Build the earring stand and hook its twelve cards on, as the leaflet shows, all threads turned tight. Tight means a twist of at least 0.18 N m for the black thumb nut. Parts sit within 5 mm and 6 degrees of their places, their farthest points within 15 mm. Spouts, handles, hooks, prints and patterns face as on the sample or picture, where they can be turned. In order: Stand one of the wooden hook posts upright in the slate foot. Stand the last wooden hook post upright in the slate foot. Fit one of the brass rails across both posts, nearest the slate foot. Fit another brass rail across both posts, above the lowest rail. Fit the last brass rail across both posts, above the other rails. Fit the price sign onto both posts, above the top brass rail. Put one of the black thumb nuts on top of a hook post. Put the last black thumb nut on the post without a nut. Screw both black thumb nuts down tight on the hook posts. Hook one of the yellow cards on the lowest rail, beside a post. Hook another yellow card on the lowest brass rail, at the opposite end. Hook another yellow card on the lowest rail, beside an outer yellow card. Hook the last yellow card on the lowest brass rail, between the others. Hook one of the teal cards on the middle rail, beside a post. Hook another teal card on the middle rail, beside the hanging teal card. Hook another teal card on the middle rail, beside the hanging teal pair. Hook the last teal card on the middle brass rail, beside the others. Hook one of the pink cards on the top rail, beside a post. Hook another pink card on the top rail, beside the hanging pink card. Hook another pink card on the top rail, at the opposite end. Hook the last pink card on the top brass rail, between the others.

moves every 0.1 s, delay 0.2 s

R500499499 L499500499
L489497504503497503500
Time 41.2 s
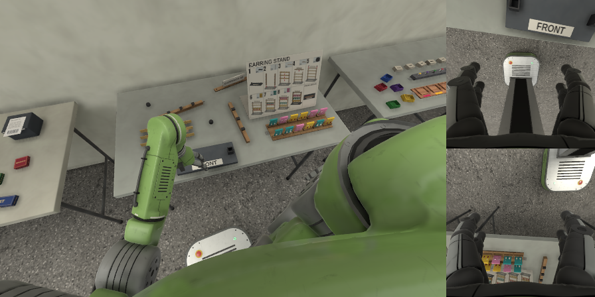C560 R597654311500600500406500465126t518426647i518574647m482574647r482426647e542613261 L466654316500600500594500535126t518574647i518426647m482426647r482574647e453613243 E479560

L472493512507492507500
R499500499 L460490517510489509500
L456489518511489510500
L456489518511489511500
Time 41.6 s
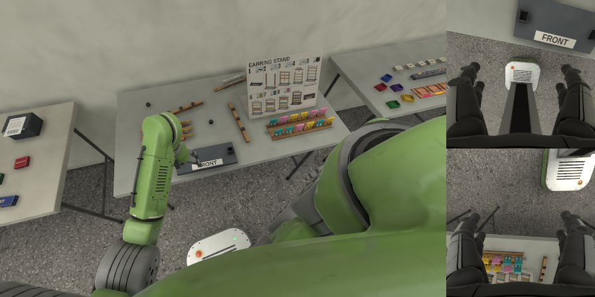C560 R597654311500600500406500465126t518426647i518574647m482574647r482426647e542613262 L461653319495600504592503540126t518574647i518426647m482426647r482574647e452613243 E479560

L457488518511489511500
L457487517512489512500
L457486515512489511500
L456483513512489511500
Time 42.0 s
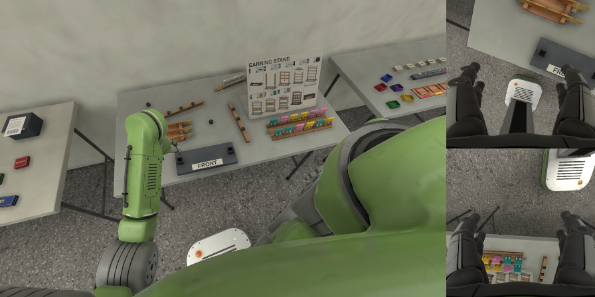C560 R597654311500600500406500465126t518426647i518574647m482574647r482426647e542613262 L440648328477595519582508557126t518574647i518426647m482426647r482574647e451615244 E479560

L456481512512489511500
L456479511513489511500
L456478509513490511500
L457477508513490511500
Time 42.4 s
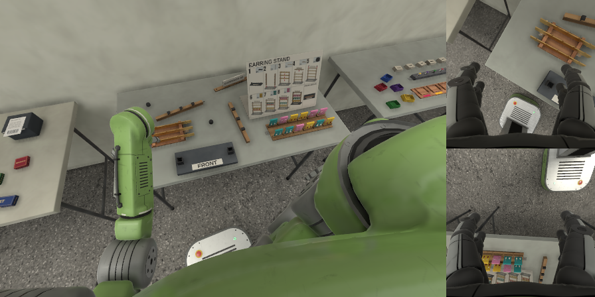C560 R597654311500600500406500465126t518426647i518574647m482574647r482426647e542613261 L421640335459586530570509571126t518574647i518426647m482426647r482574647e450617245 E479560

L458476507513490511500
L458474505513491511500
L459472503513491511500
L459470501514491512500
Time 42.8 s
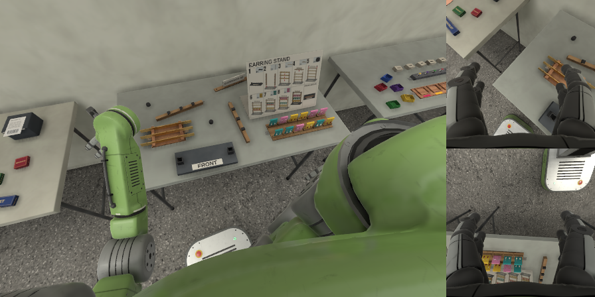C560 R597654311500600500406500465126t518426647i518574647m482574647r482426647e542613261 L402630339442573537558504581126t518574647i518426647m482426647r482574647e448620247 E479560

L460469499514492512500
L461468498514493512500
L462467497514493511500
L464465495514493512500
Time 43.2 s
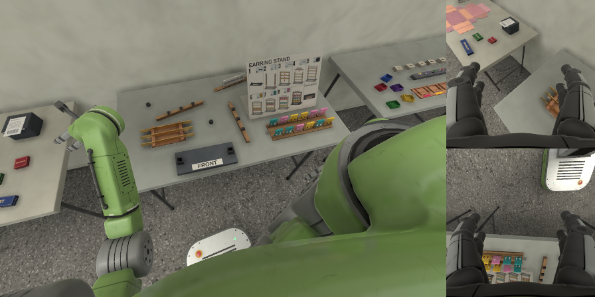C560 R597654311500600500406500465126t518426647i518574647m482574647r482426647e542613261 L385617339427555542548496588126t518574647i518426647m482426647r482574647e446622248 E479560

L465464493514494512500
L467463492514495512500
L468462490514495513500
L469461489514495513500
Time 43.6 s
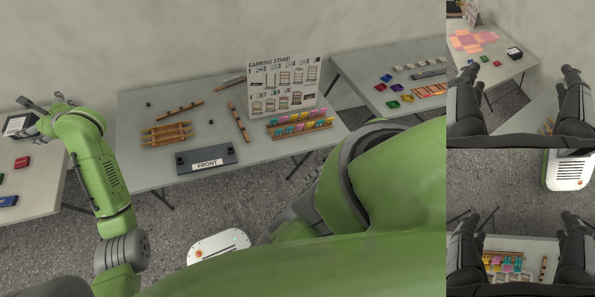C560 R597654311500600500406500465126t518426647i518574647m482574647r482426647e542613261 L369602338416533543541485590126t518574647i518426647m482426647r482574647e443623249 E479560

L469461489514496513500
L477470491511497510500
L490487495
L499497498
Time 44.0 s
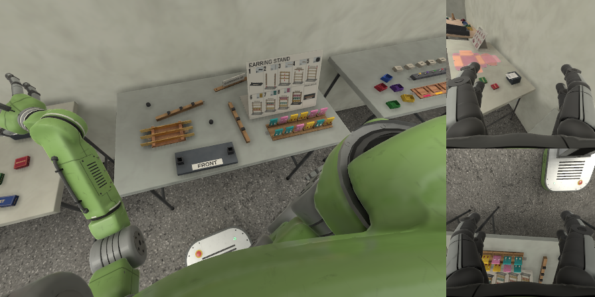C560 R597654311500600500406500465126t518426647i518574647m482574647r482426647e542613261 L355585334410509542539474589126t518574647i518426647m482426647r482574647e440624251 E479560

hold
hold
hold
hold
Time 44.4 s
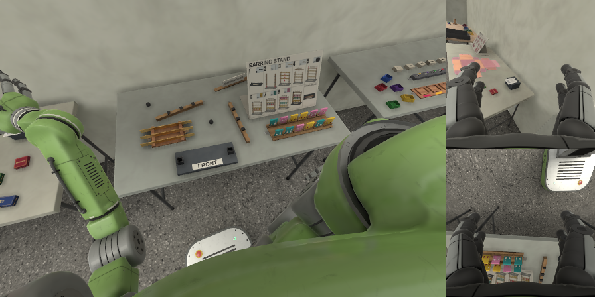C560 R597654311500600500406500465126t518426647i518574647m482574647r482426647e542613261 L354584334409506542539473588126t518574647i518426647m482426647r482574647e439624251 E479560

hold
L500499498
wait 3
L500499498
L497495497502499502500
L493489494504499504500
L489482490505498506500e498499499
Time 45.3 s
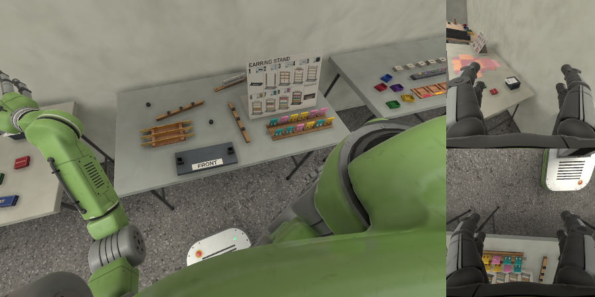C560 R597654311500600500406500465126t518426647i518574647m482574647r482426647e542613261 L354584333409506542539473588126t518574647i518426647m482426647r482574647e439624251 E479560

L486475486507497508500e497498498
L484468482509497511500e496497497
Re500501500 L483462479511498514500e495497495
L483457477512499516500
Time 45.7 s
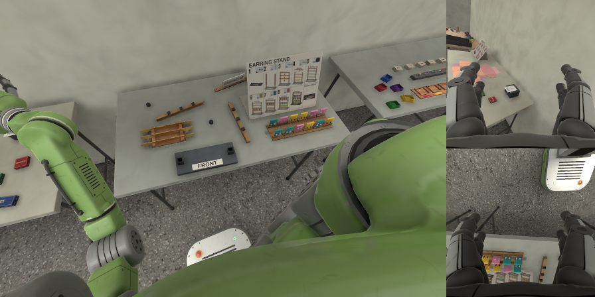C560 R597655311500600500406500465126t518426647i518574647m482574647r482426647e542614261 L350577330408496539538470587126t518574647i518426647m482426647r482574647e438624250 E479560

L485454475512500518500
L489452474511501520500
L493451474510503521500
L497452475508505521500
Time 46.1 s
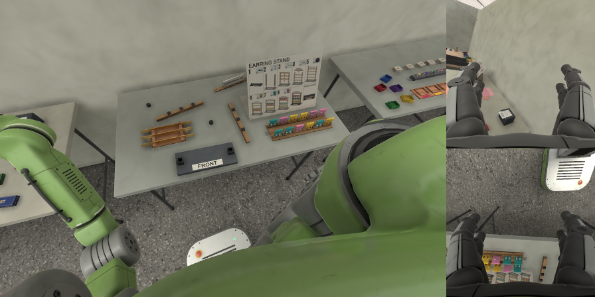C560 R597655311500600500406500465126t518426647i518574647m482574647r482426647e542614262 L344562322410474535543465583126t518574647i518426647m482426647r482574647e435624249 E479560

L502455476505508521500
L507460479502510521500
L510467482499512520500
L511476487494514518500
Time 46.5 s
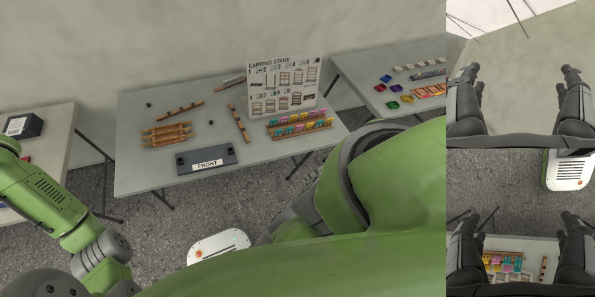C560 R597655311500600500406500465126t518426647i518574647m482574647r482426647e542614261 L341541312424444535557469576126t518574647i518426647m482426647r482574647e430625247 E479560

L512485490490514514500e505473481
L511495493486514511500
L506507496482514506500
L502517495480513502500
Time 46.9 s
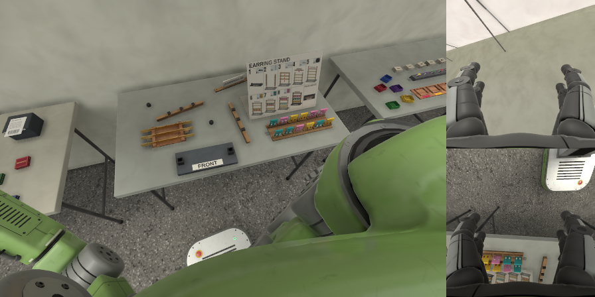C560 R597655311500600500406500465126t518426647i518574647m482574647r482426647e542614262 L347528306452429552578493563126t518574647i518426647m482426647r482574647e432614240 E479560

L498525493479510498500
L495531489478508494500
L493535485478505491500
L490538481478502489500
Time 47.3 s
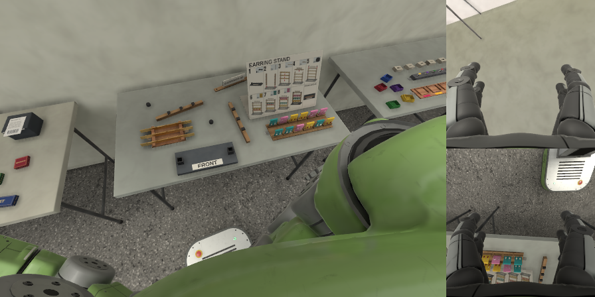C560 R597654311500600500406500465126t518426647i518574647m482574647r482426647e542614262 L348534305466445577587512547126t518574647i518426647m482426647r482574647e432607234 E479560

L489539478479500487500
L488538475481498486500
L489536474483497486500
L490532473485496487500
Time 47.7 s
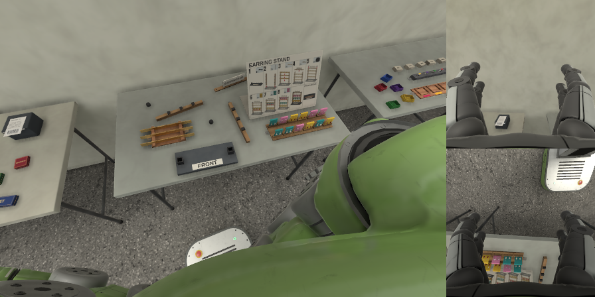C560 R597654311500600500406500465126t518426647i518574647m482574647r482426647e542614262 L343551298463477590591512540126t518574647i518426647m482426647r482574647e431606231 E479560

L492527474487495488500
L494522477489495490500
L496517481491496492500
L497512486494497495500
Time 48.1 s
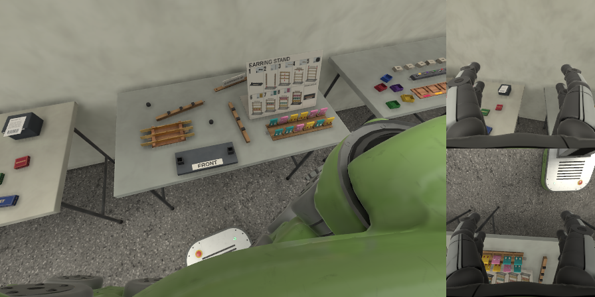C560 R597654311500600500406500465126t518426647i518574647m482574647r482426647e543614262 L339566287457505590590503543126t518574647i518426647m482426647r482574647e430605229 E479560

L499507492497498497500
hold
hold
hold
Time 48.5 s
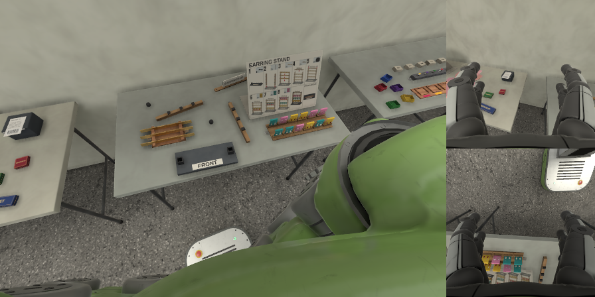C560 R597654311500600500406500465126t518426647i518574647m482574647r482426647e542614262 L337572281453517587588500547126t518574647i518426647m482426647r482574647e430605228 E479560

hold
hold
hold
L501499500
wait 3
R516495496498500493500 L500499499
R532490492497501485500
R539487491496501481500
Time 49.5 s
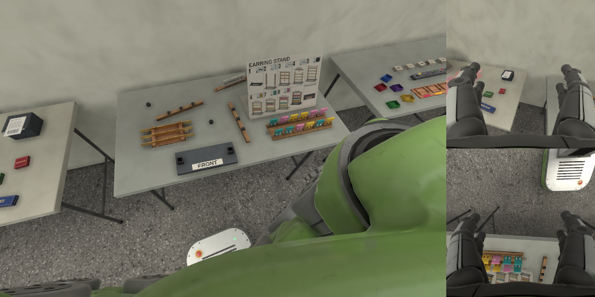C560 R597654311500600500406500465126t518426647i518574647m482574647r482426647e542614262 L337572281453517587588500547126t518574647i518426647m482426647r482574647e430605228 E479560

R540487492496501481500
R539485493496501481500
R538483493496501481500
R537480495497500481500
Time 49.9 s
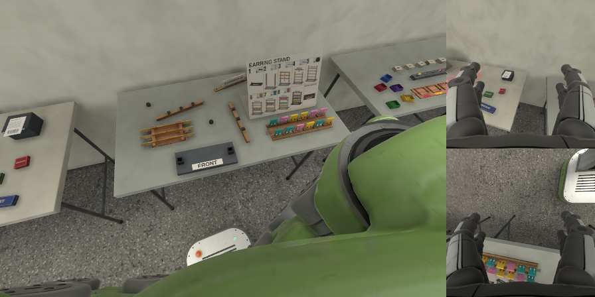C560 R612650307524597494408520466126t518426647i518574647m482574647r482426647e544616263 L337572281453517587588500547126t518574647i518426647m482426647r482574647e430605228 E479560

R536478496497500481500e506513506 Le500500501
R535476497498500480500
R534474498498500480500
R532472499499500481500
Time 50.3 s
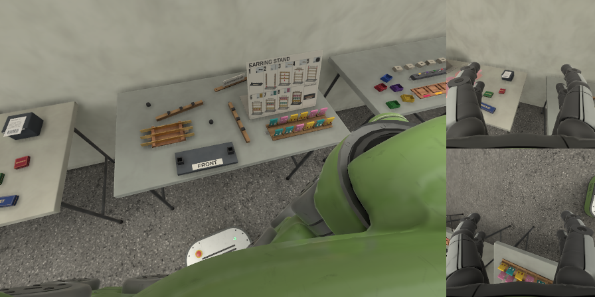C560 R629641305548587490417542465126t518426647i518574647m482574647r482426647e547620266 L337572281453517587588500547126t518574647i518426647m482426647r482574647e430605228 E479560

R531470500499499481500
R529468502499499480500
R526466503500498480500
R524465504500498481500
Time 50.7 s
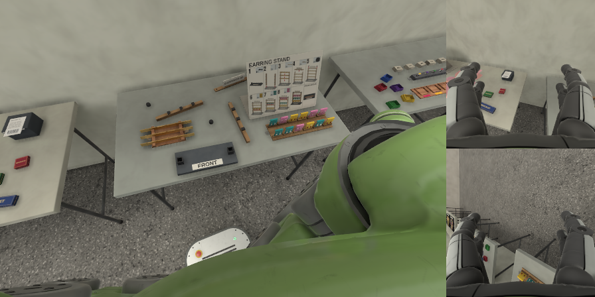C560 R643629305570570488431563463126t518426647i518574647m482574647r482426647e549623268 L337572281453517587588500547126t518574647i518426647m482426647r482574647e430605227 E479560

R522464505500497481500
R520462507500497481500
R518461508501496481500
R515461509501496481500
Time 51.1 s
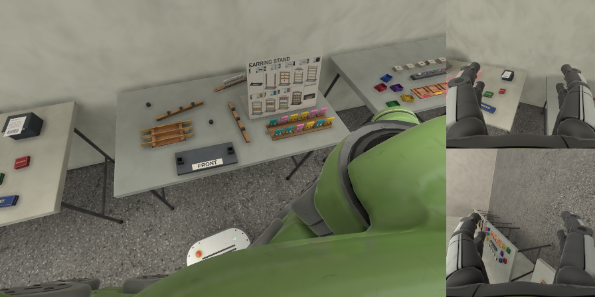C560 R654614307587548490452579461126t518426647i518574647m482574647r482426647e551625270 L337572281453517587588500547126t518574647i518426647m482426647r482574647e430605227 E479560

R513460509501495481500
R512459510501495481500
R511462509501495483500
R507476506500497489500
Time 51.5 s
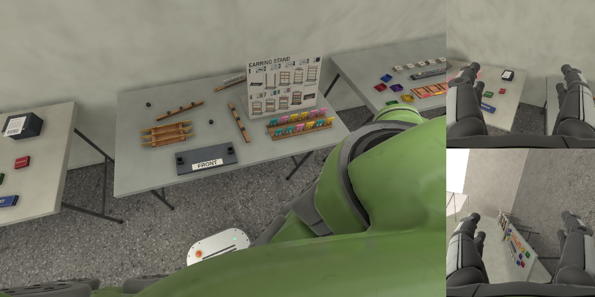C560 R661596311597522496478589460126t518426647i518574647m482574647r482426647e553626272 L337572281453517587588500547126t518574647i518426647m482426647r482574647e430605227 E479560

hold
hold
hold
hold
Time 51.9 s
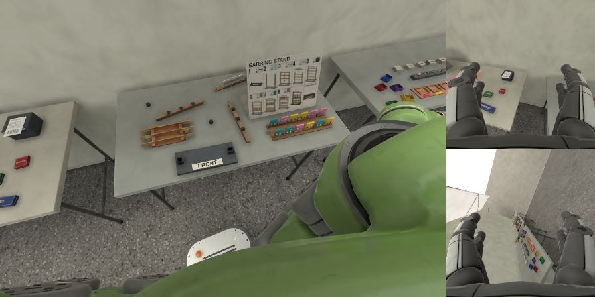C560 R664585314600506501494591460126t518426647i518574647m482574647r482426647e555627273 L337572281453517587588500547126t518574647i518426647m482426647r482574647e430605227 E479560

hold
R501500498
hold
hold
hold
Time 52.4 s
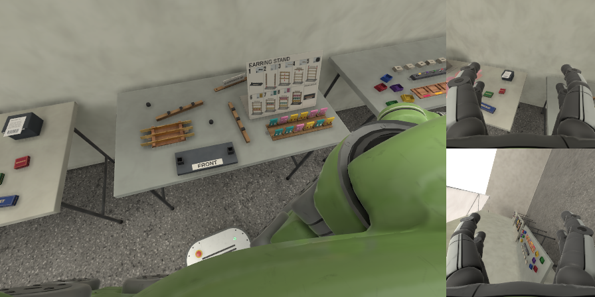C560 R664585313600506501494591460126t518426647i518574647m482574647r482426647e555627273 L337572281453517587588500547126t518574647i518426647m482426647r482574647e430605227 E479560

R500499499500500499500
R500496499500500498500
R501490501500499496500
R501483502500499493500e501498500
R501477504500498490500e501497500 Le499503500
R500470506500497487500e501497500
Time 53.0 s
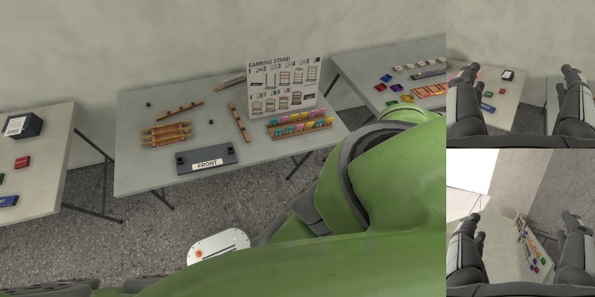C560 R664583314600503501497591460126t518426647i518574647m482574647r482426647e555627273 L337572281453517587588500547126t518574647i518426647m482426647r482574647e430605227 E479560

R499465508500496484500e502498501
R496459511500495482500e502497501 Le500500500
R492456515499493480500
R487453519498491478500
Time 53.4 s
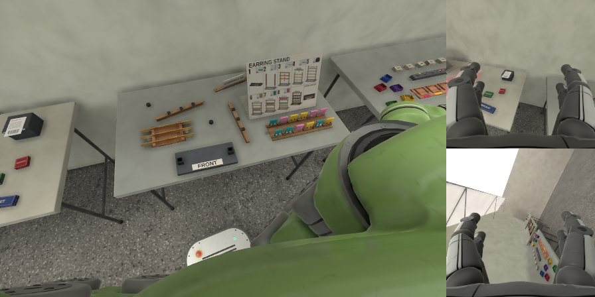C560 R664573316599488504512591460126t518426647i518574647m482574647r482426647e556626273 L337573281453517587588500547126t518574647i518426647m482426647r482574647e429606227 E479560

R481452522497489476500
R476453526496487475500
R470455531495485475500
R464459535493483475500
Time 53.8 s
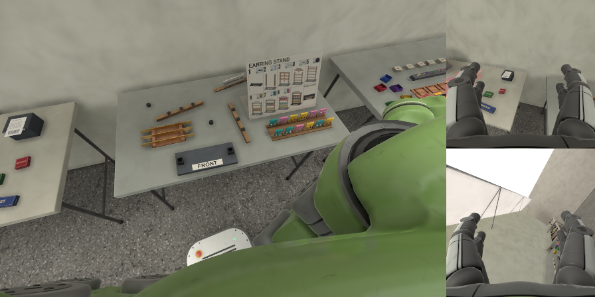C560 R659551325588456517547579461126t518426647i518574647m482574647r482426647e558627275 L337573281453517587588500547126t518574647i518426647m482426647r482574647e429606227 E479560

R458465537491481476500
R453474539489480477500
R450483540487479478500e499487499
R449493541484478479500e506496503 Le500500500
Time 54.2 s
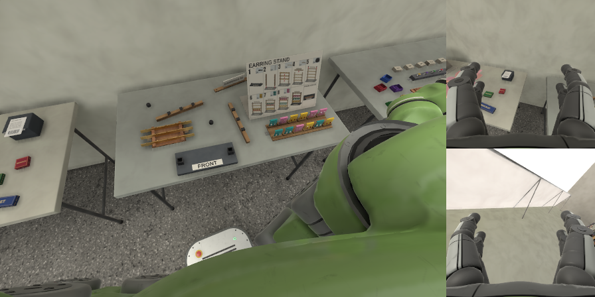C560 R643533340562433540579554469126t518426647i518574647m482574647r482426647e559624276 L337573281453517587588500547126t518574647i518426647m482426647r482574647e429606227 E479560

R451505542480478482500e508497504
R453512538478479484500
R457522534477481486500
R461528529476483487500
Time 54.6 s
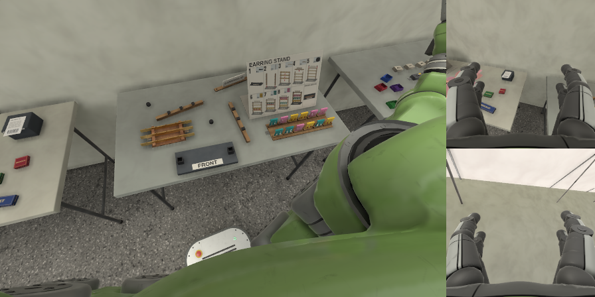C560 R621528359525432568597523488126t518426647i518574647m482574647r482426647e560619277 L337572281453517587588500547126t518574647i518426647m482426647r482574647e429605228 E479560

R466533523475485489500
R472537518475487491500e504493503
R479539513476490493500e506495504
R485539509476492494500
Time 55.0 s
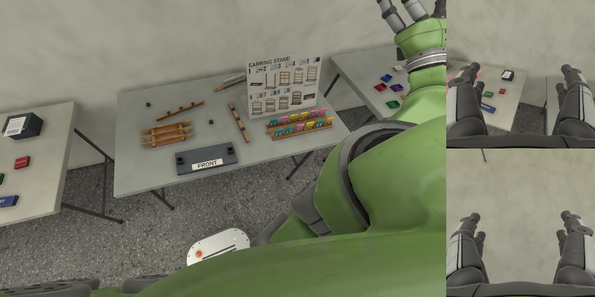C560 R605539371498453588600506505126t518426647i518574647m482574647r482426647e561616277 L337572281453517587588500547126t518574647i518426647m482426647r482574647e429605227 E479560

R489537505478494495500
R493534501480496495500
R496530499482497496500
R498524497485498497500e503495503
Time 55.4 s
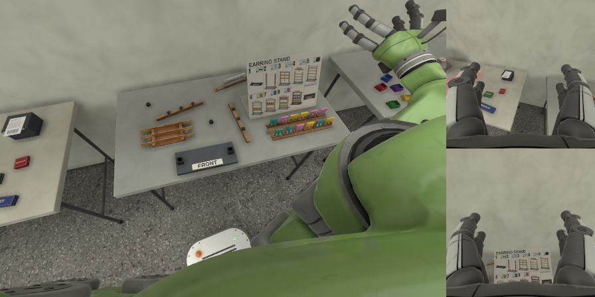C560 R596558377482489598598500518126t518426647i518574647m482574647r482426647e562614278 L337572281453517587588500547126t518574647i518426647m482426647r482574647e429605227 E479560

R499519497488499498500e503497503
R500514497491499498500e502498502
R501509498494499499500e501498501
R501504498e500499501
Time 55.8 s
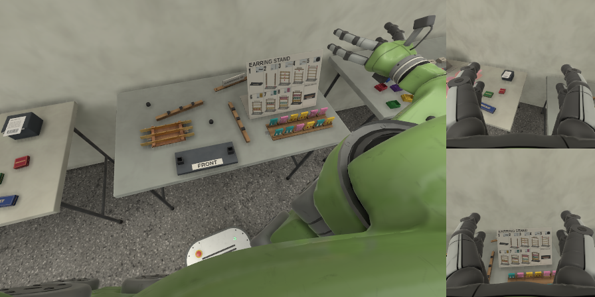C560 R594568377479510597598500521126t518426647i518574647m482574647r482426647e563612278 L337572281453517587588500547126t518574647i518426647m482426647r482574647e429605227 E479560

Re499500500
hold
hold
L501502500499500500500t500499500i500501500m500501500r500499500
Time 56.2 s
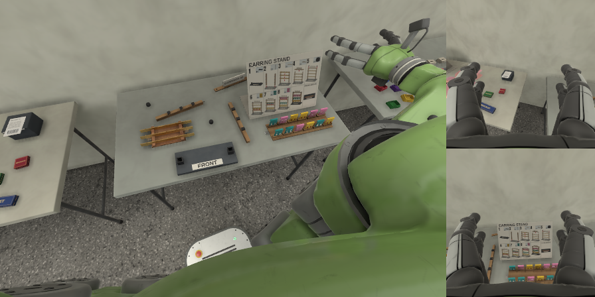C560 R594572376479517596598500522126t518426647i518574647m482574647r482426647e563611279 L337572281453517587588500547126t518574647i518426647m482426647r482574647e429605227 E479560

Re500499500 L504515505495501497500t500494500i500506500m500506500r500494500e500506502
L507530510490501494500t500489500i500512500m500512500r500488500
L508537513487501493500t500489500i500511500m500511500r500489500
L509538513487502494500t500491500i500511500m500511500r500489500
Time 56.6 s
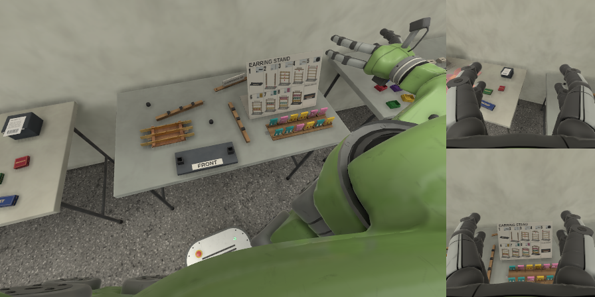C560 R594572376478517596598500522126t518426647i518574647m482574647r482426647e563611279 L338575282454521586588500547126t518572647i518428647m482428647r482572647e429606228 E479560

L509538513487502494500t500494500i500511500m500511500r500489500
L508535512488501494500t500495500i500511500m500511500r500489500
L505522507492501496500t500495500i500511500m500511500r500489500
L502508501t500493500i500511500m500511500r500489500
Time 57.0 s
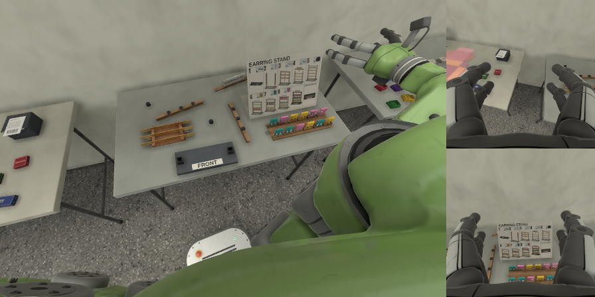C560 R594572376478517596598500522126t518426647i518574647m482574647r482426647e563611278 L342593288459543581589501545096t518558647i518445647m482445647r482555647e432607230 E479560

Lt500492500i500511500m500511500r500489500
Lt500491500i500511500m500511500r500489500
Lt500491500i500512500m500512500r500488500
Lt500491500i500512500m500512500r500488500
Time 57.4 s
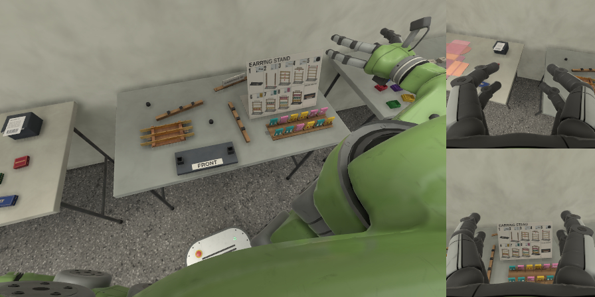C560 R594572376478517596598500522126t518426647i518574647m482574647r482426647e563611278 L343597289461547579590501544074t518549647i518459647m482459647r482541647e432607230 E479560

L500499499t500492500i500512500m500512500r500488500
Lt500489500i500506500m500506500r500494500
Lt500488500i500506500m500506500r500494500
Lt500487500
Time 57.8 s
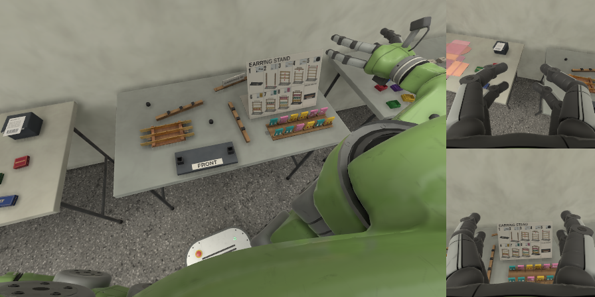C560 R594572376478517596598500522126t518426647i518574647m482574647r482426647e563611279 L343597289461547579590501544049t518538647i518473647m482473647r482527647e432607230 E479560

Lt500496499i500509498m500509498r500491498
Lt500486495i500523492m500523492r500477492
Lt500498500i500499500m500499500r500501500 B500499500
Lt500500501 B501495500
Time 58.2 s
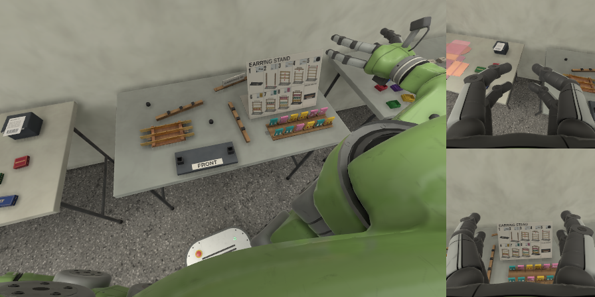C560 R594572376478517596598500522126t518426647i518574647m482574647r482426647e563611279 L342597289461547579590501544029t518525646i518480646m482480646r482520646e432607230 E479560

B501490500
Lr500505501 B502484500
B503479500
B504473499
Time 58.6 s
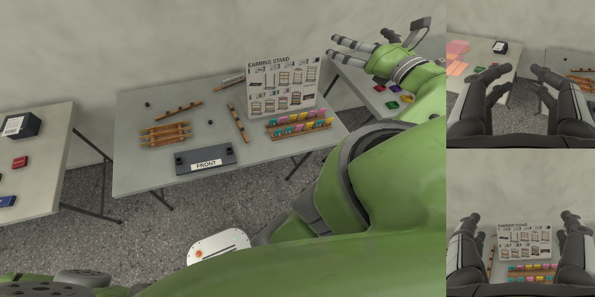C560 R595571376479517596598500522126t518426647i518574647m482574647r482426647e564611279 L343597290461547579590500544028t518523646i518479646m482479646r482521646e433607231 E479560

B504468499
B504464499
B505459500
B505455500
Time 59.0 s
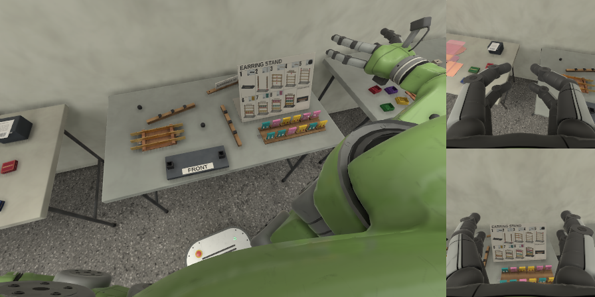C560 R595571376479517596598500522126t518426647i518574647m482574647r482426647e564611279 L343597289461547579590501544029t518523646i518477647m482477647r482523646e433607231 E479560

B506451499
B506447499
B507444499
B507441499
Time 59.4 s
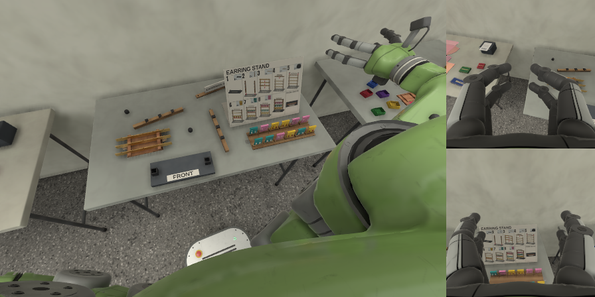C560 R595571376479517596598500522126t518426647i518574647m482574647r482426647e561611278 L343597289461547579590501544030t518523646i518477647m482477647r482523646e430607229 E479560

B508438499
B508436499
L501499499 B508434499
B508433499
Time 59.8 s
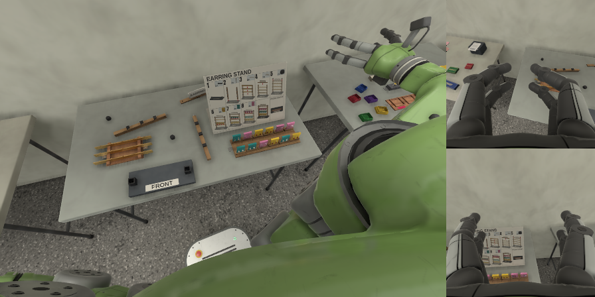C560 R594572376479517596598500522126t518426647i518574647m482574647r482426647e560611277 L343597289461547579590501544030t518523646i518477647m482477647r482523646e429607229 E479560

B509433499
B509432499
B508432499
B508432499
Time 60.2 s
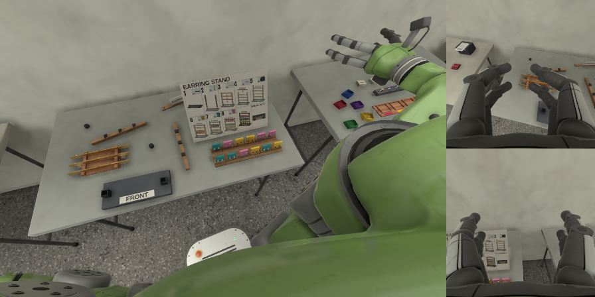C560 R594572376478517596598500522126t518426647i518574647m482574647r482426647e559611277 L342597289461547579590501544030t518523646i518477647m482477647r482523646e429607229 E479560

B508433499
B509434499
B508436499
B508439499
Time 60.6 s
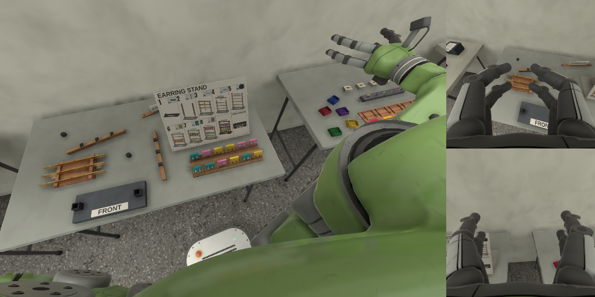C560 R594572376478517596598500522126t518426647i518574647m482574647r482426647e560611277 L342597289461547579590501544030t518523646i518477647m482477647r482523646e429607229 E479560

B507442500
B507444500
B506448499
B506451499
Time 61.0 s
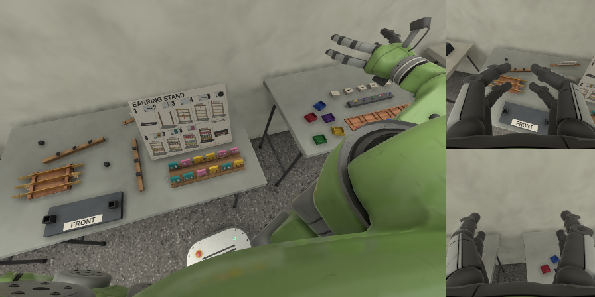C560 R594572376478517596598501522126t518426647i518574647m482574647r482426647e560611277 L342597289461547579590501544030t518523646i518477647m482477647r482523646e429607229 E479560

B505456499
B505460500
B504465499
B504469500
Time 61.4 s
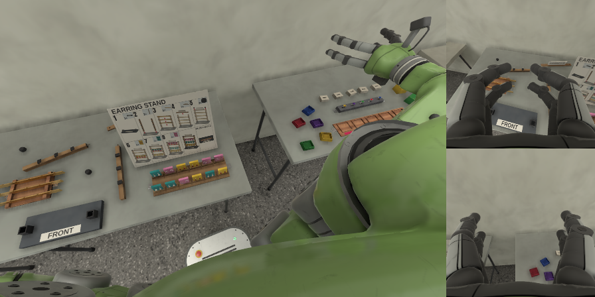C560 R594572376478517596598501522126t518426647i518574647m482574647r482426647e562611278 L342597289461547579590501544030t518523646i518477647m482477647r482523646e432607230 E479560

B503474500
B503480500
B502485499
B501490500
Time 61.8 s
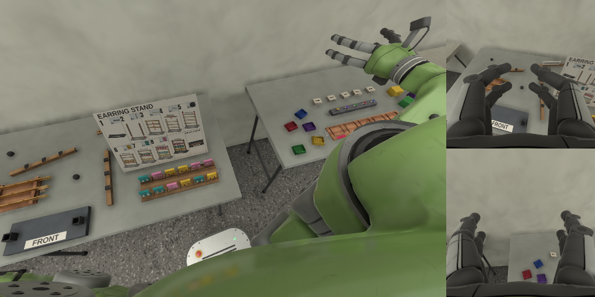C560 R594572376478517596598501522126t518426647i518574647m482574647r482426647e561611278 L342597289461547579590501544030t518523646i518477647m482477647r482523646e430607229 E479560

hold
hold
hold
hold
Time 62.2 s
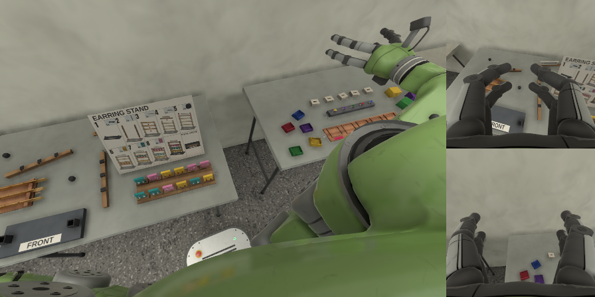C560 R594572376478517596598501522126t518426647i518574647m482574647r482426647e562611278 L342597289461547579590501544030t518523646i518477647m482477647r482523646e431607230 E479560

hold
hold
E501500
E514497
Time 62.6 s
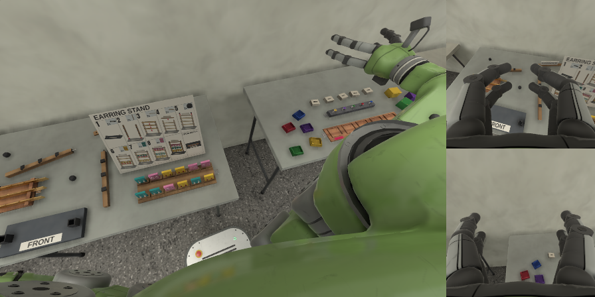C560 R595571376479517596598500522126t518426647i518574647m482574647r482426647e563611279 L343597289461547579590501544030t518523646i518477647m482477647r482523646e433607231 E479560

E540492
E573485
E606478
E631473
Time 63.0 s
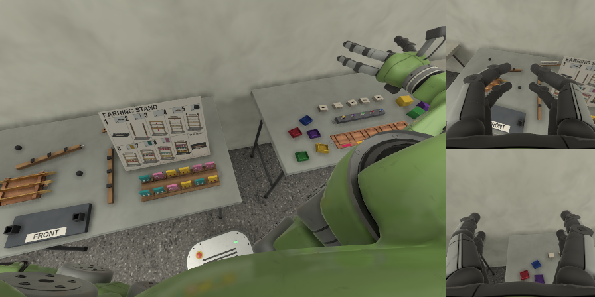C559 R606572367487517598599500513126t518426647i518574647m482574647r482426647e566611273 L348597302468547582593501536030t518523646i518477647m482477647r482523646e432607236 E484559

E645470
E645470
E632472
E608477
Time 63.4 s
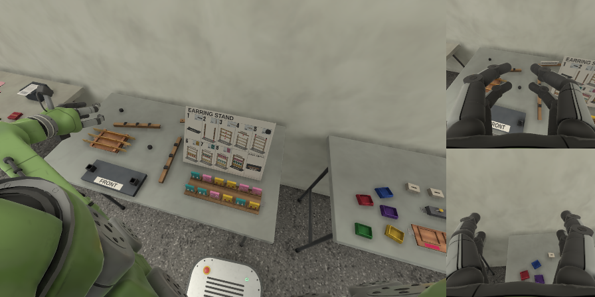C553 R660574292539517590592500460126t518426647i518574647m482574647r482426647e577613231 L405599370515547587599501483030t518523646i518477647m482477647r482523646e443609269 E515553

E574485
hold
hold
hold
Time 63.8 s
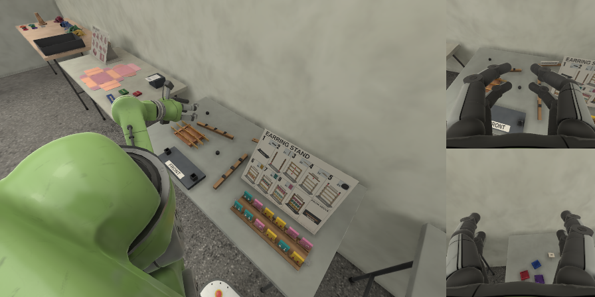C547 R671576216574517565566500425126t518426647i518574647m482574647r482426647e570615197 L474601396550547572582501442030t518523646i518477647m482477647r482523646e465611289 E541547

hold
hold
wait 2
L508521498494501505500
L517542497488501510500
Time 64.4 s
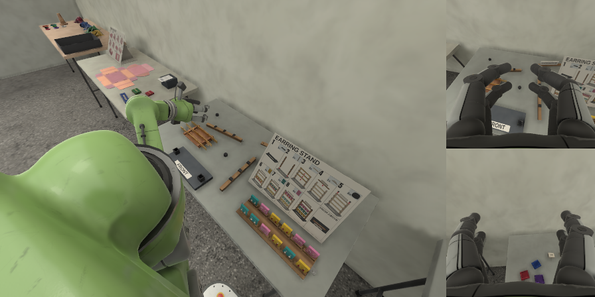C547 R670576210576517562563500422126t518426647i518574647m482574647r482426647e569615195 L480601397553547570580501440030t518523646i518477647m482477647r482523646e467611290 E543547

L521551496486501512500
L520551496486501512500
L520551496485502512500
L520550497485502512500
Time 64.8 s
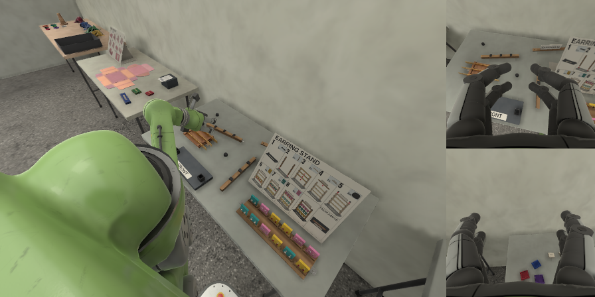C547 R670576210576517562563500422126t518426647i518574647m482574647r482426647e569615195 L487618395546565561579502438030t518523646i518477647m482477647r482523646e470612290 E543547

L520550497485501512500
L521551497485501512500
L521551496486501512500
L521551496486502512500
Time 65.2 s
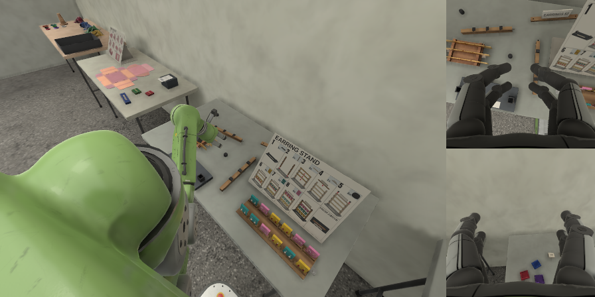C547 R670576210576517562563500422126t518426647i518574647m482574647r482426647e569615195 L494638394536581546577502436030t518523646i518477647m482477647r482523646e473613293 E543547

L520551497486502511500
L520550497486501511500
L521550497486501512500
L521550497486501512500
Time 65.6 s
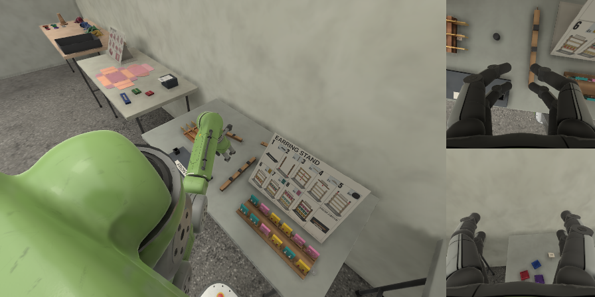C547 R670576210576517562563500422126t518426647i518574647m482574647r482426647e569615195 L504663392519595524575501434030t518523646i518477647m482477647r482523646e477614301 E543547

L519547497487501511500
L516540497489501509500
L509522498494501505500
L502506498
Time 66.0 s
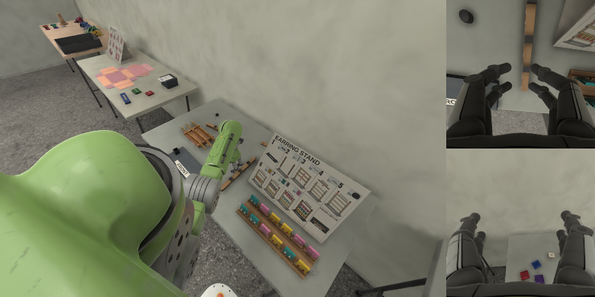C547 R670576210576517562563500422126t518426647i518574647m482574647r482426647e568615194 L512684390502600503574500433030t518523646i518477647m482477647r482523646e485614313 E543547

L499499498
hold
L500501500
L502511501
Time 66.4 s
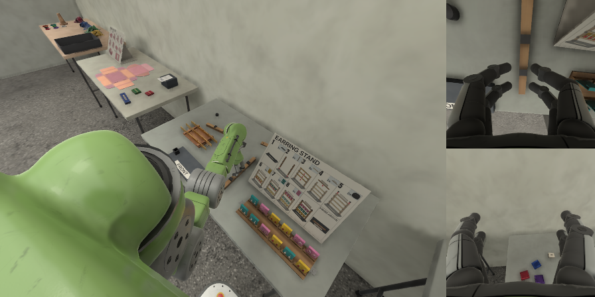C547 R670576209576517562563500422126t518426647i518574647m482574647r482426647e568615194 L514688389500600500573500432030t518523646i518477647m482477647r482523646e488613318 E543547

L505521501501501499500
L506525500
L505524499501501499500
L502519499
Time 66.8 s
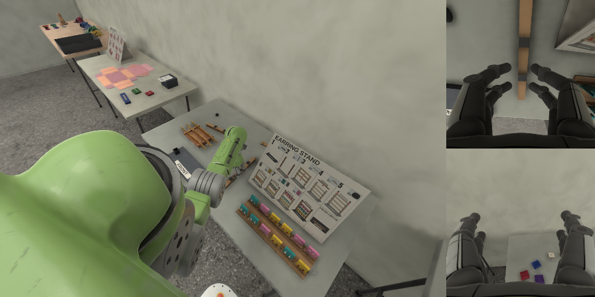C547 R670576210576517562563500422126t518426647i518574647m482574647r482426647e568615194 L515693390500600500573500432030t518523646i518477647m482477647r482523646e489615319 E543547

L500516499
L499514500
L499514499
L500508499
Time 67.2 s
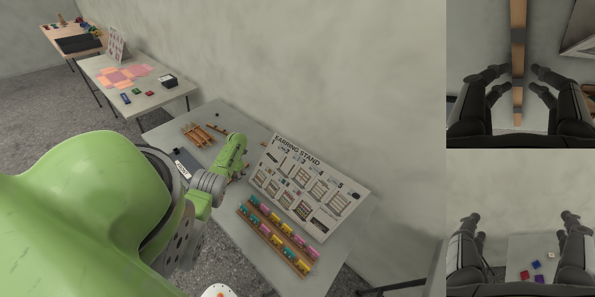C547 R670576209576517562563500422126t518426647i518574647m482574647r482426647e568615194 L516702390501600501572500431030t518523646i518477647m482477647r482523646e490617320 E543547

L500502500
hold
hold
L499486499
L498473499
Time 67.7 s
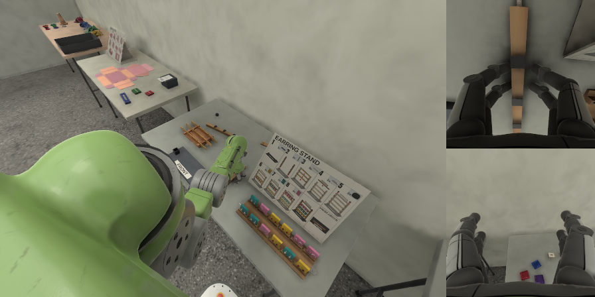C547 R670576209576517562563500422126t518426647i518574647m482574647r482426647e568615194 L516705390501600501572500431030t518523646i518477647m482477647r482523646e490618321 E543547

L498466501500501500500
L497469502499501501500
L497480502
hold
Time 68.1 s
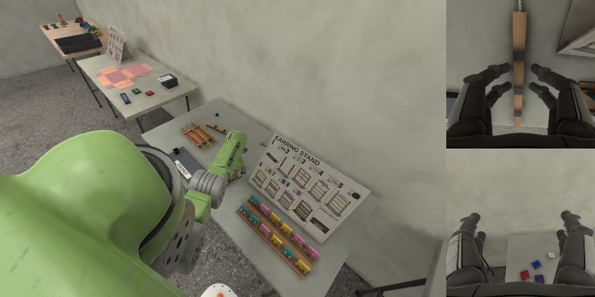C547 R670576209576517562563500422126t518426647i518574647m482574647r482426647e568615194 L516698390501600501572500431030t518523646i518477647m482477647r482523646e489616319 E543547

hold
hold
L490499489
L479499478
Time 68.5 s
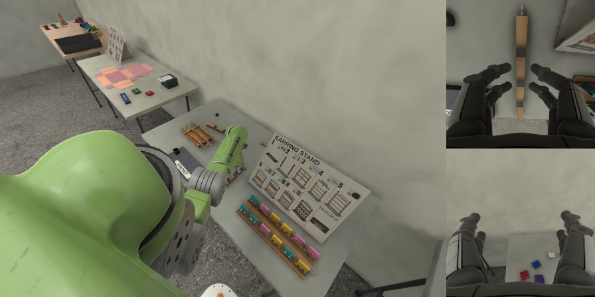C547 R670576210576517562563500422126t518426647i518574647m482574647r482426647e568615194 L515692391500600501572500430030t518523646i518477647m482477647r482523646e489614319 E543547

L474500472
L474499472
L474500473499500500500
L476500476
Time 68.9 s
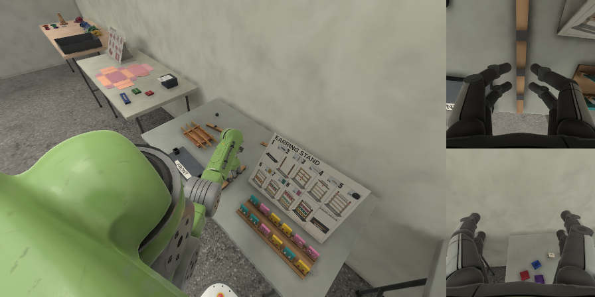C547 R670576209576517562563500422126t518426647i518574647m482574647r482426647e568615194 L509692384500600501572500430030t518523646i518477647m482477647r482523646e485616310 E543547

L486500486
L495500495
hold
hold
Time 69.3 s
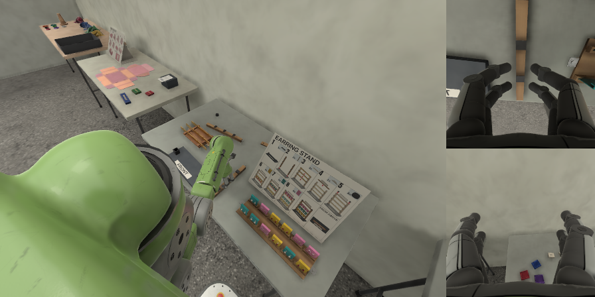C547 R670576210576517562563500422126t518426647i518574647m482574647r482426647e569615195 L500692375501600500572500430030t518523646i518477647m482477647r482523646e480618301 E543547

L499500499
hold
L499506499
Re500499500 L499518499e500511500
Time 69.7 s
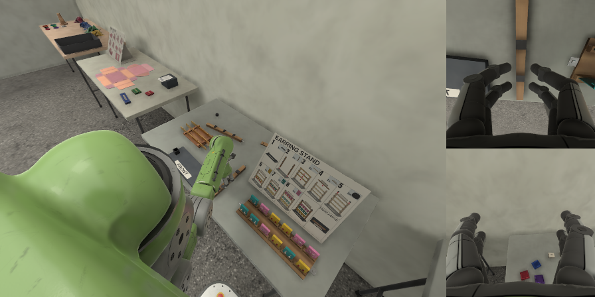C547 R670576210576517562563500422126t518426647i518574647m482574647r482426647e568615194 L500692374500600500572500430030t518523646i518477647m482477647r482523646e480618300 E543547

L498525499
L498524500501500500500
L499519500
L500517499
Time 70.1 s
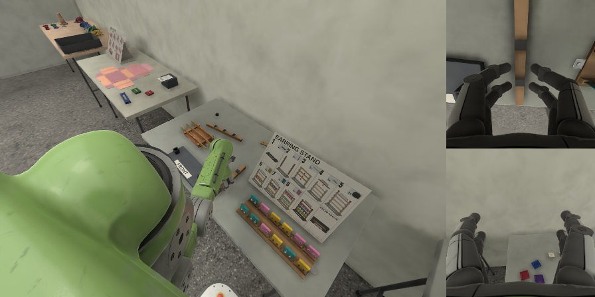C547 R670575210576517562563501422126t518426647i518574647m482574647r482426647e568614195 L500697374500600500572500430030t518523646i518477647m482477647r482523646e480621301 E543547

L499512499
L499506499
hold
hold
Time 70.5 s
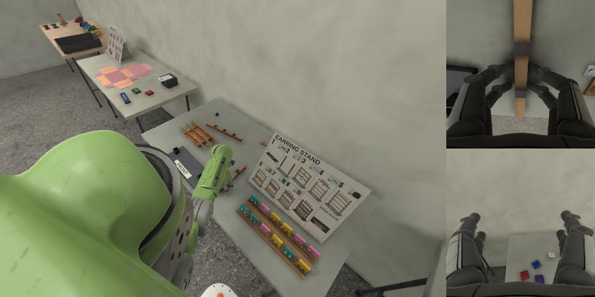C547 R670575210576517562563500422126t518426647i518574647m482574647r482426647e568614194 L499705374500600500572500430030t518523646i518477647m482477647r482523646e480623302 E543547

hold
L500499500t500495500i500505500m500505500r500495500
L501498500499500499500
Lt500495500i500505500m500505500r500495500
Lt500495500i500505500m500505500r500495500
Lt500495500i500505500m500505500r500495500
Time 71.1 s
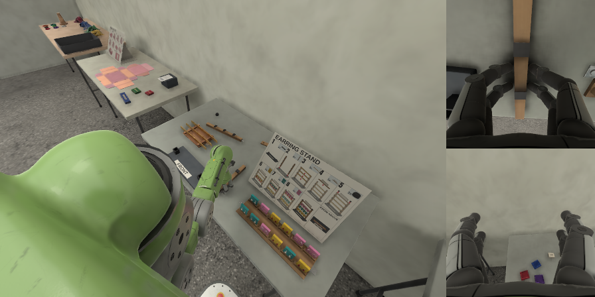C547 R670575210576517562563500422126t518426647i518574647m482574647r482426647e568614194 L500705375500600500572500430025t518520646i518479647m482479647r482521647e481623302 E543547

Lt500492497i500513495m500513495r500487495
Lt500480490i500530484m500530484r500470484
Lt500472484i500539475m500539475r500461475
Lt500475486i500536478m500536478r500465478
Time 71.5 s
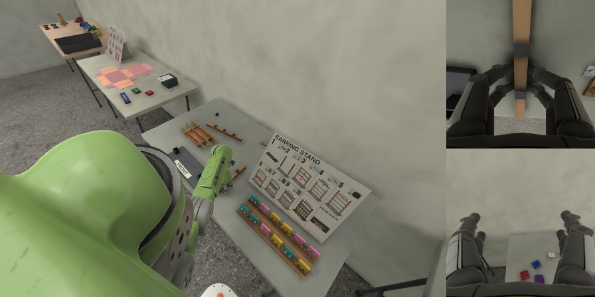C547 R670575210576517562563500422126t518426647i518574647m482574647r482426647e568614194 L500704375501600500572499430015t518515646i518484646m482484646r482515646e481623302 E543547

Lt500476487i500535479m500535479r500466480
Re498497501 L499497499t500476486i500536478m500536478r500465479e500494500
L499490499t500475486i500538477m500537477r500464478e500493499
L499480500
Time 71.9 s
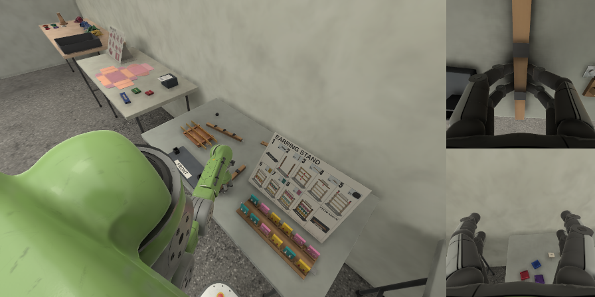C547 R670575210576517562563500422126t518426647i518574647m482574647r482426647e568614194 L500705374501600500572499430013t518514646i518485646m482485646r482514645e480623302 E543547

L498469501t500474485i500539475m500539475r500462476
L495461504502500498500
L486463513505501493500
L476470522507503488500t500473485
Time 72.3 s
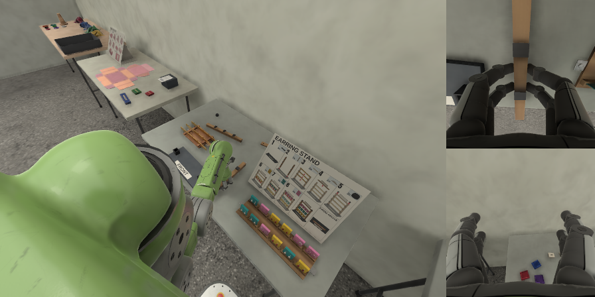C547 R670576210576517562563500422126t518426647i518574647m482574647r482426647e568614195 L500698375501600500572499430013t518514645i518485646m482485646r482514645e480621301 E543547

L472476525509503486500
L472481522511502485500
L474484516511502485500
L477484512512502485500
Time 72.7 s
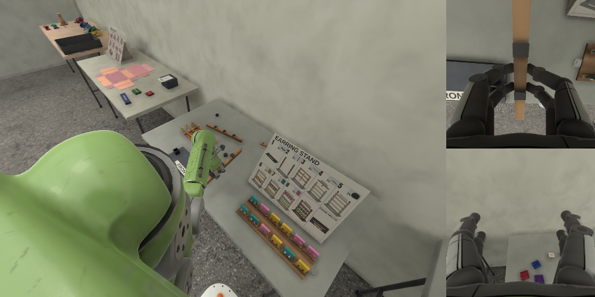C547 R670576210576517562563500422126t518426647i518574647m482574647r482426647e568614195 L491684384518598511569495428013t518514645i518485646m482485646r482514645e475618301 E543547

L480484508512501485500
L481486504512500485500
L483487501513500486500
L485488499513500486500
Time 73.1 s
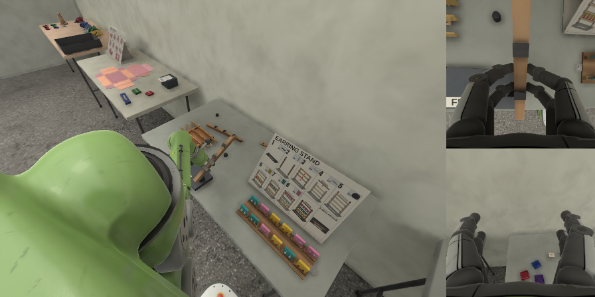C547 R670576210576517562563500422126t518426647i518574647m482574647r482426647e568614195 L482678389540588526566493425013t518514645i518485646m482485646r482514645e470619297 E543547

L487490497513501486500
L488491495513500486500
L489492493513500486500
L490492493513500486500
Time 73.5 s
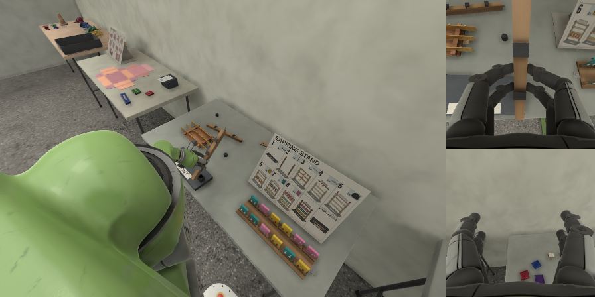C547 R670576210576517562563500422126t518426647i518574647m482574647r482426647e568614195 L477673390555574539564493424013t518514645i518485646m482485646r482514645e467622292 E543547

L492494492513499486500
L493494492513499486500
L495496492513499486500
L495496493514499487500
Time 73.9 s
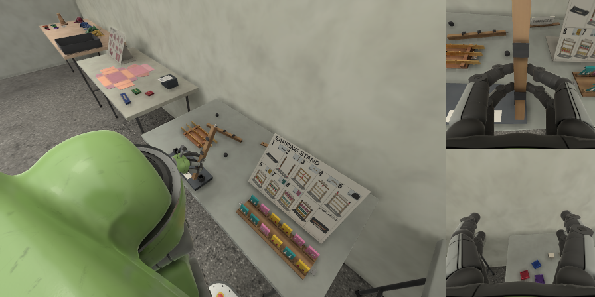C547 R670576210576517562563500422126t518426647i518574647m482574647r482426647e568614195 L474669388567553552563495423013t518514645i518485646m482485646r482514645e466625287 E543547

L496498494514499487500
L497498495514499486500
L497500495513499486500
L497501496513498487500
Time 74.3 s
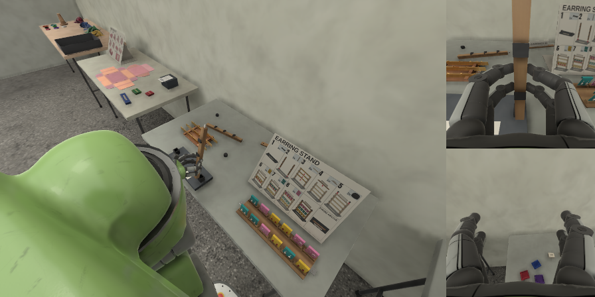C547 R670576210576517562563500422126t518426647i518574647m482574647r482426647e568614195 L472667385574528561564498423013t518514645i518485646m482485646r482514645e465629284 E543547

L498504498510498491500
L499506499506499494500
hold
hold
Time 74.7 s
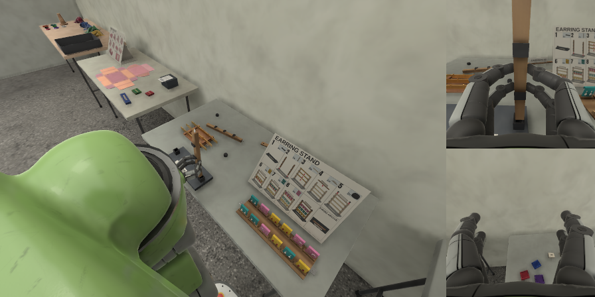C547 R670576210576517562563500422126t518426647i518574647m482574647r482426647e568614195 L471667384575502566566500425013t518514645i518485646m482485646r482514645e464633285 E543547

hold
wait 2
L500504501
L500507501501501501500
L500509501
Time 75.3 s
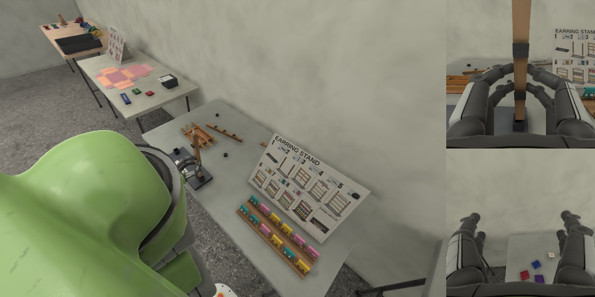C547 R670576210576517562563500422126t518426647i518574647m482574647r482426647e568614195 L471668384576500565565500424013t518514645i518485646m482485646r482514645e463633286 E543547

L500509500
L500508500
L500508499
hold
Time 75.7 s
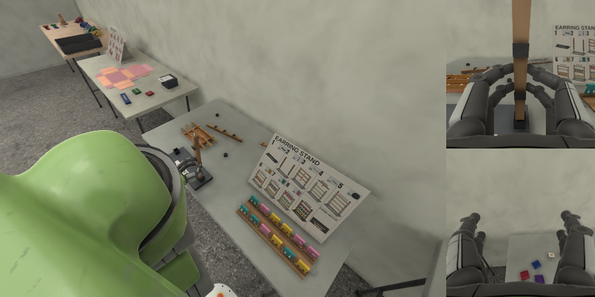C547 R670576210576517562563500422126t518426647i518574647m482574647r482426647e568614195 L471671384576500565565501424013t518514645i518485646m482485646r482514645e462634288 E543547

L500503499
hold
hold
L500508500
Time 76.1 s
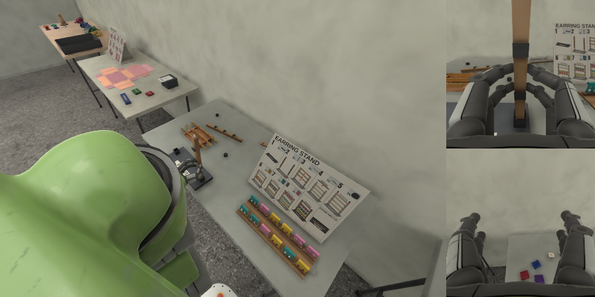C547 R670576210576517562563500422126t518426647i518574647m482574647r482426647e568614195 L471673384576500565565501424013t519514645i518485646m482485646r482514645e461635289 E543547

L500514500
L500517499
L500516499
L500513499
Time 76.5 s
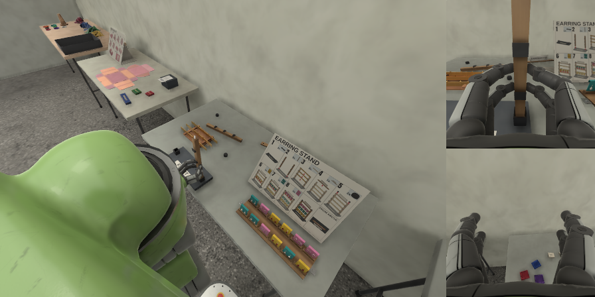C547 R670576210576517562563500422126t518426647i518574647m482574647r482426647e568614195 L471676385576500565565501424013t519514645i518485646m482485646r482514645e461635291 E543547

L500511499
L500508499
hold
hold
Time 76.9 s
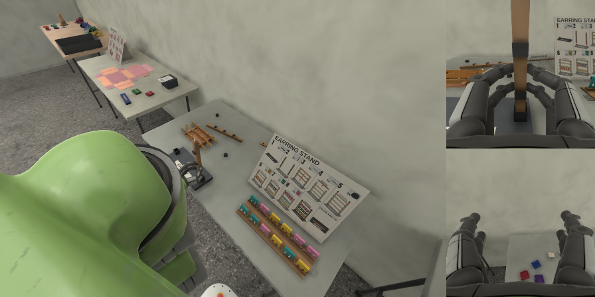C547 R670576210576517562563500422126t518426647i518574647m482574647r482426647e568614195 L471679385576499565565502424013t519514645i518485646m482486645r482515645e459636293 E543547

hold
L500504500t500480489i500531483m500530483r500470483
L500501499t500493497i500512496m500511496r500489496
Lt500501500i500500501m500500501r500500501
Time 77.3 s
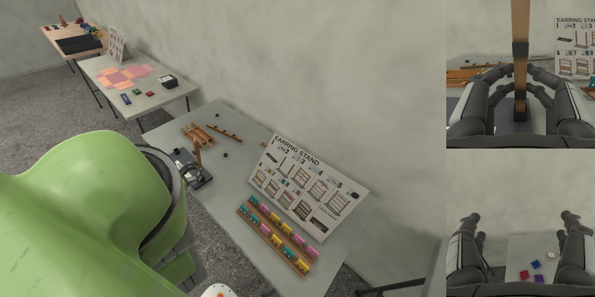C547 R670577210576517562563501422126t518426647i518574647m482574647r482426647e568614196 L471679385576499565565502424013t519514645i518485646m482485645r482515645e459636293 E543547

L500501500t500501500i500499500m500499500r500501500
Lt500501500i500498500m500499500r500501500
Lt500501499i500498499m500498499r500501499
Lt500505500i500495500m500495500r500505500
Lt500510501i500491500m500489500r500510500
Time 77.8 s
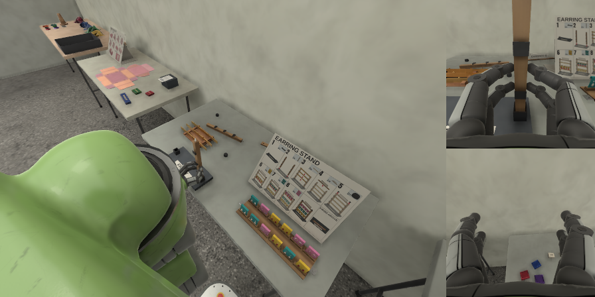C547 R670576210576517562563500422126t518426647i518574647m482574647r482426647e568614195 L471679384576500565565501424018t519517646i518482647m482483646r482517646e460636292 E543547

Lm500491500
Li500494500m500494500
Lt499502500
L498500498t499499500i500501500m500502500r500499500
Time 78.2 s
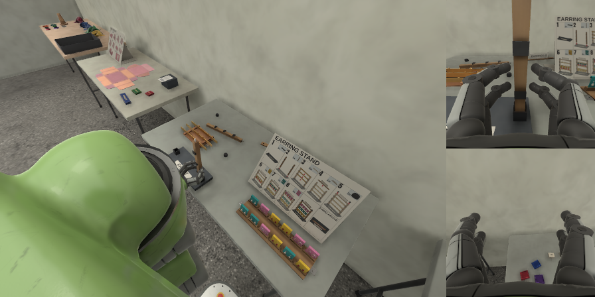C547 R670576210576517562563500422126t518426647i518574647m482574647r482426647e568614195 L471679384576500565565501424032t519524646i518476646m482476646r482524646e460636292 E543547

L489500490t500495499i500507499m500506499r500494499
L479499482t500499500i500502500m500501500r500499500
L473499478t500495499i500507499m500507499r500493499
L474500478499501502500t500502501i500498501m500499501r500501501
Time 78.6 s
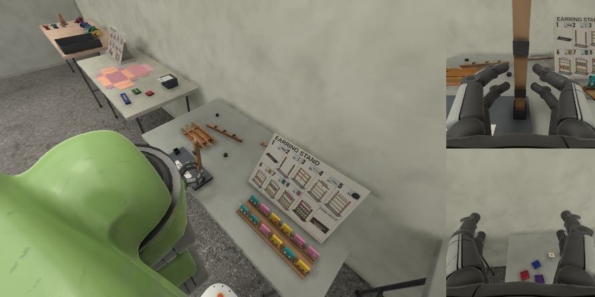C547 R670576210576517562563500422126t518426647i518574647m482574647r482426647e568614195 L470680383576500565565501424034t518525646i518474646m482475646r482525646e459636291 E543547

L478500484496503506500m500498501r500502501
L483500490494504511500
L486500495493504514500t500501500
L489500497493504514500
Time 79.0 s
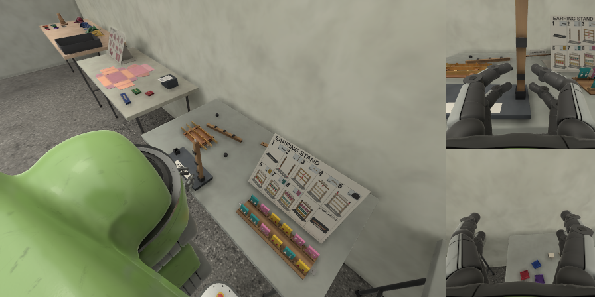C547 R670576210576517562563500422126t518426647i518574647m482574647r482426647e568614195 L459679375577505564564502423032t518525647i518476647m482476646r482524646e457635289 E543547

L491500499493504514500
L493501499493504513500
L496500500495503508500
L499500500498501503500
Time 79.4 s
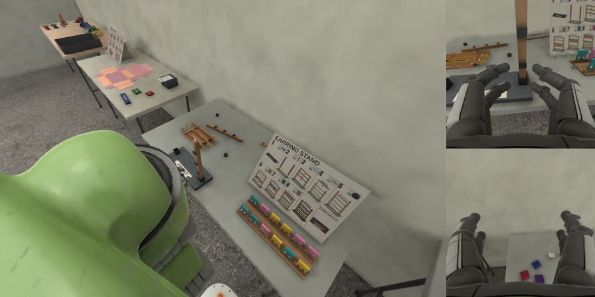C547 R670576210576517562563500422126t518426647i518574647m482574647r482426647e568614195 L454680373577526558558506419035t518526647i518475647m482475647r482525647e457632288 E543547

L499500500
hold
hold
hold
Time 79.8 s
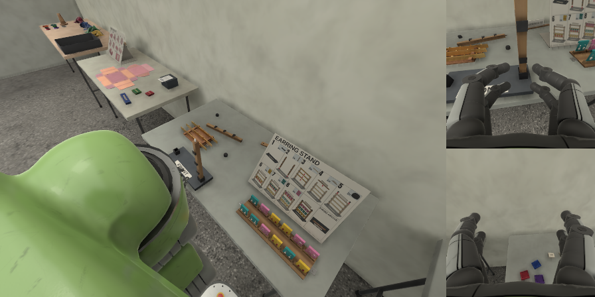C547 R670576210576517562563500422126t518426647i518574647m482574647r482426647e568614195 L453681373576535555556507417035t518526647i518475647m482475647r482525647e457632288 E543547

B500501499
B498505496
B496511492
B495517488
B493523484
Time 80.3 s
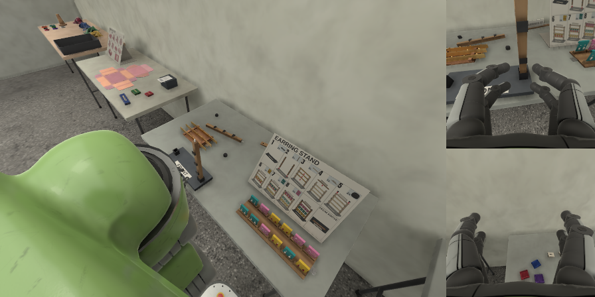C547 R670577210576517562563501422126t518426647i518574647m482574647r482426647e568614195 L453681373576535555556507417035t518526647i518475647m482475647r482525647e456632289 E543547

L497501501 B491529480
B490534476
B489539472
B487543469
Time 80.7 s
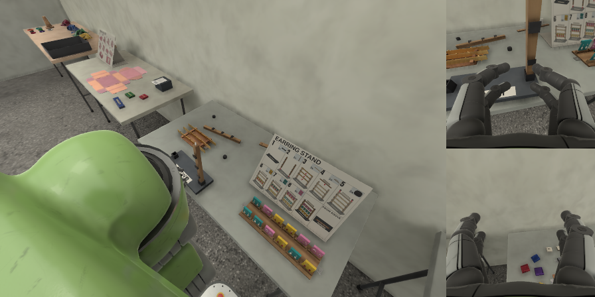C547 R670577210576517562563500422126t518426647i518574647m482574647r482426647e567614195 L453681373576535555556507418035t518526647i518475647m482475647r482525647e456632289 E543547

B486548466
B485552463
B484556460
B483559458
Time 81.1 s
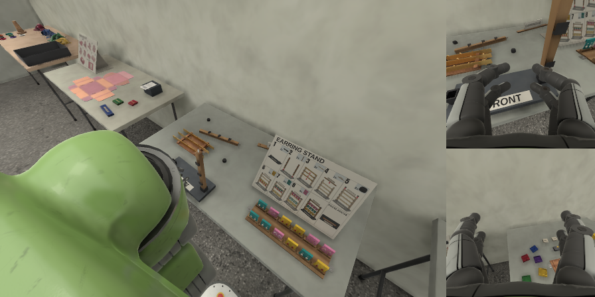C547 R670577210576517562563501422126t518426647i518574647m482574647r482426647e570614195 L453680373576535555556507418035t518526647i518475647m482475647r482525647e458632287 E543547

B483562456
B482565454
B482567452
B481568451
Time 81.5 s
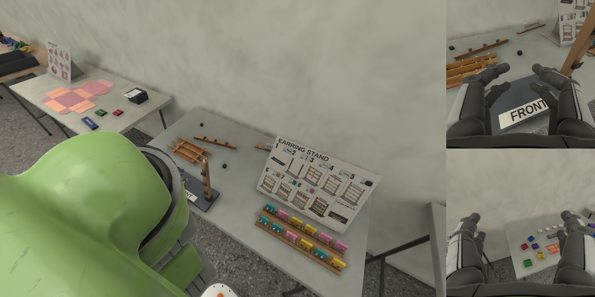C547 R670576210576517562563500422126t518426647i518574647m482574647r482426647e572614195 L453681373576534555556507418035t518526647i518475647m482475647r482525647e459632287 E543547

B481569451
B481569451
B481569451
B481569451
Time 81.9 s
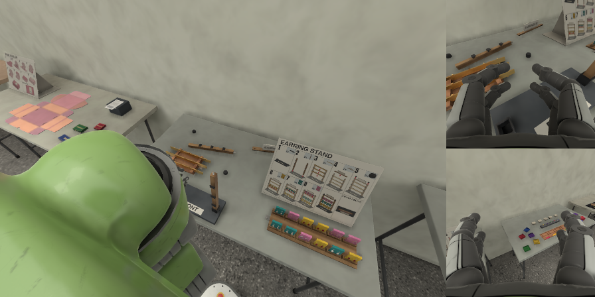C547 R670576210576517562563500422126t518426647i518574647m482574647r482426647e572614195 L453681373576534555556507417035t518526647i518475647m482475647r482525647e459632286 E543547

B481568452
B482565453
B482563455
B483561457
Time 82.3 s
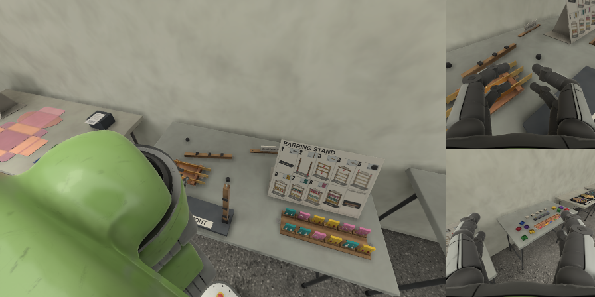C547 R670576210576517562563500422126t518426647i518574647m482574647r482426647e572614195 L454681373576534555556507417035t518526647i518475647m482475647r482525647e460632287 E543547

B484558459
B485555461
B485550464
B486546467
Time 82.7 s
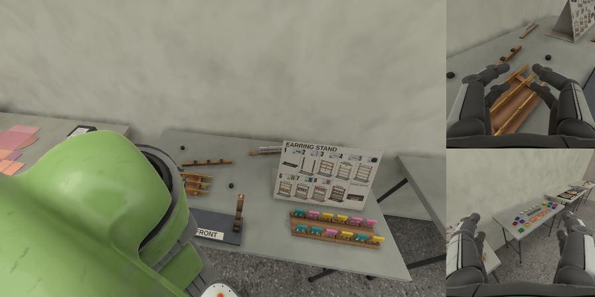C547 R670576210576517562563500422126t518426647i518574647m482574647r482426647e572614195 L454681373576534555556507417035t518526647i518475647m482475647r482525647e459632287 E543547

B488541470
B489537474
B491531478
B492526482
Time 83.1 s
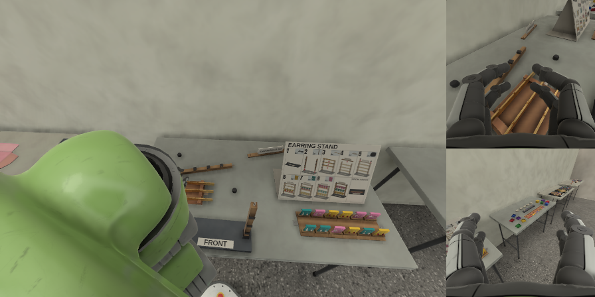C547 R670576210576517562563500422126t518426647i518574647m482574647r482426647e571614195 L454681373576534555556507417035t518526647i518475647m482475647r482525647e459632287 E543547

B494520485
B495514489
B497508494
hold
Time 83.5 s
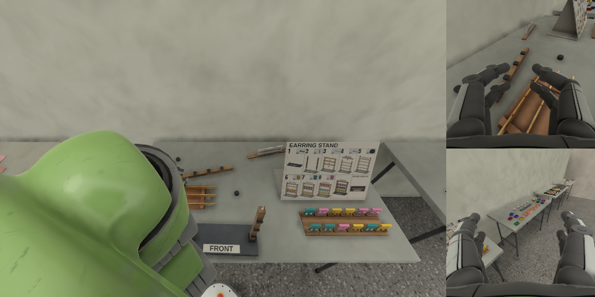C547 R670576210576517562563500422126t518426647i518574647m482574647r482426647e570614194 L454681373576534555556507417035t518526647i518475647m482475647r482525647e458632287 E543547

hold
hold
hold
hold
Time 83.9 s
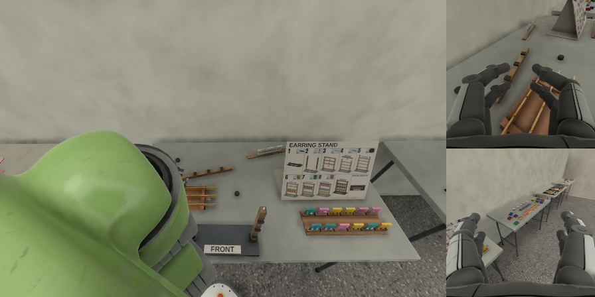C547 R670576210576517562563500422126t518426647i518574647m482574647r482426647e568614195 L454681373576534555556507417035t518526647i518475647m482475647r482525647e457632288 E543547

hold
L504502505497502507500
L510503511493504513500
L513503513491504516500
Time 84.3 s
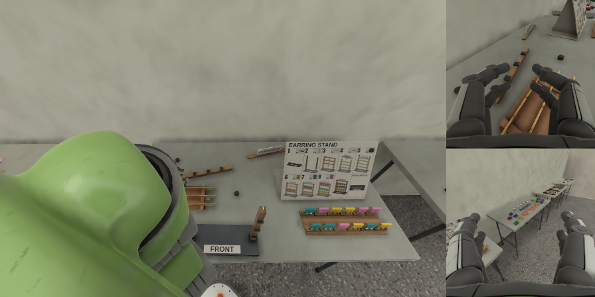C547 R670576210576517562563500422126t518426647i518574647m482574647r482426647e568614195 L454681373576535554556507417035t518526647i518475647m482475647r482525647e457632288 E543547

L513504513492504517500
L513505513492504517500
L512504513492504517500
L512504513492504516500
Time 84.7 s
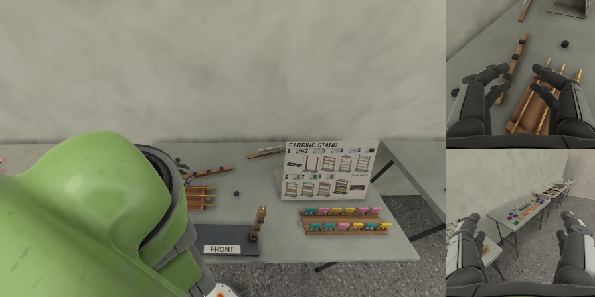C547 R670576210576517562563500422126t518426647i518574647m482574647r482426647e568614195 L459684379568559544548510413035t518526647i518475647m482475647r482525647e460630290 E543547

L512504513492504516500
L512504513492504517500
L513504513492504517500
L513504514492504516500
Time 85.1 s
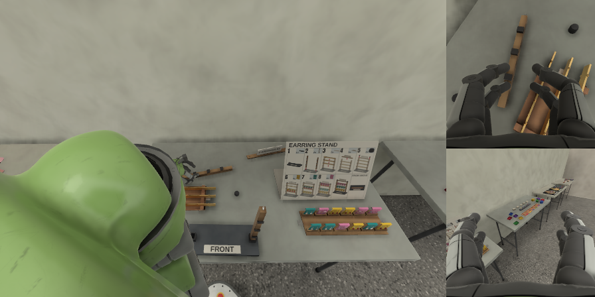C547 R670576210576517562563500422126t518426647i518574647m482574647r482426647e568614195 L464686384554578532540510409035t518526647i518475647m482475647r482525647e462628294 E543547

L513504513491504516500
L512504513491504517500
L513504513492504517500
L513505513492504516500
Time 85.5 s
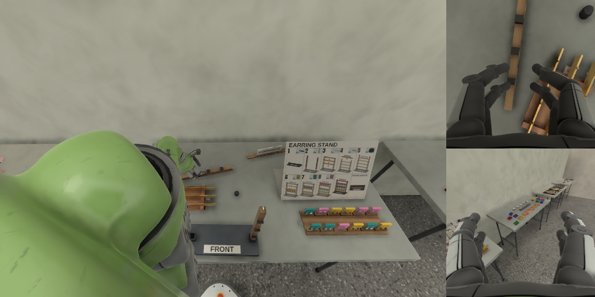C547 R670576210576517562563500422126t518426647i518574647m482574647r482426647e568614195 L469689389535592519533507406035t518526647i518475647m482475647r482525647e465626302 E543547

L513505513492505516500
L513505513492505516500
L513504512493504515500
L508502507496502510500
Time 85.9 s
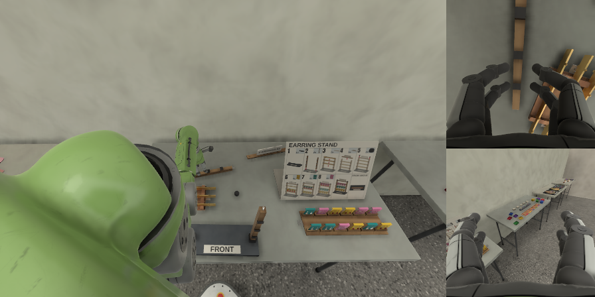C547 R670576210576517562563500422126t518426647i518574647m482574647r482426647e568614195 L473691394515599507526503404035t518526647i518475647m482475647r482525647e470622313 E543547

hold
hold
L499499498500500500500
hold
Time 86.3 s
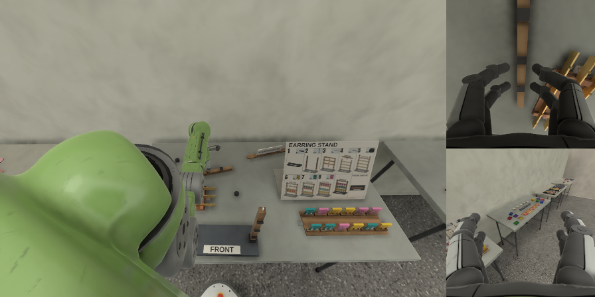C547 R670576209576517562563500422126t518426647i518574647m482574647r482426647e568614194 L476693397500600500522500403035t518526647i518475647m482475647r482525647e474618321 E543547

hold
hold
hold
hold
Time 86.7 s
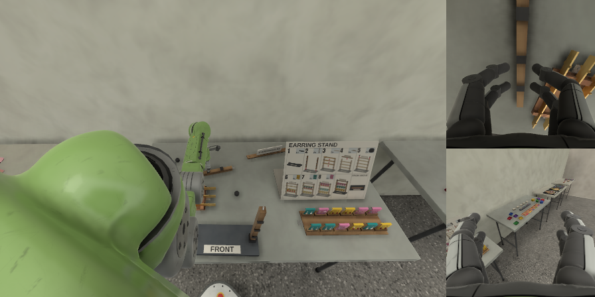C547 R670576210576517562563500422126t518426647i518574647m482574647r482426647e568614195 L476692397500600500522500403035t518526647i518475647m482475647r482525647e474618321 E543547

hold
L500499499
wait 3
L502512499
L504523499
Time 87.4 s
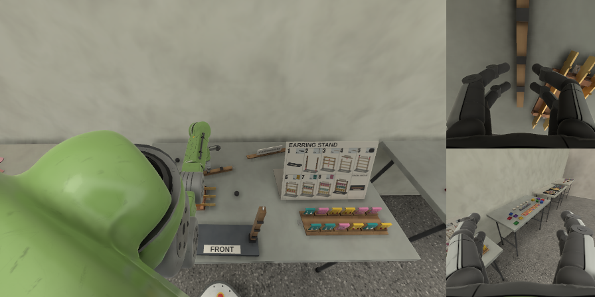C547 R670576210576517562563500422126t518426647i518574647m482574647r482426647e568614195 L476692397500600500522500403035t518526647i518475647m482475647r482525647e474618321 E543547

L504525499
L502519500
L500517499501500500500
L500515499
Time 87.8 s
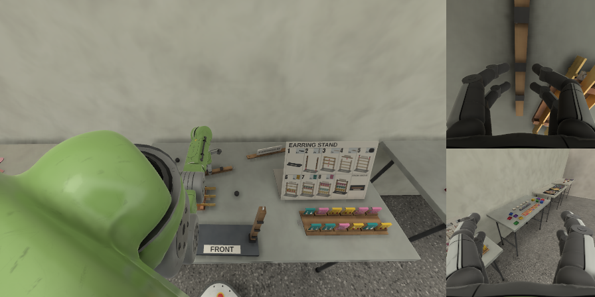C547 R670576210576517562563500422126t518426647i518574647m482574647r482426647e568614195 L478699397500600499522499403035t518526647i518475647m482475647r482525647e475620322 E543547

L499509499
hold
hold
hold
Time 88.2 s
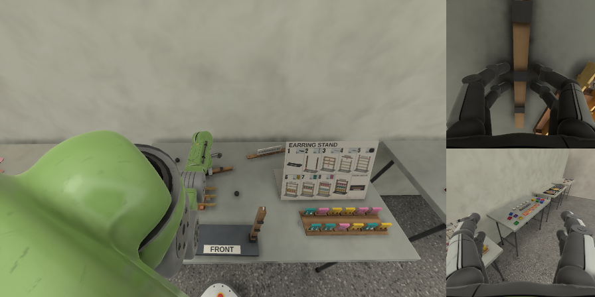C547 R670576210576517562563500422126t518426647i518574647m482574647r482426647e568614194 L478706397500600500522500403035t518526647i518475647m482475647r482525647e475621323 E543547

Lt500494500i500506500m500506500r500494500
L500498499t500488500i500512500m500511500r500489500
Lt500495499i500508498m500507498r500493498
Lt500484493i500524490m500523490r500477490
Lt500499500i500501500m500504500r500500501
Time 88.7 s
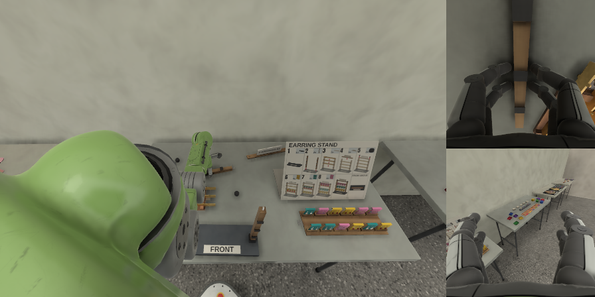C547 R670576210576517562563500422126t518426647i518574647m482574647r482426647e568614195 L478706397500600500522500403024t518520647i518480647m482479647r482520647e475622323 E543547

Lt500490497i500512496m500512496r500488496
Lt500478490i500530485m500529486r500470485
Lt500467480i500544469m500543470r500455469
Lr500457471
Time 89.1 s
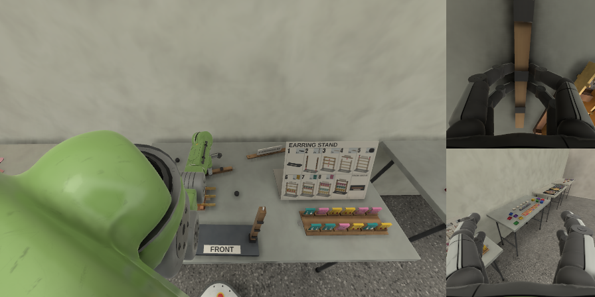C547 R670576210576517562563500422126t518426647i518574647m482574647r482426647e568614194 L478706397500600500522500403016t518516646i518484646m482485646r482517646e475622323 E543547

Lt500470482i500542471m500541472r500459472
Lt500471483
hold
hold
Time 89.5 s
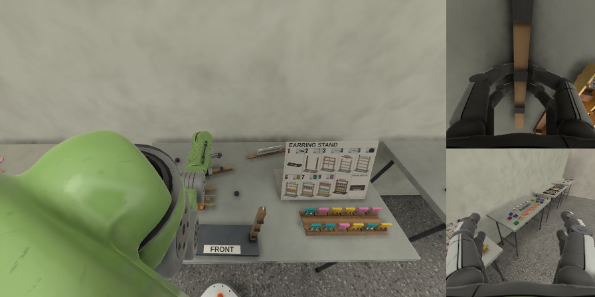C547 R670576210576517562563500422126t518426647i518574647m482574647r482426647e568614194 L478706397500600500522500403013t518514645i518485646m482485645r482514645e475622323 E543547

hold
hold
hold
L499498499
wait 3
L500491499
L500482499
L500473499
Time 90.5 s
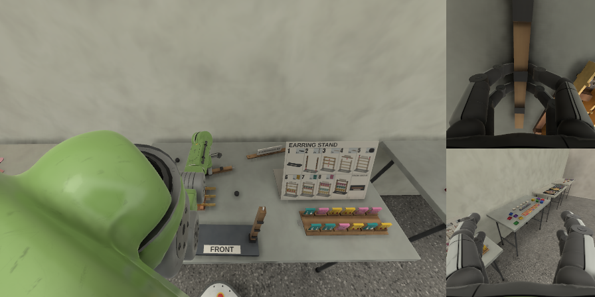C547 R670576210576517562563500422126t518426647i518574647m482574647r482426647e568614194 L478706397500600500522500403013t518514645i518485646m482485645r482514645e475622323 E543547

L501468498499502501500
L506470496498506504500
L510476494497511507500
L512485493496513509500
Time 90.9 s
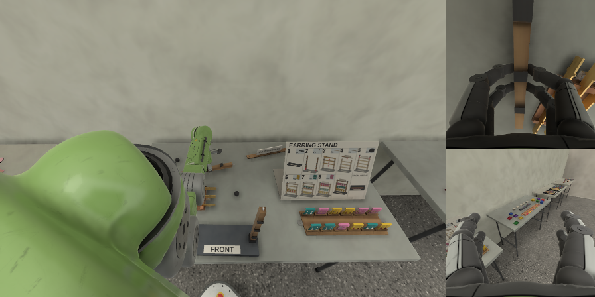C547 R670576210576517562563500422126t518426647i518574647m482574647r482426647e568614194 L478698397500600500522500402013t518514645i518485646m482485645r482514645e475619321 E543547

L512490494495512509500
L507495496497508506500i500543470m500542471
L502498498499503502500
hold
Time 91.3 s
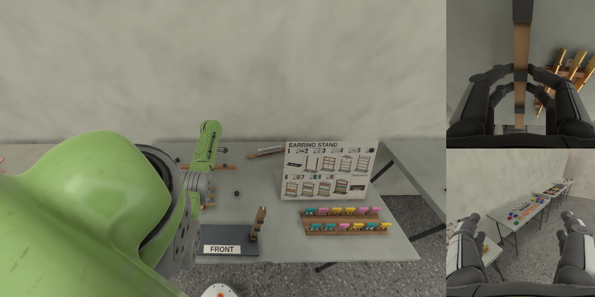C547 R670576210576517562563500422126t518426647i518574647m482574647r482426647e568614195 L482689395489599497507498400013t518514645i518485646m482485645r482514645e480617321 E543547

hold
hold
hold
R500497499 L500496499
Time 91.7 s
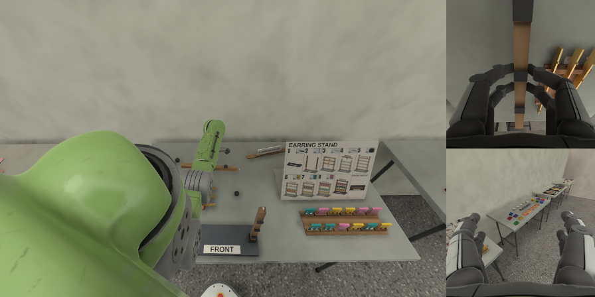C547 R670576209576517562563500422126t518426647i518574647m482574647r482426647e568614194 L483688394486599496503496400013t518514645i518485646m482485645r482514645e480616321 E543547

R500491499e500491500 L500490499e500494500
R499483499e500484500 L500483499e500487500
R498480499e501482500 L499480499e500482501
R499484498e500484500 L499483499e500483501
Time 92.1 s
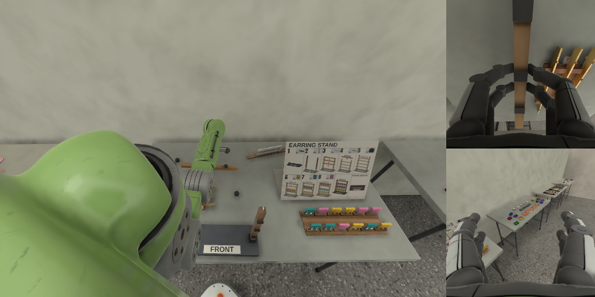C547 R670575210576517562563500422126t518426647i518574647m482574647r482426647e568614194 L483688394486599495503496400013t518514645i518485646m482485645r482514645e480616321 E543547

R499491498e499490501 L499491499e500489501
hold
hold
hold
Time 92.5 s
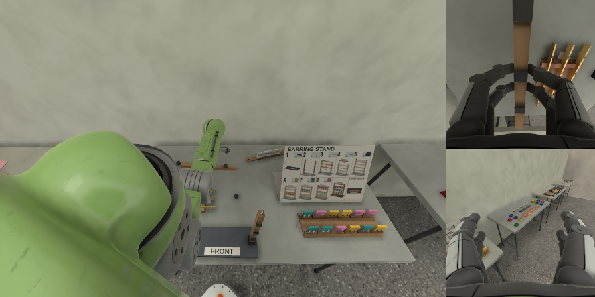C547 R670575210576517562563500422126t518426647i518574647m482574647r482426647e568614195 L483688394486599496503496400013t518514645i518485646m482485645r482514645e480617321 E543547

hold
hold
B496502499
B488507498
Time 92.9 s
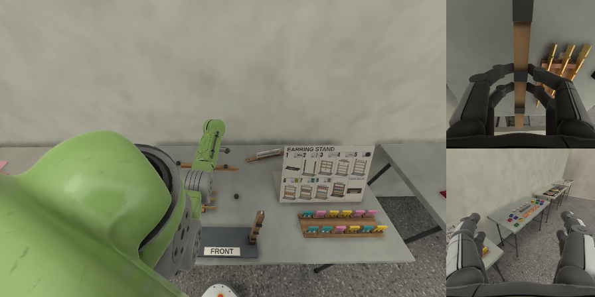C547 R670576209576517562563500422126t518426647i518574647m482574647r482426647e568614194 L483688394486599495503496400013t518514645i518485646m482485645r482514645e480616321 E543547

R498499498 B478513497
B469519497
B461524496
R492496499 B455528494
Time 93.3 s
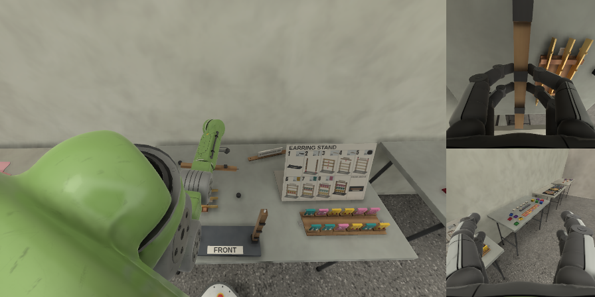C547 R669577209576518562563501422126t518426647i518574647m482574647r482426647e567614194 L481688393485599495503496400013t518514645i518485646m482485645r482514645e479616320 E543547

B449532493
B445534493
B443536493
B442536492
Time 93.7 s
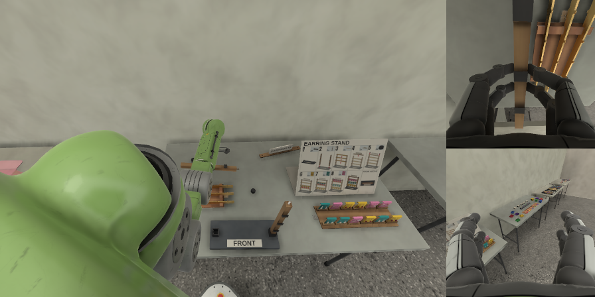C547 R669576209576517562563500422126t518426647i518574647m482574647r482426647e571614196 L483688394486599496503496400013t518514645i518485646m482485645r482514645e483617322 E543547

B442536492
B444534493
L500499499 B448532494
B453529494
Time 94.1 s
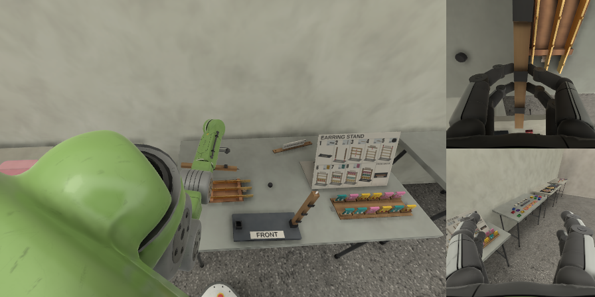C547 R670576210576517562563500422126t518426647i518574647m482574647r482426647e571614196 L483688394486599496503496400013t518514645i518485646m482485645r482514645e484616322 E543547

B459526494
B467521495
B475515497
B484509498
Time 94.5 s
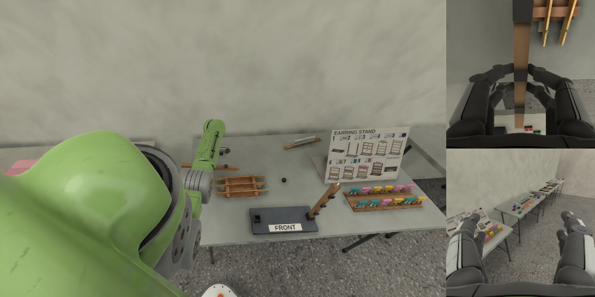C547 R670575210577517562563500422126t518426647i518574647m482574647r482426647e571614196 L484688394486599496503496400013t518514645i518485646m482485645r482514645e484616322 E543547

hold
hold
hold
hold
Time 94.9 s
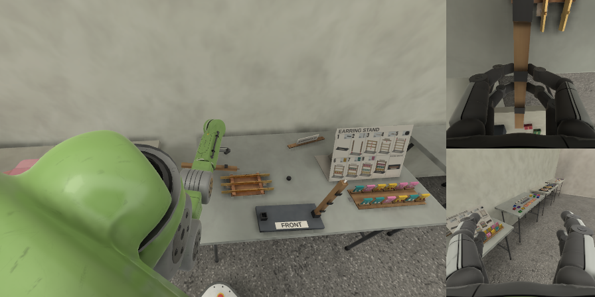C547 R671575210577517562563500422126t518426647i518574647m482574647r482426647e570614195 L484688394486599496503496400013t518514645i518485646m482485645r482514645e482616322 E543547

hold
hold
hold
hold
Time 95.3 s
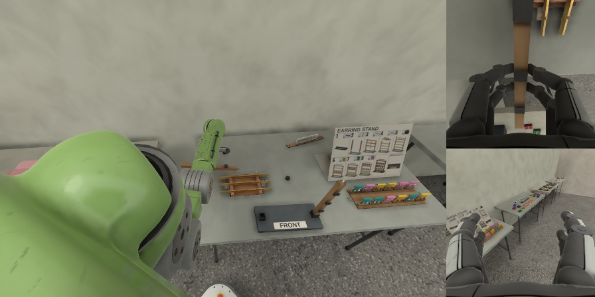C547 R670576210576518562563500422126t518426647i518574647m482574647r482426647e567614194 L483688394485599495503496400013t518514645i518485646m482485645r482514645e479616321 E543547

hold
hold
hold
L504498496498506505500
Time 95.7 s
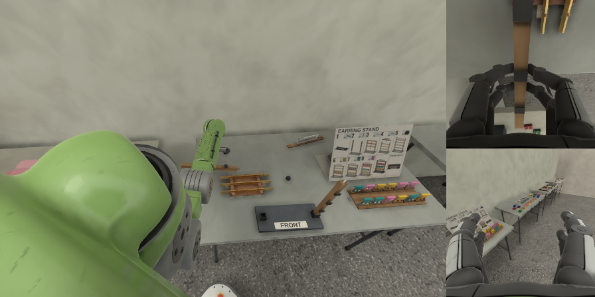C547 R670575210576517562563500422126t518426647i518574647m482574647r482426647e568614195 L483688394486599496503496400013t518514645i518485646m482485645r482514645e481616321 E543547

L508496492495512510500
L511495490494514512500
L511496490493514512500
L511496491493515512500
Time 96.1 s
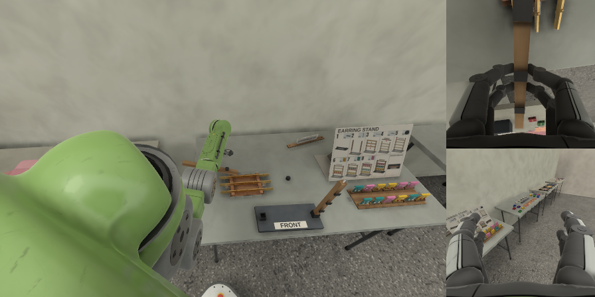C547 R670576210576517562563500422126t518426647i518574647m482574647r482426647e568614194 L485687392476597493492491401013t518514645i518485646m482485645r482514645e483616321 E543547

L511496491493515511500
L511496491493515510500
L511497490492515510500
L511496490492515510500
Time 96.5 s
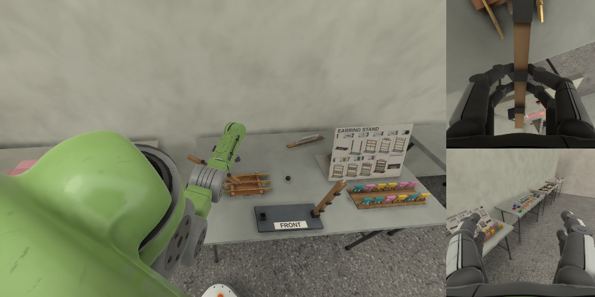C547 R670576210576517562563500422126t518426647i518574647m482574647r482426647e568614194 L489686388458590491474479406013t518514645i518485646m482485645r482514645e489615322 E543547

L510496490491515510500
L510497491491515510500
L511497491492515509500
L511496490492515509500
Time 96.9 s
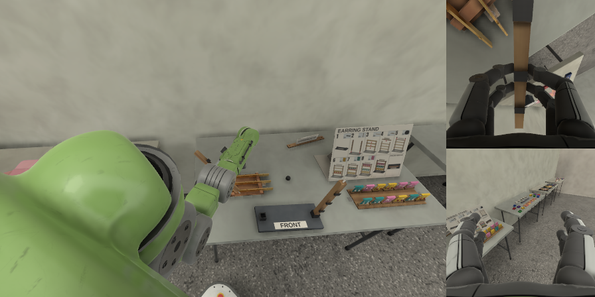C547 R670576210576517562563500422126t518426647i518574647m482574647r482426647e568614195 L494684385443582491458462417013t518514645i518485646m482485645r482514645e496614322 E543547

L510496490491515509500
L509497490491515509500
L510496490491515509500
L510497489490515509500
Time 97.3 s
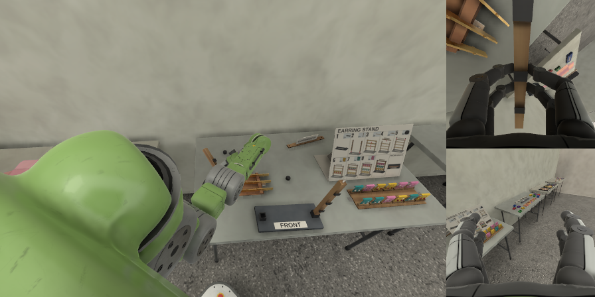C547 R670576210576517562563500422126t518426647i518574647m482574647r482426647e567614195 L498683381431572496448446434013t518514645i518485646m482485645r482514645e502614321 E543547

L510496490490515508500
L509496490490515509500
L509496490491515509500t500472484m500542470
L509497490491515509500
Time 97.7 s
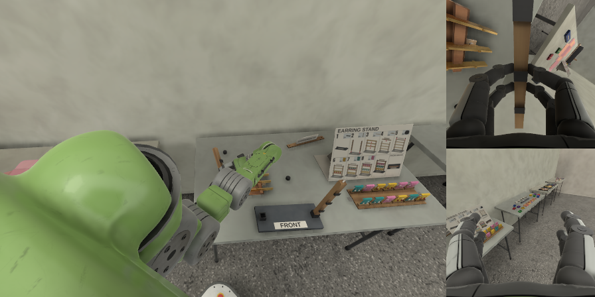C547 R670576210576517562563500422126t518426647i518574647m482574647r482426647e567614195 L502681378423564502443433452013t518514645i518485646m482485645r482514645e507615318 E543547

L509497490491514509500
L509496490490514509500
L510496490490514509500t500471484m500543470r500458471
L509496490490514510500
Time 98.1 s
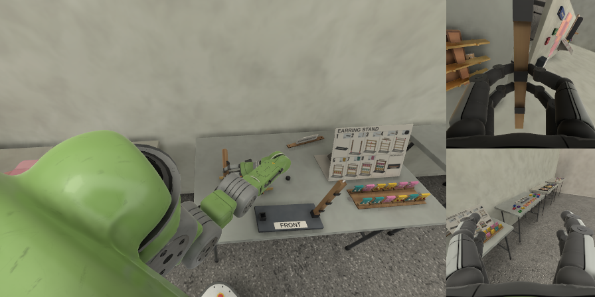C547 R670576210576517562563500422126t518426647i518574647m482574647r482426647e567614195 L507680374416552513446419478013t518514645i518485646m482485645r482514645e510616314 E543547

L509496490490514510500
L509496489490514510500e504508486
L508496490491513510500
L504497494495508506500
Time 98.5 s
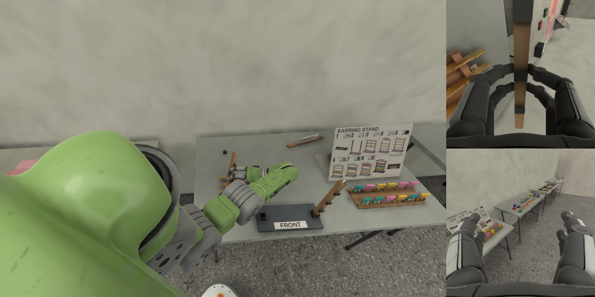C547 R670576210576517562563500422126t518426647i518574647m482574647r482426647e567614195 L511678370413543524456410501013t518514645i518485646m482485645r482514645e513618309 E543547

hold
hold
L499500500500500500500t500472484m500542470r500459472
L499500499499501501500
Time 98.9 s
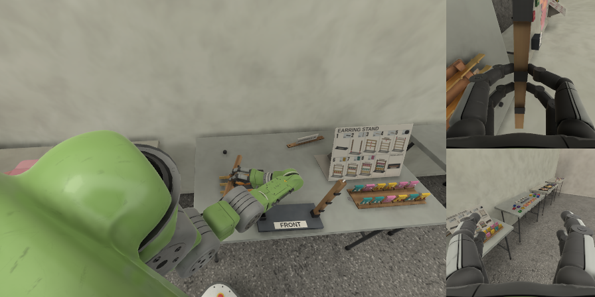C547 R670575210576517562563500422126t518426647i518574647m482574647r482426647e568614195 L513676368412538530463408511013t518514645i518485646m482485645r482514645e513620306 E543547

L503498495496505505500
L507496492493510509500
L509496490491513511500
L509496489491514511500
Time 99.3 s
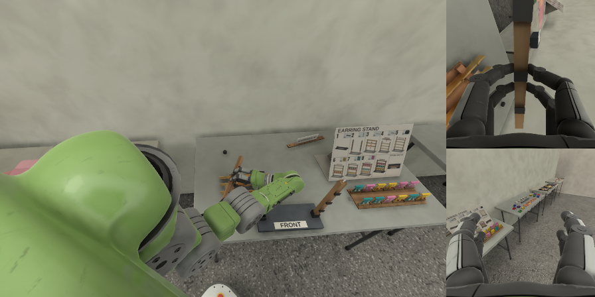C547 R670575210576517562563500422126t518426647i518574647m482574647r482426647e568614194 L514676367412535533469406516013t518514645i518485646m482485645r482514645e514620304 E543547

L508496489491513511500
L508496489491513512500
L509496490491513513500
L509496489491513513500
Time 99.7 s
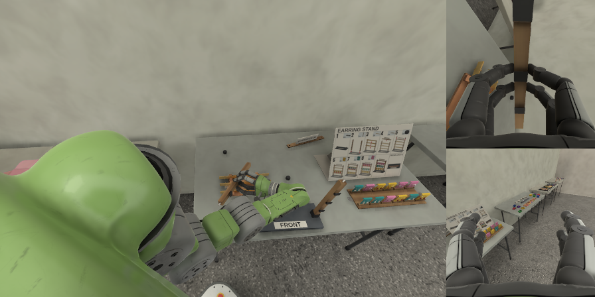C547 R670575210576517562563500422126t518426647i518574647m482574647r482426647e568614195 L518674363415526546489406533013t518514645i518485646m482485645r482514645e513622299 E543547

L508495489491512513500
L508495489492512513500t500471484m500543469r500458471
L508496489492512513500
L508496489492512513500
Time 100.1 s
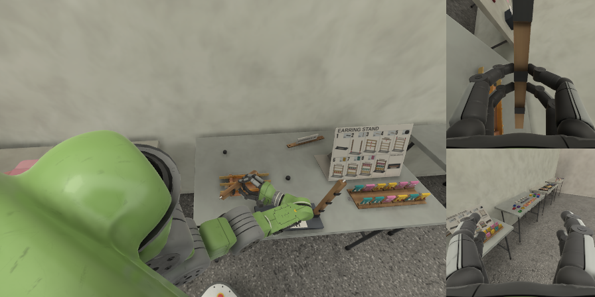C547 R670575210576517562563500422126t518426647i518574647m482574647r482426647e568614195 L522672359420518557511411544013t518514645i518485646m482485645r482514645e512624293 E543547

L508496489492512514500
L509495490493512514500
L509495489493512514500
L508495489493512514500t500472484m500542470
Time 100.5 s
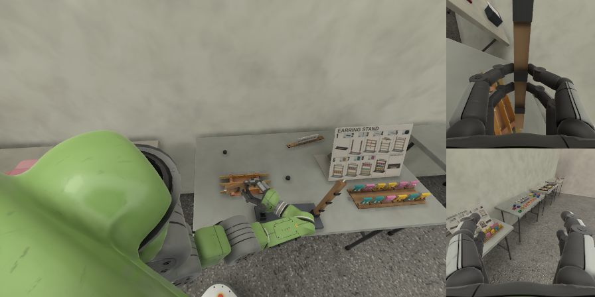C547 R670575210576517562563500422126t518426647i518574647m482574647r482426647e568614195 L528670354430509570540423550013t518514645i518485646m482485645r482514645e509626287 E543547

L508496489494512514500
L509496489494512515500
L509496488494512515500
L508496488494511514500
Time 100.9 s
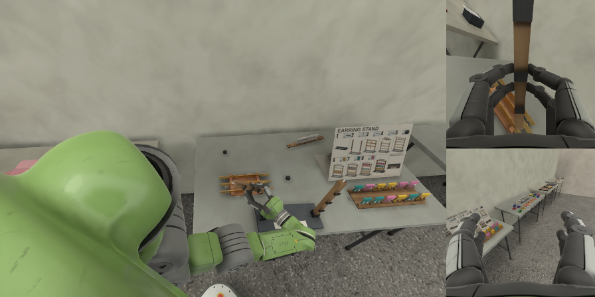C547 R670575210576517562563500422126t518426647i518574647m482574647r482426647e568614195 L532669350442503581563439547013t518514645i518485646m482485645r482514645e505627282 E543547

L508495488495512514500
L509495488495512515500
L509496487495512515500
L509496487495513514500
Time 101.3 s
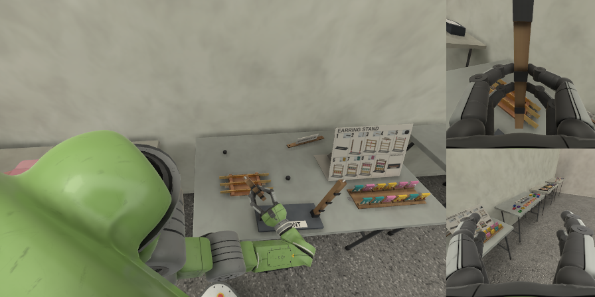C547 R670575210576517562563500422126t518426647i518574647m482574647r482426647e568614195 L537667345457499590582458539013t518514645i518485646m482485645r482514645e500626278 E543547

L509496487496513514500
L509496487496513514500
L509496487496513514500
L509497487497513513500
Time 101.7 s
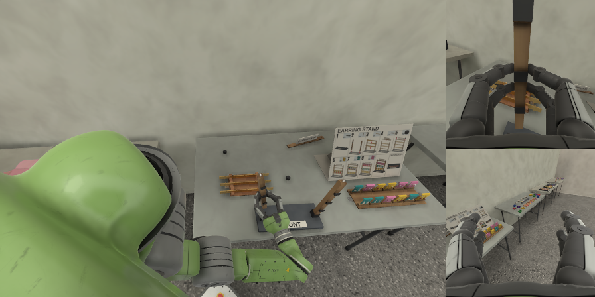C547 R670575210576517562563500422126t518426647i518574647m482574647r482426647e568614195 L542665341472498596594477527013t518514645i518485646m482485645r482514645e494625275 E543547

L507501489498511511500
L505504492498508508500
L502503495499505504500
hold
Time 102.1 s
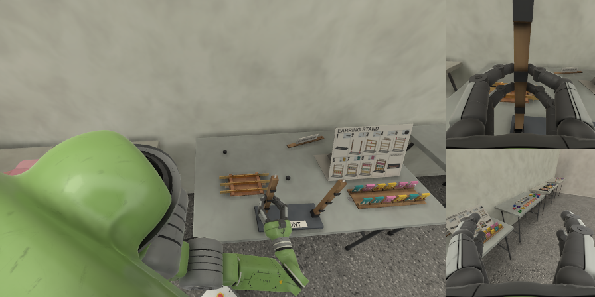C547 R670575210576517562563500422126t518426647i518574647m482574647r482426647e568614195 L547665335492499600600498508013t518514645i518485646m482485645r482514645e488622273 E543547

L499500500
hold
hold
L498502502
L498505503500500499500
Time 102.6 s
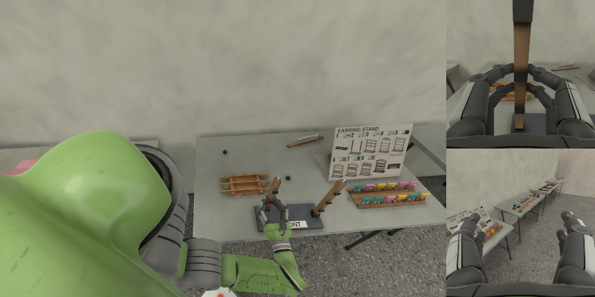C547 R670575210576517562563500422126t518426647i518574647m482574647r482426647e568614195 L547666334495500600600500505013t518514645i518485646m482485645r482514645e487622273 E543547

L499508503
L499508501
L499508500
L499508500
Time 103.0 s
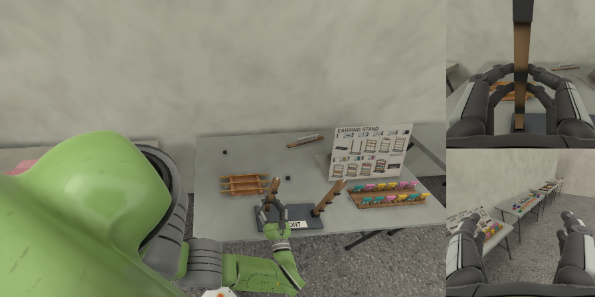C547 R670575210576517562563500422126t518426647i518574647m482574647r482426647e568614195 L547668335495500600600500505013t518514645i518485646m482485645r482514645e488623273 E543547

hold
L498502500m500543469
hold
hold
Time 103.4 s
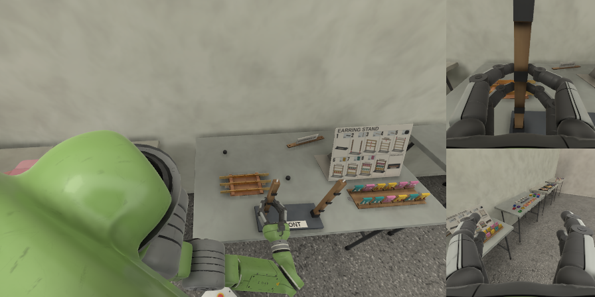C547 R670575210576517562563500422126t518426647i518574647m482574647r482426647e568614195 L548671335495499600600500505013t518515645i518486646m482485645r482514645e490624273 E543547

L499507500
L498513500
L498516500
L498516501
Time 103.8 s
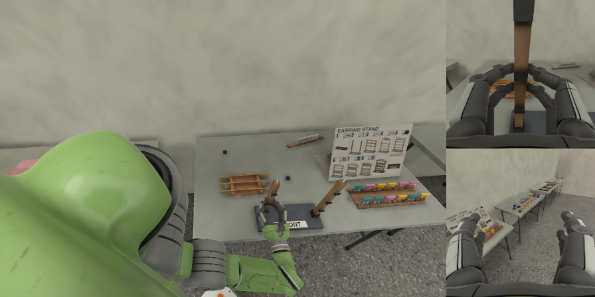C547 R670575210576517562563500422126t518426647i518574647m482574647r482426647e568614195 L548671335495499600600500505013t518515645i518486645m482485645r482514645e490625273 E543547

L498514501
L498511501
L498507500
hold
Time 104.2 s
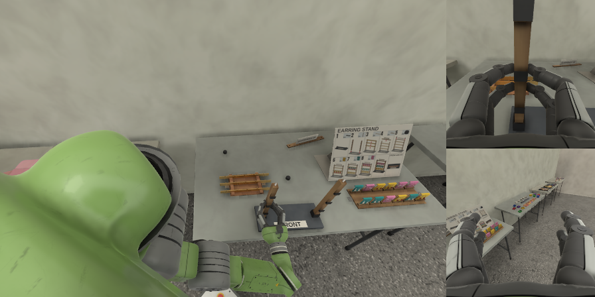C547 R670575210576517562563500422126t518426647i518574647m482574647r482426647e568614195 L548677335495499600600500505013t518515645i518486646m482485645r482514645e493627273 E543547

hold
L498506501
Lt500478489i500535479m500535479r500466480
L498503501t500492497i500513495m500513495r500487495
L498499501t500501500i500500501m500500501r500500501
Lt500501500i500499500m500499500r500501500e490505499
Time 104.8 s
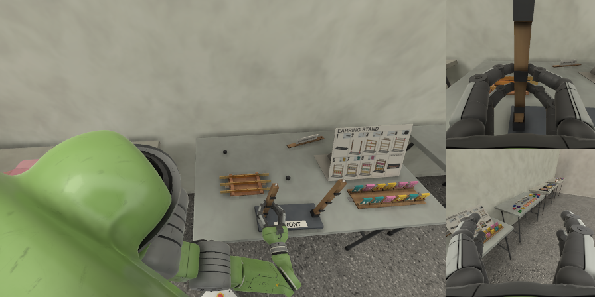C547 R670575210576517562563500422126t518426647i518574647m482574647r482426647e568614196 L548677335495499600600499505013t519515645i518485646m482485645r482514645e493627273 E543547

Re500499500 Lt500501500i500499500m500499500r500501500e493506500
Lt500501499i500499499m500499499r500501499
Lt500506500i500494500m500495500r500506500
Lt500512500i500489500m500489500r500512500
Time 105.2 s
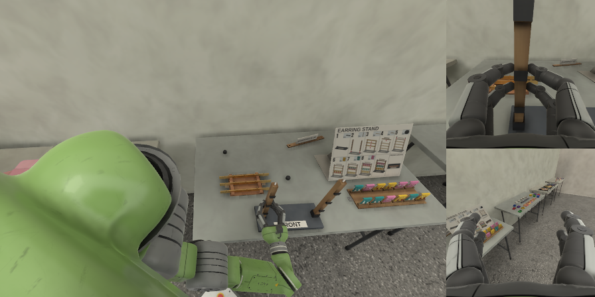C547 R670575210576517562563500422126t518426647i518574647m482574647r482426647e568613195 L547676335495500600600500505018t519517646i518483647m482483646r482517646e491628273 E543547

Lt500509501m500491501r500510501
hold
Li500498500r500502500
L498500501m500499500
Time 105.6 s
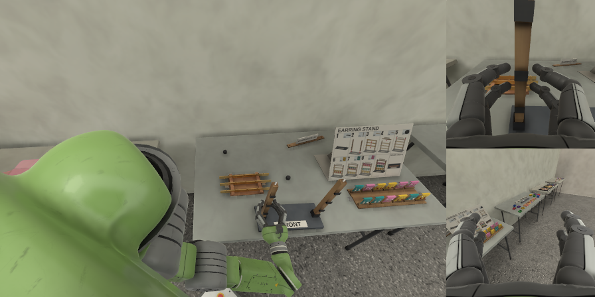C547 R670575210576517562563500422126t518426647i518574647m482574647r482426647e568613195 L547676335495500600600500505034t519526646i518476646m482476646r482525646e491628273 E543547

L497500501
hold
hold
hold
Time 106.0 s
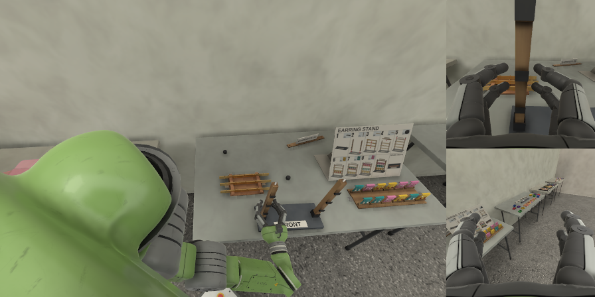C547 R670575210576517562563500422126t518426647i518574647m482574647r482426647e568613195 L547676335495500600600500505040t519528646i518472646m482472647r482528646e490628273 E543547

Re496496501 L500500483t500495500i500505500m500506500r500495500e505496496
L502500467t500489500i500511500m500511500r500489500e507497492
L505501464500498497500t500496499i500506499m500506498r500494499
L509502472500495492500t500485495i500522492m500522492r500478492
L514502485500492488500t500497500i500503500m500503500r500498500
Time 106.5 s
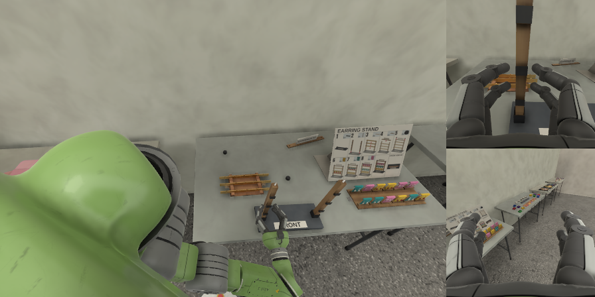C547 R670576210576517562563500422126t518426647i518574647m482574647r482426647e567613195 L548677329495500600600499505030t519523647i518477646m482477647r482524646e492628271 E543547

L516503499499489485500i500500502r500500502
L515502507499489484500t500497500i500505500m500505500r500495500
L514500508500489483500t500483492i500525488m500525488r500475488
L511498508500489483500t500497499i500504499m500504499r500496499
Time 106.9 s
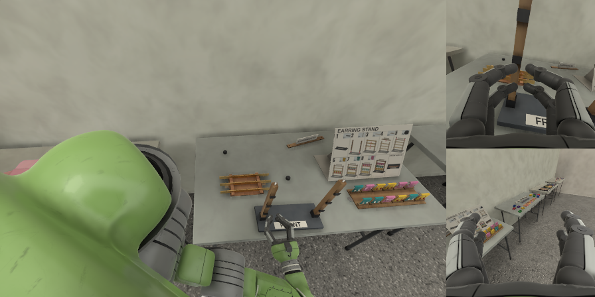C547 R670576210576517562563501422126t518426647i518574647m482574647r482426647e567613196 L553678322485501599597484516014t519516646i518486645m482486645r482515645e503629269 E543547

L510495507500489483500t500507503i500489504m500489504r500510504
L508494507500490483500t500508504i500487505
L507492508501490484500
L506490508501489484500
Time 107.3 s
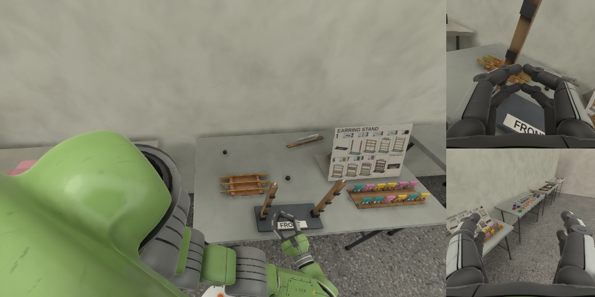C547 R670576210576517562563500422126t518426647i518574647m482574647r482426647e567613195 L557678325471506596589464529000t519510644i518495643m482493643r482508643e515627270 E543547

L506488508501489483500
L505487508502489483500
Re501499500 L503485509502489484500e509494508
L502483509502489484500e507493508
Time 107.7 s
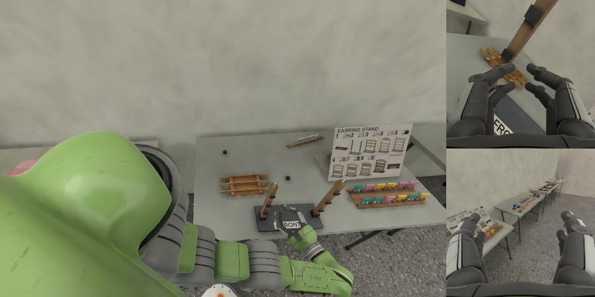C547 R670576210576517562563500422126t518426647i518574647m482574647r482426647e567613195 L561674328458514590569441542016t519516647i518484647m482484646r482516646e522624273 E543547

L501482509503488484500e507490509
L500481509503488485500e508488509
L499481510503488485500e506489510
L498482512504488485500e505489511
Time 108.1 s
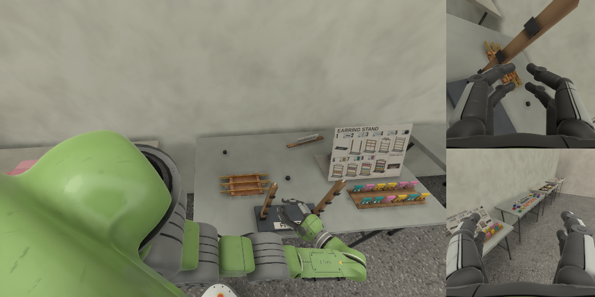C547 R670576210576517562563500422126t518426647i518574647m482574647r482426647e566613195 L562668332448522582546426549017t519517647i518484647m482484647r482516646e525620276 E543547

Re502503499 L497483514504487485500e505489512
L495485517504487485500
L494487519504487486500
L492489522504487486500
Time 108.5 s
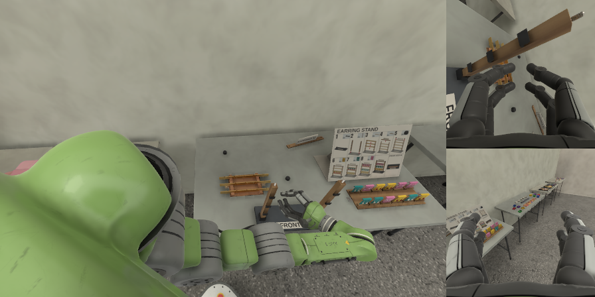C547 R670577210576517562563500422126t518426647i518574647m482574647r482426647e566613195 L562661336440531573519416551017t519517647i518484647m482484647r482516646e527617281 E543547

L491490524504487486500
L490492525504486487500
L490492526504486487500
L489494526504486487500
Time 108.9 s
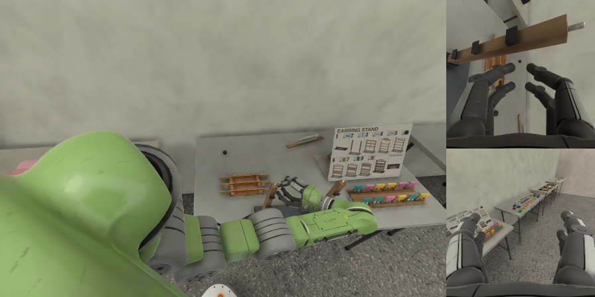C547 R670576210576517562563500422126t518426647i518574647m482574647r482426647e567614195 L559657345434541563491412547017t519516647i518484647m482484647r482516646e527613287 E543547

L489494526505486487500
L488496524505486488500
L489496521505487489500
L493498513503492493500
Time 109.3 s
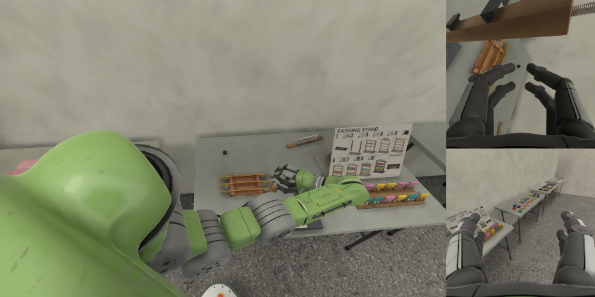C547 R670576210576517562563500422126t518426647i518574647m482574647r482426647e567614195 L555655356430550552466414537017t519516647i518484647m482484647r482516646e528608295 E543547

L497499505501497497500
hold
hold
L498499499
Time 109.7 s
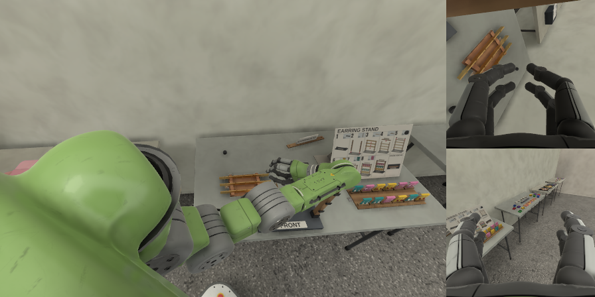C547 R670576210576517562563500422126t518426647i518574647m482574647r482426647e567613195 L553654362430555545453417528017t519517647i518484647m482484647r482516646e528606300 E543547

hold
L496500504501497497500
L493500511503491493500
L491501515505486490500
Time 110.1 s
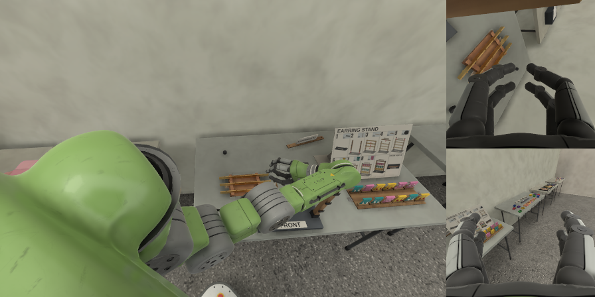C547 R670576210576517562563500422126t518426647i518574647m482574647r482426647e567614195 L553654362430555545453417528017t519517647i518484647m482484647r482516646e528606300 E543547

L490503515505484489500
L490505512505484489500
L491506510505484489500
Re501499500 L492507507505484489500e496500512
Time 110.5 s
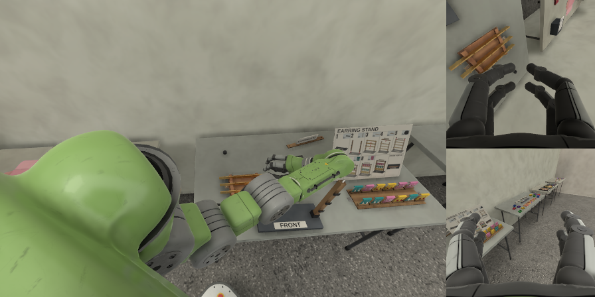C547 R670576210576517562563500422126t518426647i518574647m482574647r482426647e567614195 L550655367430561536439422514017t519516647i518484647m482484647r482516646e528603305 E543547

Re500498500 L491508506506484489500e494506510
L491509505506484490500e494503509
L491509505505484491500e495498510
L491509504505484491500e494497509
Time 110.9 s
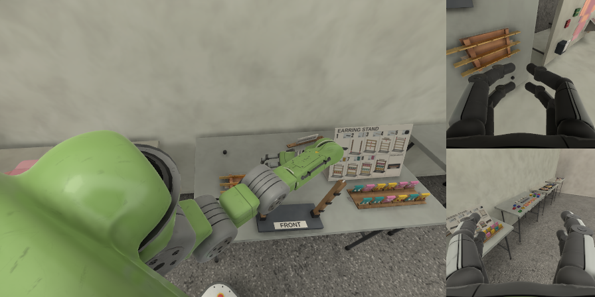C547 R670576209576517562563501422126t518426647i518574647m482574647r482426647e567613195 L547658370433570525427433492017t519516647i518484647m482484647r482516646e526602310 E543547

L492509503505484490500e493499508
Re501501500 L492509503505483491500e492499507
L491509502505483491500e492501507
L492508502505483491500e491502506
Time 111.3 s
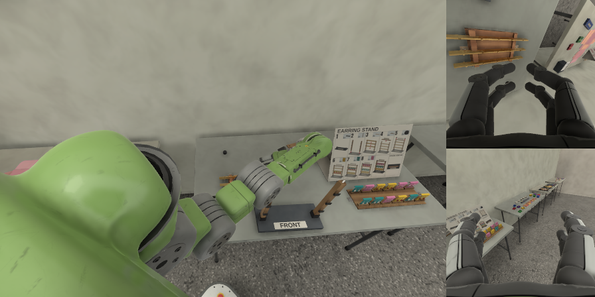C547 R670576209576517562563500422126t518426647i518574647m482574647r482426647e566613195 L544663371438577515423444469017t519516647i518484647m482484647r482516646e523602314 E543547

L492508502505483491500
L491509502505483492500
L491510501505483492500
L492509501505483492500
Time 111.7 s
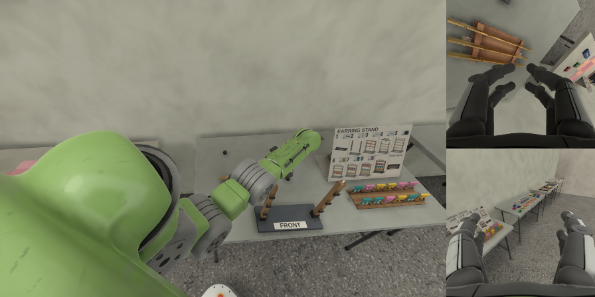C547 R670577209576517562563500422126t518426647i518574647m482574647r482426647e566613195 L542667372446584506427457446017t519516647i518484647m482484647r482516646e519603316 E543547

L491510500505483492500
L492510499505483492500
L492511499505483492500
L492512499505483492500
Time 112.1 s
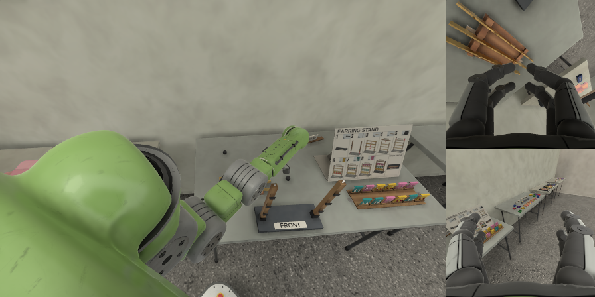C547 R670577209576517562563500422126t518426647i518574647m482574647r482426647e566613195 L539672373455589500439470426017t519517647i518484647m482484647r482516646e514605317 E543547

L492513499505483491500
L493514497504483491500
L493515497504483491500
L493517496504483491500
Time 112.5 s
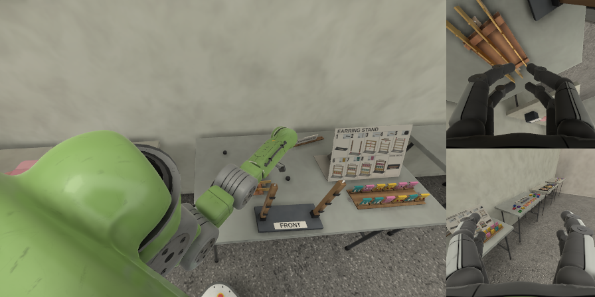C547 R670577210576517562563500422126t518426647i518574647m482574647r482426647e566613195 L536677372467594497457482411017t519516647i518484647m482484647r482516646e508608315 E543547

L493519496505483491500
L494522494504483491500
L495524493504483490500
L495527493504484489500
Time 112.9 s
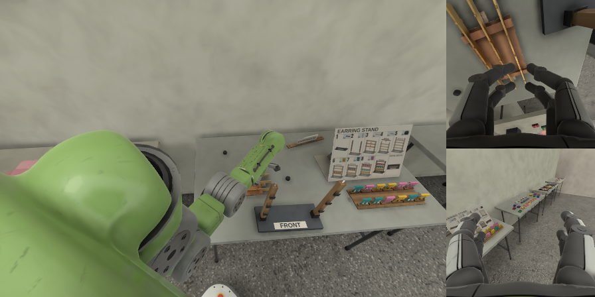C547 R670576210576517562563500422126t518426647i518574647m482574647r482426647e567613195 L534685371480598496479492403017t519516647i518484647m482484647r482516646e501613312 E543547

L495531492504485489500
L497526493504488491500
L498513496
hold
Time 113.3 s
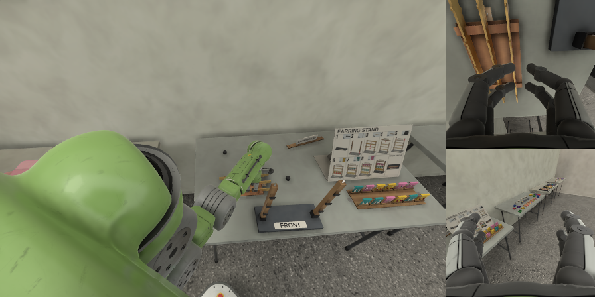C547 R670577210576517562563500422126t518426647i518574647m482574647r482426647e567613195 L533697368496600498502498400017t519516647i518484647m482484647r482516646e494620306 E543547

L499500500500500500500
hold
L499504505
L498512513
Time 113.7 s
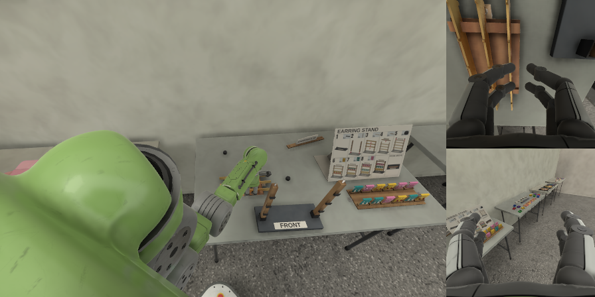C547 R670576210576517562563500422126t518426647i518574647m482574647r482426647e567613195 L533700367500600500508500400017t519517647i518484647m482484647r482516646e492622303 E543547

L498518516
L498519511
L498518505
L499517501
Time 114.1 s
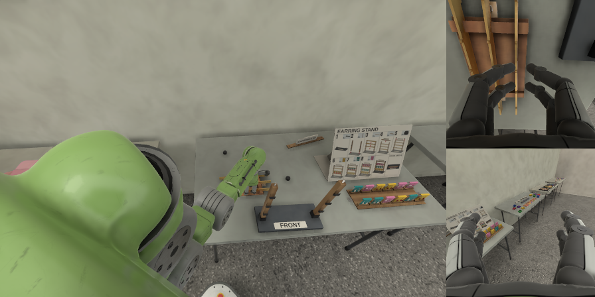C547 R670577210576517562563500422126t518426647i518574647m482574647r482426647e567613195 L533705372500600500508500400017t519516647i518484647m482484647r482516646e494622308 E543547

L499512500
L499506499
hold
hold
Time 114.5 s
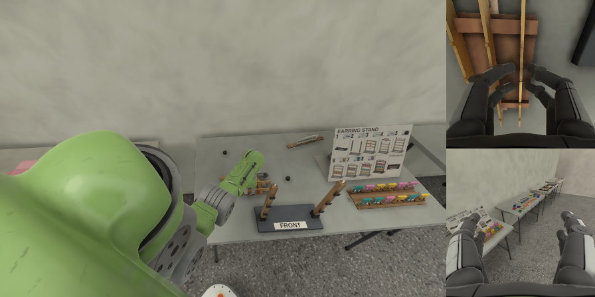C547 R670576210576517562563500422126t518426647i518574647m482574647r482426647e567613195 L533712373500600500508500400017t519517647i518484647m482484647r482516646e495624310 E543547

hold
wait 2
L500499499
hold
hold
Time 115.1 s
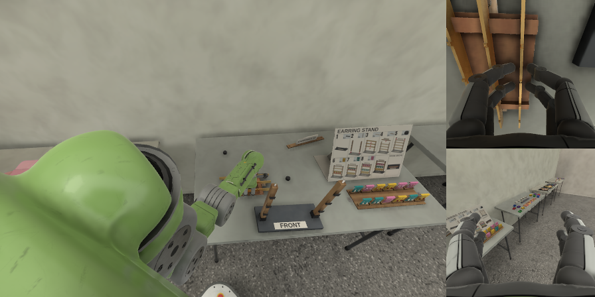C547 R670577210576517562563500422126t518426647i518574647m482574647r482426647e567613195 L533712373500600500508500400017t519517647i518484647m482484647r482516646e495624310 E543547

hold
L498499499500501499500t500495500i500505500m500505500r500496500
hold
L498499500t500494500i500505500m500505500r500495500
L499498501501500500500t500495500i500505500m500505500r500495500
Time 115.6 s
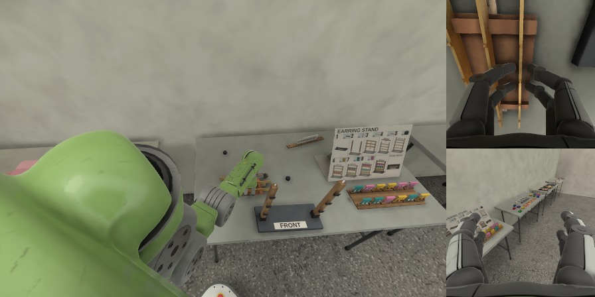C547 R670577210576517562563500422126t518426647i518574647m482574647r482426647e567613195 L532712373500600500507500400012t519514647i518486647m482486647r482514646e495624310 E543547

Lt500495500i500505500m500505500r500495500
Lt500495500i500505500m500505500r500495500
Lt500500499i500503500m500505500r500495500
Lt500492496i500511495m500511495r500490495
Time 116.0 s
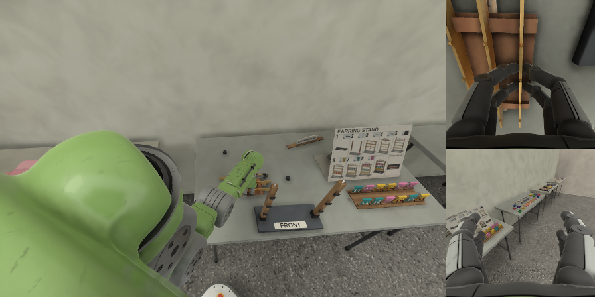C547 R670576210576517562563500422126t518426647i518574647m482574647r482426647e567613195 L532712373500600501507501400002t519509647i518490647m482491647r482510647e495624310 E543547

Lt500479488i500529482m500528482r500473483
Lt500469479i500541467m500541467r500459468
Lt500467477i500544464m500543464r500457465
Li500543465
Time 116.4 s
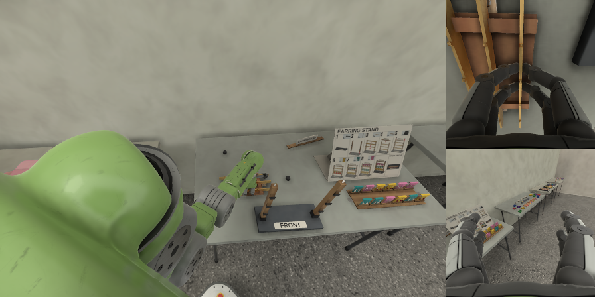C547 R670577210576517562563500422126t518426647i518574647m482574647r482426647e567613195 L532712373500600501507501400000t519507646i518493646m482493646r482507646e495624310 E543547

Lm500542465
Lt500469478
hold
L499498500
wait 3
L499489499
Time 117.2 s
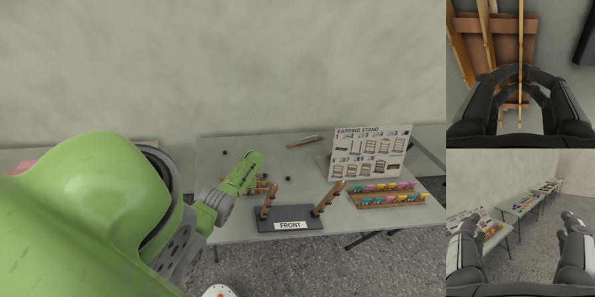C547 R670576210576517562563500422126t518426647i518574647m482574647r482426647e567613195 L532712373500600501507501400000t519506646i518493646m482494646r482507646e495624310 E543547

L499479499e497499496
L500468499
L502460498
L508453495500501499500
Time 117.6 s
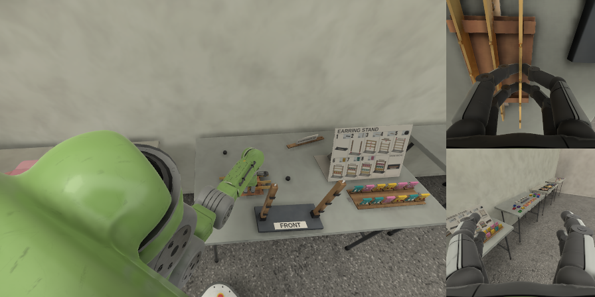C547 R670576210576517562563500422126t518426647i518574647m482574647r482426647e567613195 L532706373500600501507501400000t519506645i518493646m482494646r482507646e494624308 E543547

L515452492
L519451492499502499500
L521450493499502499500
L519449497499503499500
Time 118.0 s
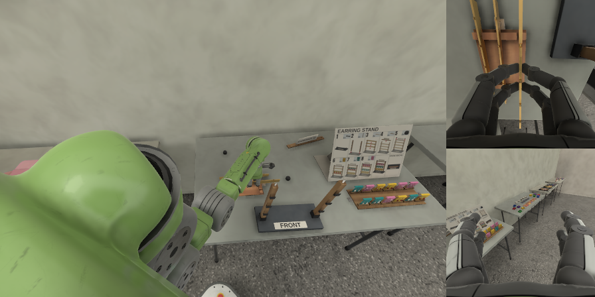C547 R670576210576517562563500422126t518426647i518574647m482574647r482426647e567613195 L537687371502600502506501400000t519506645i518493646m482494646r482507646e494619305 E543547

L516448500499503499500
L513446504499503499500
L510446506
L507445509499502500500
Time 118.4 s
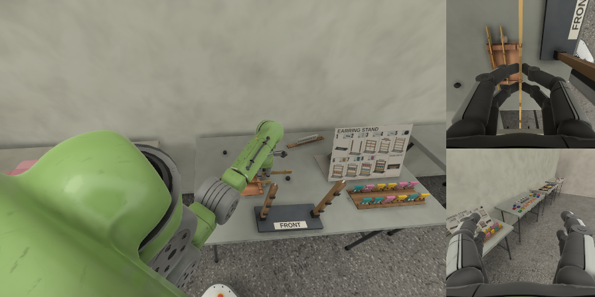C547 R670576210576517562563500422126t518426647i518574647m482574647r482426647e567613195 L544669370503600501502501400000t519506645i518493646m482494646r482507646e497610307 E543547

L504446510499503500500
L503445510499503500500e509470516
Re500501500 L504446506499503500500e510471515
Re501502500 L511449498498503500500e513471511
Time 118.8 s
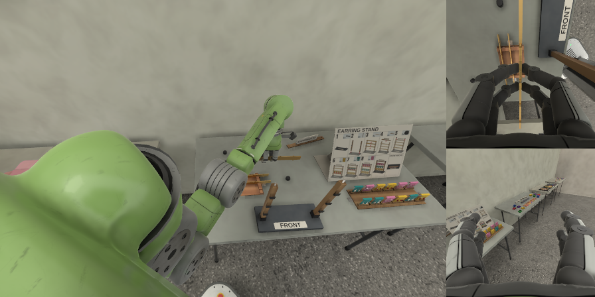C547 R670576210576517562563500422126t518426647i518574647m482574647r482426647e567613195 L548643374504600500498500400000t519506645i518493646m482494646r482507646e501597311 E543547

L517455490497503501500
L512472491e511480504
L504488495
hold
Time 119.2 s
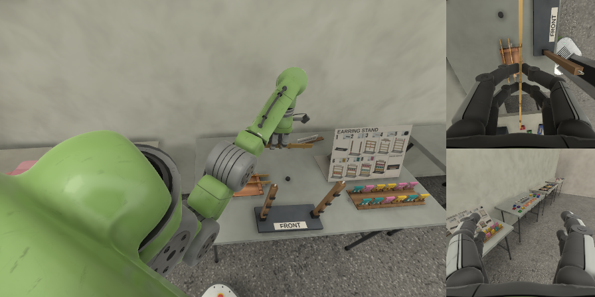C547 R670577209576517562563500422126t518426647i518574647m482574647r482426647e567614195 L553624372503600497494497400000t519506645i518493646m482494646r482507646e505585316 E543547

hold
hold
hold
L498500500
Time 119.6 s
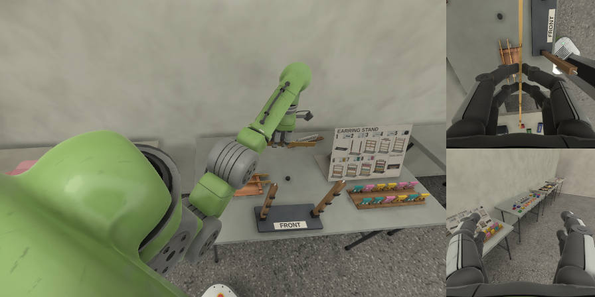C547 R670576209576517562563500422126t518426647i518574647m482574647r482426647e567614195 L554623372503600497494497400000t519506645i518493646m482494646r482507646e506583316 E543547

L498501499t500470479
hold
hold
hold
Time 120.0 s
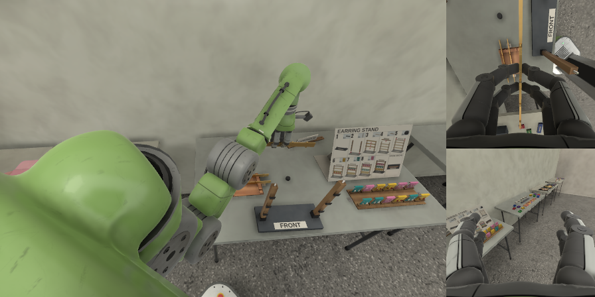C547 R670576209576517562563500422126t518426647i518574647m482574647r482426647e567614195 L553623372503600496494497400000t519506645i518493646m482494646r482507646e506583316 E543547

B500498500
B500491502
B500480504
B501468506
L504497495 B501459507
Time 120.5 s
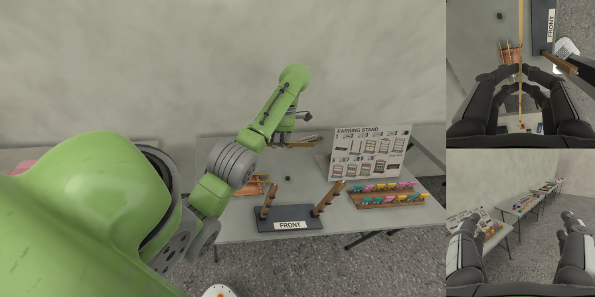C547 R670576209576517562563500422126t518426647i518574647m482574647r482426647e568614194 L554623372503600496494496400000t519506645i518493646m482494646r482507646e507583315 E543547

B501452508
B502447509
B502443510
B502442510
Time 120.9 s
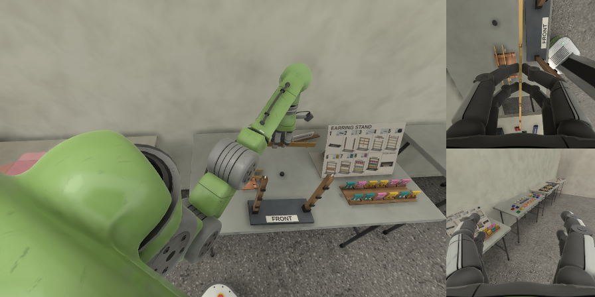C547 R670576209577517562563500422126t518426647i518574647m482574647r482426647e571614191 L554623371503600496494496400000t519506645i518493646m482494646r482507646e510583313 E543547

B501443510
B502447510
B502452509
B501458507
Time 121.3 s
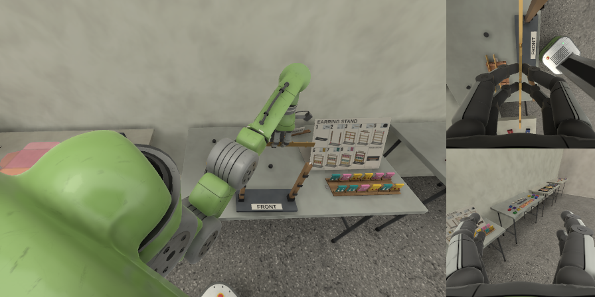C547 R670577210576517562563500422126t518426647i518574647m482574647r482426647e567614195 L553623372503600497494497400000t519506645i518493646m482494646r482507646e506583316 E543547

B500466506
B501476504
B501488502
hold
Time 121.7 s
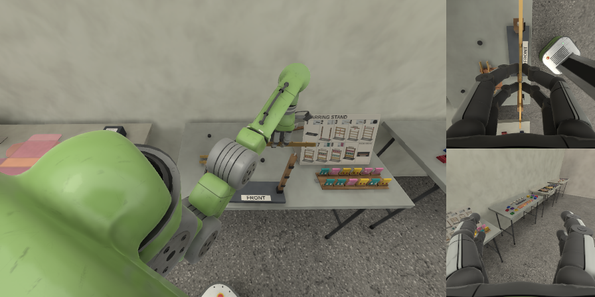C547 R669577210576517562563501422126t518426647i518574647m482574647r482426647e567614195 L553623373502600497494497400000t519506645i518493646m482494646r482507646e506583316 E543547

hold
hold
hold
hold
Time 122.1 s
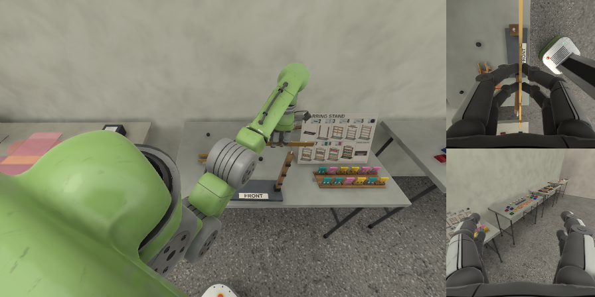C547 R669576210576517562563500422126t518426647i518574647m482574647r482426647e566614195 L553623373503600496494497400000t519506645i518493646m482494646r482507646e505583317 E543547

hold
Lt499470480i500543464r500458465
hold
hold
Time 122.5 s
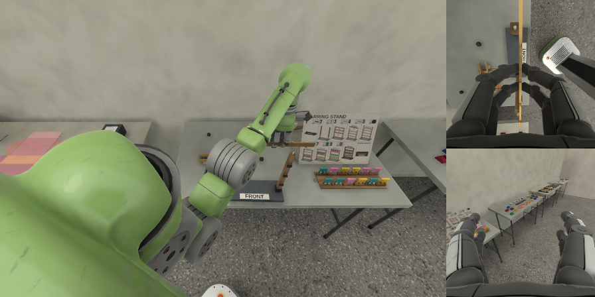C547 R670576209576517562563500422126t518426647i518574647m482574647r482426647e567614195 L553623372503600496494497400000t519506645i518493646m482494646r482507646e506583316 E543547

hold
L511514494501501502500
L524527485503501503500
L521530474509501504500
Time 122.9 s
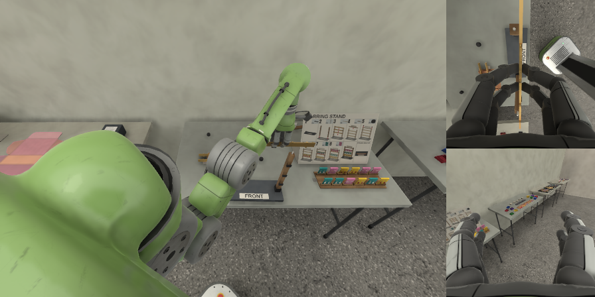C547 R670576209576517562563500422126t518426647i518574647m482574647r482426647e567614195 L553623372503600497494497400000t518506646i518493646m482494646r482507645e506583316 E543547

L507525468513501504500
L486526474508501504500
L472530487501500503500
L473539498496499503500
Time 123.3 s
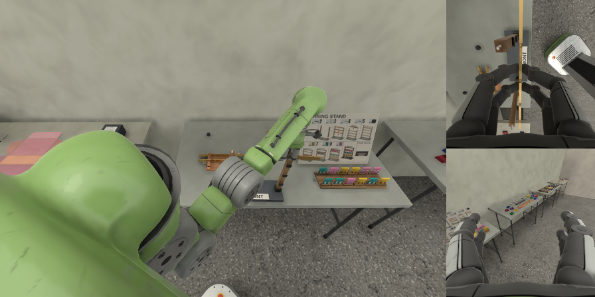C547 R670577209576518562563500422126t518426647i518574647m482574647r482426647e566614194 L560635363497600508492507401000t518506646i518493646m482494646r482507645e508594307 E543547

L483547503495499502500
L489550505496498502500
L489550503497498500500
L485547504499498498500
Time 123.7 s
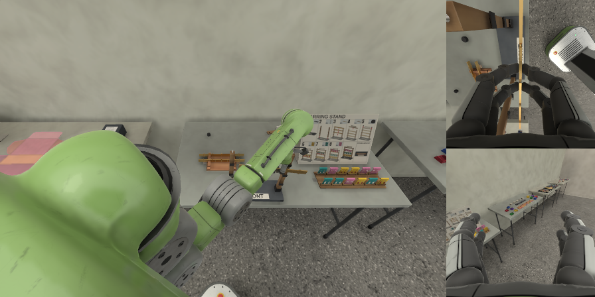C547 R670576210576517562563500422126t518426647i518574647m482574647r482426647e568614195 L552651361493600506492505400000t518506646i518493646m482494646r482507645e504604304 E543547

L481544506500498496500
L480538511499498495500
L482532515498498494500
L488524514
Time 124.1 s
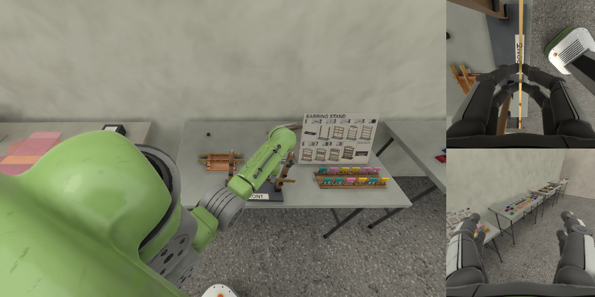C547 R670577209576517562563500422126t518426647i518574647m482574647r482426647e567614195 L545672363494600502496502400000t518506646i518493646m482494646r482507645e498614303 E543547

L493517508500500498500
L498508503500500499500
L499500500500500499500
hold
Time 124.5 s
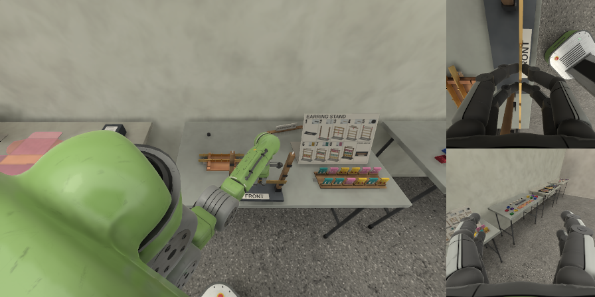C547 R670576210576517562563500422126t518426647i518574647m482574647r482426647e568614195 L541682368499600500497500400000t518506646i518493646m482494646r482507645e497619305 E543547

hold
hold
hold
L500499500
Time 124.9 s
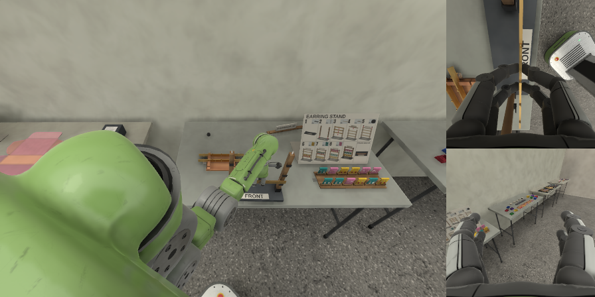C547 R670576210576517562563500422126t518426647i518574647m482574647r482426647e567614195 L541684368500600500497500400000t518506646i518493646m482494646r482507645e496619305 E543547

L501499500
Lt500470481m500543464
hold
hold
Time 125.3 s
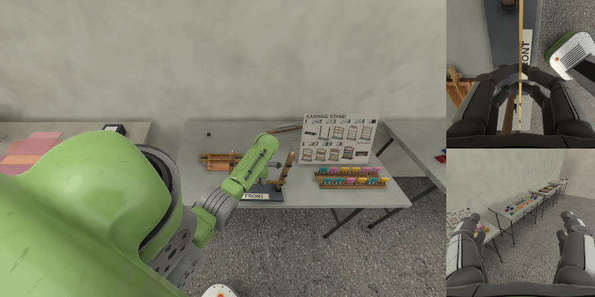C547 R670576210576517562563500422126t518426647i518574647m482574647r482426647e567614195 L541684368500600500497500400000t518506646i518493646m482494646r482507645e496619305 E543547

L499500503501501499500
L499503508502501499500
L499505509502501499500
L499506507502501499500
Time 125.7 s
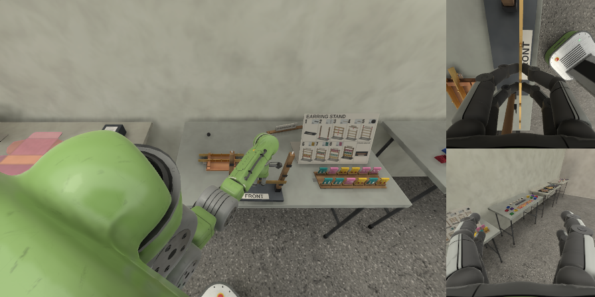C547 R670576210576517562563500422126t518426647i518574647m482574647r482426647e567614195 L541684368500600500497500400000t518506646i518493646m482494646r482507645e496619306 E543547

L498508503
L499509500
L499510499
L499509499
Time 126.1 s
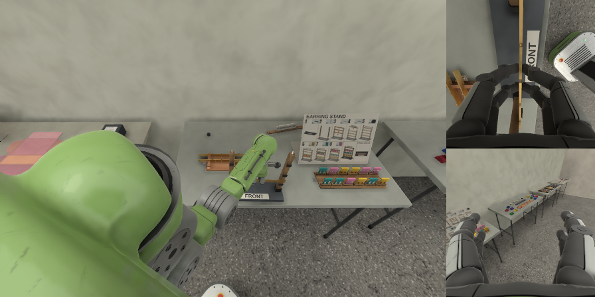C547 R670576210576517562563500422126t518426647i518574647m482574647r482426647e567614195 L541686372502600503496503400000t518506646i518493646m482494646r482507645e496620307 E543547

L498506499
hold
hold
L499501499t500484492i500525486m500525486r500475486
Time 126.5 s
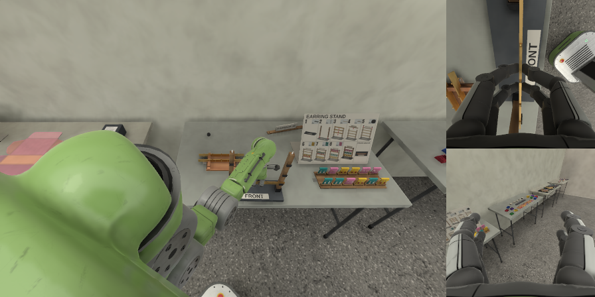C547 R670576210576517562563500422126t518426647i518574647m482574647r482426647e567614195 L541691372502600503495503400000t518506646i518493646m482494646r482507645e496621307 E543547

Lt500501500i500501500m500501500r500499500
Li500499500m500499500r500501500
Lt500501500i500499500m500499500r500501500
Lt500501499i500499499m500499499r500501499
Lt500502499i500498499m500499499r500502499
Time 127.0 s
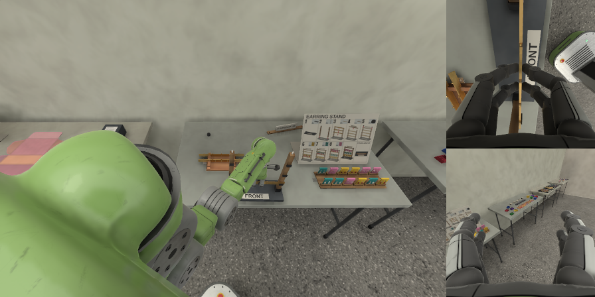C547 R670577210576517562563500422126t518426647i518574647m482574647r482426647e567614195 L541691372502600503496503400001t518508646i518491647m482492647r482509646e496621307 E543547

Lt500508500i500493500m500493500r500507500
Lm500491501r500508501
Lt500505501m500494501r500505501
hold
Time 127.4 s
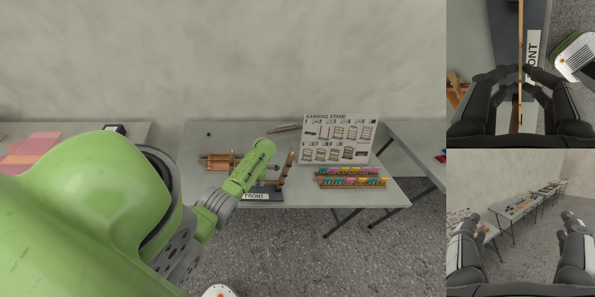C547 R670576210576517562563500422126t518426647i518574647m482574647r482426647e567614195 L541691372502600503495503400007t518511646i518488646m482489646r482511645e496621307 E543547

hold
hold
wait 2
Re500499500 L499488499e500505499
L499478496
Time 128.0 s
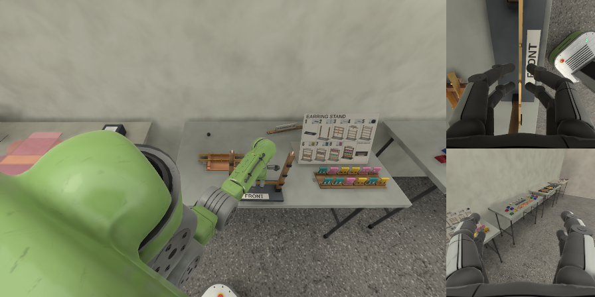C547 R670576210576517562563500422126t518426647i518574647m482574647r482426647e567614195 L541691372502600503495503400017t518517647i518483647m482483647r482516646e496621307 E543547

L498477483
L498481470
L501483463501499500500
L506481467502498499500
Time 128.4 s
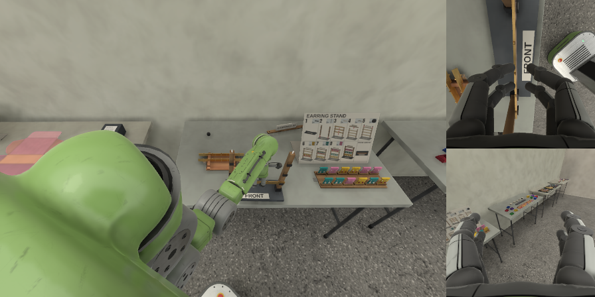C547 R670575210576517562563500422126t518426647i518574647m482574647r482426647e567613195 L541683367502600503496503400017t518516647i518483647m482483647r482516646e495621304 E543547

L515476486505495498500
L524470506508493498500
L525462514510493498500
L519458513510494498500
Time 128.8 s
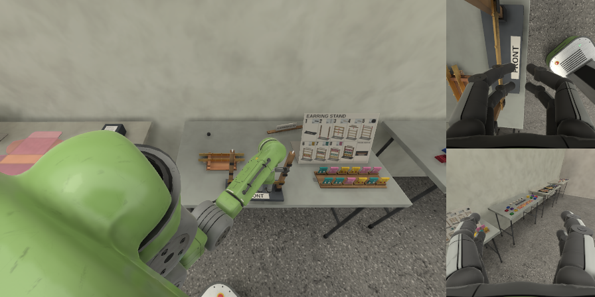C547 R670575210576517562563500422126t518426647i518574647m482574647r482426647e567613196 L546673359504599510501510400017t518516647i518483647m482483647r482516646e492621295 E543547

L506460518509494499500
L496465524507494500500
L493479517504496500500
L496492507
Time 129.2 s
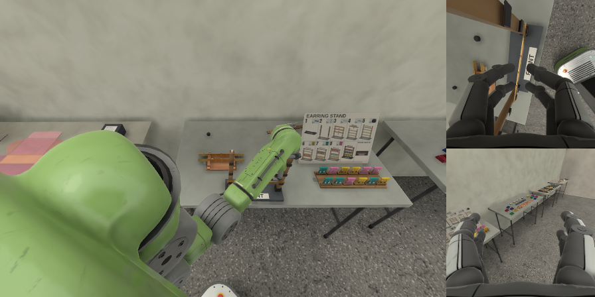C547 R670576210576517562563500422126t518426647i518574647m482574647r482426647e567613195 L552659364504597522509522403017t518516647i518483647m482483647r482516646e496615297 E543547

hold
hold
hold
hold
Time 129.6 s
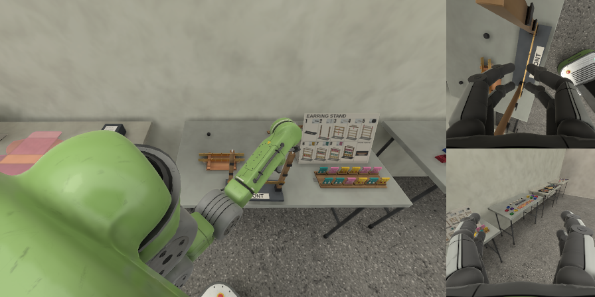C547 R670575210576517562563500422126t518426647i518574647m482574647r482426647e567613195 L551653369503597526512525404017t518516647i518483647m482483647r482516646e498613299 E543547

B500502499
B500509497
B500520494
B500531491
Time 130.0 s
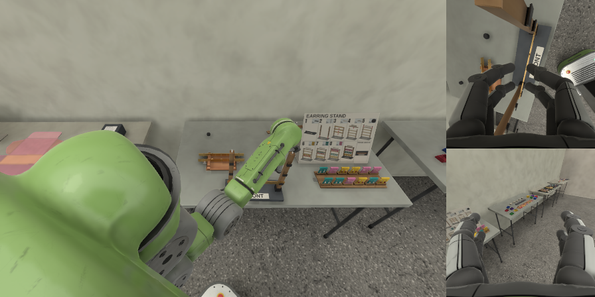C547 R670576210576517562563501422126t518426647i518574647m482574647r482426647e567613195 L551653369503597526512525404017t518516647i518483647m482483647r482516646e497613299 E543547

B500540489
B500548487
B500555485
B500560483
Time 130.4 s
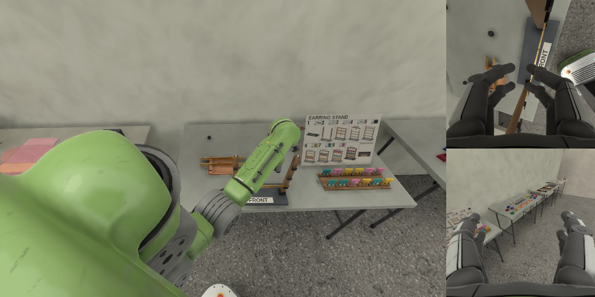C547 R669576211576517562563500422126t518426647i518574647m482574647r482426647e567613195 L550653370503597526512525404017t518516647i518483647m482483647r482516646e498613299 E543547

B501563481
B501564481
B501564481
B500562482
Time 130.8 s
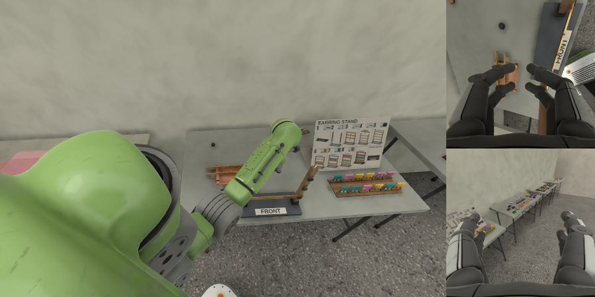C547 R670575210576517562563500422126t518426647i518574647m482574647r482426647e567613195 L551653369503597526512525404017t518516647i518483647m482483647r482516646e498613299 E543547

B500558483
B500553485
B501546487
B500538489
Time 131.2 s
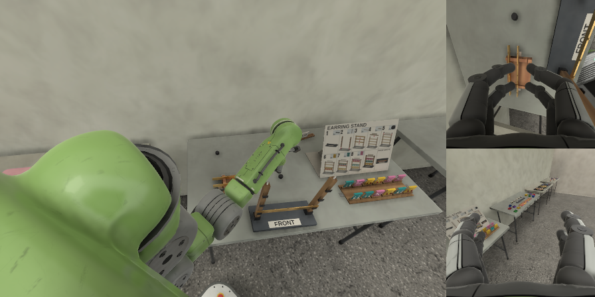C547 R670575210576517562563500422126t518426647i518574647m482574647r482426647e568613194 L551654369503597526512525404017t518516647i518483647m482483647r482516646e498613298 E543547

B500528492
B500517495
hold
hold
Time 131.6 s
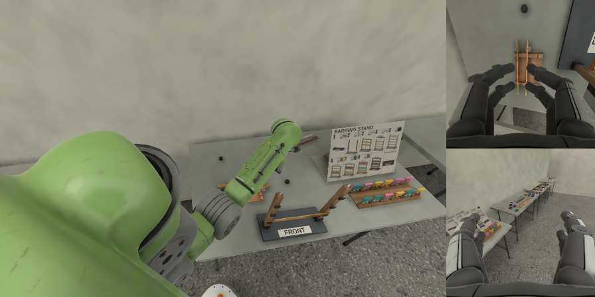C547 R670575209577517562563500422126t518426647i518574647m482574647r482426647e569613193 L552654369503597525512525404017t518516647i518483647m482483647r482516646e500613297 E543547

hold
hold
hold
hold
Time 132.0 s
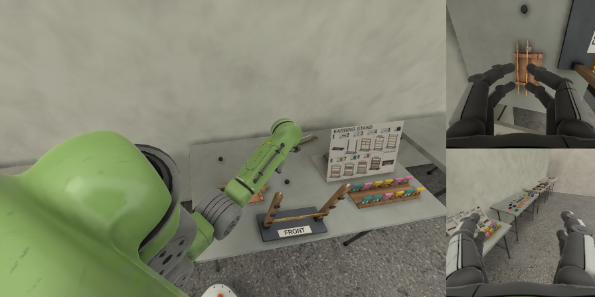C547 R670576210576517562563501422126t518426647i518574647m482574647r482426647e566613196 L551653369503597526512525404017t518516647i518483647m482483647r482516646e497613300 E543547

L488519501497500500500
L482537499494499500500
L479546498492499501500
L479545498492499501500
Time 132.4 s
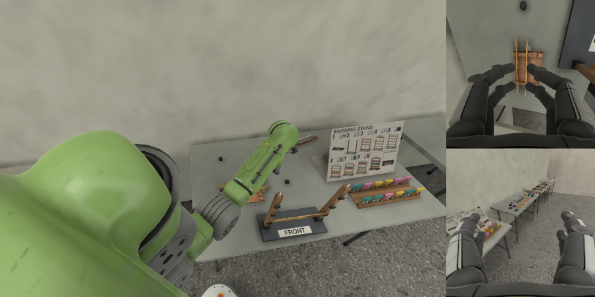C547 R670575210576517562563500422126t518426647i518574647m482574647r482426647e567613195 L549659369503597523512522403017t518516647i518483647m482483647r482516646e497614299 E543547

L478545498493499501500
L478545498493498500500
L478545498493498500500
L479543499493499500500
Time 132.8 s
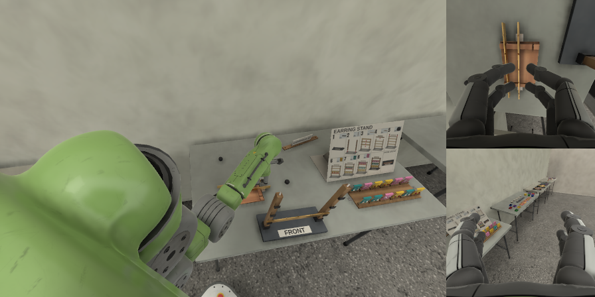C547 R670576210576517562563500422126t518426647i518574647m482574647r482426647e567613195 L540678368501599512514511402017t518516647i518483647m482483647r482516646e493620299 E543547

L481539499494499500500
L484532499495499500500
L490519498
L497506499499500500500
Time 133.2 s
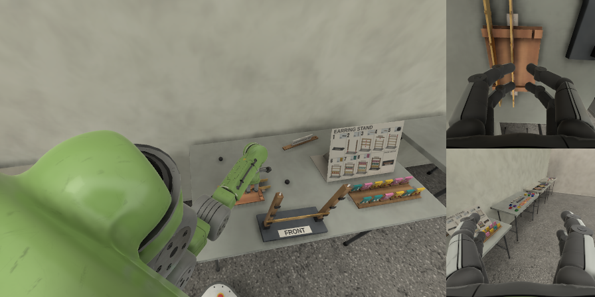C547 R670575210576517562563500422126t518426647i518574647m482574647r482426647e567613195 L532696368501600502516501401017t518516647i518483647m482483647r482516646e491624301 E543547

L499500499
hold
hold
hold
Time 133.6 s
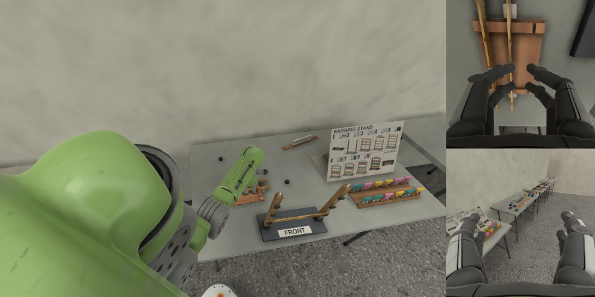C547 R670575210576517562563500422126t518426647i518574647m482574647r482426647e567613195 L530699367500600499516499401017t518516647i518483647m482483647r482516646e491625302 E543547

L498508509501500500500
L497516516502500501500
L498519515
L499518508
L499517502
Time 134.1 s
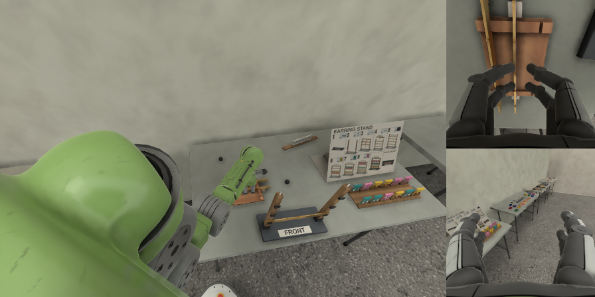C547 R670575210576517562563500422126t518426647i518574647m482574647r482426647e567613195 L530703371500600501516501401017t518516647i518483647m482483647r482516646e492625305 E543547

L499514500
L499508499
hold
hold
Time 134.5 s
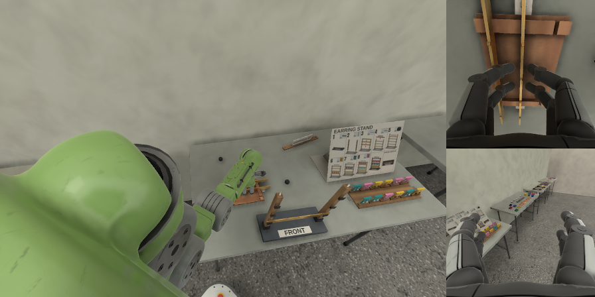C547 R670575210576517562563500422126t518426647i518574647m482574647r482426647e567613195 L530710373499600501516501401017t518516647i518483647m482483647r482516646e493626308 E543547

hold
hold
Lt500497500i500503500m500503500r500498500
L499500499t500495500i500505500m500505500r500496500
Lt500495500i500505500m500505500r500496500
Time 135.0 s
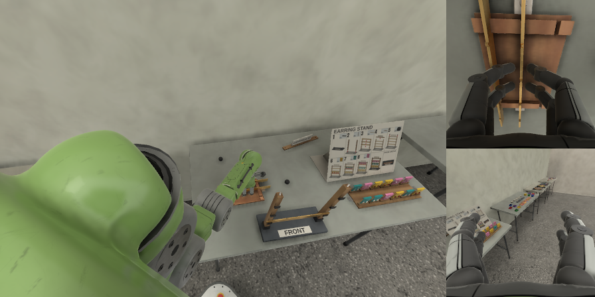C547 R670576210576517562563500422126t518426647i518574647m482574647r482426647e567613195 L530711373499600501516501401017t518516647i518483647m482483647r482516646e493627308 E543547

Lt500495500i500505500m500505500r500496500
Lt500495500i500505500m500505500r500496500
Lt500495500i500505500m500506500r500496500
Lt500495500i500505500m500506500r500496500
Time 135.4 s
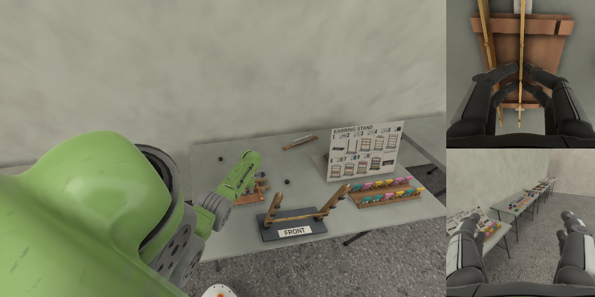C547 R670575210576517562563500422126t518426647i518574647m482574647r482426647e567613195 L530711373499600501516501401005t518510647i518489647m482489647r482512646e493627308 E543547

Lt500500499i500500499m500501499r500495500
Lt500493497i500509496m500510496r500492497
Lt500479489i500528484m500528483r500474485
Lt500469480i500541469m500542468r500461470
Lt500467476i500544464m500545462r500458465
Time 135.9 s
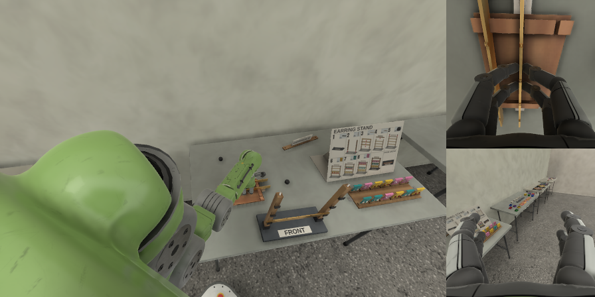C547 R670576210576517562563500422126t518426647i518574647m482574647r482426647e567613195 L530711373499600501516501401001t518508647i518491647m482492647r482508647e493627308 E543547

Lm500544463
Lm500544464r500459467
Lt500468477
L500498500
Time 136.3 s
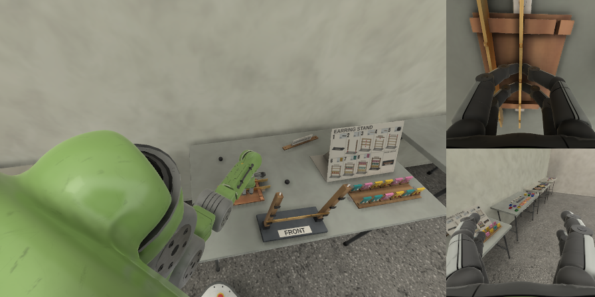C547 R670575210576517562563500422126t518426647i518574647m482574647r482426647e567613195 L530711373499600501516501401000t518506646i518493646m482493646r482506645e493627308 E543547

hold
hold
hold
L499489500
L499478500
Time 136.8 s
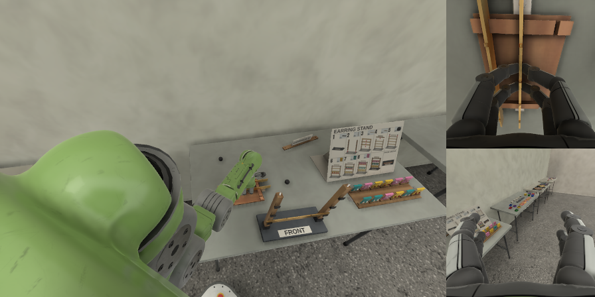C547 R670575210576517562563500422126t518426647i518574647m482574647r482426647e567613195 L530711373499600501516501401000t518506646i518493646m482493646r482506645e493627308 E543547

L500466499
L504458498501501500500e499493495
L514453496503501502500
L524453494505501503500
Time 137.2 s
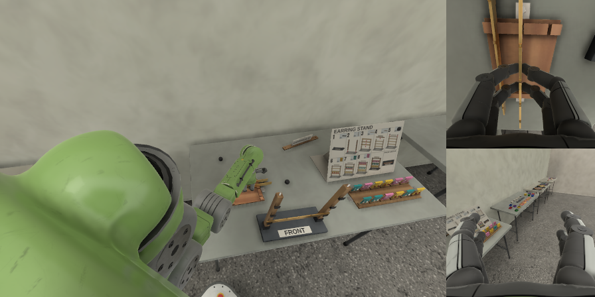C547 R670575210576517562563500422126t518426647i518574647m482574647r482426647e567613195 L530701373500600502516502401000t518506646i518493646m482494646r482507645e492625306 E543547

L529452494507501504500
L529452495508501504500
L526450496509500504500
L523449496509500503500
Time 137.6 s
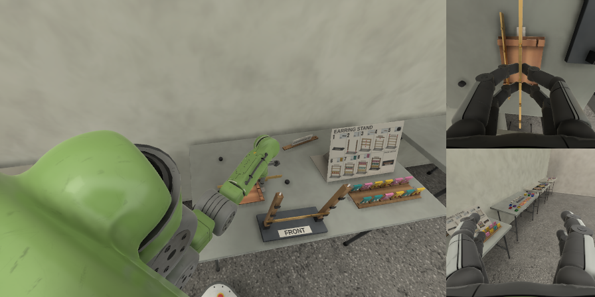C547 R670575210576517562563500422126t518426647i518574647m482574647r482426647e567613195 L540681371495599511514511402000t518506646i518493646m482494646r482507645e495620303 E543547

L518447498510501502500
L515446498510501502500
L513445498510500502500
L514446495510500501500
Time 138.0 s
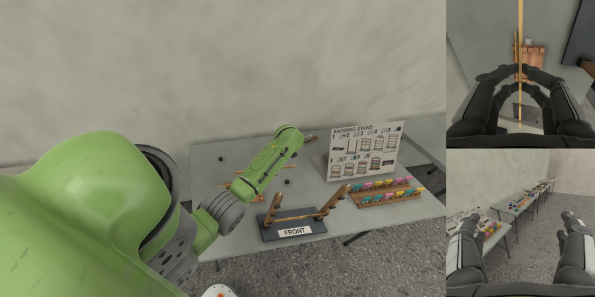C547 R670576210576517562563500422126t518426647i518574647m482574647r482426647e567613195 L549662370492597523513524404000t518506646i518493646m482494646r482507645e500613301 E543547

L518451487509501501500e511487493
L522458478507501500500e513489491
L527470467505500499500
L530482459502500499500
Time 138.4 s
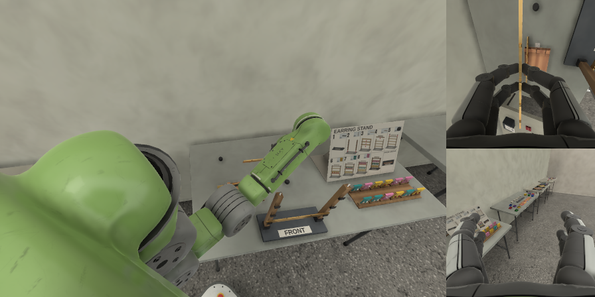C547 R670575210576517562563500422126t518426647i518574647m482574647r482426647e567613195 L556640368490592537512538408000t518506646i518493646m482494646r482507645e505607299 E543547

L530490455
L529492454500501498500
L527494452
L525494451500501498500
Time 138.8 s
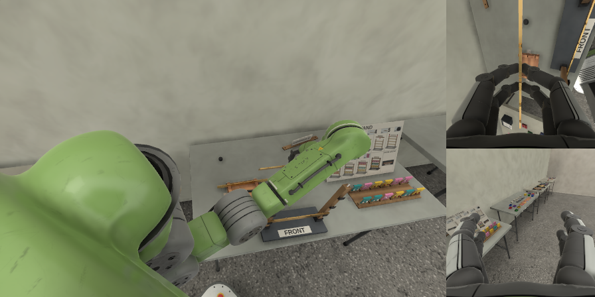C547 R670576210576517562563500422126t518426647i518574647m482574647r482426647e567613195 L570631350491591541511542410000t518506646i518493646m482494646r482507645e510602293 E543547

L523492451
L522494450500501498500
L520498451499501498500e510494483
L516506455496501498500e507498487
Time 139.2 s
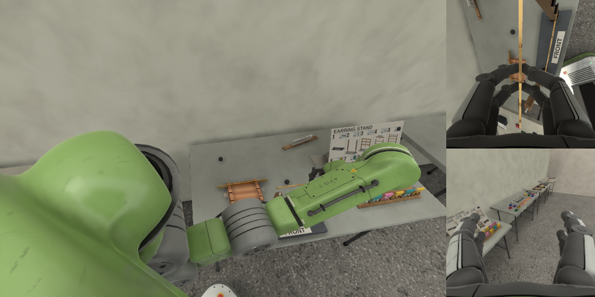C547 R670576210576517562563500422126t518426647i518574647m482574647r482426647e567613195 L581628329494590542511543410000t518506646i518493646m482494646r482507645e513598285 E543547

L505523476489501498500
L493540499483500497500
L485549517481500497500
L484548523481500497500
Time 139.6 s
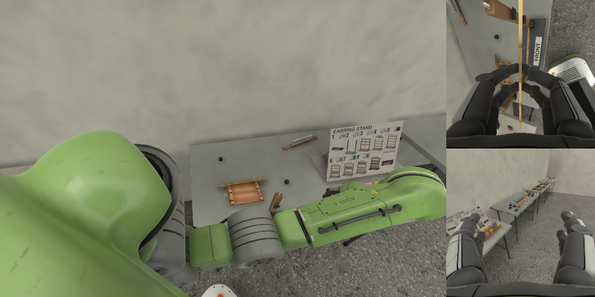C547 R670576210576517562563501422126t518426647i518574647m482574647r482426647e566613196 L586635315497594533511533406000t518506646i518493646m482494646r482507645e515597281 E543547

L486547522482499498500
L490543518485499499500
L495532512490499499500
Re500499500 L497521506495500499500e501512508
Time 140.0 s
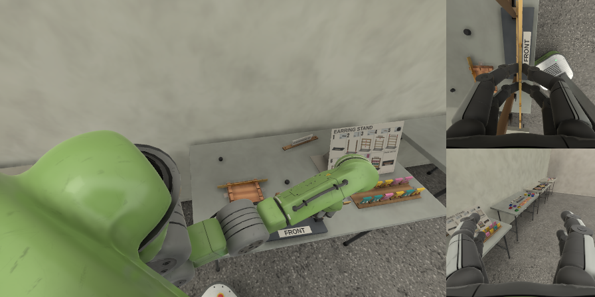C547 R670576210576517562563500422126t518426647i518574647m482574647r482426647e567613195 L581656322500600507513507401000t518506646i518493646m482494646r482507645e511604287 E543547

L498510502498500499500
hold
hold
hold
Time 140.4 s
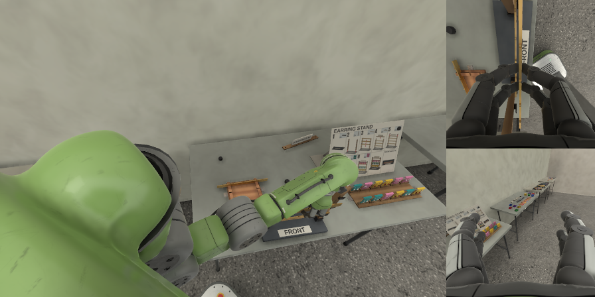C547 R670575210576517562563501422126t518426647i518574647m482574647r482426647e566612195 L580663324500600499513499401000t518506646i518493646m482494646r482507645e510608291 E543547

hold
hold
hold
L498500500
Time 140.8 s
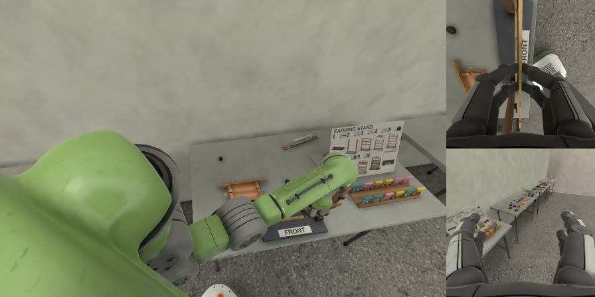C547 R670575210576517562563500422126t518426647i518574647m482574647r482426647e567612195 L580663324500600499513499401000t518506646i518493646m482494646r482507645e511608291 E543547

hold
Lt500469478i500544464r500459466
hold
hold
L499501503501501500500
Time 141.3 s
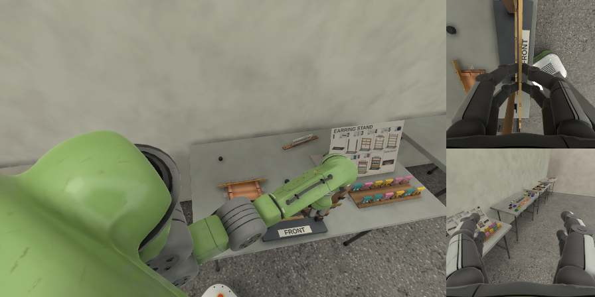C547 R670575210576517562563500422126t518426647i518574647m482574647r482426647e567612195 L580663324500600500513500401000t518506646i518493646m482494646r482507645e511608291 E543547

L498503507502501500500
L498505509502501500500
L498506507
L498509504501501500500
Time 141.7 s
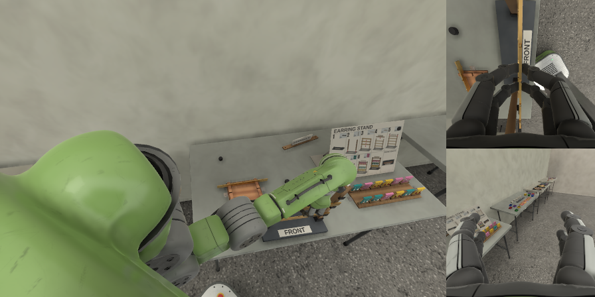C547 R670575210576517562563500422126t518426647i518574647m482574647r482426647e567612195 L580665326500600501512501401000t519506646i518493646m482494646r482507645e511609292 E543547

L499510501
L498510499
L499508499
L498505499
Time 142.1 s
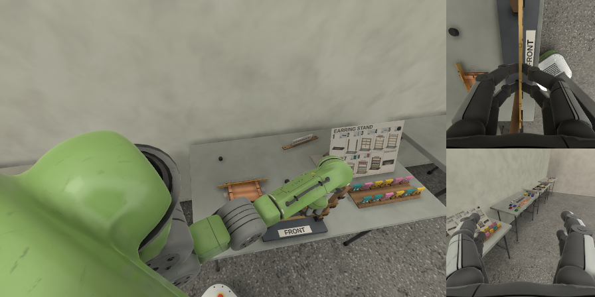C547 R670575210576517562563500422126t518426647i518574647m482574647r482426647e567612195 L580669328500600502511502401000t519506646i518493646m482494646r482507645e511611292 E543547

hold
L498501500
hold
Lt500475485i500536475m500536475r500466477
Lt500491496i500514494m500514494r500487494
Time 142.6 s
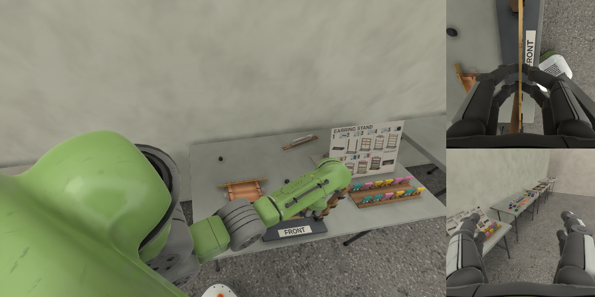C547 R670575210576517562563500422126t518426647i518574647m482574647r482426647e567612195 L580671328500600502511502401000t519506646i518493646m482494646r482506645e511612292 E543547

Lt500501500i500500501m500500501r500500501
L499502500t500501500i500499500m500499500r500501500
Lt500501499i500499499m500499499r500501499
Lt500501499i500498499m500498499r500501499
Lt500505500i500495500m500494500r500505500
Lt500508500i500492500m500491500r500508500
Li500494500m500494500r500507500
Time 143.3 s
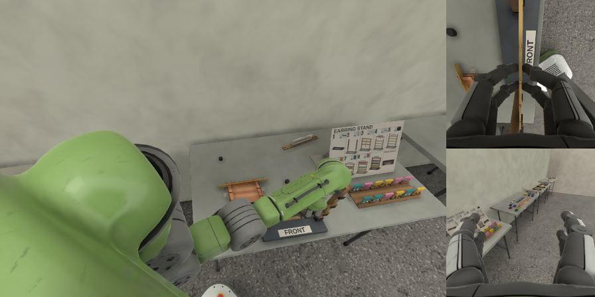C547 R670575210576517562563500422126t518426647i518574647m482574647r482426647e567612195 L580671328500600502511502401002t519509646i518490646m482491646r482510646e511612292 E543547

Lt500503500i500497500r500503501
L498499500
hold
hold
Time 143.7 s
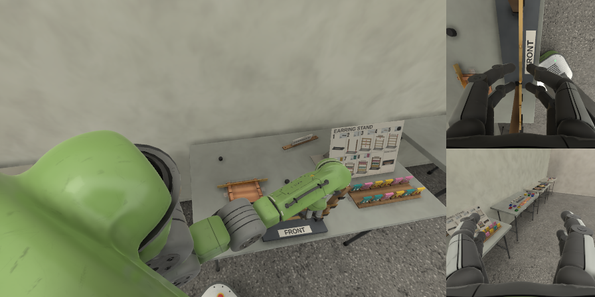C547 R670575210576517562563500422126t518426647i518574647m482574647r482426647e567612195 L580671328500600502511502401017t519516646i518483646m482484646r482517646e511612292 E543547

hold
L499487498
L499475494
L501475479
L502481466500500500500
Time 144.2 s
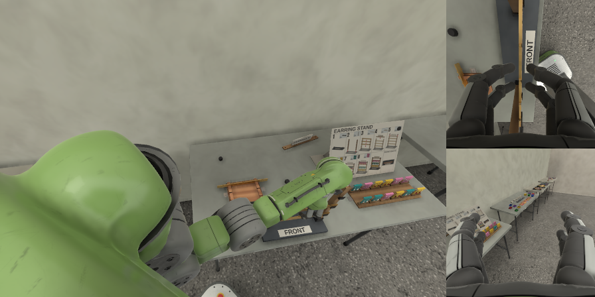C547 R670575210576517562563500422126t518426647i518574647m482574647r482426647e567612195 L580668327500600502511502401016t519516646i518483646m482484646r482516647e511611292 E543547

L499480471503499498500
L495477488507497496500
L490477508509496495500
L486482524510496495500
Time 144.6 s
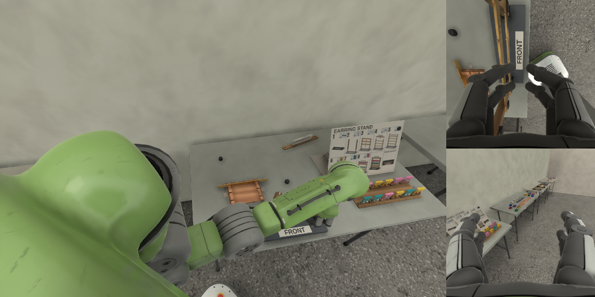C547 R670575210576517562563500422126t518426647i518574647m482574647r482426647e567612195 L581660317502600504512504401016t519516646i518483646m482484646r482516647e508608287 E543547

L479497537505497496500
L472511543498498497500
L468516546496498498500
L467513546497499499500
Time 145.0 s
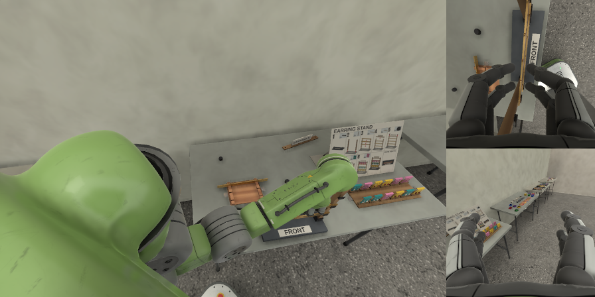C547 R670575210576517562563500422126t518426647i518574647m482574647r482426647e567612196 L575654328509598516518514403016t519516646i518483646m482484646r482516647e502609286 E543547

L466507544500499500500
L464500543503499501500
L463495542506499502500
L464494539507500503500
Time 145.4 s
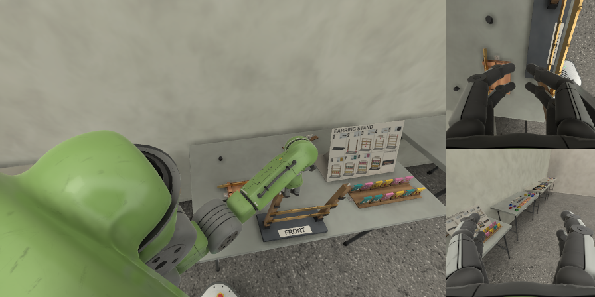C547 R670575210576517562563500422126t518426647i518574647m482574647r482426647e567612195 L561659347510599512520510403016t519516646i518483646m482484646r482516647e497611291 E543547

L471511526505500504500
L480533513501501504500
L486548505497501503500
L488552503495501502500
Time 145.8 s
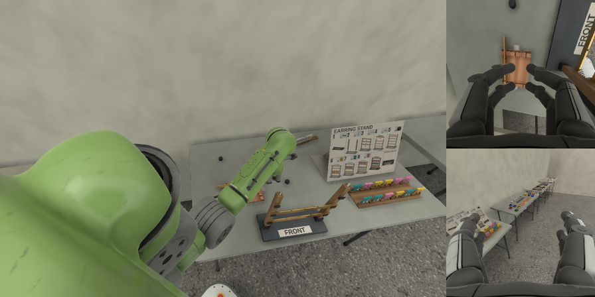C547 R670575210576517562563500422126t518426647i518574647m482574647r482426647e567612195 L548661361505598519519518403016t519516646i518483646m482484646r482516647e493613294 E543547

L484551509494501502500
L478547517493501502500
L473540525493501501500
L471533529494501501500
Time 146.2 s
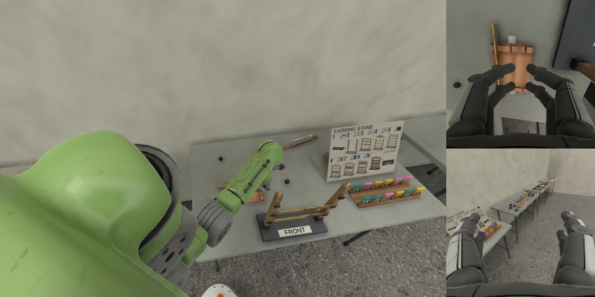C547 R670575210576517562563500422126t518426647i518574647m482574647r482426647e567612195 L542683365502599511517510402016t519516646i518483646m482484646r482516647e492619297 E543547

L472527530495500500500
L475521526496500500500
L484511515498500500500
L494503505
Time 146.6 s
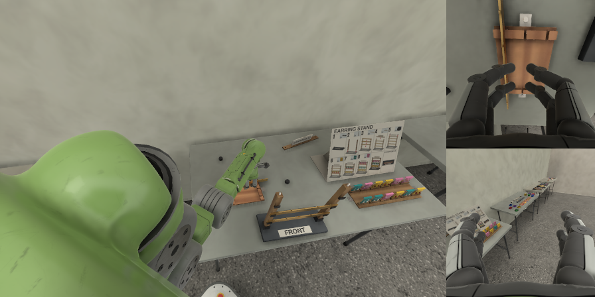C547 R670575210576517562563500422126t518426647i518574647m482574647r482426647e567612195 L531697376501600501516501401016t519516646i518483646m482484646r482516647e493621308 E543547

hold
hold
Le501508500
hold
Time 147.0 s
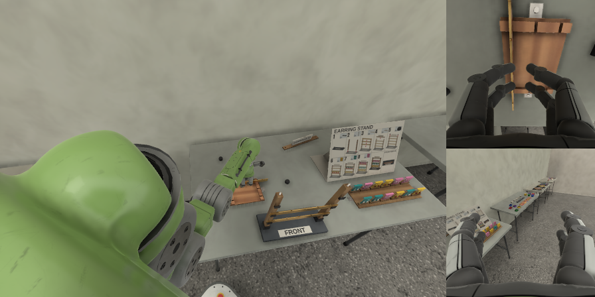C547 R670575210576517562563500422126t518426647i518574647m482574647r482426647e567612195 L528699379500600500516500401016t519516646i518483646m482484646r482516647e493620312 E543547

L499504504
L499513512
L499518514501500501500
L499518510
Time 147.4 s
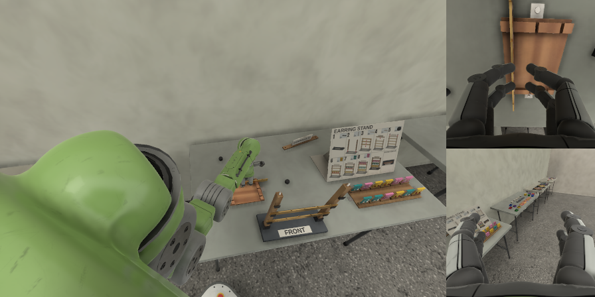C547 R670575210576517562563500422126t518426647i518574647m482574647r482426647e567612195 L528700380500600500516500401016t519516646i518483646m482484646r482516647e493622312 E543547

L499517504
L499516501
L499512499
hold
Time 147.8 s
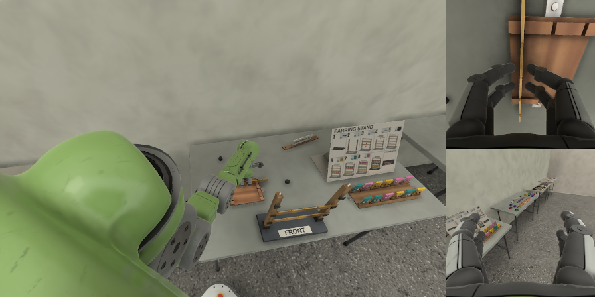C547 R670575210576517562563500422126t518426647i518574647m482574647r482426647e567612195 L528707384499600500516500401016t519516646i518483646m482484646r482516647e495621317 E543547

hold
hold
hold
L499500499500501499500t500498500i500502500m500502500r500497500
Lt500496500i500504500m500504500r500495500
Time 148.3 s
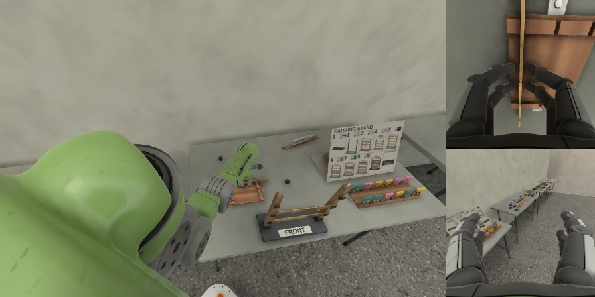C547 R670575210576517562563500422126t518426647i518574647m482574647r482426647e567612195 L528711384499600501516501401016t519516646i518483646m482484646r482516647e496622318 E543547

Lm500504500r500495500
Lt500496500i500504500m500505500r500495500
L500499499t500496500i500504500m500505500r500495500
Li500504500m500505500r500495500
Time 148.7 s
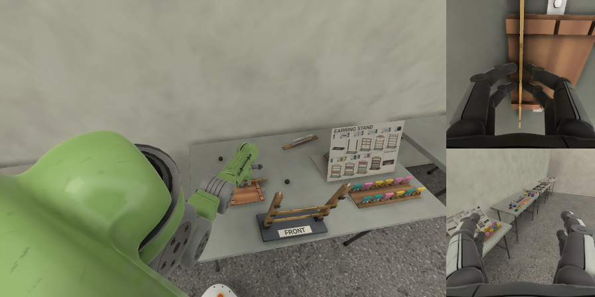C547 R670575210576517562563500422126t518426647i518574647m482574647r482426647e567612195 L528711384500600501515501401010t519513646i518486646m482487646r482512647e495622318 E543547

Lt500496500i500504500m500505500r500495499
Lt500496500i500504500m500501500r500499499
Lt500501500i500501500m500501499r500498499
Lt500489494i500518491m500520490r500480490
Lt500477485i500534477m500536476r500464476
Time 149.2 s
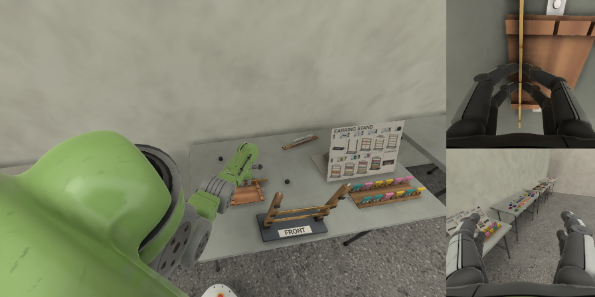C547 R670575210576517562563500422126t518426647i518574647m482574647r482426647e567612195 L528711384500600501515501401001t519508647i518491647m482491647r482509647e495622318 E543547

L499499500t500469478i500543465m500544464r500455463
L499497500t500470479i500542466m500543465
L499488500t500471480r500456464
L499477499
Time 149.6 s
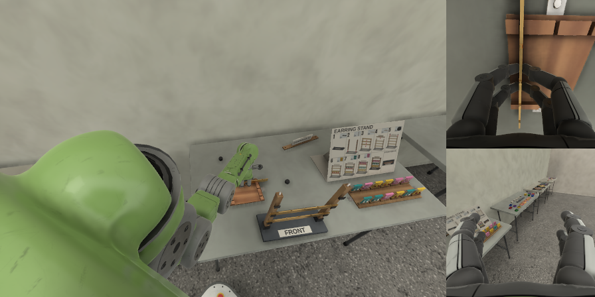C547 R670575210576517562563500422126t518426647i518574647m482574647r482426647e567612195 L528711384500600500515500401000t519506645i518493645m482493646r482506646e495622318 E543547

L501465498501500500500e497497491
L505457495501500501500e499496489
Re502503500 L516454487503499502500e504494485
L526456479505499503500
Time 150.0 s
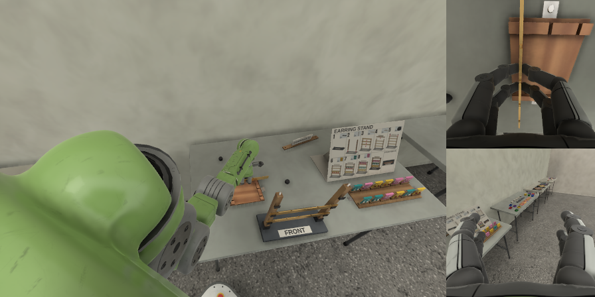C547 R670575209576517562563500422126t518426647i518574647m482574647r482426647e567612195 L528703383500600501516501401000t519506645i518493645m482493646r482506646e494622315 E543547

L531457476506499504500
L532454477506498504500
L529451481507498503500
L524449485507499503500
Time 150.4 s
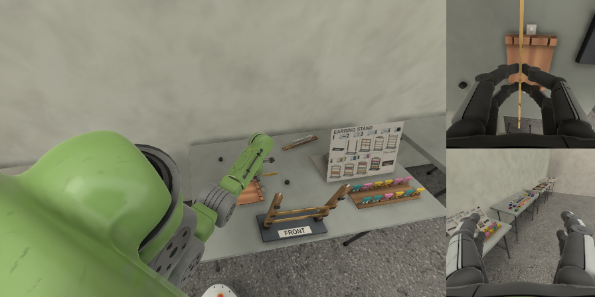C547 R670576210576517562563500422126t518426647i518574647m482574647r482426647e567614195 L538685377496600508516509402000t519506645i518493645m482493646r482506646e496620307 E543547

L519446489508500503500
L515443493508500502500
L512442495508500502500
L511443494507499502500
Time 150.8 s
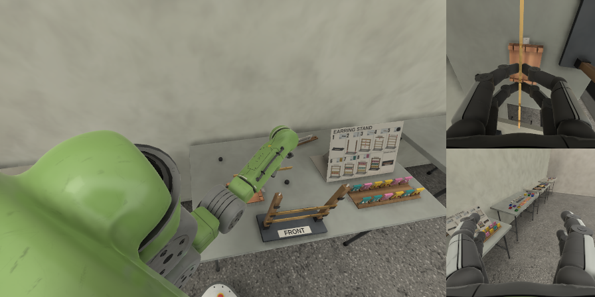C547 R670576210576517562563500422126t518426647i518574647m482574647r482426647e567614195 L548664370492598519517520404000t519506645i518493645m482493646r482506646e501614303 E543547

L516449487506499501500
L522456477504500500500
L528470465501500499500
L530483457499500499500
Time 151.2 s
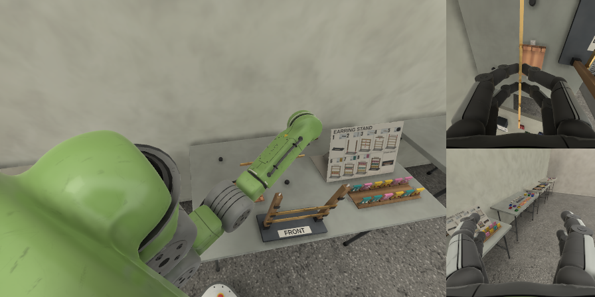C547 R670576210576517562563500422126t518426647i518574647m482574647r482426647e567614195 L553644368490595529518530406000t519506645i518493645m482493646r482506646e505605300 E543547

L531490453498500499500
L530491452498500498500e513493485
L529491451499500498500e513497484
L527490450501501498500e513496482
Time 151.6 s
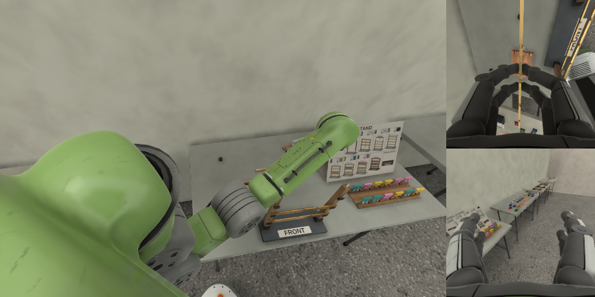C547 R670576210576517562563500422126t518426647i518574647m482574647r482426647e567614195 L567632351491595530518531407000t519506645i518493645m482493646r482506646e509597294 E543547

L525489449502501499500
L523490449503501499500
L520494452501502499500
L516502460498503498500
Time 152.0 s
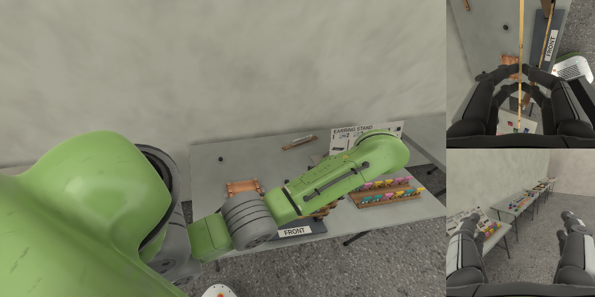C547 R670576210576517562563500422126t518426647i518574647m482574647r482426647e567614195 L579628330493595532518532407000t519506645i518493645m482493646r482506646e514595287 E543547

L504514485491502497500
L492525511484502497500
L485532526480502497500
Re501499500 L484532527480502497500e492515524
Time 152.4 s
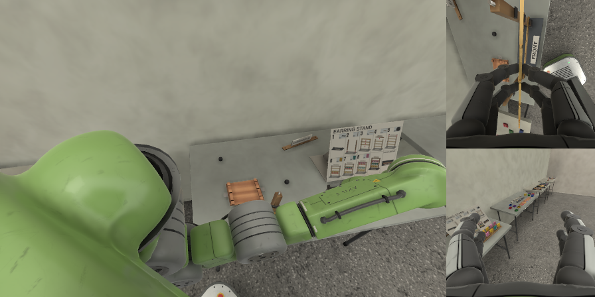C547 R670576210576517562563501422126t518426647i518574647m482574647r482426647e567614195 L586628314496595531515532406000t519506645i518493645m482493646r482506646e515593282 E543547

L488527520485501498500
L492519511492501499500
L497509503
L498503499499500500500
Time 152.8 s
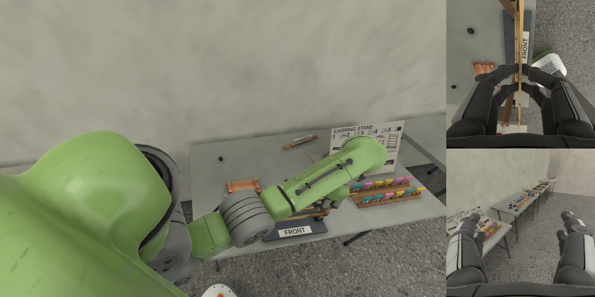C547 R670575210576518562563500422126t518426647i518574647m482574647r482426647e567613194 L581642323500600503514503401000t519506645i518493645m482493646r482506646e513598290 E543547

hold
hold
hold
hold
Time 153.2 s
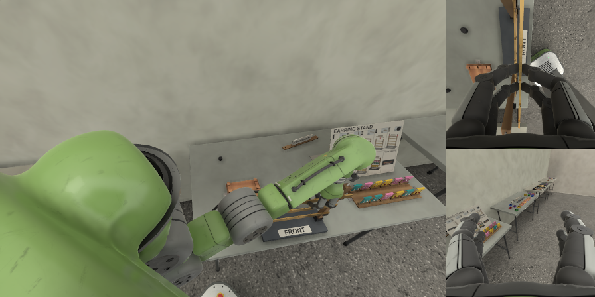C547 R670575210576517562563501422126t518426647i518574647m482574647r482426647e567613195 L580645324500600500513500401000t519506645i518493645m482493646r482506646e512599292 E543547

L498499501
hold
L498498500
hold
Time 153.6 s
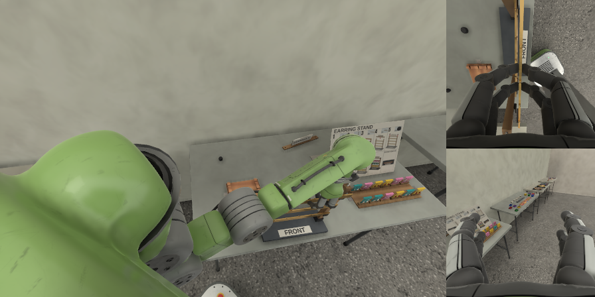C547 R670575210576517562563500422126t518426647i518574647m482574647r482426647e567613195 L580645324500600500513500401000t519506645i518493645m482493646r482506646e512599292 E543547

hold
hold
L499503504501501500500
L500507507502501501500
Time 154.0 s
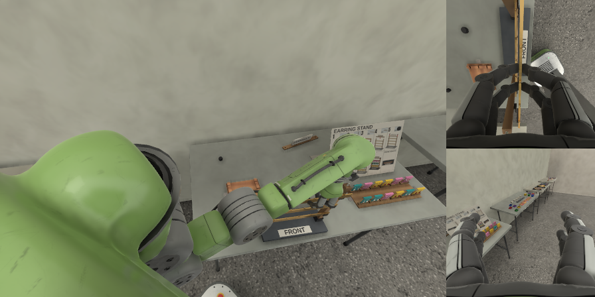C547 R670575210576517562563500422126t518426647i518574647m482574647r482426647e567613195 L580645325500600500513500401000t519506645i518493645m482493646r482506646e512599292 E543547

L501510506
L500511503501500500500t500472481i500542466m500543465r500457465
L498513500
L498513499
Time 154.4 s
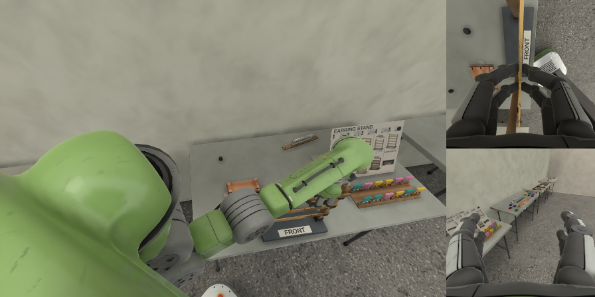C547 R670575210576517562563500422126t518426647i518574647m482574647r482426647e567613195 L581648327499600501512502401000t519506645i518493645m482493646r482506646e513600293 E543547

L497514499
hold
hold
hold
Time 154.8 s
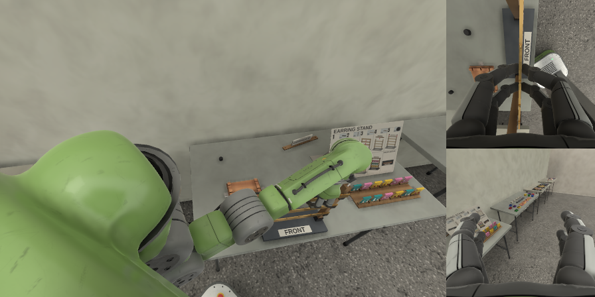C547 R670575210576517562563501422126t518426647i518574647m482574647r482426647e568613196 L582649328500600503512503401000t519506644i518493645m482493645r482506645e514602294 E543547

L498507501
L497501500
L498495499
L498490497
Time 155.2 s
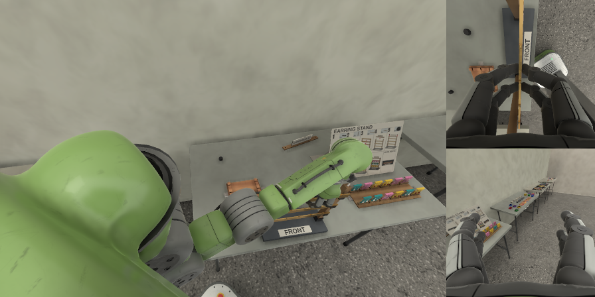C547 R670575210576517562563500422126t518426647i518574647m482574647r482426647e568613196 L582649327500600502512502401000t519506644i518493645m482493645r482506645e514601293 E543547

L499488492
L499492487
L499496490
hold
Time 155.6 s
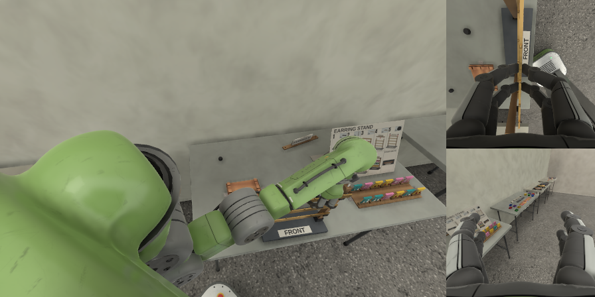C547 R670575210576518562563500422126t518426647i518574647m482574647r482426647e567613194 L581646325499600502512502401000t519506644i518493645m482493645r482506645e512599291 E543547

hold
L499499501
hold
hold
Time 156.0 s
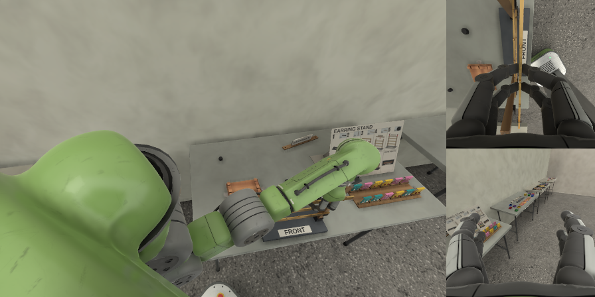C547 R670575210576517562563500422126t518426647i518574647m482574647r482426647e567613195 L581646323499600502512502401000t519506644i518493645m482493645r482506645e513599291 E543547

L498498498
hold
hold
hold
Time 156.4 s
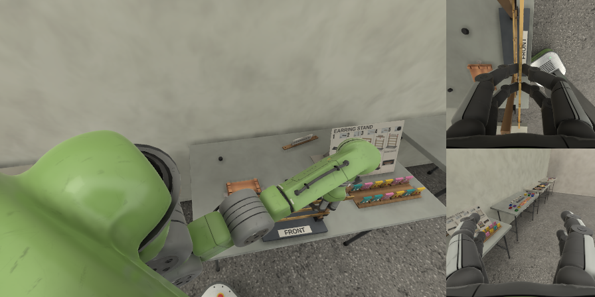C547 R670575210576517562563500422126t518426647i518574647m482574647r482426647e567613195 L581645323499600502512502401000t519506644i518493645m482493645r482506645e513599291 E543547

hold
L497501505501500500500
L496502510
L496503511502499499500
L496503511
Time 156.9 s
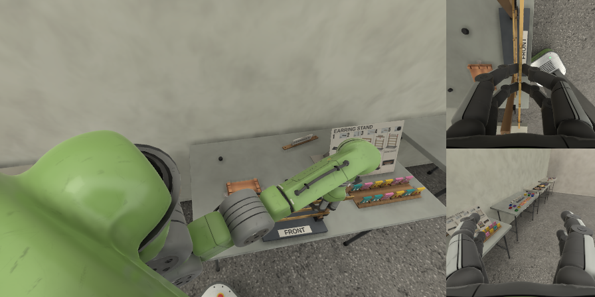C547 R670575210576517562563500422126t518426647i518574647m482574647r482426647e567613195 L581646323499600502512503401000t519506644i518493645m482493645r482506645e513599291 E543547

L497507507
L498510502
L498512500
L499511499
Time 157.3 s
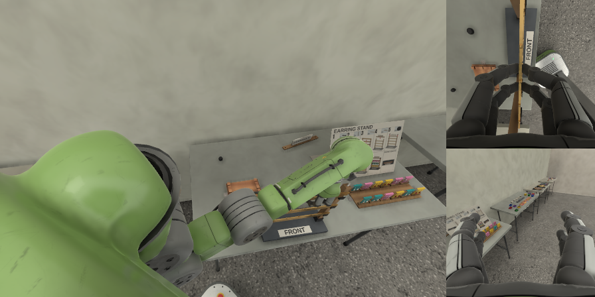C547 R670575210576517562563500422126t518426647i518574647m482574647r482426647e567613195 L580648328500600504513504401000t519506644i518493645m482493645r482506645e512601292 E543547

L498507499
hold
hold
hold
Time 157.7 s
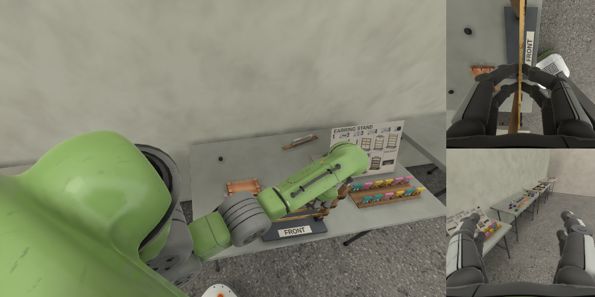C547 R670575210576517562563500422126t518426647i518574647m482574647r482426647e567613195 L581652328500600504513504401000t519506644i518493645m482493645r482506645e512603292 E543547

Lt500477486i500534477m500535476r500465476
Lt500492496i500513494m500513494r500486494
Lt500501500i500500501m500500501r500500501
Lt500501500i500499500m500499500r500501500
Lt500501499i500499499m500499499r500501499
Lt500502500i500499499m500499499r500501499
Lt500505501i500495500m500494500r500506500
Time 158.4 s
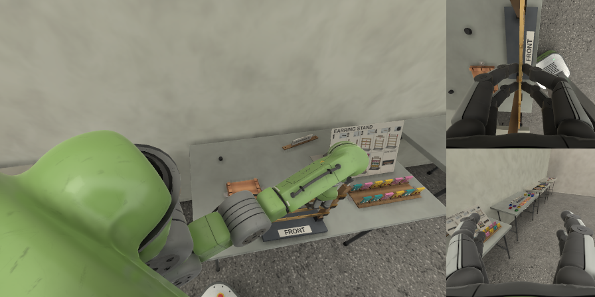C547 R670575210576517562563500422126t518426647i518574647m482574647r482426647e567613195 L581652328500600504513504401001t519508645i518491646m482491647r482508647e512603292 E543547

Lt500508501i500493500m500493500r500508500
Lt500506501i500495501m500494501
L499499500i500497501m500497501
Lr500501501
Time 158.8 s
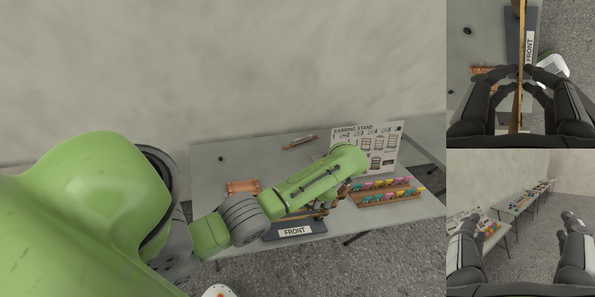C547 R670575210576517562563500422126t518426647i518574647m482574647r482426647e567613195 L580653328499600504513504401007t519512645i518488646m482488646r482512646e512603292 E543547

hold
Lt500500501
hold
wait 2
L498488499
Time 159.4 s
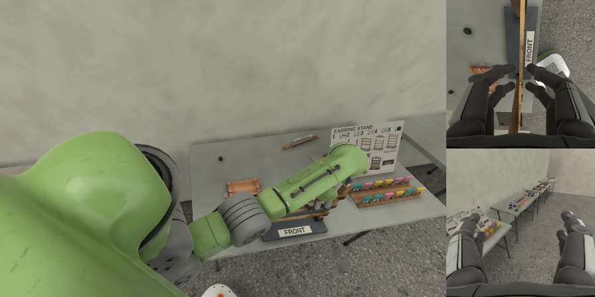C547 R670575210576517562563500422126t518426647i518574647m482574647r482426647e567613195 L580653328499600504513504401016t519516647i518484646m482483647r482516647e512603292 E543547

L499477496e501491499
L501476483e501491494
L502482469
L500485464502500500500
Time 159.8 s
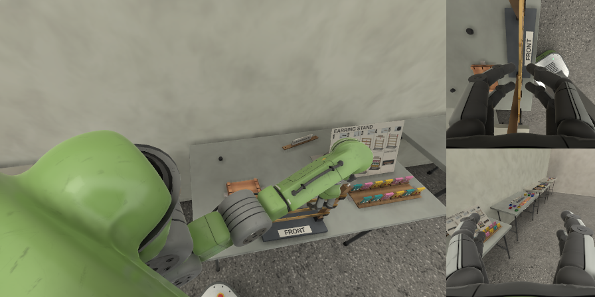C547 R670575210576517562563500422126t518426647i518574647m482574647r482426647e567613195 L581647326500600504513504401016t519516647i518484646m482483647r482516647e512601292 E543547

Re500499500 L496485469505501500500e494502483
L491484487510501500500
L486485504515501500500
L487486510517501501500
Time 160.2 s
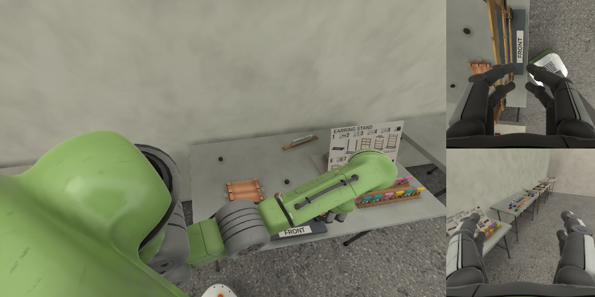C547 R670575210576517562563501422126t518426647i518574647m482574647r482426647e567612195 L580640313500599510512510401016t519516647i518484646m482483647r482516647e510600286 E543547

L489487511516501502500
L487492523511501502500
L483499537505502502500
L480503547501502502500
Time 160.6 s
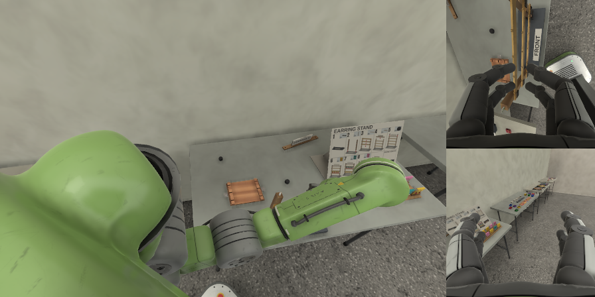C547 R670575210576517562563500422126t518426647i518574647m482574647r482426647e567612195 L576634318500595532511532406016t519516647i518484646m482483647r482516647e507603281 E543547

L481504546500502501500
L488502529
L495500510500501500500
hold
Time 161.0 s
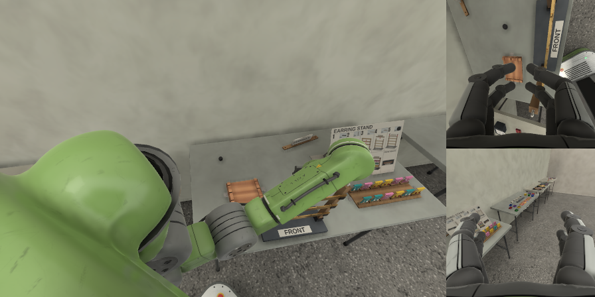C547 R670575210576517562563500422126t518426647i518574647m482574647r482426647e567612195 L569635335498594534508534406016t519516647i518484646m482483647r482516647e504606286 E543547

hold
hold
hold
hold
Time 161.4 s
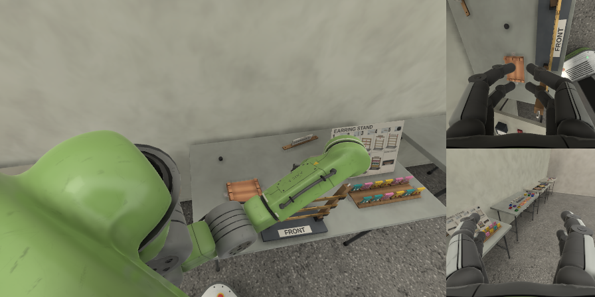C547 R670575210576517562563500422126t518426647i518574647m482574647r482426647e567612195 L569636337498594534507534406016t519516647i518484646m482483647r482516647e504606287 E543547

hold
hold
hold
hold
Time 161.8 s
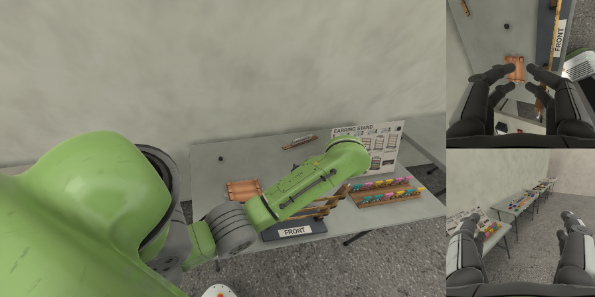C547 R670575210576517562563500422126t518426647i518574647m482574647r482426647e567612195 L569636337498594534507534406016t519516647i518484646m482483647r482516647e504606287 E543547

B502498501
L499500500 B508492504
B516485509
B525478515
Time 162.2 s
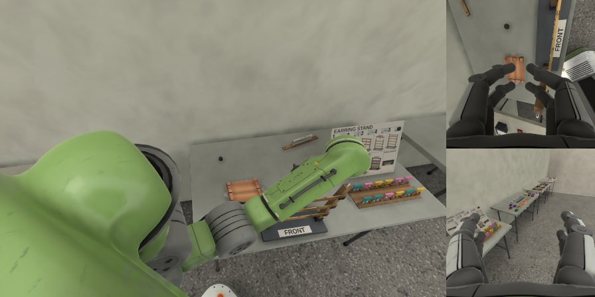C547 R670575210576517562563500422126t518426647i518574647m482574647r482426647e567612195 L569635337499594534507534406016t519516647i518484646m482483647r482516647e505606287 E543547

B533471519
B540465522
B545460525
B548458528
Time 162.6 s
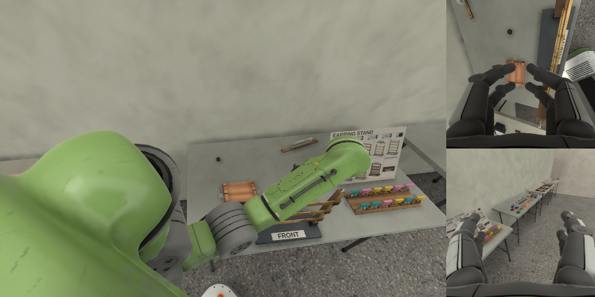C547 R670574210577517562563500422126t518426647i518574647m482574647r482426647e566612195 L570635338499594534507534406016t519516647i518484646m482483647r482516647e504606287 E543547

B550456529
B551456529
B550456529
B547459527
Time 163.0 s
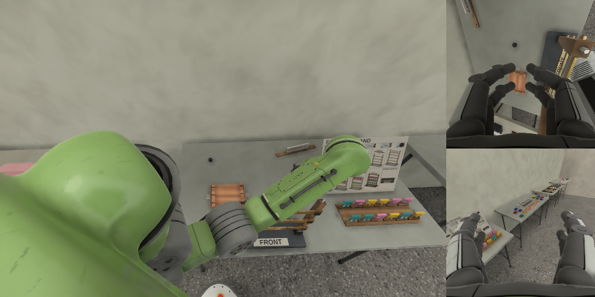C547 R670575210576517562563501422126t518426647i518574647m482574647r482426647e563612195 L569636338498594534507534406016t519516647i518484646m482483647r482516647e501606287 E543547

B543462525
B538467522
B531473518
B523480513
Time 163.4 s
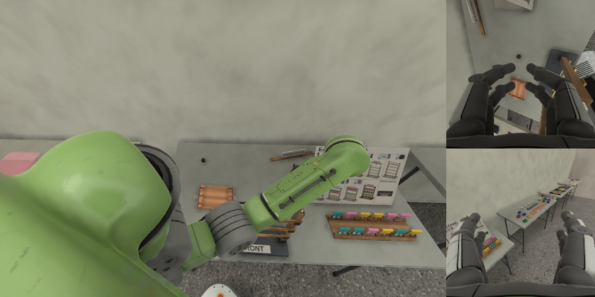C547 R669575210576518562563501422126t518426647i518574647m482574647r482426647e562612194 L568636338498594534507534406016t519516647i518484646m482483647r482516647e501606287 E543547

B514487508
B506494504
B504498502
B510497504
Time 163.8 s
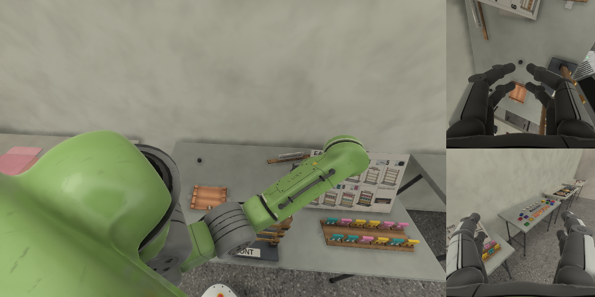C547 R669575210576518562563501422126t518426647i518574647m482574647r482426647e564612195 L567636337498594534507534406016t519516647i518484646m482483647r482516647e501606286 E543547

B518494507
B526491510
B534489513
B541487515
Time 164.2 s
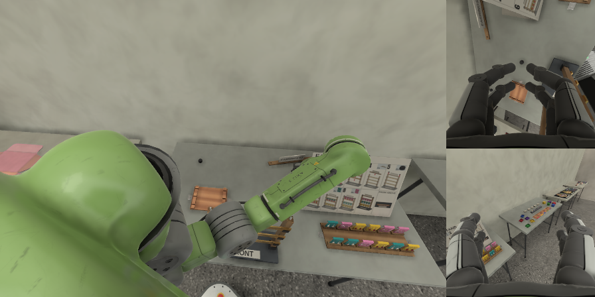C547 R670574210577517562563500422126t518426647i518574647m482574647r482426647e570612197 L570635338499594534507534406016t519516647i518484646m482483647r482516647e508606289 E543547

B545485518
B549484519
B553483521
B556483522
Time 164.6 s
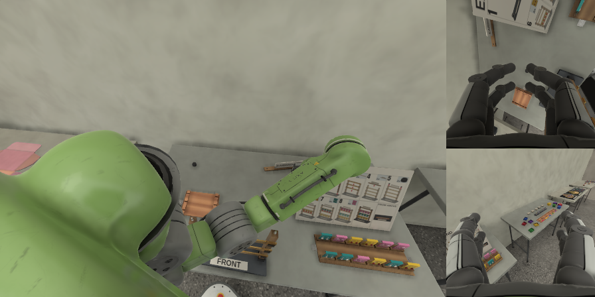C547 R670575210576518562563501422126t518426647i518574647m482574647r482426647e564612193 L569636338498594534507534406016t519516647i518484646m482483647r482516647e502606286 E543547

B557482523
B558481523
B557481522
B556482522
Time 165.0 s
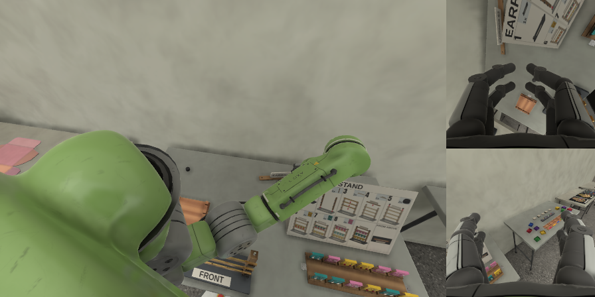C547 R670575210576517562563500422126t518426647i518574647m482574647r482426647e564612193 L569636338498594534507534406016t519516647i518484646m482483647r482516647e503606286 E543547

B553484521
B550485519
B545486517
B540487516
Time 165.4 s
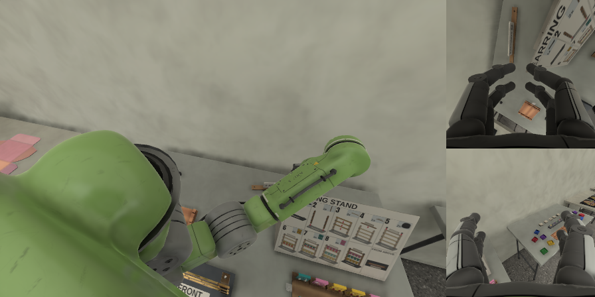C547 R669575210576518562563501422126t518426647i518574647m482574647r482426647e563612193 L568636337498594534507534406016t519516647i518484646m482483647r482516647e501606286 E543547

B533489514
B526491510
B519494507
B511496504
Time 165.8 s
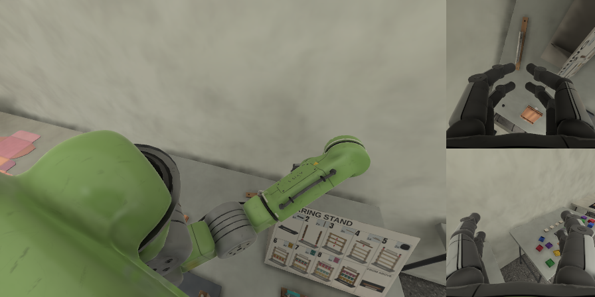C547 R669575209576518562563500422126t518426647i518574647m482574647r482426647e564612193 L568636337498594534507534406016t519516647i518484646m482483647r482516647e502606285 E543547

hold
hold
hold
hold
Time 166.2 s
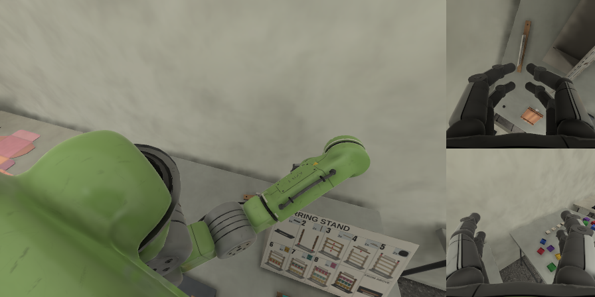C547 R669575209576517562563500422126t518426647i518574647m482574647r482426647e566612195 L568636337498594534507534406016t519516647i518484646m482483647r482516647e503606286 E543547

hold
hold
hold
hold
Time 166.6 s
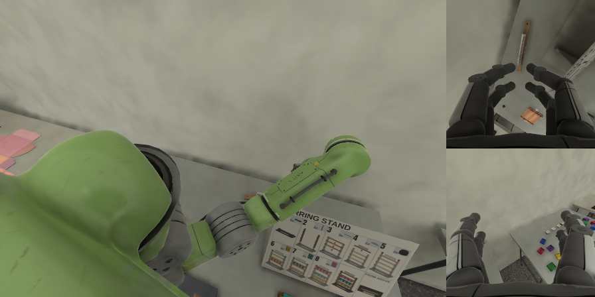C547 R670575210576517562563500422126t518426647i518574647m482574647r482426647e567612195 L569636338498594534507534406016t519516647i518484646m482483647r482516647e505606287 E543547

hold
L495518506497502500500
L494538514493503500500
L494547519492504500500
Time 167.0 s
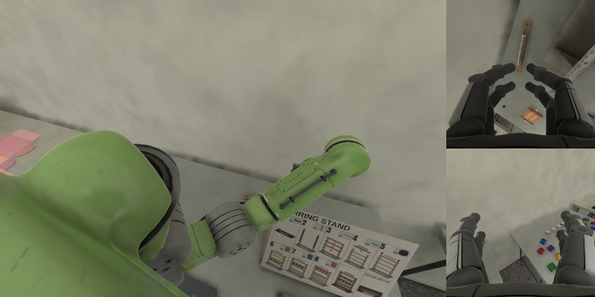C547 R670575210576517562563500422126t518426647i518574647m482574647r482426647e567612195 L569636338499594534507534406016t519516647i518484646m482483647r482516647e504606287 E543547

L495546519492504500500
L494546518492504500500
L493546517492504499500
L493546517492504499500
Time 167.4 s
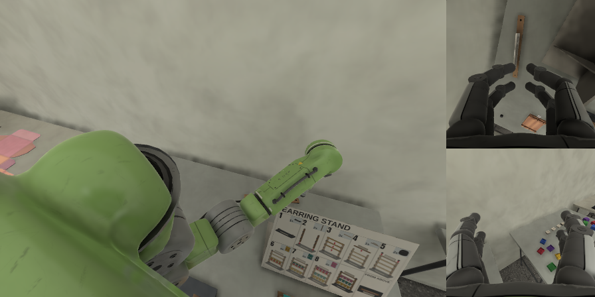C547 R670575210576517562563500422126t518426647i518574647m482574647r482426647e567612195 L567656345499598522501522402016t519516647i518484646m482483647r482516647e504612291 E543547

L493545517492504499500
R498499500 L494545517492504499500
L495545517493504499500
L495541516493504500500
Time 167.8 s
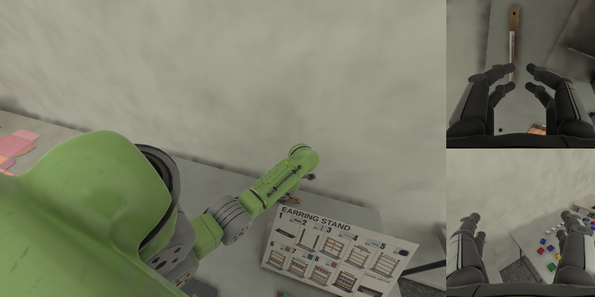C547 R670575210576517562563500422126t518426647i518574647m482574647r482426647e567612195 L565676352500600510495510401016t519516647i518484646m482483647r482516647e504617297 E543547

L495534513494503500500
Re500499500 L497519508e503506509
L498506502500501499500
hold
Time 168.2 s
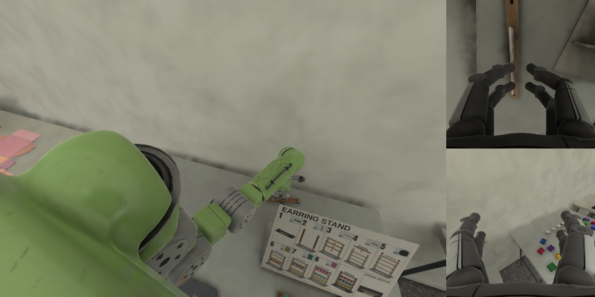C547 R670575210576517562563500422126t518426647i518574647m482574647r482426647e567612195 L563692357499600500491499400016t519516647i518484646m482483647r482516647e507619305 E543547

hold
L499499500
hold
hold
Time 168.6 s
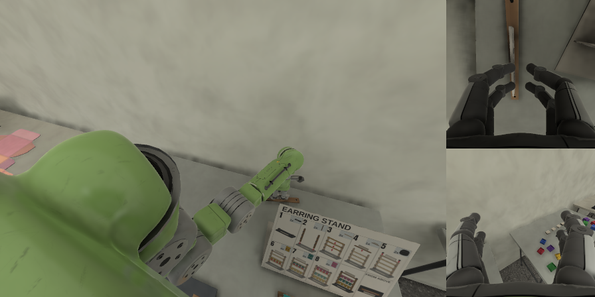C547 R670574210576517562563500422126t518426647i518574647m482574647r482426647e567611195 L563692358500600500490500401016t519516647i518484646m482483647r482516647e507620305 E543547

L499500501
hold
hold
hold
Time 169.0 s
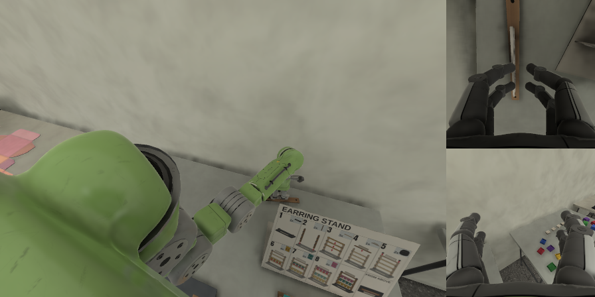C547 R670574210576517562563500422126t518426647i518574647m482574647r482426647e567611195 L563692358500600500490500401016t519516647i518484646m482483647r482516647e507620305 E543547

Re496495501 L499510506500499500500e505493507
L498521512
L498525511
L498523507
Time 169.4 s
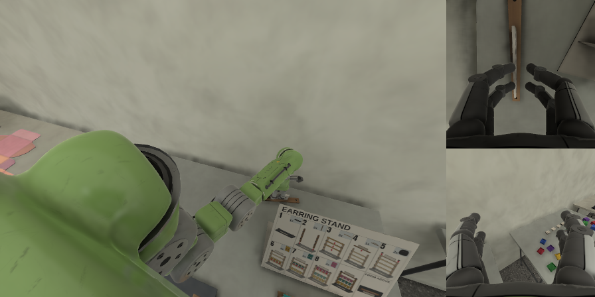C547 R670575210576517562563500422126t518426647i518574647m482574647r482426647e566611196 L563694359500600500490500400016t519516647i518484646m482483647r482516647e508620307 E543547

L499519503
L499516500
L498509499
hold
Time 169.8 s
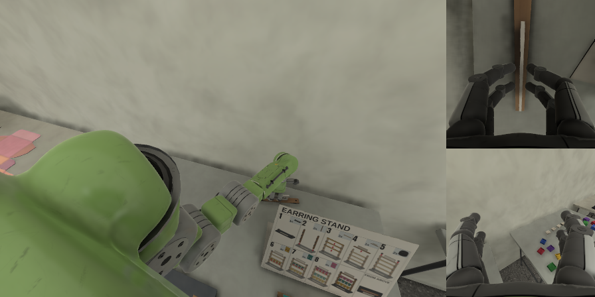C547 R670576210576517562563500422126t518426647i518574647m482574647r482426647e566611195 L563706362500600500491500400016t519516647i518484646m482483647r482516647e510620310 E543547

hold
hold
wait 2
L499499499
hold
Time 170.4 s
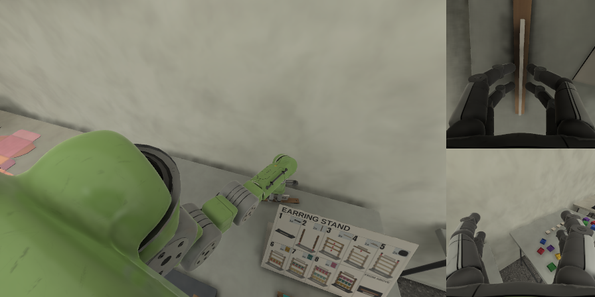C547 R670576210576517562563500422126t518426647i518574647m482574647r482426647e566611195 L563707362500600500491500400016t519516647i518484646m482483647r482516647e510621310 E543547

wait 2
Lt500494500i500505500m500505500r500494500
L499500499
Lt500494500i500505500m500505500r500494500
Lt500494500i500505500m500506500r500494500
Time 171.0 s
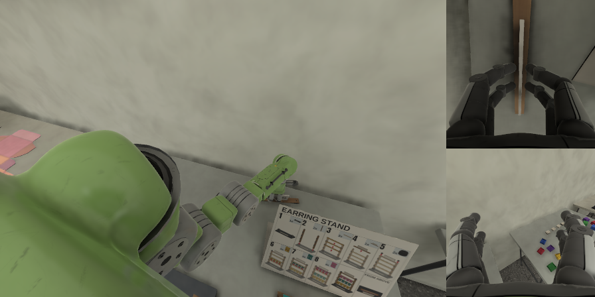C547 R670576210576517562563500422126t518426647i518574647m482574647r482426647e566611195 L563707362500600500491500400011t519513647i518486647m482485647r482514647e510621310 E543547

Lt500495500i500505500m500505500r500494500
Lt500497500i500502500m500506500r500494500
Lt500492496i500511495m500511495r500489495
Lt500480488i500529483m500529482r500472482
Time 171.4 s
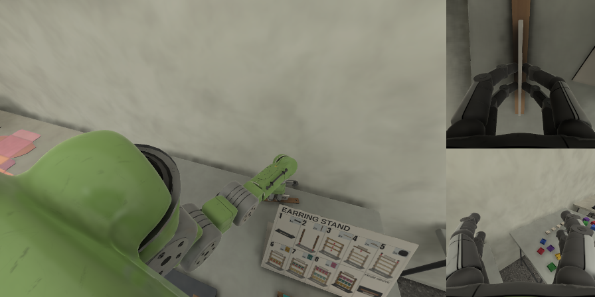C547 R670576210576517562563500422126t518426647i518574647m482574647r482426647e566611195 L563707362500600500491500400002t519508648i518489647m482490648r482508648e510621310 E543547

Lt500470479i500542468m500542467r500459466
Lt500468477i500545464m500544464r500456463
L499497500t500469478i500544465
L499489500r500458465
L499479500
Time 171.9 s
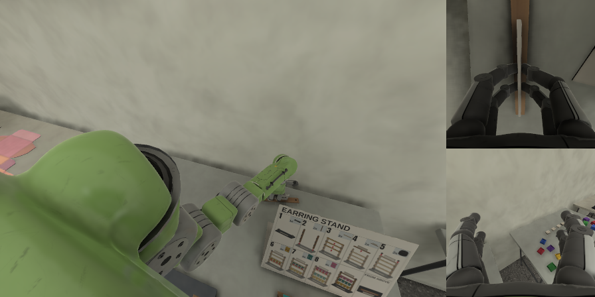C547 R670576210576517562563500422126t518426647i518574647m482574647r482426647e566611195 L563707362500600500491500400000t519505646i518491646m482492646r482506646e510621310 E543547

L499467499
L500458499
L505451499500501500500
L509448498499503501500
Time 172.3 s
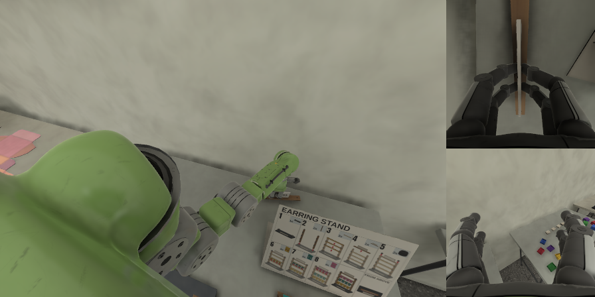C547 R670576210576517562563500422126t518426647i518574647m482574647r482426647e566611195 L563699362500600500491500400000t519505646i518491646m482492646r482506646e509620309 E543547

L515447498499504501500e512478505
L521448498499504500500e516477507
L524448498500504500500
L524449498500505500500
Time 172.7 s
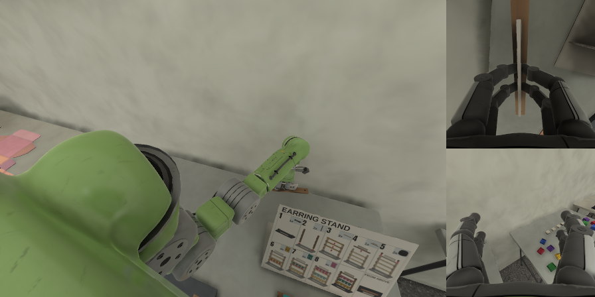C547 R670576210576517562563500422126t518426647i518574647m482574647r482426647e566611196 L567678362500600500488500401000t519505646i518491646m482492646r482506646e511613309 E543547

L522449496500505500500
L519447495500505500500
L515447494500505500500
L511445494501505499500
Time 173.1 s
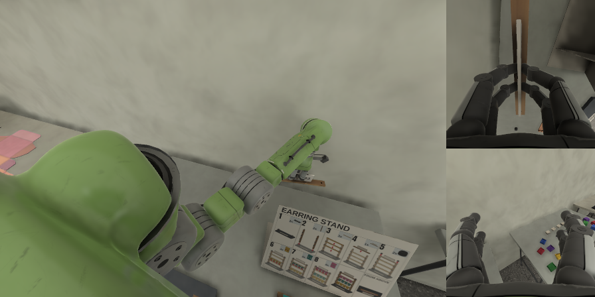C547 R670576210576517562563500422126t518426647i518574647m482574647r482426647e565611195 L577657360500600501481501402000t519505646i518491646m482492646r482506646e518601311 E543547

L507445494501505499500
L506445494501505499500e508470500
L513448494501506499500e515473503
L521455495501506499500e521473504
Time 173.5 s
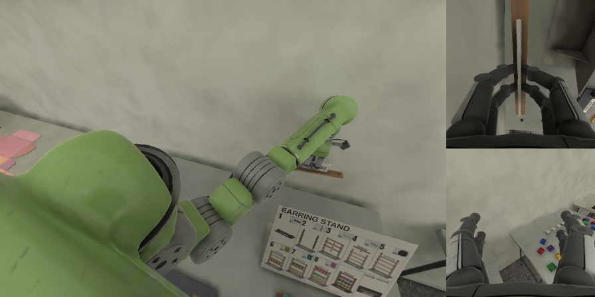C547 R670576210576517562563500422126t518426647i518574647m482574647r482426647e565611195 L583635358501600502474502404000t519505646i518491646m482492646r482506646e522587311 E543547

Re502502499 L516473497500504500500
L505490499
hold
L497499500
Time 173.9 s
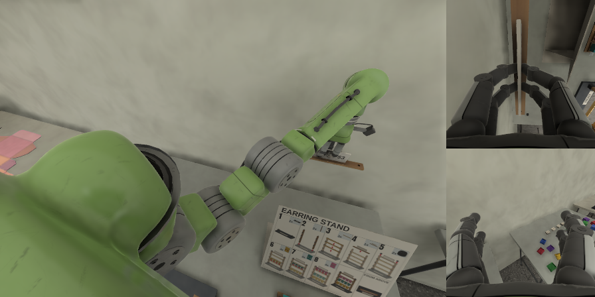C547 R670577210576517562563500422126t518426647i518574647m482574647r482426647e566612196 L590618356502600503467504406000t519505646i518491646m482492646r482506646e528577312 E543547

hold
hold
hold
L498500499t500470479i500544464
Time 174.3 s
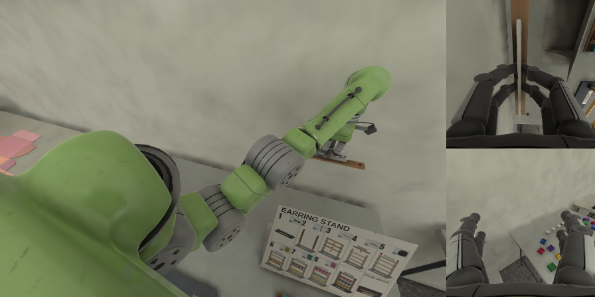C547 R670576210576517562563500422126t518426647i518574647m482574647r482426647e566612195 L590617356502600503466503406000t519505646i518491646m482492646r482506646e528577312 E543547

hold
hold
L497499500
hold
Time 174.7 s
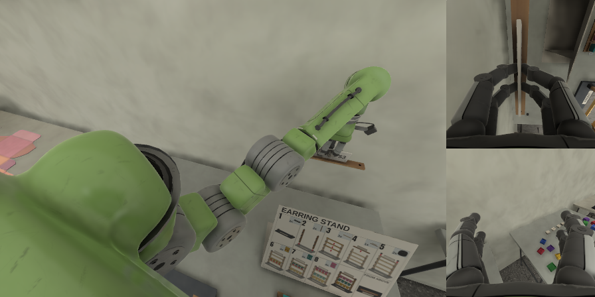C547 R670576210576517562563500422126t518426647i518574647m482574647r482426647e566612195 L590617356502600503466503406000t519505646i518491646m482492646r482506646e528577312 E543547

B499500500
B494501500
B487502500
B480503500
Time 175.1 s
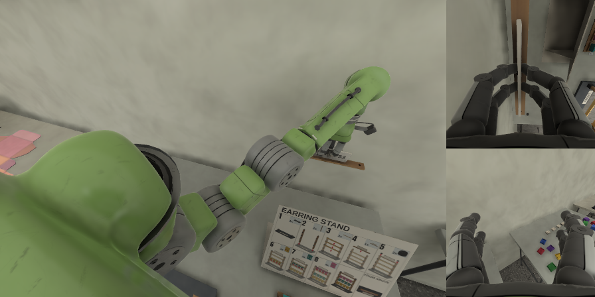C547 R670576210576517562563500422126t518426647i518574647m482574647r482426647e566612195 L590617356502600503466503406000t519505646i518491646m482492646r482506646e528577312 E543547

B473503500
B466504500
B460505500
B454507500
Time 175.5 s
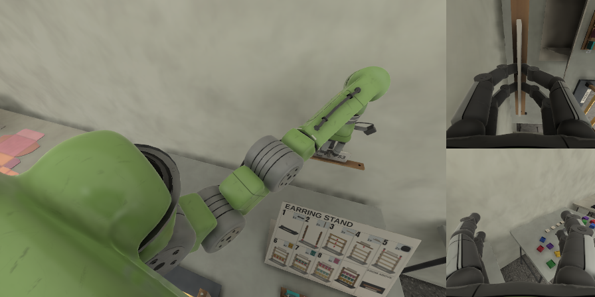C547 R669576209576518562563500422126t518426647i518574647m482574647r482426647e564612194 L589617355502600503466503406000t519505646i518491646m482492646r482506646e526577310 E543547

B449507500
B445508500
B441508500
B436509500
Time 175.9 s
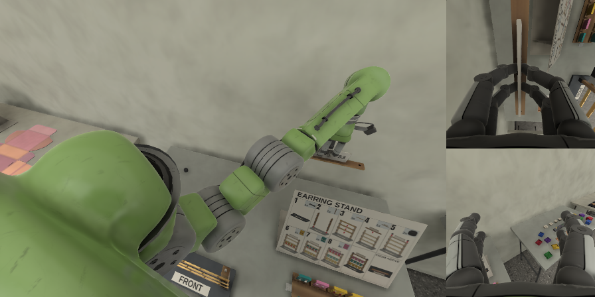C547 R669576209576517562563500422126t518426647i518574647m482574647r482426647e565612195 L589617356502600503466503406000t519505646i518491646m482492646r482506646e527577311 E543547

B432509500
B430509500
B428509500
B427510500
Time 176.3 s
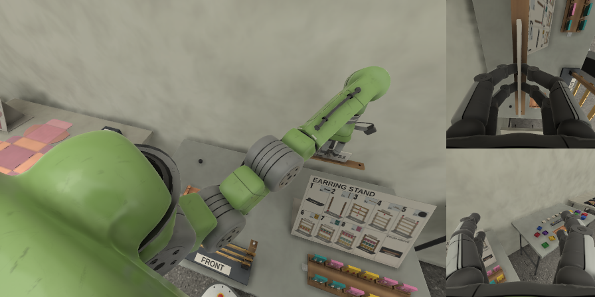C547 R669576209576517562563500422126t518426647i518574647m482574647r482426647e565612195 L589617356502600503466503406000t519505646i518491646m482492646r482506646e527577311 E543547

B426510500
B427510500
B426510500
B428510500
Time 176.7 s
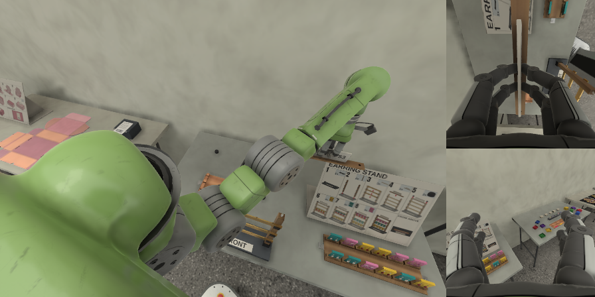C547 R670576210576517562563500422126t518426647i518574647m482574647r482426647e566612196 L590617356502600503466503406000t519505646i518491646m482492646r482506646e528577312 E543547

B430510500
B433509500
Lm500544463 B436508500
B440508500
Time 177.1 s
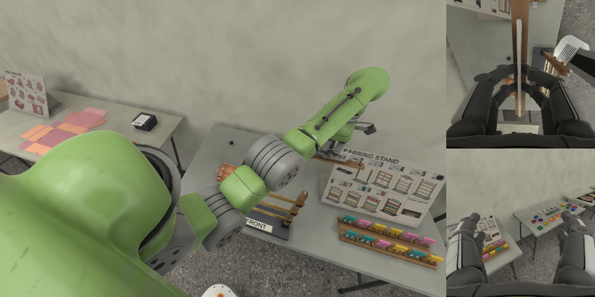C547 R670576210576517562563500422126t518426647i518574647m482574647r482426647e566612196 L590617356502600503466503406000t519505646i518491646m482492646r482506646e528577312 E543547

B444508500
B450507500
B455506500
B460505500
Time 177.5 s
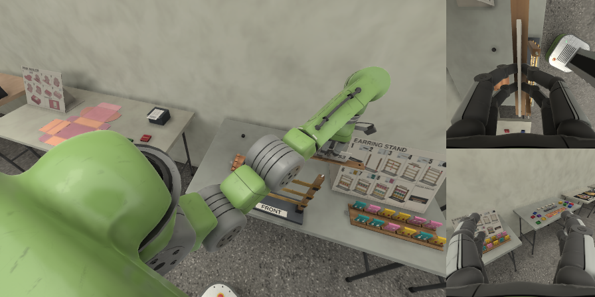C547 R670576210576517562563500422126t518426647i518574647m482574647r482426647e566612196 L590617356502600503466503406000t519505646i518491646m482492646r482506646e528577312 E543547

B466505500
Lt499471480 B473504500
B479503500
B486501500
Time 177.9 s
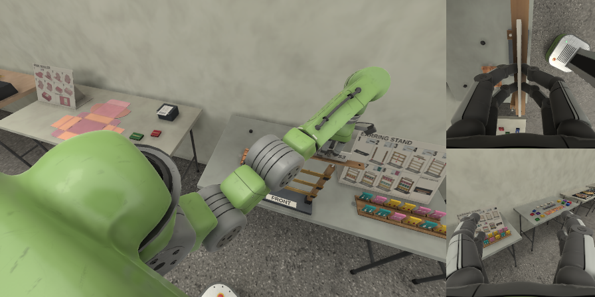C547 R670576210576517562563500422126t518426647i518574647m482574647r482426647e567612196 L590617356502600503466504406000t519505646i518491646m482492646r482506646e529577312 E543547

B494501500
hold
hold
hold
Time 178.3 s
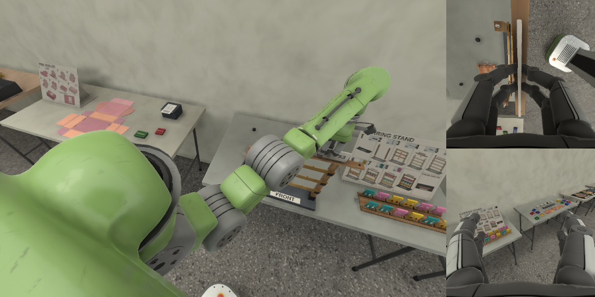C547 R670576210576517562563500422126t518426647i518574647m482574647r482426647e567612196 L590617356502600503466504406000t518505646i518491646m482492646r482506646e529577313 E543547

hold
hold
hold
hold
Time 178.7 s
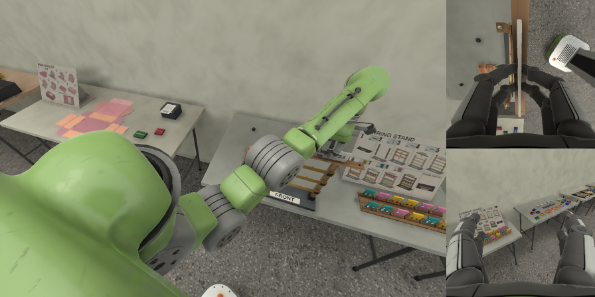C547 R670576210576518562563500422126t518426647i518574647m482574647r482426647e565612195 L589617356502600503466503406000t518505646i518491646m482492646r482506646e527577311 E543547

hold
hold
L505509508499500501500
L510517514498501501500
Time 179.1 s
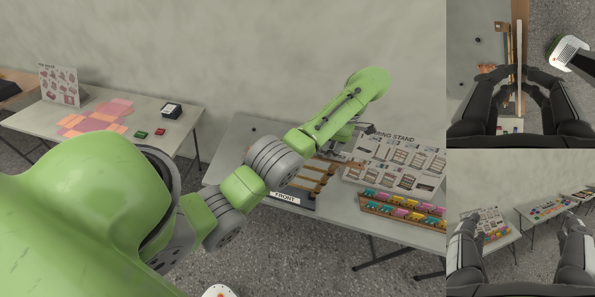C547 R670576210576517562563500422126t518426647i518574647m482574647r482426647e566612196 L590617356502600503466503406000t518505646i518491646m482492646r482506646e528577312 E543547

L508516511498501501500
L503511505
hold
L497501499
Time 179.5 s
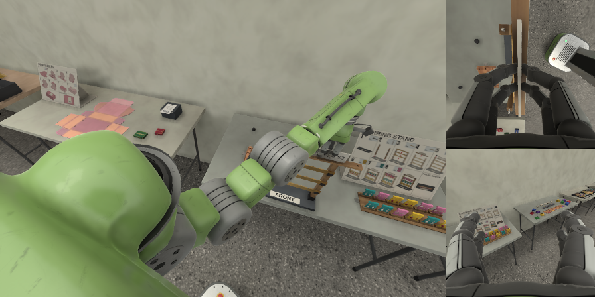C547 R670576210576517562563500422126t518426647i518574647m482574647r482426647e565612195 L593622360500600500465500406000t518505646i518491646m482492646r482506646e531577315 E543547

hold
hold
hold
hold
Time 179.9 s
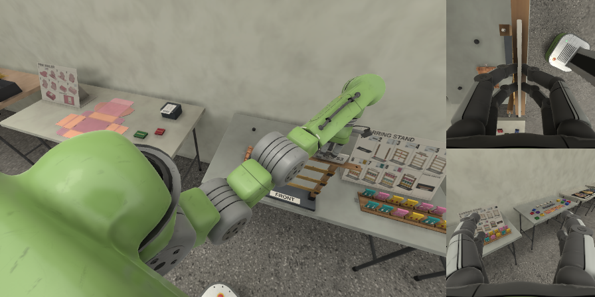C547 R670576209576517562563500422126t518426647i518574647m482574647r482426647e566612195 L593624360500600501465501406000t518505646i518491646m482492646r482506646e532578315 E543547

R498499500 L499499500
L499498500
hold
hold
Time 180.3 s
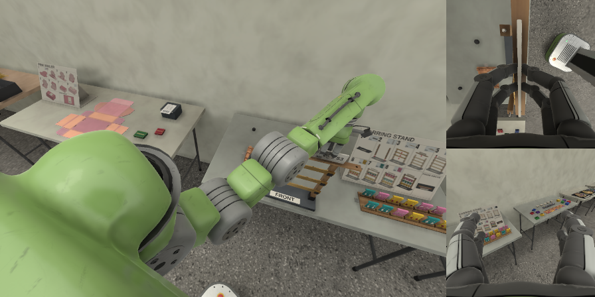C547 R670576210576517562563500422126t518426647i518574647m482574647r482426647e565612195 L593624360500600501465501406000t518505646i518491646m482492646r482506646e532578315 E543547

hold
hold
L491500508
L484501516501501499500
L480501520
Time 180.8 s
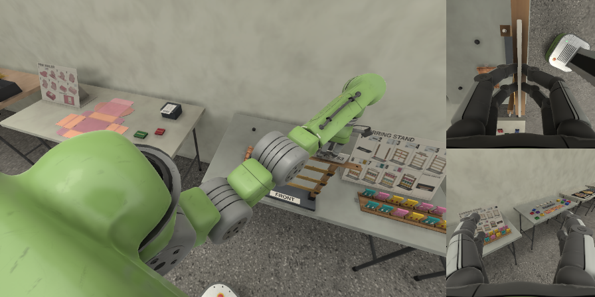C547 R670576209576517562563500422126t518426647i518574647m482574647r482426647e566612195 L593624360500600501465501406000t518505646i518491646m482492646r482506646e532578316 E543547

L480500520500501499500
L482501518500501499500
L484503516
L490505509
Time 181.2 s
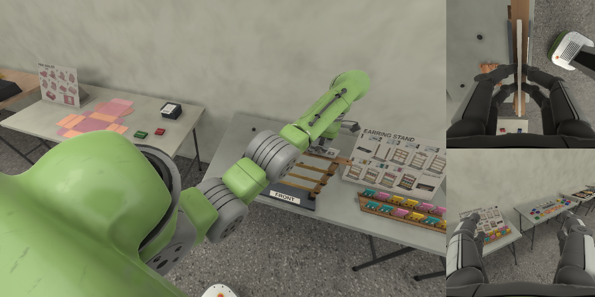C547 R669576210576517562563500422126t518426647i518574647m482574647r482426647e565612195 L587624368501600501464502407000t518505646i518491646m482492646r482506646e528579319 E543547

L496506503
L499506499
Re501499500 L498505499e501509501
L498503499e500507501
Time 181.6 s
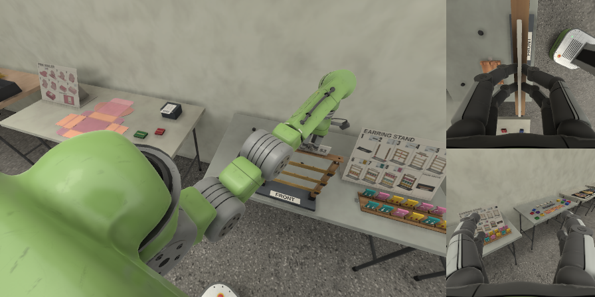C547 R670576209576517562563500422126t518426647i518574647m482574647r482426647e566612195 L583627372502600501464502407000t518505646i518491646m482492646r482506646e526581321 E543547

hold
hold
hold
hold
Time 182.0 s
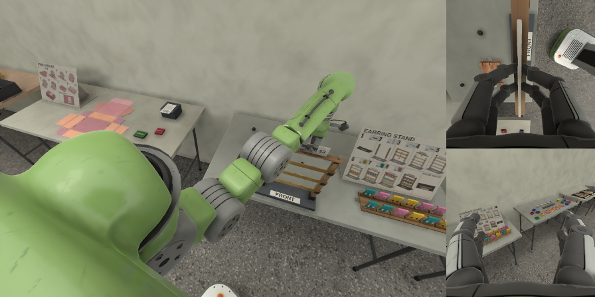C547 R670575209576517562563500422126t518426647i518574647m482574647r482426647e565611195 L583628372502600502464502407000t518505646i518491646m482492646r482506646e526583321 E543547

hold
L498499499t501471480
hold
L498499499
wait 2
L498502499
L498505499
L498506499
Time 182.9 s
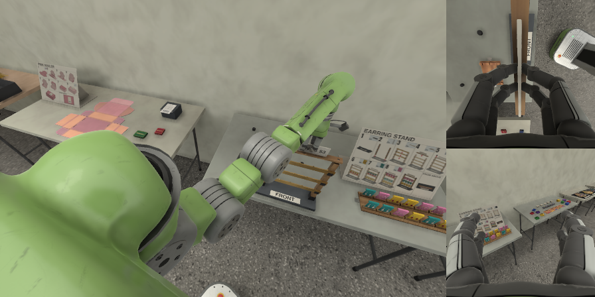C547 R670576209576517562563500422126t518426647i518574647m482574647r482426647e565611195 L583628372502600501464502407000t519505646i518491646m482492646r482506646e526583321 E543547

L498505499
L498503500
hold
hold
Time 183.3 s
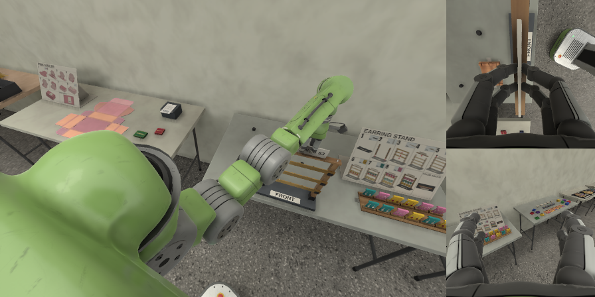C547 R670576209576517562563500422126t518426647i518574647m482574647r482426647e565611195 L583630372502600502464502407000t519505646i518491646m482492646r482506646e526585320 E543547

hold
Lt500478486i500536475m500536474r500466476
Lt500492496i500514494m500514494r500487494
Lt500501500i500500501m500500501r500500501
Lt500501500i500499500m500499500r500501500
Lt500501499i500498499m500499499r500501499
Lt500501499i500498499m500498499r500501499
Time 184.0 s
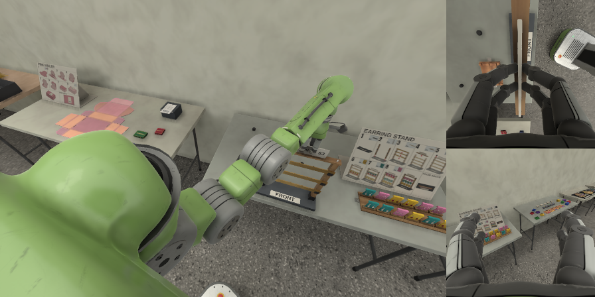C547 R670576210576517562563500422126t518426647i518574647m482574647r482426647e566611196 L583630372502600502464502407001t519507646i518490647m482491647r482508647e526585321 E543547

Lt500506500i500495500m500495500r500506500
Lt500510501i500492500m500491500r500510500
Lt500508501i500494500m500494500r500508500
Li500498500m500497500r500504500
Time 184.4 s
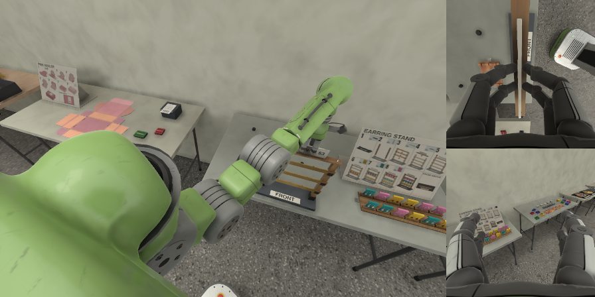C547 R670576210576517562563500422126t518426647i518574647m482574647r482426647e565611195 L583631372501600501464502407009t519512646i518486646m482487646r482512646e526585321 E543547

hold
hold
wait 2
L498485499t500506500i500494500m500494500r500506500
L498470499t500508500i500492500m500492500r500508500
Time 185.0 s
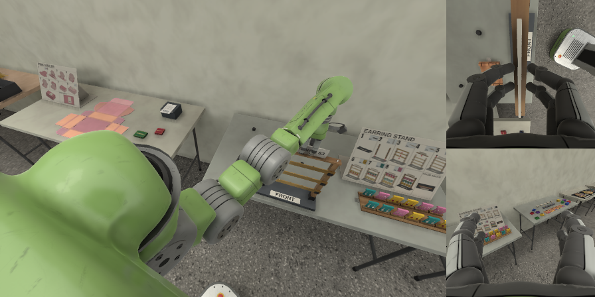C547 R670576209576517562563500422126t518426647i518574647m482574647r482426647e565611195 L583630372502600501464502407019t519518647i518482646m482482646r482518646e526585321 E543547

L498463499
L497466498
L498478499
L498492499
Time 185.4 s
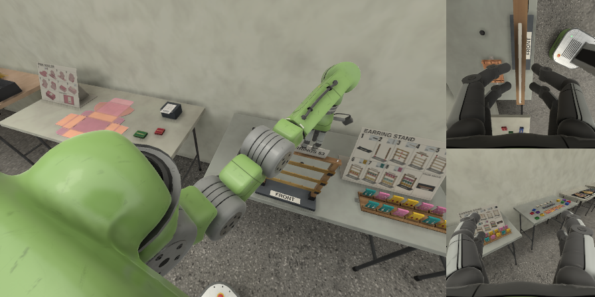C547 R670576209576517562563500422126t518426647i518574647m482574647r482426647e565611195 L583619372502600502464502407034t519525647i518475646m482475646r482525646e526578321 E543547

hold
hold
hold
L498499500
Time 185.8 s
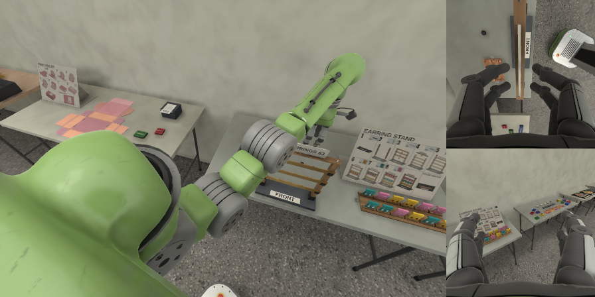C547 R670576209576517562563500422126t518426647i518574647m482574647r482426647e565611195 L583615372502600502464502407035t519526647i518475646m482475646r482525646e526574321 E543547

B501500500
B505501502
B510501504
B516502506
B521503508
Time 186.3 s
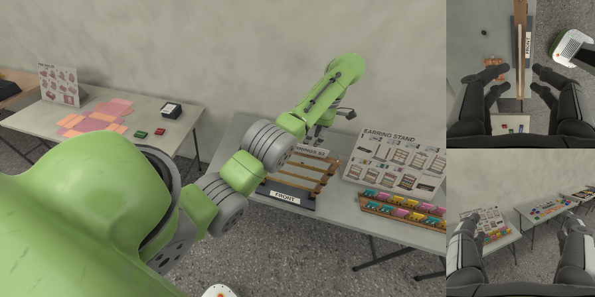C547 R670575209576517562563500422126t518426647i518574647m482574647r482426647e566611196 L583615372502600502464502407035t519526647i518475646m482475646r482525646e526574322 E543547

B527504510
B532504512
B536505514
B539506516
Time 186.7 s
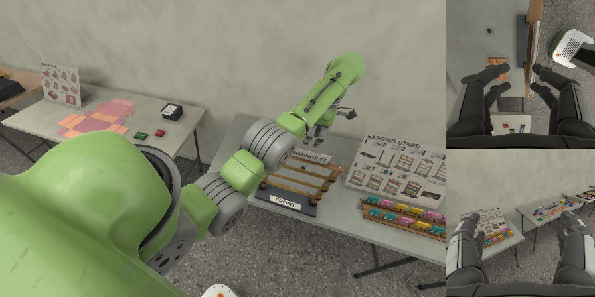C547 R670576210576517562563501422126t518426647i518574647m482574647r482426647e566611196 L583615372502600502464502407035t519526647i518475646m482475646r482525646e527574322 E543547

B543506517
B547506518
B550507519
B552508520
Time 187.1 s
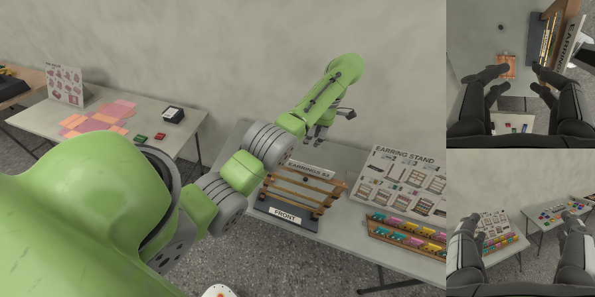C547 R670576210576517562563501422126t518426647i518574647m482574647r482426647e567611198 L583615372502600502464502407035t519526647i518475646m482475646r482525646e527574324 E543547

B555508521
B556508521
B557508522
B557509522
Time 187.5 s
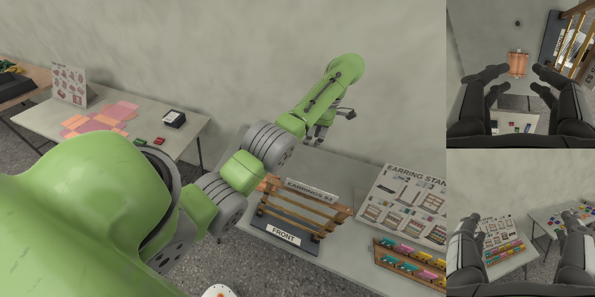C547 R670576210576517562563501422126t518426647i518574647m482574647r482426647e566611196 L583615372502600502464502407035t519526647i518475646m482475646r482525646e526574322 E543547

B557509522
B556508521
B555507521
B553508521
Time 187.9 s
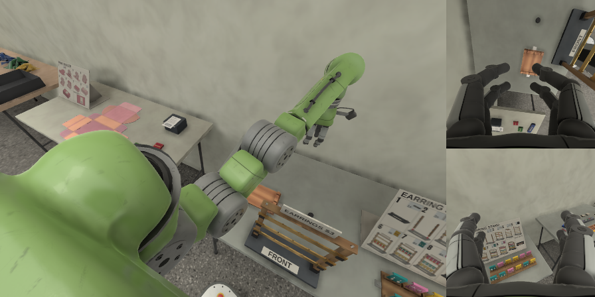C547 R669576210576517562563500422126t518426647i518574647m482574647r482426647e565611195 L583616372502600502464502407035t519526647i518475646m482475646r482525646e526573321 E543547

B550508520
B547507518
B545506517
B541506516
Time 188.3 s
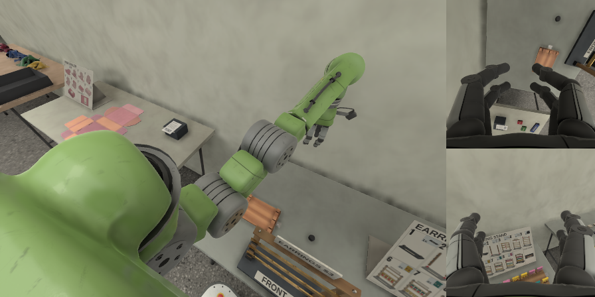C547 R669576209576517562563501422126t518426647i518574647m482574647r482426647e565611195 L583616372501600501464502407035t519526647i518475646m482475646r482525646e525573321 E543547

B537505514
B532504512
B528504511
B522503509
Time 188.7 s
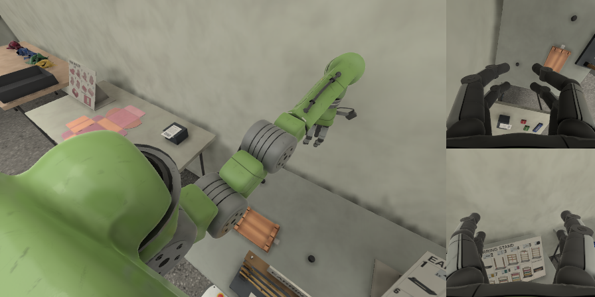C547 R669576209576517562563500422126t518426647i518574647m482574647r482426647e565611195 L583616371502600501464502407035t519526647i518475646m482475646r482525646e525573320 E543547

B517502506
B512501504
B507501503
hold
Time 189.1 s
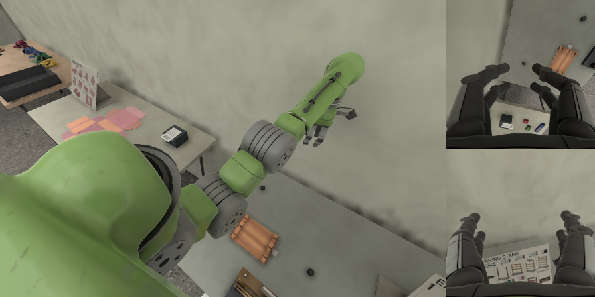C547 R669576209576517562563500422126t518426647i518574647m482574647r482426647e565611194 L582616371502600501464502407035t519526647i518475646m482475646r482525646e525573320 E543547

hold
hold
hold
hold
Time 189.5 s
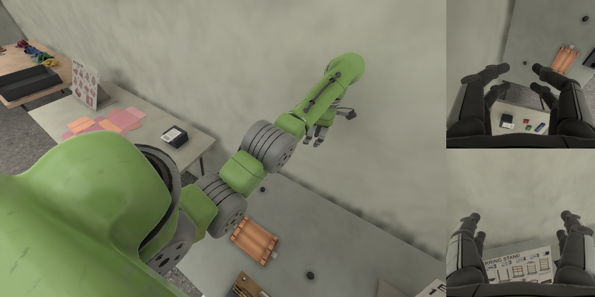C547 R669575209576517562563500422126t518426647i518574647m482574647r482426647e565611195 L583615371502600501464502407035t519526647i518475646m482475646r482525646e526573320 E543547

hold
L490522502499497495500
L481543502499493490500
L475554501498491488500
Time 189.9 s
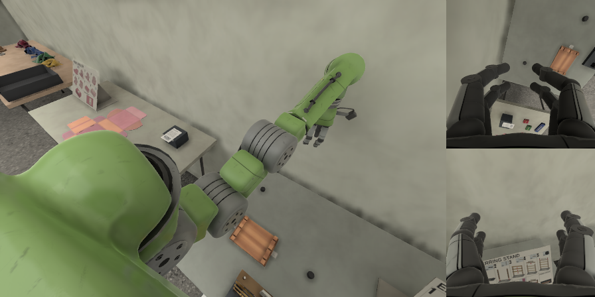C547 R670576210576517562563500422126t518426647i518574647m482574647r482426647e566611196 L583616372502600501464502407035t519526647i518475646m482475646r482525646e526574321 E543547

L476551502498492487500
L476553502498492488500
L478553502498492488500
L479554502498492488500
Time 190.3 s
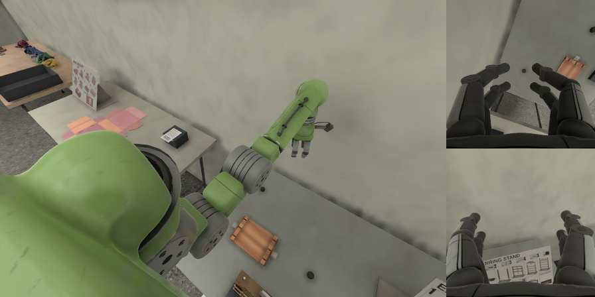C547 R669575209576517562563500422126t518426647i518574647m482574647r482426647e566611195 L576635373517598500475505403035t519526647i518475646m482475646r482525646e514594318 E543547

L479553502498491488500
L478553502499491488500
L478552502499492488500
L478553502499492488500
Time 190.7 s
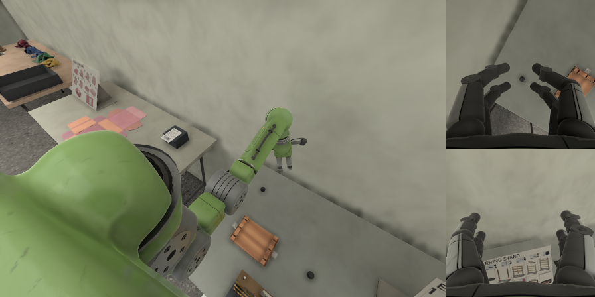C547 R670576210576517562563500422126t518426647i518574647m482574647r482426647e566611195 L567658374534594500488505401035t519526647i518475646m482475646r482525646e501612312 E543547

L478553502498492488500
L478553502498491488500
L479552502499491488500
L480549501499492489500
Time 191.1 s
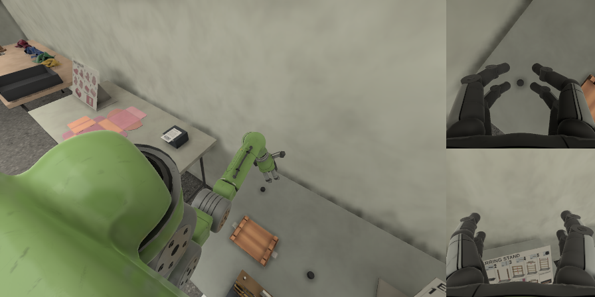C547 R670575210576517562563500422126t518426647i518574647m482574647r482426647e566611195 L559680375549587503500503400035t519526647i518475646m482475646r482525646e491625306 E543547

L483542501499493490500
L490524501500496494500
L495509500
hold
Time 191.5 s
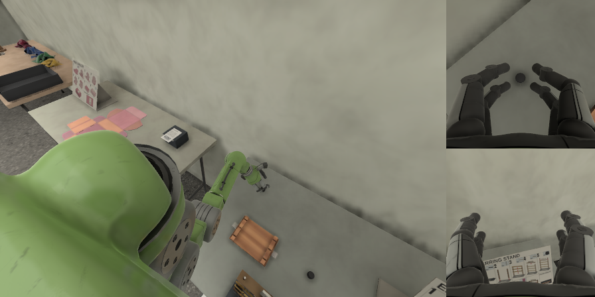C547 R670576210576517562563500422126t518426647i518574647m482574647r482426647e566611195 L552701376562578507512500401035t519526647i518475646m482474646r482525646e485633302 E543547

L500499499
hold
hold
hold
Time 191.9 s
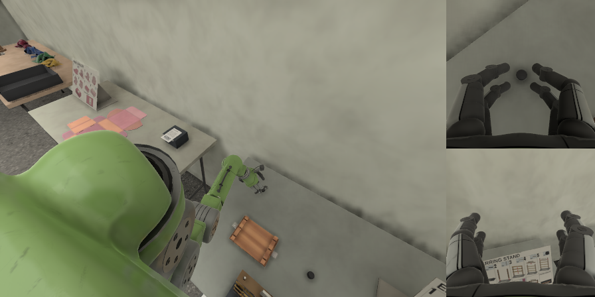C547 R670576210576517562563500422126t518426647i518574647m482574647r482426647e566611195 L551703376563577508513500401035t519526647i518475646m482475646r482525646e484634302 E543547

L500499499
hold
L500499500
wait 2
L504506499500500499500
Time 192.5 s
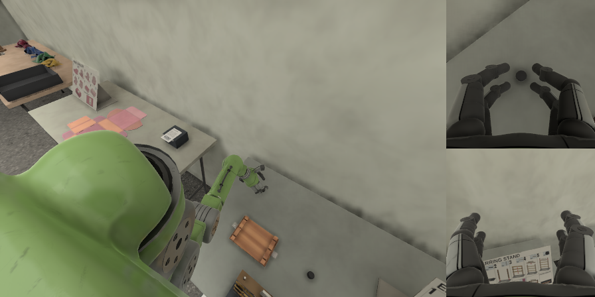C547 R670575210576517562563500422126t518426647i518574647m482574647r482426647e566611195 L551703376563577508513500401035t519526647i518475646m482475646r482525646e484634302 E543547

L509512499
L510514500
L509511501
L508510501
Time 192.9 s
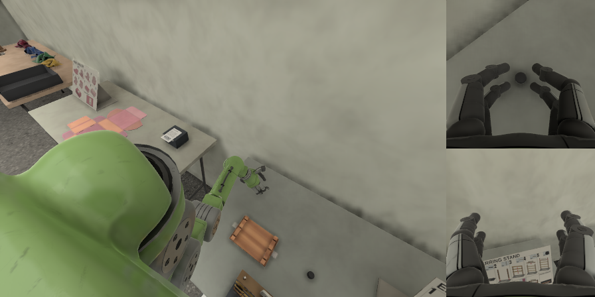C547 R670575210576517562563500422126t518426647i518574647m482574647r482426647e566611196 L553705376564576508513500401035t519526647i518475646m482475646r482525646e485634303 E543547

L507508500
Re500499500 L504505499e502505501
hold
hold
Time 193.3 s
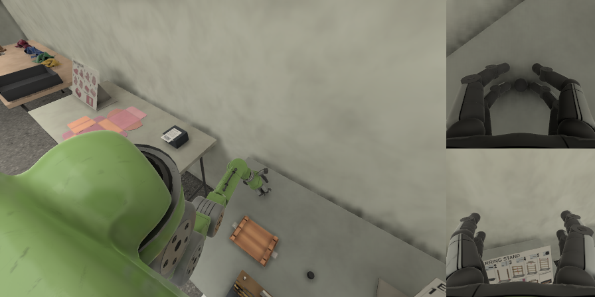C547 R670576210576517562563500422126t518426647i518574647m482574647r482426647e566611195 L557710377564576508513500401035t519526647i518475646m482475646r482525646e488634306 E543547

hold
L499500500
hold
Lt500495500i500504500m500504500r500495500
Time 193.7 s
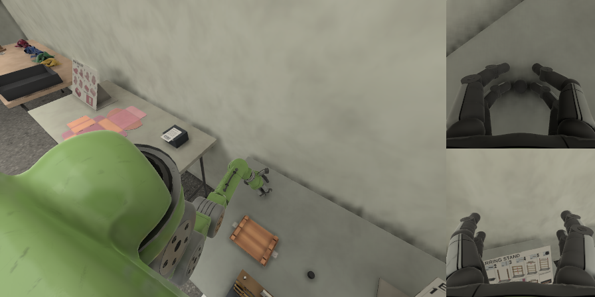C547 R670574210576517562563500422126t518426647i518574647m482574647r482426647e566610196 L558710377564576508513500401035t519526647i518475646m482475646r482525646e488634306 E543547

L499500500
Lt500495500m500504500
Lt500496500i500504500m500504500r500495500
Lm500504500
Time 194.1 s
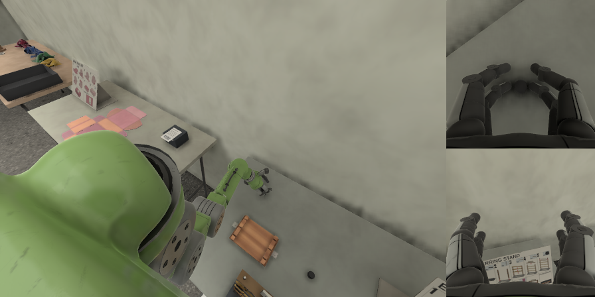C547 R670575210576517562563500422126t518426647i518574647m482574647r482426647e566610196 L558710377564576508513500401029t519522647i518477646m482477646r482522646e488634306 E543547

L499500500t499500500i500501500m500501500r500499500
Lt500497499i500504499m500505499r500495499
Lt500493498i500508498m500510497r500490497
Lt500491497i500511496m500513496r500487495
hold
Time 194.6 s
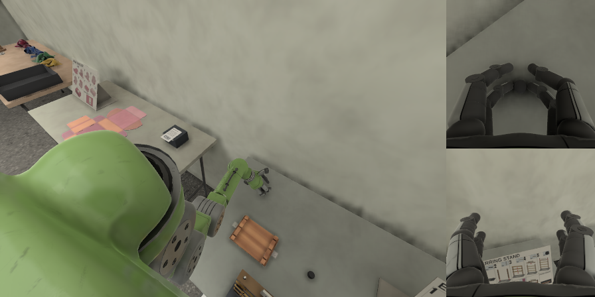C547 R670575210576517562563500422126t518426647i518574647m482574647r482426647e566610196 L558710377564576508513500401021t518518646i518481646m482480646r482520647e488634306 E543547

Lt500505502i500495503m500501501r500499501
Lr500500501
Li500493503
Re497496501 L499499499m500502500r500498500e501492501
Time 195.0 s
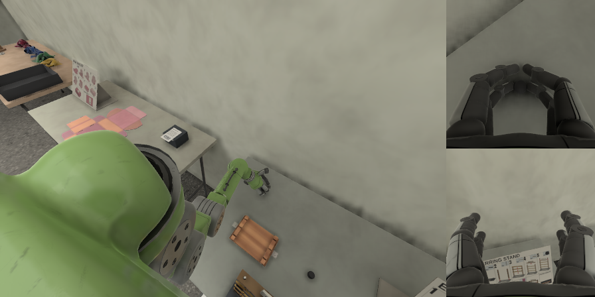C547 R670575210576517562563500422126t518426647i518574647m482574647r482426647e566610196 L557710377564576508513500401006t518511644i518489644m482482646r482518646e488634306 E543547

L499490499t500501500e500493498
L499479500
L500466500m500503499r500497499
L501456497500502500500r500496499
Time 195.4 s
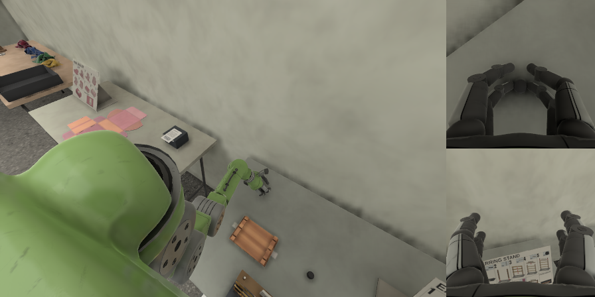C547 R670576210576517562563500422126t518426647i518574647m482574647r482426647e565611196 L557710377564577508513500401018t519517647i518482647m482481647r482519647e488634306 E543547

L504450490500507500500m500504499
L508449482500512501500
L512451475500515501500r500496499
L515454470500517500500
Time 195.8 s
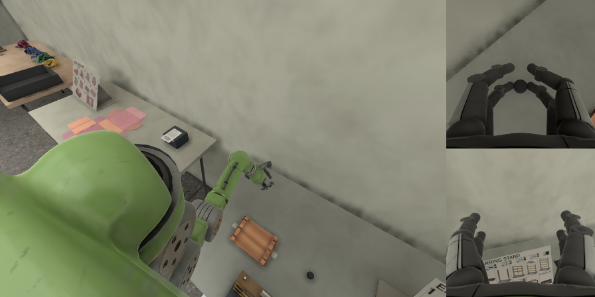C547 R670576210576517562563500422126t518426647i518574647m482574647r482426647e565611196 L558693375564577506509500400019t519517646i518482647m482481647r482519647e486632302 E543547

L515454469499517499500m500505498r500495498
L513451472499517499500
L509447478499516500500
L507448484499515500500r500495498
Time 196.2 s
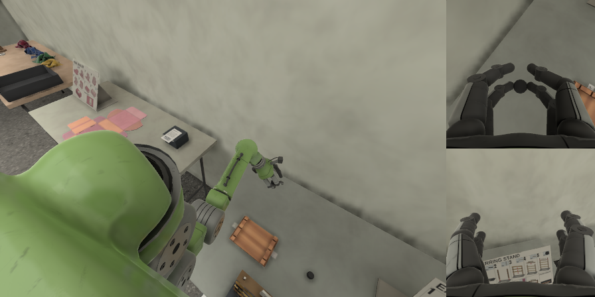C547 R670576210576517562563500422126t518426647i518574647m482574647r482426647e565611196 L564674363563577493487501401019t519517646i518482647m482481647r482519647e487628300 E543547

L503466491
L501487497499504500500r500494498
Lm500505498
Lm500506498
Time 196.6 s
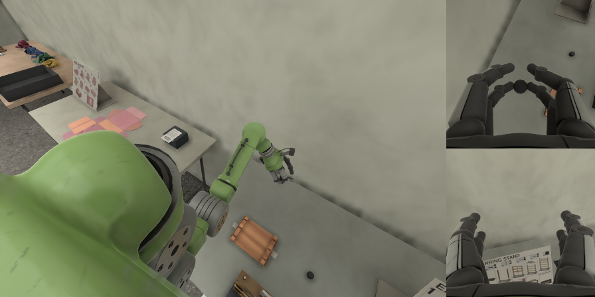C547 R670576210576517562563500422126t518426647i518574647m482574647r482426647e565611196 L567655356561577481470501405019t519517646i518482647m482481647r482519647e490620303 E543547

hold
Lm500506499
hold
L498500499r500493499
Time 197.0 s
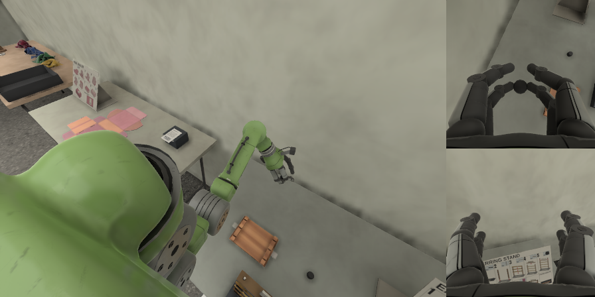C547 R670576210576517562563500422126t518426647i518574647m482574647r482426647e565611196 L567654356560577480468500405019t519517646i518482647m482482646r482518647e490620303 E543547

hold
Lm500507498
Lr500493498
hold
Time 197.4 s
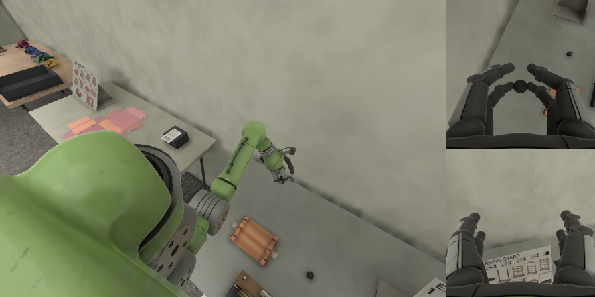C547 R670576210576517562563500422126t518426647i518574647m482574647r482426647e565611196 L567654356560577480468500405019t519517646i518482647m482481647r482518647e490620303 E543547

B498499502
Lr500493497 B492495509
Lm500508497 B484488520
B476481531
L498496494501500499500 B468476540
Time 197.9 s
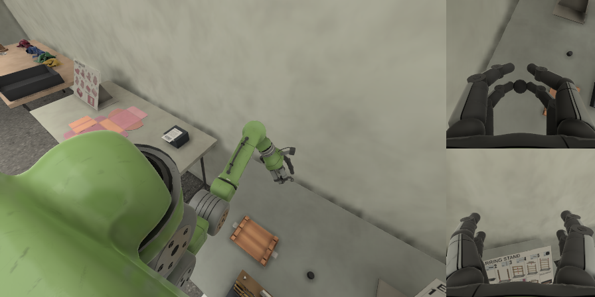C547 R670576209576518562563500422126t518426647i518574647m482574647r482426647e565611195 L566655356560577480468500405019t519517646i518482647m482481647r482518647e490620302 E543547

B461471548
Lr500492497 B456466555
B452461562
B449459566
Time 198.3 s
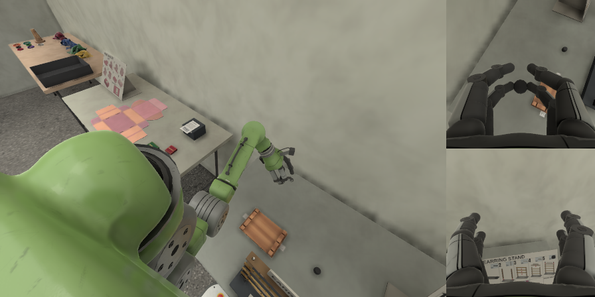C547 R669576209576517562563500422126t518426647i518574647m482574647r482426647e564611193 L566654355561577480468500405019t519517646i518482647m482482647r482518647e487620298 E543547

Lm500508498 B446457569
B446456570
Lr500492498 B446456569
B448458567
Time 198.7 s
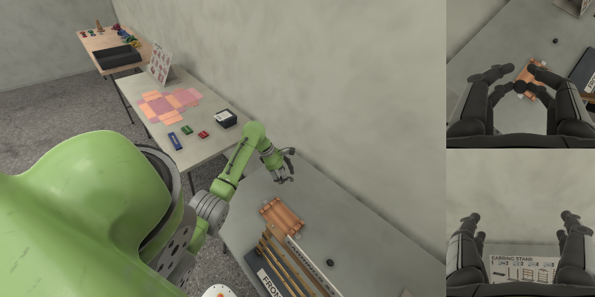C547 R670576210576517562563500422126t518426647i518574647m482574647r482426647e566611194 L567654356561577480468500405019t519517646i518482647m482482647r482518646e488620299 E543547

B451461564
Lm500509497 B455464558
Lr500491497 B460469551
B466474543
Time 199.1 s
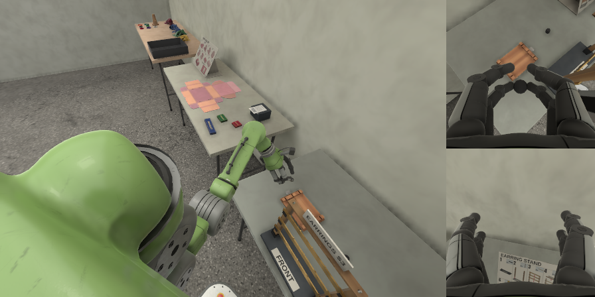C547 R670576210576517562563500422126t518426647i518574647m482574647r482426647e566611195 L567654356561577480468501405019t519517646i518482647m482482647r482518647e489620300 E543547

B473480534
B481486524
B490492514
hold
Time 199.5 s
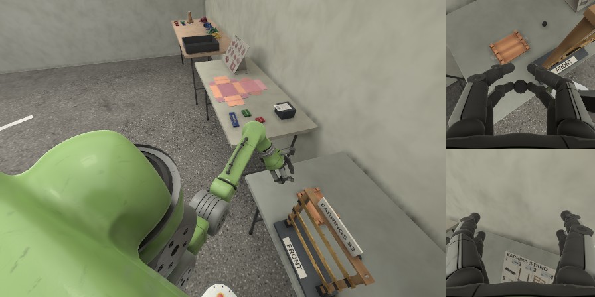C547 R670576210576517562563501422126t518426647i518574647m482574647r482426647e566611196 L567654357561577480468501405019t519517646i518482647m482482647r482518647e490620303 E543547

Lr500490497
hold
hold
hold
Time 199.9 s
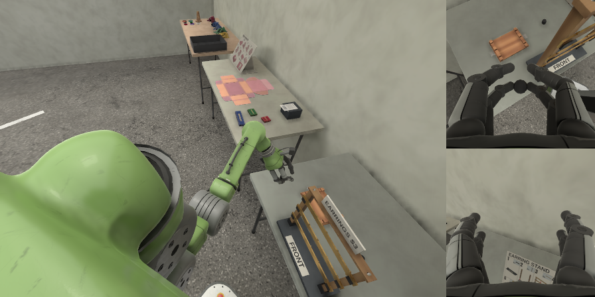C547 R670576210576517562563500422126t518426647i518574647m482574647r482426647e565611197 L567654356561577480468501405019t519517646i518482647m482482647r482518647e490620304 E543547

hold
hold
hold
Lr500490497
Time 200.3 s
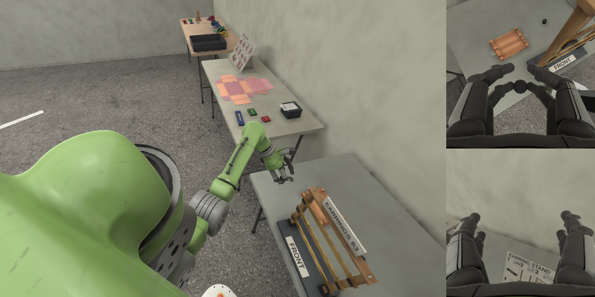C547 R670576210576517562563500422126t518426647i518574647m482574647r482426647e565611196 L566654356561577480468500405019t519517646i518482647m482482647r482518647e490620302 E543547

Lm500510497
hold
hold
hold
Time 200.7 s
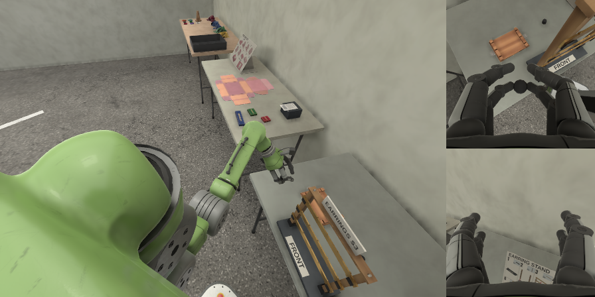C547 R670576210576517562563500422126t518426647i518574647m482574647r482426647e565611196 L567654356561577480468500405019t519517646i518482647m482482647r482518647e490620303 E543547

hold
Lm500510496r500489497
hold
L500498499
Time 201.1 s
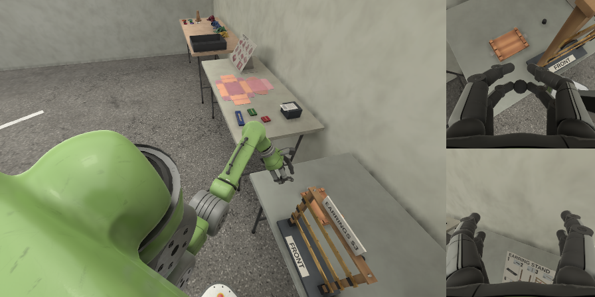C547 R670576210576517562563500422126t518426647i518574647m482574647r482426647e565611196 L567654356561577480468500405019t519517646i518482647m482482647r482518647e490620303 E543547

L504485490500504500500
L510469479500509499500m500510497r500489496
L513460472500511499500
L513460471500510500500
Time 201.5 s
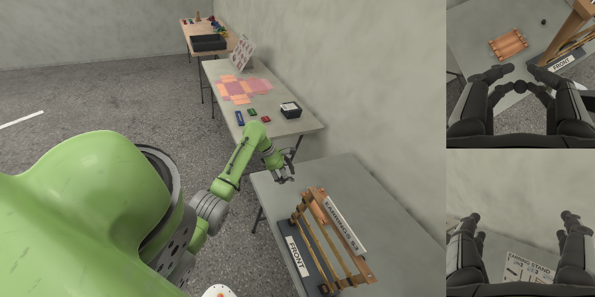C547 R670576210576517562563500422126t518426647i518574647m482574647r482426647e565611196 L567652354560577479466500406019t519517646i518482647m482482646r482518647e491619302 E543547

L513461471500509500500
L514462471499508500500
L512468472499507500500
L510475476499505499500
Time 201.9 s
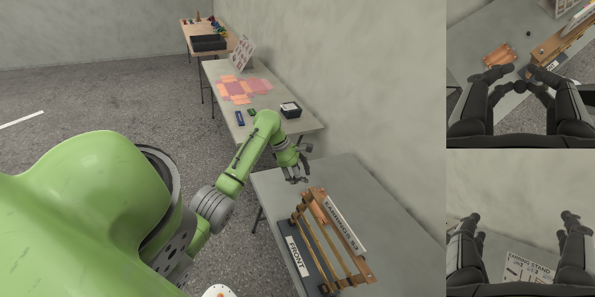C547 R670576210576517562563500422126t518426647i518574647m482574647r482426647e565611196 L573636343557577471453501412019t519517646i518482647m482482647r482518647e494612302 E543547

L505489485499503499500
L502500494r500489496
L499504499m500511497
hold
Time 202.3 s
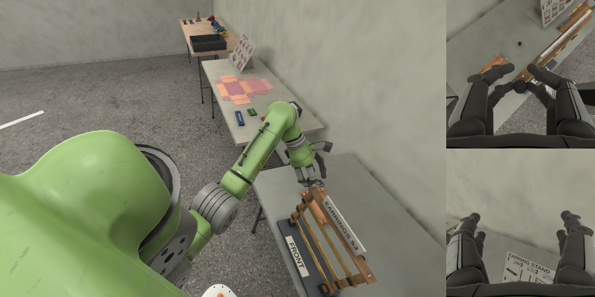C547 R670576210576517562563500422126t518426647i518574647m482574647r482426647e565611196 L578626333555576466447501415019t519517646i518482647m482482647r482518647e496607300 E543547

hold
L499500500
L499500499
L502500496
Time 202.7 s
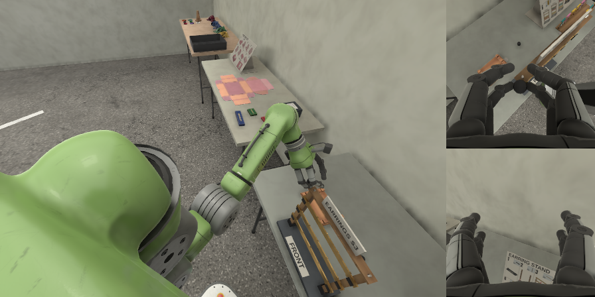C547 R670576210576517562563500422126t518426647i518574647m482574647r482426647e565611196 L578627333555576466447500415019t519517646i518482647m482482647r482517647e496608300 E543547

L506500492m500512496
L508501491
L508502491
L505503494
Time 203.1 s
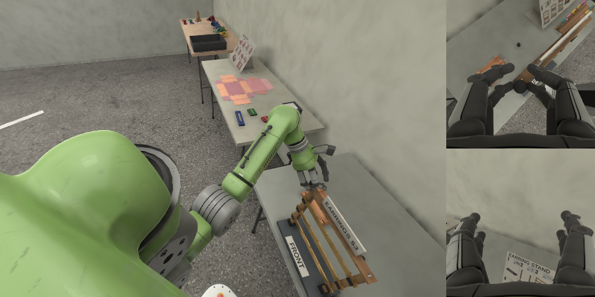C547 R670576210576517562563500422126t518426647i518574647m482574647r482426647e565611196 L580627330555576466447500415019t519517646i518482647m482482647r482518647e497608299 E543547

L502504497
L499505499
L498506500
L498505500m500512495
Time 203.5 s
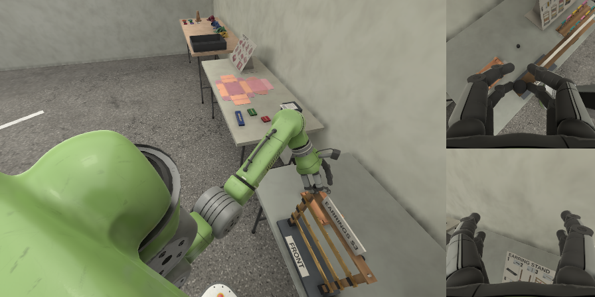C547 R670576210576517562563500422126t518426647i518574647m482574647r482426647e565611196 L582629328555576466447500415019t519517646i518482647m482482647r482518647e497609298 E543547

L499505500
hold
Lm500512496
L498500500
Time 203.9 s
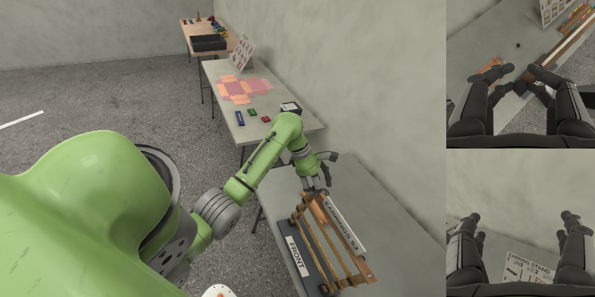C547 R670576210576517562563500422126t518426647i518574647m482574647r482426647e565611196 L582631328555576466447500415019t519517646i518482647m482482646r482518647e497610298 E543547

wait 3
L498500500
hold
hold
Lt500503500i500498500m500509497r500491496
Lt500508500i500492500m500503497r500498496
L498500500t500508500i500492500m500501498r500500497
L498500500m500499498r500501497
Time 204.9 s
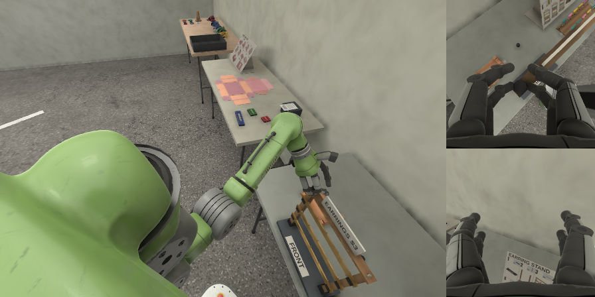C547 R670576210576517562563500422126t518426647i518574647m482574647r482426647e565611196 L582631329555576466447500415022t519519647i518481647m482482646r482518646e497610298 E543547

Lm500498499r500501499
Lm500497500r500502500
Lm500494502r500502501
Lm500494502r500503501
Lr500503502
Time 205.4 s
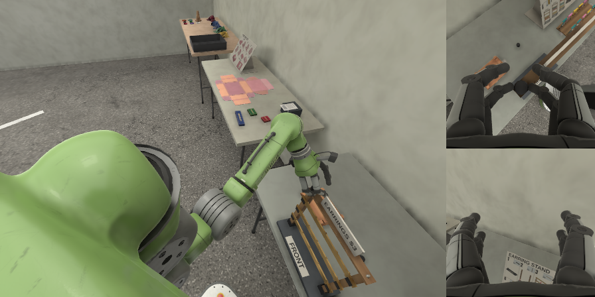C547 R670576210576517562563500422126t518426647i518574647m482574647r482426647e565611196 L582632329555576466447500415035t519526646i518474647m482480644r482521644e497611298 E543547

Lr500503502
hold
hold
R495518512496494502500t500505500i500495500m500495500r500505500 L490488505
R492537524492489504500t500511500i500490500m500490500r500510500 L481476511
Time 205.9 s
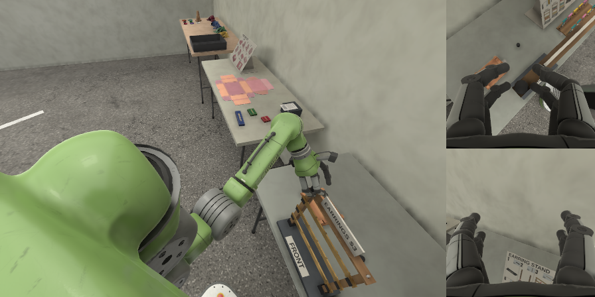C547 R670576210576517562563500422126t518426647i518574647m482574647r482426647e565611196 L582632329555576466447500415035t519526646i518474647m482475646r482525646e497610298 E543547

R491546530491487505500t500511500i500489500m500489500r500511500 L474471515500498500500e494489507
R491545530491487505500t500509500i500489500m500489500r500511500e500505503 L470474518499494500500e491496506
R491545529491487504500t500506500i500489500m500489500r500511500 L466481521498488499500
R491545529492488504500t500505500i500489500m500489500r500511500 L463488523498484498500
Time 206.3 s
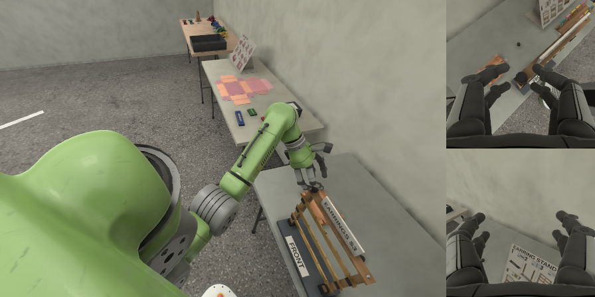C547 R668589218567526569572497431112t518436647i518564647m482564647r482436647e564613198 L576624333556576466448501415036t519526646i518474647m482475646r482526647e495607300 E543547

R490547529492489504500t500505500i500489500m500489500r500511500 L461493523498481498500
R490545528492489504500t500507500i500489500m500489500r500511500 L462493523497480498500
R491546528492490504500t500508500i500489500m500489500r500511500 L462494524497480498500
R491546529493490504500t500508500i500489500m500489500r500511500 L463494524498481498500
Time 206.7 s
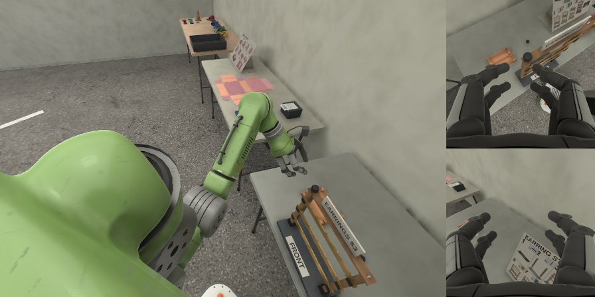C547 R664609231553539576583494445091t518444647i518551647m482551647r482449647e563616200 L561618342564574478468499405036t519526646i518474647m482475646r482526647e487607297 E543547

R491546530493491503500t500508500i500489500m500489500r500511500 L463494524498481499500
R491545529493491503500t500509500i500488500m500488500r500512500 L463494523497481499500
R491545529493492503500t500509500i500488500m500488500r500512500 L463494523497480498500
R490545529493492502500t500510500i500494500m500494500r500506500 L463494523498480498500
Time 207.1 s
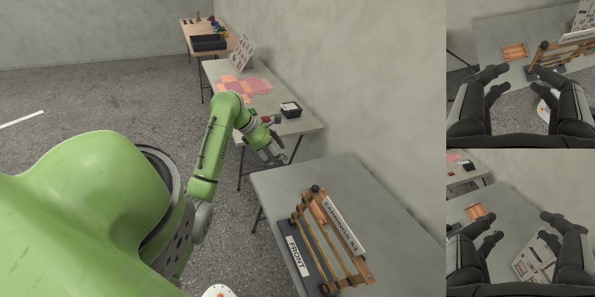C547 R660629244539550577591493458068t518454647i518538647m482538647r482462647e562620203 L546615353570571494496496400036t519526646i518474647m482475646r482526647e480608294 E543547

R490546529493493502500t500512500i500495500m500495500r500505500 L463494523498480498500
R490545529494493503500t500505499i500498499m500498499r500502499 L463493523498480498500
R490545530494493503500t500509498i500484496m500484496r500516496 L464494523498481498500
R490544530494494502500t500503500i500499500m500499500r500501500 L464494523498481499500
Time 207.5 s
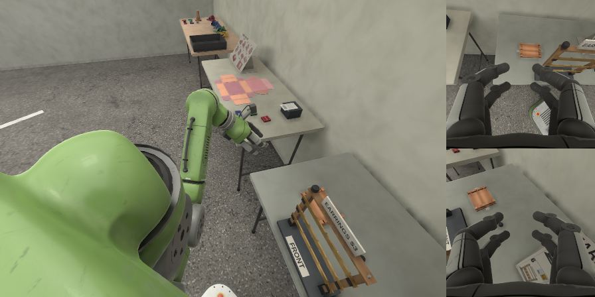C547 R657649256528559576595493470045t518467647i518527647m482527647r482473647e563623206 L531612364571569512525492403036t519526646i518474647m482475646r482526647e476610292 E543547

R490545529494494502500t500505500i500494499m500494499r500506499 L464493523497480499500
R489545529494494502500t500501500i500506501m500506501r500493501 L464493523498480498500
R490545529494494502500t500501500i500505501m500505501r500495501 L464494523498480498500
R490545530494494502500 L466494522498481498500
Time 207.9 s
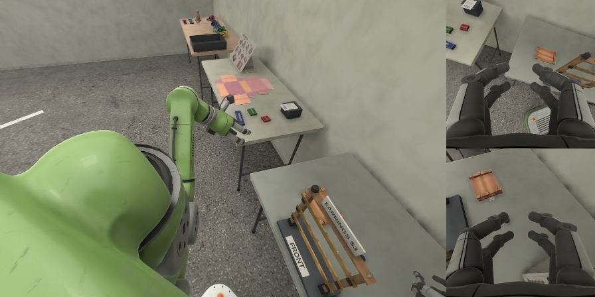C547 R653666268519565573598495479031t518473646i518520646m482520646r482480646e565627209 L517610373568568527547488413036t519526646i518474647m482475646r482526647e473609292 E543547

R490545530495494502500 L478495513499488499500
R490544529495495503500 L492498504
R492540525495496503500
R494534521496496502500
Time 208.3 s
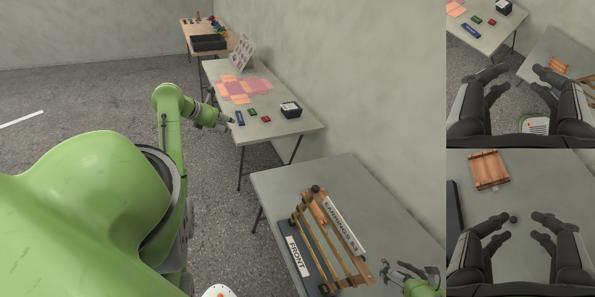C547 R649686280510572568599497489035t518474646i518525647m482525647r482475647e571629214 L503608384561567542569483429036t519526646i518474647m482475646r482526647e471609293 E543547

R496520512
hold
R498499499
hold
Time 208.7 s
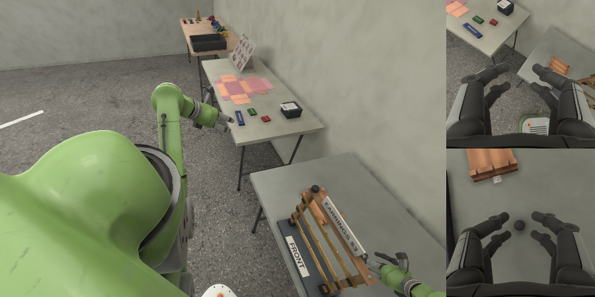C547 R645703291502577564600500496035t518475646i518525647m482525647r482475647e577630220 L502608384560567543570483430036t519526646i518474647m482475646r482526647e470609293 E543547

hold
hold
R501499500 L501500499
R501499499 L501499499
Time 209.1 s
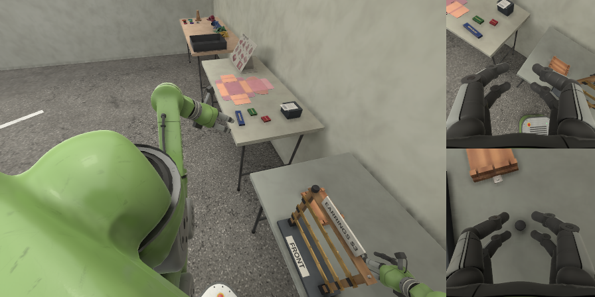C547 R645703291503577564600500495035t518475646i518525647m482525647r482475647e577630220 L502608384560567543569483430036t519526646i518474647m482475646r482526647e471609293 E543547

R501499499
hold
hold
R499499499
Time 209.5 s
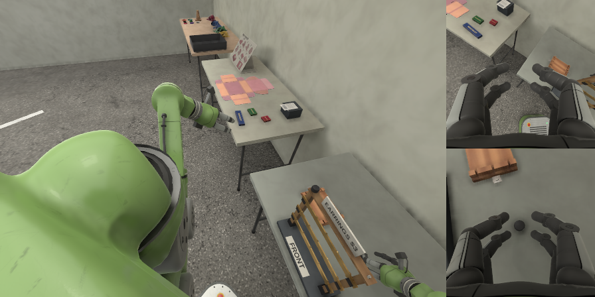C547 R645703291503577564600500495035t518475646i518525647m482525647r482475647e577630220 L503608384560567543569483430036t519526646i518474647m482475646r482526647e471609293 E543547

R498503501
R497510505500499500500 L500500499
R497514508
R498512508
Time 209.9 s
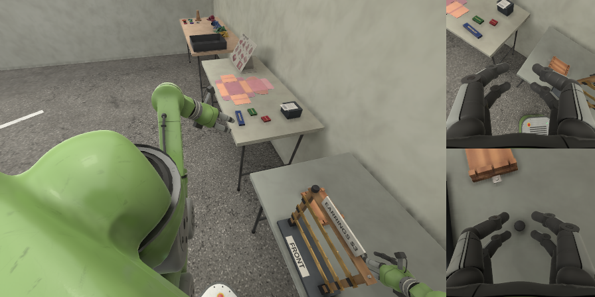C547 R645704292503577564600500496035t518475646i518525647m482525647r482475647e577630220 L503608384560567543569483430036t519526646i518474647m482475646r482526647e471609293 E543547

R499510508
R500509507
R500507506
hold
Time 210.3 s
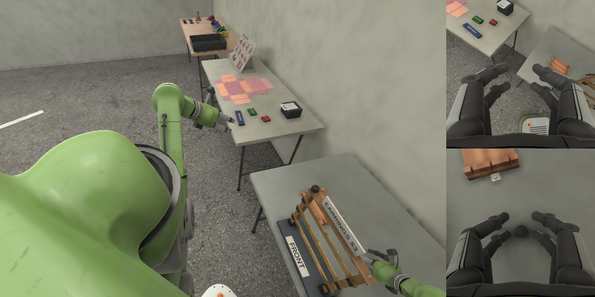C547 R644709295502577564600500496035t518475646i518525647m482525647r482475647e580630222 L503608384560567543569483430036t519526646i518474647m482475646r482526647e471609293 E543547

hold
hold
hold
R500499499500501500500t500504500i500495500m500495500r500505500
hold
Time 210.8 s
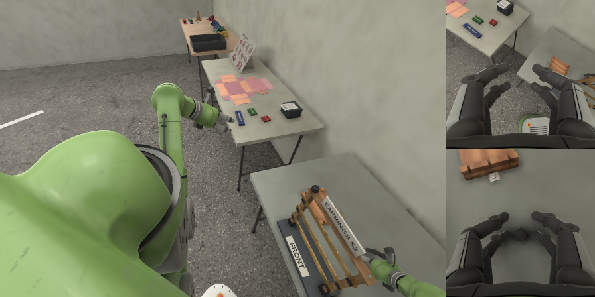C547 R645711297502577564600500496035t518475646i518525647m482525647r482475647e581630224 L503608384560567543569483430036t519526646i518474647m482475646r482526647e471609293 E543547

Rt500504500i500495500m500495500r500505500
Rt500504500i500495500m500495500r500505500
Rt500501500i500498499m500498499r500502499
Rt500503499i500494498m500493498r500507498
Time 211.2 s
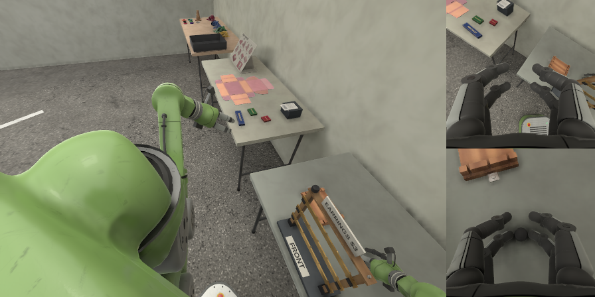C547 R645711296503577564600500496026t518479646i518520647m482520647r482480647e581630224 L503608384560567543569483430036t519526646i518474647m482475646r482526647e471609293 E543547

Rt500506498i500490496m500489496r500511496
Rt500507497i500489496m500487495r500513495
Rt500505498
Rm500488496r500512496
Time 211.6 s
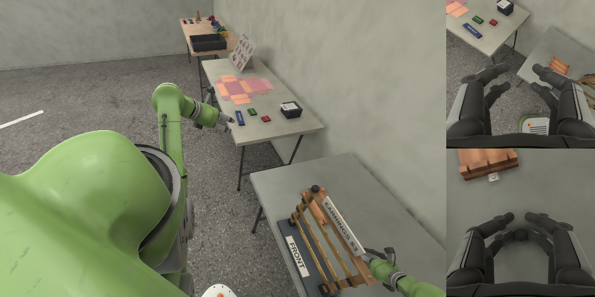C547 R645711296503577564600500495012t518484645i518512644m482518646r482482646e581630224 L503608384560567543569483430036t519526646i518474647m482475646r482526647e471609293 E543547

R500497499i500499500
R500490499
R500482499
R499472500
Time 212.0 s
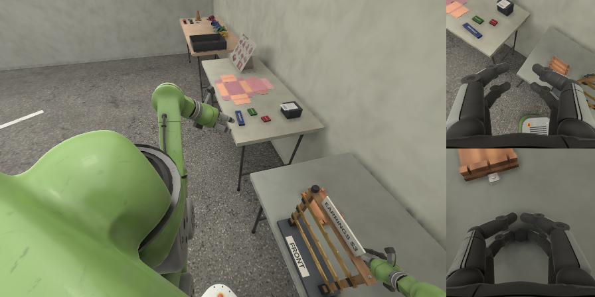C547 R645710296503577564600500495004t518488643i518507642m482518646r482482646e581630224 L503608384560567543569483430036t519526646i518474647m482475646r482526647e471609293 E543547

R499463501500499500500
R497458505500495501500
R496455511501491503500
R495454516501487505500
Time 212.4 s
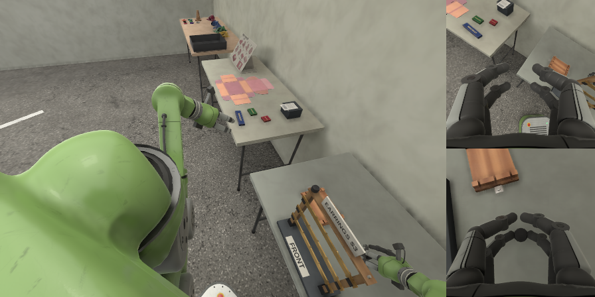C547 R645700297503577564600500496004t518488643i518507642m482518646r482482646e578629222 L503608384560567543569483430036t519526646i518474647m482475646r482526647e471609293 E543547

R494454519500484506500
R492455521499483506500
R491455522499483506500
R488456521499483506500
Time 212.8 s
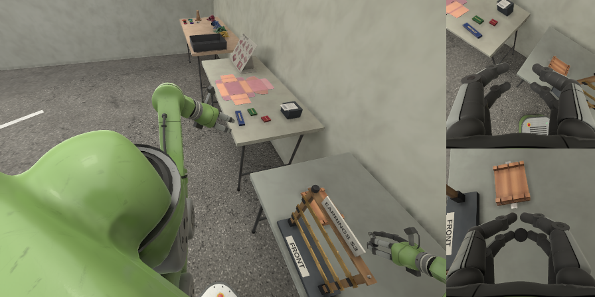C547 R643681303488576564599505512003t518488643i518507642m482518646r482482646e584621226 L503608384560567543569483430036t519526646i518474647m482475646r482526647e471609293 E543547

R485455522499483506500
R482456522498484505500
R481460521499485503500e513472523
R487475513500490502500e507485515
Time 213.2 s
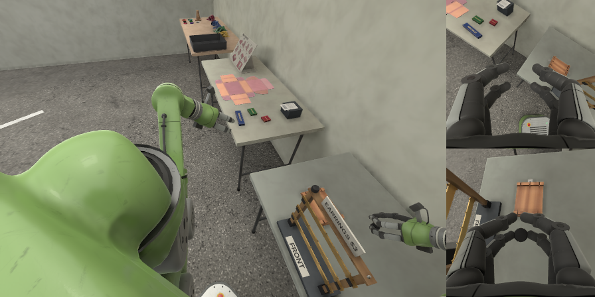C547 R636660313465575556591515538003t518488643i518507642m482518646r482482646e593608235 L503608384560567543569483430036t519526646i518474647m482475646r482526647e471609293 E543547

hold
hold
hold
hold
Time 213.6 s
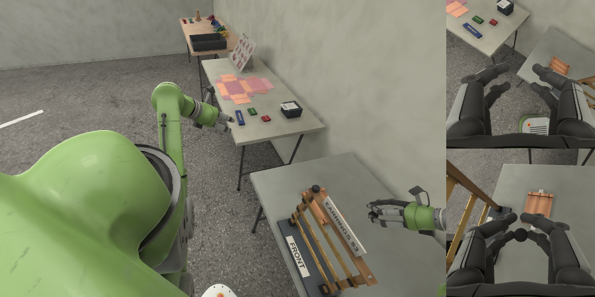C547 R632651318457575551586517548003t518488643i518507642m482518646r482482646e596600241 L503607384560567543569483430036t519526646i518474647m482475646r482526647e471609293 E543547

hold
hold
R498499499
hold
R499499498
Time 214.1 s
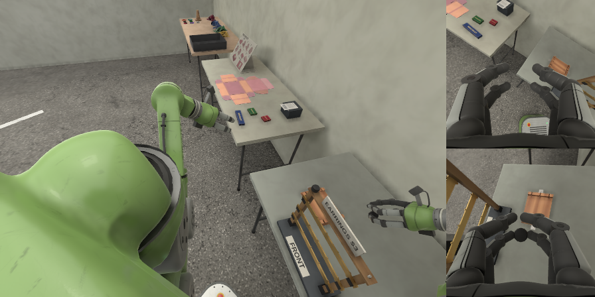C547 R632652318457575551586517548003t518488643i518507642m482518646r482482646e596600241 L503607384560567543569483430036t519526646i518474647m482475646r482526647e471609293 E543547

hold
hold
hold
B498501496
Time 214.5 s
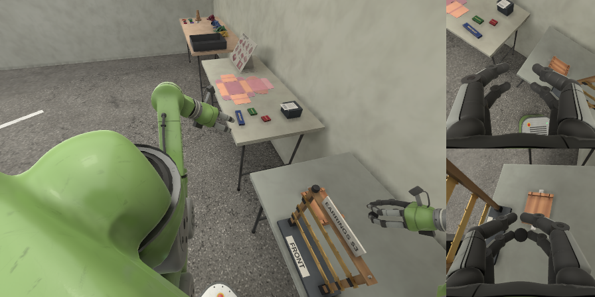C547 R632651317457575551586517548003t518488643i518507642m482518646r482482646e596600241 L503607384560567543569483430036t519526646i518474647m482475646r482526647e471609293 E543547

B491505486
B481512471
B472518456
B464523444
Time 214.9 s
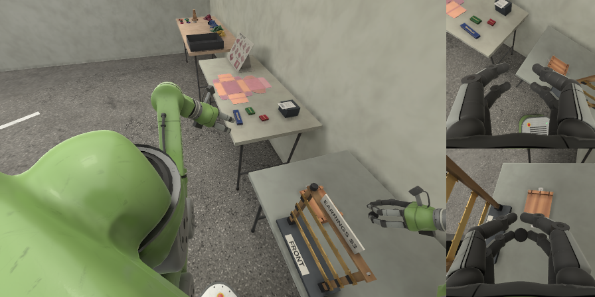C547 R631652317457575550586517548003t518488643i518507642m482518646r482482646e595600241 L502607383560568543570483430036t519526646i518474647m482475646r482526647e469609292 E543547

B458527435
B455530429
R498500501 B454531426
B455531427
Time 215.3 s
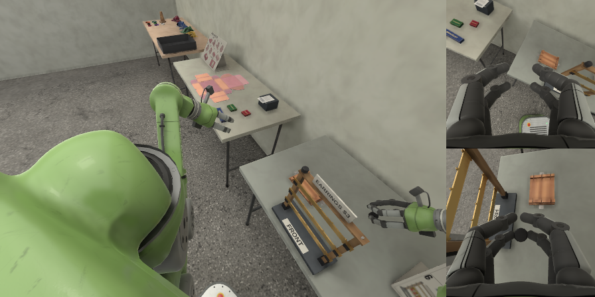C547 R631651317457575551586517548003t518488643i518507642m482518646r482482646e597601244 L502607383560567544570484430036t519526646i518474647m482475646r482526647e471609293 E543547

B458528432
B463524440
B470520451
B478514464
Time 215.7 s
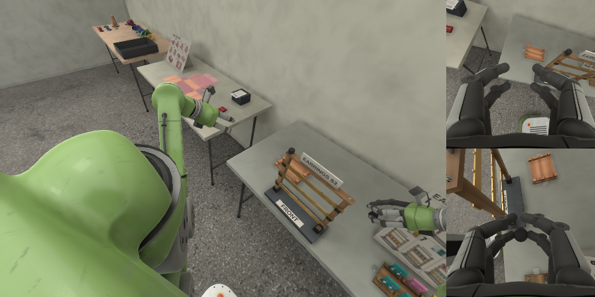C547 R632651318457575551586517548003t518488643i518507642m482518646r482482646e597600242 L503607384560567543569483430036t519526646i518474647m482475646r482526647e471609294 E543547

B487508480
hold
hold
hold
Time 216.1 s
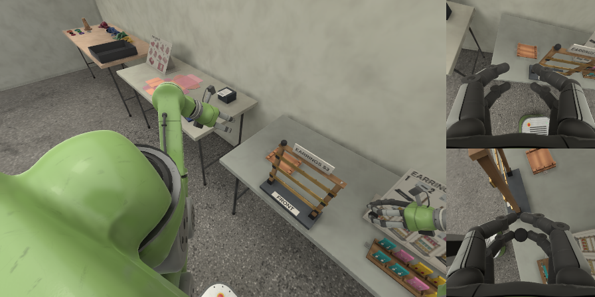C547 R633651318457575551586516548003t518488643i518507642m482518646r482482646e598600242 L503607384560567543569483430036t519526646i518474647m482475646r482526647e473609294 E543547

hold
hold
hold
hold
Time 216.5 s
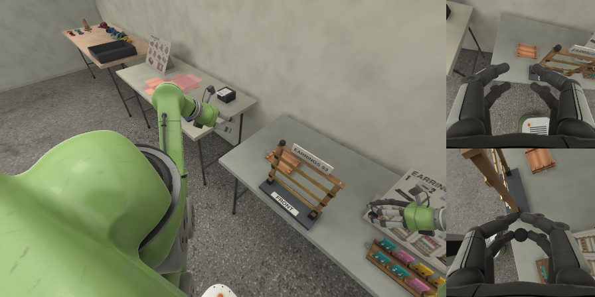C547 R632652317457575551586517548003t518488643i518507642m482518646r482482646e595600240 L503607384560568543569483430036t519526646i518474647m482475646r482526647e470609293 E543547

hold
L501500500
hold
hold
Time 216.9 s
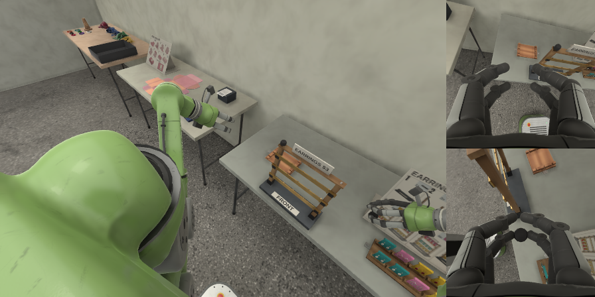C547 R632651318457575551586517548003t518488643i518507642m482518646r482482646e596600241 L503607384560567543569483430036t519526646i518474647m482475646r482526647e471609293 E543547

hold
hold
R486484507502497498500 L498499498
R474469516503494495500
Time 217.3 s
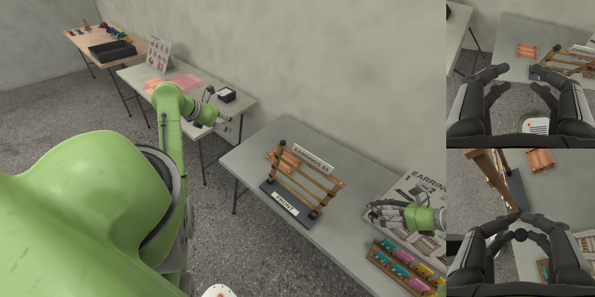C547 R632652317457575551586517548003t518488643i518507642m482518646r482482646e596600241 L503607384560567543569483430036t519526646i518474647m482475646r482526647e470609293 E543547

R467462520503492494500
R467462521503492495500
R468463521503492495500
R470465519503493495500
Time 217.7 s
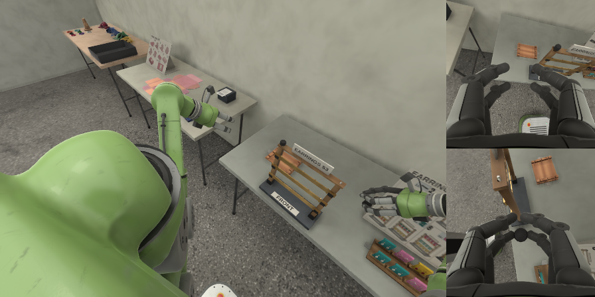C547 R622640324458576550583509556003t518488643i518507642m482518646r482482646e590598242 L503607384560567543569483430036t519526646i518474647m482475646r482526647e471609293 E543547

R473469516503494496500
R478476513503494497500
R487490508502496498500
R494502502
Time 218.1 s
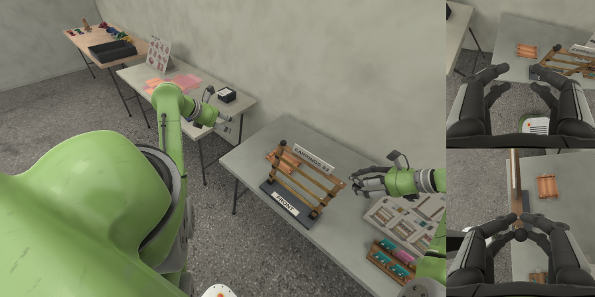C547 R611627332459577549578502563003t518488643i518507642m482518646r482482646e585594246 L503607384560567543569483430036t519526646i518474647m482475646r482526647e471609293 E543547

R499505499
hold
hold
hold
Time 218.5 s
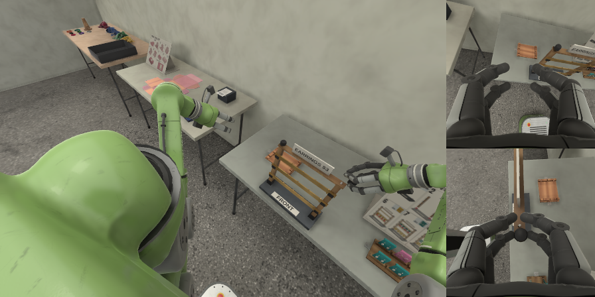C547 R608626334458577549576499565003t518488643i518507642m482518646r482482646e583593247 L503607384560567543569483430036t519526646i518474647m482475646r482526647e471609293 E543547

R494500503
R489500507
R488502508
R492503506
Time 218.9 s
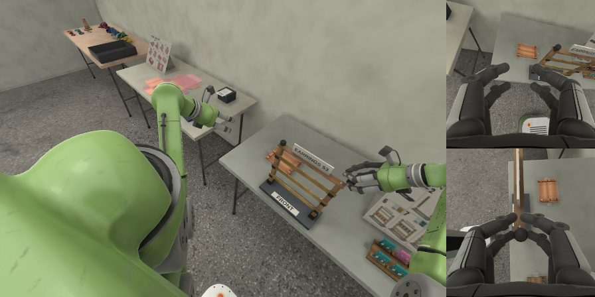C547 R606626335458577549576500565003t518488643i518507642m482518646r482482646e583593247 L503607384560567543569483430036t519526646i518474647m482475646r482526647e471609293 E543547

R496505503
R498506500
R499507498
R500506498
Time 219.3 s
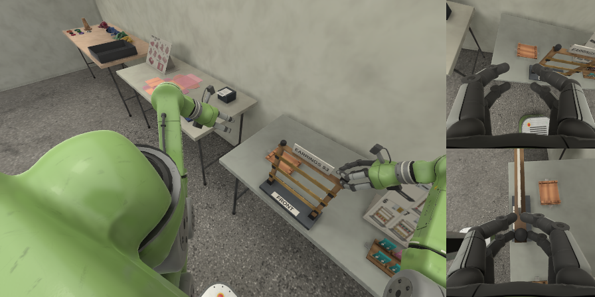C547 R604628338458577549576500565003t518488643i518507642m482518646r482482646e582594249 L503607384560567543569483430036t519526646i518474647m482475646r482526647e471609293 E543547

R500503498
hold
hold
hold
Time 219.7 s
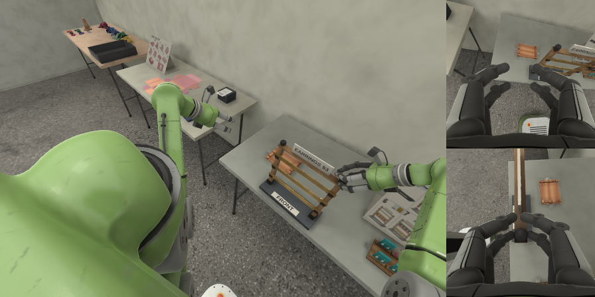C547 R603630338458577549576500565003t518488643i518507642m482518646r482482646e581596249 L503607384560567543569483430036t519526646i518474647m482475646r482526647e471609293 E543547

Rt500497501i500504501m500493497r500507497
Rt500491503i500513504m500501500r500499500
Rt500487503i500518504m500507501r500493501
Rm500508501r500492501
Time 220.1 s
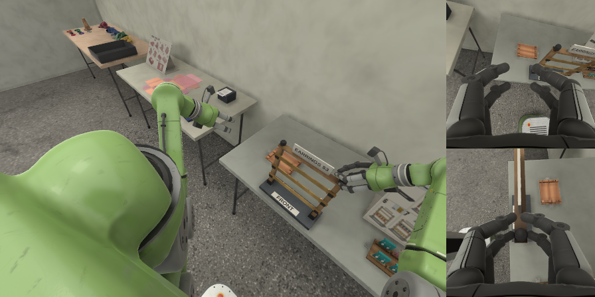C547 R603630338458577549576499565007t518486644i518509643m482518646r482482646e581596248 L503607384560567543569483430036t519526646i518474647m482475646r482526647e471609293 E543547

Rm500507501
Rm500503500r500497500
hold
hold
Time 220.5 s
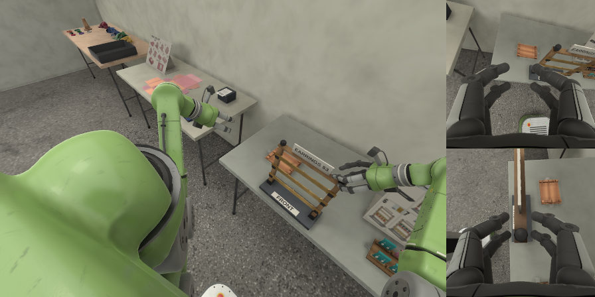C547 R603630338458577549576499565034t518475646i518524646m482525647r482475647e581596248 L503607384560567543569483430036t519526646i518474647m482475646r482526647e471609293 E543547

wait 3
R506488491t500502499i500497499m500497499r500503499 L516504498498504506500t500498499i500504499m500502499r500497499e505500511
R513476484t500508498i500488497m500488497r500512497 L532508498496508512500t500491497i500514496m500512496r500487496e512499522
R515472482500498499500t500502499i500496499m500496499r500504499 L540510498495510515500t500497500i500504499m500504500r500496499e517498528
R514477484499496498500t500509498i500488497m500488497r500512497 L540510499495510516500t500491498i500513496m500513497r500487496e521496529
R508486491498491494500t500497502i500506502m500505502r500495502 L540510499495511516500t500504501i500494502m500494502r500506502e524493528
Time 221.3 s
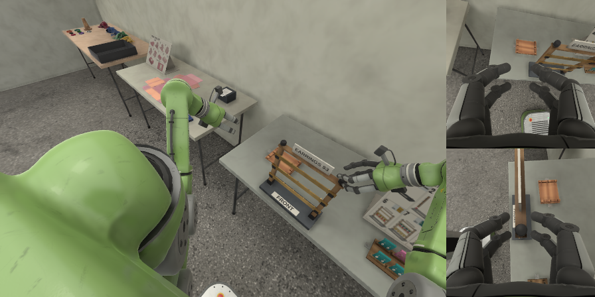C547 R605627336459577549576499565032t518476646i518524646m482524646r482475646e583593247 L507608383558571540568486428032t519525646i518476646m482476646r482524646e473609297 E543547

R503495498497486491500t500496502 L540510499494510515500t500504501m500493502
R499501503497484490500 L539510499494510515500t500506502i500491503
R499501504497484489500 L539510498495510515500
R498502503497484489500 L539510498495510514500
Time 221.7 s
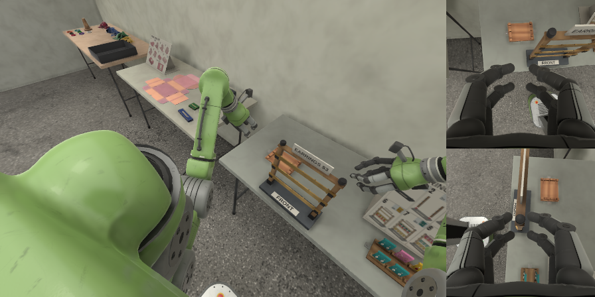C547 R610620331459581542567495574027t518478646i518521646m482521646r482479646e585587249 L525614383542587524557495418025t518522645i518480645m482480645r482520645e482606308 E543547

R499501502497484489500 L539510498495510514500
R499502502497484489500 L539510498495510515500
R499502502497484489500e499497516 L540510497496510515500
R498502503497484489500 L540511497496510514500
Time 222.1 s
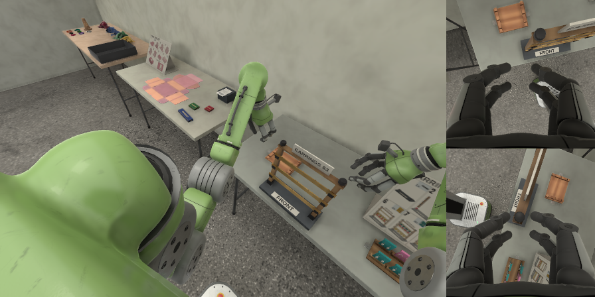C547 R610621333464589529546490588032t518476647i518524647m482524647r482476647e585583255 L542620382525596511545499411031t519524647i518476647m482476646r482524646e495597315 E543547

R498502503497484489500 L537510498496510513500
R498501502497484489500 L523505498497506508500
R498502502497484490500
R497501502497484490500 L498499498
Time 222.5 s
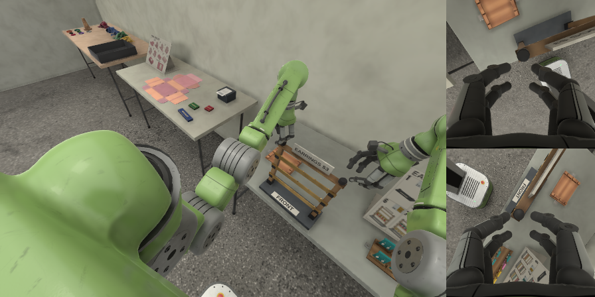C547 R609622334473595517522489597032t518476647i518524647m482524647r482476647e583581261 L558624382504600502531500405031t519524647i518476647m482476646r482524646e511587322 E543547

R496501502497484489500 L497498498501500499500
R497502501497484489500
R498502502498484489500
R499503502498484489500 Le501490501
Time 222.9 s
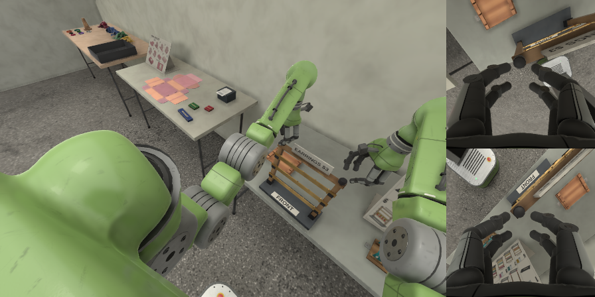C547 R609623335483598509501491600032t518476647i518524647m482524647r482476647e580581266 L560624381501600501529500404031t519524647i518476647m482476646r482524646e513586323 E543547

R499503502497485490500 L500500499e500490500
R499501500498491493500
hold
R499500497
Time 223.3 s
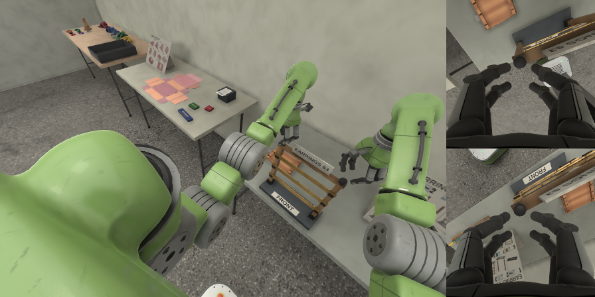C547 R609625337499600501473498596032t518476647i518524647m482524647r482476647e577584269 L560625381501600501529500404031t519524647i518476647m482476646r482524646e513584322 E543547

hold
hold
hold
hold
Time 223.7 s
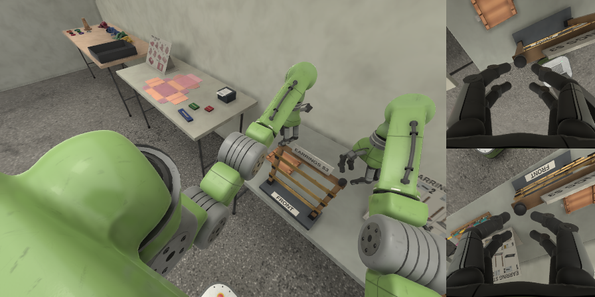C547 R609625337502600501471499596032t518476647i518524647m482524647r482476647e576585269 L560625382502600501529500404031t519524647i518476647m482476646r482524646e513584322 E543547

L499498497
L499498497
hold
hold
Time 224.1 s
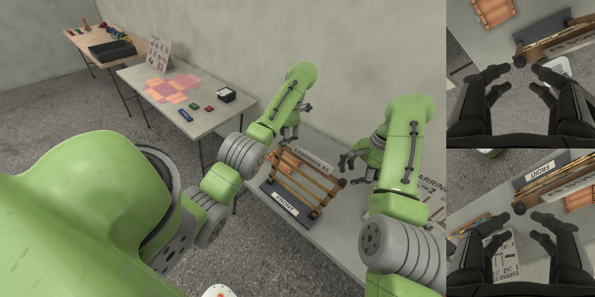C547 R609625337502600501471499596032t518476647i518524647m482524647r482476647e576585269 L560625381502600501529501404031t519524647i518476647m482476646r482524646e512584322 E543547

hold
R499504498499500501500 L499505499500501501500
R499510498 L499510500499501501500
R499512498499500501500 L500512500
R499512497 L499510500500500501500
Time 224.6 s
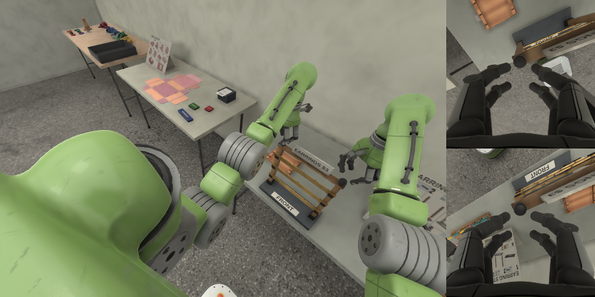C547 R609626337501600501471500596032t518476647i518524647m482524647r482476647e576585270 L560626381501600501529501404031t519524647i518476647m482476646r482524646e513585322 E543547

R499510498 L499510498
R499510497 L499509497500500500500
L500506497
hold
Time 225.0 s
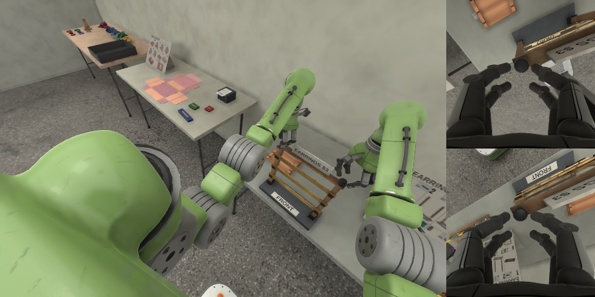C547 R609631337500600500471500596032t518476647i518524647m482524647r482476647e576588269 L560631382500600500528500404031t519524647i518476647m482476646r482524646e513587322 E543547

R500499498
hold
Rt500503500i500497500m500497500r500503500 L499499499t500497500i500503500m500502500r500498500
R499499498500502500500t500506500i500495500m500495500r500505500 L499498499500501500500t500495500i500505500m500504500r500496500
R499500498500504500500i500495500m500495500r500505500 L499497499500503500500t500495500i500505500m500505500
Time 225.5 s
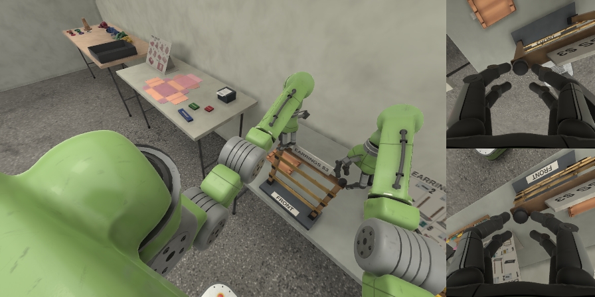C547 R609633337500600500471500596032t518476647i518524647m482524647r482476647e576589269 L560633382500600500528500404031t519524647i518476647m482476646r482524646e513588322 E543547

R500500498501507500500t500505500i500495500m500495500r500505500 L499498499500507500500t500495500i500505500m500504500r500496500
R500499496501513500500t500503499i500497499m500497499r500503499 L499499500500513500500t500499500i500501500m500504500r500496500
R499499493500530500500t500507497i500491497m500492497r500509497 L499499503500530500500t500499499i500503499m500501500r500499500
R499499490500549500500t500511495i500484493m500487494r500514494 L500499506500549500500t500494498i500509497m500506498r500494498
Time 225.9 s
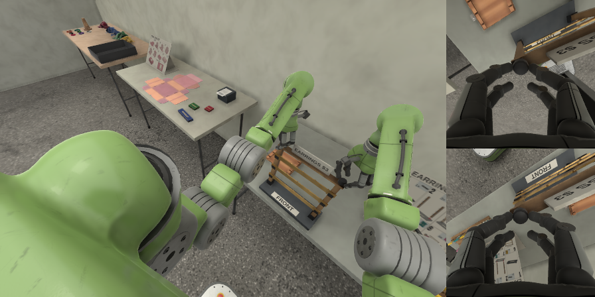C547 R609633337500600500477500597023t518481647i518520647m482519647r482481647e576589269 L560632382500600500523500403023t519520647i518480647m482480646r482520646e513588323 E543547

R498499490500558500500t500512496i500483494m500487495r500513495 L502499507500558500500t500490496i500515494m500512495r500489495
R496499490500560500500t500512496i500482494m500491497r500509497 L503499506500560499500t500488495i500518493m500514494r500486494
R494498491500560500500i500483494e497494494 L504498505500560499500t500488496m500510496r500491497e504502506
R492498491500560501500e497498495 L506497504501560499500r500495499e507500507
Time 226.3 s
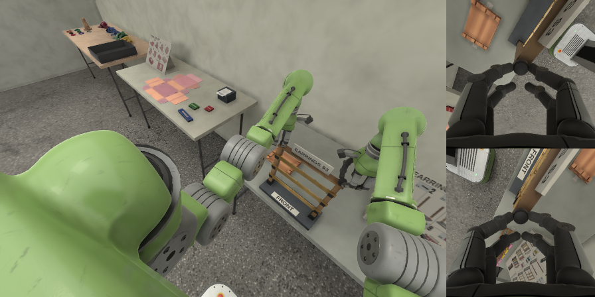C547 R609633334500600500537500593020t518482646i518519646m482507642r482493642e575587266 L560633385499600499463499407020t519519646i518482646m482487644r482513644e514590326 E543547

R491498493501560500500i500484494r500503498 L507497502501560500500
R491498495500560500500t500510496i500486495m500498499r500502499 L508498500500560500500
R491498498500560500500i500487496m500499500r500501500 L508498498500561500500
R491498499500556500500t500509497r500501500 L508497496500556499500
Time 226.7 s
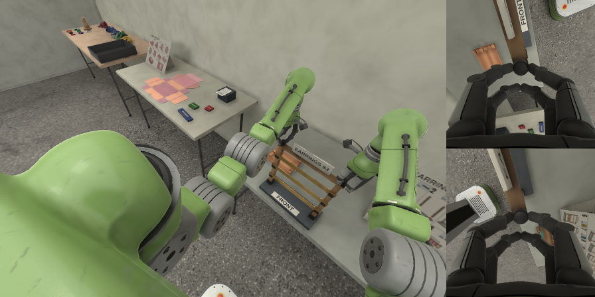C547 R607632331500600500591500542020t518483647i518518646m482507642r482494643e572584262 L562632387500600500409500458019t519518646i518482646m482494642r482507642e516590328 E543547

R494498499501536500500i500488496r500501500 L504497496500535499500
R497498498501514500500t501508497m500500499r500500499 L501497497500514500500
Ri500489496m500501500r500499500e504522507
Rt500507498i500490497m500502501r500498501
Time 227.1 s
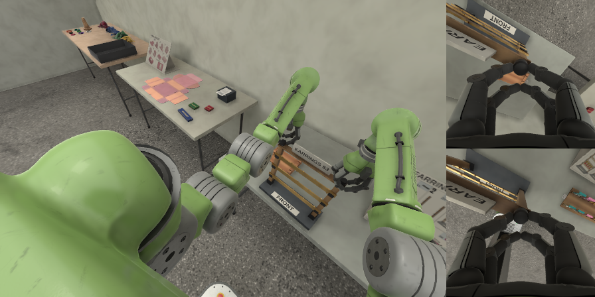C547 R603632331500600500591500459021t518483647i518519647m482507643r482493643e570579261 L566632387500600500408500540019t519518646i518482646m482494642r482507642e519592329 E543547

Rt500508497i500488496m500499500r500501500e505521507
Rt500509496i500486495m500498499r500502499e505521507
Ri500487495m500498499r500502499 L499497497
R500497497t500508497i500488496m500499500r500500499 L498496496
R500497497500500500500t500509497i500486495m500498499r500502499
Rt500512496i500483493m500495498r500505498
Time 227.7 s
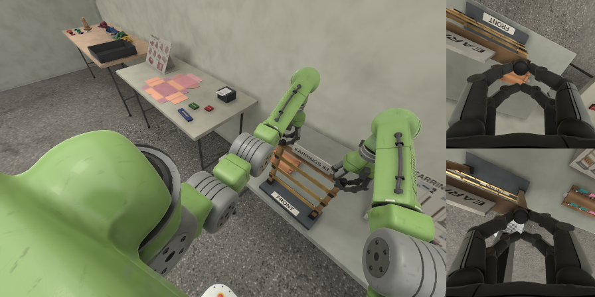C547 R603632331500600500590500457021t518483647i518519647m482507643r482493643e570579261 L566632387500600500410500543020t519518646i518482646m482494642r482507642e519591329 E543547

hold
R499498497i500484494m500496499r500504499
Rt500507497i500490496m500498499r500502499 L499496497500499500500t500493497i500511496m500502499r500498499
R499497497500498500500t500501500i500498500m500499500r500500499e502505503 L499496497500498500500t500499500i500502500m500501500r500499500e502496502
R500497497500495500500t500499500i500501500m500501500r500499500e503508503 L498497497500496499500t500501500i500499500m500499500r500501500e500494501
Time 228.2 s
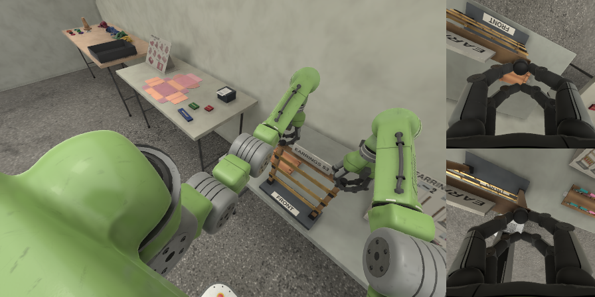C547 R603632331500600500590500457020t518483647i518519646m482506643r482494643e570579261 L565632387500600500410500543020t519518646i518482647m482494642r482507642e519592329 E543547

R501498497501492500500t500499500i500501500m500502500r500498500e503508502 L498497498500492500500t500501500i500499500m500498500r500502500
R502499497501483500500t500498499i500502499m500503500r500498500e504512504 L496498498500482500500t500502499i500498499m500498500r500502500e502494502
R505501496500464500500t500498500i500502500m500503500r500497500 L493500498500464500500i500498499m500497500r500503500
R508500498500448500500t500496500i500504500m500504500r500496500 L491500498500448500500t500503500i500497500m500497500r500504500
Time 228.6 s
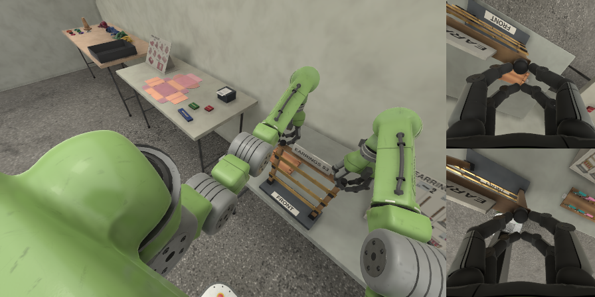C547 R603631331500600500593500464024t518480647i518521647m482508643r482492643e571582261 L565631387500600500407500536024t519520647i518480647m482492642r482508642e518590329 E543547

R509499500500441500500t500498500i500502500m500507501r500493501 L491499498500441500500t500502500i500499500m500493502r500508502
R508500501500440500500i500500499m500509503r500491503 L491500495500440500500m500491503r500509503
R507499503500440500500i500499500m500509503r500492503 L491499493500440500500m500491503r500509503
R506499504500440500500r500494503e505502507 L493499491500440500500m500493502r500506502e495495495
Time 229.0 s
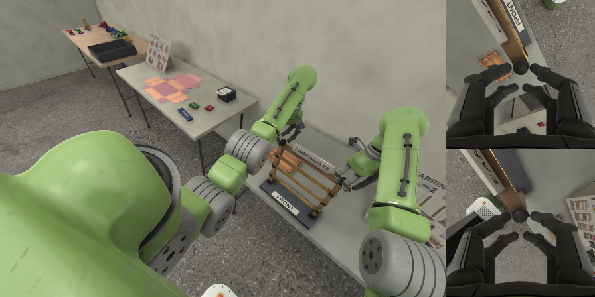C547 R606631331500600500596500529031t518477647i518524647m482512643r482488643e573585263 L563630387500600500404500471029t519522646i518477647m482488643r482512643e516586328 E543547

R504499506501440500500m500504501r500496501e504498506 L494499490500440500500r500504501e497496495
R502499506501440500500r500497501e503497505 L497499489500440500500m500497501e498499495
R501499507500440500500e502497505 L499498489500440500500e499500496
R500500506500449499500e502497507 L500500490499449500500r500501501e501501497
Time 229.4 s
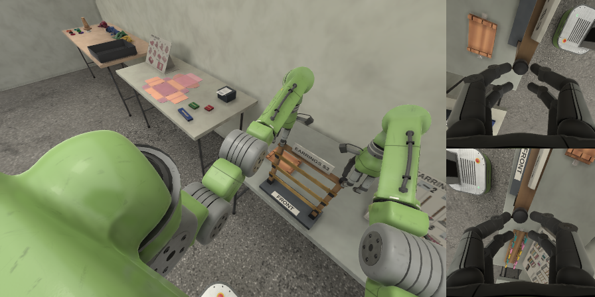C547 R609631334500600500539500592030t518477647i518523647m482521646r482479646e575587266 L560631385500600500461500408029t519523646i518478647m482479646r482521646e513584324 E543547

R499499503500471500500 L500499495500471500500e501500500
R499499500500491500500
R499499498 L499499498
hold
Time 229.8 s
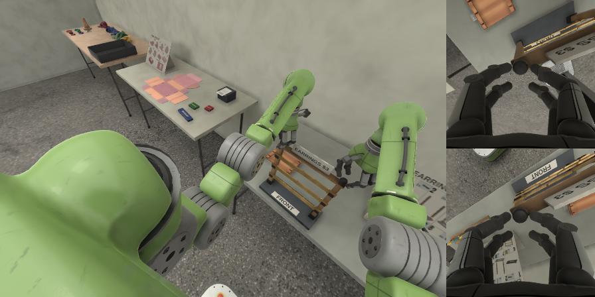C547 R609631337500600500472500596030t518477647i518523647m482522646r482478647e576585269 L560631382500600500528500404029t519523646i518478647m482478646r482523647e512585322 E543547

Rt500505500i500495500m500496500r500505500 Lt500496500i500504500m500504500r500495500
R499499497500502500500 L499499498500502500500i500505500
R499500497500504500500t500505500i500495500m500496500r500505500 L499500498500505500500t500496500i500505500m500504500r500494500
R500500497500508500500t500502499i500497499m500499500r500502499 L499500499500508500500i500501499m500501500r500499499
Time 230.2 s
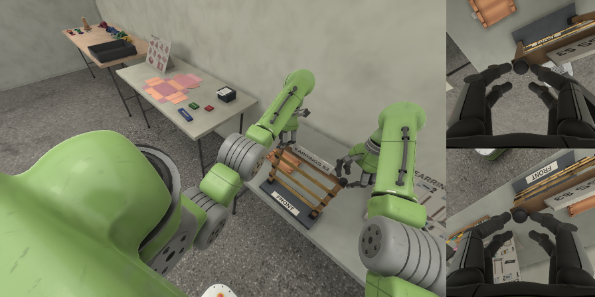C547 R609631337500600500472500596027t518479647i518522647m482521646r482478647e576585269 L559631382500600500529500404027t519522646i518478647m482478646r482522647e512585322 E543547

R500499495500518500500t500506498i500491497m500494498r500507498 L499500501500517500500t500497499i500507498m500505499r500494498
R500499492500537500500t500511496i500485494m500488495r500513495 L499499504500537500500t500493497i500513495m500511496r500489495
R499499490500552500500t500512495i500483493m500486494r500514494 L500499506500553500500t500489496i500517494m500515494r500485494
R497499490500559500500t500513495i500482493m500489496r500511495 L502499507500559500500
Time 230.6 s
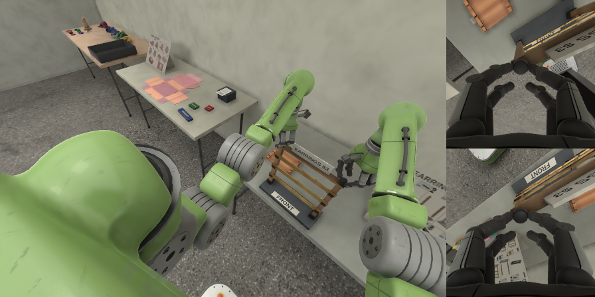C547 R609631336500600500481500598023t518481647i518520647m482518646r482483646e576585268 L559631382500600500520500402023t519519646i518480647m482482646r482517646e512586322 E543547

R495499490500560500500r500505498 L504499506500560500500t499489496i500517494r500493498
R494499491500560500500m500496499 L506499505500560500500
R493499493500560500500 L507499504500560500500
R492499495500560500500 L508499502500560499500
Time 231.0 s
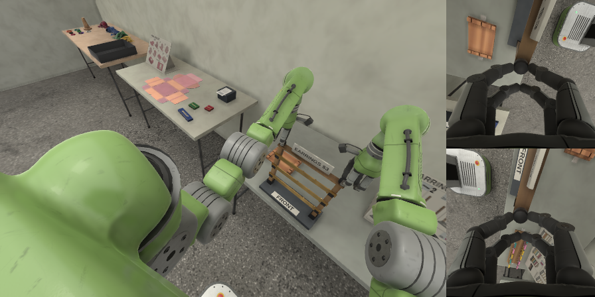C547 R608631333500600500553500585020t518482646i518518646m482507642r482494642e574580264 L560631385500600500448500415020t519518646i518482646m482493642r482506642e514588326 E543547

R491500497500560500500 L508499500501560499500
R490500498500560500500 L508499498501560500500
R492499499500551500500e499502501 L507500497500551500500e506499502
R495499499500529500500 L504499497500529500500e503496501
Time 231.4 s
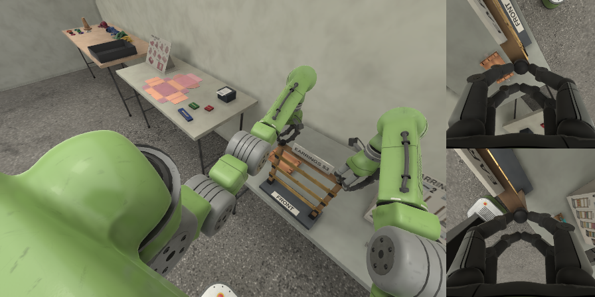C547 R605631331500600500599500514020t518482646i518518646m482507642r482494642e572579262 L563631387500600499401500485020t518518646i518482646m482493642r482505642e517590329 E543547

hold
hold
hold
hold
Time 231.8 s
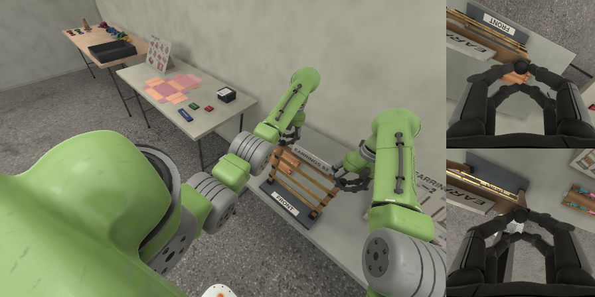C547 R603632331500600500590500457020t518482646i518518646m482507642r482494642e571580261 L566632387500600500409500543019t518518646i518482646m482493642r482505642e519590329 E543547

L499500498
R500500498 L499501498
L499501498
R500500499
R500500499
hold
Rt500511496i499484494 Li499515495r500496498
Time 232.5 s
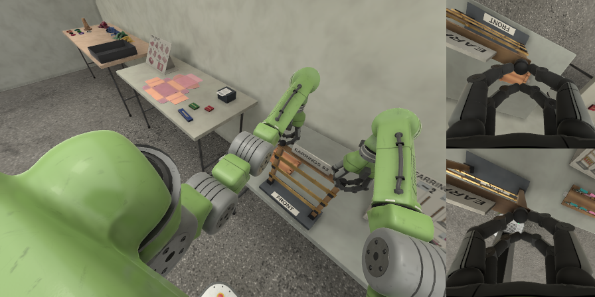C547 R603632332500600500591500458020t518482646i518518646m482507642r482494642e571580262 L566632387500600500409500542020t518518646i518482646m482493642r482505642e519590329 E543547

R500500498500499500500t500505498i500493498m500498499r500502499 L499501499500499500500t500495498i500507498m500502499r500498499
R500500498500498500500t500499500i500501500m500501500r500499500 L499501499500498500500t500501500i500501500m500499500r500501500
R500500498500495500500e502508503 L499501498500495500500i500499500e501499501
R501500498500491500500t500499500i500501500m500502500r500498500 L498500499501490500500t500502500i500499500m500498500r500502500
R504500498500475500500t500498500i500502500m500502500r500498500 L495500499501475500500t500502500i500498500m500498500r500502500
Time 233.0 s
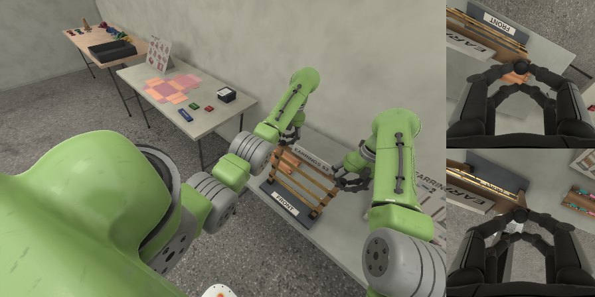C547 R603632332500600500591500459022t518481646i518519646m482507642r482493642e571580262 L566632387500600499409500541021t518519646i518481646m482492642r482506642e519590329 E543547

R507499498500455500500t500496500i500503500m500504500r500496500 L492498499500456500500t500503500i500497500m500497500r500503500
R508499498500444500500r500497500 L490499497500444500500t500502500
R508499499500440500500t500499500i500501500m500507502r500492502e505503504 L490498496500440500500t500500501i500499500m500493502r500510502e494494497
R507499501500440500500m500508503r500491503 L491499494500439500500t500499500m500491503r500511503e495495496
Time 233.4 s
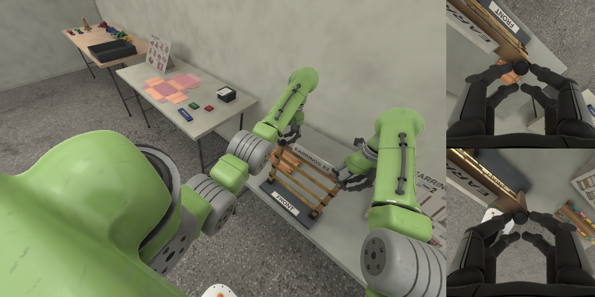C547 R605631331500600500600500495027t518479647i518522647m482510642r482491642e572583262 L564631387500600500400500506027t518522646i518479647m482490642r482508642e517588328 E543547

R506499504500440500500m500508503r500491503 L492498493500440500500m500491503r500510503e495493495
R505499506501440500500m500506502r500494502 L494500491500440500500m500494502r500506502e495492493
R504500506501440500500m500504501r500496501e504507506 L496499490500440500500t500501500r500504501e497496494
R503499506500440500500m500503501e503501505 L498499489500440500500m500498501e499500495
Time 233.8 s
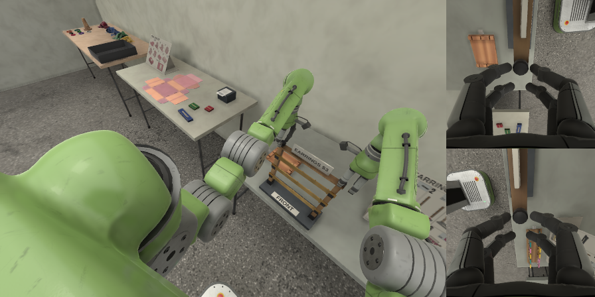C547 R608632333500600499568500573030t518477646i518523647m482518645r482482645e574586265 L561632386500600500432500427028t518522646i518478647m482481645r482518645e514587326 E543547

R500499507500440500500r500498501e503497506 L499499489500441501500e500501496
R499499505500457500500 L500499492500457500500e501501498
R499499501500481500500 L500499495500481500500e501501500
L499499498500496500500
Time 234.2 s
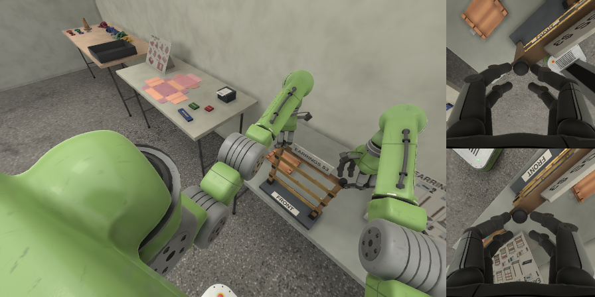C547 R609632336500600500488500599030t518477647i518523647m482522646r482478646e576586268 L559632383500600500512500401029t518523646i518478647m482478646r482522646e512585322 E543547

hold
hold
hold
R500500497500501500500t500504500i500496500m500496500r500504500 L499499497500501500500t500497500i500504500m500504500r500497500
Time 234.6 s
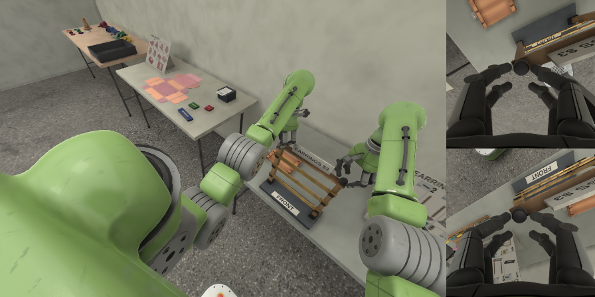C547 R609631337500600500471500596030t518477647i518523647m482522646r482477647e576585269 L560631382500600500529500404029t518523646i518478647m482478647r482522646e512585322 E543547

R500500496500503500500t500505500i500495500m500495500r500505500 L499499497500503500500t500496500i500505500m500505500
R500500496500507500500t500505500i500495500m500495500r500506500 L499499498500507500500t500496500i500505500m500505500r500496500
R499499495500513500500t500501500i500499500m500499500r500502500 L499499500500513500500t500496501i500499500m500504500r500496501
R499499493500531500500t500505498i500493497m500494498r500506497 L500499503500531500500t500499500i500504499m500502499r500499500
R499499491500549500500t500509496i500486495m500488495r500512495 L500499506500549500500t500495498i500511497m500508497r500494498
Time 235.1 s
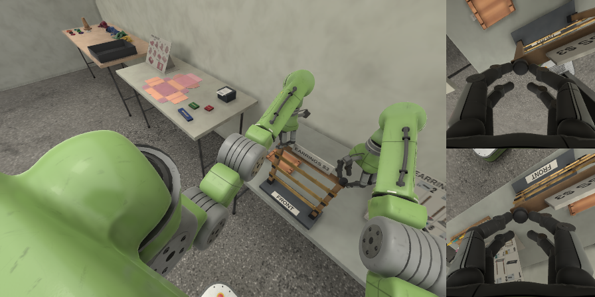C547 R609631336500600500476500597023t518481647i518520647m482518647r482481647e576585268 L559631382500600500524500403023t518520646i518480647m482482647r482519646e512585322 E543547

R498500490500558500500t500511495i500483493m500486494r500514494 L501500507500558500500t500491496i500517494m500513495r500488495
R497499490500560500500i500484494 L503499507500560500500t500489496i500518493m500513495r500487495
R494499491500560500500t501511496i500482494m500494498r500506498 L505499505500560500500t500487495i500518493m500510496r500490496
R493499492500560500500 L507499504500560499500
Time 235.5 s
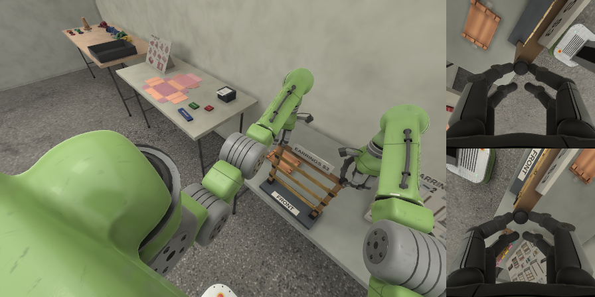C547 R609631334500600500537500593021t518482646i518519646m482508642r482492642e575582265 L560631385500600500463500407021t518519646i518482647m482490644r482513644e514587325 E543547

R492499494500560500500i500483494 L508499502500560499500
R491499496500560500500 L508498500501561499500
R490499498500560500500 L508498499501560500500
R491498499500556500500 L508498497500556500500
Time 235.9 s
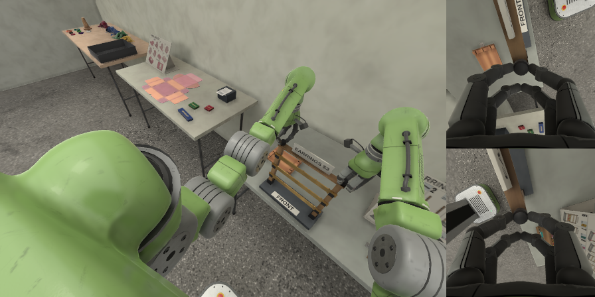C547 R606631331500600500595500531020t519482646i518518646m482506642r482494642e572578262 L563631387500600499405500468020t518518646i518482646m482495642r482507642e516589328 E543547

R494499499500536500500 L505498497500536500500
R497499498500514500500
Rt500510497i500486495m500498499r500502499
Rt500506498i500491497m500503501r500497501
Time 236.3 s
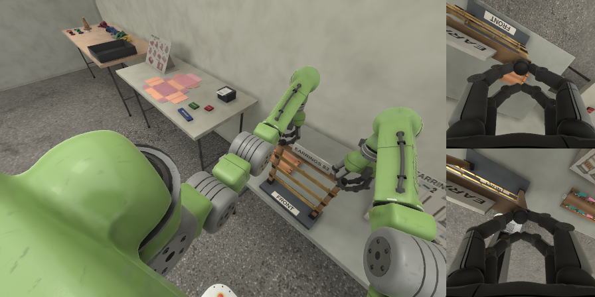C547 R603631331500600500591500460020t519482646i518518646m482506642r482494642e571579261 L566631387500600500409500541020t518518646i518482646m482495642r482507642e519591329 E543547

R500499498t499505499i500493498m500505502r500496502
Rm500504502
Rt500506498i501492498
L499497497
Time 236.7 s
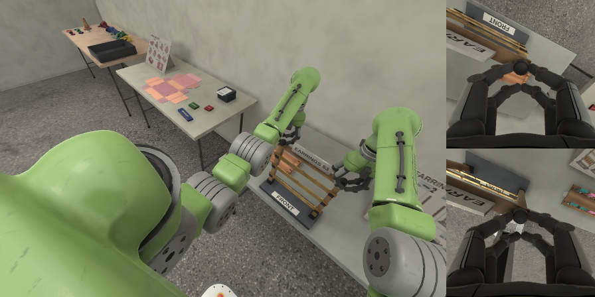C547 R603631331500600500591500458021t519481646i518519646m482509643r482492643e571579261 L566631387500600500409500542020t518518646i518482646m482495642r482507642e519591329 E543547

hold
hold
hold
R500499497500498500500t500503499i500496499e502504502 L499498498500499500500t500494498i500509497m500502499r500498499
R500499497500496500500t499500500i500499500 L499498498500497500500t500499500i500501500m500501500r500499500
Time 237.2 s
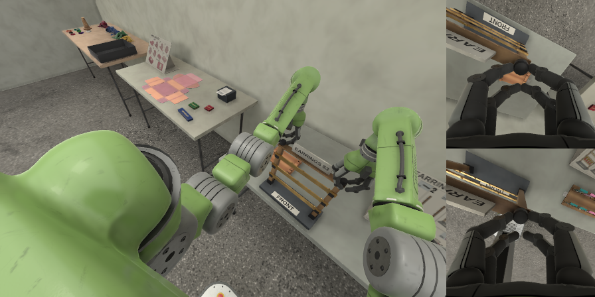C547 R603631331500600500591500458022t518482646i518519647m482511644r482490644e571579261 L566631387500600500409500542020t518518646i518482647m482495642r482507642e519591329 E543547

R501499497500494500500t500499500i500501500m500501500r500499500e503509503 L498497498500493500500t500501500i500499500m500499500r500501500e500492501
R502499498500488500500t500498500i500502500m500502500r500498500e504513504 L497498498500487500500t500502500i500499500m500498500r500502500e500491500
R504500498501469500500t500498500i500502500m500503500r500497500 L494499498500469500500t500502500i500499500m500498500r500502500
R507500497501451500500t500497500i500503500m500504500r500496500 L492500498500451500500t500503499i500498499m500497500r500503500
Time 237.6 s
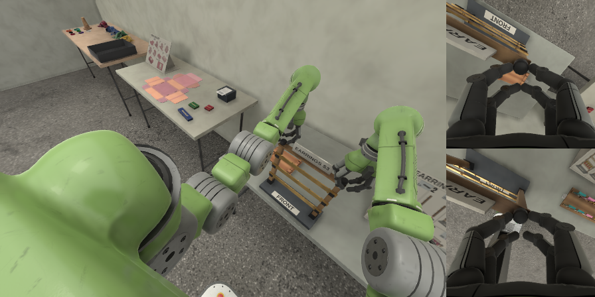C547 R603631331500600499593500464025t518480647i518520647m482511644r482490644e571581262 L565630387500600500406500535024t518520647i518480647m482494643r482509643e519590329 E543547

R508499499500442500500t500498500m500507501r500493501 L491498498500443500500i500497499m500497500r500503500
R508499501500440500500m500507502r500493502 L490500496500440500500t500501500i500498500m500495501r500505501
R507499503500440500500m500506502r500493502e505502506 L491499494500440500500m500490502r500508502e494493495
R506499504500440500500i500500499m500504501e505499505 L493499492500440500500m500490503r500508503e496497495
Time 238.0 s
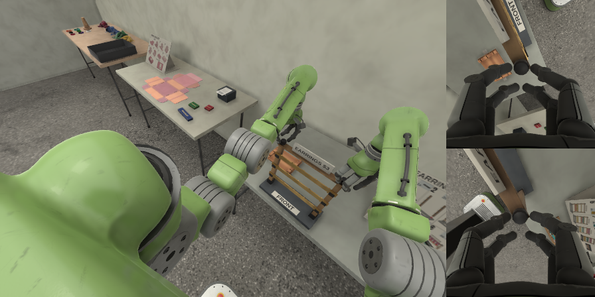C547 R606631331500600500594500533030t518477647i518523647m482517645r482484645e573585263 L562630387500600500406500467029t518523646i518478646m482491642r482512643e516586328 E543547

R505499505500440500500r500497501 L494499491500440500500m500491503r500507503e496496495
R504499506500440500500m500502500e505502507 L496500489500440500500e497499495
R502499507501440500500e503499506 L498499489500440500500m500497501r500503501e499500495
R500499507501444500500r500499500e502497505 L500499489500444500500e501502496
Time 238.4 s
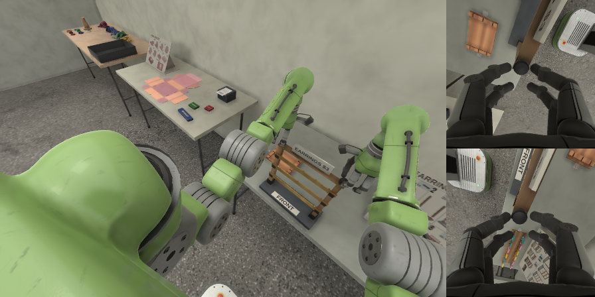C547 R609631334500600499535501594030t518477647i518523646m482522646r482478647e575586266 L560631385500600500465500406029t518523646i518477647m482480646r482520646e513584325 E543547

R499499503500464500500 L500499493500464500500e501501499
R499499500500486500500 Le502500502
Lm500499500
L499499498
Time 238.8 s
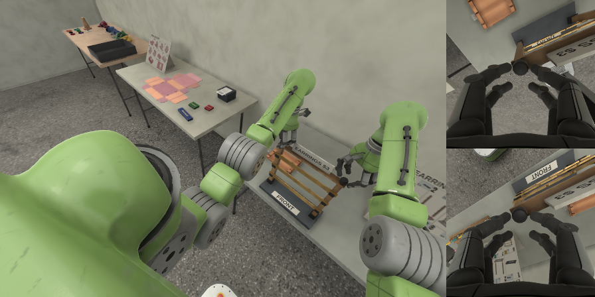C547 R609630337500600500472500596030t518477647i518523646m482523646r482478647e576585269 L560630382500600500529500404029t518523647i518477647m482478646r482522647e512585322 E543547

L499499498500500500500
Rt500503500i500498500m500498500r500503500 Lt500497500i500503500m500502500r500497500
R499499497500502500500t500505500i500496500m500496500r500505500 L499499498500501500500t500495500i500506500m500504500r500495500
R499499496500504500500t500505500m500496500r500505500 L498499497500504500500t500495500m500504500r500495500
R499499496500507500500t500502500i500496500m500496500r500504500 L498500498500507500500t500496500i500501500m500504500r500496500
R499500496500513500500t500502499i500499500m500499500r500502499 L499500500500513500500t500498499i500505498m500502499r500497499
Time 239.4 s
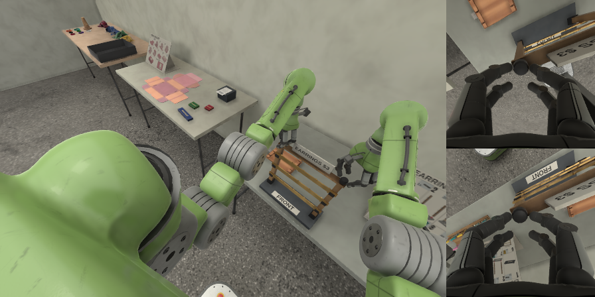C547 R609630337500600500471500596028t518479647i518522646m482522646r482479647e576585269 L560630382500600500529500404026t518521647i518479647m482478646r482521647e512584322 E543547

R499500493500531500500t500506498i500493498m500494498r500507497 L500499503500531500500t500494498i500512496m500508498r500492497
R499499491500549500500t500510496i500487495m500488495r500512495 L500499506500549500500t500490496i500518493m500513495r500486494
R498499490500558500500t500512495i500483493m500486494r500514494 L501499507500558500500t500489496i500518493m500513495r500487495
R496499490500559500500i500484494m500490496r500510496 L503499506500559500500t500487495i500519493m500509496r500491496
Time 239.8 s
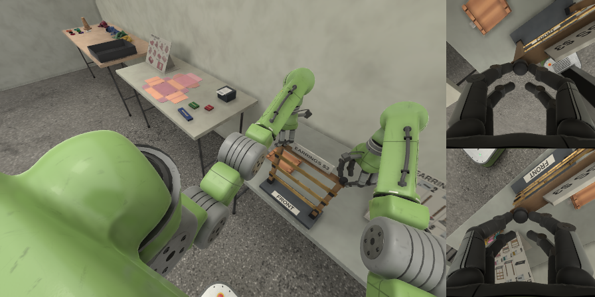C547 R609630336500600500496500600023t518481647i518520646m482517646r482485646e576584267 L559630383500600500504500400022t518519647i518481647m482484645r482515646e513585323 E543547

R494499490500560500500t501512496i500483494 L505499505500560500500m500505498r500495498
R493498492500560500500m500496499 L507499504500560499500
R492498494500560500500r500504499 L508499502500560499500
R491499496500560500500 L508499501501560500500
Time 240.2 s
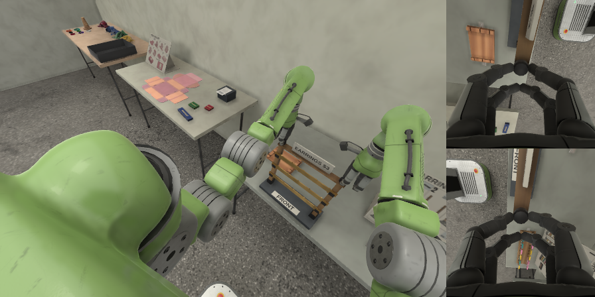C547 R608631332500600500573500569021t518483646i518519646m482507642r482494642e573579263 L561630386500600499428499431020t519518646i518482646m482493642r482505642e515587327 E543547

R491499498500560500500e499502501 L508499499501560500500e508500504
R491499499500556500500 L508498497500557499500e507498502
R494499499500536500500 L505498497500536499500
R497499498500514500500 L501499497500514500500
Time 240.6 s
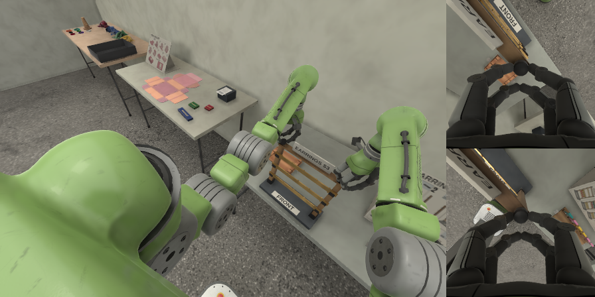C547 R604630331500600500599500488021t519483646i518519646m482507642r482494642e571579261 L564630387500600500401500511020t519518646i518482647m482493642r482505642e518589329 E543547

hold
hold
R500499498500498500500t500509497i500487496m500497499r500503499e503503503 L499498498501498500500t500491497i500514495m500504499r500497499
R501499498500496500500t500503499i500496499m500499500r500501500 L499498498501496500500t500497499i500505499m500501500r500499500
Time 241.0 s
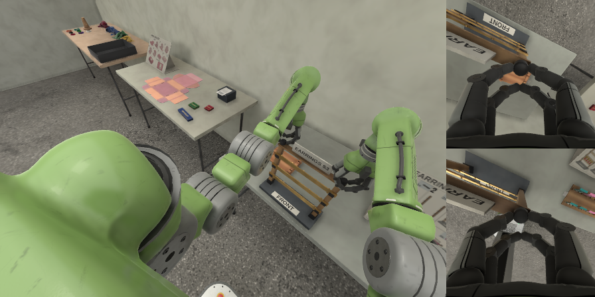C547 R603631331500600500591500457021t519483646i518519646m482507642r482494642e570579261 L566631387500600499410500543020t519518646i518482647m482493642r482505642e519589329 E543547

R501499498500493500500t500499500i500501500m500501500r500499500 L498499498500493500500t500501500i500499500m500499500r500501500
R502499497500488500500t500499500i500501500m500501500r500499500 L497499498500487500500t500501500i500499500m500499500r500501500
R504499497500470500500t500498500i500501500m500502500r500498500 L495499499500469500500t500502500i500498500m500498500r500502500
R507499497500451500500t500498500i500502500m500503500r500497500 L492499499500451500500t500502500i500498500m500497500r500502500
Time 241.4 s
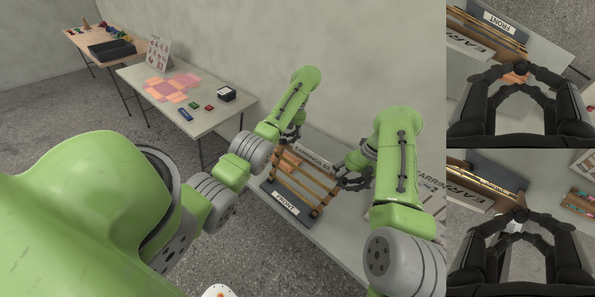C547 R603630331500600500593500463023t519481647i518520646m482508643r482494643e571579262 L566630387500600500407500537022t518519647i518481647m482492643r482506642e519589329 E543547

R508499499501442501500t500497500i500503500m500504500r500496500 L490499498500442500500t500503500i500497500m500496500r500503500
R508500501500440500500m500505501r500495501 L490499496500441500500t500501500m500497500r500503500
R507500503500440500500i500501500m500508502r500491502e504504506 L491499493500440500500m500497500r500503500e494495495
R506499504500440500500i500499500m500508503r500490503 L493499492500440500500i500500499m500494502r500508502
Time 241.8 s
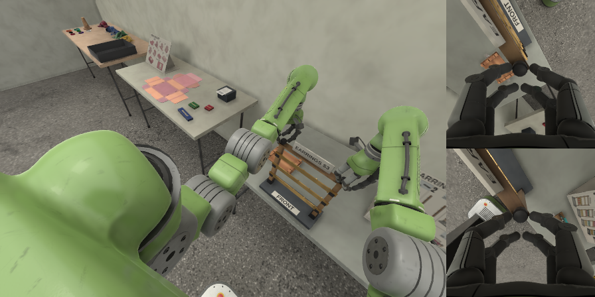C547 R606630331500600500597500522028t519479647i518522646m482511643r482491643e573582262 L563630387500600500403500477028t518522647i518478647m482489643r482508642e516586328 E543547

R505499505500440500500m500507503r500491503e505500506 L494499491500440500500m500492503r500510503e496496494
R504499506501440500500e503500505 L496499490500440500500t500501500m500493503r500509503e497498494
R502499507501440500500m500503501r500497501e503498505 L498499489500440500500m500495502r500506502e499501494
R500499507500444500500e503497505 L500499489500444501500m500497501r500504501e501503496
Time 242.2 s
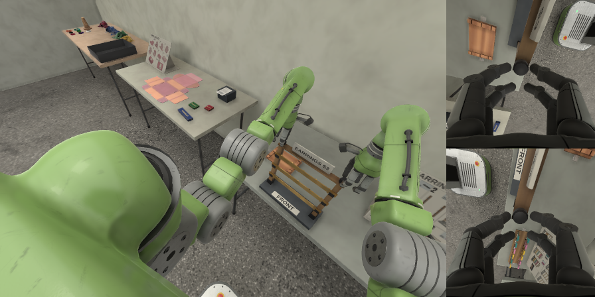C547 R608631333500600499554501584030t519477647i518523646m482519645r482482645e575583265 L560630386500600500446500416029t518522647i518477647m482484644r482514643e513584325 E543547

R499499504500464500500 L500499492500465501500r500502501e502503499
Rr500499500 L499499496500486500500
R499499498500498500500 Lm500499500
hold
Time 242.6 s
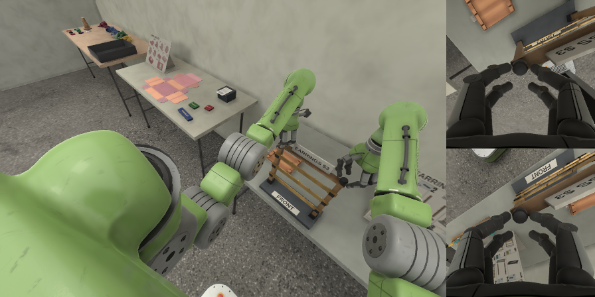C547 R609630337500600500473500596029t519477647i518522646m482522647r482478647e576582268 L560630382500600500527500404029t518523647i518477646m482478646r482522646e513585322 E543547

hold
hold
L500500499
hold
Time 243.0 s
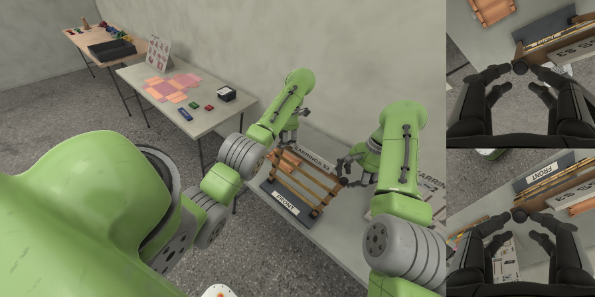C547 R609630337500600500471500596029t519477647i518522646m482522647r482477647e576582268 L560630382500600500529500404029t518523647i518477646m482477646r482522647e512585322 E543547

hold
hold
hold
R500499497500501500500t500506500i500495500m500495500r500505500 L499499498500502500500t500495500i500504500m500505500r500495500
R500499497500504500500 L498499498500504500500
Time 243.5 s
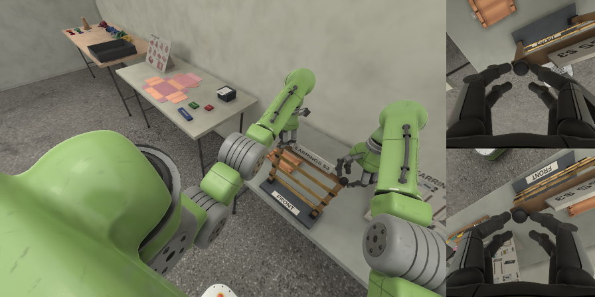C547 R609630337500600500471500596029t519477647i518522646m482522647r482477647e576582268 L560630382500600500529500404029t518523647i518477646m482477646r482522647e512585322 E543547

R500500497500507500500t500505500i500495500m500495500r500505500 L498499499500507500500t500495500i500504500m500505500r500495500
R499500496500513500500t500503499i500496499m500497499r500503499 L499499500500513500500t500499500i500501500m500501500r500499500
R499500493500530500500t500507497i500490497m500492497r500508497e500503497 L500499503500531500500t500495498i500507498m500506498r500494498e502500503
R499499490500549500500t500511495i500484493m500487494r500513494 L500499505500549500500t500491496i500513495m500511495r500488495
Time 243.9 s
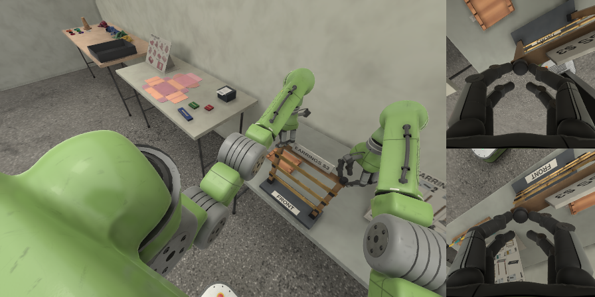C547 R609630336500600500479500598023t519481647i518520647m482517647r482482647e576582268 L559630382500600500521500402023t518519647i518480647m482482646r482517647e512585322 E543547

R498499490500558500500t500512495i500483493m500487495r500512495 L501499507500558500500t500489496i500517494m500514494r500485494
R496499490500560500500t500513495i500482493m500491496r500509496 L503498507500560500500r500490496
R494499491500560500500m500495499r500505499 L505498505501560499500t500488496i500517494m500506498r500494498
R493498491500560500500 L506498504501560499500
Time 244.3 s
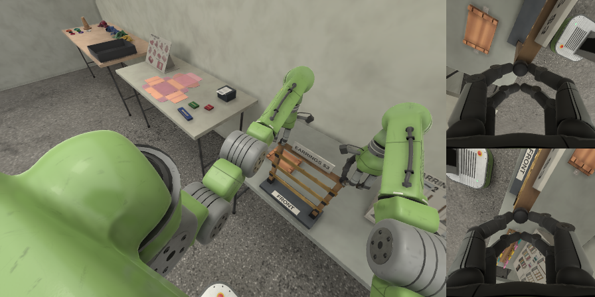C547 R609630333500600500546500589021t519482646i518519646m482506642r482493642e575580265 L560630385500600499453499412020t519517646i518482646m482493642r482506642e513585325 E543547

R492498493500560500500 L508498502500560500500
R491499495500560500500 L509498500500560500500
R491499498500560500500 L509498498500560499500
R491498500500556500500 L508498497500556499500
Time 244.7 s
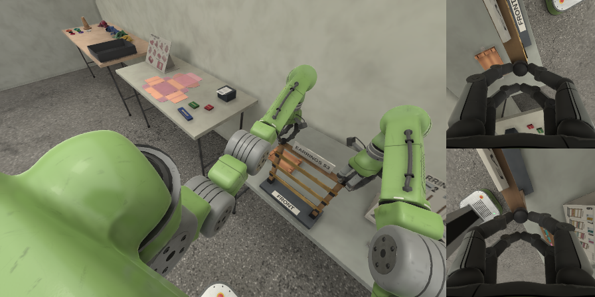C547 R606630331500600500598500521020t519482646i518519646m482506643r482493643e572578262 L563630387499600500402499479019t519517646i518482646m482493642r482506642e517588328 E543547

R494499499500536500500t500512496i500483494m500496498r500504498 L504497497500536500500t500489496i500515495m500504499r500496499
R497499498 L501497497
R499499498500503500500 Lt500492497i500513496m500501500r500499500
Rt500511496i500484495m500497499r500503499 Lt499496499i500508498m500496502r500504502
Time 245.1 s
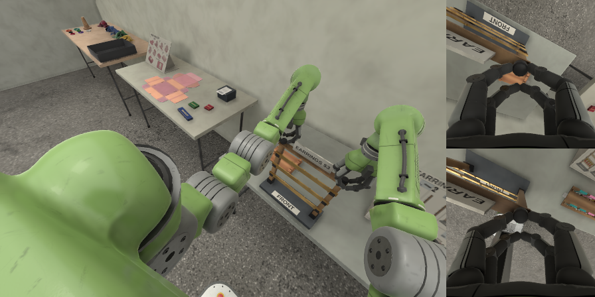C547 R603630331500600500591500458021t519482647i518519646m482506643r482493643e571578261 L566630387499600500409500542019t519517646i518481646m482493643r482506643e519589329 E543547

Rt500510496i500485495m500498499r500502499e503522505 L499498497t499497499i500505498m500494502r500506502
Rt500509497i500486496m500499500r500501500
Ri500486495m500499499
Rt500507498i500489497 Lt500497499i500505498m500499500
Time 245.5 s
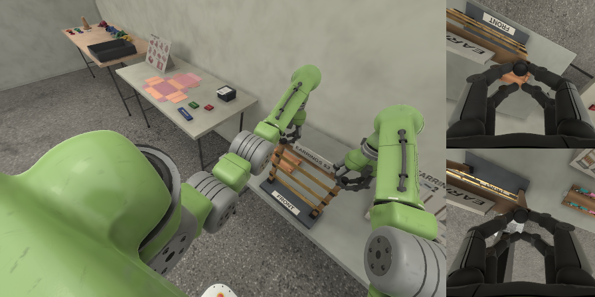C547 R603630331500600500590500457021t519483647i518519647m482506643r482493643e571578261 L566630387500600500409500542021t518518647i518481647m482490644r482509644e519589329 E543547

R500499497500498500500t500502499i500496499m500499500r500501500e502504502 L499498498500499500500t500499500i500502500m500501500r500499500
R500499497500496500500t500499500i500501500m500501500r500500499 L499498498500497500500t500501500i500499500
R501499497500493500500i500501500r500499500e503509503 L498498498500493500500t500501500i500499500m500499500r500500499e499493500
R501499498501487500500t500499500i500502500m500502500r500498500e504513504 L497498498500487500500t500502500i500498500m500498500r500502500
R504500497501470500500t500498499i500502499m500503500r500497500 L494499498500470500500t500502500i500498500m500497500r500503500
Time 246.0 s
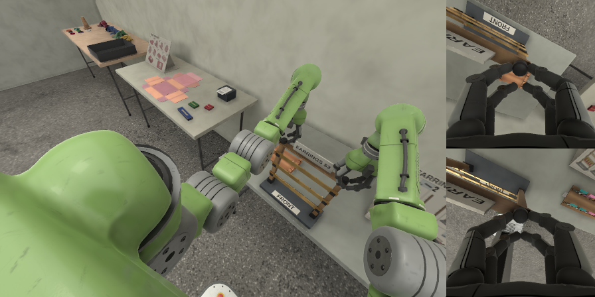C547 R603629331500600499592500460023t519481647i518520647m482507643r482493643e571578262 L566629387500600500409500540023t518518647i518479647m482488645r482511645e519589329 E543547

R507500497500452500500t500496499i500504499m500507501r500492501 L492500498500451500500t500504500i500496500m500496500r500505501
R509498499500442500500t500497500i500503500m500510502r500490502 L490499498500442500500i500498500m500494501r500508501
R508499501500440500500i500501500m500510502r500490502 L490499496500440500500i500500499m500493501r500508501
R507499503500440500500i500499500m500508502r500493502e505503506 L491499494500440500500m500495501r500506501e494495495
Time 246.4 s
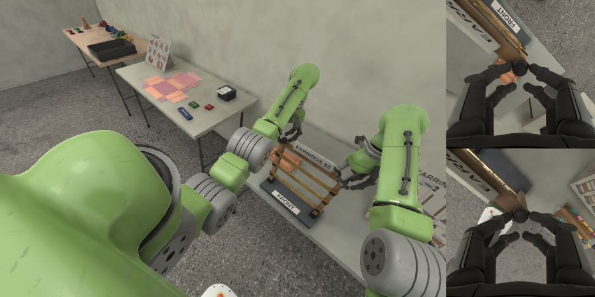C547 R605629331500600500600500501028t519479646i518523646m482511643r482489643e572583262 L564629387500600500400500499028t518521647i518477647m482485645r482514645e517585328 E543547

R506499504500440500500e504498505 L493499492500440500500i500501500m500496501e496497495
R505499505500440500500m500503501r500497501 L494499491500440501500t500499500r500502501e497497494
R504499506501440500500e504501508 L496499489500440501500e498499494
R501500507501440500500e503499505 L498500489500440500500e499503495
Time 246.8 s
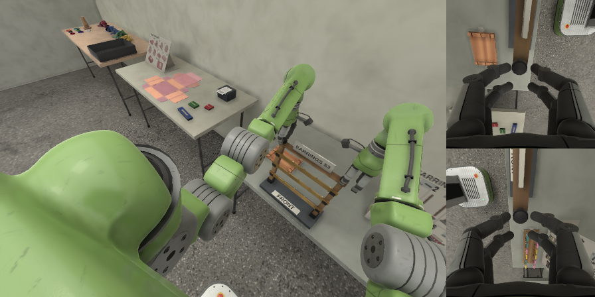C547 R608629332500600500572500570031t519477647i518524646m482520646r482480645e575584265 L561629386500600500429500430030t518523647i518477646m482479646r482521646e514583326 E543547

R500498507500444500500e502496505 L500498490500444500500e499500496
R499499503500464500500 L500499493500465500500
R499499500500486500500 L499499496500487500500
hold
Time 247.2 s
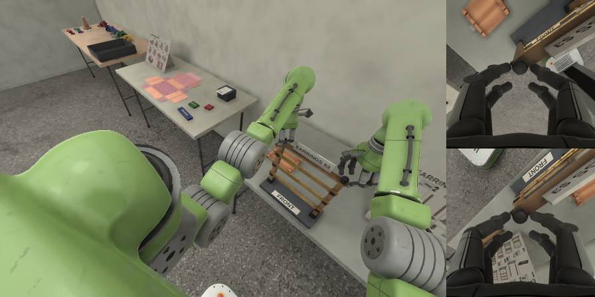C547 R609629336500600500483500599031t519477647i518523646m482522646r482478646e576584268 L560629382500600500517500401029t518522647i518477647m482478646r482522647e512584323 E543547

hold
R500499498500502500500t500503500i500498501m500498501r500502501 L500499499500502500500t500496500i500503500m500502501r500497500
R500499498500504500500t500505500i500496501m500496501r500504501 L501499500500504500500t500494500i500505500m500504501r500495500
R500499497501507500500t500505500i500495500m500495500 L500499501500507500500i500505500m500505500r500495500
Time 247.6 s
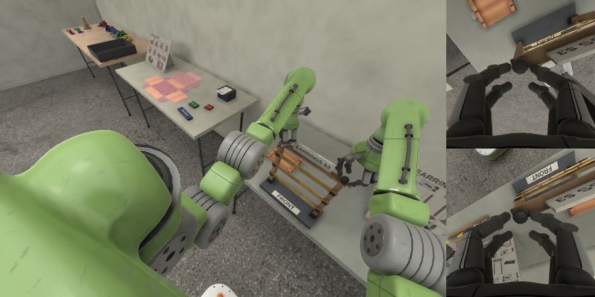C547 R609629337500600500471500596031t519477647i518523646m482522646r482478646e576584269 L560629382500600500529500404029t518522647i518477647m482478646r482522647e512583322 E543547

R500499496501513500500t500502500m500498500r500502500 L500499501500513500500t500498499i500502499m500502499r500498499e503504504
R500499493500531500500t500504499i500493498m500494498r500506498 L499499503500530500500t500494497i500508497m500507497r500494497
R499499490500549500500t500508496i500487495m500489495r500512495 L500499505500549500500t500490495i500514494m500512495r500488495
R497499489500558500500t500512495i500483493m500484493r500516493 L501498507500558500500t500488496i500517494m500514495r500486495
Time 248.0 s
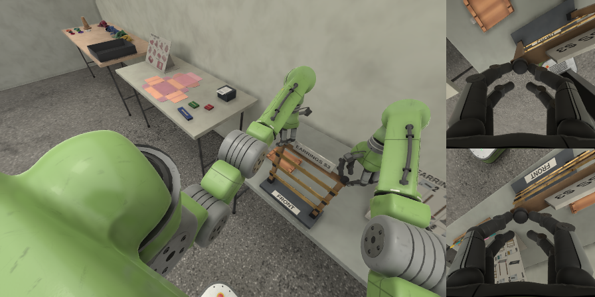C547 R609629336500600500482500598024t519481647i518520647m482518647r482481647e576583268 L560629383500600500518500402023t518518647i518479647m482482647r482518647e513583323 E543547

R495499490500560500500m500489495r500511495 L503498506500560499500t500489496i500517494
R494498491500560500500t500512496i500483494m500493498r500506498 L505498505501560499500t500489496i500517494
R493498492500560500500 L506498503501560499500
R491499493500560500500m500496499 L507498501500560500500
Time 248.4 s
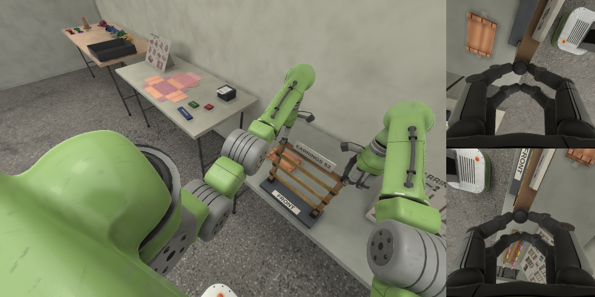C547 R608629333500600500556500583021t518482646i518518646m482506642r482493642e574579264 L560629386500600499444499417020t518517646i518481646m482493642r482506642e515586326 E543547

R491499495500560500500 L508498500500560500500
R491499498500560501500 L509498498500560499500
R491499499500556501500 L508498496500556499500
R494499499500536500500 L505497496500536500500
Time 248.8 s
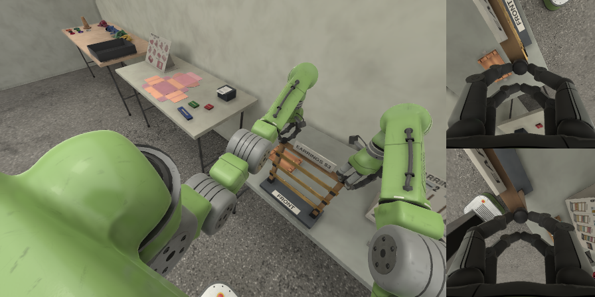C547 R605628331500600500599500510021t518482646i518519647m482506642r482493642e572577261 L564629388500600500400500490020t518517646i518481646m482493642r482506642e518588329 E543547

Re501521505 L501498497501514500500e501491499
Lt500490497i500515495m500501500r500499500
R499498497500500500500 Lt500494498i500510497m500497502r500504502
Lt500495499i500508498m500495502r500505502
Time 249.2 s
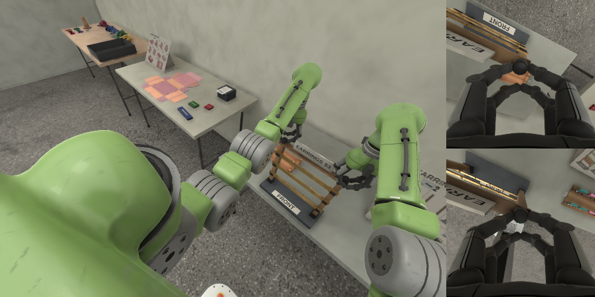C547 R603629331500600500591500458021t518482646i518519647m482506642r482493642e571578261 L566629387500600500409500543020t518517646i518481646m482493642r482506642e519588329 E543547

R500499498 Li500508498
Rt500509497i500487496m500497499r500503499 Lt500496499i500506499
R500499498501499500500t500503499i500495499m500499500r500501500 L499498498500498500500t500499500i500502500m500501500r500499500
R500499498500496500500t500499500i500501500m500501500r500499500 L499498498500496500500t500500499i500500499m500502499r500498499
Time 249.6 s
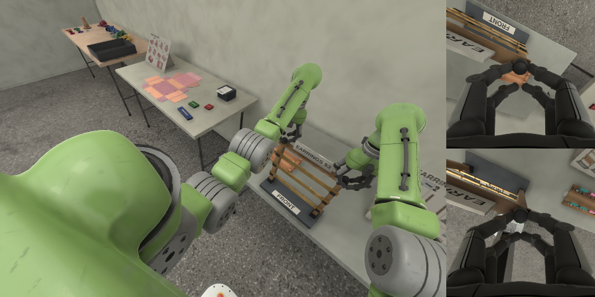C547 R603628331500600499591500457021t518482646i518519647m482506642r482493642e571578262 L566629387500600500410500543021t518517647i518480647m482489644r482510644e519587329 E543547

R501499497500493500500t500499500i500501500m500501500r500499500 L498499498500493500500t500501499i500499499m500501499r500499499
R501499497500487500500t500498500i500502500m500502500r500498500 L497499498500488500500t500502500i500498500m500499500r500501500
R504499497500470500500t500498500i500502500m500503500r500497500 L495499498500470500500t500502500i500498500m500498500r500503500
R507499497500451500500t500497500i500503500m500504500r500496500 L492499498500451500500t500504500i500496500m500496500r500504500
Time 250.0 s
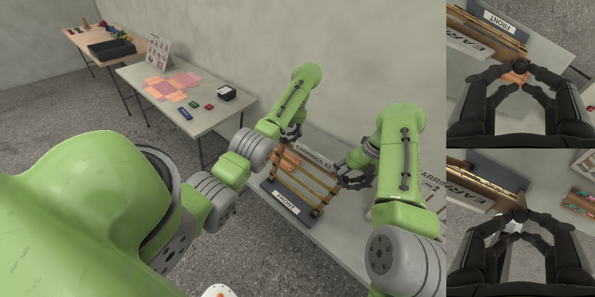C547 R603628331500600500593500462024t518480647i518520647m482507643r482492643e571578262 L566628388500600500407500538024t518519647i518479647m482490644r482509643e519587329 E543547

R509499499501442500500t500499500m500505501r500495501 L490499497500442500500i500498500
R508500501501440500500i500500499m500509502r500492502 L490499496500440500500i500501500m500494501r500505501
R507500502500440500500m500509503r500492503 L491499494500440500500m500493502r500507502
R506499504500440500500t500499500m500508503r500493503 L493499492500440500500m500493503r500507503
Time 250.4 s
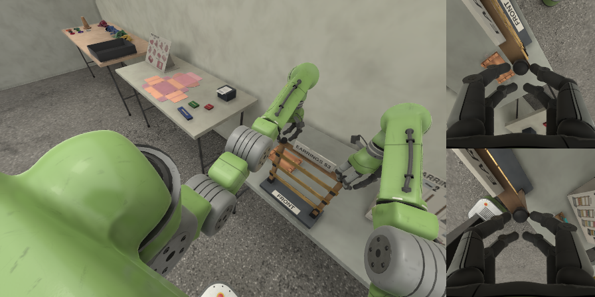C547 R606628331500600500597500523030t518478647i518523647m482511643r482488643e573581263 L563628388500600500403500478031t518522647i518475647m482487643r482513643e516584328 E543547

R505499505500440500500m500505502r500495502 L494499491500440500500m500495502r500506502
R504499506501440500500m500503501 L496499490500440500500m500497501
R502499507501440500500m500502500r500498500 L498499489500440500500m500498500
R500499507501444500500 L499499489500444500500
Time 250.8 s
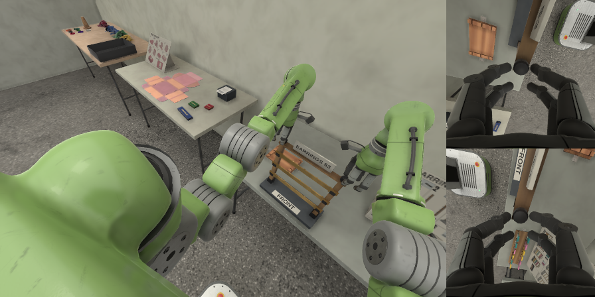C547 R609628334500600499545501589029t518477647i518522646m482520646r482480646e575584266 L560629385500600500455500411029t518523647i518477647m482480646r482520646e513579324 E543547

R499500503500464500500 L500499492500464500500
Le506523506
R499499498
Le505522508
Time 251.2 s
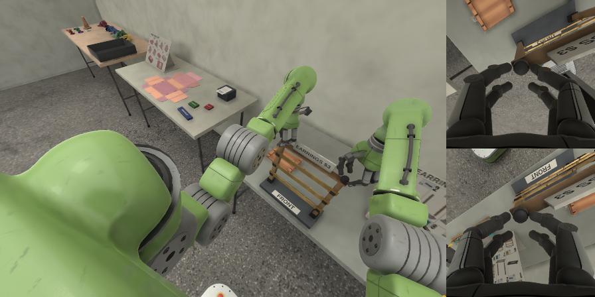C547 R609629337499600500476500597029t518477647i518522646m482522646r482478646e576585269 L560628382500600500524500403029t518523647i518477647m482478646r482522646e512578321 E543547

hold
L499499498500500500500
R499499498t500503500i500498500m500498500r500502500 Lt500497500i500503500m500502500r500498500
R499499498500501500500t500505500i500496500m500496500r500505500 L499499499500501500500t500495500i500505500m500504500r500496500
R499499498500503500500t500505500m500496500 L499499499500504500500t500495500i500505500
R499499497500507500500t500504500i500496500m500496500r500505500 L499499499500507500500t500499500i500504500m500504500r500496500
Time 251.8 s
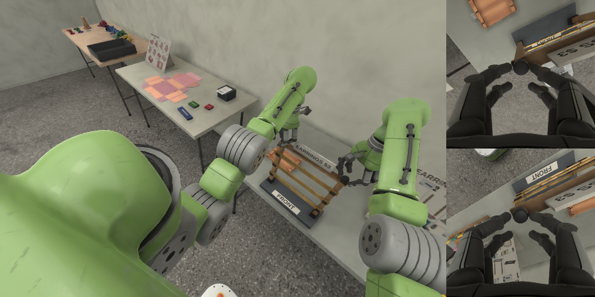C547 R609628337499600500472500596028t518478647i518522646m482522646r482478646e576585269 L560628382500600500529500404028t518522647i518478647m482478646r482522646e512578321 E543547

R499500496500513500500t500503499i500496499m500497499r500503499 L499499500500513500500t500497499i500504499
R500500493500531499500t500507497i500490497m500492497r500508497 L500499503500531500500t500493497i500511496m500508497r500492497
R499499490500549499500t500511495i500484494m500487494r500513494 L500499505500549500500t500488496i500516494m500513495r500487495
R498499489500558500500t500512495i500484494m500488495r500512495 L502499506500558500500t500488496i500517493m500512495r500488495
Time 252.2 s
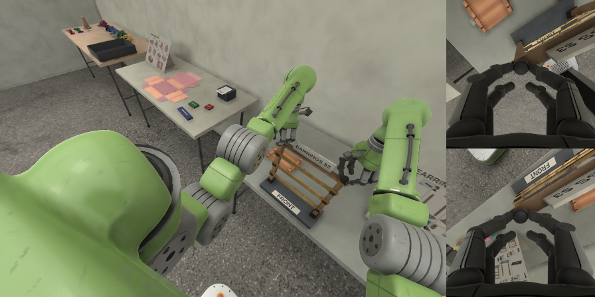C547 R609628336499600499482500598023t518481647i518520647m482517646r482484646e576585269 L560628383500600500518500402023t518520647i518481647m482482646r482517646e512578322 E543547

R496499490501560500500t500512496i500483494m500491497r500508497 L503499506500560499500t500487496i500518493m500509497r500491497
R494499491500560500500m500496499 L505498505500560499500
R493499492500560500500m500496499 L506498504500560500500r500496499
R492499494500560500500 L508499502501560500500
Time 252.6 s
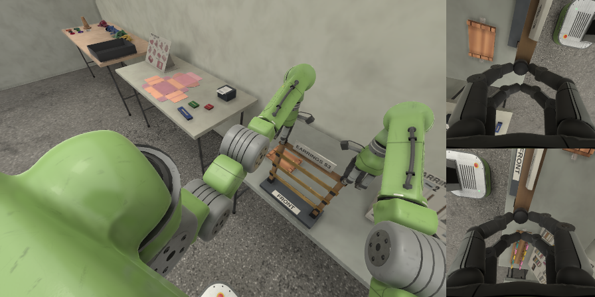C547 R608629333500600500565500576021t518482646i518519646m482507642r482494642e574581265 L561629386500600499435500424020t519518647i518482646m482493642r482506642e514581325 E543547

R491499495500560500500 L509498501501560499500t500489496i500517494m500502499r500498499
R491499497500560500500 L509498499500560499500t500490496i500515494m500501499r500499499
R491499499500556500500 L508499497500556500500i500514495m500501500r500500499
R494499499500536500500 L504499497500536500500t500491497m500500501r500501500
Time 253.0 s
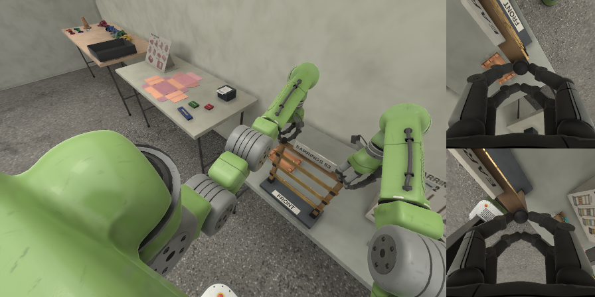C547 R605628331500600500600500510021t518482647i518519646m482507642r482494642e572577262 L564629388500600500400500490020t519518647i518482647m482493643r482506643e517584328 E543547

L501498497500514500500t500490496i500516494m500502499r500498499
Rt500510496i500486495m500498500r500502500e504522507 Lt500489496i500518494m500503498r500496499e502507502
Rt500509497i500488496m500501501r500499501 Li500517494
Rt500505498i500492498m500505502r500495502 Lr500497499
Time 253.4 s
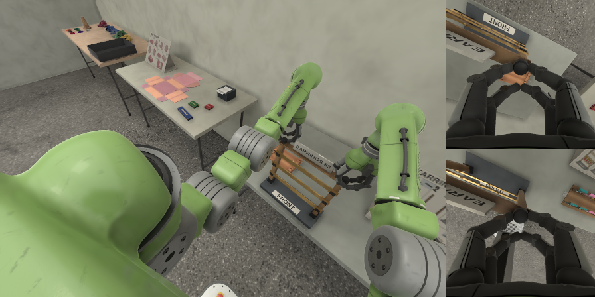C547 R603628331500600500591500457021t518482647i518519646m482507642r482494642e571578261 L566629387500600500410500543020t519518647i518481647m482493643r482507642e519585329 E543547

Rr500496501 Lm500502499r500498499
hold
Lt500490496i500516494r500499499
hold
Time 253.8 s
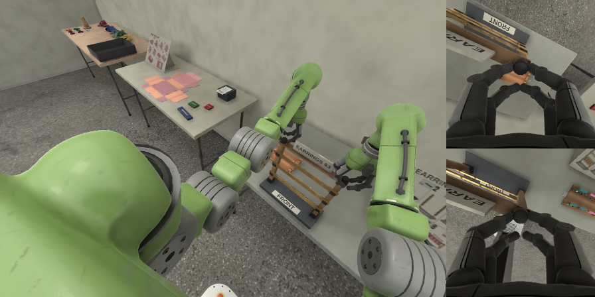C547 R603629331500600500591500458022t518482647i518519647m482510644r482490644e571583263 L566629387500600500410500543020t519518647i518481647m482493642r482506642e519586329 E543547

hold
Lt500489496i501517493m500503499r500497499
Lt500488496i501518493m500504499r500496499
Li501519493
Li501518493
Rt500503499i500496499 L499498497500499500500t500494498i500509497m500502499r500498499
R500499498500498500500t500499500i500499500 L499498498500498500500t500500499i500500501m500500499r500500499
R500499498500495500500i500501500m500501500r500499500 L498498498500495500500t500501500i500499500m500499500r500501500
R501499498500492500500t500499500i500502500m500502500r500498500 L498498498500492500500t500501500i500499500m500498500r500502500
R503500497500479500500t500498500i500502500m500503500r500497500 L496499498500479500500t500502500i500498499m500498500r500503500
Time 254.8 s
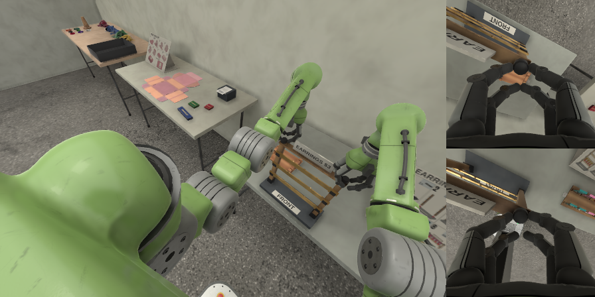C547 R603628331500600500592500460024t518480647i518520647m482511644r482489644e571583263 L566628388500600500409500541023t519519647i518480648m482493643r482507642e519586329 E543547

R506499497500459500500t500497500i500503500m500504500r500496500 L493499499500459500500i500497499m500497500r500503500
R508499498500446500500t500498500m500505501r500494501 L491499498500445500500t500503499i500496499m500496500r500504500
R508499499501441501500i500501500m500506502r500493502 L490499496500441500500t500502500i500498500m500491502r500508502
R508500501500440501500m500506502r500494502 L491499495500440501500t500501500m500490503r500509503
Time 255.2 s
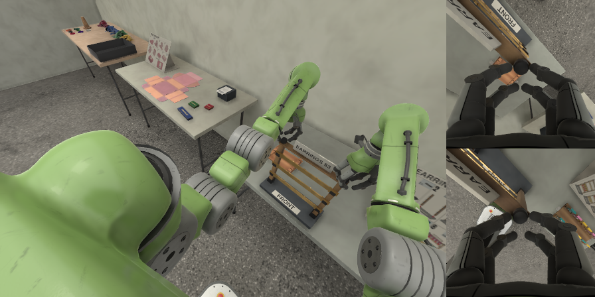C547 R605628331500600500600500501029t518478647i518523647m482515644r482486644e572585263 L564628388500600500400500499027t519522647i518478647m482490643r482510642e518584329 E543547

R507499503500440500500r500496501e506498507 L492499493500440501500i500501500m500492503r500509503e495498495
R506499505501440500500m500503501r500497501 L493499491500440500500m500495502r500506502
R504499506501440500500m500502500 L494499490500440500500m500497501
R502499507501440500500 L497499490500440500500r500502501
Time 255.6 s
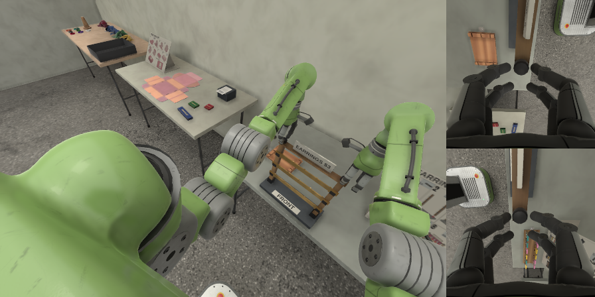C547 R608628333500600500563501577030t518477647i518523647m482521646r482479646e575586266 L561628386500600500437500423030t519523647i518477647m482480646r482519645e515581326 E543547

R500499507500439499500 L499499489500440500500
R499499505500453499500 L500499491500453500500m500499500
R499499501500476500500 L499499495500476501500
L499499497
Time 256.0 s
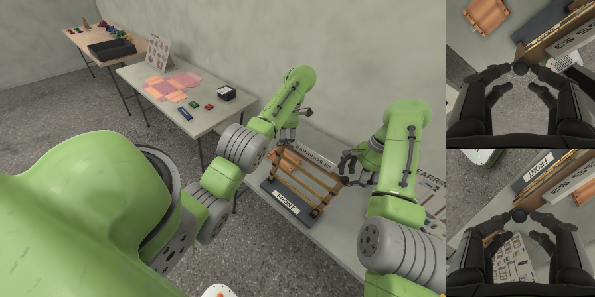C547 R609629337500600499482501598030t518477647i518523647m482522646r482478647e576588269 L560628383501600500517500401030t519523647i518477646m482478646r482522646e512578322 E543547

L500499498500500500500
Re499492498 L500499498e504523506
Re500492499 Le505524506
hold
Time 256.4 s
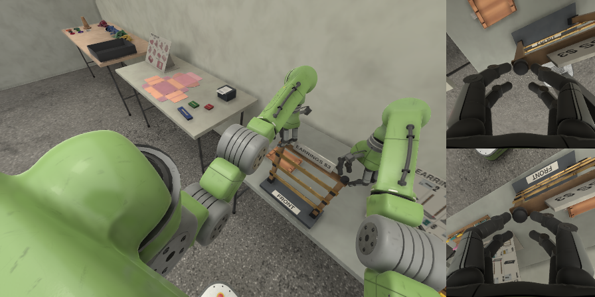C547 R609629337500600499471501596030t518477647i518523647m482523646r482478647e577588270 L560628382500600500529500404030t519523647i518477646m482478646r482522646e512578322 E543547

hold
hold
hold
hold
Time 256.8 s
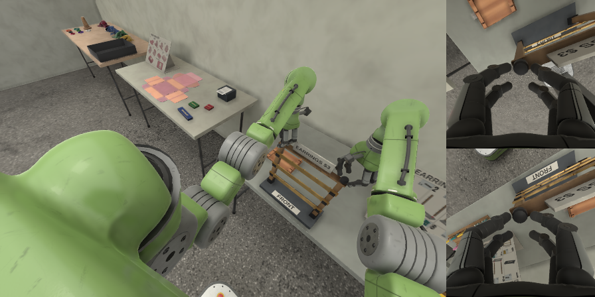C547 R609629337500600499471500596030t518477647i518523647m482523646r482478647e576587270 L560629382500600500528500404030t519523647i518477646m482478646r482522646e513584323 E543547

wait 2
R499499497501502500500t500505500i500494500m500496500r500505500 L499499499500502500500t500495500i500505500m500504500r500495500
R499500497501504500500 L499500499500504500500
R500500497500507500500t500505500i500494500m500496500r500505500 L499500499500507500500t500495500i500505500m500504500r500495500
R500499496500513500500t501502499i500498499m500499500r500501500 L499499500500512500500t500499500i500501500m500501500r500499500
R499499493500530500500t501506498i500492497m500494498r500506498 L500499503500530500500t500495498i500508497m500506498r500494498
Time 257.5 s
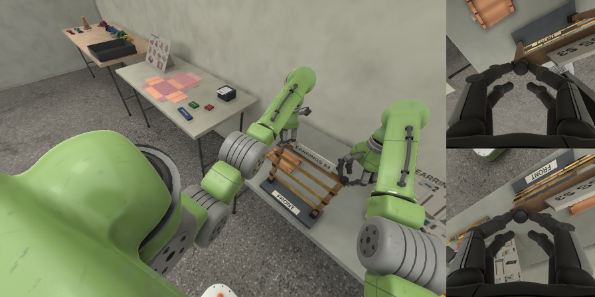C547 R609629337500600500474500597024t518481647i518520647m482520646r482481647e576587269 L560629382500600500526500403024t519520647i518480647m482480646r482519647e513584323 E543547

R499499490500548500500t500510496i500485494m500488496r500512495 L500499506500549500500t500490496i500514494m500512495r500488495
R498499490500558500500t500512495i500482493m500486494r500515494 L501499507500558500500t499488495i500517493m500514494r500486494
R496499490500560500500m500490496r500510496e497491492 L503499506500560499500
R494499491500560500500t500512496i500481493m500494498r500506498e497497495 L505498505500560499500t499488496i500516495m500506499e507502509
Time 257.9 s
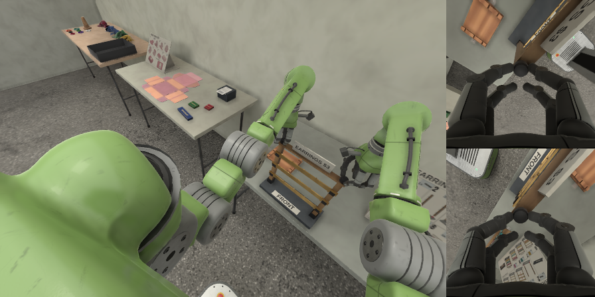C547 R609629335500600500516500599021t518482647i518519647m482514645r482488645e575585267 L560629384500600499484499401020t519518646i518482646m482487644r482512645e514586325 E543547

R493498492500560500500 L506498504501560499500t500488496m500504499r500496499
R492498494500560500500 L507498503501560500500
R491499495500560500500 L508498501500560500500
R490499497500560500500i500483494m500496499r500504499 L508498498500560500500t500489496i500518493
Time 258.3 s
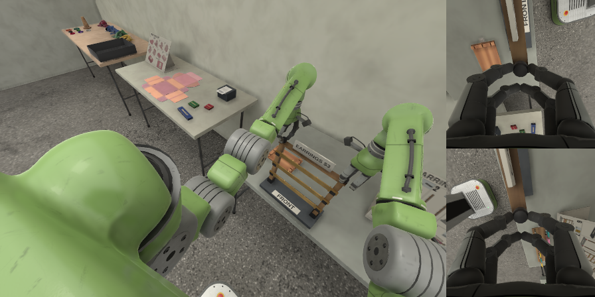C547 R607629332500600500591500541021t518482647i518518647m482507642r482495642e573582263 L563629387500600500409500459019t518517646i518482646m482493642r482506642e516587328 E543547

R491498499500556500500 L507498497500556499500
R494498500500536500500t500511496i500484494m500498499r500502499 L505498497500536499500
Rt500510496i500485495m500499499r500501499e503523507 Lt500490496i500516494m500503499e501493499
Rt500509497i500487496m500501500r500499500 Le500492499
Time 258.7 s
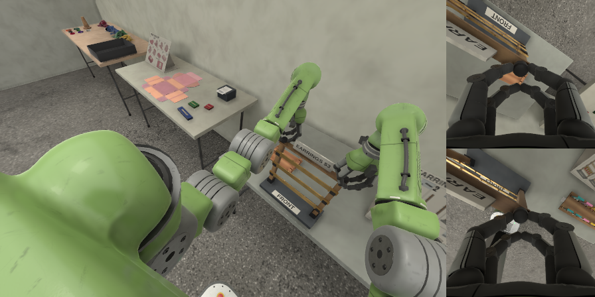C547 R603629331500600500593500462021t518482647i518519647m482507643r482494643e571578261 L566629388500600499408500538019t519517646i518482646m482493642r482506642e519588330 E543547

R500499497501500500500 L499498497m500502499r500497499
hold
Li500515494
hold
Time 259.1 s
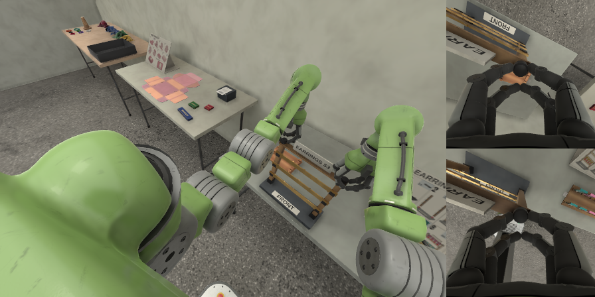C547 R603630331500600500590500457021t518482647i518519647m482508643r482493643e571585262 L566630387500600500410500543019t519517646i518482646m482493642r482506643e519588329 E543547

hold
R500499498500498500500t500505499i500493498 L499498498500499500500t500495499i500508498m500501500r500499500
R500499498500496500500t500499500i500499500 L499498498500497500500t500501500i500501500m500501500r500500501
R500499497500493500500i500501500m500501500r500499500 L498498498500493500500i500499500m500499500r500501500
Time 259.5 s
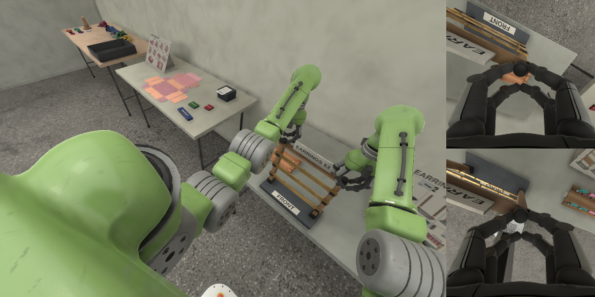C547 R603630331500600500591500458021t518482647i518519647m482508643r482493643e571585262 L566630388500600500409500542019t519517646i518482646m482493642r482506643e519588329 E543547

R501499497500488500500t500499500i500502500m500502500r500498500 L497499498500487500500t500501500i500498500m500498500r500502500
R504499497500470500500t500498499i500502499m500503500r500497500 L494499498500469500500t500501500i500498500m500497500
R507499498500451500500t500497499i500503499m500504500r500496500 L492499499500451500500t500502500i500498500m500497500r500503500
R509500499500442500500t500497500i500504500m500504501r500496501 L491499497500442500500t500503500i500497500m500496500r500504500
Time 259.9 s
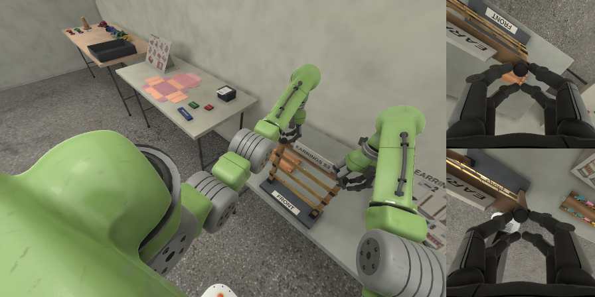C547 R603630331500600500595500468025t518480647i518521647m482509643r482492643e571585263 L566630388500600500405500533023t519519647i518480647m482492643r482507643e519588329 E543547

R509499501501440500500i500503500r500497500e505505505 L490499496500441501500i500499499r500503500e494494496
R507499502500440500500i500501500m500505501r500493501e507503508 L491499494500440501500m500493502r500508502
R506499504500440500500i500499500m500507502r500492502e507498509 L492499492500440500500m500492503r500509503e498496498
R505500505500440500500i500498500m500507502r500492503 L494499490500440500500m500492503r500509503e496497494
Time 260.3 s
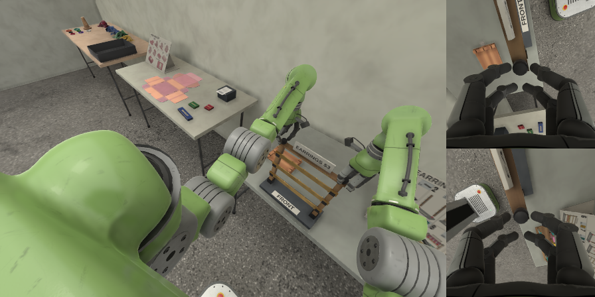C547 R607630332500600500585500553032t518477647i518525647m482514644r482488643e574588264 L562630387500600500415500448029t519522647i518478646m482487643r482512643e516585328 E543547

R503499506501440500500m500505502r500494502e504503506 L496499490500440500500e497499494
R501499507501440500500m500503501e504500510 L498499489500440500500m500497501r500503501e499499494
R500498507500444500500m500502501e503497507 L499499490500444500500e500500495
R499499503500464500500t500501500 L500499492500464500500r500501500e501501498
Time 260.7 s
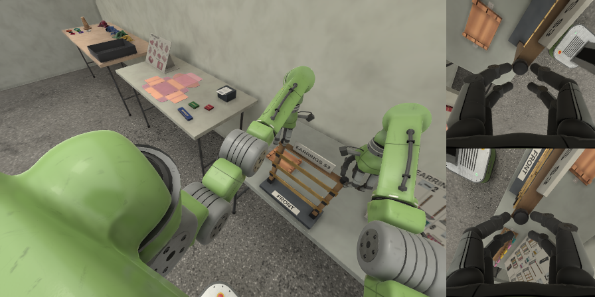C547 R609630335500600500514500599031t518477647i518523647m482521646r482479646e576588267 L560630384500600500486500401029t519523647i518478646m482479646r482521646e513584324 E543547

R499499500500486500500 L500499496r500501500
hold
Lm500499500
hold
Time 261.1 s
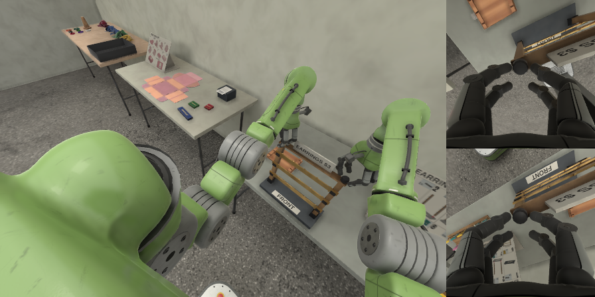C547 R609629337500600500471500596030t518478647i518523647m482522647r482478646e576586270 L560629382500600500529500404029t519523647i518478646m482478646r482522647e513584322 E543547

hold
R500500497500502500500t500506500i500494500m500495500r500504501 L499499498500501500500t499494500i500504501m500504500r500495500
R500500497500504500500 L499499499500503500500
R500500497500507500500i500494500m500495500r500504500 L499500499500507500500t500495500i500504500m500504500r500495500
R500499496500513500500t500503499i500495498m500497499r500503499 L499500500500513500500t500498499m500501500r500498500
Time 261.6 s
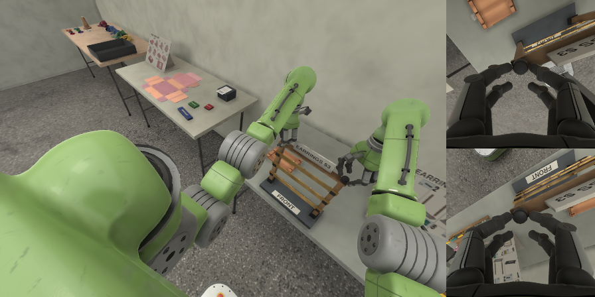C547 R609629337500600500472500596027t518479647i518522647m482521647r482479646e576586270 L560629382500600500528500404027t519521647i518478646m482478646r482521647e513583323 E543547

R500499493500530500500t500507497i500489496m500492497r500508497 L499500503500530500500t500494498i500509497m500506498r500493498
R499500490500548500500t500512495i500483493m500486494r500514494 L500499506500549500500t500490496i500515495m500512496r500488495
R498499490500558500500t500512495i500483493m500487495r500513495 L502499507500558500500t500487495i500518493m500514494r500486494
R496499490500560500500t501513495i500481493m500491496r500509496 L504499506501560500500m500510496
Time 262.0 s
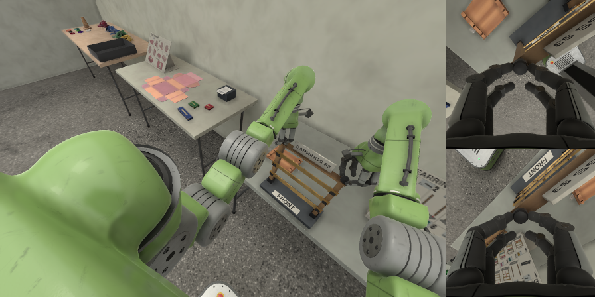C547 R609629335500600499505501600021t518482647i518519647m482513645r482486645e576585269 L560629384500600500495500400021t519518647i518480647m482484645r482514646e513584324 E543547

R494498491500560500500m500495498r500505498 L505498505501560500500t500487495i500518493m500506498r500494498
R492498491500560500500 L506498503500560500500
R491498493500560500500 L508498502500560499500i500517494m500504499r500496499
R491499496500560500500 L508498500500560499500
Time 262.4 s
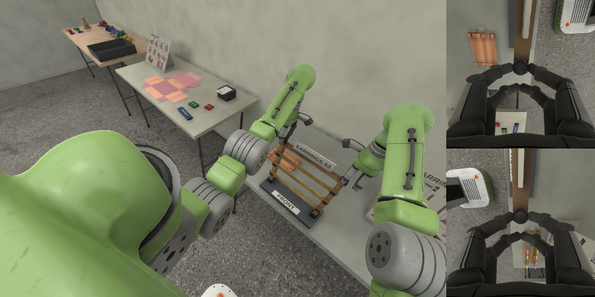C547 R608629332499600500580501560020t519482647i518519647m482506642r482493642e574581264 L562629387499600500420499440020t519517647i518481646m482493642r482505642e515587327 E543547

R491499498500560500500 L508498498500560500500t500489496i500515495m500502499r500498499e508499504
R491499499500556500500e499498501 L508498497501556500500i500514495m500501499r500499499e507497502
R494498499500536500500 L505497496501536499500t500491497i500513496m500501500r500501500
L501498496m500499500
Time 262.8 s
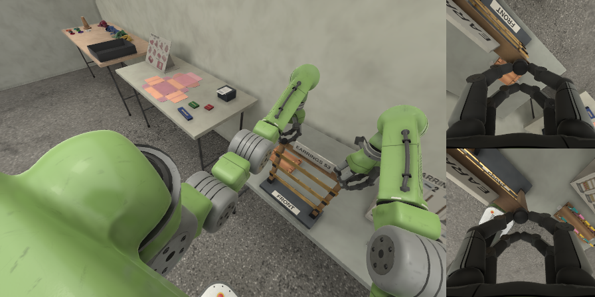C547 R604631331500600500597500478020t519482647i518519647m482506642r482493642e572579261 L565631388499600500403500522020t519517647i518481647m482493643r482506643e518589329 E543547

L499498497500502500500i500513496
Ri500482494m500497499r500504499 Lt499491497i500512496
Rt500509497i500487495r500503499 Lt500494498i500509497
R500499498500499500500t500503499i500495499m500499500r500501500e502504503 L499498498500498500500t500498499i500503499
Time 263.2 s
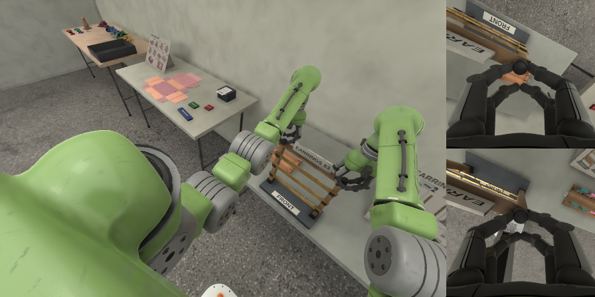C547 R603631331499600500591500457020t519482647i518519647m482506642r482493642e571578261 L566631388500600500410500543020t519517647i518481647m482491643r482507643e519589329 E543547

R500499497500497500500t500499500i500501500m500500499r500499500 L499498498500496500500t500501500i500499500r500501500
R500499497500493500500t500499500i500501500m500501500 L498498498500493500500t500501500i500499500m500499500r500502500
R502499497501487500500t500498500i500502500m500502500r500498500 L497498498500488500500t500502500i500499500m500498500r500503500
R504499497501469500500t500498500i500502500m500503500r500497500 L495499498500470500500t500502499i500498499m500497500r500503500
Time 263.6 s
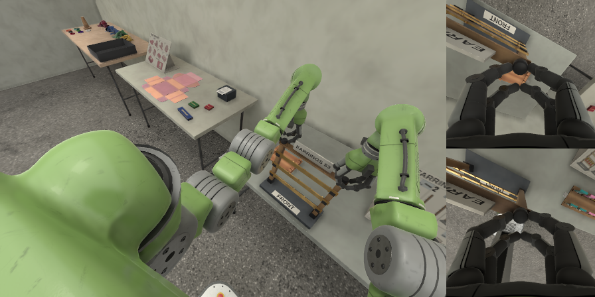C547 R603629331499600499592500460024t519481647i518520647m482507642r482492643e571579262 L566629388500600500408500539023t519519647i518479647m482491643r482507643e519588329 E543547

R507499497500451500500t500496500i500503500m500504500r500496500 L492499498500451500500t500504499i500496499m500493501r500507501
R508500499500442500500t500498499i500502499m500507501r500494501 L490499497500442500500t500503500i500498500m500491503r500510503
R508500501500440500500t500499500m500509503r500492503 L490499496500440500500i500500501m500491503r500510503
R508499503501440500500m500509503r500491503e505503506 L491499494500440500500i500501500r500507502e495493496
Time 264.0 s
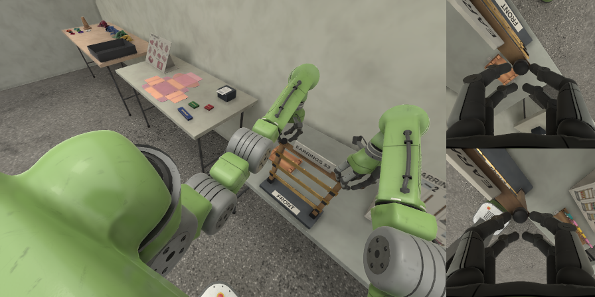C547 R606629331499600500599501512029t519477647i518523647m482510642r482489643e572581262 L564629388500600500401500488029t519522646i518476646m482486643r482513643e518586329 E543547

R507499504501440500500m500507502r500493502 L493499492500440500500m500496501r500504501e495494495
R505499505501440500500m500505502 L494499491500440500500r500503501e496495495
R503500506500440500500m500503501r500497501e504505507 L496499490500440500500e497497495
R501499507500440499500 L498499489499440500500
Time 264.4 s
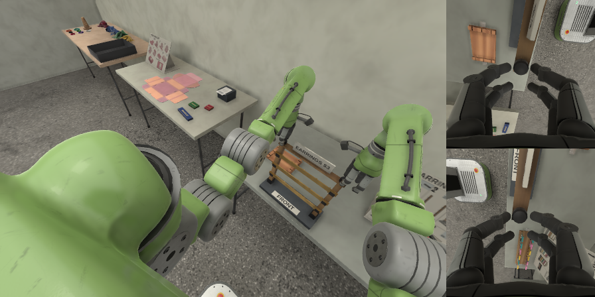C547 R609630333499600500554500584030t519477647i518523646m482520645r482480646e575583265 L561630386500600500446500416030t519523647i518477646m482479646r482521646e514584326 E543547

R500498507500444499500 L500499489500444500500
R499500503500465500500 L499500492500465501500
R499499500501486500500 L499499496500486500500
Lm500499500
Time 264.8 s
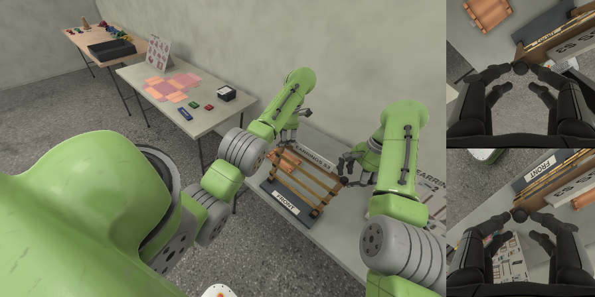C547 R610630337500600499476501597030t519477647i518523646m482522646r482478646e576585269 L560630382500600500524500403030t519523647i518477646m482478646r482522647e513581322 E543547

Re502508504 Le505516506
hold
hold
hold
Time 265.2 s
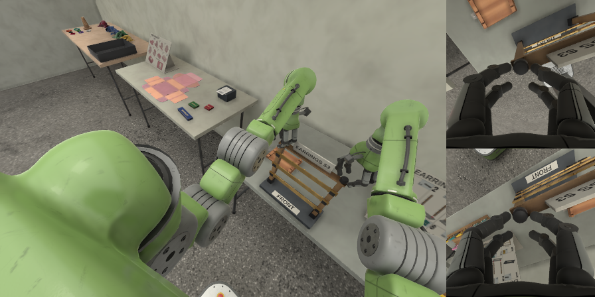C547 R609630337500600500471500596030t519477647i518523646m482522646r482478646e576587269 L560630382500600500529500404030t519523647i518477646m482478646r482522647e512580322 E543547

R499499497500502500500t500504499i500498500m500498500r500502500 L500499498500502500500t500497500i500502500m500502500r500497500
R499499496500504500500t500506499i500496500m500496500r500505500 L500499498500504500500t500495500i500505500m500504500r500495500e503503504
R499500496500507500500t500505500m500496500e501499501 L499499499500507500500t500495500r500495500e503507504
R499500496500513500500t500504500i500496500m500496500r500504500 L499499500500513500500t500496500i500505500m500504500r500496500
R499499493500531500500t500501499i500498499m500498499r500502499 L500498503500531500500t500498499i500503499m500501500r500498499
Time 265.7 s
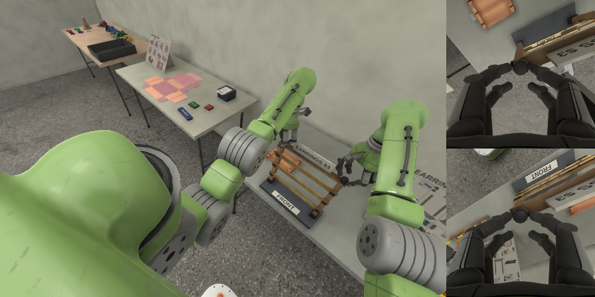C547 R609630337500600500473500596027t519479646i518522646m482521646r482479646e576587269 L560630382500600500527500404027t519522647i518478646m482478646r482521647e512581322 E543547

R499499490500549500500t500506497i500491497m500492497r500508497 L500499506500549500500t500494498i500509497m500507498r500492497
R498499490500558500500t500510496i500485495m500487495r500513495 L501499507500558500500t500490496i500515494m500512495r500487495
R496499490500560500500t500511496i500484494m500487495r500513495 L503499507500560499500t500488495i500517493m500514494r500487494
R494499491500560500500t500511496i500484494 L505498505500560499500t500487495i500517494m500510496r500490496
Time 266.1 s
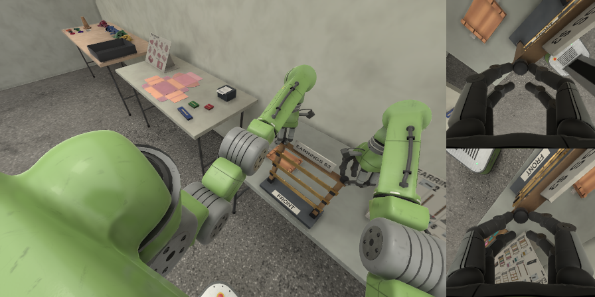C547 R609629335500600500516500599023t519482646i518520646m482516645r482485645e575585267 L560629384500600499484499401022t519519647i518480647m482483646r482515645e513582324 E543547

R493499492500560501500t500512496i500484494r500505498 L506498504501560500500
R492499494500560500500 L508498502501560500500i500517494m500504499
R491499495500560500500 L509498500500560499500r500496499
R490499497500560500500 L508498498500560499500
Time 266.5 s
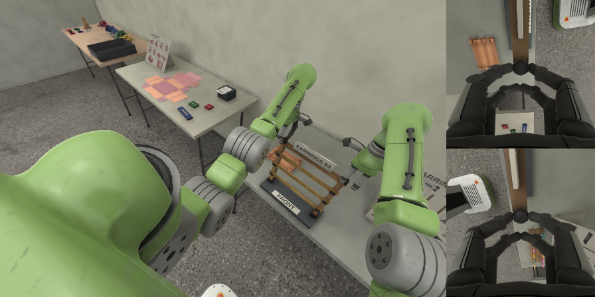C547 R607629332500600500586500551021t519483646i518519646m482507642r482494642e573579263 L562629387500600500414500449020t519518646i518481646m482493642r482505642e516585328 E543547

R491499499500556500500 L507498497500556500500
R495499499500536500500 L505498497500536500500
R498499498
hold
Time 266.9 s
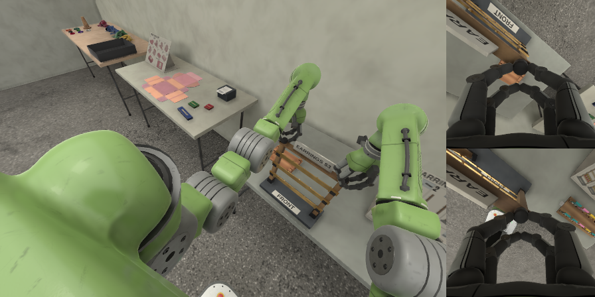C547 R603629331500600500595500468021t519483646i518519646m482507642r482494642e571578262 L566629388500600500405500531020t519517646i518481646m482493642r482505642e519587329 E543547

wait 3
L499497497
hold
hold
R500499498500499500500t500509497i500487496m500497499r500503499 L499497497500499500500t499491497i500514496m500503499r500497499
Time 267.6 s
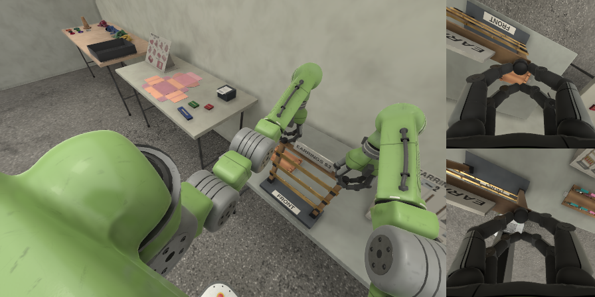C547 R603629331500600500590500457021t519483646i518519646m482507642r482494642e571578262 L567629388500600500409500542020t519517646i518481646m482493642r482505642e519587329 E543547

R500499498500497500500t500503499i500496499m500499500r500501500 L498498497500497500500t500497499i500505499m500501500r500499500
R500499497500493500500t500499500i500501500m500501500r500499500 L498498497500493500500t500501500i500499500m500499500r500501500
R501499497501487500500t500499500i500501500m500501500r500499500 L497498498500487500500m500499500r500501500
R504499497501470500500t500498500i500501500m500502500r500498500 L494498498500469500500t500501500i500498500m500498500r500502500
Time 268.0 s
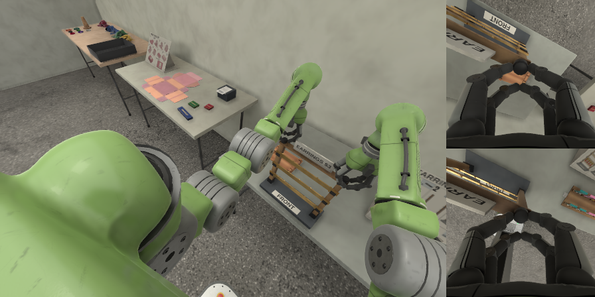C547 R603629332500600499591500459021t519482646i518520646m482507642r482494642e571578262 L566629388500600500409500541021t519518647i518481647m482492643r482506643e519587329 E543547

R507499498500451500500t500498500i500502500m500503500r500497500 L492499498500451500500t500502500i500498500m500497500r500503500
R509500499500442500500t500497500i500503500m500503500r500497500 L491499497500442500500t500503499i500497499m500496500r500504500
R508500501500440500500t500498500i500502499 L490500496500441501500i500498499m500496500r500504500
R508500502500440500500i500501500m500506502r500494502 L491499494500440500500t500501500i500500499m500494502r500508502
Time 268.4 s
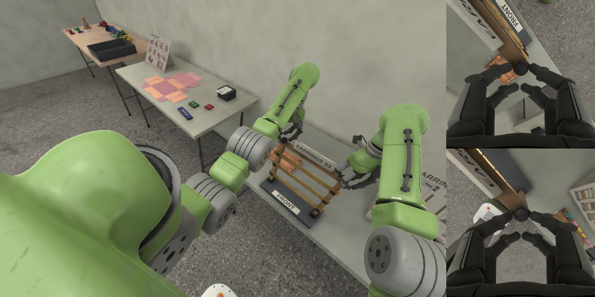C547 R605629331500600500599500512027t519480646i518523647m482510642r482491643e572580262 L564628388500600500401500488026t519521647i518478647m482490643r482508643e518585329 E543547

R506499504501440500500i500499500m500508503r500491503 L493499493500440500500i500500501m500493503r500510503
R505498505501440500500m500509503r500491503 L494499491500440500500i500500501m500493503r500509503
R503499506500440500500t500499500m500507502r500493502 L496499490500440500500m500494502r500506502
R501499507500440500500r500495501 L498499489500440500500r500504501
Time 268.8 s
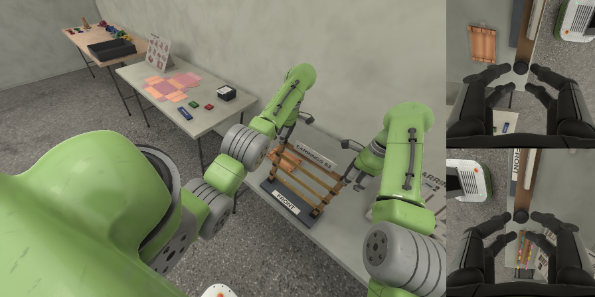C547 R609629333500600500555500584030t519478646i518524646m482516645r482484645e575583265 L561628386500600500446500416029t519522646i518477647m482483645r482517645e514581326 E543547

R500499507501444500500 L499499489500444500500
R499499503501464500500 L500499493500465500500
L500499496500486500500m500499500
Re502505503 Le506523507
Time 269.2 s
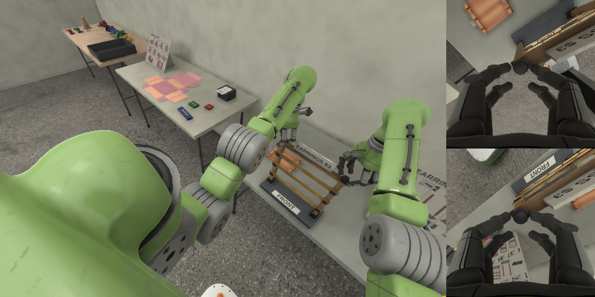C547 R609629337500600500476500597030t519477646i518523646m482522646r482478646e576585269 L560628382500600500524500403029t519522647i518477647m482478646r482522646e512577322 E543547

R500500498500500500500 Le506523507
R500499498
hold
Le506523507
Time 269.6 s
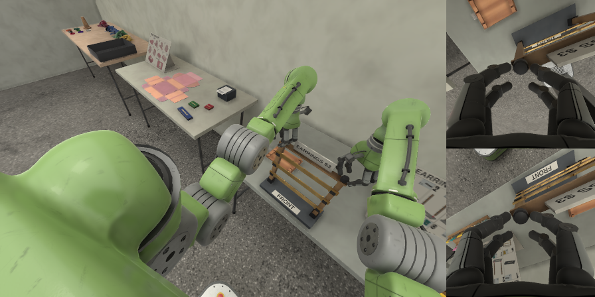C547 R609629337500600500471500596030t519477646i518523646m482522646r482478646e577587270 L560628382500600500529500404029t519522647i518477647m482477646r482522646e512578322 E543547

Le506523507
Le506523507
L499500499
Le505523508
Le506523507
L500499498
Le506523507
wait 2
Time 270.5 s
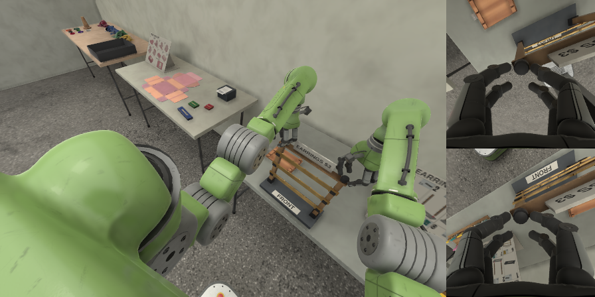C547 R609629337500600500472500596030t519477646i518523646m482522646r482478646e577587270 L560629382500600500529500404029t519522647i518477647m482477646r482522646e512578322 E543547

R500499498500502500500t500505500i500496500m500496500r500504500 L499499498500502500500t500495500i500506500m500505500r500495500
R500499498500504500500 L499500498500504500500
R500499498500507500500t500505500i500496500r500504500 L499500498500507500500t500495500i500506500m500505500
R500499497500512500500t500501500i500499500m500501500r500500501 L499499499500513500500t500498499i500504498m500502499r500498499
R500500493500530500500t500505498i500493498m500495498r500505498 L499499503500530500500t500494498i500511496m500508497r500492497
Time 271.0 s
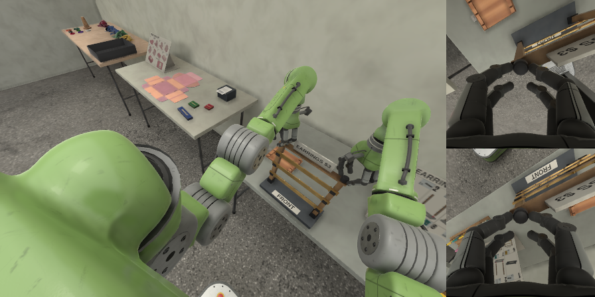C547 R610629337500600500475500597024t519481647i518521646m482519646r482481646e577587270 L560629382500600500525500403023t519519647i518480647m482481647r482518646e512578322 E543547

R499500490500549500500t500509496i500487495m500489496r500511495 L500499506500548500500t500490496i500517493m500513495r500487495
R497499489500558500500t500511496i500483494m500485495r500515494 L502499507500558500500t500489495i500517493m500512495r500487495
R496499489500560500500i500484494r500510496 L503499507500560500500t500487495i500518493m500509496r500491496
R495499490500560500500t500511496i500483494r500506498 L505498505500560500500m500505499r500495499
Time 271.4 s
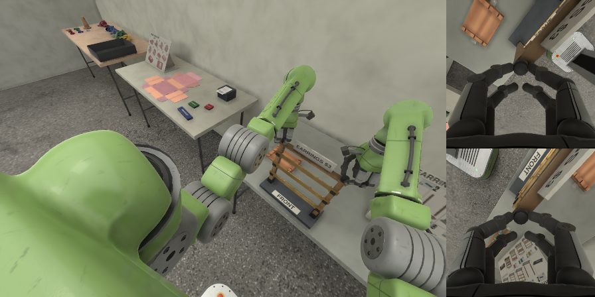C547 R610629335499600500516500599021t519482646i518519646m482514644r482486644e576585268 L560629384500600500485500401021t519518646i518481647m482489644r482511644e513579324 E543547

R493499492500560500500r500504499 L506498504501560499500r500496499
R491499494500560500500 L508498502501561499500
R491499495500560500500 L508498500500560500500
R490499497500560500500 L508498499500560500500
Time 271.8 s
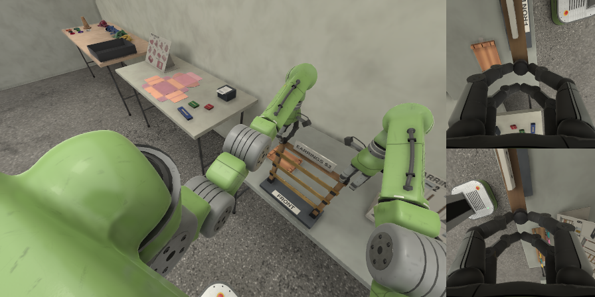C547 R607629332500600500591500541020t518482646i518519646m482506642r482494642e574580263 L563629387500600500409500458020t519518646i518482646m482494643r482506643e515582327 E543547

R491499499500556500500 L508498497500556499500
R494499499500536500500 L505498497500536499500
R498499498500514500500 L502498497500514500500
Rt500510497i500487496m500498500r500501500e504522507 Lt499490497i500515495m500502499r500498499e503510503
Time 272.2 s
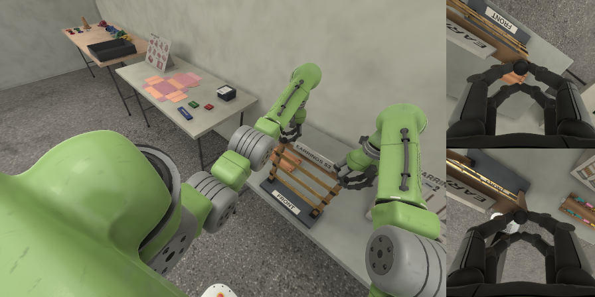C547 R603629332500600500593500462020t518482646i518518646m482507642r482494642e571578262 L566629388500600500407500538020t519518646i518482646m482494643r482506643e518585329 E543547

Rt500506498i500492498m500503502r500496502 Lt499493498i500510497m500497501r500503501e503512503
Rt500505499i500493498m500505502r500495502 Lt499494499i500509498m500495502r500504502
Lt500494498m500496501
Rt500504499i500494499m500502501r500498501 Lt500496499i500507498m500498501
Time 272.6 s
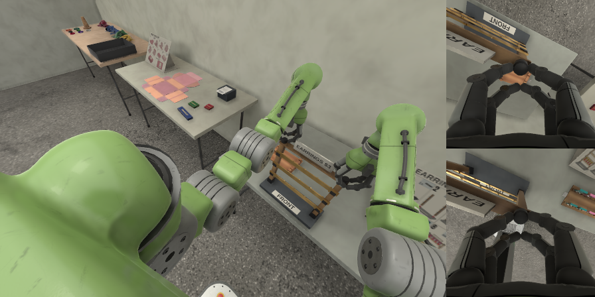C547 R603629332500600500590500457021t518482646i518519646m482508643r482492643e571583263 L567629388500600500410500543021t518518647i518481647m482492643r482508643e519587329 E543547

R499500498500499500500t500502500i500498500m500499500r500501500 L499499498500498500500t500498499i500503499m500501499r500499499
R500500498500497500500t500500499i500501500m500498499r500502499 L499499498500496500500t500501500i500500499m500502499
R501500498500493500500t500499499m500499499r500501499 L498499498500493500500i500499499m500501499r500500499
R502499498500487501500t500498500i500502500m500501500r500499500 L497499498500488500500t500502500i500498500m500499500r500502500
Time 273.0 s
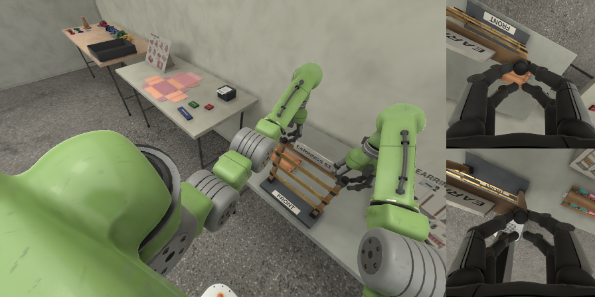C547 R603629332500600500591500458022t518481647i518520647m482510644r482490644e571583263 L567629388500600500409500541022t518519647i518481647m482490644r482509644e520587330 E543547

R504499497500469501500t500497500i500502500m500503500r500497500 L494499499501470500500t500502499i500498500m500498500r500503500
R507499497500451500500t500497500i500503500m500504500r500496500 L492499499501451500500t500504499i500496500m500496500r500504500
R508500498500442499500i500501500 L491499497500442500500t500502500i500498500m500493501r500507501
R508499500501440500500m500504501r500496501 L490499495500440500500m500491502r500508502
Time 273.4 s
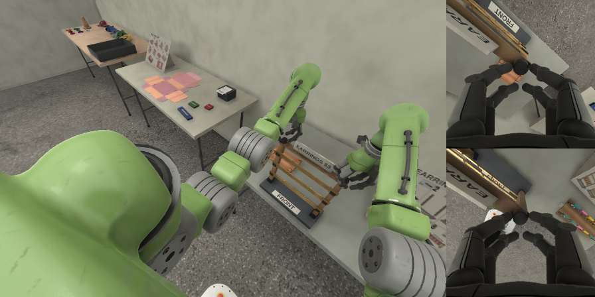C547 R605629331499600500600501490027t518479647i518522647m482511644r482489643e572584263 L565629388500600500400500510027t518521646i518478647m482489643r482511643e518586329 E543547

R507499503500440500500m500507502r500494502e508502508 L491499494500440500500m500492503r500508503e494495495
R507499504500440500500m500507502r500493502e507498509 L493499492500440500500m500494502e495497496
R505499506500440500500m500506502r500494502e506499509 L494499491500440500500i500501500r500504501e497498495
R503499506501440500500m500504501e505501509 L495499490500440500500e497498494
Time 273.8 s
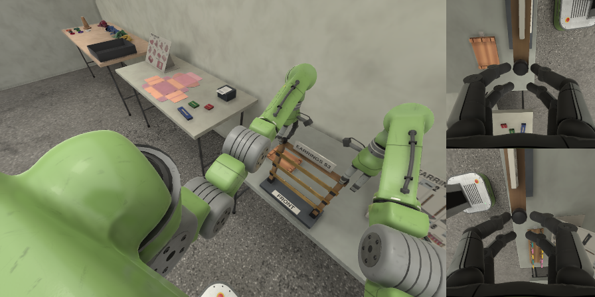C547 R608629333500600499572501570030t518477646i518523647m482517645r482483645e575587265 L562629387500600500428500430030t518523647i518477647m482480646r482520646e515583327 E543547

R501499507501440500500r500497501 L498499489500440500500m500499500
R500498506501444500500 L500498489500444500500
R499499503500464500500 L500499492500464500500
hold
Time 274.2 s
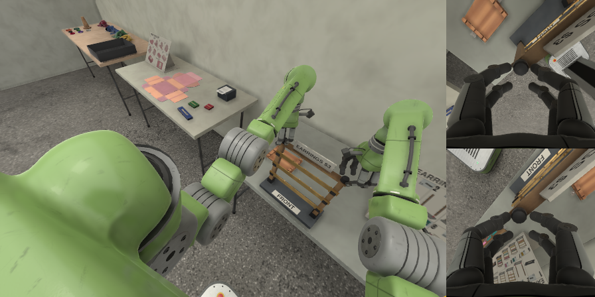C547 R610629336500600500493500600030t518477646i518523647m482522646r482478646e576587269 L560629383500600500507500400029t518523647i518477647m482478646r482522646e513582323 E543547

hold
Le504515507
hold
L499499498500500500500
Rt500502500i500497500m500498500r500502500 Lt500497500i500503500m500502500r500498500
R499499497500501500500t500504500i500495500m500496500r500505500 L499499499500501500500t500495500i500505500m500504500r500496500
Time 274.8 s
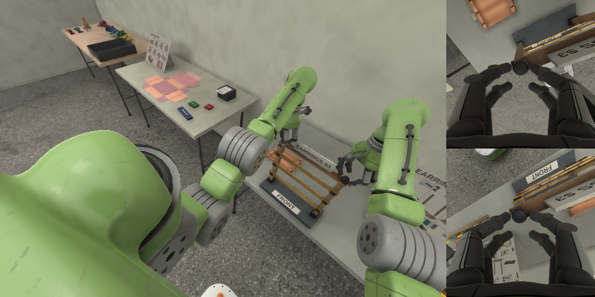C547 R610629337500600499472500596030t518477646i518523647m482522646r482478646e577587270 L560629382500600500528500404029t518523647i518477647m482478646r482523646e512580322 E543547

R499499496500503500500t500504500i500495500m500496500 L499500499500503500500t500495500i500505500m500504500
R499499496501507500500t500502500i500496500m500496500r500505500 L499499499500507500500t500496500i500505500m500504500r500496500
R500500496500513500500t500502499i500495498m500497499r500503499 L499499500500513500500t500497499i500504499r500498500
R500500493500531500500t500507498i500489496m500492497r500508497 L499499503500530500500t500493497i500511496m500507497r500493497
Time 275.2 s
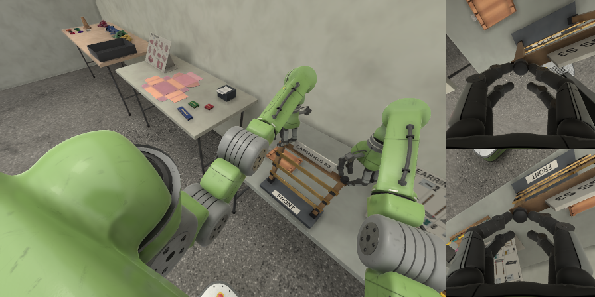C547 R609629337500600500475500597024t518480647i518520647m482519646r482482646e577587270 L560629382500600500526500403023t518519647i518480647m482481646r482519646e512580322 E543547

R499499490500549500500t500512495i500483493m500486494r500513494 L500500506500547500500t500489496i500517493m500513495r500487495
R498499489500558500500r500512495 L501499506500555500500t500488496i500518493m500513495r500487495
R496499490500560500500t500512496i500483494m500492497r500509497 L503498506500557500500t500487495i500518493r500490496
R494499491500560500500r500505499 L505498505500558499500r500495498
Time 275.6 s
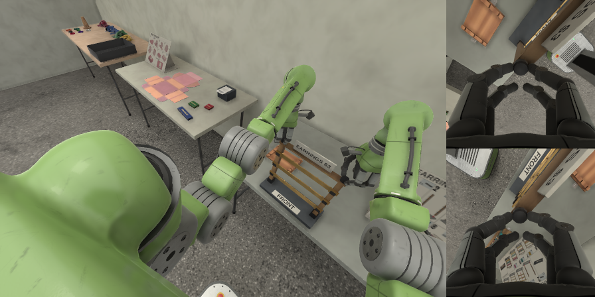C547 R609629335500600500516500599021t518481646i518518646m482511643r482490644e576586267 L560629384500600500486500401020t519518647i518482647m482489644r482512644e513581324 E543547

R493499492500560500500r500504499 L506498504500558499500r500496499
R492499494500560500500 L507498502501557499500
R491499496500560500500 L508498500501557500500
R490499498500560500500 L508498499500557500500
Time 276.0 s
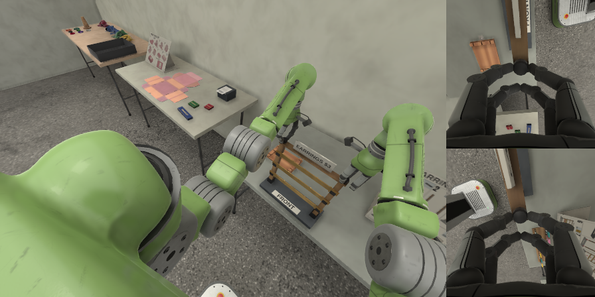C547 R607629332500600500591500541021t518481646i518518646m482507642r482494642e574581263 L562629388500600499412500453020t519518646i518482646m482494642r482507642e516584328 E543547

R491499499500556500500 L508498498500554500500
R494499499500536500500 L505498497500535499500
hold
hold
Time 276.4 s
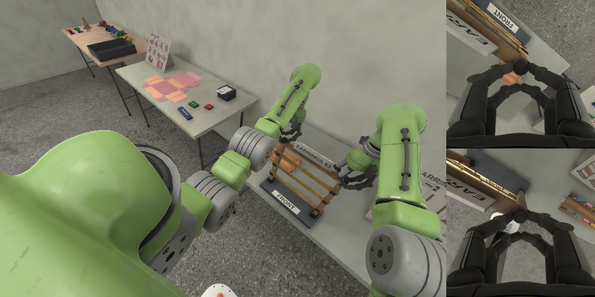C547 R603629332500600500592500462021t518482646i518518647m482507642r482494642e571578262 L566629388500600500404500529020t519518646i518482646m482494642r482506642e519586329 E543547

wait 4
L500497497
Ri499482493
hold
hold
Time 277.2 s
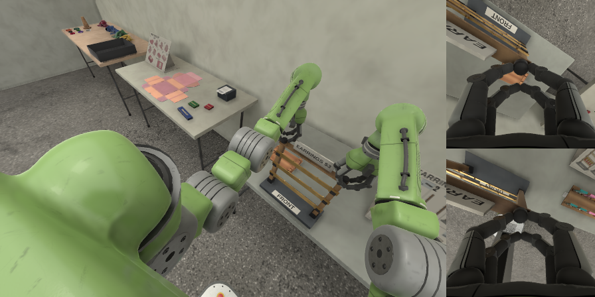C547 R603629332500600500591500458021t518482646i518518647m482507642r482494642e571578262 L566629388500600500406500533020t519518647i518482646m482494642r482506642e519586329 E543547

R499499498500499500500t500506498i500491497m500498499r500502499 L499497497500499500500t500494498i500509497m500502499r500498499
R500499498500497500500t500499500i500499500m500499500r500501500 L499497497500497500500t500499500i500501500m500501500r500499500
R500499497500494500500i500501500m500501500r500499500 L498498498500494500500t500501500i500499500m500499500r500501500
R501499497500488500500t500498500i500501500m500502500r500498500 L497498498500488500500t500501500i500498500m500498500r500502500
R504499497501471500500t500498500i500502500m500502500r500497500 L495499498500472500500t500501499i500498499m500498500r500503500
R507499497501454500500t500497500i500502500m500503500r500497500 L493499498500457500500t500502499i500497500m500497500r500503500
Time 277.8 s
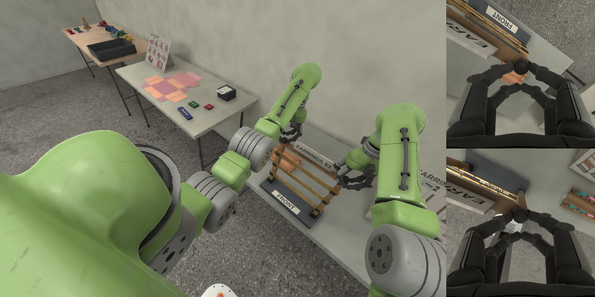C547 R603629332500600499593500462024t518480646i518520647m482508643r482493643e571578262 L566629388500600500404500529023t519520647i518481647m482493643r482507643e519586329 E543547

R508500498500446500500t500498500i500503499m500503500r500497500 L491500497500449501500t500503499m500497500r500503500
R508500500500444500500t500501500 L491499496500447501500t500502500m500493502r500507502
R507499502500444500500t500501500i500501500m500506502r500493502 L492499494500447500500t499500500m500491503r500509503
R507499504500444500500t501500500m500508503r500491503 L493499493500447500500m500491503r500509503
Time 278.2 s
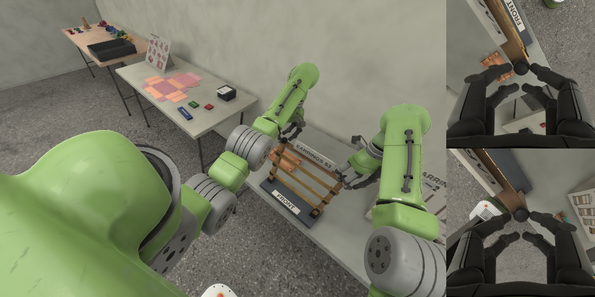C547 R606629331500600500598500519029t518477646i518522647m482511642r482490643e573581263 L564628388500600500403500474028t519523646i518478647m482490643r482510643e517583328 E543547

R505499505500444500500i500499500m500508503r500491503 L494499492500447500500m500493502r500507502
R504499505500447500500m500506502r500493502 L496499492500451500500
R502499502501466500500m500504501 L497500493500469500500m500497501
R500499499501487500500m500503501 L499499496500488500500
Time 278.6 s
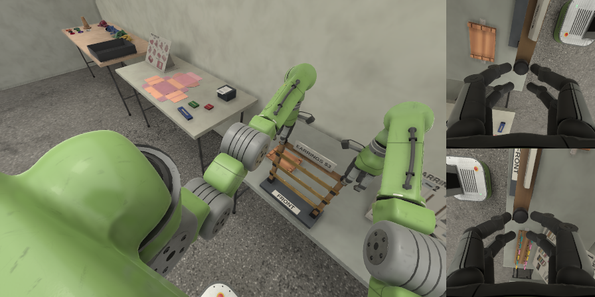C547 R609629333500600499553501585030t518478646i518524647m482518645r482482645e575583266 L561628386500600500449500414029t518523646i518478647m482480646r482520646e514579325 E543547

hold
Lr500501500
hold
hold
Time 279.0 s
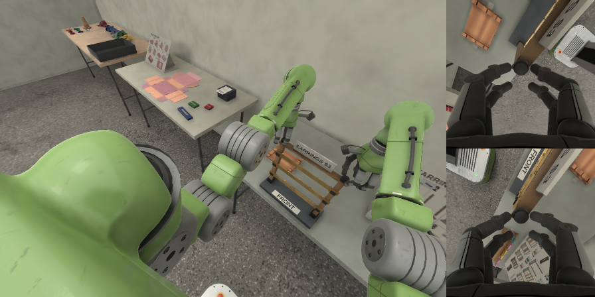C547 R610629335500600500526500597029t519478646i518523646m482522646r482478646e576584267 L560629385500600500475500403029t518523646i518478647m482478647r482522646e513577324 E543547

R500499498
L499500499
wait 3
R499500499t500504500i500495500m500495500r500504500 Lt500496500i500505500m500505500r500496500
L499499497
Rt500504500i500495500m500495500r500504500 Lt500496500i500506500m500505500r500496500
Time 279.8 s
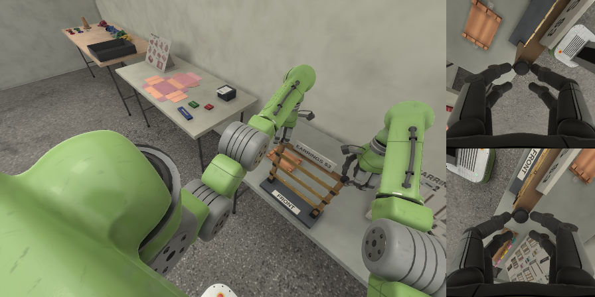C547 R610629335500600500526500597029t519478646i518523646m482522647r482478646e576584267 L560629385500600500474500403029t518523646i518478647m482478647r482523646e513577324 E543547

Rt500499500i500501500m500495500r500504500 Lt500501500i500501500m500505500r500496500
Rt500501500i500498500m500499500r500501500 Lt500501500r500496500
Rt500514495i500480492m500482492r500518493 Lt500498500i500504499m500501500r500499500
Rt500527487i500463480m500466480r500534481 Lt500485495i500522491m500518492r500483493
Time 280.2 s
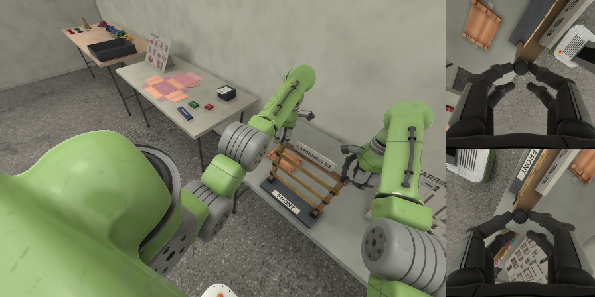C547 R610629335500600500526500597024t519480647i518520647m482517647r482483646e576584267 L560629385500600500474500403023t518520647i518481647m482483647r482518646e513578324 E543547

Rt500534479i500454468m500460470r500540471 Lt500472487i500538478m500534479r500467480
R500499498t500532481i500456471m500470478r500531478 Lt500466480i500547467m500540470r500460471
Rt500532482m500470479r500530479 Lt500468482i500544471m500530478r500470479
Ri500455470r500531478 Lt500469483i500543472m500529480r500471481
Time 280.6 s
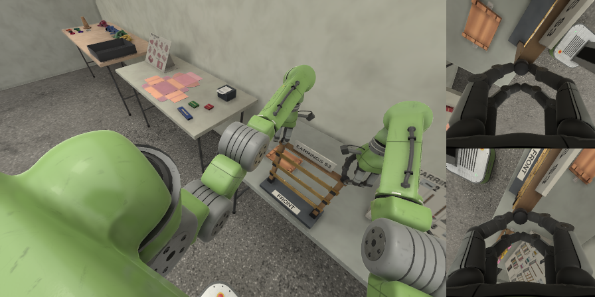C547 R610629335500600500526500597019t519483646i518518646m482504641r482494642e576584267 L560629385500600500474500403019t518519647i518483647m482494643r482508643e513578324 E543547

Rt499532482i500454470m500469479 L499497497500503500500i500543473m500529481
L500497499500515500500r500471482
L501497502500528499500t501470484m500528481
Ri500455471m500470479r500531479 L502497503500535499500t500471485i500542474r500472482
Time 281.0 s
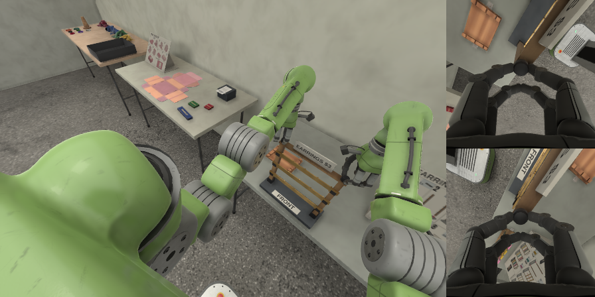C547 R609629335500600500526500597018t519483645i518518646m482504641r482495641e575585267 L560629384500600500473500404017t518517646i518484646m482496641r482506641e513578323 E543547

Rt500531483i500456472r500530479 L502497502500537500500t500472485i500541475m500527482r500473482
L503497501500537500500t499473486i500540477m500526483r500474484
R499497497500502500500i500457473m500471480r500530480 L503497500500534500500i500539478m500525484r500475485
R498497495500514500500 L502497499500522499500t499474487
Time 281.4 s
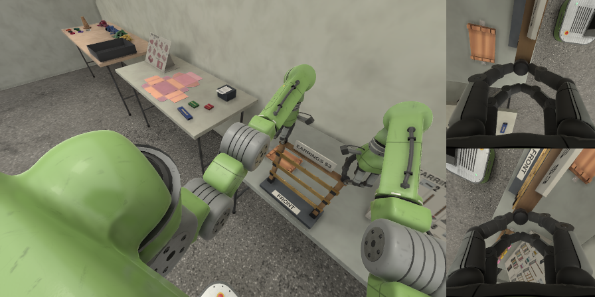C547 R609629335500600500526500597018t518483645i518518646m482504641r482494642e576585267 L561629386500600500438500421017t519517646i518484646m482496642r482506642e514579325 E543547

R497498493500528500500t500530484m500472481r500529481 Li500538478m500524485r500476485
R497498493500535500500 L498497497500502500500
R496497493500537500500i500458474
R496497493500537500500
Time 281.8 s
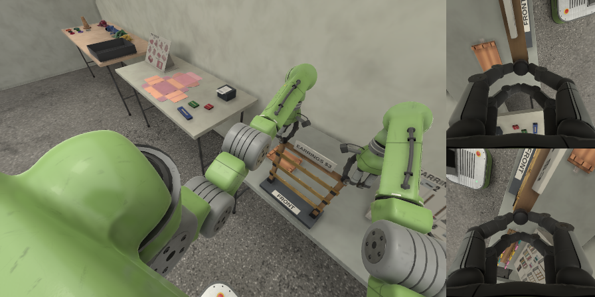C547 R609629334500600500545500589018t518483645i518517646m482504641r482494642e575584265 L562629387500600500413500451017t519517646i518483646m482496642r482506642e515581326 E543547

R496497494500535501500 Lt499475488i501537479m500523485r500477486
R497497495500522501500t501529485i500460476m500473482r500528482
hold
hold
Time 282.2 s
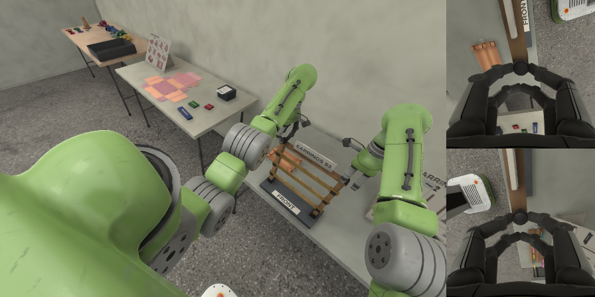C547 R608629332500600499583500555018t517483646i518517646m482504641r482494642e573580263 L562629387500600500413500451017t519517646i518483646m482496642r482506642e515581326 E543547

R500497497501501500500t502529485i499461477m500474483r500527483 Li501537480m500523486
Re504510505 Li501537480e504513505
Rt502528486i499461478m500475484 Li501537480
Ri499462478r500526484 Li501537480r500478487
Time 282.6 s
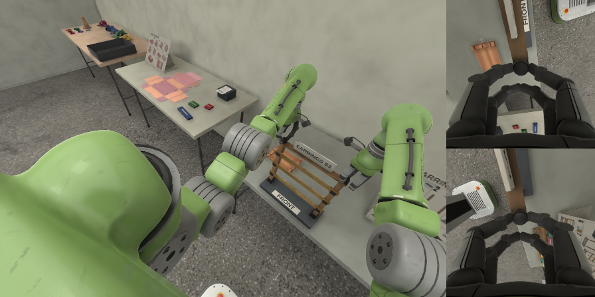C547 R607629332500600500587500550018t517483646i518517646m482504641r482494642e573580263 L562629387500600500413500451017t519517646i518483646m482496642r482506642e515581326 E543547

Ri499462478 Lt499476488i501536480m500522486
Ri498462478m500476484 Li501536480
Rt501528486i498463479m500476485r500525484e504506505 Li501536480
Rt501527486i498463479r500525485e504506505 L499497497i501536480
Ri498463479 L498497496i502536480
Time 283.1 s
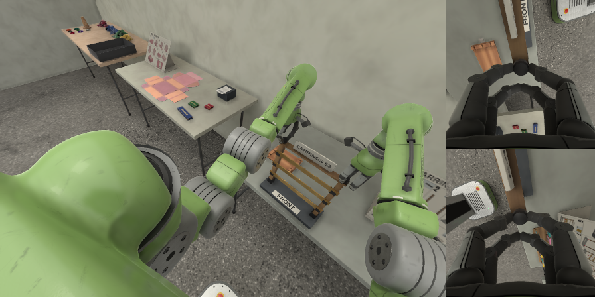C547 R607629332500600500587500550018t518483646i518517646m482504641r482494642e573581263 L562629387500600500413500451017t519517646i518483646m482496642r482506642e515584327 E543547

Ri498464479m500477485r500524485e503504505 Li502536480
Ri498464480 Li502537480
Ri498464480 L499497497i502537480
Ri498464480 Li502536480
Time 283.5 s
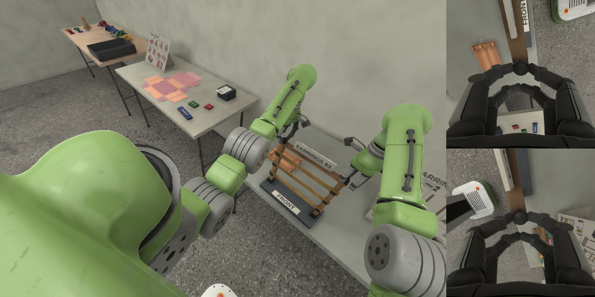C547 R607629332500600500587500550018t518483646i518516646m482504642r482494642e573582263 L562629387500600500413500451017t519517646i518483646m482496642r482506642e515584326 E543547

Rt501514494i499480492m500487493r500513493 Lt500487495i501520492m500512494r500488494
Rt500499500i500499500m500499500r500501500 Lt500499500i500501500m500501500r500499500
Ri500501500m500501500r500499500 Lt500501500i500499500m500499500r500501500
Rt500500499i500502500m500501500r500499500 Lt500501500i500499500m500499500r500501500
R499499498t500500499i500501499m500501499r500499499 Lt500501499i500499499m500499499r500501499
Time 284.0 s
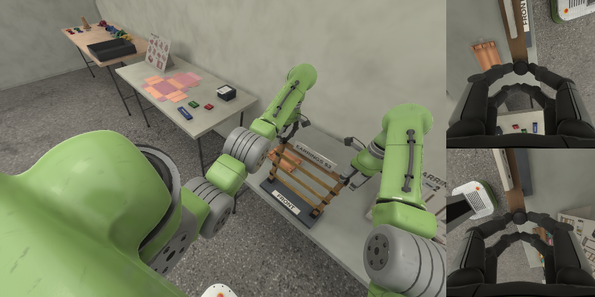C547 R607629332500600500587500550020t517481646i518517646m482505642r482493643e573582263 L562629387500600500413500451019t519518646i518482647m482495643r482507643e515584327 E543547

Rt500499500i500502500m500502500r500498500 Lt500502499i500499499m500498499r500502499
Rt500497500i500503500m500503500r500497500 Lt499505500i500497499m500489502r500509502
L500499498m500487503r500511503
Rt500499500i500501500m500505501r500495501 Lt499501500m500488503r500510503
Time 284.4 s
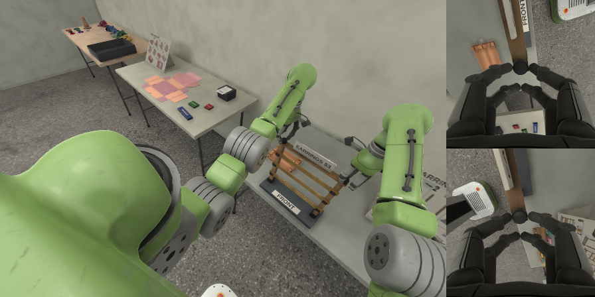C547 R608629332500600500587500549026t517478646i518520646m482507642r482491643e574582264 L562629387500600500413500451026t519521646i518479647m482493642r482509642e516584327 E543547

Rt501501500i500501500m500510503r500492502 Lt500499500m500492502r500507502
R501499499500491500500m500511503r500491503 L498499497500491500500
R503499500500475500500m500509502r500492502 L496499495500475500500
R504499502500463500500m500506502r500495502 L495499494500463500500
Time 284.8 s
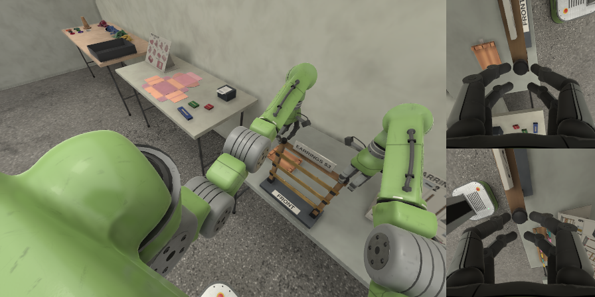C547 R607629332500600500587500549029t518477646i518522646m482513643r482486644e574582264 L562629387500600500413500452030t518523646i518477646m482480646r482520646e516584327 E543547

R503500503500460500500r500497501 L495499493500459500500r500501501
R502499502500468500500t500499500 L496499494500468500500
R501499499500484500500 L498499496500485500500
L499499498500496500500
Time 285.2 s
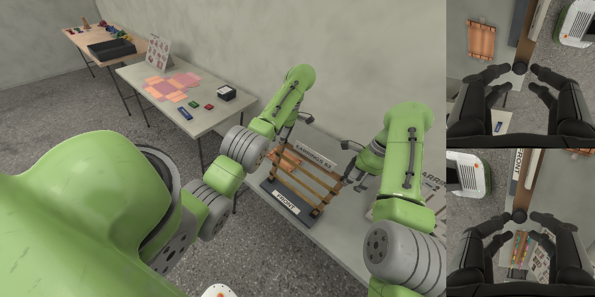C547 R609629334500600500552501586029t518478646i518522646m482522646r482478646e575583266 L560629385500600500449500414030t519523646i518477646m482478646r482523647e514582325 E543547

hold
Re501507502 Le503509504
hold
hold
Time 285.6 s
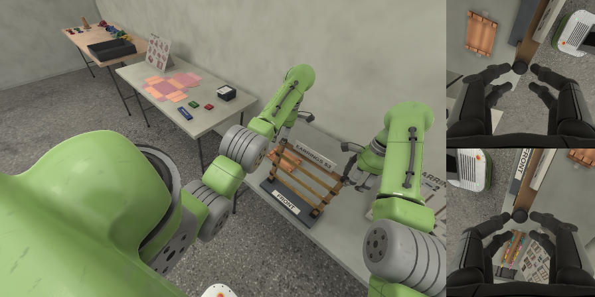C547 R609629334500600499544501590030t518477646i518522646m482522647r482478646e576583266 L560629385500600500456500410030t519523646i518477646m482478646r482523647e513581325 E543547

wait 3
L500499498
L501500499
hold
hold
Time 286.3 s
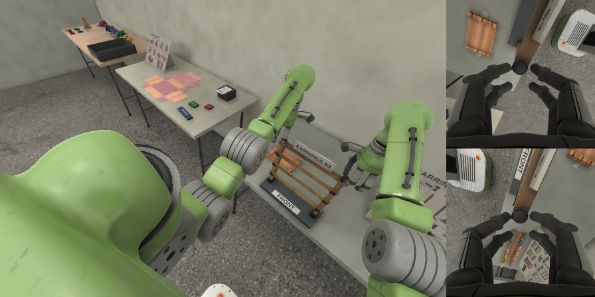C547 R609629334500600499545501589030t518477646i518522646m482522647r482478646e576584267 L560629385500600500455500410030t519523646i518477646m482478646r482523647e514583325 E543547

L499499498
Rt500502500i500498500m500497500r500502500 Lt500499501i500502501m500502501r500496500
R499499498t500504500i500496500m500495500r500504500 L498499498t500496501i500507501m500504501r500494500
Rt500504500i500496500m500495500r500504500 L498500498t500496500i500505500
Rt500504500i500496500m500495500r500504500 L498500498t500494500i500506500m500506500r500494500
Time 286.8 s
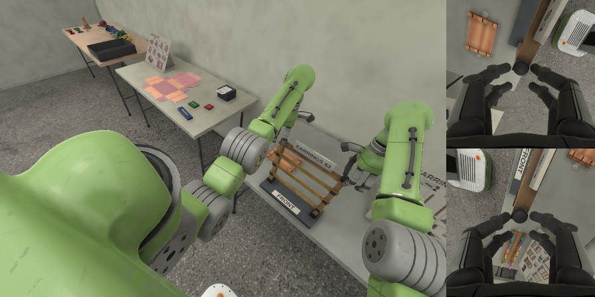C547 R609629334500600499545501589029t518477646i518522646m482522647r482478646e576584266 L560629385500600500455500411029t519522646i518477646m482478646r482522647e514583325 E543547

Rt500499500i500501500m500496500r500504500 Lt500493498i500510497m500509497r500491497
Rt500501500i500499500m500499500r500501500 Lt500481492i500529487m500526487r500474487
Rt500514495i500480492m500482492r500518493 Lt500470483i500543473m500538475r500462474
Rt500527487i500463480m500466479r500534480 Lt500472484i500541474m500529481r500471480
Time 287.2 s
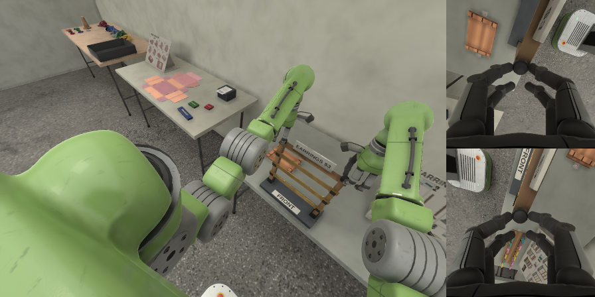C547 R609629334500600499545501589024t518480647i518520647m482516647r482483646e576584267 L560629385500600500455500411021t519518647i518481647m482485646r482514646e514583325 E543547

Rt500534480i500454469m500460470r500540471 Lt500472486i500540477m500525485r500475485
Rt500533481i500456470m500469477r500532477 Lt499474487i500538478m500524486r500476486
Rt500533481i500455469m500468477r500532477
R499497498 Li500537479m500523486r500477486
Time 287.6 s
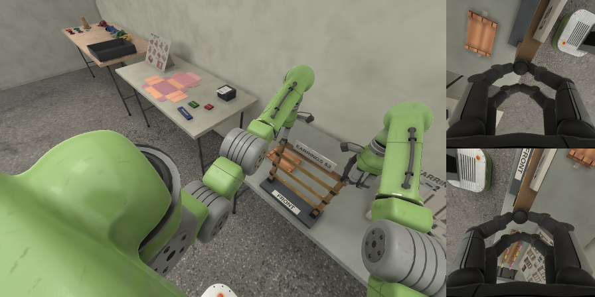C547 R609630334499600499545501589019t518483646i518517646m482504641r482495641e575584266 L560629385500600500455500410018t519517646i518483646m482495641r482504641e513584325 E543547

L499498498500502500500t500476488i500536480m500522487r500478487
L500498499500510500500t500476489i500535481m500521488r500479488
L501498500500520500500t500477489i500535482
L502498500500525500500m500520489r500480488
R499498497501502500500 L502498500500524500500i500534482
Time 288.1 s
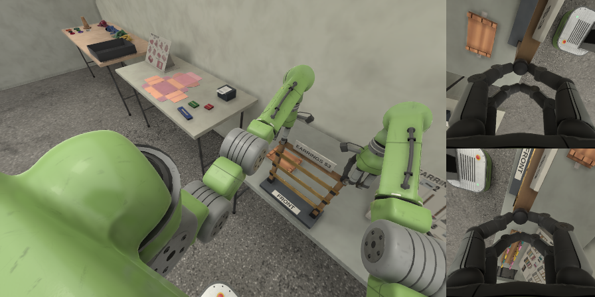C547 R609630334500600499544501590018t518483645i518517646m482504641r482495641e575584266 L560629386500600500451500413018t519517646i518482646m482494642r482504642e514584325 E543547

R499497496501510500500 L501498499500516500500t499478490i500534483m500519490r500481489
R498497495500520500500 Li500533483
R497497495500525500500
R496498495501524500500 Lt499479491i500532484m500518490r500482490
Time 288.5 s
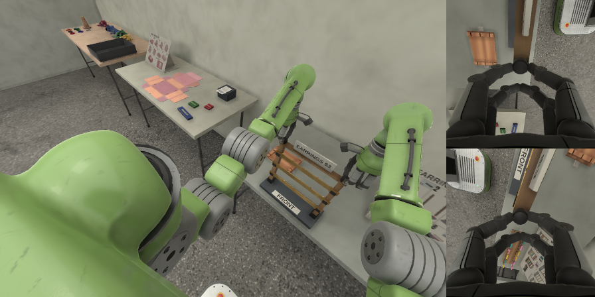C547 R609630333500600500549500587018t518483645i518517646m482504641r482495641e575585265 L561629387499600500427499431018t519517646i518482647m482494642r482504642e515584326 E543547

R498498496501516500500
Lm500517491r500483491
Lt499480491i501531485
Li501530486m500516492r500484492
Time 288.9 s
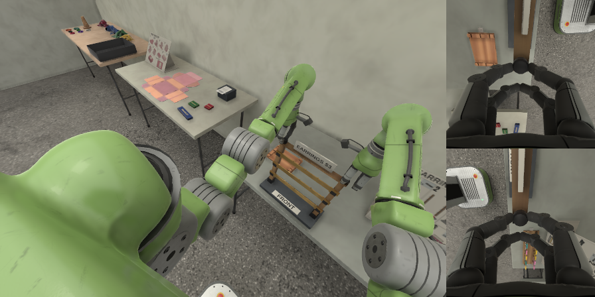C547 R608630333500600500573500569017t517483645i518516645m482504641r482495641e574583264 L561629387500600500427500432018t519517646i518482647m482494642r482505642e515584326 E543547

Rt501532482i499456471m500469478r500532478 Lt499481492i501529486m500515492r500485492
Lt499482492i501529487
L499499496i501528487m500514493r500486492
L499499495i501528487
Ri499457472r500531478 Li501528487
Li501528487r500486493
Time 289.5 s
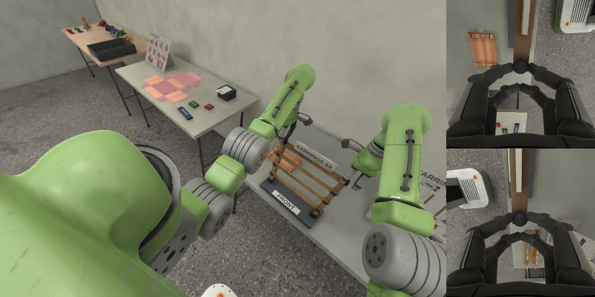C547 R608630333500600500573500568017t518483645i518516645m482504641r482495642e574583264 L561629386500600500427500432018t519517646i518482647m482494643r482505643e515584326 E543547

R501497497500501501500t501531483i499458473m500470479r500531479 Li502528487
Re503502503 Li502528487
Li502528487
Li502528487
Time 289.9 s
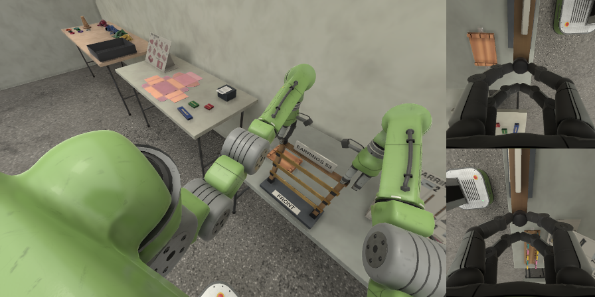C547 R608630333500600500574500568017t518483646i518516645m482504641r482495642e574583264 L561629386500600500427500432018t519517646i518482647m482494643r482505643e515584326 E543547

Rt500517493i499477489m500483491r500517491 Lt499491497i501515495m500507497r500493497
Rt499500500i500499500m500499500r500501500 Lt501500500i500501500m500501500r500499500
Rt500499500i500501500m500501500r500499500 Lt500501500i500499500m500499500r500501500
Rt501500499i500501500r500499499 Lt500501500i500499500m500499500r500501500
Rt501500499i500501499m500501499r500499499 Lt500502500i500499500m500498500r500502500
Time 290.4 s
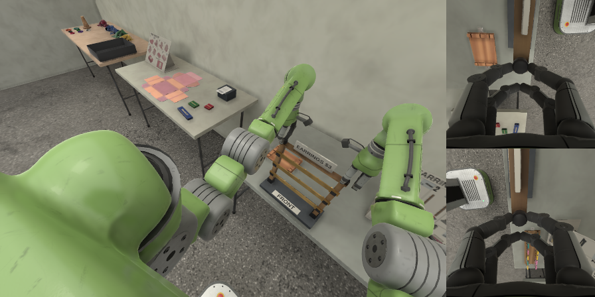C547 R608629333500600500574500568019t517481646i518516646m482505642r482494643e574583264 L561629386500600500427500432020t519518647i518481647m482493643r482505643e515584326 E543547

R500499497t500499499i500502499m500502499r500498499 Lt500503500i500499500m500498500r500502500
Rt500498499i500503500m500502500r500498500 Lt499505499i500497499m500491501r500511501
Ri500502500m500502500 Lt499503500i500497499m500489502r500513502
Rm500503501r500497501 Li500498499m500489502r500511502
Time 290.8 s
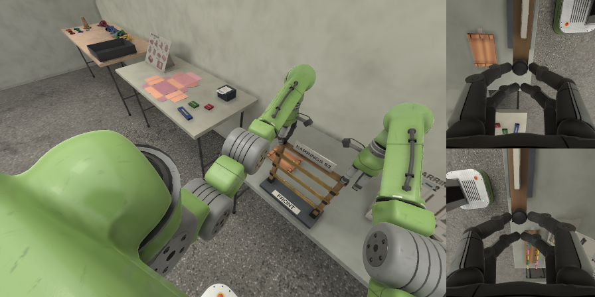C547 R608629333500600500574500567024t518478646i518519646m482507642r482492642e575583265 L561629386500600500426499432025t520520647i518478647m482491643r482507643e515584326 E543547

Rt500500501i500501501m500510503r500491503 Li500501500m500493502r500507502
R500499499500489500500t500501501i500502501m500511504r500490503 L498498497500489500500i500501500
R503499502500469500500m500510503r500491503 L497499494500470500500m500498501
R503499503500466500500m500507502r500494502 L496499494500466500500r500501500
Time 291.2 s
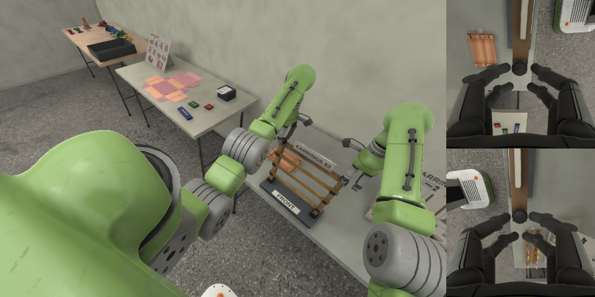C547 R608629333500600500574500567028t518477646i518521646m482511643r482487643e575583265 L561629386500600500426499433031t519523647i518476646m482479646r482520646e515584326 E543547

R501499501501481500500t501500500 L498499496500481500500r500501500
Re502506503 Lm500499500e501503501
hold
R500500498500500500500r500499500 L499499498501500500500
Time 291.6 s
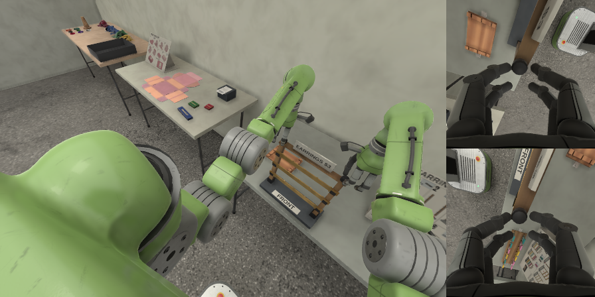C547 R609629334499600500545500589029t518478646i518522646m482522646r482478646e576584266 L560629385500600500455499411030t519523647i518477647m482478646r482522646e513582325 E543547

hold
hold
R499499497t500504500i500496500m500496500r500505500 L500499498t500495500i500505500m500505500r500496500
Rr500505500 L500499499
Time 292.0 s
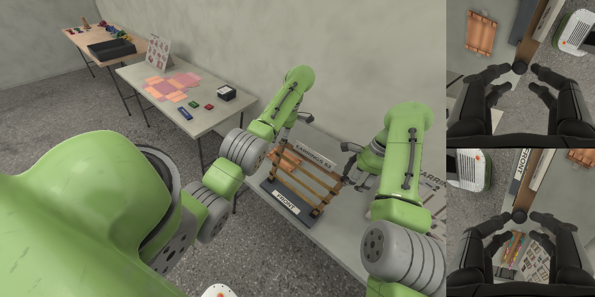C547 R609629334500600500544500590029t519478646i518522646m482522646r482477646e576585267 L560629385500600500455500410030t519523647i518477647m482477646r482523646e513583325 E543547

R499499497t500504500i500495500m500496500r500505500 Lt500494500i500505500m500505500r500496500
Rt500499500i500495500m500496500r500505500 Lt500495500i500499500m500505500r500496500
Ri500501500m500496500 Lt500499500i500499500m500504500r500496500
Rt500507498i500490497m500492498r500508497 Lt500493497i500511496m500508497r500492497
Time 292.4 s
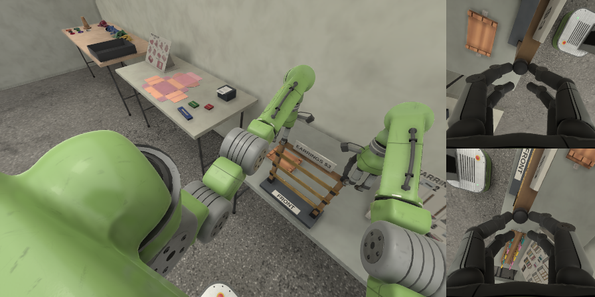C547 R609629334500600500544500590024t519480647i518520647m482519646r482482646e576585266 L560629385500600500455500410023t519519647i518480647m482481646r482519646e514583325 E543547

Rt500521491i500471486m500475487r500525487 Lt500480491i500529487m500524488r500475488
Rt500531484i500457473m500462475r500538475 Lt500470483i500542476m500536477r500464477
Rt500533481i500454468m500466475r500534475 Lt500470483m500529481r500472481
Rt499533481i500454468m500468477r500532477 Lt500472485i500539478m500525484r500476485
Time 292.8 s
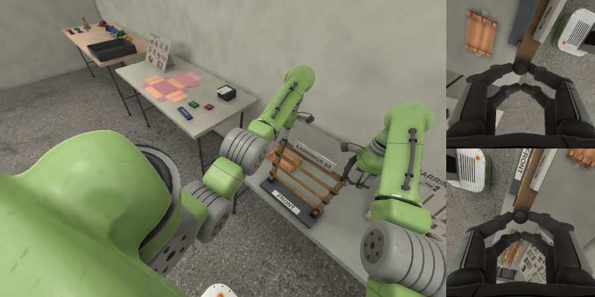C547 R609629334499600500544500590020t519482646i518518646m482506642r482495642e576585266 L560629385500600500455500411018t519516646i518482646m482495642r482506642e514583325 E543547

Ri500454469 Lt499473486i500537480m500523486r500477487
Rt500532482m500469478r500531478 L499497498500501500500t499474487i500536481m500522487r500478488
Ri500455470 L500497499500510500500t500475488m500521488r500479488
Rt500531483i500455471m500470479r500530479 L501497500500520499500i500535482r500480488
L502498500500525499500t500476489i500534483m500520489r500481489
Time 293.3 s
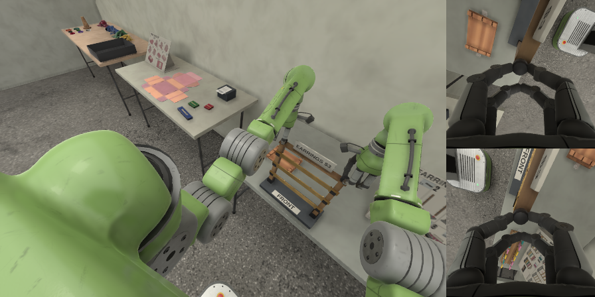C547 R609630334500600500544500590018t518484645i518517646m482505641r482496641e575586266 L560629385499600500455500411017t518516646i518482646m482495642r482505642e513583325 E543547

R500497497500501500500 L502498500500524500500t499477489i500533484m500519490r500482490
R499497496500510500500 L501498499500515500500t498478490i500532485m500517491r500483491
R498497495500520500500t501530483i500456472m500471480r500529480 Lt498479491i500530486m500516492r500485492
R497497494500525500500 L499498496500502500500t498481491i501529487m500515492r500486493
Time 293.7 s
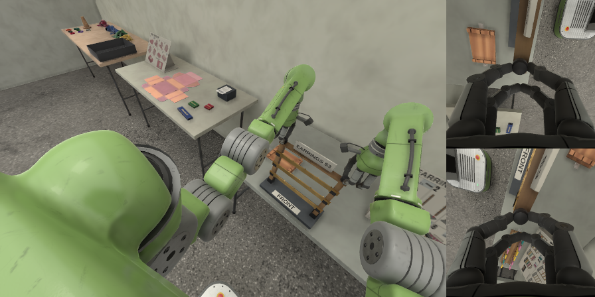C547 R609630333500600500545500589018t518484645i518517646m482505641r482496641e575586266 L561629386500600500430500429018t520516646i518481646m482495642r482505642e514584326 E543547

R497497494501524500500 L499498496t498481492i501528488m500513493r500487494
R499498495501515500500 Lt498483493i501526489m500512494r500489495
Li501525490m500511495
R502497496500502500500t500529484i499458473m500471481r500528481 Lt498484493i501524490m500510495r500490495
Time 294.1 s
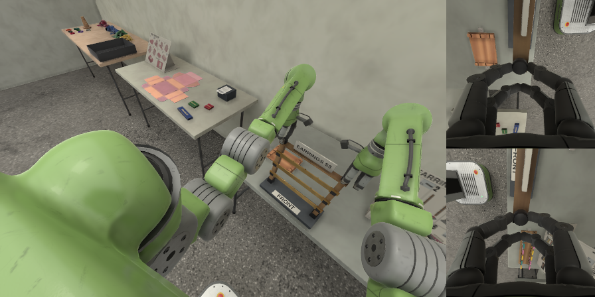C547 R608630333500600500570500572017t518484645i518517646m482505641r482496641e574584264 L561629386500600500427500432018t520516646i518481646m482495642r482506642e515584326 E543547

Rm500472481 Li501523491m500509496r500491496
Rt500529485i499459474m500472482 Lt498485494i502522491m500508496r500492496
Rt500522489i499468482m500478487r500521487 Lt499489496i501517494m500506497r500494497
Rt500508497i500488496m500492496r500508496 Lt499496499i500506498m500502499r500498499
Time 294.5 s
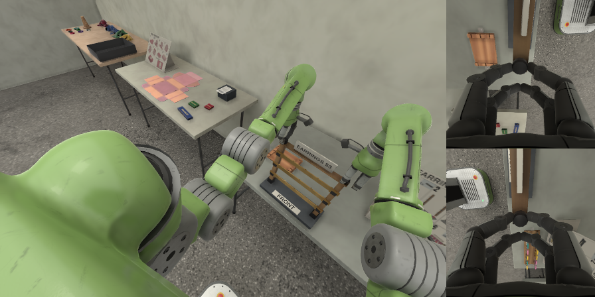C547 R608630333500600500573500568017t518484645i518516646m482506642r482496641e574584264 L561629386500600500427500432019t520516647i518481647m482494643r482506643e515584326 E543547

Rt500499500i500500501m500500501r500500501 Lt500501500i500499500m500499500r500501500
Ri500501500m500501500r500499500 Li500499500r500501500
Rt500499499i500501499m500501499r500499499 Lt500501500i500499500m500499500r500501500
R501499496t500499499i500501499m500501499r500499499 Lt500502500i500498500m500498500r500502500
Rt500496500i500504500m500507501r500493501 Lt499505500i500495500m500492501r500508501
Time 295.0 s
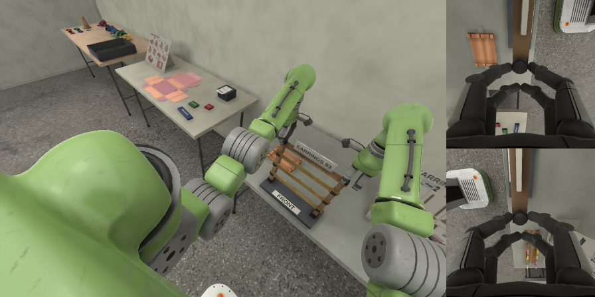C547 R608629333500600500574500568023t518480646i518519647m482508643r482494642e575584264 L561629386500600500426500432023t521518647i518479647m482493643r482508643e515584326 E543547

Rt500494500i500505500m500512503r500487503 Lt499506499i500493499m500487502r500512502
Rt500495501m500512504r500486504 Li500496500m500487503r500512503
Rt500499501i500502500m500509503r500489503 Lt499502500i500500499m500491502r500509502
Rm500506502 Li500502500m500495501
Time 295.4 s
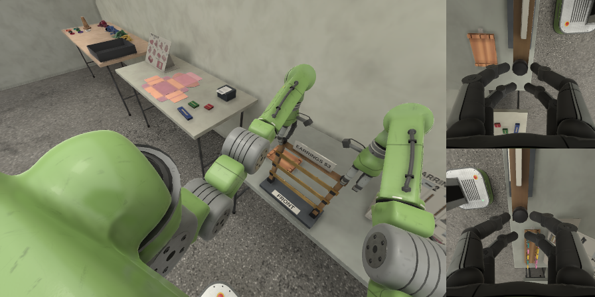C547 R608629332500600500574500568030t518476646i518523647m482514643r482488643e574584265 L561629387500600500426500432032t520523647i518475647m482486644r482514644e515584327 E543547

Rr500497501 Lt499500500m500497501r500503501
Rr500498501
hold
Rm500501500 Lm500499500r500501500
hold
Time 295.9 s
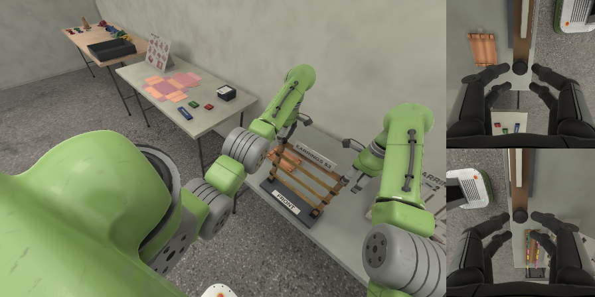C547 R608629332500600500574500568033t518475647i518524647m482524647r482476647e574584264 L561629387500600500426500433033t519525647i518475646m482476647r482524647e515584326 E543547

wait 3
L500499500
Le502504503
hold
L499499498
hold
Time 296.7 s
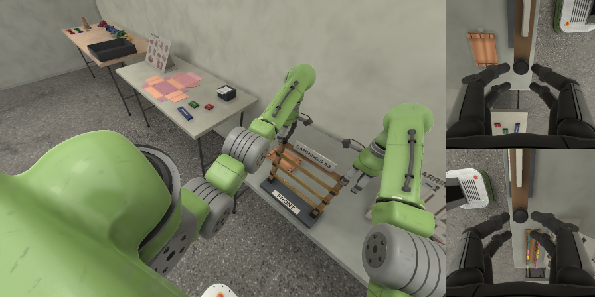C547 R608629332500600500574500568033t518475647i518524647m482524647r482476647e574584265 L561629387500600500426500432033t518525646i518475646m482475647r482524647e515584327 E543547

Rt500501500m500499500r500501500 Lt500498500i500502500m500502500r500499500
Rt500505499i500494499m500494499r500506499 Lt500496499i500506499m500507499r500494499
R500499499500497500500t500501500i500499500m500499500r500501500 L499499497500497500500t500499500i500502500m500501500r500499500
R501499501500479500500 L498499495500480500500
R503499502500464500500 L496499494500464500500
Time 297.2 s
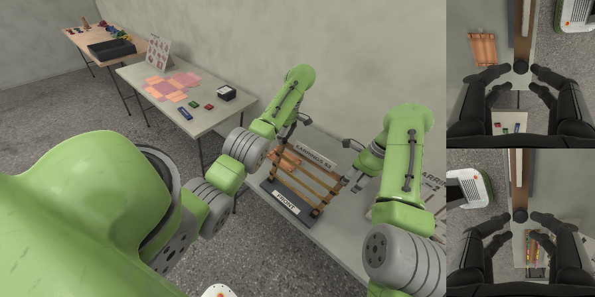C547 R608629332500600500573500568028t518478646i518522646m482522646r482479646e574584265 L561629387500600500426500432028t519522646i518478646m482479646r482522646e515584327 E543547

R502500501500472500500 L497499495500472500500
R501499499500489500500 L498499497500488500500
hold
hold
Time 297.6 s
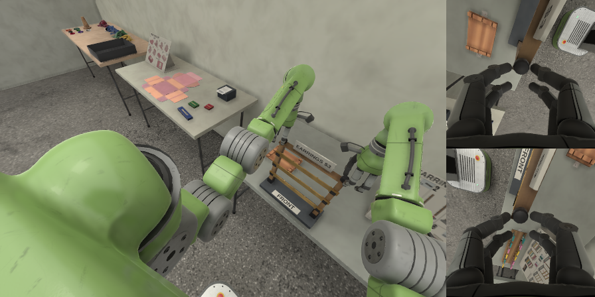C547 R609629334500600500544500590030t518477647i518523646m482523647r482477647e575584266 L560629386500600500455500411029t519523646i518478646m482477647r482523646e514583325 E543547

Rt500503500i500498500m500497500r500503500 L500499497t500498500i500502500m500503500r500498500
R499499499t500505500i500495500m500495500r500505500 Lt500495500i500504500m500505500r500495500
Rt500505500m500495500r500505500 Li500504500m500505500
Rt500505500i500495500m500495500r500505500 Lt500495500i500504500m500505500r500495500
Rt500501500i500499500m500499500r500501500 Lt500501500i500499500m500505500r500495500
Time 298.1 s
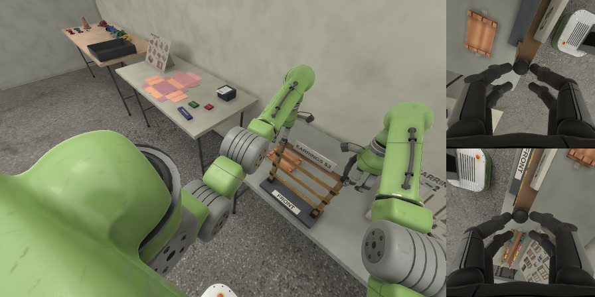C547 R609629334500600499544501590026t518480647i518521646m482521647r482480647e575584266 L560629385500600500456500410025t519521646i518479646m482479647r482521646e514582325 E543547

Rt500514494i500480492m500482492r500518492 Lt500494498i500510497m500509497r500491497
Rt500526487i500464480m500466481r500534481 Lt500480491i500529487m500526487r500474487
Rt500532482i500456472m500462474r500538474 Lt500469483i500543473m500538474r500462474
R500498498t501530483i500459474m500472481r500528481 Lt500468481i500544470m500533476r500467476
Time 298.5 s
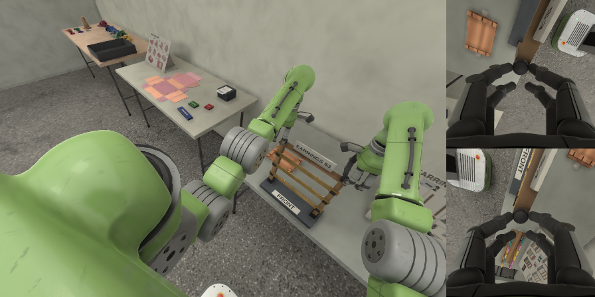C547 R609629334500600499544501590021t518482647i518519647m482513645r482487645e575584266 L560629385500600500456500410022t519519647i518480647m482486646r482514646e514582325 E543547

Rt501530484i500459475m500473482r500528482 L499497497t500468482i500543472m500530479r500470480
Ri500460476m500473483r500527483 Lt500469483i500543473m500529481r500471481
R499497497501502500500t500529485 L499497497t500470484i500542474m500528481r500472482
R498497496501511500500t500528485i500460477m500474484r500526483e502500500 Lt500471485i500542475m500528482
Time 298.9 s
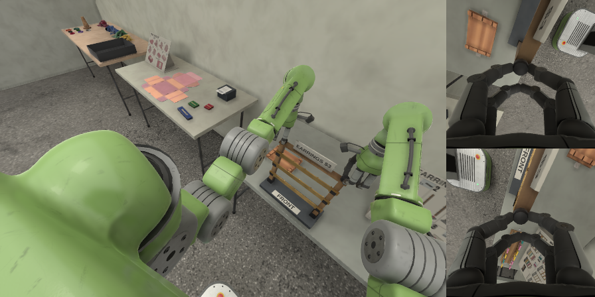C547 R609630334500600499544501590018t518484646i518517646m482505641r482495641e575585266 L560630385500600500456500410017t518516646i518482646m482495641r482505641e513583325 E543547

R497497495500520500500t500528486i500461478m500475484r500525484e501499500 Lt500472485i500540476m500527483r500474483
R497497494500525500500 L499497497500500500500t500473486i500539477m500526484r500475484e503502504
R497498495500524500500t501527486i500462478m500476485r500524485 Lt500474487i500538478m500524485r500476485
R498498496501516500500t502526487i500462479m500477486r500523486 Lt500475487i500537479r500477486
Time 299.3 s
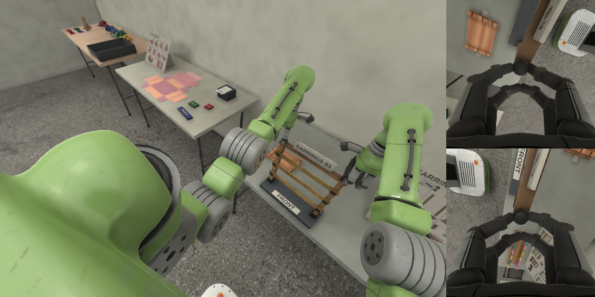C547 R609630333500600499556500583018t517484646i518518646m482505642r482495642e575585265 L560630385500600500456500410017t518516646i518482646m482495642r482505641e513583324 E543547

R500498496i500463479 Lt500475488i500537480m500523486r500478487
R501498496500502501500t502525488i500465481m500478487r500522487 Li500536480
Rm500479488r500521487 Lt500476488m500522486
Rt501524488i499466482r500521488 Li500535481m500522487r500479487
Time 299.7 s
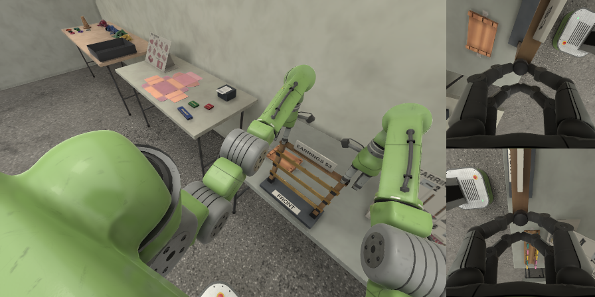C547 R608629333500600500573500568018t517484646i518517646m482505642r482495642e574584264 L560629385500600500455500410017t518516646i518482646m482495642r482505642e514584324 E543547

Rt501518492i499474488m500484492r500516492 Lt500482492i500527487m500516491r500484491
Rt500506498i500490497m500494498r500506498 Lt500494498i500510497m500506498r500494498
Rt500499500i500501500m500500499r500500499 L498498498500500500500t500501500i500499500m500499500r500501500
Rt500499500m500501500r500499500 Lt500501500
Rt500499499i500502499m500501499r500499499 Lt500501500i500498500m500499500r500501500
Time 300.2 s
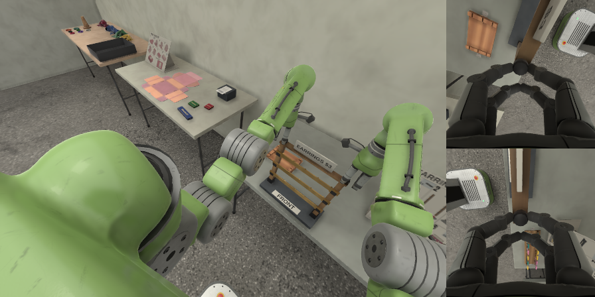C547 R608629333500600500574500568019t518483647i518518646m482506642r482495643e574584264 L560629385500600500455500410018t518517646i518482646m482495642r482506642e514584324 E543547

R500499497500500500500t500499499i500501500m500502500r500498500 Lt500501500i500498500m500498500r500502500
Rt500496499i500505500m500508501r500492501 Lt500505500i500495500m500492501r500508501
Rt500494500i500506500m500512503r500487503 L500499498t500506499i500494499m500487502r500512502
Rt501496500i500504500m500512503r500487503 Lt500504500i500497500m500487503r500512503
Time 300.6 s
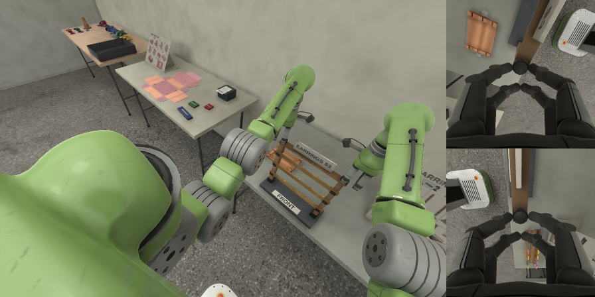C547 R608629333500600500574500567025t518480646i518521646m482508642r482492642e575584265 L560629385500600500455500410024t518519647i518479647m482492643r482508643e514584325 E543547

R500500498t501499500i500501500m500509502r500491502 Lt500501500m500491502r500509502
Rm500506501r500494501 Lm500494502r500506502
Rm500504501r500497501 Li500501500
Rr500498501 Lr500502501
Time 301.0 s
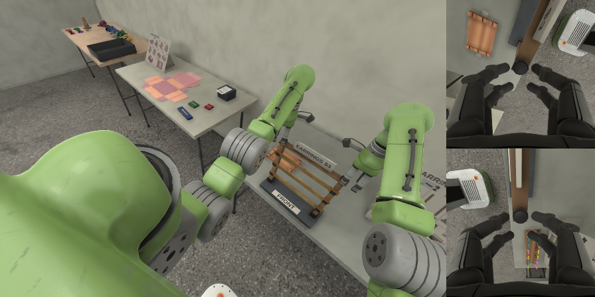C547 R608629333500600500574500567035t518475646i518525646m482520645r482479645e575584265 L560629385500600500455500410034t518525646i518474647m482479646r482520645e514583325 E543547

R499499498
Lr500501500
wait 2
Ri500499500m500499500r500501500 Lt500499499i500503499m500503499r500497499
Rt500506498i500490497m500490497r500510497 Lt500493498i500511497m500511497r500489497
Rt500501500i500498500m500499500r500501500 Lt500498500i500503499m500504499r500497499
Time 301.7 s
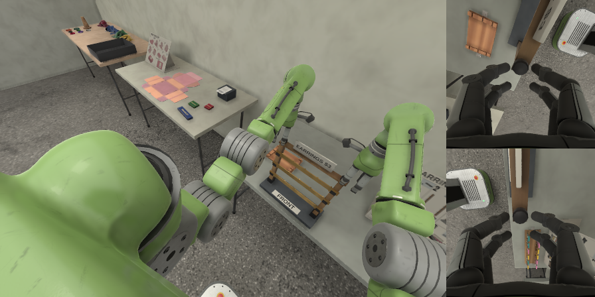C547 R608629333500600500574500567034t519475646i518525646m482524646r482476647e575584265 L560629385500600500455500410033t518524646i518475647m482476647r482524646e514583325 E543547

Rt500504499i500493498m500493498r500507498 Lt500493498i500510497m500511497r500490497
R501499499500489500500t500499502i500503502m500504502r500496502 Lt500503502i500496502m500494502r500505502
R502499502500469500500t500499501r500497501 Li500495502
R503499502500466500500i500504501 Li500494502
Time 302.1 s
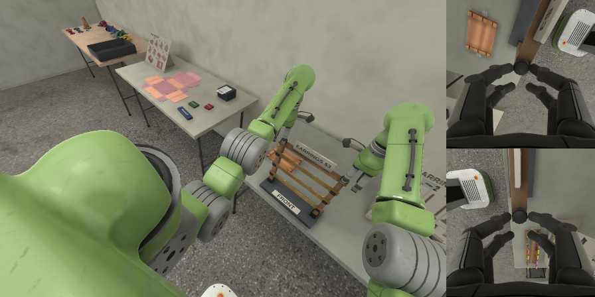C547 R608629333500600500573501568025t519479645i518519645m482518645r482481645e575584265 L560629385500600500455500410023t518520645i518481645m482485644r482516644e514583325 E543547

R502499501501481500500 Lt500501500i500498501
R500499499i500501500r500499500
Li500501500
Li500501499
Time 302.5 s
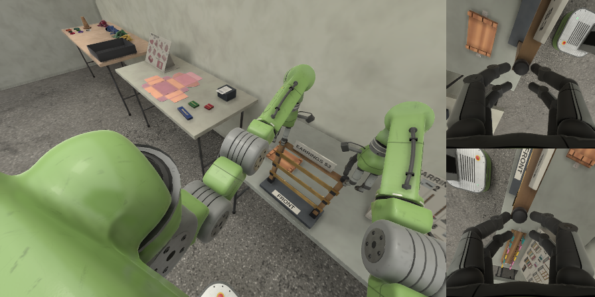C547 R609629334500600500545500590030t519477647i518523646m482523647r482478646e576585266 L560629385500600500455500410031t518523647i518476647m482477647r482522647e514583325 E543547

hold
Rt500503500i500497500m500497500r500503500 Lt500497500i500504500m500503500r500497500
Rt500505500i500495500m500495500r500505500 Lt500495500i500505500m500505500r500495500
R499500498i500495500m500495500 L499500498t500495500i500505500m500506500r500495500
R499500497500499500500t500505500i500495500m500494500r500505500 Lt500495500i500506500m500506500r500495500
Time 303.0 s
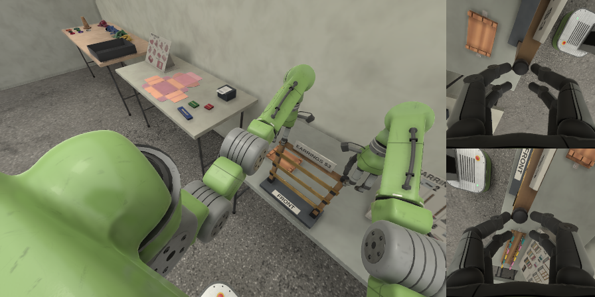C547 R609629334500600500545500589029t519478646i518523647m482522647r482478646e576585266 L560629385500600500455500410029t518523647i518478647m482478647r482522647e514583325 E543547

Rt500501500i500499500m500498500r500502500 Lt500494498i500509497m500508497r500492497
Rt500513495i500481492m500482492r500518493 Lt500481492i500527487m500525488r500475488
Rt500525487i500463480m500467480r500533481 L499499498t500470484i500541474m500537476r500463476
Rt500532481i500456471m500462473r500538473 Lt500471483i500541474r500470480
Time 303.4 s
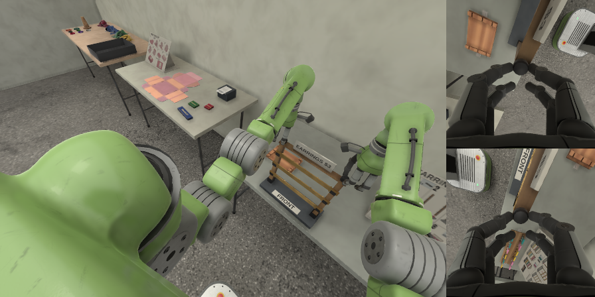C547 R609629334499600500544500590023t519481647i518520647m482516647r482483647e576585266 L560629385500600500455500410021t518518647i518481647m482485646r482515646e514584325 E543547

Rt500530483i500458474m500472481r500528481 Lt500471484i500540476m500527483r500473483
R499497498t500530484i500458474m500472482r500528482 Lt500472486i500539477m500525485r500475485
Rt500530483i500457473m500471481r500529481 Lt500473486
Li500538478m500524485r500476485
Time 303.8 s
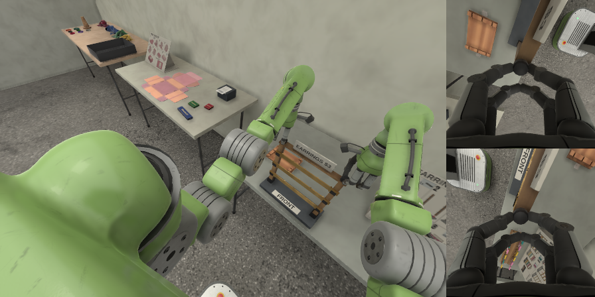C547 R609630333500600500544500590018t519484646i518517646m482504641r482495641e575585266 L560629385500600500455500411017t518516646i518483646m482495641r482505641e513584325 E543547

R499497498500502500500 Lt500475487i500537479m500523486r500477486
R499497496500511500500t500529484i500458474m500473481r500528481 Lt500475488i500536480m500522487r500478487
R498497495500520500500t500529485i500459475m500473482r500528482 Lt500476488i500536481
R497498494500525500500m500473483 Lr500479488
R497498494500524500500r500527483
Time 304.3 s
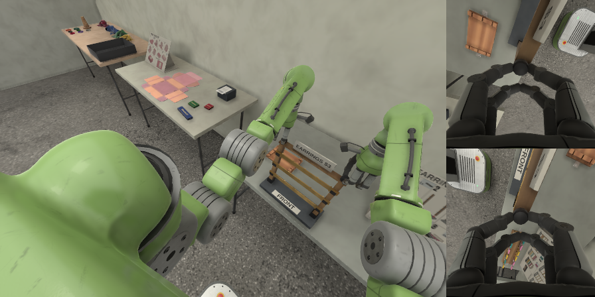C547 R609629333500600500549500587018t518484646i518517646m482504641r482495642e575585265 L560629385500600500455500411017t518516646i518483646m482495642r482505642e513584324 E543547

R498498495500516500500t502529485i500459476m500474483 Lt500476489i500535482m500521488
Rt502528486i500460477m500475484r500526484
Rt501526487i499462479m500476485r500525485 Lt500476489i500534482m500520488r500480488
Rt501525487i499464480m500477486r500524486 Lt500477489i500533483m500520489r500480489
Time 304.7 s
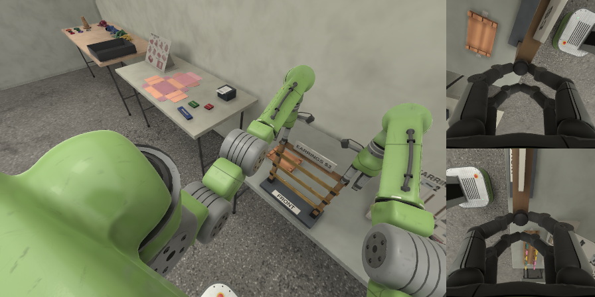C547 R608629332500600500573500569018t517484646i518517646m482504642r482494642e574583264 L560629385500600500455500411017t518516646i518483646m482495642r482505642e513584324 E543547

Rt501519491i499472486m500483490r500518490 Lt500482492i500526488m500515492r500485492
Rt500507498i500490497m500494497r500507497 Lt500494498i500509497m500505498r500495498
Rt500499500i500500501m500501500r500499500 L498498498500500500500t500501500i500499500m500499500r500501500
Ri500501500 L499498498t500501500i500499500
Rt500499499i500501499m500501499r500499499 Lt500501500i500498500m500499500r500501500
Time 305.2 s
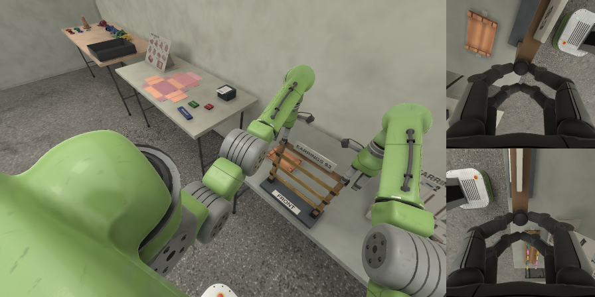C547 R608629332500600500573500568020t517482647i518518646m482505642r482494643e574583264 L560629385500600500455500411019t518518647i518482646m482494643r482506642e513584324 E543547

Rt500499499i500501499m500501500r500498500 Lt500501500i500498500m500498500r500502500
Rt500496499i500504499m500507501r500493501 Lt500504500i500496500m500493501r500507501
Rt501496500i500504500m500512503r500489503 Lt500505499m500489502r500511502
Ri500503500m500512503r500489503 Lt500503500i500498500m500489503r500511503
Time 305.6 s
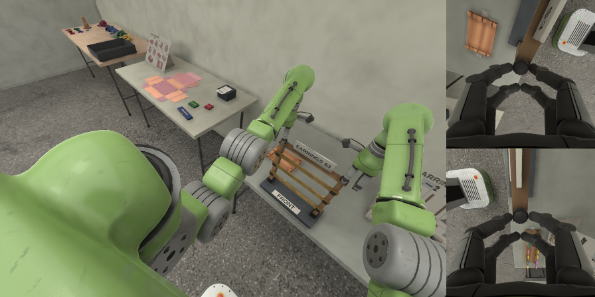C547 R608629332500600500574500568025t517479646i518521646m482507642r482491643e574583264 L560629385500600500455500411024t518520647i518479647m482492643r482508643e513584325 E543547

Rt501500501i500500501m500509503 Lt501500500m500491503r500509503
R500499499500497500500m500506502r500495502 Lt500499500
R502499501500480500500i500499500r500497501 Lr500503501
R503499503501464500500 Lm500498500
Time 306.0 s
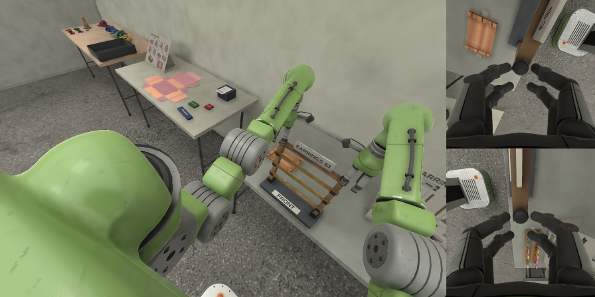C547 R608629332500600499573500568031t519476647i518524647m482520646r482480646e574583264 L560629385500600500455500411030t519523647i518477647m482479646r482520646e514584325 E543547

R502499502501472500500 Lr500501500
R500499499500489500500m500501500 Lr500501500
R499500498500498500500
Re503504504
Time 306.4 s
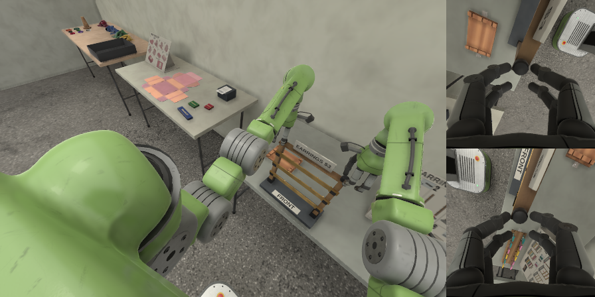C547 R609629334500600500545500589030t519477647i518523646m482522646r482478647e575584266 L560629385500600500455500411030t518523646i518477647m482477647r482522646e513584325 E543547

hold
hold
R501498498t500503500i500498500m500498500r500503500 Lt500498500i500503500m500503500r500498500
Rt500505500i500495500m500495500r500505500 Lt500496500i500505500m500505500r500495500
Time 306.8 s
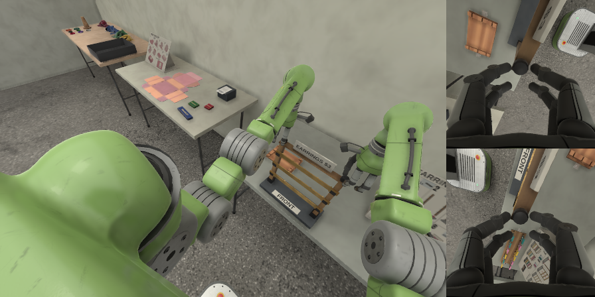C547 R609629334500600500544500590030t519477647i518523646m482523646r482478647e575585266 L560629385500600500455500411030t518523646i518477647m482477646r482523646e514584325 E543547

Rt500506500r500505500 Lt500496500i500505500
Rt500506500i500495500m500495500r500505500 Lt500496500i500506500m500505500r500495500
Rt500500499i500501500m500495500r500504500 Lt500496500i500500499m500505500r500495500
Rt500508497i500490496m500491497r500509497 Lt500495498i500510496m500508497r500492497
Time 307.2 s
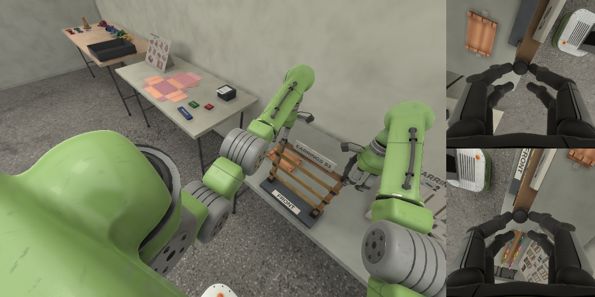C547 R609629334500600500544500590023t519481647i518520647m482519646r482481647e575584266 L560629385500600500455500411023t518520646i518480647m482481647r482519646e514584325 E543547

Rt500521490i500471486m500475487r500525487 Lt500482492i500529486m500525488r500475488
Rt500531484i500458475m500464477r500537476 Lt500471484i500544473m500537475r500463475
Rt500532482i500457473m500470479r500530478 Lt500470482i500545471m500532477r500468477
Rt500531483i500459475m500473482r500528481 Lt500469483i500544472m500529480r500471480
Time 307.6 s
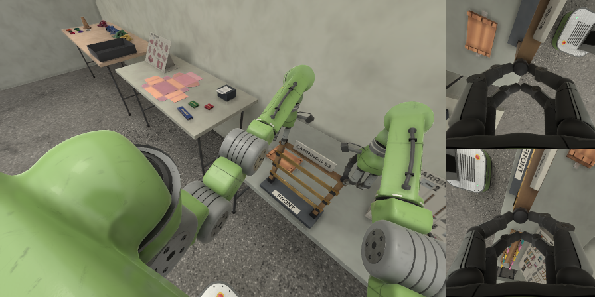C547 R609629334500600500544500590019t519483646i518518646m482506642r482495642e575584266 L560629385500600500455500411018t518517646i518482646m482495642r482505642e513584325 E543547

Rt500530484i500460476m500474483r500526483 Lt500470484i500543473m500528482r500472482
R499497497500502500500t500529485i500461477m500475484r500525484
R498497496500510500500t500528485i500462478m500476485 Lt500471484i500543474
R498497495501520500500t500528486i500462479m500476486r500524485e500498499 Lt500472485i500542475
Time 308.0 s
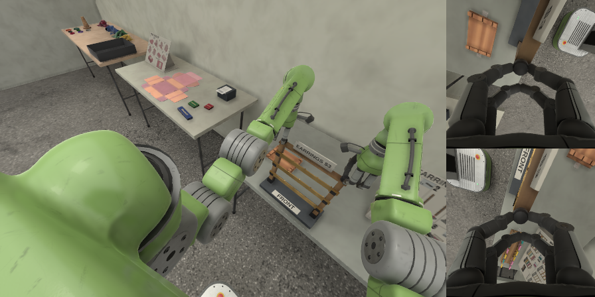C547 R609629333500600500544500590018t518484646i518517646m482505641r482495641e575585266 L560629385500600500455500411017t518516646i518483646m482495641r482505641e513584325 E543547

R497497494501525500500t500527486i500463479m500477486e500499499 Li500541476m500526483r500474483
R497497494500524500500 Lt500473486m500526484r500474484
R498498496500515500500i500463479m500477486r500523486 Li500540477m500525484r500475484
Rt502527487i500463480m500478487
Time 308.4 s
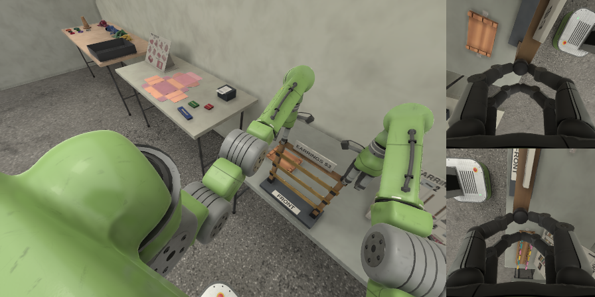C547 R608629332500600500567500574019t516483646i518518646m482505641r482495641e574585265 L560630385500600500455500411017t518516646i518482646m482495642r482505642e513584324 E543547

R499498498501502501500t502526487i499464480r500522487 Lt500474487i500539478m500524485r500476485
Ri499464480 Lt500475487
Rt502525488i499465481m500479488r500521488
Rt502519492i499473488m500484492r500516492 Lt500481492i500530486m500518490r500482490
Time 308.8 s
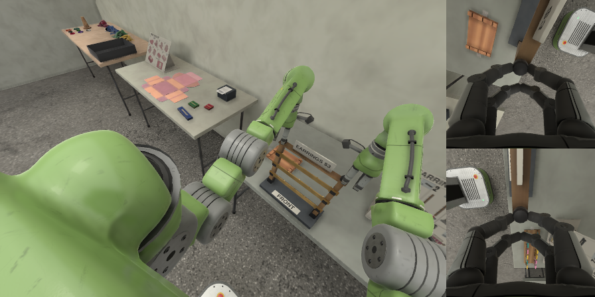C547 R608630332500600500573500568018t517484646i518518646m482505641r482495642e574584264 L560630385500600500455500411017t518516646i518482646m482495642r482505642e513584325 E543547

Rt501507498i500490497m500494498r500506498 Lt500493498i500511497m500507497r500493497
Rt500499500i500501500m500501500r500500499 Lt500501500i500499500m500499500r500501500
Rr500499500 Li500499500
Rt500499499i500501499m500501499r500499499 Lt500501499i500499499m500499499r500501499
R499499499500500500500t500499499i500501499m500502499r500498499 Lt500502500i500499500m500499500r500502500
Rt500496500i500504500m500507501r500493501 Lt500504500i500497500m500494501r500507501
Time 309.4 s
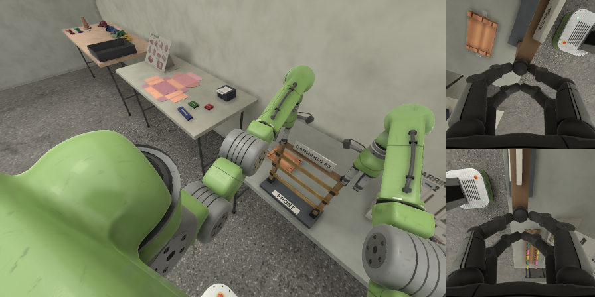C547 R608629332500600500574500568022t517481647i518520647m482507642r482494642e574584264 L560629385500600500455500411021t518518646i518480647m482493643r482507643e513584325 E543547

Rt501496500i500504500m500510503r500489503 Lt500505501i500496500m500489503r500511503
Rt502497500i500502500m500511504r500489504 Lt500503500i500497499m500488503r500511503
Rt501500500m500508503r500491503 Li500500499m500491503r500509503
R500499498500497500500i500499500m500506502 Li500501500m500494502
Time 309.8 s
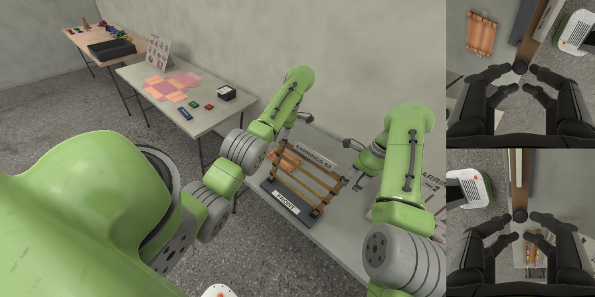C547 R609629332500600500574500568030t517477646i518523646m482513643r482487643e575584265 L560629385500600500455500411029t518522646i518477647m482488643r482513643e514584325 E543547

R501499500500480500500r500497501 Lr500503501
R503499503500464500500
R502499502500471500500t501500500r500498500 Lm500499500r500501500
Rr500499500 Lr500501500
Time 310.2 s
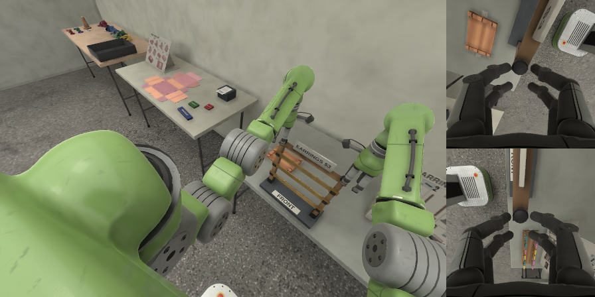C547 R609629333500600500570500571030t518477646i518523646m482521646r482479646e575584265 L560629385500600500455500411030t518523646i518477646m482479646r482521646e514584325 E543547

hold
hold
hold
R500500498t500502500i500498500m500498500r500502500 Lt501498500i500503500m500503500r500498500
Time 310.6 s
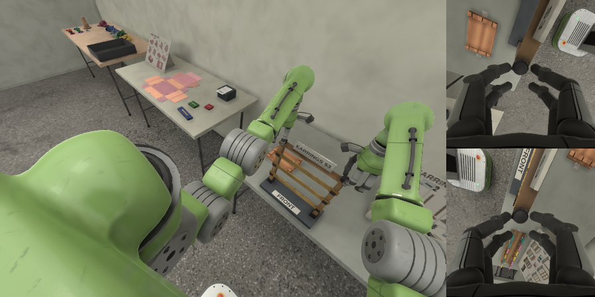C547 R609629334500600500544501590030t519477646i518523646m482522646r482477646e576585266 L560629385500600500455500411030t518523646i518477647m482477646r482523646e513584325 E543547

Rt500504500i500496500m500495500r500505500 L500499499t501493500i500505500m500505500r500496500
Rt500504500 Lt500496500i500505500r500496500
R500500498t500504500i500496500m500495500r500505500 Lt500496500i500505500m500505500r500496500
Rt500499500i500501500m500496500r500505500 Lt500502500i500500499m500504500r500496500
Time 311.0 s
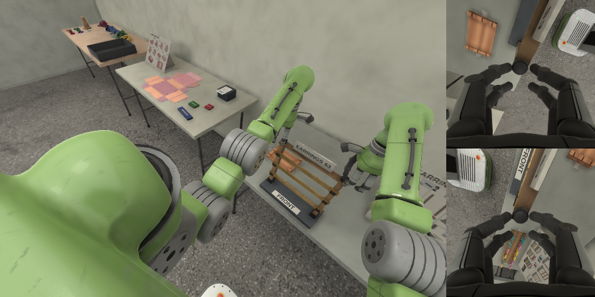C547 R609629334500600500544501590026t519479646i518521646m482521646r482479646e576585267 L560629385500600500455500411025t519521646i518479647m482480646r482521646e514584325 E543547

Rt500512495i500483493m500483493r500517493 Lt500501500i500501499m500501500r500498500
Rt500525488i500465482m500468482r500532482 Lt500487495i500520492m500517493r500483493
Rt500534481i500455471m500460471r500539471 Lt500473488i500537481m500533481r500467481
Rm500468477r500531477 Lt500466481i500546469m500541470r500460471
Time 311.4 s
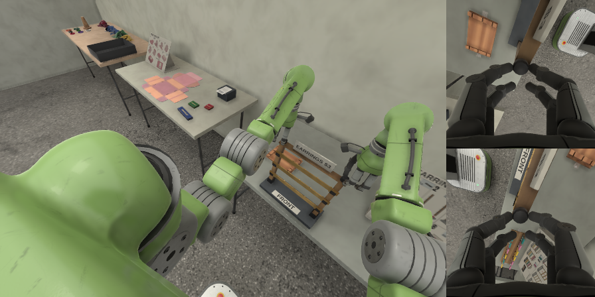C547 R610630334499600500544501590022t519481646i518519646m482512645r482488645e576585266 L560629386500600500455500411024t519520646i518480646m482484646r482517646e514584325 E543547

Rt500533481i500456471m500468477r500532477 Lm500532476r500469477
Rm500469478r500531478 Li500545470m500531478r500469479
R499497497501502500500i500456472 L499497497500499500500t500469482i500544471m500530479r500470480
R498497496501510500500 Lt500469483i500544472m500529480r500471481
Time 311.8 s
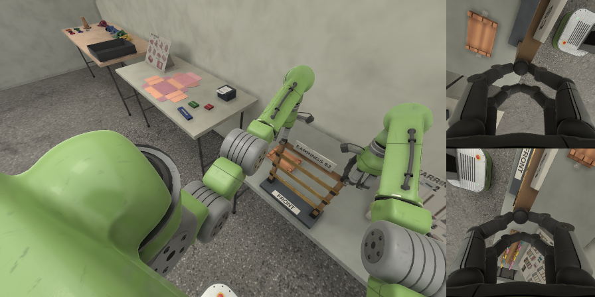C547 R609630334500600499544501590018t519484645i518517645m482504641r482495641e575585266 L560630385500600500455500411017t518517646i518483646m482496641r482505641e513584325 E543547

R498497495500518500500t500531482i500457473m500470479r500530479
R498497496500514500500 Lt500470484i500543473m500529481
Lt500471484i500542474m500528481r500472482
Lt500472485m500528482r500473483
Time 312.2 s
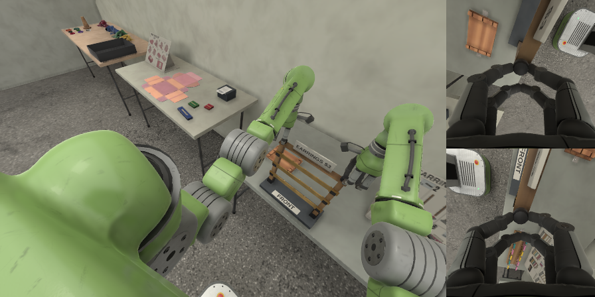C547 R609630333500600500552500585018t518484645i518518645m482504641r482495641e575585265 L560630385500600500456500410017t518516646i518483646m482496641r482505641e513584325 E543547

Li500541475m500527482
hold
R500498497500502500500 Lt500473486i500540477m500526483r500474484
L498497497r500475484
L498496497
Lt500474487i500539478m500525484r500475485
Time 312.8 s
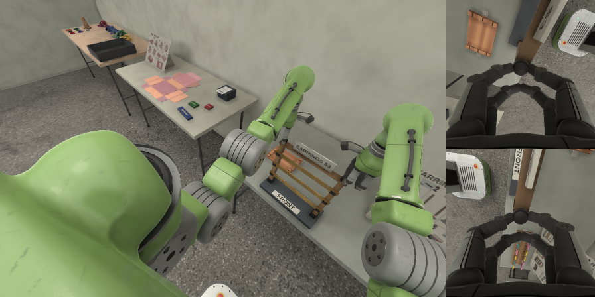C547 R609630333500600500559500581018t517484645i518518645m482504641r482495641e575584265 L560630385500600500456500410017t518516646i518483646m482496642r482505642e513584325 E543547

hold
hold
R499498497500506500500t501531483i499457473m500470480r500530480 Lt500475487i500538478m500524485r500476485
R498498496500510500500i499457473
R499498496501509500500i499457474 Lt500475488i500538479m500523486r500477486
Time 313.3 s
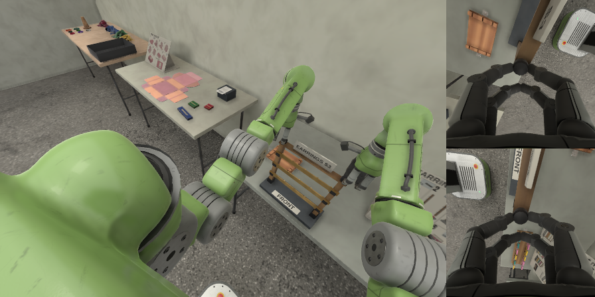C547 R609630333500600500559500581018t517484646i518518645m482504641r482495641e575584265 L560629385500600500456500410018t518516646i518483646m482496642r482505642e513584324 E543547

R499498497t502531483i498458474
Rt502530483i498459474m500471480r500529480
Rt502530484i498459476m500472481r500528481e503500505 Lt501476488i499537480
Rt502529484i498460476 Li499536480m500522486r500478487
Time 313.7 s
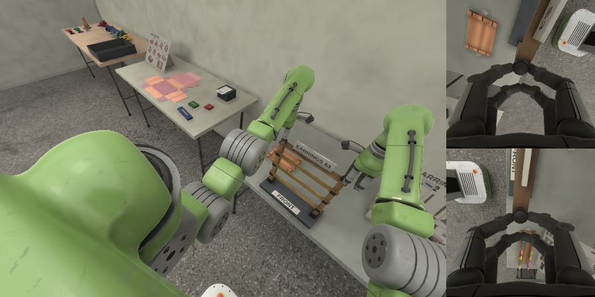C547 R609630332500600500566500575018t517483646i518518645m482504642r482495642e574584264 L560629385500600500456500410018t518516646i518482646m482495642r482505642e513584325 E543547

Ri498460477m500473482r500527482 Lt500477489i499535481m500521487r500479488
R499498498500502501500t502529485i498460477 Lt500478490i499535482m500520488r500480489
R498498498500505501500i497461477
R497498498500508500500i497461477
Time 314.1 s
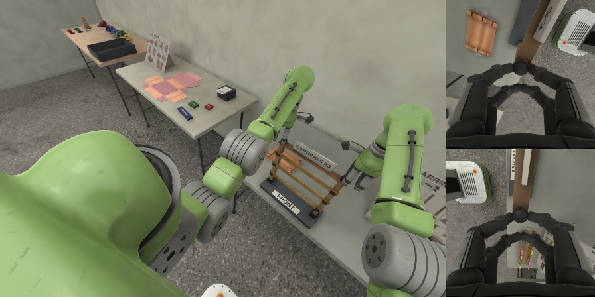C547 R609630332500600500566500575018t518484646i518517645m482505642r482495642e574584264 L560629385500600500456500410018t518516646i518482646m482495642r482505642e513584325 E543547

R497498498500507500500t501528485i497462478m500474483r500526483 Lt500479490i499534482m500520489r500481489
Ri497462478 Li499533483m500519489
Ri497462478 Lt500480490i499533483m500518489r500482490
R498498499501501500500i497462478 Lt500480491i499532484m500518490
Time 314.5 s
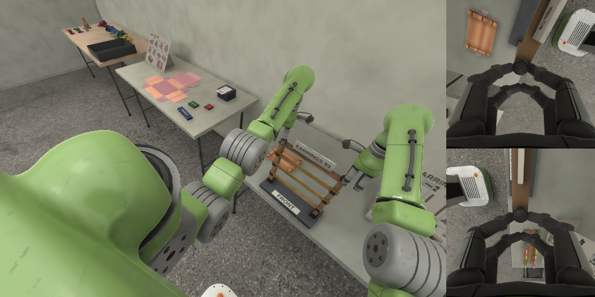C547 R609630332500600499572501570018t518484646i518517645m482505642r482495642e574583264 L560629385500600500456500410018t518516646i518482646m482495642r482506642e513584325 E543547

Ri497462478
Ri497462478
Rt501521490i497470485m500480488r500520488 Lt500485494i499525489m500513493r500487493
Rt500508498i499489497m500493497r500507497 Lt500495498i500509497m500505498r500495498
Rt500499500i500501500m500501500r500500501 Lt500501500i500499500m500499500r500501500
Rt500499500r500499500 Li500499500m500499500r500501500
Rt501499499i500501499m500501499r500499499 Lt500501500i500499500m500499500r500501500
Rt501499499i500501499m500501499r500498499 Lt500502500i500499500m500498500r500502500
Rt501495500i500505500m500507501r500492501 Lt500505500i500496500m500492501r500508501
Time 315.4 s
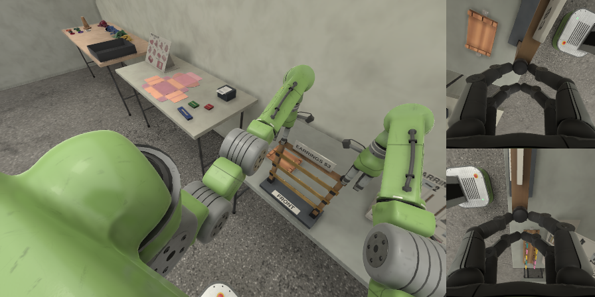C547 R609630332500600500572500569023t517481646i518519646m482507643r482493643e574583265 L560629385500600500456500410023t518519647i518479647m482493643r482507643e513584325 E543547

Rt500494500i500506500m500513503r500488503 Lt500506499i500494499m500487502r500512502
Ri500504501m500513504r500487504 Lt500504500i500496500m500487503r500512503
Rt500500501i500501501m500510503r500491503 Lt500501500i500500499m500490502r500509502
Rm500506502r500494502 Li500501500r500506502
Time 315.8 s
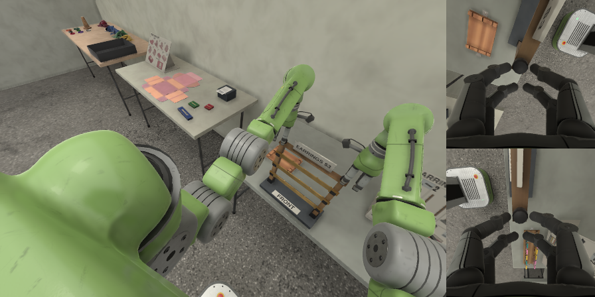C547 R609629333500600500572500569032t518476646i518524646m482513643r482486643e575583265 L560629385500600500456500410031t518523646i518476647m482486644r482514644e514583325 E543547

Lm500497501
hold
Rm500501500r500499500
Rm500501500
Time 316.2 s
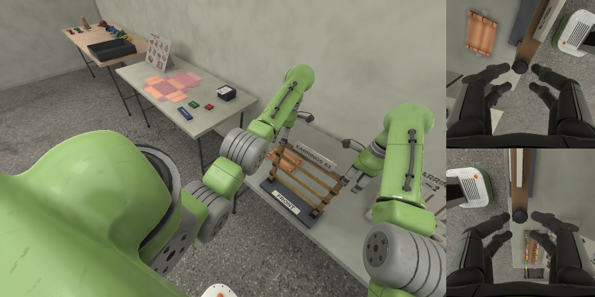C547 R609629333500600500572500569033t518476647i518525647m482523647r482477647e575583265 L560629385500600500456500410033t518525646i518475647m482477646r482523646e514583325 E543547

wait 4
L500500498
hold
L500500499
hold
hold
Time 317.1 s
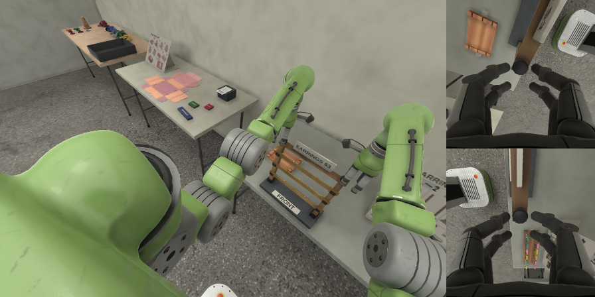C547 R609629333500600500572500569033t518476647i518525647m482524647r482476647e575583265 L560629385500600500456500410033t518525647i518475647m482476647r482524647e514584325 E543547

R500485498 L499485498
R500471497 L498472497
R502463492503501500500 L494466493e499480500
R505466484506503500500e503491486 L488469487e495485494
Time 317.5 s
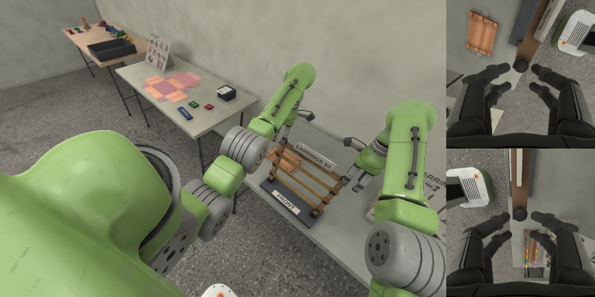C547 R609626332500600500572500569033t518476647i518525647m482524647r482476647e575582265 L560626386500600500456500410033t518524647i518475647m482476647r482524647e514582325 E543547

R511474473512505500500 L476480477e485495483
R515483463516507501500e502511480 L468492469e477505476
R517486457517508501500 L476498476
R517485454518508501500
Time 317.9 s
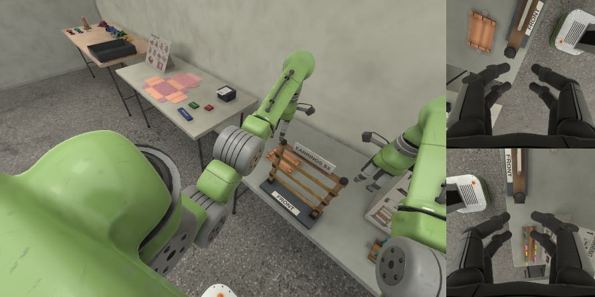C547 R611616327500600509575494566033t518476647i518525647m482524647r482476647e575580257 L555618381500600500456501410033t518524647i518475647m482476647r482524647e510578321 E543547

R517486453518507501500 L499501498
R517485454517507502500
R516485452517508502500
R515484450517508502500
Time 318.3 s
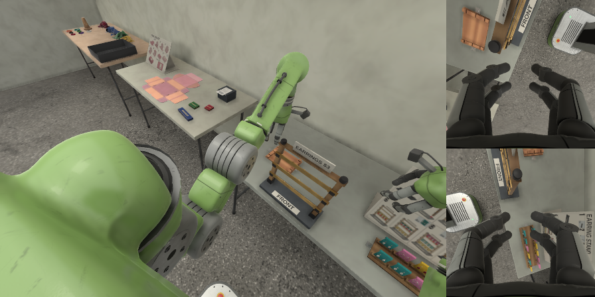C547 R619608308502593538583477552033t518476647i518525647m482524647r482476647e574589238 L549617376500600500456500410033t518524647i518475647m482476647r482524647e506579317 E543547

R514484447517508502500
R513484446517508502500 L498498498
R513484445518508502500
R513485446518508501500
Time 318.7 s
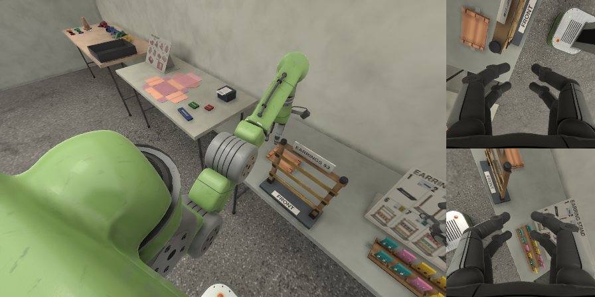C547 R626601287506580560588468534033t518476647i518525647m482524647r482476647e572601222 L549617376500600500456500410033t518524647i518475647m482476647r482524647e505579317 E543547

R514485447517508501500
R514485448517508502500
R513485448517508502500
R512485447518508502500
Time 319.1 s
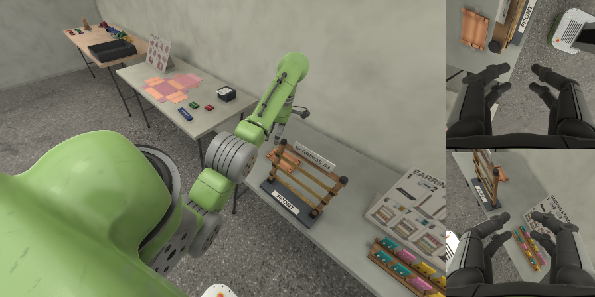C547 R632594266513562577592463514033t518476647i518525647m482524647r482476647e568607210 L549617376500600500456500410033t518524647i518475647m482476647r482524647e506579318 E543547

R512485447518508501500
R511486447518508501500
R511486447518509501500
R510487450517508501500
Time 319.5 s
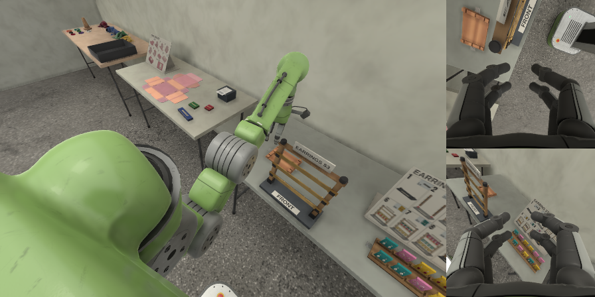C547 R637586244522541589593463494033t518476647i518525647m482524647r482476647e565609201 L549617376500600500456500410033t518524647i518475647m482476647r482524647e506579317 E543547

R506492468511505501500
R503497488
hold
R499500500
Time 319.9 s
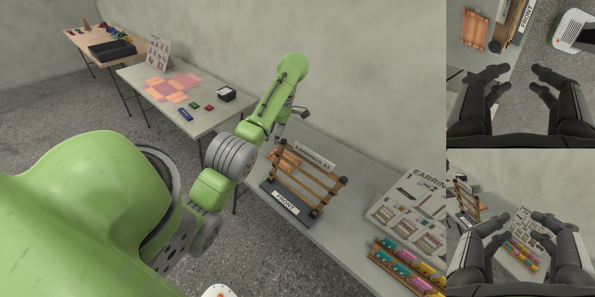C547 R640582229530524592592467479033t518476647i518525647m482524647r482476647e563610197 L549617376500600500456500410033t518524647i518475647m482476647r482524647e506579318 E543547

hold
hold
R498500499 L498500499
R498500500 L498500500
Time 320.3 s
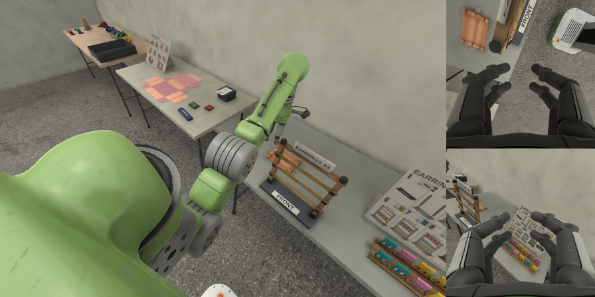C547 R640582228530524592592468478033t518476647i518525647m482524647r482476647e564610196 L549617376500600500456500410033t518524647i518475647m482476647r482524647e506579317 E543547

hold
hold
hold
Lt500503501i500498501m500497501r500503501
Lt500514504i500486504m500485504r500515504
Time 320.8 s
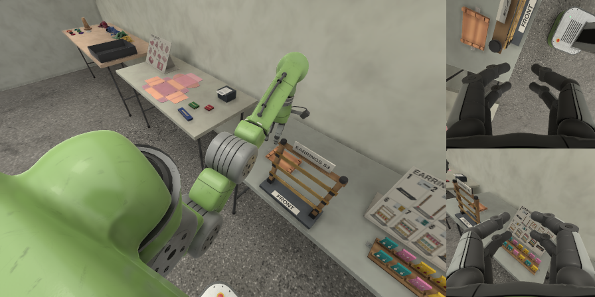C547 R640582229530524592592468478033t518476647i518525647m482524647r482476647e563610196 L549617377500600500456500410033t518524647i518475647m482476647r482524647e506579318 E543547

Lt500529504i500469503m500468503r500532503
Lt500541499i500459499m500458499r500542499
Lt500531497i500465496m500465496r500535496
Lt500520496
Lt500509498
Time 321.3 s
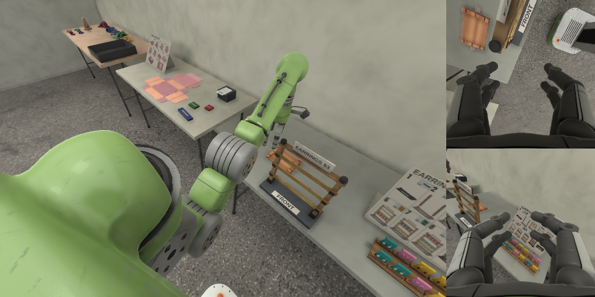C547 R640582228530524592592468478033t518476647i518525647m482524647r482476647e563610196 L549617377500600500456500410091t518554651i518447651m482446651r482554651e506579318 E543547

hold
Lt500501500
hold
Re497494501 L507499491500498496500t500493500i500505500m500505500r500495500
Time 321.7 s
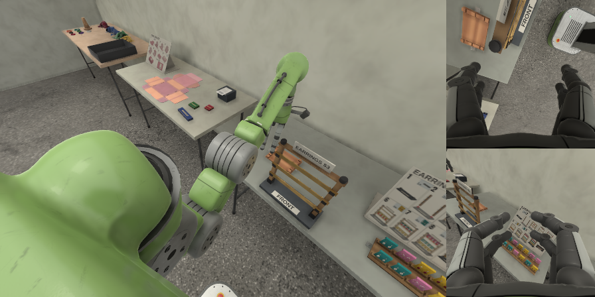C547 R640582228530524592592468478033t518476647i518525647m482524647r482476647e563610196 L549617377500600500456500410126t518575647i518426647m482426647r482574647e506579318 E543547

L523499477501494490500t500487500i500511500m500511500r500489500
L534499466502492485500i500511500m500511500r500489500
L537500462502491483500t500492499i500511499m500510499r500489499
L536498462501490483500t500494500i500511500m500511500r500489500
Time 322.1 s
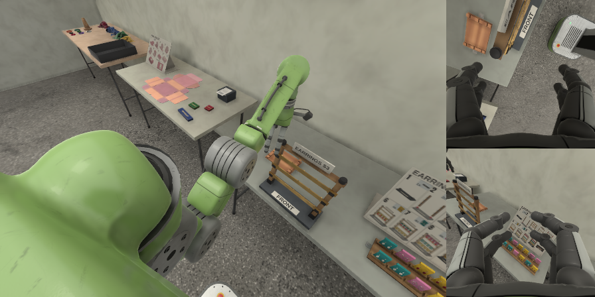C547 R640583228530524592592468479033t518476647i518525647m482524647r482476647e562610196 L554618372506600501460503409119t518567647i518432647m482432647r482568647e505582314 E543547

L535498462500490483500t500495500i500511500m500511500r500489500
L534499463500490483500t500494500i500512500m500512500r500488500
L532500463501490483500t500493499i500511497m500511498r500489497
L531499463501490482500t500492499i500512492m500511493r500488492
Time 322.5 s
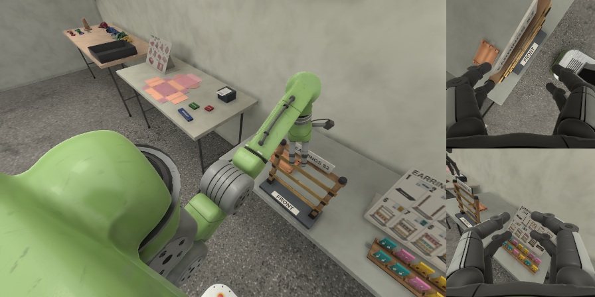C547 R640583229530524592592468478033t518476647i518525647m482524647r482476647e563610197 L570618357530595506475514404095t518557647i518446647m482446647r482554647e502591304 E543547

L530499463500491482500t500492500i500513486m500513487r500487486
R498499499 L530499464500491483500t500491497i500512487m500512486r500488487
L530500464501490483500t500491493i500504493m500504493r500496493
L529500465501490483500t500491490i500503497m500503496r500497497
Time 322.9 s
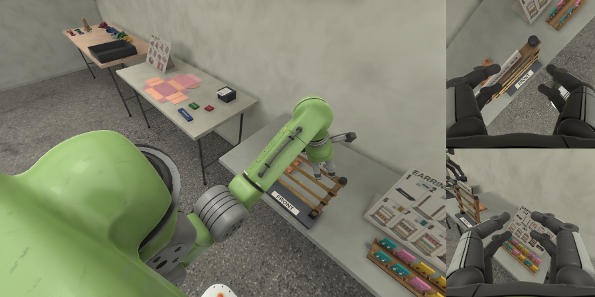C547 R640583229530524592592468478033t518476647i518525647m482524647r482476647e563610197 L585617342551585513493519402068t518548646i518463639m482462640r482537639e499601293 E543547

L528501466500491483500t500489488m500502499
L527500468500491482500t500490495i500504498m500504498r500496498
L527501470501491482500t500490500i500515494m500516494r500485494
L520500476501493486500t500503501i500500501m500501500r500500501
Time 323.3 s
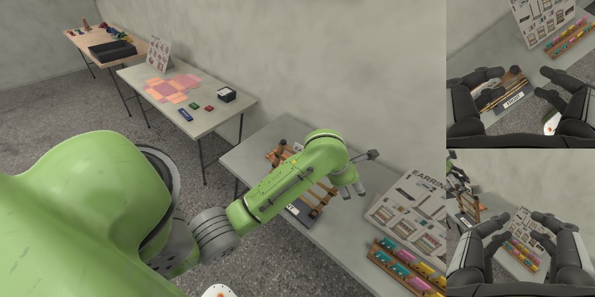C547 R640583229530524592592468478033t518476647i518525647m482524647r482476647e563610197 L598617327567571522512519403048t518534636i518470631m482469631r482530631e495610284 E543547

L509500488500497492500t500502496i500496502r500504502
Lt500501495
Lt500499497
Lm500498500
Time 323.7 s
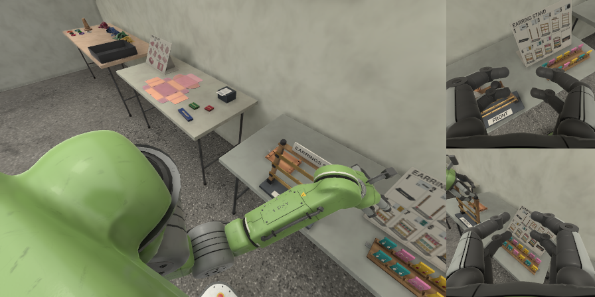C547 R640583229530524592592468478033t518476647i518525647m482524647r482476647e563610197 L607617318577557530525516405041t518531634i518474630m482474630r482526630e492615279 E543547

hold
hold
L498499500
hold
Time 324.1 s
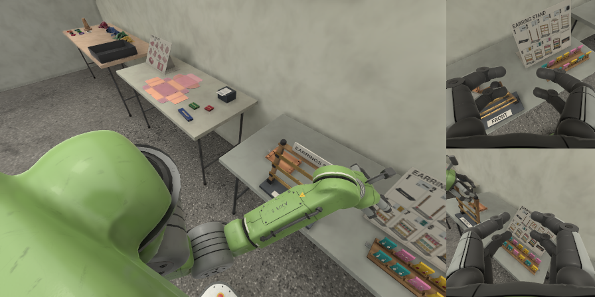C547 R641583229530524592592468478033t518476647i518525647m482524647r482476647e563610197 L607617318577556529525516404043t518530630i518471631m482471631r482529631e492616279 E543547

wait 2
B500498501
L498499500 B499494502
B499487504
B498480506
B498473509
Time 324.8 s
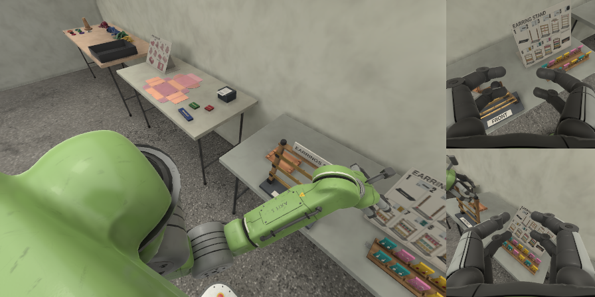C547 R641583229530524592592468478033t518476647i518525647m482524647r482476647e563610196 L607617318577556529525515404043t518530631i518471631m482470631r482529631e493616278 E543547

B497466511
B497460513
B496455514
B496451516
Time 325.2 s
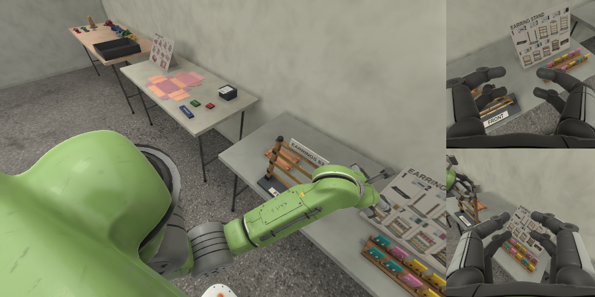C547 R641583228530524592592467478033t518476647i518525647m482524647r482476647e565610195 L607617318578556529525515404043t518530631i518471631m482470631r482529631e494616276 E543547

B496447517
B496444519
B495441519
B495439520
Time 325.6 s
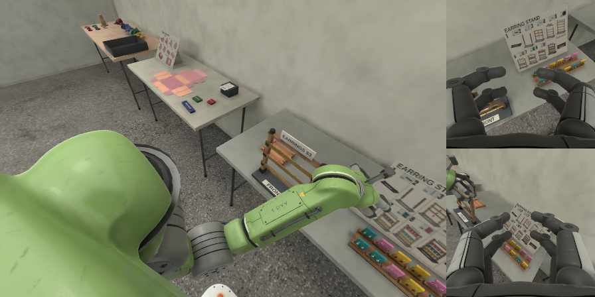C547 R641583229530524592592468478033t518476647i518525647m482524647r482476647e565610195 L607617318577556529525516404043t518530631i518471631m482470631r482529631e494616277 E543547

B495438520
B495438520
B495439520
B496440520
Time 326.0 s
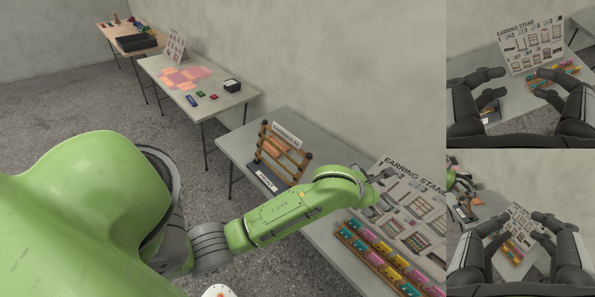C547 R641583229530524592592468478033t518476647i518525647m482524647r482476647e563610197 L607617318577556529525516404043t518530631i518471631m482470631r482529631e492616279 E543547

B496442519
B496446517
B496450516
B496454515
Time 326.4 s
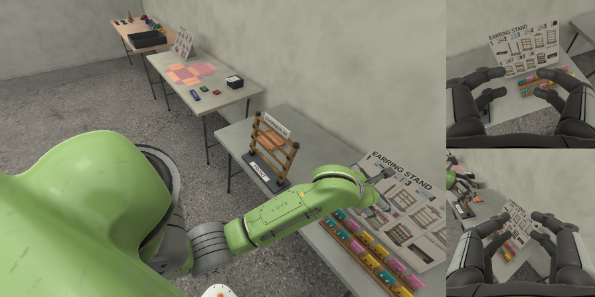C547 R640583229530524592592468478033t518476647i518525647m482524647r482476647e563610198 L607617318577556529525516404043t518530631i518471631m482470631r482529631e492616279 E543547

L497499501500500500500 B496459514
B497464512
B498471509
B498477507
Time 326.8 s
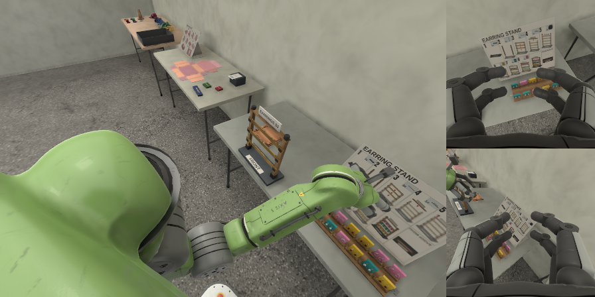C547 R640583229530524592592468478033t518476647i518525647m482524647r482476647e563610197 L607617318577556529525516404043t518530631i518471631m482470631r482529631e493616278 E543547

B498484505
B499491503
hold
hold
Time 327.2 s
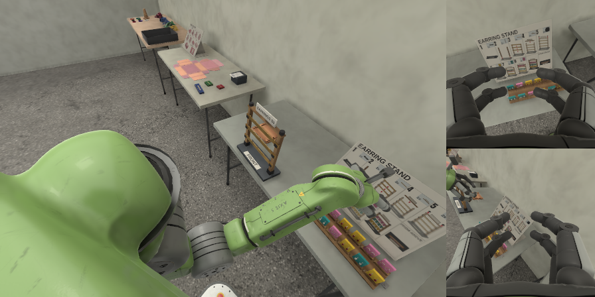C547 R640583229530524593592468478033t518476647i518525647m482524647r482476647e561610198 L607617319577556530525516404043t518530631i518471631m482470631r482529631e491616280 E543547

hold
hold
hold
hold
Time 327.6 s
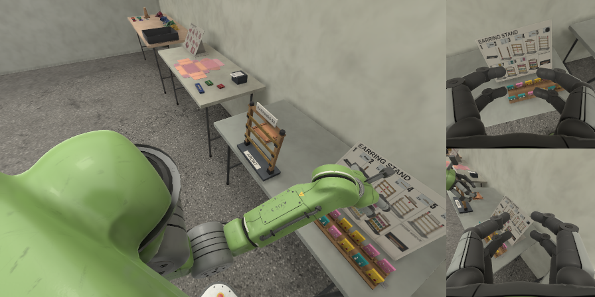C547 R640583229530524592592468479033t518476647i518525647m482524647r482476647e563610197 L607617318577556529525516404043t518530631i518471631m482470631r482529631e492615279 E543547

hold
hold
hold
hold
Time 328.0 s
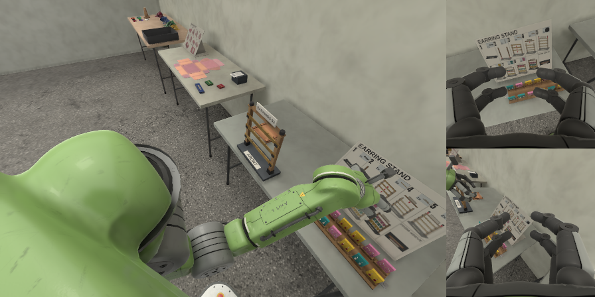C547 R640583229530524592592468478033t518476647i518525647m482524647r482476647e562610197 L607617318577556529525516404043t518530631i518471631m482470631r482529631e492615279 E543547

R498500500 L498500500
R499503499e500503500 L499503499e500503500
R499506499e500507500 L499507499e500507500
R498510500e500512500 L499510500e500512500
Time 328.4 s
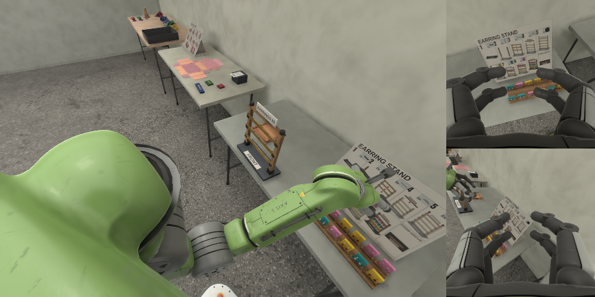C547 R640583229530524592592468478033t518476647i518525647m482524647r482476647e563610197 L607617318577556529525516404043t518530631i518471631m482470631r482529631e492616279 E543547

R498514500e500516500 L498514500e500516500
R498518500e500519500 L498518500e500519500
R498521500e499521500 L498522500e499521500
R498525500e498523501 L498525500e499523500
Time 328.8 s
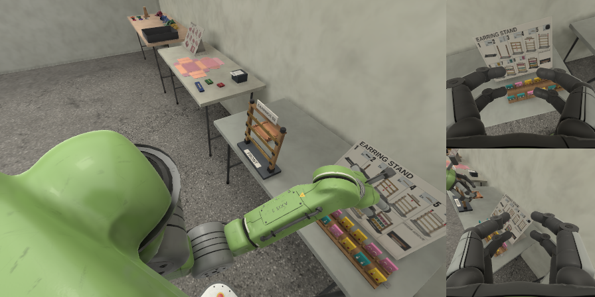C547 R640584229530524592592468478033t518476647i518525647m482524647r482476647e563610197 L607617318577556529525516404043t518530631i518471631m482470631r482529631e492616279 E543547

R498525500e499524501 L498525500e499524500
R498523500e500524500 L498523500e500523500
R498521500e501523500 L498521500e500522500
R498521500e500522500 L498521500e500522500
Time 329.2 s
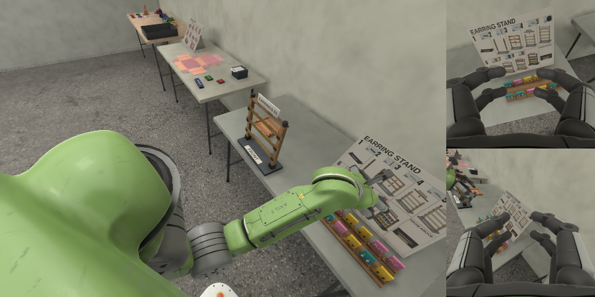C547 R641585229530524592592468478033t518476647i518525647m482524647r482476647e562611197 L607619318577556529525516404043t518530631i518471631m482470631r482529631e492616279 E543547

R498521499e500522500 L499522500e500522500
R498520499e500521500 L499520500e501522500
R498520500e500521500 L498520499e500522500
R498521500e500522500 L498521499e500522500
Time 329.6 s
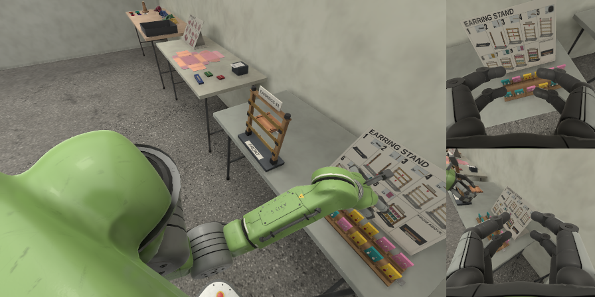C547 R641585229530524592592468478033t518476647i518525647m482524647r482476647e562611197 L607619318577556529525516404043t518530631i518471631m482470631r482529631e492616279 E543547

R498521500e500522500 L498521500e500522500
R498521500e500522500 L499521500e500522500
R499520500e500521500 L499520500e500521500
R499519500e501521500 L498519500e500520500
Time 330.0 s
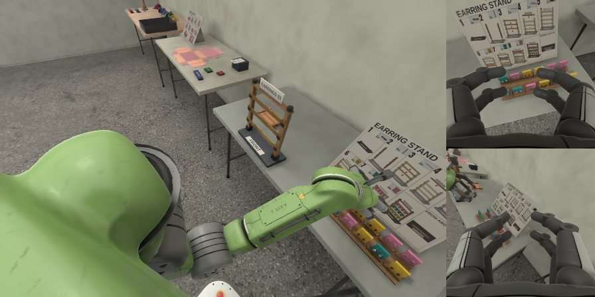C547 R640585229530524592592468478033t518476647i518525647m482524647r482476647e562611197 L607619318577556529525516404043t518530631i518471631m482470631r482529631e492616279 E543547

R498519500e501520500 L498519500e500520500
R498520499e499521500 L498521500e500521500
R498520499e500521500 L499520500e500521500
R498519500e500521500 L499519500e500521500
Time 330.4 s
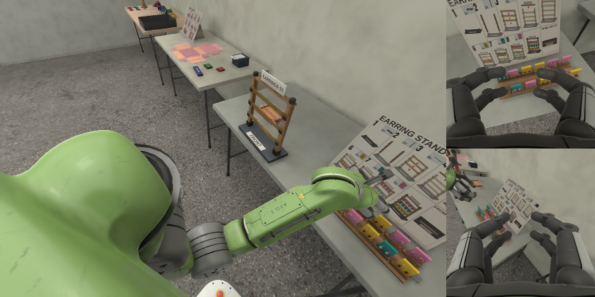C547 R641585229530524592592468478033t518476647i518525647m482524647r482476647e562611197 L607619318577556529525516404043t518530631i518471631m482470631r482529631e492616279 E543547

R498519500e500521500 L499519499e500521500
R498521500e500521500 L498521499e500521500
R499520500e500521500 L498520500e500521500
R499519500e500520500 L498519500e500520500
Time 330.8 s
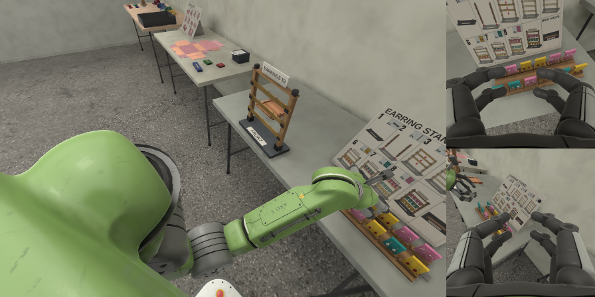C547 R640585229530524592592468478033t518476647i518525647m482524647r482476647e562611197 L607619318577556529525516404043t518530631i518471631m482470631r482529631e492616279 E543547

R498518500e500519500 L499519500e500520500
R498519500e500520500 L499519500e500520500
R498519499e500520500 L498519500e500520500
R499519499e500520500 L498519500e500520500
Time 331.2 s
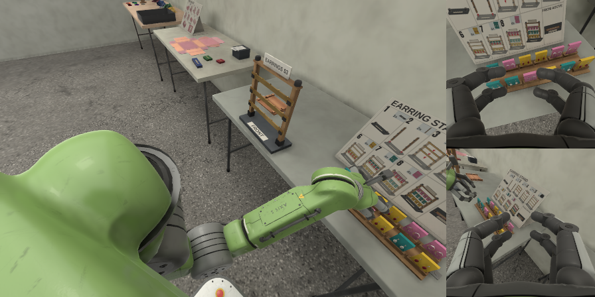C547 R641585229530524592592468478033t518476647i518525647m482524647r482476647e562611197 L607619318577556529525516404043t518530631i518471631m482470631r482529631e492616279 E543547

R499518500e500519500 L499518500e500519500
R498517500e500519500 L499517500e500518500
R498517500e500519500 L499517500e500518500
R498517500e500518500 L498517500e500519500
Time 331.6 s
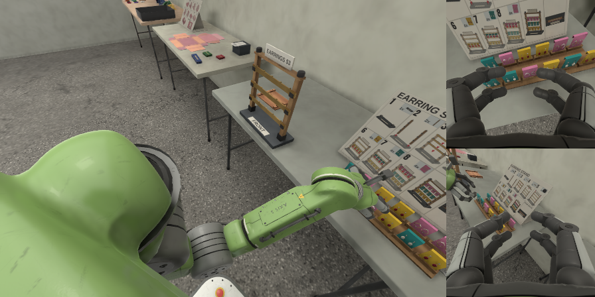C547 R641585229530524592592468478033t518476647i518525647m482524647r482476647e562611197 L607619318577556529525516404043t518530631i518471631m482470631r482529631e492616279 E543547

R499515500e501517500 L498515500e501518500
R499511500e502516499 L499512500e502516500
R498507500e502511499 L499507499e501511500
L499503499
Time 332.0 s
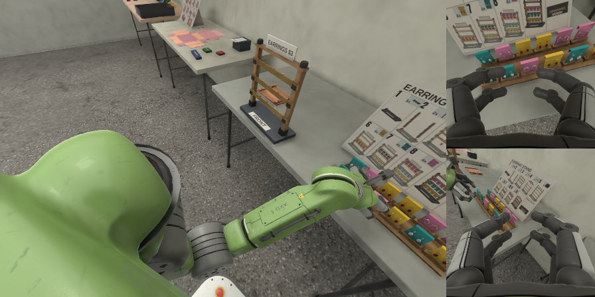C547 R641585229530524592592468478033t518476647i518525647m482524647r482476647e562611197 L607618318577556529525516404043t518530631i518471631m482470631r482529631e492616279 E543547

hold
hold
hold
hold
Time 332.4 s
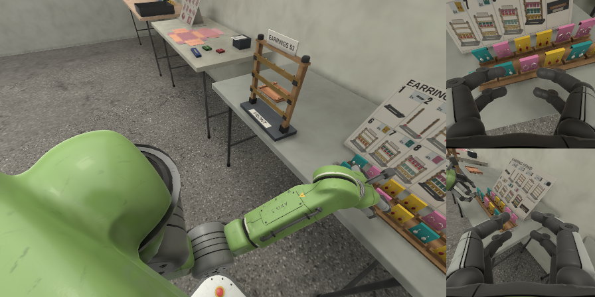C547 R640583229530524592592468478033t518476647i518525647m482524647r482476647e563611197 L607617318577556529525516404043t518530631i518471631m482470631r482529631e492616279 E543547

R499500500 E487494
E460482
E425468
E394455
E377448
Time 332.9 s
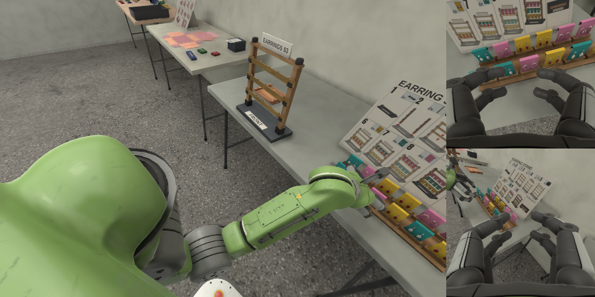C546 R640584235525524594593468483033t518476647i518525647m482524647r482476647e564611200 L603618323576556533530516406043t518530631i518471631m482470631r482529631e490616278 E540546

E376448
R499499499 E393455
E426469
hold
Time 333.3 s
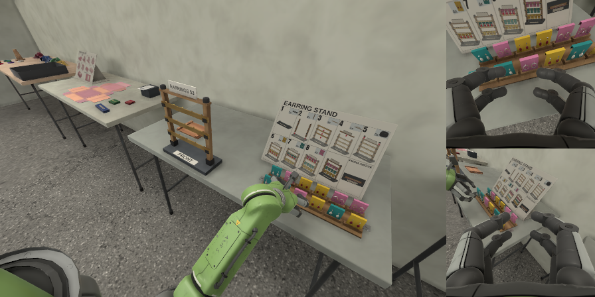C534 R623589296480524595591468527033t518476647i518525647m482524647r482476647e571616230 L550622357552556564569516429043t518530631i518471631m482470631r482529631e469621266 E513534

hold
hold
hold
hold
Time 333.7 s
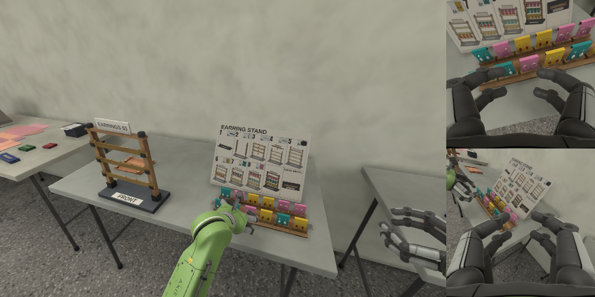C528 R602591323457524587581468549033t518476647i518525647m482524647r482476647e568618246 L516625364535556575584516449043t518530631i518471631m482470631r482529631e461623256 E499528

hold
L501499499501500499500
L510500499504497496500
L520500499508494492500
L525501498510493490500
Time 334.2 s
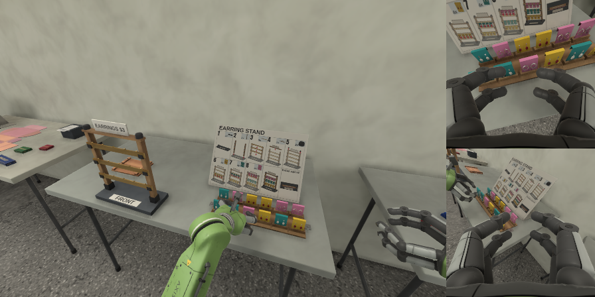C528 R601591324456524587581468549033t518476647i518525647m482524647r482476647e568618247 L516625364535555576585515450043t518530631i518471631m482470631r482529631e461623256 E498528

L526500498511494489500
L526500498511494489500
L526500498511493489500
L526501498511493489500
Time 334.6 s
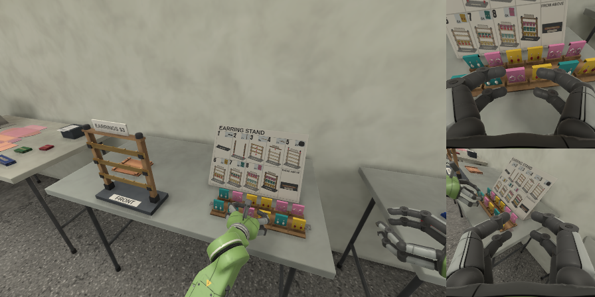C528 R601591324456524587581468549033t518476647i518525647m482524647r482476647e568618247 L526625364534539586591509460043t518530631i518471631m482470631r482529631e462628253 E498528

L525500498511494490500
L515500498507497494500
L505499499503499498500
hold
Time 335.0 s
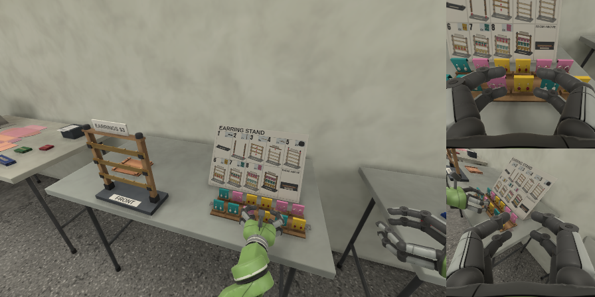C528 R601591324456524587581468549033t518476647i518525647m482524647r482476647e568618247 L537624364530521593595500470043t518530631i518471631m482470631r482529631e466633253 E498528

L498499499
L499501501
L502506509
L505512518
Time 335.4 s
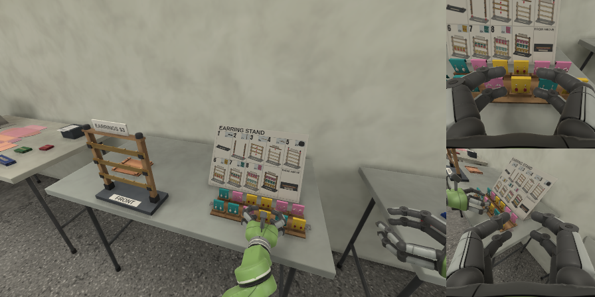C528 R601591324456524587581468549033t518476647i518525647m482524647r482476647e568618247 L538624364530520593595500470043t518530631i518471631m482470631r482529631e466633253 E498528

L505511518
L503505513
L501501505
hold
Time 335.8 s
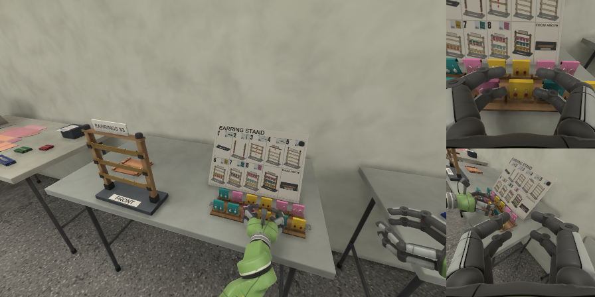C528 R601591324456524587581468549033t518476647i518525647m482524647r482476647e568618247 L540629370529520593595500470043t518530631i518471631m482470631r482529631e469633257 E498528

L499499499
hold
Lt500496500i500503500m500503500r500497500
L500499499500501500500t500498499i500502499m500502499r500498499
L501498500499501500500t500496499i500505498m500505498r500495498
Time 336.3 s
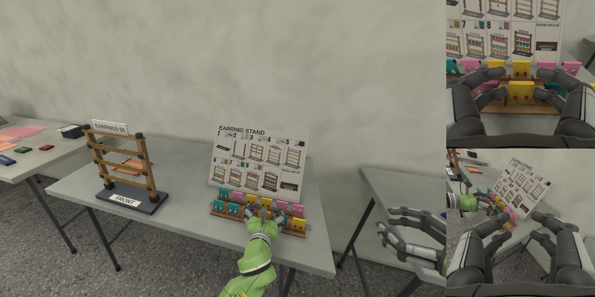C528 R601591324456524587581468549033t518476647i518525647m482524647r482476647e568618247 L540629372529520593595500470043t518530631i518471631m482470631r482529631e470633258 E498528

Lt500495498i500508497m500508497r500492497
L500497499m500507498
L499498497502500499500t500499500i500502500m500503500r500497499
L499498497504500499500m500504499r500496499
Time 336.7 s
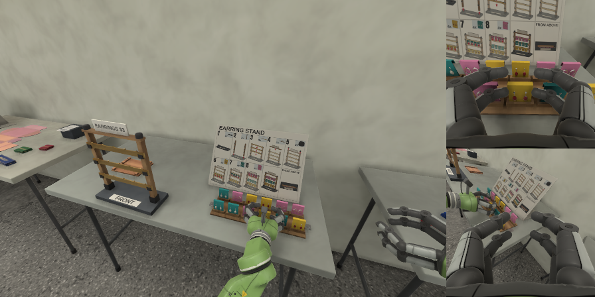C528 R601591324456524587581468549033t518476647i518525647m482524647r482476647e568618247 L541628372530521593595500469033t518525629i518476629m482474629r482526629e470633258 E498528

L498498497t500500501i500500501r500495499
L498495498t500496499i500504499m500508498r500492498
L499488499t500501501i500497502m500502501r500499501
L499478501
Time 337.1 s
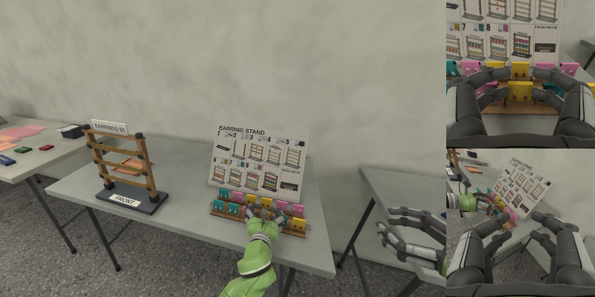C528 R601591324456524587581468549033t518476647i518525647m482524647r482476647e568618247 L540628371530518594595500469029t518524629i518478629m482474630r482525630e469634257 E498528

L497465507496499500500m500502501
L494457516492499501500r500498500
L489460529489500502500
L482468537489500502500
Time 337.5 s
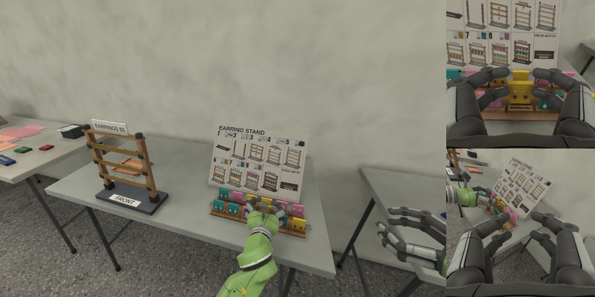C528 R601591324456524587581468549033t518476647i518525647m482524647r482476647e568618247 L540619372530519593595500470032t518524630i518476631m482475631r482526631e471630260 E498528

L467476525490500502500m500502499
L452483507492501502500
L444489495493501501500r500498499
L442492491494501501500r500497499
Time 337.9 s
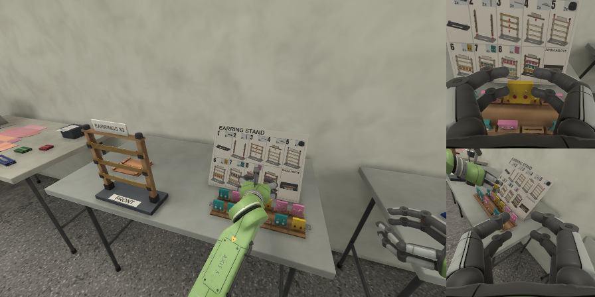C528 R601591324456524587581468549033t518476647i518525647m482524647r482476647e568618246 L532606384529534590595498470033t518525630i518476631m482475632r482525631e474618271 E498528

L443495492495501501500m500503498
L443497494495501501500e478502494
L443498496495501501500e479503497
Re501500500 L442498497496501500500e481505502
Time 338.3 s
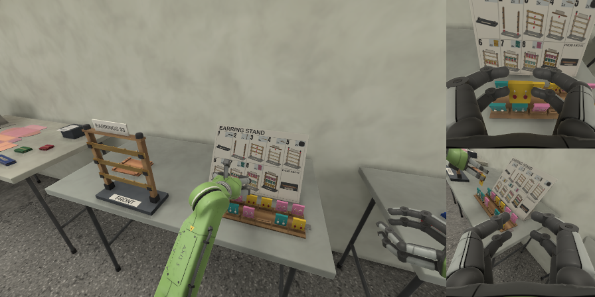C528 R601591324456524587581468549033t518476647i518525647m482524647r482476647e568618247 L509603382530542586595497468033t518525630i518476631m482475631r482525631e464617269 E498528

Re500498500 L442499497496501500500e481505504
L442500497497501500500r500496498
L442500498497501500500
L443501498498501500500m500504498
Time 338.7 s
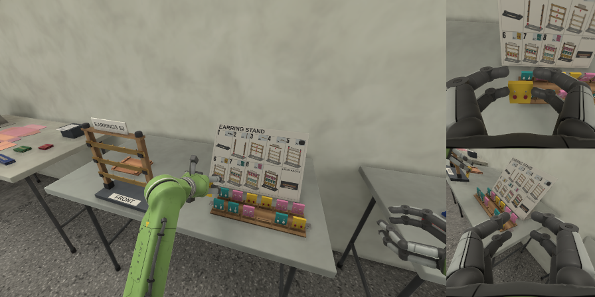C528 R601590324456524587581468549033t518476647i518525647m482524647r482476647e568617247 L485601381531547582594496467033t518525630i518476631m482475631r482525631e455618268 E498528

L443501497499501500500
L443502496500501500500
L442502496501501499500
L443503497502501499500
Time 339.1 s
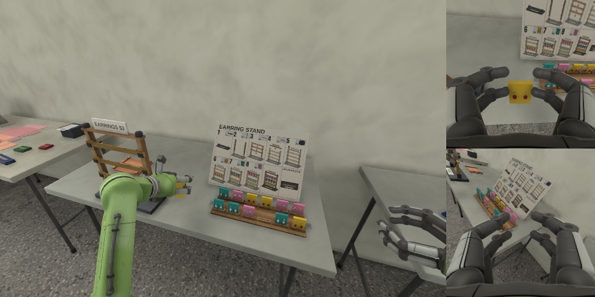C528 R601590324456524587581468549033t518476647i518525647m482524647r482476647e568617247 L461602380533550580593494465033t518525630i518476631m482475631r482525631e447617269 E498528

L444503503504501498500m500505498r500495498
L446503511505500498500
L447504519507499498500
L449503524508499498500
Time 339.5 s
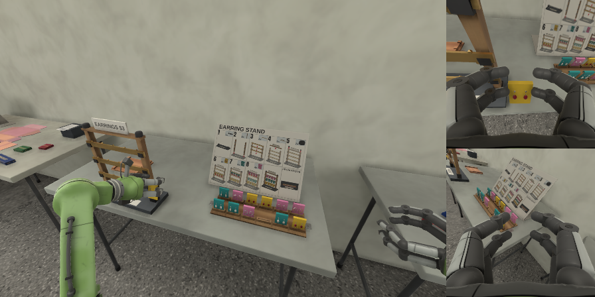C528 R601590324456524587581468549033t518476647i518525647m482524647r482476647e568617247 L437603380536546581592494462033t518525630i518476631m482475631r482525631e438616269 E498528

L449503524509499498500
L448503521510499498500
L447505518511498498500r500494497
L446505516511497498500m500506498
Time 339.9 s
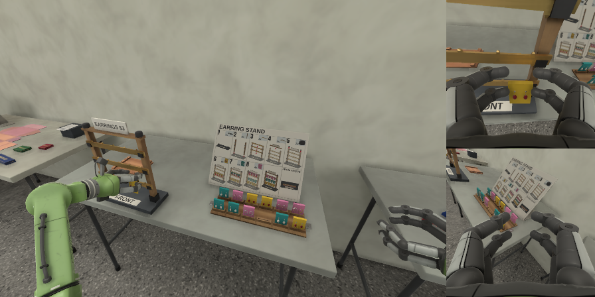C528 R601590324456524587581468549033t518476647i518525647m482524647r482476647e568617247 L415604389537536585592495462033t518525630i518476631m482475631r482525631e427614276 E498528

L446506514510497498500
L448506514510498499500
L458508520509497499500
L470508525508497499500
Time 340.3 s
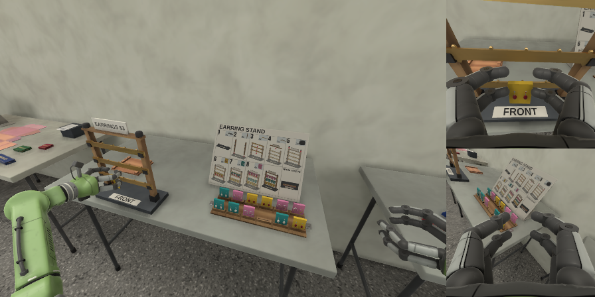C528 R601589324456524587581468549033t518476647i518525647m482524647r482476647e568617247 L395606396537524590593497463033t518525630i518476631m482474631r482525631e415612282 E498528

L486506519505498499500m500507498
Lr500493498
hold
L502498499500499501500
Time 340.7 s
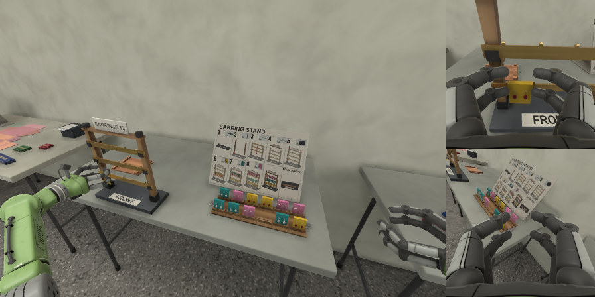C528 R602589323456524587581468549033t518476647i518525647m482524647r482476647e569617246 L378609405535511593594499465033t518525630i518476631m482474631r482525630e407607288 E498528

Lm500508498
Lr500493497
hold
Lm500508497
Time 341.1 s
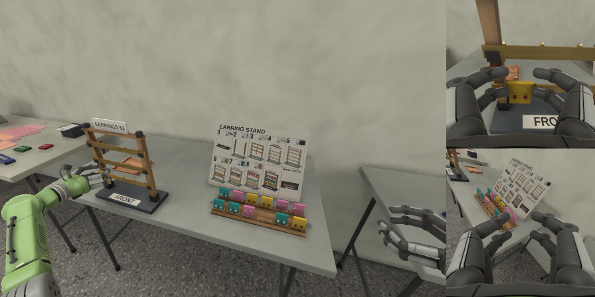C528 R601589323456524587581468549033t518476647i518525647m482524647r482476647e568617247 L378609406534511593594500466033t518525630i518476631m482475631r482525631e407608289 E498528

L502499499
L503499500r500492497
L503499500m500508496
hold
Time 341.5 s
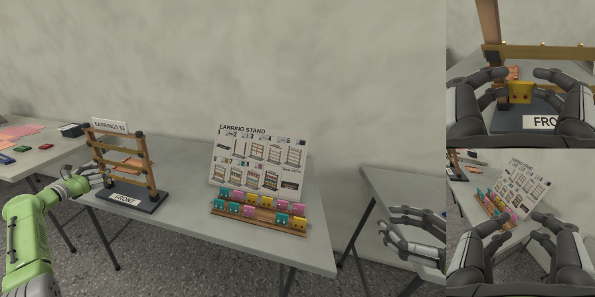C528 R601589323456524587581468549033t518476647i518525647m482524647r482476647e569617246 L378609406534511593594500466033t518525630i518476631m482475632r482525631e407608289 E498528

hold
L500499499501500500500
L501501501502499500500m500509496
L502502503502498500500
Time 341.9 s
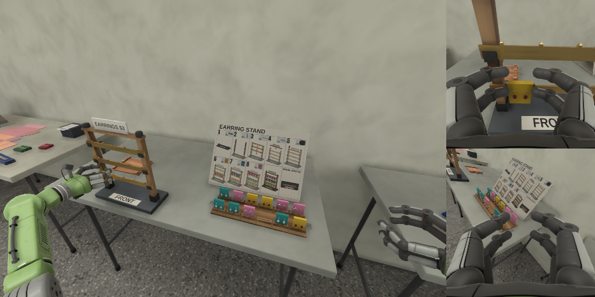C528 R601589323456524587581468549033t518476647i518525647m482524647r482476647e569617246 L379609406534511593594500466033t518525630i518476631m482475631r482525631e407608289 E498528

L503502506
L503500507r500491496
L503502505m500509495
L502505501
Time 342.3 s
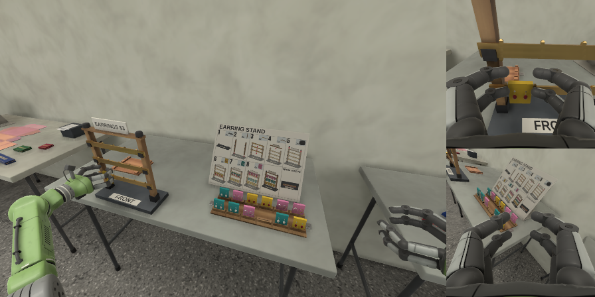C528 R601589323456524587581468549033t518476647i518525647m482524647r482476647e569617246 L379610408532509594595500468033t518525630i518476631m482475631r482525631e408609289 E498528

L501505499
L500505499
Lm500510496
Lr500490496
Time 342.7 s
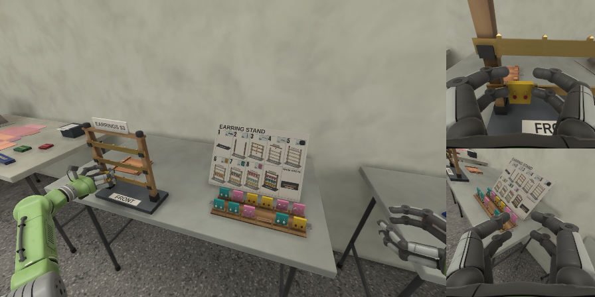C528 R601589323456524587581468549033t518476647i518525647m482524647r482476647e569617246 L380612409532510594595500467033t518525630i518476631m482475630r482525631e408609290 E498528

hold
L501499499
Lt500503500i500497500m500507496r500493496
Lt500505501i500494500m500504497r500496497
Lt500505501m500503497r500497497
Lt500503500r500498497
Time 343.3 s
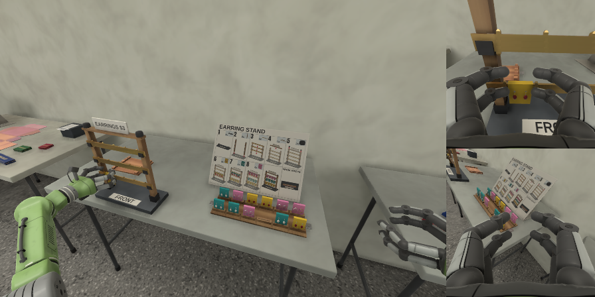C528 R601589323456524587581468549033t518476647i518525647m482524647r482476647e569617246 L380613409532509594595500468034t518525630i518475631m482475630r482525631e408609290 E498528

Lm500502498r500499498
Lm500501499r500499499
Lm500500499r500500499
Lm500499500r500501500
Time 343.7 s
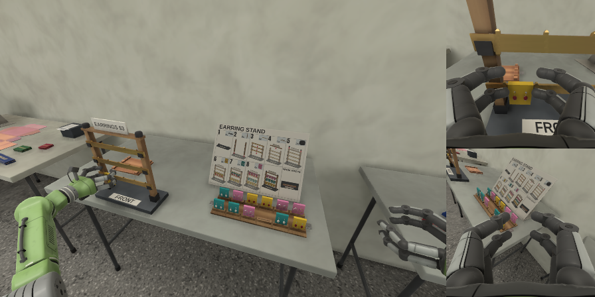C528 R601589323456524587581468549033t518476647i518525647m482524647r482476647e569617246 L380613409532509594595500468044t518530631i518470631m482474629r482526629e408609290 E498528

Lm500498501r500501501
Lm500497502r500503502
Lm500497502r500503502
Lm500497501
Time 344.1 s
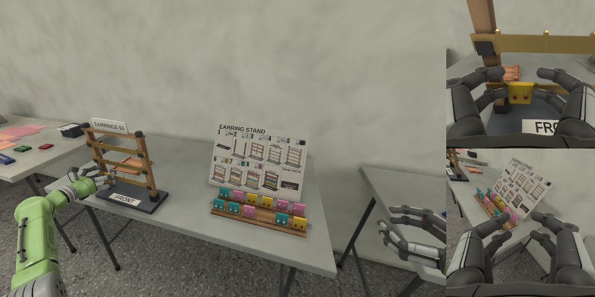C528 R601589323456524587581468549033t518476647i518525647m482524647r482476647e569617246 L380613409532509594595500468044t518530631i518470631m482474629r482527628e408609290 E498528

Lm500497501
hold
L499499497m500498501
L495499483
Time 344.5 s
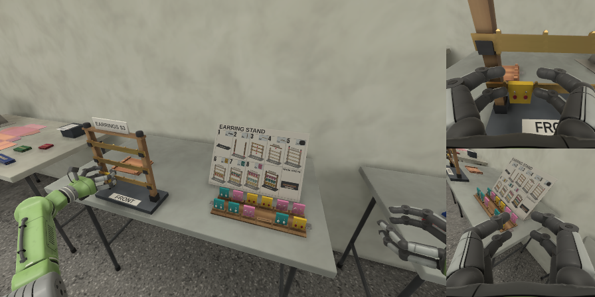C528 R601589323456524587581468549033t518476647i518525647m482524647r482476647e569617246 L380613409532509594595500468044t518530631i518470631m482471630r482529630e408609290 E498528

L492499468
L500499461498501500500
L515498463495502500500m500501500
L534499472492502501500
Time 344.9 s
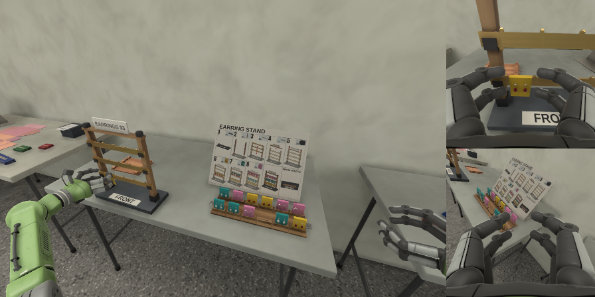C528 R601590323456524587581468549033t518476647i518525647m482524647r482476647e568617246 L379613405532510594595500468044t518530631i518470631m482469631r482529630e409613285 E498528

L549499481490502501500
L557499487490502501500
L559500488490502501500
L559500488490502501500
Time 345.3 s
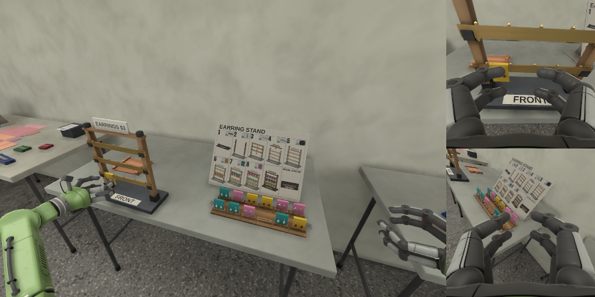C528 R601589324457524587581468549033t518476647i518525647m482524647r482476647e569617247 L390613391533520592594498467044t518530631i518470631m482470631r482529630e418619276 E498528

L558500489491502502500
L558500490491501502500
L558501490492500502500
L558501490493500501500
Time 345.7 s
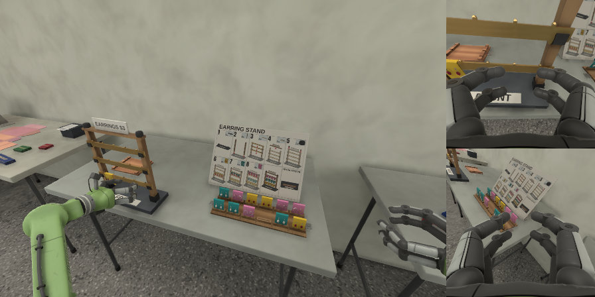C528 R601589324457524587581468549033t518476647i518525647m482524647r482476647e568617247 L414614386534533588594495466044t518530631i518470631m482470631r482529630e431622270 E498528

L557501491494500501500
Re500499500 L557501491495500502500e520505491
L557502491496500502500
L556502491497500501500
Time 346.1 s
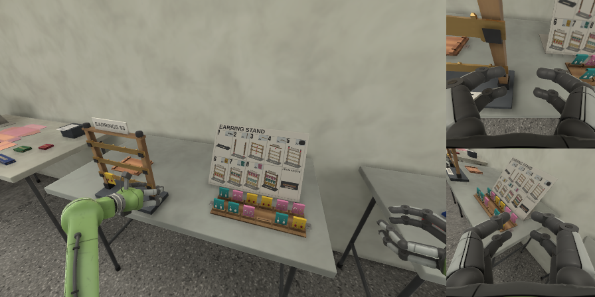C528 R601590324457524587581468549033t518476647i518525647m482524647r482476647e568617247 L438614382532543585594494467044t518530631i518470631m482470631r482529630e441623264 E498528

L556503491498499501500
L556502492499499501500
L557503491499500501500
L556503491500500501500
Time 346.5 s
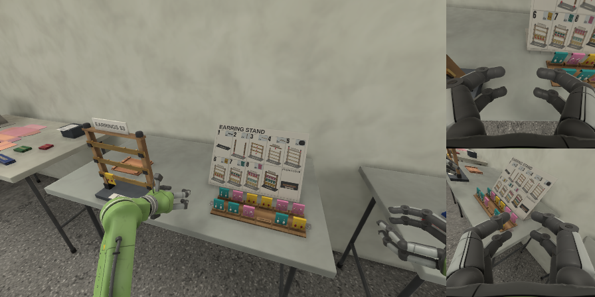C528 R601590324456524587581468549033t518476647i518525647m482524647r482476647e568617247 L462616378530547583595495469044t518530631i518470631m482470631r482529630e449625260 E498528

L556504491501499501500
L556504490502499500500
L556504490503500499500
L556505490504500499500
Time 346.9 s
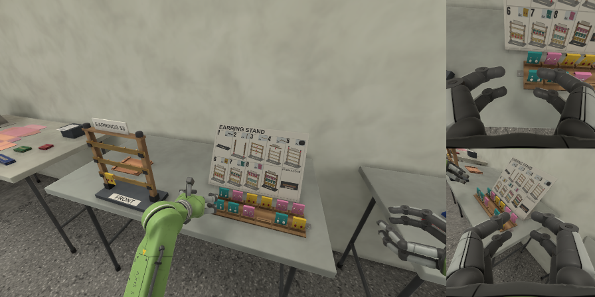C528 R601590324457524587581468549033t518476647i518525647m482524647r482476647e568617247 L486618375527548583595497470044t518530631i518470631m482470631r482529630e455626257 E498528

L556505489505500499500
L556505489505500499500
L555505488506500499500
L555505488506500498500
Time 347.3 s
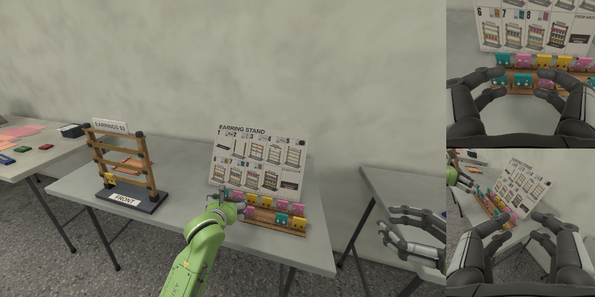C528 R601590324457524587581468549033t518476647i518525647m482524647r482476647e568617247 L507620372527544586596498471044t518530631i518470631m482470631r482529630e461627256 E498528

L555505488506500498500
L555505488507501498500
L554506488508501498500
L553505488508501498500
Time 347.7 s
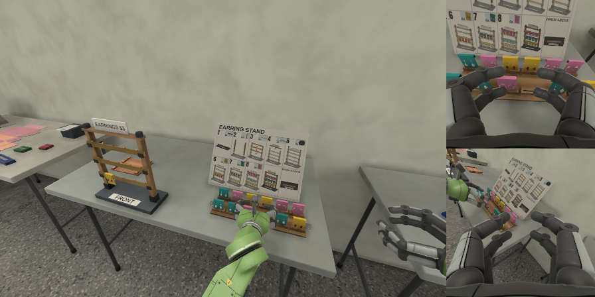C528 R601590324457524587581468549033t518476647i518525647m482524647r482476647e568617247 L534622367527536589596498472044t518530631i518470631m482470631r482529630e469629258 E498528

L552504488507501498500
L548504489506502499500
L540503490506502499500
L523501493
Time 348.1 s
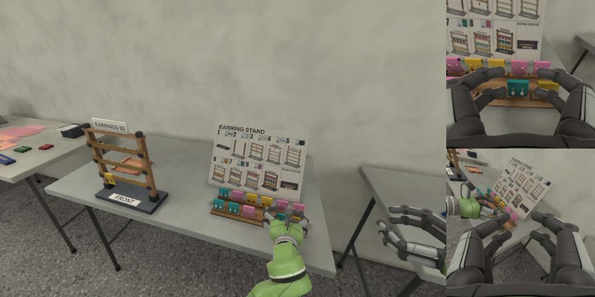C528 R601590324457524587581468549033t518476647i518525647m482524647r482476647e568617247 L557624362528525593596499471044t518530631i518470631m482470631r482529630e480629259 E498528

L507500497
L499499499500500500500
hold
hold
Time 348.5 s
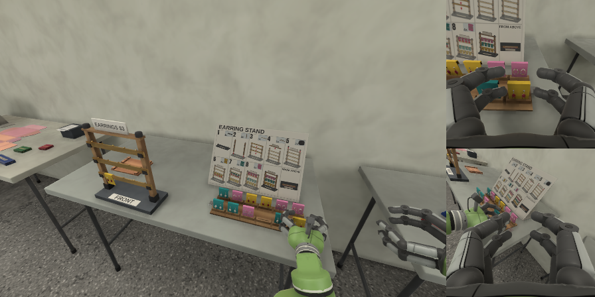C528 R601590324456524587581468549033t518476647i518525647m482524647r482476647e567617247 L569625359530520593595500470044t518530631i518470631m482470631r482529630e486629260 E498528

hold
hold
L498499499
L497499499
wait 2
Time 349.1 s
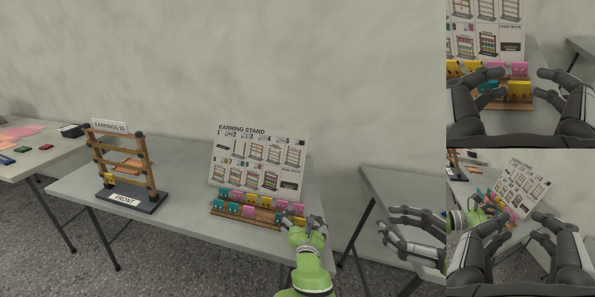C528 R601590324456524587581468549033t518476647i518525647m482524647r482476647e568617247 L568625359530520593595500470044t518530631i518470631m482470631r482529630e486629260 E498528

hold
L500504503
L501507506
L501506506
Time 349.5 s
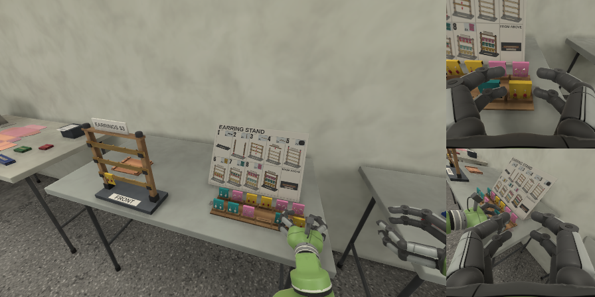C528 R601590324456524587581468549033t518476647i518525647m482524647r482476647e568617247 L568625359530520593595500470044t518530631i518470631m482470631r482529630e486629260 E498528

L501502505
hold
L499499500
hold
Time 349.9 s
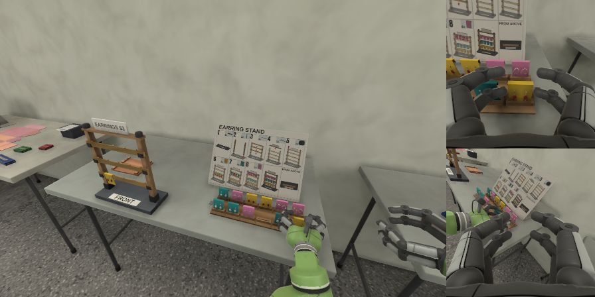C528 R601590324456524587581468549033t518476647i518525647m482524647r482476647e568617247 L569628362530520593595500470044t518530631i518470631m482470631r482529630e487629261 E498528

hold
L499499499501501500500t500496500i500503500m500503500r500497500
L499498499t500494500i500505500m500505500r500495500
Li500505500
L500497499t500499499i500503499m500503499r500498499
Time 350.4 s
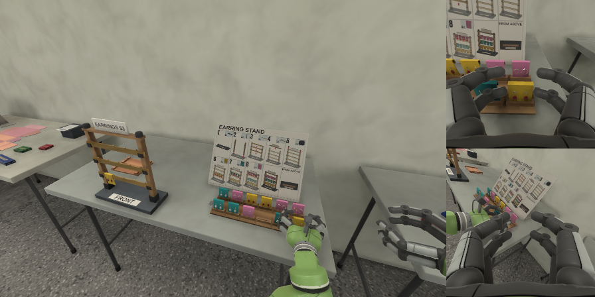C528 R601590324456524587581468549033t518476647i518525647m482524647r482476647e568617247 L569628362530520593595500469043t518529631i518470631m482471631r482529630e487629262 E498528

L499497498502500499500t500499499i500504498m500505498r500496498
L499497496503501499500
L499498497503500499500t500498500i500504499m500506499r500495499
L499496499t500497499i500503499m500506498r500494498
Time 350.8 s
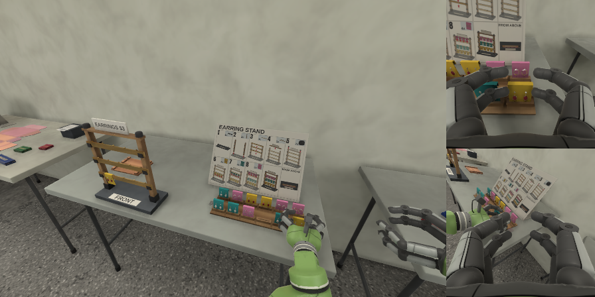C528 R601590324456524587581468549033t518476647i518525647m482524647r482476647e568617247 L569627362530519593595500469033t518525630i518475630m482474630r482526630e486629261 E498528

L499488499i500503499m500507497r500493498
L498477500499500500500t500501501i500497502m500501500r500498501
L495464507495499501500
L492455516491499501500
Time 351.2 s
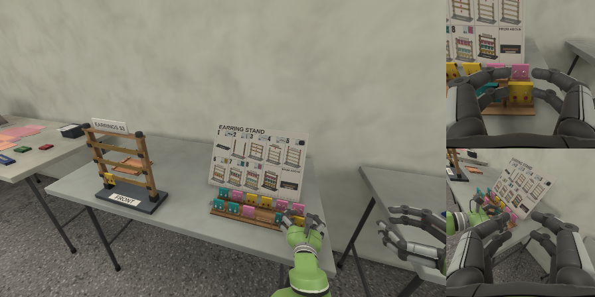C528 R601590324456524587581468549033t518476647i518525647m482524647r482476647e568617247 L569625361531516594595500469027t518522629i518479629m482475630r482526630e486630261 E498528

L486458527488500502500
L477469533486501503500r500498499
L462478523487502502500
L449483507490503502500
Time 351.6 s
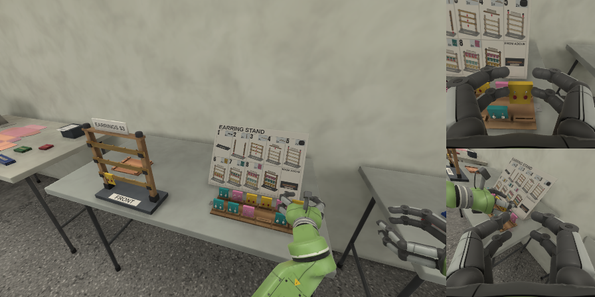C528 R601590324456524587581468549033t518476647i518525647m482524647r482476647e568617247 L566609368529527592595499470032t518524630i518476631m482475631r482525631e489620267 E498528

L442488496492503502500m500502499r500497499
L441491495492502501500
L442494497492502501500
L442495500493503502500m500503499
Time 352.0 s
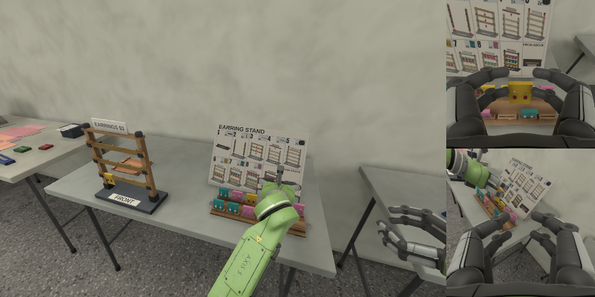C528 R601590324456524587581468549033t518476647i518525647m482524647r482476647e568617246 L546602373531542585594497467032t518524631i518476631m482474631r482525631e481615271 E498528

L442496502493503502500r500497498
L441496504494503502500
L441495505494503501500
Re500499500 L441495505495502501500m500504499e478498510
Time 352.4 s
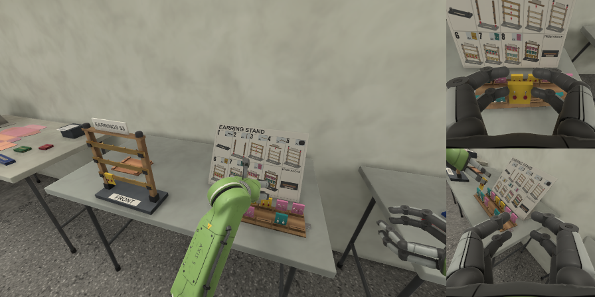C528 R601590324456524587581468549033t518476647i518525647m482524647r482476647e568617247 L522601373534551579593496463032t518524631i518476631m482474631r482525631e470615270 E498528

L442496506495502501500
L442496507496502500500
Re500499500 L442496507497502500500r500496499e477498512
L442495506499502500500e476500512
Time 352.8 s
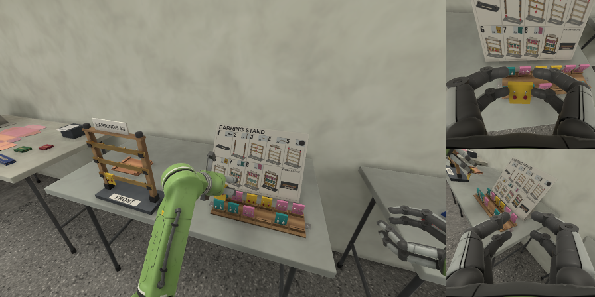C528 R601590324456524587581468549033t518476647i518525647m482524647r482476647e568617247 L501599376536556574591494460032t518524631i518476631m482474631r482525631e460614273 E498528

L442496505501502499500m500504498e476499507
L442497503502501499500m500505498e475499502
L442498500504500498500
L442498498507500498500
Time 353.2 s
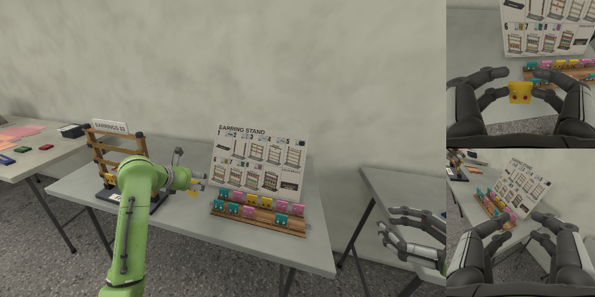C528 R601591324456524587581468549033t518476647i518525647m482524647r482476647e568617246 L474598379539558571590493456032t518524631i518476631m482475631r482525631e450613277 E498528

L442500498509499497500r500495498
L442503499511498497500
L444507505513496496500m500505498
L445510512515495496500
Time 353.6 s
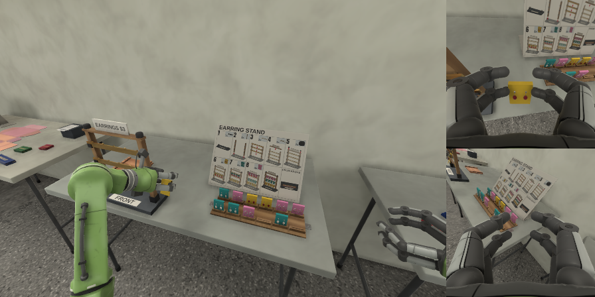C528 R601590324456524587581468549033t518476647i518525647m482524647r482476647e568617246 L449597379541550576589494455032t518524631i518476631m482475631r482525631e440615275 E498528

L446514515516495496500m500506498
L450518515517494496500r500494498
L467523519517493496500
L484526522515493496500
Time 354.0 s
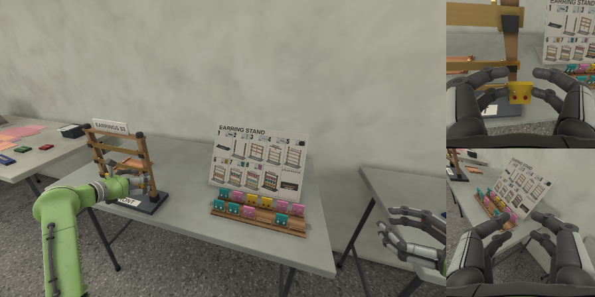C528 R601590324456524587581468549033t518476647i518525647m482524647r482476647e568617247 L426601384540531586591497459032t518524631i518476631m482475631r482525631e432622272 E498528

L496517515510495498500
L501506505
hold
Lm500507497r500493498
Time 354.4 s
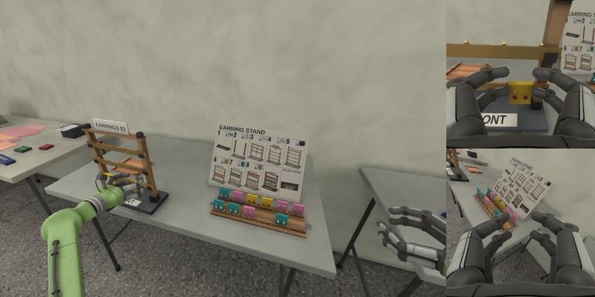C528 R601590324456524587581468549033t518476647i518525647m482524647r482476647e568617246 L416609392534512593594499466032t518524631i518476631m482475631r482525631e432629271 E498528

hold
Lr500493497
hold
L502499499
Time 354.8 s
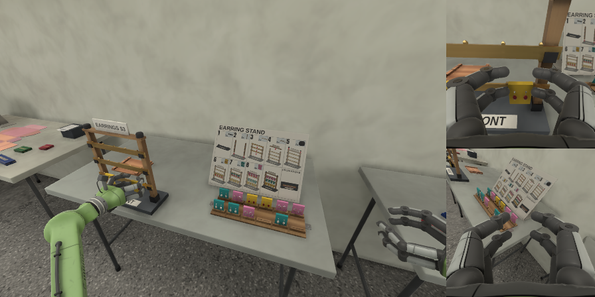C528 R601590324456524587581468549033t518476647i518525647m482524647r482476647e568617247 L417610392533511594594500467032t518524631i518476631m482475631r482525631e432630270 E498528

hold
Lr500492497
hold
hold
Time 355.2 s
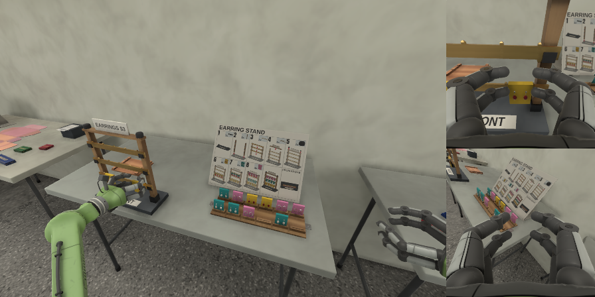C528 R601590324456524587581468549033t518476647i518525647m482524647r482476647e568617246 L417610392533511594594500467032t518524631i518476631m482475631r482525631e432630270 E498528

L500501504500501500500m500508497
L501501507r500492496
L502501509
L502502508
L502504504r500491496
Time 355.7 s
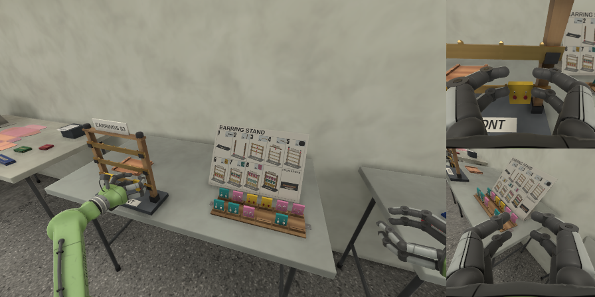C528 R601590324456524587581468549033t518476647i518525647m482524647r482476647e568617246 L417610394534511594594500466032t518524631i518476631m482475631r482525631e432629272 E498528

L501504501501500500500
L500505499
L500506499
Lm500509496
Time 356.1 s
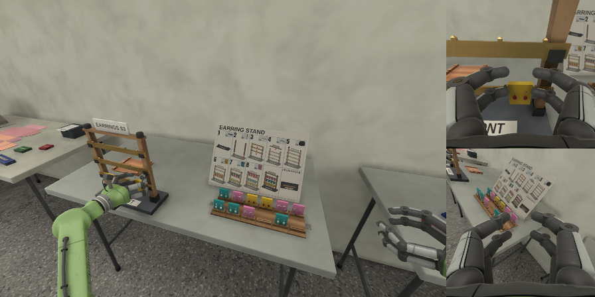C528 R601590324456524587581468549033t518476647i518525647m482524647r482476647e568617246 L418612396534510594594500466032t518524631i518476631m482475631r482525631e432629273 E498528

hold
hold
Lr500490496
hold
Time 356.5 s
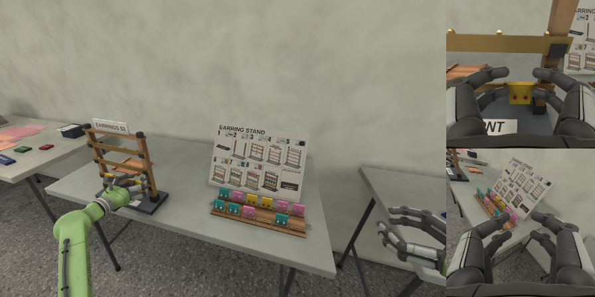C528 R601590324456524587581468549033t518476647i518525647m482524647r482476647e568617246 L418613396534510594594500466032t518524631i518476631m482475631r482525631e432630273 E498528

Lt500503500i500497500m500506497r500493497
Lt500506500i500494500m500503497r500496497
Lm500502497r500497497
Lr500498497
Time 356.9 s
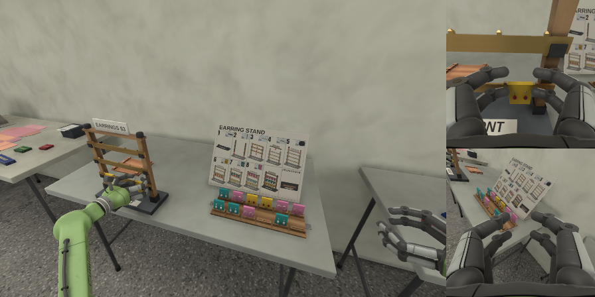C528 R601590324456524587581468549033t518476647i518525647m482524647r482476647e568617246 L418613396534510594594500466035t518526631i518474631m482474630r482525631e432630273 E498528

Lm500501499r500499498
Lr500500499
Lm500500499r500501500
Lm500499500r500502501
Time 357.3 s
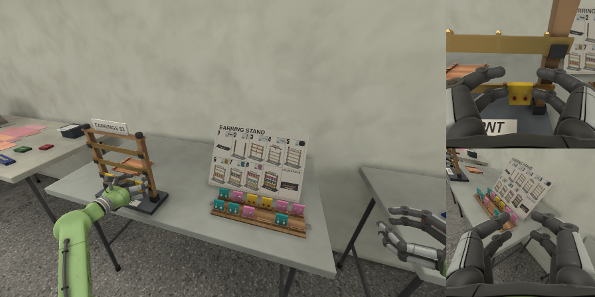C528 R601590324456524587581468549033t518476647i518525647m482524647r482476647e568617246 L418613396534510594594500466044t518530631i518470631m482474629r482525628e432630273 E498528

Lm500498501r500503501
Lm500497502r500503502
Lm500497502r500503502
Lr500503502
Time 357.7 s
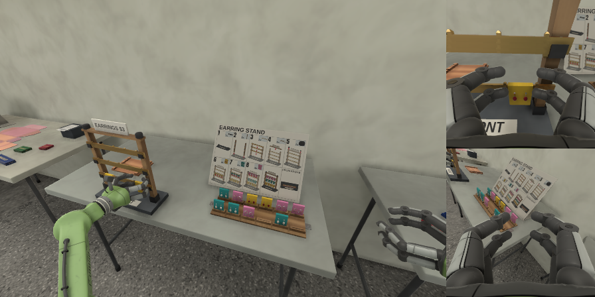C528 R601590324456524587581468549033t518476647i518525647m482524647r482476647e568617246 L418613396534510594594500466044t518530631i518470631m482473629r482527629e432630273 E498528

Lr500503501
Lr500503501
hold
Lr500503501
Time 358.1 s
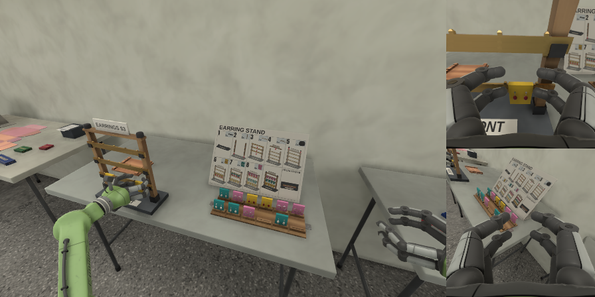C528 R601590324456524587581468549033t518476647i518525647m482524647r482476647e568617246 L418613396534510594594500466044t518530631i518470631m482471631r482529630e432630273 E498528

hold
hold
Lr500503501
hold
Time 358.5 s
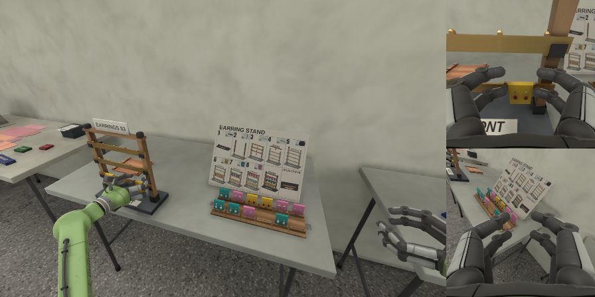C528 R601590324456524587581468549033t518476647i518525647m482524647r482476647e568617246 L418613396534510594594500466044t518530631i518470631m482471631r482529630e432630273 E498528

hold
hold
Lr500504502
hold
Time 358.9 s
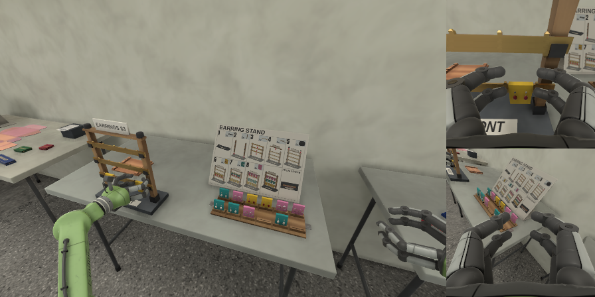C528 R601590324456524587581468549033t518476647i518525647m482524647r482476647e568617246 L418613396534510594594500466044t518530631i518470631m482471631r482529630e432630273 E498528

hold
hold
hold
hold
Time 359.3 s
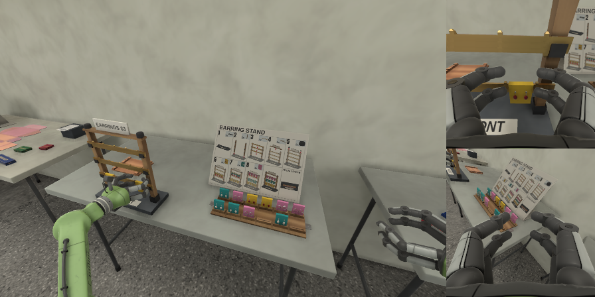C528 R601590324456524587581468549033t518476647i518525647m482524647r482476647e568617247 L418613396534510594594500466044t518530631i518470631m482470631r482530631e432630273 E498528

hold
Lr500504501
hold
L497499487
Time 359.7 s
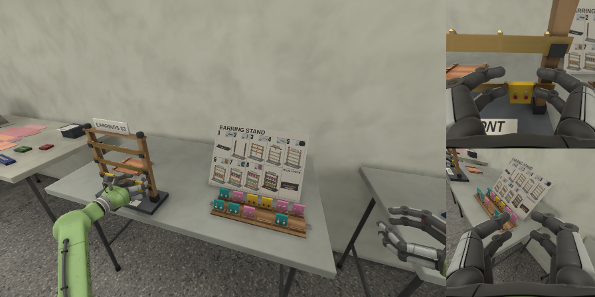C528 R601590324456524587581468549033t518476647i518525647m482524647r482476647e568617247 L418613396534510594594500466044t518530631i518470631m482470631r482530631e432630273 E498528

L492499472500500500500
L498498464498500501500r500499500
L511497466495500502500r500497499
L530498478493500503500
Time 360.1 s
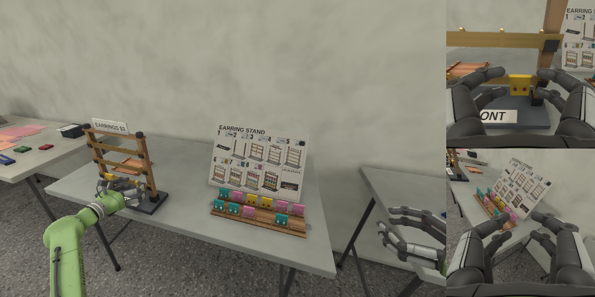C528 R601590324456524587581468549033t518476647i518525647m482524647r482476647e568617246 L416613389534511594594500466044t518530631i518470631m482470631r482533632e432631269 E498528

L546500492491500503500
L555503501491500503500
L556504503492499502500
L555503504494499501500
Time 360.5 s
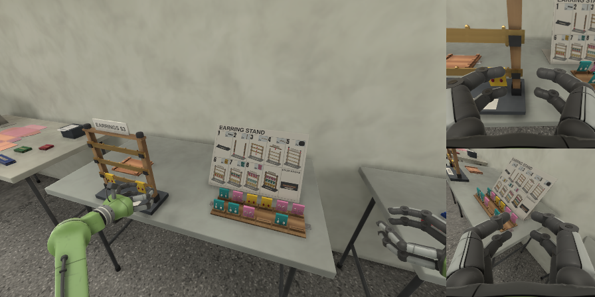C528 R601590324457524587581468549033t518476647i518525647m482524647r482476647e568617247 L430614382532522592594501467044t518530631i518470631m482470631r482530631e439632261 E498528

L554503505495499501500
L554503505496500501500
L555502505498500501500e514501503
L555503506499500500500e514501504
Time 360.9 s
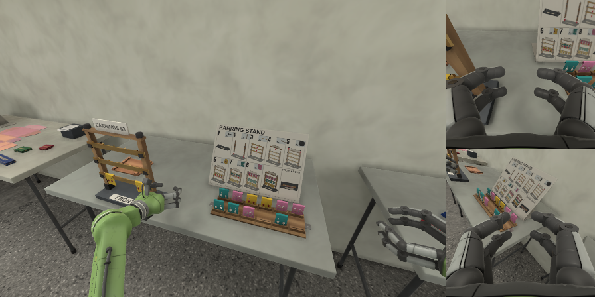C528 R601590324457524587581468549033t518476647i518525647m482524647r482476647e568617247 L454616384530531590595500468044t518530631i518470631m482470631r482530631e446631260 E498528

L554503506499500500500e514499506
L554501505499500500500e515498507
L554502503e516498507
L554503503500500500500e517498508
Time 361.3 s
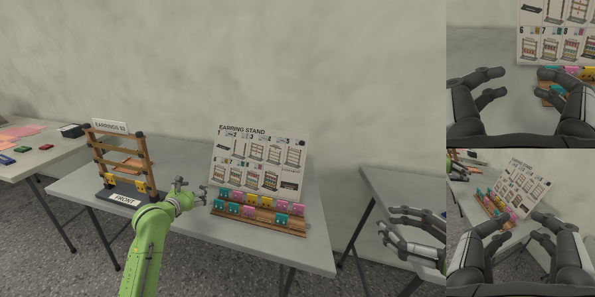C528 R601590324456524587581468549033t518476647i518525647m482524647r482476647e568617247 L477617387529533590595500469044t518530631i518470631m482470631r482530631e452631261 E498528

L554504503e518498509
L554505502e519498509
Re500499500 L554507501e520498510
L552508501
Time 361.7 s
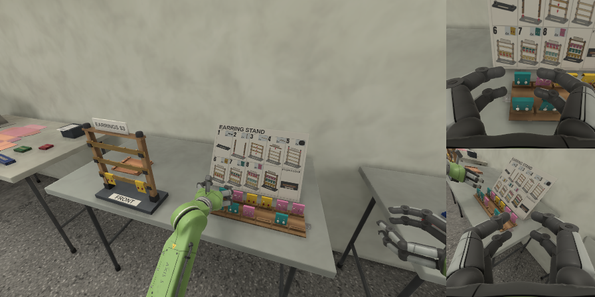C528 R601590324457524587581468549033t518476647i518525647m482524647r482476647e568617247 L500618388529534590595500469044t518530631i518470631m482470631r482530631e459629265 E498528

L549510501
L544511501
L539511500499500500500
L525507499
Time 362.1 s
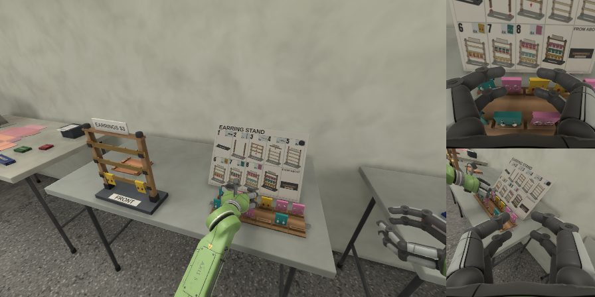C528 R601590324457524587581468549033t518476647i518525647m482524647r482476647e568617247 L522623389529534590595500469044t518530631i518470631m482470631r482530631e468629269 E498528

L509502499
hold
L498499499
hold
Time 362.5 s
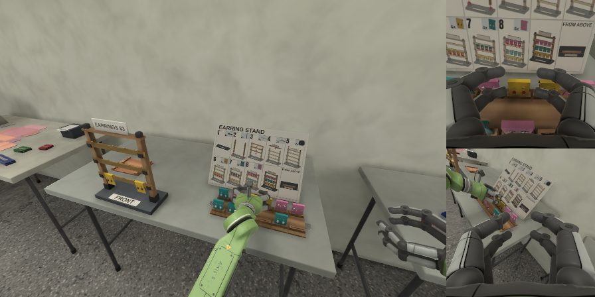C528 R601590324456524587581468549033t518476647i518525647m482524647r482476647e567617246 L531625389529534589595500469044t518530631i518470631m482470631r482530631e473627272 E498528

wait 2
L498499499
L497499499
hold
L499499499
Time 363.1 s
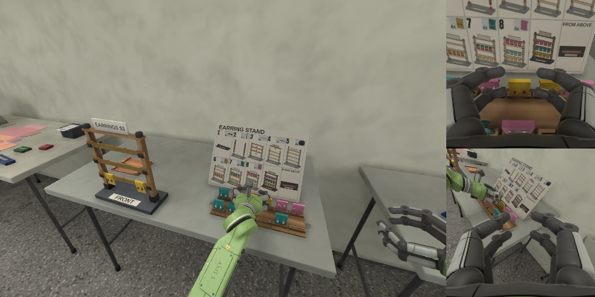C528 R601590324456524587581468549033t518476647i518525647m482524647r482476647e568617246 L531625389529534589595500469044t518530631i518470631m482470631r482530631e473628271 E498528

hold
L500500501
L501504505
L502506508501500500500
L503504508
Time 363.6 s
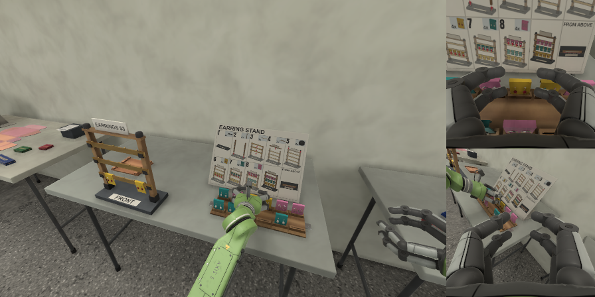C528 R601590324456524587581468549033t518476647i518525647m482524647r482476647e568617247 L531625390529534589595500469044t518530631i518470631m482470631r482530631e473627272 E498528

L502502505
L500500502
hold
hold
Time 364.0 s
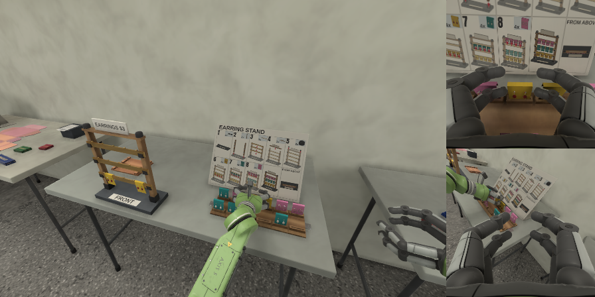C528 R601590324456524587581468549033t518476647i518525647m482524647r482476647e568617246 L532627393529534590595500469044t518530631i518470631m482470631r482530631e474627274 E498528

hold
L499498499500500501500t500495500i500505500m500505500r500496500
Lt500494500r500495500
Lt500498500i500502500m500501500r500498500
L499498499t500499499i500503499m500503499r500497499
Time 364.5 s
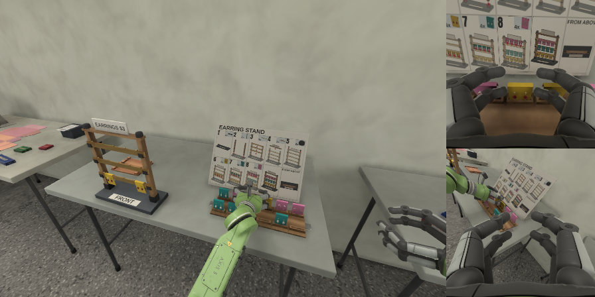C528 R601590324456524587581468549033t518476647i518525647m482524647r482476647e568617246 L532627393529534590595501469042t518529631i518471631m482471631r482529631e474627274 E498528

L499498498501500499500t500499499i500504498m500505498r500495498
L498498496503500499500
L499498497503500499500t500497500i500504499m500505499r500495499
L499496498t500497499i500503499m500506498r500494498
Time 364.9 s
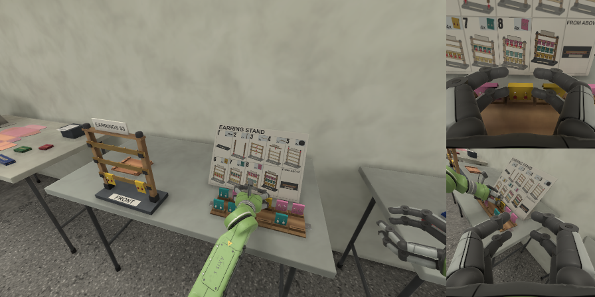C528 R601590324456524587581468549033t518476647i518525647m482524647r482476647e568617246 L532627393529534590595501469035t518526630i518475630m482474630r482526630e474627274 E498528

L499488499i500504499m500507498r500493498
L499478499t500502501i500497501m500501500r500499500
L499467499i500496502r500498500
L498459500
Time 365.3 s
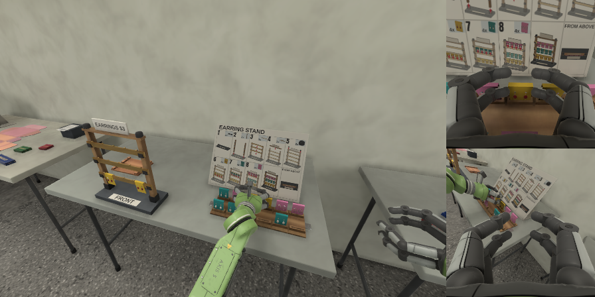C528 R601590324456524587581468549033t518476647i518525647m482524647r482476647e568617246 L532625392529531590595501469026t518522629i518480628m482475630r482526630e473628273 E498528

L489458502497500501500r500498500
L478462504493501502500
L464469508489502502500m500502500r500498500
L453478509486502502500r500497500
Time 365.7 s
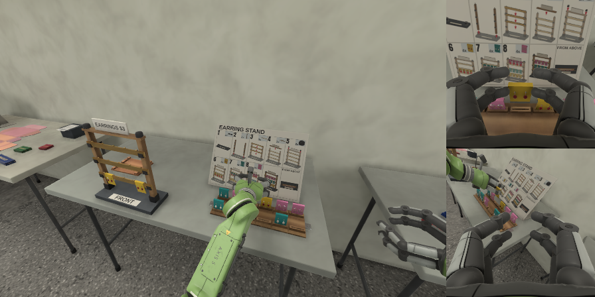C528 R601590324456524587581468549033t518476647i518525647m482524647r482476647e568617247 L530610393529533590595501469032t518525630i518476630m482475631r482526631e475621276 E498528

L447485500487501503500
L446490489490501503500
L447493483492501502500
L447493482493500501500m500503499r500497499
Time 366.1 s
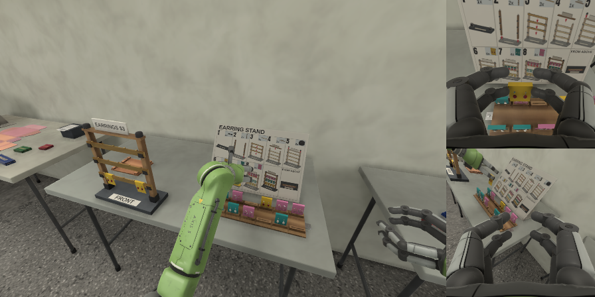C528 R601590324456524587581468549033t518476647i518525647m482524647r482476647e568617246 L512600395529548582594499467033t518525630i518476630m482474631r482525631e469611283 E498528

L447493482493500501500
L446494483492500502500m500503498
L446494484492500502500r500497498e478491499
L446494485492500501500m500504498e478494504
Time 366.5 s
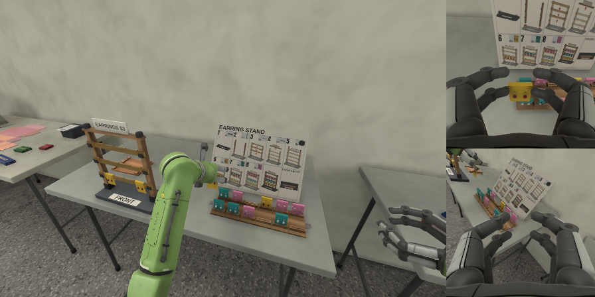C528 R601590324456524587581468549033t518476647i518525647m482524647r482476647e568617247 L490598388529557577594497466033t518525631i518476630m482474631r482525631e460609280 E498528

L445495487493500500500e477495505
Re500499500 L444496489494500500500e475497507
L443497492497500499500e474497505
L443499494499501498500e473498501
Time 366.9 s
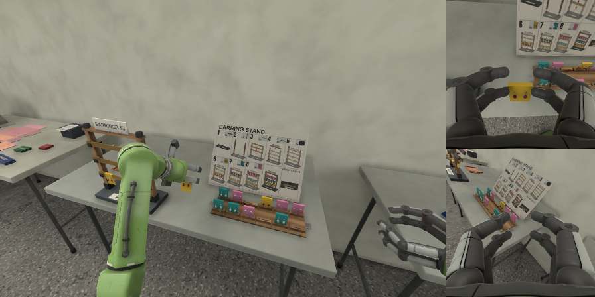C528 R601590324456524587581468549033t518476647i518525647m482524647r482476647e568617247 L471595382529565571594496466033t518525631i518476630m482474631r482525631e450606281 E498528

L444502498502501497500m500505498r500496498e473501497
L444505501505500497500e474505496
Re501500500 L445508504508500497500e475512496
L446509507510500497500
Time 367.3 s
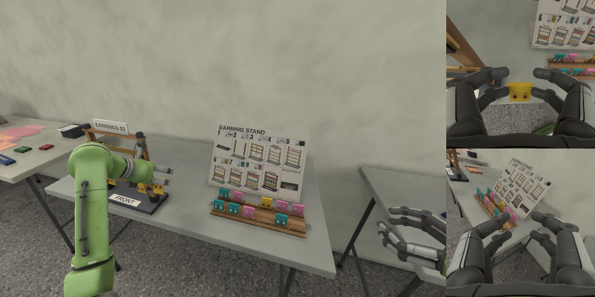C528 R601590324456524587581468549033t518476647i518525647m482524647r482476647e568617246 L444596380531565569593492465033t518525631i518476630m482474631r482525631e439606281 E498528

L446511509511499497500
L446513510512498498500r500495498
L447513511512498498500m500506498
L448513513513498498500
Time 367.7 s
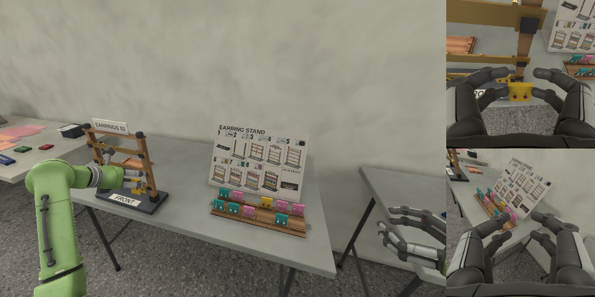C528 R601590324456524587581468549033t518476647i518525647m482524647r482476647e568617246 L421599383535554576593492463033t518525631i518476630m482475631r482525631e428611280 E498528

L453514519513498499500
L459515525513497499500
L473513531512497499500r500494498
L486512533510497499500
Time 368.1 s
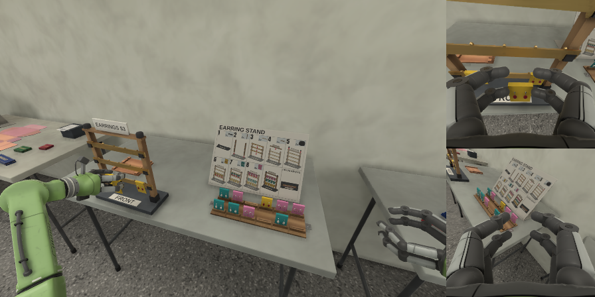C528 R601590324456524587581468549033t518476647i518525647m482524647r482476647e568617247 L399605390534539585593496464033t518525631i518476630m482475631r482525631e419614281 E498528

L497506522506498500500m500507498
L501501508
hold
Lm500507498
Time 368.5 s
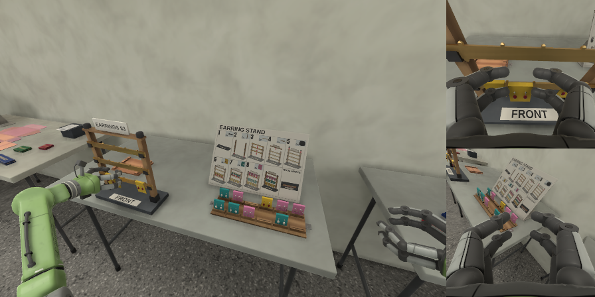C528 R601590323456524587581468549033t518476647i518525647m482524647r482476647e568617246 L391609402532527591594499466033t518525630i518476630m482475631r482525631e415614285 E498528

hold
Lr500493497
L502500500
L503499500
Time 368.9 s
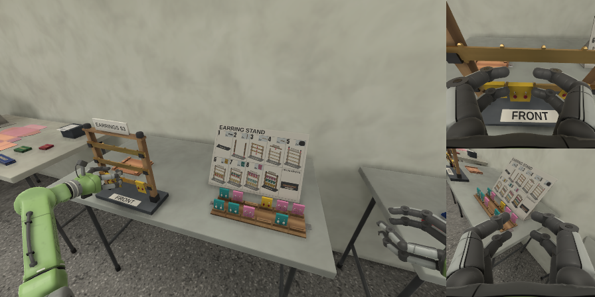C528 R601590323457524587581468549033t518476647i518525647m482524647r482476647e568617246 L391609402532527591594500467033t518525630i518476630m482475631r482526631e415614286 E498528

hold
Lm500508497r500492497
hold
hold
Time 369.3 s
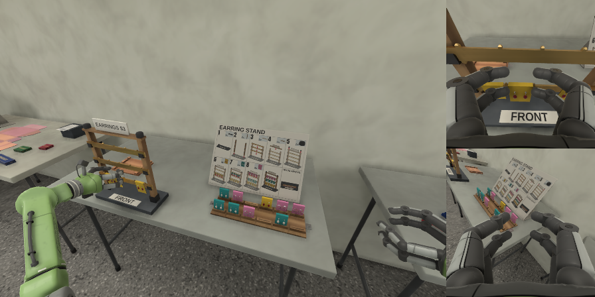C528 R601590323456524587581468549033t518476647i518525647m482524647r482476647e568617246 L392609402532527591594500467033t518525630i518476630m482475631r482525631e416615285 E498528

L501501502501500500500
L501502504502500501500
L502501506
L503501507m500508496r500491497
L503503505
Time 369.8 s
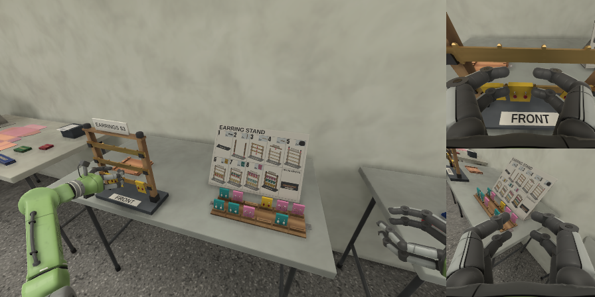C528 R601590324456524587581468549033t518476647i518525647m482524647r482476647e568617246 L392610404532526591594501467033t518525630i518476630m482475631r482525631e416615286 E498528

L501505501
L500505499m500509496
L500506499
hold
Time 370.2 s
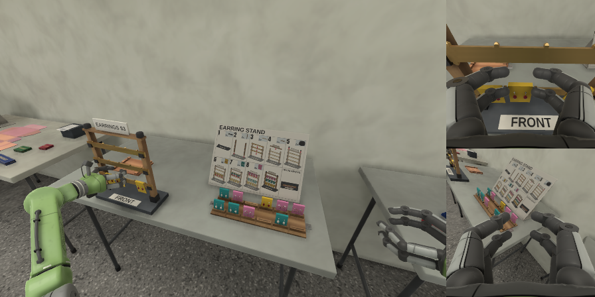C528 R601590323456524587581468549033t518476647i518525647m482524647r482476647e568617246 L393611406532526591594501467033t518525631i518476630m482475631r482525631e416615287 E498528

L501501500
Lr500490497
hold
hold
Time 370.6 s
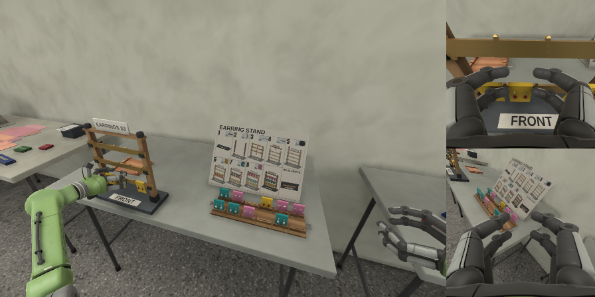C528 R601590324456524587581468549033t518476647i518525647m482524647r482476647e568617246 L393613406532525591594501467033t518525630i518476630m482475631r482525631e416615287 E498528

Lm500510496
hold
Lr500490496
Lt500503500i500496500m500507496r500493497
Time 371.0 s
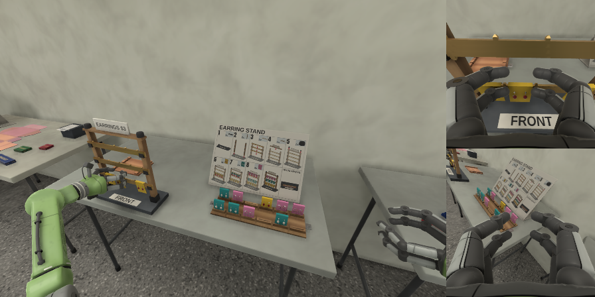C528 R601590324456524587581468549033t518476647i518525647m482524647r482476647e568617247 L393613406532526591594501467033t518525630i518476630m482474631r482525631e416615287 E498528

Lt500505500i500494500m500504496r500496497
Lm500503497r500497497
Lr500498498
Lm500502498r500499498
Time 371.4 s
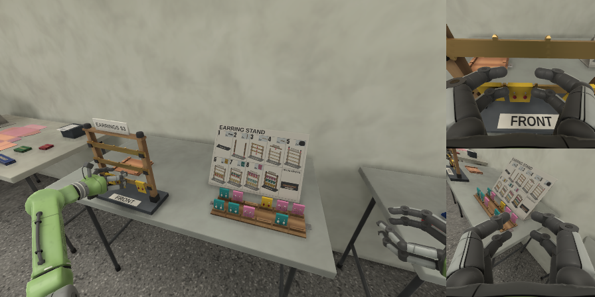C528 R601590324456524587581468549033t518476647i518525647m482524647r482476647e568617246 L393613406532526591594501467040t518529630i518472630m482474630r482525630e416615287 E498528

Lm500501499r500500499
Lr500501500
Lm500500501
L500499499m500498501r500502501
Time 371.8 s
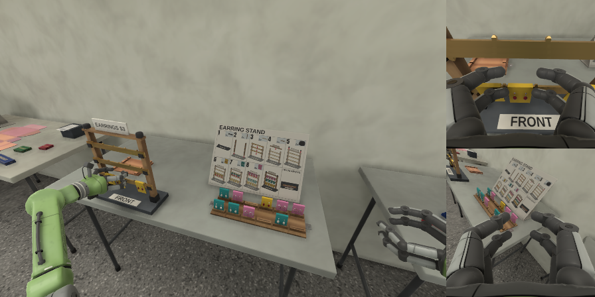C528 R601590323456524587581468549033t518476647i518525647m482524647r482476647e568617246 L393613406532525591594501467044t518530630i518470630m482474628r482526628e416615287 E498528

Lm500496502r500503502
hold
Lm500497501r500503501
Lm500498501r500503501
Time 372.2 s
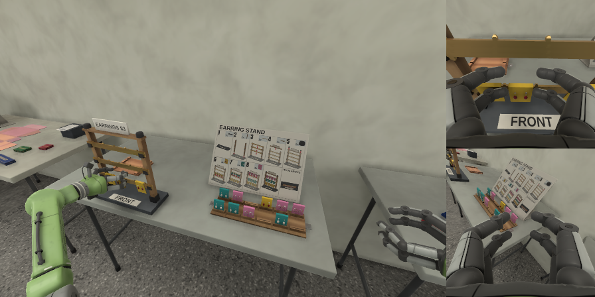C528 R601590323456524587581468549033t518476647i518525647m482524647r482476647e568617246 L393613406532525591594501467044t518530630i518470630m482472630r482528630e416615287 E498528

Lm500498501r500503501
hold
hold
Lr500502501
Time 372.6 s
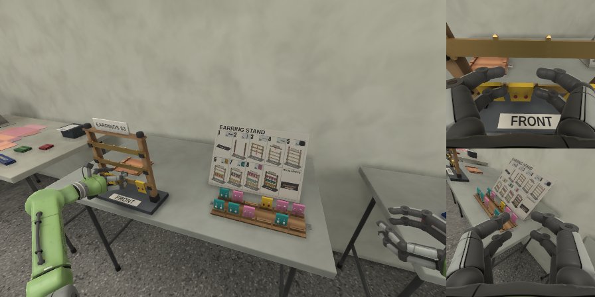C528 R601590324456524587581468549033t518476647i518525647m482524647r482476647e568617246 L393613406532525591594501467044t518530630i518470630m482471630r482529630e416615287 E498528

Lm500498501
hold
hold
hold
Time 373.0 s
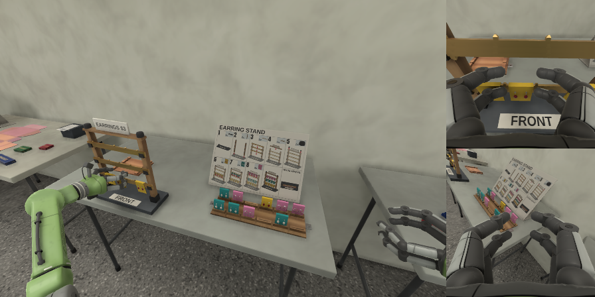C528 R601590324456524587581468549033t518476647i518525647m482524647r482476647e568617246 L393613406532526591594501467044t518530630i518470630m482470631r482530630e416615287 E498528

hold
hold
hold
hold
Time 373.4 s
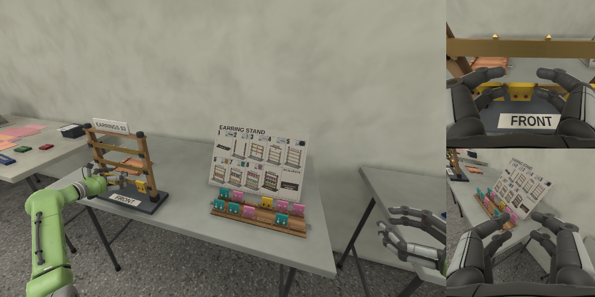C528 R601590324456524587581468549033t518476647i518525647m482524647r482476647e568617247 L393613406532526591594501467044t518530630i518470630m482470631r482530630e416615287 E498528

hold
hold
hold
hold
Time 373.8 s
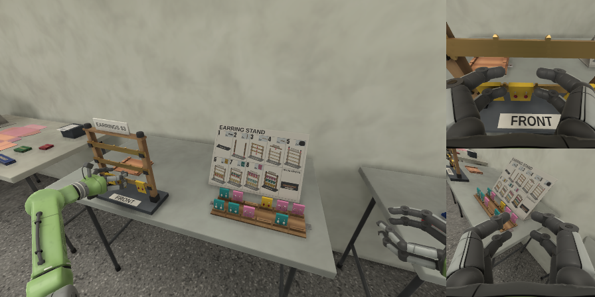C528 R601590324456524587581468549033t518476647i518525647m482524647r482476647e568617247 L393613406532526591594501467044t518530630i518470630m482470631r482530630e416615287 E498528

Lr500501501
hold
hold
hold
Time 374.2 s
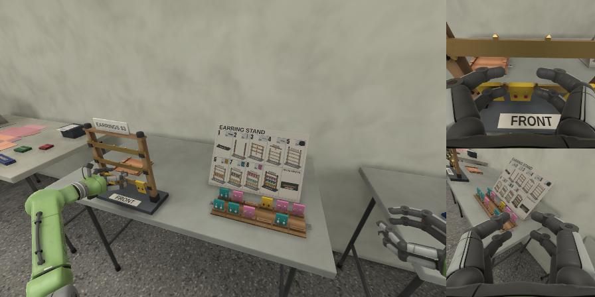C528 R601590324456524587581468549033t518476647i518525647m482524647r482476647e568617247 L393613406532526591594501467044t518530630i518470630m482470631r482530630e416615287 E498528

hold
hold
hold
hold
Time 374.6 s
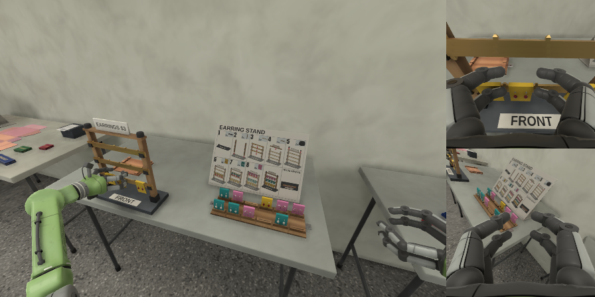C528 R601590324456524587581468549033t518476647i518525647m482524647r482476647e568617247 L393613406532526591594501467044t518530630i518470630m482470631r482530631e416615287 E498528

hold
Lm500498500
hold
hold
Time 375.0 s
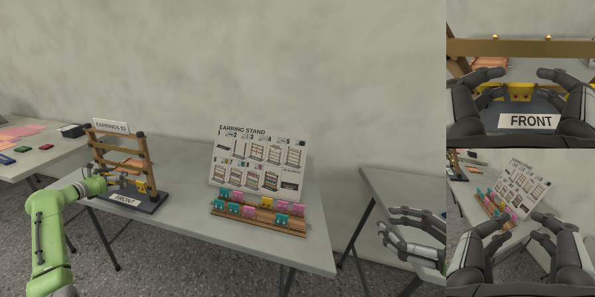C528 R601590324456524587581468549033t518476647i518525647m482524647r482476647e568617247 L393613406532526591594501467044t518530630i518470630m482470631r482530631e416615287 E498528

hold
hold
L495499484m500500501
L492498468
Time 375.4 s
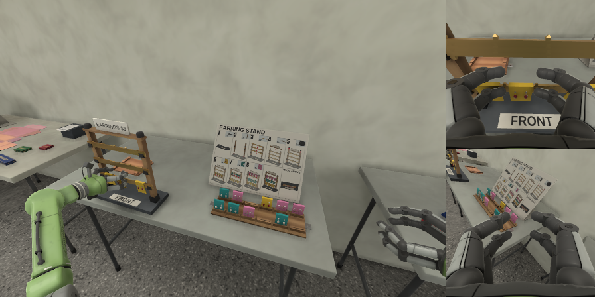C528 R601590324456524587581468549033t518476647i518525647m482524647r482476647e568617247 L393613406532526591594501467044t518530630i518470630m482469631r482530631e416615287 E498528

L504497463500499500500m500501500
L521496469499500500500r500499499
L540498481498500500500m500501499
L553500492498500500500
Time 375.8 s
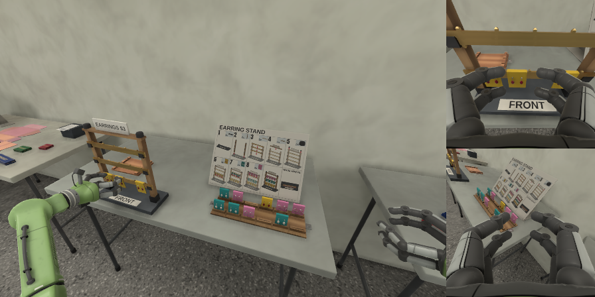C528 R601590323456524587581468549033t518476647i518525647m482524647r482476647e568617246 L392613396531526592595501468044t518530630i518470630m482469631r482531631e418620280 E498528

L558503494497500500500m500501500
L557504491497501500500
L555505486497501500500
L554506483497500500500
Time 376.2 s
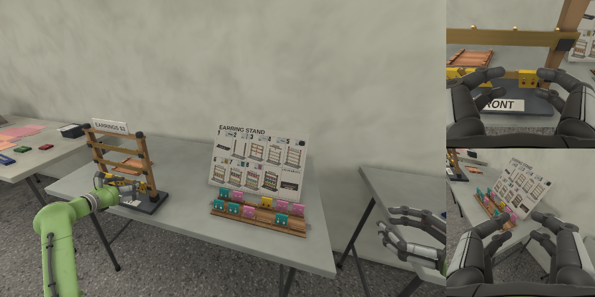C528 R601590324457524587581468549033t518476647i518525647m482524647r482476647e568617246 L411613390530529591595501469044t518530630i518470630m482470630r482530630e429626273 E498528

L554506484497500500500
L555506488498501500500e521510484
L556505497498501500500
L556505504498501500500
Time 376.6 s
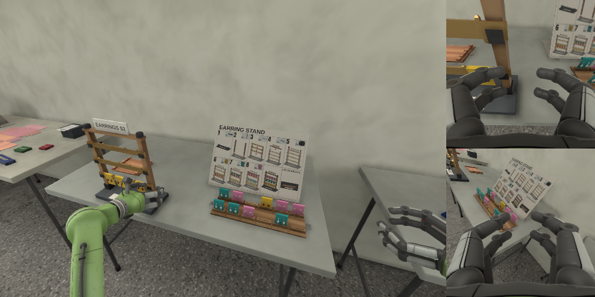C528 R601590324457524587581468549033t518476647i518525647m482524647r482476647e568617247 L437616384529533590595499469044t518530630i518470630m482470631r482530630e441630264 E498528

L556502504498500500500
L556502500
L557499497500500501500
L557499496
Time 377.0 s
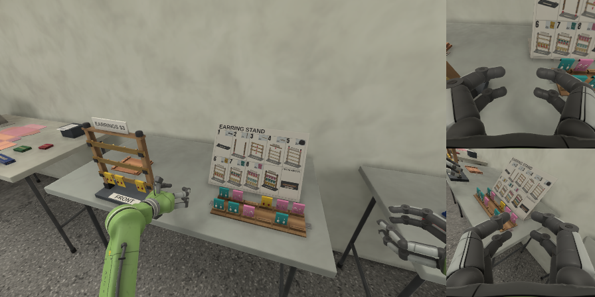C528 R601589324456524587581468549033t518476647i518525647m482524647r482476647e568617247 L461617384529536589595499469044t518530630i518470630m482470631r482530630e448631261 E498528

L557498496
L556498498
L556498500
L556499502
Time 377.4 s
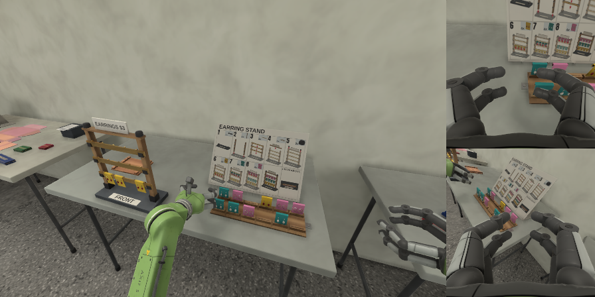C528 R601589324457524587581468549033t518476647i518525647m482524647r482476647e568617247 L486617383529536589595500469044t518530630i518470630m482470631r482530630e454631261 E498528

L556499505
L556499508501500500500
L555502511
L553505511
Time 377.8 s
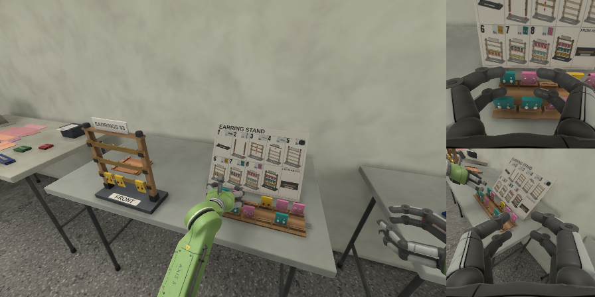C528 R601589324457524587581468549033t518476647i518525647m482524647r482476647e568617247 L510617385529536589595500469044t518530630i518470630m482470631r482530630e462629265 E498528

L550511502501501500500
L547516493
L544516489501500499500
L538511491
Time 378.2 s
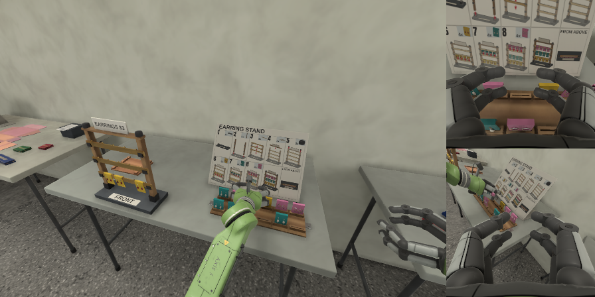C528 R601590324457524587581468549033t518476647i518525647m482524647r482476647e568617246 L532620387528535589595501469044t518530630i518470630m482470631r482530630e473626272 E498528

L522506494
L507501498
hold
hold
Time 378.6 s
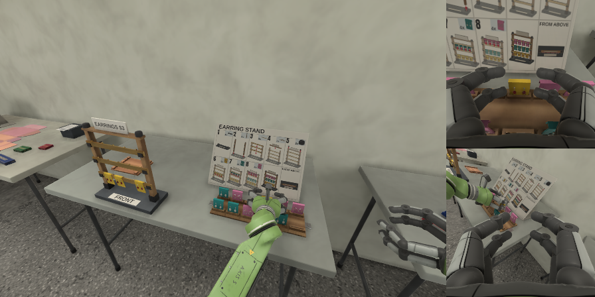C528 R601590324457524587581468549033t518476647i518525647m482524647r482476647e568617247 L545624385528535589595500470044t518530630i518470630m482470631r482530630e479625272 E498528

hold
hold
L498499498
L497499498
hold
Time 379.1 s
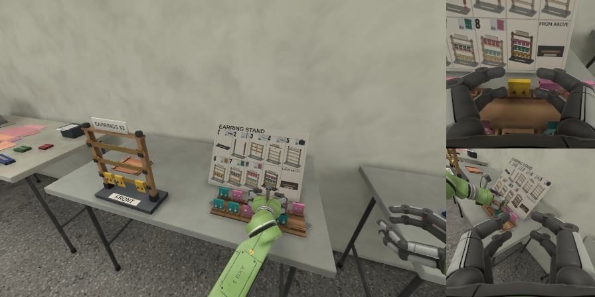C528 R601589324456524587581468549033t518476647i518525647m482524647r482476647e568617247 L545624385529535589595500470044t518530630i518470630m482470631r482530630e480625272 E498528

hold
hold
L501503505
L503507510
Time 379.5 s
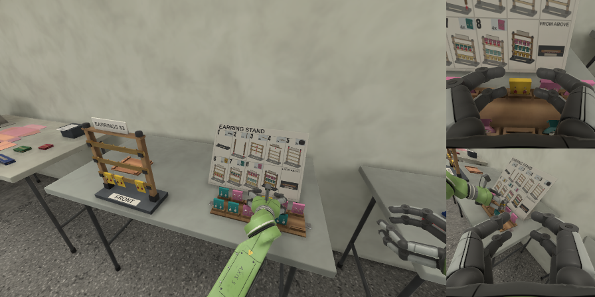C528 R601589324456524587581468549033t518476647i518525647m482524647r482476647e568617247 L545624385529535589595500470044t518530630i518470630m482470631r482530630e479626272 E498528

L502506510
L501503506
L500500502
hold
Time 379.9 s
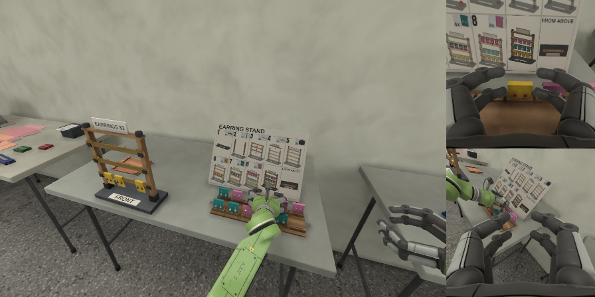C528 R601589324456524587581468549033t518476647i518525647m482524647r482476647e568617247 L546627388529535589595500470044t518530630i518470630m482470631r482530630e480625274 E498528

hold
L499499500
Lt500497500i500503500m500503500r500498501
L499498500499500500500t500495500i500505500m500505500r500495501
Li500505500m500505500
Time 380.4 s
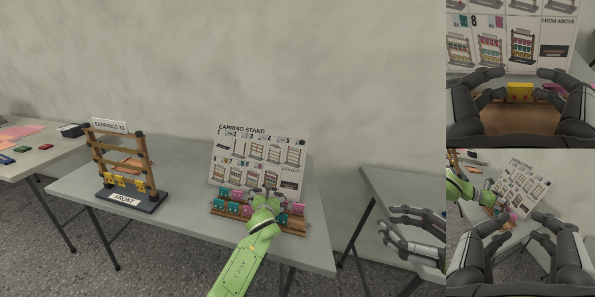C528 R601589324456524587581468549033t518476647i518525647m482524647r482476647e568617247 L546627389529535589595500469044t518530630i518470630m482470631r482530630e481625275 E498528

L499498500t500499499i500502499m500503499r500498499
L499498499t500499499i500503498m500505498r500496498
L499497498502500500500
L499497496503501499500t500497499i500504499m500505498r500495498
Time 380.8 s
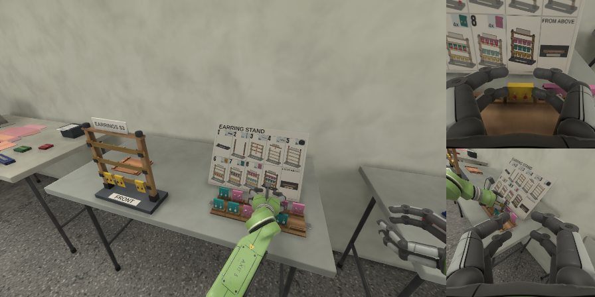C528 R601589324456524587581468549033t518476647i518525647m482524647r482476647e568617247 L546627389529536589595500469035t518526630i518475630m482474631r482527631e481624275 E498528

L499498497503501499500t500498500
L498496498t500498500m500505499r500494499
L499488499i500502500m500506498r500493498
L499478499t500501501i500497502m500501501r500499501
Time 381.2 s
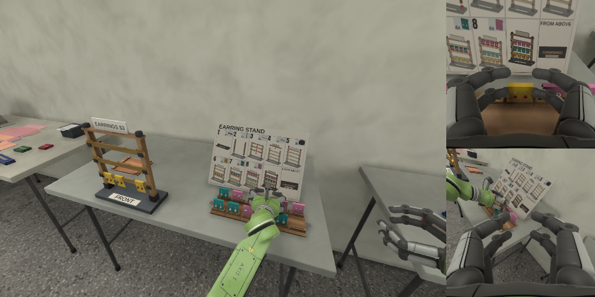C528 R601589324456524587581468549033t518476647i518525647m482524647r482476647e568617247 L546626388530532590595500469028t518523629i518479629m482475630r482526630e480626274 E498528

L499467499r500499500
L498460500r500498500
L490458504497500501500
L479463510494501502500
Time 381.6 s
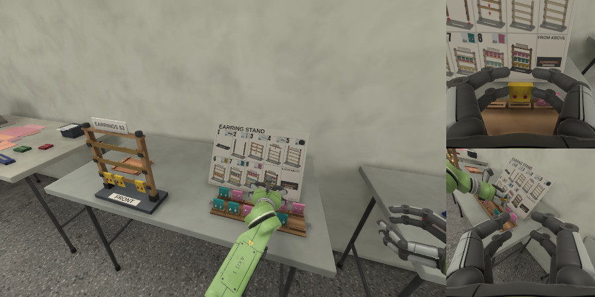C528 R601589324456524587581468549033t518476647i518525647m482524647r482476647e568617247 L546616388530532590595500469031t518524630i518477630m482475631r482526631e481623275 E498528

L466472516491502502500m500502499
L455482518489503502500
L449489507490503502500
Re500499500 L446491494492502501500m500503499e476498503
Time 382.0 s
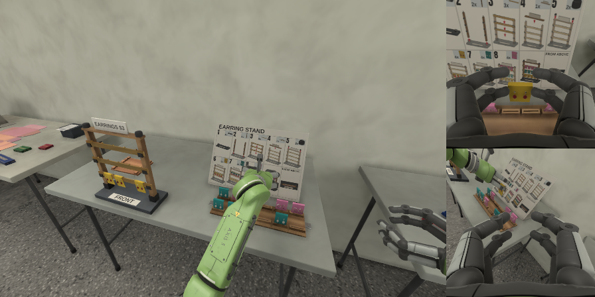C528 R601589324456524587581468549033t518476647i518525647m482524647r482476647e568617247 L535603393530541586594499467032t518524630i518476630m482474631r482525631e480614281 E498528

L445492486493502501500r500497499
L445491484493502500500
L445492486493503500500
L445492488494503500500
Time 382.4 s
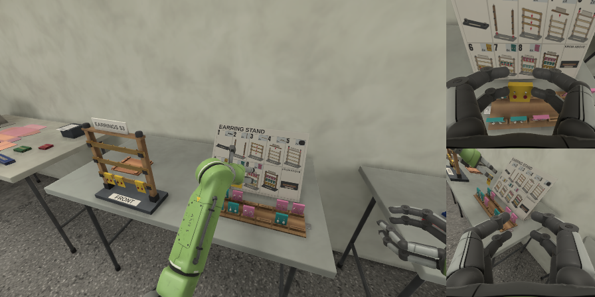C528 R601590323456524587581468549033t518476647i518525647m482524647r482476647e568617247 L513600391533551579593497463032t518524630i518476630m482475631r482525631e470612283 E498528

L444492490494502501500m500503498
L444492491494502500500
L444492492494502500500m500504498
L444493493495502500500
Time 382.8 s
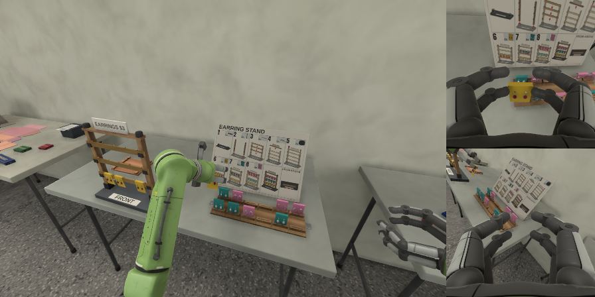C528 R601590324456524587581468549033t518476647i518525647m482524647r482476647e568617247 L490596386536558573592494460032t518524630i518476630m482475631r482525631e459610281 E498528

L444494493496502499500r500496498
Re500499500 L443495493e474494502
L444497491e475497499
L445499490500500499500e476500496
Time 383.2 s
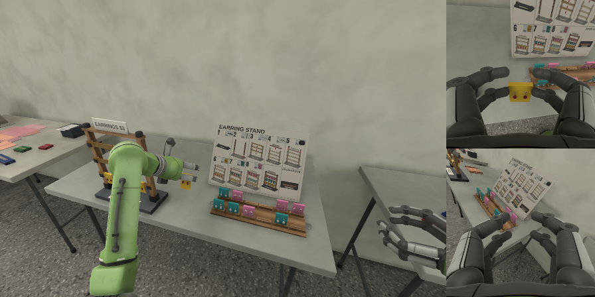C528 R601590324456524587581468549033t518476647i518525647m482524647r482476647e568617247 L467594383539562568590490458032t518524630i518476630m482475631r482525631e449605282 E498528

L445502491502499499500m500505499r500495498
L445505496504498499500
L446508505506498499500
L448510514508497499500
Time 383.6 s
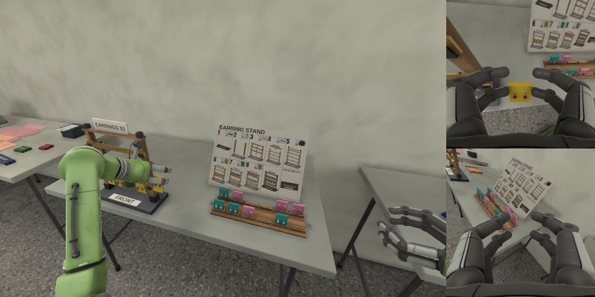C528 R601590324456524587581468549033t518476647i518525647m482524647r482476647e568617246 L447594380539561569590490458032t518524630i518476630m482475631r482525631e438605280 E498528

L449513518510497499500
L449514517511496499500
L449516515513495499500m500506498
L453518514515495499500r500494498
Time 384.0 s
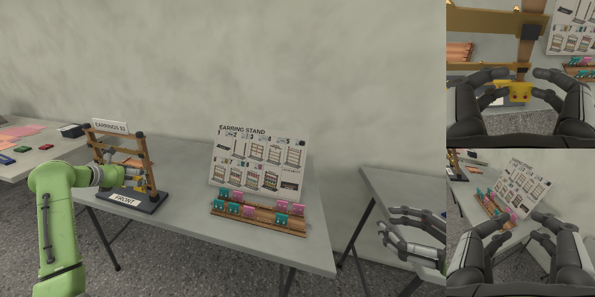C528 R601590324456524587581468549033t518476647i518525647m482524647r482476647e568617246 L422599386538551577591493460032t518524630i518476630m482475631r482525631e429608280 E498528

L468521519516495498500
L484520524516495498500
L496513518511496499500m500506497
L501504507
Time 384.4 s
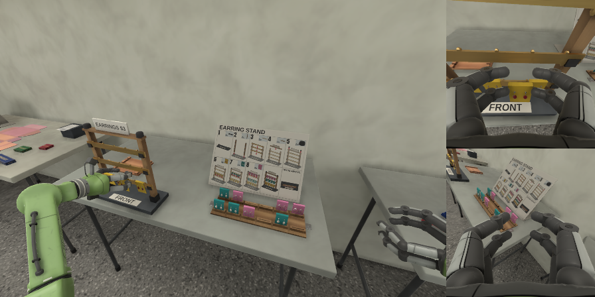C528 R601590324456524587581468549033t518476647i518525647m482524647r482476647e568617247 L405607395534533588593498465032t518524630i518476630m482475631r482525631e423615280 E498528

hold
L501499499500500500500m500507497
L501500499r500493497
hold
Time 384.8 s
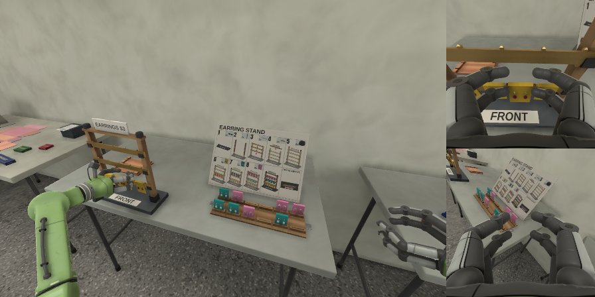C528 R601590323456524587581468549033t518476647i518525647m482524647r482476647e568617246 L404609398532526591594500467032t518524630i518476630m482475631r482526631e423619280 E498528

hold
hold
L502501501502500499500r500492497
L503503504504501498500
L503503506
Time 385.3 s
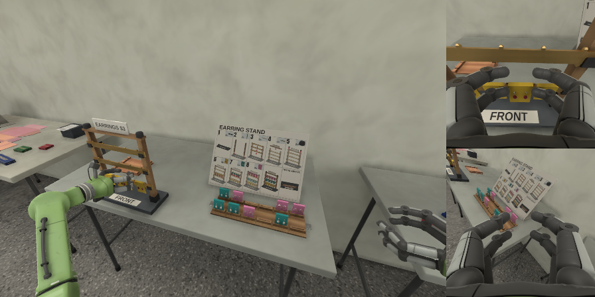C528 R601590324456524587581468549033t518476647i518525647m482524647r482476647e568617246 L404609398532527591594500467032t518524630i518476630m482475631r482526631e423619280 E498528

L503501507502500500500
L502502504m500508497
L501505501
L500506499r500491497
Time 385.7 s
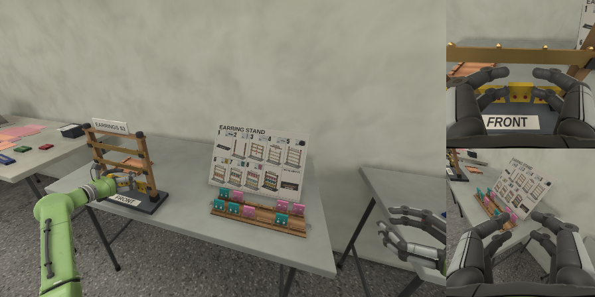C528 R601590324456524587581468549033t518476647i518525647m482524647r482476647e568617246 L406610401533523592594500466032t518524630i518476630m482475631r482525631e424620281 E498528

L500506499
L500504500
Lr500491496
hold
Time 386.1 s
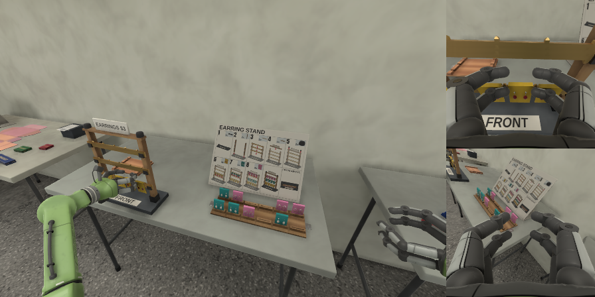C528 R601590324456524587581468549033t518476647i518525647m482524647r482476647e568617247 L406612401533522592594500466032t518524630i518476630m482475631r482525631e424621281 E498528

hold
Lm500509497r500490496
hold
hold
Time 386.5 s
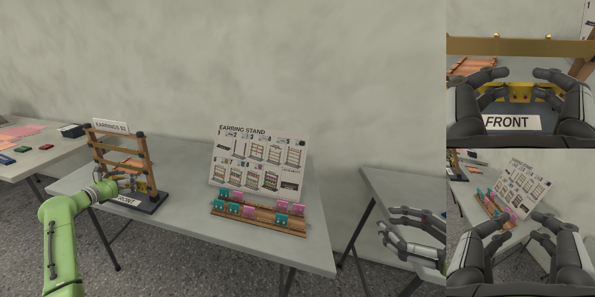C528 R601590324456524587581468549033t518476647i518525647m482524647r482476647e568617247 L406613401533522592594500466032t518524630i518476630m482475631r482525631e424621281 E498528

hold
Lt500506500i500494500m500503497r500496496
Lm500502497
Lr500498497
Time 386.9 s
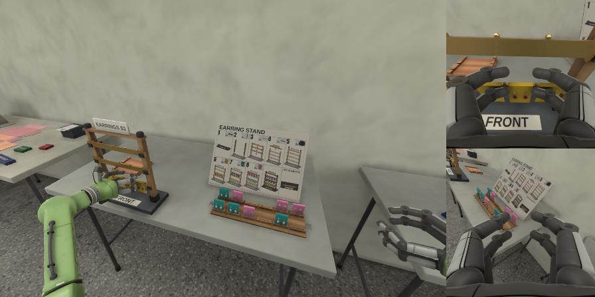C528 R601590324456524587581468549033t518476647i518525647m482524647r482476647e568617247 L406613401533522592594500466032t518524630i518476630m482475631r482525631e424621281 E498528

Lm500501499
Lr500499499
Lm500499500r500499500
Lr500501500
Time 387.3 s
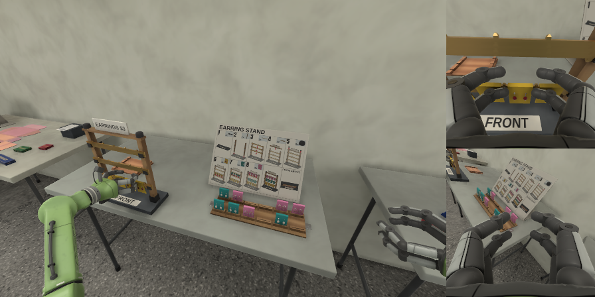C528 R601590324456524587581468549033t518476647i518525647m482524647r482476647e568617246 L406613401533522592594500466043t518530630i518470630m482474629r482526629e424621281 E498528

Lm500498501r500502501
Lm500497501r500504502
Lm500497502
hold
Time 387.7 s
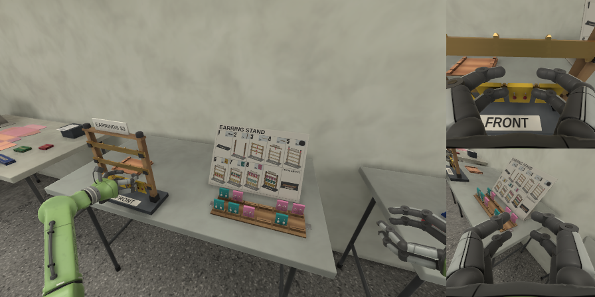C528 R601590324456524587581468549033t518476647i518525647m482524647r482476647e568617246 L406613401533522592594500466044t518530630i518470630m482473629r482526629e424621281 E498528

L501499499m500498501r500502501
Lm500498501
Lm500498501
Lm500498501
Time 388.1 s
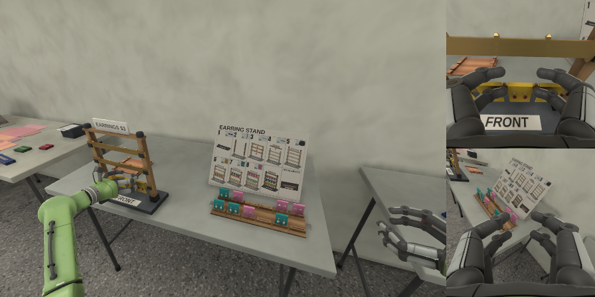C528 R601590324456524587581468549033t518476647i518525647m482524647r482476647e568617247 L406613401533522592594500466044t518530630i518470630m482471630r482529630e424621281 E498528

L497499491
L492499476
L495499465
L507499461499500500500m500501500
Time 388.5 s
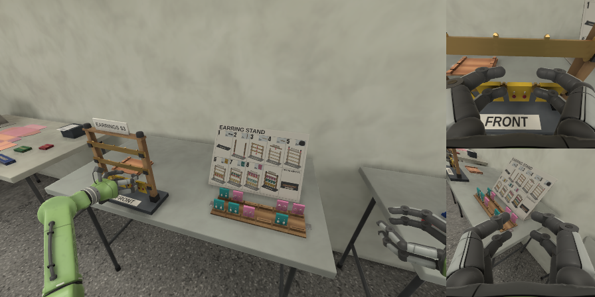C528 R601590324456524587581468549033t518476647i518525647m482524647r482476647e568617246 L405613400533522592594500466044t518530630i518470630m482470631r482530631e424621280 E498528

L524501467498499500500
L541503478497499500500
L553505488497500500500
L556506494497500500500
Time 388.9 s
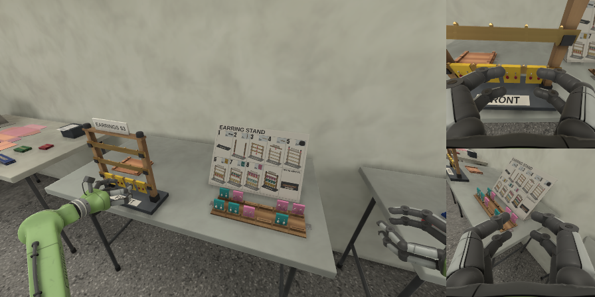C528 R601590324456524587581468549033t518476647i518525647m482524647r482476647e568617247 L406613387532523592594500467044t518530630i518470630m482469631r482530631e429626269 E498528

L556506497497500500500
L556505499497500500500
L555505502497500500500
L554505505497500501500
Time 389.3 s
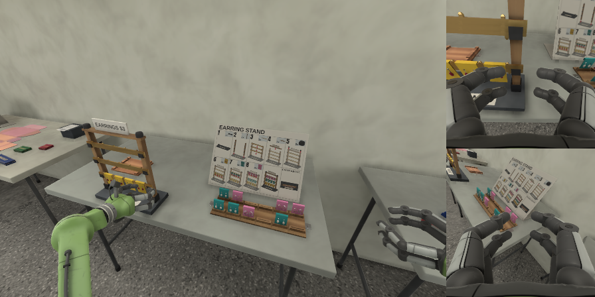C528 R601590324456524587581468549033t518476647i518525647m482524647r482476647e568617247 L430616382530528591595498469044t518530630i518470630m482470631r482530631e440630261 E498528

Re500499500 L555505506497501501500e514503501
L555504505497500500500
L554505503
L554506500
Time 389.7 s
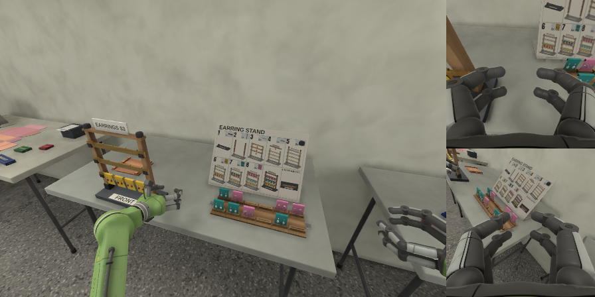C528 R601590324457524587581468549033t518476647i518525647m482524647r482476647e568617247 L454619384530533590595498469044t518530630i518470630m482470631r482530631e447631259 E498528

L554508496503500499500
L554509493507500499500
L550510491509500499500
L544511491510501499500
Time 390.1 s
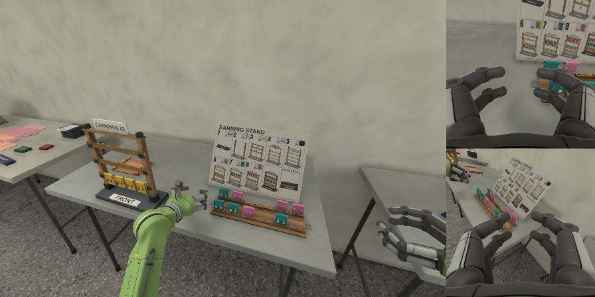C528 R601590324457524587581468549033t518476647i518525647m482524647r482476647e568617247 L477622385529533590595497470044t518530630i518470630m482470631r482530631e453632258 E498528

L531508493508501499500
L515503496
hold
hold
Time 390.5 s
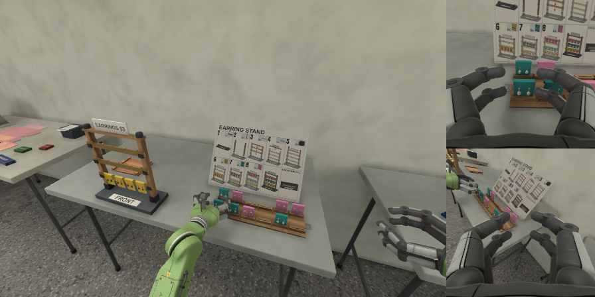C528 R601590324456524587581468549033t518476647i518525647m482524647r482476647e568617247 L496626382530521593595500470044t518530630i518470630m482470631r482530631e455636253 E498528

L498500499
hold
hold
hold
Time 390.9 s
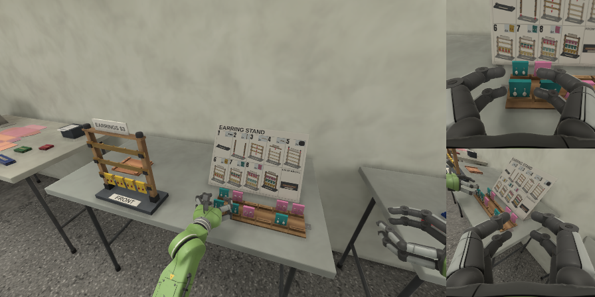C528 R601590324456524587581468549033t518476647i518525647m482524647r482476647e568617247 L497626381530520593595500469044t518530630i518470630m482470631r482530631e456636253 E498528

L499500499
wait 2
L499499499
hold
L501502504
L502506508
L502505509
L501502506
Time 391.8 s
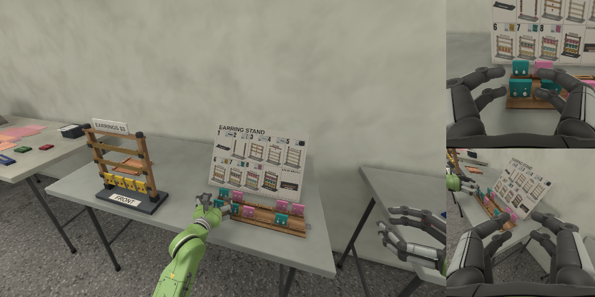C528 R601590324456524587581468549033t518476647i518525647m482524647r482476647e568617247 L497627383530520593595500469044t518530630i518470630m482470631r482530631e456637253 E498528

L501500503
L500500500
hold
hold
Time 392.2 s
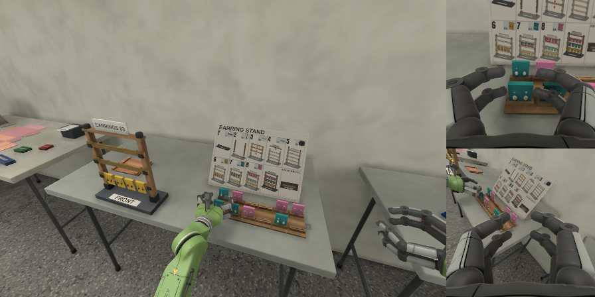C528 R601590324456524587581468549033t518476647i518525647m482524647r482476647e568617247 L498628385530520593595500469044t518530630i518470630m482470631r482530631e457636256 E498528

hold
hold
hold
L500498499
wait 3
L499499499501499500500t500494500i500505500m500505500r500495500
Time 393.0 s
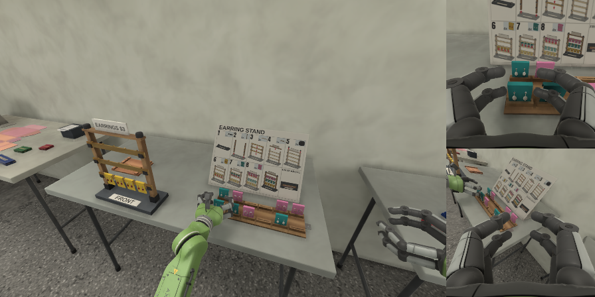C528 R601590324456524587581468549033t518476647i518525647m482524647r482476647e568617247 L498628385530520593595500469044t518530630i518470630m482470631r482530631e457636256 E498528

hold
L499498499t500498500i500502500m500502499r500498500
Lt500500499i500502499m500503498r500497498
L499498498502500499500t500499499i500504499m500505498r500495498
L498498497503500499500i500504498
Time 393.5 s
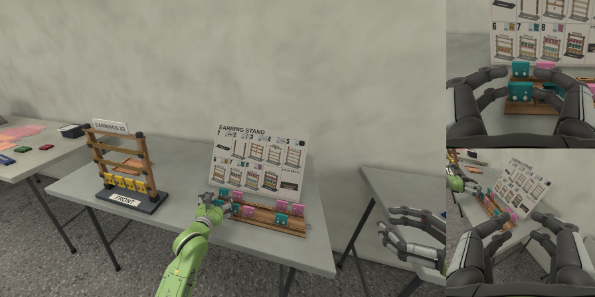C528 R601590324456524587581468549033t518476647i518525647m482524647r482476647e568617247 L498628385529520594595501470035t518525630i518474630m482473631r482527631e457637256 E498528

L498498497t500497500i500504499m500506499r500495499
L499496498t500497499i500504499m500507498r500494498
L499488499m500507497r500493497
L497478500t500502501i500497502m500501500r500499500
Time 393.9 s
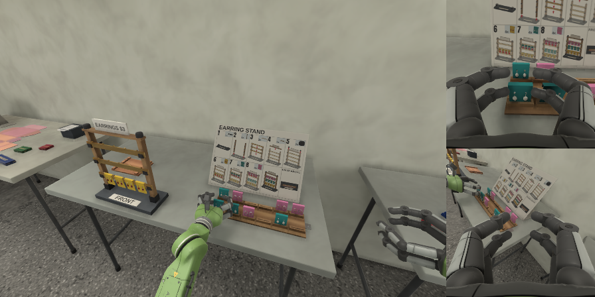C528 R601590324456524587581468549033t518476647i518525647m482524647r482476647e568617247 L497627384529517594595500470030t518524630i518478629m482475630r482526630e456637255 E498528

L485473507499500501500r500498500
L473472515497500501500
L471477528496500501500
L474482536i500499500r500498500
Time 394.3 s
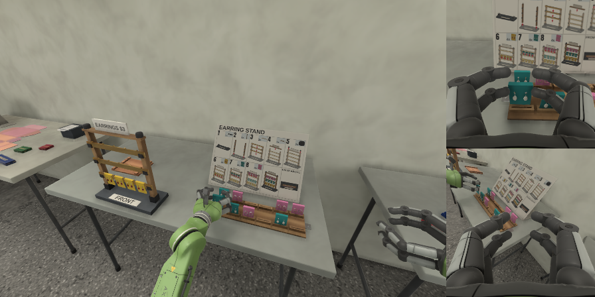C528 R601590324456524587581468549033t518476647i518525647m482524647r482476647e568617247 L495619386529518594595501470030t518524630i518477630m482475631r482526630e456635257 E498528

L468479524499501500500m500502500
L460477504499501500500
L453480487r500498500
L451488479r500497500
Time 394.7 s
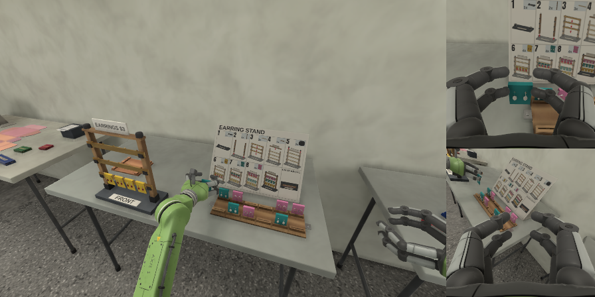C528 R601591324456524587581468549033t518476647i518525647m482524647r482476647e568617246 L483611397530521593595500469033t518525630i518476631m482474631r482525631e455629269 E498528

L450493477500501499500m500503499
L450496478r500497499
L450497478
L450495477m500503498
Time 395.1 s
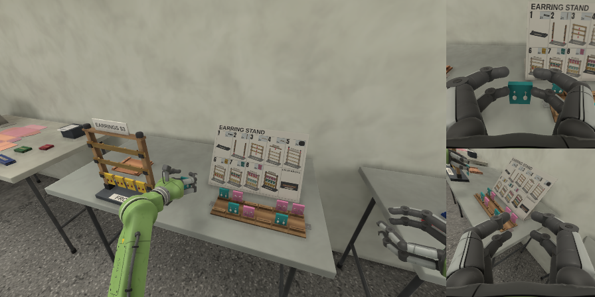C528 R601590324456523587581468549033t518476647i518525647m482524647r482476647e568617247 L463605391531522593595500468033t518525630i518476631m482475631r482525632e449628266 E498528

L450494476501500499500r500497498
L451493478
L450492489m500504498
L450490503
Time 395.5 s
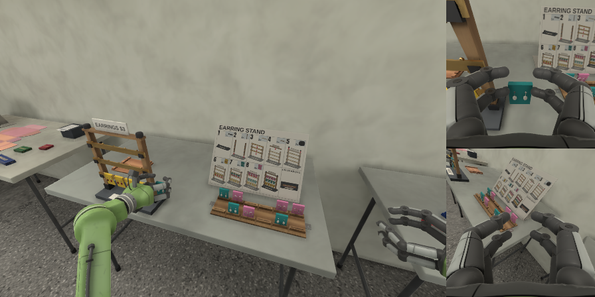C528 R601590324456524587581468549033t518476647i518525647m482524647r482476647e568617247 L442603381532521592595499468033t518525630i518476631m482475631r482525631e443629260 E498528

L452490518501500500500r500496498
L455490527m500504499
L456490529
L456489528501499500500
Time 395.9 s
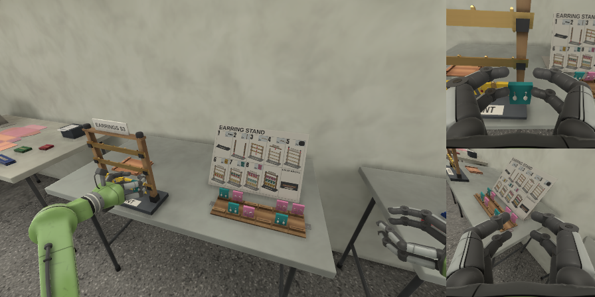C528 R601590324456524587581468549033t518476647i518525647m482524647r482476647e568617247 L422599382532520592594499467033t518525630i518476631m482475630r482526631e434625266 E498528

L454488525502499500500m500505499
L451489521502499499500r500495498
L450490517502499499500
L451491515503499499500m500505498
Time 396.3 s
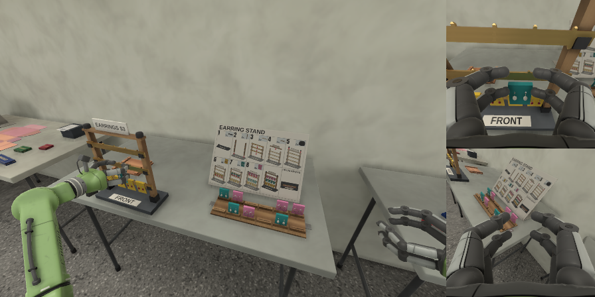C528 R601590324456524587581468549033t518476647i518525647m482524647r482476647e568617246 L403595394533519593594500467033t518525630i518476631m482475631r482525631e422616279 E498528

L459493519504499499500
L469496522504499499500m500506498
L483498516503499500500
hold
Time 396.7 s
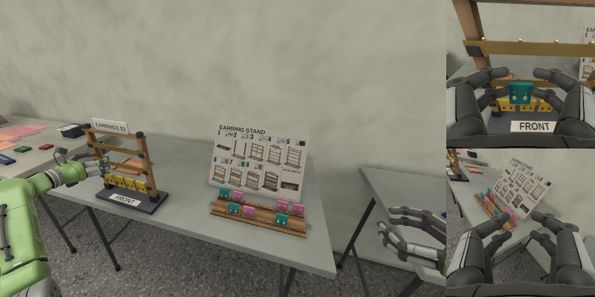C528 R601590324456524587581468549033t518476647i518525647m482524647r482476647e568617246 L383591402534514593594499466033t518525630i518476631m482475631r482525631e409606287 E498528

Lm500506497
Lr500494498
hold
hold
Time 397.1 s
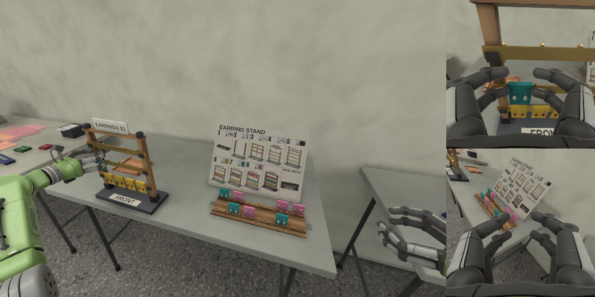C528 R601590323456524587581468549033t518476647i518525647m482524647r482476647e568617246 L379591406533512594594500467033t518525630i518476631m482475631r482525631e406602290 E498528

L501500500m500507497
L502500500
Lr500493498
hold
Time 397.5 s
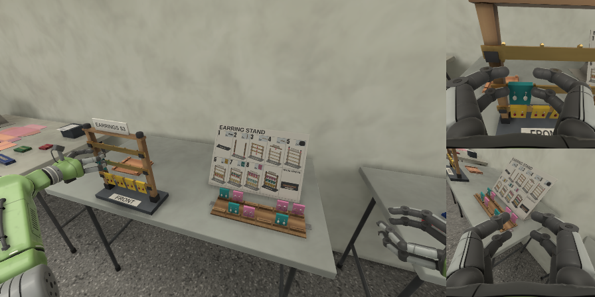C528 R601590323456524587581468549033t518476647i518525647m482524647r482476647e568617246 L379591406533512594594500467033t518525630i518476631m482475631r482525631e407602290 E498528

hold
L501499501502500499500r500493497
L501500503504500499500
L502500505r500492497
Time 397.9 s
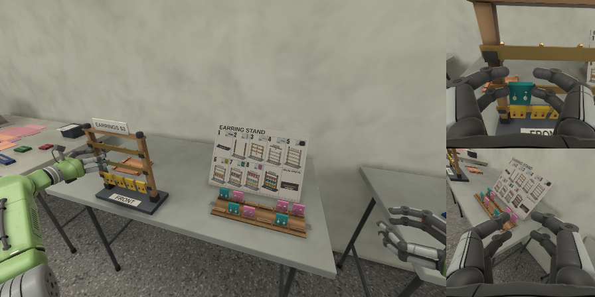C528 R601590323456524587581468549033t518476647i518525647m482524647r482476647e568617246 L379591406533512594594500467033t518525630i518476631m482475631r482526631e407602290 E498528

L504500506m500507497
L503502505501500500500
L502505502m500508497
L501506499
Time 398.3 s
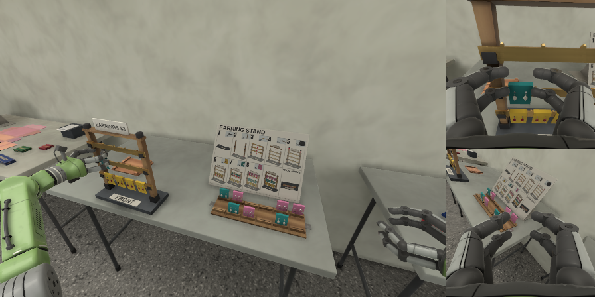C528 R601590323456524587581468549033t518476647i518525647m482524647r482476647e568617246 L380591408533508594594500467033t518525630i518476631m482475631r482526631e407603291 E498528

L501506499r500491496
L500503499
hold
hold
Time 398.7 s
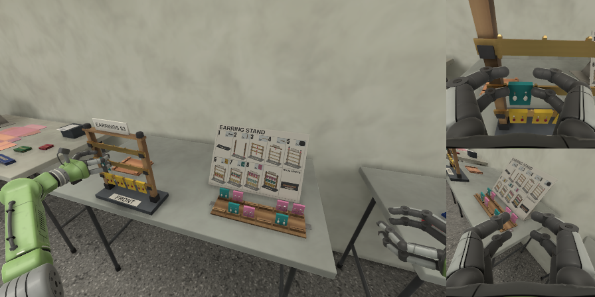C528 R601590323456524587581468549033t518476647i518525647m482524647r482476647e568617246 L380594409533507594594500467033t518525630i518476631m482475631r482526631e407604291 E498528

hold
hold
L501498498m500509497
Lr500490496
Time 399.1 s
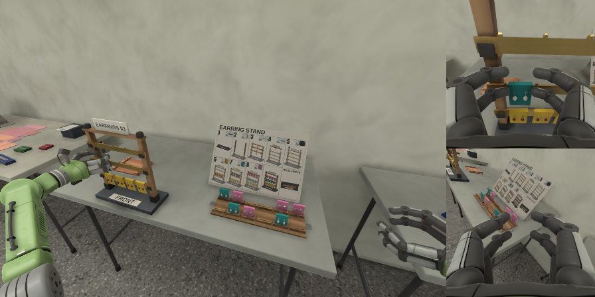C528 R601590323456524587581468549033t518476647i518525647m482524647r482476647e568617246 L380594409533507594594500467033t518525630i518476631m482475631r482525631e407604291 E498528

hold
hold
hold
hold
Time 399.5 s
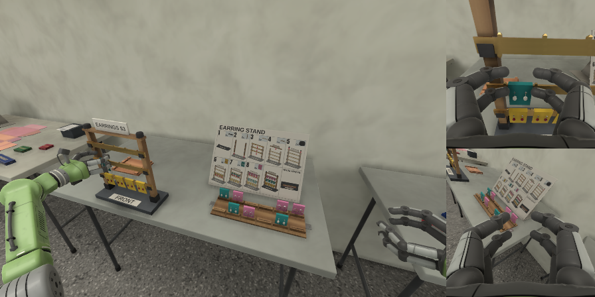C528 R601590323456524587581468549033t518476647i518525647m482524647r482476647e568617246 L380594409533507594594500467033t518525630i518476631m482475631r482525631e407604291 E498528

Lm500510496r500490495
hold
Lt500505500i500494500m500504497r500496496
Lm500503497r500497496
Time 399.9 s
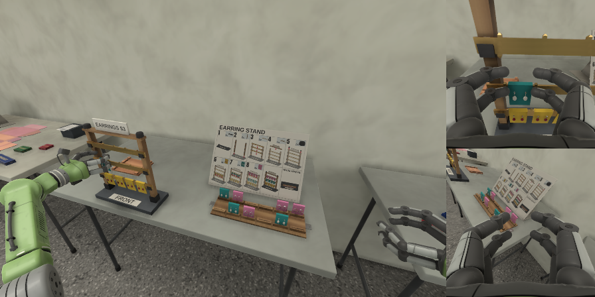C528 R601590323456524587581468549033t518476647i518525647m482524647r482476647e568617246 L380594409533507594594500467033t518525630i518476631m482475631r482525631e407604291 E498528

Lr500498497
Lm500502498r500498498
Lm500501498r500499499
Lm500500499r500499500
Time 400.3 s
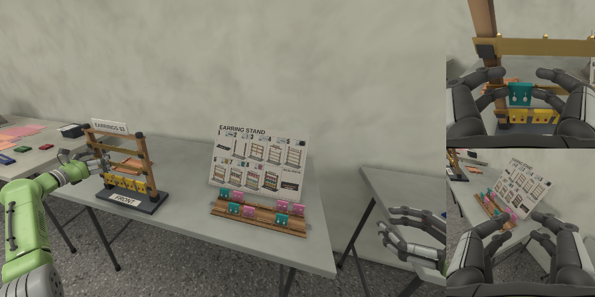C528 R601590323456524587581468549033t518476647i518525647m482524647r482476647e568617246 L380594409533507594594500467043t518529630i518470631m482474630r482526628e407604291 E498528

Lr500500501
Lm500499500r500501501
Lm500498501r500503501
Lm500497502r500504501
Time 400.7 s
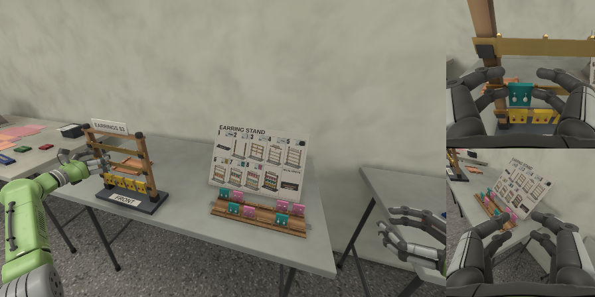C528 R601590323456524587581468549033t518476647i518525647m482524647r482476647e568617246 L380594409533507594594500467044t518530630i518470631m482474628r482526629e407604291 E498528

Lm500497502r500503501
Lr500502501
hold
hold
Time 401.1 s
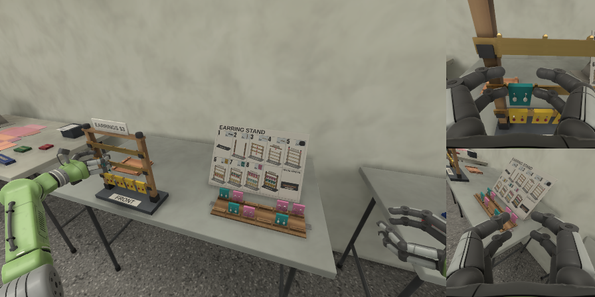C528 R601590323456524587581468549033t518476647i518525647m482524647r482476647e568617246 L380594409533507594594500467044t518530630i518470631m482472630r482529630e407604291 E498528

Lm500499500
hold
hold
hold
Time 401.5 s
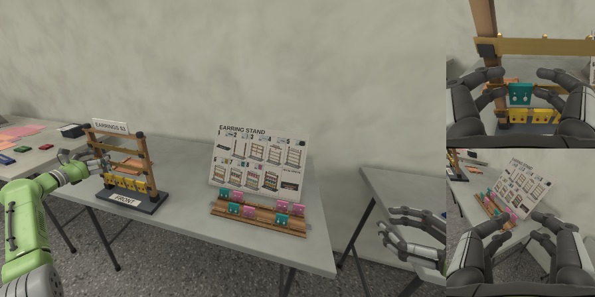C528 R601590323456524587581468549033t518476647i518525647m482524647r482476647e568617246 L380594409533507594594500467044t518530630i518470631m482471630r482530630e407604291 E498528

hold
hold
L495498483
L491498467
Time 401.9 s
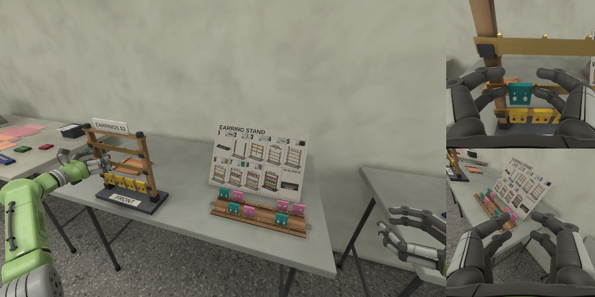C528 R601590323456524587581468549033t518476647i518525647m482524647r482476647e568617246 L380594409533507594594500467044t518530630i518470631m482470630r482530630e407604291 E498528

L498499459499500500500
L512501461
L530504469498499500500
L546506479496499500500
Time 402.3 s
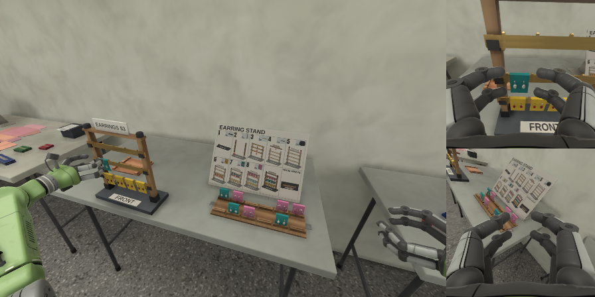C528 R601590323456524587581468549033t518476647i518525647m482524647r482476647e568617246 L378594400532508594595500467044t518530630i518470631m482470630r482530630e408609284 E498528

L554507485495499501500
L555508487495499501500e533520482
L554508488495500501500e531517483
L554509490494500501500e529512485
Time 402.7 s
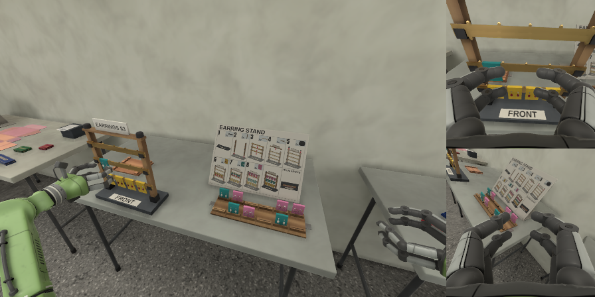C528 R601590324457524587581468549033t518476647i518525647m482524647r482476647e568617246 L394597388530513594595499470044t518530630i518470631m482470630r482530630e420619275 E498528

L555509492493499502500e528508486
L555510494493499502500e527507488
L554509495493500502500e524505490
L554509496493500502500
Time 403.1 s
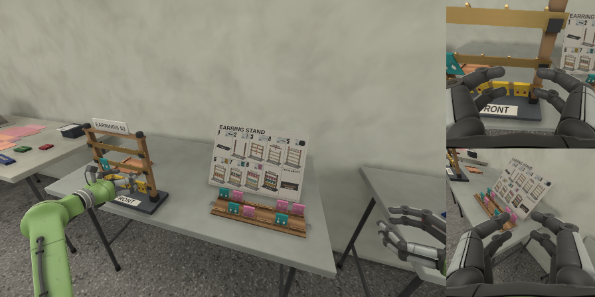C528 R601590324457524587581468549033t518476647i518525647m482524647r482476647e568617247 L417601384528522594596499472044t518530630i518470631m482470630r482530630e433625268 E498528

L554509497494500502500
L554510498494500502500
L553510498495500502500
L553511498496500502500
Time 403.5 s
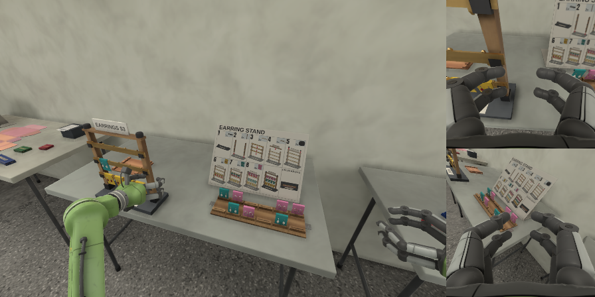C528 R601590324457524587581468549033t518476647i518525647m482524647r482476647e568617247 L440605383526532591596499473044t518530630i518470631m482470630r482530630e443627263 E498528

L553512498497500501500
L553512497
L553513496500501500500
L552514496502502499500
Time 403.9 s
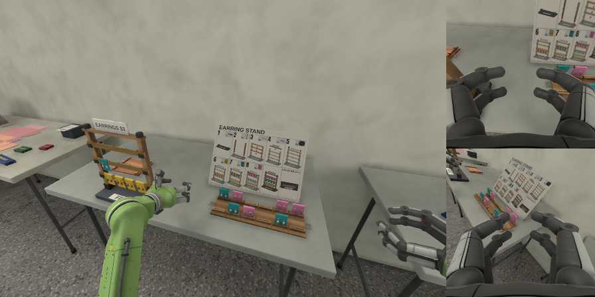C528 R601590324457524587581468549033t518476647i518525647m482524647r482476647e568617247 L462610382524538589597500474044t518530630i518470631m482470630r482530630e450627261 E498528

L551515495504502499500
L551516493506502498500
L551517491507502497500
L549517491508502497500
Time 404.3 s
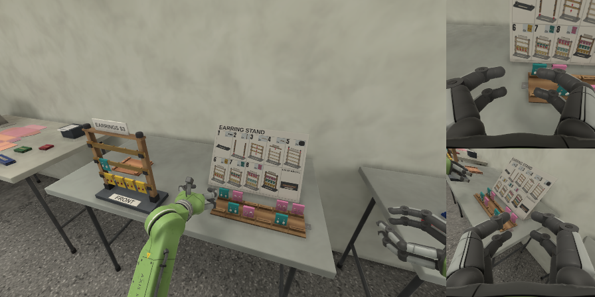C528 R601590324456524587581468549033t518476647i518525647m482524647r482476647e568617247 L485616381525536590596500473044t518530630i518470631m482470630r482530630e455630258 E498528

L544516492509502497500
L537514492508502498500
L522508494505501499500
hold
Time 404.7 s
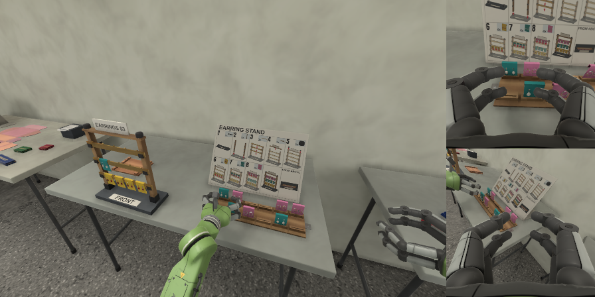C528 R601590324456524587581468549033t518476647i518525647m482524647r482476647e568617247 L506623378529525593596500471044t518530630i518470631m482470630r482530630e458635254 E498528

hold
hold
hold
hold
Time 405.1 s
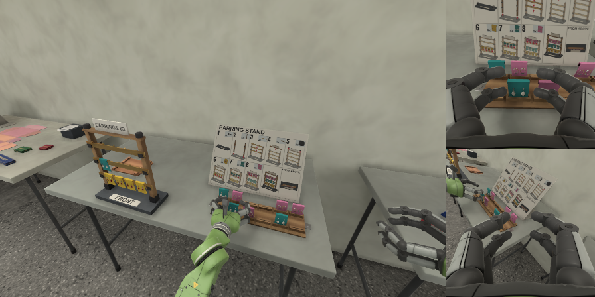C528 R601590324456524587581468549033t518476647i518525647m482524647r482476647e568617247 L512625376530520593595500470044t518530630i518470631m482470630r482530630e459637253 E498528

L498500500
hold
hold
hold
L500503504
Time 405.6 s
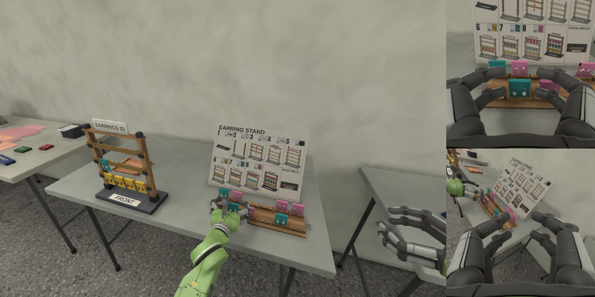C528 R601590324456524587581468549033t518476647i518525647m482524647r482476647e568617247 L511626377530520593595500470044t518530630i518470631m482470630r482530630e459637253 E498528

L501506509
L501506509
L501503506
L500500503
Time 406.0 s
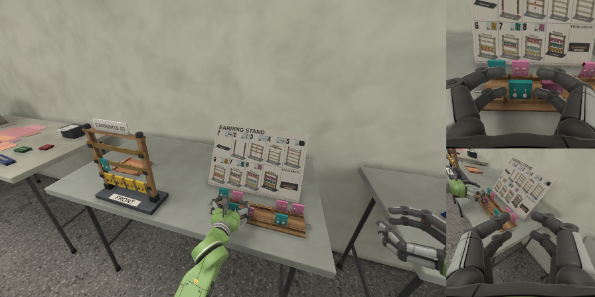C528 R601590324456524587581468549033t518476647i518525647m482524647r482476647e568617247 L512627379530521593595500470044t518530630i518470631m482470630r482530630e459637255 E498528

hold
hold
hold
L500499499499500500500t500497500i500503500m500503500r500497500
L500498499t500495500i500505500m500505500r500495500
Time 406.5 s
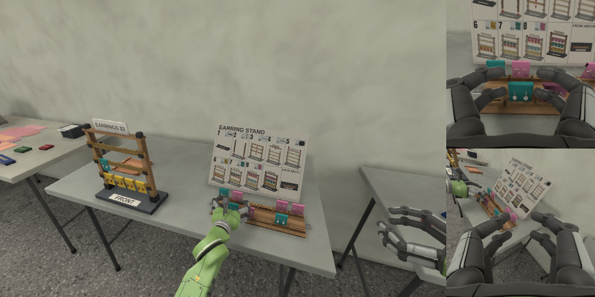C528 R601590324456524587581468549033t518476647i518525647m482524647r482476647e568617247 L512628381530521593595500470044t518530630i518470631m482470630r482530630e460637256 E498528

Li500505500
L499498499t500499500i500502500m500502500r500498500
L499498497502500500500t500499499i500504498m500504498r500496498
L499498496504500499500
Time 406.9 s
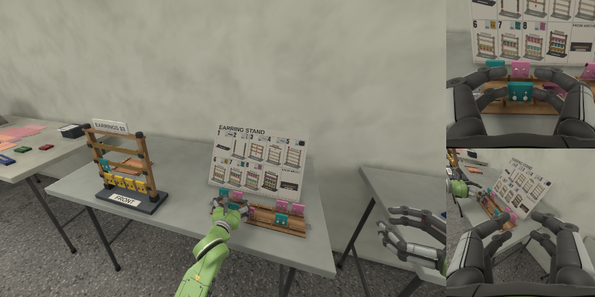C528 R601590324456524587581468549033t518476647i518525647m482524647r482476647e568617247 L512628381530522593595500470036t518526630i518474631m482473631r482526630e460636256 E498528

L499498497t500497499i500504498m500505498r500495498
L499496499i500504499m500506498r500494498
L498487499t500497499m500507498r500493498
L496478501i500503499m500508497
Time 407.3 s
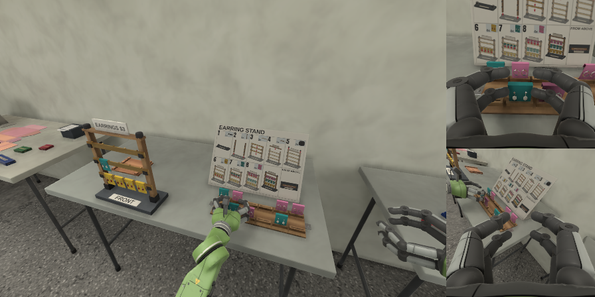C528 R601590324456524587581468549033t518476647i518525647m482524647r482476647e568617247 L512627380530518594595500470031t518524629i518477629m482474630r482525630e460637255 E498528

L485474512498500501500t500502502i500496503m500501501r500499501
L473475524495500502500i500495503
L470475534i500496502m500501501
L471476535498500501500m500502500r500498500
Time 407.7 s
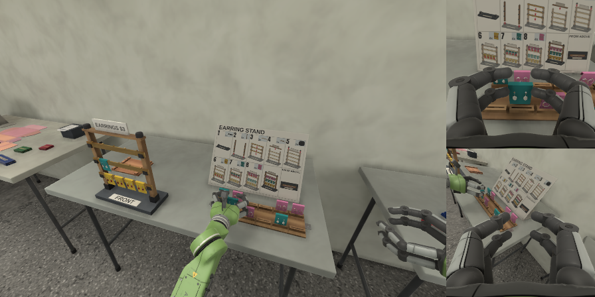C528 R601590324456524587581468549033t518476647i518525647m482524647r482476647e568617247 L509620382530519594595501470026t518522629i518480629m482475630r482526630e460635258 E498528

L464477518
L454478497499501500500
L446484485500501499500
L444489482r500498499
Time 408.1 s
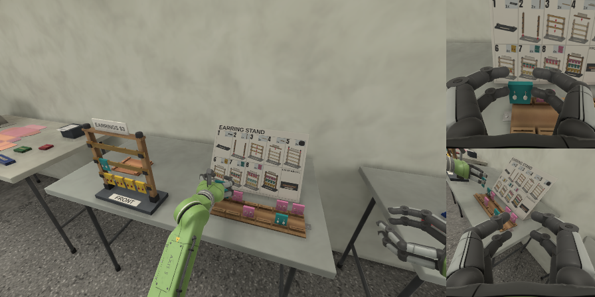C528 R601591324456524587581468549033t518476647i518525647m482524647r482476647e568617246 L496610394529524593595501469032t518524631i518476631m482475631r482525631e459628268 E498528

L444494484e483506487
Re501501501 L444495485m500503499e484506491
L443495486501500499500r500497499
L443493485
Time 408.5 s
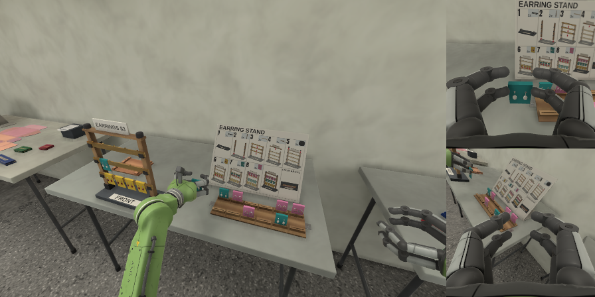C528 R601590324456524587581468549033t518476647i518525647m482524647r482476647e568617247 L474605388531523592595500468032t518525631i518476631m482475631r482525631e452629264 E498528

L444493483m500503498
L446491483r500497498
L446489491501500499500
L446488501m500504498
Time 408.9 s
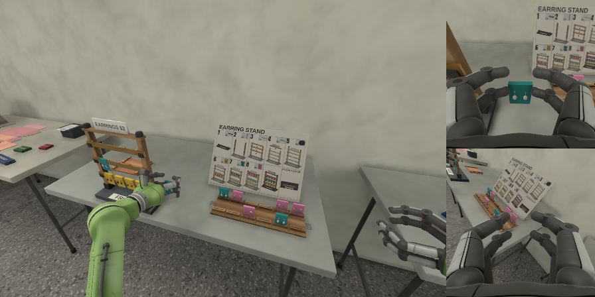C528 R601590324456524587581468549033t518476647i518525647m482524647r482476647e568617247 L453603383531522592595500468032t518524631i518476631m482475631r482525631e445629260 E498528

L448488515
L451488525501500500500r500496499
L451487527502499500500
L450487524502499499500
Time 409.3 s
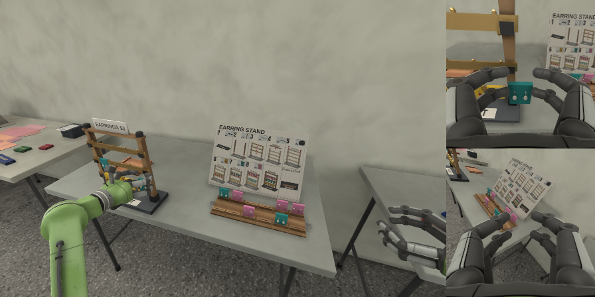C528 R601590324456524587581468549033t518476647i518525647m482524647r482476647e568617247 L430598381532521592595499468032t518524631i518476631m482475631r482526631e437626266 E498528

L448488520503499499500r500495498
L447490517504499499500m500504499
L454493520505500499500
L465495523505500499500m500505499
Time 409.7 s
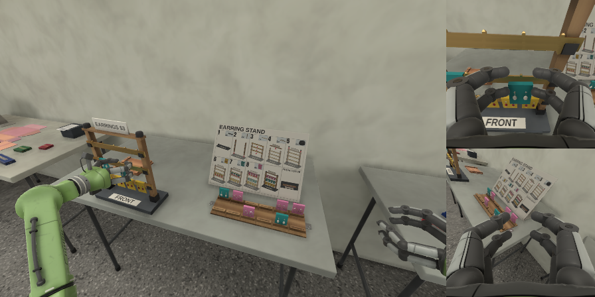C528 R601590324456524587581468549033t518476647i518525647m482524647r482476647e568617246 L407593393533518593594499467032t518524631i518476631m482475630r482526631e424617278 E498528

L481497517504500499500r500495498
L494499507
Lm500505498r500494498
hold
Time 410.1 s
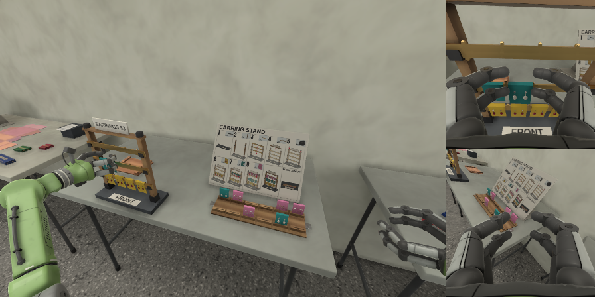C528 R601590323456524587581468549033t518476647i518525647m482524647r482476647e569617246 L391590401534511593594500466032t518524631i518476631m482475631r482525631e414610285 E498528

hold
Lm500506498
L502500500
L503500500
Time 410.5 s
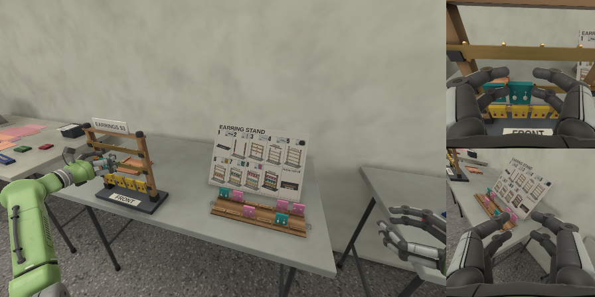C528 R601590323456524587581468549033t518476647i518525647m482524647r482476647e568617247 L391590402533511594594500466032t518524631i518476631m482475631r482525631e414610285 E498528

Lm500506497
Lr500493498
hold
Lm500507497
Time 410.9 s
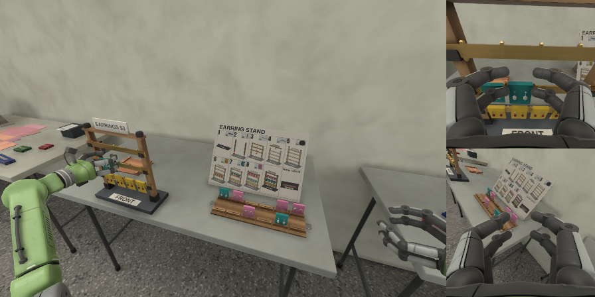C528 R601590323456524587581468549033t518476647i518525647m482524647r482476647e568617246 L392591402533511594594500466032t518524631i518476631m482475631r482525631e415611285 E498528

L500499500
L501499502
L501500504499500501500
L502501506
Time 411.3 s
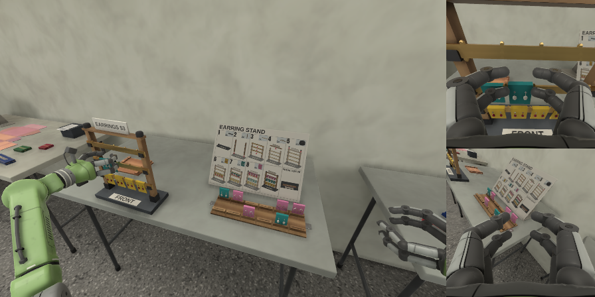C528 R601590324456524587581468549033t518476647i518525647m482524647r482476647e568617246 L392590402533511594594500466032t518524631i518476631m482475631r482525631e415610285 E498528

L503501506r500492497
L502503503
L501505500m500508497
L500507499
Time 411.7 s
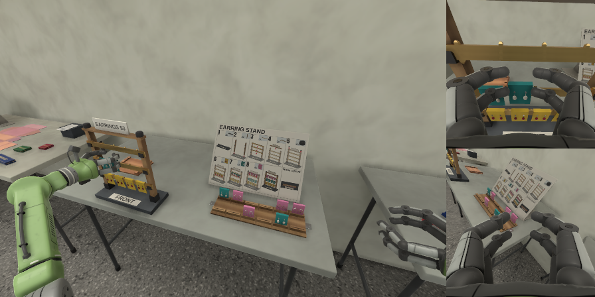C528 R601590323456524587581468549033t518476647i518525647m482524647r482476647e568617246 L393591405533512593594500466032t518524631i518476631m482475631r482525631e415609287 E498528

L500505499
hold
hold
L501499499r500491497
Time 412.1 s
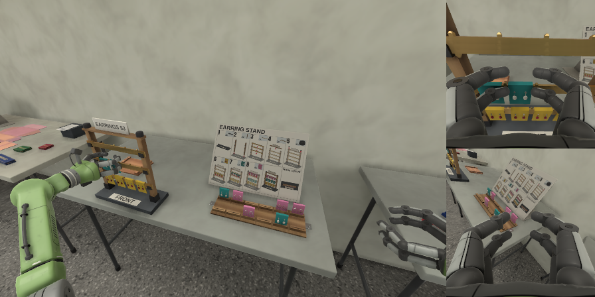C528 R601590323456524587581468549033t518476647i518525647m482524647r482476647e568617246 L393594405533512593594500466032t518524631i518476631m482475631r482525631e415610287 E498528

Lm500509497
hold
hold
L500497499r500491496
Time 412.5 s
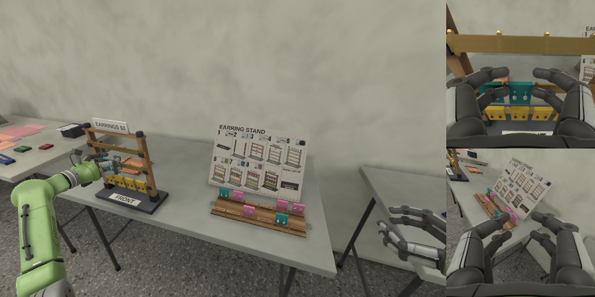C528 R601590323456524587581468549033t518476647i518525647m482524647r482476647e568617246 L393594405533512594594500466032t518524631i518476631m482475631r482525631e415611287 E498528

L500497498
hold
Lm500510496
hold
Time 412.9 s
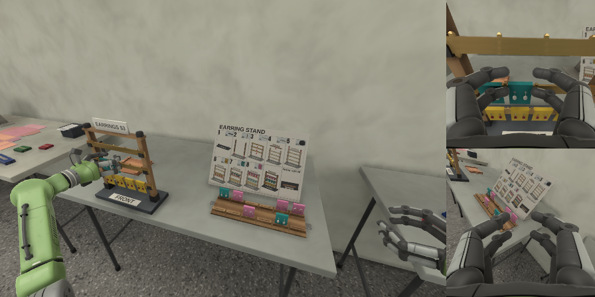C528 R601590323456524587581468549033t518476647i518525647m482524647r482476647e568617246 L393593405533512594594500466032t518524631i518476631m482475631r482525631e415610287 E498528

hold
Lr500490496
hold
hold
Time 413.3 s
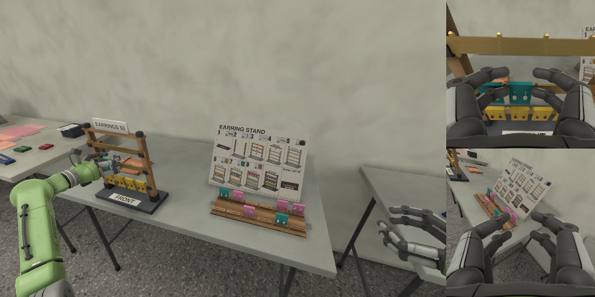C528 R601590323456524587581468549033t518476647i518525647m482524647r482476647e568617246 L393594405533512594594500466032t518524631i518476631m482475631r482525631e415610287 E498528

Lt500501500i500498500r500491496
Lt500506500i500494500m500505496r500496496
Lm500504496r500497496
Lm500503497r500498497
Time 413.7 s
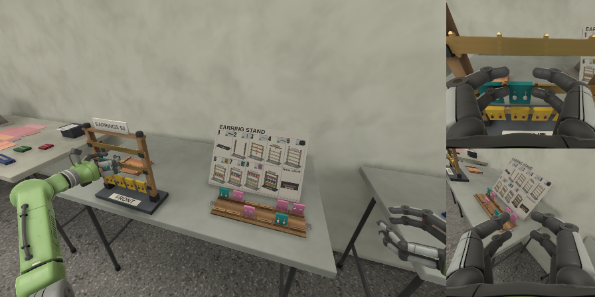C528 R601590323456524587581468549033t518476647i518525647m482524647r482476647e568617246 L393593405533512594594500466033t518525631i518476631m482475631r482525631e415610287 E498528

Lm500502498r500498498
Lm500501499r500499499
Lm500500499
Lm500499500r500500499
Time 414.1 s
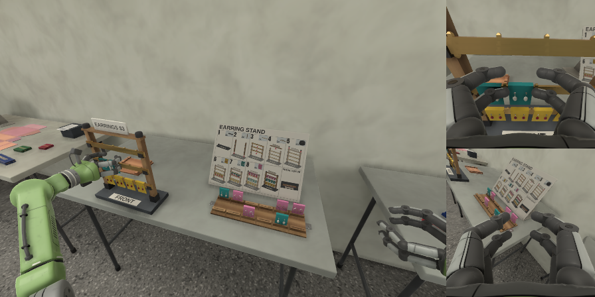C528 R601590323456524587581468549033t518476647i518525647m482524647r482476647e568617246 L393594405533512594594500466044t518530631i518470631m482475629r482526629e415610287 E498528

Lr500501500
Lm500497502r500502502
Lm500496502r500503502
Lr500503502
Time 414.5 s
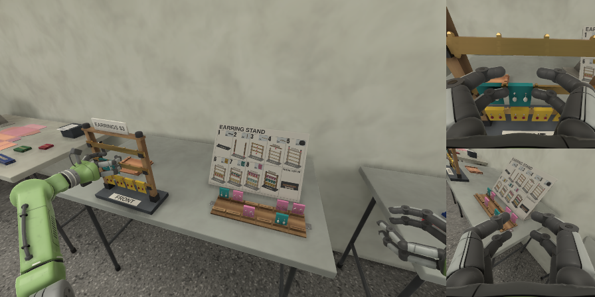C528 R601590323456524587581468549033t518476647i518525647m482524647r482476647e568617246 L393593405533512594594500466044t518531631i518470631m482474628r482526628e415610287 E498528

hold
hold
hold
hold
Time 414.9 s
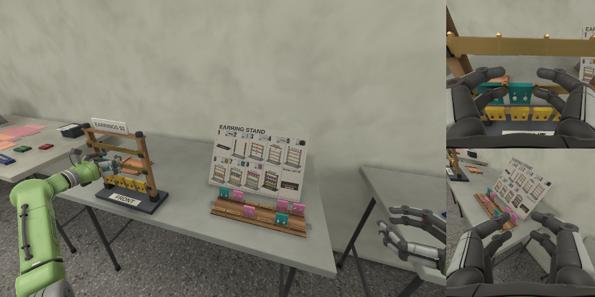C528 R601590323456524587581468549033t518476647i518525647m482524647r482476647e568617246 L393593405533512594594500466044t518531631i518470631m482471630r482529630e415610287 E498528

hold
hold
hold
hold
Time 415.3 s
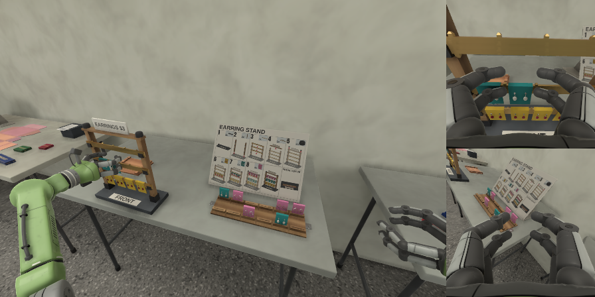C528 R601590323456524587581468549033t518476647i518525647m482524647r482476647e568617246 L393593405533512594594500466044t518531631i518470631m482470630r482529631e415610287 E498528

hold
hold
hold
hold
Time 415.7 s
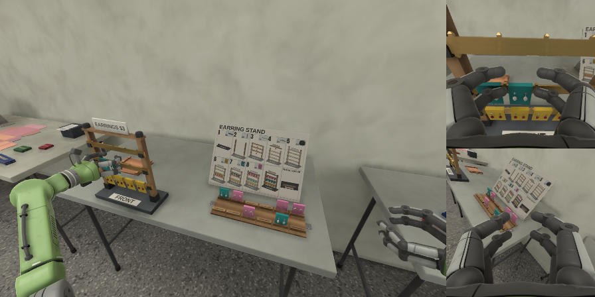C528 R601590323456524587581468549033t518476647i518525647m482524647r482476647e568617246 L393593405533512594594500466044t518531631i518470631m482470630r482529631e415610287 E498528

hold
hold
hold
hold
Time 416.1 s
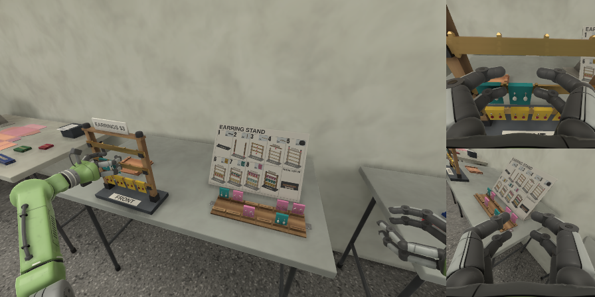C528 R601590323456524587581468549033t518476647i518525647m482524647r482476647e568617246 L393593405533512594594500466044t518531631i518470631m482470630r482529631e415610287 E498528

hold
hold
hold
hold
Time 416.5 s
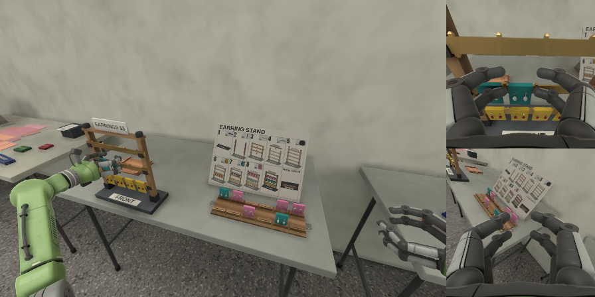C528 R601590323456524587581468549033t518476647i518525647m482524647r482476647e568617246 L393593405533512594594500466044t518531631i518470631m482470630r482529631e415610287 E498528

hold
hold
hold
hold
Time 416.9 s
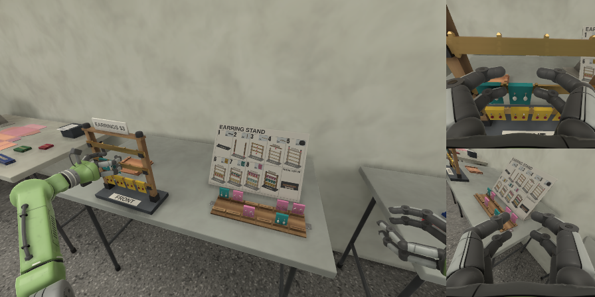C528 R601590323456524587581468549033t518476647i518525647m482524647r482476647e568617246 L393593405533512594594500466044t518531631i518470631m482470630r482529631e415610287 E498528

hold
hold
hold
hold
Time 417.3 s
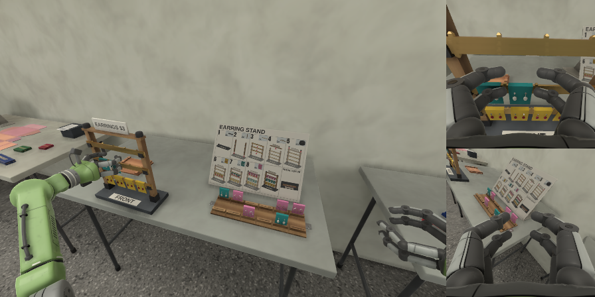C528 R601590323456524587581468549033t518476647i518525647m482524647r482476647e568617246 L393593405533512594594500466044t518531631i518470631m482470630r482530631e415610287 E498528

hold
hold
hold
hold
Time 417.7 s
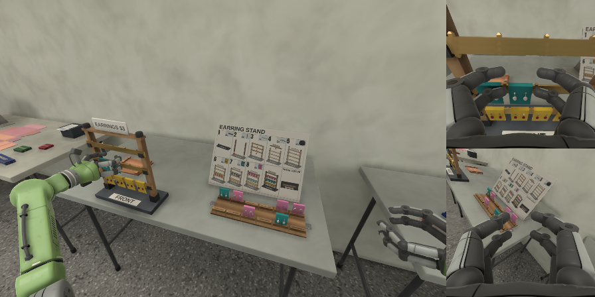C528 R601590323456524587581468549033t518476647i518525647m482524647r482476647e568617246 L393593405533512594594500466044t518531631i518470631m482470630r482530631e415610287 E498528

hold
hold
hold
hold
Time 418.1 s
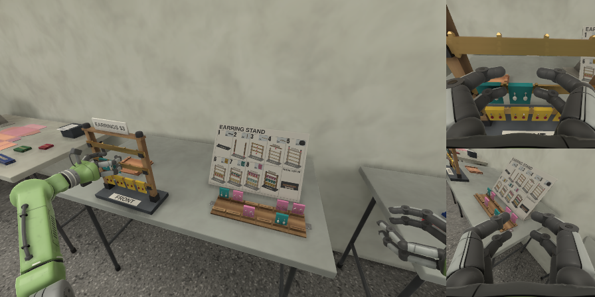C528 R601590323456524587581468549033t518476647i518525647m482524647r482476647e568617246 L393593405533512594594500466044t518531631i518470631m482470630r482530631e415610287 E498528

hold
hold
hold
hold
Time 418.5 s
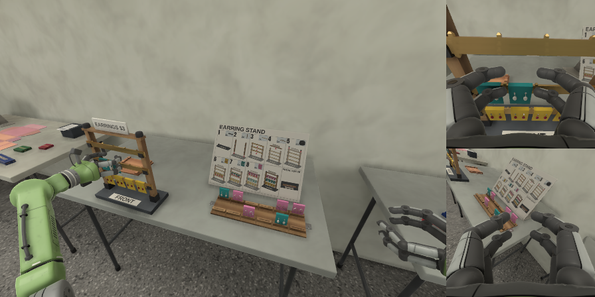C528 R601590323456524587581468549033t518476647i518525647m482524647r482476647e568617246 L393593405533512594594500466044t518531631i518470631m482470630r482530631e415610287 E498528

L495499483
L491498467
L500500461499500500500
L516502464497500500500
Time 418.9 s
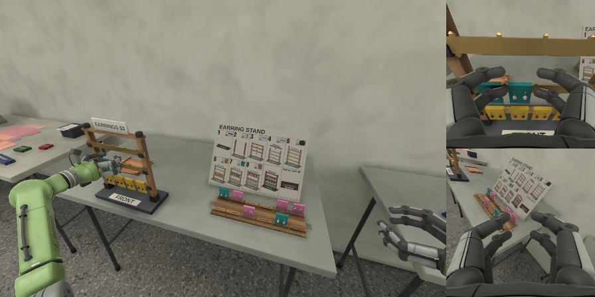C528 R601590323456524587581468549033t518476647i518525647m482524647r482476647e568617246 L392593402533512594594500466044t518531631i518470631m482470630r482530631e415611285 E498528

L536505475494500501500
L550506485492500501500
L557506491492500501500
L558506492492500501500
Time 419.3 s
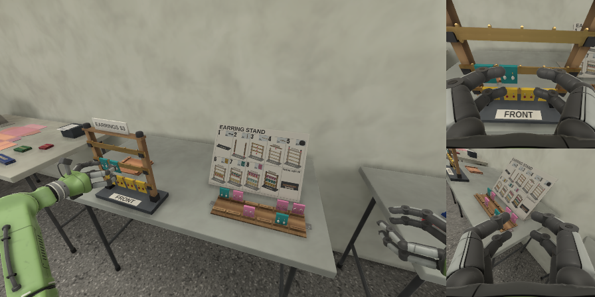C528 R601590324457524587581468549033t518476647i518525647m482524647r482476647e569617247 L398595389532516593595499467044t518531631i518470631m482470630r482530631e421618276 E498528

L556506492493500501500
L556507492493499501500
L556507492493499501500
L556507493494500501500
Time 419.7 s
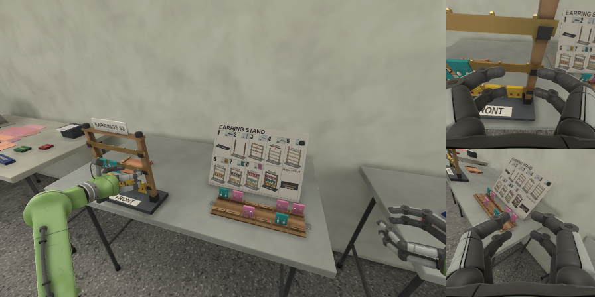C528 R601590324457524587581468549033t518476647i518525647m482524647r482476647e568617247 L421598385531527591595497469044t518531631i518470631m482470630r482530631e433621270 E498528

Re500499500 L556507493495500501500e521506492
L556508492496500501500
L555508492496500501500
L555509492497500500500
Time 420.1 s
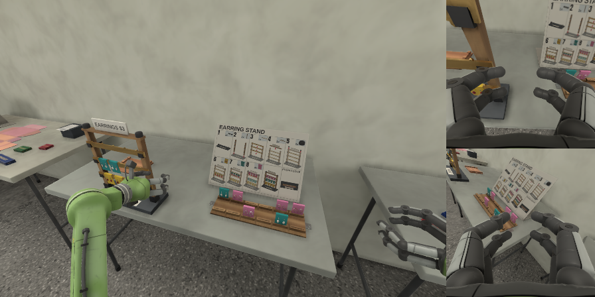C528 R601590324457524587581468549033t518476647i518525647m482524647r482476647e568617247 L445601382529536589596496471044t518531631i518470631m482470630r482530631e443624266 E498528

L555509491498500500500
L555510490
L554510490500500501500
L554512490501500501500
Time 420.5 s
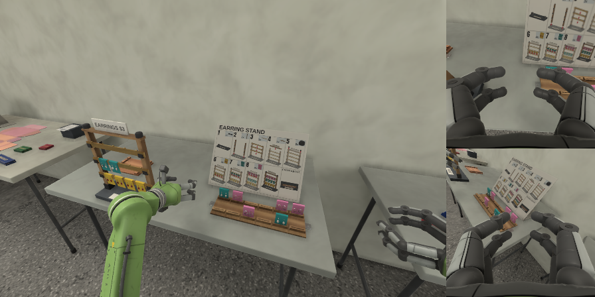C528 R601590324457524587581468549033t518476647i518525647m482524647r482476647e568617247 L468606379527540587596496472044t518531631i518470631m482470630r482530631e451626261 E498528

L554511490502501500500
L553512490503501499500
L553513489503501499500
L553513489504501500500
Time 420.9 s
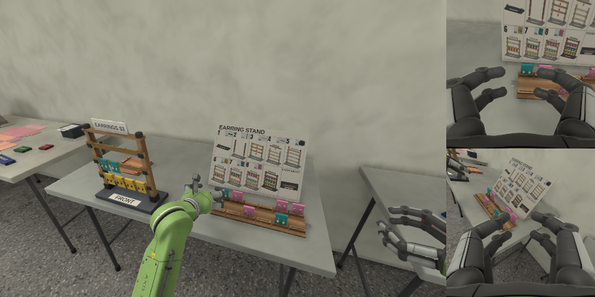C528 R601590324456524587581468549033t518476647i518525647m482524647r482476647e568617247 L492610375527539588596497472044t518531631i518470631m482470630r482530631e457628258 E498528

L553512489505501499500
L553513488505502499500
L553513488505502499500
L553513488506501499500
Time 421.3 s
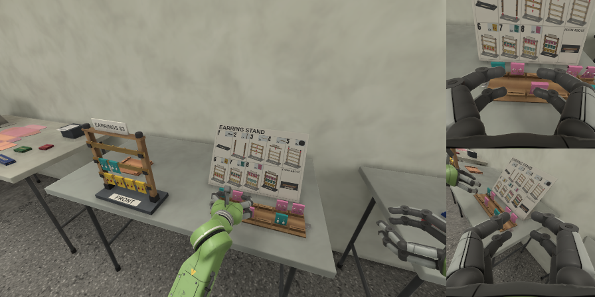C528 R601590324457524587581468549033t518476647i518525647m482524647r482476647e568617247 L512615371527535590596498471044t518531631i518470631m482470630r482530631e462631256 E498528

L553512488506501498500
L552512488506501498500
L546510490506500499500
L538508492505500499500
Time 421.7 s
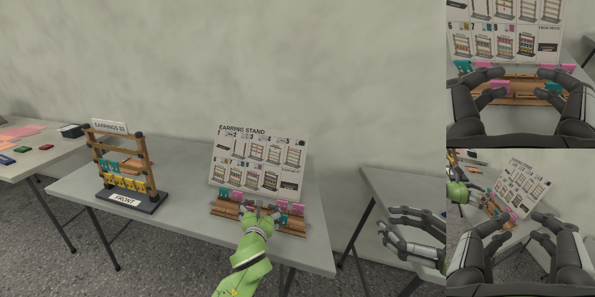C528 R601590324457524587581468549033t518476647i518525647m482524647r482476647e568617247 L538622366529527592595499470044t518531631i518470631m482470630r482530631e469633257 E498528

L523504494
hold
L499500499
hold
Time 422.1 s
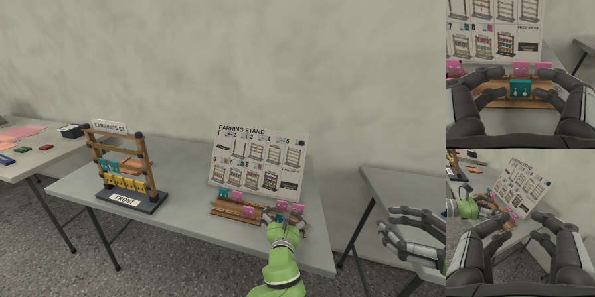C528 R601590324457524587581468549033t518476647i518525647m482524647r482476647e567617247 L554625363529520593595500470044t518531631i518470631m482470630r482530631e477634258 E498528

hold
hold
L498499500
L497500500
hold
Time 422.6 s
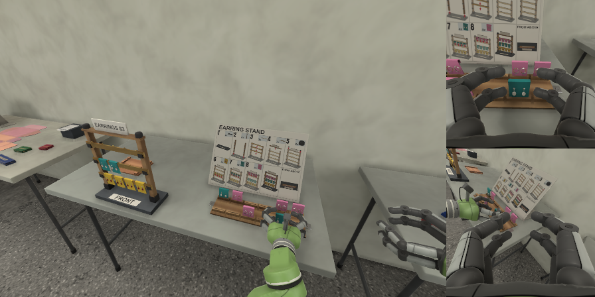C528 R601590324456524587581468549033t518476647i518525647m482524647r482476647e568617247 L554625363530520593595500470044t518531631i518470631m482470630r482530631e477634258 E498528

hold
hold
L501503504
L503506509
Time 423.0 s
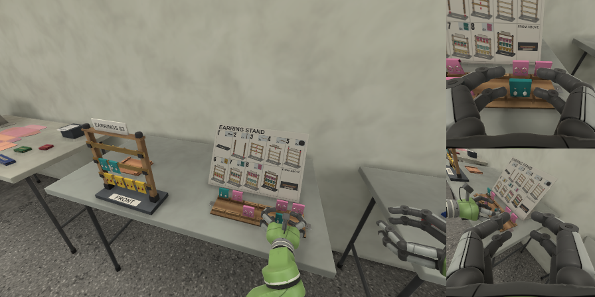C528 R601590324456524587581468549033t518476647i518525647m482524647r482476647e568617247 L553626363530520593595500470044t518531631i518470631m482470630r482530631e477634258 E498528

L502505509
L501501506
L500500502
L500499500
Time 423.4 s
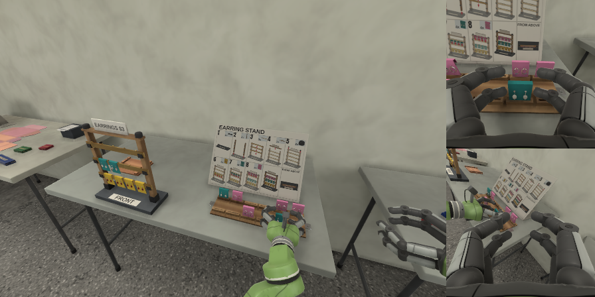C528 R601590324456524587581468549033t518476647i518525647m482524647r482476647e567617247 L555628366530520593595500470044t518531631i518470631m482470630r482530631e478634260 E498528

hold
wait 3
L499498499
hold
hold
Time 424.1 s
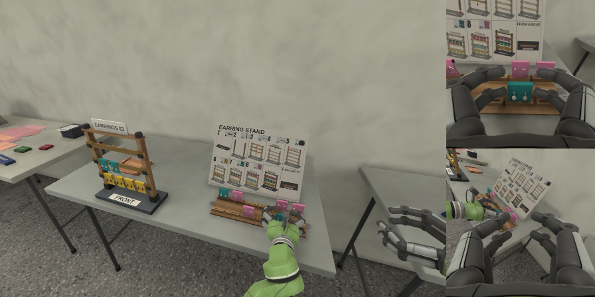C528 R601590324456524587581468549033t518476647i518525647m482524647r482476647e568617247 L555628367530520593595500470044t518531631i518470631m482470630r482530631e478634261 E498528

hold
L499499499500501501500t500494500i500505500m500505500r500495500
L499498499
L499497499t500498500i500502500m500502500r500499500
Lt500499499i500502499m500502499r500497499
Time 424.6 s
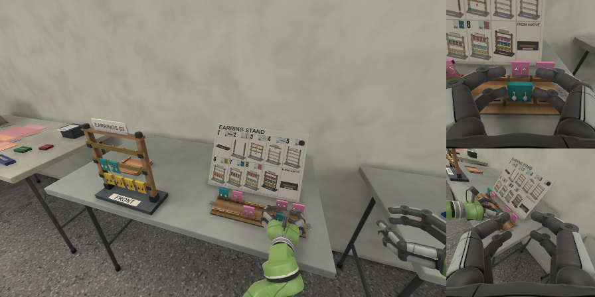C528 R601590324456524587581468549033t518476647i518525647m482524647r482476647e568617247 L555628367530521593595500469039t518527631i518472631m482472630r482527631e478633261 E498528

L498498497501500499500t500498498i500504498m500504498r500495498
L498498496503500499500
L498498497t500497500i500504499m500505499r500495499
L499496498t500498500i500504499m500506499r500494498
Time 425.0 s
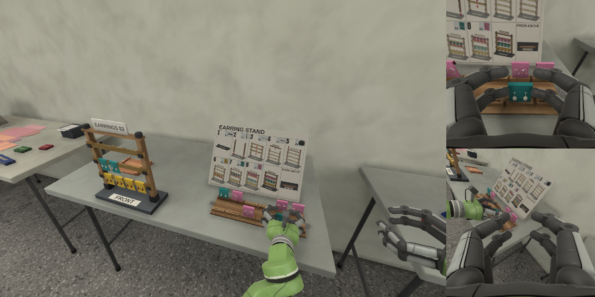C528 R601590324456524587581468549033t518476647i518525647m482524647r482476647e568617247 L555627366531520593595500469032t518524629i518476629m482474630r482525630e478634260 E498528

L499486499t500498500m500507498r500493498
L496476501499499500500t500502501i500497502m500501501r500499500
L482470507495498502500
L468470516490496504500m500502500
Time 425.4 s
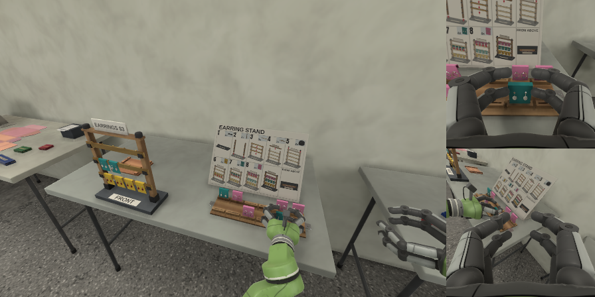C528 R601590324456524587581468549033t518476647i518525647m482524647r482476647e568617247 L554623366531518593595501469026t518522629i518480628m482474630r482525630e478634260 E498528

L465476530488496504500
L467480539488497504500r500498500
L464477533489498503500
L458471520490499502500m500502499
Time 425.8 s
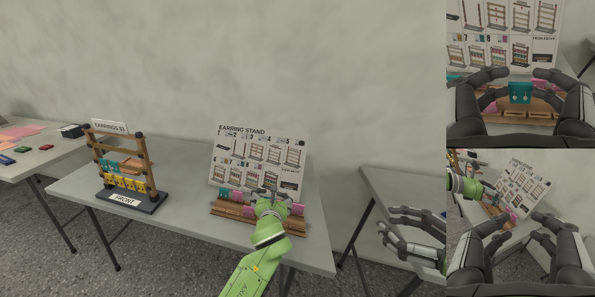C528 R601590324456524587581468549033t518476647i518525647m482524647r482476647e568617247 L543613376525532591596501473032t518524630i518476631m482475631r482525631e479626266 E498528

L451474506492500501500
L445481498494500500500m500503499
L441489495495500499500
L441493497496501499500r500497499
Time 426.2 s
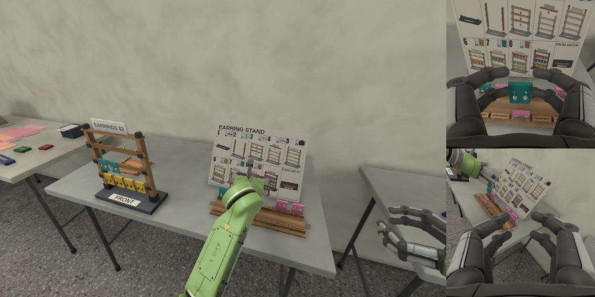C528 R601590324456524587581468549033t518476647i518525647m482524647r482476647e567617246 L524603383523545587597501474032t518525631i518476631m482475631r482525631e475617274 E498528

L441495499496501500500
L441495500496501500500
L441495501497501499500
L441495501497501498500r500496499
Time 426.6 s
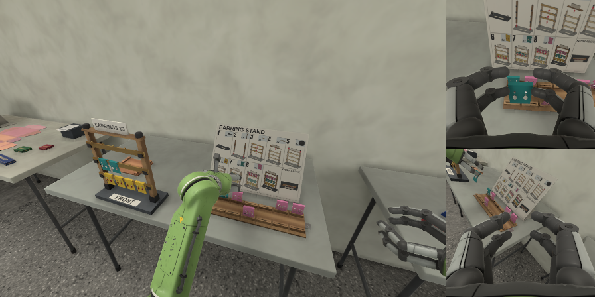C528 R601590324456524587581468549033t518476647i518525647m482524647r482476647e568617247 L500601382525549583596498472032t518524631i518476631m482475631r482526631e465617273 E498528

L441494502498502498500m500503498e477497504
L441493502500502499500r500496498e476497505
L441493500501502498500m500504498e476498503
L442492497502502498500e475498500
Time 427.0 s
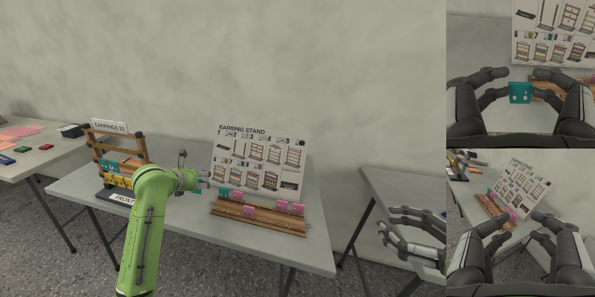C528 R601590324456524587581468549033t518476647i518525647m482524647r482476647e568617247 L475598383529551581595495470032t518524631i518476631m482475631r482525631e454616273 E498528

L442491493505502498500r500496498e476500496
L443491492507502498500e476502494
Re500500500 L444490498509501498500m500505499e476503500
L445489507510501498500
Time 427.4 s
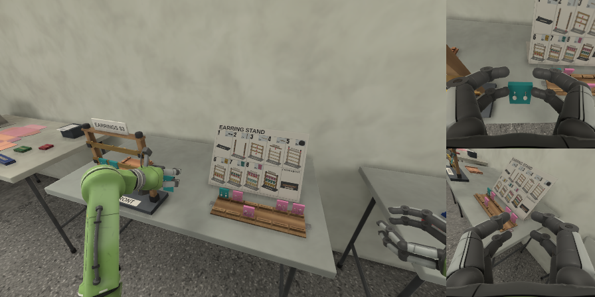C528 R601590324456524587581468549033t518476647i518525647m482524647r482476647e568617246 L451595382533546582594494466032t518524631i518476631m482474631r482525631e444615273 E498528

L445490514511500498500r500495498
L445491517512499498500m500505498
L445493516512499498500
L446496515512498498500m500506498
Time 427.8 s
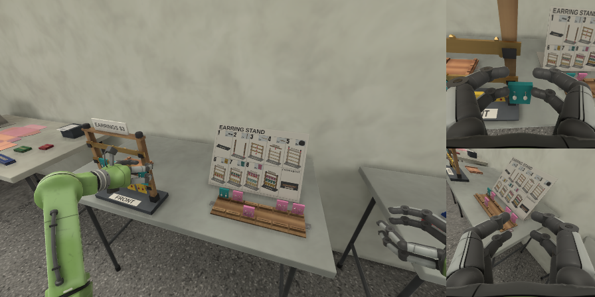C528 R601590324456524587581468549033t518476647i518525647m482524647r482476647e568617247 L428591386535533588593496464032t518524631i518476631m482475631r482525631e434616274 E498528

L455502520513497498500
L467506524512497498500
L483505517508498498500r500494498
L495502507m500506497
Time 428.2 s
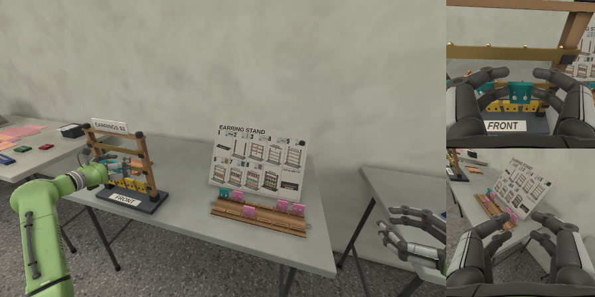C528 R601590324456524587581468549033t518476647i518525647m482524647r482476647e568617247 L409589393535518592594499465032t518524631i518476631m482475631r482525631e424615279 E498528

hold
hold
Lm500507497
L501499499
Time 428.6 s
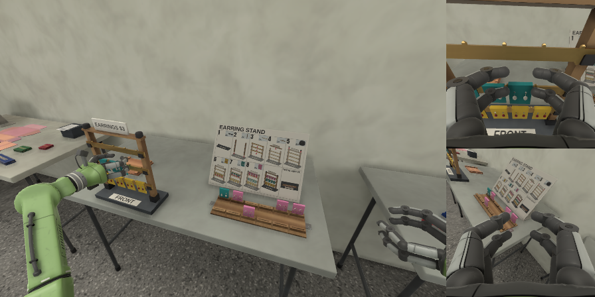C528 R601590323456524587581468549033t518476647i518525647m482524647r482476647e568617246 L404591397533511594594500466032t518524631i518476631m482475631r482525631e422616281 E498528

hold
Lr500493497
hold
L502500500499500501500
L503500502
L504500504499500501500m500508497
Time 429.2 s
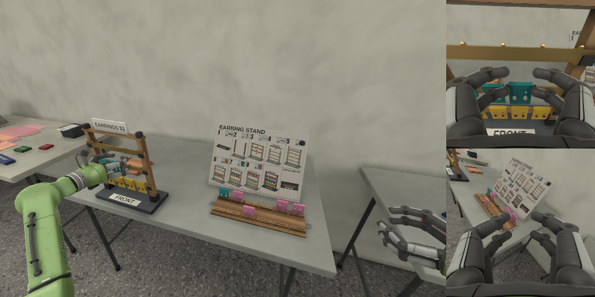C528 R601590324456524587581468549033t518476647i518525647m482524647r482476647e568617246 L404590397533511594594500467032t518524631i518476631m482475631r482525631e422616281 E498528

L504501506r500492497
L503502505
L501504502
L500505500
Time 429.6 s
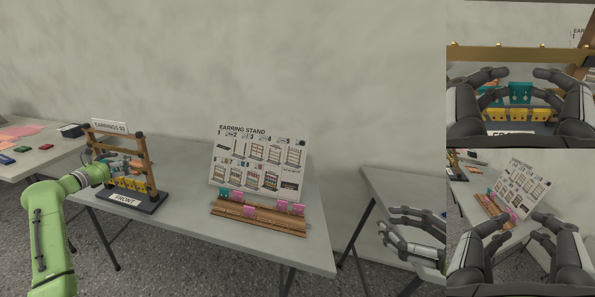C528 R601590324456524587581468549033t518476647i518525647m482524647r482476647e568617246 L406591399533513593594500466032t518524631i518476631m482475631r482525631e422615282 E498528

L500506499
L501504499
Lr500491497
Lm500509497
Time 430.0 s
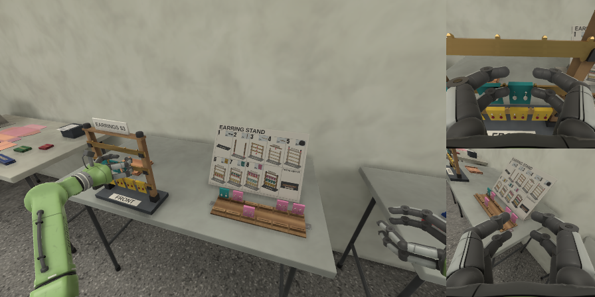C528 R601590324456524587581468549033t518476647i518525647m482524647r482476647e568617246 L406593400533513593594500466032t518524631i518476631m482475631r482525631e423616282 E498528

hold
Lr500491496
hold
hold
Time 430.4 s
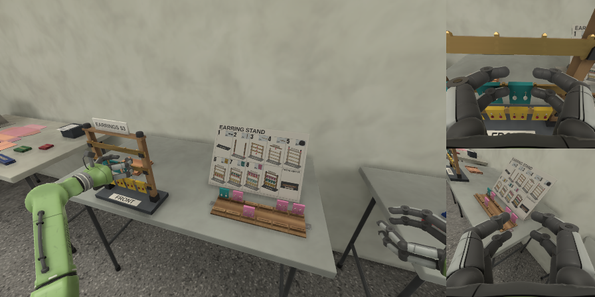C528 R601590324456524587581468549033t518476647i518525647m482524647r482476647e568617246 L406594400533513593594500467032t518524631i518476631m482475631r482525631e423617282 E498528

hold
L501500499r500490496
Lm500510497
hold
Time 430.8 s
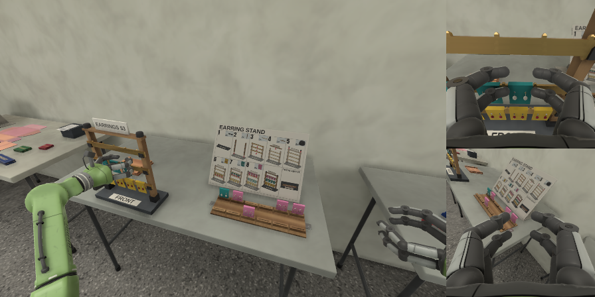C528 R601590324456524587581468549033t518476647i518525647m482524647r482476647e568617246 L406594400533513593594500467032t518524631i518476631m482475631r482525631e423617282 E498528

Lm500510496
L500499500
Lt500503500i500497500m500507496r500493496
Lt500505500i500494500m500504497r500496497
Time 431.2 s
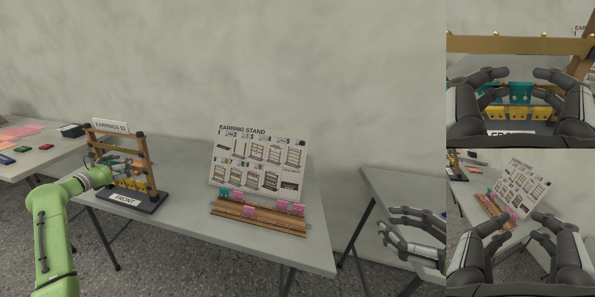C528 R601590324456524587581468549033t518476647i518525647m482524647r482476647e568617246 L406594400533513593594500467032t518524631i518476631m482475631r482525631e423617282 E498528

Lm500503497r500497497
Lm500502497r500498497
Lm500501498
Lr500499499
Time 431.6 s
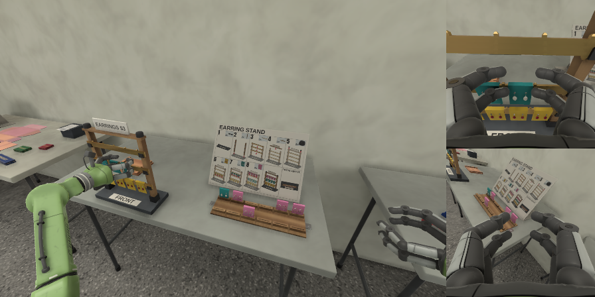C528 R601590324456524587581468549033t518476647i518525647m482524647r482476647e568617246 L406594400533513593594500467042t518529631i518471631m482474629r482526629e423617282 E498528

Lm500500499r500500499
Lm500499500r500501500
Lm500498501r500501501
Lm500497502r500503502
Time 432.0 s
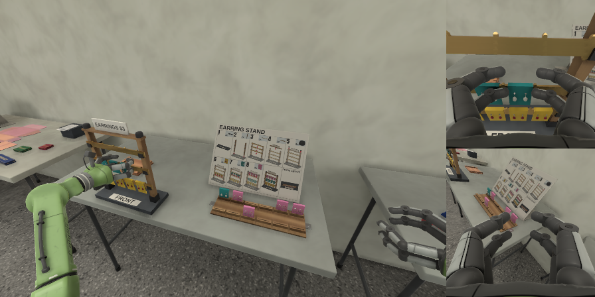C528 R601590324456524587581468549033t518476647i518525647m482524647r482476647e568617246 L406594400533513593594500467043t518530631i518470631m482474628r482526628e423617282 E498528

Lm500497502r500503502
Lr500503501
Lr500502501
Lm500498501
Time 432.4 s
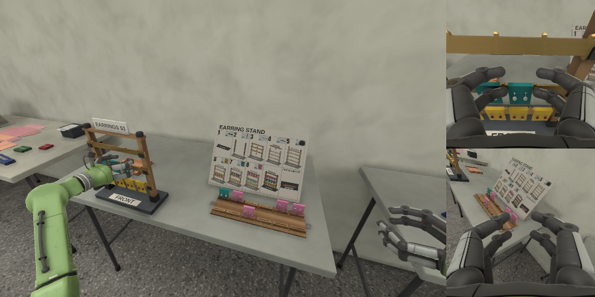C528 R601590324456524587581468549033t518476647i518525647m482524647r482476647e568617246 L406594400533513593594500467043t518530631i518470631m482471630r482529630e423617282 E498528

hold
hold
hold
hold
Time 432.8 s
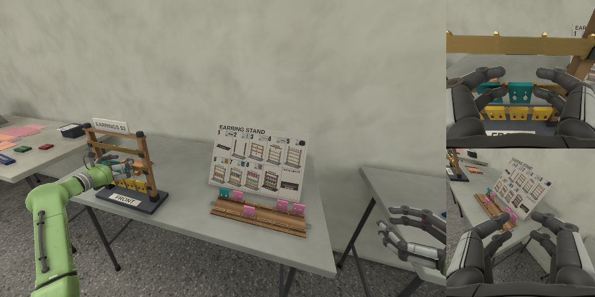C528 R601590324456524587581468549033t518476647i518525647m482524647r482476647e568617247 L406594400533513593594500467043t518530631i518470631m482470631r482530631e423617282 E498528

hold
hold
hold
hold
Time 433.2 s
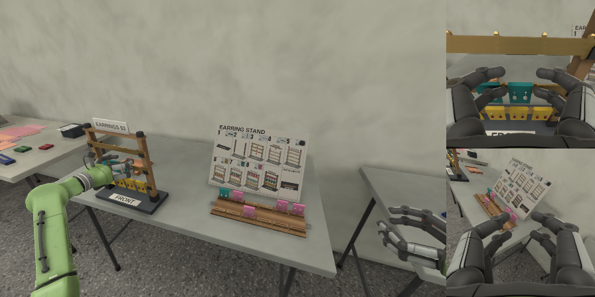C528 R601590324456524587581468549033t518476647i518525647m482524647r482476647e568617247 L406594400533513593594500467043t518530631i518470631m482470631r482530631e423617282 E498528

hold
hold
hold
hold
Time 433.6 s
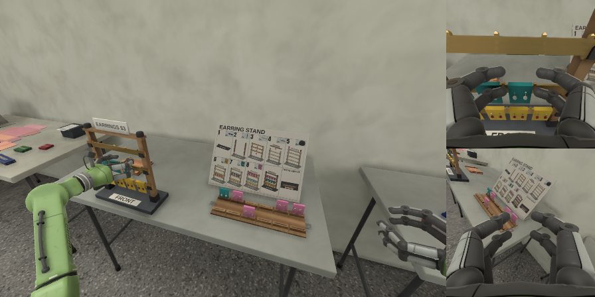C528 R601590324456524587581468549033t518476647i518525647m482524647r482476647e568617247 L406594400533513593594500467043t518530631i518470631m482470631r482530631e423617282 E498528

hold
hold
hold
hold
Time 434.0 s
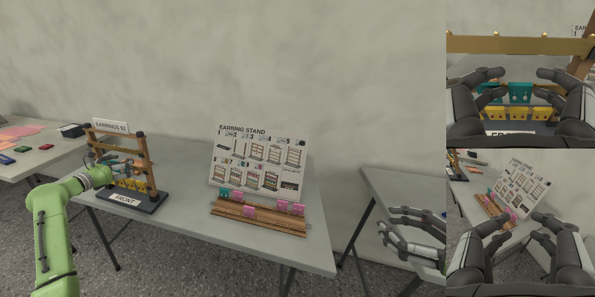C528 R601590324456524587581468549033t518476647i518525647m482524647r482476647e568617247 L406594400533513593594500467043t518530631i518470631m482470631r482530631e423617282 E498528

hold
hold
hold
L495498483
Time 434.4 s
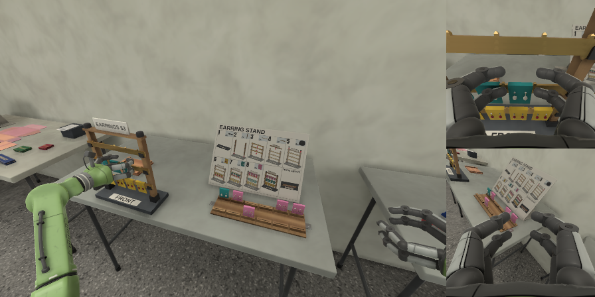C528 R601590324456524587581468549033t518476647i518525647m482524647r482476647e568617247 L406594400533513593594500467043t518530631i518470631m482470631r482530631e423617282 E498528

L492499468
L500502461499500500500
L514505463
L532509473498500500500
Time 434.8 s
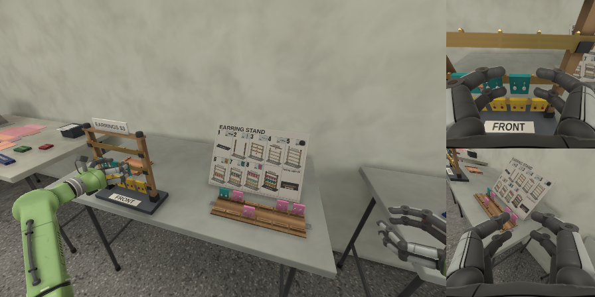C528 R601590323456524587581468549033t518476647i518525647m482524647r482476647e568617246 L404594394533513594594500467043t518530631i518470631m482470631r482530631e423619278 E498528

L546513485497500500500
L553514493497501500500
L554515495497501500500
L553514498498500500500
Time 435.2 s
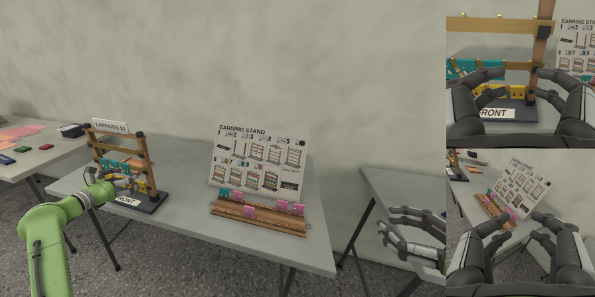C528 R601590324457524587581468549033t518476647i518525647m482524647r482476647e568617247 L419599383532517593595500468043t518530631i518470631m482470631r482530631e432625268 E498528

L553514501498500499500
L553513505499500499500
L552514508499500500500
L552515510
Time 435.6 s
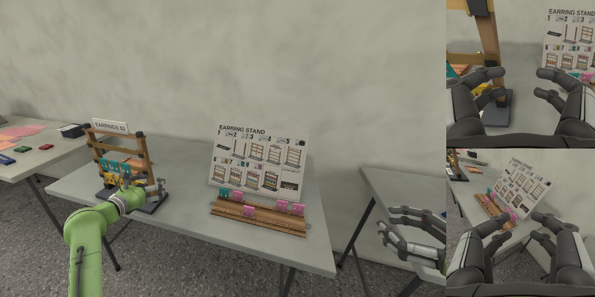C528 R601590324457524587581468549033t518476647i518525647m482524647r482476647e568617247 L441605383532519593595498468043t518530631i518470631m482470631r482530631e442629261 E498528

L551515511
L550517513500500501500
L550517513
L550517513
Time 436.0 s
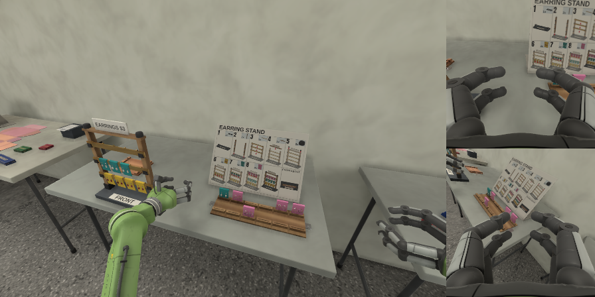C528 R601590324457524587581468549033t518476647i518525647m482524647r482476647e568617247 L463612388531520593595498468043t518530631i518470631m482470631r482530631e448631260 E498528

L549517512
L548516512501500501500
L547516511
L543514509
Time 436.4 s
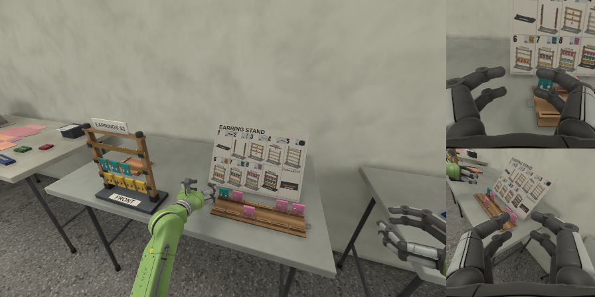C528 R601590324457524587581468549033t518476647i518525647m482524647r482476647e568617247 L484619394531521593595499469043t518530631i518470631m482470631r482530631e454632263 E498528

L536512507500499500500
L521507503
L507502500
hold
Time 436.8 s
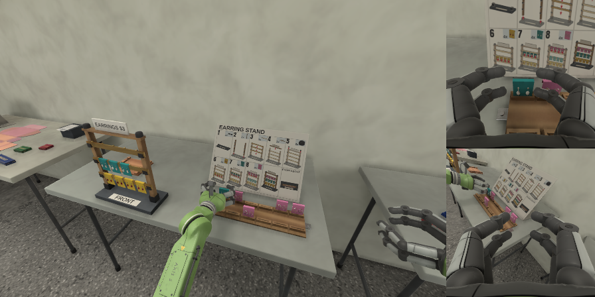C528 R601590324457524587581468549033t518476647i518525647m482524647r482476647e568617246 L502625397530520593595500469043t518530631i518470631m482470631r482530631e460631267 E498528

hold
hold
hold
L498500500
hold
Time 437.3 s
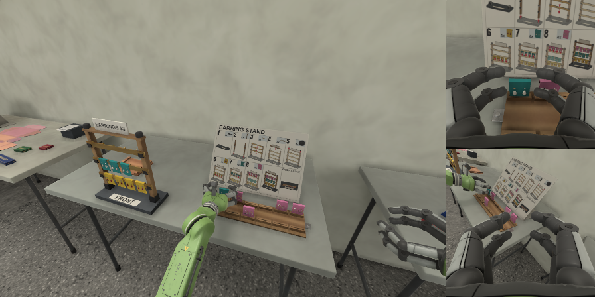C528 R601590324456524587581468549033t518476647i518525647m482524647r482476647e568617247 L502625398530520593595500469043t518530631i518470631m482470631r482530631e460631268 E498528

hold
hold
L500503504
L502507509
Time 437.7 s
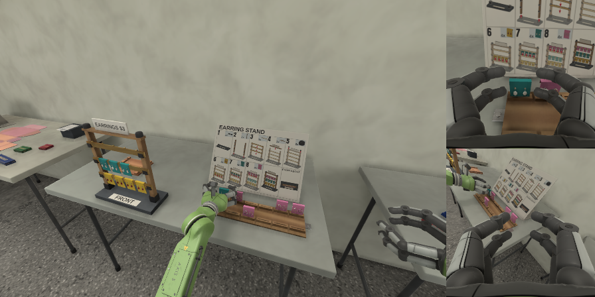C528 R601590324456524587581468549033t518476647i518525647m482524647r482476647e568617247 L502625398530520593595500469043t518530631i518470631m482470631r482530631e460631268 E498528

L502506510500500499500
L502502507
hold
hold
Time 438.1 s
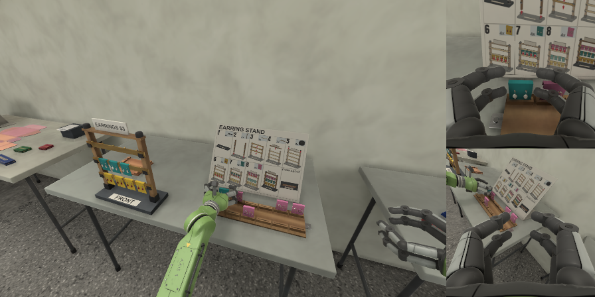C528 R601590324456524587581468549033t518476647i518525647m482524647r482476647e568617246 L503628401530520593595499469043t518530631i518470631m482470631r482530631e461631270 E498528

L499499499
hold
Lt500497500i500503500m500503500r500497500
Lt500495500i500505500m500505500r500495500
L499498500501500501500i500505500m500505500r500495500
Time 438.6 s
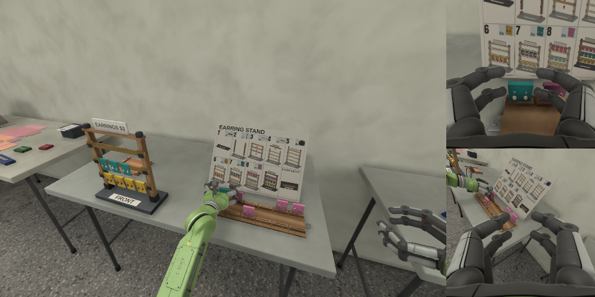C528 R601590324456524587581468549033t518476647i518525647m482524647r482476647e568617247 L503628402530520593595499469043t518530631i518470631m482470631r482530631e461631271 E498528

Lt500499500i500503499m500503499r500497499
L500498499t500499499i500504498m500505498r500495498
L499497497502500499500
L498497496503500499500t500498499i500504499m500505498r500495498
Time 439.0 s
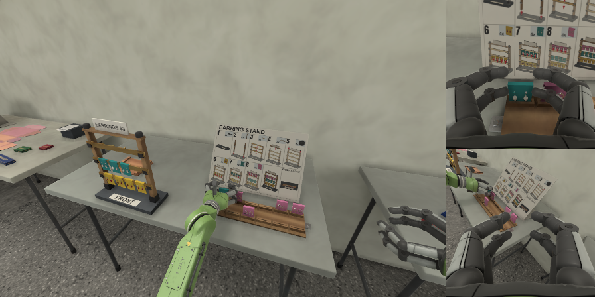C528 R601590324456524587581468549033t518476647i518525647m482524647r482476647e568617247 L503628402530520593595501469034t518525631i518475631m482473631r482527631e461631271 E498528

L498498497503500499500
L499496499t500498499i500502499m500506498r500494498
L499487499t500501502i500497502m500501501r500499501
L496476500499501500500t500502502i500496502
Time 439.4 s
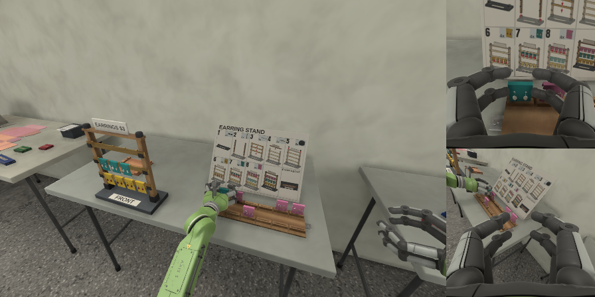C528 R601590324456524587581468549033t518476647i518525647m482524647r482476647e568617247 L503627401530517594595501469028t518523629i518479629m482474630r482525630e461632270 E498528

L485467501496501500500m500502500
L471462502492501501500
L460464501490502501500r500498500e488481515
L454469498489503501500e485483515
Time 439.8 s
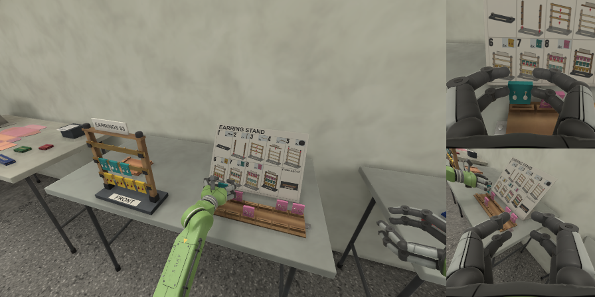C528 R601590324456524587581468549033t518476647i518525647m482524647r482476647e568617246 L502620401531517594595500469032t518524631i518476630m482475631r482525631e460629272 E498528

L451475488491503502500r500498499
L451477478494502502500
L451482473494502501500m500502499
L451481473495502501500r500497499
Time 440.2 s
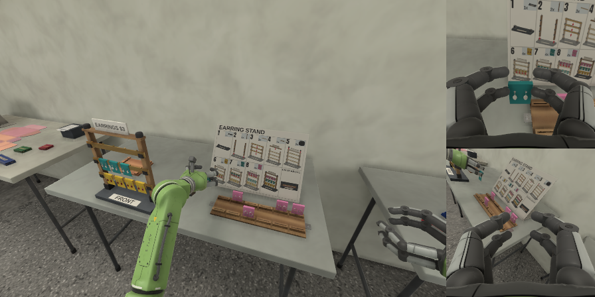C528 R601590324456524587581468549033t518476647i518525647m482524647r482476647e568617246 L482606400533532589594497466033t518525631i518476631m482475631r482525631e455622276 E498528

L451482473495502501500
L450482474m500503499
L448485478499501499500
L447487483502500498500r500497498
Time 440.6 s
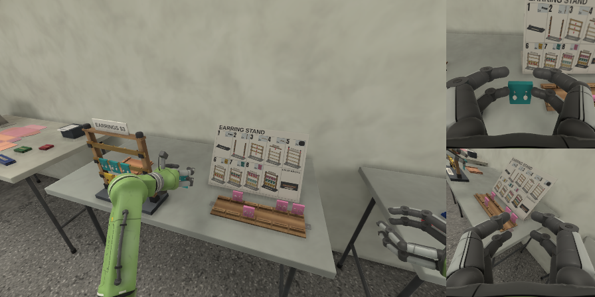C528 R601590324456524587581468549033t518476647i518525647m482524647r482476647e568617247 L462598389535538585593496463033t518525631i518476631m482475631r482525631e447619273 E498528

L444490489506499497500
L443493495510498497500r500496498
L443495503513497497500
L447496510514497497500m500504499
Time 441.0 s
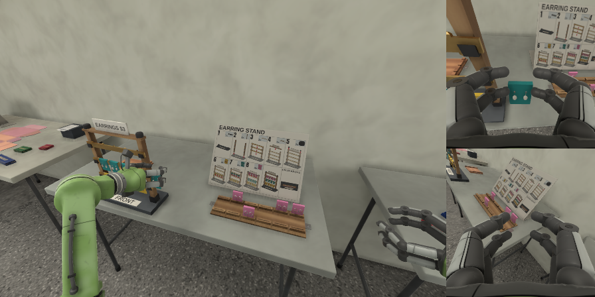C528 R601590324456524587581468549033t518476647i518525647m482524647r482476647e568617247 L440592382537535586593495462033t518525631i518476631m482475631r482525631e438617270 E498528

L462499523513497498500
L478501531511497499500
L492501522507498499500m500504498
L499500508m500505498
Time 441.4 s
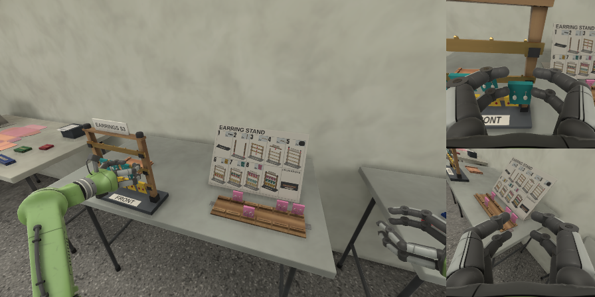C528 R601590324456524587581468549033t518476647i518525647m482524647r482476647e568617247 L419590387535517592594498465033t518525631i518476631m482475631r482525631e431619272 E498528

Lr500495499
hold
L501500499
Lr500495498
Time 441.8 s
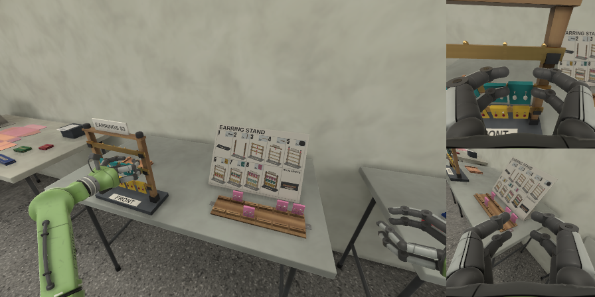C528 R601590323456524587581468549033t518476647i518525647m482524647r482476647e568617246 L416591393534511594594499466033t518525631i518476631m482475631r482525631e429620275 E498528

L501500500
L502500499
L502500499m500506498r500494498
hold
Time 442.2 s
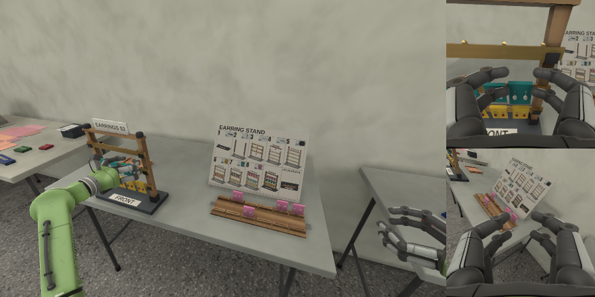C528 R601590324456524587581468549033t518476647i518525647m482524647r482476647e568617246 L417591393533511594594499466033t518525631i518476631m482475631r482525631e430620275 E498528

Lm500506497
hold
hold
L500499501501500501500r500494497
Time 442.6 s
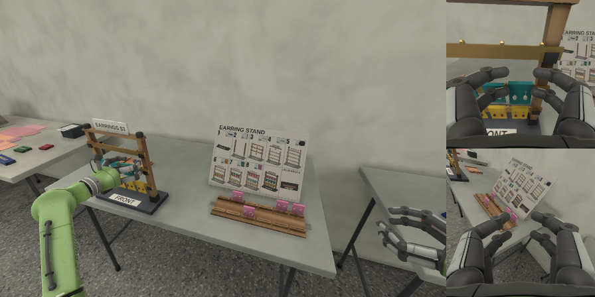C528 R601590324456524587581468549033t518476647i518525647m482524647r482476647e568617246 L417591393533511594594499466033t518525631i518476631m482475631r482525631e430620275 E498528

L501500504
L502500506m500507497r500493497
L502501506
L502504503
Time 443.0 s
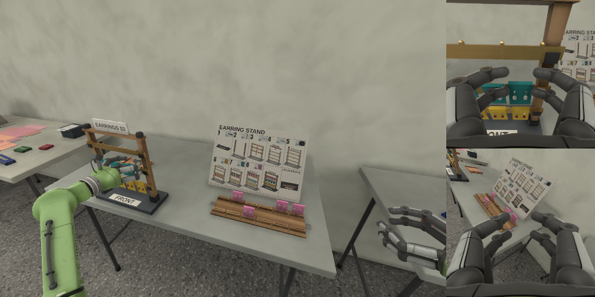C528 R601590324456524587581468549033t518476647i518525647m482524647r482476647e568617247 L417591394533510594594501466033t518525631i518476631m482475631r482525631e430620275 E498528

L501506500
L500506499
L500505499
Lr500492497
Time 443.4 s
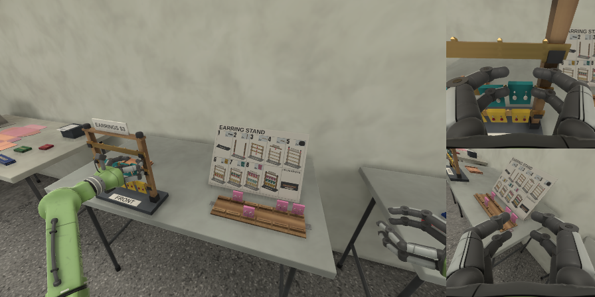C528 R601590324456524587581468549033t518476647i518525647m482524647r482476647e568617246 L418593396533510594594501466033t518525631i518476631m482475631r482525631e430620276 E498528

L500500499m500508497
hold
hold
hold
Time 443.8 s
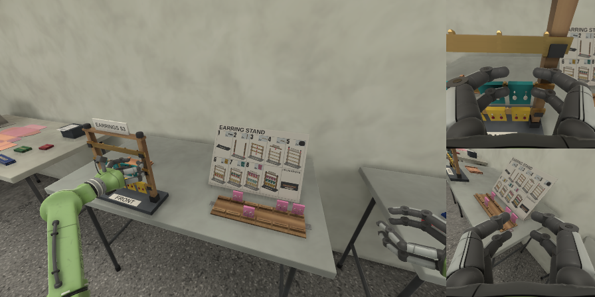C528 R601590324456524587581468549033t518476647i518525647m482524647r482476647e568617246 L418595396533510594594501466033t518525631i518476631m482475631r482525631e430621276 E498528

hold
L499498498
Lr500491496
Lm500509497
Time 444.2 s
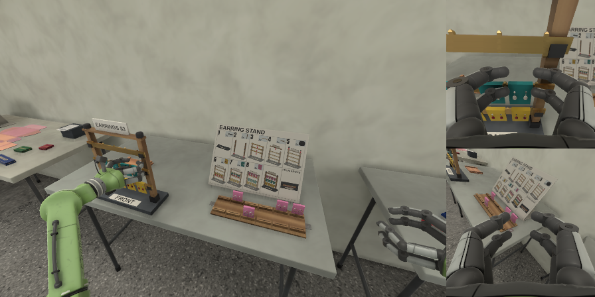C528 R601590324456524587581468549033t518476647i518525647m482524647r482476647e568617246 L418594396533510594594501466033t518525631i518476631m482475631r482525631e430621276 E498528

hold
hold
hold
hold
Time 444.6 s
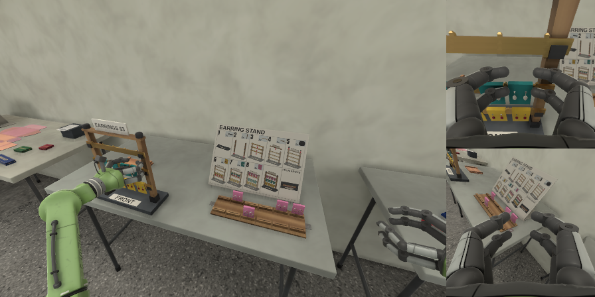C528 R601590324456524587581468549033t518476647i518525647m482524647r482476647e568617246 L418594396533510594594501466033t518525631i518476631m482475631r482525631e430621276 E498528

hold
Lr500490496
Lt500504500i500495500m500505497r500495497
Lt500505500m500503497r500497497
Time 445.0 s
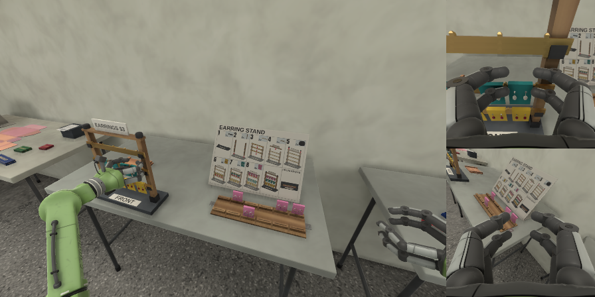C528 R601590324456524587581468549033t518476647i518525647m482524647r482476647e568617246 L418594396533510594594501466033t518525631i518476631m482475631r482525631e430621276 E498528

Lm500502497r500498497
Li500498500r500499498
Lm500501499r500499499
Lm500500499r500500499
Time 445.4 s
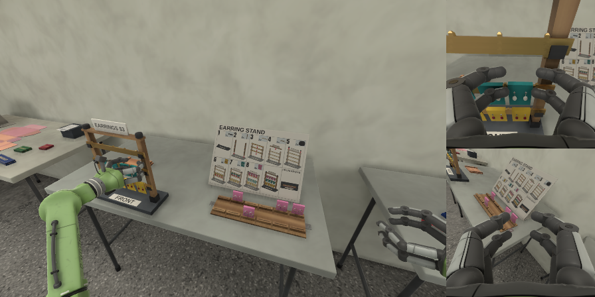C528 R601590324456524587581468549033t518476647i518525647m482524647r482476647e568617246 L418594396533510594594501466042t518530631i518471631m482474629r482526629e430621276 E498528

Lm500499500r500501500
Lm500498500
Lm500497502r500503502
Lm500497502r500503502
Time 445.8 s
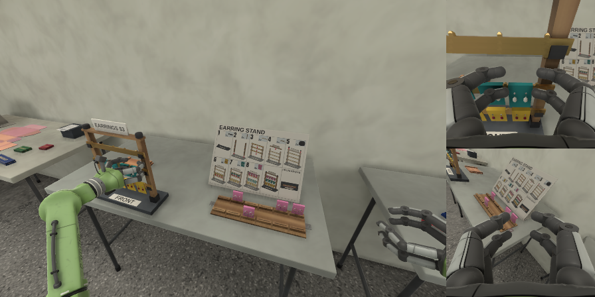C528 R601590324456524587581468549033t518476647i518525647m482524647r482476647e568617246 L418594396533510594594501466043t518530631i518470631m482474629r482526629e430621276 E498528

hold
Lr500502501
Lm500499500
Lr500501500
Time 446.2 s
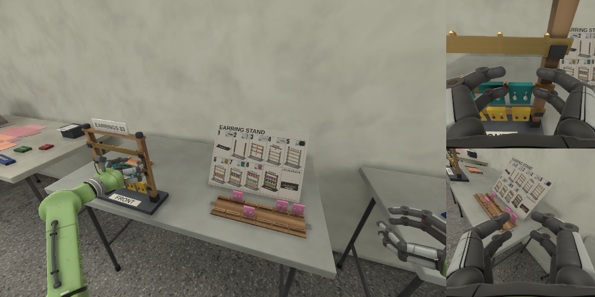C528 R601590324456524587581468549033t518476647i518525647m482524647r482476647e568617246 L418594396533510594594501466043t518530631i518470631m482471630r482529630e430621276 E498528

hold
hold
hold
hold
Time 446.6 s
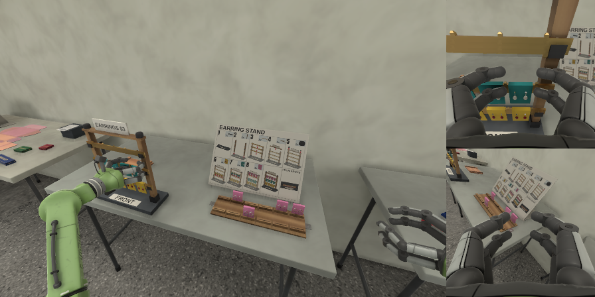C528 R601590324456524587581468549033t518476647i518525647m482524647r482476647e568617246 L418594396533510594594501466043t518530631i518470631m482470630r482530631e430621276 E498528

hold
hold
hold
hold
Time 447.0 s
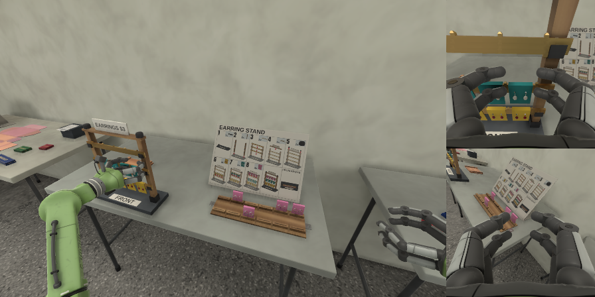C528 R601590324456524587581468549033t518476647i518525647m482524647r482476647e568617246 L418594396533510594594501466043t518530631i518470631m482470630r482530630e430621276 E498528

hold
hold
L495498484
L492498469
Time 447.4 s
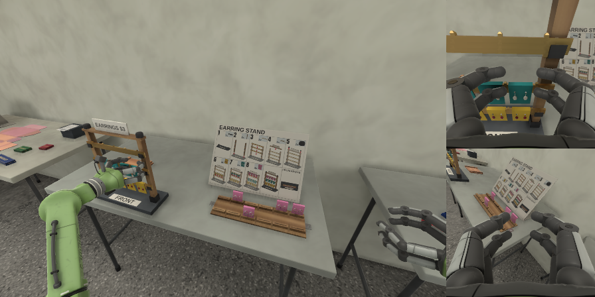C528 R601590324456524587581468549033t518476647i518525647m482524647r482476647e568617246 L418594396533510594594501466043t518530631i518470631m482470630r482530630e430621276 E498528

L499501463499500500500
L513505467497501501500
L532509480495501501500
L547511494495501501500
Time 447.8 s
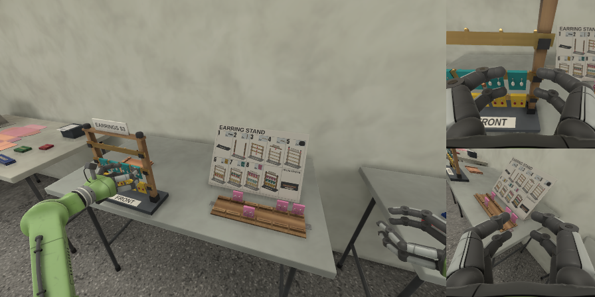C528 R601590324456524587581468549033t518476647i518525647m482524647r482476647e568617247 L417595384533511594594500467043t518530631i518470631m482470630r482530630e432623269 E498528

L553512502494501500500
L553511504494500500500
L553510504495500500500
L553510505496500501500
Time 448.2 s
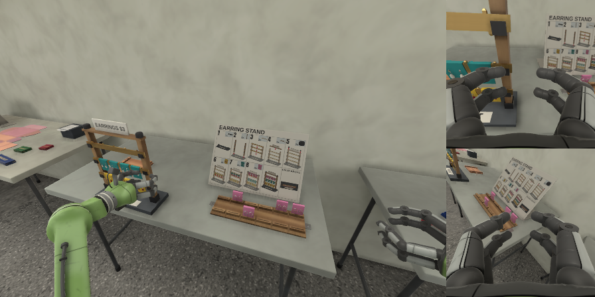C528 R601590324456524587581468549033t518476647i518525647m482524647r482476647e568617247 L436600382533519592594499466043t518530631i518470631m482470630r482530630e439626263 E498528

L553510504496500501500
L552511503496500501500
L552512501
L552513498499500500500
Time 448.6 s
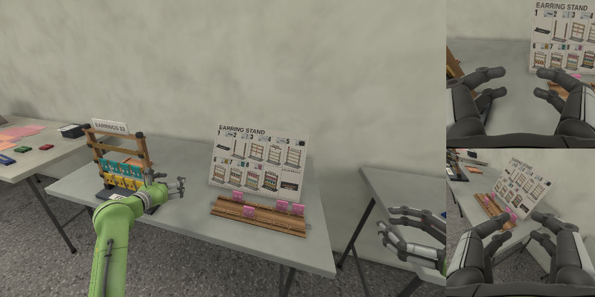C528 R601590324457524587581468549033t518476647i518525647m482524647r482476647e568617247 L458605384532526591594498467043t518530631i518470631m482470630r482530630e447626261 E498528

L552514495
L552515492
L550516490501501501500
Re500500499 L550516488502501501500e510510492
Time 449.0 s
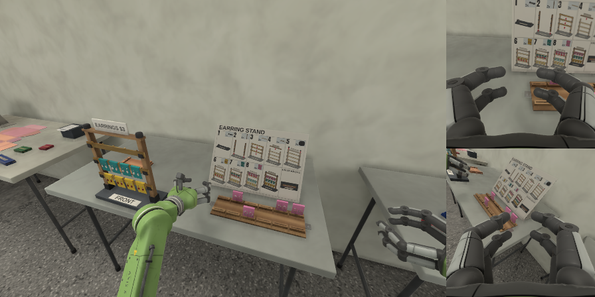C528 R601590324456524587581468549033t518476647i518525647m482524647r482476647e568617247 L481610383532527591595498468043t518530631i518470631m482470630r482530630e452628258 E498528

L549516486503500500500
L549517485503500500500
L548517485503499500500
L548516486503499499500
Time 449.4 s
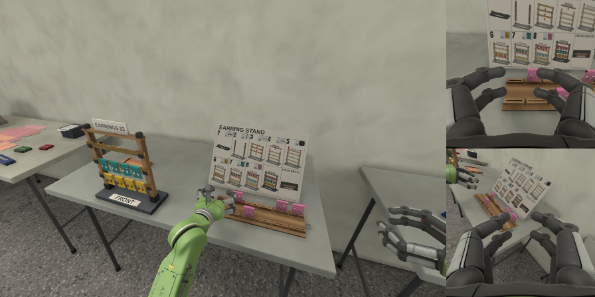C528 R601590324456524587581468549033t518476647i518525647m482524647r482476647e568617247 L502618378532525592595499467043t518530631i518470631m482470630r482530630e457631255 E498528

L543514488503499499500
L536512490503499499500
L521507493
L507502497
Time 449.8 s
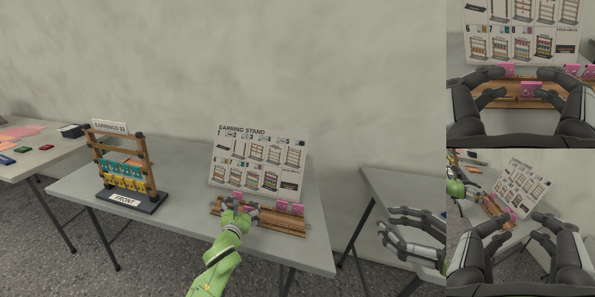C528 R601590324456524587581468549033t518476647i518525647m482524647r482476647e568617247 L521624373530521593595500469043t518530631i518470631m482470630r482530630e461634253 E498528

hold
hold
L499499499
hold
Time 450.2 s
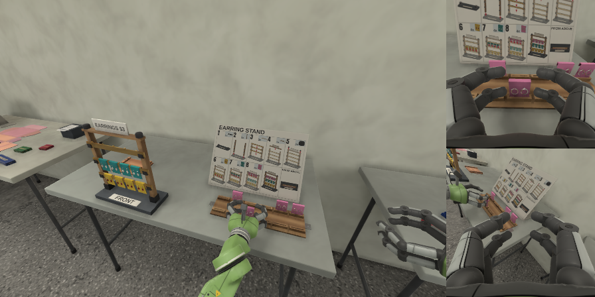C528 R601590324456524587581468549033t518476647i518525647m482524647r482476647e568617247 L525626372530520593595500470043t518530631i518470631m482470630r482530630e463635254 E498528

L500501502
L501505507499500501500
L501506509
L501505508
L501502505
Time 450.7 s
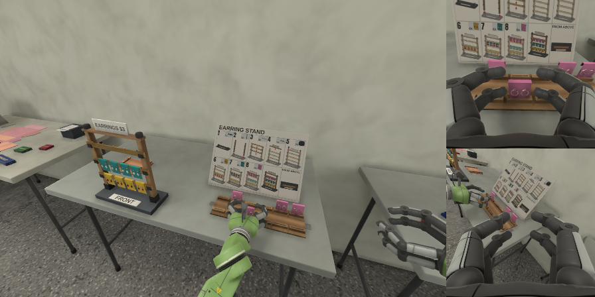C528 R601590324456524587581468549033t518476647i518525647m482524647r482476647e568617247 L526627374530521593595500469043t518530631i518470631m482470630r482530630e463635255 E498528

hold
hold
hold
hold
hold
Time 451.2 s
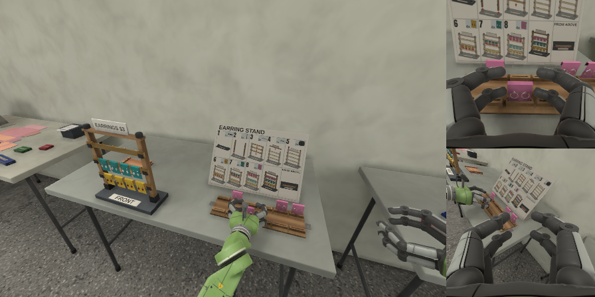C528 R601590324456524587581468549033t518476647i518525647m482524647r482476647e568617247 L526628376530521593595500469043t518530631i518470631m482470630r482530630e464635257 E498528

L498499500
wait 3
L499498498t500494499i500505500m500505500r500495500
L500498498
L500498498t501500500i500501500m500501500r500499500
L499498499t500499500i500503499m500503499r500497499
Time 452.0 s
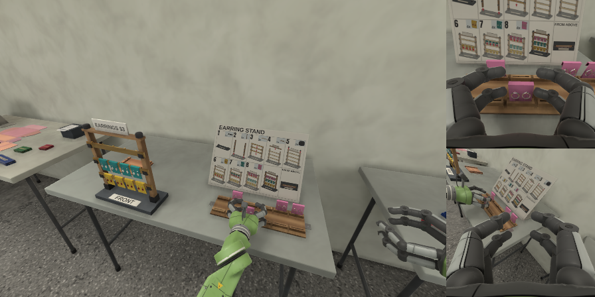C528 R601590324456524587581468549033t518476647i518525647m482524647r482476647e568617247 L526628376530521593595500469043t518530631i518470631m482470630r482530630e464635257 E498528

L499498498502500499500t500498499i500504498m500505498r500496498
L498498496504500499500i500505498r500495498
L499498496t500497499i500504499m500505499r500495499
L499497498i500503499m500506498r500494498
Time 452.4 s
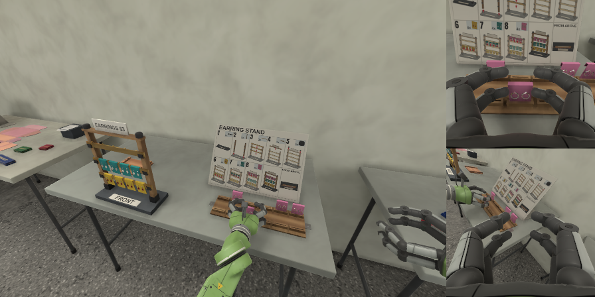C528 R601590324456524587581468549033t518476647i518525647m482524647r482476647e568617247 L526627376530520593595500469033t518525630i518476630m482474630r482526630e464635256 E498528

L499488499t500498499i500503499m500507498r500493498
L499479502t500502501i500496502m500501500r500499500
L497471513497499499500r500499501
L494468525494499499500
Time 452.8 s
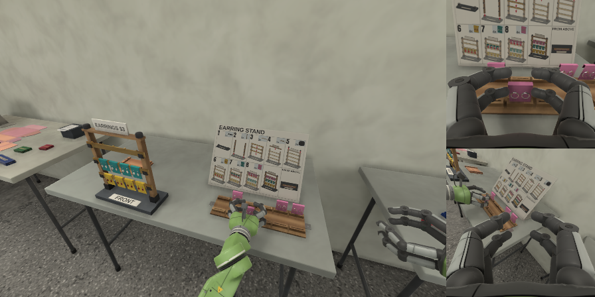C528 R601590324456524587581468549033t518476647i518525647m482524647r482476647e568617247 L526625375530518594595501469026t518522629i518480628m482474630r482525630e464635256 E498528

L493466534494499500500m500502501
L492467534494500500500r500498499
L482463519495500499500m500502500r500498499
L470460501497500499500
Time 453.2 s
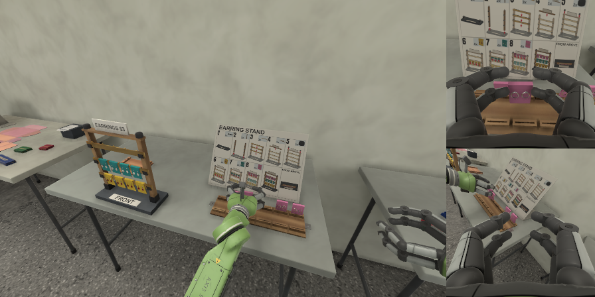C528 R601590324456524587581468549033t518476647i518525647m482524647r482476647e568617247 L524613385529523593596498471032t518524630i518476631m482475631r482526631e468628266 E498528

L458467488497500500500
L451478485497501500500r500497499
L447487485
L446491486498500500500m500503498
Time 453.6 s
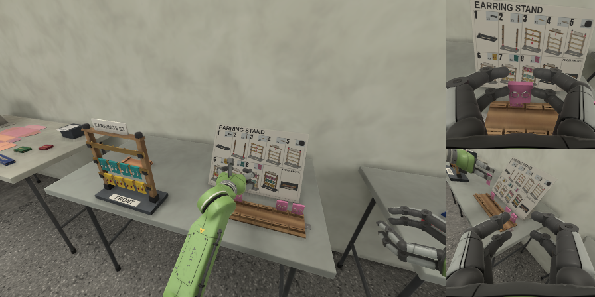C528 R601590323456524587581468549033t518476647i518525647m482524647r482476647e567617246 L516600388529528592596496471033t518525630i518476631m482475632r482525631e466620270 E498528

L445492488498500500500
L445492489498500500500
Re500500500 L444493489e482503496
L445492490499500500500e483503499
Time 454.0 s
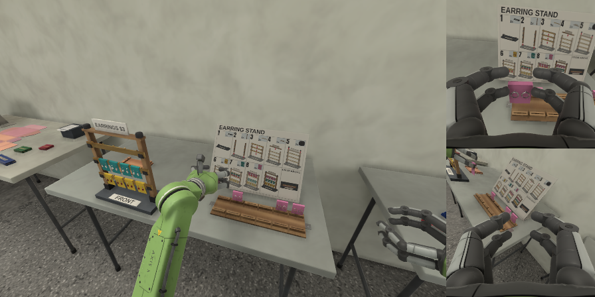C528 R601590324456524587581468549033t518476647i518525647m482524647r482476647e568617247 L491594382530531590595495470033t518525630i518476631m482475631r482525631e458620265 E498528

L445492491499501500500m500504498e482501501
L444492491r500496498
L444491491
Re500499500 L445491492500500499500e480498507
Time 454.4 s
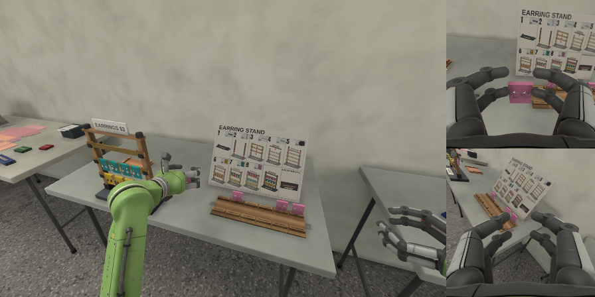C528 R601590324456524587581468549033t518476647i518525647m482524647r482476647e568617247 L468591378531532589595494469033t518525630i518476631m482475631r482525631e450621264 E498528

L446490496e478498512
L446490502501501500500
L448490512502501500500m500505498
L450489520r500495498
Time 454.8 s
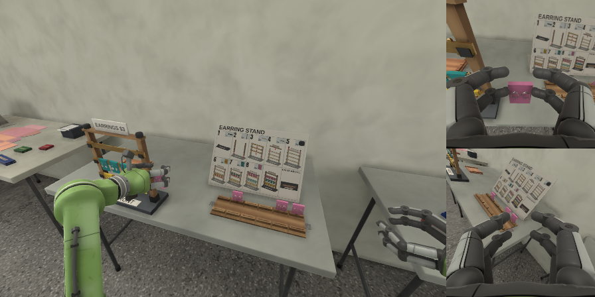C528 R601590324456524587581468549033t518476647i518525647m482524647r482476647e568617247 L445587376532532589595494468033t518525630i518476631m482475631r482525631e442620267 E498528

L452489525502500500500
L452488527503499500500
L452488526504499499500
L452488524505499500500
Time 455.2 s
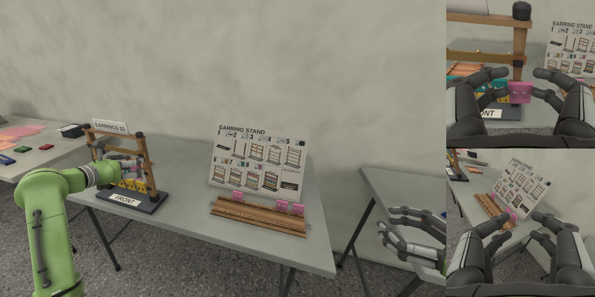C528 R601590324456524587581468549033t518476647i518525647m482524647r482476647e568617247 L424583383534530589594494466033t518525630i518475631m482475631r482525631e430613275 E498528

L451488521505499500500m500506498
L450489519506499500500r500494498
L449489517506499500500
L451489516507499500500
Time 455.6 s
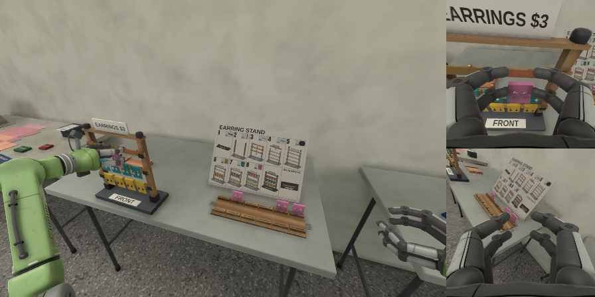C528 R601590324456524587581468549033t518476647i518525647m482524647r482476647e568617246 L403578394534525591594496466033t518525630i518475631m482475631r482525631e418604284 E498528

L459490519508499500500
L468492522508498499500
L483495516505498499500
Lm500507498
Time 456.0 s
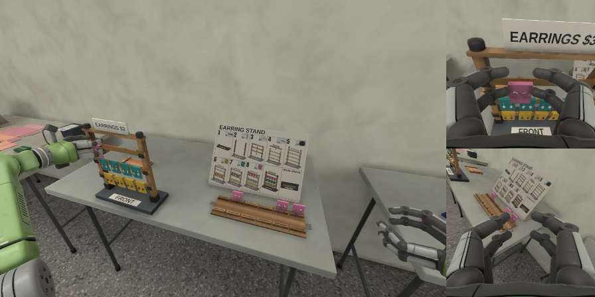C528 R601590323456524587581468549033t518476647i518525647m482524647r482476647e568617246 L383573402535516592594499465033t518525630i518475631m482475631r482525631e407595290 E498528

Lr500493497
hold
hold
hold
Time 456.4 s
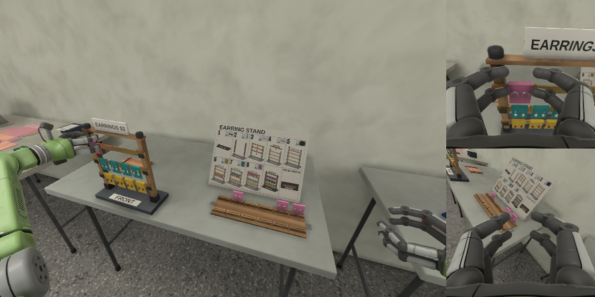C528 R601590323456524587581468549033t518476647i518525647m482524647r482476647e568617246 L378572406534511594594499466033t518525630i518475631m482475631r482525631e404592292 E498528

L501500500
L502500500r500492497
Lm500508497
hold
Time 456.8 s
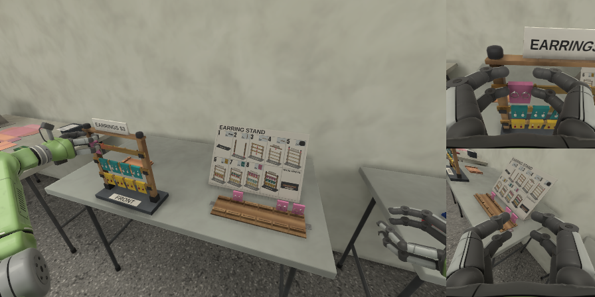C528 R601590323456524587581468549033t518476647i518525647m482524647r482476647e568617246 L379572406533511594594499467033t518525630i518475631m482475631r482525631e404592292 E498528

L501499499
hold
L501499500500500501500
L502500502499500501500
L503500504499499501500m500509497
L504500506r500491497
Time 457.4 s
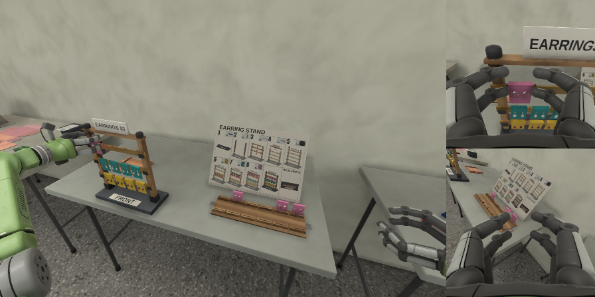C528 R601590323456524587581468549033t518476647i518525647m482524647r482476647e568617246 L379572406533511594594499467033t518525630i518475631m482475631r482525631e405592292 E498528

L504501506
L503504503
L501506500m500509496
L500506499
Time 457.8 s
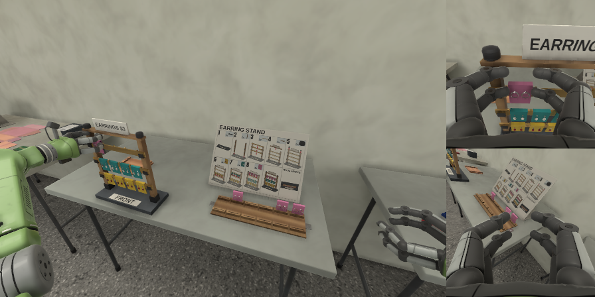C528 R601590323456524587581468549033t518476647i518525647m482524647r482476647e568617246 L380573409532513594595500467033t518525630i518475631m482475631r482525631e405592294 E498528

L500504499
Lm500510496
hold
hold
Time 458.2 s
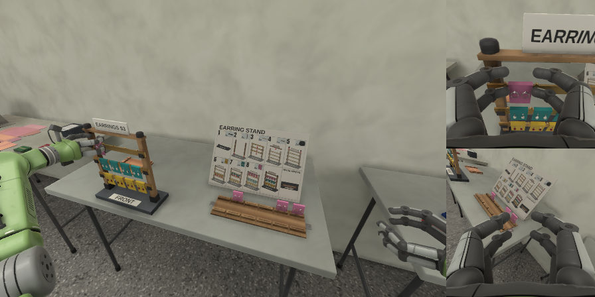C528 R601590323456524587581468549033t518476647i518525647m482524647r482476647e568617246 L380575409532513594595500467033t518525630i518475631m482475631r482525631e406593294 E498528

Lr500490496
hold
L501498498m500510495
hold
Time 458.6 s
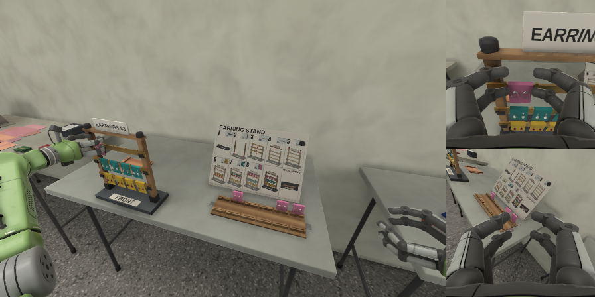C528 R601590323456524587581468549033t518476647i518525647m482524647r482476647e568617246 L380576409532513594595500467033t518525630i518475631m482475631r482525631e406593294 E498528

hold
Lm500511495
hold
Lr500489496
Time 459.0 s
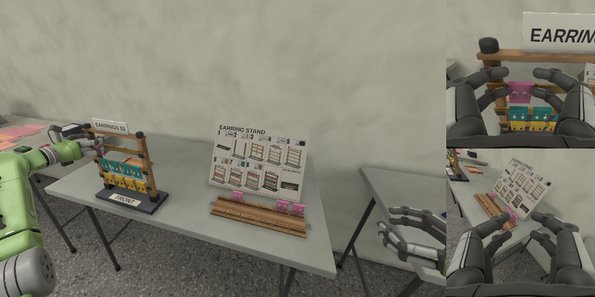C528 R601590323456524587581468549033t518476647i518525647m482524647r482476647e568617246 L380576409532513594595500467033t518525630i518475631m482475631r482525631e406593293 E498528

Lt500502500i500497500m500508495r500492496
Lt500505500i500495500m500505496r500495496
Li500495500m500504496r500496496
Lm500503497r500497497
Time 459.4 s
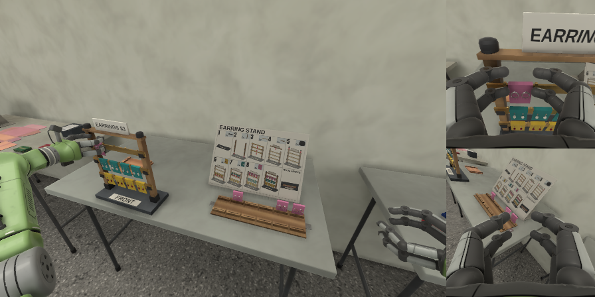C528 R601590323456524587581468549033t518476647i518525647m482524647r482476647e568617246 L380576409532513594595500467034t518525630i518475631m482475631r482525631e406593293 E498528

Lm500502498r500498498
hold
Lm500501499r500499499
Lm500501500r500500501
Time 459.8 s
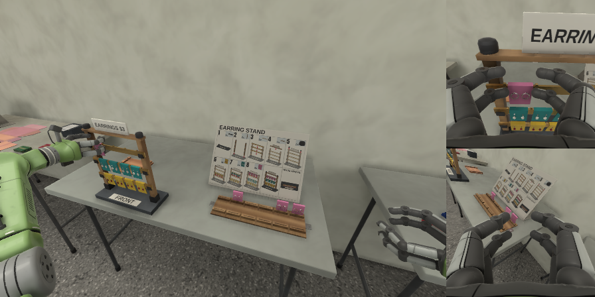C528 R601590323456524587581468549033t518476647i518525647m482524647r482476647e568617246 L380576409532513594595500467043t518530630i518470631m482474628r482526629e406593293 E498528

Lm500499500r500501500
Lm500499501r500502501
Lm500497502r500503501
Lm500496502
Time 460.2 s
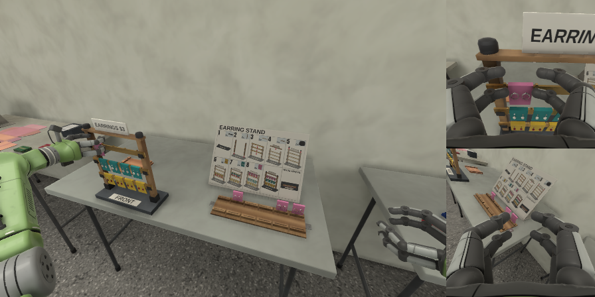C528 R601590323456524587581468549033t518476647i518525647m482524647r482476647e568617246 L380576409532513594595500467043t518530630i518470631m482474628r482526629e406593293 E498528

Lr500502501
hold
Lr500501501
hold
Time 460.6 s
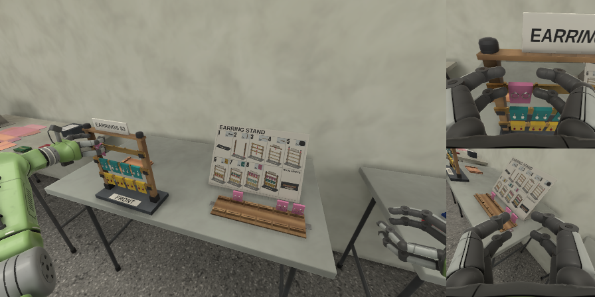C528 R601590323456524587581468549033t518476647i518525647m482524647r482476647e568617246 L380575409532513594595500467043t518530630i518470631m482471630r482529630e406593293 E498528

hold
hold
hold
hold
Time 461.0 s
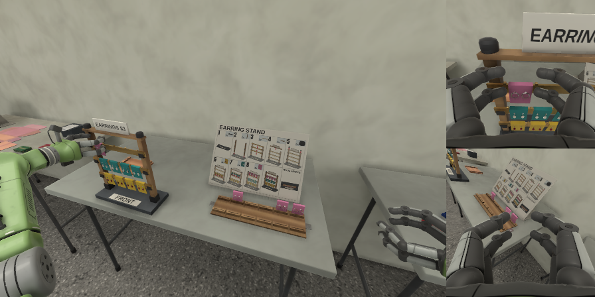C528 R601590323456524587581468549033t518476647i518525647m482524647r482476647e568617246 L380575409532513594595500467043t518530630i518470631m482470630r482530631e406593293 E498528

hold
hold
hold
hold
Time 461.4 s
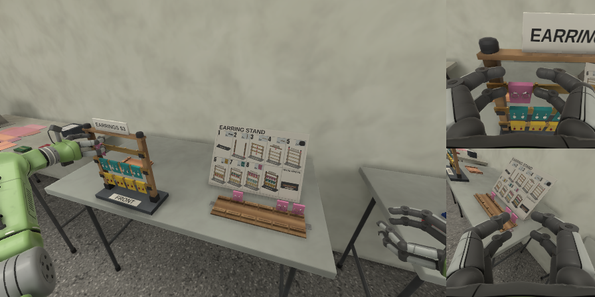C528 R601590323456524587581468549033t518476647i518525647m482524647r482476647e568617246 L380576409532513594595500467043t518530630i518470631m482470630r482530631e406593293 E498528

hold
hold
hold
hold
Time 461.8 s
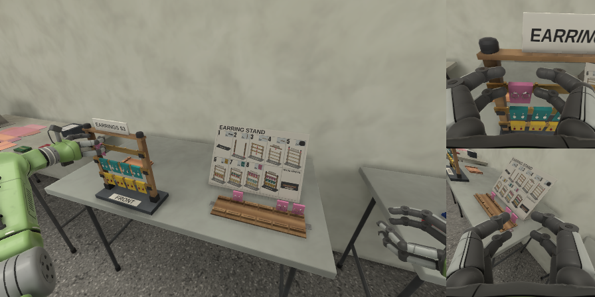C528 R601590323456524587581468549033t518476647i518525647m482524647r482476647e568617246 L380576409532513594595500467043t518530630i518470631m482470630r482530631e406593293 E498528

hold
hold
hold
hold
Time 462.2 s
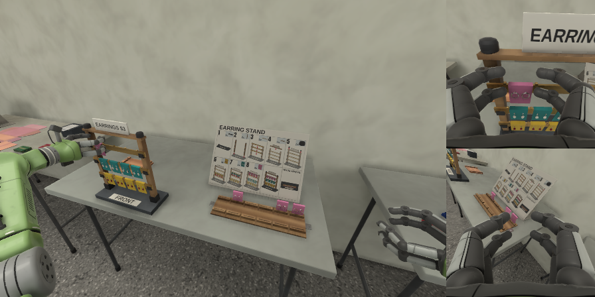C528 R601590323456524587581468549033t518476647i518525647m482524647r482476647e568617246 L380576409532513594595500467043t518530630i518470631m482470630r482530631e406593293 E498528

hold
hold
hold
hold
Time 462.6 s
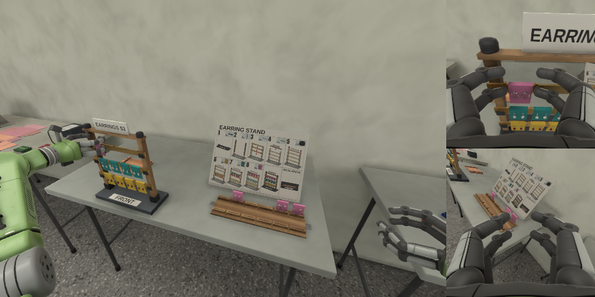C528 R601590323456524587581468549033t518476647i518525647m482524647r482476647e568617246 L380576409532513594595500467043t518530630i518470631m482470630r482530631e406593293 E498528

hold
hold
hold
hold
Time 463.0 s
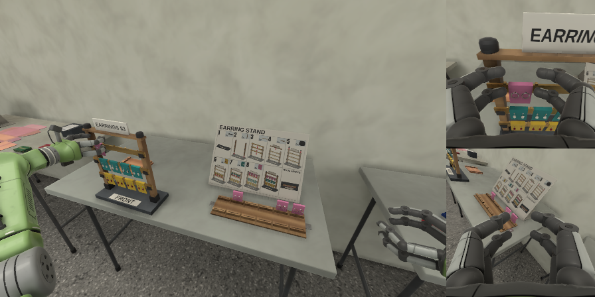C528 R601590323456524587581468549033t518476647i518525647m482524647r482476647e568617246 L380576409532513594595500467043t518530630i518470631m482470630r482530631e406593293 E498528

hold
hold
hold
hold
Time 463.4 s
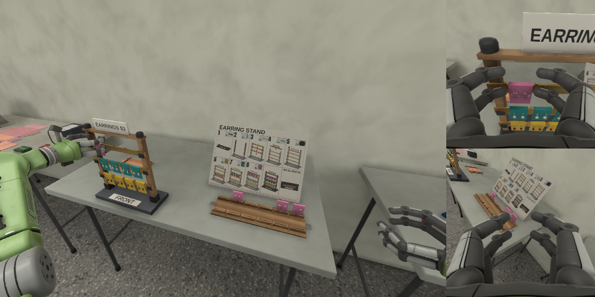C528 R601590323456524587581468549033t518476647i518525647m482524647r482476647e568617246 L380576409532513594595500467043t518530630i518470631m482470630r482530631e406593293 E498528

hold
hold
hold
L495498483
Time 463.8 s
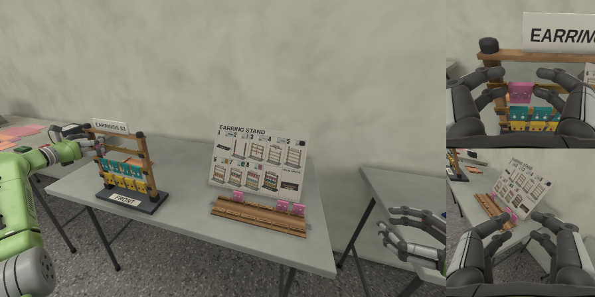C528 R601590323456524587581468549033t518476647i518525647m482524647r482476647e568617246 L380576409532513594595500467043t518530630i518470631m482470630r482530631e406593293 E498528

L491497467
L498494459499500501500
L512490461498500501500
L529484470498500501500
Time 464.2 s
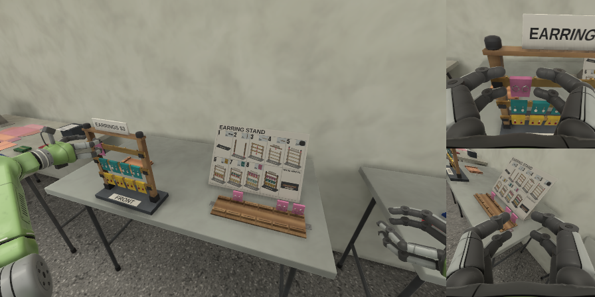C528 R601590323456524587581468549033t518476647i518525647m482524647r482476647e568617246 L378575403532513594595500468043t518530630i518470631m482470630r482530631e405596289 E498528

L543481479497500502500
L552485485497500502500
L554493487498500502500
L553505489498500501500
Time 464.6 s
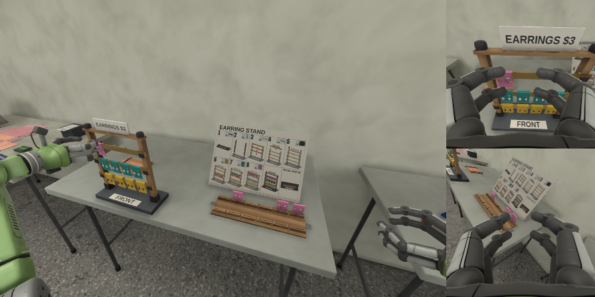C528 R601590324457524587581468549033t518476647i518525647m482524647r482476647e568617247 L386571391531515594595501469043t518530630i518470631m482470630r482530631e412602283 E498528

Re500500500 L552515491e530525490
L552520493499500500500
L552520494499500501500
L552519494
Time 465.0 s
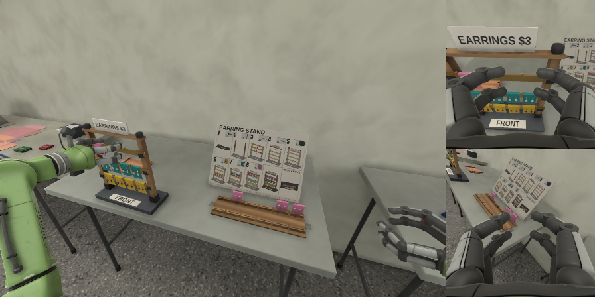C528 R601590324457524587581468549033t518476647i518525647m482524647r482476647e568617247 L410571386529519594595502470043t518530630i518470631m482470630r482530631e424609278 E498528

L552517495
L553514496499501500500
L554512496
L554510496
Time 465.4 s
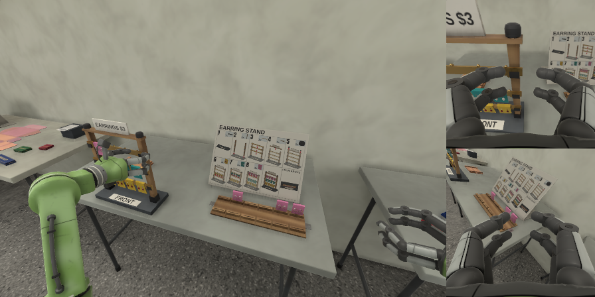C528 R601590324457524587581468549033t518476647i518525647m482524647r482476647e568617246 L432580384528520594596503471043t518530630i518470631m482470630r482530631e436619272 E498528

L554508497500500500500
L554507498
L553510499
L548519500
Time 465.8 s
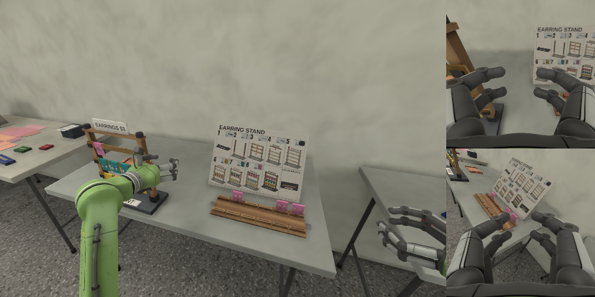C528 R601590324457524587581468549033t518476647i518525647m482524647r482476647e568617247 L455584382528521594596503471043t518530630i518470631m482470630r482530631e446623267 E498528

L543529500
L535539501
L529545503
L527547504
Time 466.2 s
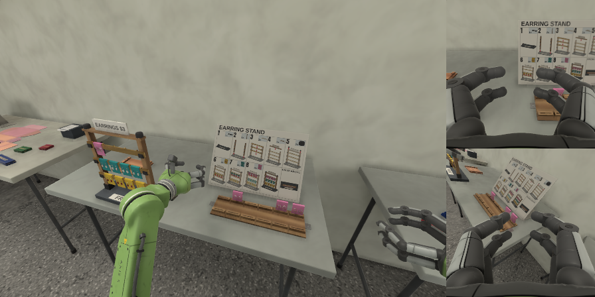C528 R601590324456524587581468549033t518476647i518525647m482524647r482476647e568617247 L476592383528522594596503471043t518530630i518470631m482470630r482530631e453626263 E498528

L529545506
L534541508
L538536509500501499500
L542527511500501498500
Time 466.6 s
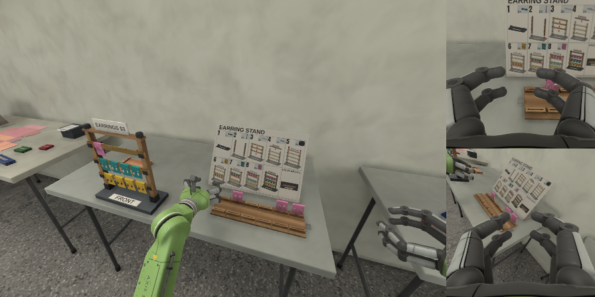C528 R601590324456524587581468549033t518476647i518525647m482524647r482476647e568617247 L488612385528522593596503471043t518530630i518470631m482470630r482530631e456633259 E498528

L544519513
L543510513501500498500
L537504511
L522500506
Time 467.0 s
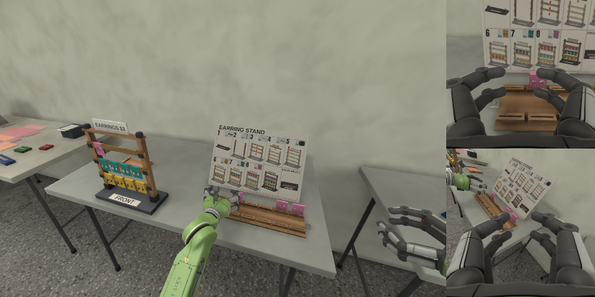C528 R601590324457524587581468549033t518476647i518525647m482524647r482476647e568617247 L506624390529521593595501470043t518530630i518470631m482470630r482530631e461635263 E498528

hold
hold
hold
hold
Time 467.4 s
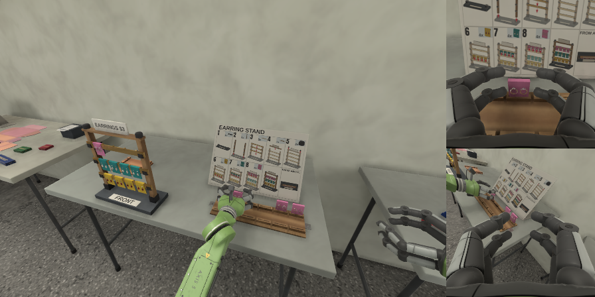C528 R601591324456524587581468549033t518476647i518525647m482524647r482476647e567617246 L517626393529520593595500470043t518530630i518470631m482470630r482530631e465633267 E498528

hold
L498500500
hold
hold
hold
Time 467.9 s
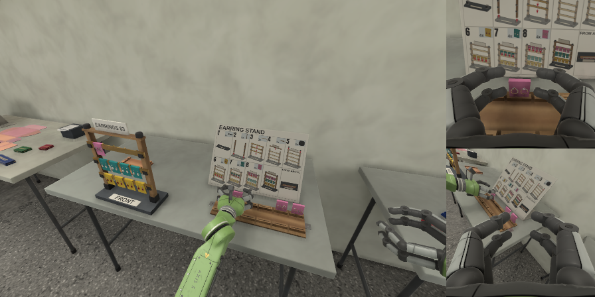C528 R601590324456524587581468549033t518476647i518525647m482524647r482476647e568617246 L516626393529520593595500470043t518530630i518470631m482470630r482530631e465633267 E498528

L500503505499501500500
L502507510
L502506510
L502503507
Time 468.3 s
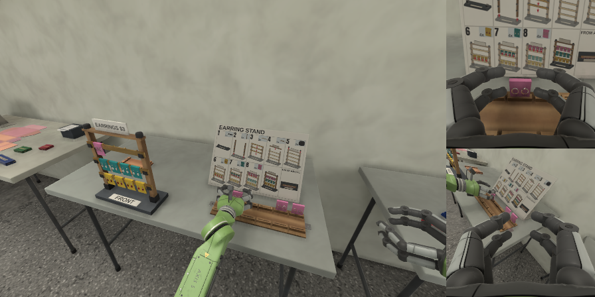C528 R601590324456524587581468549033t518476647i518525647m482524647r482476647e568617247 L516626394530521593595500469043t518530630i518470631m482470630r482530631e465633268 E498528

hold
hold
L499499499
hold
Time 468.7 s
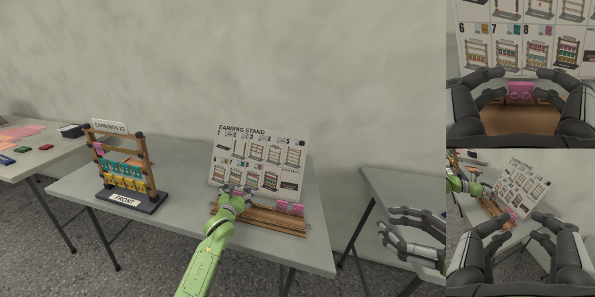C528 R601590324456524587581468549033t518476647i518525647m482524647r482476647e568617246 L517628397530521593595500469043t518530630i518470631m482470630r482530631e466632271 E498528

Lt500497500i500503500m500503500r500497500
L499499499t500495500i500505500m500505500r500495500
L500498499499500500500i500505500
L500497499t500499500i500502499m500502499r500498499
L499497498t500499499i500503498m500504498r500495498
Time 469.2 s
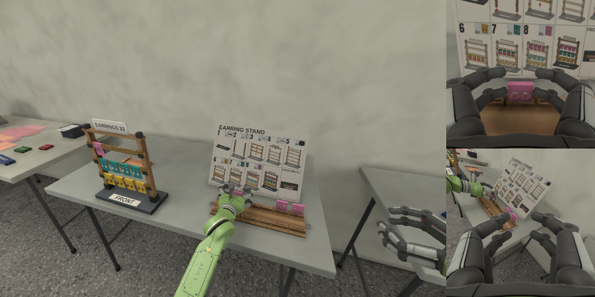C528 R601590324456524587581468549033t518476647i518525647m482524647r482476647e568617246 L517628398530521593595500469038t518527630i518472631m482472630r482528631e466632271 E498528

L499498497502500500500
L498499496504500499500t500498499i500504499m500505499r500494498
L498498497t500498500m500506499
L499495499t500497500i500504499r500494498
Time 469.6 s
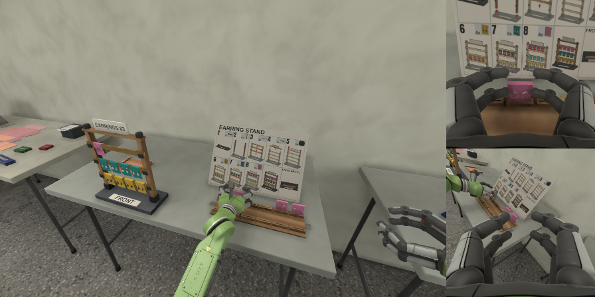C528 R601590324456524587581468549033t518476647i518525647m482524647r482476647e568617246 L517627397530521593595500469032t518525630i518476629m482474630r482525630e466632271 E498528

L499487499t500498499i500503499m500507497r500493497
L497479500t500502501i500496502m500502500r500499500
L485473507498500501500r500499501
L472471514495499501500i500496502m500502501
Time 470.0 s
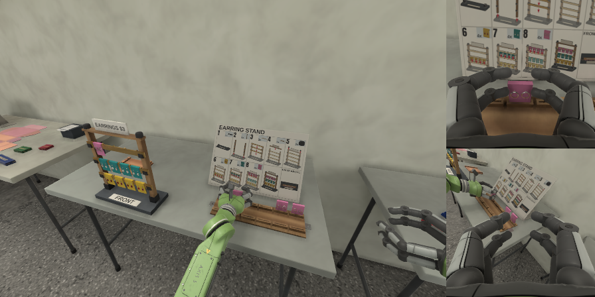C528 R601590324456524587581468549033t518476647i518525647m482524647r482476647e568617246 L517625397530519593595500469025t518522629i518480628m482474630r482525630e466633270 E498528

L465466516493499501500
L465463513493500501500m500502500e493480521
L465459503495500501500r500498499e491483516
L464458493496500500500
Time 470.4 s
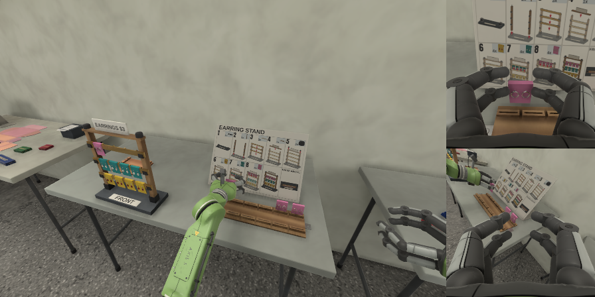C528 R601590324456524587581468549033t518476647i518525647m482524647r482476647e568617246 L508614401529524592595499470032t518524630i518476630m482475631r482526631e465626276 E498528

L458466485496500500500m500502499
L452475481497501500500
L449482480497501499500r500497499
L448485481497500499500
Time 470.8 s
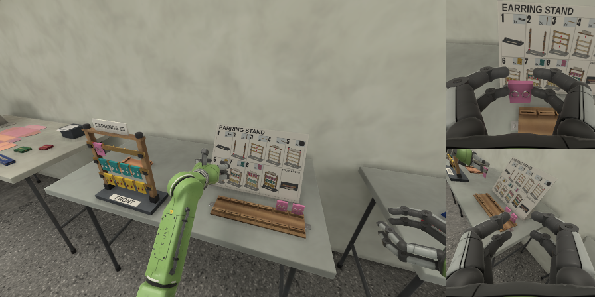C528 R601591323456524587581468549033t518476647i518525647m482524647r482476647e568617246 L492598400530531591595498470033t518525630i518476630m482475631r482526631e460620280 E498528

L447486482497500499500m500503498
L447486482498501500500r500497498
L447485482499501499500
L447485482499501499500r500496498
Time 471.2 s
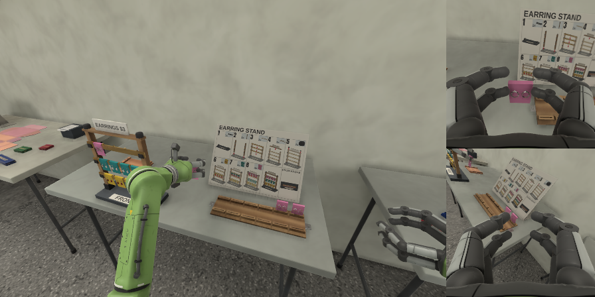C528 R601591324456524587581468549033t518476647i518525647m482524647r482476647e568617246 L474592393531533589595496469033t518525630i518476630m482475631r482525631e451618276 E498528

L448485480500501499500
L448486480501501499500
L448487489502501499500
L448486500503501500500
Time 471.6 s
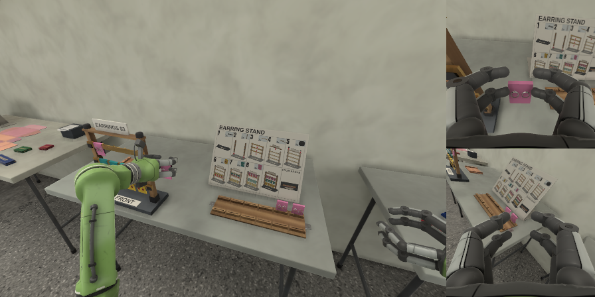C528 R601591324456524587581468549033t518476647i518525647m482524647r482476647e568617246 L449585385533534588594494467033t518525630i518476630m482475631r482525631e442616274 E498528

L449488513504500500500m500504498
L450489522505500500500r500495498
L450489524506500499500
L449489521507499499500
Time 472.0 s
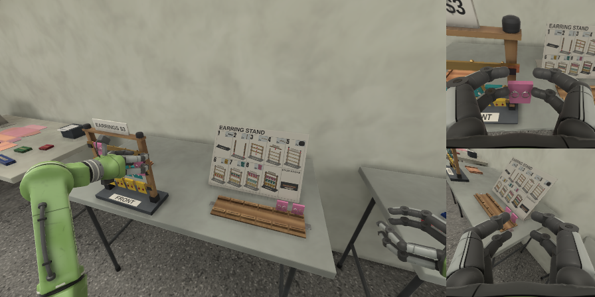C528 R601590324456524587581468549033t518476647i518525647m482524647r482476647e568617247 L427580384535530589594495465033t518525630i518476630m482475631r482525631e431611277 E498528

L448489516507498500500m500505499
L449490514508498500500
L456492519509498499500
L466495524509498499500r500494498
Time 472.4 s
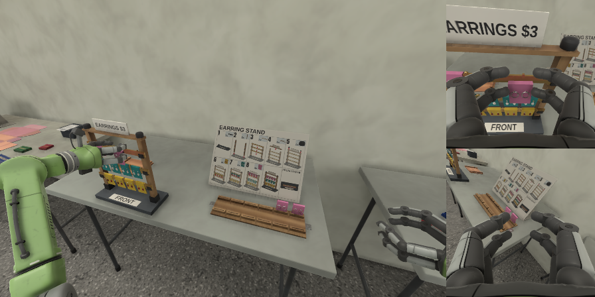C528 R601590323456524587581468549033t518476647i518525647m482524647r482476647e568617246 L406575393535522591593497465033t518525630i518476630m482474630r482525631e420604283 E498528

L482497517506498499500
L495498506m500506498
hold
hold
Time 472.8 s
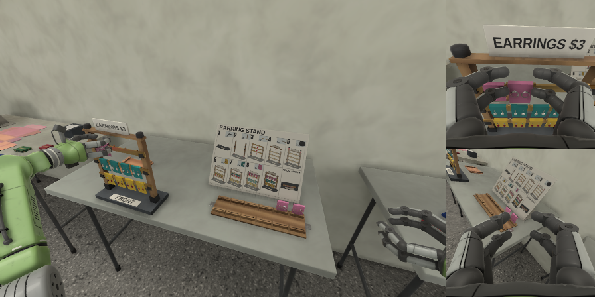C528 R601590323456524587581468549033t518476647i518525647m482524647r482476647e568617246 L391572402534512593594500466033t518525630i518476630m482474631r482525631e412600288 E498528

hold
hold
L502500500m500507497
L503500500
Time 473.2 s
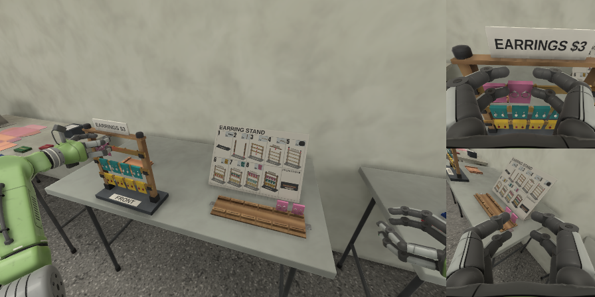C528 R601590323456524587581468549033t518476647i518525647m482524647r482476647e568617246 L391572402533511594594500467033t518525630i518476630m482474631r482525631e412600289 E498528

Lr500493498
hold
Lm500507497r500493498
hold
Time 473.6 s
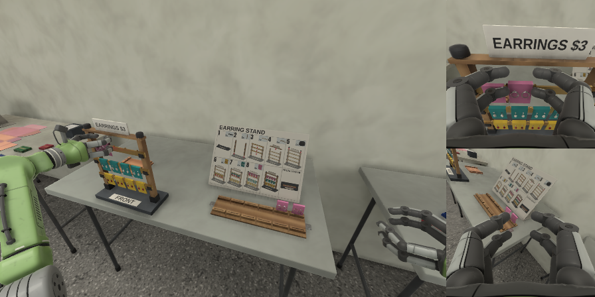C528 R601590323456524587581468549033t518476647i518525647m482524647r482476647e568617246 L392572402533511594594500467033t518525630i518476630m482475631r482525631e412600288 E498528

L501500499m500508497
L502501501500500501500
L503502503
L503501505r500492497
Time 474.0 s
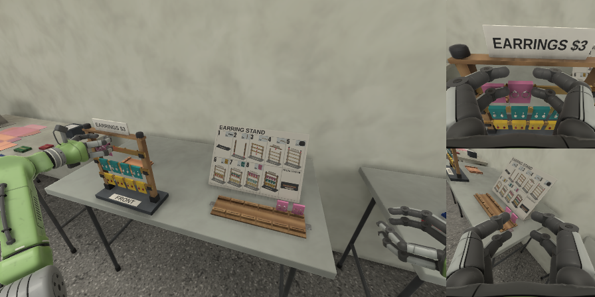C528 R601590323456524587581468549033t518476647i518525647m482524647r482476647e568617246 L392572402533511594594500467033t518525630i518476630m482475631r482525631e412600288 E498528

L503502505
L502504503
L501506501
L500506499
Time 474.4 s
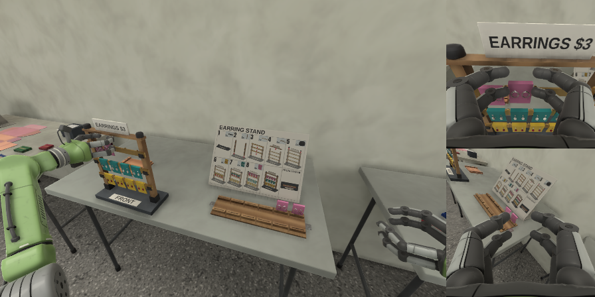C528 R601590323456524587581468549033t518476647i518525647m482524647r482476647e568617246 L393573404533512594594501467033t518525630i518476630m482475631r482525631e413600290 E498528

L501504499
Lm500508496r500491496
L501500499
Lm500509496
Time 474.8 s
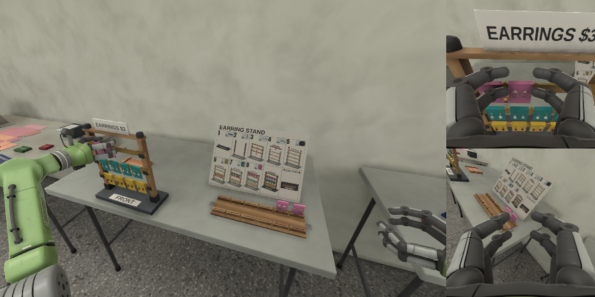C528 R601590323456524587581468549033t518476647i518525647m482524647r482476647e568617246 L393576405533512594594501467033t518525630i518476630m482475631r482525631e413602289 E498528

L500499499
hold
hold
L500498498r500490496
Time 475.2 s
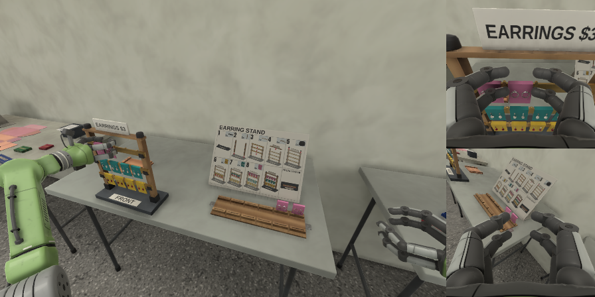C528 R601590323456524587581468549033t518476647i518525647m482524647r482476647e568617246 L393576405533512594594501467033t518525630i518476630m482475631r482525631e413602289 E498528

hold
Lm500510496
L500499499
hold
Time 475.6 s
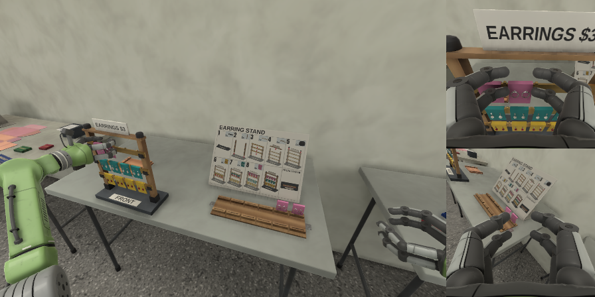C528 R601590323456524587581468549033t518476647i518525647m482524647r482476647e568617246 L393576405533512594594501467033t518525630i518476630m482475631r482525631e413602289 E498528

hold
hold
Lr500490495
hold
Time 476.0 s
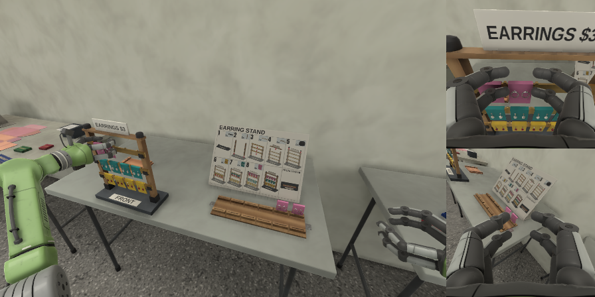C528 R601590323456524587581468549033t518476647i518525647m482524647r482476647e568617246 L393576405533512594594501467033t518525630i518476630m482475631r482525631e413602289 E498528

Lt500502500i500498500m500509496r500491495
Lt500505500i500494500m500505497r500495496
Lm500504497r500496496
Lm500503497r500497497
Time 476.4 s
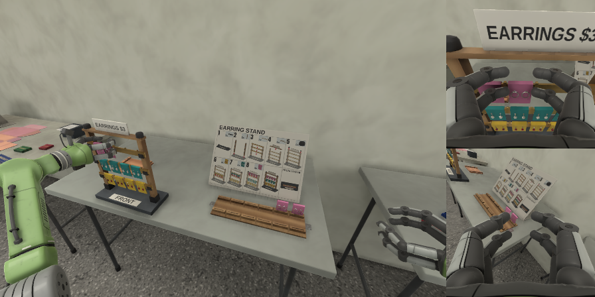C528 R601590323456524587581468549033t518476647i518525647m482524647r482476647e568617246 L393576405533512594594501467033t518525630i518476630m482475631r482525631e413602289 E498528

Lm500502498r500498498
Lm500501499r500499499
hold
Lm500500499r500500501
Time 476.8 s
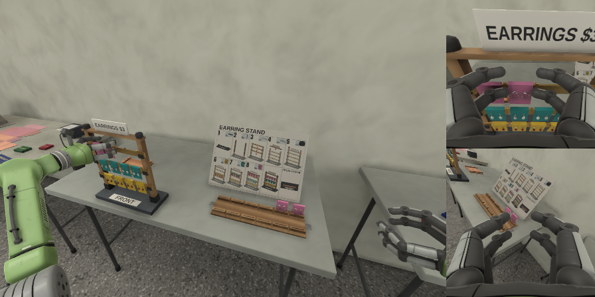C528 R601590323456524587581468549033t518476647i518525647m482524647r482476647e568617246 L393576405533512594594501467043t518530630i518470630m482474629r482526629e413602289 E498528

Lm500499500r500501501
Lm500498501r500502501
Lm500497502r500503501
Lm500497501r500503501
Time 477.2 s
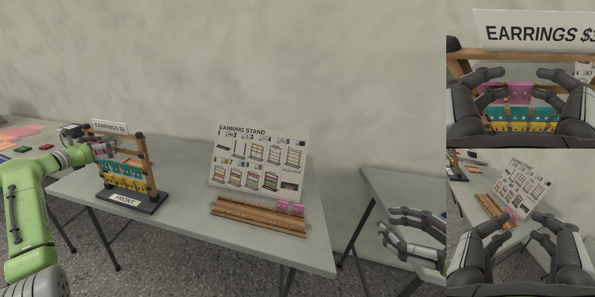C528 R601590323456524587581468549033t518476647i518525647m482524647r482476647e568617246 L393576405533512594594501467043t518530630i518470630m482474628r482526629e413602289 E498528

Lm500497501
hold
hold
hold
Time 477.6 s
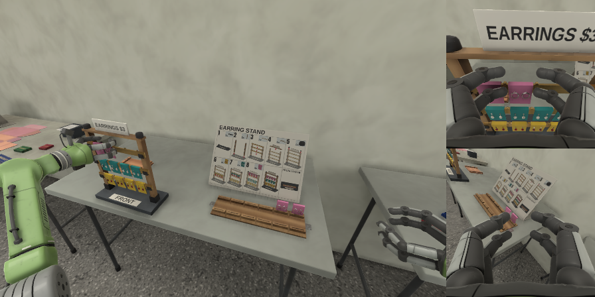C528 R601590323456524587581468549033t518476647i518525647m482524647r482476647e568617246 L393576405533512594594501467043t518530630i518470630m482471630r482529630e413602289 E498528

hold
hold
hold
hold
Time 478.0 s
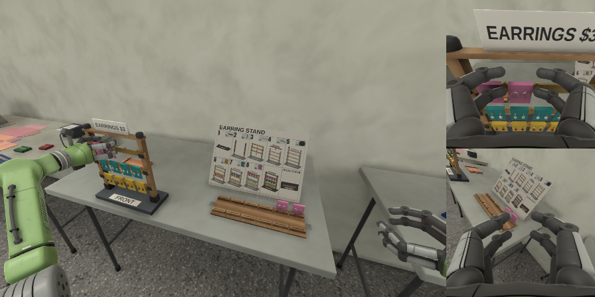C528 R601590323456524587581468549033t518476647i518525647m482524647r482476647e568617246 L393576405533512594594501467043t518530630i518470630m482470630r482529630e413602289 E498528

hold
hold
hold
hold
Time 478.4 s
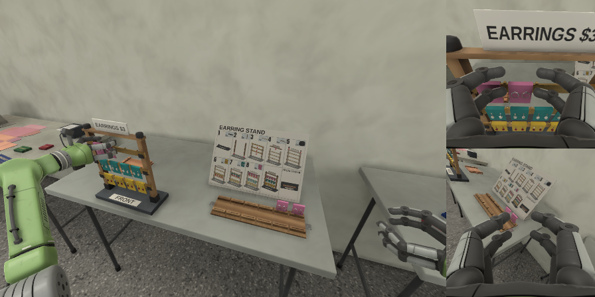C528 R601590323456524587581468549033t518476647i518525647m482524647r482476647e568617246 L393576405533512594594501467043t518530630i518470630m482470630r482529630e413602289 E498528

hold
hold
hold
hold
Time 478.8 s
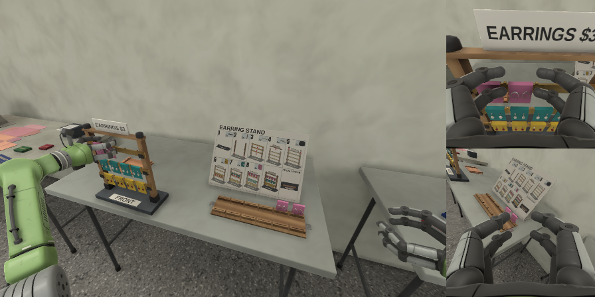C528 R601590323456524587581468549033t518476647i518525647m482524647r482476647e568617246 L393576405533512594594501467043t518530630i518470630m482470630r482529630e413602289 E498528

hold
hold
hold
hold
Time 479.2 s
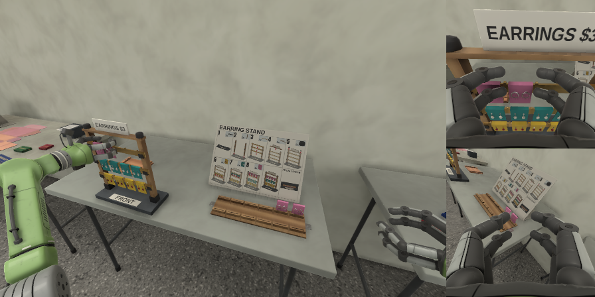C528 R601590323456524587581468549033t518476647i518525647m482524647r482476647e568617246 L393576405533512594594501467043t518530630i518470630m482470630r482529630e413602289 E498528

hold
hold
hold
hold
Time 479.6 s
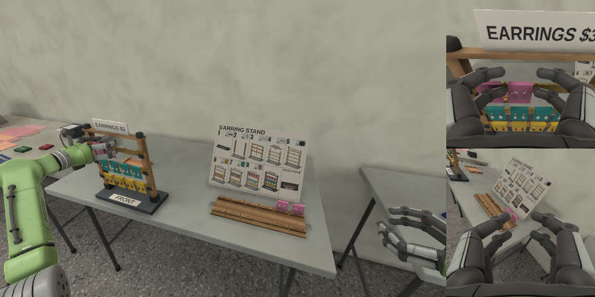C528 R601590323456524587581468549033t518476647i518525647m482524647r482476647e568617246 L393576405533512594594501467043t518530630i518470630m482470630r482529630e413602289 E498528

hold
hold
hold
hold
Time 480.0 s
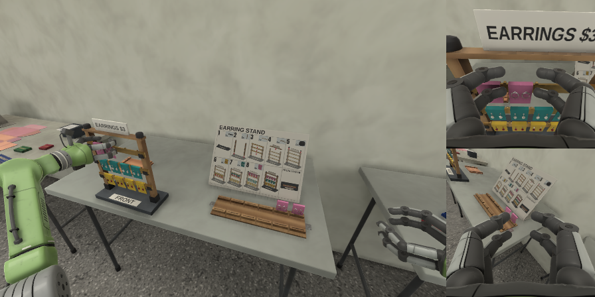C528 R601590323456524587581468549033t518476647i518525647m482524647r482476647e568617246 L393576405533512594594501467043t518530630i518470630m482470630r482529630e413602289 E498528

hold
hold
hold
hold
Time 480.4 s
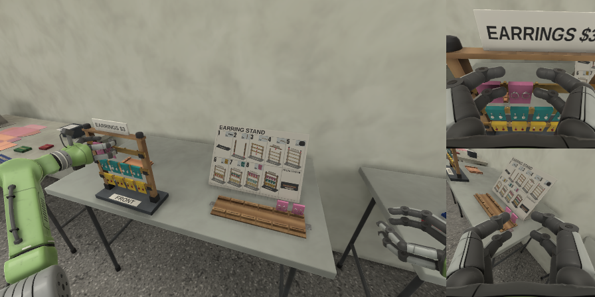C528 R601590323456524587581468549033t518476647i518525647m482524647r482476647e568617246 L393576405533512594594501467043t518530630i518470630m482470630r482529630e413602289 E498528

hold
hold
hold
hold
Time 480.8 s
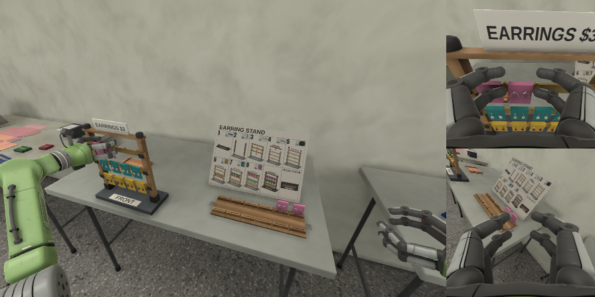C528 R601590323456524587581468549033t518476647i518525647m482524647r482476647e568617246 L393576405533512594594501467043t518530630i518470630m482470630r482529630e413602289 E498528

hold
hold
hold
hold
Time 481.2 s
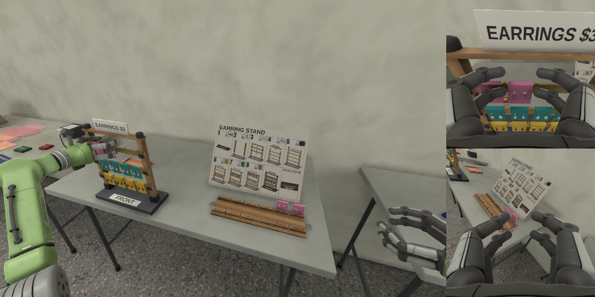C528 R601590323456524587581468549033t518476647i518525647m482524647r482476647e568617246 L393576405533512594594501467043t518530630i518470630m482470630r482529630e413602289 E498528

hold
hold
L495498483
L492498467
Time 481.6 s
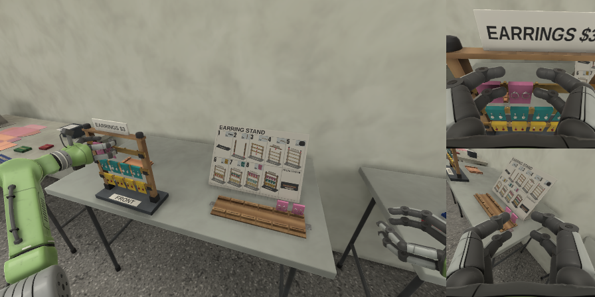C528 R601590323456524587581468549033t518476647i518525647m482524647r482476647e568617246 L393576405533512594594501467043t518530630i518470630m482470630r482529630e413602289 E498528

L500502459499500500500
Re501500500 L514505462e511523478
L533510472498500501500
L547513482498500501500
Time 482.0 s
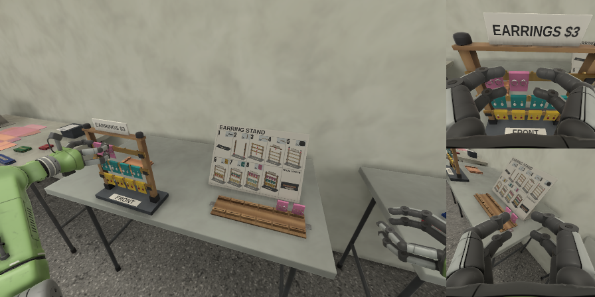C528 R601590323456524587581468549033t518476647i518525647m482524647r482476647e568617246 L391576394533512594594500467043t518530630i518470630m482470631r482529630e414606283 E498528

L554514488498500501500
L555514491498501500500
L554513493498501500500
L554513495
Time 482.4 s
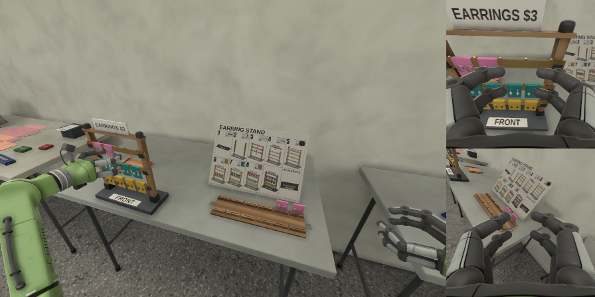C528 R601590324456524587581468549033t518476647i518525647m482524647r482476647e568617246 L408581385531515594595501468043t518530630i518470630m482470631r482529630e425616275 E498528

L554513497499500500500
L554513499499500500500
L554513500499500501500
L554513500
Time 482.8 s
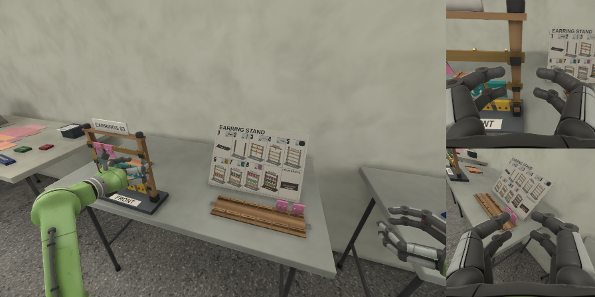C528 R601590324457524587581468549033t518476647i518525647m482524647r482476647e568617247 L428587383531517594595500468043t518530630i518470630m482470631r482529630e437623268 E498528

L554513501
L553514501
L553514501499500499500
L553514501
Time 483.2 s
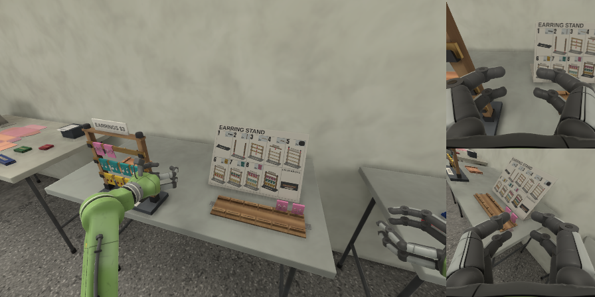C528 R601590324457524587581468549033t518476647i518525647m482524647r482476647e568617247 L451592384530518594595501469043t518530630i518470630m482470631r482529630e446627263 E498528

L553514501
L553516500
Re500500500 L552517499e514508500
L552516498
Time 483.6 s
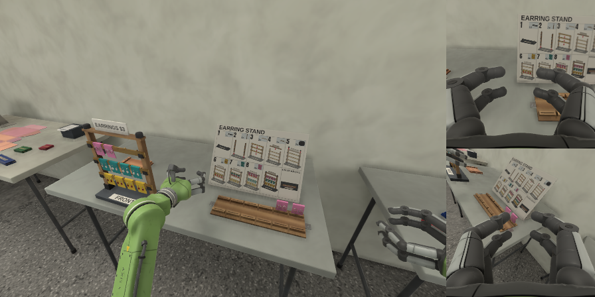C528 R601590324457524587581468549033t518476647i518525647m482524647r482476647e568617247 L476599385530519593595500469043t518530630i518470630m482470631r482529630e453629261 E498528

L552515497
L552516496
L552516496
L552517495500500500500
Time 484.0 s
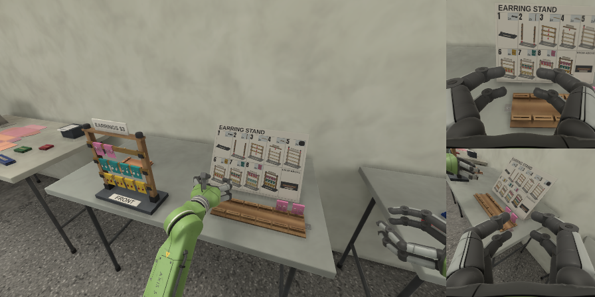C528 R601590324457524587581468549033t518476647i518525647m482524647r482476647e568617247 L499606384530519593595500469043t518530630i518470630m482470631r482529630e459631261 E498528

L551517495
L551517494
L551516494
L552516494
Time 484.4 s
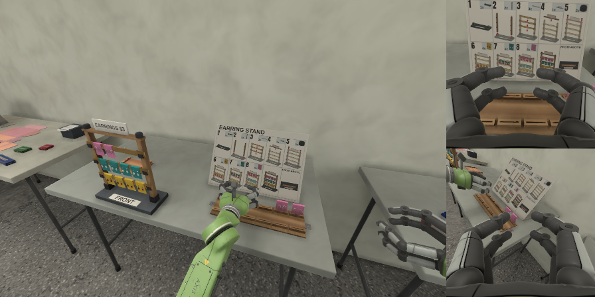C528 R601590324457524587581468549033t518476647i518525647m482524647r482476647e568617247 L521614383530519594595500470043t518530630i518470630m482470631r482529630e466632263 E498528

L551515495499500500500
L549515495
L544512496
L537510496
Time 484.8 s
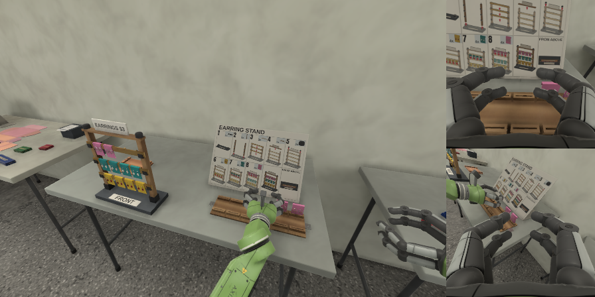C528 R601590324457524587581468549033t518476647i518525647m482524647r482476647e568617247 L544621381530519594595500470043t518530630i518470630m482470631r482529630e476631266 E498528

L522505497
hold
hold
hold
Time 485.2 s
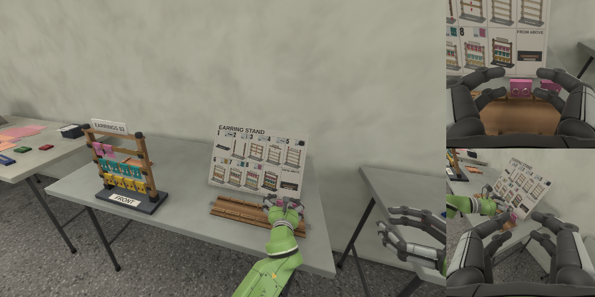C528 R601591324457524587581468549033t518476647i518525647m482524647r482476647e567617246 L559625379529520594595500470043t518530630i518470630m482470631r482529630e485629269 E498528

hold
hold
hold
L498500500
hold
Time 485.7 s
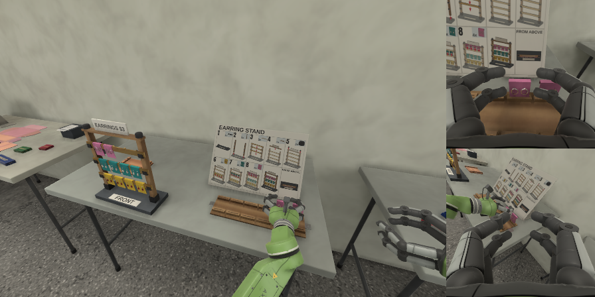C528 R601590324456524587581468549033t518476647i518525647m482524647r482476647e567617246 L559626379530520593595500470043t518530630i518470630m482470631r482529630e485629269 E498528

hold
hold
L501503504499500501500
L503506508
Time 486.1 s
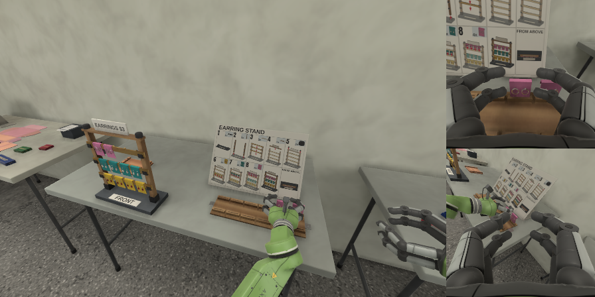C528 R601590324456524587581468549033t518476647i518525647m482524647r482476647e567617246 L559626380530520593595500470043t518530630i518470630m482470631r482529630e485629269 E498528

L503505509
L501502506
L500500503
hold
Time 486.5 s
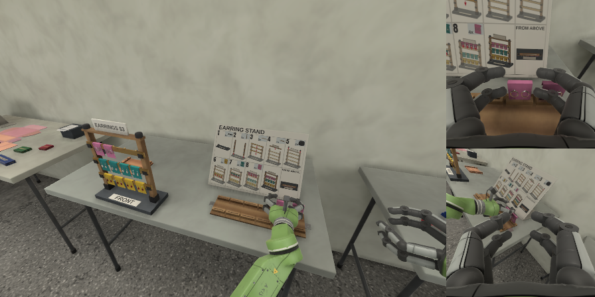C528 R601590324456524587581468549033t518476647i518525647m482524647r482476647e567617246 L560628383530521593595500470043t518530630i518470630m482470631r482529630e486628271 E498528

hold
Lr500501501
Lt500496500i500503500m500503500r500498500
Lt500495500i500505500m500505500r500495500
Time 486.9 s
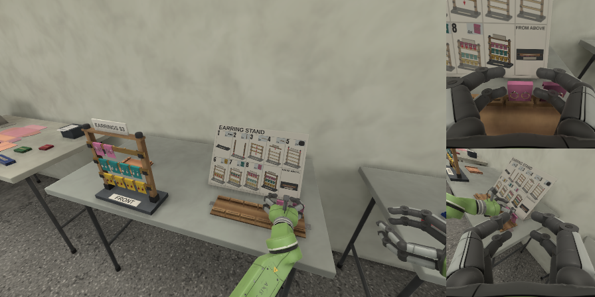C528 R601590324456524587581468549033t518476647i518525647m482524647r482476647e567617247 L560628383530521593595500470043t518530630i518470630m482470631r482529630e487628272 E498528

L499498500499500501500i500505500m500505500
L499497500t500500499i500502499m500502499r500498499
L498497499500500500500t500499499i500504498m500504498r500496498
L498498498502500499500
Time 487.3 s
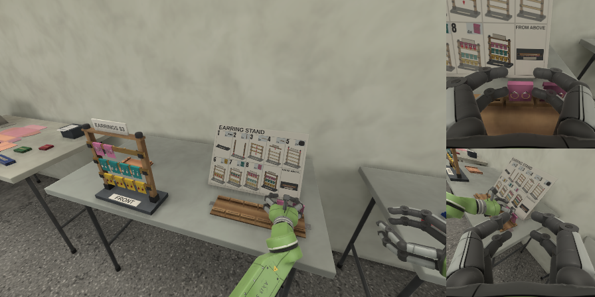C528 R601590324456524587581468549033t518476647i518525647m482524647r482476647e567617246 L560628384530522593595501469034t518525630i518474630m482473631r482526630e487627272 E498528

L498498496504500499500t500497500i500503499m500505499r500495499
L499498497503500499500i500503500m500505499r500495499
L499496498t500498500i500503500m500506499r500494499
L499487499t500498499i500503499m500507498r500493498
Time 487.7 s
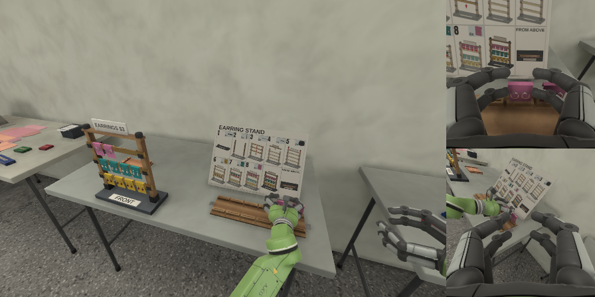C528 R601590324456524587581468549033t518476647i518525647m482524647r482476647e567617246 L560627383530519593595501469030t518524630i518477629m482474630r482526630e486628272 E498528

L497478500t500502501i500496502m500501501r500499501
L488467506496499501500
L478462511492497502500i500496502r500498500
L468462514490497503500
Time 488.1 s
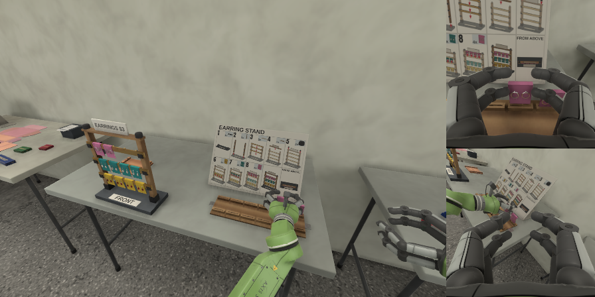C528 R601590324456524587581468549033t518476647i518525647m482524647r482476647e567617246 L560623383530518594595500470026t518522629i518480629m482475631r482526631e486627272 E498528

L460468512489497503500m500502499
L453471503490497502500
L450475493492497502500
L448476489493498502500
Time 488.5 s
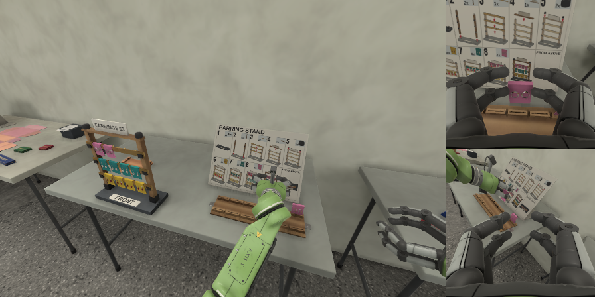C528 R601590324456524587581468549033t518476647i518525647m482524647r482476647e567617246 L545607388525533591596500474032t518525631i518476631m482475631r482525631e484619277 E498528

L448476490494498501500r500498499
L448476492494498501500m500503499
L448476495494498501500r500497499
L448474498494498501500m500503498
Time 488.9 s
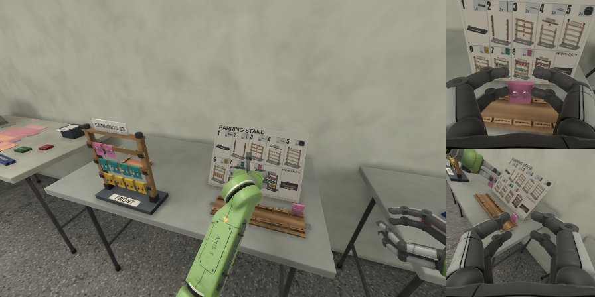C528 R601590324456524587581468549033t518476647i518525647m482524647r482476647e568617247 L526598385522541588597500476033t518525631i518476631m482475631r482525631e477616277 E498528

L448473499494499500500
L448473500495500500500
L447474500496500500500
L447476500498501499500m500504499
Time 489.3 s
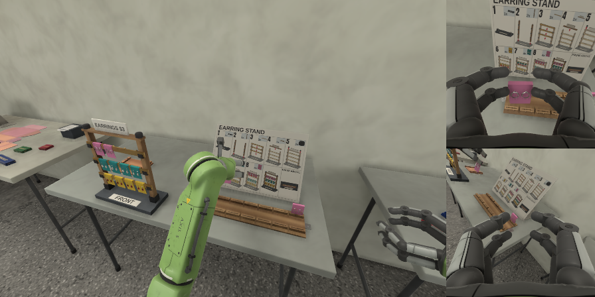C528 R601590324456524587581468549033t518476647i518525647m482524647r482476647e568617246 L502587384520550584597499477033t518525631i518476631m482475631r482525631e469610279 E498528

Re500500501 L447478499500501499500r500496498e476493510
L445480498502502499500e474498508
L445482497503502499500e472498504
L444486496505502498500
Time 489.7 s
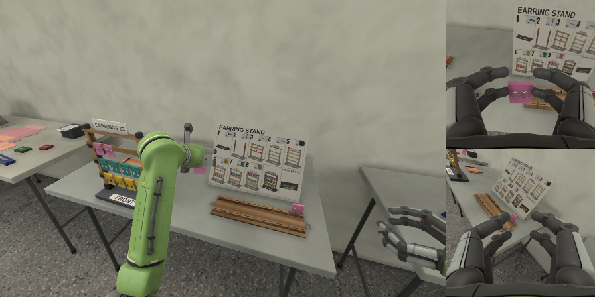C528 R601590324456524587581468549033t518476647i518525647m482524647r482476647e568617246 L480577384522551583597497476033t518525631i518476631m482475631r482525631e459604282 E498528

L444488496506502498500m500505498
L443491497507502498500
L443493498509502498500
L442495499510502498500r500495498
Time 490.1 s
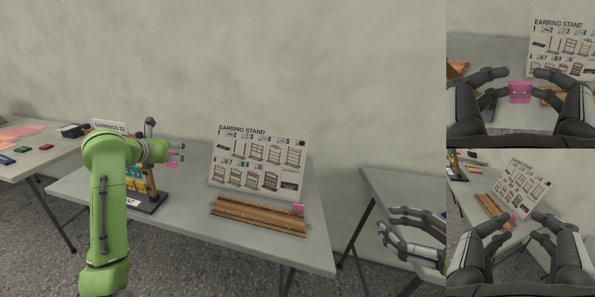C528 R601590324456524587581468549033t518476647i518525647m482524647r482476647e568617246 L456571383527544586596497472033t518525631i518476631m482474631r482525631e447604282 E498528

L442497500511502498500
L443499502512501497500m500506498
L446502507513501497500
L459506518513501497500
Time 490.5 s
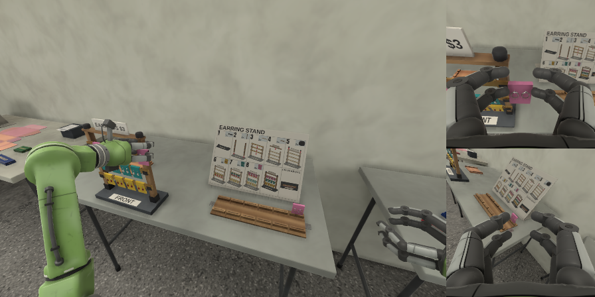C528 R601590324456524587581468549033t518476647i518525647m482524647r482476647e568617246 L432569384531530590595498468033t518525631i518476631m482475631r482525631e434607280 E498528

L474510526512501497500
L488507520508500498500r500494498
hold
hold
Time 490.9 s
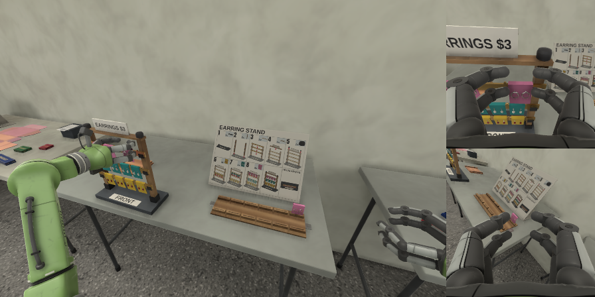C528 R601590324456524587581468549033t518476647i518525647m482524647r482476647e568617246 L417572392534513593594499466033t518525631i518476631m482475631r482525631e426611281 E498528

L502499498m500507498
hold
hold
L501500500r500493498
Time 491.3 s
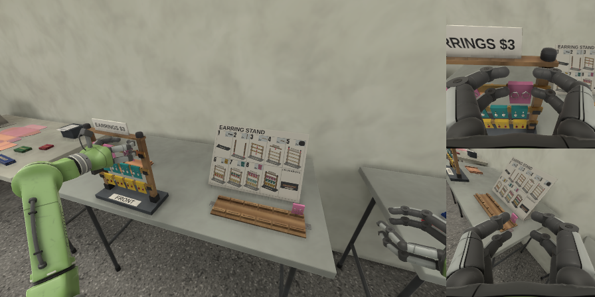C528 R601590324456524587581468549033t518476647i518525647m482524647r482476647e568617247 L417572393533512594594500467033t518525631i518476631m482475631r482525631e426612281 E498528

L501500499
Lr500493497
hold
Lm500507497
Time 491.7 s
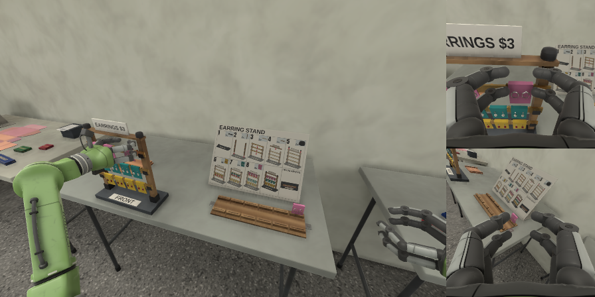C528 R601590324456524587581468549033t518476647i518525647m482524647r482476647e568617246 L417572393533512594594499467033t518525631i518476631m482475631r482525631e426612281 E498528

Lr500492497
L501500501m500508497
L502501502500500501500
L503501504
L503501506500500501500
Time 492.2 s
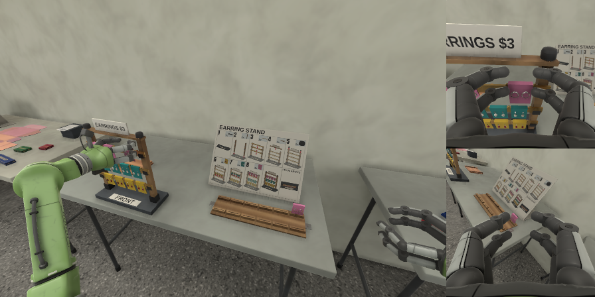C528 R601590324456524587581468549033t518476647i518525647m482524647r482476647e568617246 L417572393533512594594499467033t518525631i518476631m482475631r482525631e426612281 E498528

L503502506
L502504503
L500506500m500508496
L500507499r500491496
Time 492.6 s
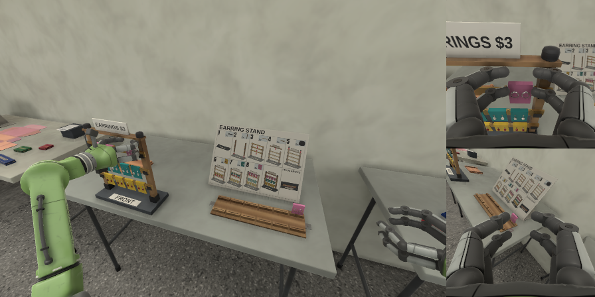C528 R601590324456524587581468549033t518476647i518525647m482524647r482476647e568617246 L418573396533513594594501467033t518525631i518476631m482475631r482525631e427612283 E498528

L500505499m500509496
hold
hold
hold
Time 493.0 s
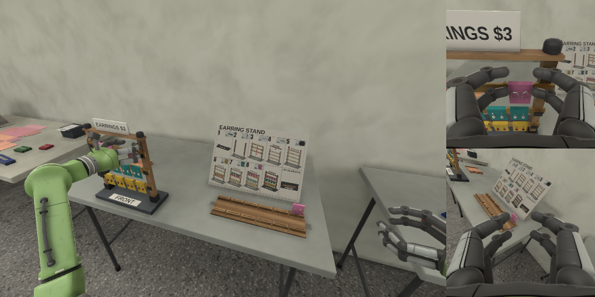C528 R601590324456524587581468549033t518476647i518525647m482524647r482476647e568617246 L418576396533512594594501467033t518525631i518476631m482475631r482525631e427613282 E498528

hold
hold
L500498498m500510496
Lr500490496
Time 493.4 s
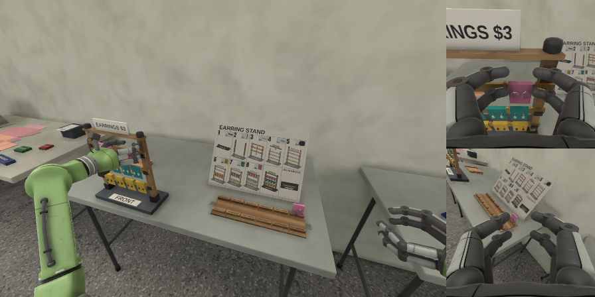C528 R601590324456524587581468549033t518476647i518525647m482524647r482476647e568617246 L418576396533512594594501467033t518525631i518476631m482475631r482525631e427613282 E498528

hold
hold
hold
hold
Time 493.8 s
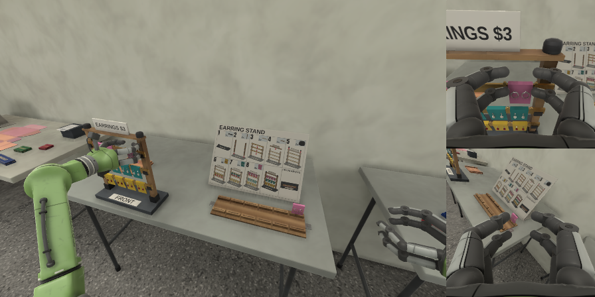C528 R601590324456524587581468549033t518476647i518525647m482524647r482476647e568617246 L418576396533512594594501467033t518525631i518476631m482475631r482525631e427613282 E498528

Lm500511496
hold
Lt500505500i500494500m500505496r500495496
Lm500504496r500496496
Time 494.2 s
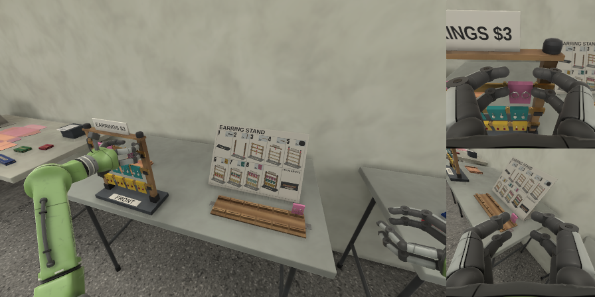C528 R601590324456524587581468549033t518476647i518525647m482524647r482476647e568617246 L418576396533512594594501467033t518525631i518476631m482475631r482525631e427613282 E498528

Lm500503496r500497496
Lr500498498
Lm500502499r500499499
Lm500501500
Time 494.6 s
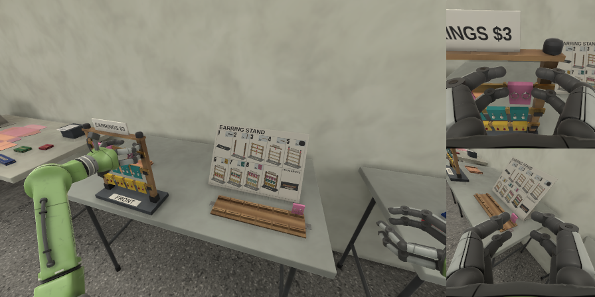C528 R601590324456524587581468549033t518476647i518525647m482524647r482476647e568617246 L418576396533512594594501467042t518529631i518471631m482474629r482526629e427613282 E498528

Lm500500501r500499500
Lm500499501r500501501
hold
Lm500497501r500503502
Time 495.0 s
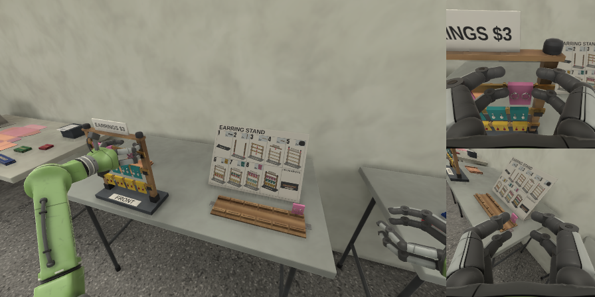C528 R601590324456524587581468549033t518476647i518525647m482524647r482476647e568617246 L418576396533512594594501467043t518530631i518470631m482474629r482526628e427613282 E498528

Lm500497501r500503501
Lm500497501r500503501
hold
hold
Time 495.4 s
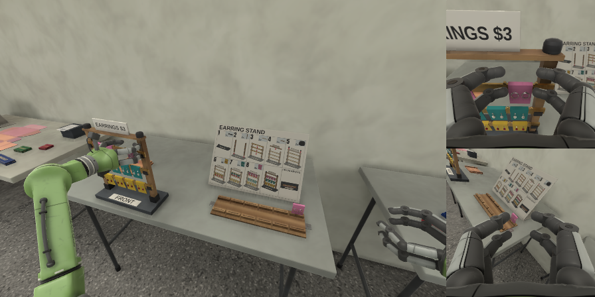C528 R601590324456524587581468549033t518476647i518525647m482524647r482476647e568617246 L418576396533512594594501467043t518530631i518470631m482472630r482528630e427613282 E498528

L495499483r500502501
L492499468
L501501465r500501500
Re500500500 L517505471499500500500e512516482
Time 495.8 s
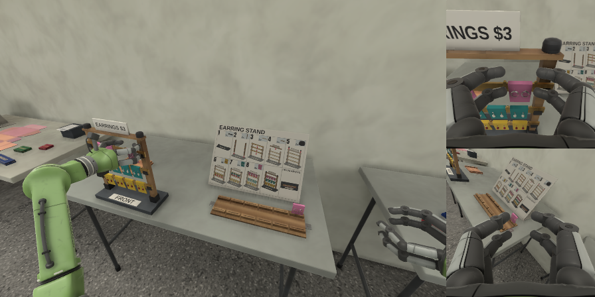C528 R601590323456524587581468549033t518476647i518525647m482524647r482476647e568617246 L418576393533512594594501467044t518530631i518470631m482470630r482530631e427614280 E498528

L535511484498500501500
L548514496498500501500
L554514501498500501500
L555515500498499500500
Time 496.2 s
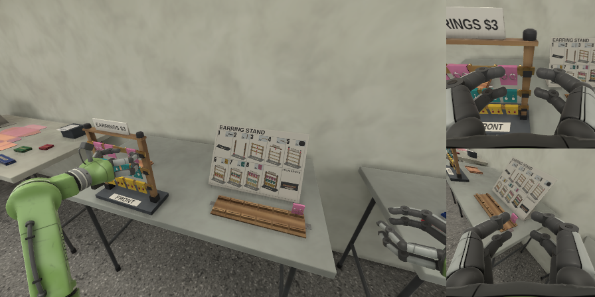C528 R601590324457524587581468549033t518476647i518525647m482524647r482476647e568617247 L424578382532514594594501467044t518530631i518470631m482470630r482530631e432620273 E498528

L554515499498499500500
L553515498498500500500
L553515498
L553516498499500500500
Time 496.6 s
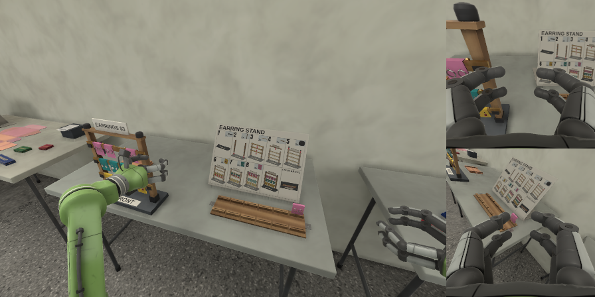C528 R601590324456524587581468549033t518476647i518525647m482524647r482476647e568617246 L446585383531517594595500469044t518530631i518470631m482470630r482530631e442625268 E498528

L553516498
L553515497499500500500
L553515496
L552516496
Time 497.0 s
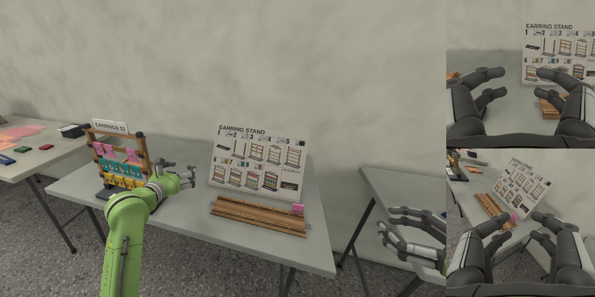C528 R601590324457524587581468549033t518476647i518525647m482524647r482476647e568617247 L466591382530518594595500469044t518530631i518470631m482470630r482530631e451628263 E498528

L552516496
L552516496
L552516496
L552516496499500500500
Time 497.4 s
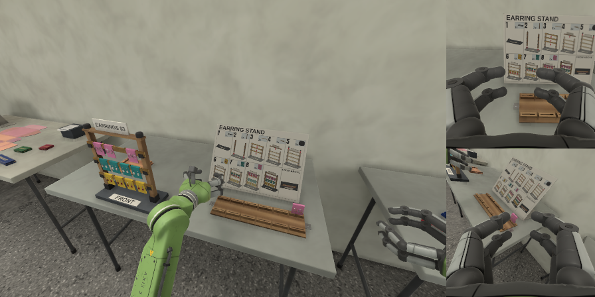C528 R601590324457524587581468549033t518476647i518525647m482524647r482476647e568617247 L492599381530519593595500469044t518530631i518470631m482470630r482530631e457630261 E498528

L552516495
L552516495
L552517495
L552516495
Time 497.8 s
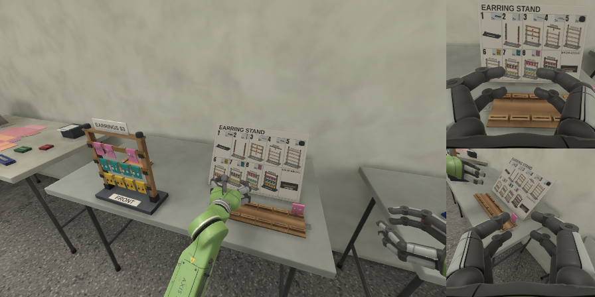C528 R601590324457524587581468549033t518476647i518525647m482524647r482476647e568617247 L511605380530520593595500470044t518530631i518470631m482470630r482530631e464631262 E498528

L551517495
L551517495
L551517495
L551516495
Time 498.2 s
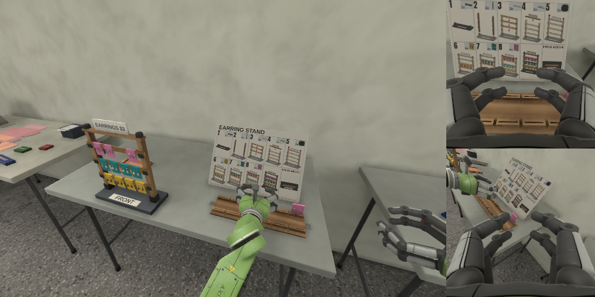C528 R601590324457524587581468549033t518476647i518525647m482524647r482476647e568617247 L536613378530520593595500470044t518530631i518470631m482470630r482530631e473631264 E498528

L549516495
L546515496
L542514497
L537511497500500500500
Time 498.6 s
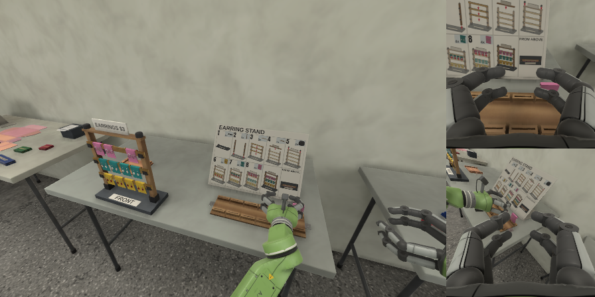C528 R601590324457524587581468549033t518476647i518525647m482524647r482476647e567617246 L558620376530520593595500470044t518530631i518470631m482470630r482531631e484629268 E498528

L522506497
hold
hold
hold
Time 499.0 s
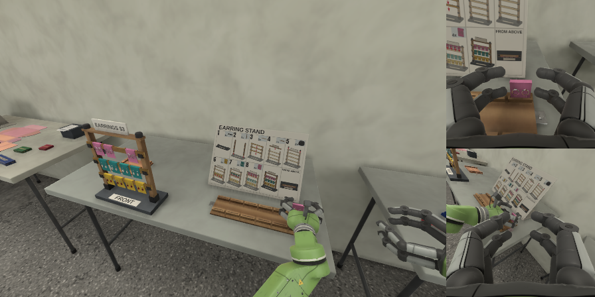C528 R601590324457524587581468549033t518476647i518525647m482524647r482476647e567617246 L573625375529520594595500470044t518530631i518470631m482470630r482531631e494625270 E498528

hold
hold
L499500500
hold
hold
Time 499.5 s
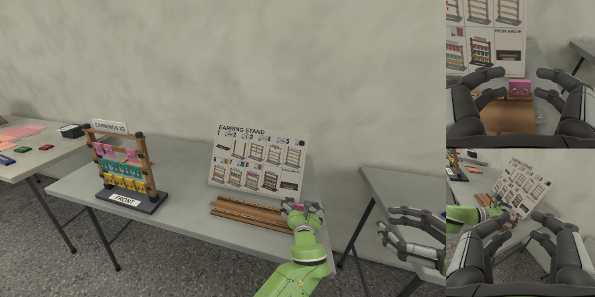C528 R601590324456524587581468549033t518476647i518525647m482524647r482476647e567617246 L573625375530520593595500470044t518530631i518470631m482470630r482531631e494625270 E498528

L498499499
hold
hold
L501502504
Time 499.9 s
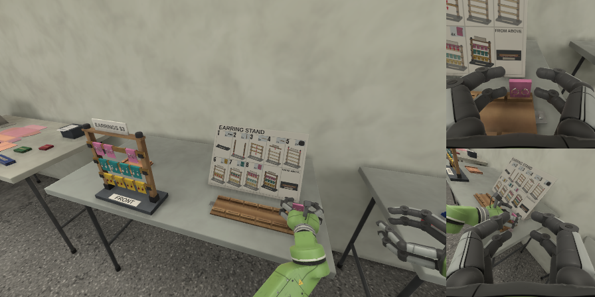C528 R601590324456524587581468549033t518476647i518525647m482524647r482476647e567617246 L573626375530520593595500470044t518530631i518470631m482470630r482531631e494626270 E498528

L502506508499501501500
L502506508
L501502506
hold
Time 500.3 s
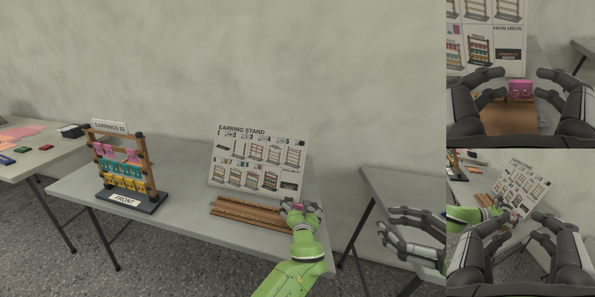C528 R601590324456524587581468549033t518476647i518525647m482524647r482476647e567617247 L574628378530521593595500469044t518530631i518470631m482470630r482531631e494625272 E498528

hold
L500498499
hold
hold
L499499498500499499500t500497500i500503500m500503500r500497500
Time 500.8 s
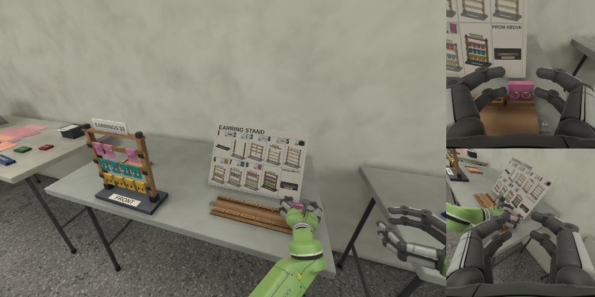C528 R601590324456524587581468549033t518476647i518525647m482524647r482476647e567617246 L574628379530521593595501469044t518530631i518470631m482470630r482531631e495624273 E498528

L499498498t500495500i500505500m500505500r500495500
L499497498i500505500r500495500
Lt500500499i500502499m500501499r500498499
L498498497502500499500t500499499i500504498m500504498r500496498
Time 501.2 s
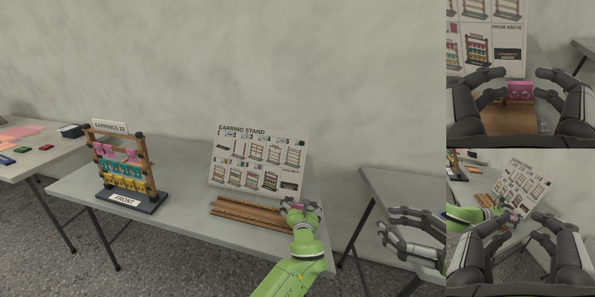C528 R601590324456524587581468549033t518476647i518525647m482524647r482476647e567617246 L574628379530521593595500470041t518528631i518471631m482472630r482529631e495624273 E498528

L498498496504500499500r500496498
L499498497t500497500i500505499m500506499r500495499
L499496498t500496499i500505499m500507498r500493498
L499489499t500496499m500508498r500492498
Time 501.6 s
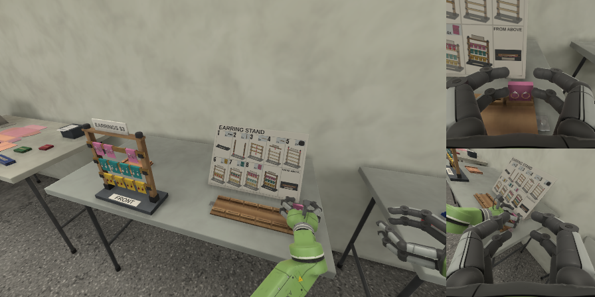C528 R601590324456524587581468549033t518476647i518525647m482524647r482476647e567617246 L574627378530518594595500470032t518525630i518477629m482475630r482526630e495625272 E498528

L497481500t500502501i500496502m500501500r500498500
L488473507497498500500
L478471515493497501500m500501500r500498500
L470470522490496501500
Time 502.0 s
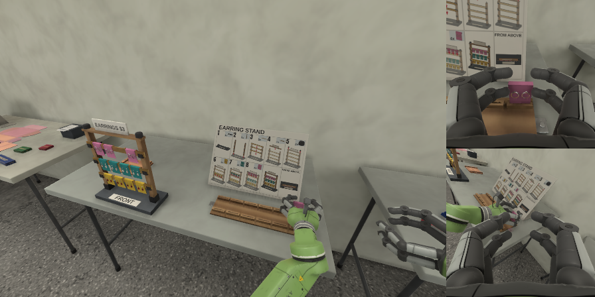C528 R601590324456524587581468549033t518476647i518525647m482524647r482476647e567617246 L574623378530517594595500470025t518522629i518480629m482475630r482526631e495624272 E498528

L465470523489496502500
L464464514489497502500r500498500
L464459502490498501500m500502500
L460461495492498501500r500497499
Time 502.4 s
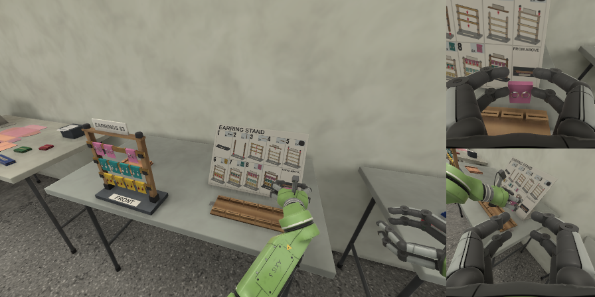C528 R601590324456524587581468549033t518476647i518525647m482524647r482476647e567617246 L562612386525530592597498475033t518525631i518476631m482475631r482525631e493617278 E498528

L454469493493499501500
L449477493493499501500
L446482494493499501500m500503499
L445486495494499501500
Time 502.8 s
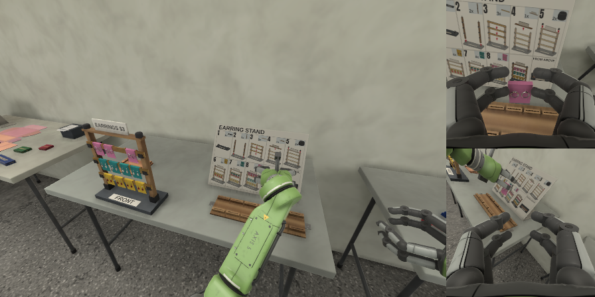C528 R601590324456524587581468549033t518476647i518525647m482524647r482476647e567617246 L548598386522540589597497477033t518525631i518476631m482474631r482525631e488611280 E498528

L445487496494499501500
L445486497494500500500m500504499
L445485498494500500500
L445485500495500500500m500504498
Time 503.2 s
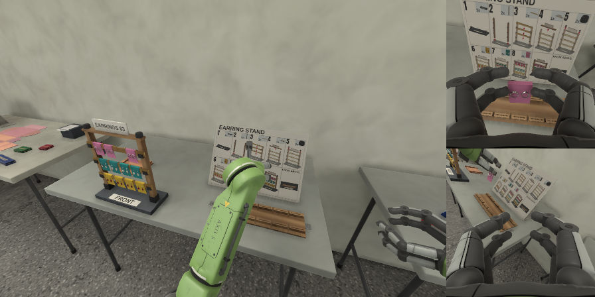C528 R601590324456524587581468549033t518476647i518525647m482524647r482476647e568617246 L523591384521549585597496478033t518525631i518476631m482474631r482525631e478609280 E498528

L445484501495501500500
L445484501496501500500m500504498
L445483500496501500500r500496498
L446484500497501500500e474488508
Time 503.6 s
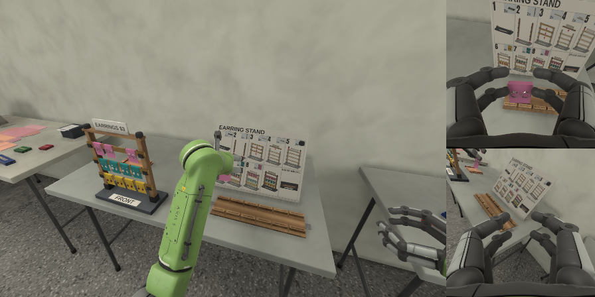C528 R601590324456524587581468549033t518476647i518525647m482524647r482476647e568617246 L501585384523555580597494477033t518525631i518476631m482475631r482525631e467605283 E498528

L446483499499502499500m500504498e473491508
L446485498500502499500e472494506
L445485496502502499500r500495498e471496504
L445487493503502499500m500505498e471500501
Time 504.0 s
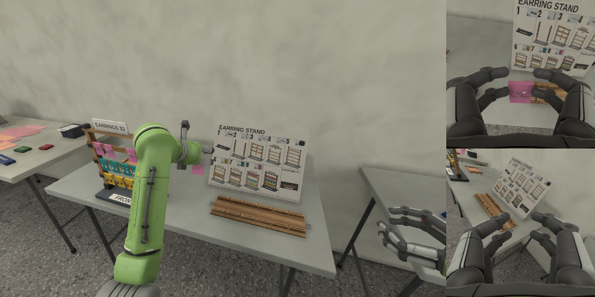C528 R601590324456524587581468549033t518476647i518525647m482524647r482476647e568617246 L478578384525558578596493475033t518525631i518476631m482475631r482525631e456600286 E498528

L445489491504502498500e470502498
Re501500501 L445490493506502498500e470503496
Re500498500 L446491497508501498500e470504496
L446492504509501499500
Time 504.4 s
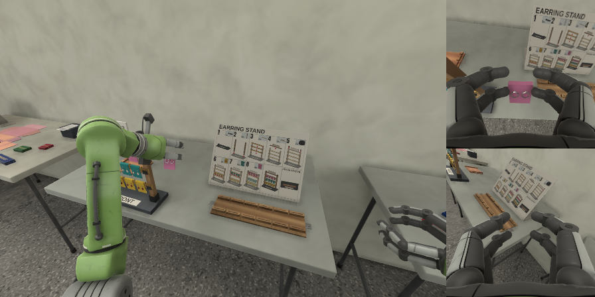C528 R601590324456524587581468549033t518476647i518525647m482524647r482476647e568617247 L455572382529554579595492471033t518525631i518476631m482475631r482525631e444599286 E498528

L447491510510501499500r500494498
L446493513512501498500
L446496513513501498500m500506498
L446500512514500498500
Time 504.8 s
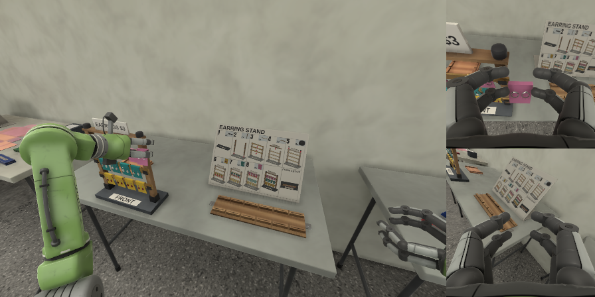C528 R601590324456524587581468549033t518476647i518525647m482524647r482476647e568617247 L433568384532543584594494468033t518525631i518476631m482475631r482525631e431600285 E498528

L449503512515499498500
L462511518516499498500
L477516524515499498500r500493497
L491512517510499499500
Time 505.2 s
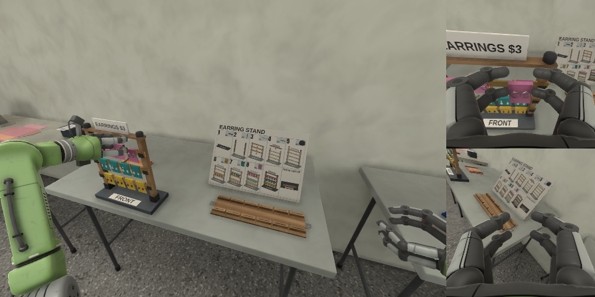C528 R601590324456524587581468549033t518476647i518525647m482524647r482476647e568617246 L410567390534525591594497466033t518525631i518476631m482475631r482525631e420603285 E498528

L499504506
L502499500501499500500
Lm500507497
hold
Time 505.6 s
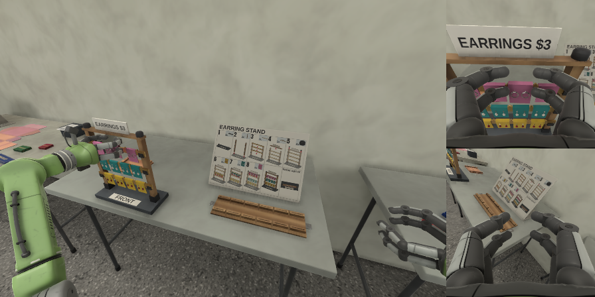C528 R601590323456524587581468549033t518476647i518525647m482524647r482476647e568617246 L404571397534512593594500466033t518525631i518476631m482475631r482525631e418608285 E498528

L501500499r500493497
Lr500492497
Lm500508497
hold
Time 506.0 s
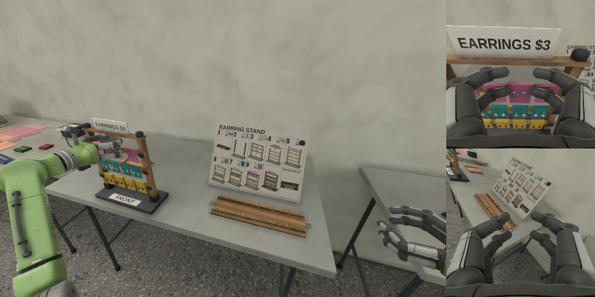C528 R601590324456524587581468549033t518476647i518525647m482524647r482476647e568617246 L404571397533511594594500467033t518525631i518476631m482475631r482525631e418609286 E498528

L501500501499500500500
L503502504497500500500
L505503507497499500500
L505502508
L503502506m500509497r500491497
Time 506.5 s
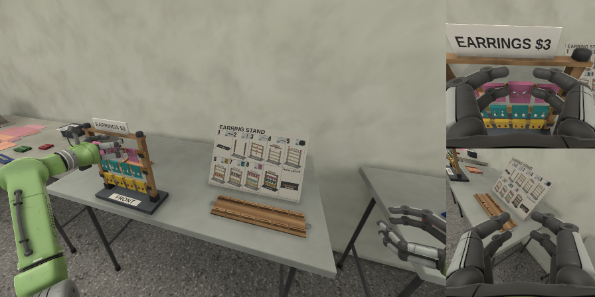C528 R601590324456524587581468549033t518476647i518525647m482524647r482476647e568617247 L404572397533512594594500467033t518525631i518476631m482475631r482525631e419608286 E498528

L501503502
L500505499
L500506499
L501505499m500509496
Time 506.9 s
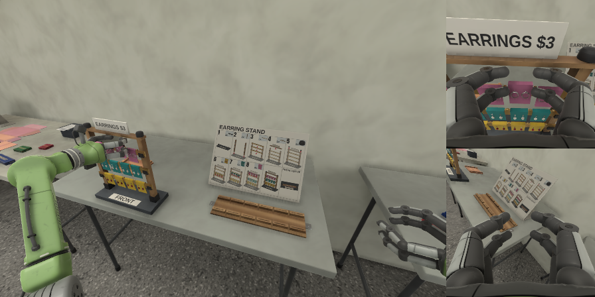C528 R601590323456524587581468549033t518476647i518525647m482524647r482476647e568617246 L406573401532514594595499468033t518525631i518476631m482475631r482525631e419608287 E498528

hold
Lm500510496
Lr500491497
hold
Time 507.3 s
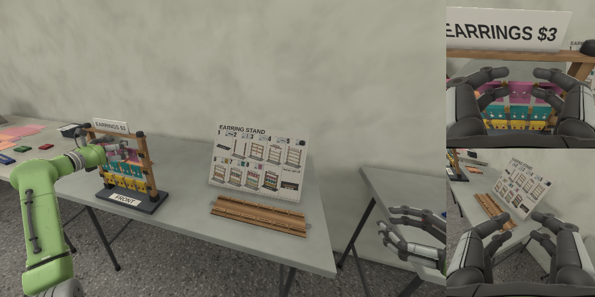C528 R601590324456524587581468549033t518476647i518525647m482524647r482476647e568617246 L406576400532514594595499468033t518525631i518476631m482474631r482525631e420609287 E498528

hold
Lr500490497
hold
L501500499m500511495
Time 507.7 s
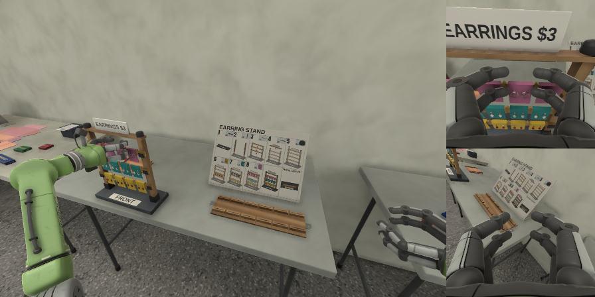C528 R601590324456524587581468549033t518476647i518525647m482524647r482476647e568617246 L406576400532514594595499468033t518525631i518476631m482474631r482525631e420609287 E498528

hold
hold
Lr500490496
hold
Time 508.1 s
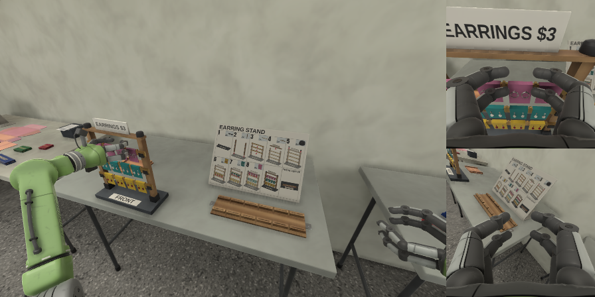C528 R601590324456524587581468549033t518476647i518525647m482524647r482476647e568617247 L406576400532514594595499468033t518525631i518476631m482474631r482525631e420609287 E498528

Lm500512495
hold
hold
Lt500502500i500497500m500510495r500492496
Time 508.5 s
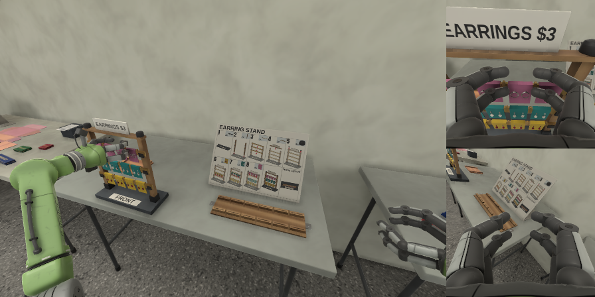C528 R601590324456524587581468549033t518476647i518525647m482524647r482476647e568617247 L406576400532514594595499468033t518525631i518476631m482474631r482525631e420609287 E498528

Lt500505500i500494500m500506495r500496496
Li500495500m500505495r500497496
Lm500504496r500497497
Lm500503498r500498498
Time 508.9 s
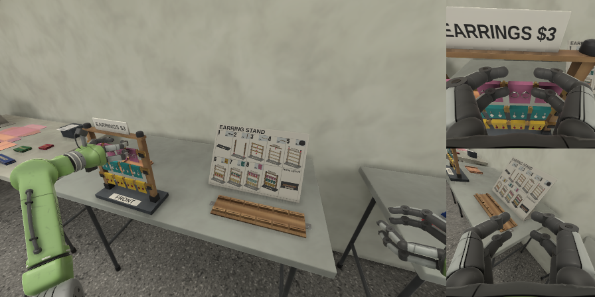C528 R601590324456524587581468549033t518476647i518525647m482524647r482476647e568617247 L406576400532514594595499468038t518527631i518473631m482475630r482525630e420609287 E498528

Lm500502499r500498499
Lm500501499r500499499
Lm500501500r500499500
Lm500500501r500500501
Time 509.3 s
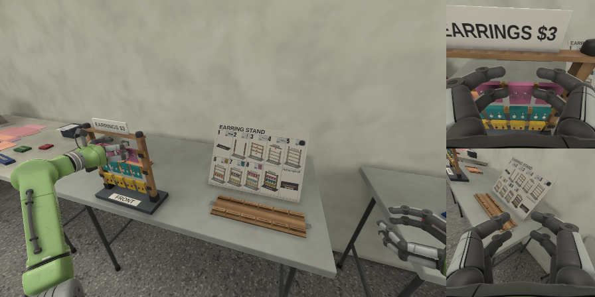C528 R601590324456524587581468549033t518476647i518525647m482524647r482476647e568617246 L406576400532514594595499468043t518530631i518470631m482475628r482526629e420609287 E498528

Lm500499501r500501501
Lm500497501r500502501
Lm500496502r500503501
Lr500503501
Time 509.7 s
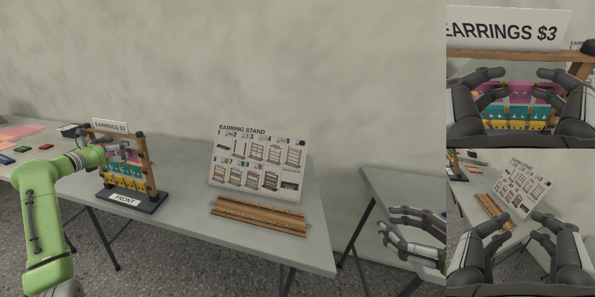C528 R601590324456524587581468549033t518476647i518525647m482524647r482476647e568617246 L406576400532514594595499468044t518530631i518470631m482474629r482527629e420609287 E498528

hold
hold
Lm500499500
hold
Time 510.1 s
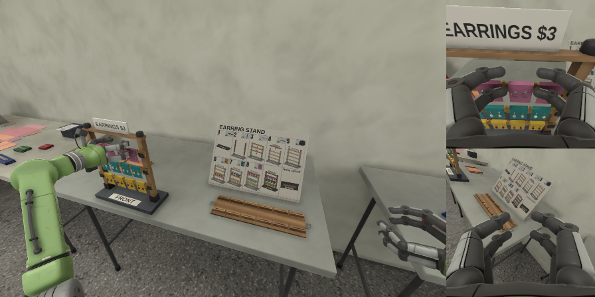C528 R601590324456524587581468549033t518476647i518525647m482524647r482476647e568617246 L406576400532514594595499468044t518530631i518470631m482471631r482529630e420609287 E498528

hold
hold
Lr500501501
hold
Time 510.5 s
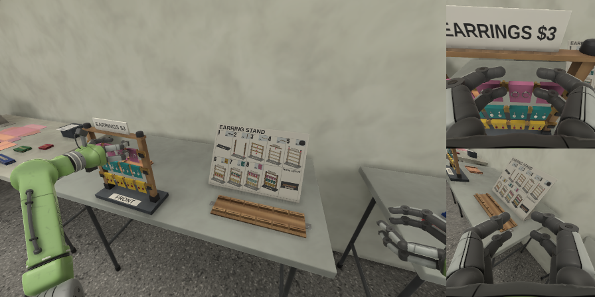C528 R601590324456524587581468549033t518476647i518525647m482524647r482476647e568617246 L406576400532514594595499468044t518530631i518470631m482470631r482529630e420609287 E498528

hold
hold
hold
hold
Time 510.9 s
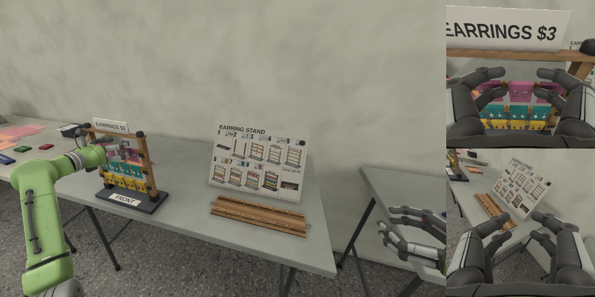C528 R601590324456524587581468549033t518476647i518525647m482524647r482476647e568617246 L406576400532514594595499468044t518530631i518470631m482470631r482530631e420609287 E498528

hold
hold
L496498485
L491498471r500501500
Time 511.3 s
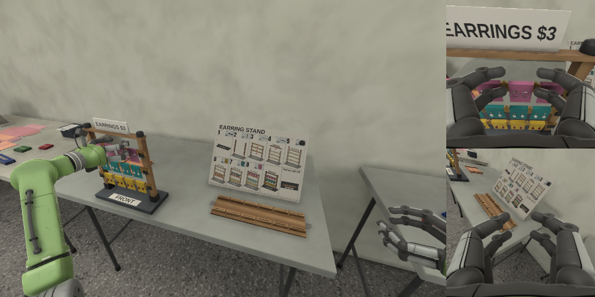C528 R601590324456524587581468549033t518476647i518525647m482524647r482476647e568617246 L406576400532514594595499468044t518530631i518470631m482470631r482530631e420609287 E498528

L487497462
L486495459
L485494456
L485493455r500499500
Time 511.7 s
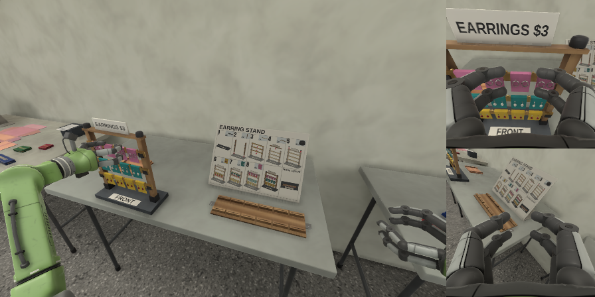C528 R601590323456524587581468549033t518476647i518525647m482524647r482476647e568617246 L403575391532514594595499468044t518530631i518470631m482470631r482530631e419612281 E498528

L484492453
L485493455
L491495471
L497497489
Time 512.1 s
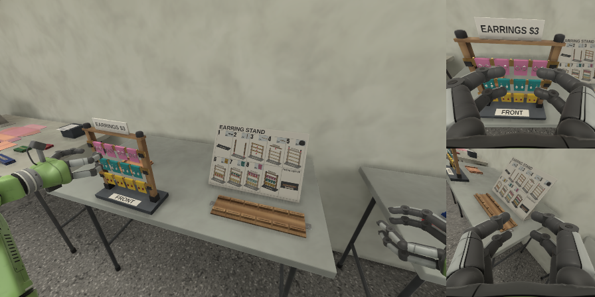C528 R601590324456524587581468549033t518476647i518525647m482524647r482476647e568617247 L396573372532514594595499468044t518530631i518470631m482470631r482530631e417614272 E498528

hold
hold
hold
L500499498
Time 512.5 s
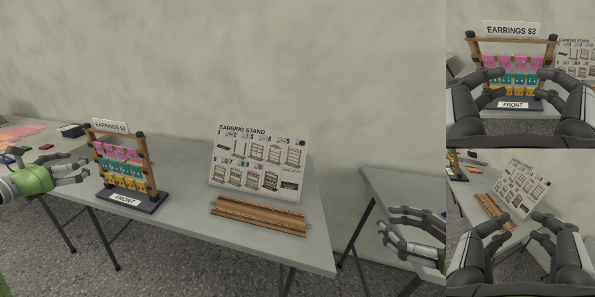C528 R601590324456524587581468549033t518476647i518525647m482524647r482476647e568617247 L394572366532514594595499468044t518530631i518470631m482470631r482530631e416614268 E498528

hold
hold
hold
hold
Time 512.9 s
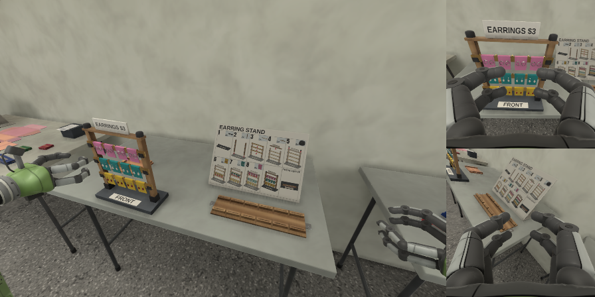C528 R601590324456524587581468549033t518476647i518525647m482524647r482476647e568617247 L394572365532514594595499468044t518530631i518470631m482470631r482530631e416614268 E498528

hold
hold
hold
hold
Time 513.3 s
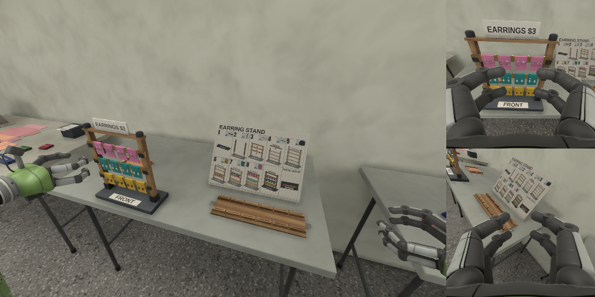C528 R601590324456524587581468549033t518476647i518525647m482524647r482476647e568617247 L394572365532514594595499468044t518530631i518470631m482470631r482530631e416614268 E498528

hold
hold
hold
hold
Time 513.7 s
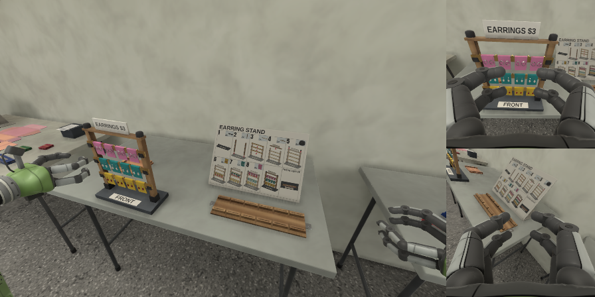C528 R601590324456524587581468549033t518476647i518525647m482524647r482476647e568617247 L394572365532514594595499468044t518530631i518470631m482470631r482530631e416614268 E498528

done
